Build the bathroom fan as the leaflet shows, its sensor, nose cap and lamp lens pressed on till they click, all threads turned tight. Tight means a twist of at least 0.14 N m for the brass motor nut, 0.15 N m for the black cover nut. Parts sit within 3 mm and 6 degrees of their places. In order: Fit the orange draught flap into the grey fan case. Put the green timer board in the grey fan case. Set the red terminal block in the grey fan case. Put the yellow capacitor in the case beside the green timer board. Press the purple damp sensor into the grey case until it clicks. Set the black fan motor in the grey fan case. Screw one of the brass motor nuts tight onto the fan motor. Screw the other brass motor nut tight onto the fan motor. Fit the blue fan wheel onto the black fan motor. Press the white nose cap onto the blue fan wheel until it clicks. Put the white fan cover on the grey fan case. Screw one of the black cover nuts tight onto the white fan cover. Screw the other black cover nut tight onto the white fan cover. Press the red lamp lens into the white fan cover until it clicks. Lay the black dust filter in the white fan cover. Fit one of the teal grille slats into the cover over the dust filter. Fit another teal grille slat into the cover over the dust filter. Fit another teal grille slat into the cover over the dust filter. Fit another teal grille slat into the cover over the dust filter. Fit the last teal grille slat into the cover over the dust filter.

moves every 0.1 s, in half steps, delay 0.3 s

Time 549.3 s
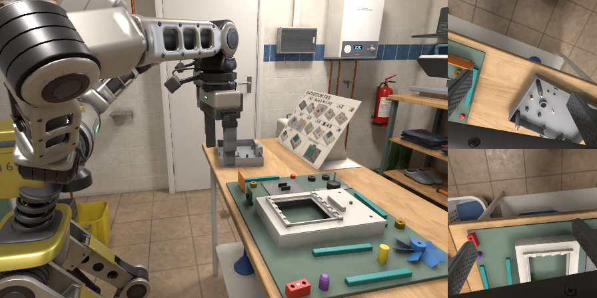C518 R497545386500600500468500595110e453497329 L484541495501600500468500595110e421499529

hold
R500496500 L500496500
R500484500e500484500 L500484500e500484500
R500468500e500468500 L500468500e500468500
R500456500e500456500 L500456500e500458500
R500448500e498454501 L500448500e500454497
R500448500e498454501 L500448500e500454497
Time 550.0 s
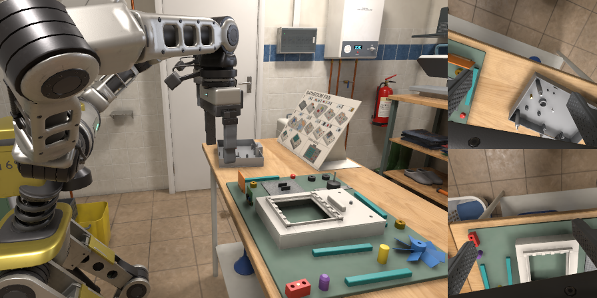C518 R497542386500600500468500595110e453496329 L484539495501600500468500595110e421498529

R500454500e500456500 L500454500e500456500
R500458500e500456500 L500458500e500456500
R500458500e500456500 L500458500e500456500
R500458500e500458500 L500458500e500458500
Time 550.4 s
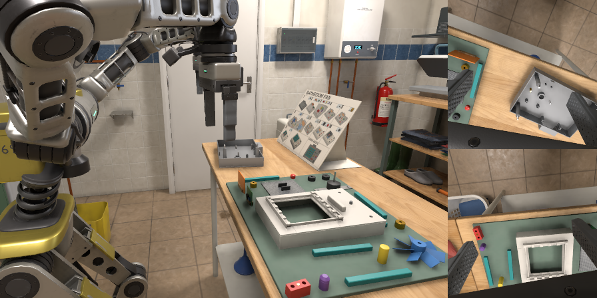C518 R497532386500600500468500595110e452486330 L484528495501600500468500595110e421488528

R500458500e500458500 L500458500e500458500
R500460500e500458500 L500460500e500458500
R500466500e502460499 L500466500e500460503
R500480500e503470498 L500480500e501470504
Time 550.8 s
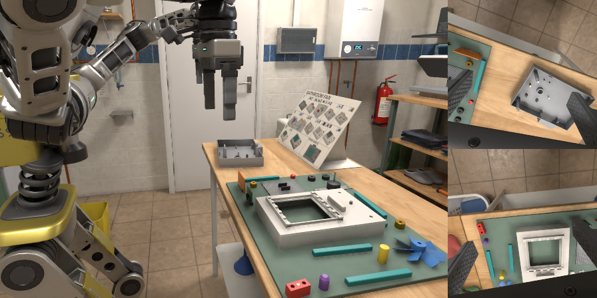C518 R497522386500600500468500595110e452477330 L484519495501600500468500595110e421479528

R500494500 L500494500
hold
hold
hold
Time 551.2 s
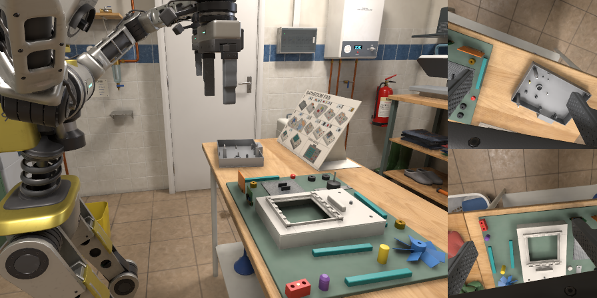C518 R497517386500600500468500595110e453469329 L483513495501600500468500595110e421471529

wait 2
R502498499502502499500
R503496495503504498500
R506496488503508495500
R509496483505512493500
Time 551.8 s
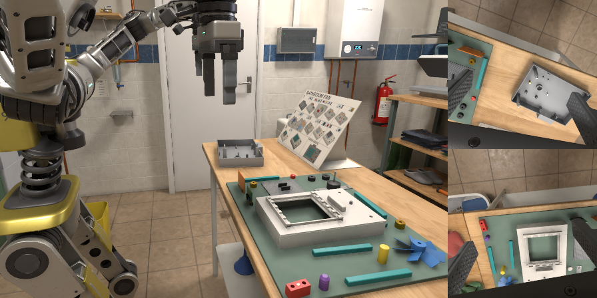C518 R497517386500600500468500595110e453468329 L484513494501600500468500595110e421471529

R511494479507516492500
R513492477508518491500e480512478
R515494473510520490500e475514474
R515494470513524487500e474522470
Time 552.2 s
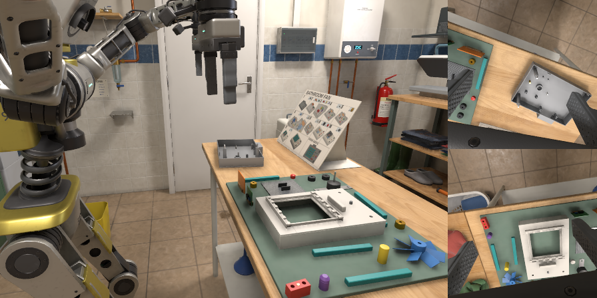C518 R498516384504600503474498596110e451470327 L484513494501600500468500595110e421471529

R517494469516526488500e476530466
R519494470517528486500e476534466
R521496471520528487500e477542464
R520498474523528487500e478548466
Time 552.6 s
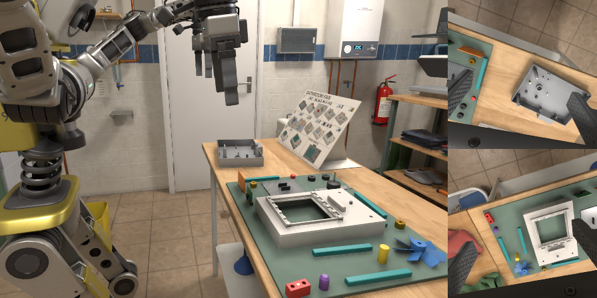C518 R501515378512599509488492599110e446474321 L484513495501600500468500595110e421471529

R521498478526530487500e483554468
R522500486527528486500e487560470
R522500493529526488500e495566474
R526500500531524488500e502568480
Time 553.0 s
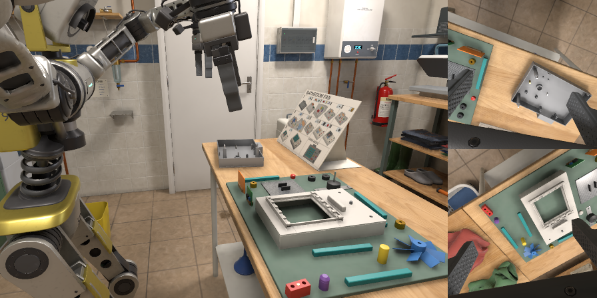C518 R505514372525595520507478597110e441483314 L484513494501600500468500595110e421471529

R528498513534522488500e506568485
R528494526535520490500e518568494
R525490539537516492500e530566499
R525484551537512492500e533566507
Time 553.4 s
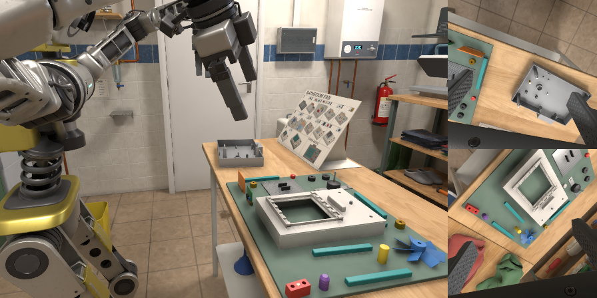C518 R510514370539586534523456587110e440497308 L484513494501600500468500595110e421471529

R523476566537508492500e546560517 Le502498499
R519476576536506494500e553556525
R515486587536504507500e565550538
R512514590532504528500e569538545
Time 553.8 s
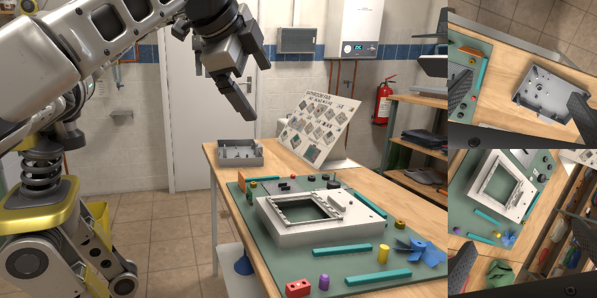C518 R515512376548574548528436571110e445511308 L484513494501600500468500595110e421471529

R507542591523504546500e568526551
R502560590513504556500e566516555
R493568589504504558500e563508558
R487566587498504555500e560500560
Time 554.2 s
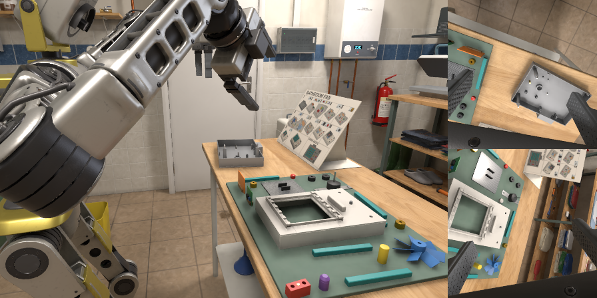C518 R520510395547560564536420548110e459522315 L483513494501600500468500595110e421471529

R480562584491506550500e556496565
R476558580485508545500e552488566
R473554572478508540500e546478565
R472550562473510534500e540468560
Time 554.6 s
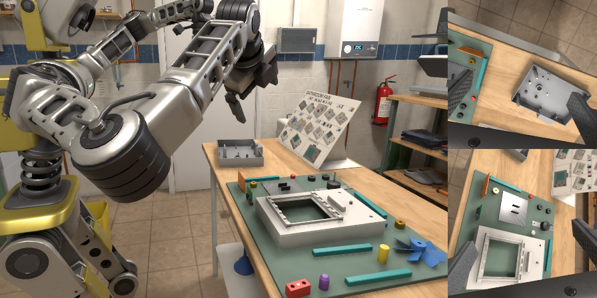C518 R519522412526569567564436542110e473523328 L484513495501600500468500595110e421471529

R474546554471510528500e534466560
R478544543469512522500e530468561
R480538533468514517500e524464557 Le500498500
R484534525469516512500e518464552
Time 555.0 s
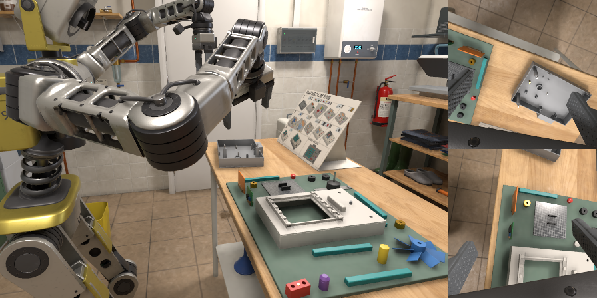C518 R514535430502584555584469544110e483519342 L484513495501600500468500595110e421471529

R488530517469516506500e514462550
R493526511470516503500e509462544
R497520505473518501500e506466541
R500514503476516498500e504466538
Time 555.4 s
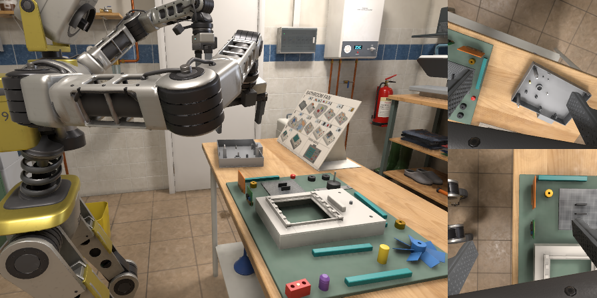C518 R510543438495593537591489541110e489512354 L484513494501600500468500595110e421471529

R502514499478514497500e501468530
R503510498480514498500e501474530
R503506498485512497500e499478521
R503504498489508496500
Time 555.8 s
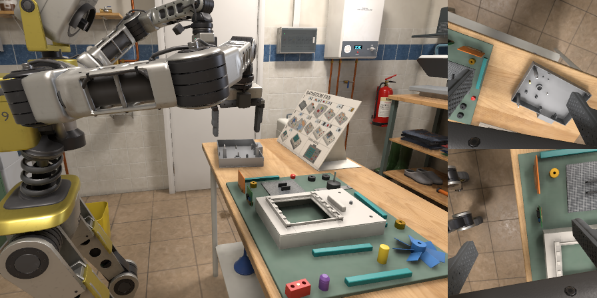C518 R508548440496599515596500529110e490504363 L484513494501600500468500595110e421471529

R502502496492506496500
R502502496493504498500
R502502499
hold
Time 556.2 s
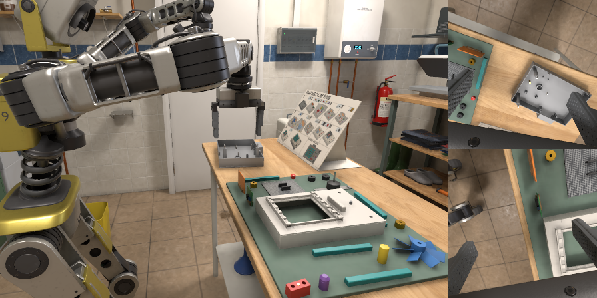C518 R509550439499600503598500520110e490499368 L484513494501600500468500595110e421471529

hold
R500512510
R504528522
R508552539
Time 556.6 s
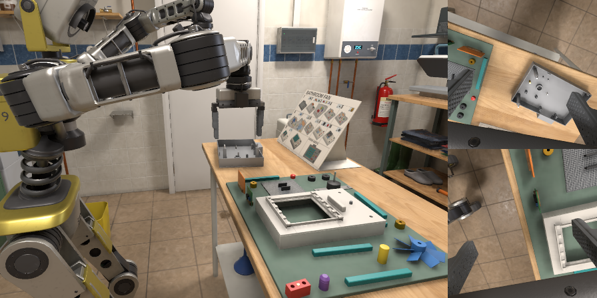C518 R509550439500600500598500519110e490499369 L484513494501600500468500595110e421471529

R509568554500500500460
R510578561500500500460
R511582563502500499460
R511582560502500499460
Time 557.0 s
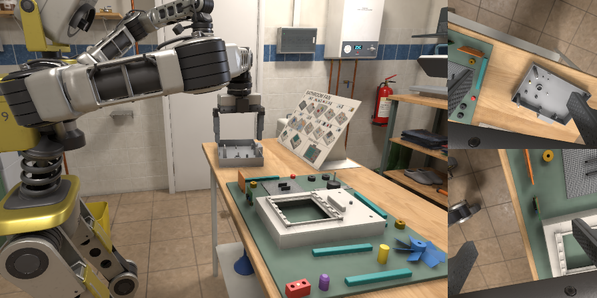C518 R510556443500600500598500519110e491502374 L484513494501600500468500595110e421471529

R509578554502500499471
R508562539
R506542523
R502522509
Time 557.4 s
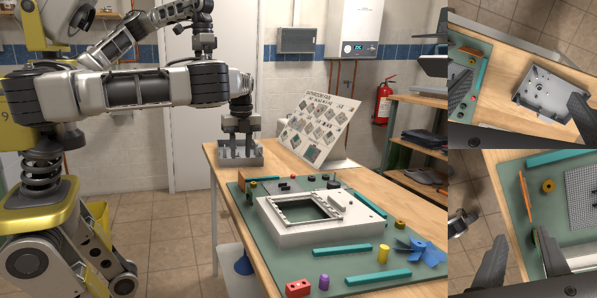C518 R513573456500600500598500519030e491511388 L484513494501600500468500595110e421471529

hold
hold
hold
R500512500
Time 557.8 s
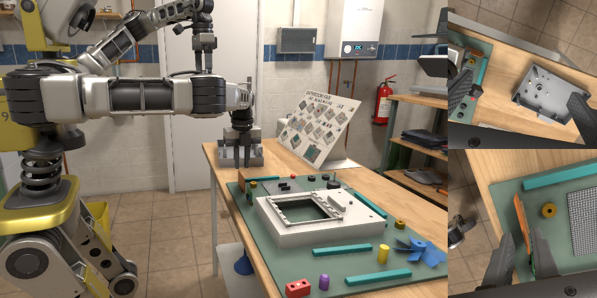C518 R514583462500600500598500519020e490516395 L484513494501600500468500595110e421471529

R500526500500498500500
R500536500
R500536500
R500526500
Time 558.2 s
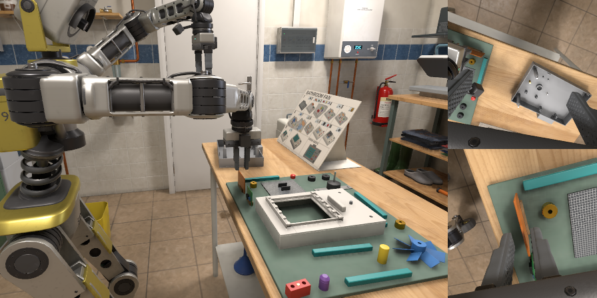C518 R514585462500600500598500519020e490517394 L483513494501600500468500595110e421471529

R500514500
hold
hold
R502500499500500500480
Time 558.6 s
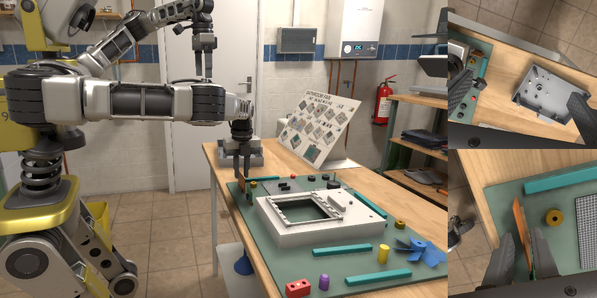C518 R514591462500600501598500519020e490521395 L484513494501600500468500595110e421471529

hold
hold
hold
hold
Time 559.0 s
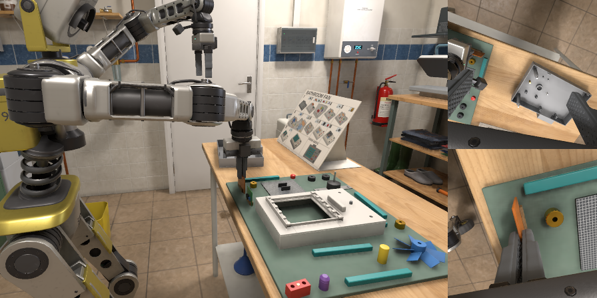C518 R514591462500600501598500520003e489521395 L484513494501600500468500595110e421471529

hold
R500484497500502500500
R503466495500504500500
R510440487500510500500
R520424477500520500500
R530428464500528500500e507454469
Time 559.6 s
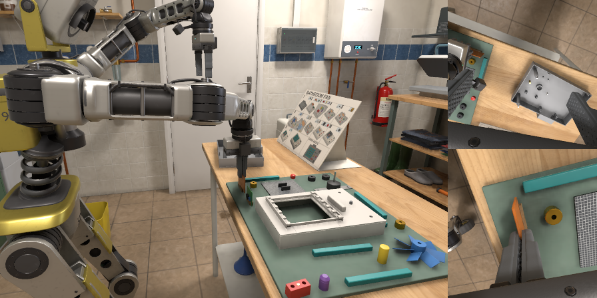C518 R514589461500600500598500519002e490520395 L484513495501600500468500595110e421471529

R534444456498532501500
R535458454498534501500
R532466457500532500500
R525476467500526500500
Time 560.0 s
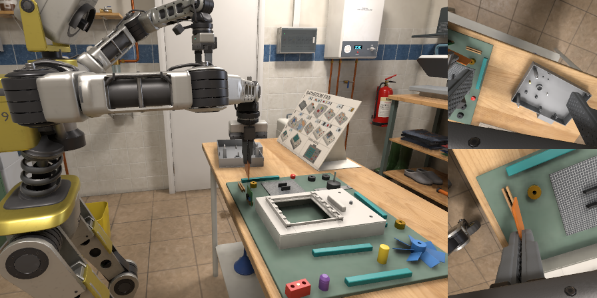C518 R519575455500600501600500503002e491512390 L483513494501600500468500595110e421471529

R517484479500516500500
R510492490500508500500
hold
hold
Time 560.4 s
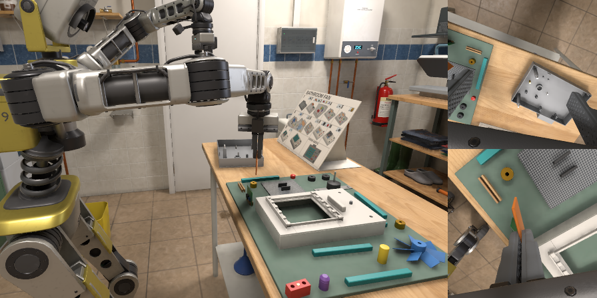C518 R525568447500600500598500482002e492508384 L484513494501600500468500595110e421471529

hold
B500500503
B501500512
B503500526
L500500503 B505500540
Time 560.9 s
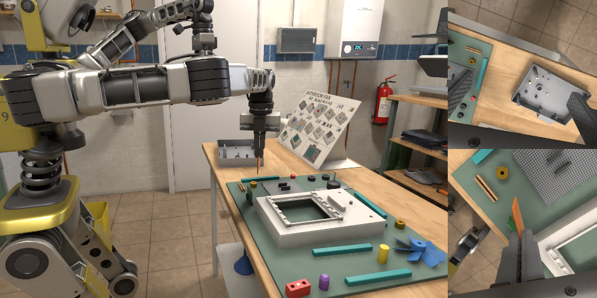C518 R526568447500600500598500480002e492508383 L484513495501600500468500595110e421471529

R498502504 B507500552
B508501562
L498500501 B508501570
L497500502 B508501574
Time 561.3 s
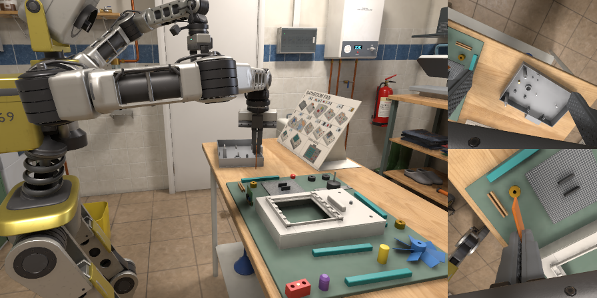C518 R525568459500600501599500488002e495508390 L478513503501600500460500592110e415471531

R498498501 B509500576
B509500575
B508500572
B507501566
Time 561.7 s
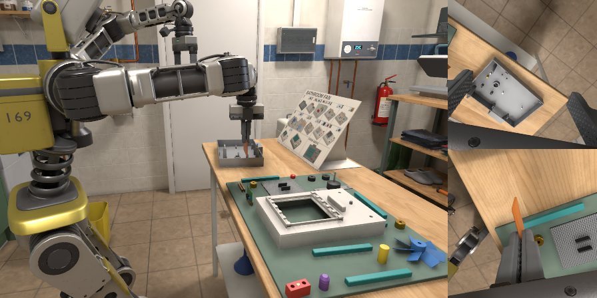C518 R517568489500600500600500509002e503508414 L463513522501600500442500581110e396471536

B507501557
R502500499 B506500546
B504500534
R503500498 L503500498 B502500521
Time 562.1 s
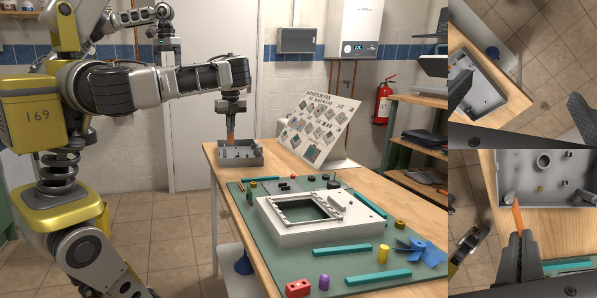C518 R505568515500600500595500530002e506508441 L445513537501600500426500567110e376471537

B503500508
R503500498 L503500498 B511500502
B525500503
L504502505 B540500507
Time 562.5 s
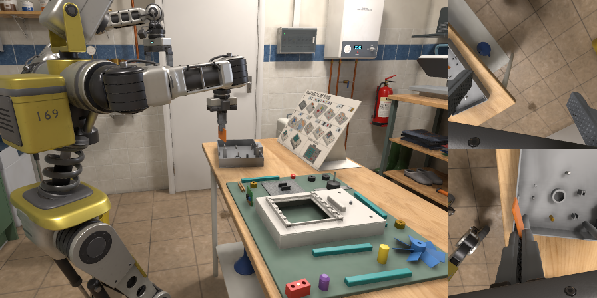C518 R498568526500600500592500538002e506508454 L436513542501600500420500561110e366471536

B551501510
R500502503 B557501511
B557501510
B551500509
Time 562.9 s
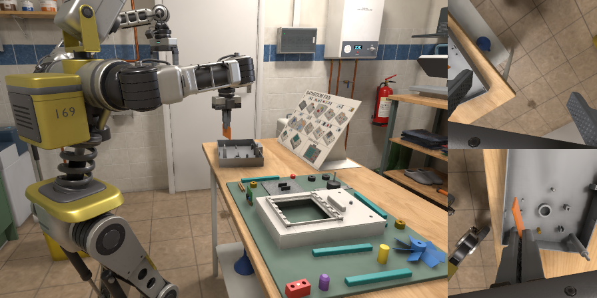C518 R503568534500600501592500539002e512508462 L441513549501600501420500560110e370471543

B541500507
B527500505
hold
hold
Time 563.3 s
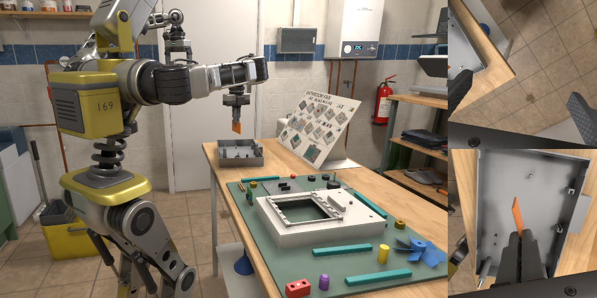C518 R515568559499600500591500542002e524508485 L453513573500600500418500557110e381471561

hold
hold
hold
hold
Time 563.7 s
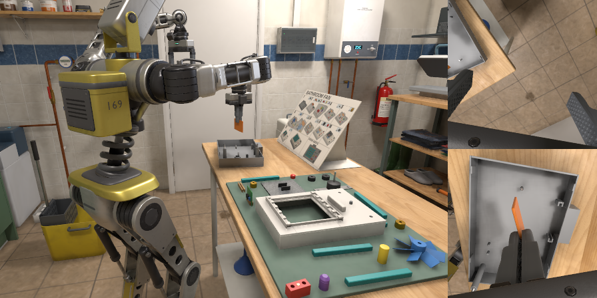C518 R517568563500600500590500543002e528508492 L454513576500600500418500557110e384471567

hold
R510504497500506500500
R523510494500514500500
R541518491500526500500
R553524489500534500500
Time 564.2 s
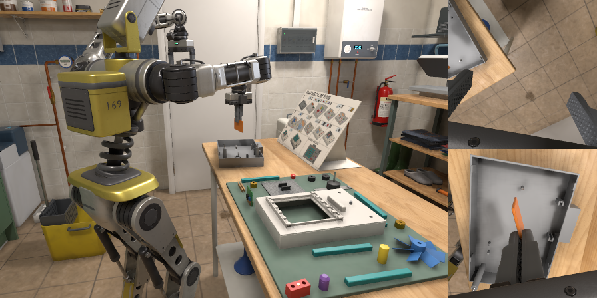C518 R517568563500600500591500542002e528508491 L454513576500600500418500557110e384471566

R559530487500536500500
R557532488500536500500
R544532491500528500500
R531528494499520498500
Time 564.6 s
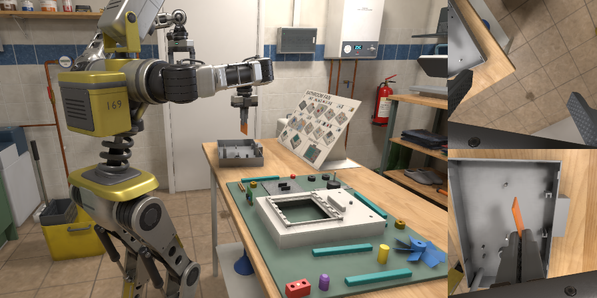C518 R525571561500600500596500527002e530510489 L454513576500600500418500557110e384471566

R515518496
R504506499
hold
R500500500
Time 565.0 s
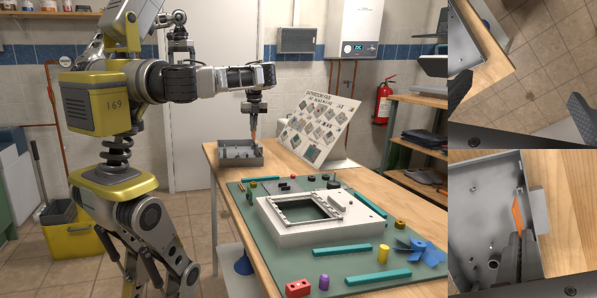C518 R534578559500600500600500506002e532513487 L454513576500600500418500557110e384471566

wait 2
R498512504
R497522505
R498526504
R498522501
R500518500
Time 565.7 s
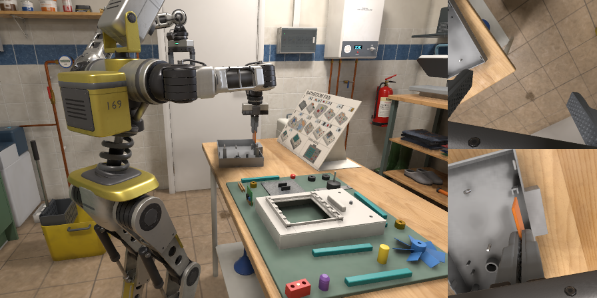C518 R535580559500600500600500505002e531514488 L454513576500600500418500557110e384471566

R500516500
R500512500
R500508500
R500506500
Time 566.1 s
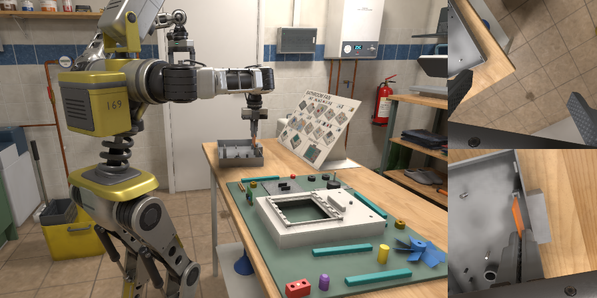C518 R534584559500600500600500505002e531517489 L454513576500600500418500557110e384471566

hold
R500502500
hold
hold
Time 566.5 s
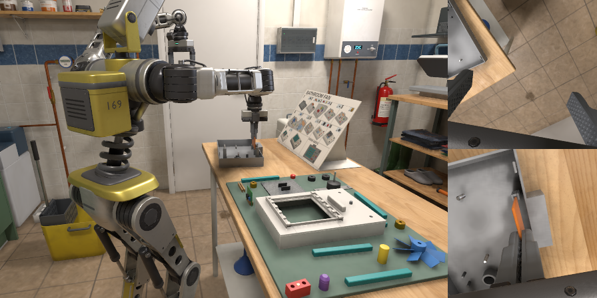C518 R534587559500600500600500505002e530518489 L454513576500600500418500557110e384471566

R500510500
R500522500
R500528500
R500526500
R500516500
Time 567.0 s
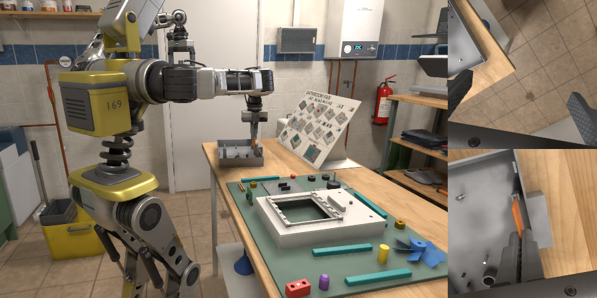C518 R534588559500600500600500505002e530518489 L454513576500600500418500557110e384471566

R500506500
hold
hold
R500502500500500500512
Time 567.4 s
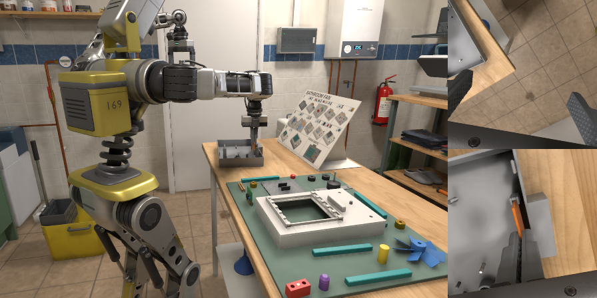C518 R534593559500600500600500505002e530521489 L454513576500600500418500557110e384471566

hold
R500500500
hold
R500490500
R500478500
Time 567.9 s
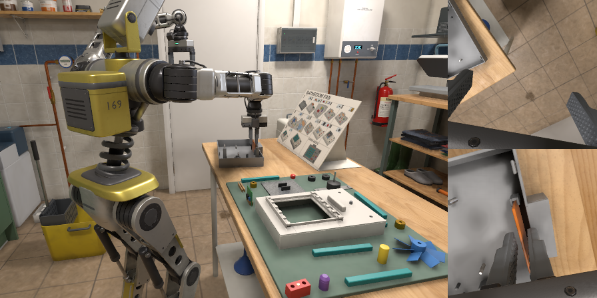C518 R534593559500600500600500505014e530521489 L454513576500600500418500557110e384471566

R500454500
R500430500
R500428500
R500444500
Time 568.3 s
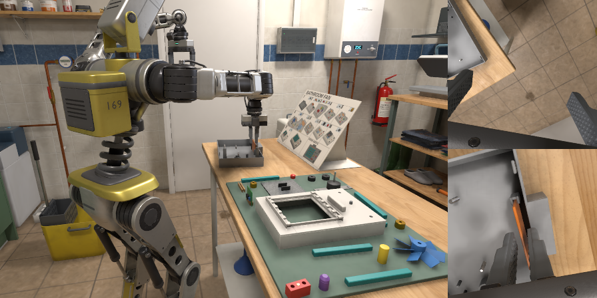C518 R534592559500600500600500505014e530520489 L454513576500600500418500557110e384471566

R500468500
R500486500
hold
hold
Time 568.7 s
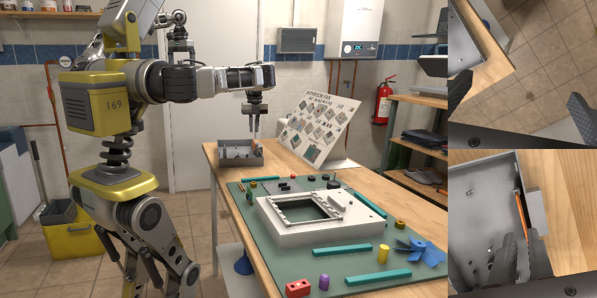C518 R534578559500600500600500505014e531513488 L454513576500600500418500557110e384471566

hold
B497500495
B491500482
B482501464
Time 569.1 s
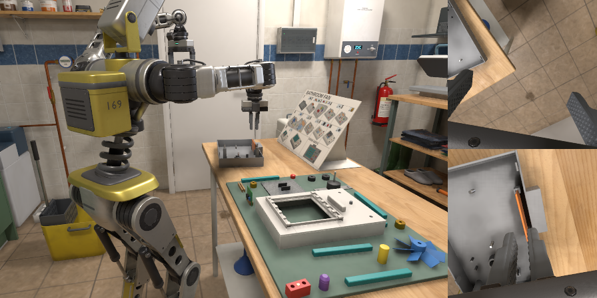C518 R534575559500600500600500505014e531512488 L454513576500600500418500557110e384471566

R502498496 L502498496 B475501448
R502498496 B471501440
B471501441
L500500500 B475501449
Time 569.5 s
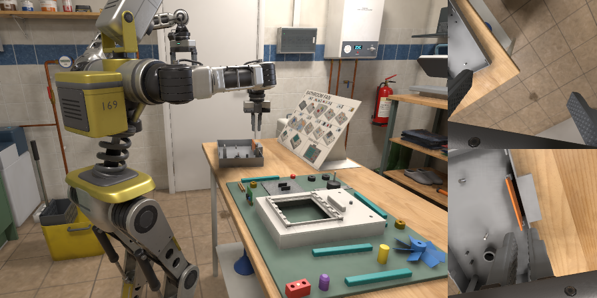C518 R536576554500600500600500501014e530512479 L457513573500600500420500559110e387471565

B482501463
B491501481
R500502503 L501502504
R499502506 L499502506
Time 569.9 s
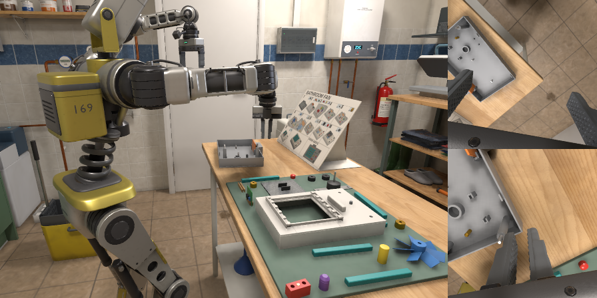C518 R543575523500600500599500484014e524512450 L468513555500600500431500572110e398471560

hold
L499500498
hold
hold
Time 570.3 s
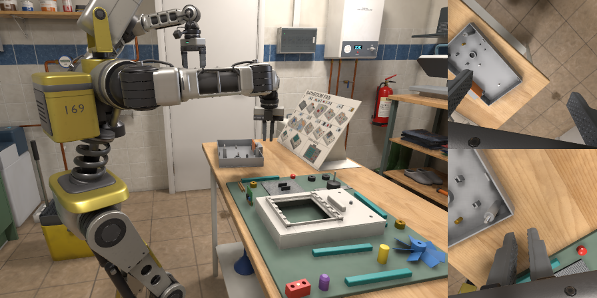C518 R543575514500600500598500479014e522512445 L470513551501600500434500576110e399471559

hold
hold
R494498482500498500500
R488496459500494500500
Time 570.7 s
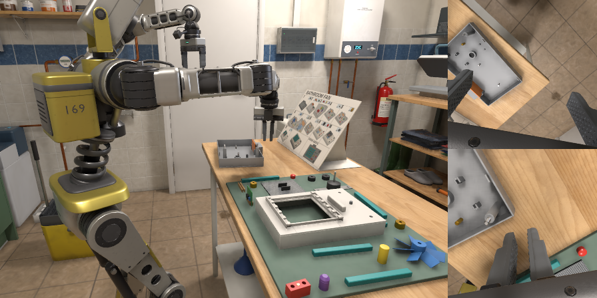C518 R543575514500600500598500479014e522512446 L470513550501600500434500576110e399471559

R480496429500490500500
R473494407500486500506
R469496395500484500500
R466498392498484501500
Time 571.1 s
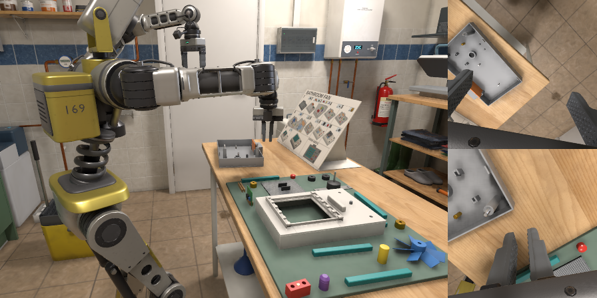C518 R542575510500600500598500481014e524512441 L470513551501600500434500576110e399471559

R466504392498484501500
R468508391498484501500
R468512391500484503500
R466514392498484501500
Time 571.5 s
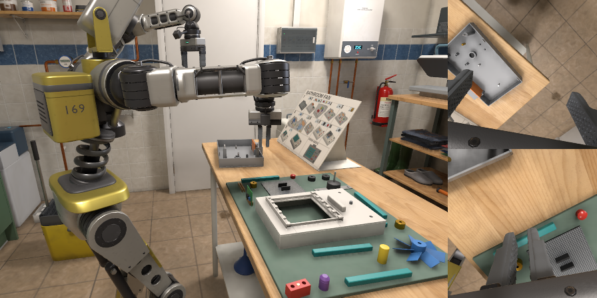C518 R535574490501600500600499492018e528510418 L470513550501600500434500576110e399471559

R467518393498484501500
R467520393500484500500
R469522395500484500500
R468524401498486501500
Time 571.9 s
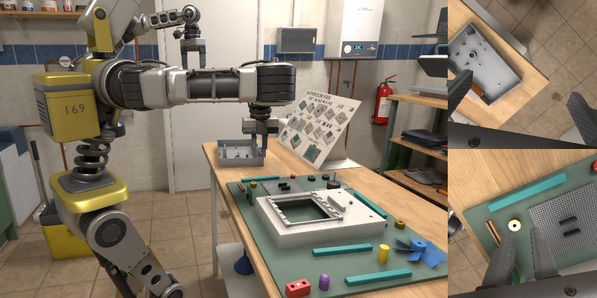C518 R528577467500600500600500504020e525511395 L470513550501600500434500576110e399471559

R476524424498490501500
R486522453498494501500
R494516479498496501500
R498506494
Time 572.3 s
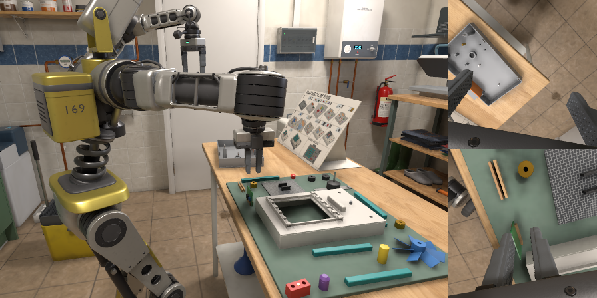C518 R521581445501600501599499516020e514514374 L470513550501600500434500576110e399471559

hold
hold
hold
hold
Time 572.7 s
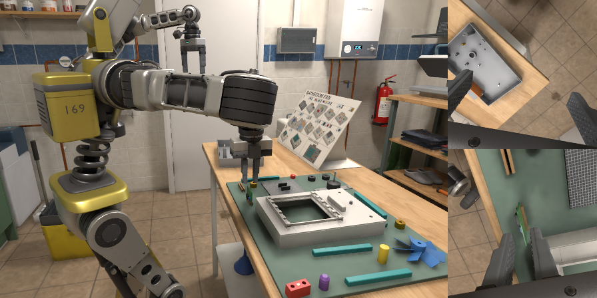C518 R518584438500600500598500519020e510515368 L470513550501600500434500576110e399471559

hold
R500514500
R500528500500498500500
R500536500
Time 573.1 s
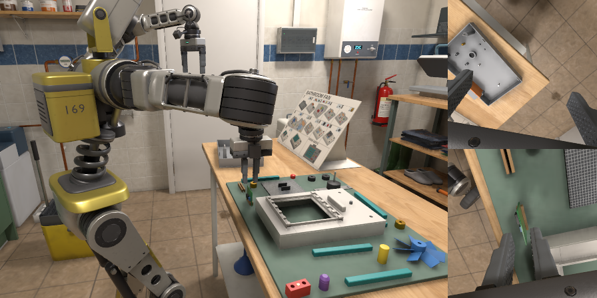C518 R518584438500600500598500519020e510515368 L470513550501600500434500576110e399471559

R501536502
R500528500
R500516500
hold
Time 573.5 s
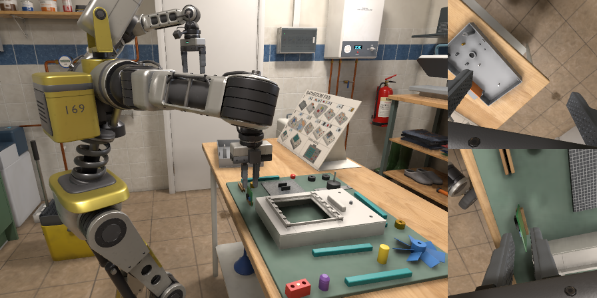C518 R519589438500600500598500520020e511516369 L470513550501600500434500576110e399471559

hold
R500498500500500500480
hold
hold
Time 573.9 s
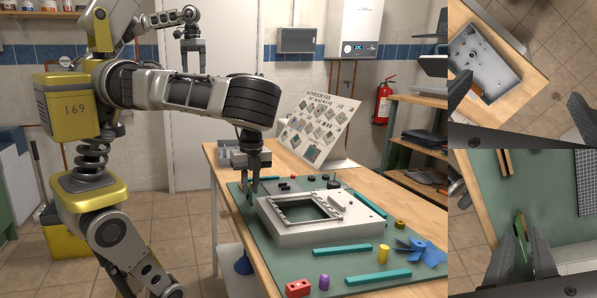C518 R519593438500600500598500520020e511516370 L470513550501600500434500576110e399471559

hold
hold
hold
R501484502
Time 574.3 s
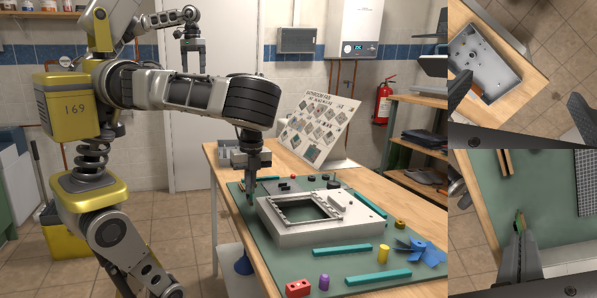C518 R519593438500600500598500520001e511516370 L470513550501600500434500576110e399471559

R500466510
R502456539500502500500e522488528
R504456570500504500500e542484561 Le497496500
R506470595500504500500e553486588
R506484605500504500500e552492602
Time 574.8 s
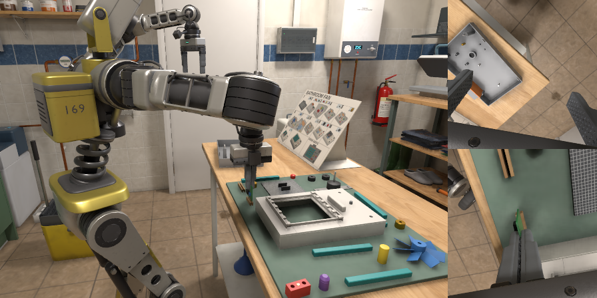C518 R519590439500600500598500520001e511516370 L470513550501600500434500576110e399471559

R505490608500504500500e544488608
R505492608500506500500e534492605
R505492608e525496603
R505492608502504499500e515498607
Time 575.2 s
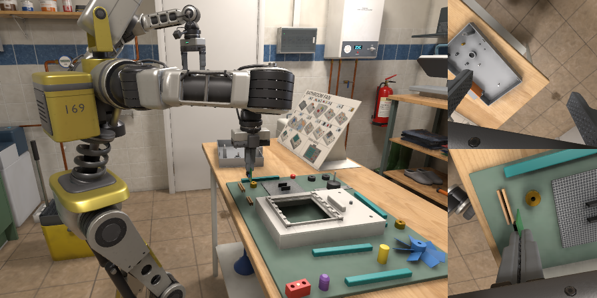C518 R520583457500600500599500517001e522513387 L470513550501600500434500576110e399471559

R505492608502506499500e507498603
R507494606e499500602
R508494608500504500500
R508492608500506500500
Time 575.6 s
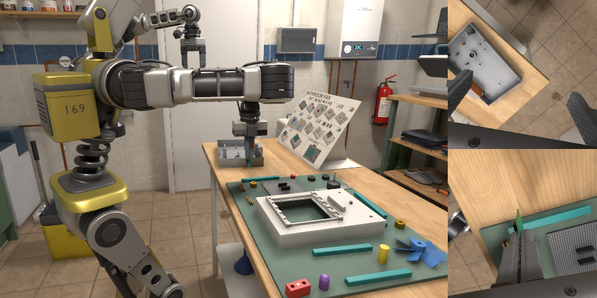C518 R522581483500600500599500513001e527512410 L470513550501600500435500576110e399471558

R505494608502506499500
R505498608502504499500
R506506605502504499500
R505512598502504499500
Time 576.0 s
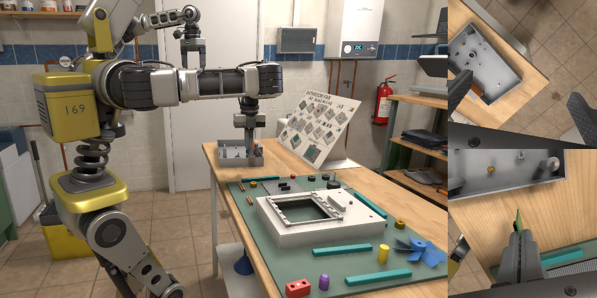C518 R523579506500600499600500509001e526512433 L470513550500600500434500576110e399471558

R506522569502504499500
R504530538
R505522513
hold
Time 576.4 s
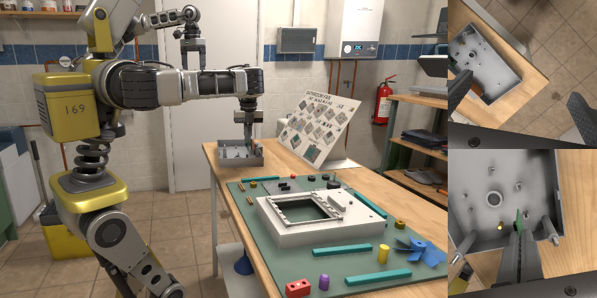C518 R524580526500600499600500506001e517515455 L470513550500600500434500576110e399471558

hold
hold
hold
R502510503
R504520505
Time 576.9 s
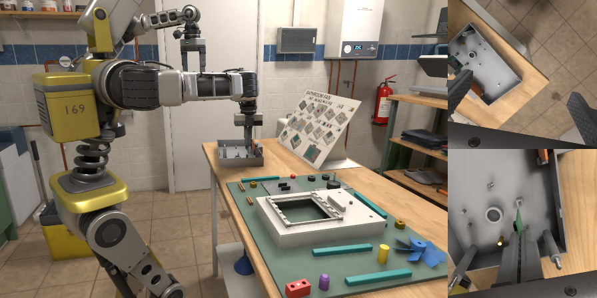C518 R525584531500600500600500505001e514518460 L470513550501600500434500576110e399471558

R502524503
R501518502
R500512500
R500508500
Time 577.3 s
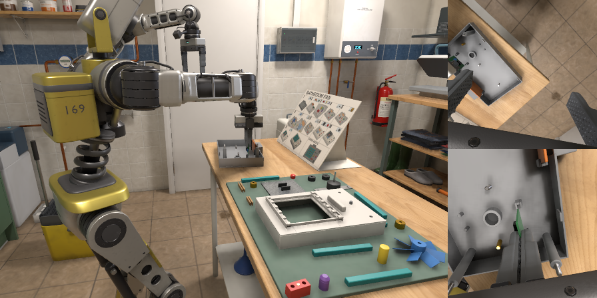C518 R525586531500600500600500505001e513519461 L470513550501600500434500576110e399471558

R500506500
R500504500
R500502500
hold
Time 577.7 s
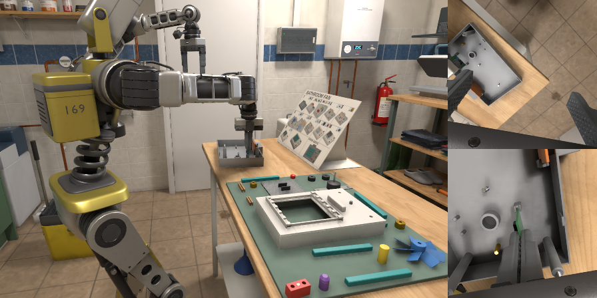C518 R526590531500600500600500505001e512521462 L470513550501600500434500576110e399471558

hold
R498510501
R498518501
R500522500
R500518500
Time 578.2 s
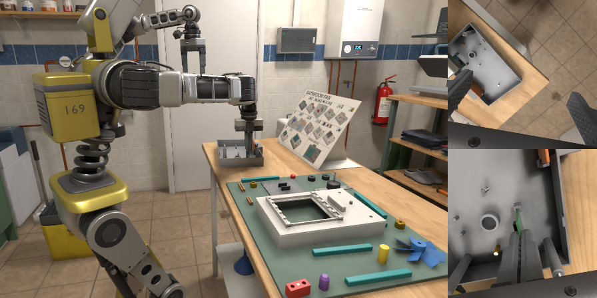C518 R526590531500600500600500505001e512521462 L470513550501600500434500576110e399471558

R500512500
hold
hold
hold
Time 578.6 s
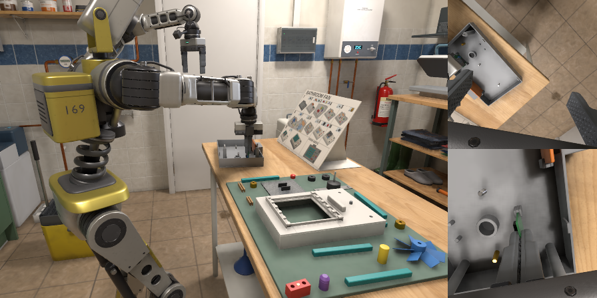C518 R525594531500600500600500505001e512523462 L470513550501600500434500576110e399471558

R502502499500500500513
hold
R500500500
hold
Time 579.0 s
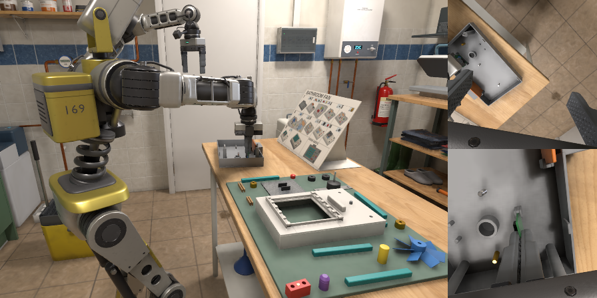C518 R525594531500600500600500505002e511523462 L470513550501600500434500576110e399471558

R500492500
R500478500
R500456500
R498430501
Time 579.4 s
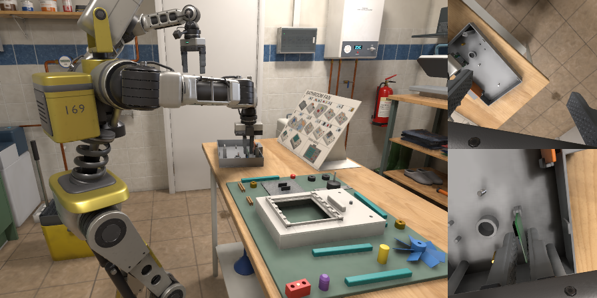C518 R525594531500600500600500505014e512524462 L470513550501600500434500576110e399471558

R500420500
R500434500
R500458500
hold
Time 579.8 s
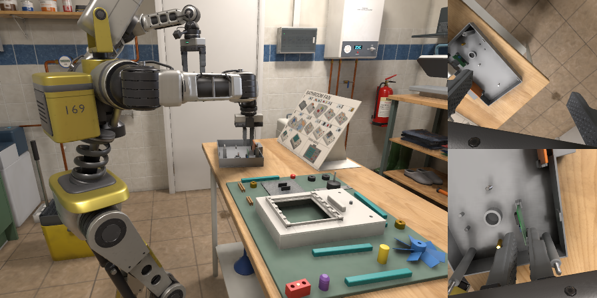C518 R525583531500600500600500505014e513519461 L470513550501600500434500576110e399471558

R500496500
hold
R500500500
hold
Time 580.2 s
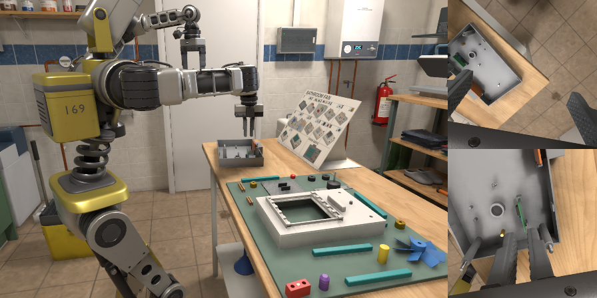C518 R525576531500600500600500505014e514514460 L470513550501600500434500576110e399471558

hold
R501500482500504500500
R502500458500510500500
R506500424500516500500
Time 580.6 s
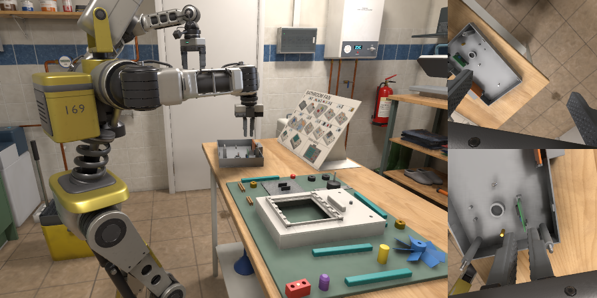C518 R525576531500600500600500505014e514514460 L470513550501600500434500576110e399471558

R506498401500520500500
R506500388500522500500
R506500384498524501500e535488386
R506502384498524501500e525488389
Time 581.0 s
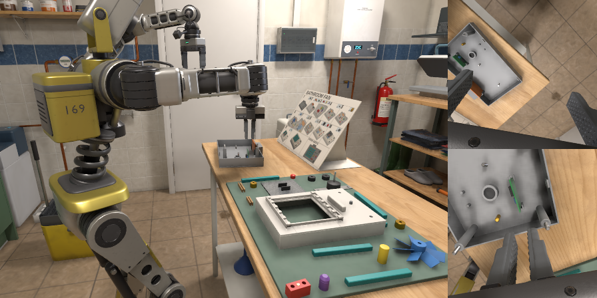C518 R526576520500600500600500496014e519513451 L470513550501600500434500576110e399471558

R506502384498524501500e515490386
R506502384498524501500
R507502385500524500518
R507504385500524500500
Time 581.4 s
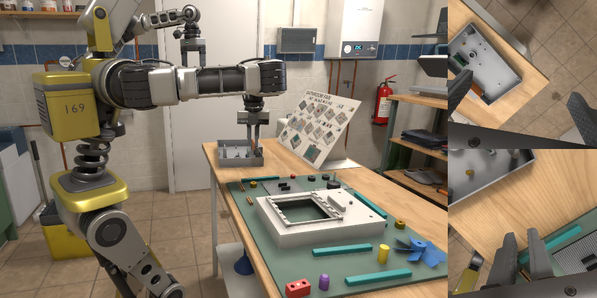C518 R527576496501600500598500479014e527510427 L470513550501600500434500576110e399470559

R506506384498524501500
R507506385498524501500
R505506387498524501500
R505506387498524501500
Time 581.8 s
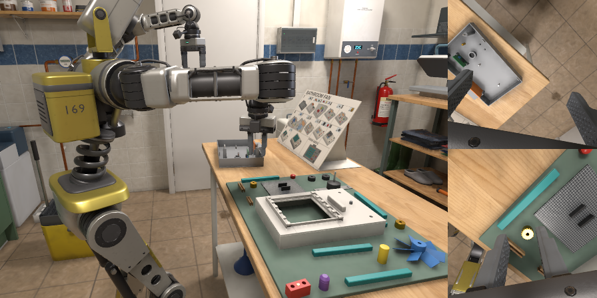C518 R528576471501600501593500462032e526510402 L470513550501600500434500576110e399471558

R505508387498524501500
R507510385500524500500
R507510385500524500500
R505512387498524501500
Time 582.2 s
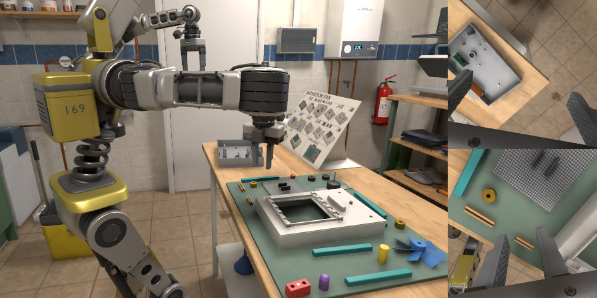C518 R529578447500600500584500446032e518513379 L470513550501600500434500576110e399471558

R506512388497524500500
R506512388499522498500e412514439
R505512387500522500500e411520448
R505514387500524500500
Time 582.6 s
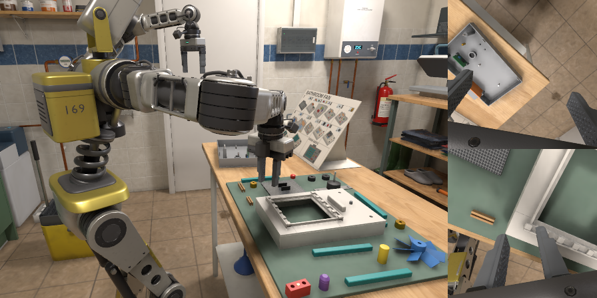C518 R530580422500600500574501432032e501515360 L470513550501600500434500576110e399471558

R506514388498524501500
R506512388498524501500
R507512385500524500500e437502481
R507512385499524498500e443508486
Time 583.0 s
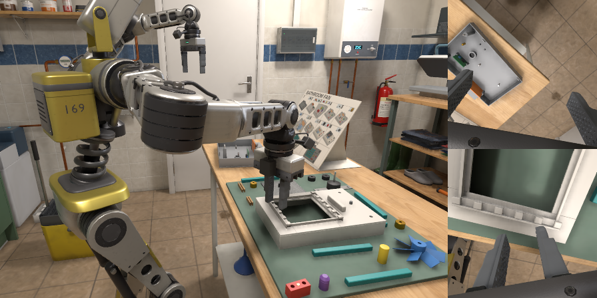C518 R530583398500600501561500421032e482518348 L470513550501600500434500576110e399470559

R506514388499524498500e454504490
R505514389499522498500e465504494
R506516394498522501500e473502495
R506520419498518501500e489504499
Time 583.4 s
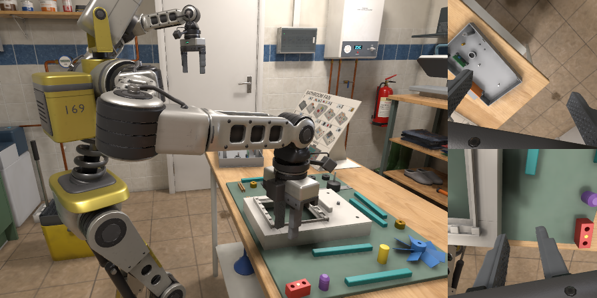C518 R531585374500600500546500411032e468519344 L470513550501600500434500576110e399471559

R503522449500510500500
R502514476499504498500
hold
hold
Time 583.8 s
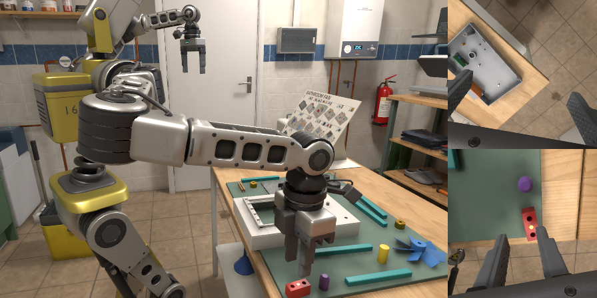C518 R532589354500600500533500405032e463520343 L470513550501600500435500576110e399471558

hold
hold
hold
R501498502
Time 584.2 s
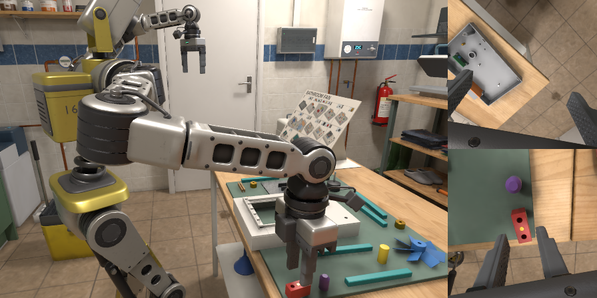C518 R532590353500600500532500405032e462520343 L470513550501600500434500576110e399471558

hold
R501500502
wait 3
R500512500
R500526500
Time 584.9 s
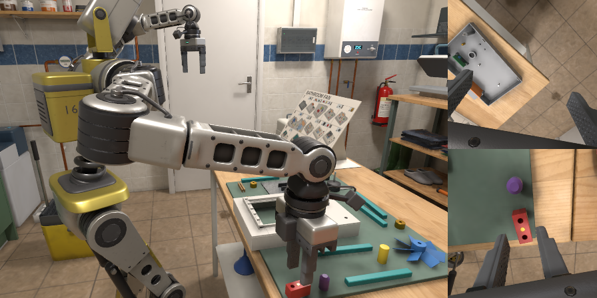C518 R532590353500600500532500405032e463520343 L470513550501600500434500576110e399471558

R500538500
R502538499
R502528499
R500514500
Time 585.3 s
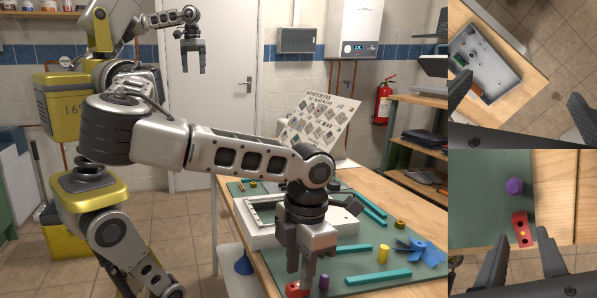C518 R532594353500600500532500405032e463520343 L470513550501600500434500576110e399471558

Re498510501
hold
hold
R500502500500500500477
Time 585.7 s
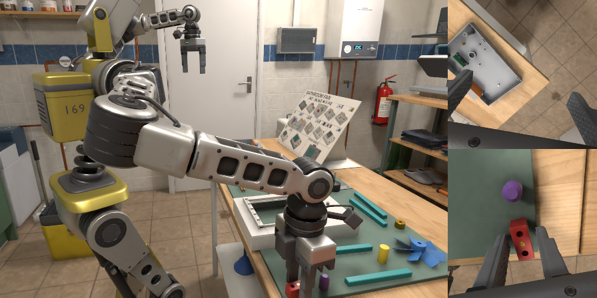C518 R533599353500600500532500405032e465521343 L470513550501600500434500576110e399471558

R500500500
hold
hold
hold
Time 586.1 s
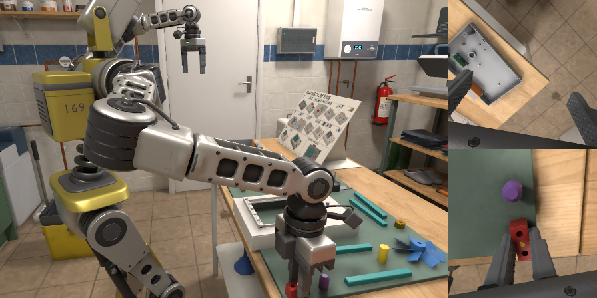C518 R533599353500600500532500405017e464522343 L470513550501600500434500576110e399470559

hold
R497486510500498500500
R496470524500494500500
R491460553500488500500
R489456580500484500500
R486456595501482502500e511496501
R486458600501480502500e517500502
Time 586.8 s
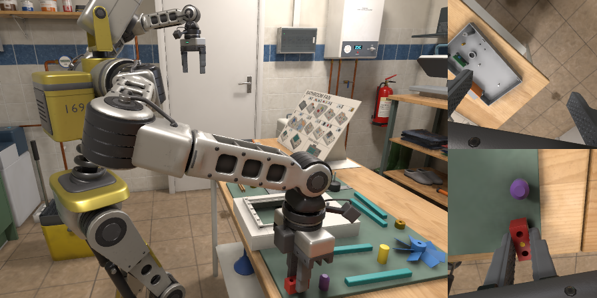C518 R532597354500600500533500406017e464521343 L470513550500600500434500576110e399470559

R485464601500480500500e527500505
R485470604500480500500e539494508
R486482605501478502500e549498510
R484492606501478502500
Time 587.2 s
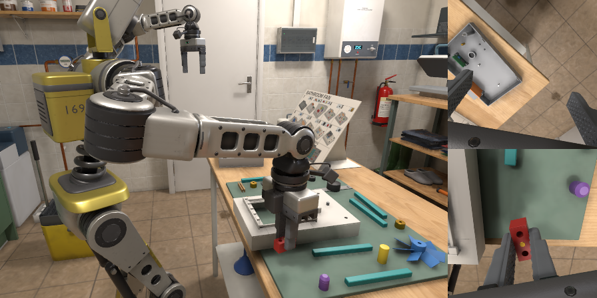C518 R530587374500600500545500411017e465519343 L470513550500600500434500576110e399471559

R484498606501478502500
R484500606500478500500
R484502606500478500500
R483502608502478499500
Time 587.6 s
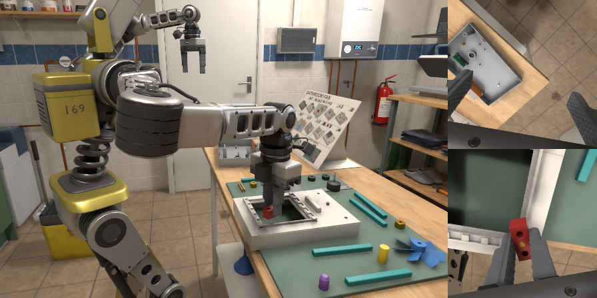C518 R527582393500600500557500418017e476518346 L470513550500600500434500576110e399471558

R483504608503480500500
R484506606501480502500
R484510606501478502500
R485512608500478500500
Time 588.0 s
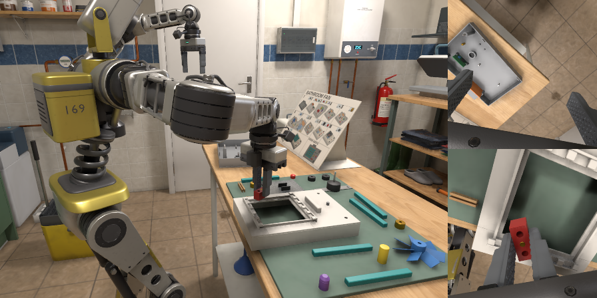C518 R523583419500600499571499430017e494516354 L470513550501600500434500576110e399471558

R485514608502478499500e576490603
R484514606502478499500e564490608
R484512606502478499500e551494610
R483512605500478500500e542502612
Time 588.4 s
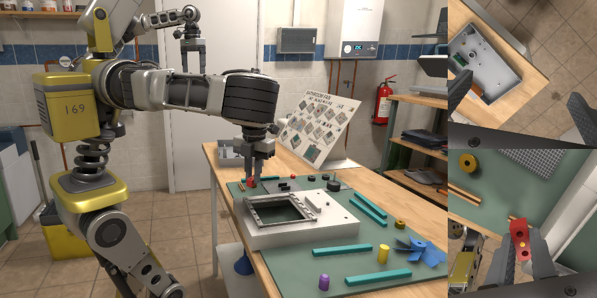C518 R520585442500600499581500442017e513515372 L470513550501600500434500576110e399471558

R484512606501478502500e529500612
R485512601501480502500
R489510577502484499500
R491506550502490499500
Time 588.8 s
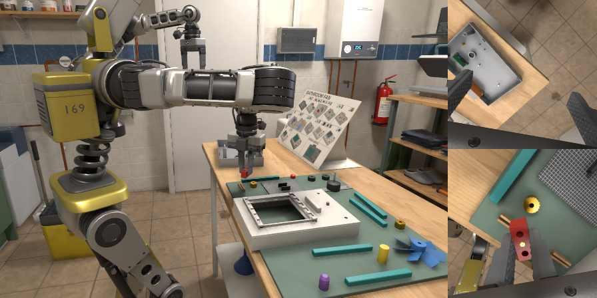C518 R517588465500600499590499456017e525514396 L470513550500600500434500576110e399471559

R496502524
R499500508
hold
hold
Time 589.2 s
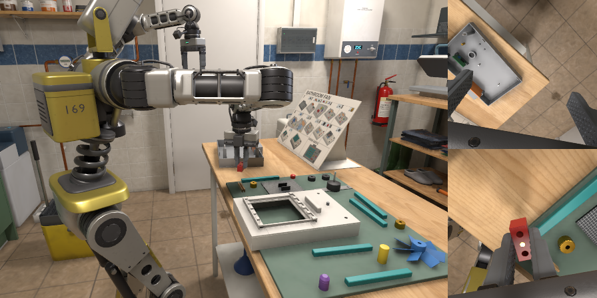C518 R515590482500600500594500467017e528514414 L470513550501600500434500576110e399471558

B500500501
B500500510
B500500523
R498500501500498500500 L498500501 B500500531
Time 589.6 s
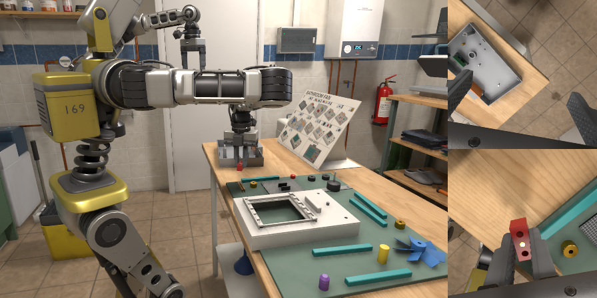C518 R515590483500600500594500467017e528515415 L470513550501600500434500576110e399471558

B500500526
hold
R503500498
hold
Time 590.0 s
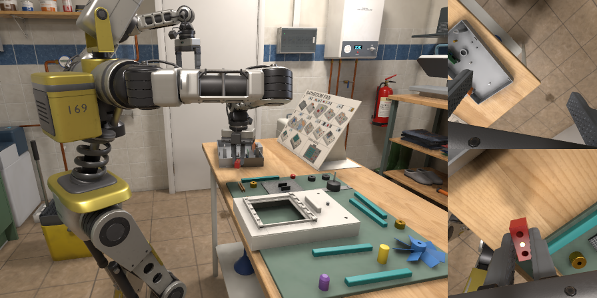C518 R512590490500600500597500474017e530515421 L463513554501600500430500571110e393471558

hold
hold
R495490517500496500500
R491476537500492500500
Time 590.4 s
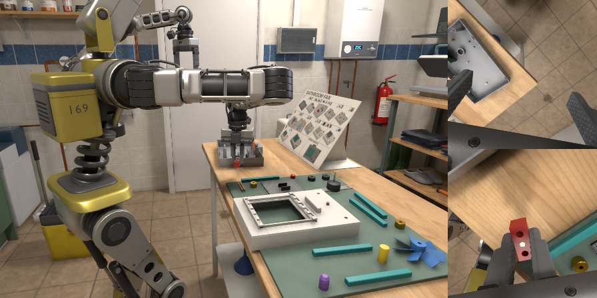C518 R512590490500600500597500475017e530515424 L462513555501600500429500570110e391471558

R487458564500488500500
R481446583500484500500
R478444596500480500500
R476450600500480500500
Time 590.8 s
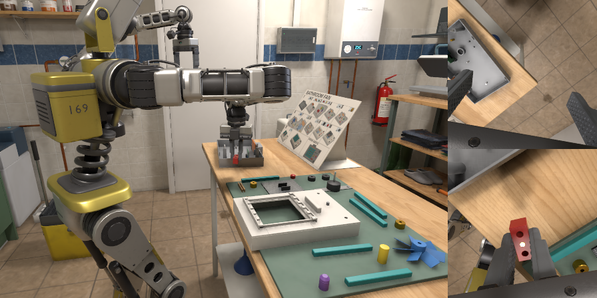C518 R511586496500600500598500479017e530514427 L462513555500600500429500570110e391471558

R475474604500480500500
R476506603502480499500
R480550582502482499500
R488582555502488499500
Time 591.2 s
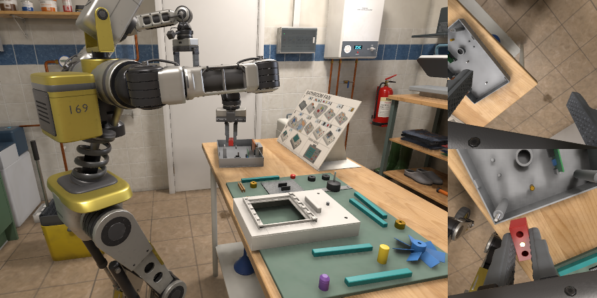C518 R507575516500600500600500493017e526510445 L462513555500600500429500570110e391471558

R493582531500494500500
R498560517
R499532506502498499500
hold
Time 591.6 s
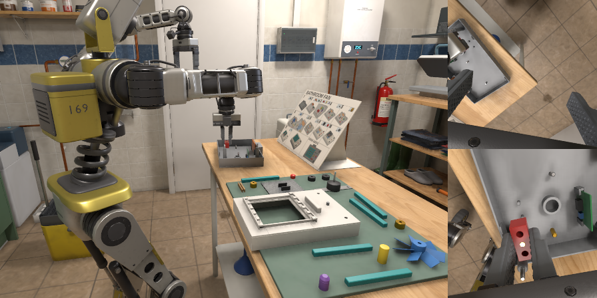C518 R503587532500600499600500504017e518516462 L462513555500600500429500570110e391471558

hold
hold
hold
R501510504
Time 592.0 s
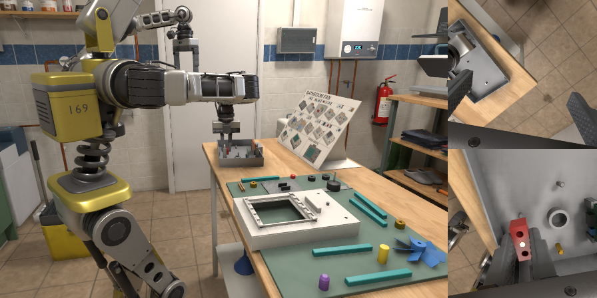C518 R503592533500600500600500505017e515520464 L462513555500600500429500570110e391471558

R502520506
R501524504
R501520502
R500514500
R500510500
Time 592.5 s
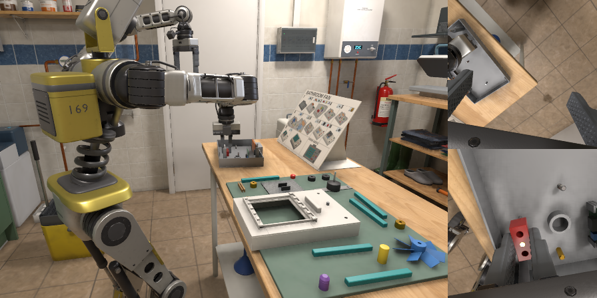C518 R503595534500600500600500505017e515521465 L462513555500600500429500570110e391471558

R500514500
R500520500
R500516500
hold
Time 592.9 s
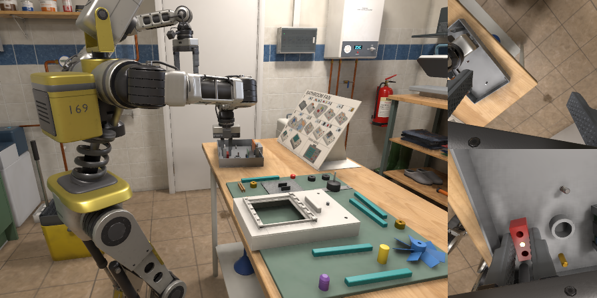C518 R503598534500600500600500505017e514523466 L462513555500600500429500570110e391471558

hold
hold
R500502500500500500510
R500502500500500500509
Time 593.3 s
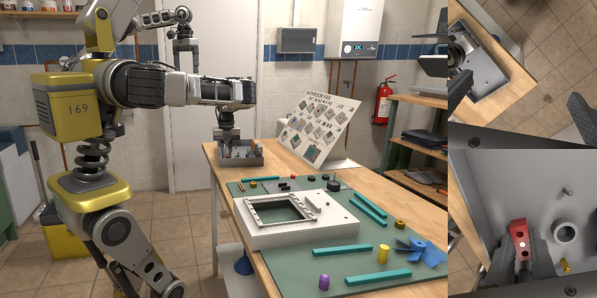C518 R503600534500600500600500505017e514525466 L462513555501600500429500570110e391471558

hold
hold
R500496500
R500486500
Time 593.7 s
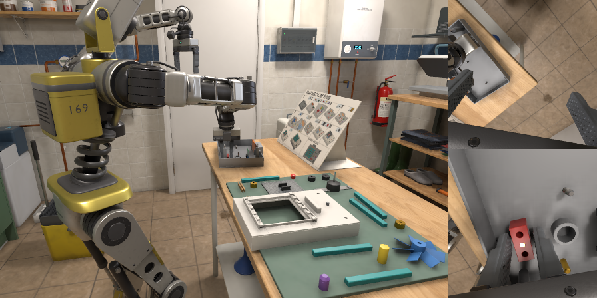C518 R503601534500600500600500505026e514525466 L462513555500600500429500570110e391471558

R500468500
R500444500
R500424500
R500414500e508450494 Le500500500
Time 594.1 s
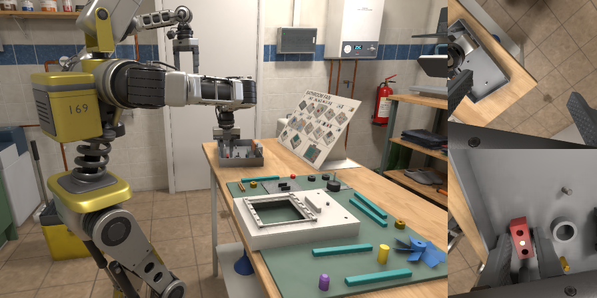C518 R503599534500600500600500505026e514524466 L462513555500600500429500570110e391471558

R500420500e506454495
R500440500e502468499
R500462500e500478500
R500482500
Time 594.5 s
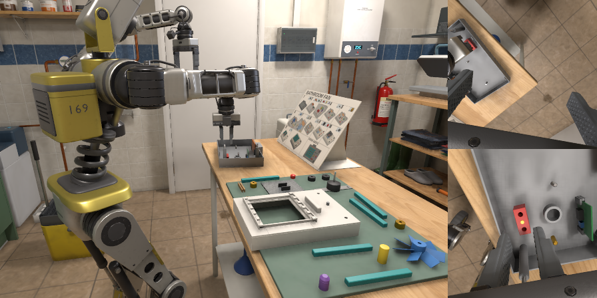C518 R503582534500600500600499505026e516516464 L462513555500600500429500570110e391471558

hold
hold
hold
hold
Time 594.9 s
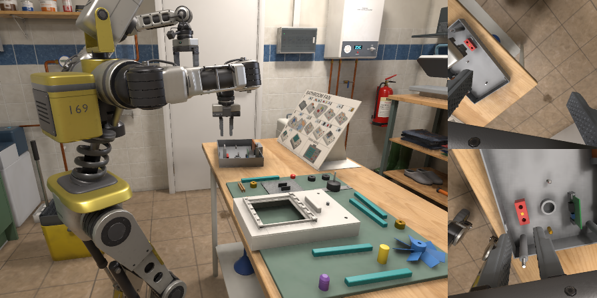C518 R503575534500600500600500505026e516511464 L462513555500600500429500570110e391471558

hold
R500502500
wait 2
R500500497
R508500481
R519498462
R535496434
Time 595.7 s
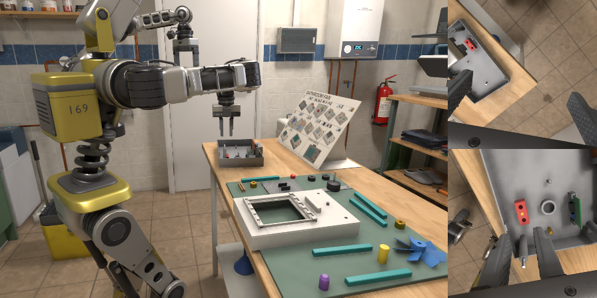C518 R503576534500600500600500505026e516511464 L462513555500600500429500570110e391471558

R545496411
R551498399
R552500398
R552498398
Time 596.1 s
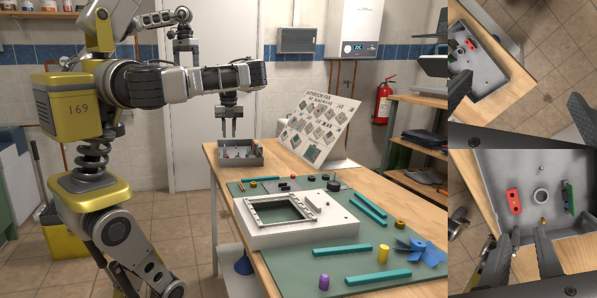C518 R505575529500600500600500505026e521510456 L462513555501600500429500570110e391471558

R552498398498500501500
R552500398
R551502397498500501506
R549502398
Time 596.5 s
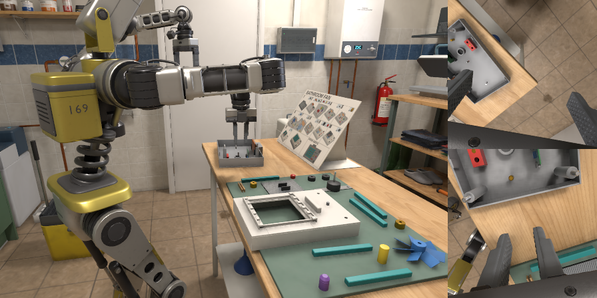C518 R517575505500600500600500505026e529509434 L462513555501600500429500570110e391471558

R551502399e487498396
R552502398
R552502398
R551504399
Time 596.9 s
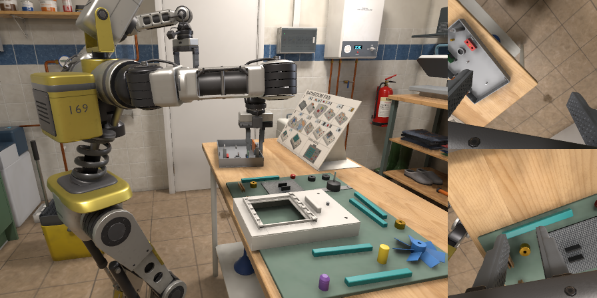C518 R528575482500600500600500505032e530510411 L462513555501600500429500570110e391471558

R551506399
R552506398499498498500
R552508398
R552510398500500500500
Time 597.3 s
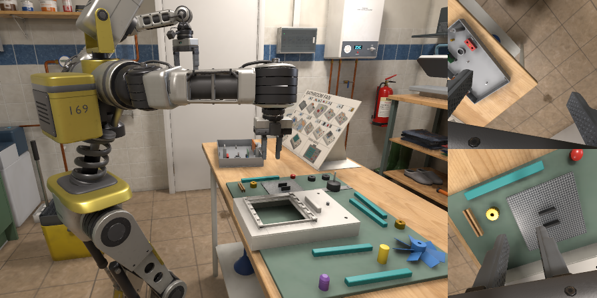C518 R539576461500600500600500505032e524512390 L462513555501600500429500570110e391471557

R551510399
R552510401
R552510401
R552510398
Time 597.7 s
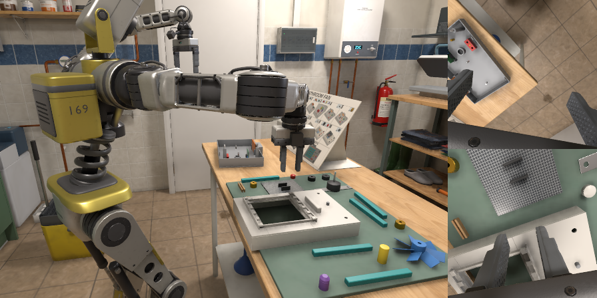C518 R549577439500600500600500506032e515514376 L462513555501600500429500570110e391471557

R552510398
R551510399
R551510399
R551510399
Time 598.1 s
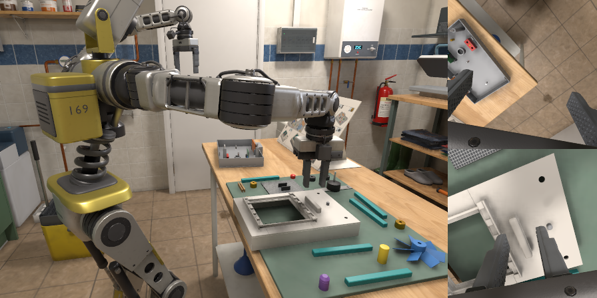C518 R560579417499600500600500505032e508515368 L462513555501600500429500570110e391471557

R552512398499498498500
R552512401
R548514406
R537518428
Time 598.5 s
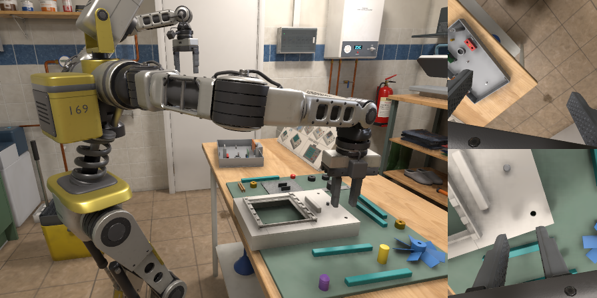C518 R571582395499600500600501505032e506515365 L462513555501600500429500570110e391471557

R524520453
R513512477
hold
hold
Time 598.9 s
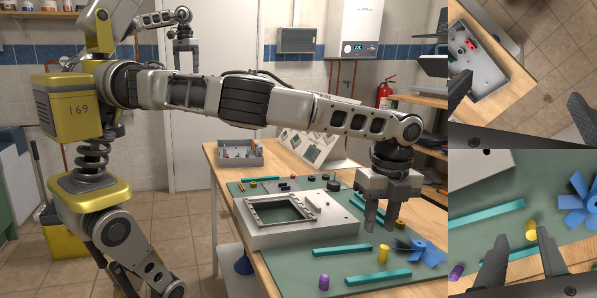C518 R580585376500600500600500506032e510515369 L462513555501600500429500570110e391471557

hold
R501514502
R502530503
R502540503
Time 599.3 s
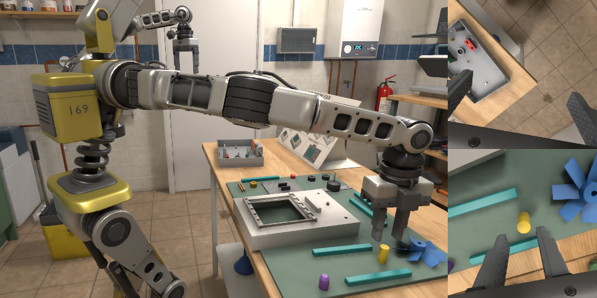C518 R582586373500600500600500506032e511516371 L462513555501600500429500570110e391471557

R501542502
R500530500
R500516500
hold
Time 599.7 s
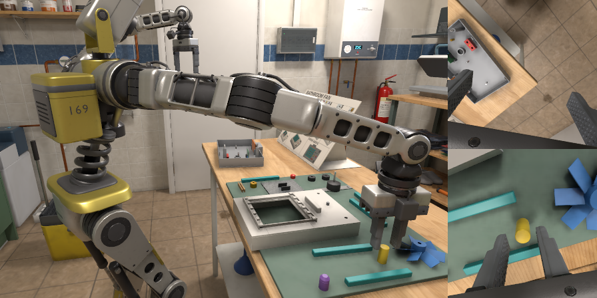C518 R582591373500600500600500506032e513516372 L462513555500600500429500570110e391471557

hold
R500500500500500500477
hold
hold
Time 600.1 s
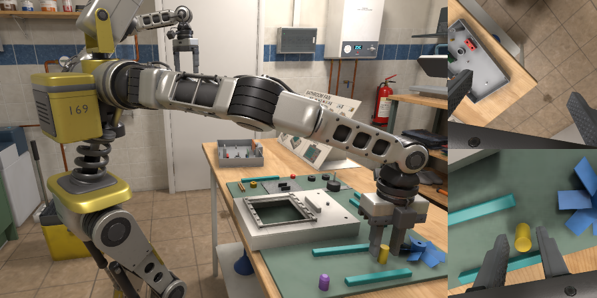C518 R582596373500600500600500506032e514517374 L462513555501600500429500570110e391471557

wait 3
R497482510
R492464522
R480448546
R469440570
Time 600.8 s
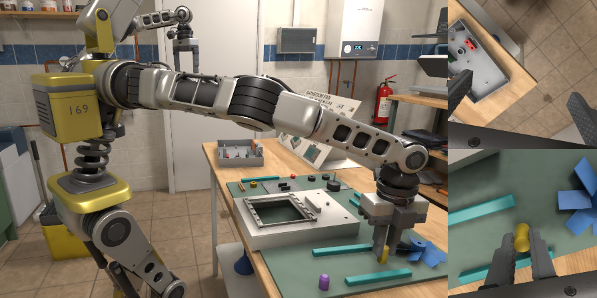C518 R582596373500600500600500506017e514517374 L462513555500600500429500570110e391471557

R463440585
R457450592
R455468599
R456484603
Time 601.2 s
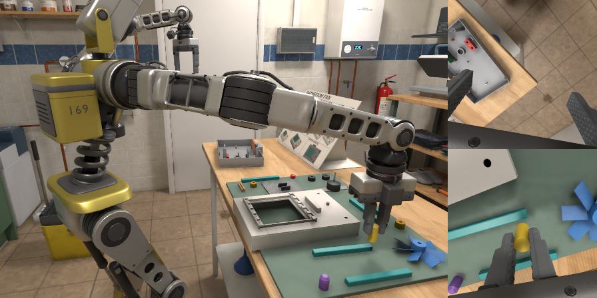C518 R579588380500600500600500506017e509515368 L462513555500600500429500570110e391471557

R456496606
R453502605
R452504604
R455504604
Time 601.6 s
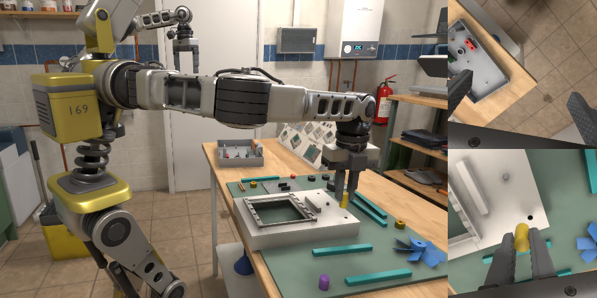C518 R570578403501600500600499506017e508515367 L462513555500600500429500570110e391471557

R455506604
R455506604
R455506604e538498554 Le500500500
R455506604
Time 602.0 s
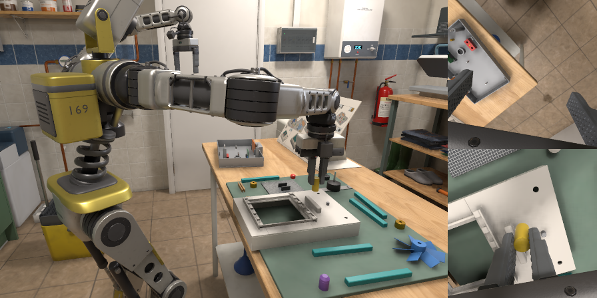C518 R561579423500600499600500506017e513515372 L462513555500600500429500570110e391471557

R455504604
R453508603
R455506604
R455506604
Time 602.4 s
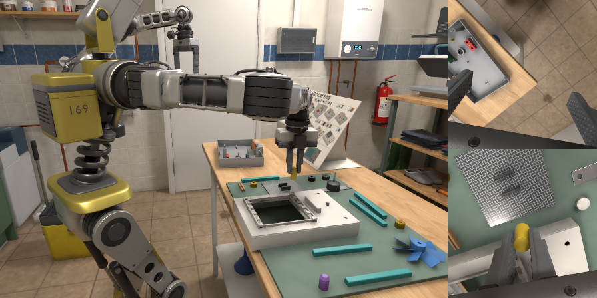C518 R551580448500600500600500506017e520515383 L462513555500600500429500570110e391471557

R455506604e523500591
R455506604
R455504604
R453506603
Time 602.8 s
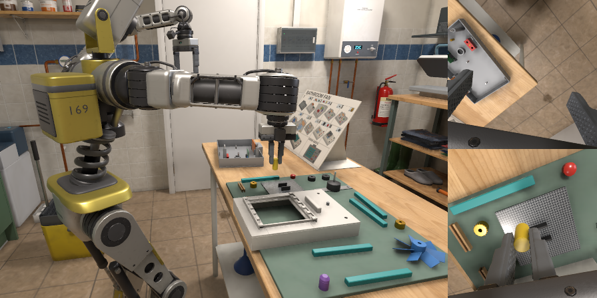C518 R542581468500600499600500506017e528516400 L462513555500600500429500570110e391471557

R455506604
R455506604
R455506604
R455506604
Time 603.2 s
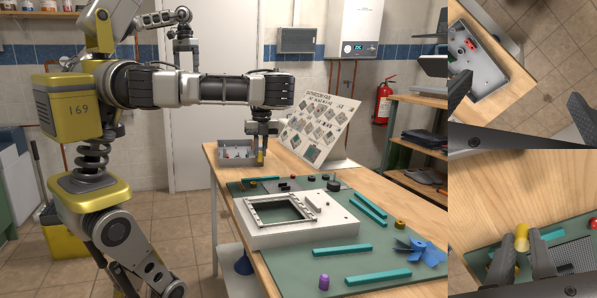C518 R533583490500600499600500506017e530517422 L462513555500600500429500570110e391471557

R455510601
R457512597
R467518574
R479520547
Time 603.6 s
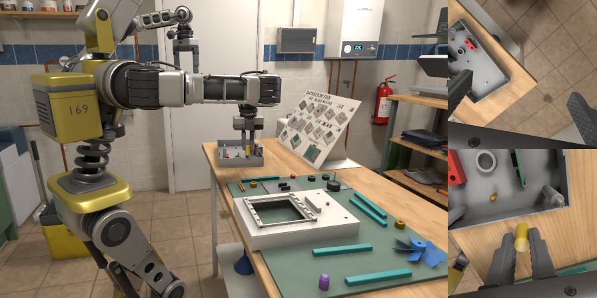C518 R523584512500600499600500506017e526519444 L462513555500600500429500570110e391471557

R493514521
R499504506
hold
R500500500
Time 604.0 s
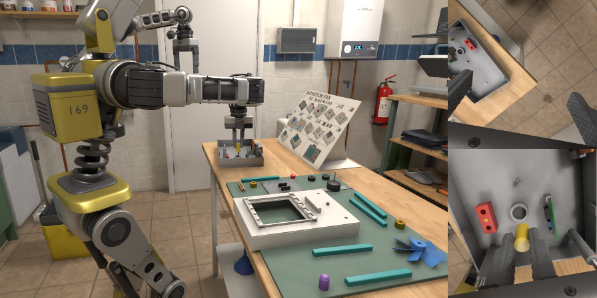C518 R515587530500600499600500506017e518522460 L462513555501600500429500570110e391471557

hold
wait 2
R501510507
R500520513
R500522510
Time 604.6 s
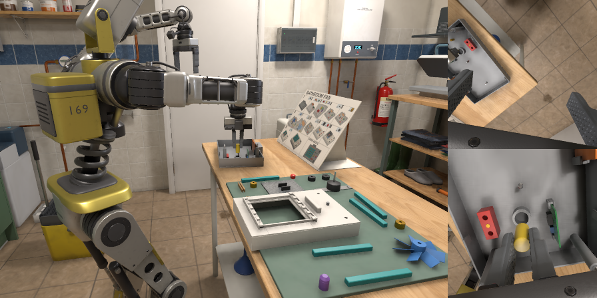C518 R515588532500600500600500506017e518522461 L462513555500600500429500570110e391471557

R500518503
R500512500
R500508500
R500506500
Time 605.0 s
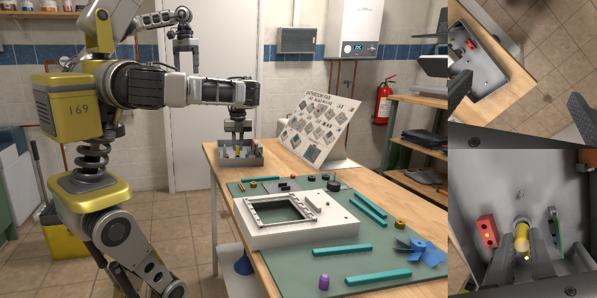C518 R515592534500600500600500506017e516524463 L462513555500600500429500570110e391471557

hold
R500502500
hold
hold
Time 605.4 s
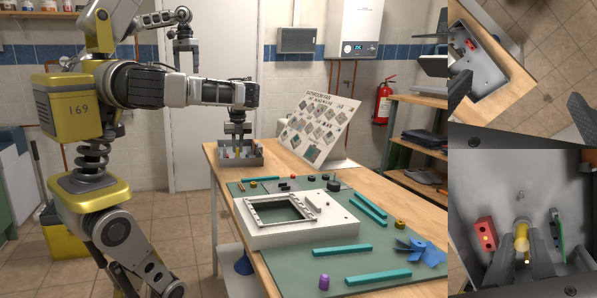C518 R515594534500600500600500506017e516525463 L462513555500600500429500570110e391471557

hold
R500506500
R500514500
R500518500
R500516500
hold
R500502500
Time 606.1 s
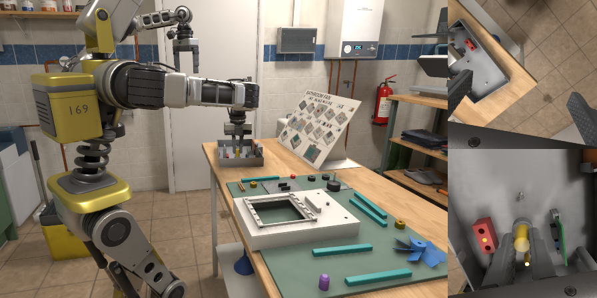C518 R515595534500600500600500506017e515526463 L462513555501600500429500570110e391471557

hold
hold
R500502500500500500510
hold
hold
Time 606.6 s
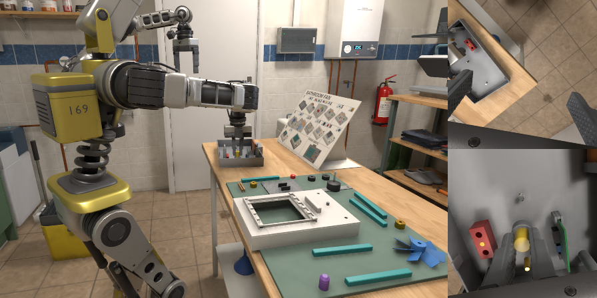C518 R515597534500600500600500506017e515527464 L462513555501600500429500570110e391471557

hold
R500488500
R500470500
R500442500
R500414500
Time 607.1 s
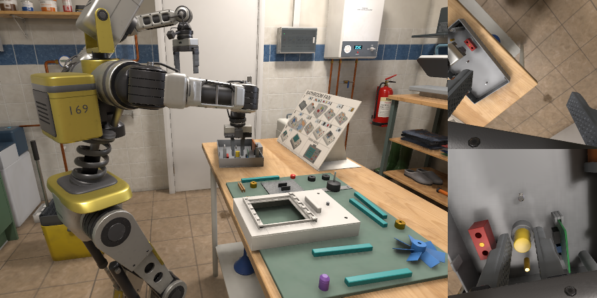C518 R515597534500600500600500506027e515527464 L462513555500600500429500570110e391471557

R500408500
R500428500e504458499
R500460500
R502484499
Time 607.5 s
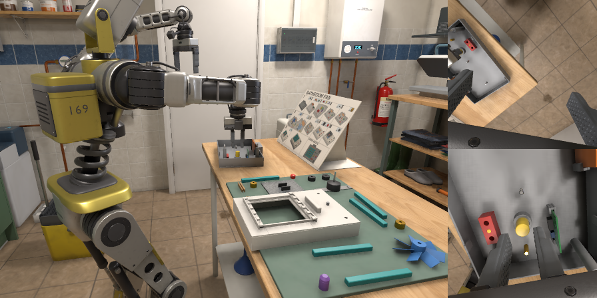C518 R515589534500600500600500506027e517521462 L462513555500600500429500570110e391471557

hold
hold
hold
R503500485
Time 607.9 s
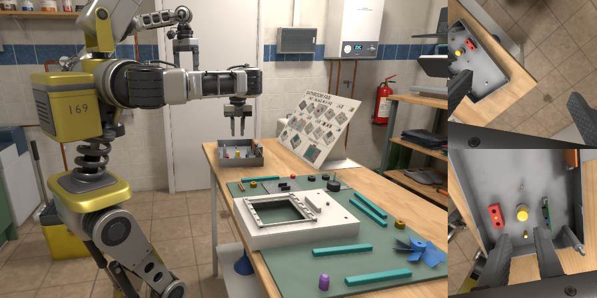C518 R514576534500600500600500506027e517516462 L462513555501600500429500570110e391471558

R508500461
R514498430
R518498410
R520500398
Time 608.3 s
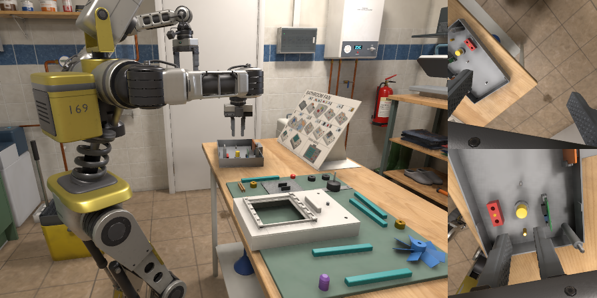C518 R515576532500600500600500506027e518515461 L462513555501600500429500570110e391471558

R519500394
R519500391
R520500393
R520500393
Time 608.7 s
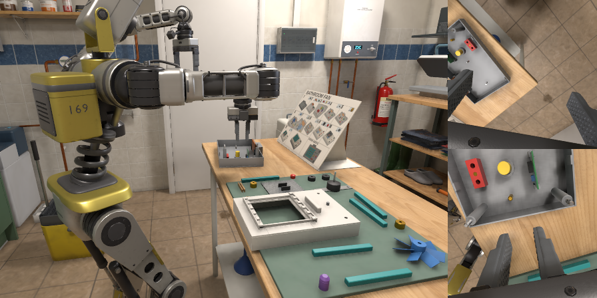C518 R518575512500600500600500506027e526515444 L462513555501600500429500570110e391471558

R520500393498500501505
R520502393
R519504394
R519504394
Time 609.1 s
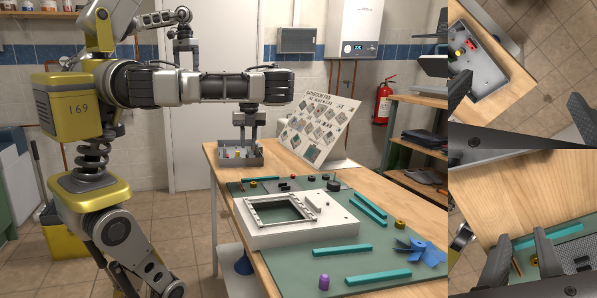C518 R522575489500600500600500506027e530515421 L462513555501600500429500570110e391471558

R521504394
R521504394
R519506394
R519508394
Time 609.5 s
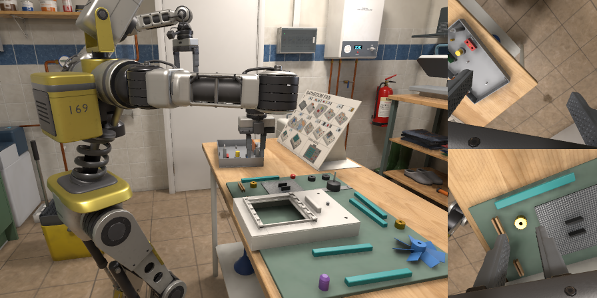C518 R526576469500600500600500506032e527515397 L462513555501600500429500570110e391471558

R520508396
R521508394
R521510394e429502426
R520510396500500500500e427506436 Le502506499
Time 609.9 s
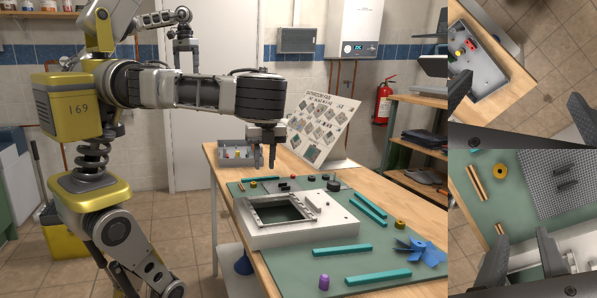C518 R530577444500600500600500506032e516515376 L462513555501600500429500570110e391471558

R519510394e428504444
R520510396e432498452
R520512393e436496461
R521512394e443496469
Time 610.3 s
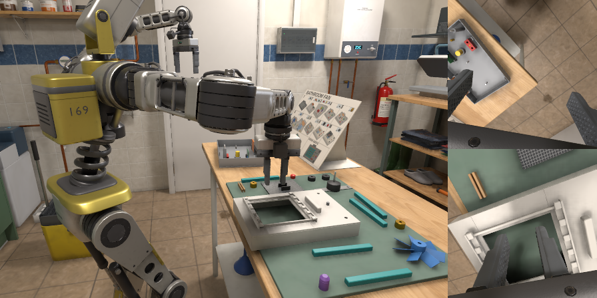C518 R534579421500600500600500506032e500515361 L462513555501600500429500570110e391472557

R520512396e449498474
R520512396e456500479
R520512396e462500484
R519510394e470500488
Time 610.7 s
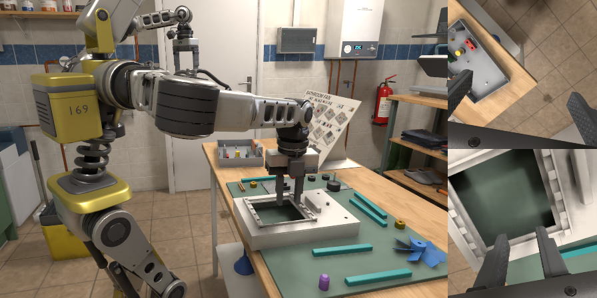C518 R538582399500600500600500506032e486514352 L462513555501600500429500570110e391471558

R520510393e477500490
R520512396e482506496
R519516404
R513518426
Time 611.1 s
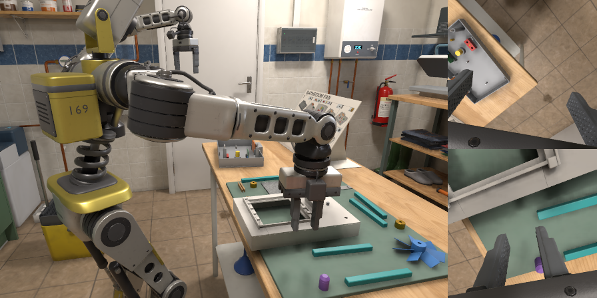C518 R542584376500600500600500506032e478514349 L462513555501600500429500570110e391471558

R510518454
R504512479
R502504493
hold
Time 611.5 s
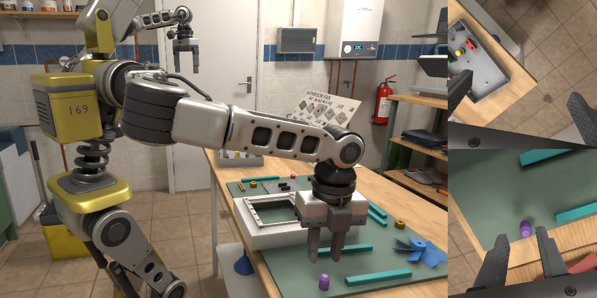C518 R545588358500600500600500506032e476515348 L462513555501600500429500570110e391471558

hold
R501516502
R501530502
R501540502
R500542500e511514504
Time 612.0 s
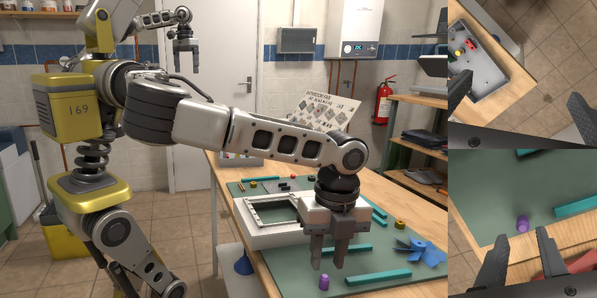C518 R545589356500600500600500506032e476515349 L462513555501600500429500570110e391471558

R500532500
R500516500
hold
hold
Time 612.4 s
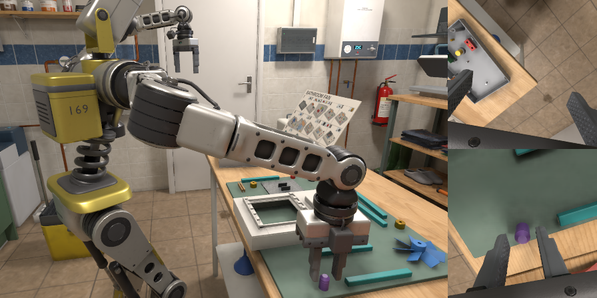C518 R546596356499600500600501506032e478517349 L462513555501600500429500570110e391471558

R500500500500500500477
hold
hold
hold
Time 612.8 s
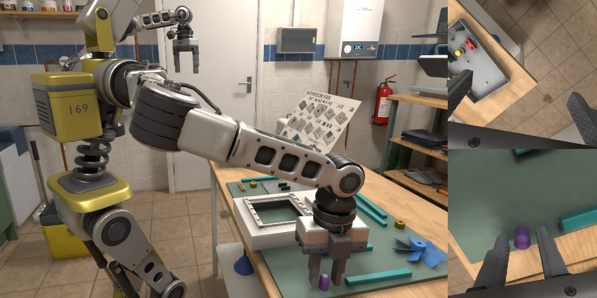C518 R546598356500600500600500506032e479518349 L462513555500600500429500570110e391471558

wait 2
R497486510
R494470525
R488458553
R485454578e489490496
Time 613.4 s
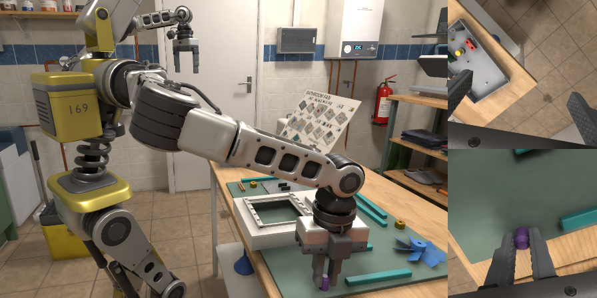C518 R546598356500600500600500506017e479518349 L462513555500600500429500570110e391471558

R482452593e499494498
R481456599e506494501
R480464602e519496505
R479472603e527498509
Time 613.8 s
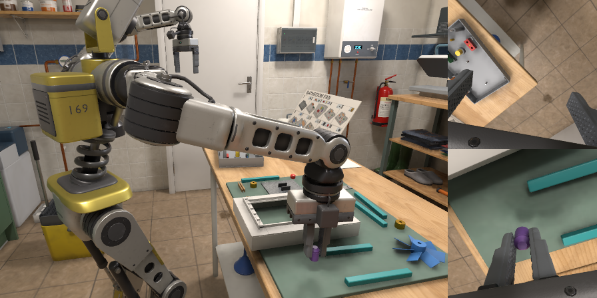C518 R543589369500600500600500506017e477515349 L462513555500600500429500570110e391471558

R479486606e535502513
R478494608
R478500608
R479500606
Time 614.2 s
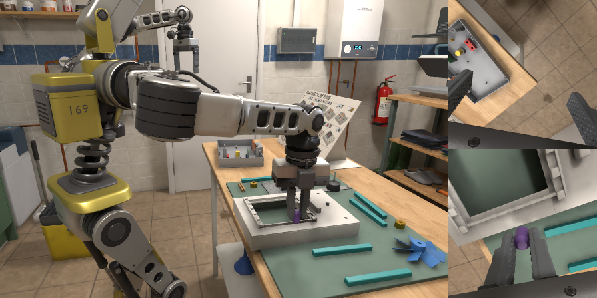C518 R539583388500600499600500506017e480514350 L462513555500600500429500570110e391471558

R477502607
R477502607
R478502608
R480502607
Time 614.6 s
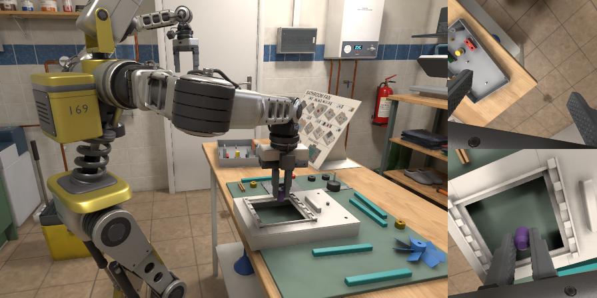C518 R535582411500600500600500506017e492514355 L462513555500600500429500570110e391471558

R480504607
R477506607
R477506607
R480506607e559500598
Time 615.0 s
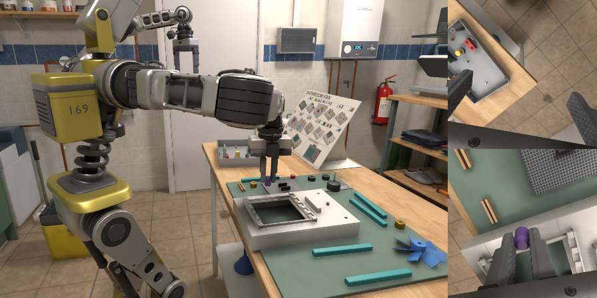C518 R530582437500600500600500506017e508515367 L462513555500600500429500570110e391471558

R480506607
R480504607
R477506607
R477506607
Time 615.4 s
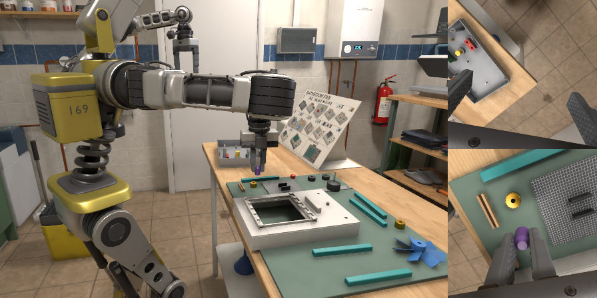C518 R526584460500600499600500506017e522516387 L462513555500600500429500570110e391471558

R477506607
R478504608
R478504608e495502608
R477506607e487502604
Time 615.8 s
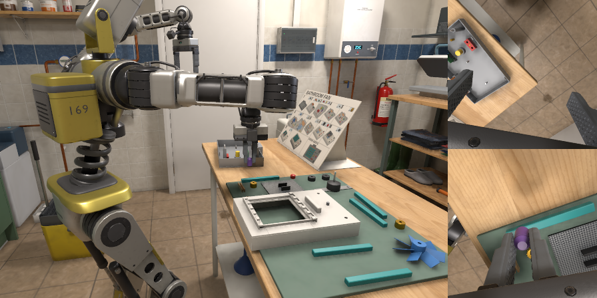C518 R521585483500600499600500506017e529517410 L462513555500600500429500570110e391471558

R479508606e479506600
R479510600
R485516575
R491520547
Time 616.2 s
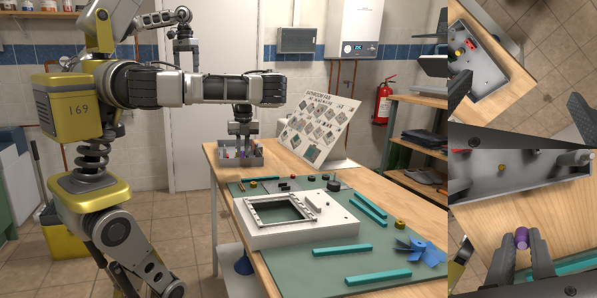C518 R518586503500600499600500506017e529518433 L462513555500600500429500570110e391471558

R498514520
R499504506
R500500500
hold
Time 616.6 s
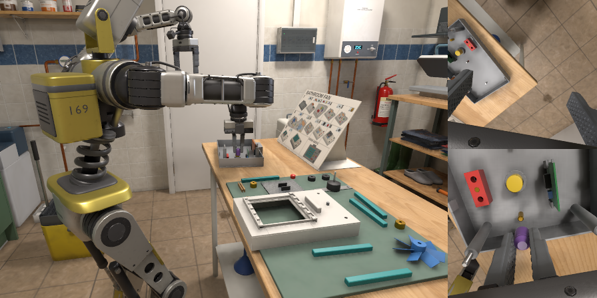C518 R514590520500600500600500506017e524521450 L462513555500600500429500570110e391471558

hold
R499510506
R499520511
R500524510
R501518504
R500512500
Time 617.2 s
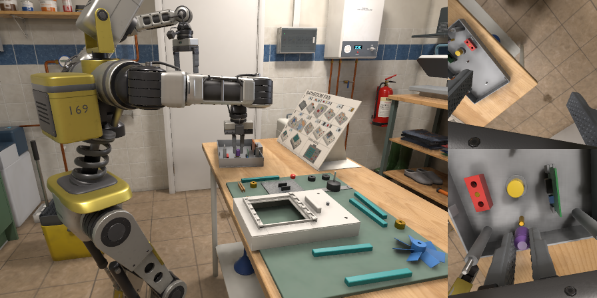C518 R514591521500600500600500506017e523521451 L462513555500600500429500570110e391471558

R499510498
R500514500
R500518500
R500520500
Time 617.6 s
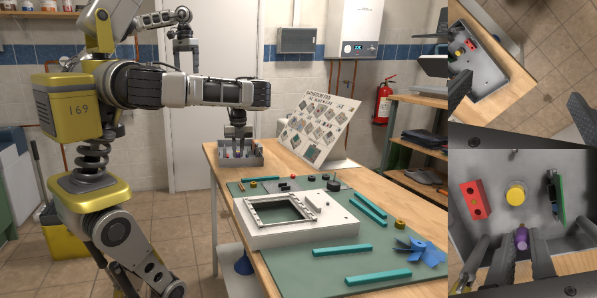C518 R514595522500600500600500506017e522524452 L462513555500600500429500570110e391471558

R500518500
R500512500
hold
hold
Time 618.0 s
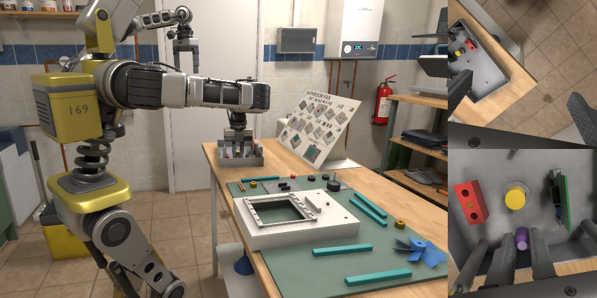C518 R514598522500600500600500506017e522525453 L462513555500600500429500570110e391471558

R500506500
R500512500
R500516500
R500520500
R500524500
R500528500
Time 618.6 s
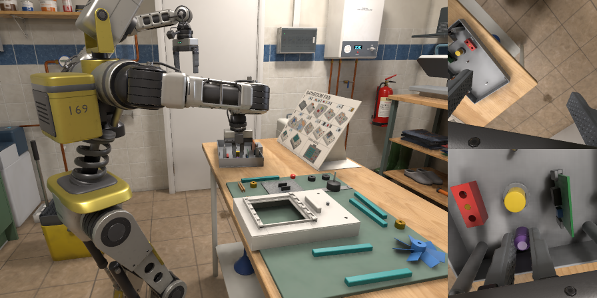C518 R514599522500600500600500506017e522526453 L462513555501600500429500570110e391471558

R502532499
R500532497
R500530500
hold
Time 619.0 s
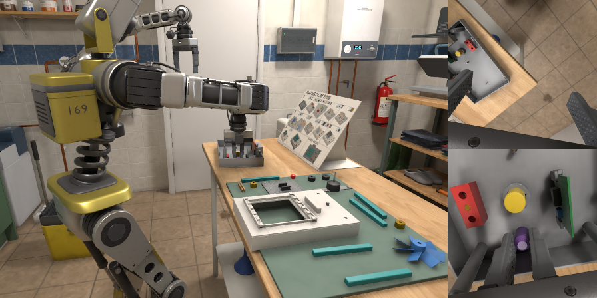C518 R514600522500600500600500506017e521526453 L462513554501600501429500570110e391471558

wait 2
R500520497
R500514497
R500508497
R500500500
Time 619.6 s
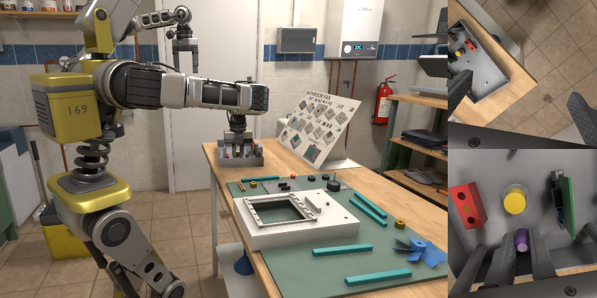C518 R514600522500600500600500506017e521527453 L461513554501600501429500570110e391471558

R500498500
R500496500
hold
hold
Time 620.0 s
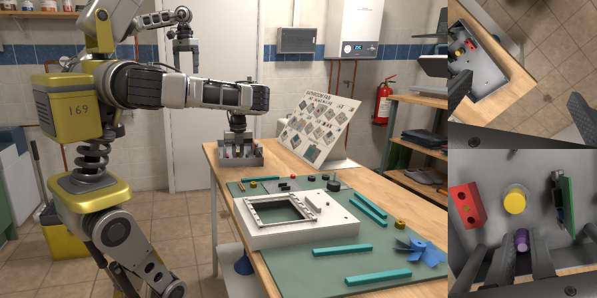C518 R514600522500600500600500506017e522527453 L462513555501600500429500570110e391471558

hold
R499500498
R499502498500500500510
R499500498500500500509
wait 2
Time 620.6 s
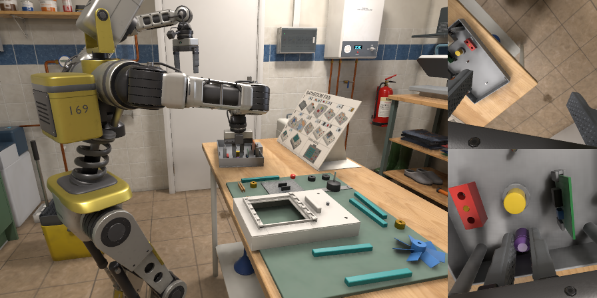C518 R514600522500600500600500506017e522527453 L462513555500600500429500570110e391471558

hold
R500490500
R500472500
R500446500
R500426500
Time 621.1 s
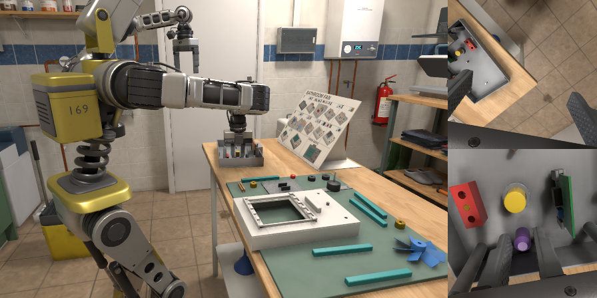C518 R514600522500600500600500506026e522526453 L462513555500600500429500570110e391471558

R501416502
R500420500
R500438500
R500460500
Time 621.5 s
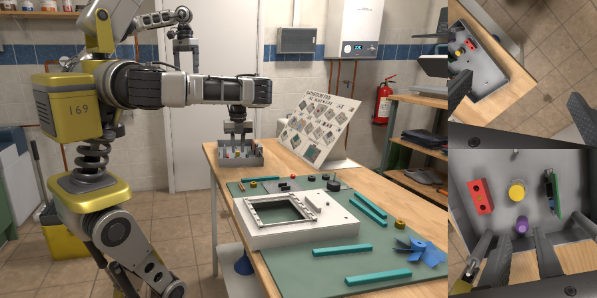C518 R514587522500600500600500506026e523521452 L462513555500600500429500570110e391471558

R500482500
hold
hold
R513500490
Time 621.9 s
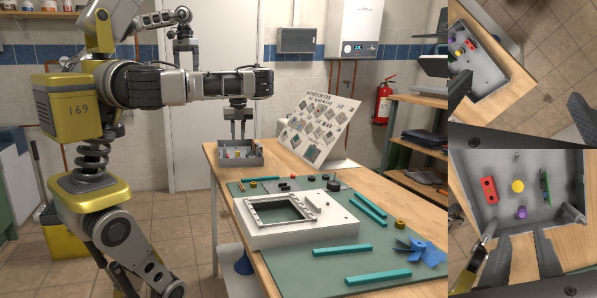C518 R514576522500600500600500506026e524515451 L462513555500600500429500570110e391471558

R529498475500498500500
R552494457
R571490442500496500500
R581490434
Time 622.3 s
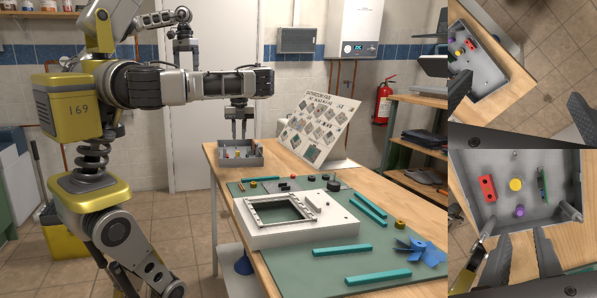C518 R515575521500600500600500506026e524515450 L462513555501600500429500570110e391471558

R581492432498496501530
R581494432498496501500e512494437
R582496433500496500500e509492440
R584500432500496500500
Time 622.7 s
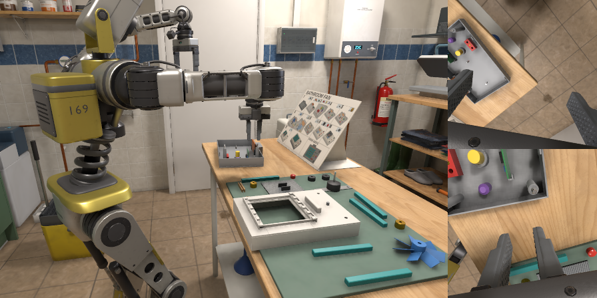C518 R531573508500600500600500509026e528514438 L462513555501600500429500570110e391471558

R584502432500496500500
R582506433
R582508433499496498500
R581508432499496498500
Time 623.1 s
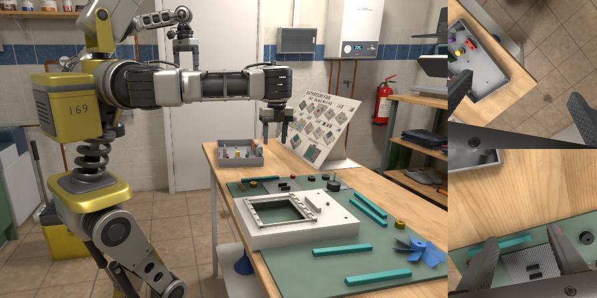C518 R548573493499600500599501512056e530513425 L462513555501600500429500570110e391471558

R581510432500496500500
R581512432500496500500
R581512434500496500500
R581512434499496498500
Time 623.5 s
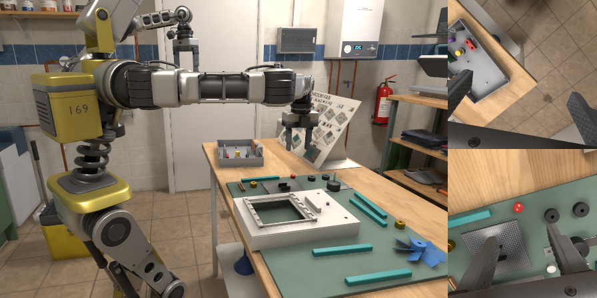C518 R565574479500600500599500515056e530514417 L462513555501600500429500570110e391471558

R576516438499496498500
R557520453
R535520473502498499500
R517512489
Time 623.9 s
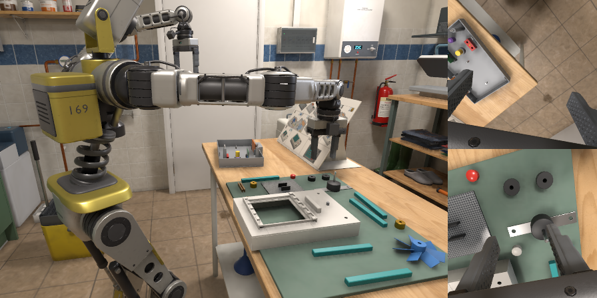C518 R582577464499600500598501518056e530516415 L462513555501600500429500570110e391471558

hold
R500500500
hold
R500502500
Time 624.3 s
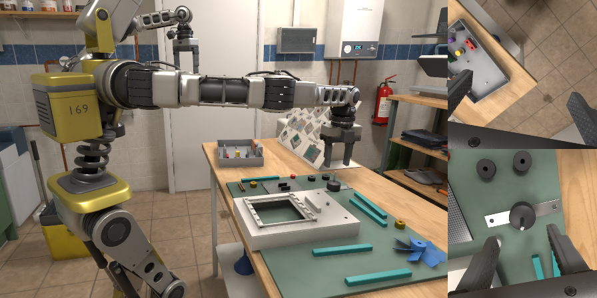C518 R589580459500600501598500519056e530518418 L462513555501600500429500570110e391471558

R500516500
R498534501500498500500
R498554501
R498566501
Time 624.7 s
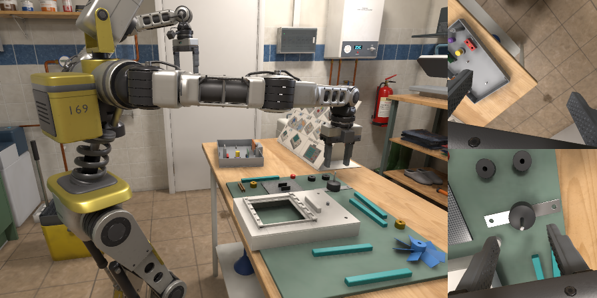C518 R589580459500600500598500519056e530518417 L462513555501600500429500570110e391471558

R500566503
R501558502
R500538500
R500518500
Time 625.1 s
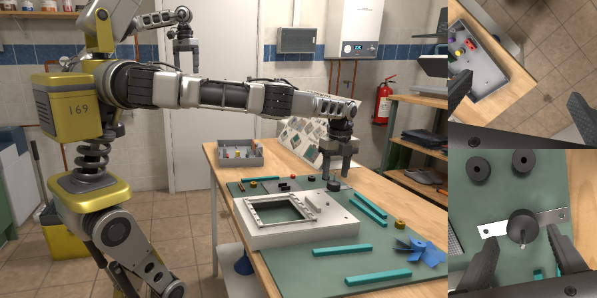C518 R589591459500600500598500520056e530523419 L462513555501600500429500570110e391471558

R500506500
hold
hold
R500498500499500498476
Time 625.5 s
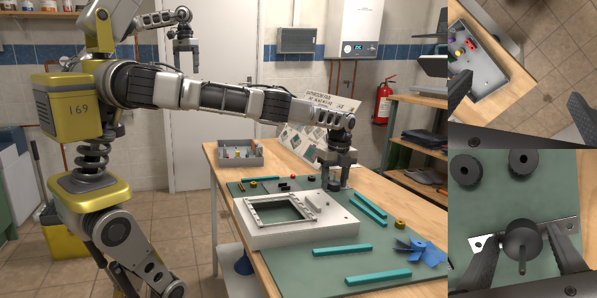C518 R589600459500600500598500520056e529527422 L462513555501600500429500570110e391471558

hold
hold
hold
hold
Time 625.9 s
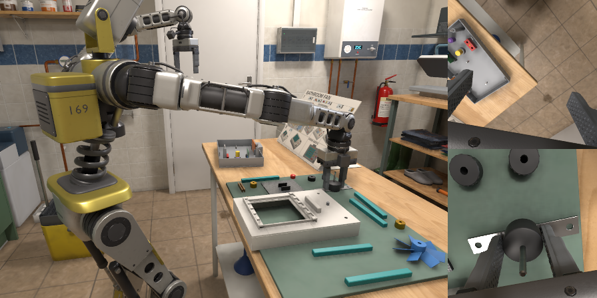C518 R589600459500600500598500520044e529527422 L462513555500600500429500570110e391471558

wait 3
R500498500
hold
hold
R492484503500496500500
R479470509500490500500
R455462517500480500500
R434460526501470502500e503468452
R422462533500466503500
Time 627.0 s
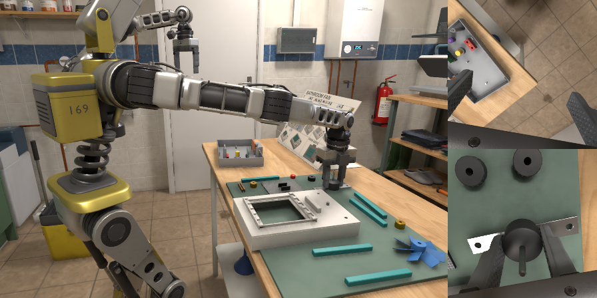C518 R588599459500600500598500521041e529526421 L462513555500600500429500570110e391471558

R417466534498464501500
R420470534500464500500
R426472532501466502500
R441480526500474503500
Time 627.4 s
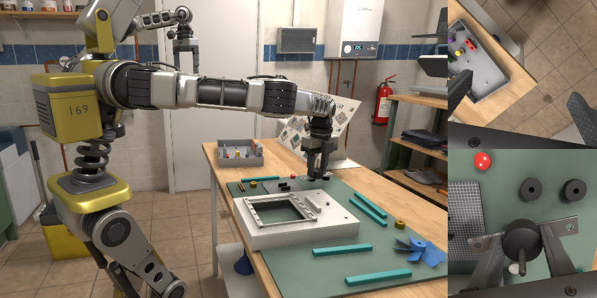C518 R574590465500600500591500542041e529520411 L462513555500600500429500570110e391471558

R461486515500482500500
R481494508500490500500
hold
hold
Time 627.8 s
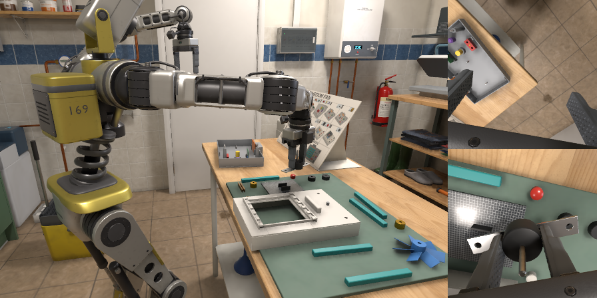C518 R560585472500600500579500561041e529518408 L462513555500600500429500570110e391471558

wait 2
B500500501
B503500508
B510500522
R500498503 B517500538
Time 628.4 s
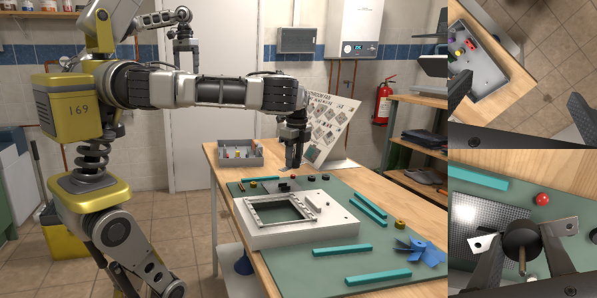C518 R558584472500600500577500563041e529518407 L462513555500600500429500570110e391471558

R499500506 L499502506 B522501552
R499500506 B526502562
B530502569
B531502571
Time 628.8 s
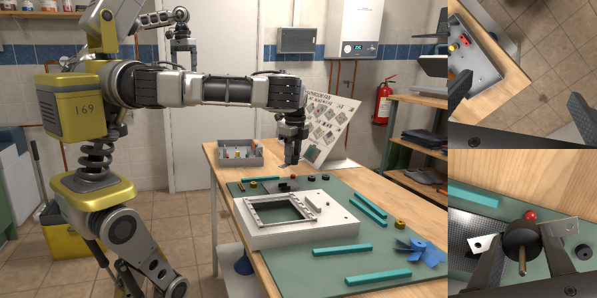C518 R559584483500600500574500568041e534518417 L458513560501600501425500566110e387471559

B530502570
L499500498 B528502565
B524501557
B519501545
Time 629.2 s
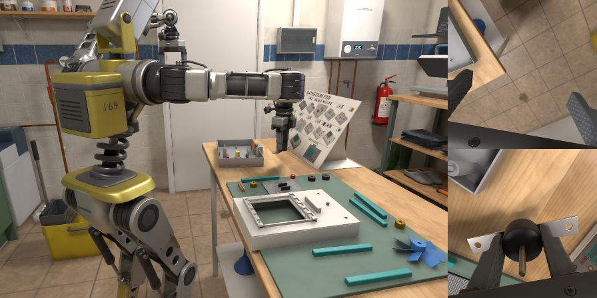C518 R558584518500600500561500579041e546518453 L445513576501600501415500552110e374471562

B512500530
R502496496 L500498497 B505500514
L503498498
R502498496
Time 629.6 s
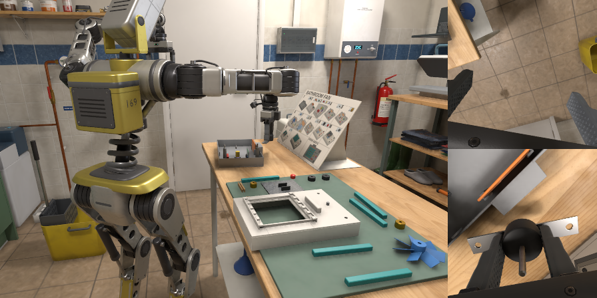C518 R550585553500600499545500589041e550518485 L429513590500600500407500536110e362471563

hold
hold
hold
hold
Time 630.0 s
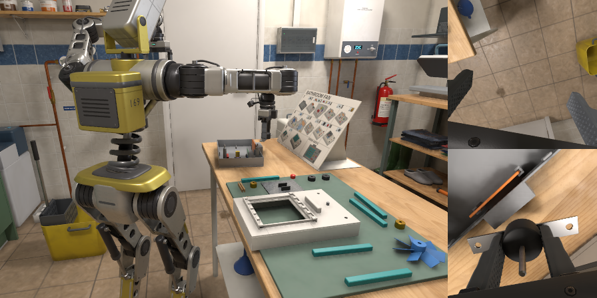C518 R548584559500600500542500591041e550518488 L425513591500600501405500532110e360471563

R486498498500494500500
R470496498500488500500
R446494496500478500500
R428496495500470500500
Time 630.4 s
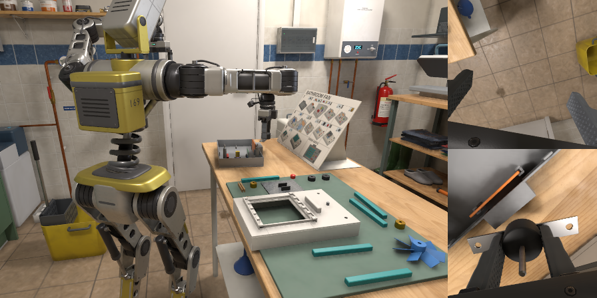C518 R548584559500600500542500591041e550518488 L425513591500600501405500532110e360471563

R417500494500464500500
R414504494501464502500
R414514494500464503500
R419526494498466501500
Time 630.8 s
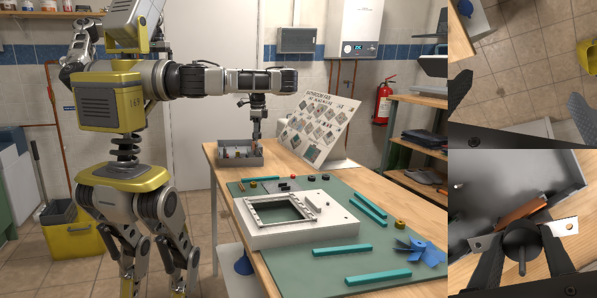C518 R536584559501600500525500597041e550518489 L425513592500600501405500532110e360471563

R441532496500476500500
R465530497500486500500
R484516500
R494506499500498500500
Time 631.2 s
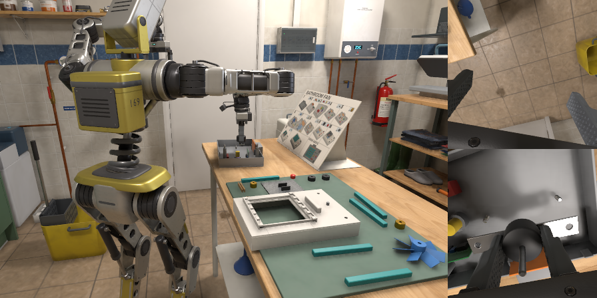C518 R520587558500600500502500600041e549519493 L425513592500600501405500532110e360471563

hold
hold
R500498500
hold
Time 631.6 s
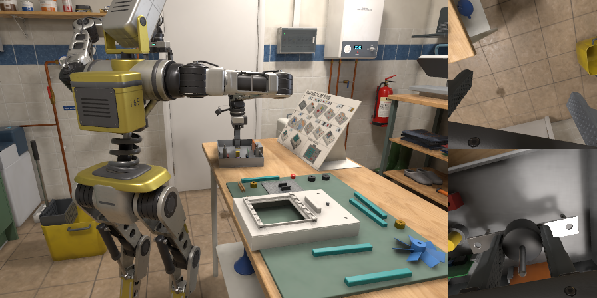C518 R515591557500600500495500600041e548521495 L425513592500600501405500532110e360471563

hold
R502508503500498500500
R502520506
R502524506
R501518502
R500510500
R500508500
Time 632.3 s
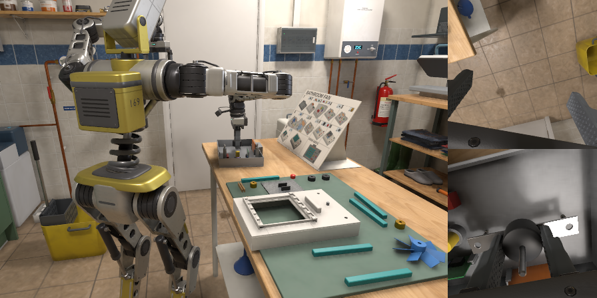C518 R515593558500600500494500600041e547522496 L425513592500600501405500532110e360471563

R500512500
R500518500e498500504
R500520500
R498518501
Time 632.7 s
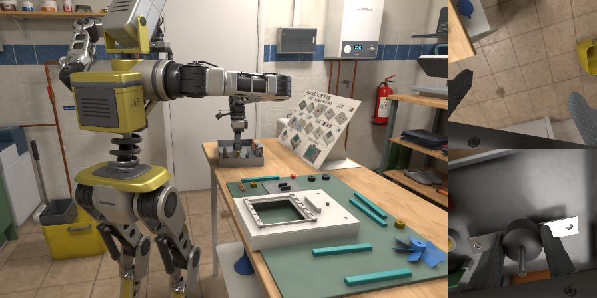C518 R515596558500600500494500600041e547523496 L425513592500600501405500532110e360471563

R500512500
hold
hold
hold
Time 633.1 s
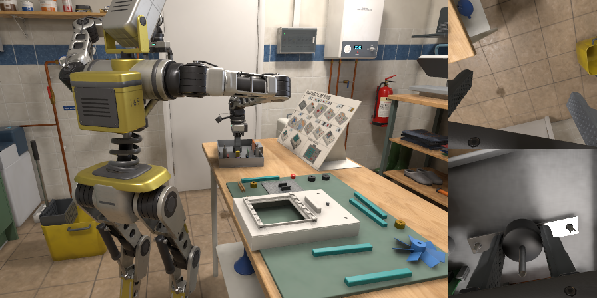C518 R515601558500600500494500600041e546524497 L425513592500600501405500532110e360471563

hold
R500502500500500500510
R500502500500500500509
hold
hold
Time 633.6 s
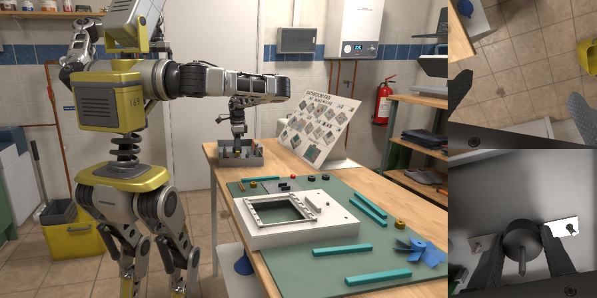C518 R515601558500600500494500600041e546524497 L425513592500600501405500532110e360471563

R500492500
R500480500
R500456500
R500432500
R500416500
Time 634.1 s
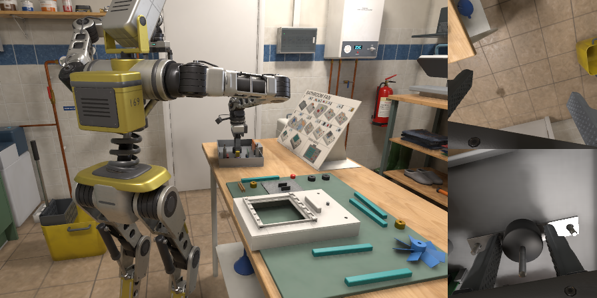C518 R515601558500600500494500600050e546524497 L425513592500600501405500532110e360471563

R500412500
R502426499
R500448500
R500470500
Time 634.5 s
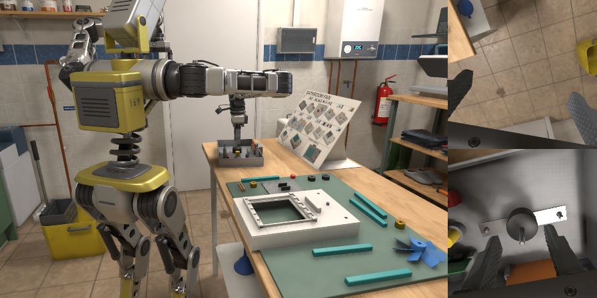C518 R515588558500600500494500600050e548519495 L425513592500600501405500532110e360471563

R500488500
hold
hold
hold
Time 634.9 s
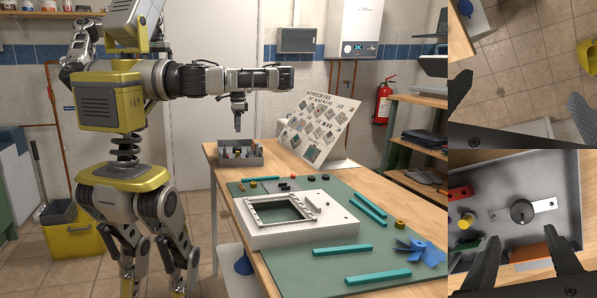C518 R515576558500600500494500600050e548515494 L425513592500600501405500532110e360471563

hold
R500502500
hold
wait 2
B496500500
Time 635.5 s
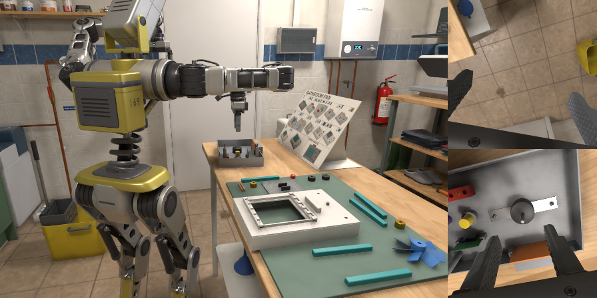C518 R515576558500600500494500600050e548515494 L425513592500600501405500532110e360471563

B487500500
B473500500
B460500500
B449500499
B442500499
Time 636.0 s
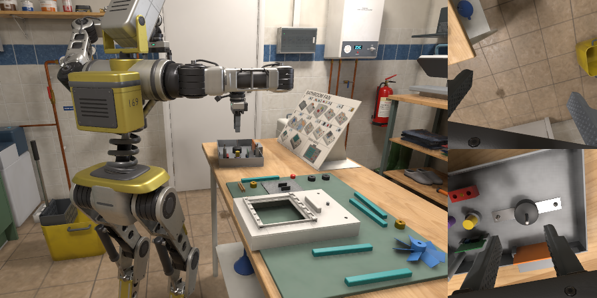C518 R515576557500600500494500600050e548515492 L425513590500600500405500532110e360471561

B438500500
B438500500
B441500500
B449500499
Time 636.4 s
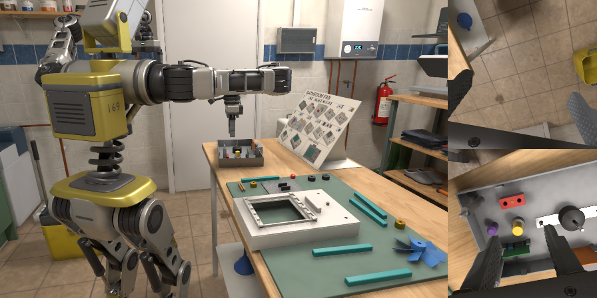C518 R507576534500600500494500600050e541515473 L417513567500600500405500532110e353471542

B459500500
B471500500
B485500500
hold
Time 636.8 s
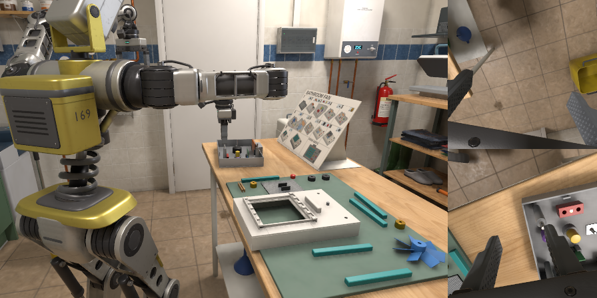C518 R500575511500600500494500600050e533515449 L409513544500600501405500532110e345471518

hold
hold
hold
hold
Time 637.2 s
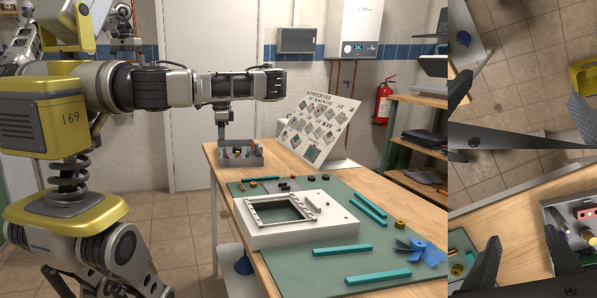C518 R498575505500600500494500600050e530515441 L408513539500600501405500532110e342471510

hold
R502500499
R509502485
R519506470
R535512447
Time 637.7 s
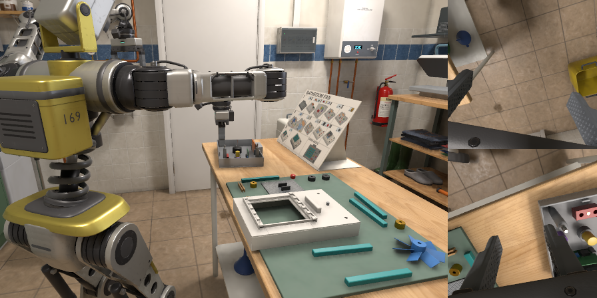C518 R498576506500600500494500600050e531515442 L408513539500600501405500532110e343471511

R549516429500500500486
R556522418
R556526416
R554530417
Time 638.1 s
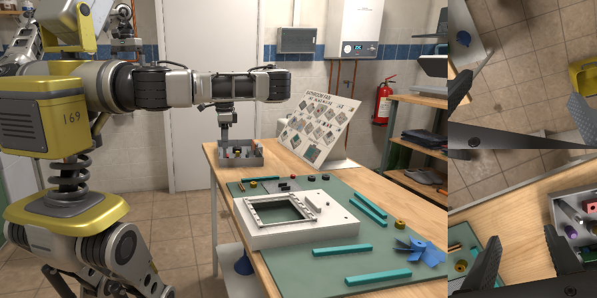C518 R501576501500600500494500600050e533516435 L408513539500600501405500532110e343471511

R556534418
R554536420500498500500
R549536426
R536534446
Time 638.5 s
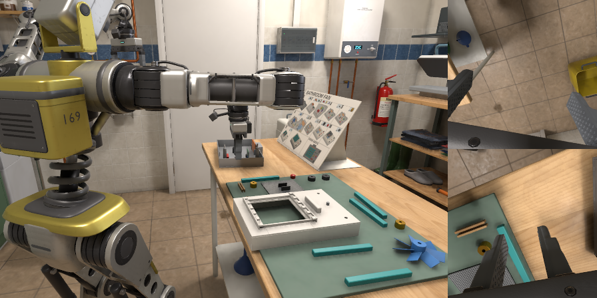C518 R512581484500600500494500600036e535517414 L408513539500600500405500532110e343471511

R523528467
R512516486
hold
R500500500
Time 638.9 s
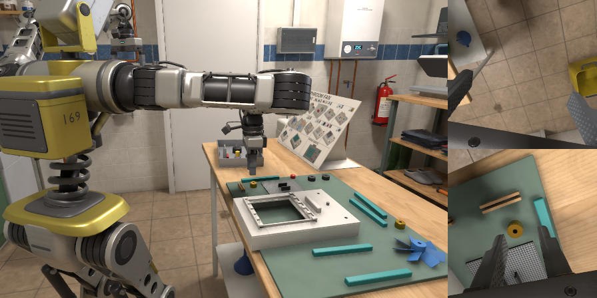C518 R523590467500600501493499600036e533516397 L408513539500600501405500532110e343471511

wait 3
R498498501
R500498503
hold
hold
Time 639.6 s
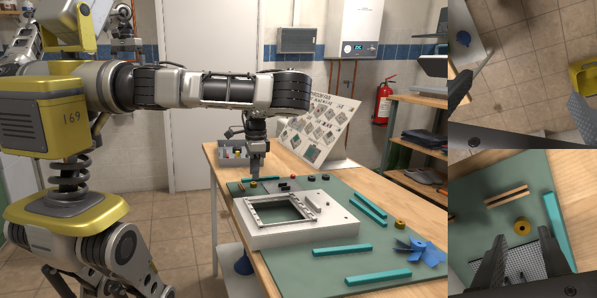C518 R525592465500600500494500600036e533516396 L408513539500600501405500532110e343471511

hold
R499514498
R499528498
R499538498
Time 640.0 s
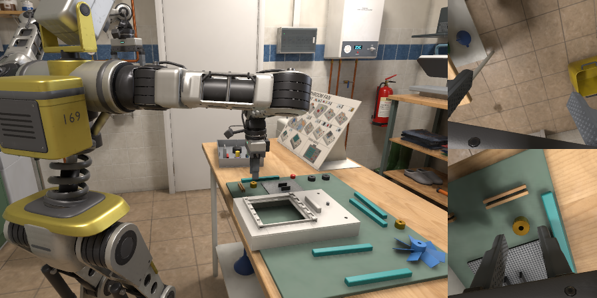C518 R525592465500600500493500600036e533516396 L408513539500600501405500532110e343471511

R500538500
R498528501
R500514500
R500504500
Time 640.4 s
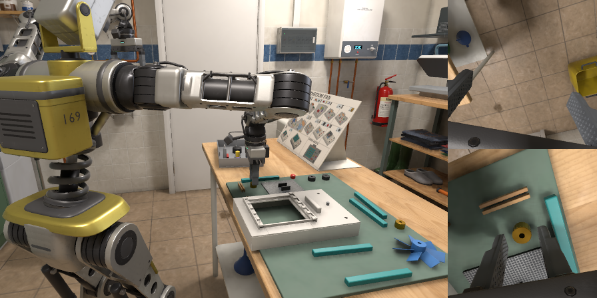C518 R524596465500600500494500600036e533517398 L408513539500600501405500532110e343471511

hold
R500500500500500500476
hold
hold
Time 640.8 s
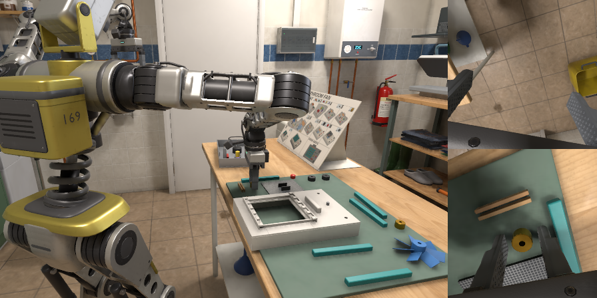C518 R524600465500600500493500600036e533517399 L408513539500600501405500532110e343471511

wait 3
R499486508500498500500
R499470518500494500500
R496460544500482500500
R493460566498472501500
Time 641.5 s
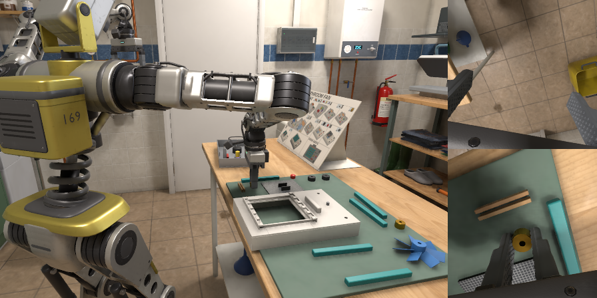C518 R524600465500600500493500600020e533517399 L408513539500600501405500532110e343471511

R490466581500466500500e509500577
R490474584500466500500
R491476586502466499500
R491478586500466500500
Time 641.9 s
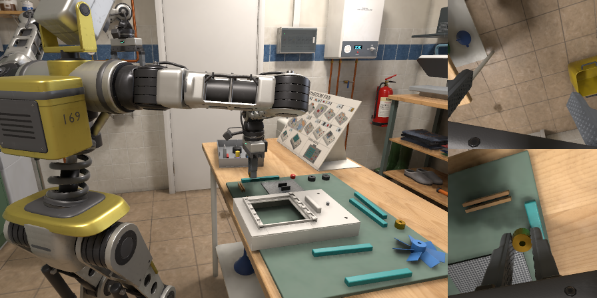C518 R524593473500600500482500598020e535518405 L408513539500600501405500532110e343471511

R491478586500464500500
R491478586502464499500
R490480584502466499500
R492484580500468500500
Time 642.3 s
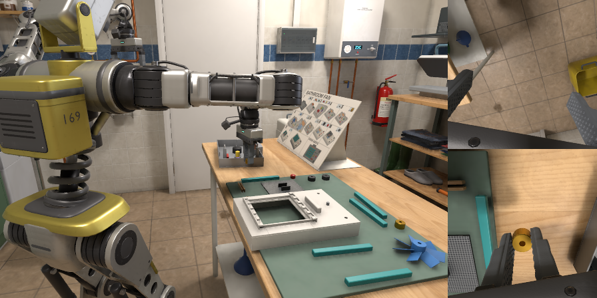C518 R522588492500600500457500591020e535518422 L408513539500600501405500532110e343471511

R495490562500474500500
R496492541502484499500
R498496520502492499500
R499498506
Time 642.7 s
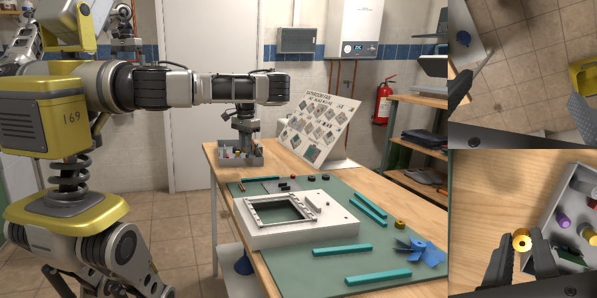C518 R520584510500600500436500577020e531518439 L408513539500600501405500532110e343471511

hold
hold
hold
hold
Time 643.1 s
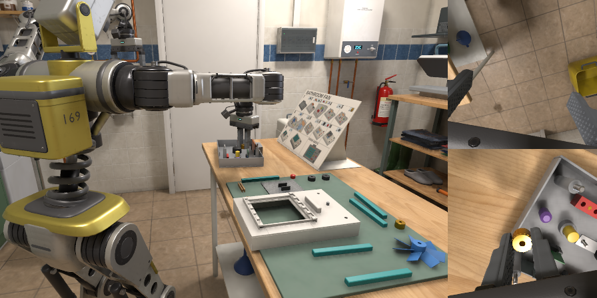C518 R520583515500600500430500571020e529518444 L408513539500600501405500532110e343471511

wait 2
R502500499 B505500502
B516500507
B532500514
B546501520
B553501523
R498502504 B553501523
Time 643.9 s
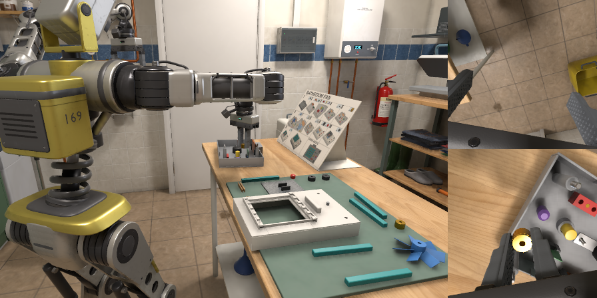C518 R520582518500600501429500571020e530518447 L407513541500600501405500532110e343471513

B546501520
R500498497 B534501515
B517500508
hold
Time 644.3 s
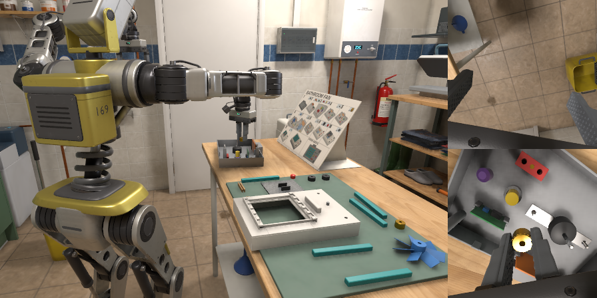C518 R520583542500600500426500567020e534518476 L406513559500600501404500526110e343471528

hold
hold
hold
hold
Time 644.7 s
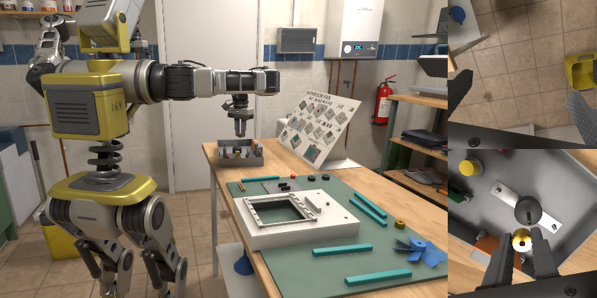C518 R519583558500600500423500564020e536518488 L405513572500600500403500523110e343471536

hold
R497498515500494500500
R493502536500486500500
R487518561500474500500
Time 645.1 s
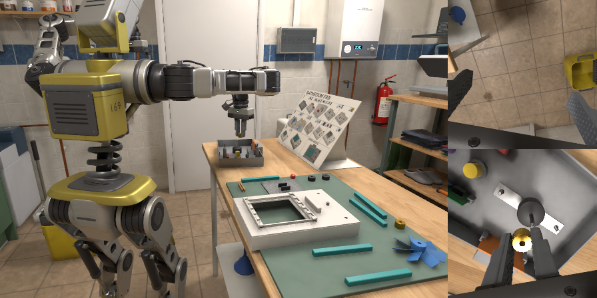C518 R519583557500600500423500564020e536518488 L405513570500600501403500523110e343471535

R482538575500468500500
R485544562500474500500
R492540539502484499500
R498524517
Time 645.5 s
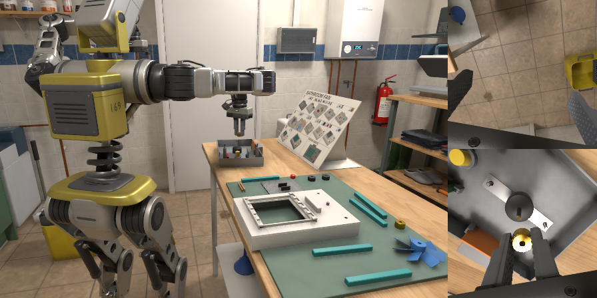C518 R518584564500600500417500556020e531519494 L405513570500600501403500523110e343471535

hold
hold
hold
hold
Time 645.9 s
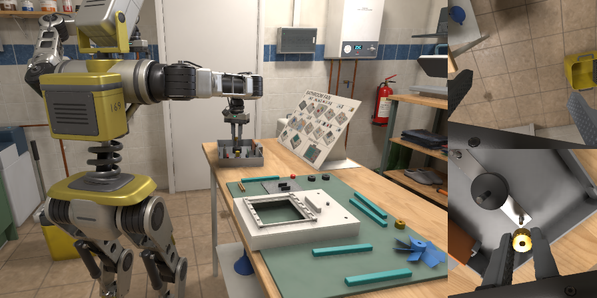C518 R515592574500600500410500544020e524523503 L405513570500600501403500523110e343471535

hold
hold
R502498499
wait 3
R495510494
R492520486
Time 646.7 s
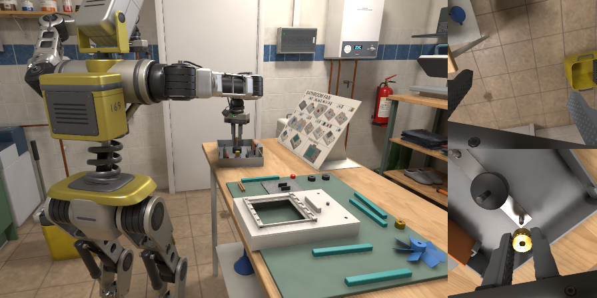C518 R516592574500600500410500544020e524523503 L405513570500600501403500523110e343471535

R496522488
R498518497
R500514500
R498510501
R500514500
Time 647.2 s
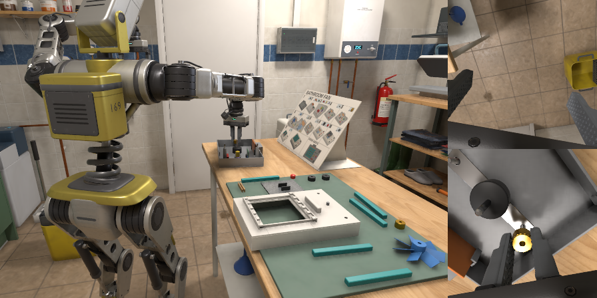C518 R515595572500600500410500545020e525524502 L405513570500600501403500523110e343471535

R500520500
R500516500
hold
hold
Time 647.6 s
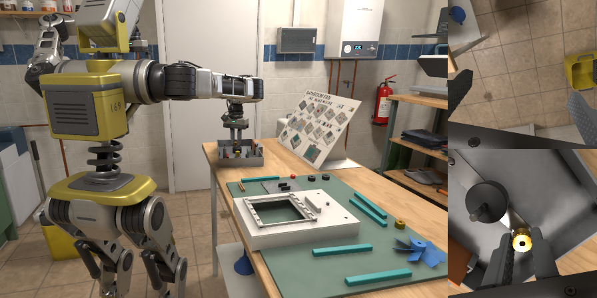C518 R515598572500600500410500545020e524526502 L405513570500600501403500523110e343471535

R500500500500542500500
R500500500500586500500
R500500500500604500500
R500500500500604500500
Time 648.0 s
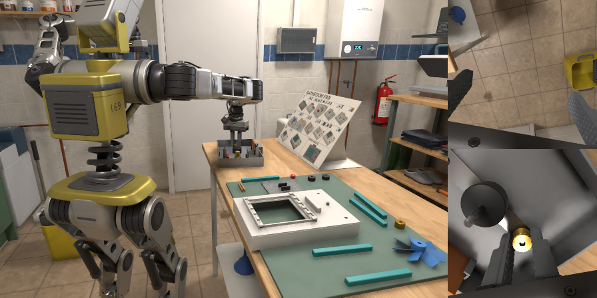C518 R515600572500600500410500545020e524527502 L405513570500600501403500523110e343471535

R500500500500606500500
R500500500500606500500
R500500500500606500500
R500500500500606500500
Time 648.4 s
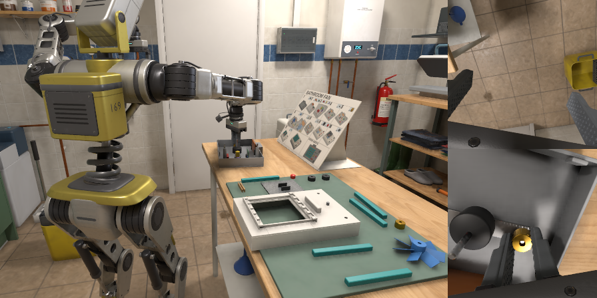C518 R515600572500600500459500591020e524527502 L405513570500600501403500523110e343471535

R500500500500606500500e500496500
R500500500500604500500
R500500500500604500500
R500500500500606500500
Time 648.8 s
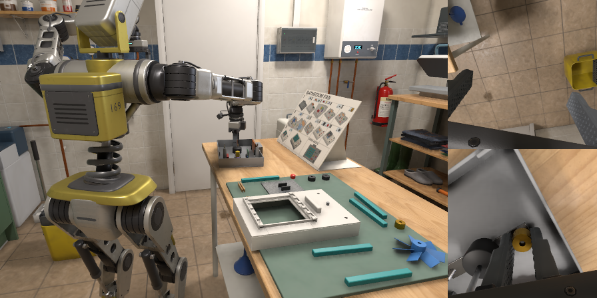C518 R515600572500600500534500594020e524528502 L405513570500600501403500523110e343471535

R500500500500606500500
R500500500500606500500
R500500500500606500500
R500500500500606500500
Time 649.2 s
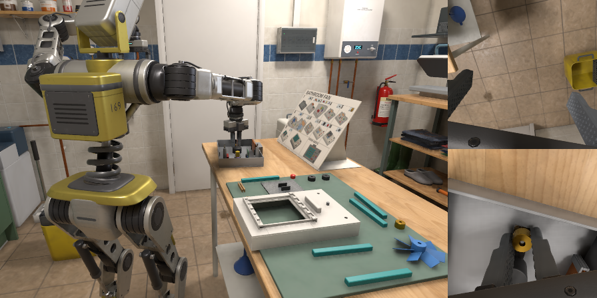C518 R515600572500600500590500544020e524527502 L405513570500600501403500523110e343471535

R501500502500606500500
R501500502500606500500
R500500500500606500500e502494499
R500500500500606500500
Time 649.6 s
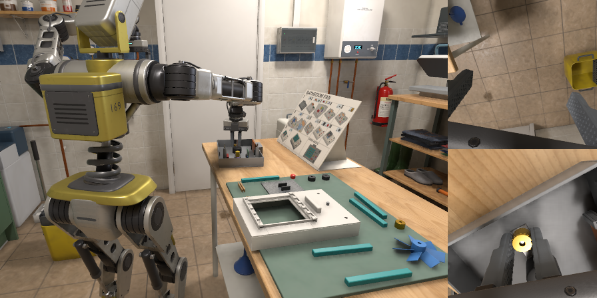C518 R515600572500600500595500468020e524528502 L405513570500600501403500523110e343471535

R500500500500606500500
R500500500500604500500
R502500499500604500500
R502500499500606500500
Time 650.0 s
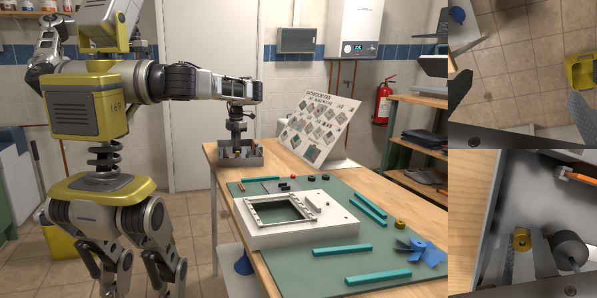C518 R515600572500600500554500416020e524527502 L405513570500600501403500523110e343471535

R502500499500606500500
R502500499500598500500
R502500499500564500500
hold
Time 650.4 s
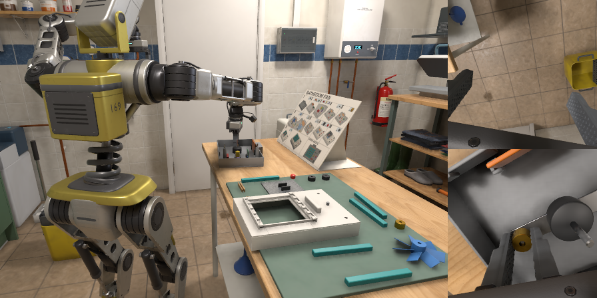C518 R515600572500600500480500402020e524528502 L405513570500600501403500523110e343471535

hold
hold
R500500500500454500510
R500500500500408500507
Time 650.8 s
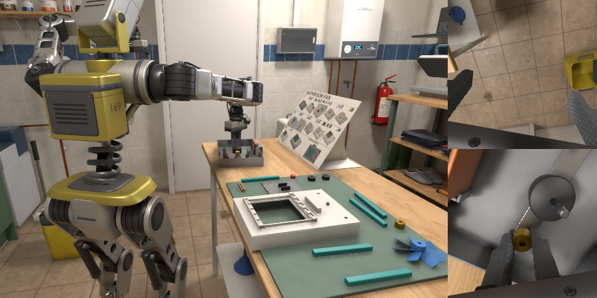C518 R515600572500600500430500428020e524528502 L405513570500600501403500523110e343471535

R500500500500388500500
R500500500500386500500
R500498500500386500500
R500498500500386500500
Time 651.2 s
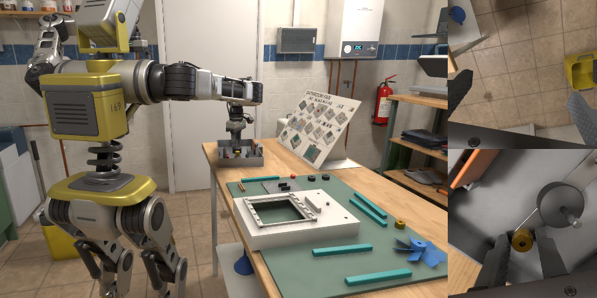C518 R515600572500600500456500410028e524528502 L405513570500600501403500523110e343471535

R500500500500386500500
R500502500500388500500
R500500500500388500500
R500500500501386502500e501492502
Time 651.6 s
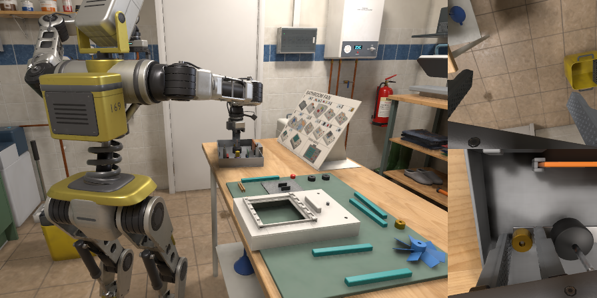C518 R515600572500600500537500407027e524528502 L405513570500600501403500523110e343471535

R500500500501386502500
R500500500502388499500
R500500500502388499500
R500500500500386500500
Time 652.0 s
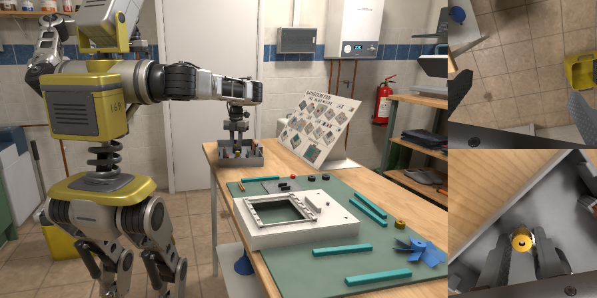C518 R515600572500600500593500465027e524528502 L405513570500600501403500523110e343471535

R500500500500386500500
R498500501500386500500
R500500500500386500500
R500500500500388500500
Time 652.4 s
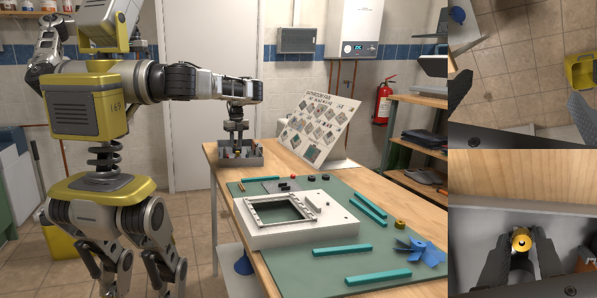C518 R515600572500600500589500545027e524527502 L405513570500600501403500523110e343471535

R500500500500388500500
R500500500500402500485
R500500500500478500500
R500500500500562500500
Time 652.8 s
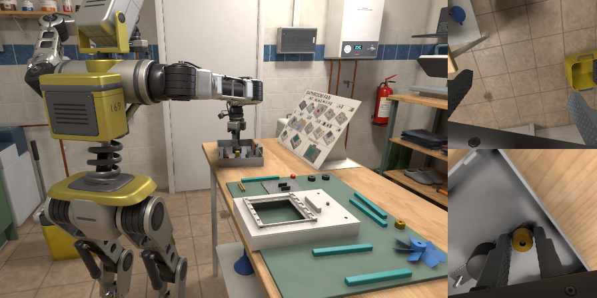C518 R515600572500600500527500596027e524527502 L405513570500600501403500523110e343471535

R500500500500604500500
R500500500500612500500
R500500500500614500500
R500500500500614500500e500494500
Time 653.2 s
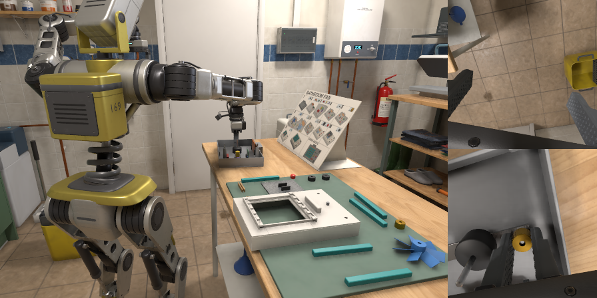C518 R515600572500600500509500600021e524527502 L405513570500600501403500523110e343471535

R500500500500614500500
R500500500500614500500
R500500500500614500500
R500500500500612500500
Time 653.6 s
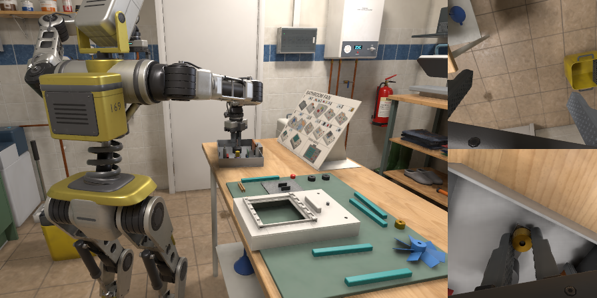C518 R515600572500600500579500561021e524527502 L405513570500600501403500523110e343471535

R500500500500612500500
R500500500500614500500
R500500500500614500500
R500500500501614502500
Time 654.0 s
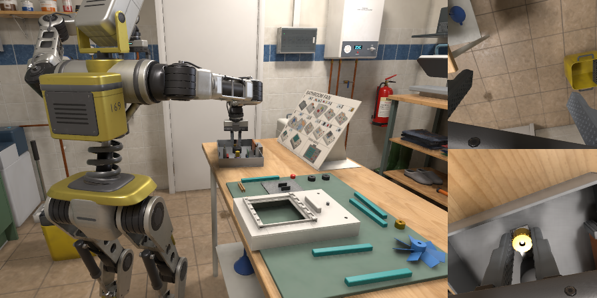C518 R515600572500600500598500483021e524527502 L405513570500600501403500523110e343471535

R500500500501614502500
R500500500500614500500
R500500500500612500500e500496503
R500500500500612500500
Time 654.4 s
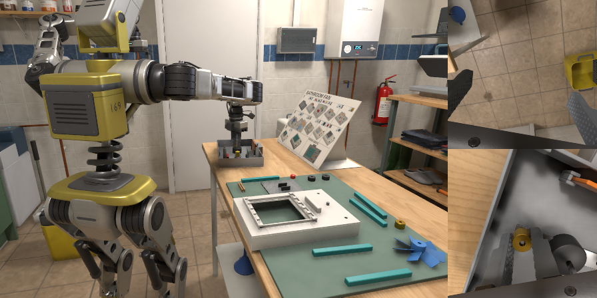C518 R515600572500600500553500415021e524528502 L405513570500600501403500523110e343471535

R500500500500614500500
R500500500500606500500
R500500500500568500500
hold
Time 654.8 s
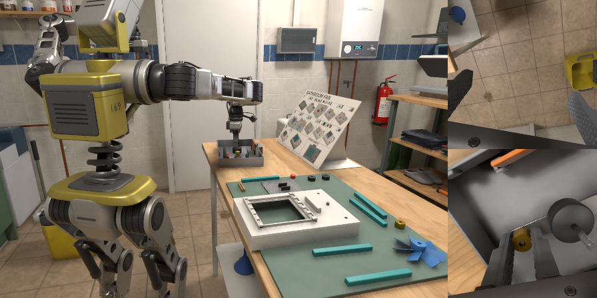C518 R515600572500600500474500403021e524528502 L405513570500600501403500523110e343471535

hold
hold
R500500500500454500510
R500500500500408500506
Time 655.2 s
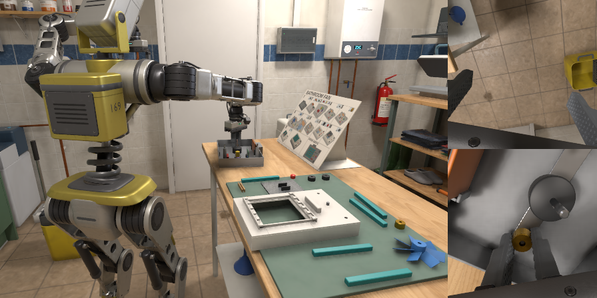C518 R515600572500600500430500428021e524528502 L405513570500600501403500523110e343471535

R500500500500388500500
R500500500500388500500
R500500500500386500500
R500500500500386500500
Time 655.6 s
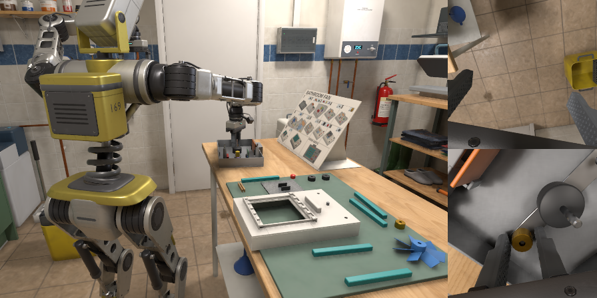C518 R515600572500600500457500410027e524528502 L405513570500600501403500523110e343471535

R500500500500388500500
R500500500500388500500
R500500500500386500500
R500500500500386500500
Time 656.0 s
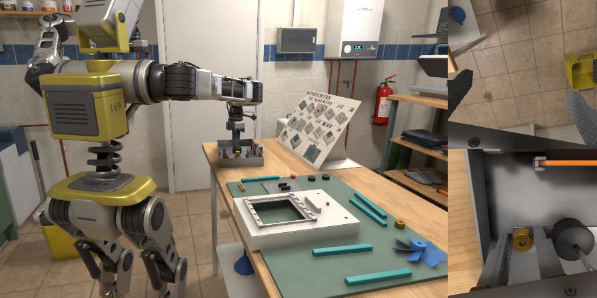C518 R515600572500600500537500407027e524528502 L405513570500600501403500523110e343471535

R500500500500386500500
R500500500500388500500
R500500500500388500500
R500500500500386500500
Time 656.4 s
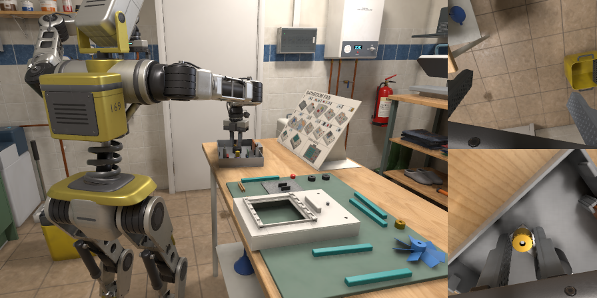C518 R515600572500600500593500465027e524528502 L405513570500600501403500523110e343471535

R500500500500386500500e500494503
R500500500500386500500
R500500500501388502500
R500500500500388500500
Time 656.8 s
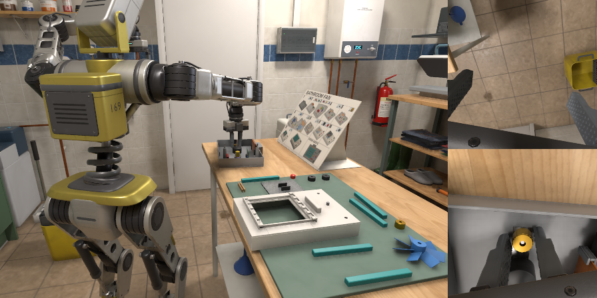C518 R515600572500600500594500535027e524528502 L405513570500600501403500523110e343471535

R500500500500386500500
R500500500500402500485
R502500499500480500500
R500500500500562500500
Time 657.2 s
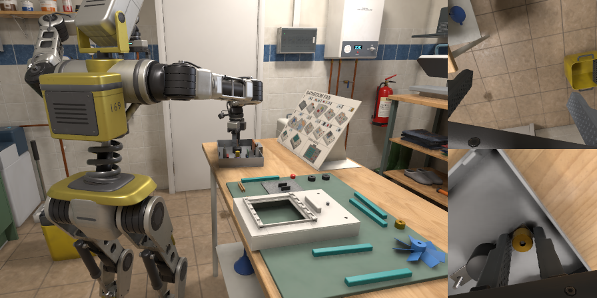C518 R515600572500600500528500596027e524527502 L405513570500600501403500523110e343471535

R500500500500604500500
R500500500500612500500
R500500500500614500500
R500500500500614500500e500494503
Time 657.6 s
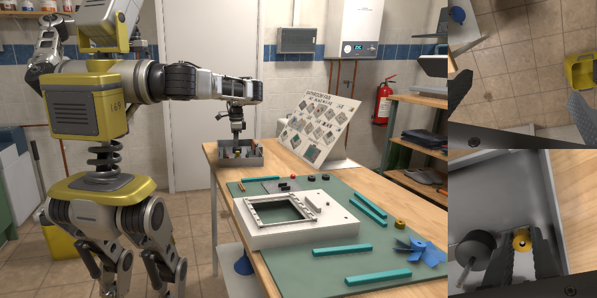C518 R515600572500600500509500600020e524527502 L405513570500600501403500523110e343471535

R500500500500614500500
R500500500500614500500
R500500500500612500500
R500500500500612500500
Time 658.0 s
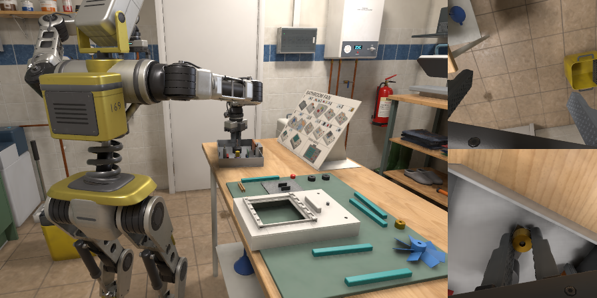C518 R515600572500600500580500561020e524527502 L405513570500600501403500523110e343471535

R500500500500614500500
R500500500500614500500
R500500500501614502500
R500500500501614502500
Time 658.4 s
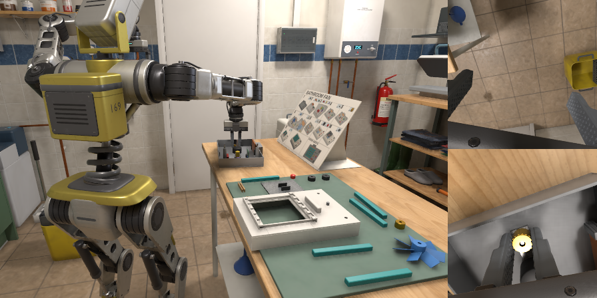C518 R515600572500600500600500493020e524527503 L405513570500600501403500523110e343471535

R500500500500612500500
R500500500500612500500
R500500500500614500500
R500500500500614500500
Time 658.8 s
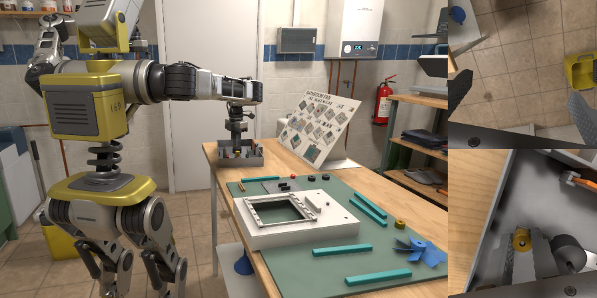C518 R515600572500600500562500421020e524528502 L405513570500600501403500523110e343471535

R500500500500614500500
R500500500500606500500e500494500
R500500500500568500500
hold
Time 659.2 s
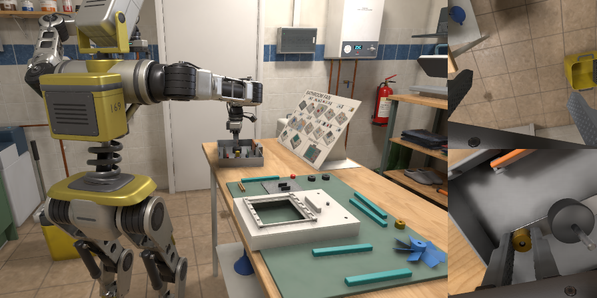C518 R515600572500600500484500401020e524529502 L405513570500600501403500523110e343471535

hold
hold
R500500500500454500510
R500500500501408502506
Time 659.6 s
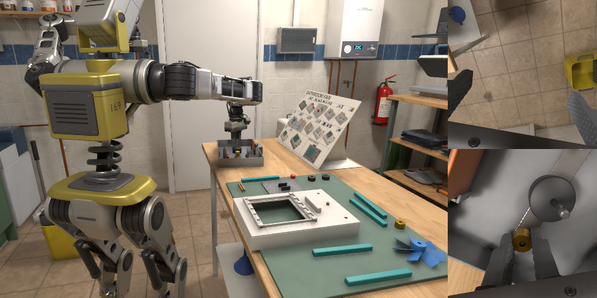C518 R515600572500600500430500428020e524528502 L405513570500600501403500523110e343471535

R500500500500388500500
R500500500500388500500
R500500500500386500500
R500500500500386500500
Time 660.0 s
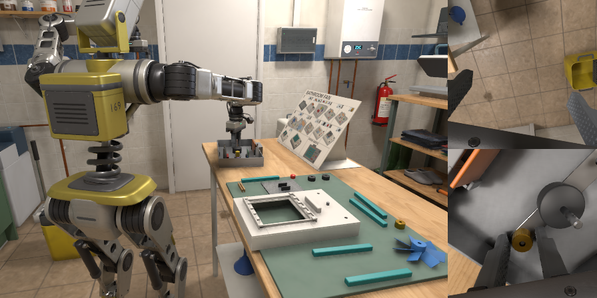C518 R515600572500600500448500415030e524528502 L405513570500600501403500523110e343471535

R500500500500386500500
R500500500500388500500
R500500500500388500500
R500500500500386500500
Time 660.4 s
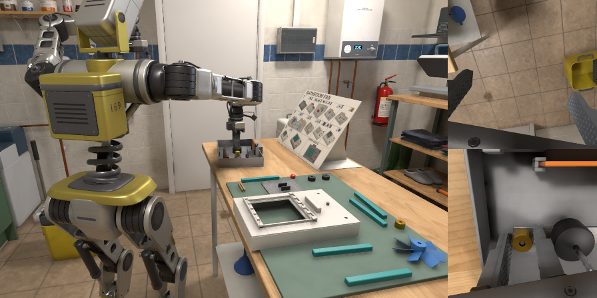C518 R515600572500600500537500407026e524528502 L405513570500600501403500523110e343471535

R500500500501386502500
R500500500501388502500
R500500500500388500500
R500500500500386500500
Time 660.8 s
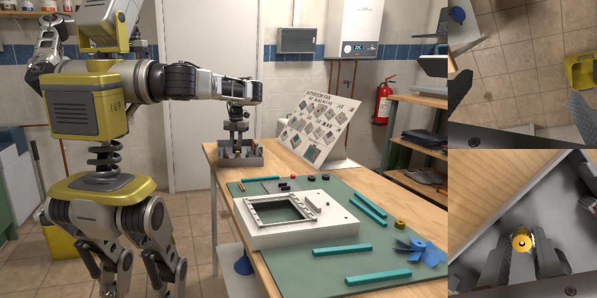C518 R515600572500600500593500464026e523528503 L405513570500600501403500523110e343471535

R500500500500386500500
R500500500500386500500
R500500500500386500500
R500500500500388500500
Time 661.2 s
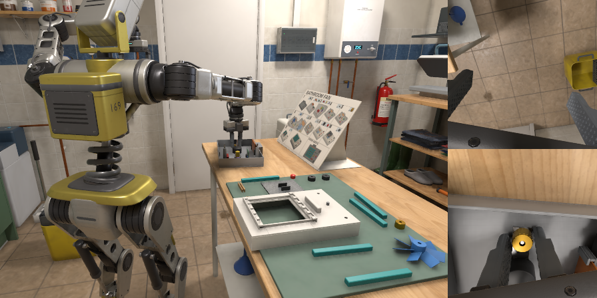C518 R515600572500600500594500535026e523528502 L405513570500600501403500523110e343471535

R500500500501388502500
R500500500501402502486
R500500500500478500500e500494503
R500500500500562500500
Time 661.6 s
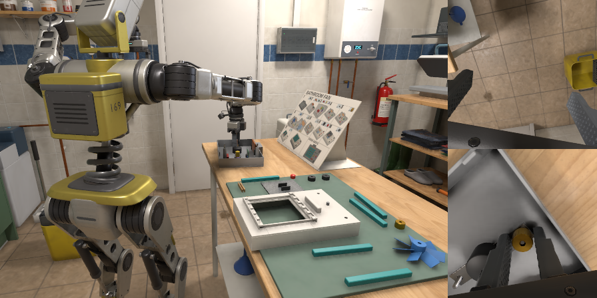C518 R515600572500600500537500593026e523528502 L405513570500600501403500523110e343471535

R500500500500604500500
R500500500500614500500
R500500500500614500500
R500500500500614500500
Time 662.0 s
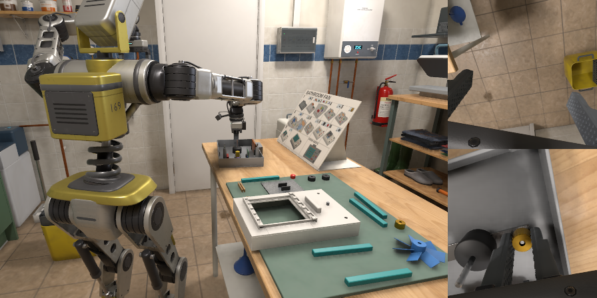C518 R515600572500600500509500600021e524527502 L405513570500600501403500523110e343471535

R500500500500612500500
R500500500500612500500
R500500500498614501500
R500500500498614501500
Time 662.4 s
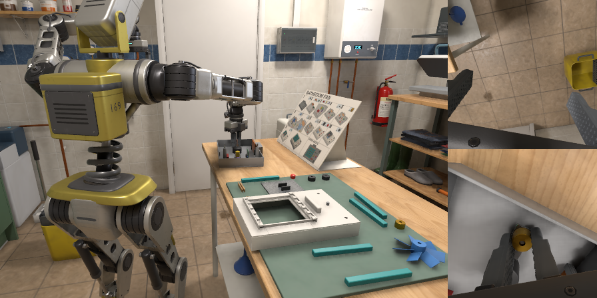C518 R515600572500600500573500568021e524528502 L405513570500600501403500523110e343471535

R500500500500614500500e500496503
R500500500500614500500
R500500500500614500500
R500500500500612500500
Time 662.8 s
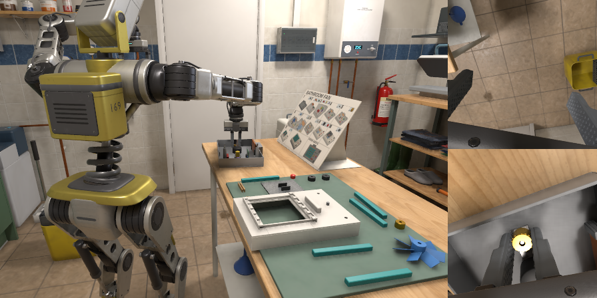C518 R515600572500600500598500482021e524528502 L405513570500600501403500523110e343471535

R500500500500612500500
R500500500500614500500
R500500500500614500500
R500500500500614500500
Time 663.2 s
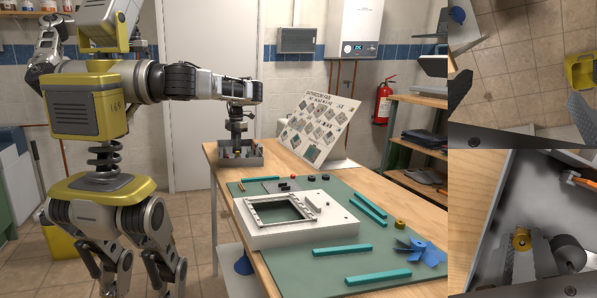C518 R515600572500600500554500416021e524528502 L405513570500600501403500523110e343471535

R500500500500614500500
R500500500500606500500
R500500500500566500500
R500500500500524500500
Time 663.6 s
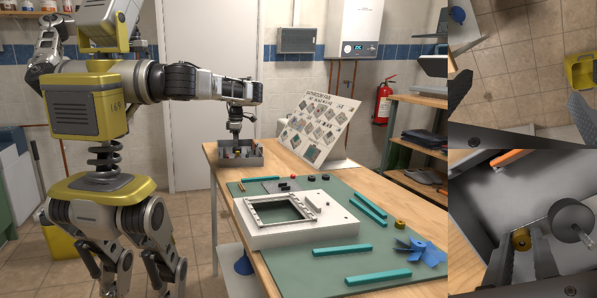C518 R515600572500600500474500404021e524528502 L405513570500600501403500523110e343471535

R500500500500504500500
hold
R500500500500492500510
R500500500500454500506
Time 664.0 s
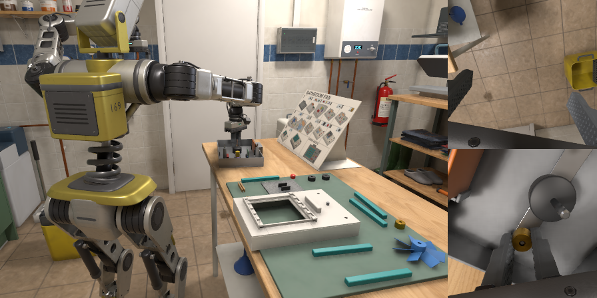C518 R515601572500600500430500428021e524529502 L405513570500600501403500523110e343471535

R500500500500412500500e502492499
R500500500500392500500
R500500500500388500500
R500500500500386500500
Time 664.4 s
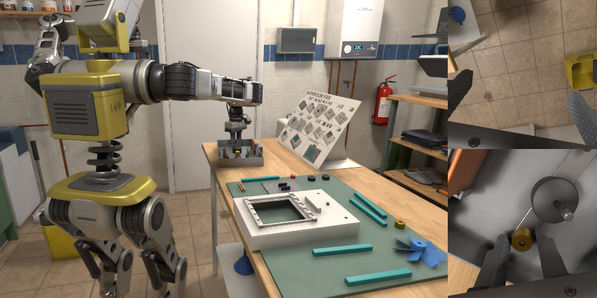C518 R515601572500600500440500420031e524529502 L405513570500600501403500523110e343471535

R500500500500386500500
R500500500500388500500
R500500500500388500500
R500500500500386500500
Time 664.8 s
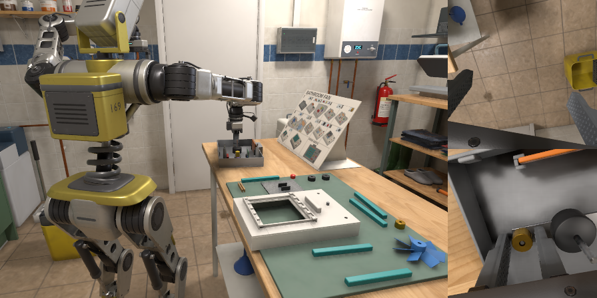C518 R515601572500600500517500401027e524528502 L405513570500600501403500523110e343471535

R500500500500386500500
R500500500500388500500
R500500500500388500500
R500500500500386500500
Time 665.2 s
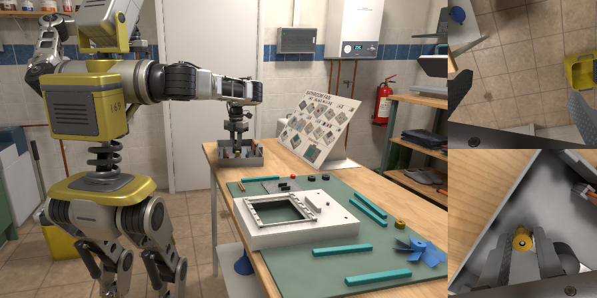C518 R515601572500600500578500437027e524528502 L405513570500600501403500523110e343471535

R500500500500386500500
R500500500500386500500
R500500500500386500500
R500500500500388500500
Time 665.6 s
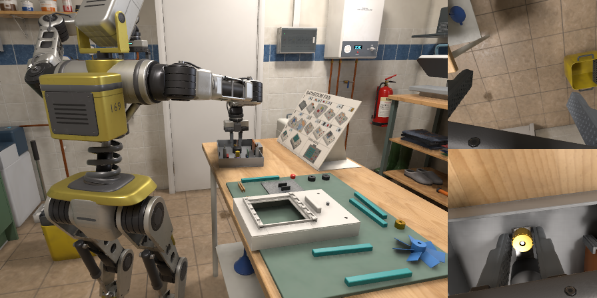C518 R515601572500600500597500525027e524528502 L405513570500600501403500523110e343471535

R500500500500388500500
R500500500500386500500
R500500500500386500500e500494503
R500500500500388500500
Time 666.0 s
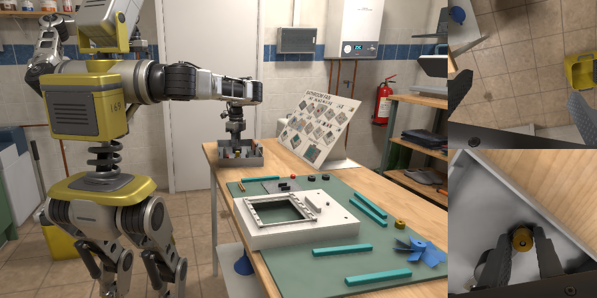C518 R515601572500600500555500583027e524528502 L405513570500600501403500523110e343471535

R500500500500402500485
R500500500500478500500
R501500502500562500500
R501500502500606500500
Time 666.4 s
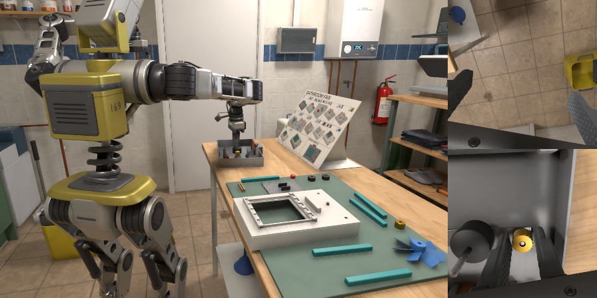C518 R515601572500600500466500594027e524527502 L405513570500600501403500523110e343471535

R501500502500614500500
R502500499500614500500
R502500499500612500500
R502500499500612500500
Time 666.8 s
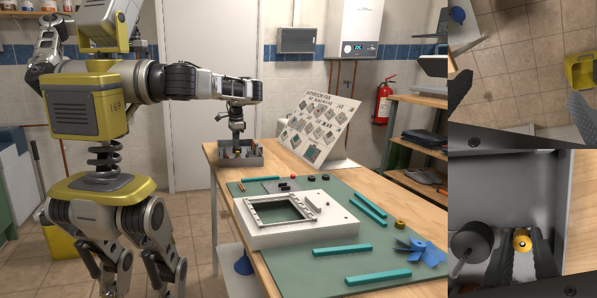C518 R515601572500600500488500599021e524527503 L405513570500600501403500523110e343471535

R502500499500614500500e500496503
R502500499500614500500
R502500499500614500500
R502500499500614500500
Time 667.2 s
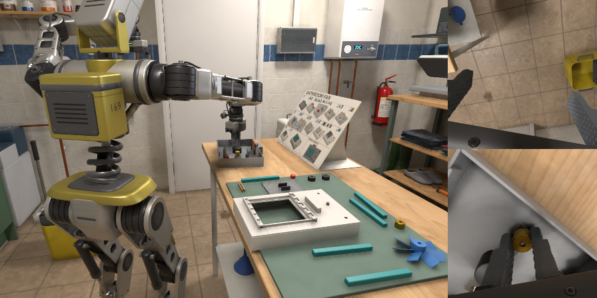C518 R515601572500600500557500582021e523528502 L405513570500600501403500523110e343471535

R502500499500614500500
R502500499500612500500
R499500498500612500500
R499500498500614500500
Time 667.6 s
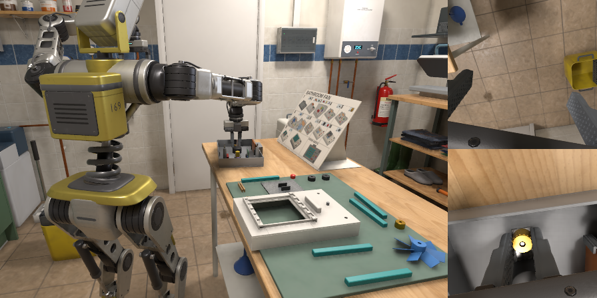C518 R515601572500600500600500503021e523528503 L405513570500600501403500523110e343471535

R499500498500614500500
R499500498500614500500
R499500498500614500500
R500500500500612500500e502494496
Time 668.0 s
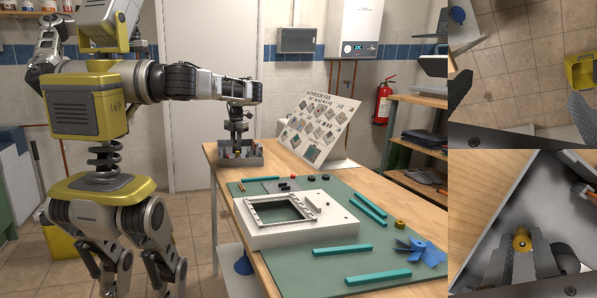C518 R515601572500600500570500428021e523528502 L405513570500600501403500523110e343471535

R500500500500612500500
R500500500500614500500
R500500500500606500500
R500500500500568500500
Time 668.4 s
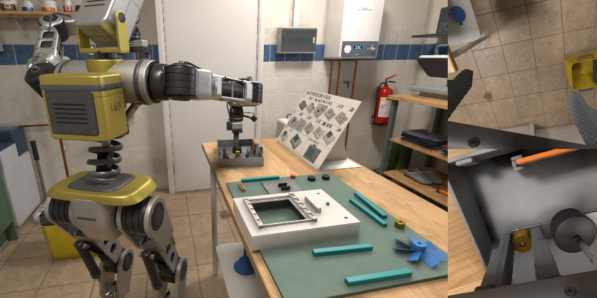C518 R515601572500600500504500400021e524528502 L405513570500600501403500523110e343471535

hold
hold
hold
R500500500500454500510
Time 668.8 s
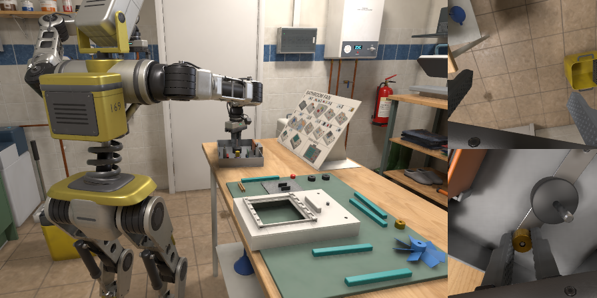C518 R515601572500600500431500427021e524528502 L405513570500600501403500523110e343471535

R500500500500408500506
R500500500500388500500
R498500501500388500500
R498500501500386500500
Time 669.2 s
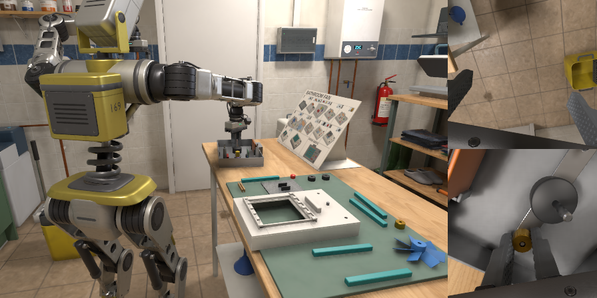C518 R515601572500600500439500421029e524528502 L405513570500600501403500523110e343471535

R500500500500386500500
R500500500500386500500
R500500500500388500500
R500500500501388502500
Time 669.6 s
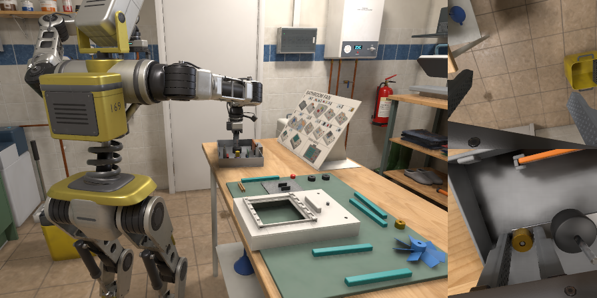C518 R515601572500600500506500400027e523528502 L405513570500600501403500523110e343471535

R500500500501386502500
R500500500500386500500
R500500500502386499500
R500500500502388499500
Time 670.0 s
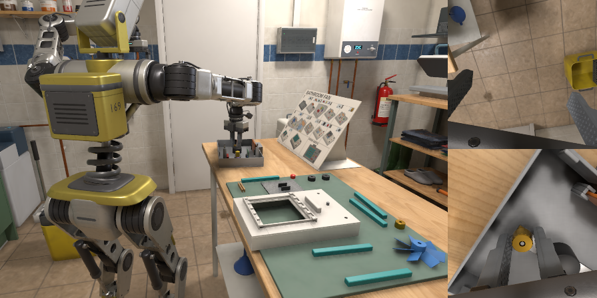C518 R515601572500600500578500437027e523528502 L405513570500600501403500523110e343471535

R502500499500388500500
R500500500500386500500e500492503
R498500501500386500500
R500500500500386500500
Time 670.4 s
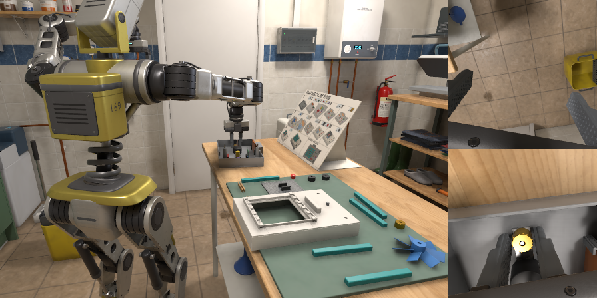C518 R515601572500600500599500516027e524528502 L405513570500600501403500523110e343471535

R500500500500388500500
R500500500500388500500
R500500500500386500500
R500500500500386500500
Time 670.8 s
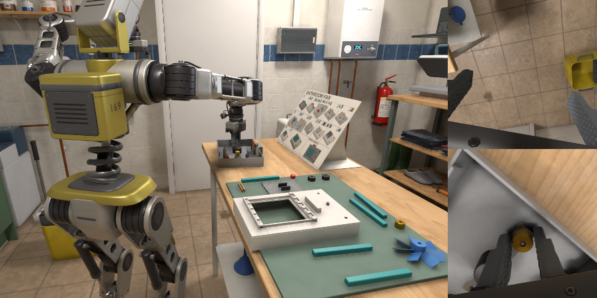C518 R515601572500600500546500589027e524527503 L405513570500600501403500523110e343471535

R500500500500402500485
R500500500500480500500
R500500500500562500500
R500500500500604500500
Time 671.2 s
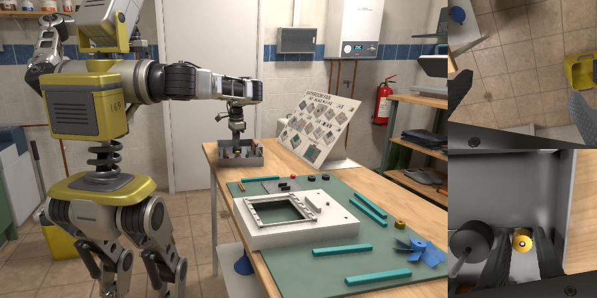C518 R515601572500600500466500594027e524527502 L405513570500600501403500523110e343471535

R500500500500612500500
R502500499500614500500
R502500499500614500500
R502500499500614500500e499494506
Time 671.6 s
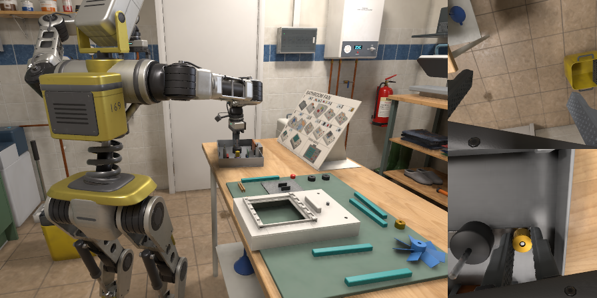C518 R515601572500600500478500598021e524528502 L405513570500600501403500523110e343471535

R500500500500614500500
R500500500500614500500
R500500500500614500500
R502500499500612500500
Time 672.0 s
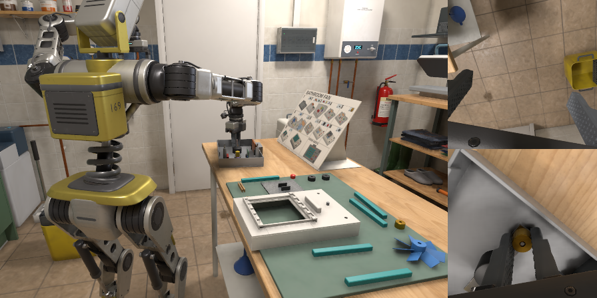C518 R515601572500600500557500582021e524527503 L405513570500600501403500523110e343471535

R502500499500612500500
R500500500500614500500
R500500500500614500500
R500500500500614500500
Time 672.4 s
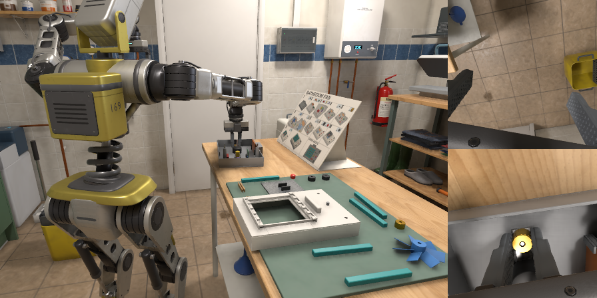C518 R515601572500600500600500503021e523527503 L405513570500600501403500523110e343471535

R500500500501614502500
R500500500501612502500
R500500500500612500500
R500500500500614500500
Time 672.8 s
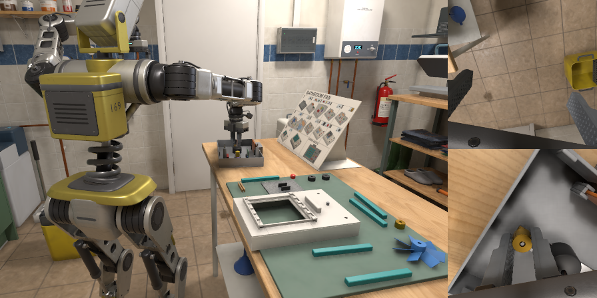C518 R515601572500600500577500436021e523528503 L405513570500600501403500523110e343471535

R500500500500614500500
R500500500500614500500
R500500500500606500500e500496503
R500500500500568500500
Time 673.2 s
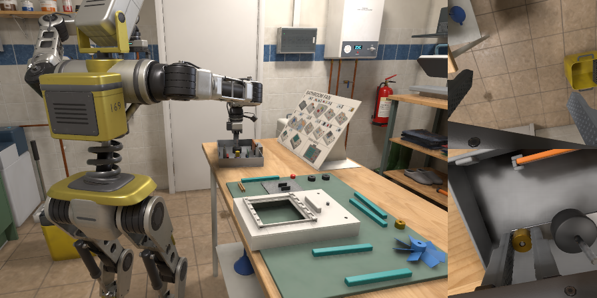C518 R515601572500600500505500400021e523529502 L405513570500600501403500523110e343471535

hold
hold
hold
R500500500500522500500
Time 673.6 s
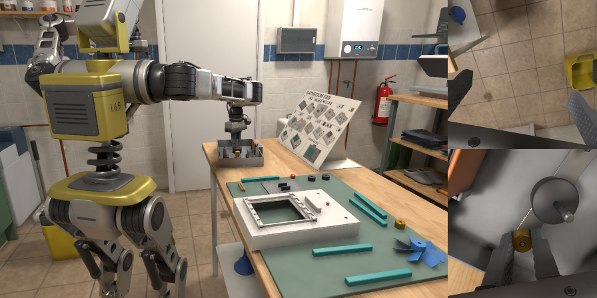C518 R515601572500600500432500427021e523528502 L405513570500600501403500523110e343471535

R500500500500538500500
R500500500500528500500
hold
R500500500500502500500
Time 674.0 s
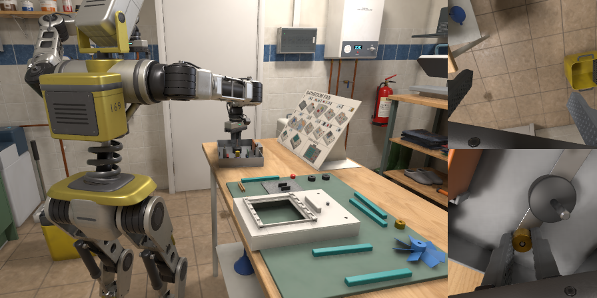C518 R515601572500600500427500432021e523528502 L405513570500600501403500523110e343471535

hold
R500500500500502500510
R500500500500502500506
hold
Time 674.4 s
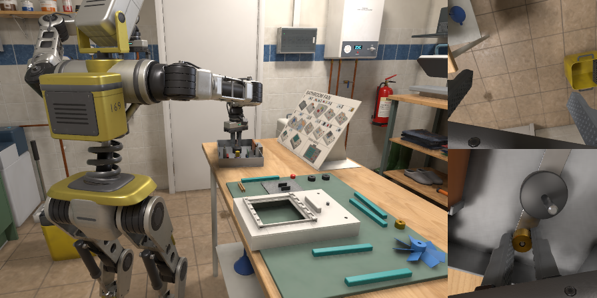C518 R515601572500600500419500441021e523528502 L405513570500600501403500523110e343471535

hold
R500498500
R500486500
R500470500
R500444500
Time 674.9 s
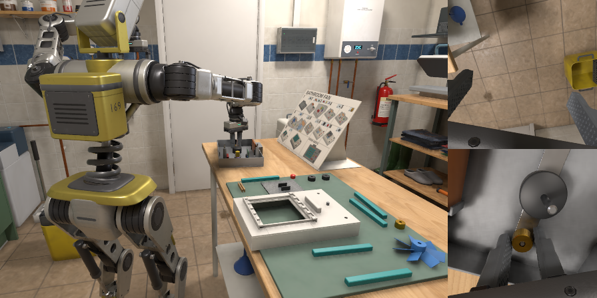C518 R515601572500600500419500442027e523528502 L405513570500600501403500523110e343471535

R500424500
R500412500
R500416500
R500436500
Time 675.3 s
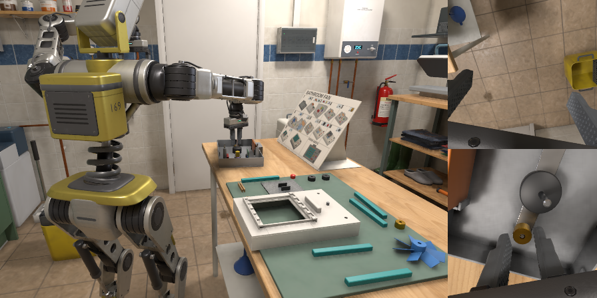C518 R515595572500600500419500442027e525526502 L405513570500600501403500523110e343471535

R500460500
R500480500
hold
hold
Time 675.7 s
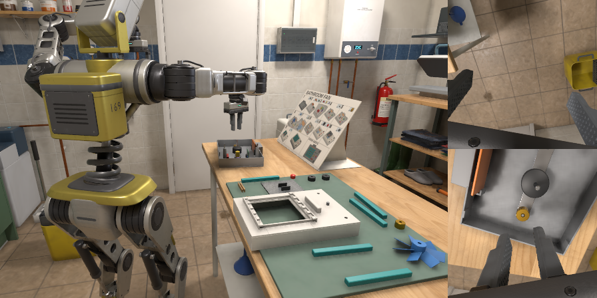C518 R515578572500600500419500442027e527518501 L405513570500600501403500523110e343471535

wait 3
R499502498
hold
R500502500
hold
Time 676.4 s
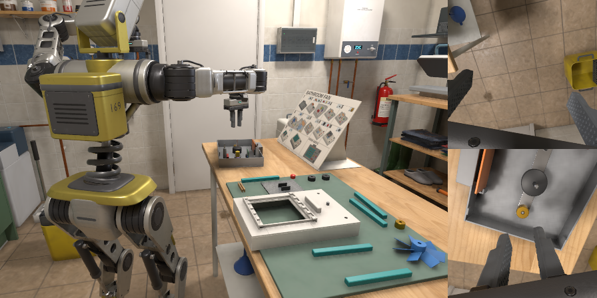C518 R515575572500600500419500442027e527517501 L405513570500600501403500523110e343471535

hold
B498500499
B491500491
B477501476
R502498496 L502498496 B461501461
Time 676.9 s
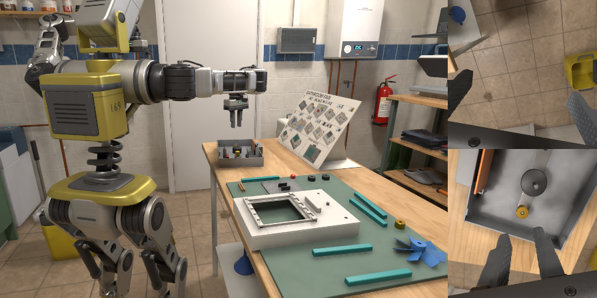C518 R515576572500600500419500442027e527518501 L405513570500600501403500523110e343471535

R502496493 B450502450
B445502444
L500500500 B446503445
B454502454
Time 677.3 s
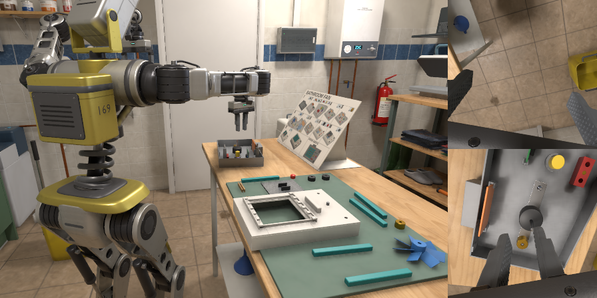C518 R520576557500600500415500447027e527518485 L410513563500600500404500529110e346471531

B467502467
B484501483
B502500492
R499504506 L499502506 B519500490
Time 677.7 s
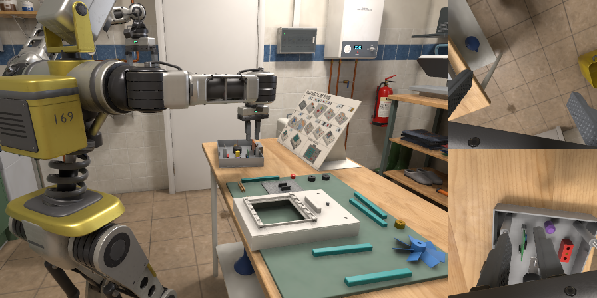C518 R528575513500600500407500462027e524518445 L421513537500600501410500545110e353471519

L501502504 B534499480
L502502503 B546499471
R503502500 L504502502 B554498465
B558498462
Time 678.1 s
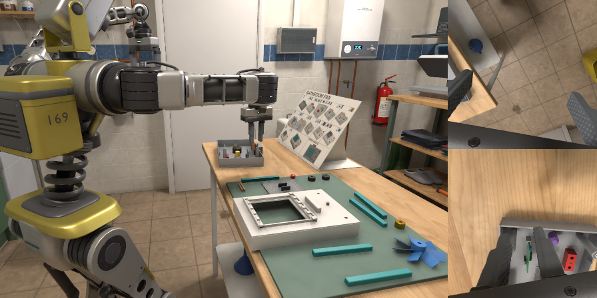C518 R532575511500600500406500466027e524518439 L426513539501600501412500548110e356471520

R502500499 B558498462
B553498465
B544498471
B531499480
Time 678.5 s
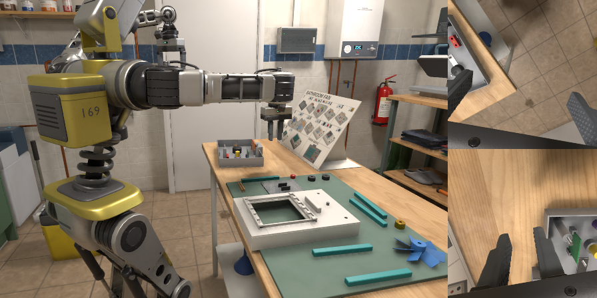C518 R550576516500600500403500474027e537518445 L447513554500600500417500556110e377471543

R497498500 B516500489
hold
hold
hold
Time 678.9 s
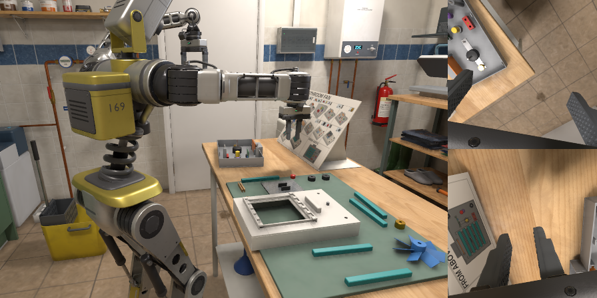C518 R569576520500600500401500483027e548518450 L469513566500600500422500563110e398471561

R501500502
hold
hold
R500500497
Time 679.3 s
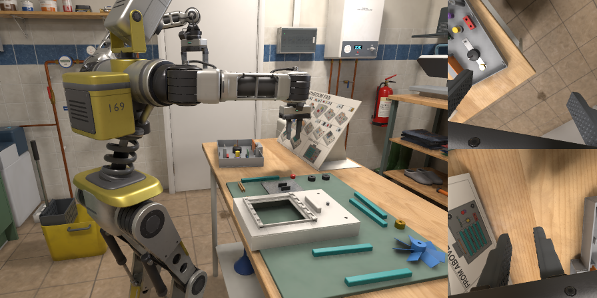C518 R569576520500600500401500483027e549518450 L470513566500600500422500563110e399471562

R505500486500494500500
R512500470500486500500
R521500446500478500500
R526502426500470500500
R530502418500464500500
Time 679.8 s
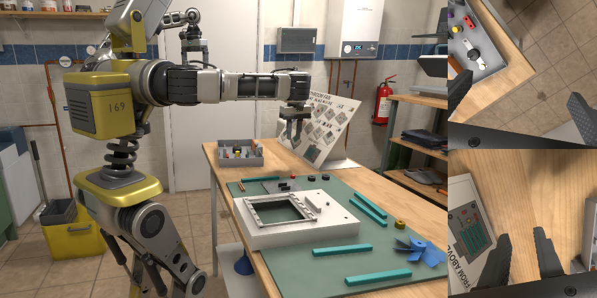C518 R569575519500600500402500482027e549517450 L470513567500600500422500563110e399471562

R531502417500462500500
R532502414500464500500
R532504414500464500509
R532504414498464501500
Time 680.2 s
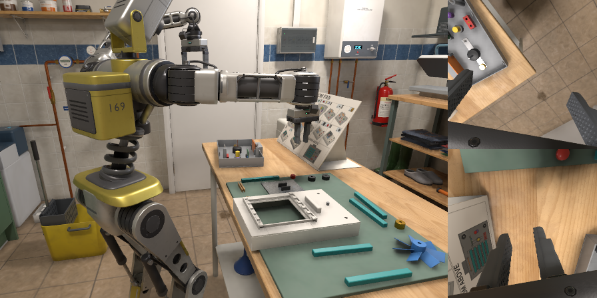C518 R574576507500600500406500465027e551517436 L470513566500600500422500563110e399471562

R531504417498464501500
R530506415500462500500
R530508415500462500500
R532510414500464500500
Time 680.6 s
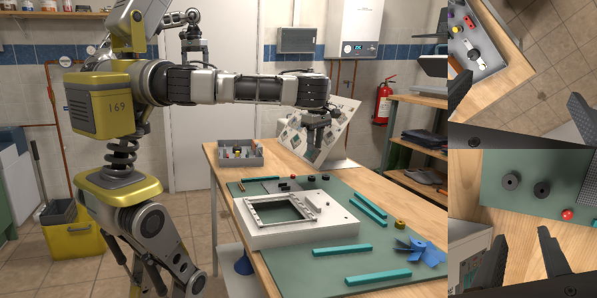C518 R580576489500600500419501441036e550517421 L470513566500600500422500563110e399471562

R533510416500464500500
R533512416500462500500
R530512415500462500500
R530514415499464498500
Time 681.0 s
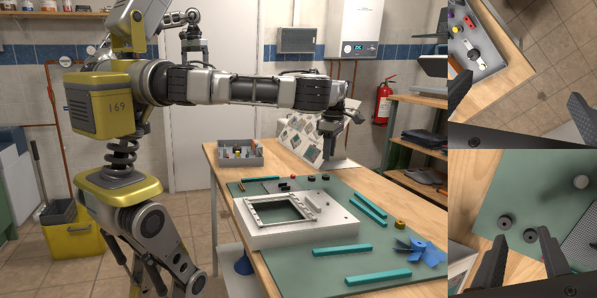C518 R586578470500600500438500422036e547517408 L470513566500600500422500563110e399471562

R532516414499464498500
R532516414500462500500
R533516416500462500500
R531516417500462500500
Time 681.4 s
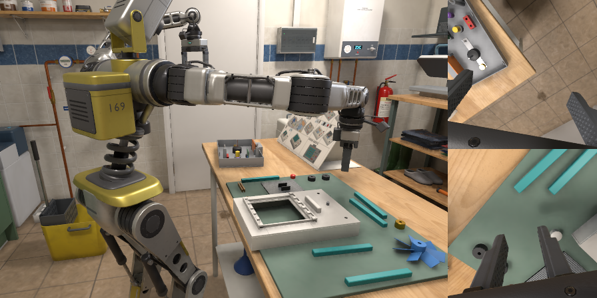C518 R593580452500600501461500408036e543517399 L470513566500600500422500563110e399471562

R531516417500464500500
R532516414499464498500
R530516415499462498500
R530518415500462500500
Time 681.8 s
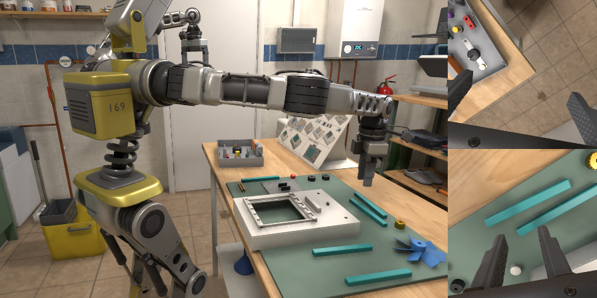C518 R600584434500600500488500401036e540516393 L470513566500600500422500563110e399471562

R530520421500466500500
R523522442500474500500
R514522463499482498500
R508514481499490498500
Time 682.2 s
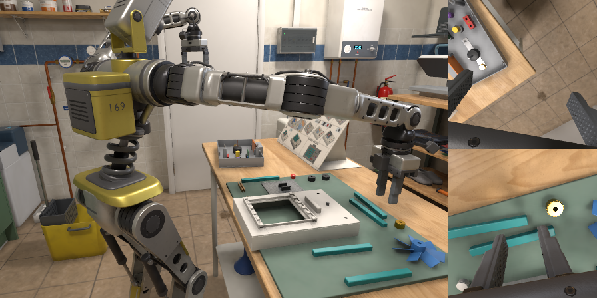C518 R607588413500600500518500402036e540517392 L470513566501600500422500563110e399471562

hold
R500500500
hold
R500502500
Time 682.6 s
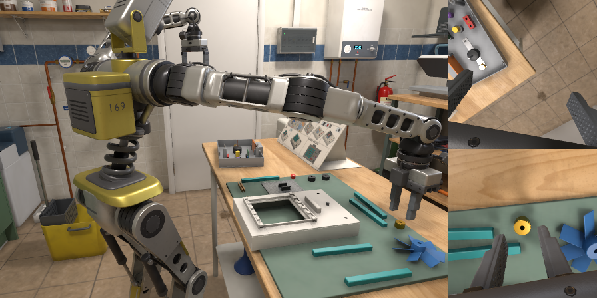C518 R610592404500600500532500405036e541518394 L470513566500600500422500563110e399471562

R501514502
R501526504
R500536503
R500538500
R500528500
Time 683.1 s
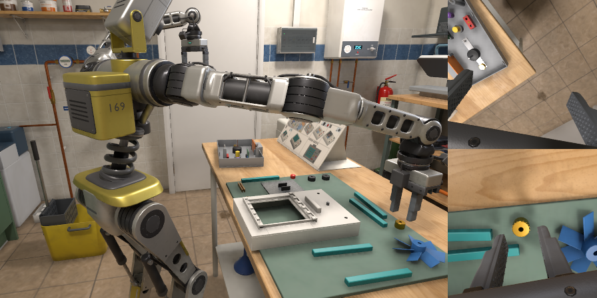C518 R610593404500600500532500405036e541519395 L470513566500600500422500563110e399471562

R500514500
hold
hold
R501500502500500500476
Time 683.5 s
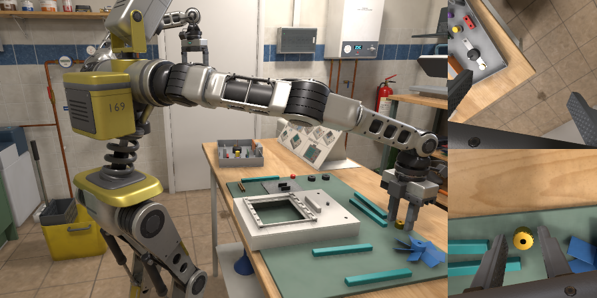C518 R610600405500600500532500405036e542521397 L470513566500600500422500563110e399471562

hold
hold
hold
hold
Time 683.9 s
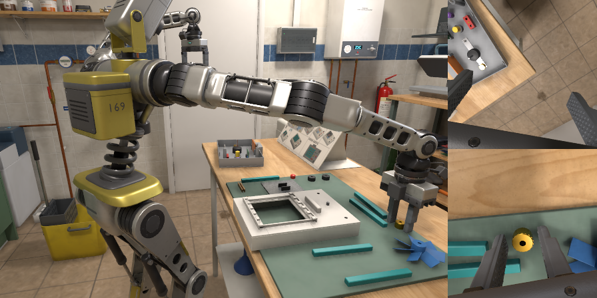C518 R610601404500600500532500405034e542521398 L470513566500600500422500563110e399471562

hold
R495484507500496500500
R488468517500492500500
R471462541500482500500
R453464567500472500500
R444472582500466500500
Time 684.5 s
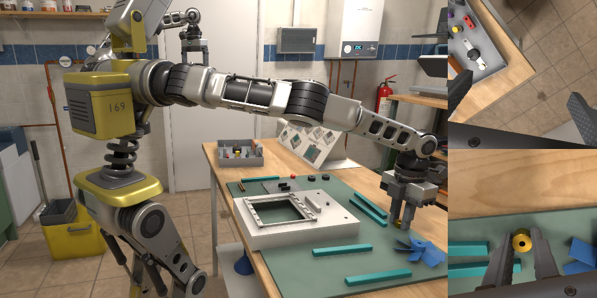C518 R610600405500600500533500406020e542521397 L470513566500600500422500563110e399471562

R441480584501462502500
R440486585501462502500
R441486584501464502500
R443486586501464502500
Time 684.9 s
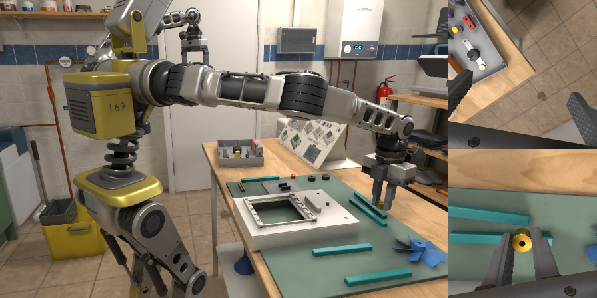C518 R602592418501600500549499413020e538516390 L470513566500600500422500563110e399471562

R441486587500462500500
R441488587500462500500
R441486584500462503500
R441486584500464503500e519502531 Le500500500
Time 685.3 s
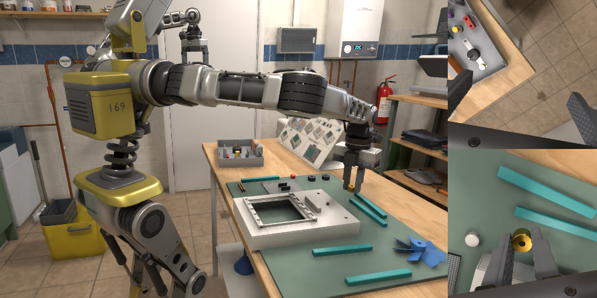C518 R591589433501600500569500427020e537516389 L470513566500600500422500563110e399471562

R443486586500464500500
R443484586502464499500
R441488584500462500500
R443486586500462500500
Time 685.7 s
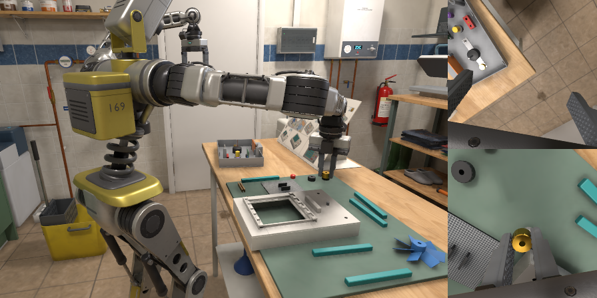C518 R577586454500600500588500452020e541517394 L470513566500600500422500563110e399471562

R441486584500464500500
R441486584501464502500
R440486585501462502500
R441486587500462500500e517498580
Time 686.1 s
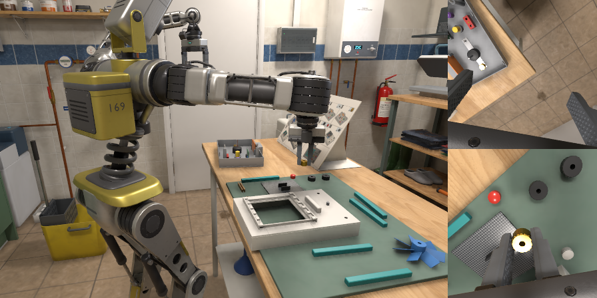C518 R565583472501600500598499478020e546518404 L470513566500600500422500563110e399471562

R443486586500464500500
R444484584500464500500
R441486584501464502500
R441486584501464502500
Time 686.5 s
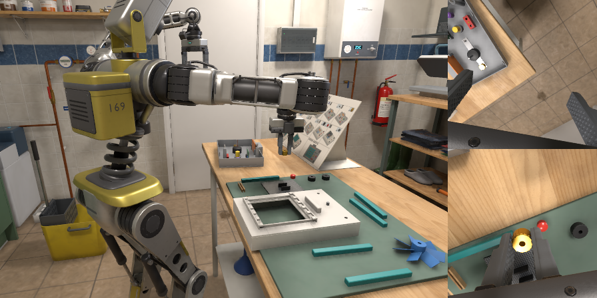C518 R553580491500600500600500506020e550519419 L470513566500600500422500563110e399471562

R443488586500462500500
R443492586500462500500
R441500584500464500500
R443518583502464499500
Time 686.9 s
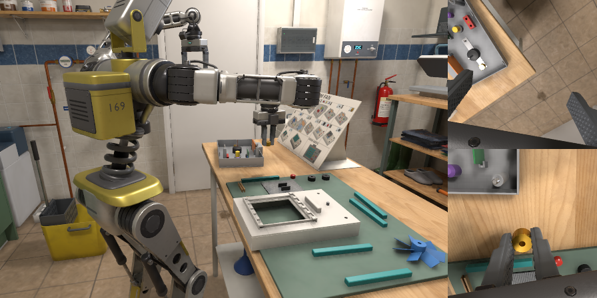C518 R540577509500600500595500532020e551519438 L470513566500600500422500563110e399471562

R444536582502464499500
R448550576501466502500
R453554570501470502500
R465550550502478499500
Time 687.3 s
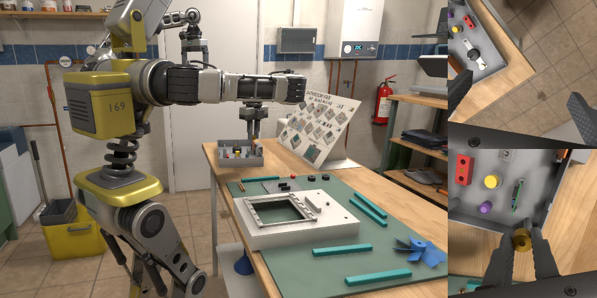C518 R528578527500600500582500557020e546520458 L470513566500600500422500563110e399471562

R479538532502486499500
R490520513
R498506504
hold
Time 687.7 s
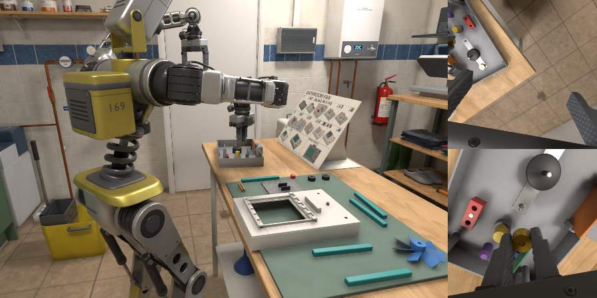C518 R519588542500600500568500573020e538525473 L470513567500600500422500563110e399471562

hold
hold
R495510504
R491522507
R492528506
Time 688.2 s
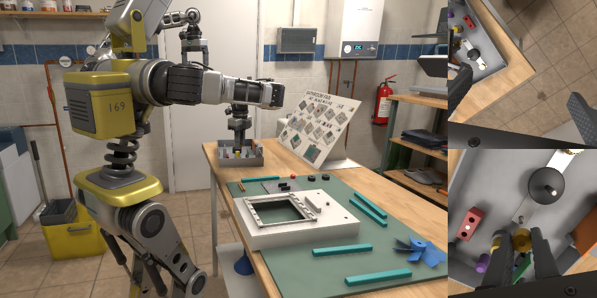C518 R517591544500600500566500575020e536527474 L470513566500600500422500563110e399471562

R497526502
R500518500
R500510500
R500514500
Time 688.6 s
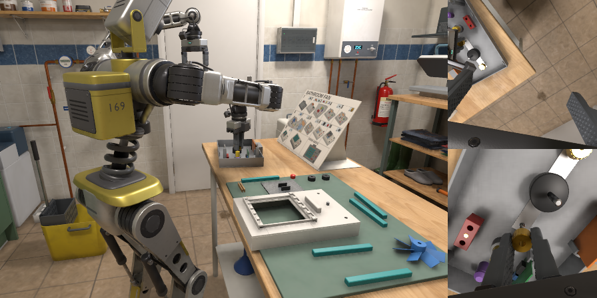C518 R516594545500600500566500575020e535529476 L470513566500600500422500563110e399471562

R500520500
R500516500
hold
hold
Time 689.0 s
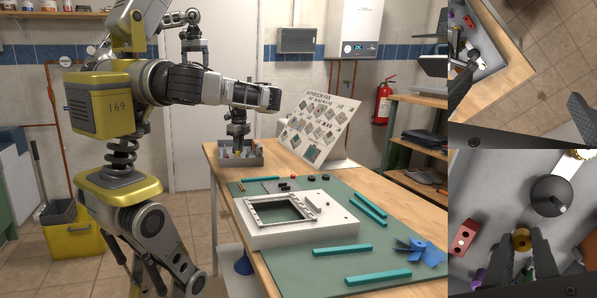C518 R516598545500600500566500575020e534530476 L470513566500600500422500563110e399471562

R500500500500542500500
R500500500500586500500
R500500500500604500500e500500503
R501500502500604500500
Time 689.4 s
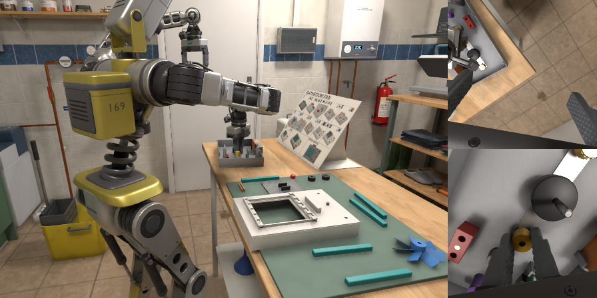C518 R516600545500600500566500575020e534531476 L470513566500600500422500563110e399471562

R501500502500604500500
R501500502500606500500
R501500502500606500500
R501500502500604500500
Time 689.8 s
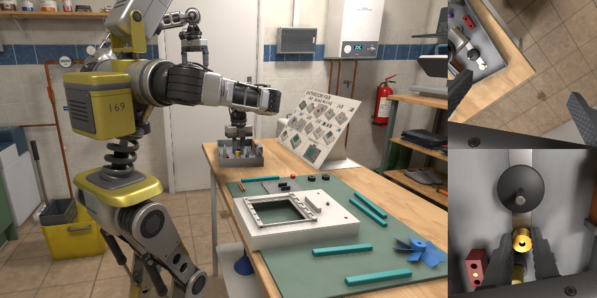C518 R516600545500600500597500526020e534532476 L470513566500600500422500563110e399471562

R501500502500604500500
R501500502500606500500
R501500502500606500500
R501500502500604500500
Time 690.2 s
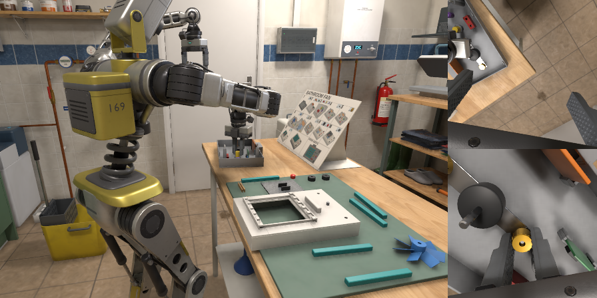C518 R516600545500600500583500444020e534533476 L470513566500600500422500563110e399471562

R501500502500604500500
R501500502500606500500
R501500502500606500500
R503500500500598500500
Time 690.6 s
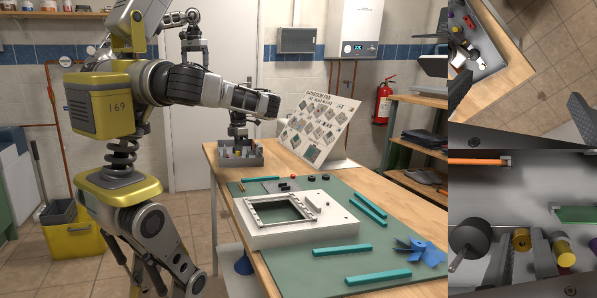C518 R516600545500600500520500402020e533535475 L470513566500600500422500563110e399471562

R503500500500562500500
R503500500500524500500
hold
hold
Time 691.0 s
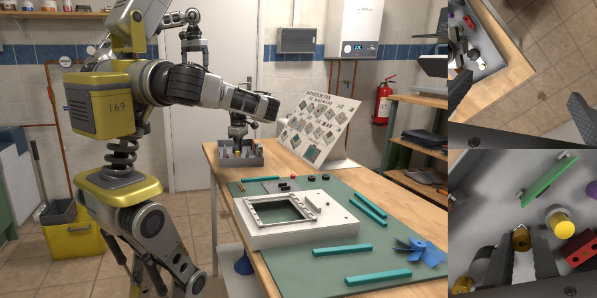C518 R516600545500600500448500415020e533538475 L470513566500600500422500563110e399471562

R502500499500454500510
R502500499500408500506
R500500500500388500500
R500500500500386500500
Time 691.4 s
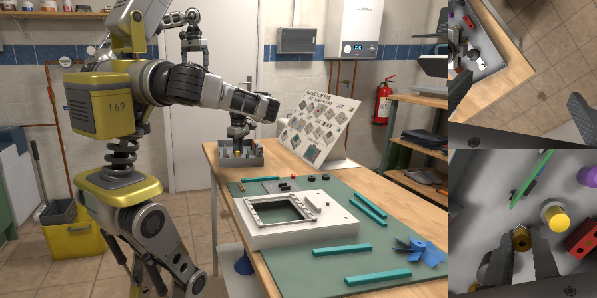C518 R516600545500600500439500421020e533538475 L470513566500600500422500563110e399471562

R500500500500386500500
R500502500500388500500
R500500500500388500500
R500500500500388500500
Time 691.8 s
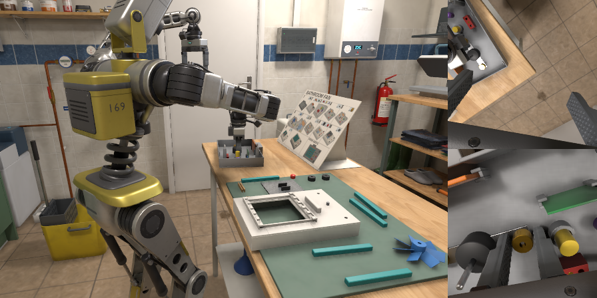C518 R516600545500600500497500400026e533536475 L470513566500600500422500563110e399471562

R500500500500388500500
R500500500500388500500
R500500500500386500500
R500500500500386500500
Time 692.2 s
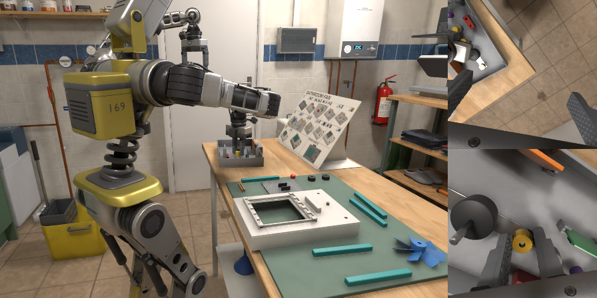C518 R516600545500600500578500438026e534534476 L470513566500600500422500563110e399471562

R500500500500388500500
R500500500500388500500
R500500500500388500500
R500500500500388500500
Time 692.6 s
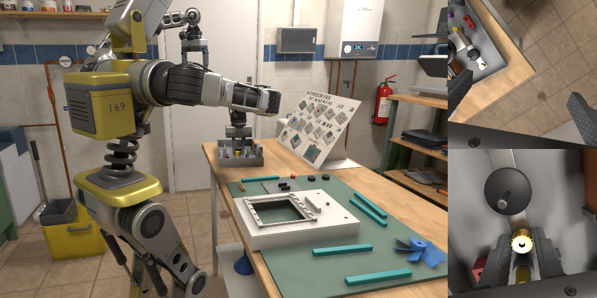C518 R516600545500600500599500516026e534532476 L470513566500600500422500563110e399471562

R500500500500388500500
R500500500500386500500
R500500500500386500500
R500500500500388500500
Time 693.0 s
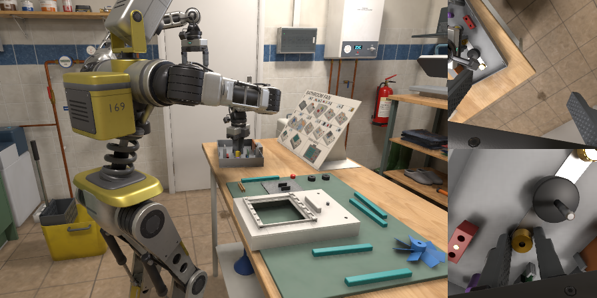C518 R516600545500600500564500577026e534531476 L470513566500600500422500563110e399471562

R500500500500388500500
R500500500500402500485
R500498500500478500500
R500500500500562500500
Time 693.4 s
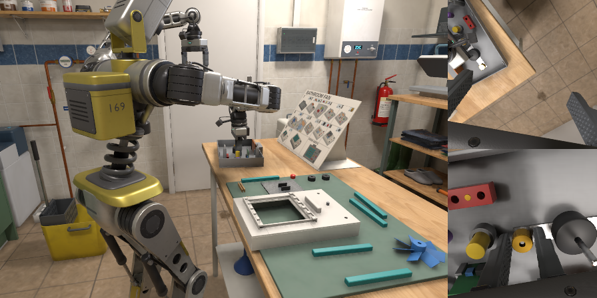C518 R516600545500600500487500599026e534529477 L470513566500600500422500563110e399471562

R500500500500604500500
R500500500500612500500
R500500500498614501500
R500500500500614500500
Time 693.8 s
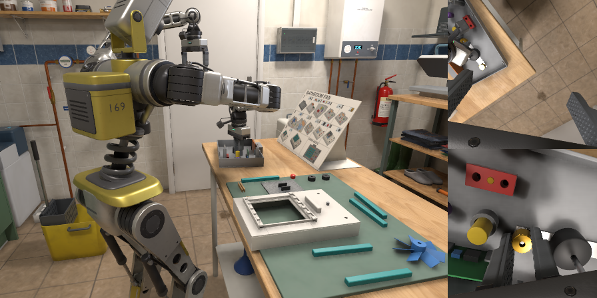C518 R516601545500600500459500591020e534529477 L470513566500600500422500563110e399471562

R500500500500612500500
R500500500500612500500
R500500500500614500500
R500500500500614500500
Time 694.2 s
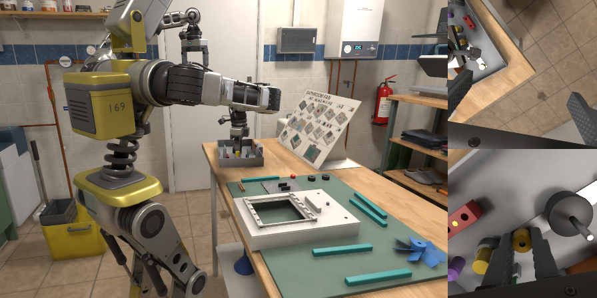C518 R516601545500600500539500592020e534531476 L470513566500600500422500563110e399471562

R501500502500612500500
R501500502500612500500
R501500502500612500500
R501498502500614500500e500500500
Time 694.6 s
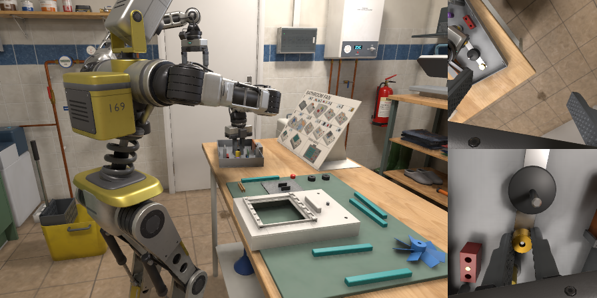C518 R516601545500600500594500533020e534532476 L470513566500600500422500563110e399471562

R501500502500614500500
R501500502500612500500
R501500502500612500500
R501500502500614500500
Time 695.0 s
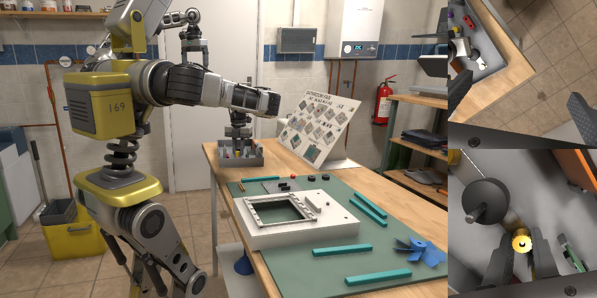C518 R516601545500600500589500454020e534534476 L470513566500600500422500563110e399471562

R501500502500614500500
R501498502500612500500
R501498502500612500500
R501500502500606500500
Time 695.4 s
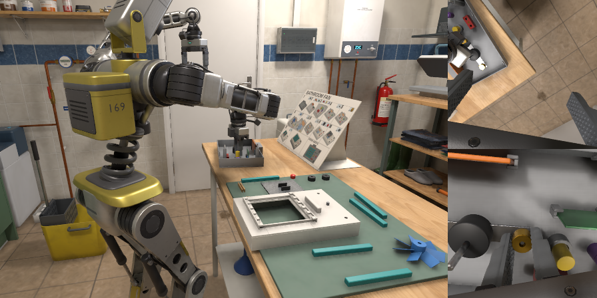C518 R516601545500600500526500403020e533535476 L470513566500600500422500563110e399471562

R501498502500568500500
hold
hold
hold
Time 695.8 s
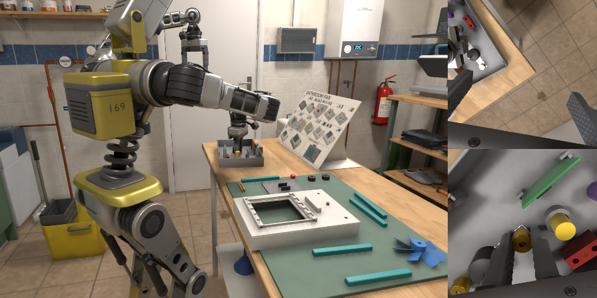C518 R516601545500600500456500410020e533537475 L470513566500600500422500563110e399471562

R500498500500454500510
R500498500502408499507
R500500500500388500500
R500502500500388500500
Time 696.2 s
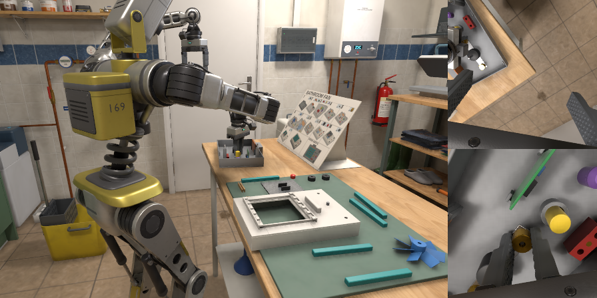C518 R516601545500600500439500421020e533538475 L470513566500600500422500563110e399471562

R500500500500388500500
R500500500500388500500
R500500500500386500500
R500500500500386500500
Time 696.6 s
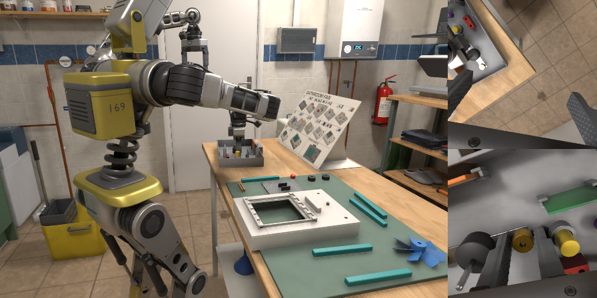C518 R516601545500600500497500400027e533536475 L470513566500600500422500563110e399471562

R500500500500388500500
R500500500500388500500
R500500500500388500500
R500500500500388500500
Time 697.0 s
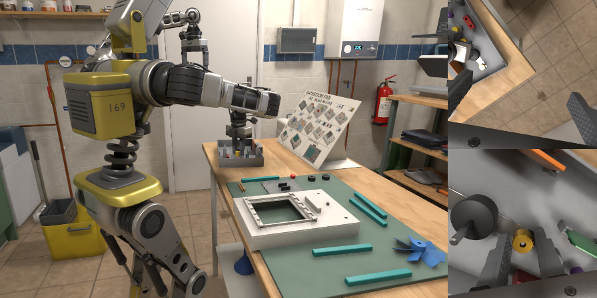C518 R516601545500600500579500438027e534534476 L470513566500600500422500563110e399471562

R500500500500388500500
R500500500500386500500
R500500500500386500500
R500500500500388500500
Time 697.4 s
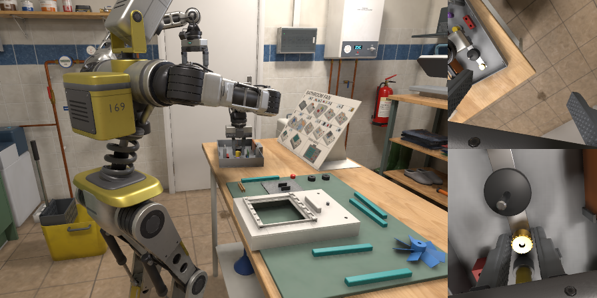C518 R516601545500600500600500505027e534532476 L470513566500600500422500563110e399471562

R500500500500388500500
R500500500500388500500
R500500500500388500500
R500500500500388500500
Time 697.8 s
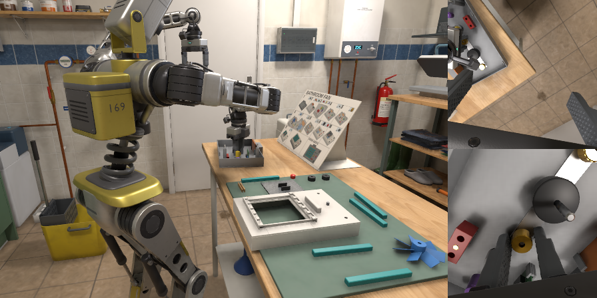C518 R516601545500600500556500583027e534531477 L470513566500600500422500563110e399471562

R500500500500386500500
R500500500500402500485
R500500500500478500500
R500500500500562500500
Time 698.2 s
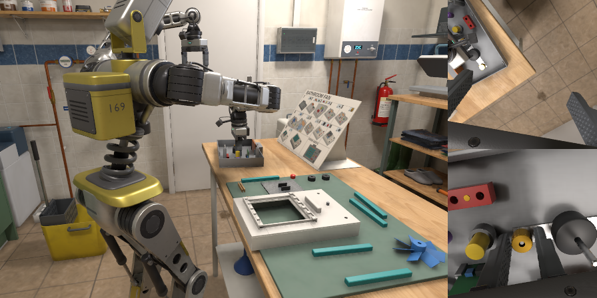C518 R516601545500600500477500597027e534529477 L470513566500600500422500563110e399471562

R500500500500604500500
R500500500500612500500
R500500500500614500500
R498500501500614500500
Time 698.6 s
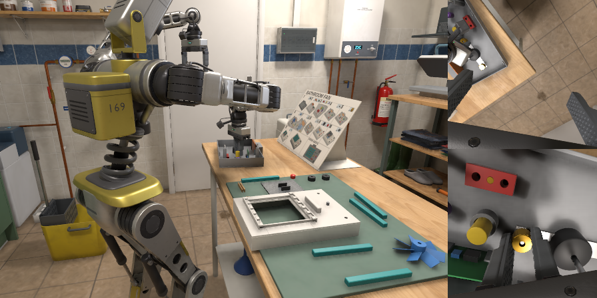C518 R516601545500600500450500587021e534529477 L470513566500600500422500563110e399471562

R498500501500612500500
R498500501500612500500
R498500501500612500500
R498500501501614502500
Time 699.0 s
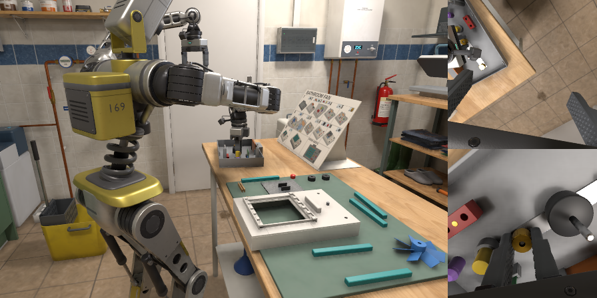C518 R516601545500600500540500592021e534531476 L470513566500600500422500563110e399471562

R498500501501614502500
R500500503500612500500
R500500503500612500500e498500501
R501500502500612500500
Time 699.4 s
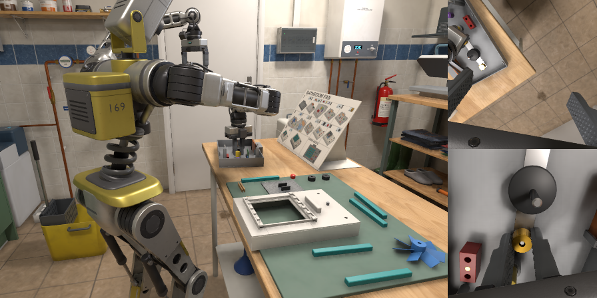C518 R516601545500600500594500533021e534532476 L470513566500600500422500563110e399471562

R501500502500612500500
R501500502500614500500
R501500502500614500500
R501500502500612500500
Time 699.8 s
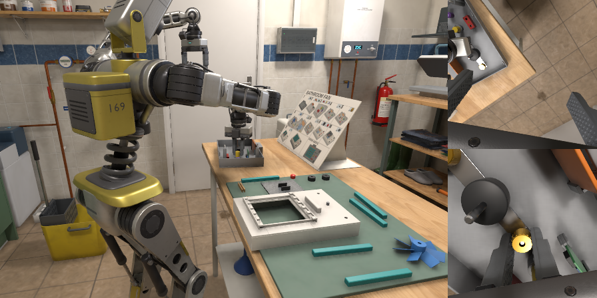C518 R516601545500600500593500463021e534533476 L470513566500600500422500563110e399471562

R501500502500612500500
R501500502500614500500
R501500502500614500500
R501500502500606500500
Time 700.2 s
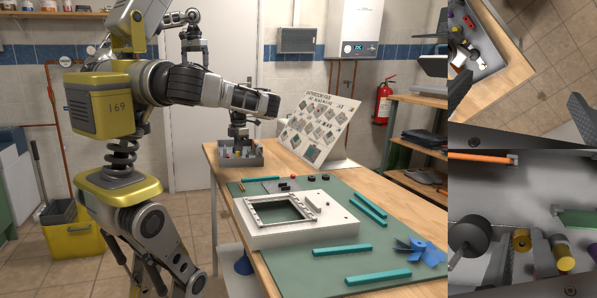C518 R516601545500600500526500404021e533535476 L470513566500600500422500563110e399471562

R501500502500566500500
R502500499500524500500
hold
hold
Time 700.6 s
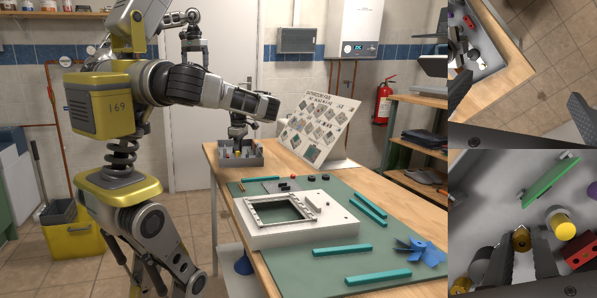C518 R516601545500600500448500415021e533537475 L470513566500600500422500563110e399471562

hold
hold
R500500500500454500510
R500500500500410500506
R500498500500390500500
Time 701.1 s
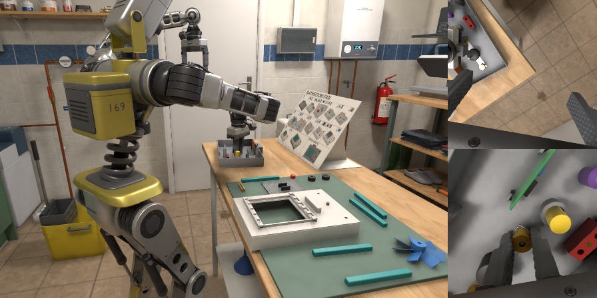C518 R516601545500600500439500421021e533538475 L470513567500600500422500563110e399471562

R500498500500388500500
R500500500502386499500
R500500500502386499500
R500500500500388500500
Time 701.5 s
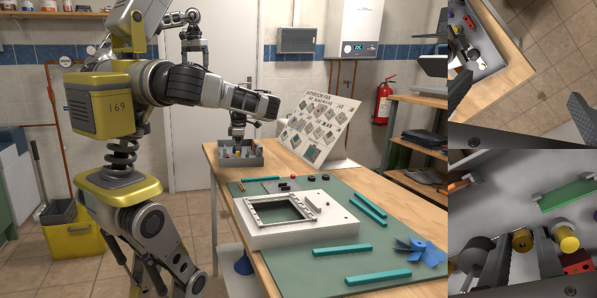C518 R516601545500600500497500400027e533536475 L470513566500600500422500563110e399471562

R500500500500388500500
R498500501500388500500
R500500500500388500500
R500500500500388500500
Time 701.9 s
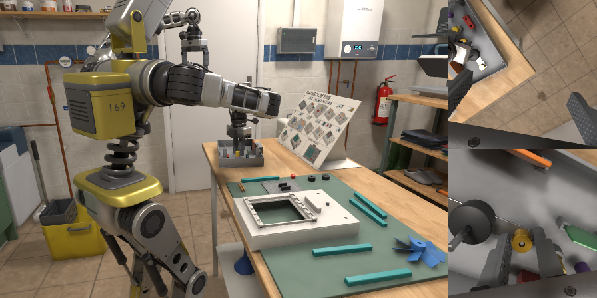C518 R516601545500600500572500430027e534534476 L470513566500600500422500563110e399471562

R500500500500386500500
R500500500500386500500
R500500500500388500500
R500500500500388500500
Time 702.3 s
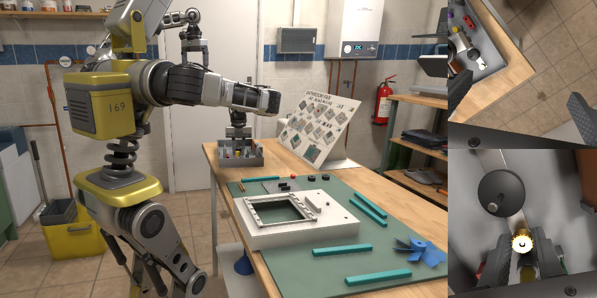C518 R516601545500600500600500505027e534532476 L470513566500600500422500563110e399471562

R500500500500388500500
R500500500500388500500
R500500500500386500500
R500500500500386500500
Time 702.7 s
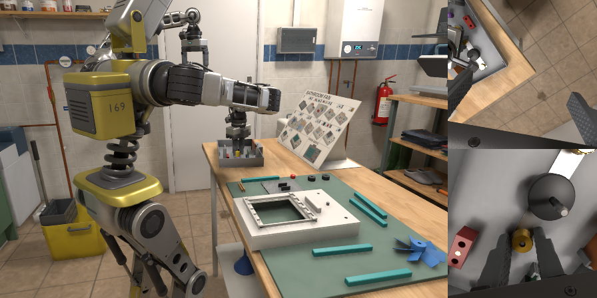C518 R516601545500600500564500577027e534531476 L470513566500600500422500563110e399471562

R500500500500388500500
R500500500500388500500
R500500500500402500485
R500500500500478500500
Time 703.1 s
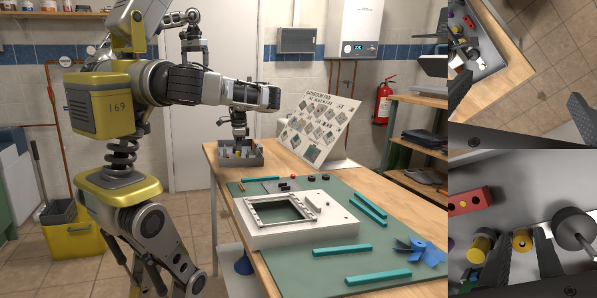C518 R516601545500600500487500599027e534530477 L470513566500600500422500563110e399471562

R500500500500562500500
R500500500500604500500
R500500500500612500500
R500500500500614500500
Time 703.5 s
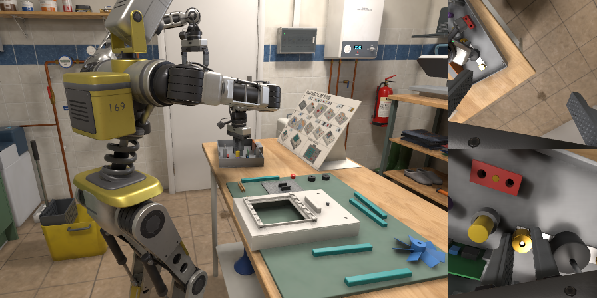C518 R516601545500600500450500587021e534529477 L470513566500600500422500563110e399471562

R500500500500614500500
R500500500500612500500
R500500500500612500500
R500500500500614500500
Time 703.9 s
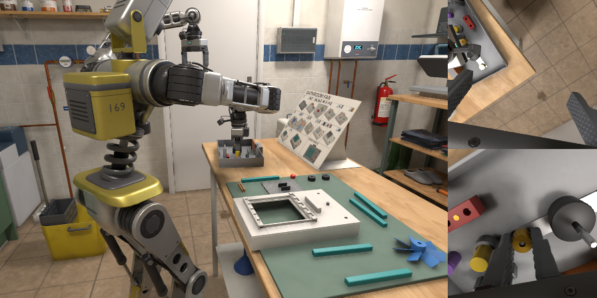C518 R516601545500600500530500595021e534530477 L470513566500600500422500563110e399471562

R500500500500614500500
R500500500500612500500
R500500500500612500500
R500500500501612502500e502498499
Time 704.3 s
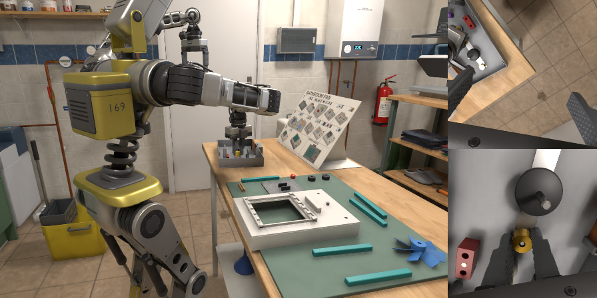C518 R516601545500600500590500543021e534532476 L470513566500600500422500563110e399471562

R500500500501612502500
R500500500500614500500
R500500500500614500500
R500500500500612500500
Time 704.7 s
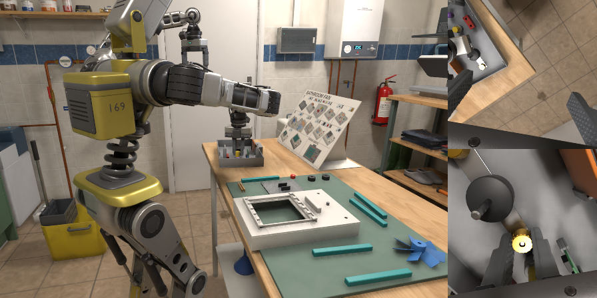C518 R516601545500600500593500463021e534533476 L470513566500600500422500563110e399471562

R500500500500612500500
R500500500500614500500
R500500500500614500500
R500500500500612500500
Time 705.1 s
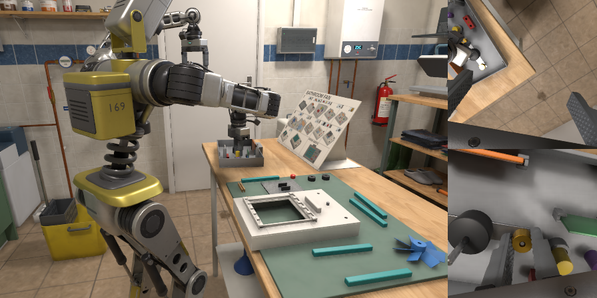C518 R516601545500600500536500407021e534534476 L470513566500600500422500563110e399471562

R500500500501604502500
R500500500501566502500
R500500500500526500500
hold
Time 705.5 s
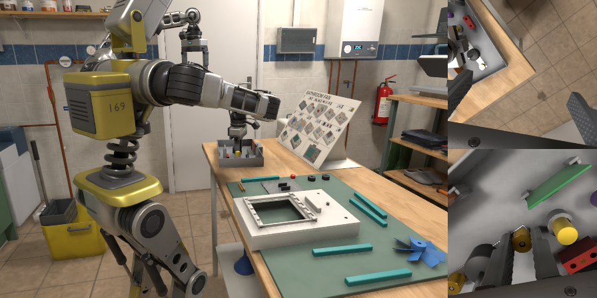C518 R516601545500600500456500410021e533536475 L470513566500600500422500563110e399471562

hold
R500500500500454500510
R500500500500408500506
R500500500500388500500
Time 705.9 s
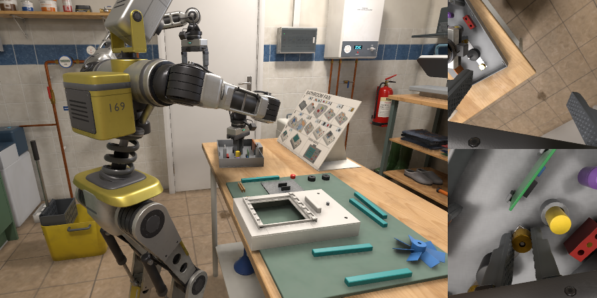C518 R516601545500600500439500421021e533537475 L470513566500600500422500563110e399471562

R500500500500388500500
R500500500500388500500
R500500500500388500500
R500500500500388500500
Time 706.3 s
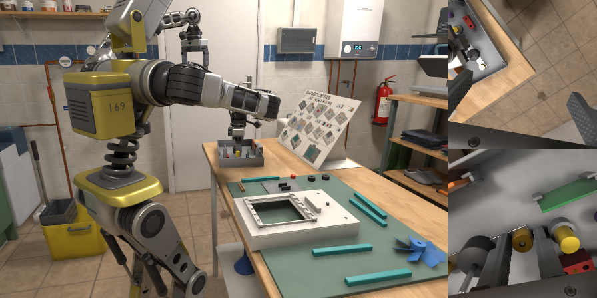C518 R516601545500600500498500400027e533536475 L470513566500600500422500563110e399471562

R500500500500386500500
R500500500500386500500
R500500500500388500500
R500498500500388500500
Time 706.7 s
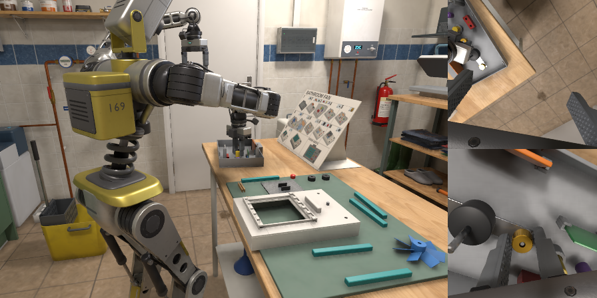C518 R516601545500600500564500423027e534534476 L470513566500600500422500563110e399471562

R500500500500388500500
R498500501501388502500
R500500500501388502500
R502500499500386500500
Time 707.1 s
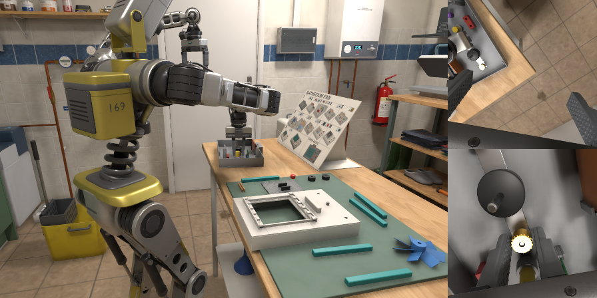C518 R516601545500600500600500505027e534532476 L470513566500600500422500563110e399471562

R500500500500386500500
R500500503500388500500
R500500500500388500500
R500500500500388500500
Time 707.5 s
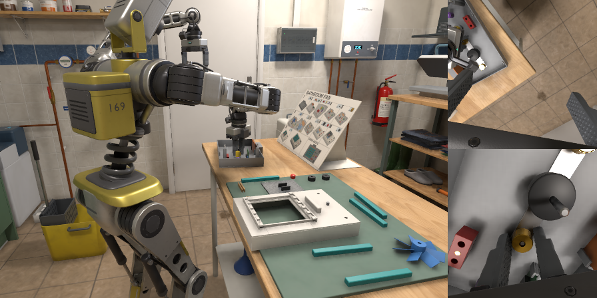C518 R516601545500600500571500570027e534531476 L470513566500600500422500563110e399471562

R500500500500388500500
R500500500500388500500
R500500500500386500500
R500500500500386500500
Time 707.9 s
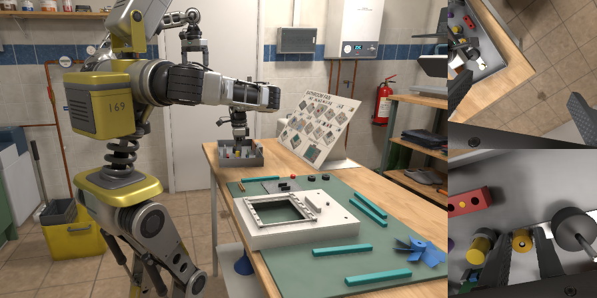C518 R516601545500600500487500599027e534530477 L470513566500600500422500563110e399471562

R500500500500402500485
R500500500500480500500
R500500500500562500500
R500500500500604500500
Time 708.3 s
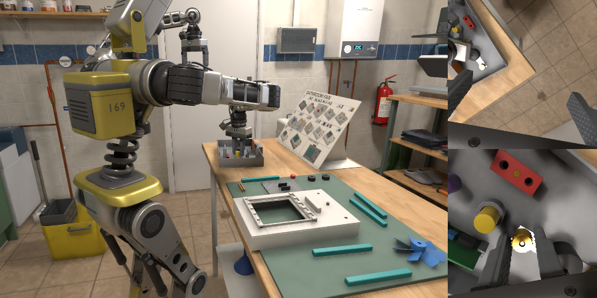C518 R516601545500600500419500558024e534529477 L470513566500600500422500563110e399471562

R500500500500612500500
R500500500500612500500
R500500500500612500500
R500500500500614500500
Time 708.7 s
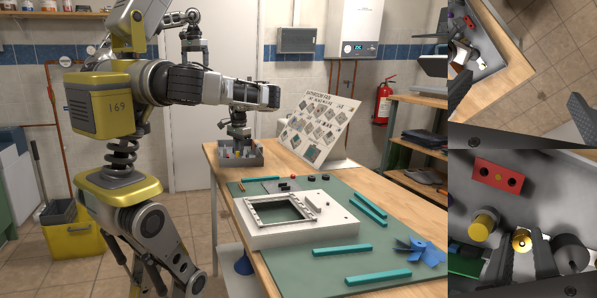C518 R516601545500600500450500587021e534529477 L470513566500600500422500563110e399471562

R500500500500614500500
R498500501500612500500
R498500501500612500500
R498500501500614500500
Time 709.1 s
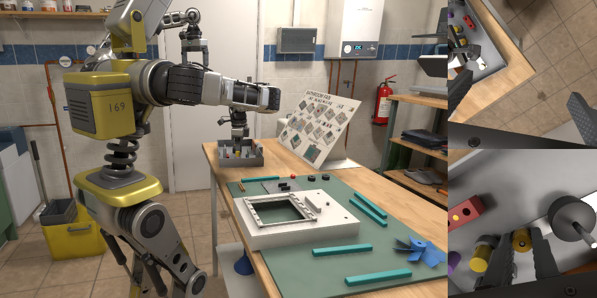C518 R516601545500600500530500595021e534530477 L470513566500600500422500563110e399471562

R498500501500614500500
R500500500500612500500
R501500502500612500500
R501500502500612500500
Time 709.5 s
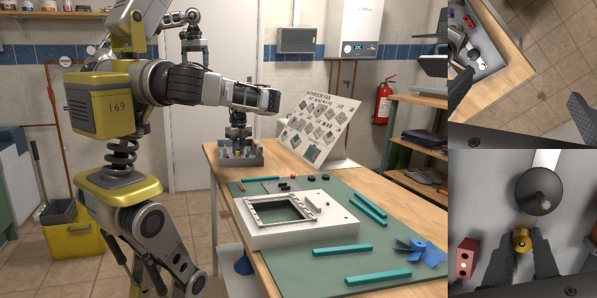C518 R516601545500600500590500543021e534532476 L470513566500600500422500563110e399471562

R501500502500612500500e500500500
R501500502500614500500
R501500502500614500500
R501500502500614500500
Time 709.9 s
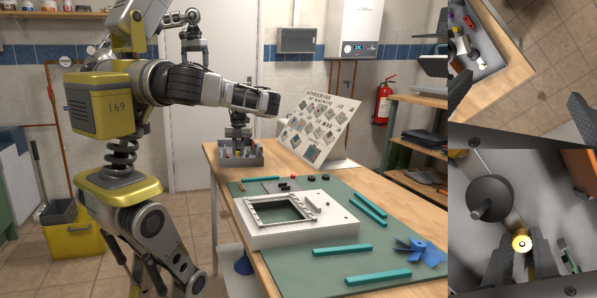C518 R516601545500600500593500463021e534533476 L470513566500600500422500563110e399471562

R501500502500612500500
R501500502500612500500
R501500502500612500500
R501500502500614500500
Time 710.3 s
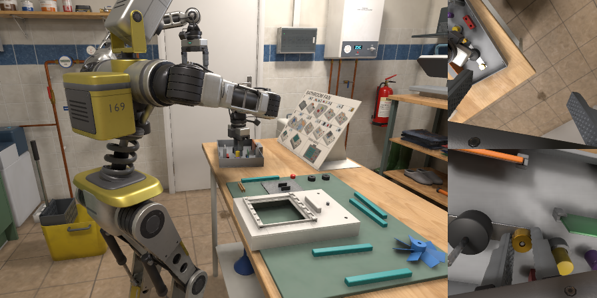C518 R516601545500600500536500407021e534534476 L470513566500600500422500563110e399471562

R501500502500606500500
R500500500500568500500
hold
hold
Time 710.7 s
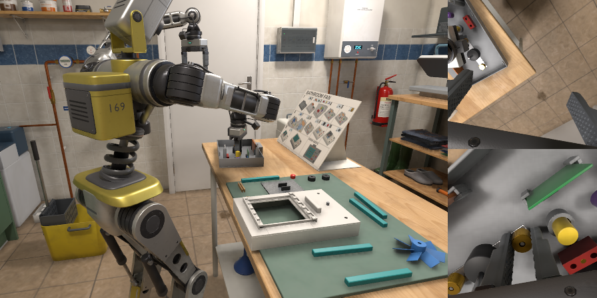C518 R516601545500600500456500410021e533537475 L470513566500600500422500563110e399471562

hold
R500500500500454500510
R500500500500408500506
R500500500500388500500
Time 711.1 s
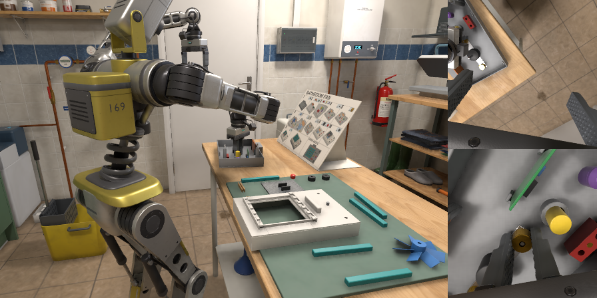C518 R516601545500600500439500421021e533537475 L470513566500600500422500563110e399471562

R500500500500388500500
R502500499500388500500
R500500500500388500500
R500500500500388500500
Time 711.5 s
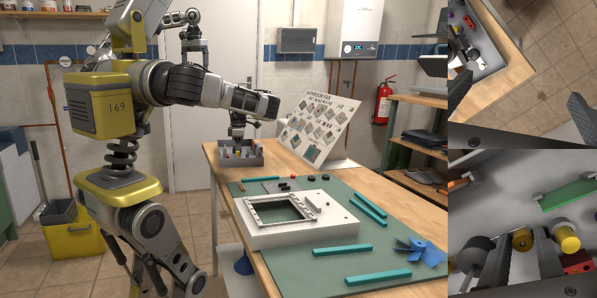C518 R516601545500600500498500400027e533536475 L470513566500600500422500563110e399471562

R500500500500388500500
R500500500500386500500
R500500500500386500500
R500498500500388500500
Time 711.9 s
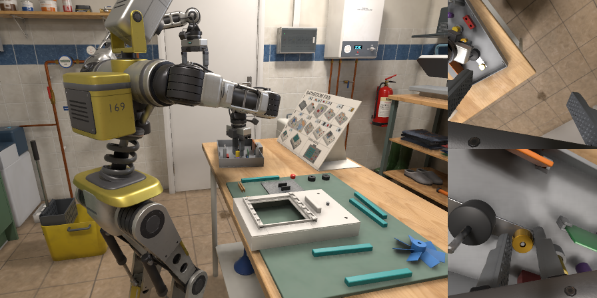C518 R516601545500600500571500430027e533534476 L470513566500600500422500563110e399471562

R500500500500388500500
R500500500500388500500
R500500500500388500500
R500500500500388500500
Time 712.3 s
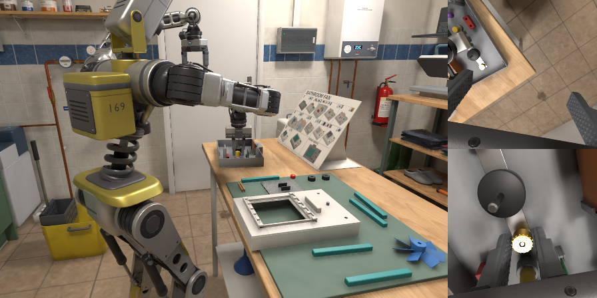C518 R516601545500600500600500505027e534532476 L470513566500600500422500563110e399471562

R500500500500386500500
R500500500500386500500
R500500500500388500500
R500500500500388500500
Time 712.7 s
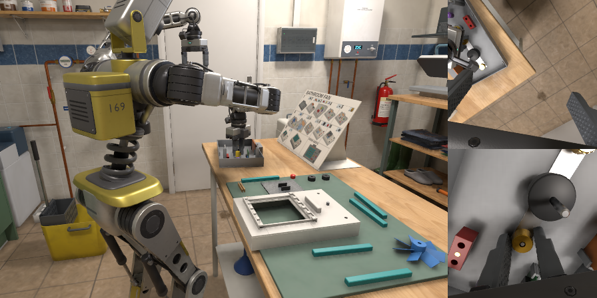C518 R516601545500600500564500577027e534531476 L470513566500600500422500563110e399471562

R500500500500388500500
R500500500500388500500
R500500500500388500500
R500500500500388500500
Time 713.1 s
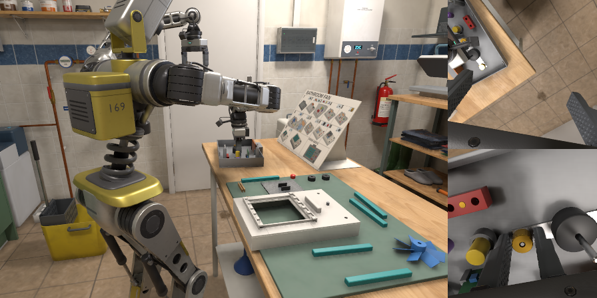C518 R516601545500600500487500599027e534530477 L470513566500600500422500563110e399471562

R500500500500402500485
R500500500500478500500
R500500500500562500500
R500500500500604500500
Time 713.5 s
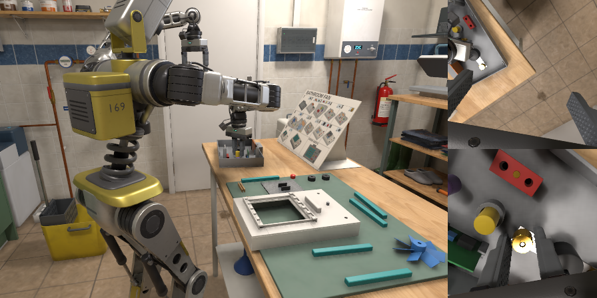C518 R516601545500600500419500559027e534529477 L470513566500600500422500563110e399471562

R500500500498612501500
R500500500498612501500
R500500500500612500500
R500500500500614500500
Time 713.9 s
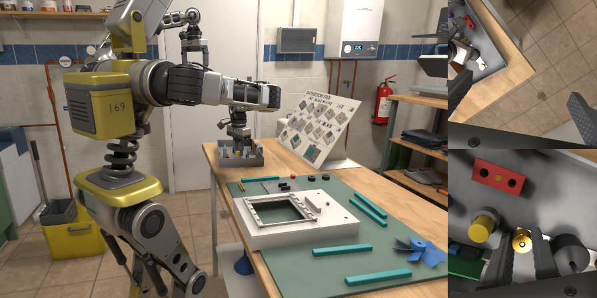C518 R516601545500600501450500587021e534529477 L470513566500600500422500563110e399471562

R500500500500614500500
R500500500500612500500
R500500500500612500500
R500500500500612500500
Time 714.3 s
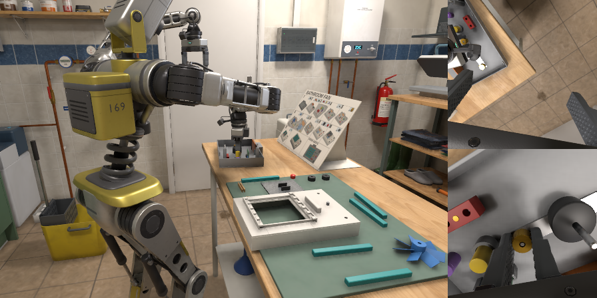C518 R516601545500600500530500595021e534530476 L470513566500600500422500563110e399471562

R500500500500614500500
R500500500500614500500e498500504
R500500500500612500500
R500500500500612500500
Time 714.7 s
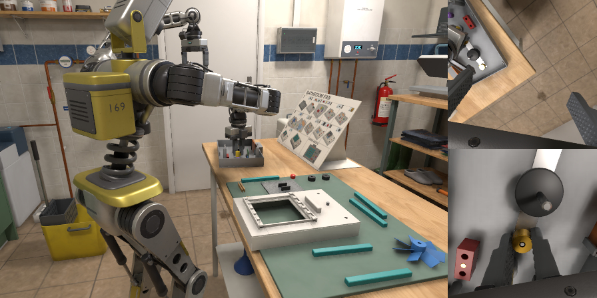C518 R516601545500600500590500543021e534532476 L470513566500600500422500563110e399471562

R500500500500612500500
R500500500501614502500
R500500500501614502500
R500500500500612500500
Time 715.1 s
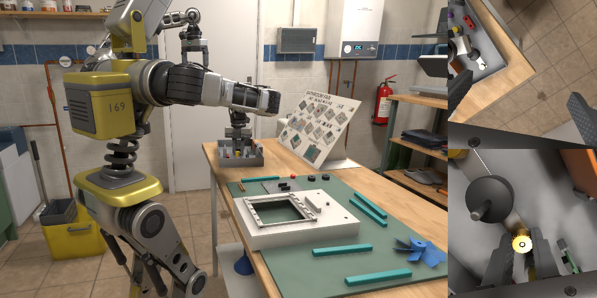C518 R516601545500600500596500473021e534532476 L470513566500600500422500563110e399471562

R500500500500612500500
R500500500500612500500
R500500500500612500500
R500500500501614502500
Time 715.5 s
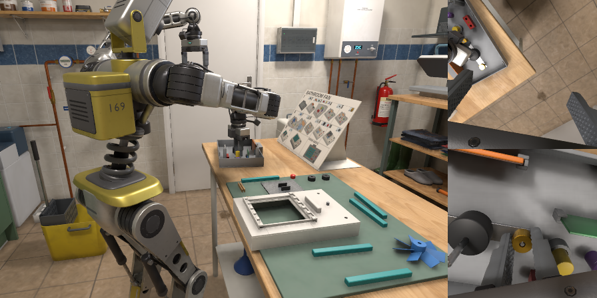C518 R516601545500600500536500407021e534534476 L470513566500600500422500563110e399471562

R500500500501606502500
R500500500500568500500
hold
hold
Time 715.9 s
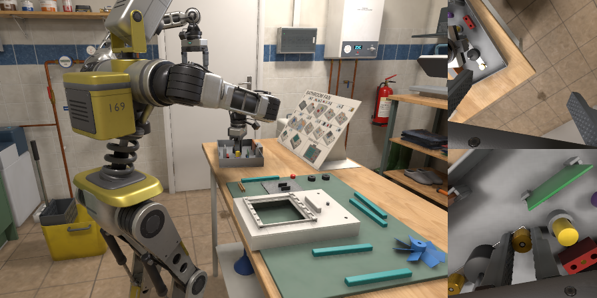C518 R516601545500600500465500406021e533537475 L470513566500600500422500563110e399471562

hold
R500500500500520500500
R500500500500536500500
R500500500500530500500
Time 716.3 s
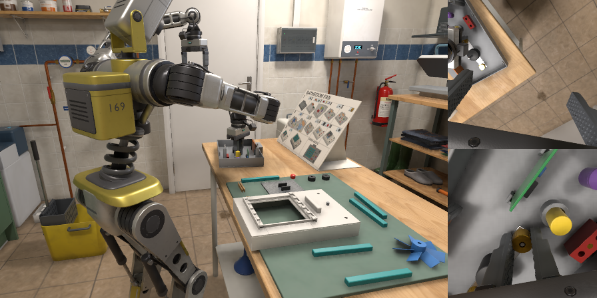C518 R516601545500600500439500420020e533538475 L470513566500600500422500563110e399471562

hold
hold
R498500501501502502510
R498500501501502502506
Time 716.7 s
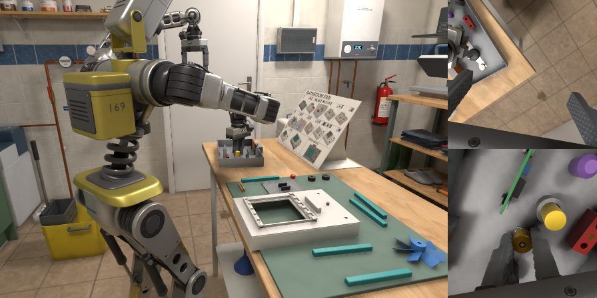C518 R516601545500600500427500432021e533538475 L470513566500600500422500563110e399471562

R500498500
R500486500
R500470500
R500444500
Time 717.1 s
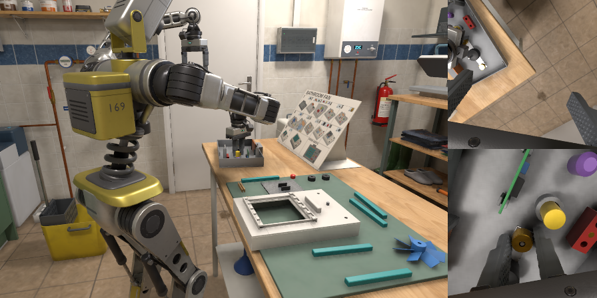C518 R516601545500600500426500432026e533538475 L470513566500600500422500563110e399471562

R503424500
R503412500
R500414500
R497434500
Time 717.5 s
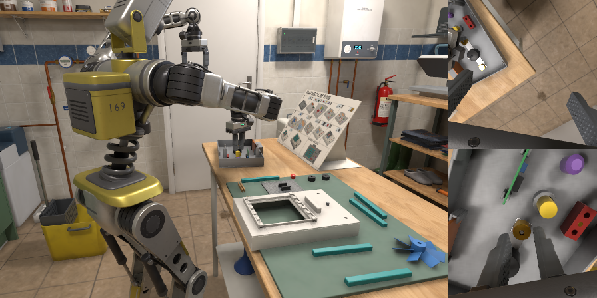C518 R516593545500600501426500433026e534535475 L470513566500600500422500563110e399471562

R500458500
R500482500
hold
hold
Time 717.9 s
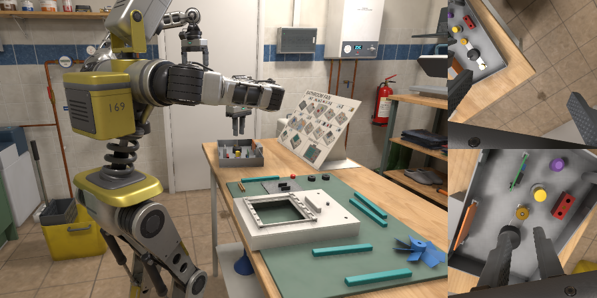C518 R516577545500600501426500433026e536528475 L470513566500600500422500563110e399471562

hold
R509500483
R520500464
R536500436500498500500
R547500415
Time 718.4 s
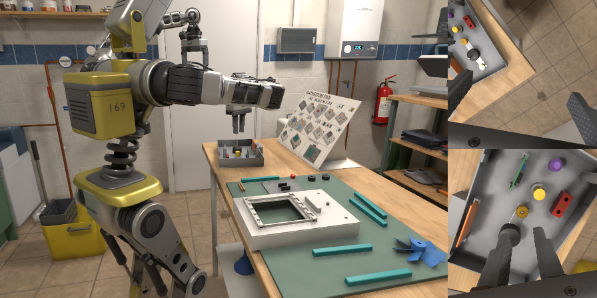C518 R516575545500600500426500433026e536527475 L470513566500600500422500563110e399471562

R554498404
R553500402500498500500
R553500402e531488397
R555500401497498500500
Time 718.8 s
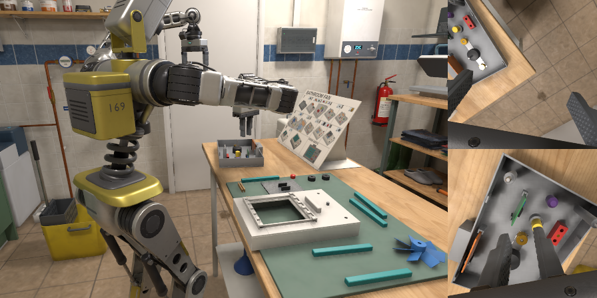C518 R524575530500600501427500432026e543527463 L470513566500600500422500563110e399471562

R555500401497498500500
R553502402498498501514
R554502404500498500500
R556504403
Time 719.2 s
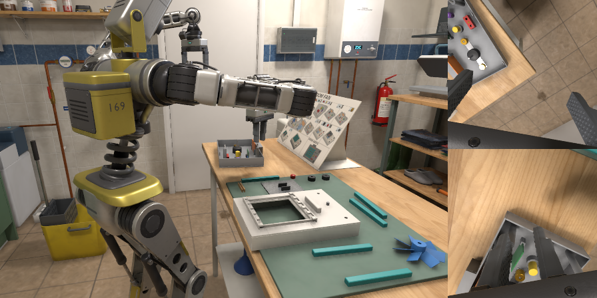C518 R536575508500600500428500431026e550525441 L470513566501600500422500563110e399471562

R555504401498498501500
R553504402498498501500
R554504404
R553506402500498500500
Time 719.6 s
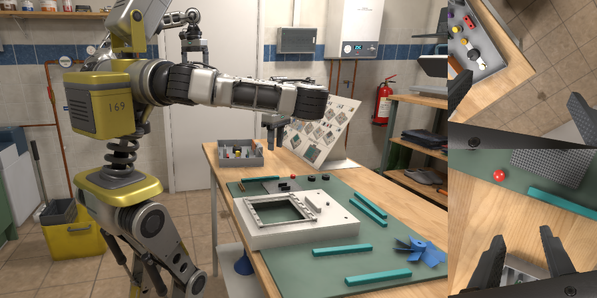C518 R547576487500600501429500430040e549523418 L470513566500600500422500563110e399471562

R555508401
R555510401499498498500
R556510403499498498500
R554510404
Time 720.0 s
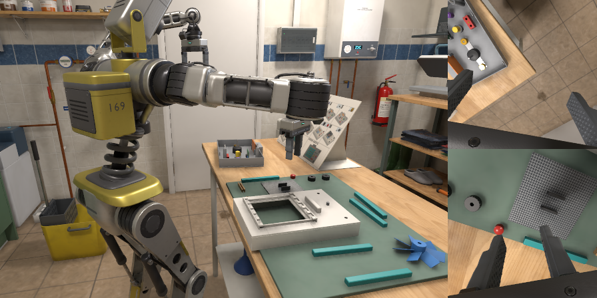C518 R558577466500600501430500429040e543518398 L470513566500600500422500563110e399471562

R553510402500498500500
R553510402e469484463
R556512403500498500500e474494470
R556512403e478494479
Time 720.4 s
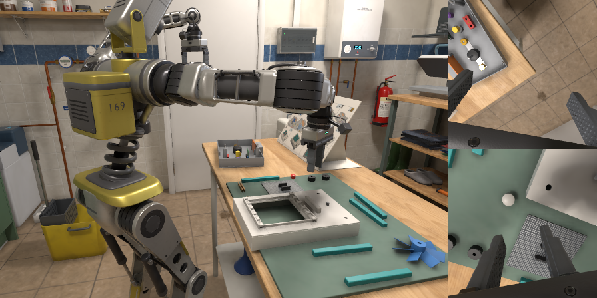C518 R570579446500600500431500428040e535513385 L470513566500600500422500563110e399471562

R554512404499498498500
R553510402
R553510402500498500500
R553512402500498500500
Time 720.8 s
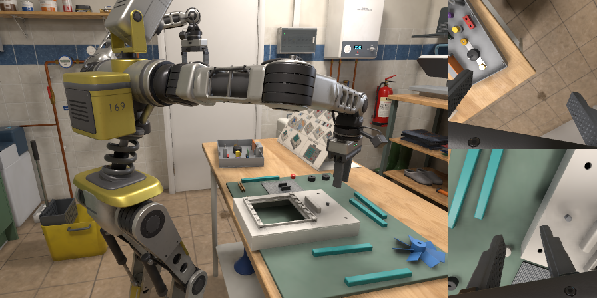C518 R581582424500600501431500427040e529510379 L470513566500600500422500563110e399471562

R554512404
R554512404499496498500
R554514404
R551516409
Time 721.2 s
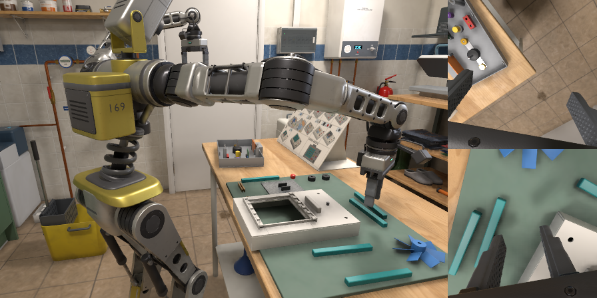C518 R592584403500600501432500426040e527509378 L470513566501600500422500563110e399471562

R539518429
R525518455
R511512479
hold
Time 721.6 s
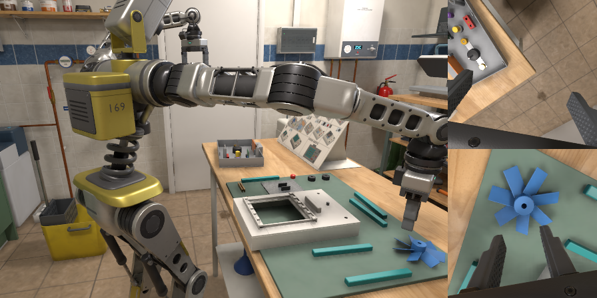C518 R603587384500600501433501425040e532512382 L470513566501600500422500563110e399471562

hold
R500500500
R503502500
R503514500
R501524502
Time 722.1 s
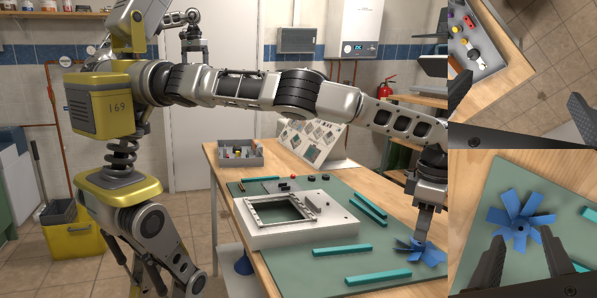C518 R605589380500600500434501425040e535515386 L470513566500600500422500563110e399471562

R501532502
R501534502
R500526500498498501500
R501514502
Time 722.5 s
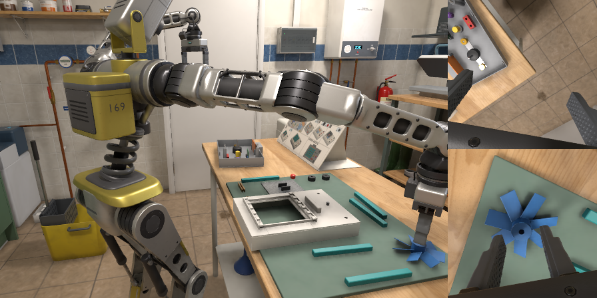C518 R605591380500600500434500425040e536516387 L470513566500600500422500563110e399471562

R500504500500500500500
hold
hold
R500500500500500500475
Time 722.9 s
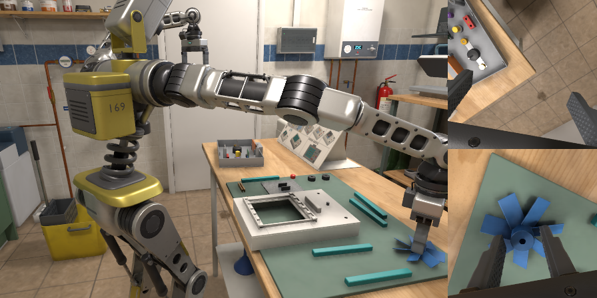C518 R606597380500600500434500425040e538518390 L470513566500600500422500563110e399471562

hold
hold
hold
hold
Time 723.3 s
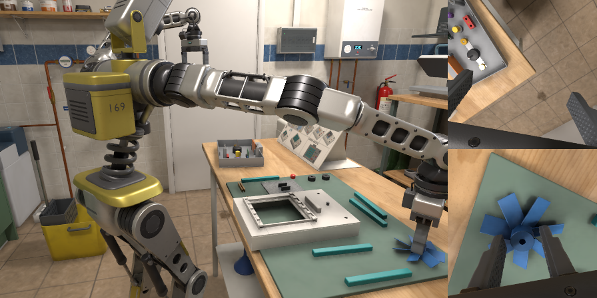C518 R605597380500600500434500425026e538518390 L470513566500600500422500563110e399471562

hold
R498484507
R492468519
R478450540
R465442563
R458446579
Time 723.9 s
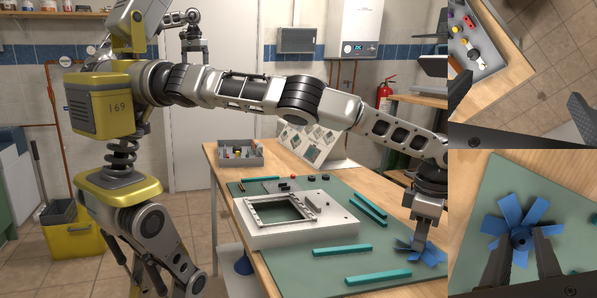C518 R605597380500600500434500425024e538518389 L470513566500600500422500563110e399471562

R453460590e475486471
R450476595e482498481
R450486598e490498490
R448490596
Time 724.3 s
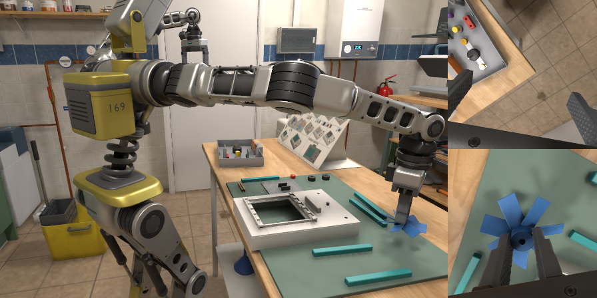C518 R599585392500600500434500425024e530511380 L470513566500600500422500563110e399471562

R448490596
R448492596
R450492598
R450492598
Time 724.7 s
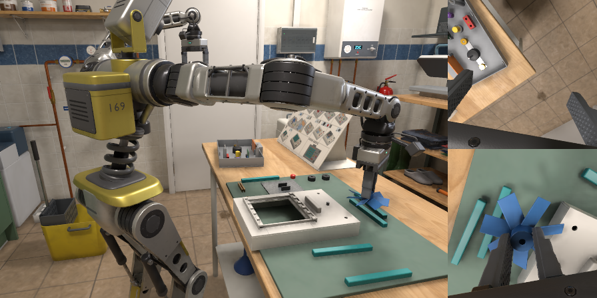C518 R589581413500600500434500425024e528510378 L470513566500600500422500563110e399471562

R450492595
R450490595
R448490596
R450490598
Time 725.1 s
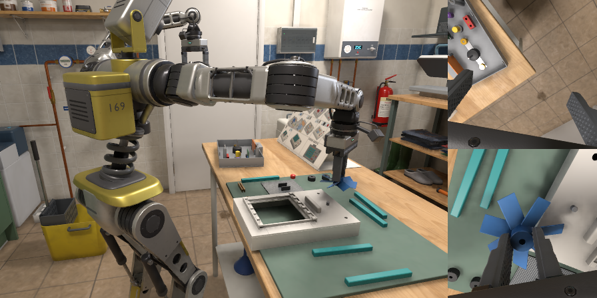C518 R578579434500600500434500425024e531511381 L470513566500600500422500563110e399471562

R451492597
R450492595
R450492595
R448490596e534518580
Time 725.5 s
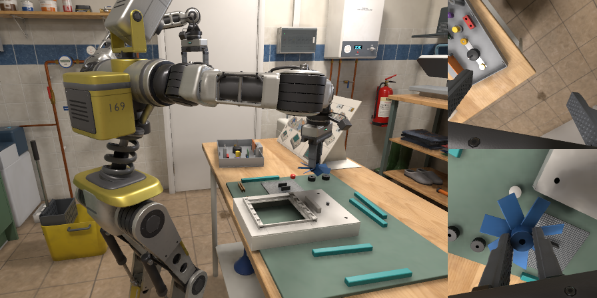C518 R568577454500600500434500425024e538515389 L470513566500600500422500563110e399471562

R450490598e531516585
R451490597e526512589
R450492595
R450492595
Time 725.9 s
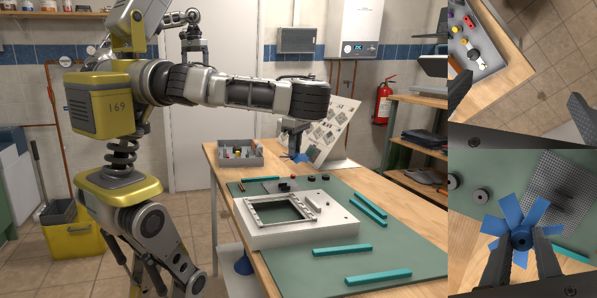C518 R557575475500600500434500425024e545520404 L470513566500600500422500563110e399471562

R448492596
R448494596
R451496597
R451498597
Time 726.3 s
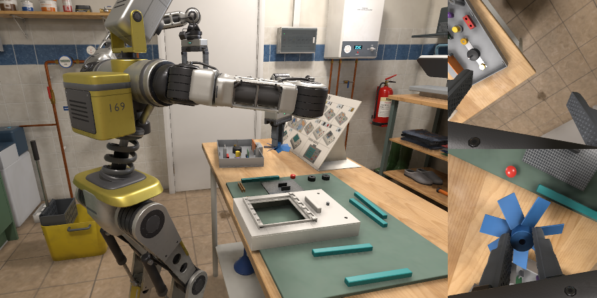C518 R547573496500600500434500425024e550523424 L470513566500600500422500563110e399471562

R448500596
R448500596
R450500595
R450504595
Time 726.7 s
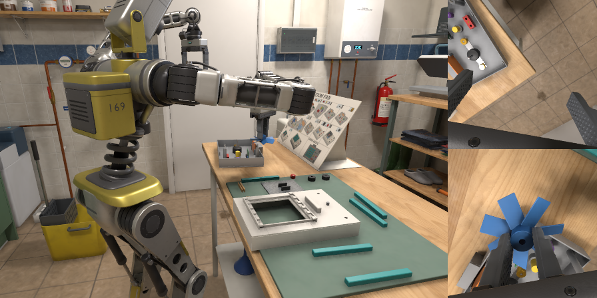C518 R536572516500600499434500425024e549525446 L470513566500600501422500563110e399471562

R450508595
R450512595
R453516590
R466520567
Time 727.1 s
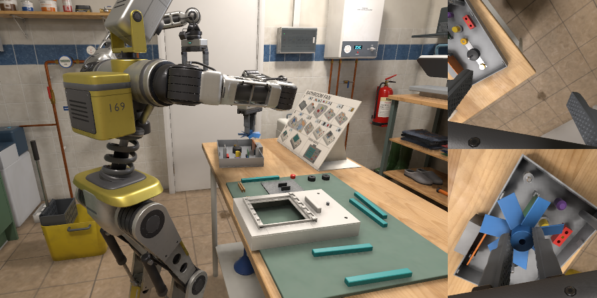C518 R527572534500600499434499425024e541525467 L470513566500600500422500563110e399471562

R479520542
R492514519
hold
hold
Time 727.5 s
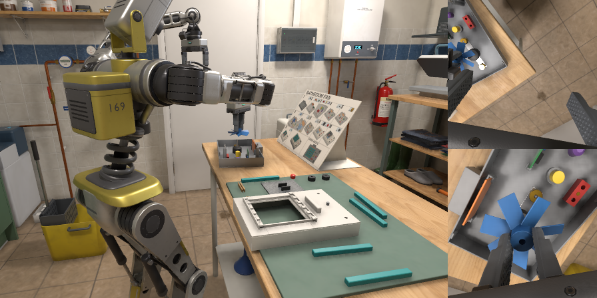C518 R516576555500600499434499425024e528525484 L470513567500600500422500563110e399471562

hold
R500500500
hold
hold
R501510504
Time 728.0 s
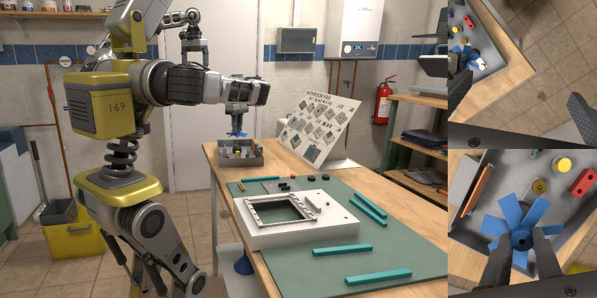C518 R515578558500600500434500425024e526525486 L470513566500600500422500563110e399471562

R502520506
R501524504
R501518502
R500512500
R500508500
R500506500
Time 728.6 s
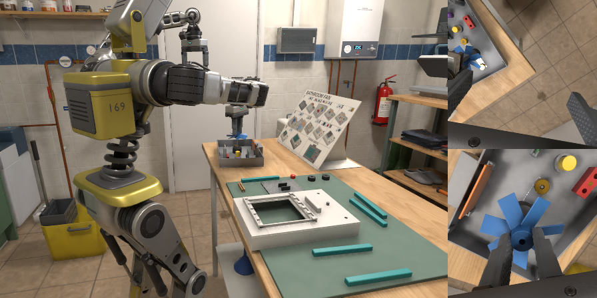C518 R515581559500600500434500425024e525527487 L470513567500600500422500563110e399471562

R500504500
hold
hold
R500500500
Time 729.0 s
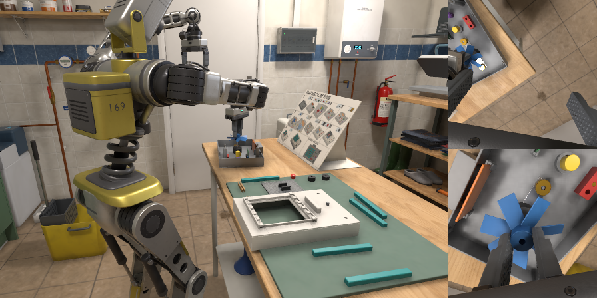C518 R515583559500600500434500425024e525528487 L470513566500600500422500563110e399471562

hold
R500502500
R500510500
R500520500
R500526500
R500526500
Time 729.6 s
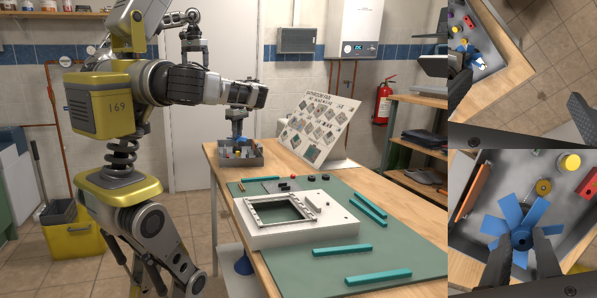C518 R515584559500600500434500425024e525528487 L470513566500600500422500563110e399471562

R500526500
R500524500
R500516500
hold
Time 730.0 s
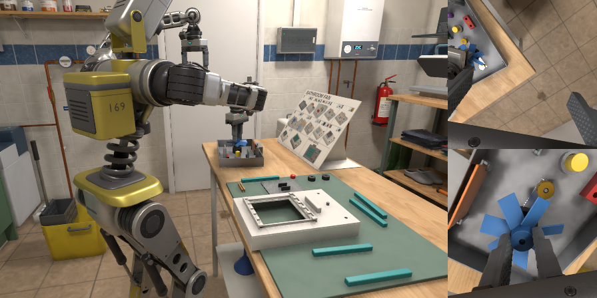C518 R515589559500600500434500425024e524530487 L470513566500600500422500563110e399471562

hold
R500500500500500500510
hold
hold
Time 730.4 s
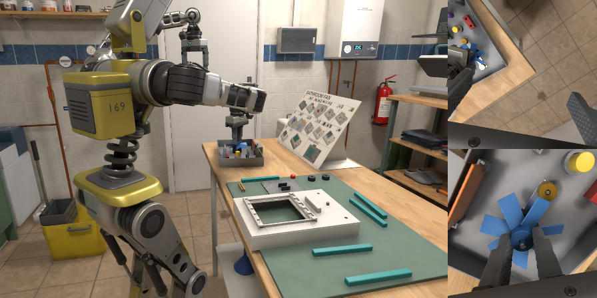C518 R515592558500600500434500425024e524532487 L470513566500600500422500563110e399471562

R500500500
R500494500
R500480500
R500456500
R500434500
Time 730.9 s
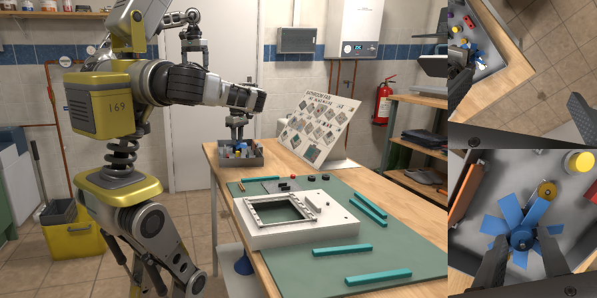C518 R515592558500600500434500425034e524532487 L470513566500600500422500563110e399471562

R500430500
R500446500
R500470500
R500488500
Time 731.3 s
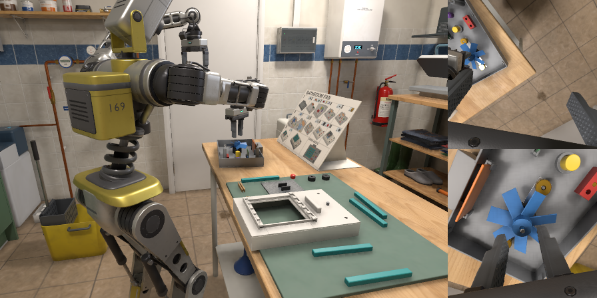C518 R515581559500600500434500425034e525528487 L470513566500600500422500563110e399471562

R500498500
hold
hold
R509500483500496500500
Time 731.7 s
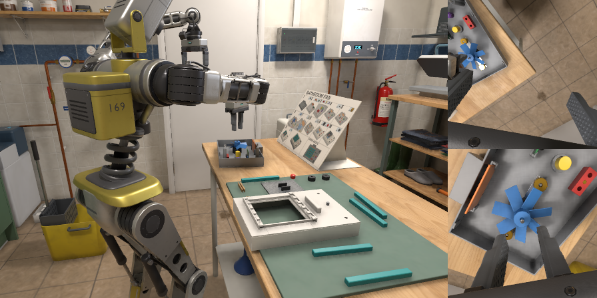C518 R515575559500600500434500425034e526524487 L470513566500600500422500563110e399471562

R522502463500490500500
R538502435500482500500
R547502415500476500500
R554502404500474500500
R556502400498474501500
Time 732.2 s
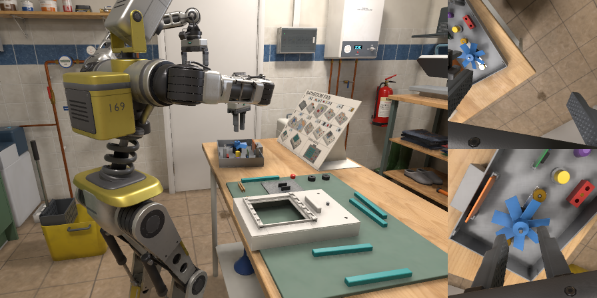C518 R517575555500600500437500423034e529525484 L470513567501600500422500563110e399471562

R556504400498474501500
R555504401498474501500
R555504401500474500500
R555506401500474500500
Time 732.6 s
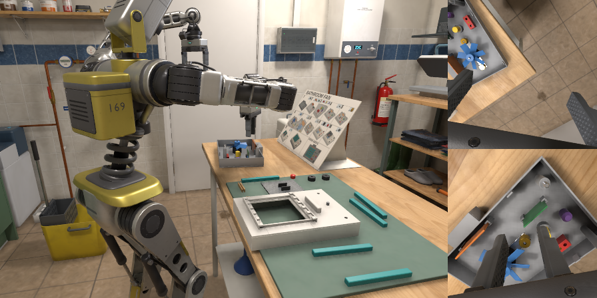C518 R530576533500600500454500411034e543526465 L470513566500600500422500563110e399471562

R555512401498474501500
R555516401498472501500
R556518403500472500500
R556516403499474498500
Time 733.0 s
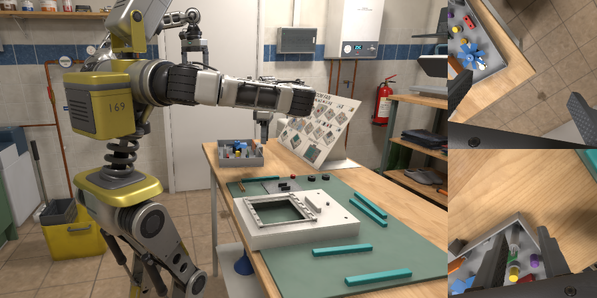C518 R541577511500600501472501404034e550526442 L470513566500600500422500563110e399471562

R553516402499474498500
R553516402500474500500
R556518403500474500500
R556516403500474500500
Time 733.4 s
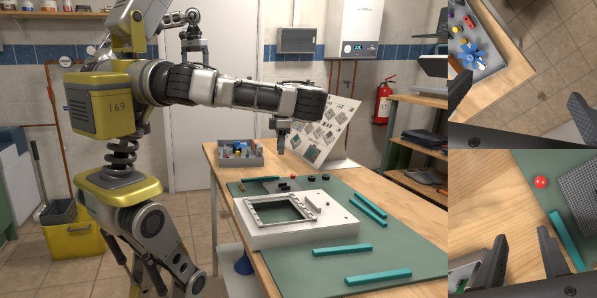C518 R551580493500600500489500401034e550524420 L470513566500600500422500563110e399471562

R555518401498474501500
R554518404500474500500
R554522404500474500500
R551526409499474498500
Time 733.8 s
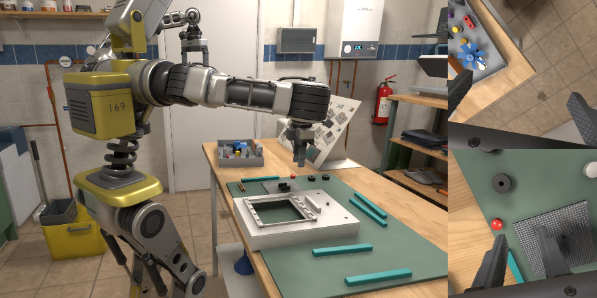C518 R564584469500600501511501401034e545521402 L470513566500600500422500563110e399471562

R538528432499480498500
R522528460500488500500
R509518483
R503506495
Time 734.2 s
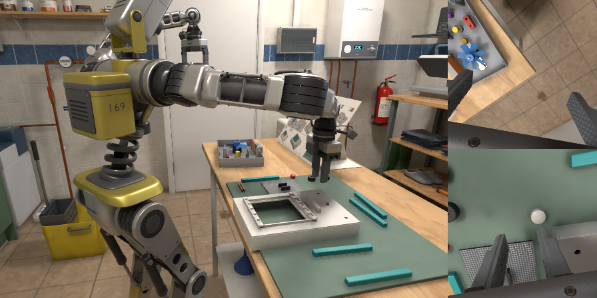C518 R574589451500600500527500404034e539516390 L470513566500600500422500563110e399471562

hold
hold
hold
hold
R500500503
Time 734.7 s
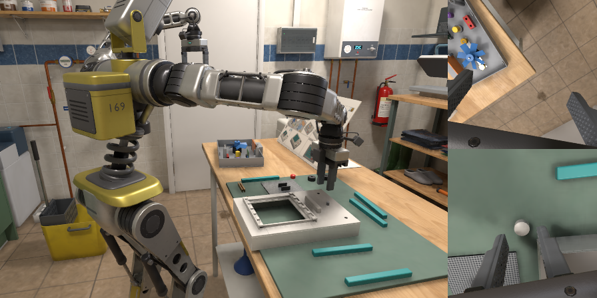C518 R577593446500600500532500405034e538516389 L470513566500600500422500563110e399471562

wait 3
R498512501
R498524501
R499534498
R499536498
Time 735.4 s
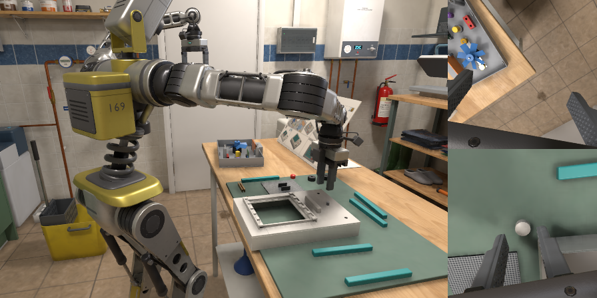C518 R577593446500600500532500405034e538516389 L470513566500600500422500563110e399471562

R500526500
R500514500
R500504500
hold
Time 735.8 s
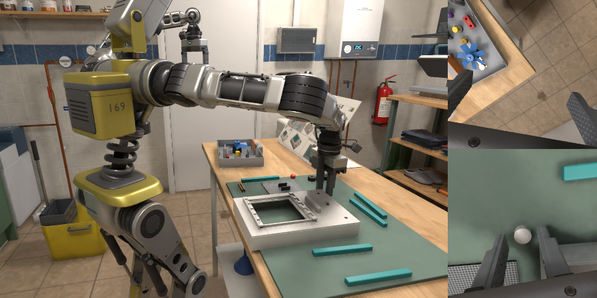C518 R576599446500600500532500405034e538517390 L470513566500600500422500563110e399471562

R500500500500500500476
hold
hold
hold
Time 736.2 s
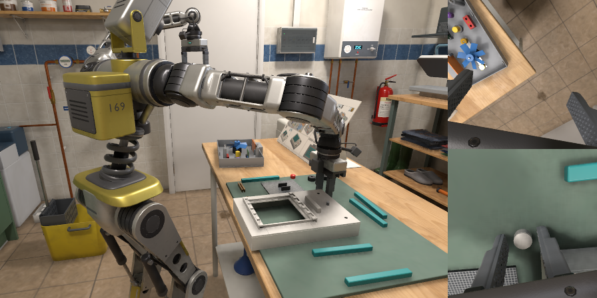C518 R576601446500600500532500405034e539518391 L470513566500600500422500563110e399471562

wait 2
R495486509
R487472523
R473466549
R458468573
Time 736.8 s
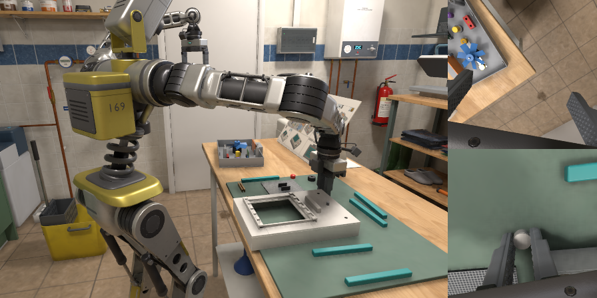C518 R576601446500600500532500405019e539518391 L470513566500600500422500563110e399471562

R451470587e525510541
R448470589
R448472589
R448474589
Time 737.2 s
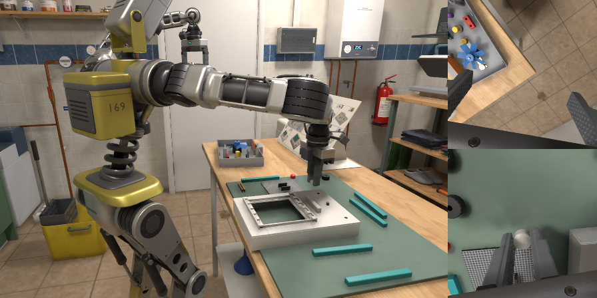C518 R571594456500600500532500405019e540519394 L470513566500600500422500563110e399471562

R449474591
R449474591
R448474589
R448474589
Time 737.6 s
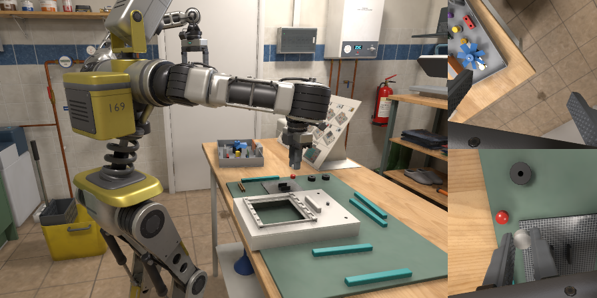C518 R560588475500600500532500405019e546521405 L470513566500600500422500563110e399471562

R451472589
R451472589
R448474589
R446478590
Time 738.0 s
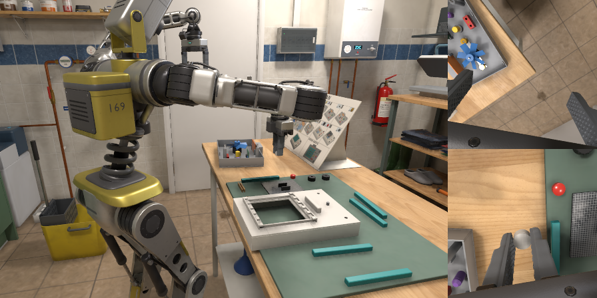C518 R548582497500600500532500405019e550524422 L470513566500600500422500563110e399471562

R446484590
R447492592
R447500592e470494597
R447504592
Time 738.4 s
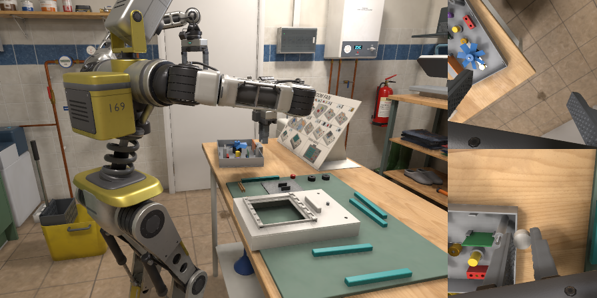C518 R539577514500600500532500405019e550525442 L470513566500600500422500563110e399471562

R447506592
R447508592
R449510591
R450514585
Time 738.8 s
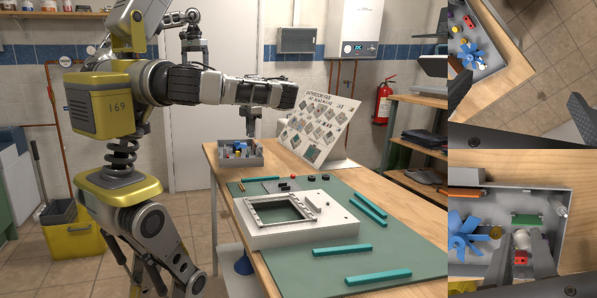C518 R526577536500600500532500405019e543525463 L470513566500600500422500563110e399471562

R462518565
R478518540
R491512517
hold
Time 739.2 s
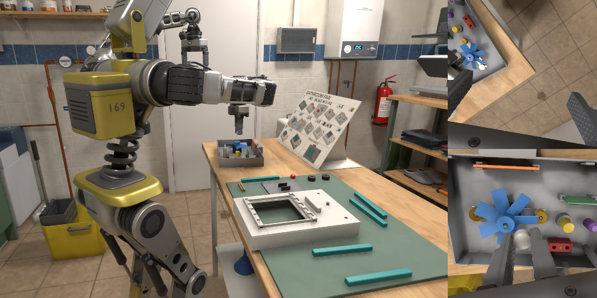C518 R515579554500600500532500405019e531525482 L470513566500600500422500563110e399471562

hold
hold
hold
hold
hold
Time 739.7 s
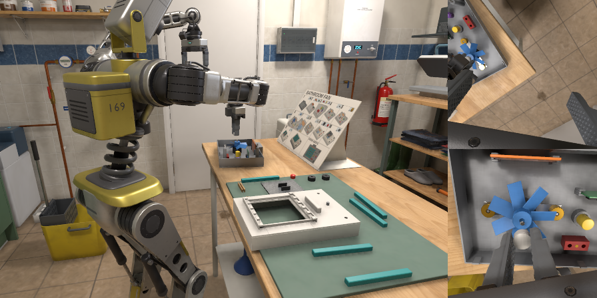C518 R514581558500600500532500405019e526526487 L470513566500600500422500563110e399471562

R502500499
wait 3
R507512502
R512522503
R508524501
R503518500
R500512500
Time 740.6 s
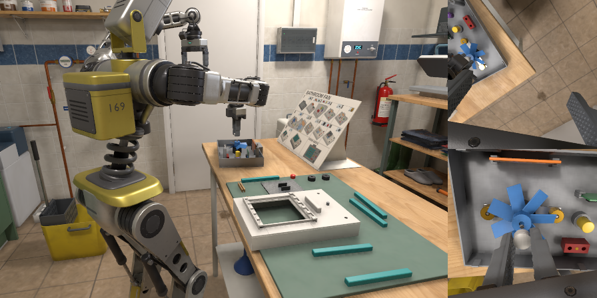C518 R515583558500600500532500405019e526526487 L470513566500600500422500563110e399471562

R500510500
R500510500
R500512500
R500510500
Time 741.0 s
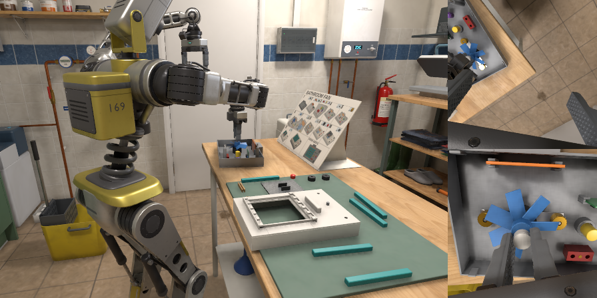C518 R515586558500600500532500405019e525528487 L470513566500600500422500563110e399471562

hold
hold
R500506500
R500510500
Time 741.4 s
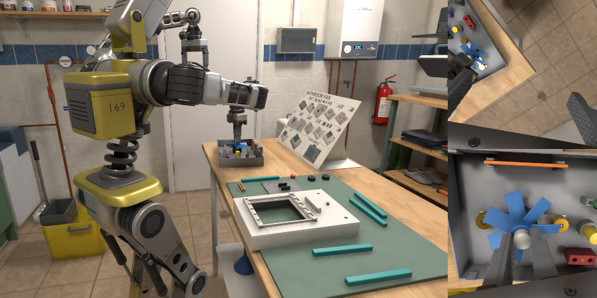C518 R515588558500600500532500405019e525529487 L470513566500600500422500563110e399471562

R500516500
R500520500
R500524500
R500528500
R500530500
R500532500
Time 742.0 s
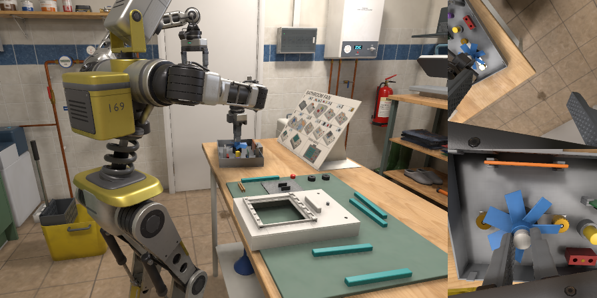C518 R515588558500600501532501405019e525529487 L470513566501600501422500563110e399471562

hold
hold
hold
R500522497
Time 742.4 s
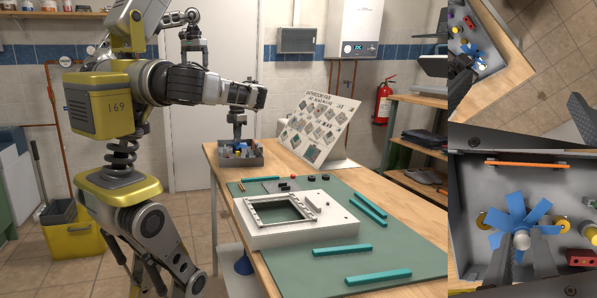C518 R515589558500600501532501405019e525529487 L470513566501600501422500563110e399471562

R500514497
R499506498
R500500500
R500498500
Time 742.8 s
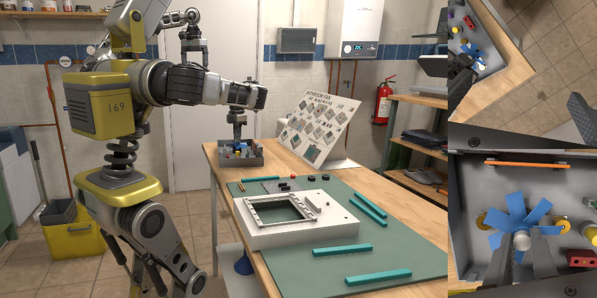C518 R515589558500600501532501405019e525529487 L470513566501600501422500563110e399471562

R500496500
hold
hold
hold
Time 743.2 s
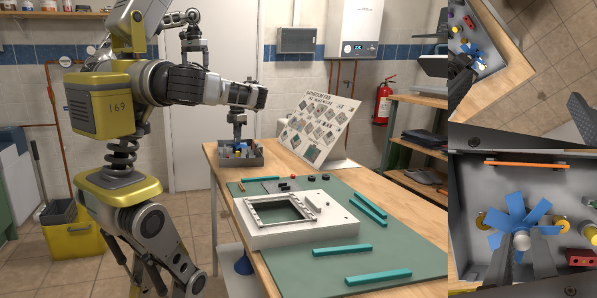C518 R515589558500600500532500405019e525529487 L470513566500600500422500563110e399471562

R500502500
R500504500500500500510
R500504500500500500509
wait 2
R500498500
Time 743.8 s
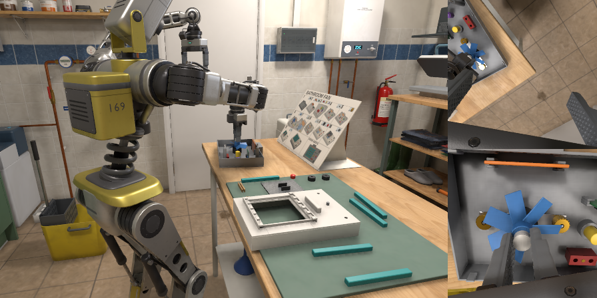C518 R515589558500600500532500405021e525529487 L470513566500600500422500563110e399471562

R500490500
R500482500
R500478500
R500478500
hold
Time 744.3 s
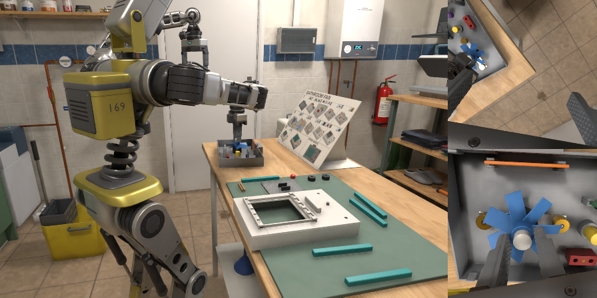C518 R515588558500600500532500405028e525529487 L470513566500600500422500563110e399471562

R500496500
hold
R500500500500500500472
hold
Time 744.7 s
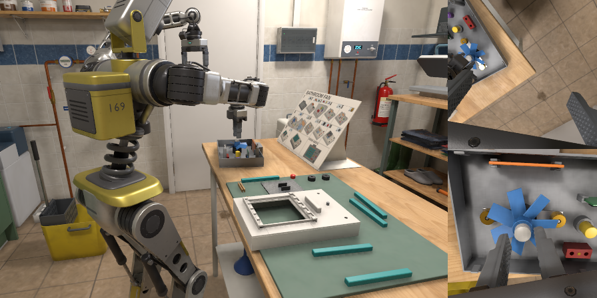C518 R515584558500600500532500405028e525527487 L470513566500600500422500563110e399471562

hold
hold
hold
hold
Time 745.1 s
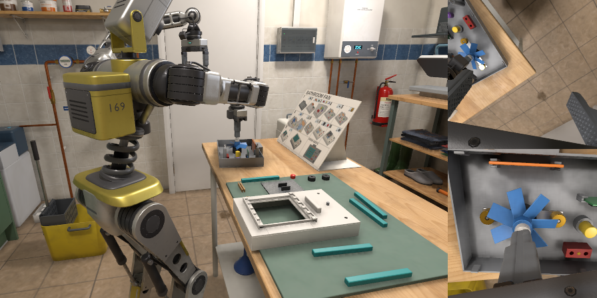C518 R515584558500600500532500405000e525527487 L470513566500600500422500563110e399471562

R500506500
R500512500
R500516500
R500514500
R499518498
R499524498
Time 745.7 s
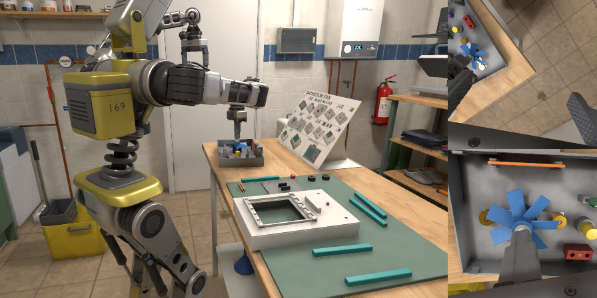C518 R515586558500600500532500405000e525527487 L470513566500600500422500563110e399471562

R500530497
R500534497
R500536497
hold
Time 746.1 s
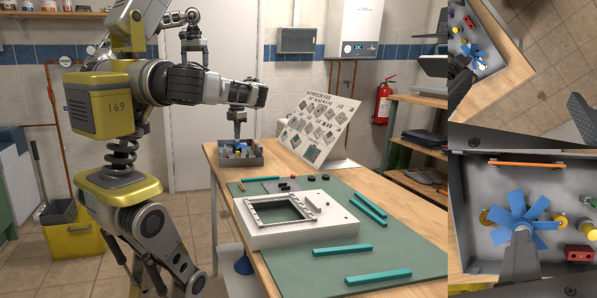C518 R515586558500600501532501405000e525528487 L470513566501600501422500563110e399471562

hold
R500522500
R500510500
R500498500
R500488500500500500528
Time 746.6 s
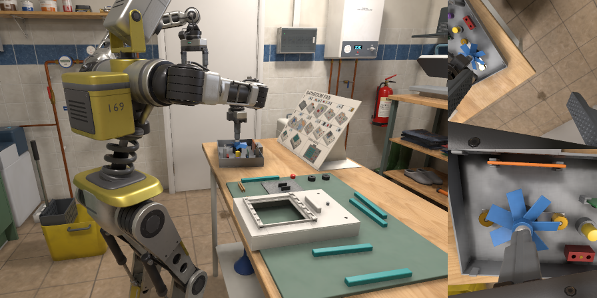C518 R515586558500600501532501405000e525528487 L470513566501600501422500563110e399471562

R500486500500500500500
hold
hold
R500502500
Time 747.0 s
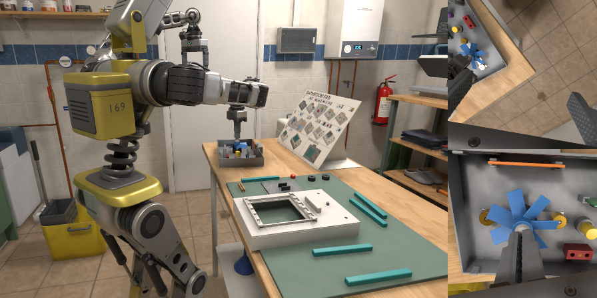C518 R515585558500600500532500405003e525527487 L470513567500600500422500563110e399471562

R500514500
R500524500
R500522500
R500514500
R500508500
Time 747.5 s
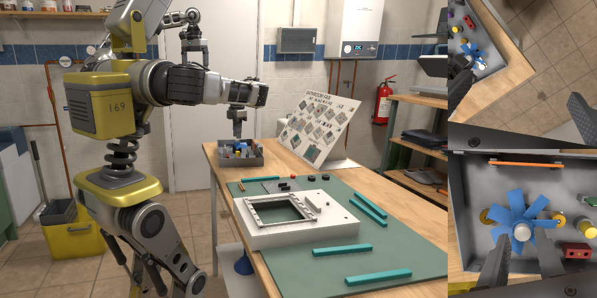C518 R515585558500600500532500405028e525527487 L470513566500600500422500563110e399471562

hold
hold
R500500500500500500482
hold
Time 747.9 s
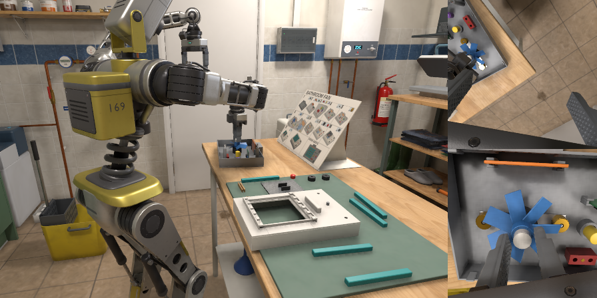C518 R515588558500600500532500405028e525529487 L470513566500600500422500563110e399471562

hold
hold
hold
hold
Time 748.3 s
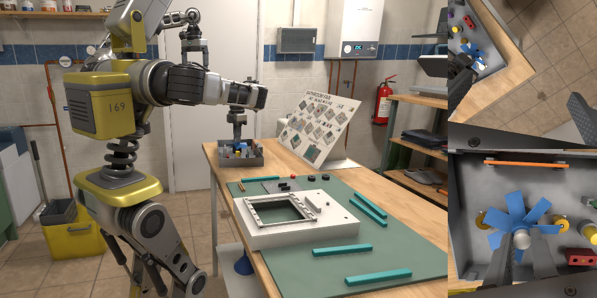C518 R515589558500600500532500405019e525529487 L470513567500600500422500563110e399471562

hold
hold
R500498500
hold
R500496500
hold
hold
R500498500
R500500500500500500510
R500500500500500500509
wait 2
R500500500
R500490500
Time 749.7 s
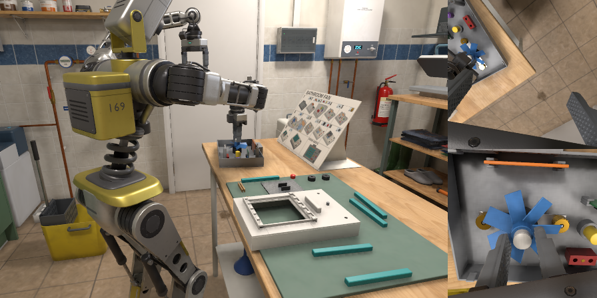C518 R515589558500600500532500405028e525529487 L470513566500600500422500563110e399471562

R500476500
R500456500
R500442500
R500448500
R500466497
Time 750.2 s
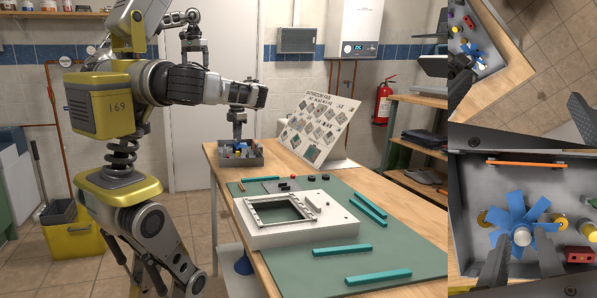C518 R515586558500600500532500405028e525528487 L470513566500600500422500563110e399471562

R502484499
R500496500
hold
hold
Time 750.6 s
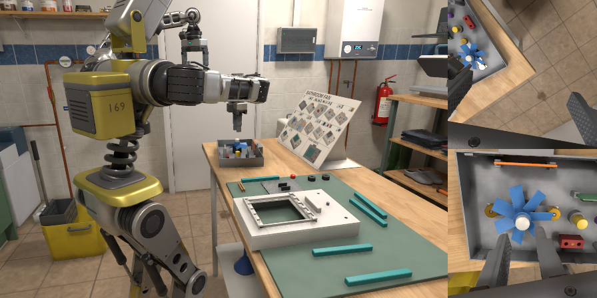C518 R515576558500600500532500405028e526523487 L470513566500600500422500563110e399471562

hold
hold
R505498483500494500500
R512498460500488500500
R523496432500482500500
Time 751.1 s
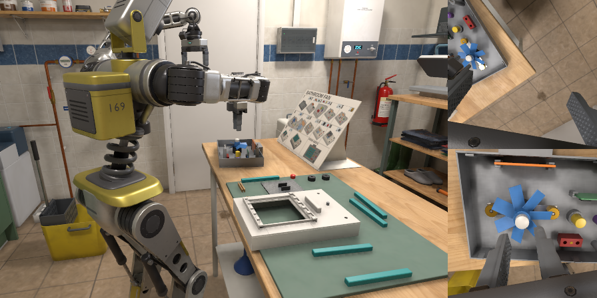C518 R515576558500600500532500405028e526523487 L470513566500600500422500563110e399471562

R528494409500474500500
R531494397500470500500
R533494393498470501500
R535494392498470501500
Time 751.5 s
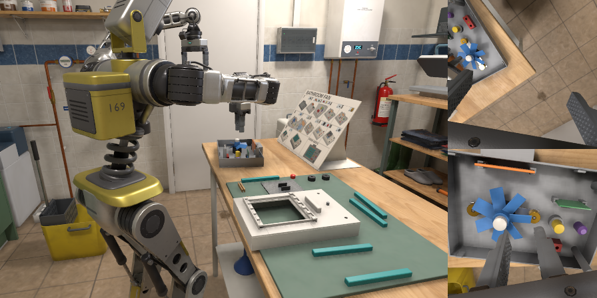C518 R518575548500600500541500409028e533523480 L470513567500600500422500563110e399471562

R533496393498468501494
R533498393498468501500
R533498393500468500500
R533498393499470498500
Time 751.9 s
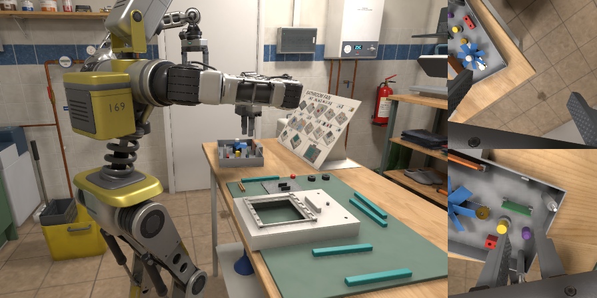C518 R525574525500600501561500420026e545524459 L470513566500600500422500563110e399471562

R533500393497470500500
R533502393498470501500
R533504393498470501500
R533506396500468500500
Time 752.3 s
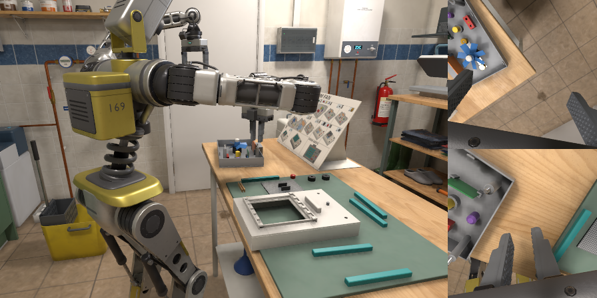C518 R532573502500600501577500436022e551523436 L470513566500600500422500563110e399471562

R533506396500468500500
R533506396500470500500
R533508393497470500500
R533508393497470500500
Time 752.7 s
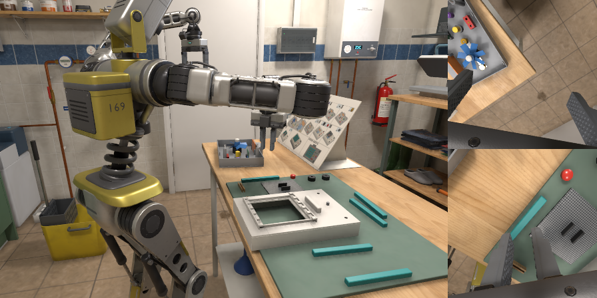C518 R538574480500600501590500456022e548520411 L470513566500600500422500563110e399471562

R533508396500470500500
R533508396500468500500
R531510394500468500500e429474431
R534510394500470500500e428478437
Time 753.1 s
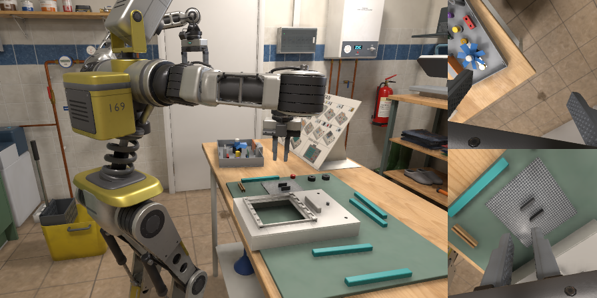C518 R545576457500600500597500476022e537514388 L470513566500600500422500563110e399471562

R533508396500470500500
R533510396499468498500
R529514401497470500500
R525516425498478501500
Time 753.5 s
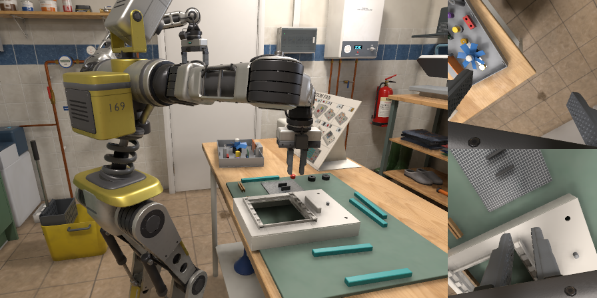C518 R552578434500600501600500498022e521508373 L470513566500600500422500563110e399471562

R516518452500486500500
R507512477
hold
hold
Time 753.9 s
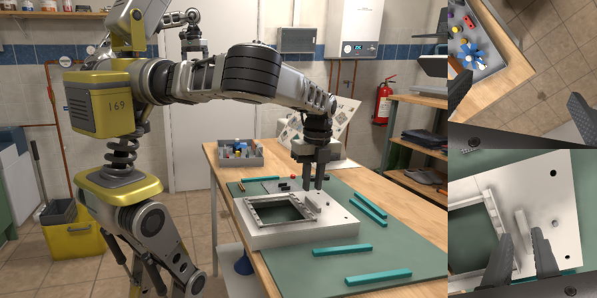C518 R557581416500600500599500517022e511504366 L470513566500600500422500563110e399471563

hold
R500500500500498500500
R500502500
R500514500
R498526501
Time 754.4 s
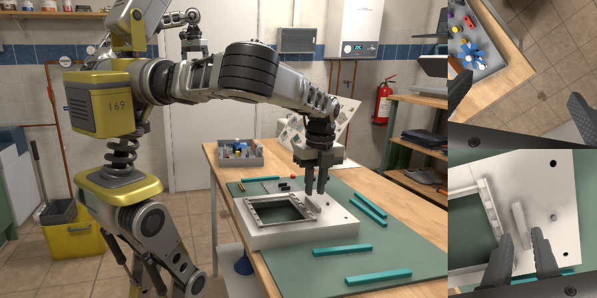C518 R558582414500600500598500518022e509504366 L470513566500600500422500563110e399471563

R498536501
R500538500e513510507
R500528500e509510505
R500514500
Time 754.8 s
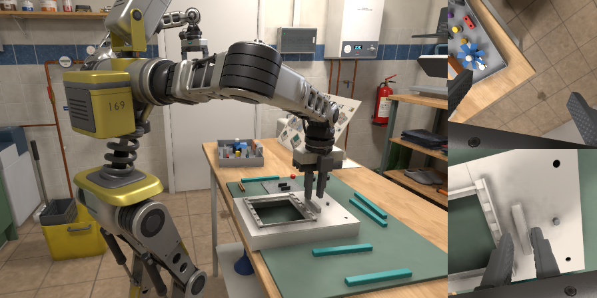C518 R557586414500600500598500519022e510504366 L470513566500600500422500563110e399471562

hold
R500502500
hold
R500500500500500500478
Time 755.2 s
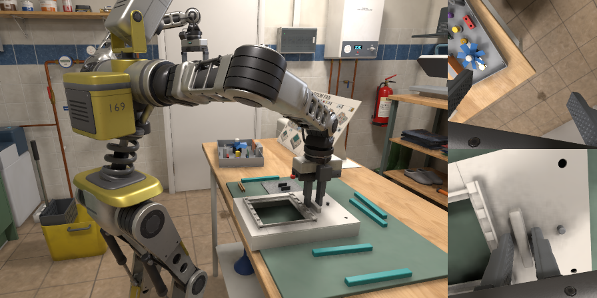C518 R557591414500600500598500519022e512505367 L470513566500600500422500563110e399471562

hold
hold
hold
hold
hold
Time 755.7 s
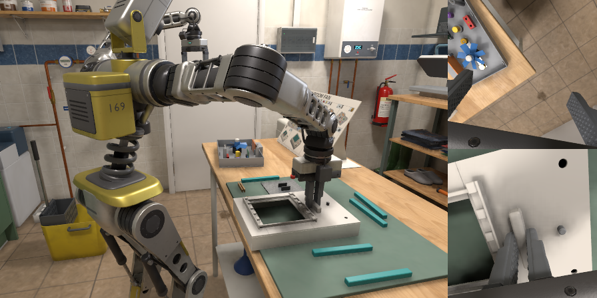C518 R557591414500600500598500519011e512505367 L470513566500600500422500563110e399471562

R498484507500504500500
R494468518500508500500
R485458545500518500500
R474456571500528500500
R470462585498534501500
R467468587498536501500
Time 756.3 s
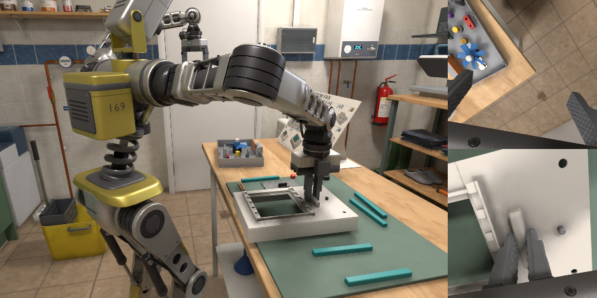C518 R557587417500600500599500515011e512505367 L470513566500600500422500563110e399471562

R468474589501536502500
R468474589501536502500
R468474589501538502500
R468474589500538500500
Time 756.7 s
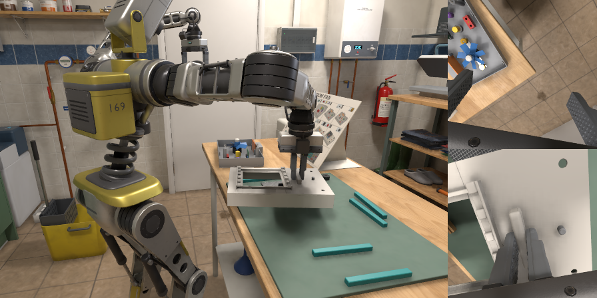C518 R551580433500600499600500493011e519507371 L470513566500600500422500563110e399471562

R468474589500538500500
R466474590500536500500
R468474589501536502500
R469474590501538502500e552518589
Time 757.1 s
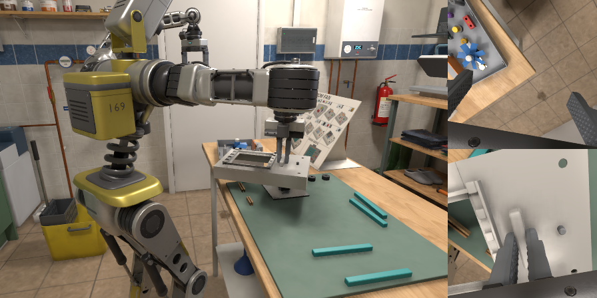C518 R544573454500600500593499463011e531511381 L470513566500600500422500563110e399471562

R468476589501538502500e544510595
R468480589500538500500
R468488589500536500500
R468494589503536500500
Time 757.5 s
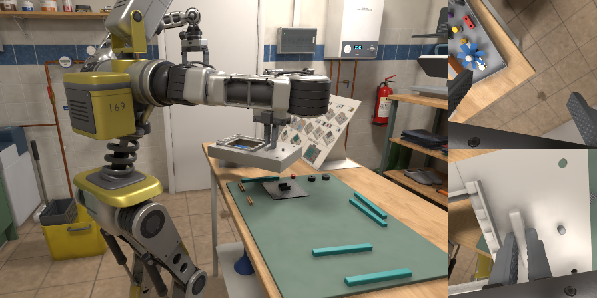C518 R538569471500600500581500442011e543517399 L470513566500600501422500563110e399471562

R468496589503536500500
R468498589501538502500
R468498589500538500500
R468498589502536499500
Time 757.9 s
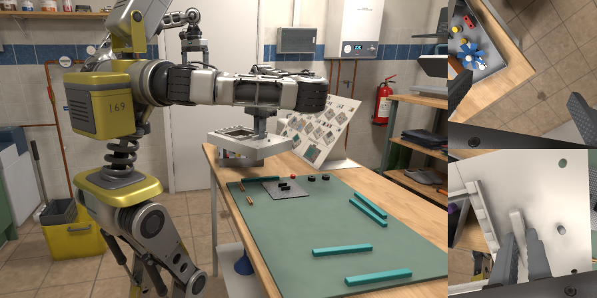C518 R531566490500600499563499422011e550519421 L470513566500600500422500563110e399471562

R468498589503536500500
R468498589501536502500
R469500587501536502500
R470502582502534499500e470494579
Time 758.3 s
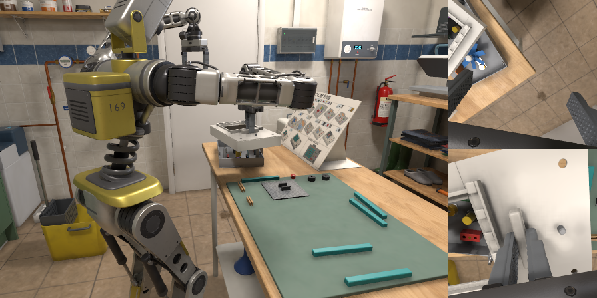C518 R524566511500600499536499407011e550521442 L470513566500600500422500563110e399471562

R477508564502526499500e474498558
R485514542503518500500e483500536
R493512521e493506513
Re498500504
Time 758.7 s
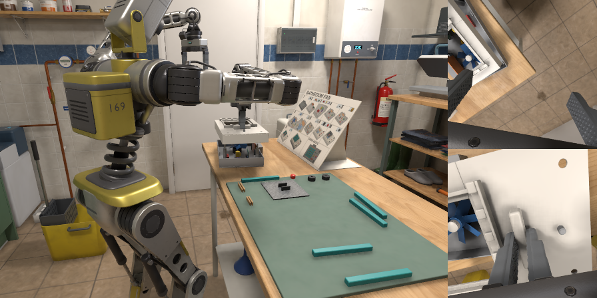C518 R518566527500600499513499401011e545521461 L470513567500600500422500563110e399471562

hold
hold
hold
R501510502
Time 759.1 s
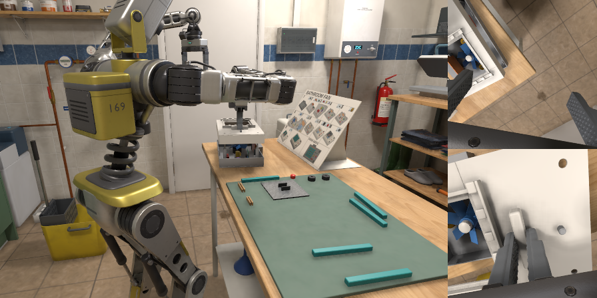C518 R516568533500600500505500400011e542521466 L470513566500600500422500563110e399471562

R501524504
R501538504
R500544503
R500538500
R500524500
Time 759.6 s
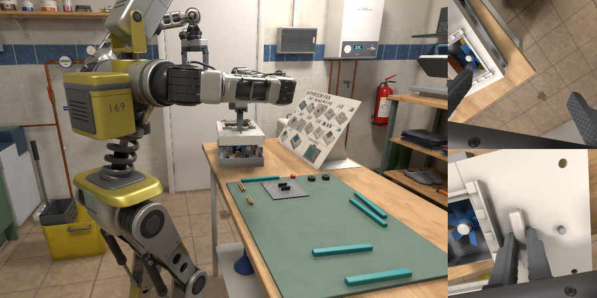C518 R517570533500600500505500400011e542522466 L470513566500600500422500563110e399471562

R502512499
R500506500
R500510500
R500516500
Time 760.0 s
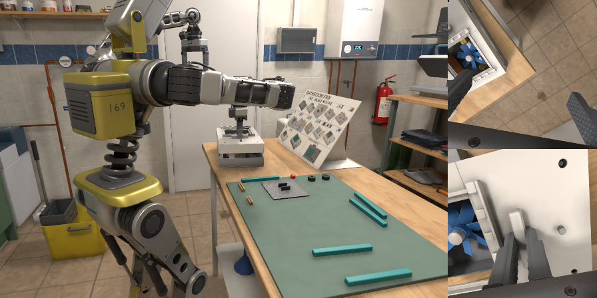C518 R517578534500600500506500400011e542526466 L470513566500600500422500563110e399471562

R500518500
R500516500
R498510501
hold
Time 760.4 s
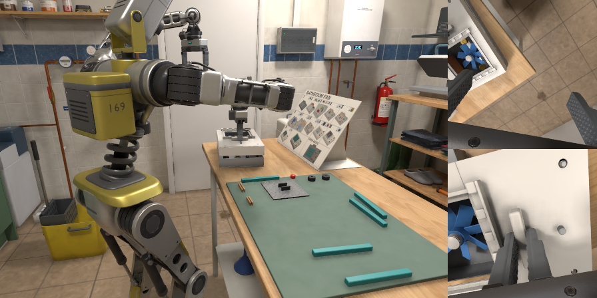C518 R517580534500600500505500400011e542527466 L470513566500600500422500563110e399471562

hold
R500500500
R500502500500500500510
R500502500500500500508
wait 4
R500498500
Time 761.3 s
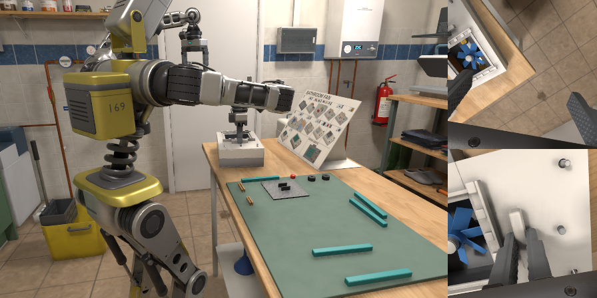C518 R517583534500600500505500400011e542528466 L470513566500600500422500563110e399471562

R500482500
R500466500
R500460500
R500464500
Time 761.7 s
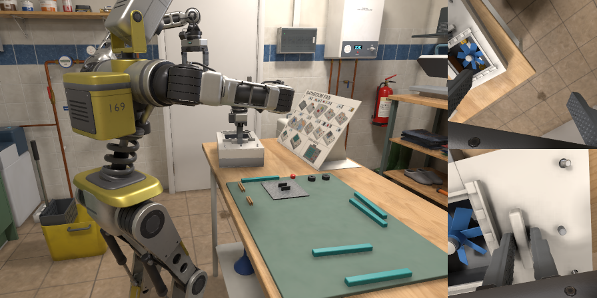C518 R517583534500600500505500400019e542528466 L470513566500600500422500563110e399471562

R500478500
hold
R500498500
hold
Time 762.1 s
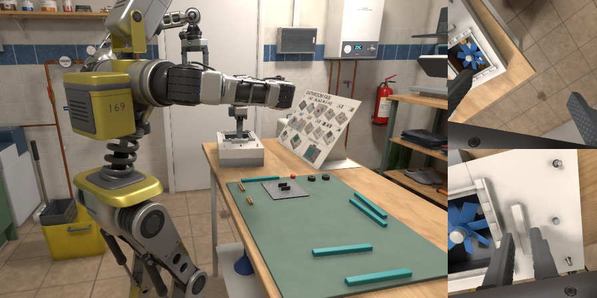C518 R517576534500600500505500400019e542525466 L470513566500600500422500563110e399471562

R502500499
R513502490500494500500
R527502476500486500500
R547502456500476500500
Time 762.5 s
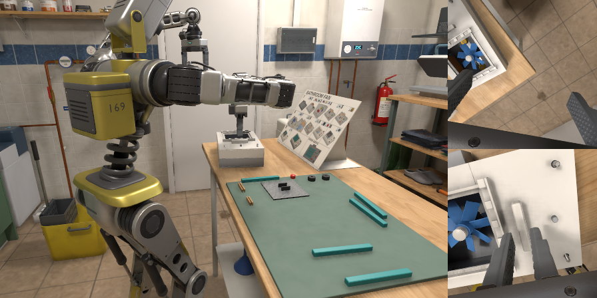C518 R517575534500600500505500400019e542524466 L470513566500600500422500563110e399471562

R563504441500468500500
R574506432500464500500
R575508431500464500521
R574510432500464500500
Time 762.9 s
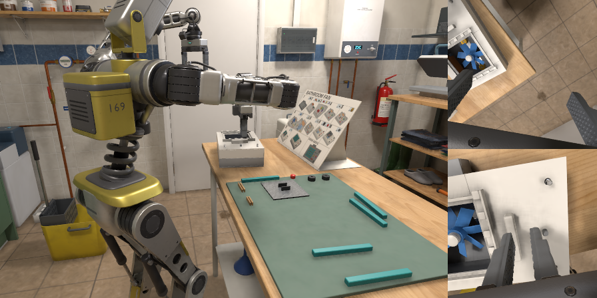C518 R522575529500600500515500401019e545524460 L470513567500600500422500563110e399471562

R574512432498462501500
R574516432498462501500
R575522431500462500500
R575526431500462497500
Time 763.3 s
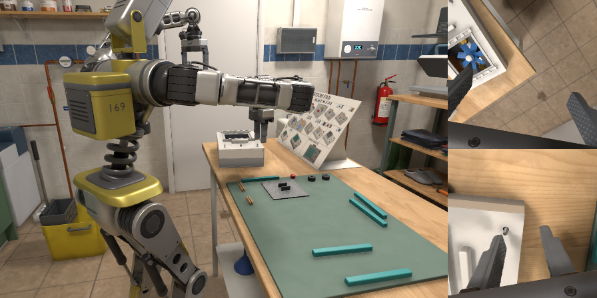C518 R538577514500600501540500409040e550524443 L470513566500600500422500563110e399471562

R574526432499462498500
R574526432500462500500
R574528432500462500500
R573530430500464500500
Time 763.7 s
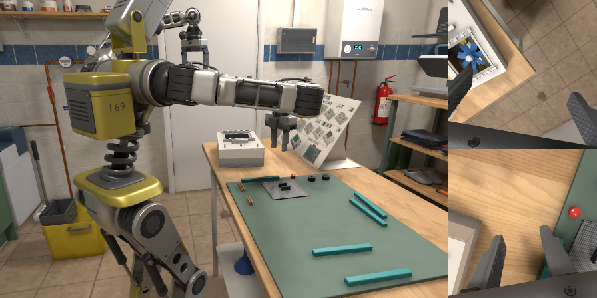C518 R553581499500600500564500423040e550523427 L470513566500600500422500563110e399471562

R569530436500466500500
R551530452500474500500
R533528471499482498500
R516516488
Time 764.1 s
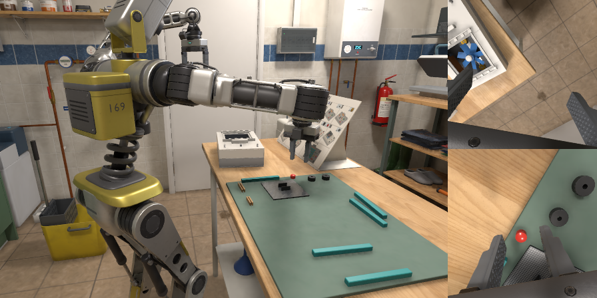C518 R569587484500600500582500443040e549523415 L470513566501600500422500563110e399471562

R505504496
hold
hold
R500512500
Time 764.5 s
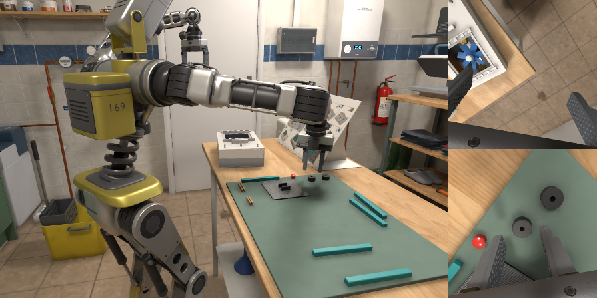C518 R577592477500600500590500456040e548524412 L470513566500600500422500563110e399471562

R498526501
R498536501e502504509
R498536501
R500524500
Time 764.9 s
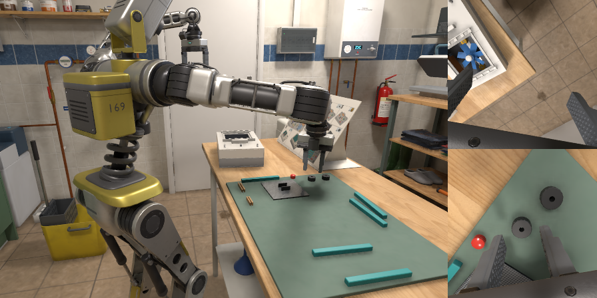C518 R577592477500600500589500455040e548524412 L470513566500600500422500563110e399471562

R499514498
hold
hold
R501500502500500500476
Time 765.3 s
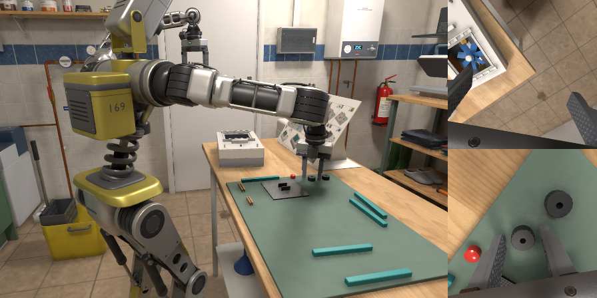C518 R577600477500600500589500455040e548525414 L470513566500600500422500563110e399471562

hold
R500500500
hold
hold
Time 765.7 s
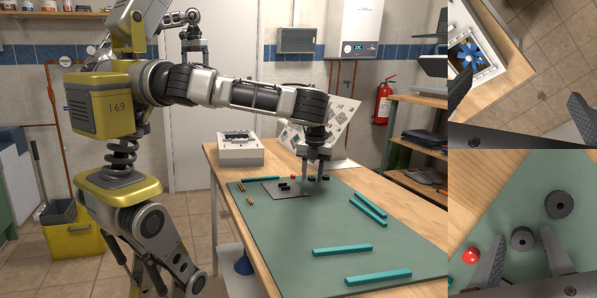C518 R577600477500600500589500455032e548526414 L470513566500600500422500563110e399471562

hold
R493484508500496500500
R482468516500490500500
R461454538500480500500
R442452556500470500500
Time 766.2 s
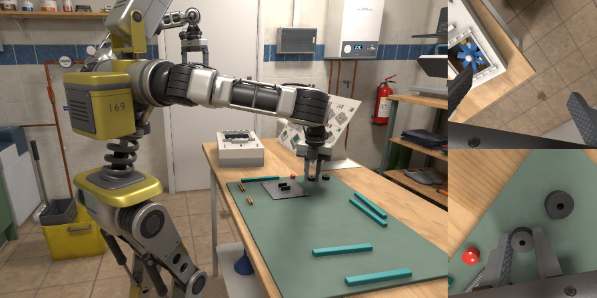C518 R576600477500600500590500456024e548526414 L470513566500600500422500563110e399471562

R432454569500464500500
R430458570500462500500
R429458571501462502500
R427460570501462502500
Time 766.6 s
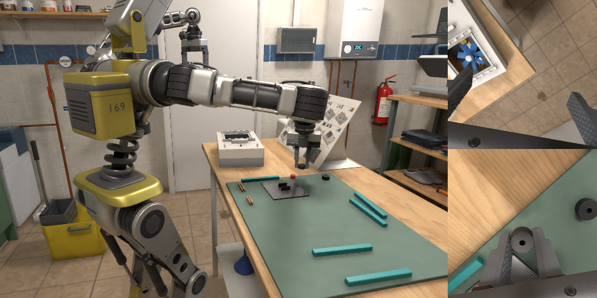C518 R569592484500600500595500468024e549524416 L470513566500600500422500563110e399471562

R427462570500462500500
R429462571500462500500e500490571
R429462571498462501500e496486576
R432466566498464501500e492488575
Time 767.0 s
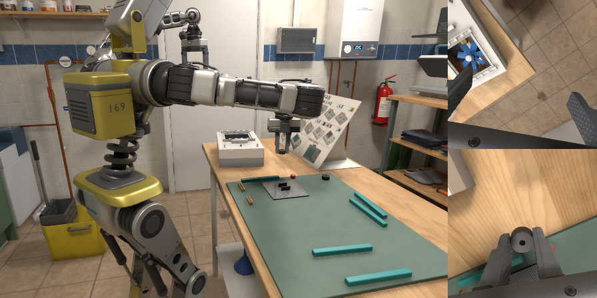C518 R552582501500600500600500499024e550524427 L470513566500600500422500563110e399471562

R448482551500472500500e492496557
R466496534501482502500e492500539
R482502516501490502500
hold
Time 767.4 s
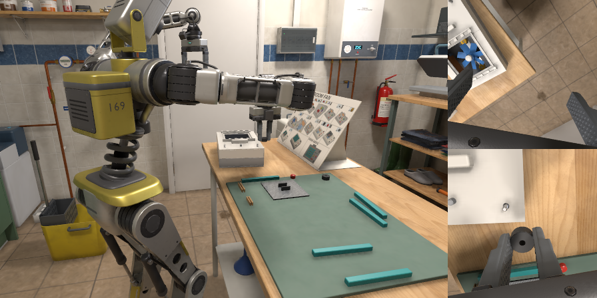C518 R538575516500600500597500526024e550522443 L470513567500600500422500563110e399471562

hold
hold
hold
R498512507
R495522514
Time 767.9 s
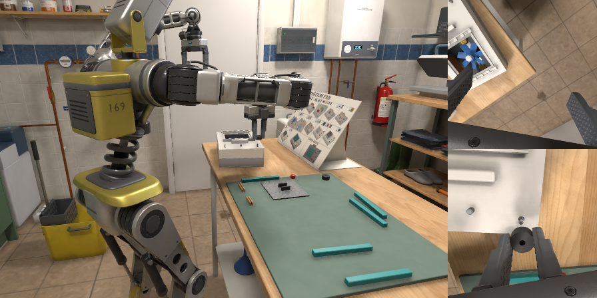C518 R534575519500600500595500532024e549522448 L470513566500600500422500563110e399471562

R496524511
R499518506
R500514500
R500510500
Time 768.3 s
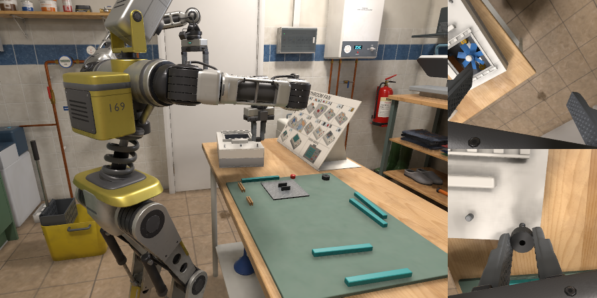C518 R534577520500600500595500532024e549523450 L470513566500600500422500563110e399471562

R500512500
R500516500
hold
R500504500
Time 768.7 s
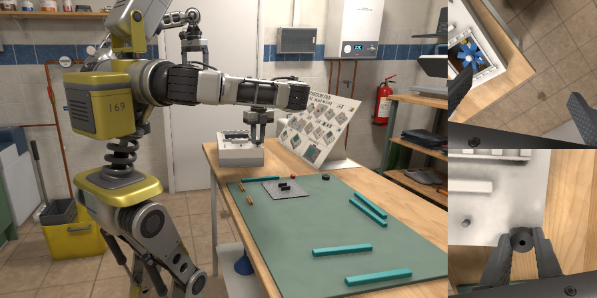C518 R534580521500600500595500532024e548524450 L470513566500600500422500563110e399471562

hold
hold
R500502500500542500500
R500502500500584500500
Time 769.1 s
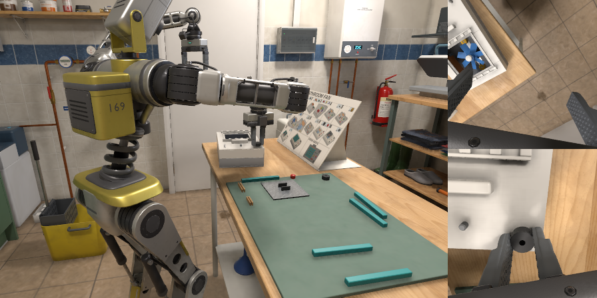C518 R534582521500600500595500532024e548525450 L470513566500600500422500563110e399471562

R500502500500600500500
R500502500500602500500
R500502500500602500500
R500502500500602500500
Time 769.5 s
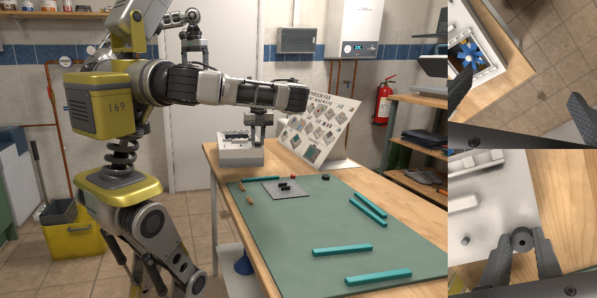C518 R534582521500600500600500504024e548525450 L470513566500600500422500563110e399471562

R500502500500602500500
R500502500500604500500
R500502500500604500500e500500500
R500502500500602500500
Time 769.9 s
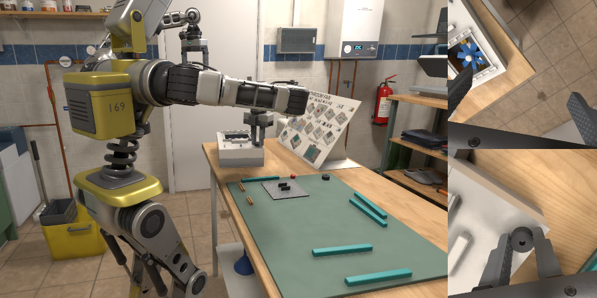C518 R534582521500600500576500435024e548527450 L470513566500600500422500563110e399471562

R500502500500602500500
R500502500500602500500
R500502500500602500500
R500502500500596500500
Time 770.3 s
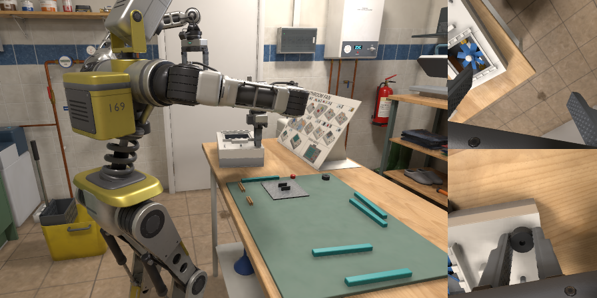C518 R534582521500600500502500400024e548528450 L470513566500600500422500563110e399471562

R500502500500560500500
R500502500500522500500
hold
hold
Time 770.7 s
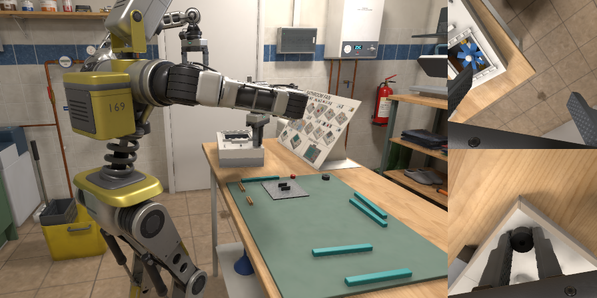C518 R534582521500600500437500422024e547529450 L470513566500600500422500563110e399471562

R500502500500454500510
R500502500500408500507
R500500500500388500500
R500498500500388500500
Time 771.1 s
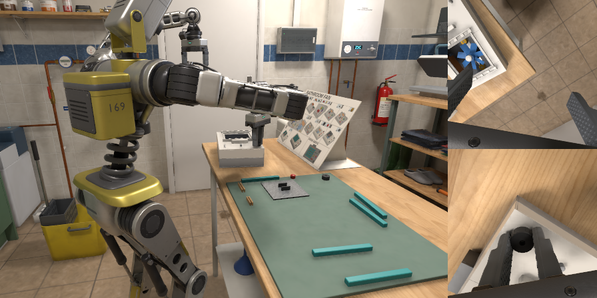C518 R534582521500600500437500423029e547530450 L470513566500600500422500563110e399471562

R500498500500388500500
R500500500500388500500
R500500500501386502500
R500500500501386502500
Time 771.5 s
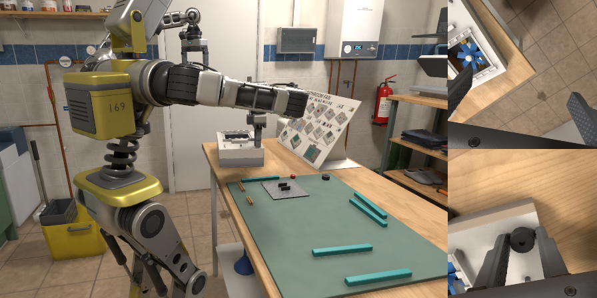C518 R534582521500600500512500401031e547529450 L470513566500600500422500563110e399471562

R500500500502388499500e503484500
R500500500502388499500
R500500500500388500500
R500500500500386500500
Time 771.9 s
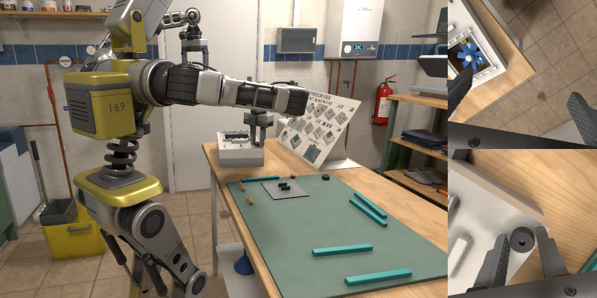C518 R534582521500600500581500441031e548527450 L470513566500600500422500563110e399471562

R501500502500386500500
R500500500500388500500
R500500500500388500500
R500500500500386500500
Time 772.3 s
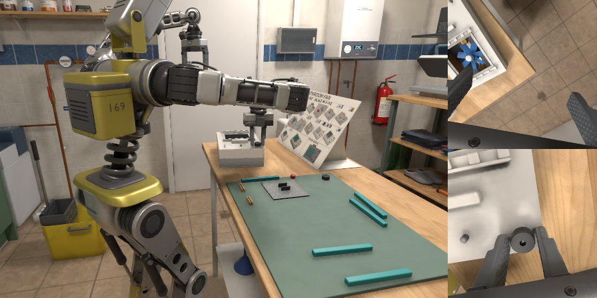C518 R534582521500600500598500520031e548525450 L470513566500600500422500563110e399471562

R500500500500386500500
R500500500500388500500
R500500500500388500500
R500500500500388500500
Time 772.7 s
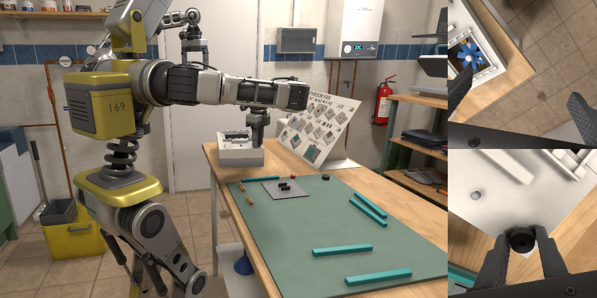C518 R534582521500600500551500586031e548524450 L470513566500600500422500563110e399471562

R500500500500388500500
R500500500500402500485
R500500500500478500500
R500500500500562500500
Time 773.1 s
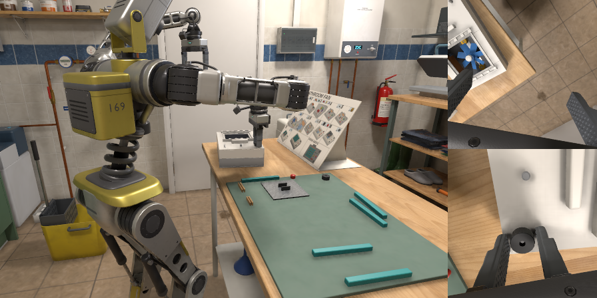C518 R534582521500600500472500596031e548523450 L470513566500600500422500563110e399471562

R500500500500604500500e500498503
R500500500500612500500
R500500500500614500500
R500500500500614500500
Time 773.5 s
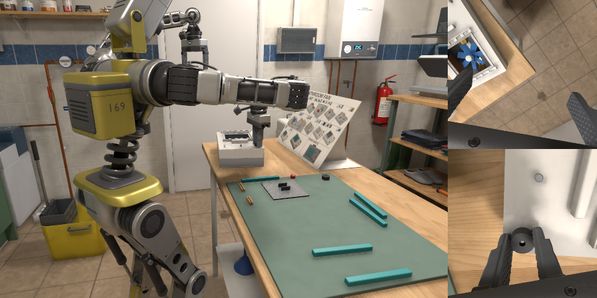C518 R534582521500600500464500593024e548523450 L470513566500600500422500563110e399471562

R500500500500612500500
R500500500500612500500
R500500500500614500500
R500500500500614500500
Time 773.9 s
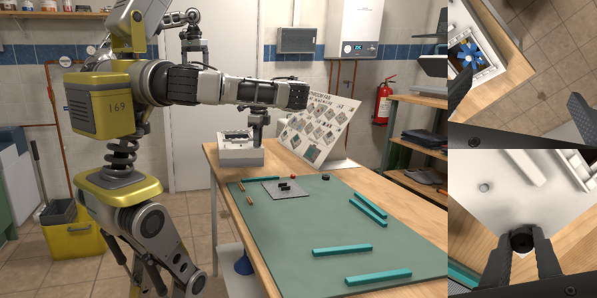C518 R534582521500600500554500584024e548524450 L470513566500600500422500563110e399471562

R500500500500612500500
R500500500500612500500
R500500500500614500500e500500500
R500500500500614500500
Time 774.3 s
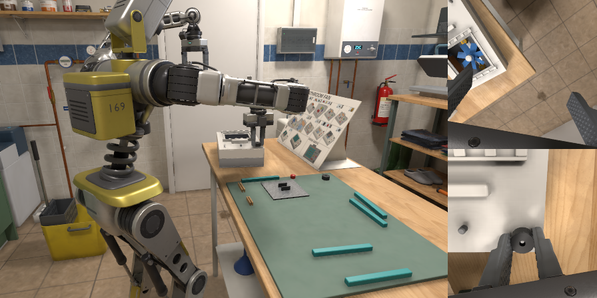C518 R534582521500600500598500518024e548525450 L470513566500600500422500563110e399471562

R500500500500612500500
R500500500500612500500
R500500500500614500500
R500500500500614500500
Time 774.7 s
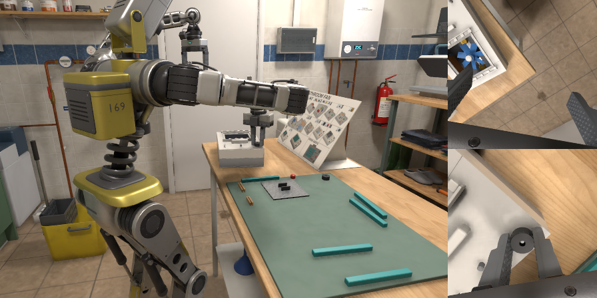C518 R534583521500600500580500440024e548526450 L470513566500600500422500563110e399471562

R500500500500612500500
R500500500500612500500
R500500500500614500500
R500500500500606500500e500502500
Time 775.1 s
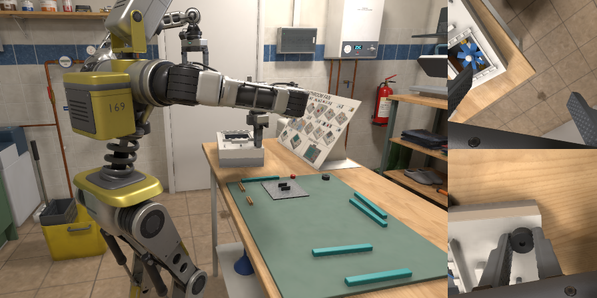C518 R534583521500600500510500400024e548528450 L470513566500600500422500563110e399471562

R500500500500566500500
R500500500500526500500
hold
hold
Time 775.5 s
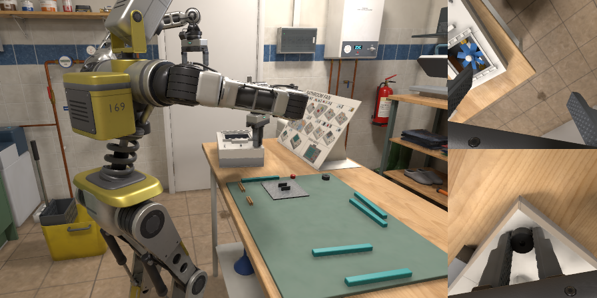C518 R534583521500600500438500422024e547530450 L470513566500600500422500563110e399471562

R500500500500452500510
R500500500500408500506
R500500500500388500500
R500500500500388500500
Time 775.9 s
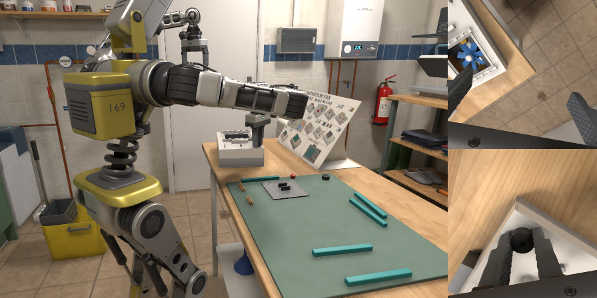C518 R534583521500600500436500423027e547529450 L470513566500600500422500563110e399471562

R500500500500388500500
R500500500500388500500
R500500500500386500500
R500500500500386500500
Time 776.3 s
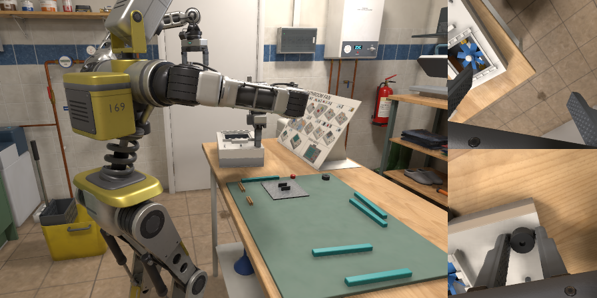C518 R534583521500600500501500400030e548528450 L470513566500600500422500563110e399471562

R500500500500388500500
R500500500500388500500
R500500500500386500500e502490499
R500500500500386500500
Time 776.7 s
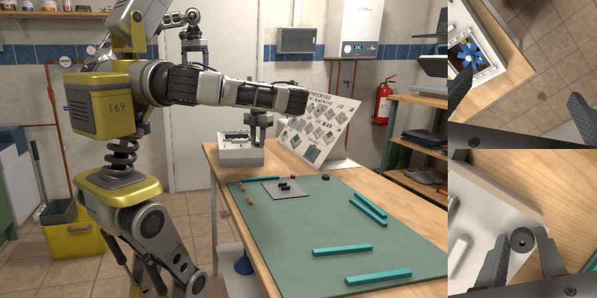C518 R534583521500600500581500441030e548527450 L470513566500600500422500563110e399471562

R500500500500388500500
R500500500500388500500
R500500500500388500500
R500500500500386500500
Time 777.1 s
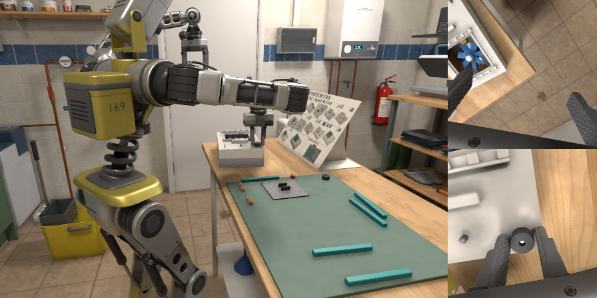C518 R534583521500600500598500520030e548525450 L470513566500600500422500563110e399471562

R500500500500386500500
R500500500500388500500
R500500500500388500500
R500500500500388500500
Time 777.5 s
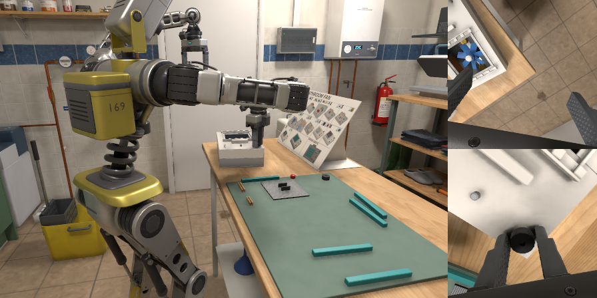C518 R534583521500600500560500580030e548524450 L470513566500600500422500563110e399471562

R500500500500388500500e501488502
R500500500500402500485
R500498500500478500500
R500500500498562501500
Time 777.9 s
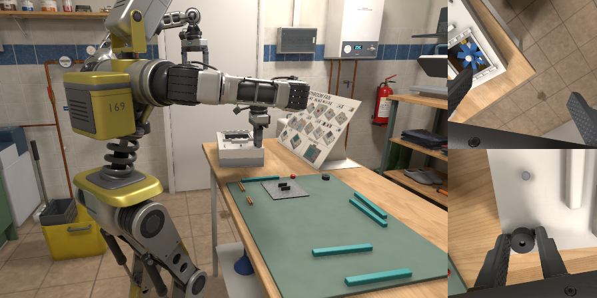C518 R534583521500600500472500596030e548524450 L470513566500600500422500563110e399471562

R500500500498604501500
R500500500500612500500
R500500500500614500500
R500500500500614500500
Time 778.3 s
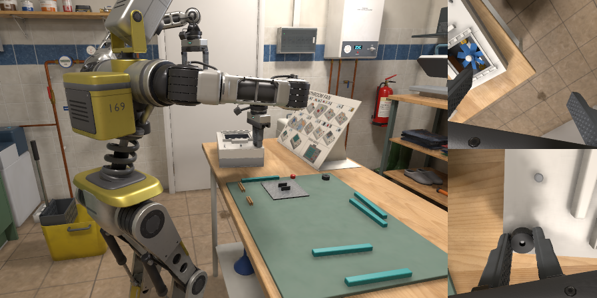C518 R534583521500600500464500593025e548523450 L470513566500600500422500563110e399471562

R500500500500612500500
R500500500500612500500
R500500500500614500500
R500500500500614500500e500500500
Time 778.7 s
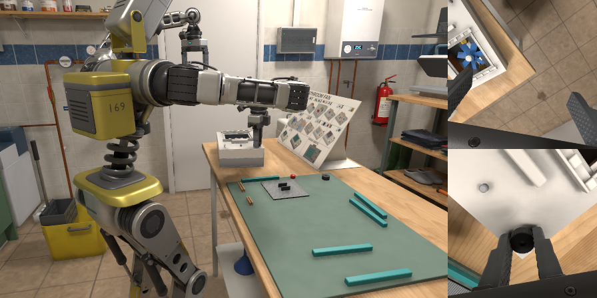C518 R534583521500600500545500589025e548524450 L470513566500600500422500563110e399471562

R500500500500612500500
R500500500500612500500
R500500500500614500500
R500500500500614500500
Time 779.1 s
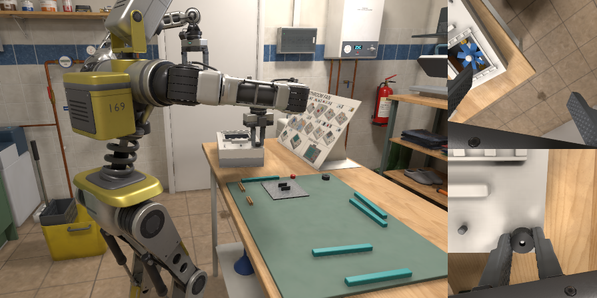C518 R534583521500600500598500518025e548525450 L470513566500600500422500563110e399471562

R500500500500612500500
R500500500500612500500
R500500500500612500500
R500500500500614500500
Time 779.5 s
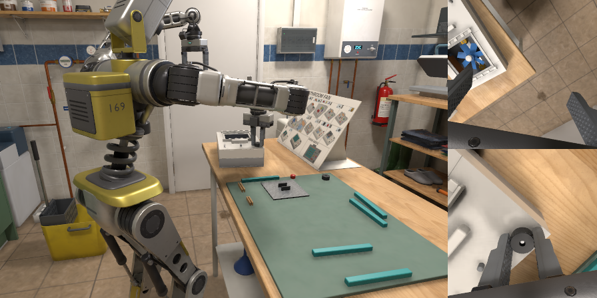C518 R534583521500600500585500448025e548526450 L470513566500600500422500563110e399471562

R500500500500614500500e500500500
R500500500500612500500
R500500500500612500500
R500500500500606500500
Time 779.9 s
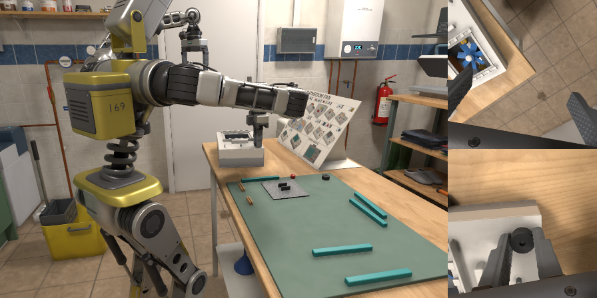C518 R534583521500600500510500400025e547528450 L470513566500600500422500563110e399471562

R500500500500568500500
R500500500500526500500
hold
hold
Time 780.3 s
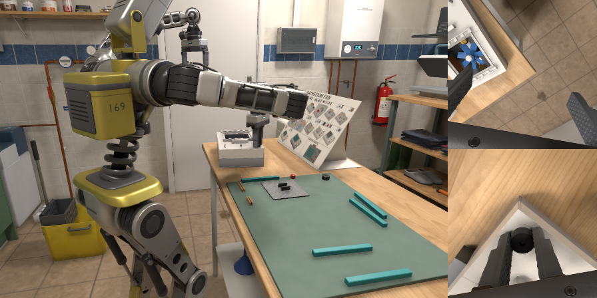C518 R534583521500600500443500418025e547529450 L470513566500600500422500563110e399471562

R500500500500454500510
R500500500500408500506
R500500500500388500500
R500500500500388500500
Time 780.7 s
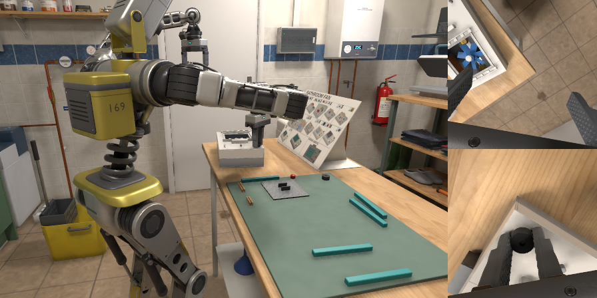C518 R534583521500600500436500423030e547530450 L470513566500600500422500563110e399471562

R500500500500386500500
R500500500500386500500
R500500500500388500500
R500500500500388500500
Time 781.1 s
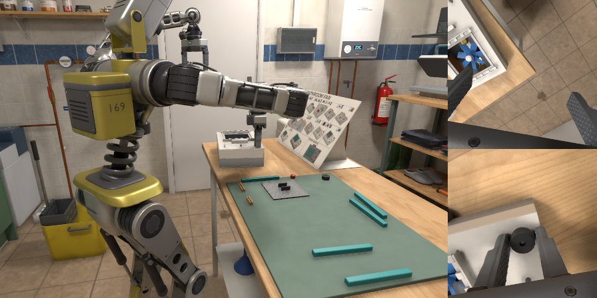C518 R534583521500600500511500401031e547528450 L470513566500600500422500563110e399471562

R500498500500386500500
R500498500500386500500
R500500500500388500500
R500502500500388500500e501490502
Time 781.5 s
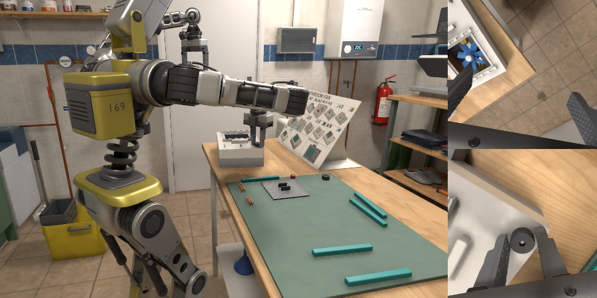C518 R534583521500600500581500441031e548527450 L470513566500600500422500563110e399471562

R500500500500388500500
R500498500500388500500
R500500500498386501500
R500500500500386500500
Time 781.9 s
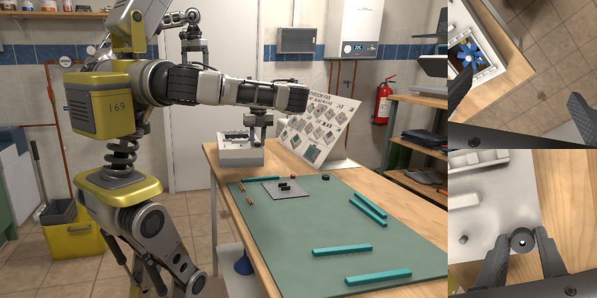C518 R534583521501600500598499520031e548526450 L470513566500600500422500563110e399471562

R500500500500388500500
R500500500500388500500
R500500500500388500500
R500500500500386500500
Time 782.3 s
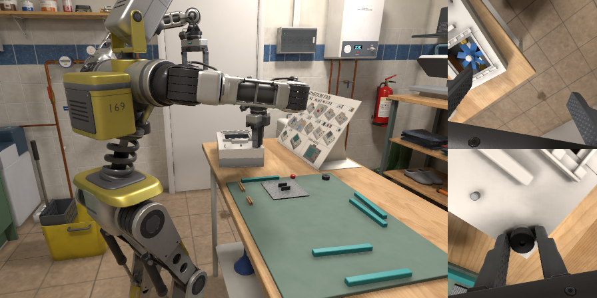C518 R534583521500600500552500586031e548524451 L470513566500600500422500563110e399471562

R500500500500386500500
R500500500500388500500
R500500500500388500500e502488499
R500500500500402500485
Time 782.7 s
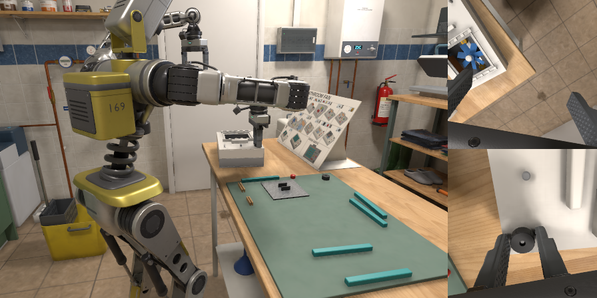C518 R534583521500600500472500596031e548524450 L470513566500600500422500563110e399471562

R500500500500478500500
R500500500500562500500
R500500500500604500500
R500500500500612500500
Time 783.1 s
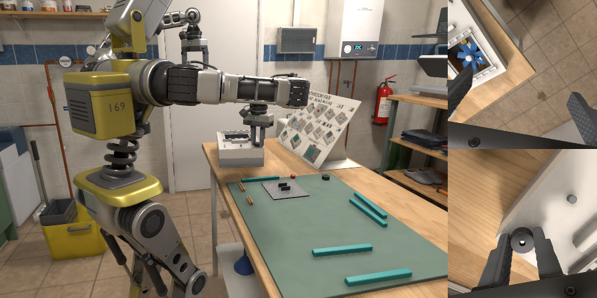C518 R534583521500600500416500554025e548522450 L470513566500600500422500563110e399471562

R500500500500614500500
R500500500500614500500
R500500500500614500500
R500500500500612500500
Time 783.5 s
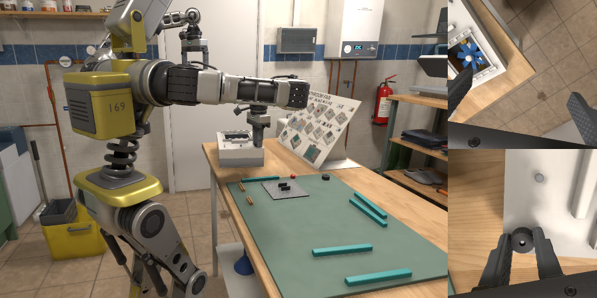C518 R534583521500600500474500597025e548523450 L470513566500600500422500563110e399471562

R500500500500612500500
R500500500500614500500e500500500
R500500500500614500500
R500500500500612500500
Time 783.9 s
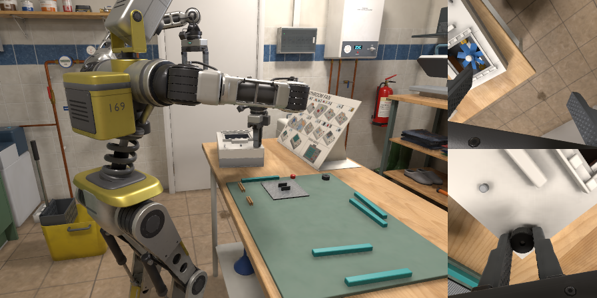C518 R534583521500600500553500585025e548524450 L470513566500600500422500563110e399471562

R500500500500612500500
R500500500500614500500
R500500500500614500500
R500500500500612500500
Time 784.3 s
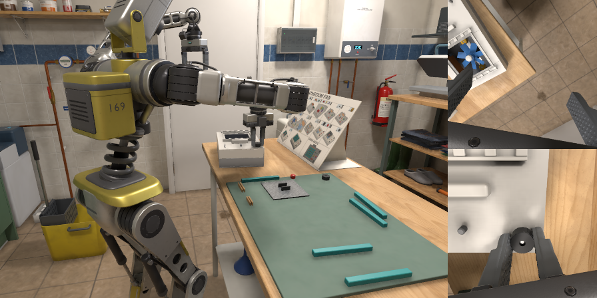C518 R534583521500600500598500518025e548525451 L470513566500600500422500563110e399471562

R500500500500612500500
R500500500500612500500e500500497
R500500500500614500500
R500500500500614500500
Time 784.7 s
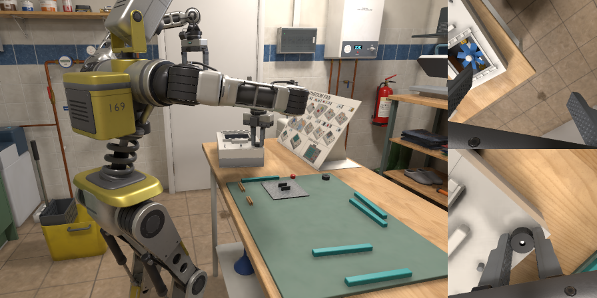C518 R534583521500600500586500448025e548527451 L470513566500600500422500563110e399471562

R500500500500612500500
R500500500500612500500
R500500500500614500500
R500500500500606500500
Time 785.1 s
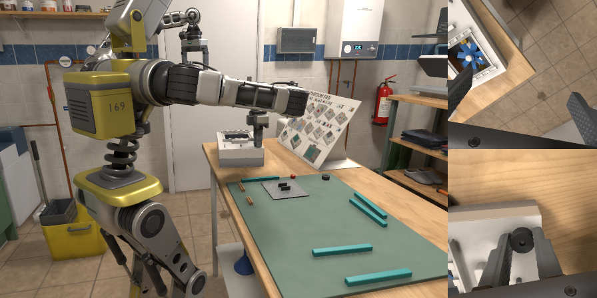C518 R534583521500600500520500402025e548528450 L470513566500600500422500563110e399471562

R500500500500566500500
R500500500500526500500
hold
hold
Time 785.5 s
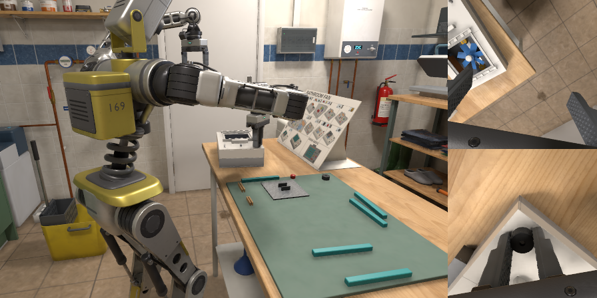C518 R534583521500600500438500422025e547530450 L470513566500600500422500563110e399471562

R500500500500454500510
R500500500500408500506
R500500500500388500500
R500500500500386500500
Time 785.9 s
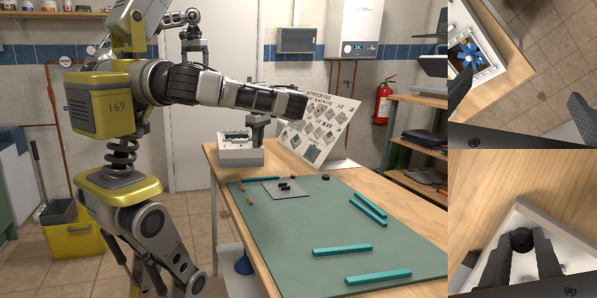C518 R534583521500600500436500423027e547530450 L470513566500600500422500563110e399471562

R500500500500386500500
R500500500500388500500
R500500500500388500500e503486500
R500500500500388500500
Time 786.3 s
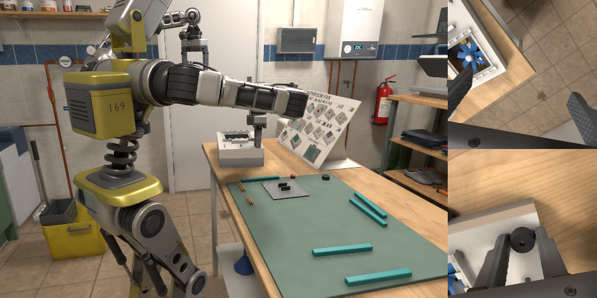C518 R534583521500600500502500400031e547529450 L470513566500600500422500563110e399471562

R500500500500386500500
R500500500500386500500
R500500500501388502500
R500500500501388502500
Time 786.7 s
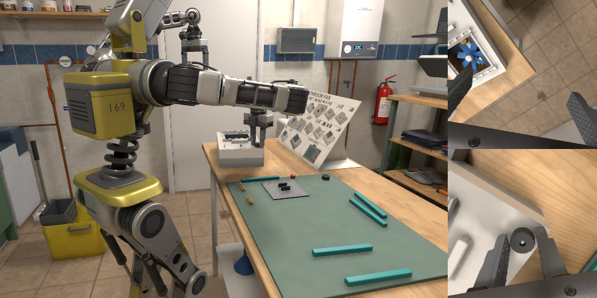C518 R534583521500600500581500441031e548526451 L470513566500600500422500563110e399471562

R500500500500388500500
R500500500500388500500
R500500500500386500500
R500500500500386500500
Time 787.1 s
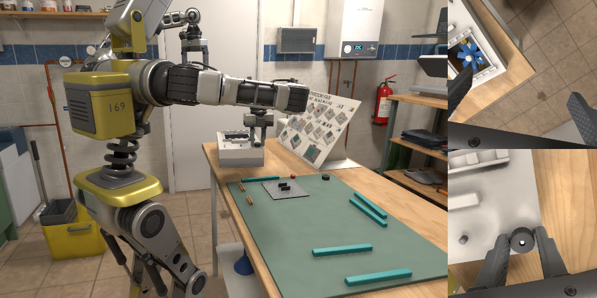C518 R534583521500600500598500520031e548526450 L470513566500600500422500563110e399471562

R500500500500388500500
R500500500500388500500
R500500500500386500500
R500500500500386500500e502488499
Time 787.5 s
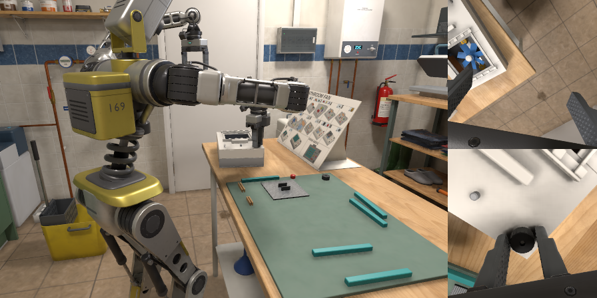C518 R534583521500600500552500586031e548525451 L470513566500600500422500563110e399471562

R500500500500388500500
R500500500500388500500
R500500500500388500500
R500498500500402500485
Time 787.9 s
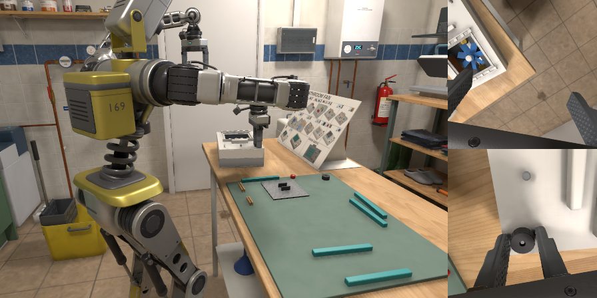C518 R534583521500600500472500596031e548523451 L470513566500600500422500563110e399471562

R500500500500478500500
R500500500500562500500
R500500500500604500500
R500500500500612500500
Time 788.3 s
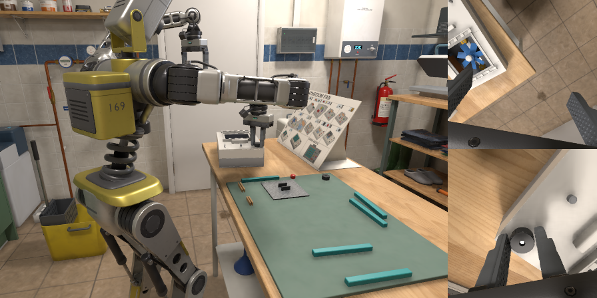C518 R534583521500600500418500557029e548522451 L470513566500600500422500563110e399471562

R500500500500614500500
R500500500500614500500
R500500500500612500500e500500500
R500500500500612500500
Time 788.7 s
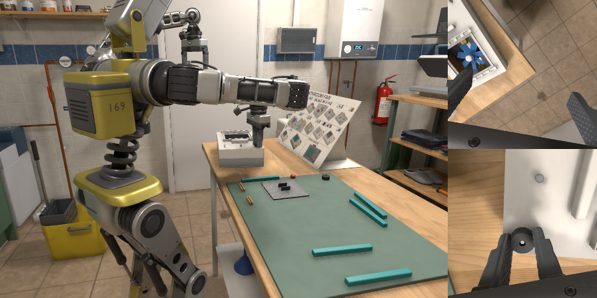C518 R534583521500600500474500597025e548523451 L470513566500600500422500563110e399471562

R500500500500614500500
R500500500500614500500
R500500500500614500500
R500500500500612500500
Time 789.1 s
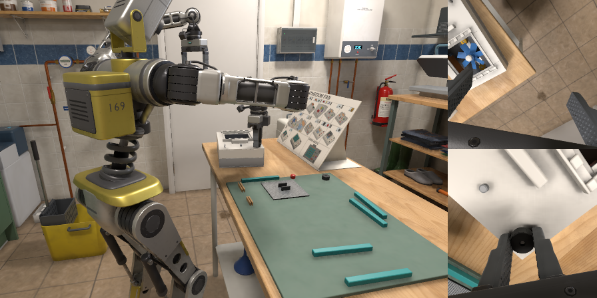C518 R534583521500600500544500590025e548524451 L470513566500600500422500563110e399471562

R500500500500612500500
R500500500500612500500e500502497
R500500500500614500500
R500500500500614500500
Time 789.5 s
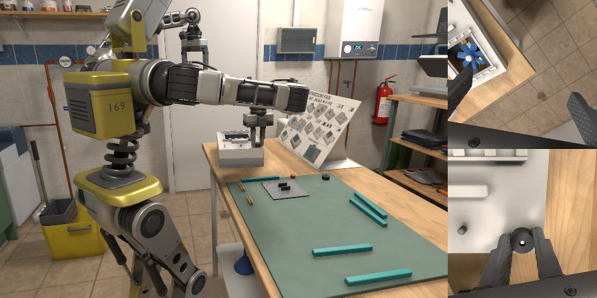C518 R534583521500600500598500518025e548525451 L470513566500600500422500563110e399471562

R500500500500612500500
R500500500500612500500
R500500500500614500500
R500500500500614500500
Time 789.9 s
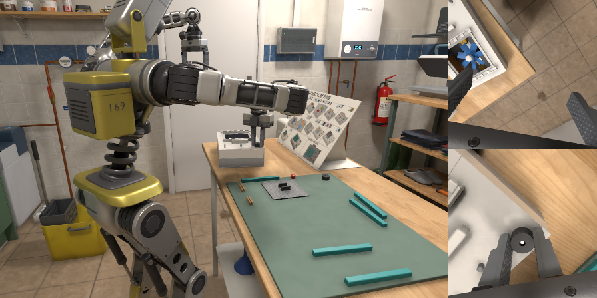C518 R534583521500600500580500440025e548526450 L470513566500600500422500563110e399471562

R500500500500612500500e500502500
R500500500500612500500
R500500500500614500500
R500500500500606500500
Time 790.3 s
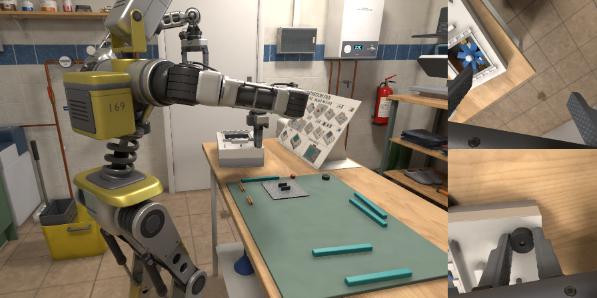C518 R534583521500600500520500402025e547528450 L470513566500600500422500563110e399471562

R500500500500566500500
R500500500500526500500
hold
hold
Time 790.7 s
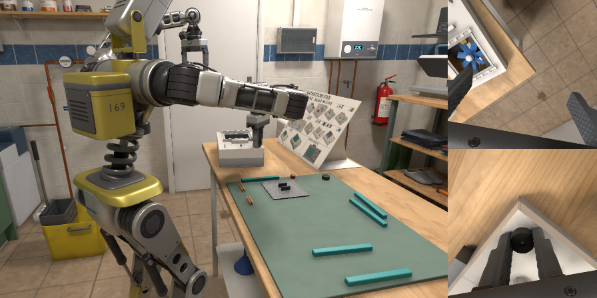C518 R534583521500600500438500422025e547530450 L470513566500600500422500563110e399471562

R500500500500454500510
R500500500500408500506
R500500500500388500500
R500500500500386500500
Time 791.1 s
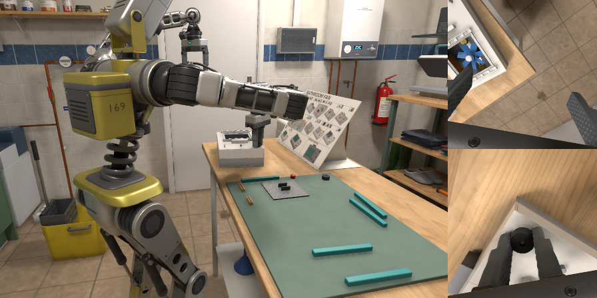C518 R534583521500600500434500425025e547530450 L470513566500600500422500563110e399471562

R500500500500386500500
R500500500500388500500
R500500500500388500500e503484500
R500500500500388500500
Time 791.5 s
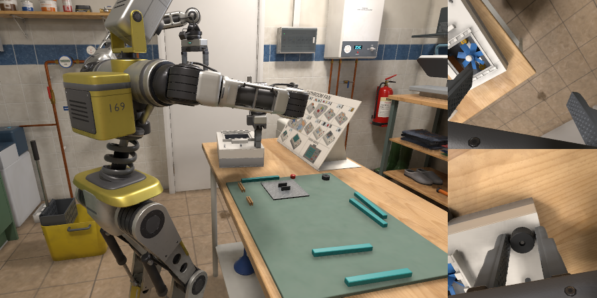C518 R534583521500600500512500401031e547529450 L470513566500600500422500563110e399471562

R500500500500388500500
R500500500500386500500
R500500500501386502500
R500500500501388502500
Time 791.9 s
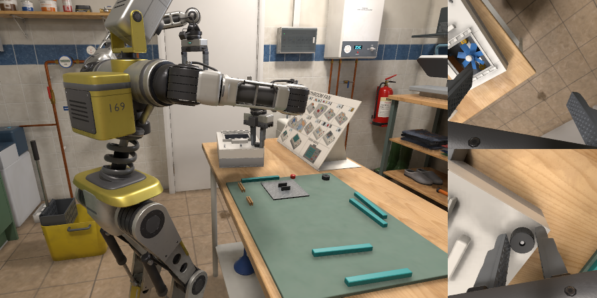C518 R534583521500600500581500441031e548526451 L470513566500600500422500563110e399471562

R500500500500388500500
R500500500502386499500
R500500500500386500500
R502500499500388500500
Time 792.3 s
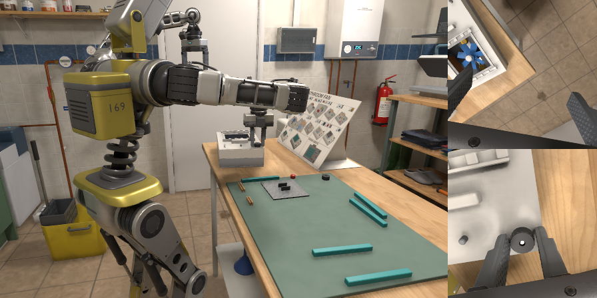C518 R534583521500600500598500520031e548525450 L470513566500600500422500563110e399471562

R500500500500388500500
R500500500500388500500
R500500500500386500500
R500500500500386500500
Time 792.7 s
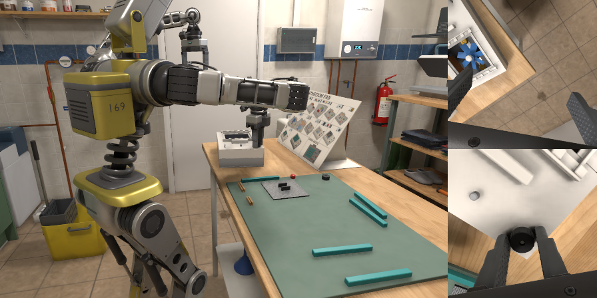C518 R534583521500600500552500585031e548524450 L470513566500600500422500563110e399471562

R500500500500388500500
R500500500500388500500e501486502
R500500500500388500500
R500500500500402500485
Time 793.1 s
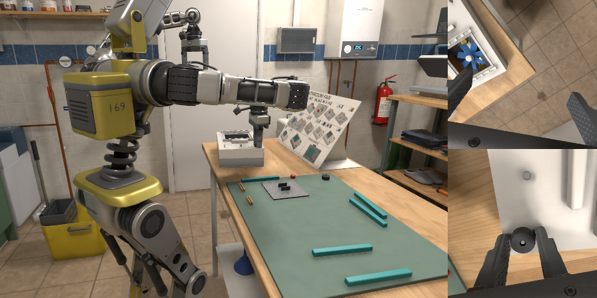C518 R534583521500600500472500596031e548524450 L470513566500600500422500563110e399471562

R500500500500478500500
R500500500500562500500
R500500500500604500500
R500500500500612500500
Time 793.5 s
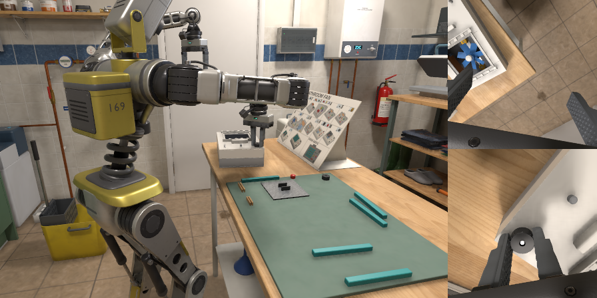C518 R534583521500600500418500557024e548522451 L470513566500600500422500563110e399471562

R500500500500614500500
R500500500500614500500
R500500500500612500500
R500500500500612500500
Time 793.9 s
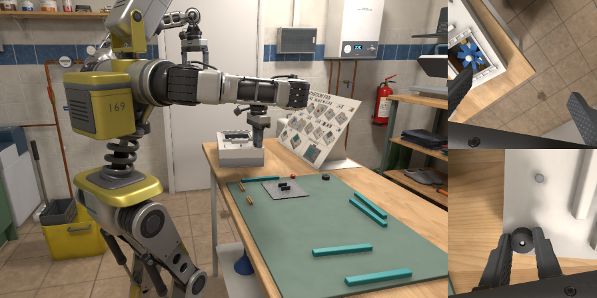C518 R534583521500600500474500597024e548523450 L470513566500600500422500563110e399471562

R500500500500614500500
R500500500500614500500
R500500500500612500500e500500500
R500500500500612500500
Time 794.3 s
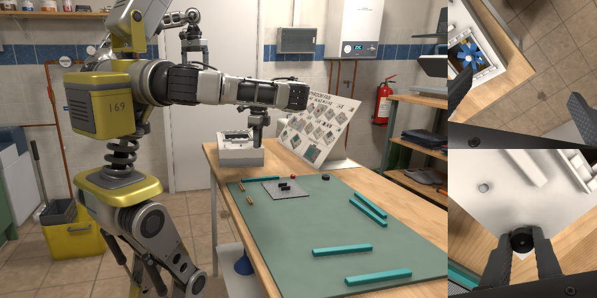C518 R534583521500600500553500585024e548524450 L470513566500600500422500563110e399471562

R500500500500614500500
R500500500500614500500
R500500500500612500500
R500500500500612500500
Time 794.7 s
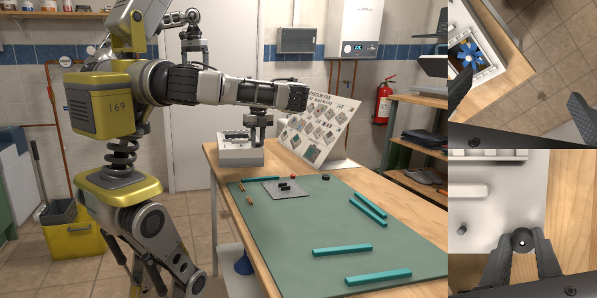C518 R534583521500600500598500518024e548525450 L470513566500600500422500563110e399471562

R500500500500614500500
R500500500500614500500
R500500500500612500500e500502497
R500500500500612500500
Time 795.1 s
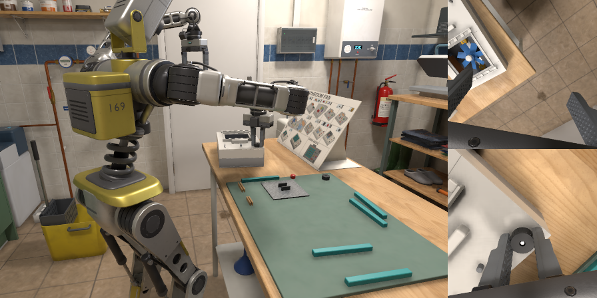C518 R534583521500600500580500440024e548527451 L470513566500600500422500563110e399471562

R500500500500614500500
R500500500500614500500
R500500500500612500500
R500500500500606500500
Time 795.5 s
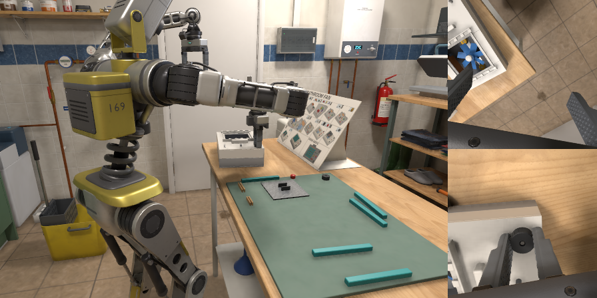C518 R534583521500600500510500400024e548528450 L470513566500600500422500563110e399471562

R500500500500570500500
R500500500500530500500
hold
hold
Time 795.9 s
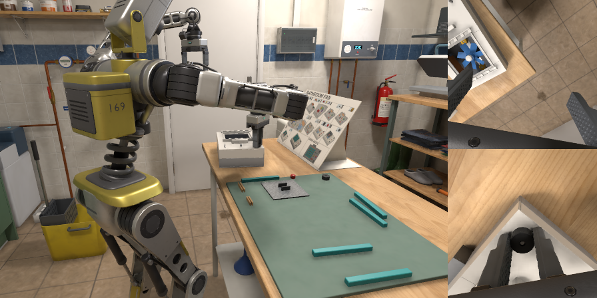C518 R534583521500600500439500421026e547530450 L470513566500600500422500563110e399471562

R500500500500520500500
R500500500500536500500
R500500500500528500500
R500500500500512500500
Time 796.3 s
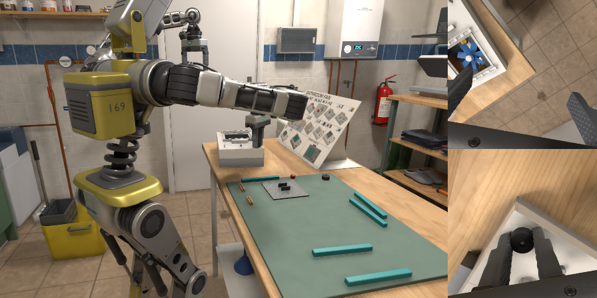C518 R534583521500600500433500425025e547530450 L470513566500600500422500563110e399471562

hold
hold
R500500500500502500510
R500500500500502500507
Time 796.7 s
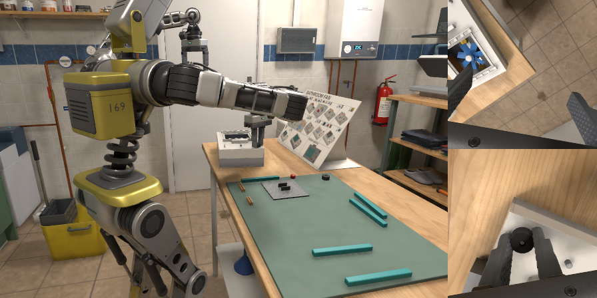C518 R534583521500600500423500436024e547531450 L470513566500600500422500563110e399471562

hold
hold
R500492500
R500476500
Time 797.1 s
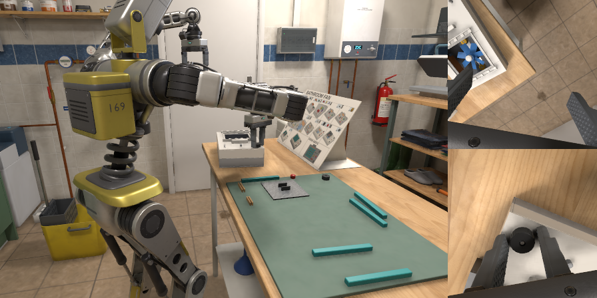C518 R534583521500600500422500437034e547531450 L470513566500600500422500563110e399471562

R500464500
R500462500
R500472500
R500486500
hold
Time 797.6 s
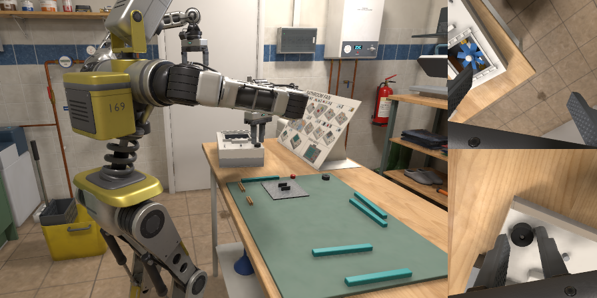C518 R534579521500600500422500437031e547529450 L470513566500600500422500563110e399471562

hold
hold
R513502490500494500500
R530502477500486500500
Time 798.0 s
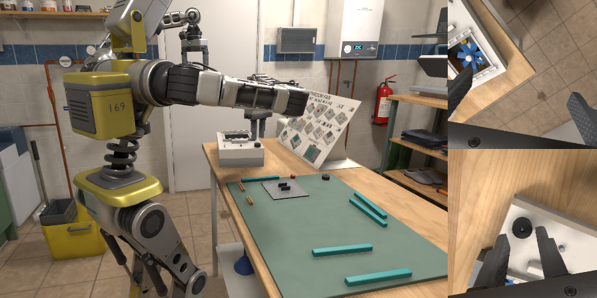C518 R534575521500600500422500437031e548527451 L470513566500600500422500563110e399471562

R552504462500476500500
R567506450500466500509
R577510442500462500500e511490436
R578512441500462500500e508488435
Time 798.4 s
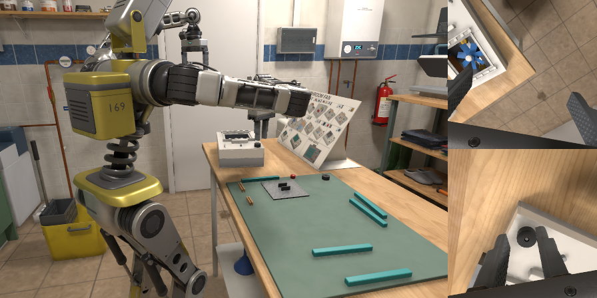C518 R538575518500600500427500432031e548527448 L470513566500600500422500563110e399471562

R580516443500462500500e504490441
R580520443500462500500
R578522441500462500500
R578526441500460500500
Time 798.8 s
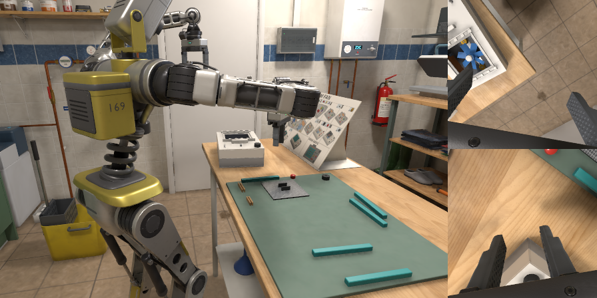C518 R552577507500600500445500417040e550525435 L470513566501600500422500563110e399471562

R580526443499460498500
R578528444499460498500
R577530442502462499500
R574532445502464499500
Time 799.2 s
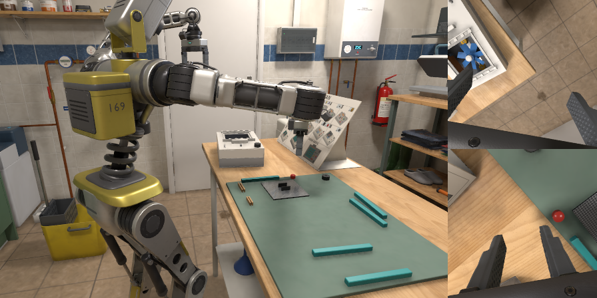C518 R571583493499600500474500403040e550525425 L470513566501600500422500563110e399471562

R556532458500472500500
R536528474500480500500
R517518489
hold
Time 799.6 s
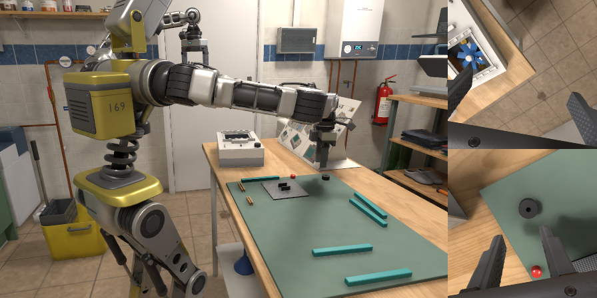C518 R585588482500600500497500400040e549525420 L470513566501600500422500563110e399471562

hold
hold
hold
R500512500
R498524501
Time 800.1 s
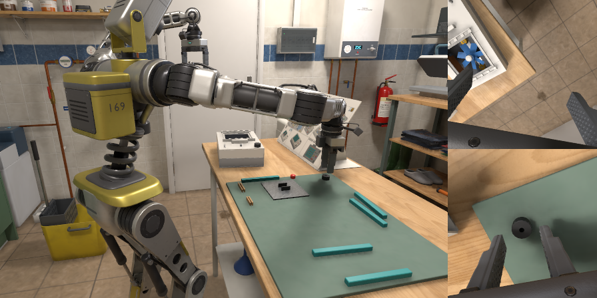C518 R590592479500600500506500400040e549527420 L470513566500600500422500563110e399471562

R498534501
R498536501
R500526500
R500514500
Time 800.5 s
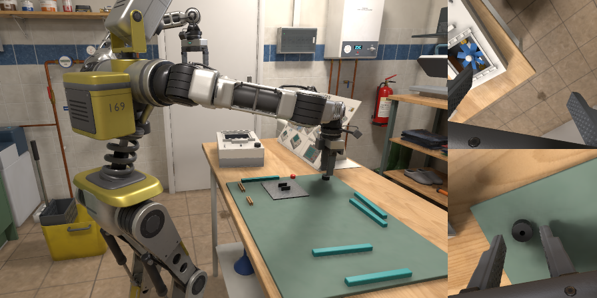C518 R590596479500600500506500400040e549527420 L470513566500600500422500563110e399471562

hold
hold
R500500500499500498476
hold
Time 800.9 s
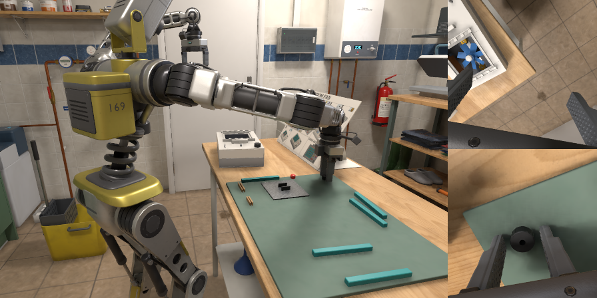C518 R590600479500600500506500400040e549529422 L470513566500600500422500563110e399471562

R500500500500500500500
hold
hold
hold
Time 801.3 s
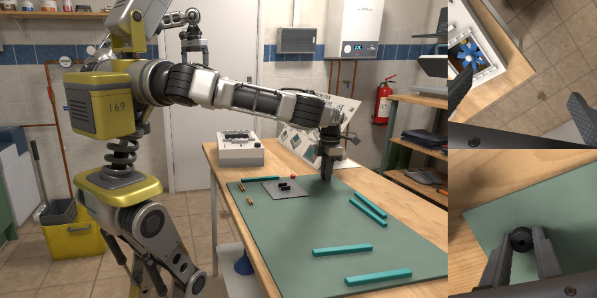C518 R590601479500600500506500400024e549529422 L470513566500600500422500563110e399471562

R490486503500496500500
R476472508500490500500
R450464521500480500500
R428466531500470500500
R416468535500464500500
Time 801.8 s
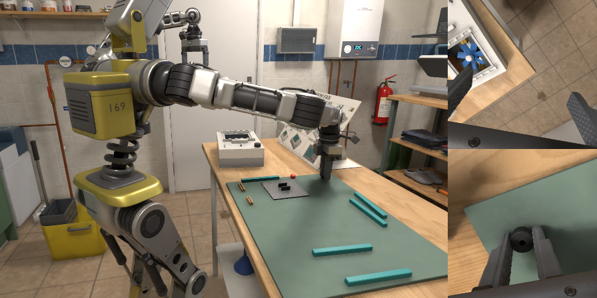C518 R588599479500600500508500400024e549529421 L470513566500600500422500563110e399471562

R413470535498464501500
R413472535500464503500
R413472538501462502500e504490515
R413472538500462500500
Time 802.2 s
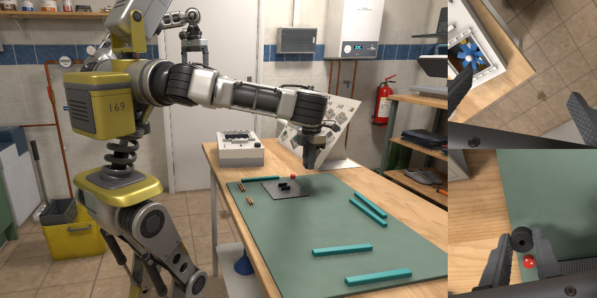C518 R573592486501600500530500405024e549527419 L470513566500600500422500563110e399471562

R412472536500464500500
R413474535498464501500
R414476537500464503500
R413478538501464502500
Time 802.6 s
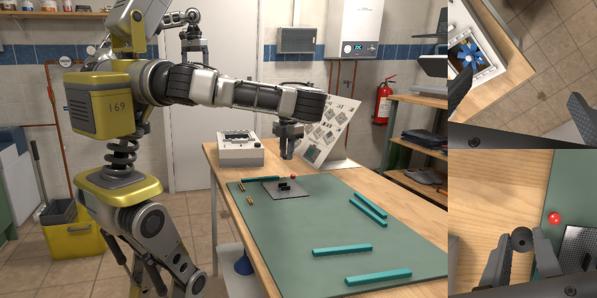C518 R555585494501600500555500416024e550525421 L470513566500600500422500563110e399471562

R412478536500464500500
R412480536500462500500
R413480535500462500500
R413480535500464500500
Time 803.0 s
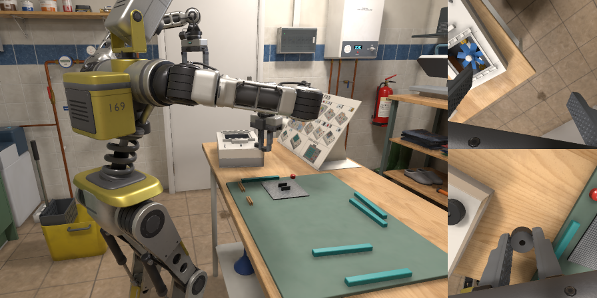C518 R538581501500600500573500431024e550526430 L470513566500600500422500563110e399471562

R413482535498464501500e488494573
R414484537498464501500
R419486536500466500500
R435496528501474502500
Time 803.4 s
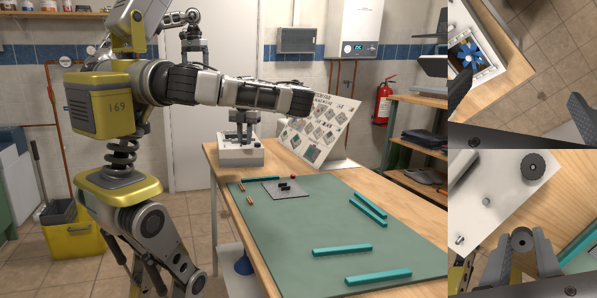C518 R520576509501600500589499454024e549527443 L470513566500600500422500563110e399471562

R458506518501482502500
R481508508
hold
R500500500500500500500
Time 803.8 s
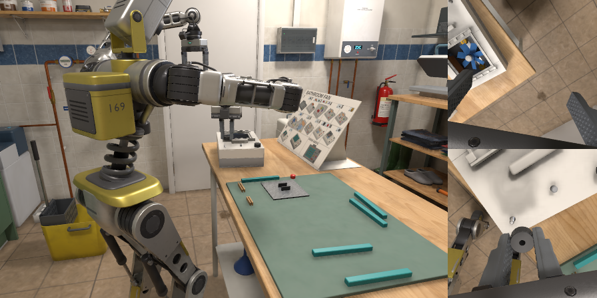C518 R502574517500600500598500478024e545526458 L470513567500600500422500563110e399471562

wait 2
R502510509
R502520516
R503522513
R501518504
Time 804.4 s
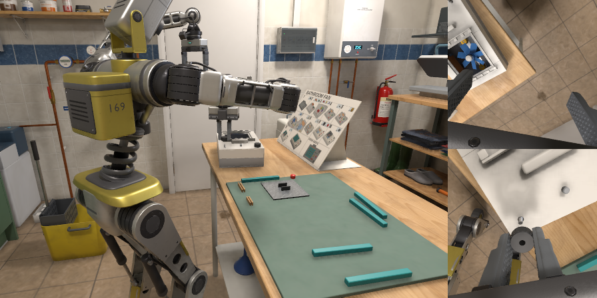C518 R501575517500600500598500480024e544526460 L470513566500600500422500563110e399471562

R500512500
R500510500
R500512500
R500516500
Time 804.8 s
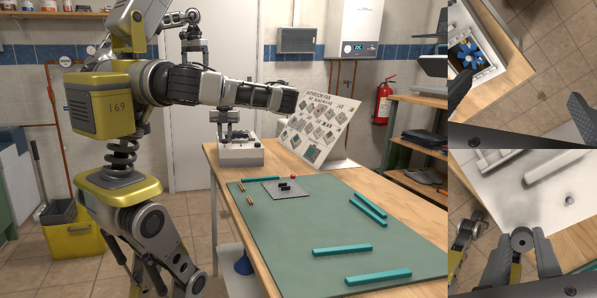C518 R501579520500600500598500480024e544528462 L470513567500600500422500563110e399471562

R500512500
hold
hold
R500500500500546500500
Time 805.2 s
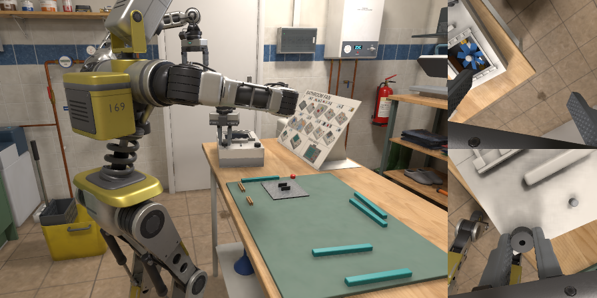C518 R501581519500600500598500480024e543530461 L470513566500600500422500563110e399471562

R500500500500592500500
R500500500502610499500
R500500500502612499500
R500500500500612500500
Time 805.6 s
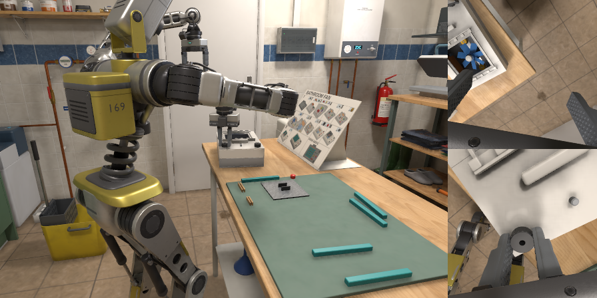C518 R501582519500600500597500477024e543530461 L470513566500600500422500563110e399471562

R500500500500612500500
R500500500500614500500
R500500500500606500500
R500500500500566500500
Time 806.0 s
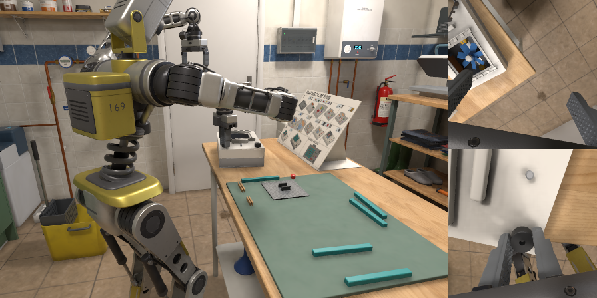C518 R501582519500600500542500409024e543533461 L470513566500600500422500563110e399471562

R500500500500526500500
hold
hold
R500500500500454500510e504486499
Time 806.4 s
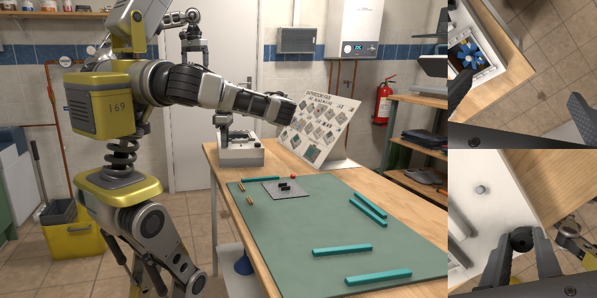C518 R501582519500600500475500403024e542536461 L470513566500600500422500563110e399471562

R500500500500408500507
R500500500500388500500
R500500500500386500500
R500500500500386500500
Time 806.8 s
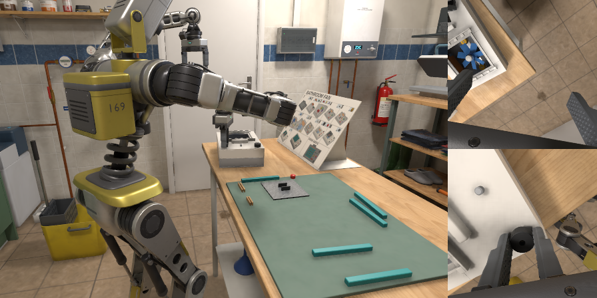C518 R501582519500600500484500401034e542535461 L470513566500600500422500563110e399471562

R500500500500386500500
R500500500500386500500
R500500500500386500500
R500500500500388500500
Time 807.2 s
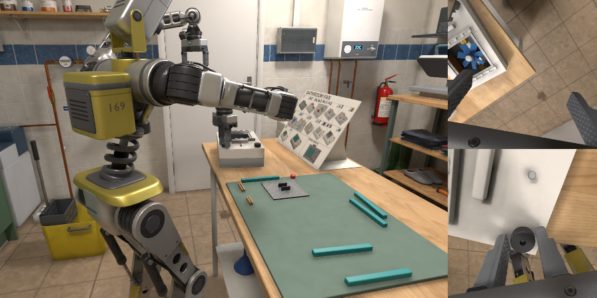C518 R501582519500600500562500421031e543532461 L470513566500600500422500563110e399471562

R500500500500388500500
R500500500500386500500
R500500500500386500500
R500500500500386500500
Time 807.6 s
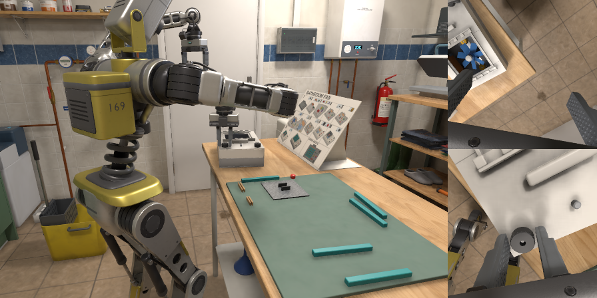C518 R501582519500600500600500492031e543530461 L470513566500600500422500563110e399471562

R500500500500386500500
R500500500498386501500
R500500500498388501500
R500500500500388500500
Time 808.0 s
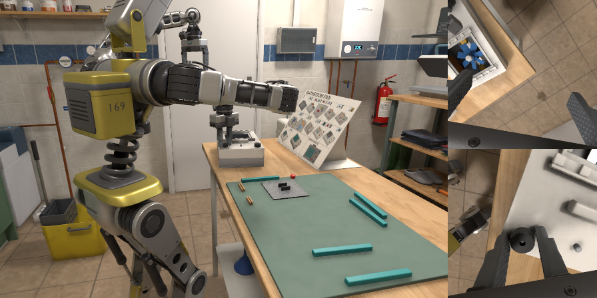C518 R501582519501600500573499569031e544527462 L470513566500600500422500563110e399471562

R500500500500386500500
R500500500500386500500
R500500500500386500500
R500500500500386500500
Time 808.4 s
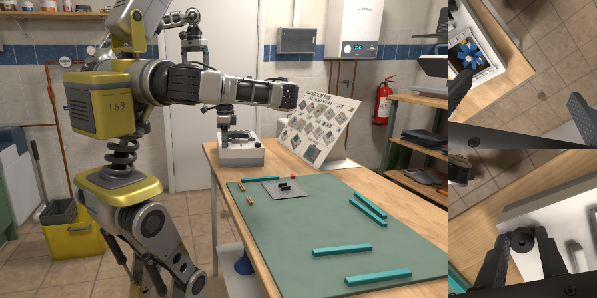C518 R501582519500600500499500600031e544525462 L470513566500600500422500563110e399471562

R500500500500386500500
R500500500500388500500
R500500500500402500485
R500500500500478500500e500492503
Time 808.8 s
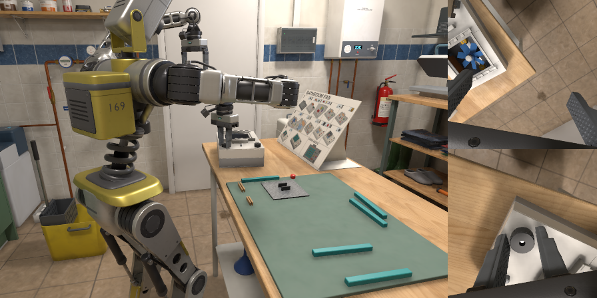C518 R501582519500600500425500566031e544524462 L470513566500600500422500563110e399471562

R500500500500562500500
R500500500500606500500
R500500500500614500500
R500500500500614500500
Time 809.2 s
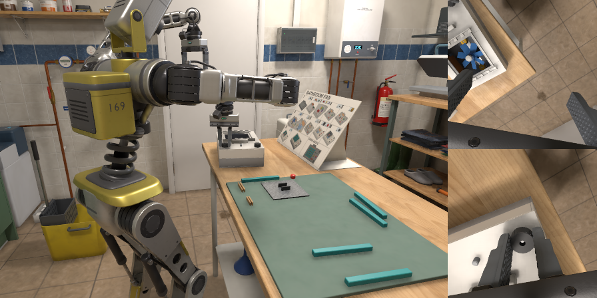C518 R501582519500600500401500516025e544522462 L470513566500600500422500563110e399471562

R500500500500614500500
R500500500500614500500
R500500500500612500500
R500500500500612500500
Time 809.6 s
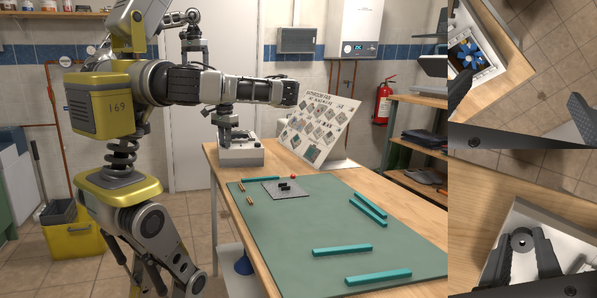C518 R501582519500600500442500582025e544524462 L470513566500600500422500563110e399471562

R500500500500614500500e502504496
R500500500500614500500
R500500500500614500500
R500500500500614500500
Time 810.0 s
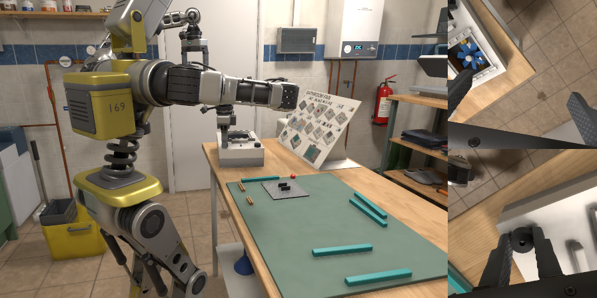C518 R501582519500600500521500598025e544526462 L470513566500600500422500563110e399471562

R500500500500614500500
R500500500500614500500
R500500500500614500500
R500500500500614500500
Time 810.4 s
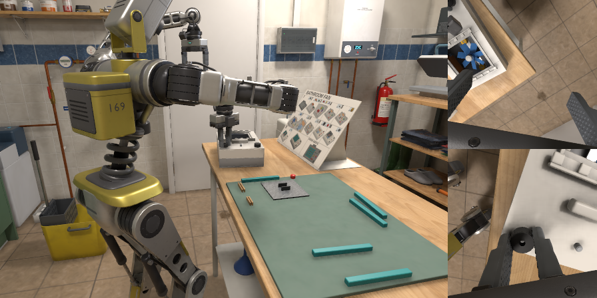C518 R501582519500600500586500550025e544528462 L470513566500600500422500563110e399471562

R500500500500614500500
R500500500500612500500
R500500500500612500500
R500500500500614500500
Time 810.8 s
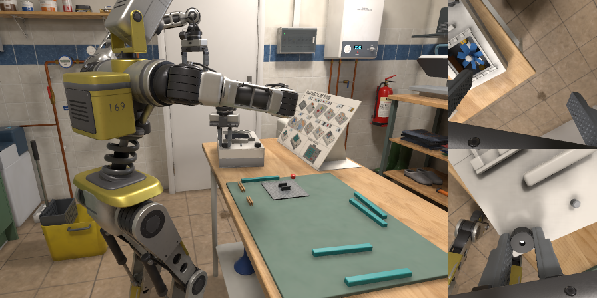C518 R501582519500600500595500470024e543531461 L470513566500600500422500563110e399471562

R500500500500614500500e499506498
R500500500500614500500
R500500500500606500500
R500500500500568500500
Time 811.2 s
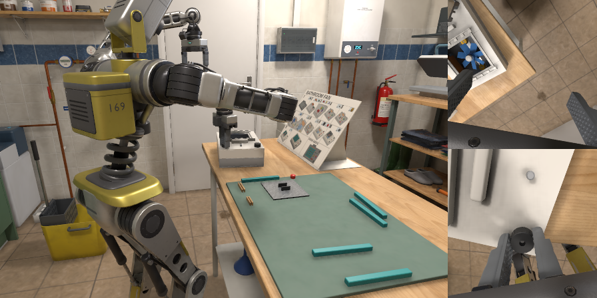C518 R501583519500600500542500409024e543534461 L470513566500600500422500563110e399471562

hold
hold
hold
R500500500500454500510
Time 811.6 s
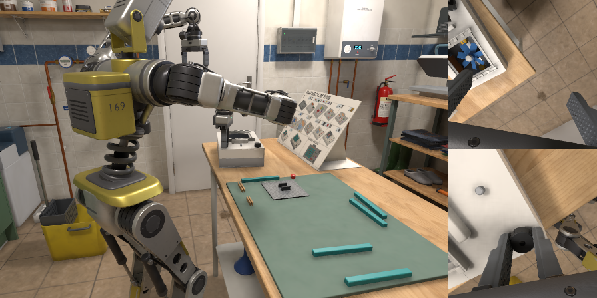C518 R501583519500600500474500403024e542535460 L470513566500600500422500563110e399471562

R500500500500408500506
R500500500500388500500
R500500500500388500500
R500500500500386500500
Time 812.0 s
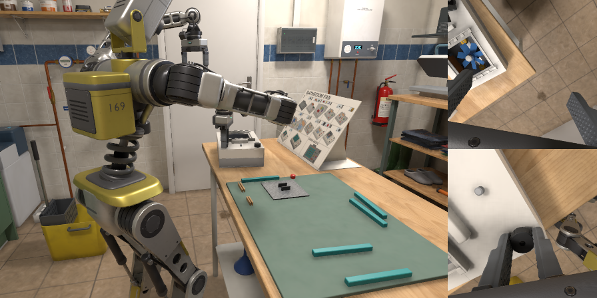C518 R501583519500600500484500401033e542535461 L470513566500600500422500563110e399471562

R500500500500386500500
R500500500500386500500
R500500500500388500500
R500500500500388500500
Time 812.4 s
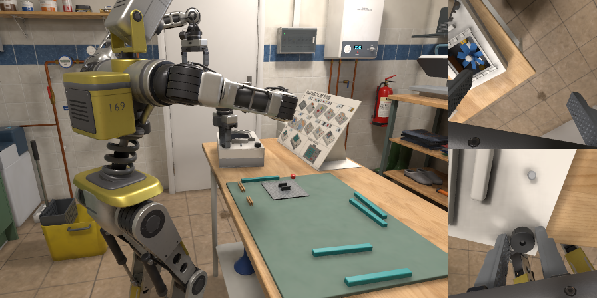C518 R501583519500600500553500415030e543532461 L470513566500600500422500563110e399471562

R500498500500386500500
R500500500500386500500
R500500500501386502500
R500500500501386502500
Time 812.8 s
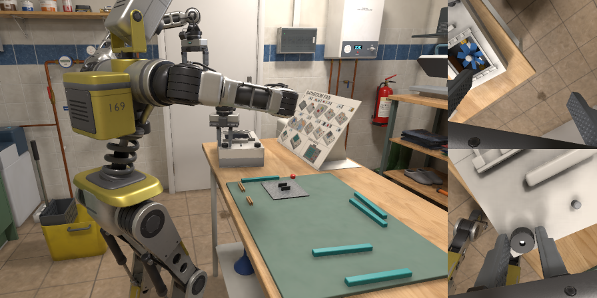C518 R501583519500600500600500492030e543530461 L470513566500600500422500563110e399471562

R500500500500386500500
R500500500500386500500
R500500500500388500500
R500500500500388500500e503486500
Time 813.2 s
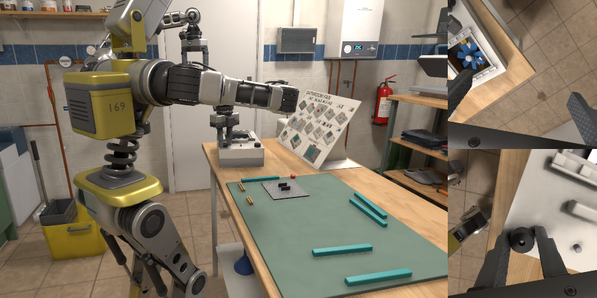C518 R501582519500600500573500569030e544528461 L470513566500600500422500563110e399471562

R500500500500386500500
R500498500500386500500
R500500500500386500500
R500500500500386500500
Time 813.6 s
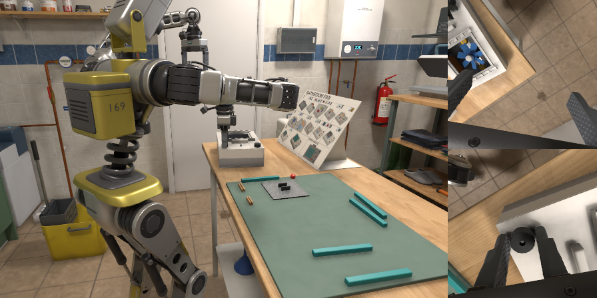C518 R501583519500600500499500600030e544525462 L470513566500600500422500563110e399471562

R500500500500388500500
R500500500500388500500
R500500500500402500485
R500500500500478500500
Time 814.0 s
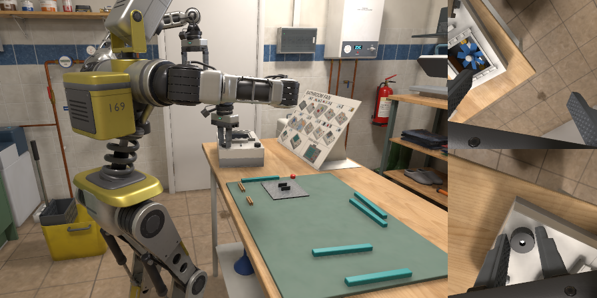C518 R501583519500600500425500566030e544523462 L470513566500600500422500563110e399471562

R500500500500562500500
R500500500500604500500e500502500
R500500500500612500500
R500500500500614500500
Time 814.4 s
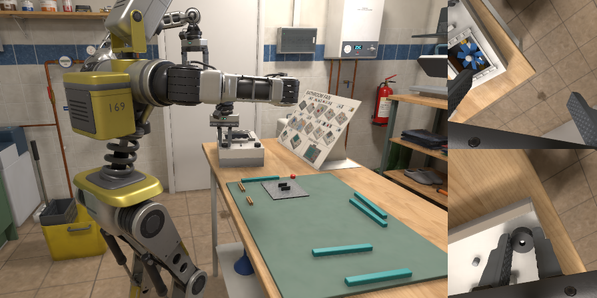C518 R501582519500600500401500516024e544522462 L470513566500600500422500563110e399471562

R500500500500614500500
R500500500500614500500
R500500500500614500500
R500500500500614500500
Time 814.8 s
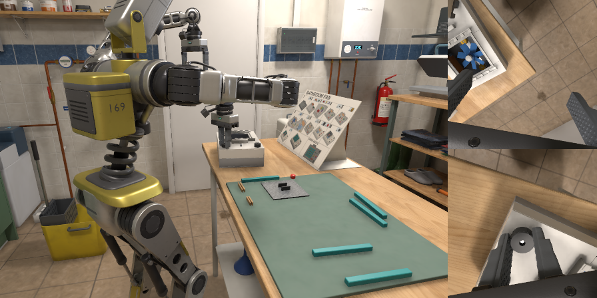C518 R501582519500600500442500581024e544523462 L470513566500600500422500563110e399471562

R500500500500614500500
R500500500500614500500
R500500500500614500500
R500500500500614500500
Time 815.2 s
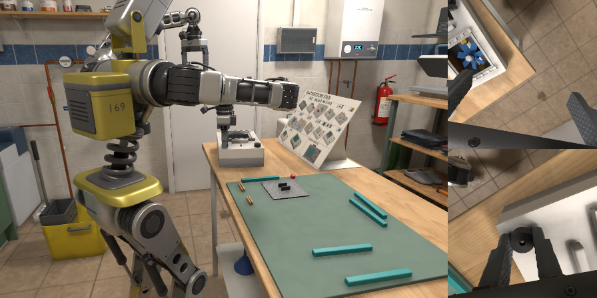C518 R501583519500600500521500598024e544526462 L470513566500600500422500563110e399471562

R500500500500612500500e500506497
R500500500500612500500
R500500500500614500500
R500500500500614500500
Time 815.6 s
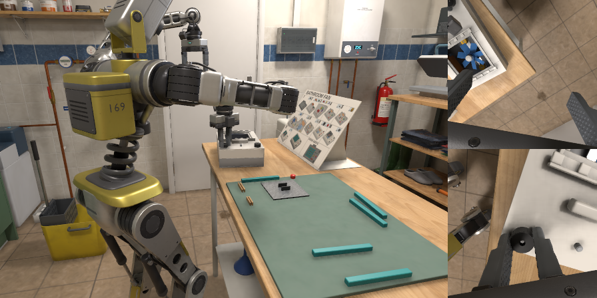C518 R501583519500600500581500559024e544528461 L470513566500600500422500563110e399471562

R500500500500614500500
R500500500500614500500
R500500500500614500500
R500500500500614500500
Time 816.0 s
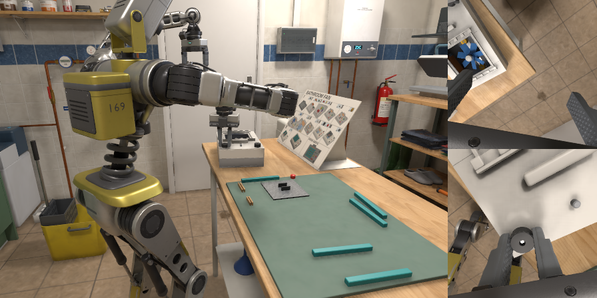C518 R501583519500600500598500480024e543530461 L470513566500600500422500563110e399471562

R500500500500614500500e499508498
R500500500500614500500
R500500500500606500500
R500500500500566500500
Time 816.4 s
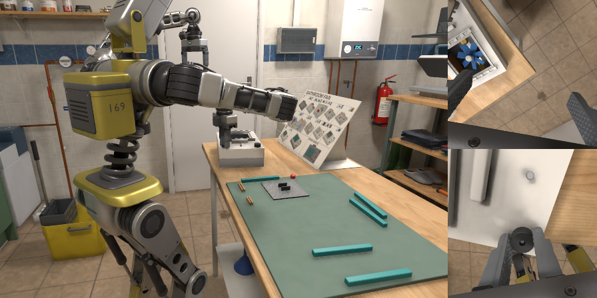C518 R501583519500600500542500409024e543534461 L470513566500600500422500563110e399471562

R500500500500524500500
hold
hold
R500500500500454500510
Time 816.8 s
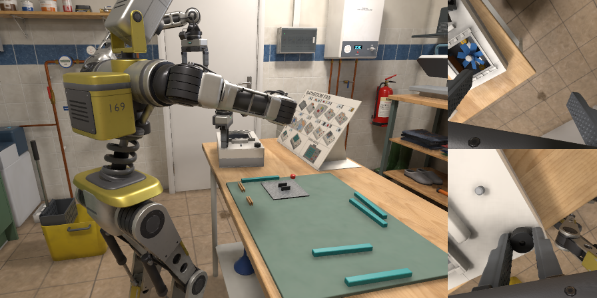C518 R501583519500600500474500403024e542535461 L470513566500600500422500563110e399471562

R500500500500408500507
R500500500500388500500
R500500500500388500500
R500500500500386500500
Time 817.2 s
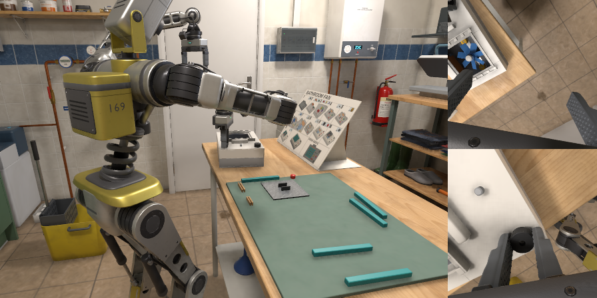C518 R501583519500600500484500401026e542535461 L470513566500600500422500563110e399471562

R500500500500386500500
R500500500500386500500
R500500500500388500500
R500500500500388500500
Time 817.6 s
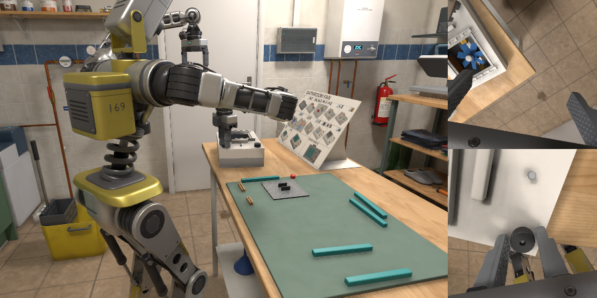C518 R501583519500600500553500415031e543532461 L470513566500600500422500563110e399471562

R500500500500386500500
R500500500500386500500
R500500500500386500500
R500500500500386500500
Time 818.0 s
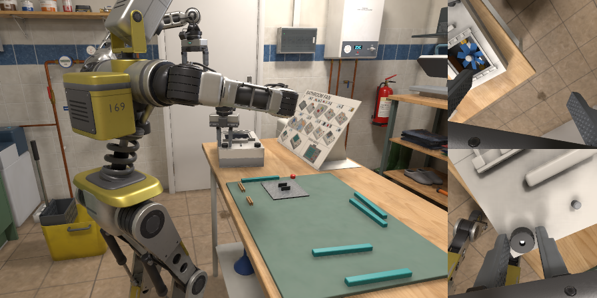C518 R501583519500600500598500482031e543530461 L470513566500600500422500563110e399471562

R500500500500386500500e503484500
R500500500500388500500
R500498500500388500500
R500500500498386501500
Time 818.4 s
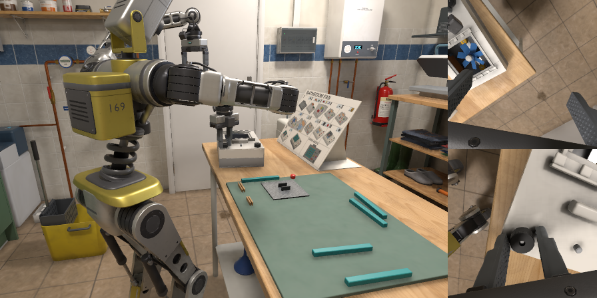C518 R501583519501600500579500561031e544528461 L470513566500600500422500563110e399471562

R500500500500386500500
R500500500500386500500
R500500500500386500500
R500500500500386500500
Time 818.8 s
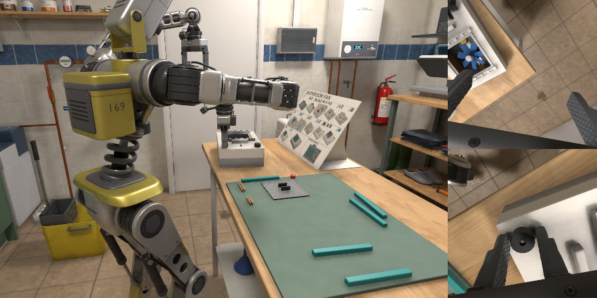C518 R501583519500600500498500600031e544525462 L470513566500600500422500563110e399471562

R500500500500388500500
R500500500500388500500
R500500500500402500484
R500500500500478500500
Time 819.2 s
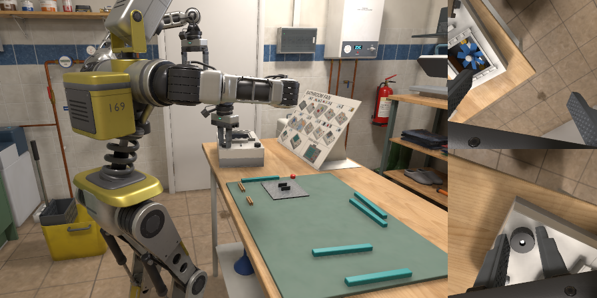C518 R501583519500600500425500566031e544523462 L470513566500600500422500563110e399471562

R500500500500562500500
R500500500500604500500e500500500
R500500500500612500500
R500500500500614500500
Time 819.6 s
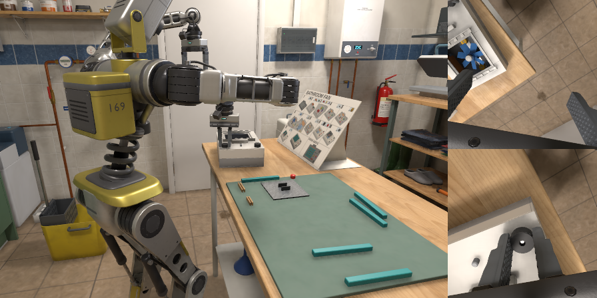C518 R501583519500600500401500516024e544522462 L470513566500600500422500563110e399471562

R500500500500614500500
R500500500500614500500
R500500500500614500500
R500500500500614500500
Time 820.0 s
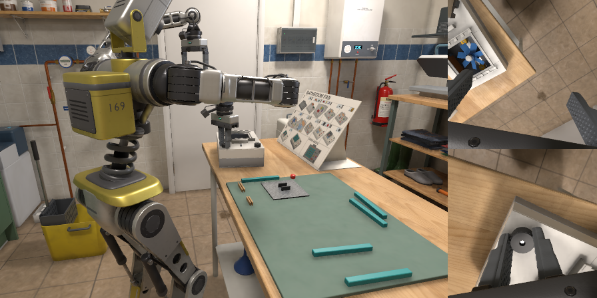C518 R501583519500600500442500581024e544523462 L470513566500600500422500563110e399471562

R500500500500614500500
R500500500500614500500
R500500500500614500500
R500500500500614500500
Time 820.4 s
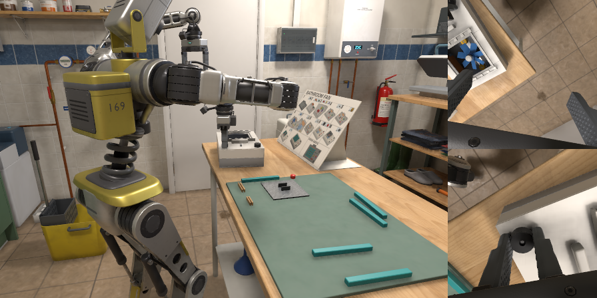C518 R501583519500600500521500598024e544526462 L470513566500600500422500563110e399471562

R500500500500614500500e500502500
R500500500500612500500
R500500500500612500500
R500500500500614500500
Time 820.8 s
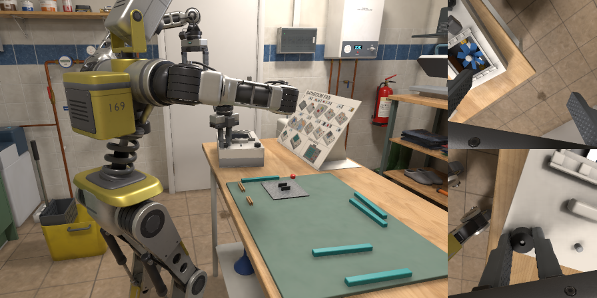C518 R501583519500600500587500550024e544528461 L470513566500600500422500563110e399471562

R500500500500614500500
R500500500500614500500
R500500500500614500500
R500500500500614500500
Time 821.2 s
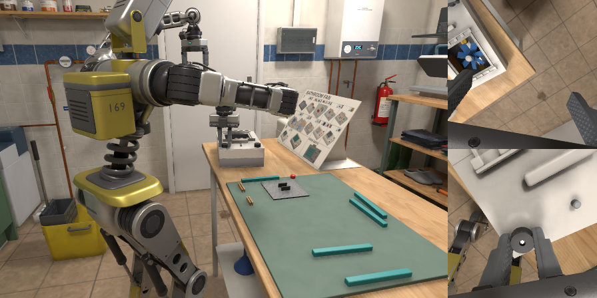C518 R501583519500600500598500480024e543530461 L470513566500600500422500563110e399471562

R500500500500614500500
R500500500500614500500
R500500500500606500500
R500500500500566500500
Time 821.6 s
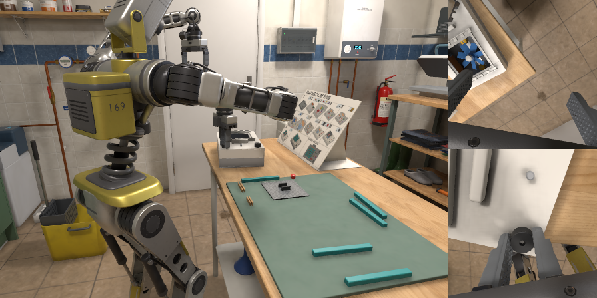C518 R501583519500600500542500409024e543533461 L470513566500600500422500563110e399471562

R500500500500524500500
R500500500500504500500
hold
R500500500500492500510
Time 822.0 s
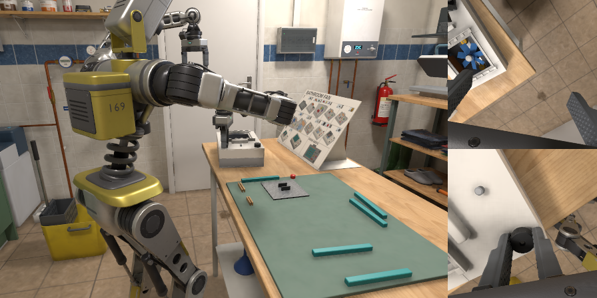C518 R501583519500600500474500403024e542536461 L470513566500600500422500563110e399471562

R500500500500454500507
R500500500500412500500
R500500500500392500500
R500500500500388500500
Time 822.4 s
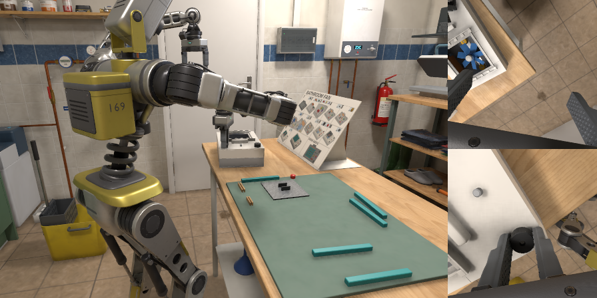C518 R501583519500600500474500403034e542536461 L470513566500600500422500563110e399471562

R500500500500386500500
R500500500500386500500
R500500500500386500500
R500500500500386500500
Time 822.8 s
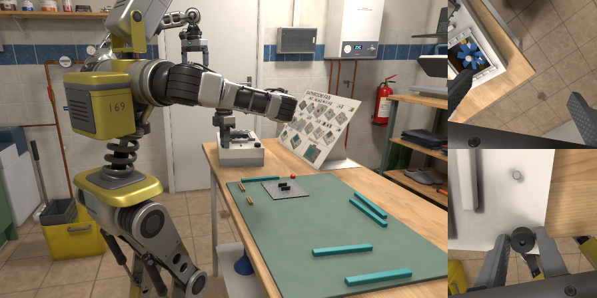C518 R501583519500600500544500410031e543533461 L470513566500600500422500563110e399471562

R500500500500386500500e504480502
R500498500500388500500
R500500500500388500500
R500500500500386500500
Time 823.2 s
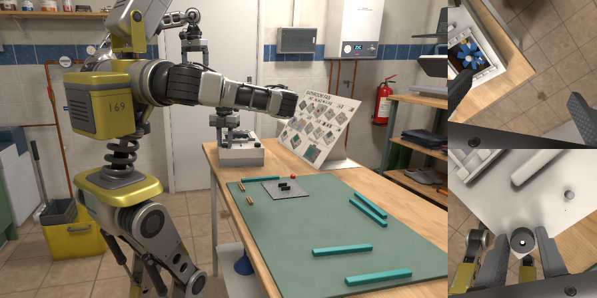C518 R501583519500600500596500472031e543531461 L470513566500600500422500563110e399471562

R500500500500386500500
R500500500500386500500
R500500500500386500500
R500500500498386501500
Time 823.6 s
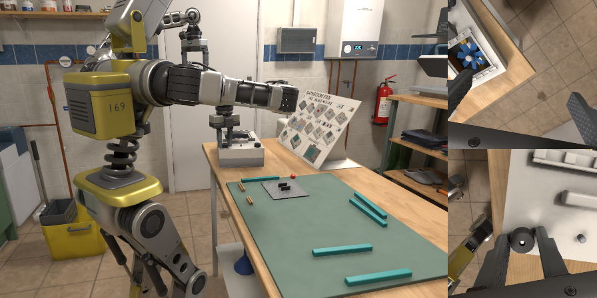C518 R501583519501600500585500552031e544527462 L470513566500600500422500563110e399471562

R500500500500388500500
R500500500500388500500
R500500500500386500500
R500500500500386500500
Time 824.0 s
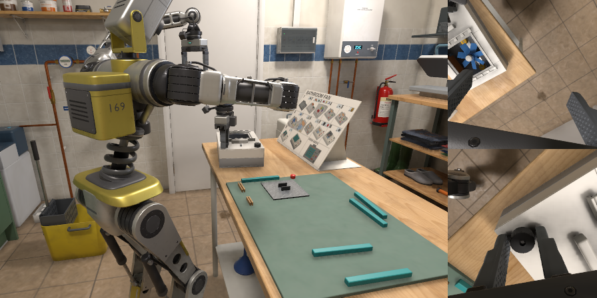C518 R501583519500600500519500598031e544525462 L470513566500600500422500563110e399471562

R500500500500386500500
R500500500500386500500
R500500500500388500500
R500500500500402500485
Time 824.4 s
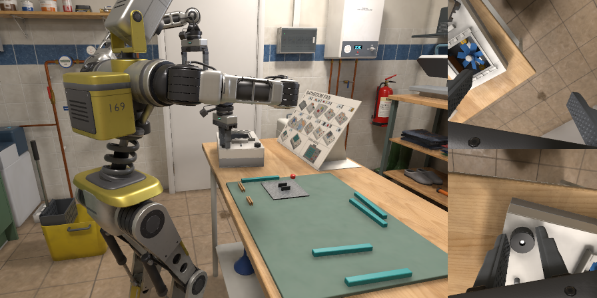C518 R501583519500600500440500580031e544524462 L470513566500600500422500563110e399471562

R500500500500478500500e498494504
R500500500500562500500
R500500500500606500500
R500500500500614500500
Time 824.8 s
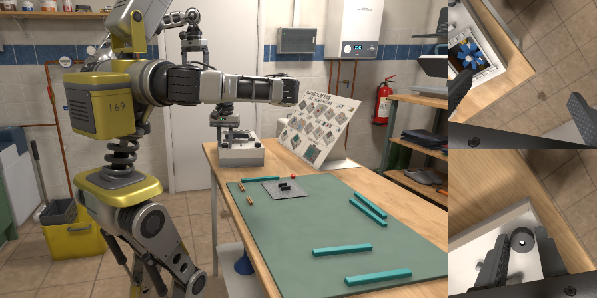C518 R501583519500600500402500522030e544522462 L470513566500600500422500563110e399471562

R500500500500614500500
R500500500500614500500
R500500500500614500500
R500500500500612500500e498504501
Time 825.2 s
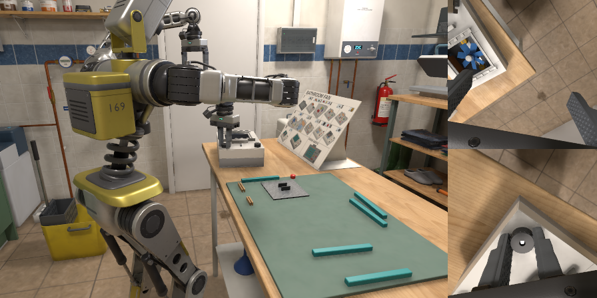C518 R501583519500600500427500568025e544523462 L470513566500600500422500563110e399471562

R500500500500612500500
R500500500500614500500
R500500500500614500500
R500500500500614500500
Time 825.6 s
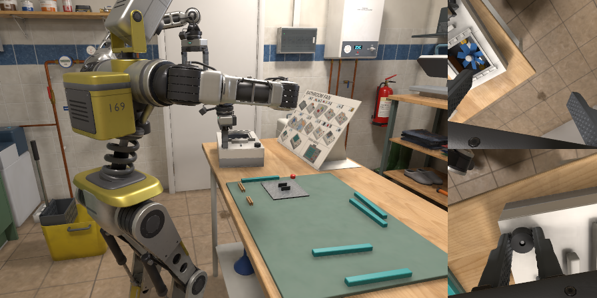C518 R501583519500600500500500600025e544525462 L470513566500600500422500563110e399471562

R500500500500614500500
R500500500500614500500
R500500500500614500500
R500500500500614500500
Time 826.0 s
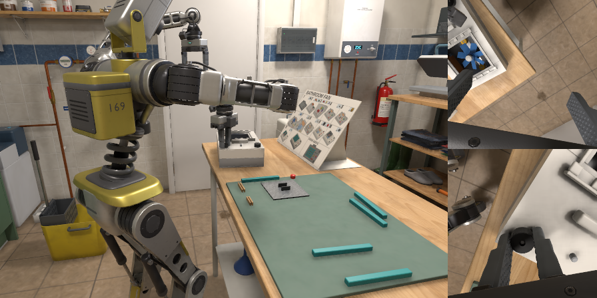C518 R501583519500600500574500567025e544527462 L470513566500600500422500563110e399471562

R500500500500612500500e500506497
R500500500500612500500
R500500500500614500500
R500500500500614500500
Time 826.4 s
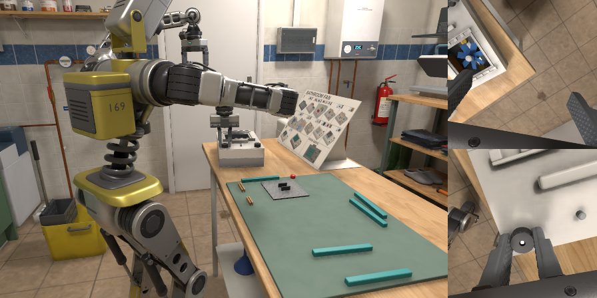C518 R501583519500600500600500490025e543530461 L470513566500600500422500563110e399471562

R500500500500614500500
R500500500500614500500
R500500500500614500500
R500500500500606500500
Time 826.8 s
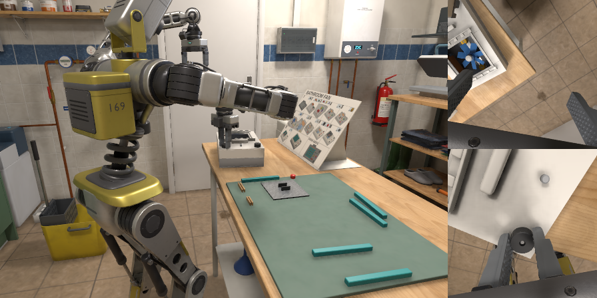C518 R501583519500600500560500420025e543532461 L470513566500600500422500563110e399471562

R500500500500568500500
hold
hold
hold
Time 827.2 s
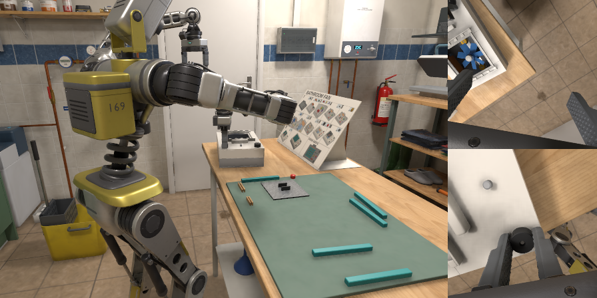C518 R501583519500600500492500400025e542536461 L470513566500600500422500563110e399471562

R500500500500454500510
R500500500500408500506
R500500500500388500500
R500500500500386500500
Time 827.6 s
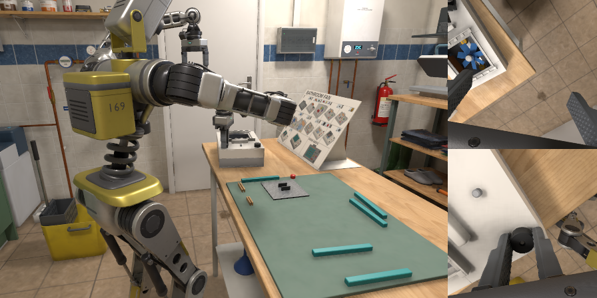C518 R501583519500600500472500404025e542536461 L470513566500600500422500563110e399471562

R500500500500386500500e507478499
R500500500500388500500
R500498500500388500500
R500500500500386500500
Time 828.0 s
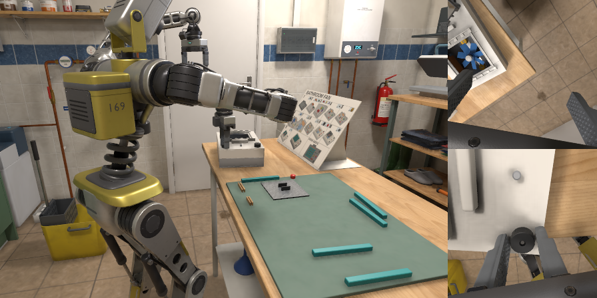C518 R501583519500600500544500410031e543533461 L470513566500600500422500563110e399471562

R500500500501386502500
R500500500501386502500
R500500500500386500500
R500500500500386500500
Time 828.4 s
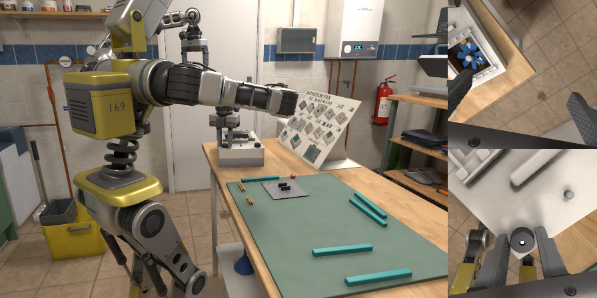C518 R501583519500600500596499472031e543530461 L470513566500600500422500563110e399471562

R500500500500386500500
R500500500500388500500
R500500500500388500500
R500500500500386500500
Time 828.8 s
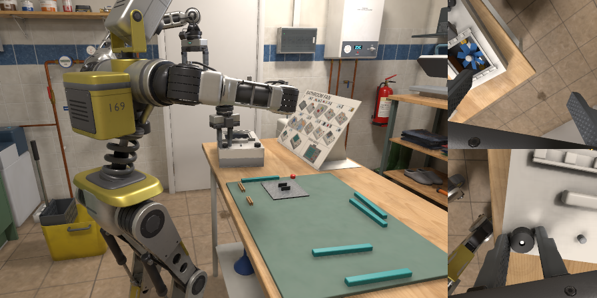C518 R501583519500600500585500552031e544528461 L470513566500600500422500563110e399471562

R500500500500386500500
R500500500500386500500
R500500500500386500500
R500500500500386500500
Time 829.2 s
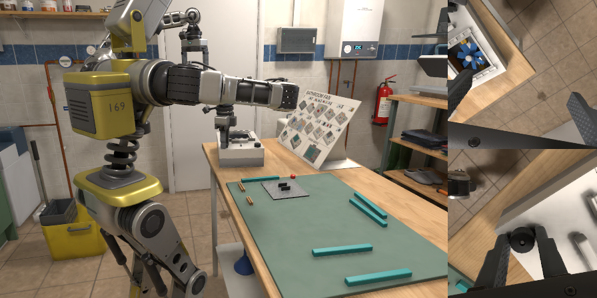C518 R501583519500600500519500598031e544526462 L470513566500600500422500563110e399471562

R500500500500388500500
R500500500500388500500
R500500500500386500500e501486502
R500500500500402500485
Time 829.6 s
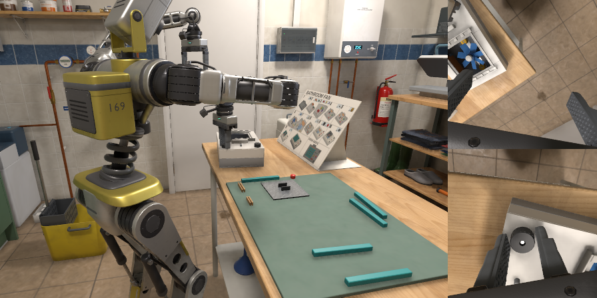C518 R501583519500600500440500580031e544524462 L470513566500600500422500563110e399471562

R500500500500478500500
R500500500500562500500
R500500500500604500500
R500500500500614500500
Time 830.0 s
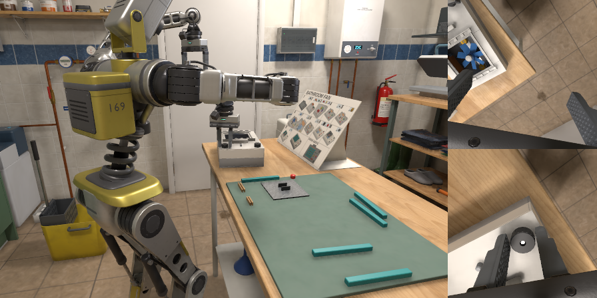C518 R501583519500600500401500514025e544522462 L470513566500600500422500563110e399471562

R500500500500614500500
R500500500500614500500
R500500500500614500500
R500500500500614500500e500502500
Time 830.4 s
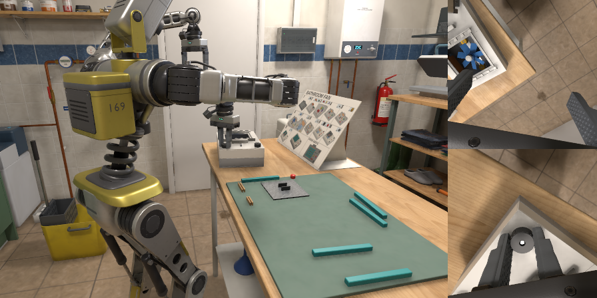C518 R501583519500600500426500568025e544523462 L470513566500600500422500563110e399471562

R500500500500614500500
R500500500500614500500
R500500500500612500500
R500500500500612500500
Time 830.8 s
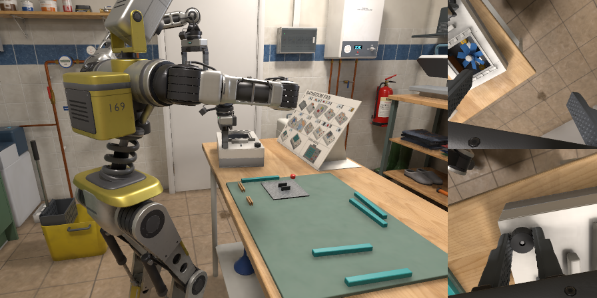C518 R501583519500600500501500600025e544525462 L470513566500600500422500563110e399471562

R500500500500614500500
R500500500500614500500
R500500500500614500500
R500500500500614500500
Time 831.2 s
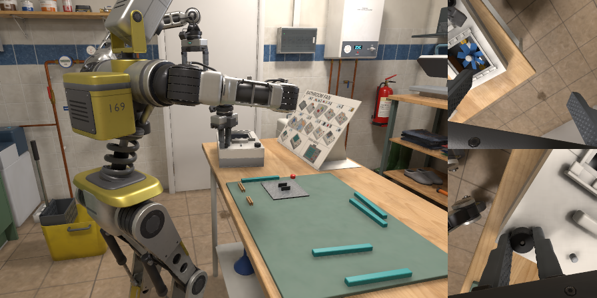C518 R501583519500600500574500567025e544527462 L470513566500600500422500563110e399471562

R500500500500614500500
R500500500500614500500
R500500500500614500500
R500500500500612500500e499506498
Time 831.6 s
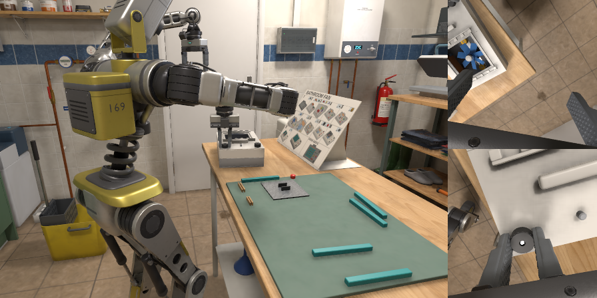C518 R501583519500600500600500490025e543530461 L470513566500600500422500563110e399471562

R500500500500612500500
R500500500500614500500
R500500500500614500500
R500500500500606500500
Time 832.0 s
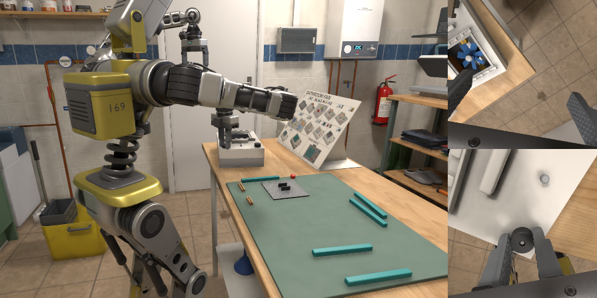C518 R501583519500600500568500427025e543532461 L470513566500600500422500563110e399471562

R500500500500568500500
hold
R500500500500506500500
hold
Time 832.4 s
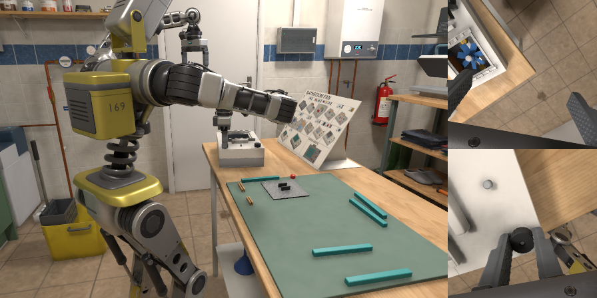C518 R501583519500600500484500401025e542535461 L470513566500600500422500563110e399471562

hold
R500500500500522500500
R500500500500538500500
R500500500500530500500
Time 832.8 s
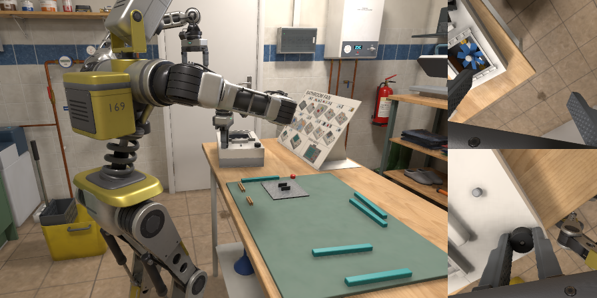C518 R501583519500600500473500404024e542536460 L470513566500600500422500563110e399471562

hold
hold
R500500500500504500510
R500500500500504500507
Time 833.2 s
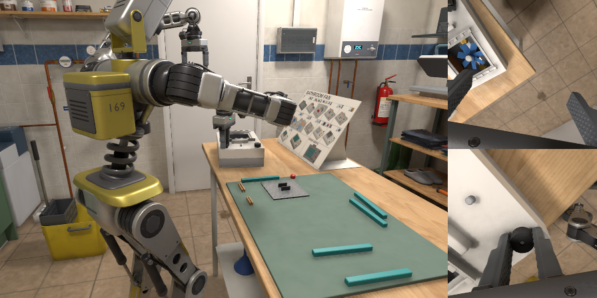C518 R501583519500600500457500410024e542536460 L470513566500600500422500563110e399471562

hold
hold
R500496500
R500484500
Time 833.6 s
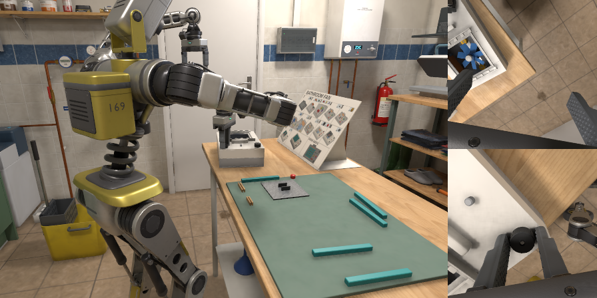C518 R501583519500600500456500410031e542536460 L470513566500600500422500563110e399471562

R500470500
R500464500
R500466500
R500478500
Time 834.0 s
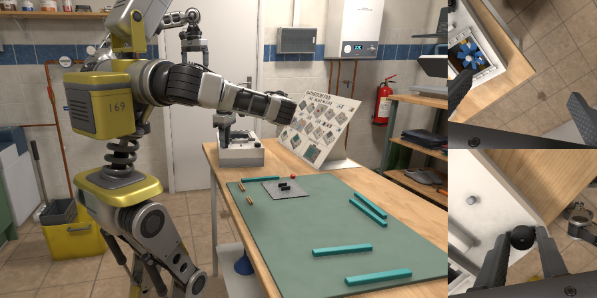C518 R501581519500600500456500410031e542536461 L470513566500600500422500563110e399471562

hold
hold
hold
R512500493500494500500
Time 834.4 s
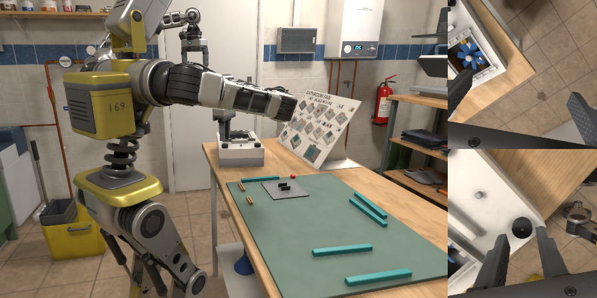C518 R501575519500600500456500410031e542533461 L470513566500600500422500563110e399471562

R526502485500486500500
R547504473500476500500
R564504462500468500500
R572506456500466500500
R574510455500464500500
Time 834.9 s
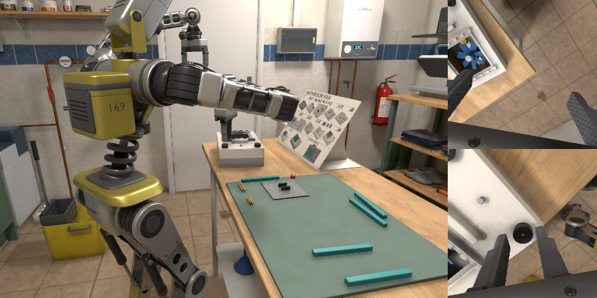C518 R504575518500600500460500408031e544533459 L470513567500600500422500563110e399471562

R574512455500462500500
R575514456500462500500
R575516456499464498500
R574520455499464498500
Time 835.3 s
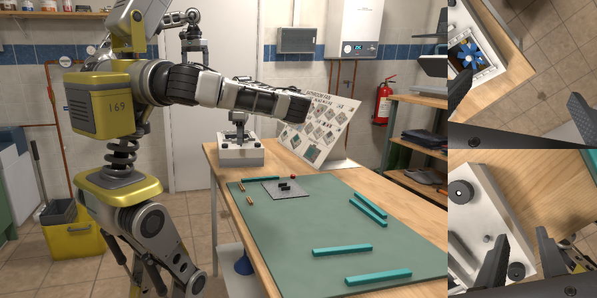C518 R518577509500600500483500401031e548531444 L470513566500600500422500563110e399471562

R574522455500462500500
R575524456500462500500
R575524456500464500500
R574526455500464500500
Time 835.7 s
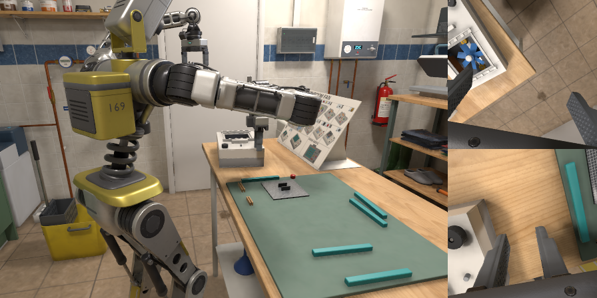C518 R532580501500600500507500400031e550529429 L470513566501600500422500563110e399471562

R574526455502464499500
R569528459502464499500
R552528469499472498500
R532526480499482498500
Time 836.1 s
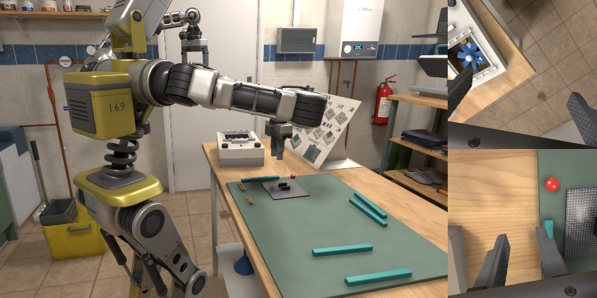C518 R550586490499600500537500407031e549527418 L470513566500600500422500563110e399471562

R515516490
R506506498
R500500500500500500500
R498500501
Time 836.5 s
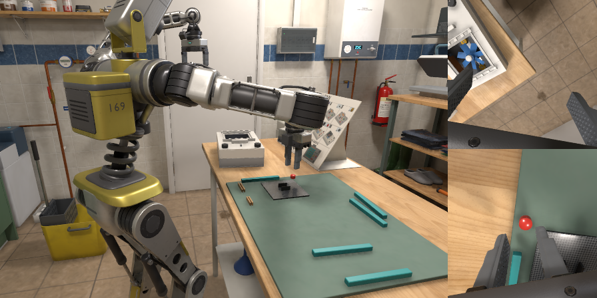C518 R561591482500600500555500416031e547527412 L470513566500600500422500563110e399471562

hold
hold
R500512500
R500526500e501502504
R500536500e501502504
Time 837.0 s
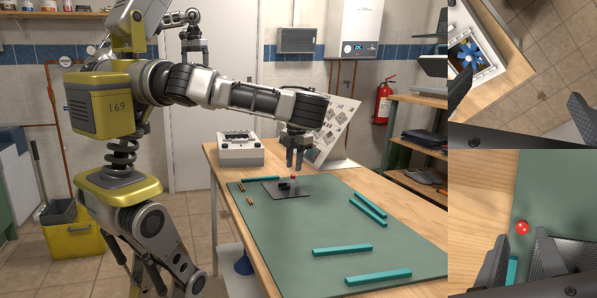C518 R562592482500600500555500417031e547527412 L470513566500600500422500563110e399471562

R500536500
R498528501
R500514500
R500506500
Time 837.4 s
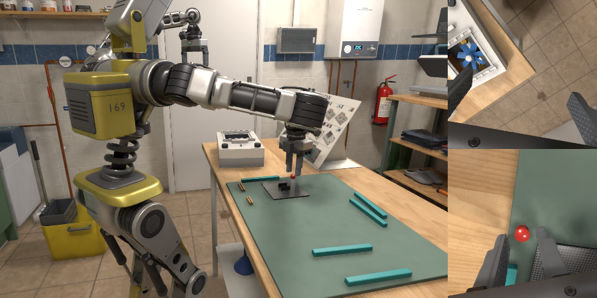C518 R562598482500600500555500417031e547528413 L470513566500600500422500563110e399471562

hold
hold
R500498500500500500478
hold
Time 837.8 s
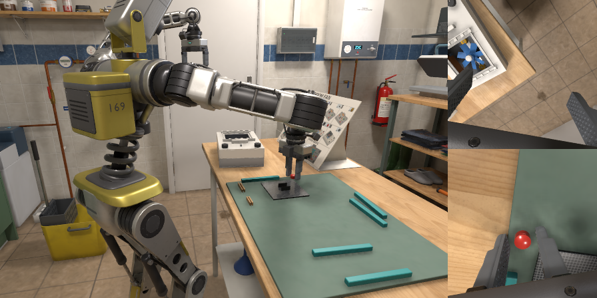C518 R561601482500600500555500417031e547529414 L470513566500600500422500563110e399471562

hold
hold
hold
hold
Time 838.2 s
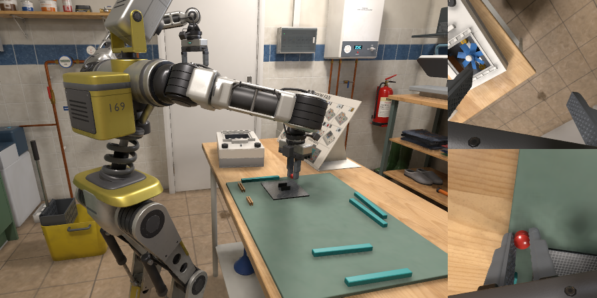C518 R561601482500600500555500417017e547529413 L470513566500600500422500563110e399471562

R492486506
R481470515
R459458535
R439452552
R428452564
R425454566
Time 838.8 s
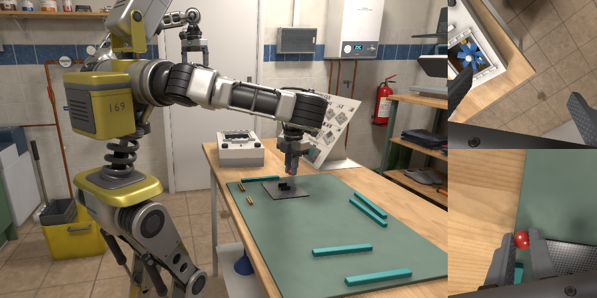C518 R559597484500600500555500417017e548528414 L470513566500600500422500563110e399471562

R424454565
R424454565
R424460565
R423464568
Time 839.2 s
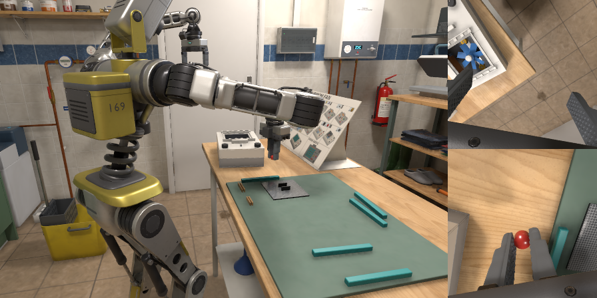C518 R544586498500600500555500417017e549529424 L470513566500600500422500563110e399471562

R423466568e488492588
R425472564
R440488550
R460502534
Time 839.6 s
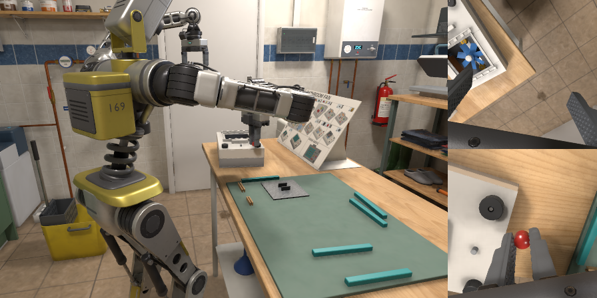C518 R527578512500600500555500417017e549530441 L470513566500600500422500563110e399471562

R482504516
hold
hold
hold
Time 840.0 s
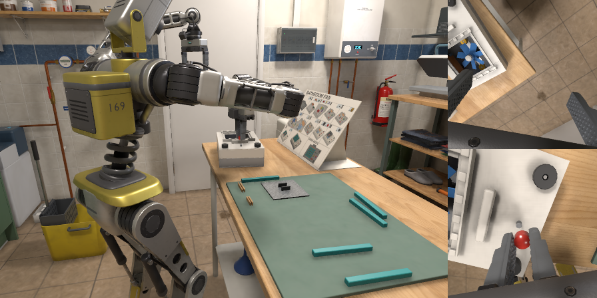C518 R517576521500600500555499417017e546529456 L470513567500600500422500563110e399471562

hold
R505512503
R509522505
R507524505
R502518503
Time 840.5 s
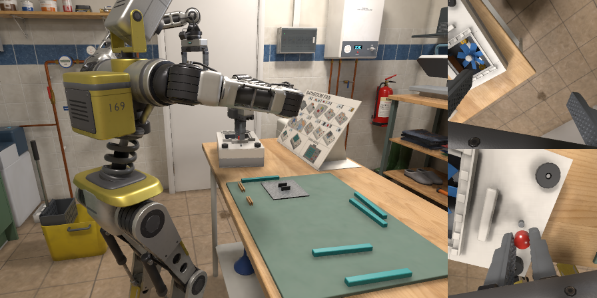C518 R516576522500600500555500417017e545529457 L470513566500600500422500563110e399471562

R500512500
R499508498
R500512500
R500514500
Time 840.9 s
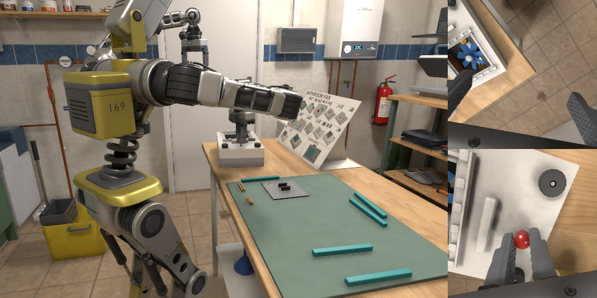C518 R518580523500600500555500417017e545531457 L470513566500600500422500563110e399471562

R500510500
hold
hold
hold
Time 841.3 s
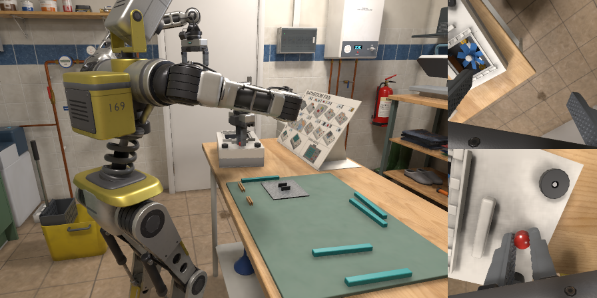C518 R517583523500600500555500417017e545532456 L470513566500600500422500563110e399471562

R500504500
R500510500
R500514500
R500520500
R500524500
R500526500
R500530500
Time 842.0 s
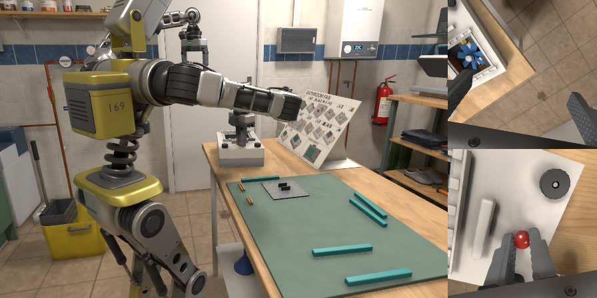C518 R517583523500600500555500417017e545532456 L470513566501600501422500563110e399471562

R500530500
hold
hold
R500520500
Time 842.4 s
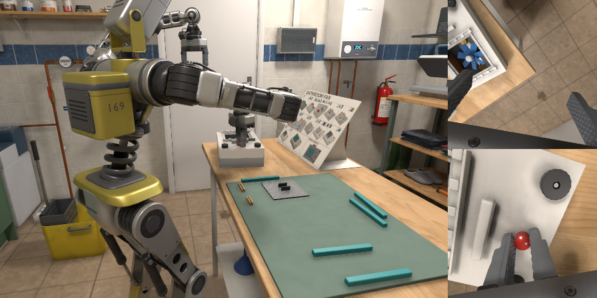C518 R518584523501600501555500417018e545532456 L470513566501600501422500563110e399471562

R500514500
R500508500
R500502500
R500498500
hold
R500498500
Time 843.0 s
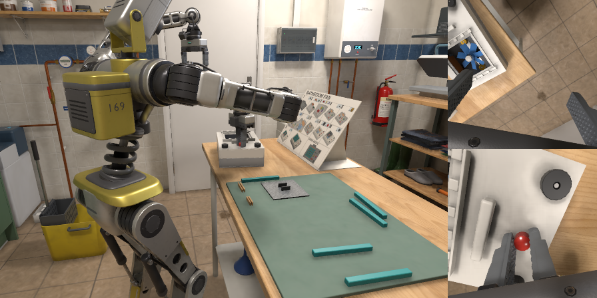C518 R518584523500600500555500417017e545533456 L470513566501600500422500563110e399471562

hold
hold
R500502500
R500502500500500500510
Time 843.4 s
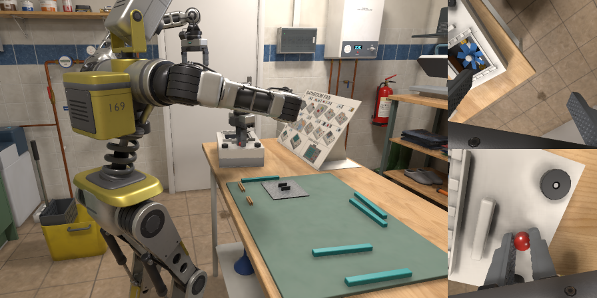C518 R518583523500600500555500417017e545532456 L470513566500600500422500563110e399471562

R500502500500500500509
hold
R500492500
R499482498
R499474498
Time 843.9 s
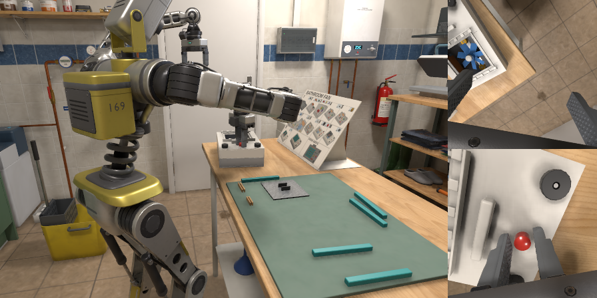C518 R518584523500600500555500417026e545532456 L470513566500600500422500563110e399471562

R500476500
R500486500
hold
hold
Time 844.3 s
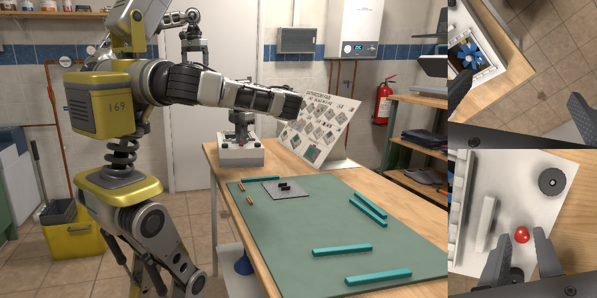C518 R517580523500600500555500417026e545531456 L470513566500600500422500563110e399471562

R500500500500500500474
hold
hold
hold
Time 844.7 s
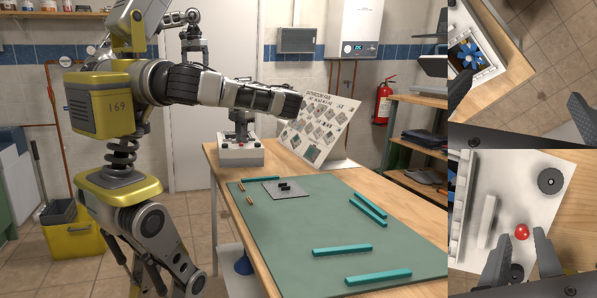C518 R517578523500600500555500417021e545530456 L470513566500600500422500563110e399471562

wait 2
R500506500
R500512500
R500514500
R500514500
R500518500
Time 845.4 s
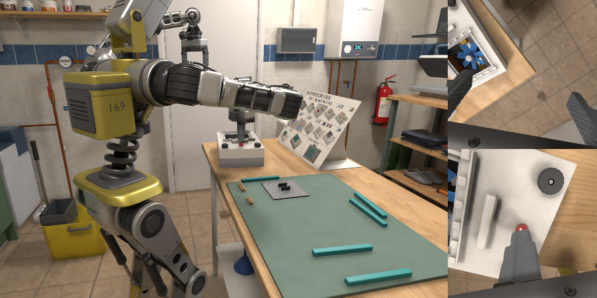C518 R517578523500600500555500417000e545530456 L470513566500600500422500563110e399471562

R500524500
R500530500
R500534500
hold
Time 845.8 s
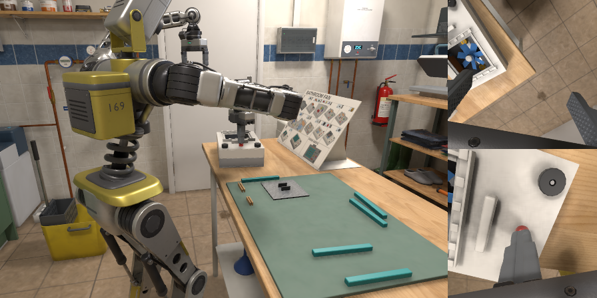C518 R517580523500600501555500417000e545531456 L470513566501600501422500563110e399471562

hold
R500522500
R500510500
R500498500
R500488500500500500526
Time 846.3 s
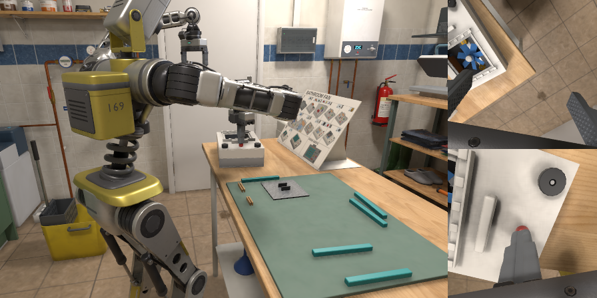C518 R517580523501600501555500417000e545531456 L470513566501600501422500563110e399471562

R500486500
hold
hold
R501502502
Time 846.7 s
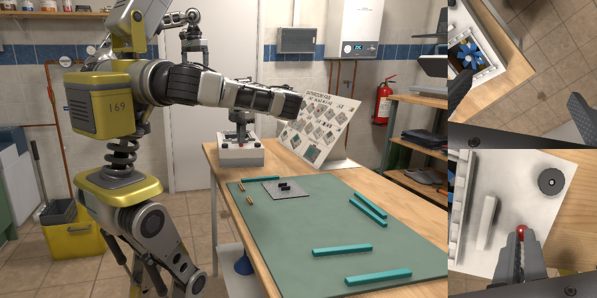C518 R517579523500600500555500417021e545531457 L470513567500600500422500563110e399471562

R501514502
R500524500
R499524498
R500516500
R500508500
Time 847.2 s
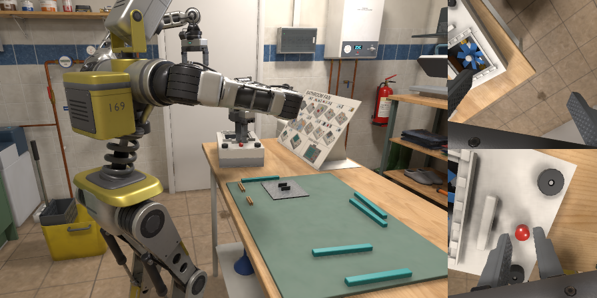C518 R518579523500600500555500417026e545531456 L470513566500600500422500563110e399471562

hold
hold
R500500500500500500483
hold
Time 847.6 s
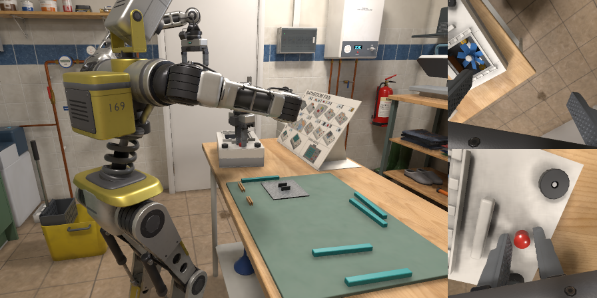C518 R518583523500600500555500417026e545532456 L470513566500600500422500563110e399471562

hold
hold
hold
hold
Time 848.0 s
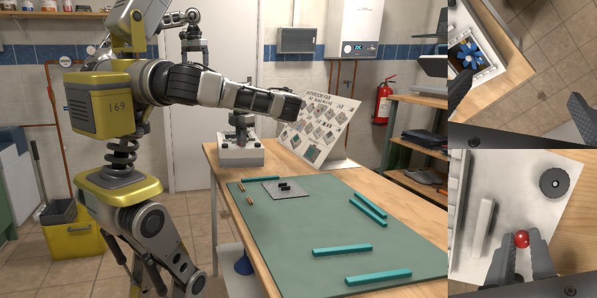C518 R517583523500600500555500417017e545532456 L470513566500600500422500563110e399471562

hold
hold
R500498500
hold
R500496500
hold
hold
R500498500
R500500500500500500510
R500500500500500500509
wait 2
R500498500
R500486500
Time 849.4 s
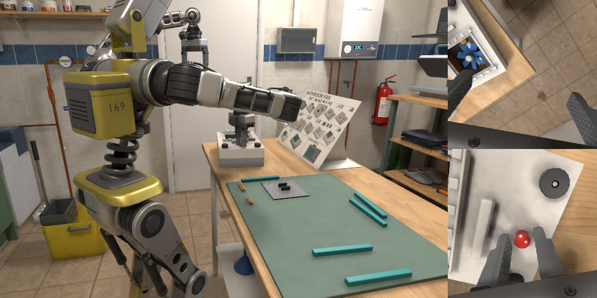C518 R517583523501600500555500417026e545532456 L470513566500600500422500563110e399471562

R500472500
R500464500
R500464500
R500478500
hold
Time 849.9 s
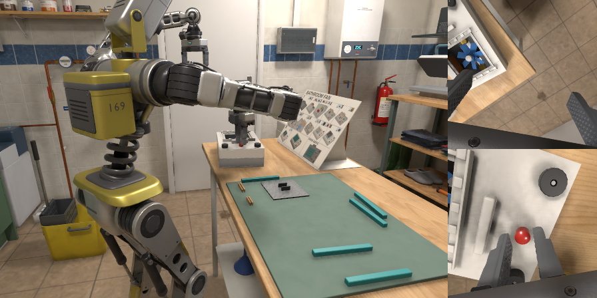C518 R517580523500600500555500417026e545531456 L470513566500600500422500563110e399471562

hold
R507502487501502502500
R515502468501506502500
R530502441500510500500
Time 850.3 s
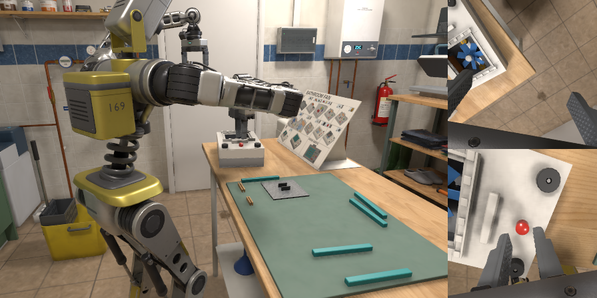C518 R517575523501600500555500417026e545529457 L470513566500600500422500563110e399471562

R540504421500514500516
R545508411500514500500
R547512407498516501500
R547516407498516501500
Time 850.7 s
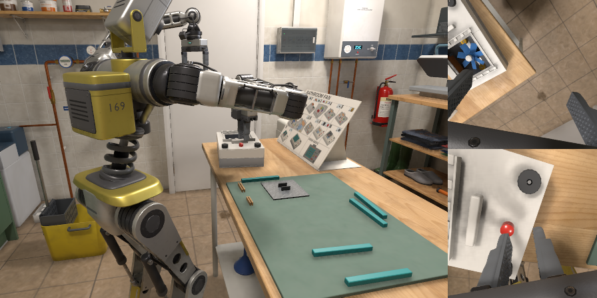C518 R521575516500600500552500414026e547529449 L470513567500600500422500563110e399471562

R547518410500516500500
R545522411499516498500
R545524411499516498500
R547526410500514500500
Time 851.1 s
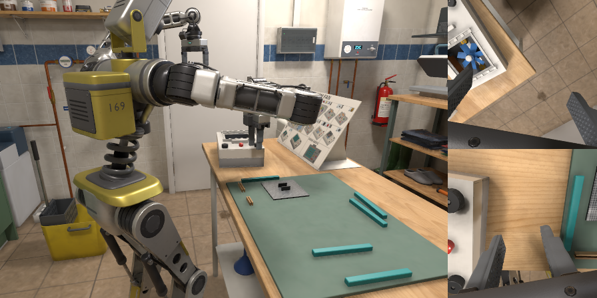C518 R530578497500600500542501409042e550528427 L470513566500600500422500563110e399471562

R547526410500514500500
R543530413498516501500
R538532419498514501500
R530530441500510500500
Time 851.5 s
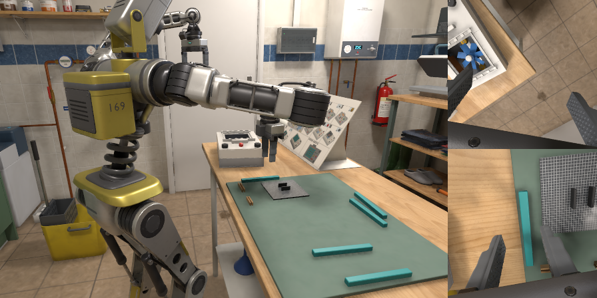C518 R540583478500600501531501405042e546524405 L470513566500600500422500563110e399471562

R519524462500506500500
R509514483499504498500
hold
hold
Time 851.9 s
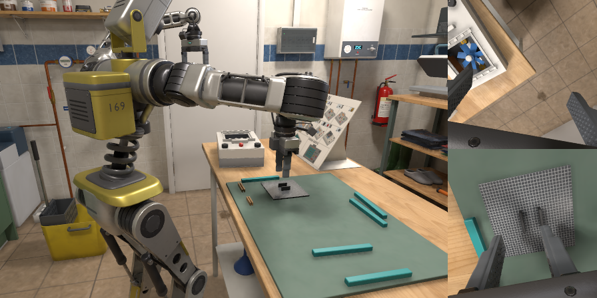C518 R547589462500600500522500402042e539517391 L470513566500600500422500563110e399471562

hold
hold
R498514501
R498528501
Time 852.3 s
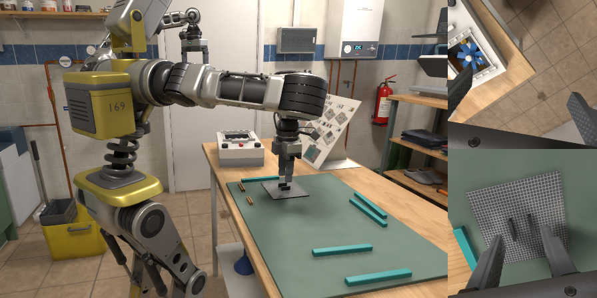C518 R549591459500600500520500402042e538517390 L470513566500600500422500563110e399471562

R497538500
R499538498
R500526500
R500514500
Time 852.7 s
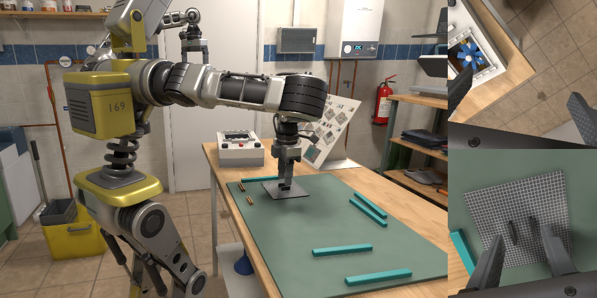C518 R549595459500600500520500402042e539517391 L470513566500600500422500563110e399471562

hold
hold
R500500500500500500482
hold
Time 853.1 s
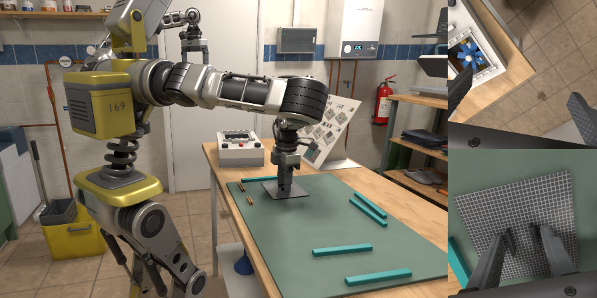C518 R548600459500600500520500402042e539519392 L470513566500600500422500563110e399471562

hold
hold
R500500500500500500493
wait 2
R498484507500498500500
R494466518500494500500
R485450542501482502500
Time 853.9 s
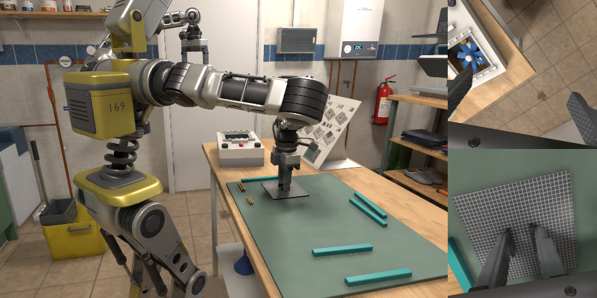C518 R548600459500600500520500402029e539519392 L470513566500600500422500563110e399471562

R477442564501472502500
R472442581500466500500e531520565
R471448586499464498500
R471450589500464500500
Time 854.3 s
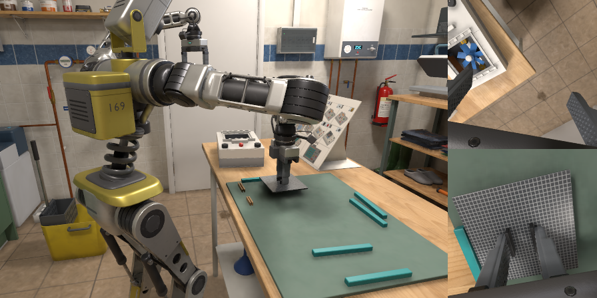C518 R547594463500600500526500403029e540520394 L470513566500600500422500563110e399471562

R469454587500464500500
R469458587500462500500
R468466589500462500500
R469478590500464500500
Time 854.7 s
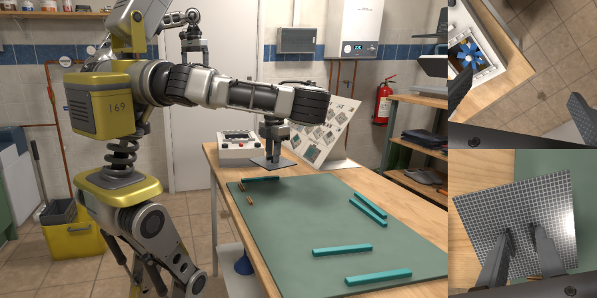C518 R541582481500600500550500413029e547524409 L470513566500600500422500563110e399471562

R471488589500464500500
R469494587501464502500
R469496587503464500500
R469498587502464499500
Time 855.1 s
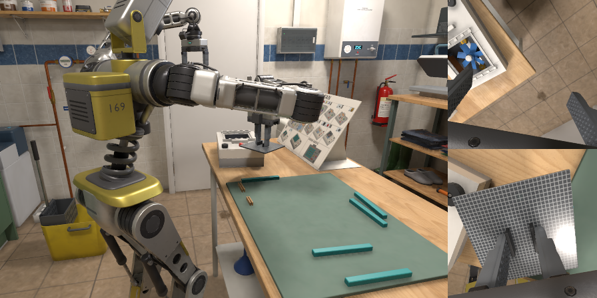C518 R535575500500600499571500430029e550527430 L470513566500600500422500563110e399471562

R468498589502462499500
R468496589500462500500
R469496587500464500500
R469496587503464500500
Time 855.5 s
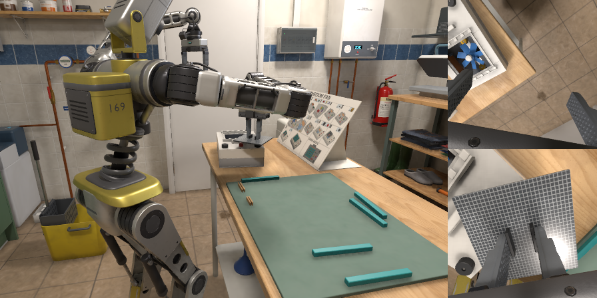C518 R528574519500600500588500452029e548528450 L470513566500600501422500563110e399471562

R469496587503464500500
R469496587502464499500
R471500583500466500500
R478508563500472500500
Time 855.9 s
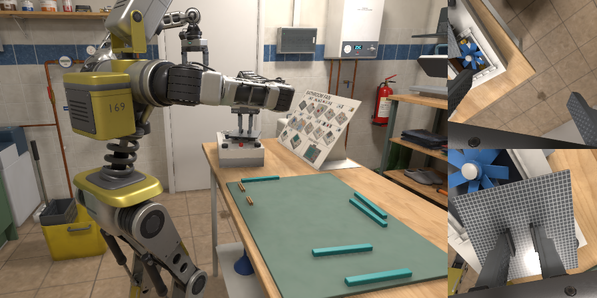C518 R522573538500600499597500477029e540526469 L470513566500600500422500563110e399471562

R486514541503482500500
R493510521503492500500
hold
hold
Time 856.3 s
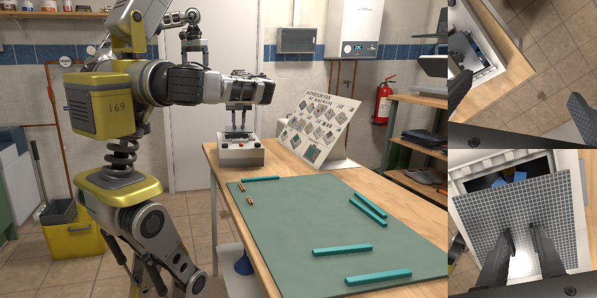C518 R516573553500600499600500500029e529524484 L470513567500600500422500563110e399471562

hold
hold
R502512503
R502522506
R501524504
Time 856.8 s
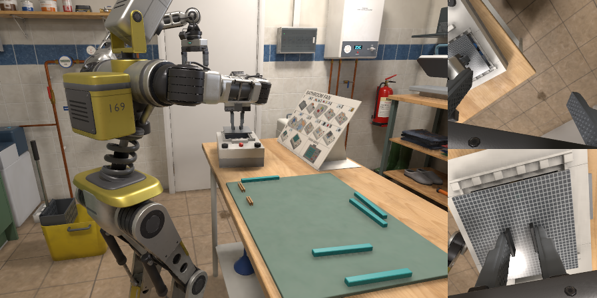C518 R515574557500600500600500505029e527524486 L470513566500600500422500563110e399471562

R501518502
R500512500
R500508500
R500514500
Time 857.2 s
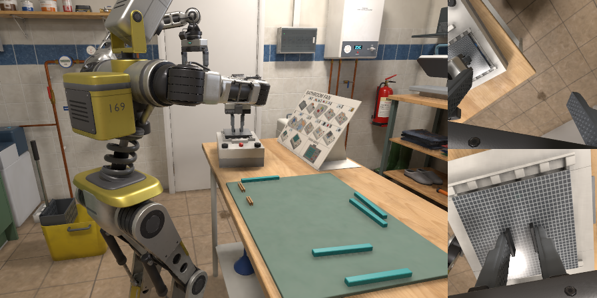C518 R515578558500600500600500505029e526525487 L470513567500600500422500563110e399471562

R500520500
R500516500
hold
hold
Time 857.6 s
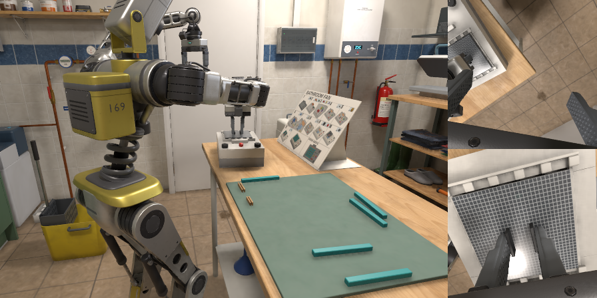C518 R516581558500600500600500505029e526527486 L470513566500600500422500563110e399471562

hold
R500502500500500500510
R500502500500500500509
hold
hold
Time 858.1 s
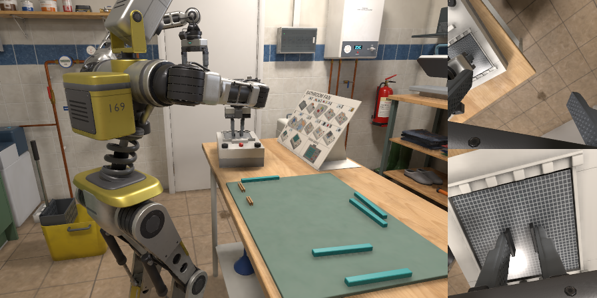C518 R516582558500600500600500505029e526528487 L470513566500600500422500563110e399471562

R500492500
R500476500
R500462500
R500458500
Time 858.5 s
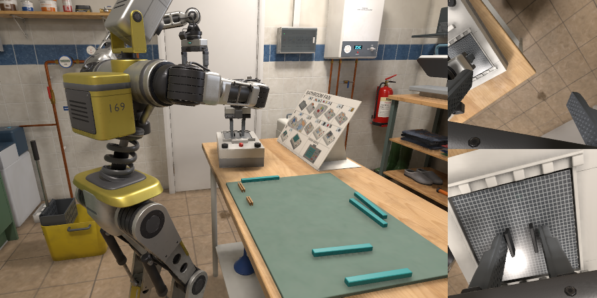C518 R516582558500600500600500505038e526528487 L470513566500600500422500563110e399471562

R500468500
R500484500
R500496500
hold
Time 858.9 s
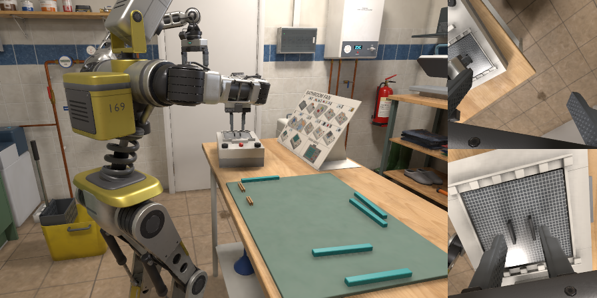C518 R516575558500600500600500505038e526524487 L470513566500600500422500563110e399471562

hold
R504502489500506500500
R509502475500512500500
R514502456500522500500
R517502441500530500500
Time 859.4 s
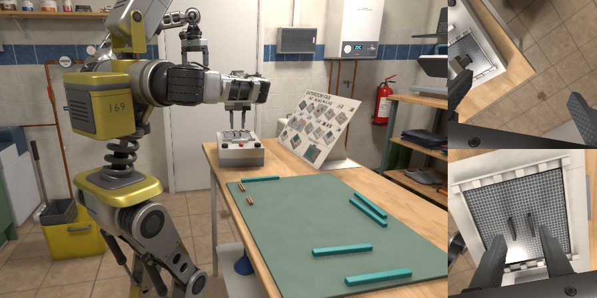C518 R516574558500600500600500505038e526523487 L470513566500600500422500563110e399471562

R521504433500536500500
R523504432498536501500
R523504432498536501500
R521504430498536501488
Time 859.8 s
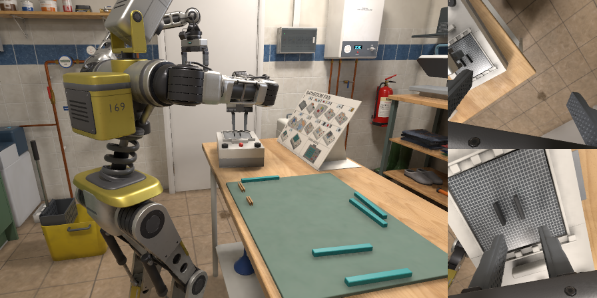C518 R518574550500600501600500490038e533525479 L470513566500600500422500563110e399471562

R521504430500536500500
R523504432500536500500
R521506433498536501500
R521506433498536501500
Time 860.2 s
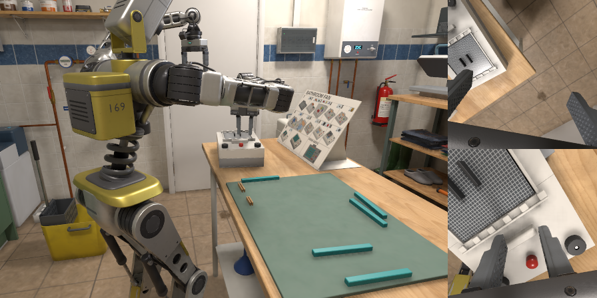C518 R523575535500600500593500464033e542527465 L470513566500600500422500563110e399471562

R521512430498536501500
R521516430500536500500
R523520432500536500500
R523522432497536500500
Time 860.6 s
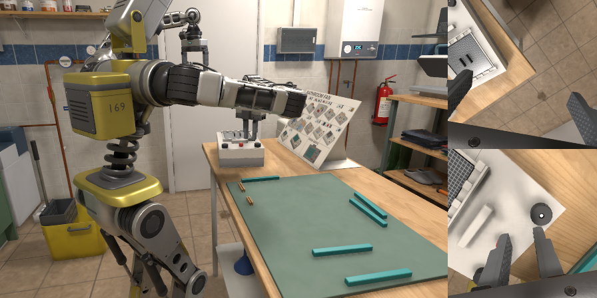C518 R527576520500600501580500441026e547529451 L470513566500600500422500563110e399471562

R521526430497536500500
R521526433500536500500
R521526433500536500500
R523528432500536500500
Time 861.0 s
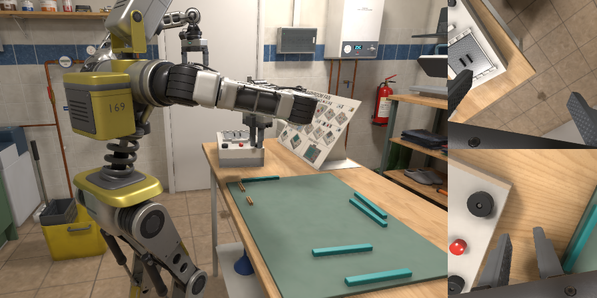C518 R531580505500600500562500421026e549530435 L470513566500600500422500563110e399471562

R521528430500536500500
R521528436498534501500
R516530452498526501500
R509528470500516500500
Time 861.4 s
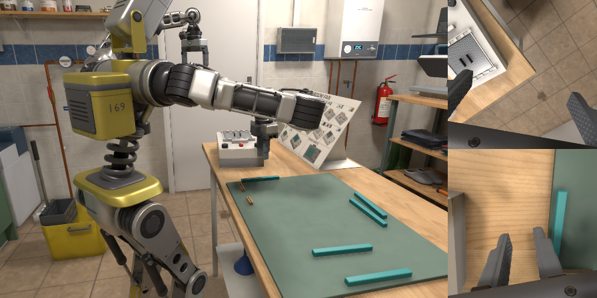C518 R536586490500600500538500408026e549529419 L470513566500600500422500563110e399471562

R503518485
R501506494
hold
hold
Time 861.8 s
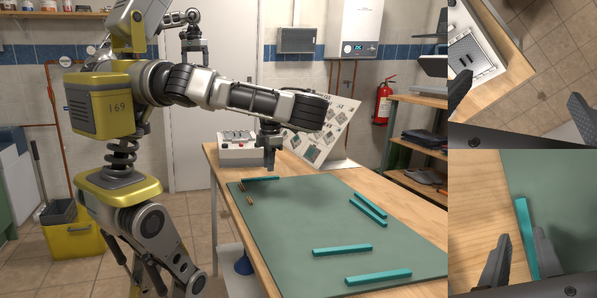C518 R539591480500600500521500402026e546528408 L470513566500600500422500563110e399471562

R500510500
R500522500
R500530500
R500528500
R500520500
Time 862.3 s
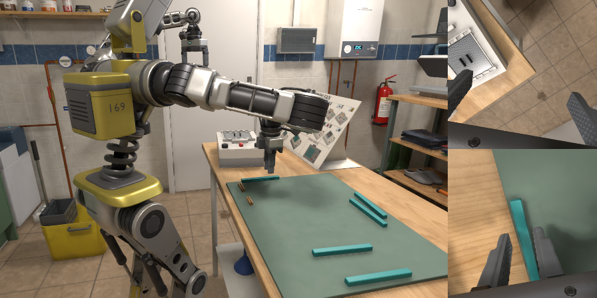C518 R539593479500600500519500402026e546528408 L470513566500600500422500563110e399471562

R500512500
Re501496502
hold
hold
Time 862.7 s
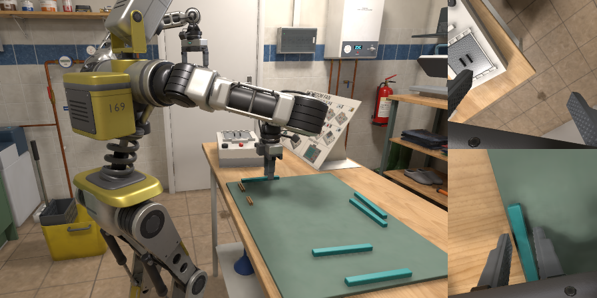C518 R539599479500600500519500402026e546530408 L470513566500600500422500563110e399471562

R500500500500500500481
hold
hold
hold
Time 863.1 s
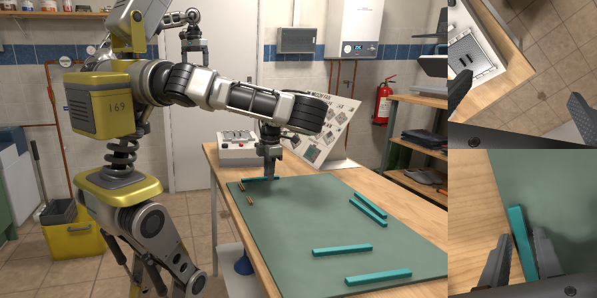C518 R539600479500600500519500402026e546529409 L470513566500600500422500563110e399471562

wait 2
R500482510500494500500
R500464523500488500500
R500454546500478500500
R502452567500468500500
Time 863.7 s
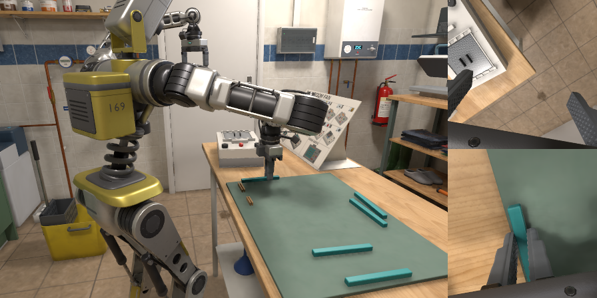C518 R539600479500600500519500402013e546529409 L470513566500600500422500563110e399471562

R503452579500462500500
R502452580500460500500
R502452580500460500500
R502454580500460500500
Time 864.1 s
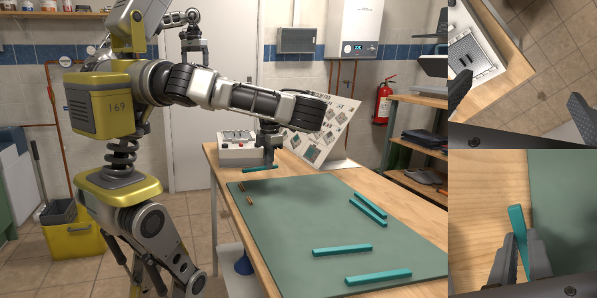C518 R539591488500600500534500406013e548530416 L470513566500600500422500563110e399471562

R503456579500460500500
R502458577502462499500
R502468577502462499500
R503478579502460499500
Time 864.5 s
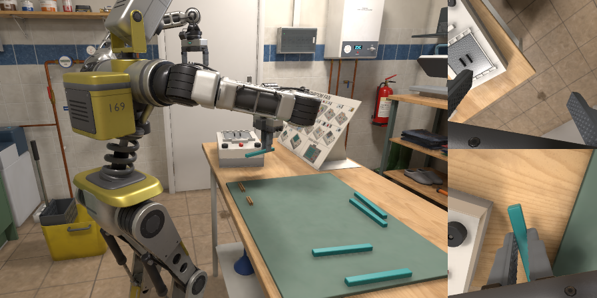C518 R540581505499600500560500420013e550530434 L470513566500600500422500563110e399471562

R503486579500460500500
R502488574500464500500
R500490558502472499500
R501494540502480499500
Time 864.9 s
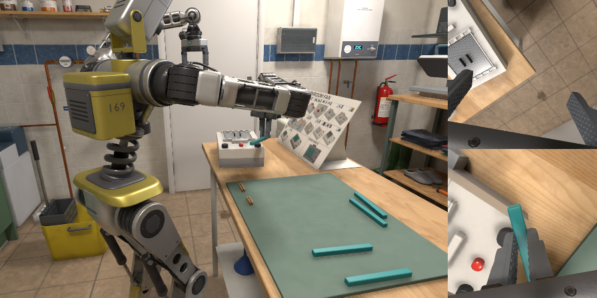C518 R541574522500600500581500441013e548527450 L470513566500600501422500563110e399471562

R500498520502488499500
hold
R500500500500500500500
hold
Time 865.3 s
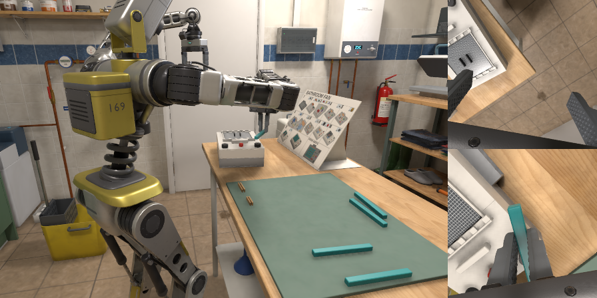C518 R541572534500600500591500458013e544525463 L470513567500600500422500563110e399471562

hold
B499500501
B498500511
B496500527
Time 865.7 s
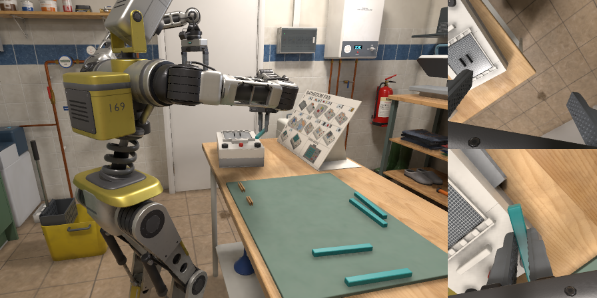C518 R541572535500600500592500462013e543525464 L470513566500600500422500563110e399471562

B494500541
R497500502 L496500501 B494500543
B496500531
hold
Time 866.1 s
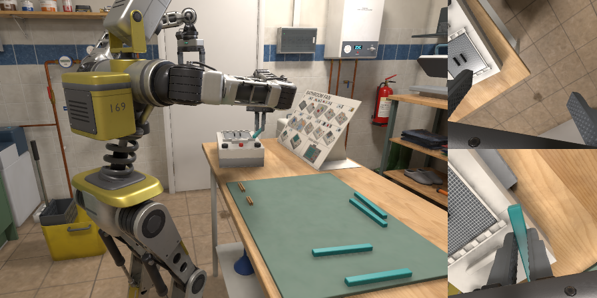C518 R538572538500600500594500465013e543525467 L466513567500600500420500560110e395471561

R504500499 L506500501
R503500498 L504500499
hold
hold
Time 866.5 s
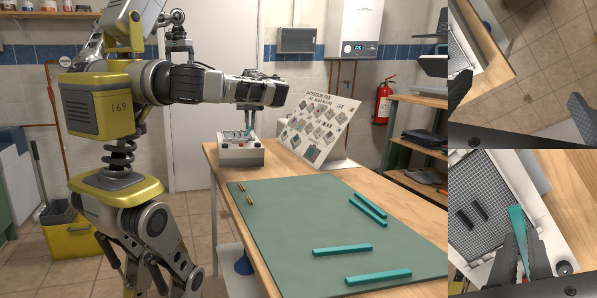C518 R529572547500600500596500473013e540525477 L454513569501600500415500553110e384471556

hold
R500500510500496500500
R497500522500488500500
R495498542500478500500
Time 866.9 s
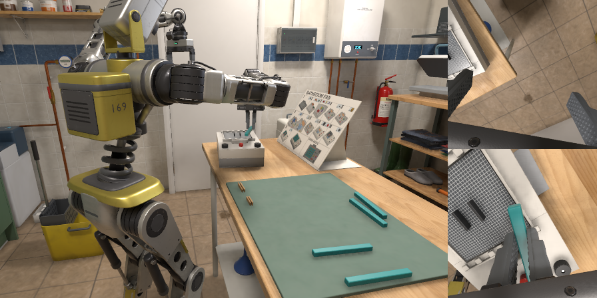C518 R529572547500600500596500473013e540525476 L455513569500600500415500553110e385471556

R494500558500472500500
R494502563502470499500
R494506561502470499500
R497510548502476499500
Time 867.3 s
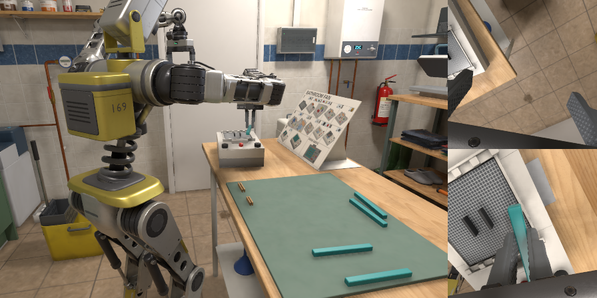C518 R529572551500600500598500481013e537524480 L455513569500600500415500553110e385471556

R497514532502484499500
R500510516502492499500
hold
hold
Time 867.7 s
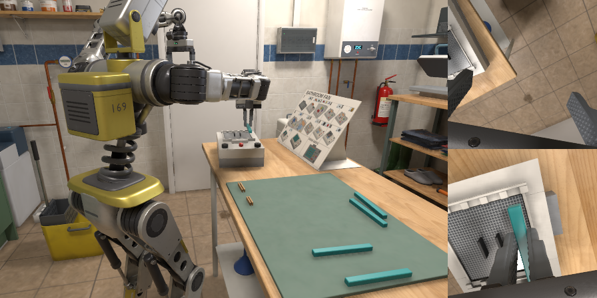C518 R528573564500600500600500503013e527522492 L455513569500600501415500553110e385471556

hold
hold
R500512503
R501520504
R501522504
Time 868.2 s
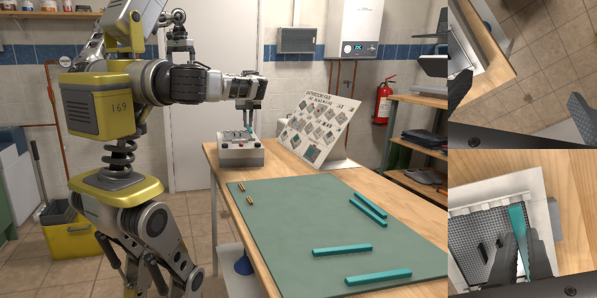C518 R528574566500600500600500506013e525522493 L455513569500600500415500553110e385471556

R500518503
R500514500
R500510500
R500508500
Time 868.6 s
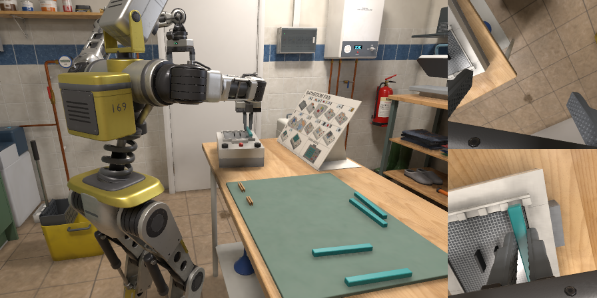C518 R528578566500600500600500506013e524523494 L455513569500600500415500553110e385471556

R500510500
hold
hold
R500502500500500500504
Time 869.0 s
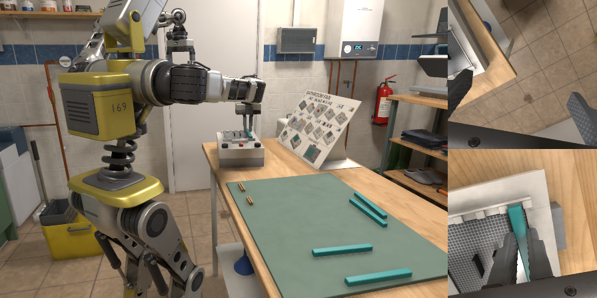C518 R528580566500600500600500506013e524524494 L455513569500600500415500553110e385471556

hold
R500502500500500500508
hold
R500502500500500500510
R500502500500500500503
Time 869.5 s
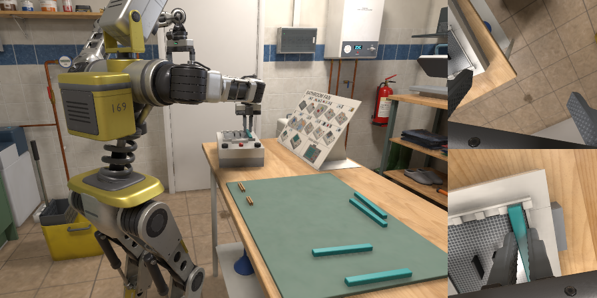C518 R528580566500600500600500506013e524525494 L455513569500600500415500553110e385471556

hold
hold
R500496500
R501486502
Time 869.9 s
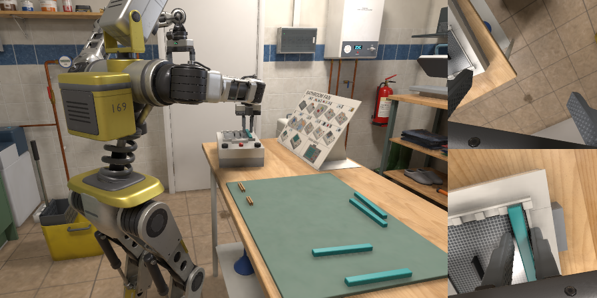C518 R528581566500600500600500506016e524525494 L455513569500600500415500553110e385471556

R500474500
R500468500
R500470500
R500482500
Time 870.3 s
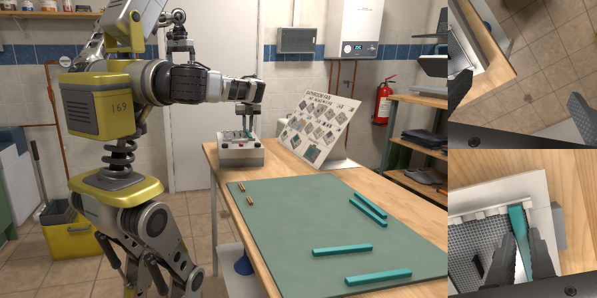C518 R528580566500600500600500505016e524524494 L455513569500600500415500553110e385471556

hold
hold
hold
hold
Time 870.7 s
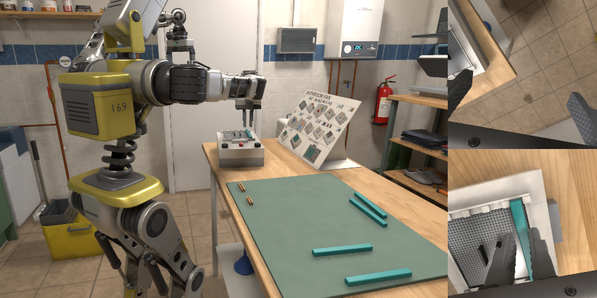C518 R528574566500600500600500506016e524522494 L455513569500600500415500553110e385471556

R509500485
R521500466
R538502438
R550504418498498501500
R557504407
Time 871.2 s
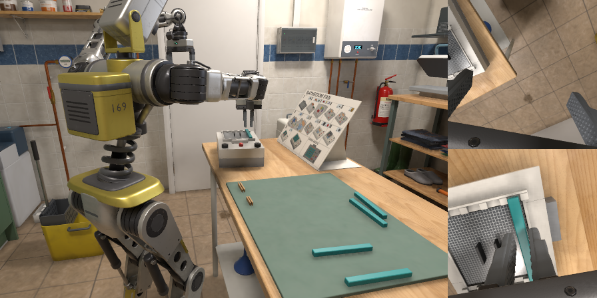C518 R529574564501600500600499506016e525522493 L455513569500600500415500553110e385471556

R558504406
R557504404
R557504404500498500510
R556506406
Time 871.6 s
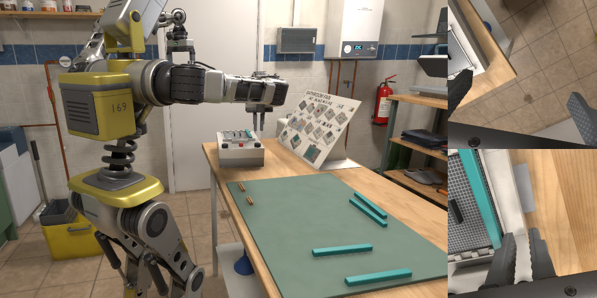C518 R539575547500600500600500506016e539524477 L455513569500600500415500553110e385471556

R557508407
R557508407498498501500
R558510406
R558510406
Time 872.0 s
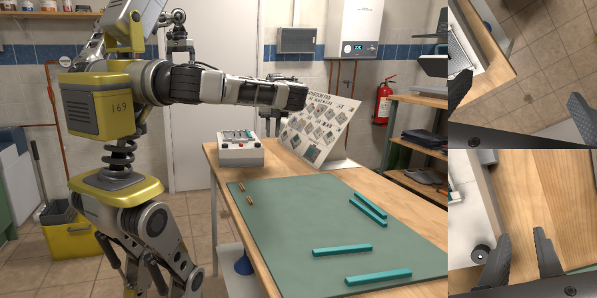C518 R551576527501600501600499507026e549525457 L455513569500600500415500553110e385471556

R557512407
R557514407500498500500
R556516406
R556516406
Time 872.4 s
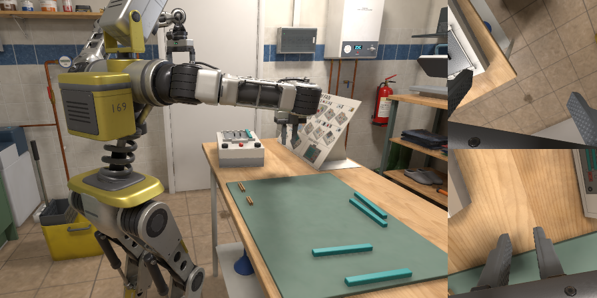C518 R564578506500600500600500508026e552524437 L455513569500600500415500553110e385471556

R557516407
R557518407
R557518407500498500500
R557518407
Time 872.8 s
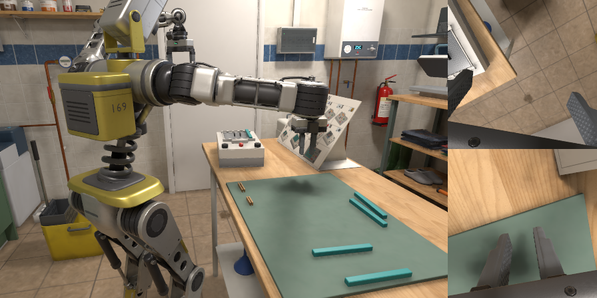C518 R575581486500600500600500509026e550522420 L455513569500600500415500553110e385471556

R557518407
R557518407
R557518407499498498500
R555520408
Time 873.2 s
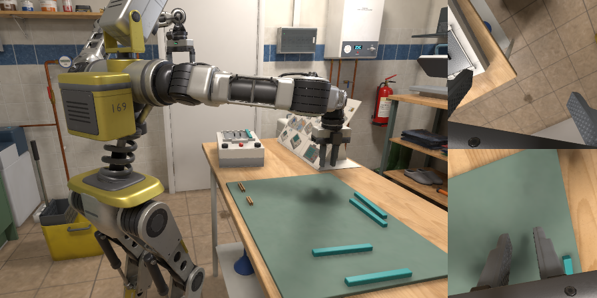C518 R587585466500600501599500510026e547519408 L455513569500600500415500553110e385471556

R553520412
R541522435
R525522460
R511516481
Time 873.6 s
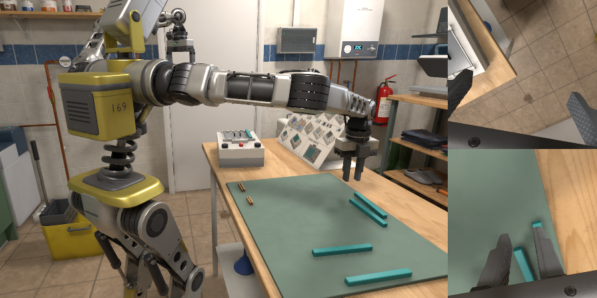C518 R597589449500600500599500511026e544516403 L455513569500600500415500553110e385471556

hold
hold
hold
hold
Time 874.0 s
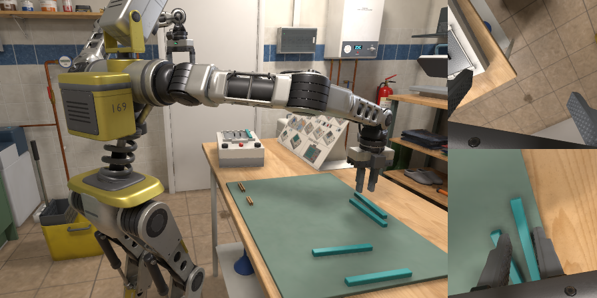C518 R604593438500600500599500511026e544517402 L455513569500600500415500553110e385471556

hold
R501500502
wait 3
R500510500
R501522502500498500500
R500530500
R500530500
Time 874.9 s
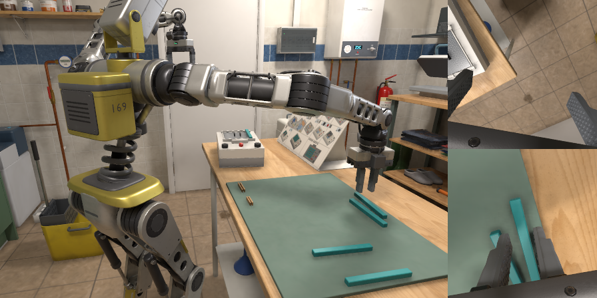C518 R604593438500600500599500511026e544517403 L455513569500600500415500553110e385471556

R500520500
R498512501
R500504500
hold
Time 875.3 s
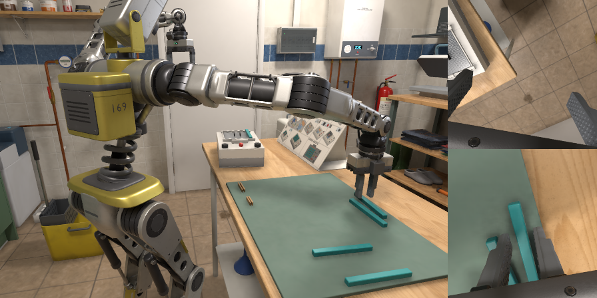C518 R604597439500600500599500512026e545519404 L455513569500600500415500553110e385471556

R500500500500500500481
R500500500
hold
hold
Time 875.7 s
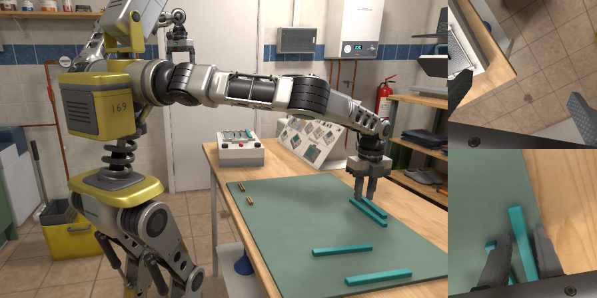C518 R604600439500600500599500512026e545519405 L455513569500600500415500553110e385471556

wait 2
R495484509
R486466521
R467458549
R451462574498502501500
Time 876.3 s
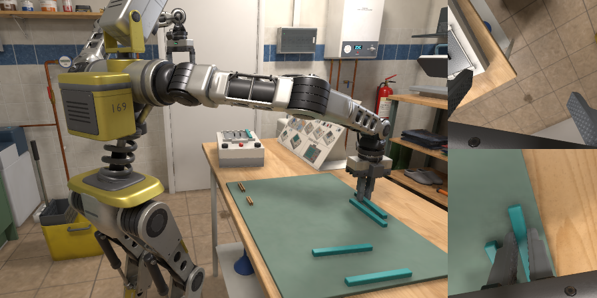C518 R604600439500600500599500512013e545519405 L455513569500600500415500553110e385471556

R441470590
R439478594
R436482593501502502500
R437482595
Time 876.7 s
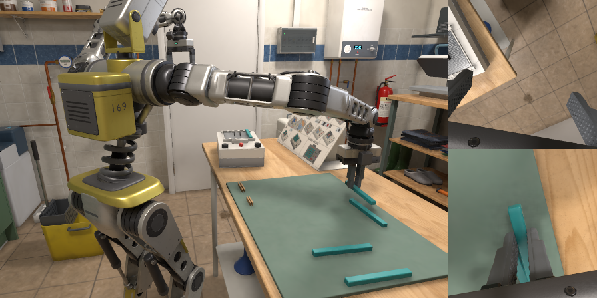C518 R599593446501600500599499512013e545517403 L455513569500600500415500553110e385471556

R437482595e515508539
R437482595
R437482595500502500500
R436484593
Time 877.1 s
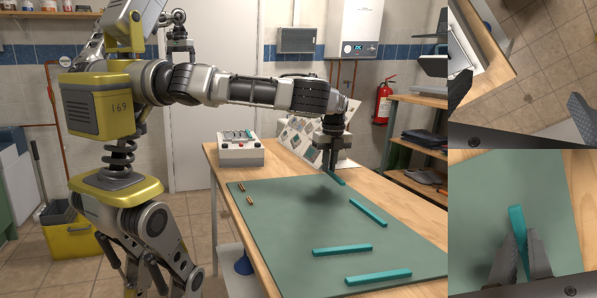C518 R584588468500600500599500510013e547520408 L455513569500600500415500553110e385471556

R437482595
R439482594
R437482592500502500500
R437482592
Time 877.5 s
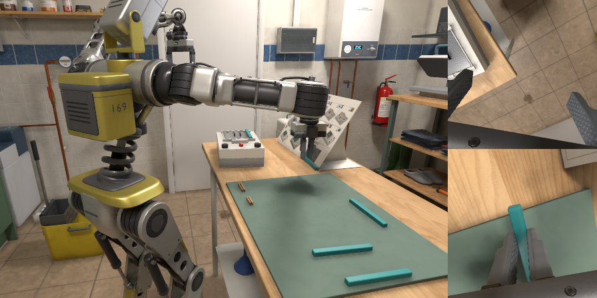C518 R573584486500600500600500509013e550522420 L455513569500600500415500553110e385471556

R437482595
R437482595
R437482595
R437482592502502499500
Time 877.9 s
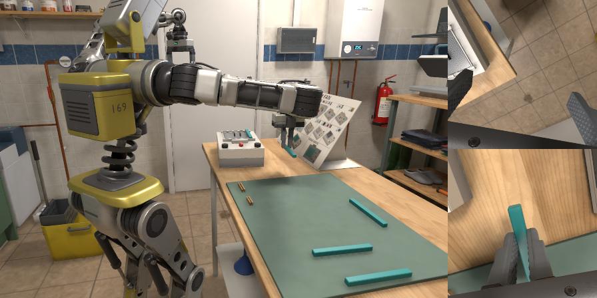C518 R558580509500600499600500508013e552525437 L455513569500600501415500553110e385471556

R437482592
R439482594501502502500
R437486595
R436490596
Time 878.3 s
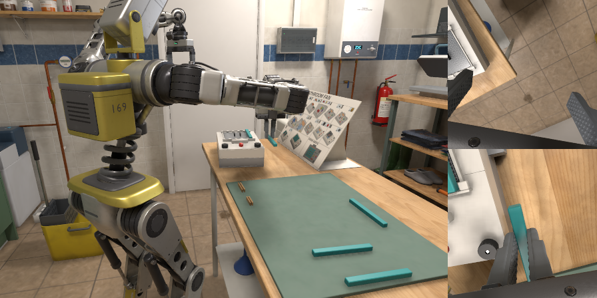C518 R546577527500600499600500508013e548526458 L455513569500600501415500553110e385471556

R437492595502502499500
R441496590
R453504570
R469512545
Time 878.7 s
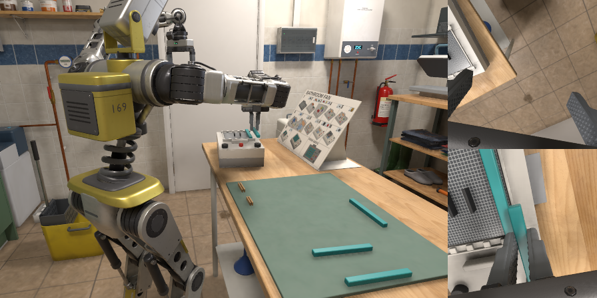C518 R532573550499600500600501507013e539525478 L455513569500600501415500553110e385471556

R486510521
hold
hold
hold
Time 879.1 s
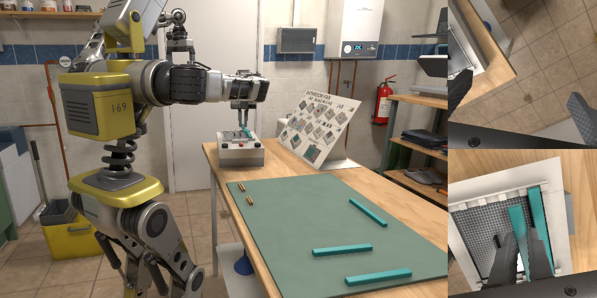C518 R522574565500600500600500506013e526523493 L455513569500600500415500553110e385471556

hold
R502510503
R504520505
R502522503
R501518502
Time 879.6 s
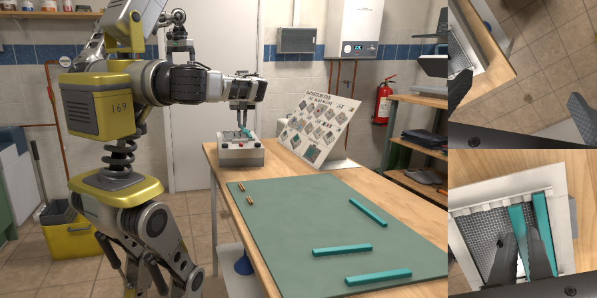C518 R521574566500600500600500506013e525523493 L455513569500600500415500553110e385471556

R500514500
R500510500
R500508500
R500510500
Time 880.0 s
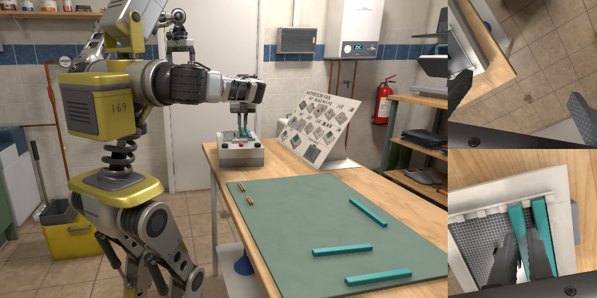C518 R522579566500600500600500506013e524525494 L455513569500600500415500553110e385471556

hold
hold
R500502500500500500504
hold
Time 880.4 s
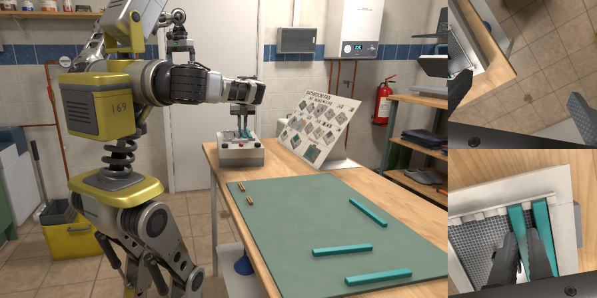C518 R522580566500600500600500506013e524526494 L455513569500600500415500553110e385471556

R500502500500500500508
hold
R500502500498500501510
hold
R503500500
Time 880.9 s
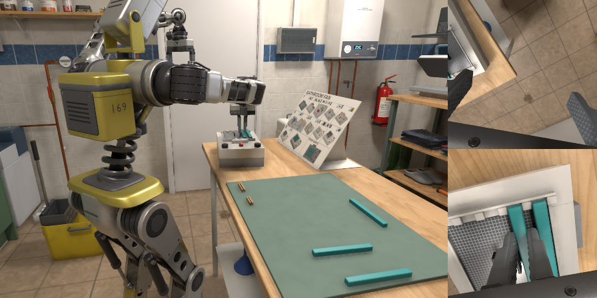C518 R522580566500600500600500506013e524526494 L455513569500600500415500553110e385471556

hold
hold
R503500500502500499493
hold
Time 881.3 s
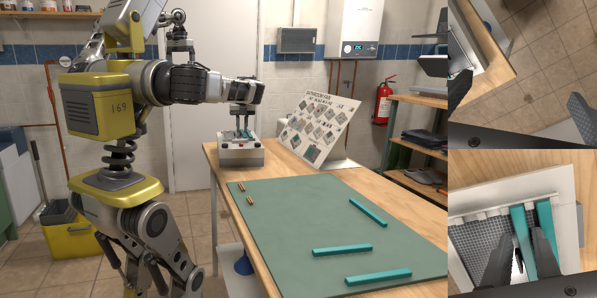C518 R521581566499600500600501506023e523526494 L455513569500600500415500553110e385471556

hold
R500498500
R500486500
R500474500
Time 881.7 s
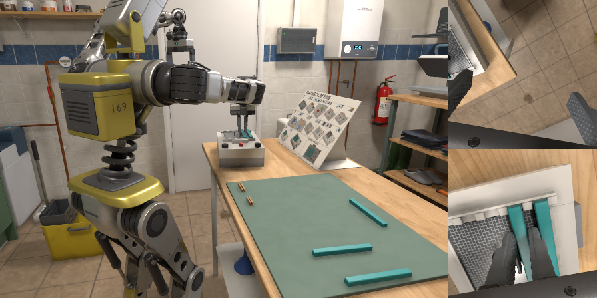C518 R522581566500600500600500506016e524526494 L455513569500600500415500553110e385471556

R498470501
R500472500
R500482500
hold
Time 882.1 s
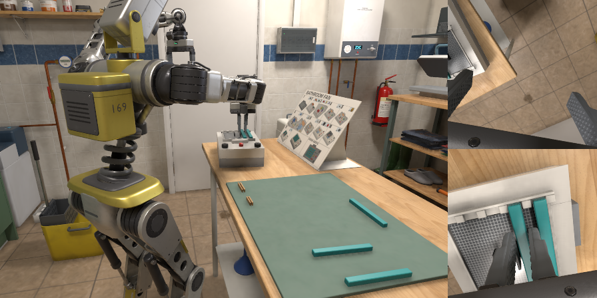C518 R522579566500600500600500506016e524525494 L455513569500600500415500553110e385471556

hold
R508500484
R518500465
R534502440500498500500
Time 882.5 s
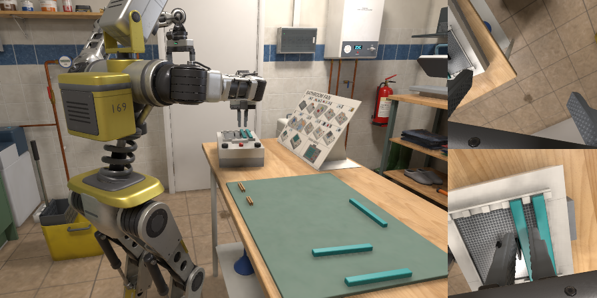C518 R522574566500600500600500506016e524523494 L455513569500600500415500553110e385471556

R544504420
R551504407498498501500
R553502405498496501500
R553502405
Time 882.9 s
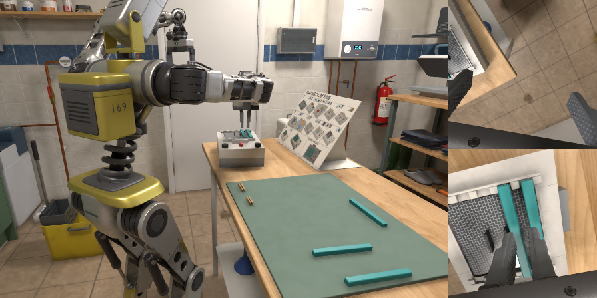C518 R525574559500600500600500507016e531524487 L455513569500600500415500553110e385471556

R553506405
R553506405498498501500
R553506405498496501510
R551506407500496500500
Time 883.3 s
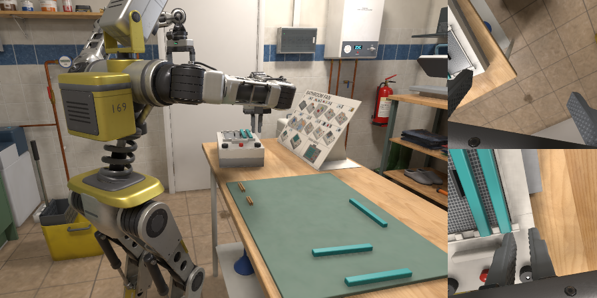C518 R536575539500600500600500508016e544526468 L455513569500600500415500553110e385471556

R551508407500496500500
R551510407
R553510405497498500500
R554512407500496500500
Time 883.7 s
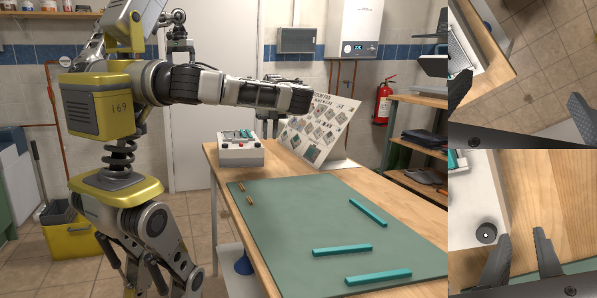C518 R547576519500600500599500511026e551526447 L455513569500600500415500553110e385471556

R553512408500496500500
R551514407
R551516407498498501500
R551516407
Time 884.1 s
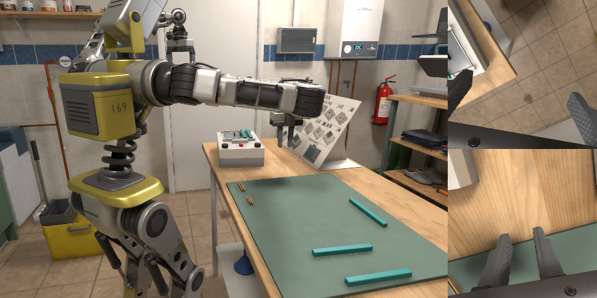C518 R558578499500600500599500513026e551523427 L455513569500600500415500553110e385471556

R554516407500496500500
R554516407
R551516407499498498500
R551516407499498498500
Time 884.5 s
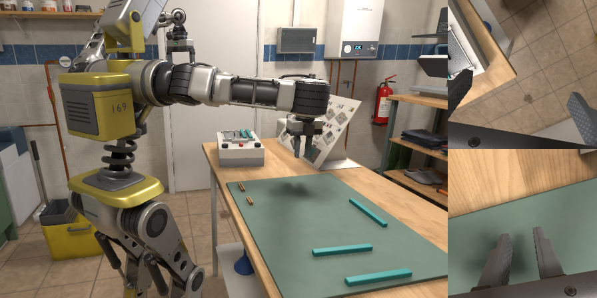C518 R567581481499600500599501515026e547519410 L455513569500600500415500553110e385471556

R551516407500496500500
R551516407
R553518408500498500500
R553518408500496500500
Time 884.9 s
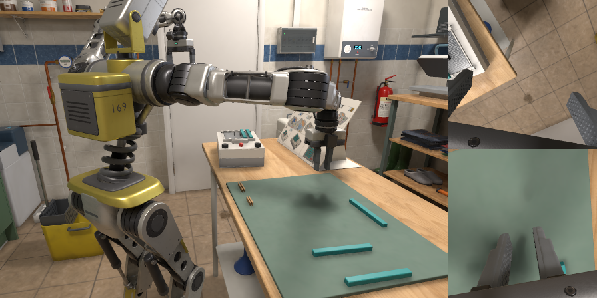C518 R580585458500600500599500517026e542514399 L455513569500600500415500553110e385471556

R549520413
R535522434
R522522460499498498500
R511514481
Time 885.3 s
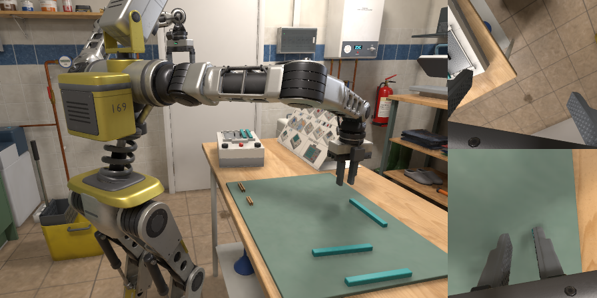C518 R591589438499600500598500519026e539511394 L455513569500600500415500553110e385471556

hold
hold
hold
R501510502
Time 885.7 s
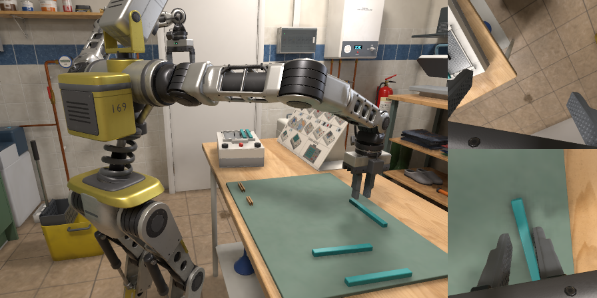C518 R596593428500600500598500521026e539511394 L455513569500600500415500553110e385471556

R501522502
R501530502
R500530500
R500522500
R500512500
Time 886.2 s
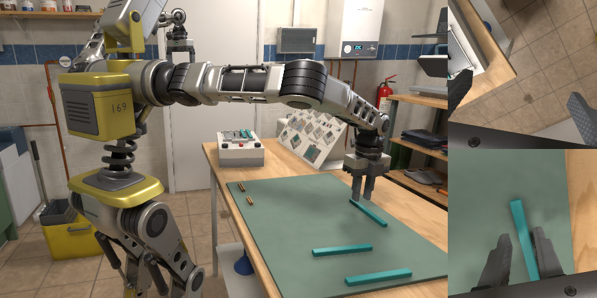C518 R596595428500600500598500521026e539511394 L455513569500600500415500553110e385471556

hold
hold
R500500500500500500481
hold
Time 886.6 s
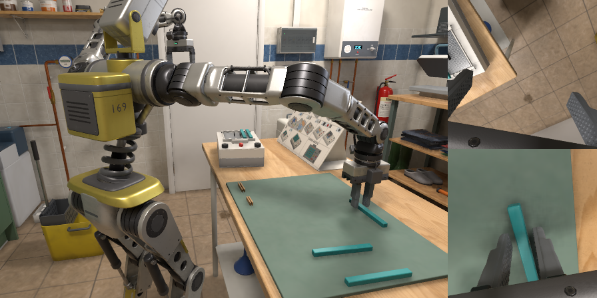C518 R596600428500600500598500521026e540513396 L455513569500600500415500553110e385471556

hold
hold
hold
hold
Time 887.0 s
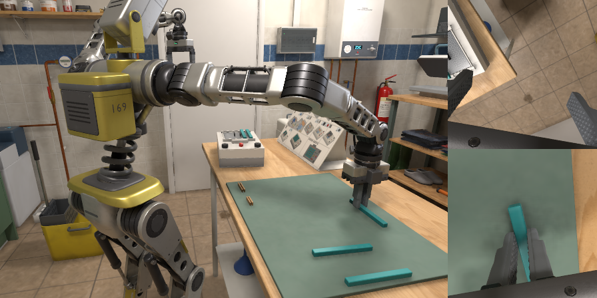C518 R596600428500600500598500521013e540513396 L455513569500600500415500553110e385471556

R493486511
R484472525
R468468553500502500500
R454472577
R446474590500504500500
R443476593
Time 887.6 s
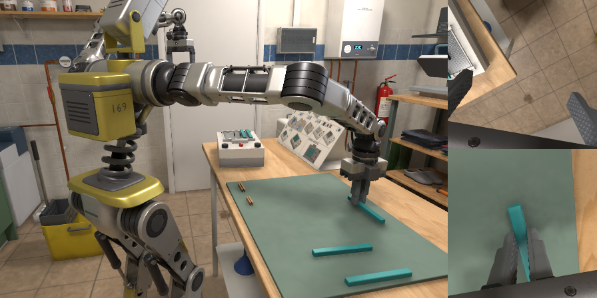C518 R595598430500600500598500521013e540512395 L455513569500600500415500553110e385471556

R443478593501504502500
R442478594
R443478593500502500500
R443480593500502500500
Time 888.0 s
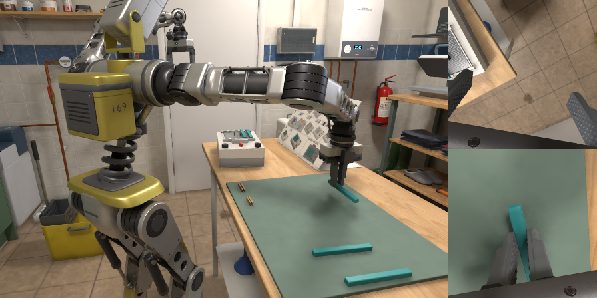C518 R586592446500600500598500518013e541512396 L455513569500600500415500553110e385471556

R443480593500504500500e523520553 Le501500502
R443478593
R444476594500504500500
R442480591
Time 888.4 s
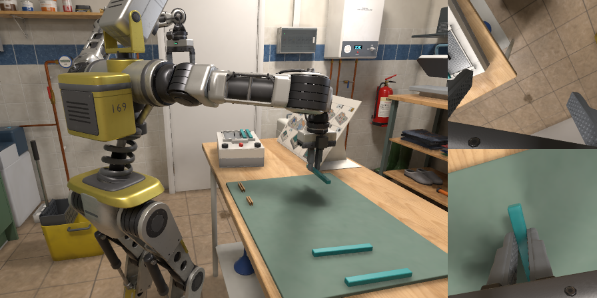C518 R574587466500600500599500517013e545517404 L455513569500600500415500553110e385471556

R443478593501502502500
R443478593501502502500
R443478593500504500500e509508592
R443478593
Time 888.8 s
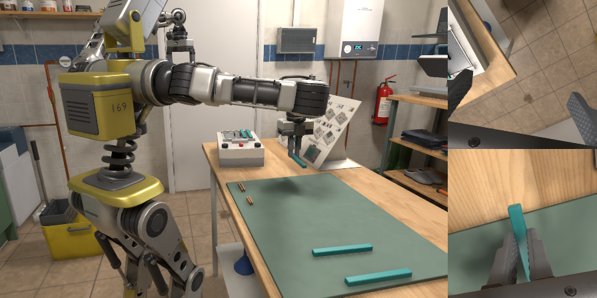C518 R560582489500600500599500514013e550521418 L455513569500600500415500553110e385471556

R443478593500502500500
R443482593500504500500
R443484593
R442488594502502499500
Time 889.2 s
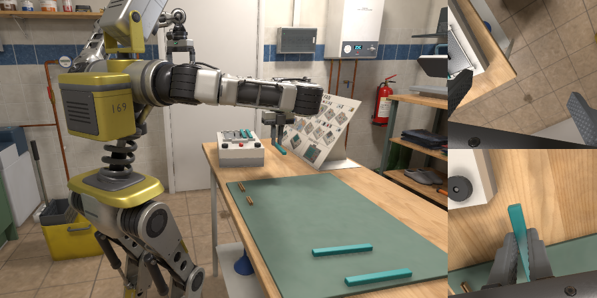C518 R548577509500600500599500512013e552524437 L455513569500600500415500553110e385471556

R442492594502504499500
R443494596
R443494596501502502500
R442496594501502502500
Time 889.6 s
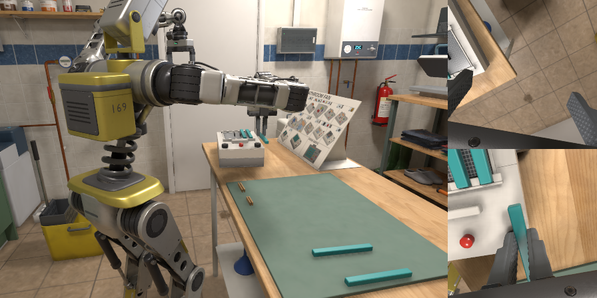C518 R536573529500600499600500510013e548525458 L455513569500600501415500553110e385471556

R443498593502504499500
R447498588502504499500
R459506568
R473512544
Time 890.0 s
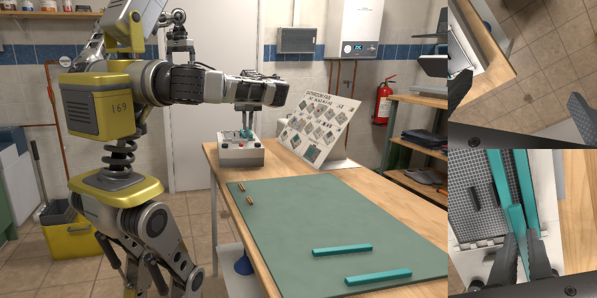C518 R524572549499600499600501507013e538524479 L455513569500600501415500553110e385471556

R489512521
hold
hold
hold
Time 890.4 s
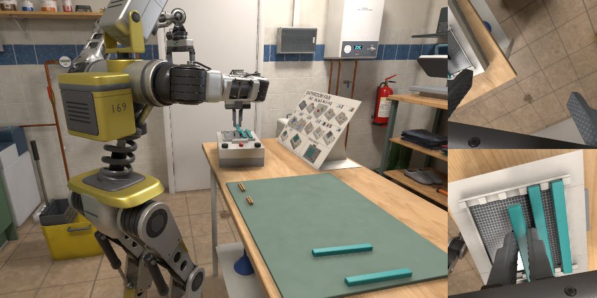C518 R516573563500600499600500506013e526523493 L455513569500600500415500553110e385471556

hold
R500510503
R502520506
R501522504
R501518502
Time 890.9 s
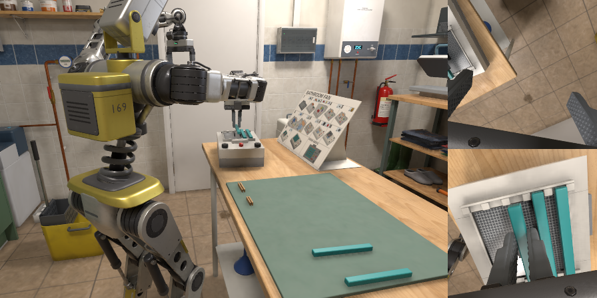C518 R515574565500600500600500506013e525523494 L455513569500600500415500553110e385471556

R500514500
R500510500
R500510500
R500510500
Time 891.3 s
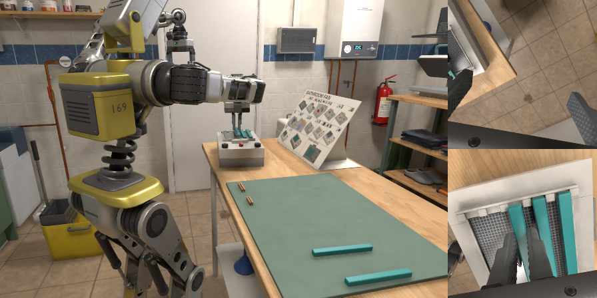C518 R515578566500600500600500506013e524525494 L455513569500600500415500553110e385471556

hold
R500502500
hold
hold
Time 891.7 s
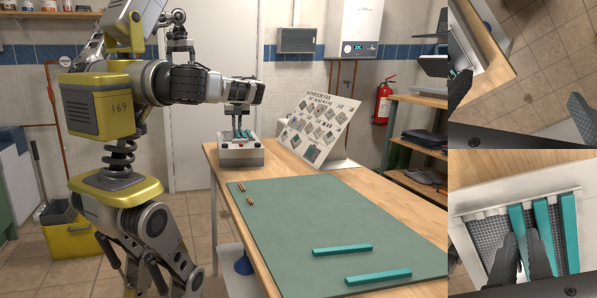C518 R515580566500600500600500506013e523526494 L455513569500600500415500553110e385471556

R500502500500500500504
hold
R500502500500500500508
hold
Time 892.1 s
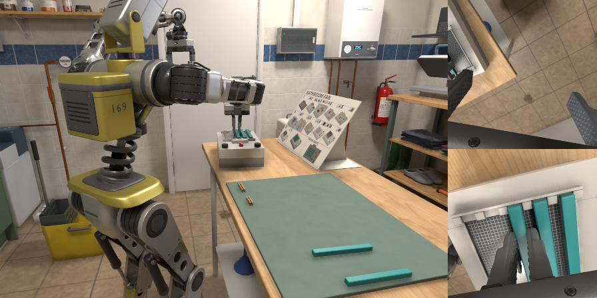C518 R515580566500600500600500506013e523526494 L455513569500600500415500553110e385471556

R500502500500500500510
hold
hold
hold
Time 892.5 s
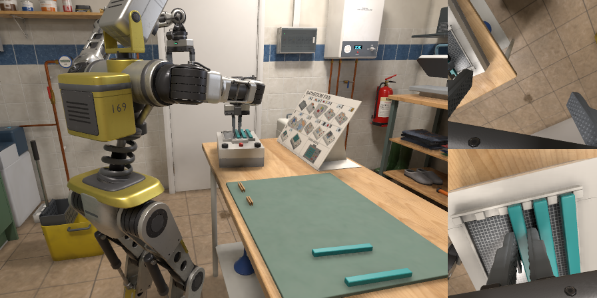C518 R515580566500600500600500506013e523526494 L455513569500600500415500553110e385471556

hold
R503500500500502500493
hold
R502500499500500500500
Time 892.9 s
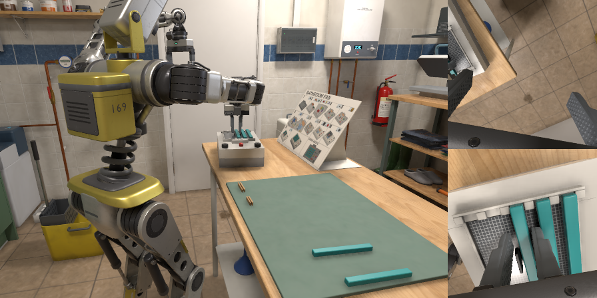C518 R515581566500600500600500506023e523526494 L455513569500600500415500553110e385471556

R500496500
R500486500
R500474500
R500468500
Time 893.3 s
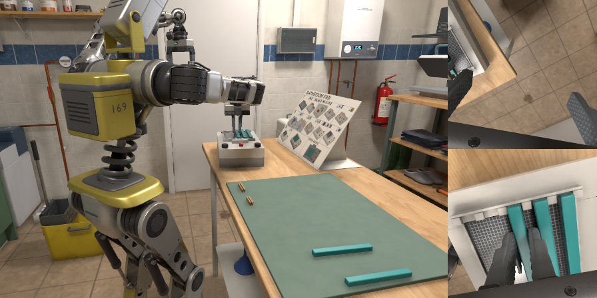C518 R515581566500600500600500505016e523526494 L455513569500600500415500553110e385471556

R498472501
R498484501
hold
hold
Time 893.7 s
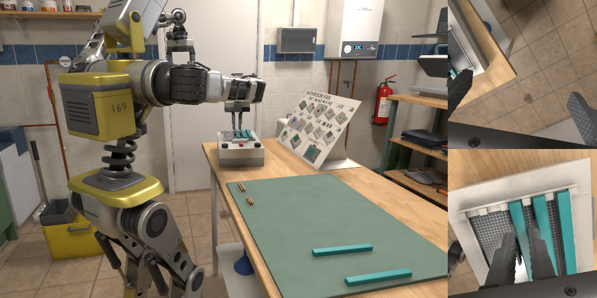C518 R515576566500600500600500505016e524524494 L455513569500600500415500553110e385471556

R506500482500504500500
R513500462500508500500
R522502434500516500500
R528502412500522500500
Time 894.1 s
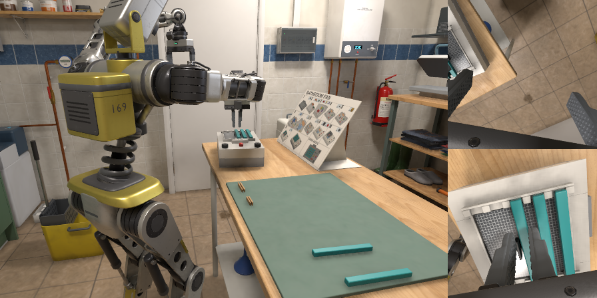C518 R515574566500600500600500505016e524523494 L455513569500600500415500553110e385471556

R532502399500524500500
R534502394498524501500
R533502396498524501500
R533504396498524501500
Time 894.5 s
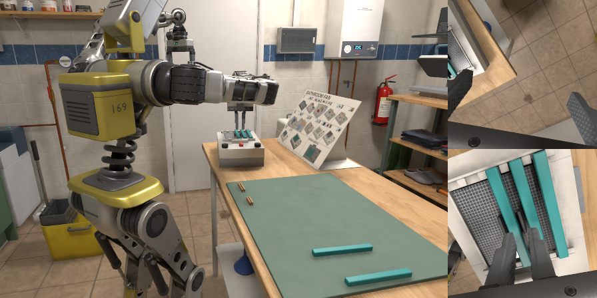C518 R519574553500600500600500495016e535525483 L455513569500600500415500553110e385471556

R533504396498524501500
R534504394498524501510
R534504394498526501500
R534506397498526501500
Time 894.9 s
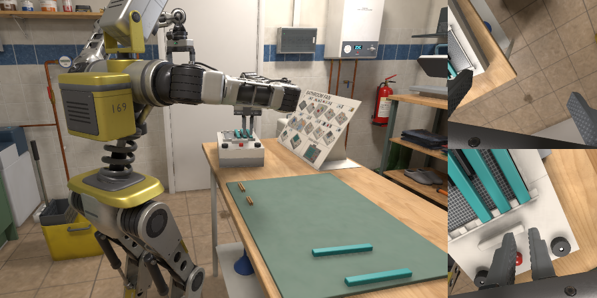C518 R526575531500600501597500478016e547527462 L455513569500600500415500553110e385471556

R534508397497524500500
R534506397499524498500
R533506396500524500500
R533508396498524501500
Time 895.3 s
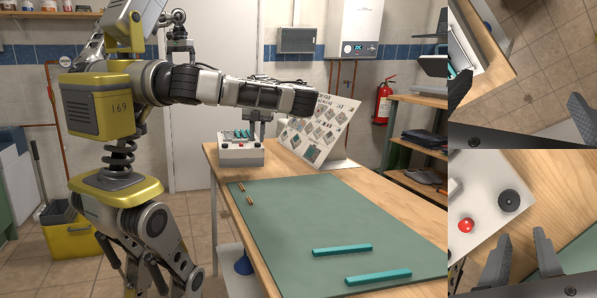C518 R533576509500600500592500460026e551526439 L455513569500600500415500553110e385471556

R534510397498524501500
R532510399500524500500
R532510399500524500500
R534510397500524500500
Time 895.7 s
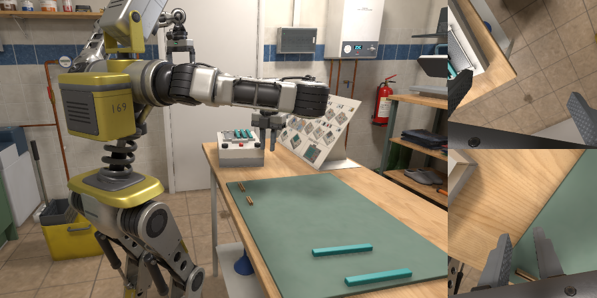C518 R539577489500600500584500446026e549521415 L455513569500600500415500553110e385471556

R534512397498524501500
R532514399498524501500
R534514397499524498500e439464438
R534512397499524498500
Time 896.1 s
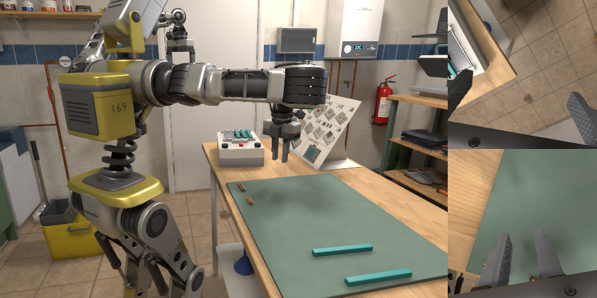C518 R546579465500600501572500430026e539511394 L455513569500600500415500553110e385471556

R534512397500524500500
R534514397500524500500
R534514397500524500500
R532514399500524500500e459488476
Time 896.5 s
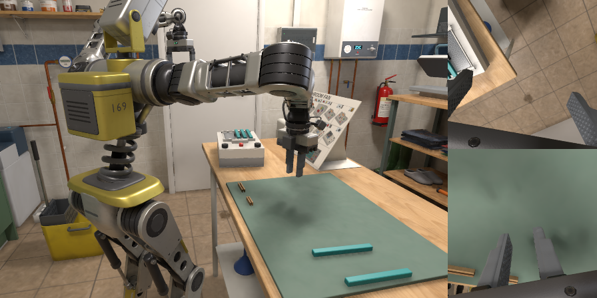C518 R553582443500600500558500419026e526502380 L455513569500600500415500553110e385471556

R532512399500524500500e464494480
R532512399499524498500e469498483
R534514397497524500500e477500487
R535514399498522501500
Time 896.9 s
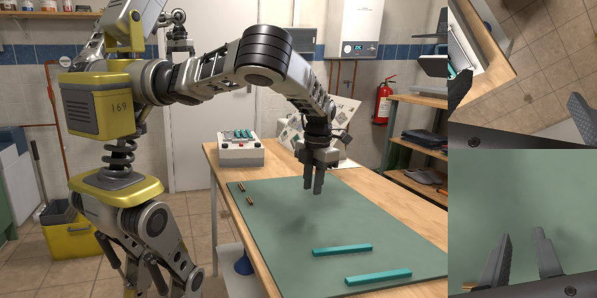C518 R560585421500600500543501410026e515497374 L455513569500600500415500553110e385471556

R534514400500522500500
R530516405500522500500
R523520429499518498500
R514522456499510498500
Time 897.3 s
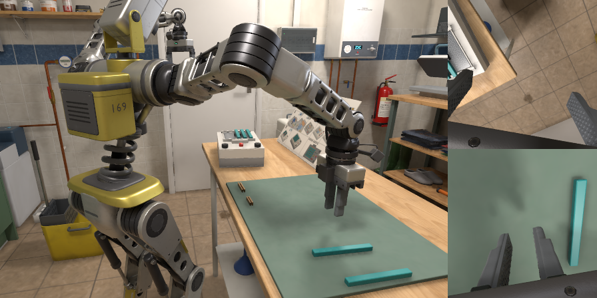C518 R567588399499600500526500404026e510498371 L455513569500600500415500553110e385471556

R507514479
R503504495500502500500
hold
hold
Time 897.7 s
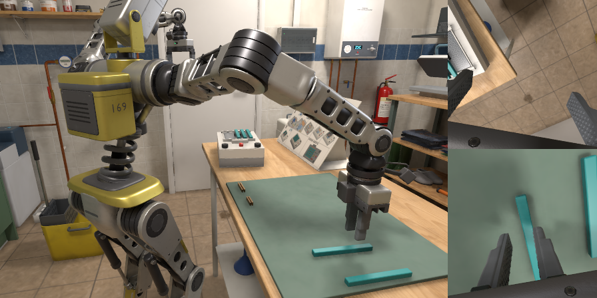C518 R571591384500600500514500401026e511500371 L455513569500600500415500553110e385471556

R500510500
R500522500e506512501
R500530500e508516501
R500530500e510514503
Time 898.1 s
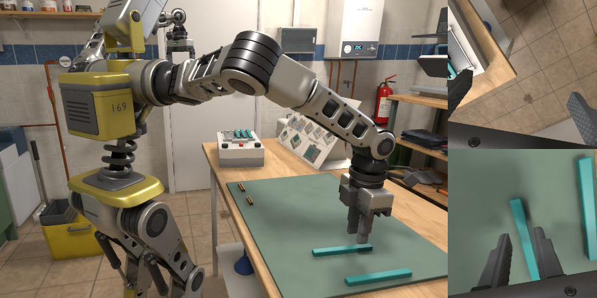C518 R572593382500600500513500401026e511500371 L455513569500600500415500553110e385471556

R500522500
R500512500
hold
hold
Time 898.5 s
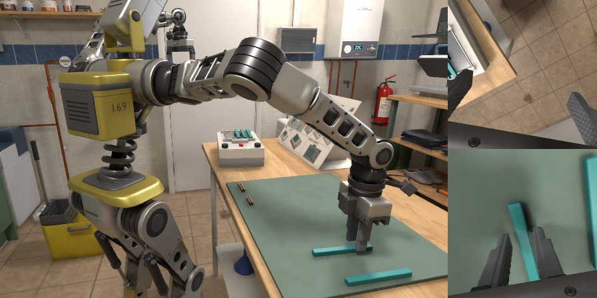C518 R572598382500600500513500401026e513503371 L455513569500600500415500553110e385471556

R501500502500500500481
hold
R500500500
hold
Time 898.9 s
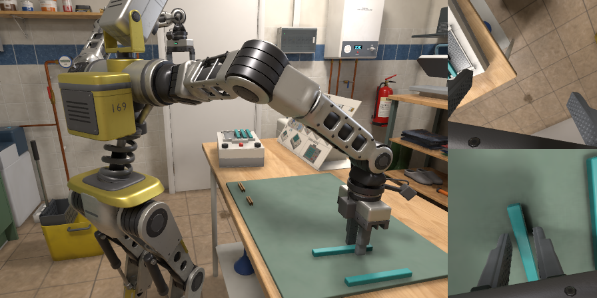C518 R572600382500600500513500401026e514504372 L455513569500600500415500553110e385471556

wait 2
R496486511500498500500
R491474527500494500500
R479470557500486500500
R469474583500480500500e493480501
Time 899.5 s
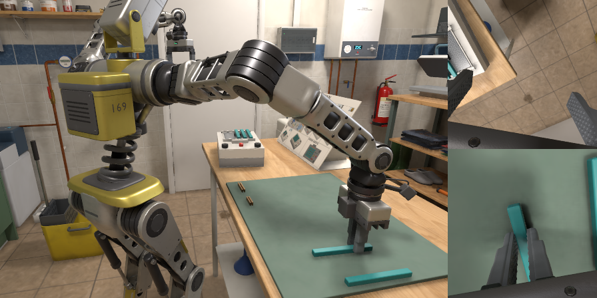C518 R572599382500600500513500401013e514504372 L455513569500600500415500553110e385471556

R462478598500476500500e500488503
R463482602500476500500
R463484602500476500500
R462484604501476502500
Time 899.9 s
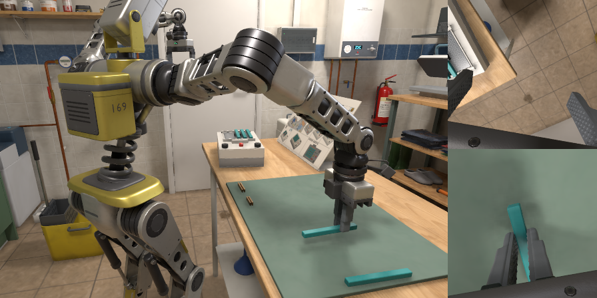C518 R567593396500600500524500403013e512500372 L455513569500600500415500553110e385471556

R462482604501476502500
R463482602500476500500e534518517
R463484602500476500500
R463484602501476502500
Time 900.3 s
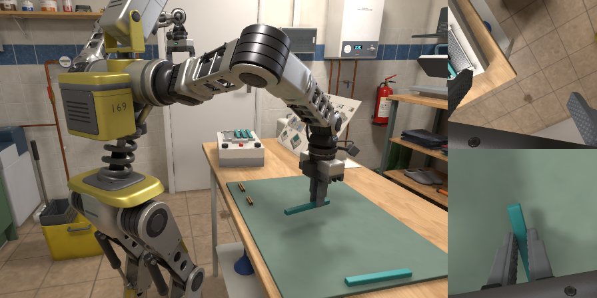C518 R559590418500600500541500409013e515498374 L455513569500600501415500553110e385471556

R463484602501476502500
R463482602500476500500
R463482602500476500500
R462482601500476500500
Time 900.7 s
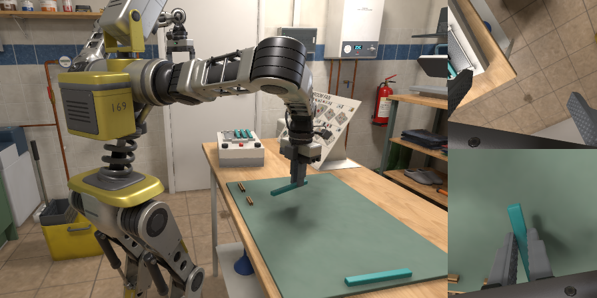C518 R552586440500600500557500418013e524502379 L455513569500600501415500553110e385471556

R462482601501476502500
R463482602501476502500
R465484604500476500500
R463484602500476500500
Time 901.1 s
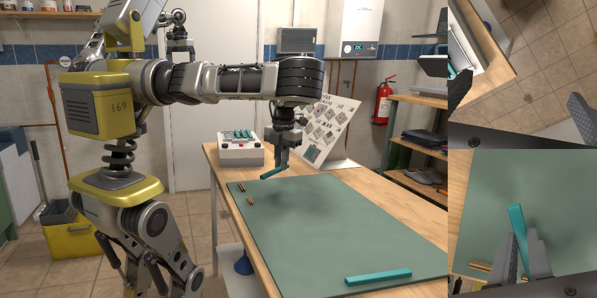C518 R544582462500600499571500429013e536509390 L455513569500600501415500553110e385471556

R463482602502476499500
R463482602502476499500
R463484602500476500500e517522616
R463484602500476500500
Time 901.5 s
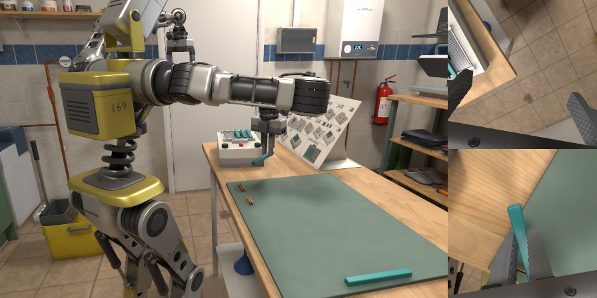C518 R537578484500600500582500443013e548519410 L455513569500600501415500553110e385471556

R462486601500476500500
R461490602501476502500
R462494604501476502500
R463494605502476499500
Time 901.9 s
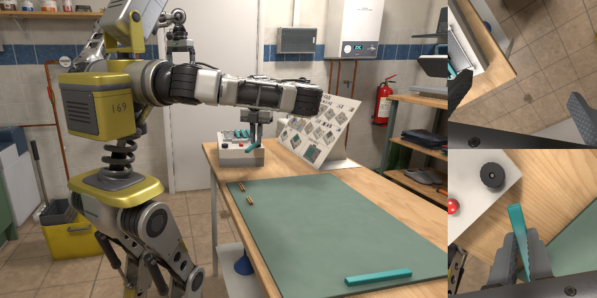C518 R529575506500600499591499458013e552524435 L455513569500600501415500553110e385471556

R463494602502476499500
R463494602502476499500
R462496604501476502500
R462496604501474502500
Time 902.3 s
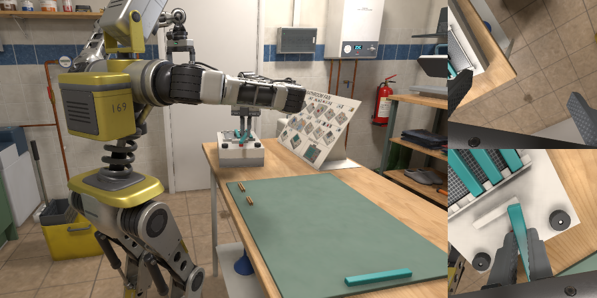C518 R521573528500600499597500475013e548526459 L455513569500600501415500553110e385471556

R463496602502474499500
R467500597502478499500
R475508575502484499500
R484514548503488500500
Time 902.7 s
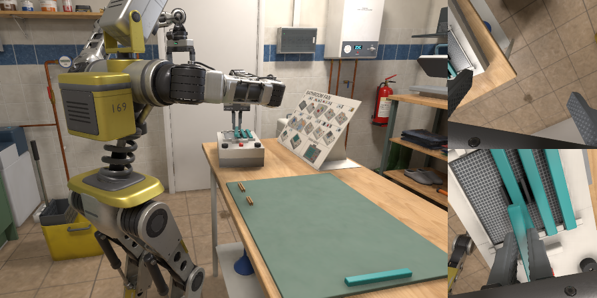C518 R513572550499600499600501494013e537525480 L455513569500600501415500553110e385471556

R493510523
hold
hold
hold
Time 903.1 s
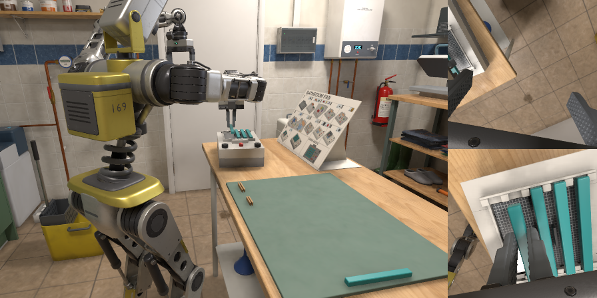C518 R508574564500600500600500505013e525523494 L455513569500600501415500553110e385471556

hold
R502510503
R505520506
R504524505
R501520502
R500514500
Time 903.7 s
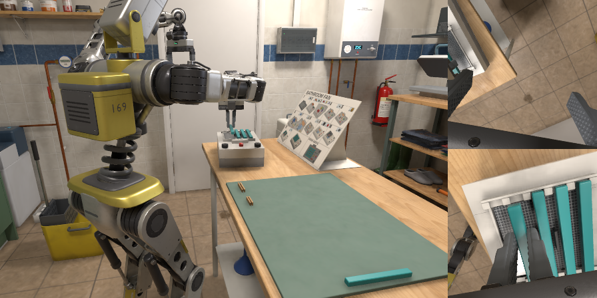C518 R509575565500600500600500505013e524524494 L455513569500600500415500553110e385471556

R500508500
R500508500
R500510500
R500512500
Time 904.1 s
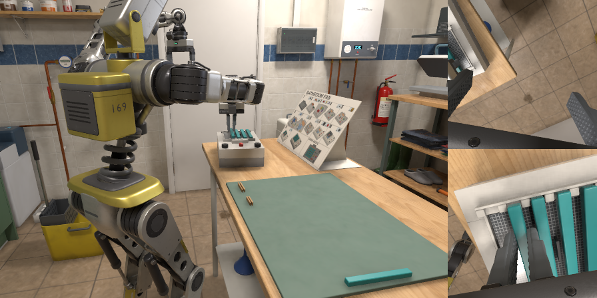C518 R509579565500600500600500505013e523525495 L455513569500600500415500553110e385471556

hold
hold
R500498500
R500486500
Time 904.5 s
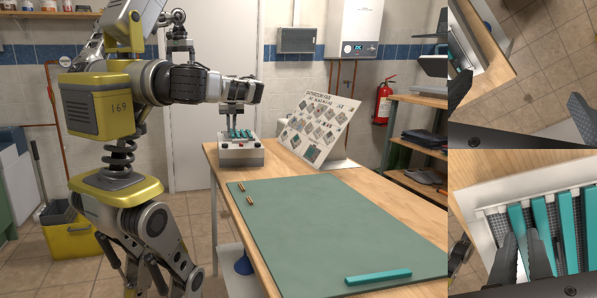C518 R509579565500600500600500505013e523526495 L455513569500600501415500553110e385471556

R498474497
R498470494
R499480496
hold
R500500500
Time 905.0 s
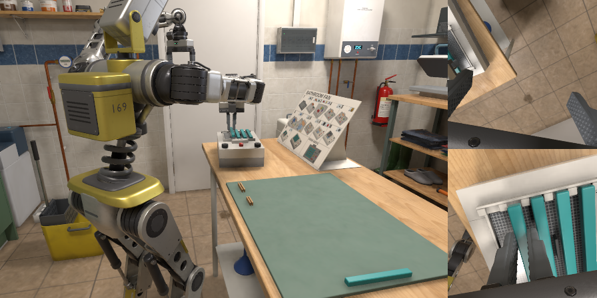C518 R509577565500600500600500505013e523524494 L455513569500600500415500553110e385471556

hold
hold
R500510503497500500500
R501520504
R501524504
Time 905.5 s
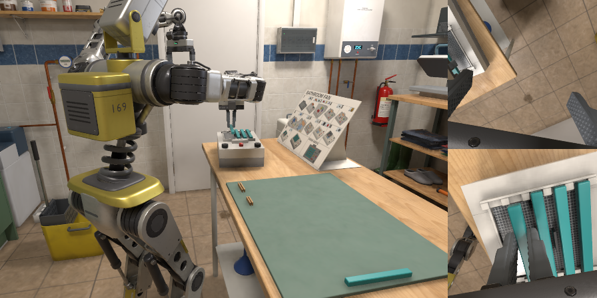C518 R509574565500600500600500505013e524523494 L455513569500600500415500553110e385471556

R500520503499500498500
R500514500
R500508500
R500508500
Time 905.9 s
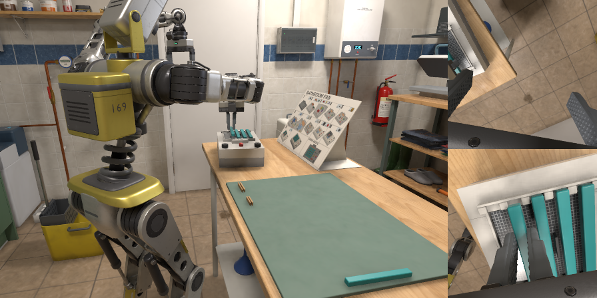C518 R509577565500600499600500505013e522524495 L455513569500600500415500553110e385471556

R500510500
hold
hold
hold
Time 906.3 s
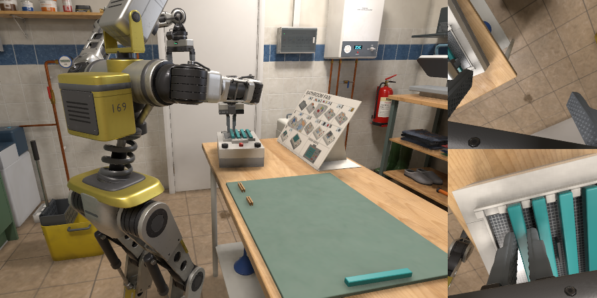C518 R509579565501600498600500505013e522525496 L455513569500600500415500553110e385471556

R500504500500500500504
hold
R500502500498500501508
hold
R500502500500500500510
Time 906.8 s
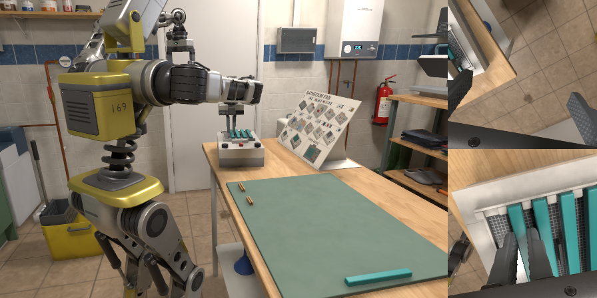C518 R509580565501600499600500505013e522526495 L455513569500600501415500553110e385471556

hold
R504494499
R503482500
R503470500
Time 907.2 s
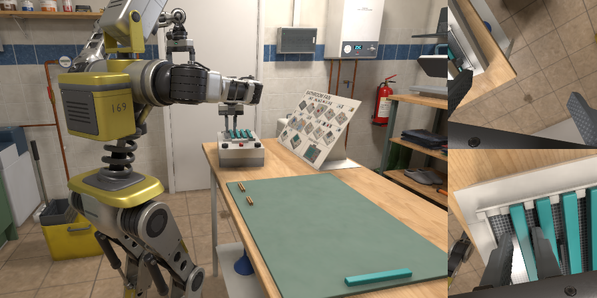C518 R508580566500600499600500505023e522526495 L455513569500600500415500553110e385471556

R500468500503500500493
R500476500
R500488500
hold
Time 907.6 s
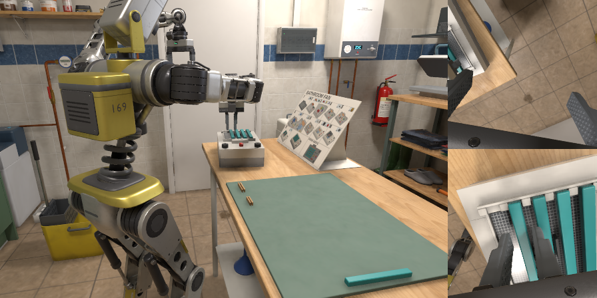C518 R509576566500600499600500505023e522524495 L455513569500600500415500553110e385471556

hold
hold
hold
R506500482500504500500
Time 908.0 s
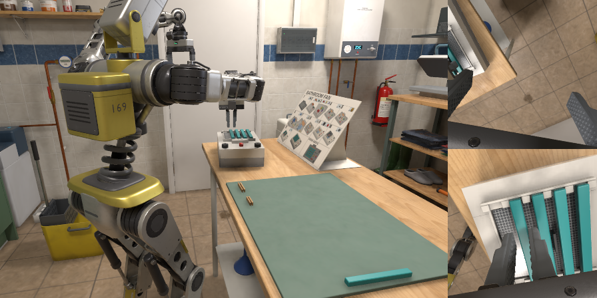C518 R509574565500600500600500505016e523523495 L455513569500600500415500553110e385471556

R515502460500508500500
R529502429500514500500
R536502406500520500500
R539502394500522500500
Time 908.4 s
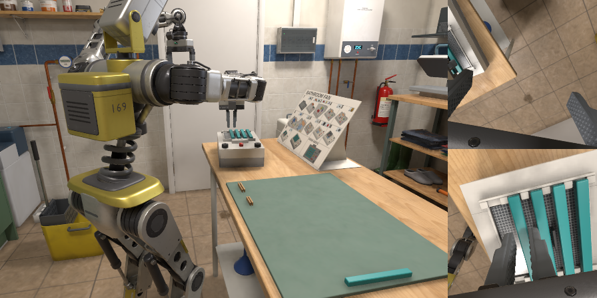C518 R510574563500600500600500503016e524523494 L455513569500600500415500553110e385471556

R539502391498522501500
R540502392498522501500
R542502391498522501500
R542504391498522501500
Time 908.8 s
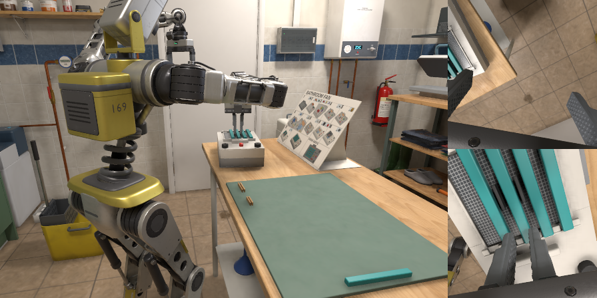C518 R517574543501600501599500489016e539526478 L455513569500600500415500553110e385471556

R540504392498524501500
R540504392500524500500
R540504392499522498510
R540506392497520500500
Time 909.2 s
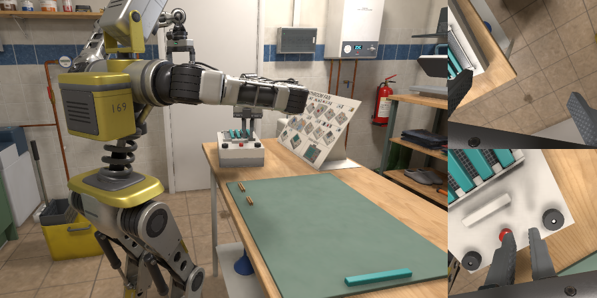C518 R525575520500600500596500473016e549527455 L455513569500600500415500553110e385471556

R540506392498522501500
R540506392498522501500
R539506394500522500500
R539508394500522500500
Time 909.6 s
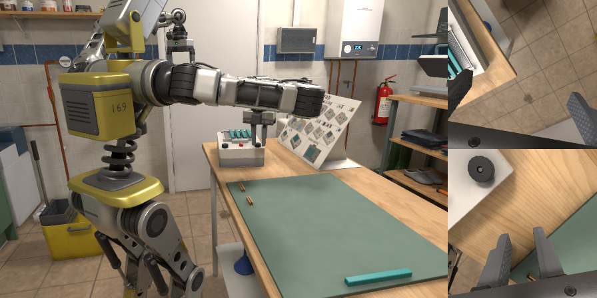C518 R532576500501600500592500460026e551524431 L455513569500600500415500553110e385471556

R540508392498522501500
R540508392498522501500
R541510394500522500500
R539512394499522498500e434460419
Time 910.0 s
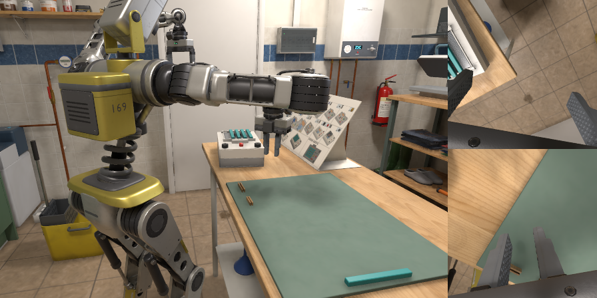C518 R541578474500600500583500444026e545517405 L455513569500600500415500553110e385471556

R540510392499522498500
R541510394500522500500
R540512392500522500500
R539514394500522500500
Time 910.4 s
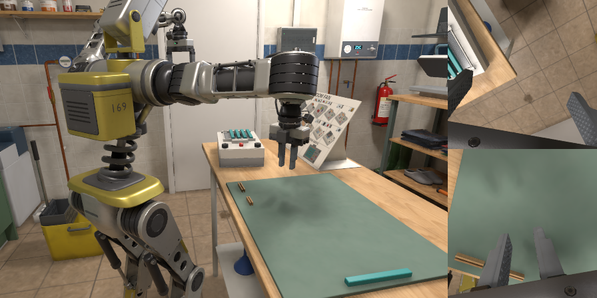C518 R549580451500600500572500431026e532507386 L455513569500600500415500553110e385471556

R539514394498522501500
R541512394497522500500e457488475
R541512394499522498500e463498478
R540512395500522500500e472500484
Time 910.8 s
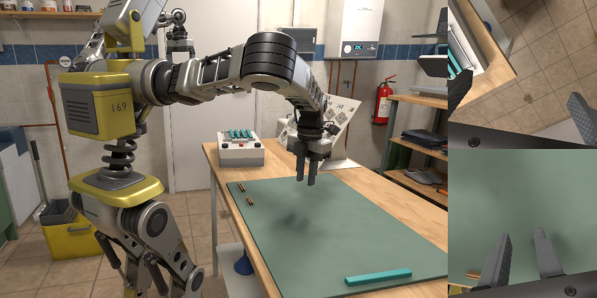C518 R558582428500600501560501420026e519500376 L455513569500600500415500553110e385471556

R539512394500522500500e481502489
R540512395500522500500e489508493
R540512392499522498500e493510495
R540512395499520498500e503518498
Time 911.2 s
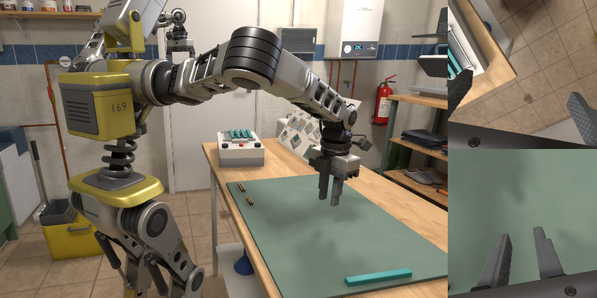C518 R565585408500600500548500412026e511498372 L455513569500600500415500553110e385471556

R540514395499520498500e510524500
R540514395500522500500
R538516399500522500500
R529518424499516498500
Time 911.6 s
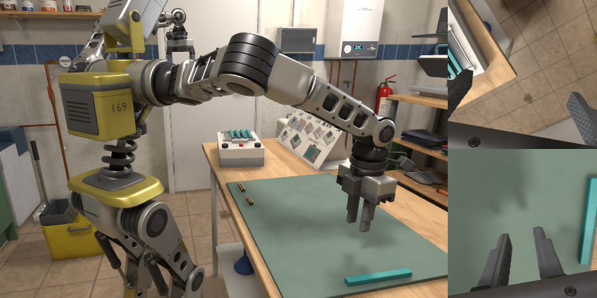C518 R574588383500600500532500405026e510501370 L455513569500600500415500553110e385471556

R517520451497510500500
R510514477
hold
R500500500
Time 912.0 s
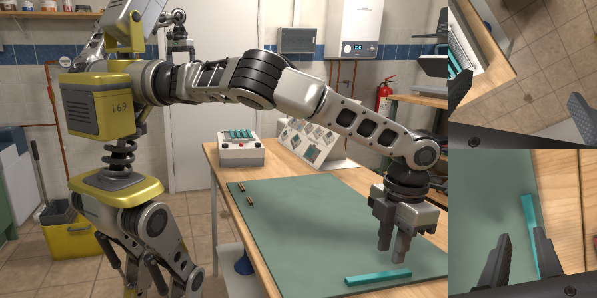C518 R581591364500600501518501402026e514507372 L455513569500600500415500553110e385471556

hold
R500500500
R500510500
R500522500
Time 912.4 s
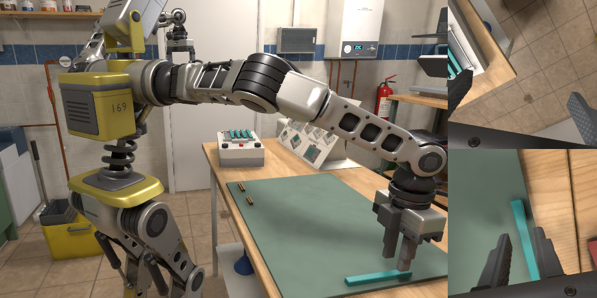C518 R581593362500600500517500402026e516508373 L455513569500600500415500553110e385471556

R500530500
R500530500
R499520498
R499510498
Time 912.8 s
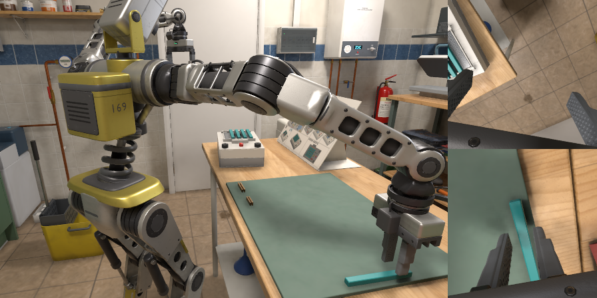C518 R581596362500600500517500402026e517509373 L455513569500600500415500553110e385471556

R500504500
hold
hold
R500500500500500500481
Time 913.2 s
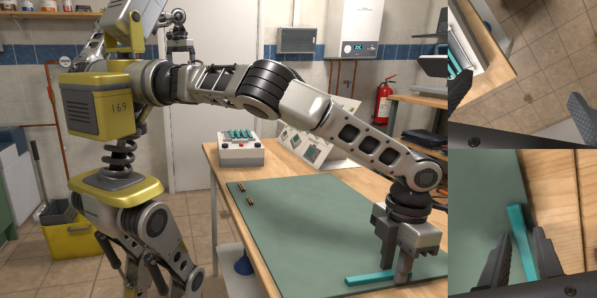C518 R581600362500600500517500401026e518511374 L455513569500600500415500553110e385471556

hold
hold
hold
hold
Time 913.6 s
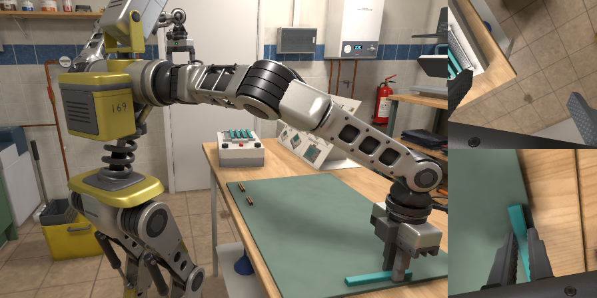C518 R581600362500600500517500402013e518511374 L455513569500600500415500553110e385471556

hold
R494488512500498500500
R489474529500494500500e477484487
R476472557500488500500e473472485
R466476583500484500500e473462488
R460480595500480500500e475464491
R459484600501480502500e481472495
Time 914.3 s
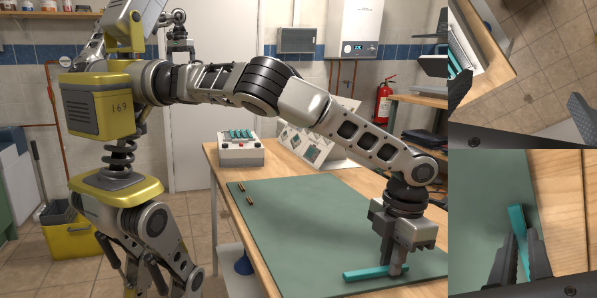C518 R580597365500600499519500402013e516509373 L455513569500600500415500553110e385471556

R459486603503480500500e489478499
R459486603501480502500e496482501
R458486602501478502500
R459486600501478502500
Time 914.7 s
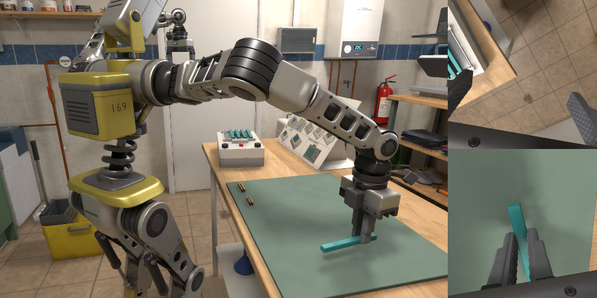C518 R573593384500600499532499405013e511502371 L455513569500600500415500553110e385471556

R459486600500480500500
R458486602500480500500
R458486602501478502500e528512513
R459484600501478502500
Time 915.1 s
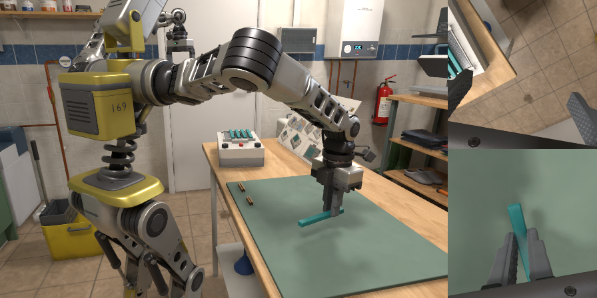C518 R564589406500600500547500412013e512499372 L455513569500600501415500553110e385471556

R461484602500480500500
R459486600500480500500
R459486600501480502500
R459486600501478502500
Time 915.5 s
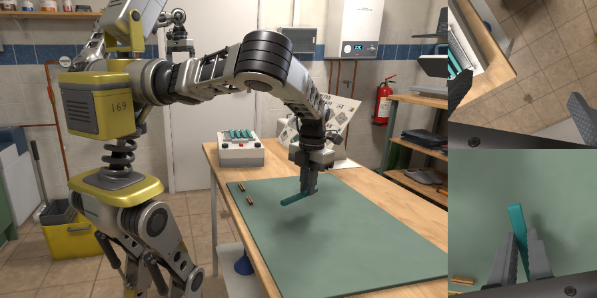C518 R556586428500600500560500420013e518500375 L455513569500600501415500553110e385471556

R459486600500478500500
R461486602500480500500
R458486602500480500500
R459486600500478500500
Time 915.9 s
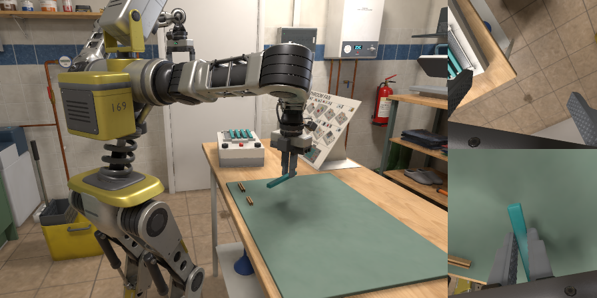C518 R547583449500600500572500430013e530505383 L455513569500600501415500553110e385471556

R459484600501478502500
R461484602503480500500
R461486602502480499500
R458486602500480500500e526530617
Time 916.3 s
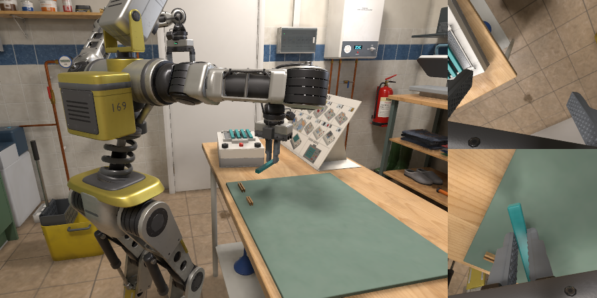C518 R539580471500600499582499442013e543514400 L455513569500600501415500553110e385471556

R458486602500480500500e515522620
R459486600500478500500e506512618
R459488600501478502500e494510616
R458490602501478502500
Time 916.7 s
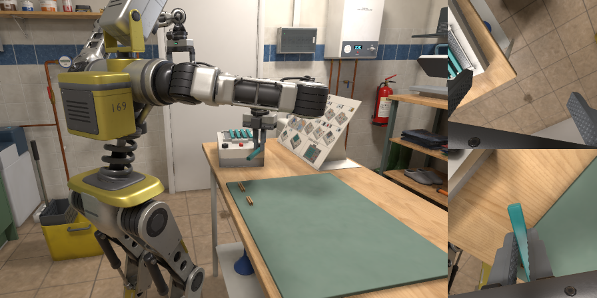C518 R531577490500600500589500453013e551523424 L455513569500600501415500553110e385471556

R458492602502480499500
R458496602502480499500
R459496603502478499500
R461494602500478500500
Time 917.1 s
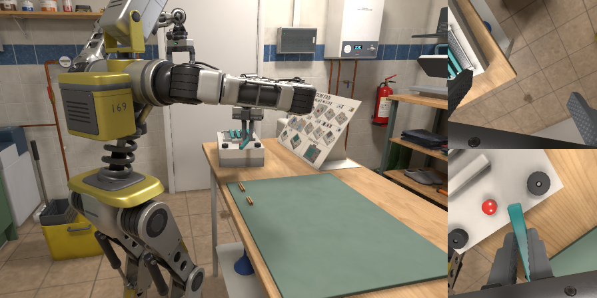C518 R522574515499600499595500470013e550525449 L455513569500600501415500553110e385471556

R459494600501478502500
R458496602503480500500
R459498600502480499500
R461498596502480499500
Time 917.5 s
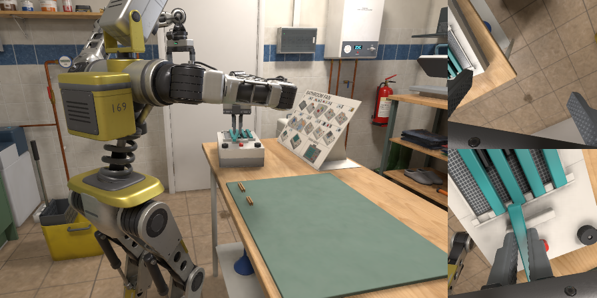C518 R513573536500600499599500485013e542526472 L455513569500600501415500553110e385471556

R471506573503484500500
R484514548503490500500
R496512524
hold
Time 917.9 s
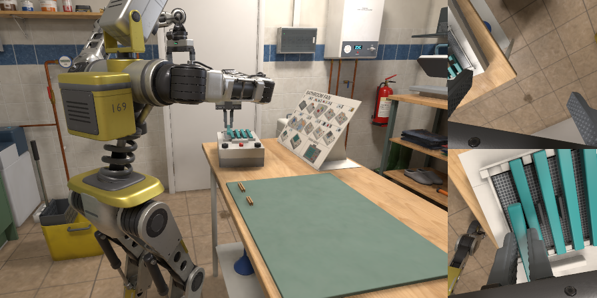C518 R505572555500600499600500498013e528523490 L455513569500600501415500553110e385471556

hold
hold
hold
R500510503
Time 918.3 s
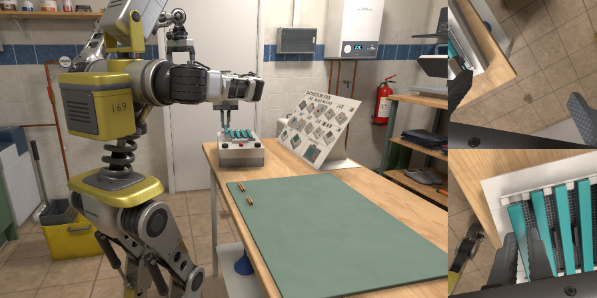C518 R502574564500600500600500505013e523523495 L455513569500600500415500553110e385471556

R499518506
R501522504
R501520502
R500514500
R500508500
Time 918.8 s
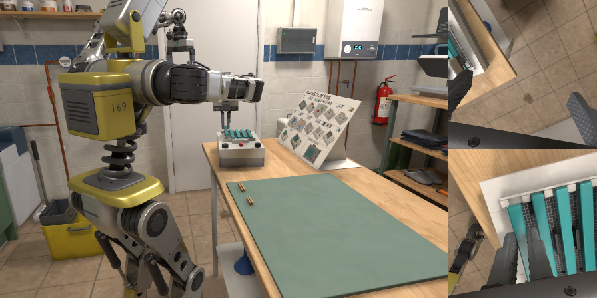C518 R502576565500600500600500504013e522524495 L455513569500600500415500553110e385471556

R500508500
R500512500
hold
hold
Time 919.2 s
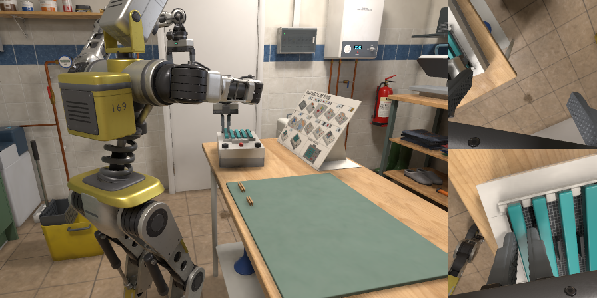C518 R502579565500600500600500504013e522525495 L455513569500600500415500553110e385471556

hold
R503492500
R502480499
R500470497
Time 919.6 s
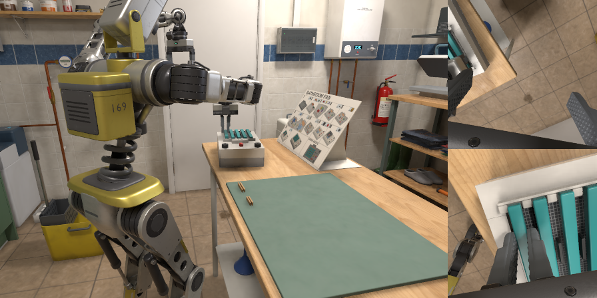C518 R502580565500600499600500504013e521526496 L455513569500600500415500553110e385471556

R498470494
R499480496
hold
hold
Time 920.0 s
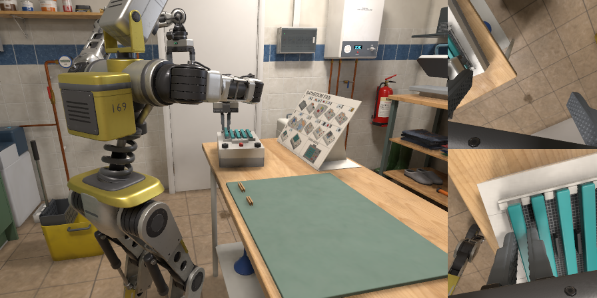C518 R503577565500600500600500504013e522524495 L455513569500600500415500553110e385471556

hold
hold
R498510504503498500500
R499520506504498499500
R501524504503498500500
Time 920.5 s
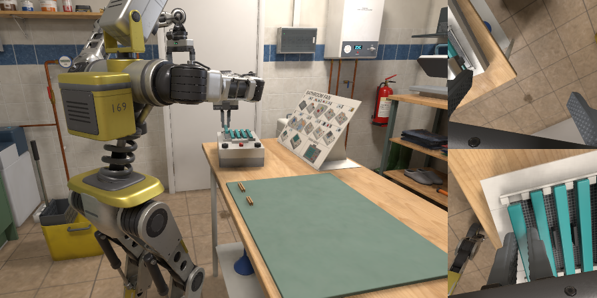C518 R502574564500600500600500504013e523523495 L455513569500600500415500553110e385471556

R501520502
R500514500
R500510500
R500508500
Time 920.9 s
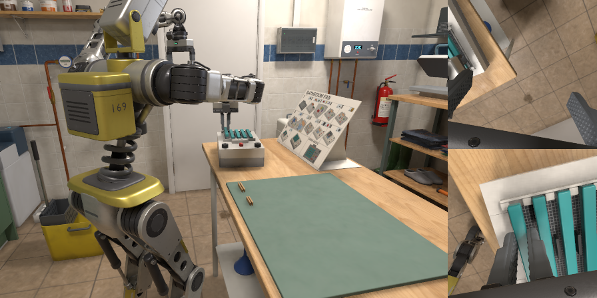C518 R502577565500600502600500506013e523525495 L455513569500600500415500553110e385471556

R500512500
hold
hold
hold
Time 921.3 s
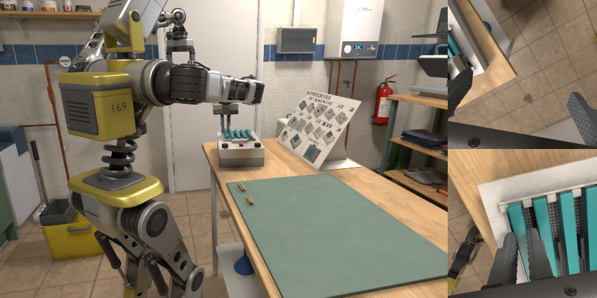C518 R502579565500600503600500506013e523526494 L455513569500600501415500553110e385471556

R500498500
R500486500
R500474497
R499470493
R499480493
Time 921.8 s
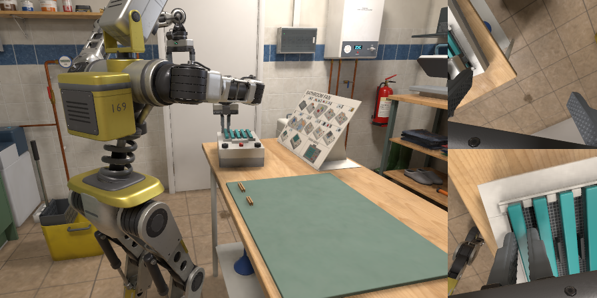C518 R502579565500600502600500506013e523526494 L455513569500600500415500553110e385471556

hold
hold
hold
hold
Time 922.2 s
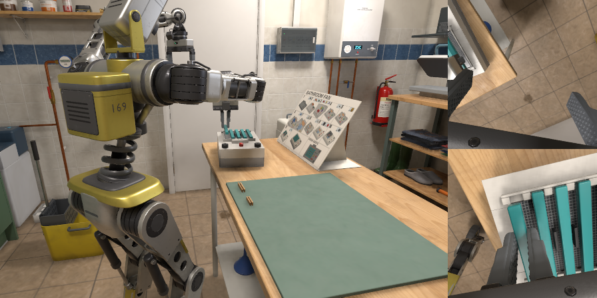C518 R502574564500600502600500506013e524523494 L455513569500600500415500553110e385471556

R501510504
R501520507500502500500
R501524504
R501520502
R500514500
R500508500
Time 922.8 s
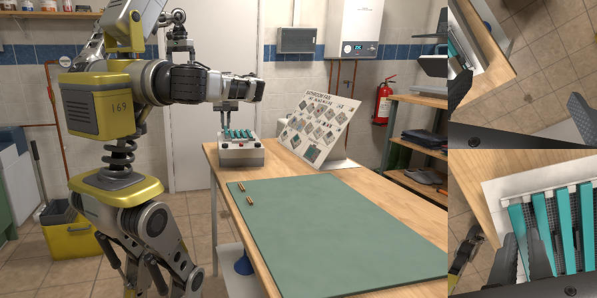C518 R502576565500600502600500505013e523524495 L455513569500600500415500553110e385471556

R500508500
R500510500
hold
hold
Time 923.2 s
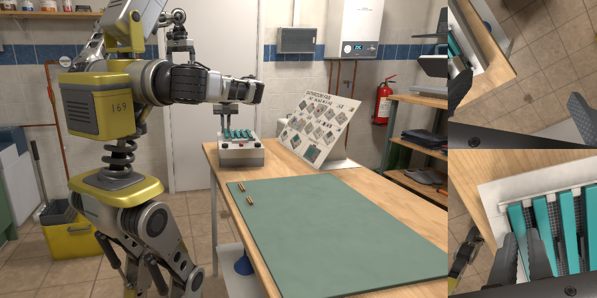C518 R502579565500600502600500505013e523526495 L455513569500600500415500553110e385471556

R500502500
hold
R500502500500500500504
hold
R500502500500500500508
hold
R500502500500500500510
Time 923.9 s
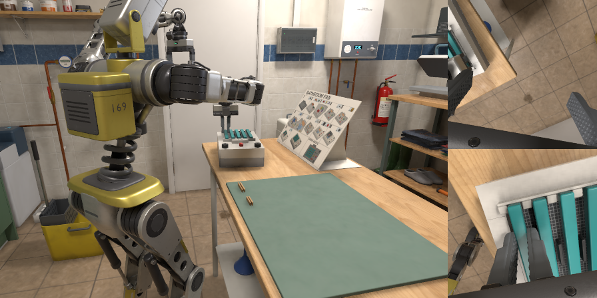C518 R502580565500600502600500505013e523526495 L455513569500600500415500553110e385471556

hold
R503500500
hold
hold
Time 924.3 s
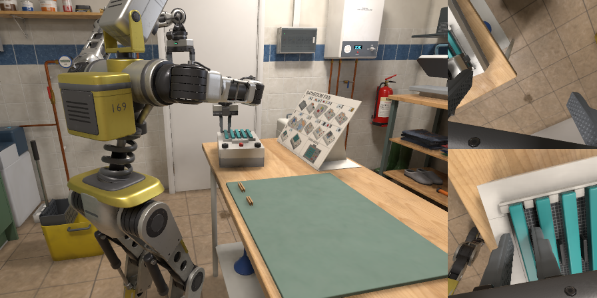C518 R502580565500600503600500505023e523526495 L455513569500600500415500553110e385471556

R503500500500500500493
hold
hold
R500498500
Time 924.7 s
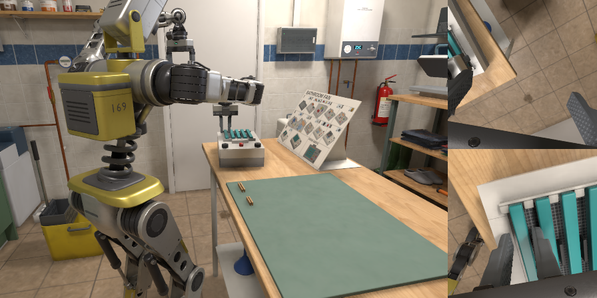C518 R502580565500600502600500505023e523526495 L455513569500600500415500553110e385471556

R500482500497500500500
R504464502497500500540
R516438510497500500540
R532422518497500500540
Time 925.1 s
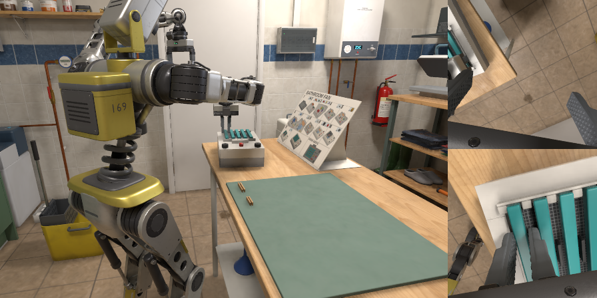C518 R503580565500600502600500505016e523526494 L455513569500600500415500553110e385471556

R545412525497500500534
R549418527
R538438523500500500500
R525460513
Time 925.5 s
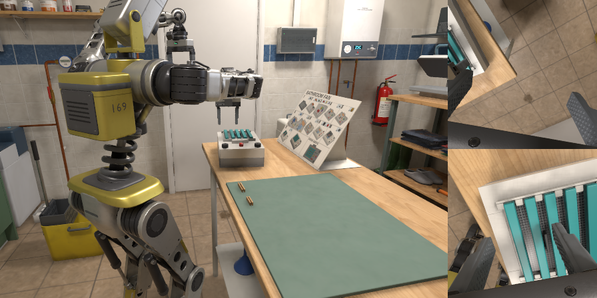C518 R506568567500600500600500505067e521519497 L455513569500600500415500553110e385471556

R512480506
hold
hold
hold
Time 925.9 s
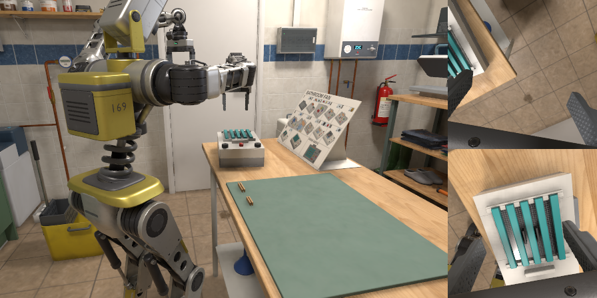C518 R514556571500600500600500505090e516511500 L455513569500600500415500553110e385471556

hold
hold
hold
hold
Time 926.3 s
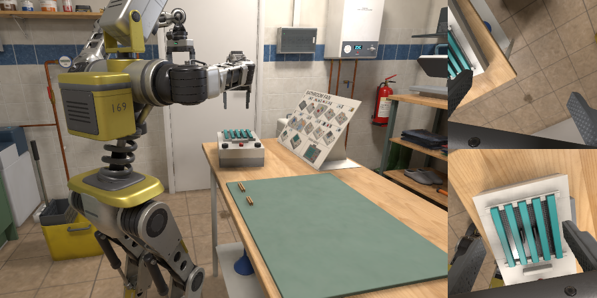C518 R515554572500600500600500505090e515510501 L455513569500600500415500553110e385471556

hold
hold
hold
hold
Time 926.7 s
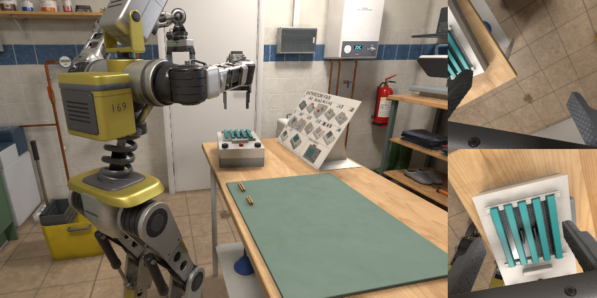C518 R515554572500600500600500505090e515510501 L455513569500600500415500553110e385471556

hold
hold
hold
hold
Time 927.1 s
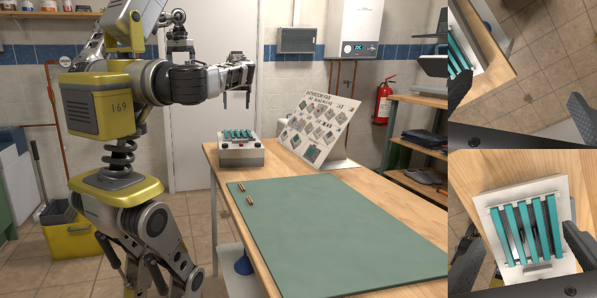C518 R515554572500600500600500505090e515510501 L455513569500600500415500553110e385471556

done
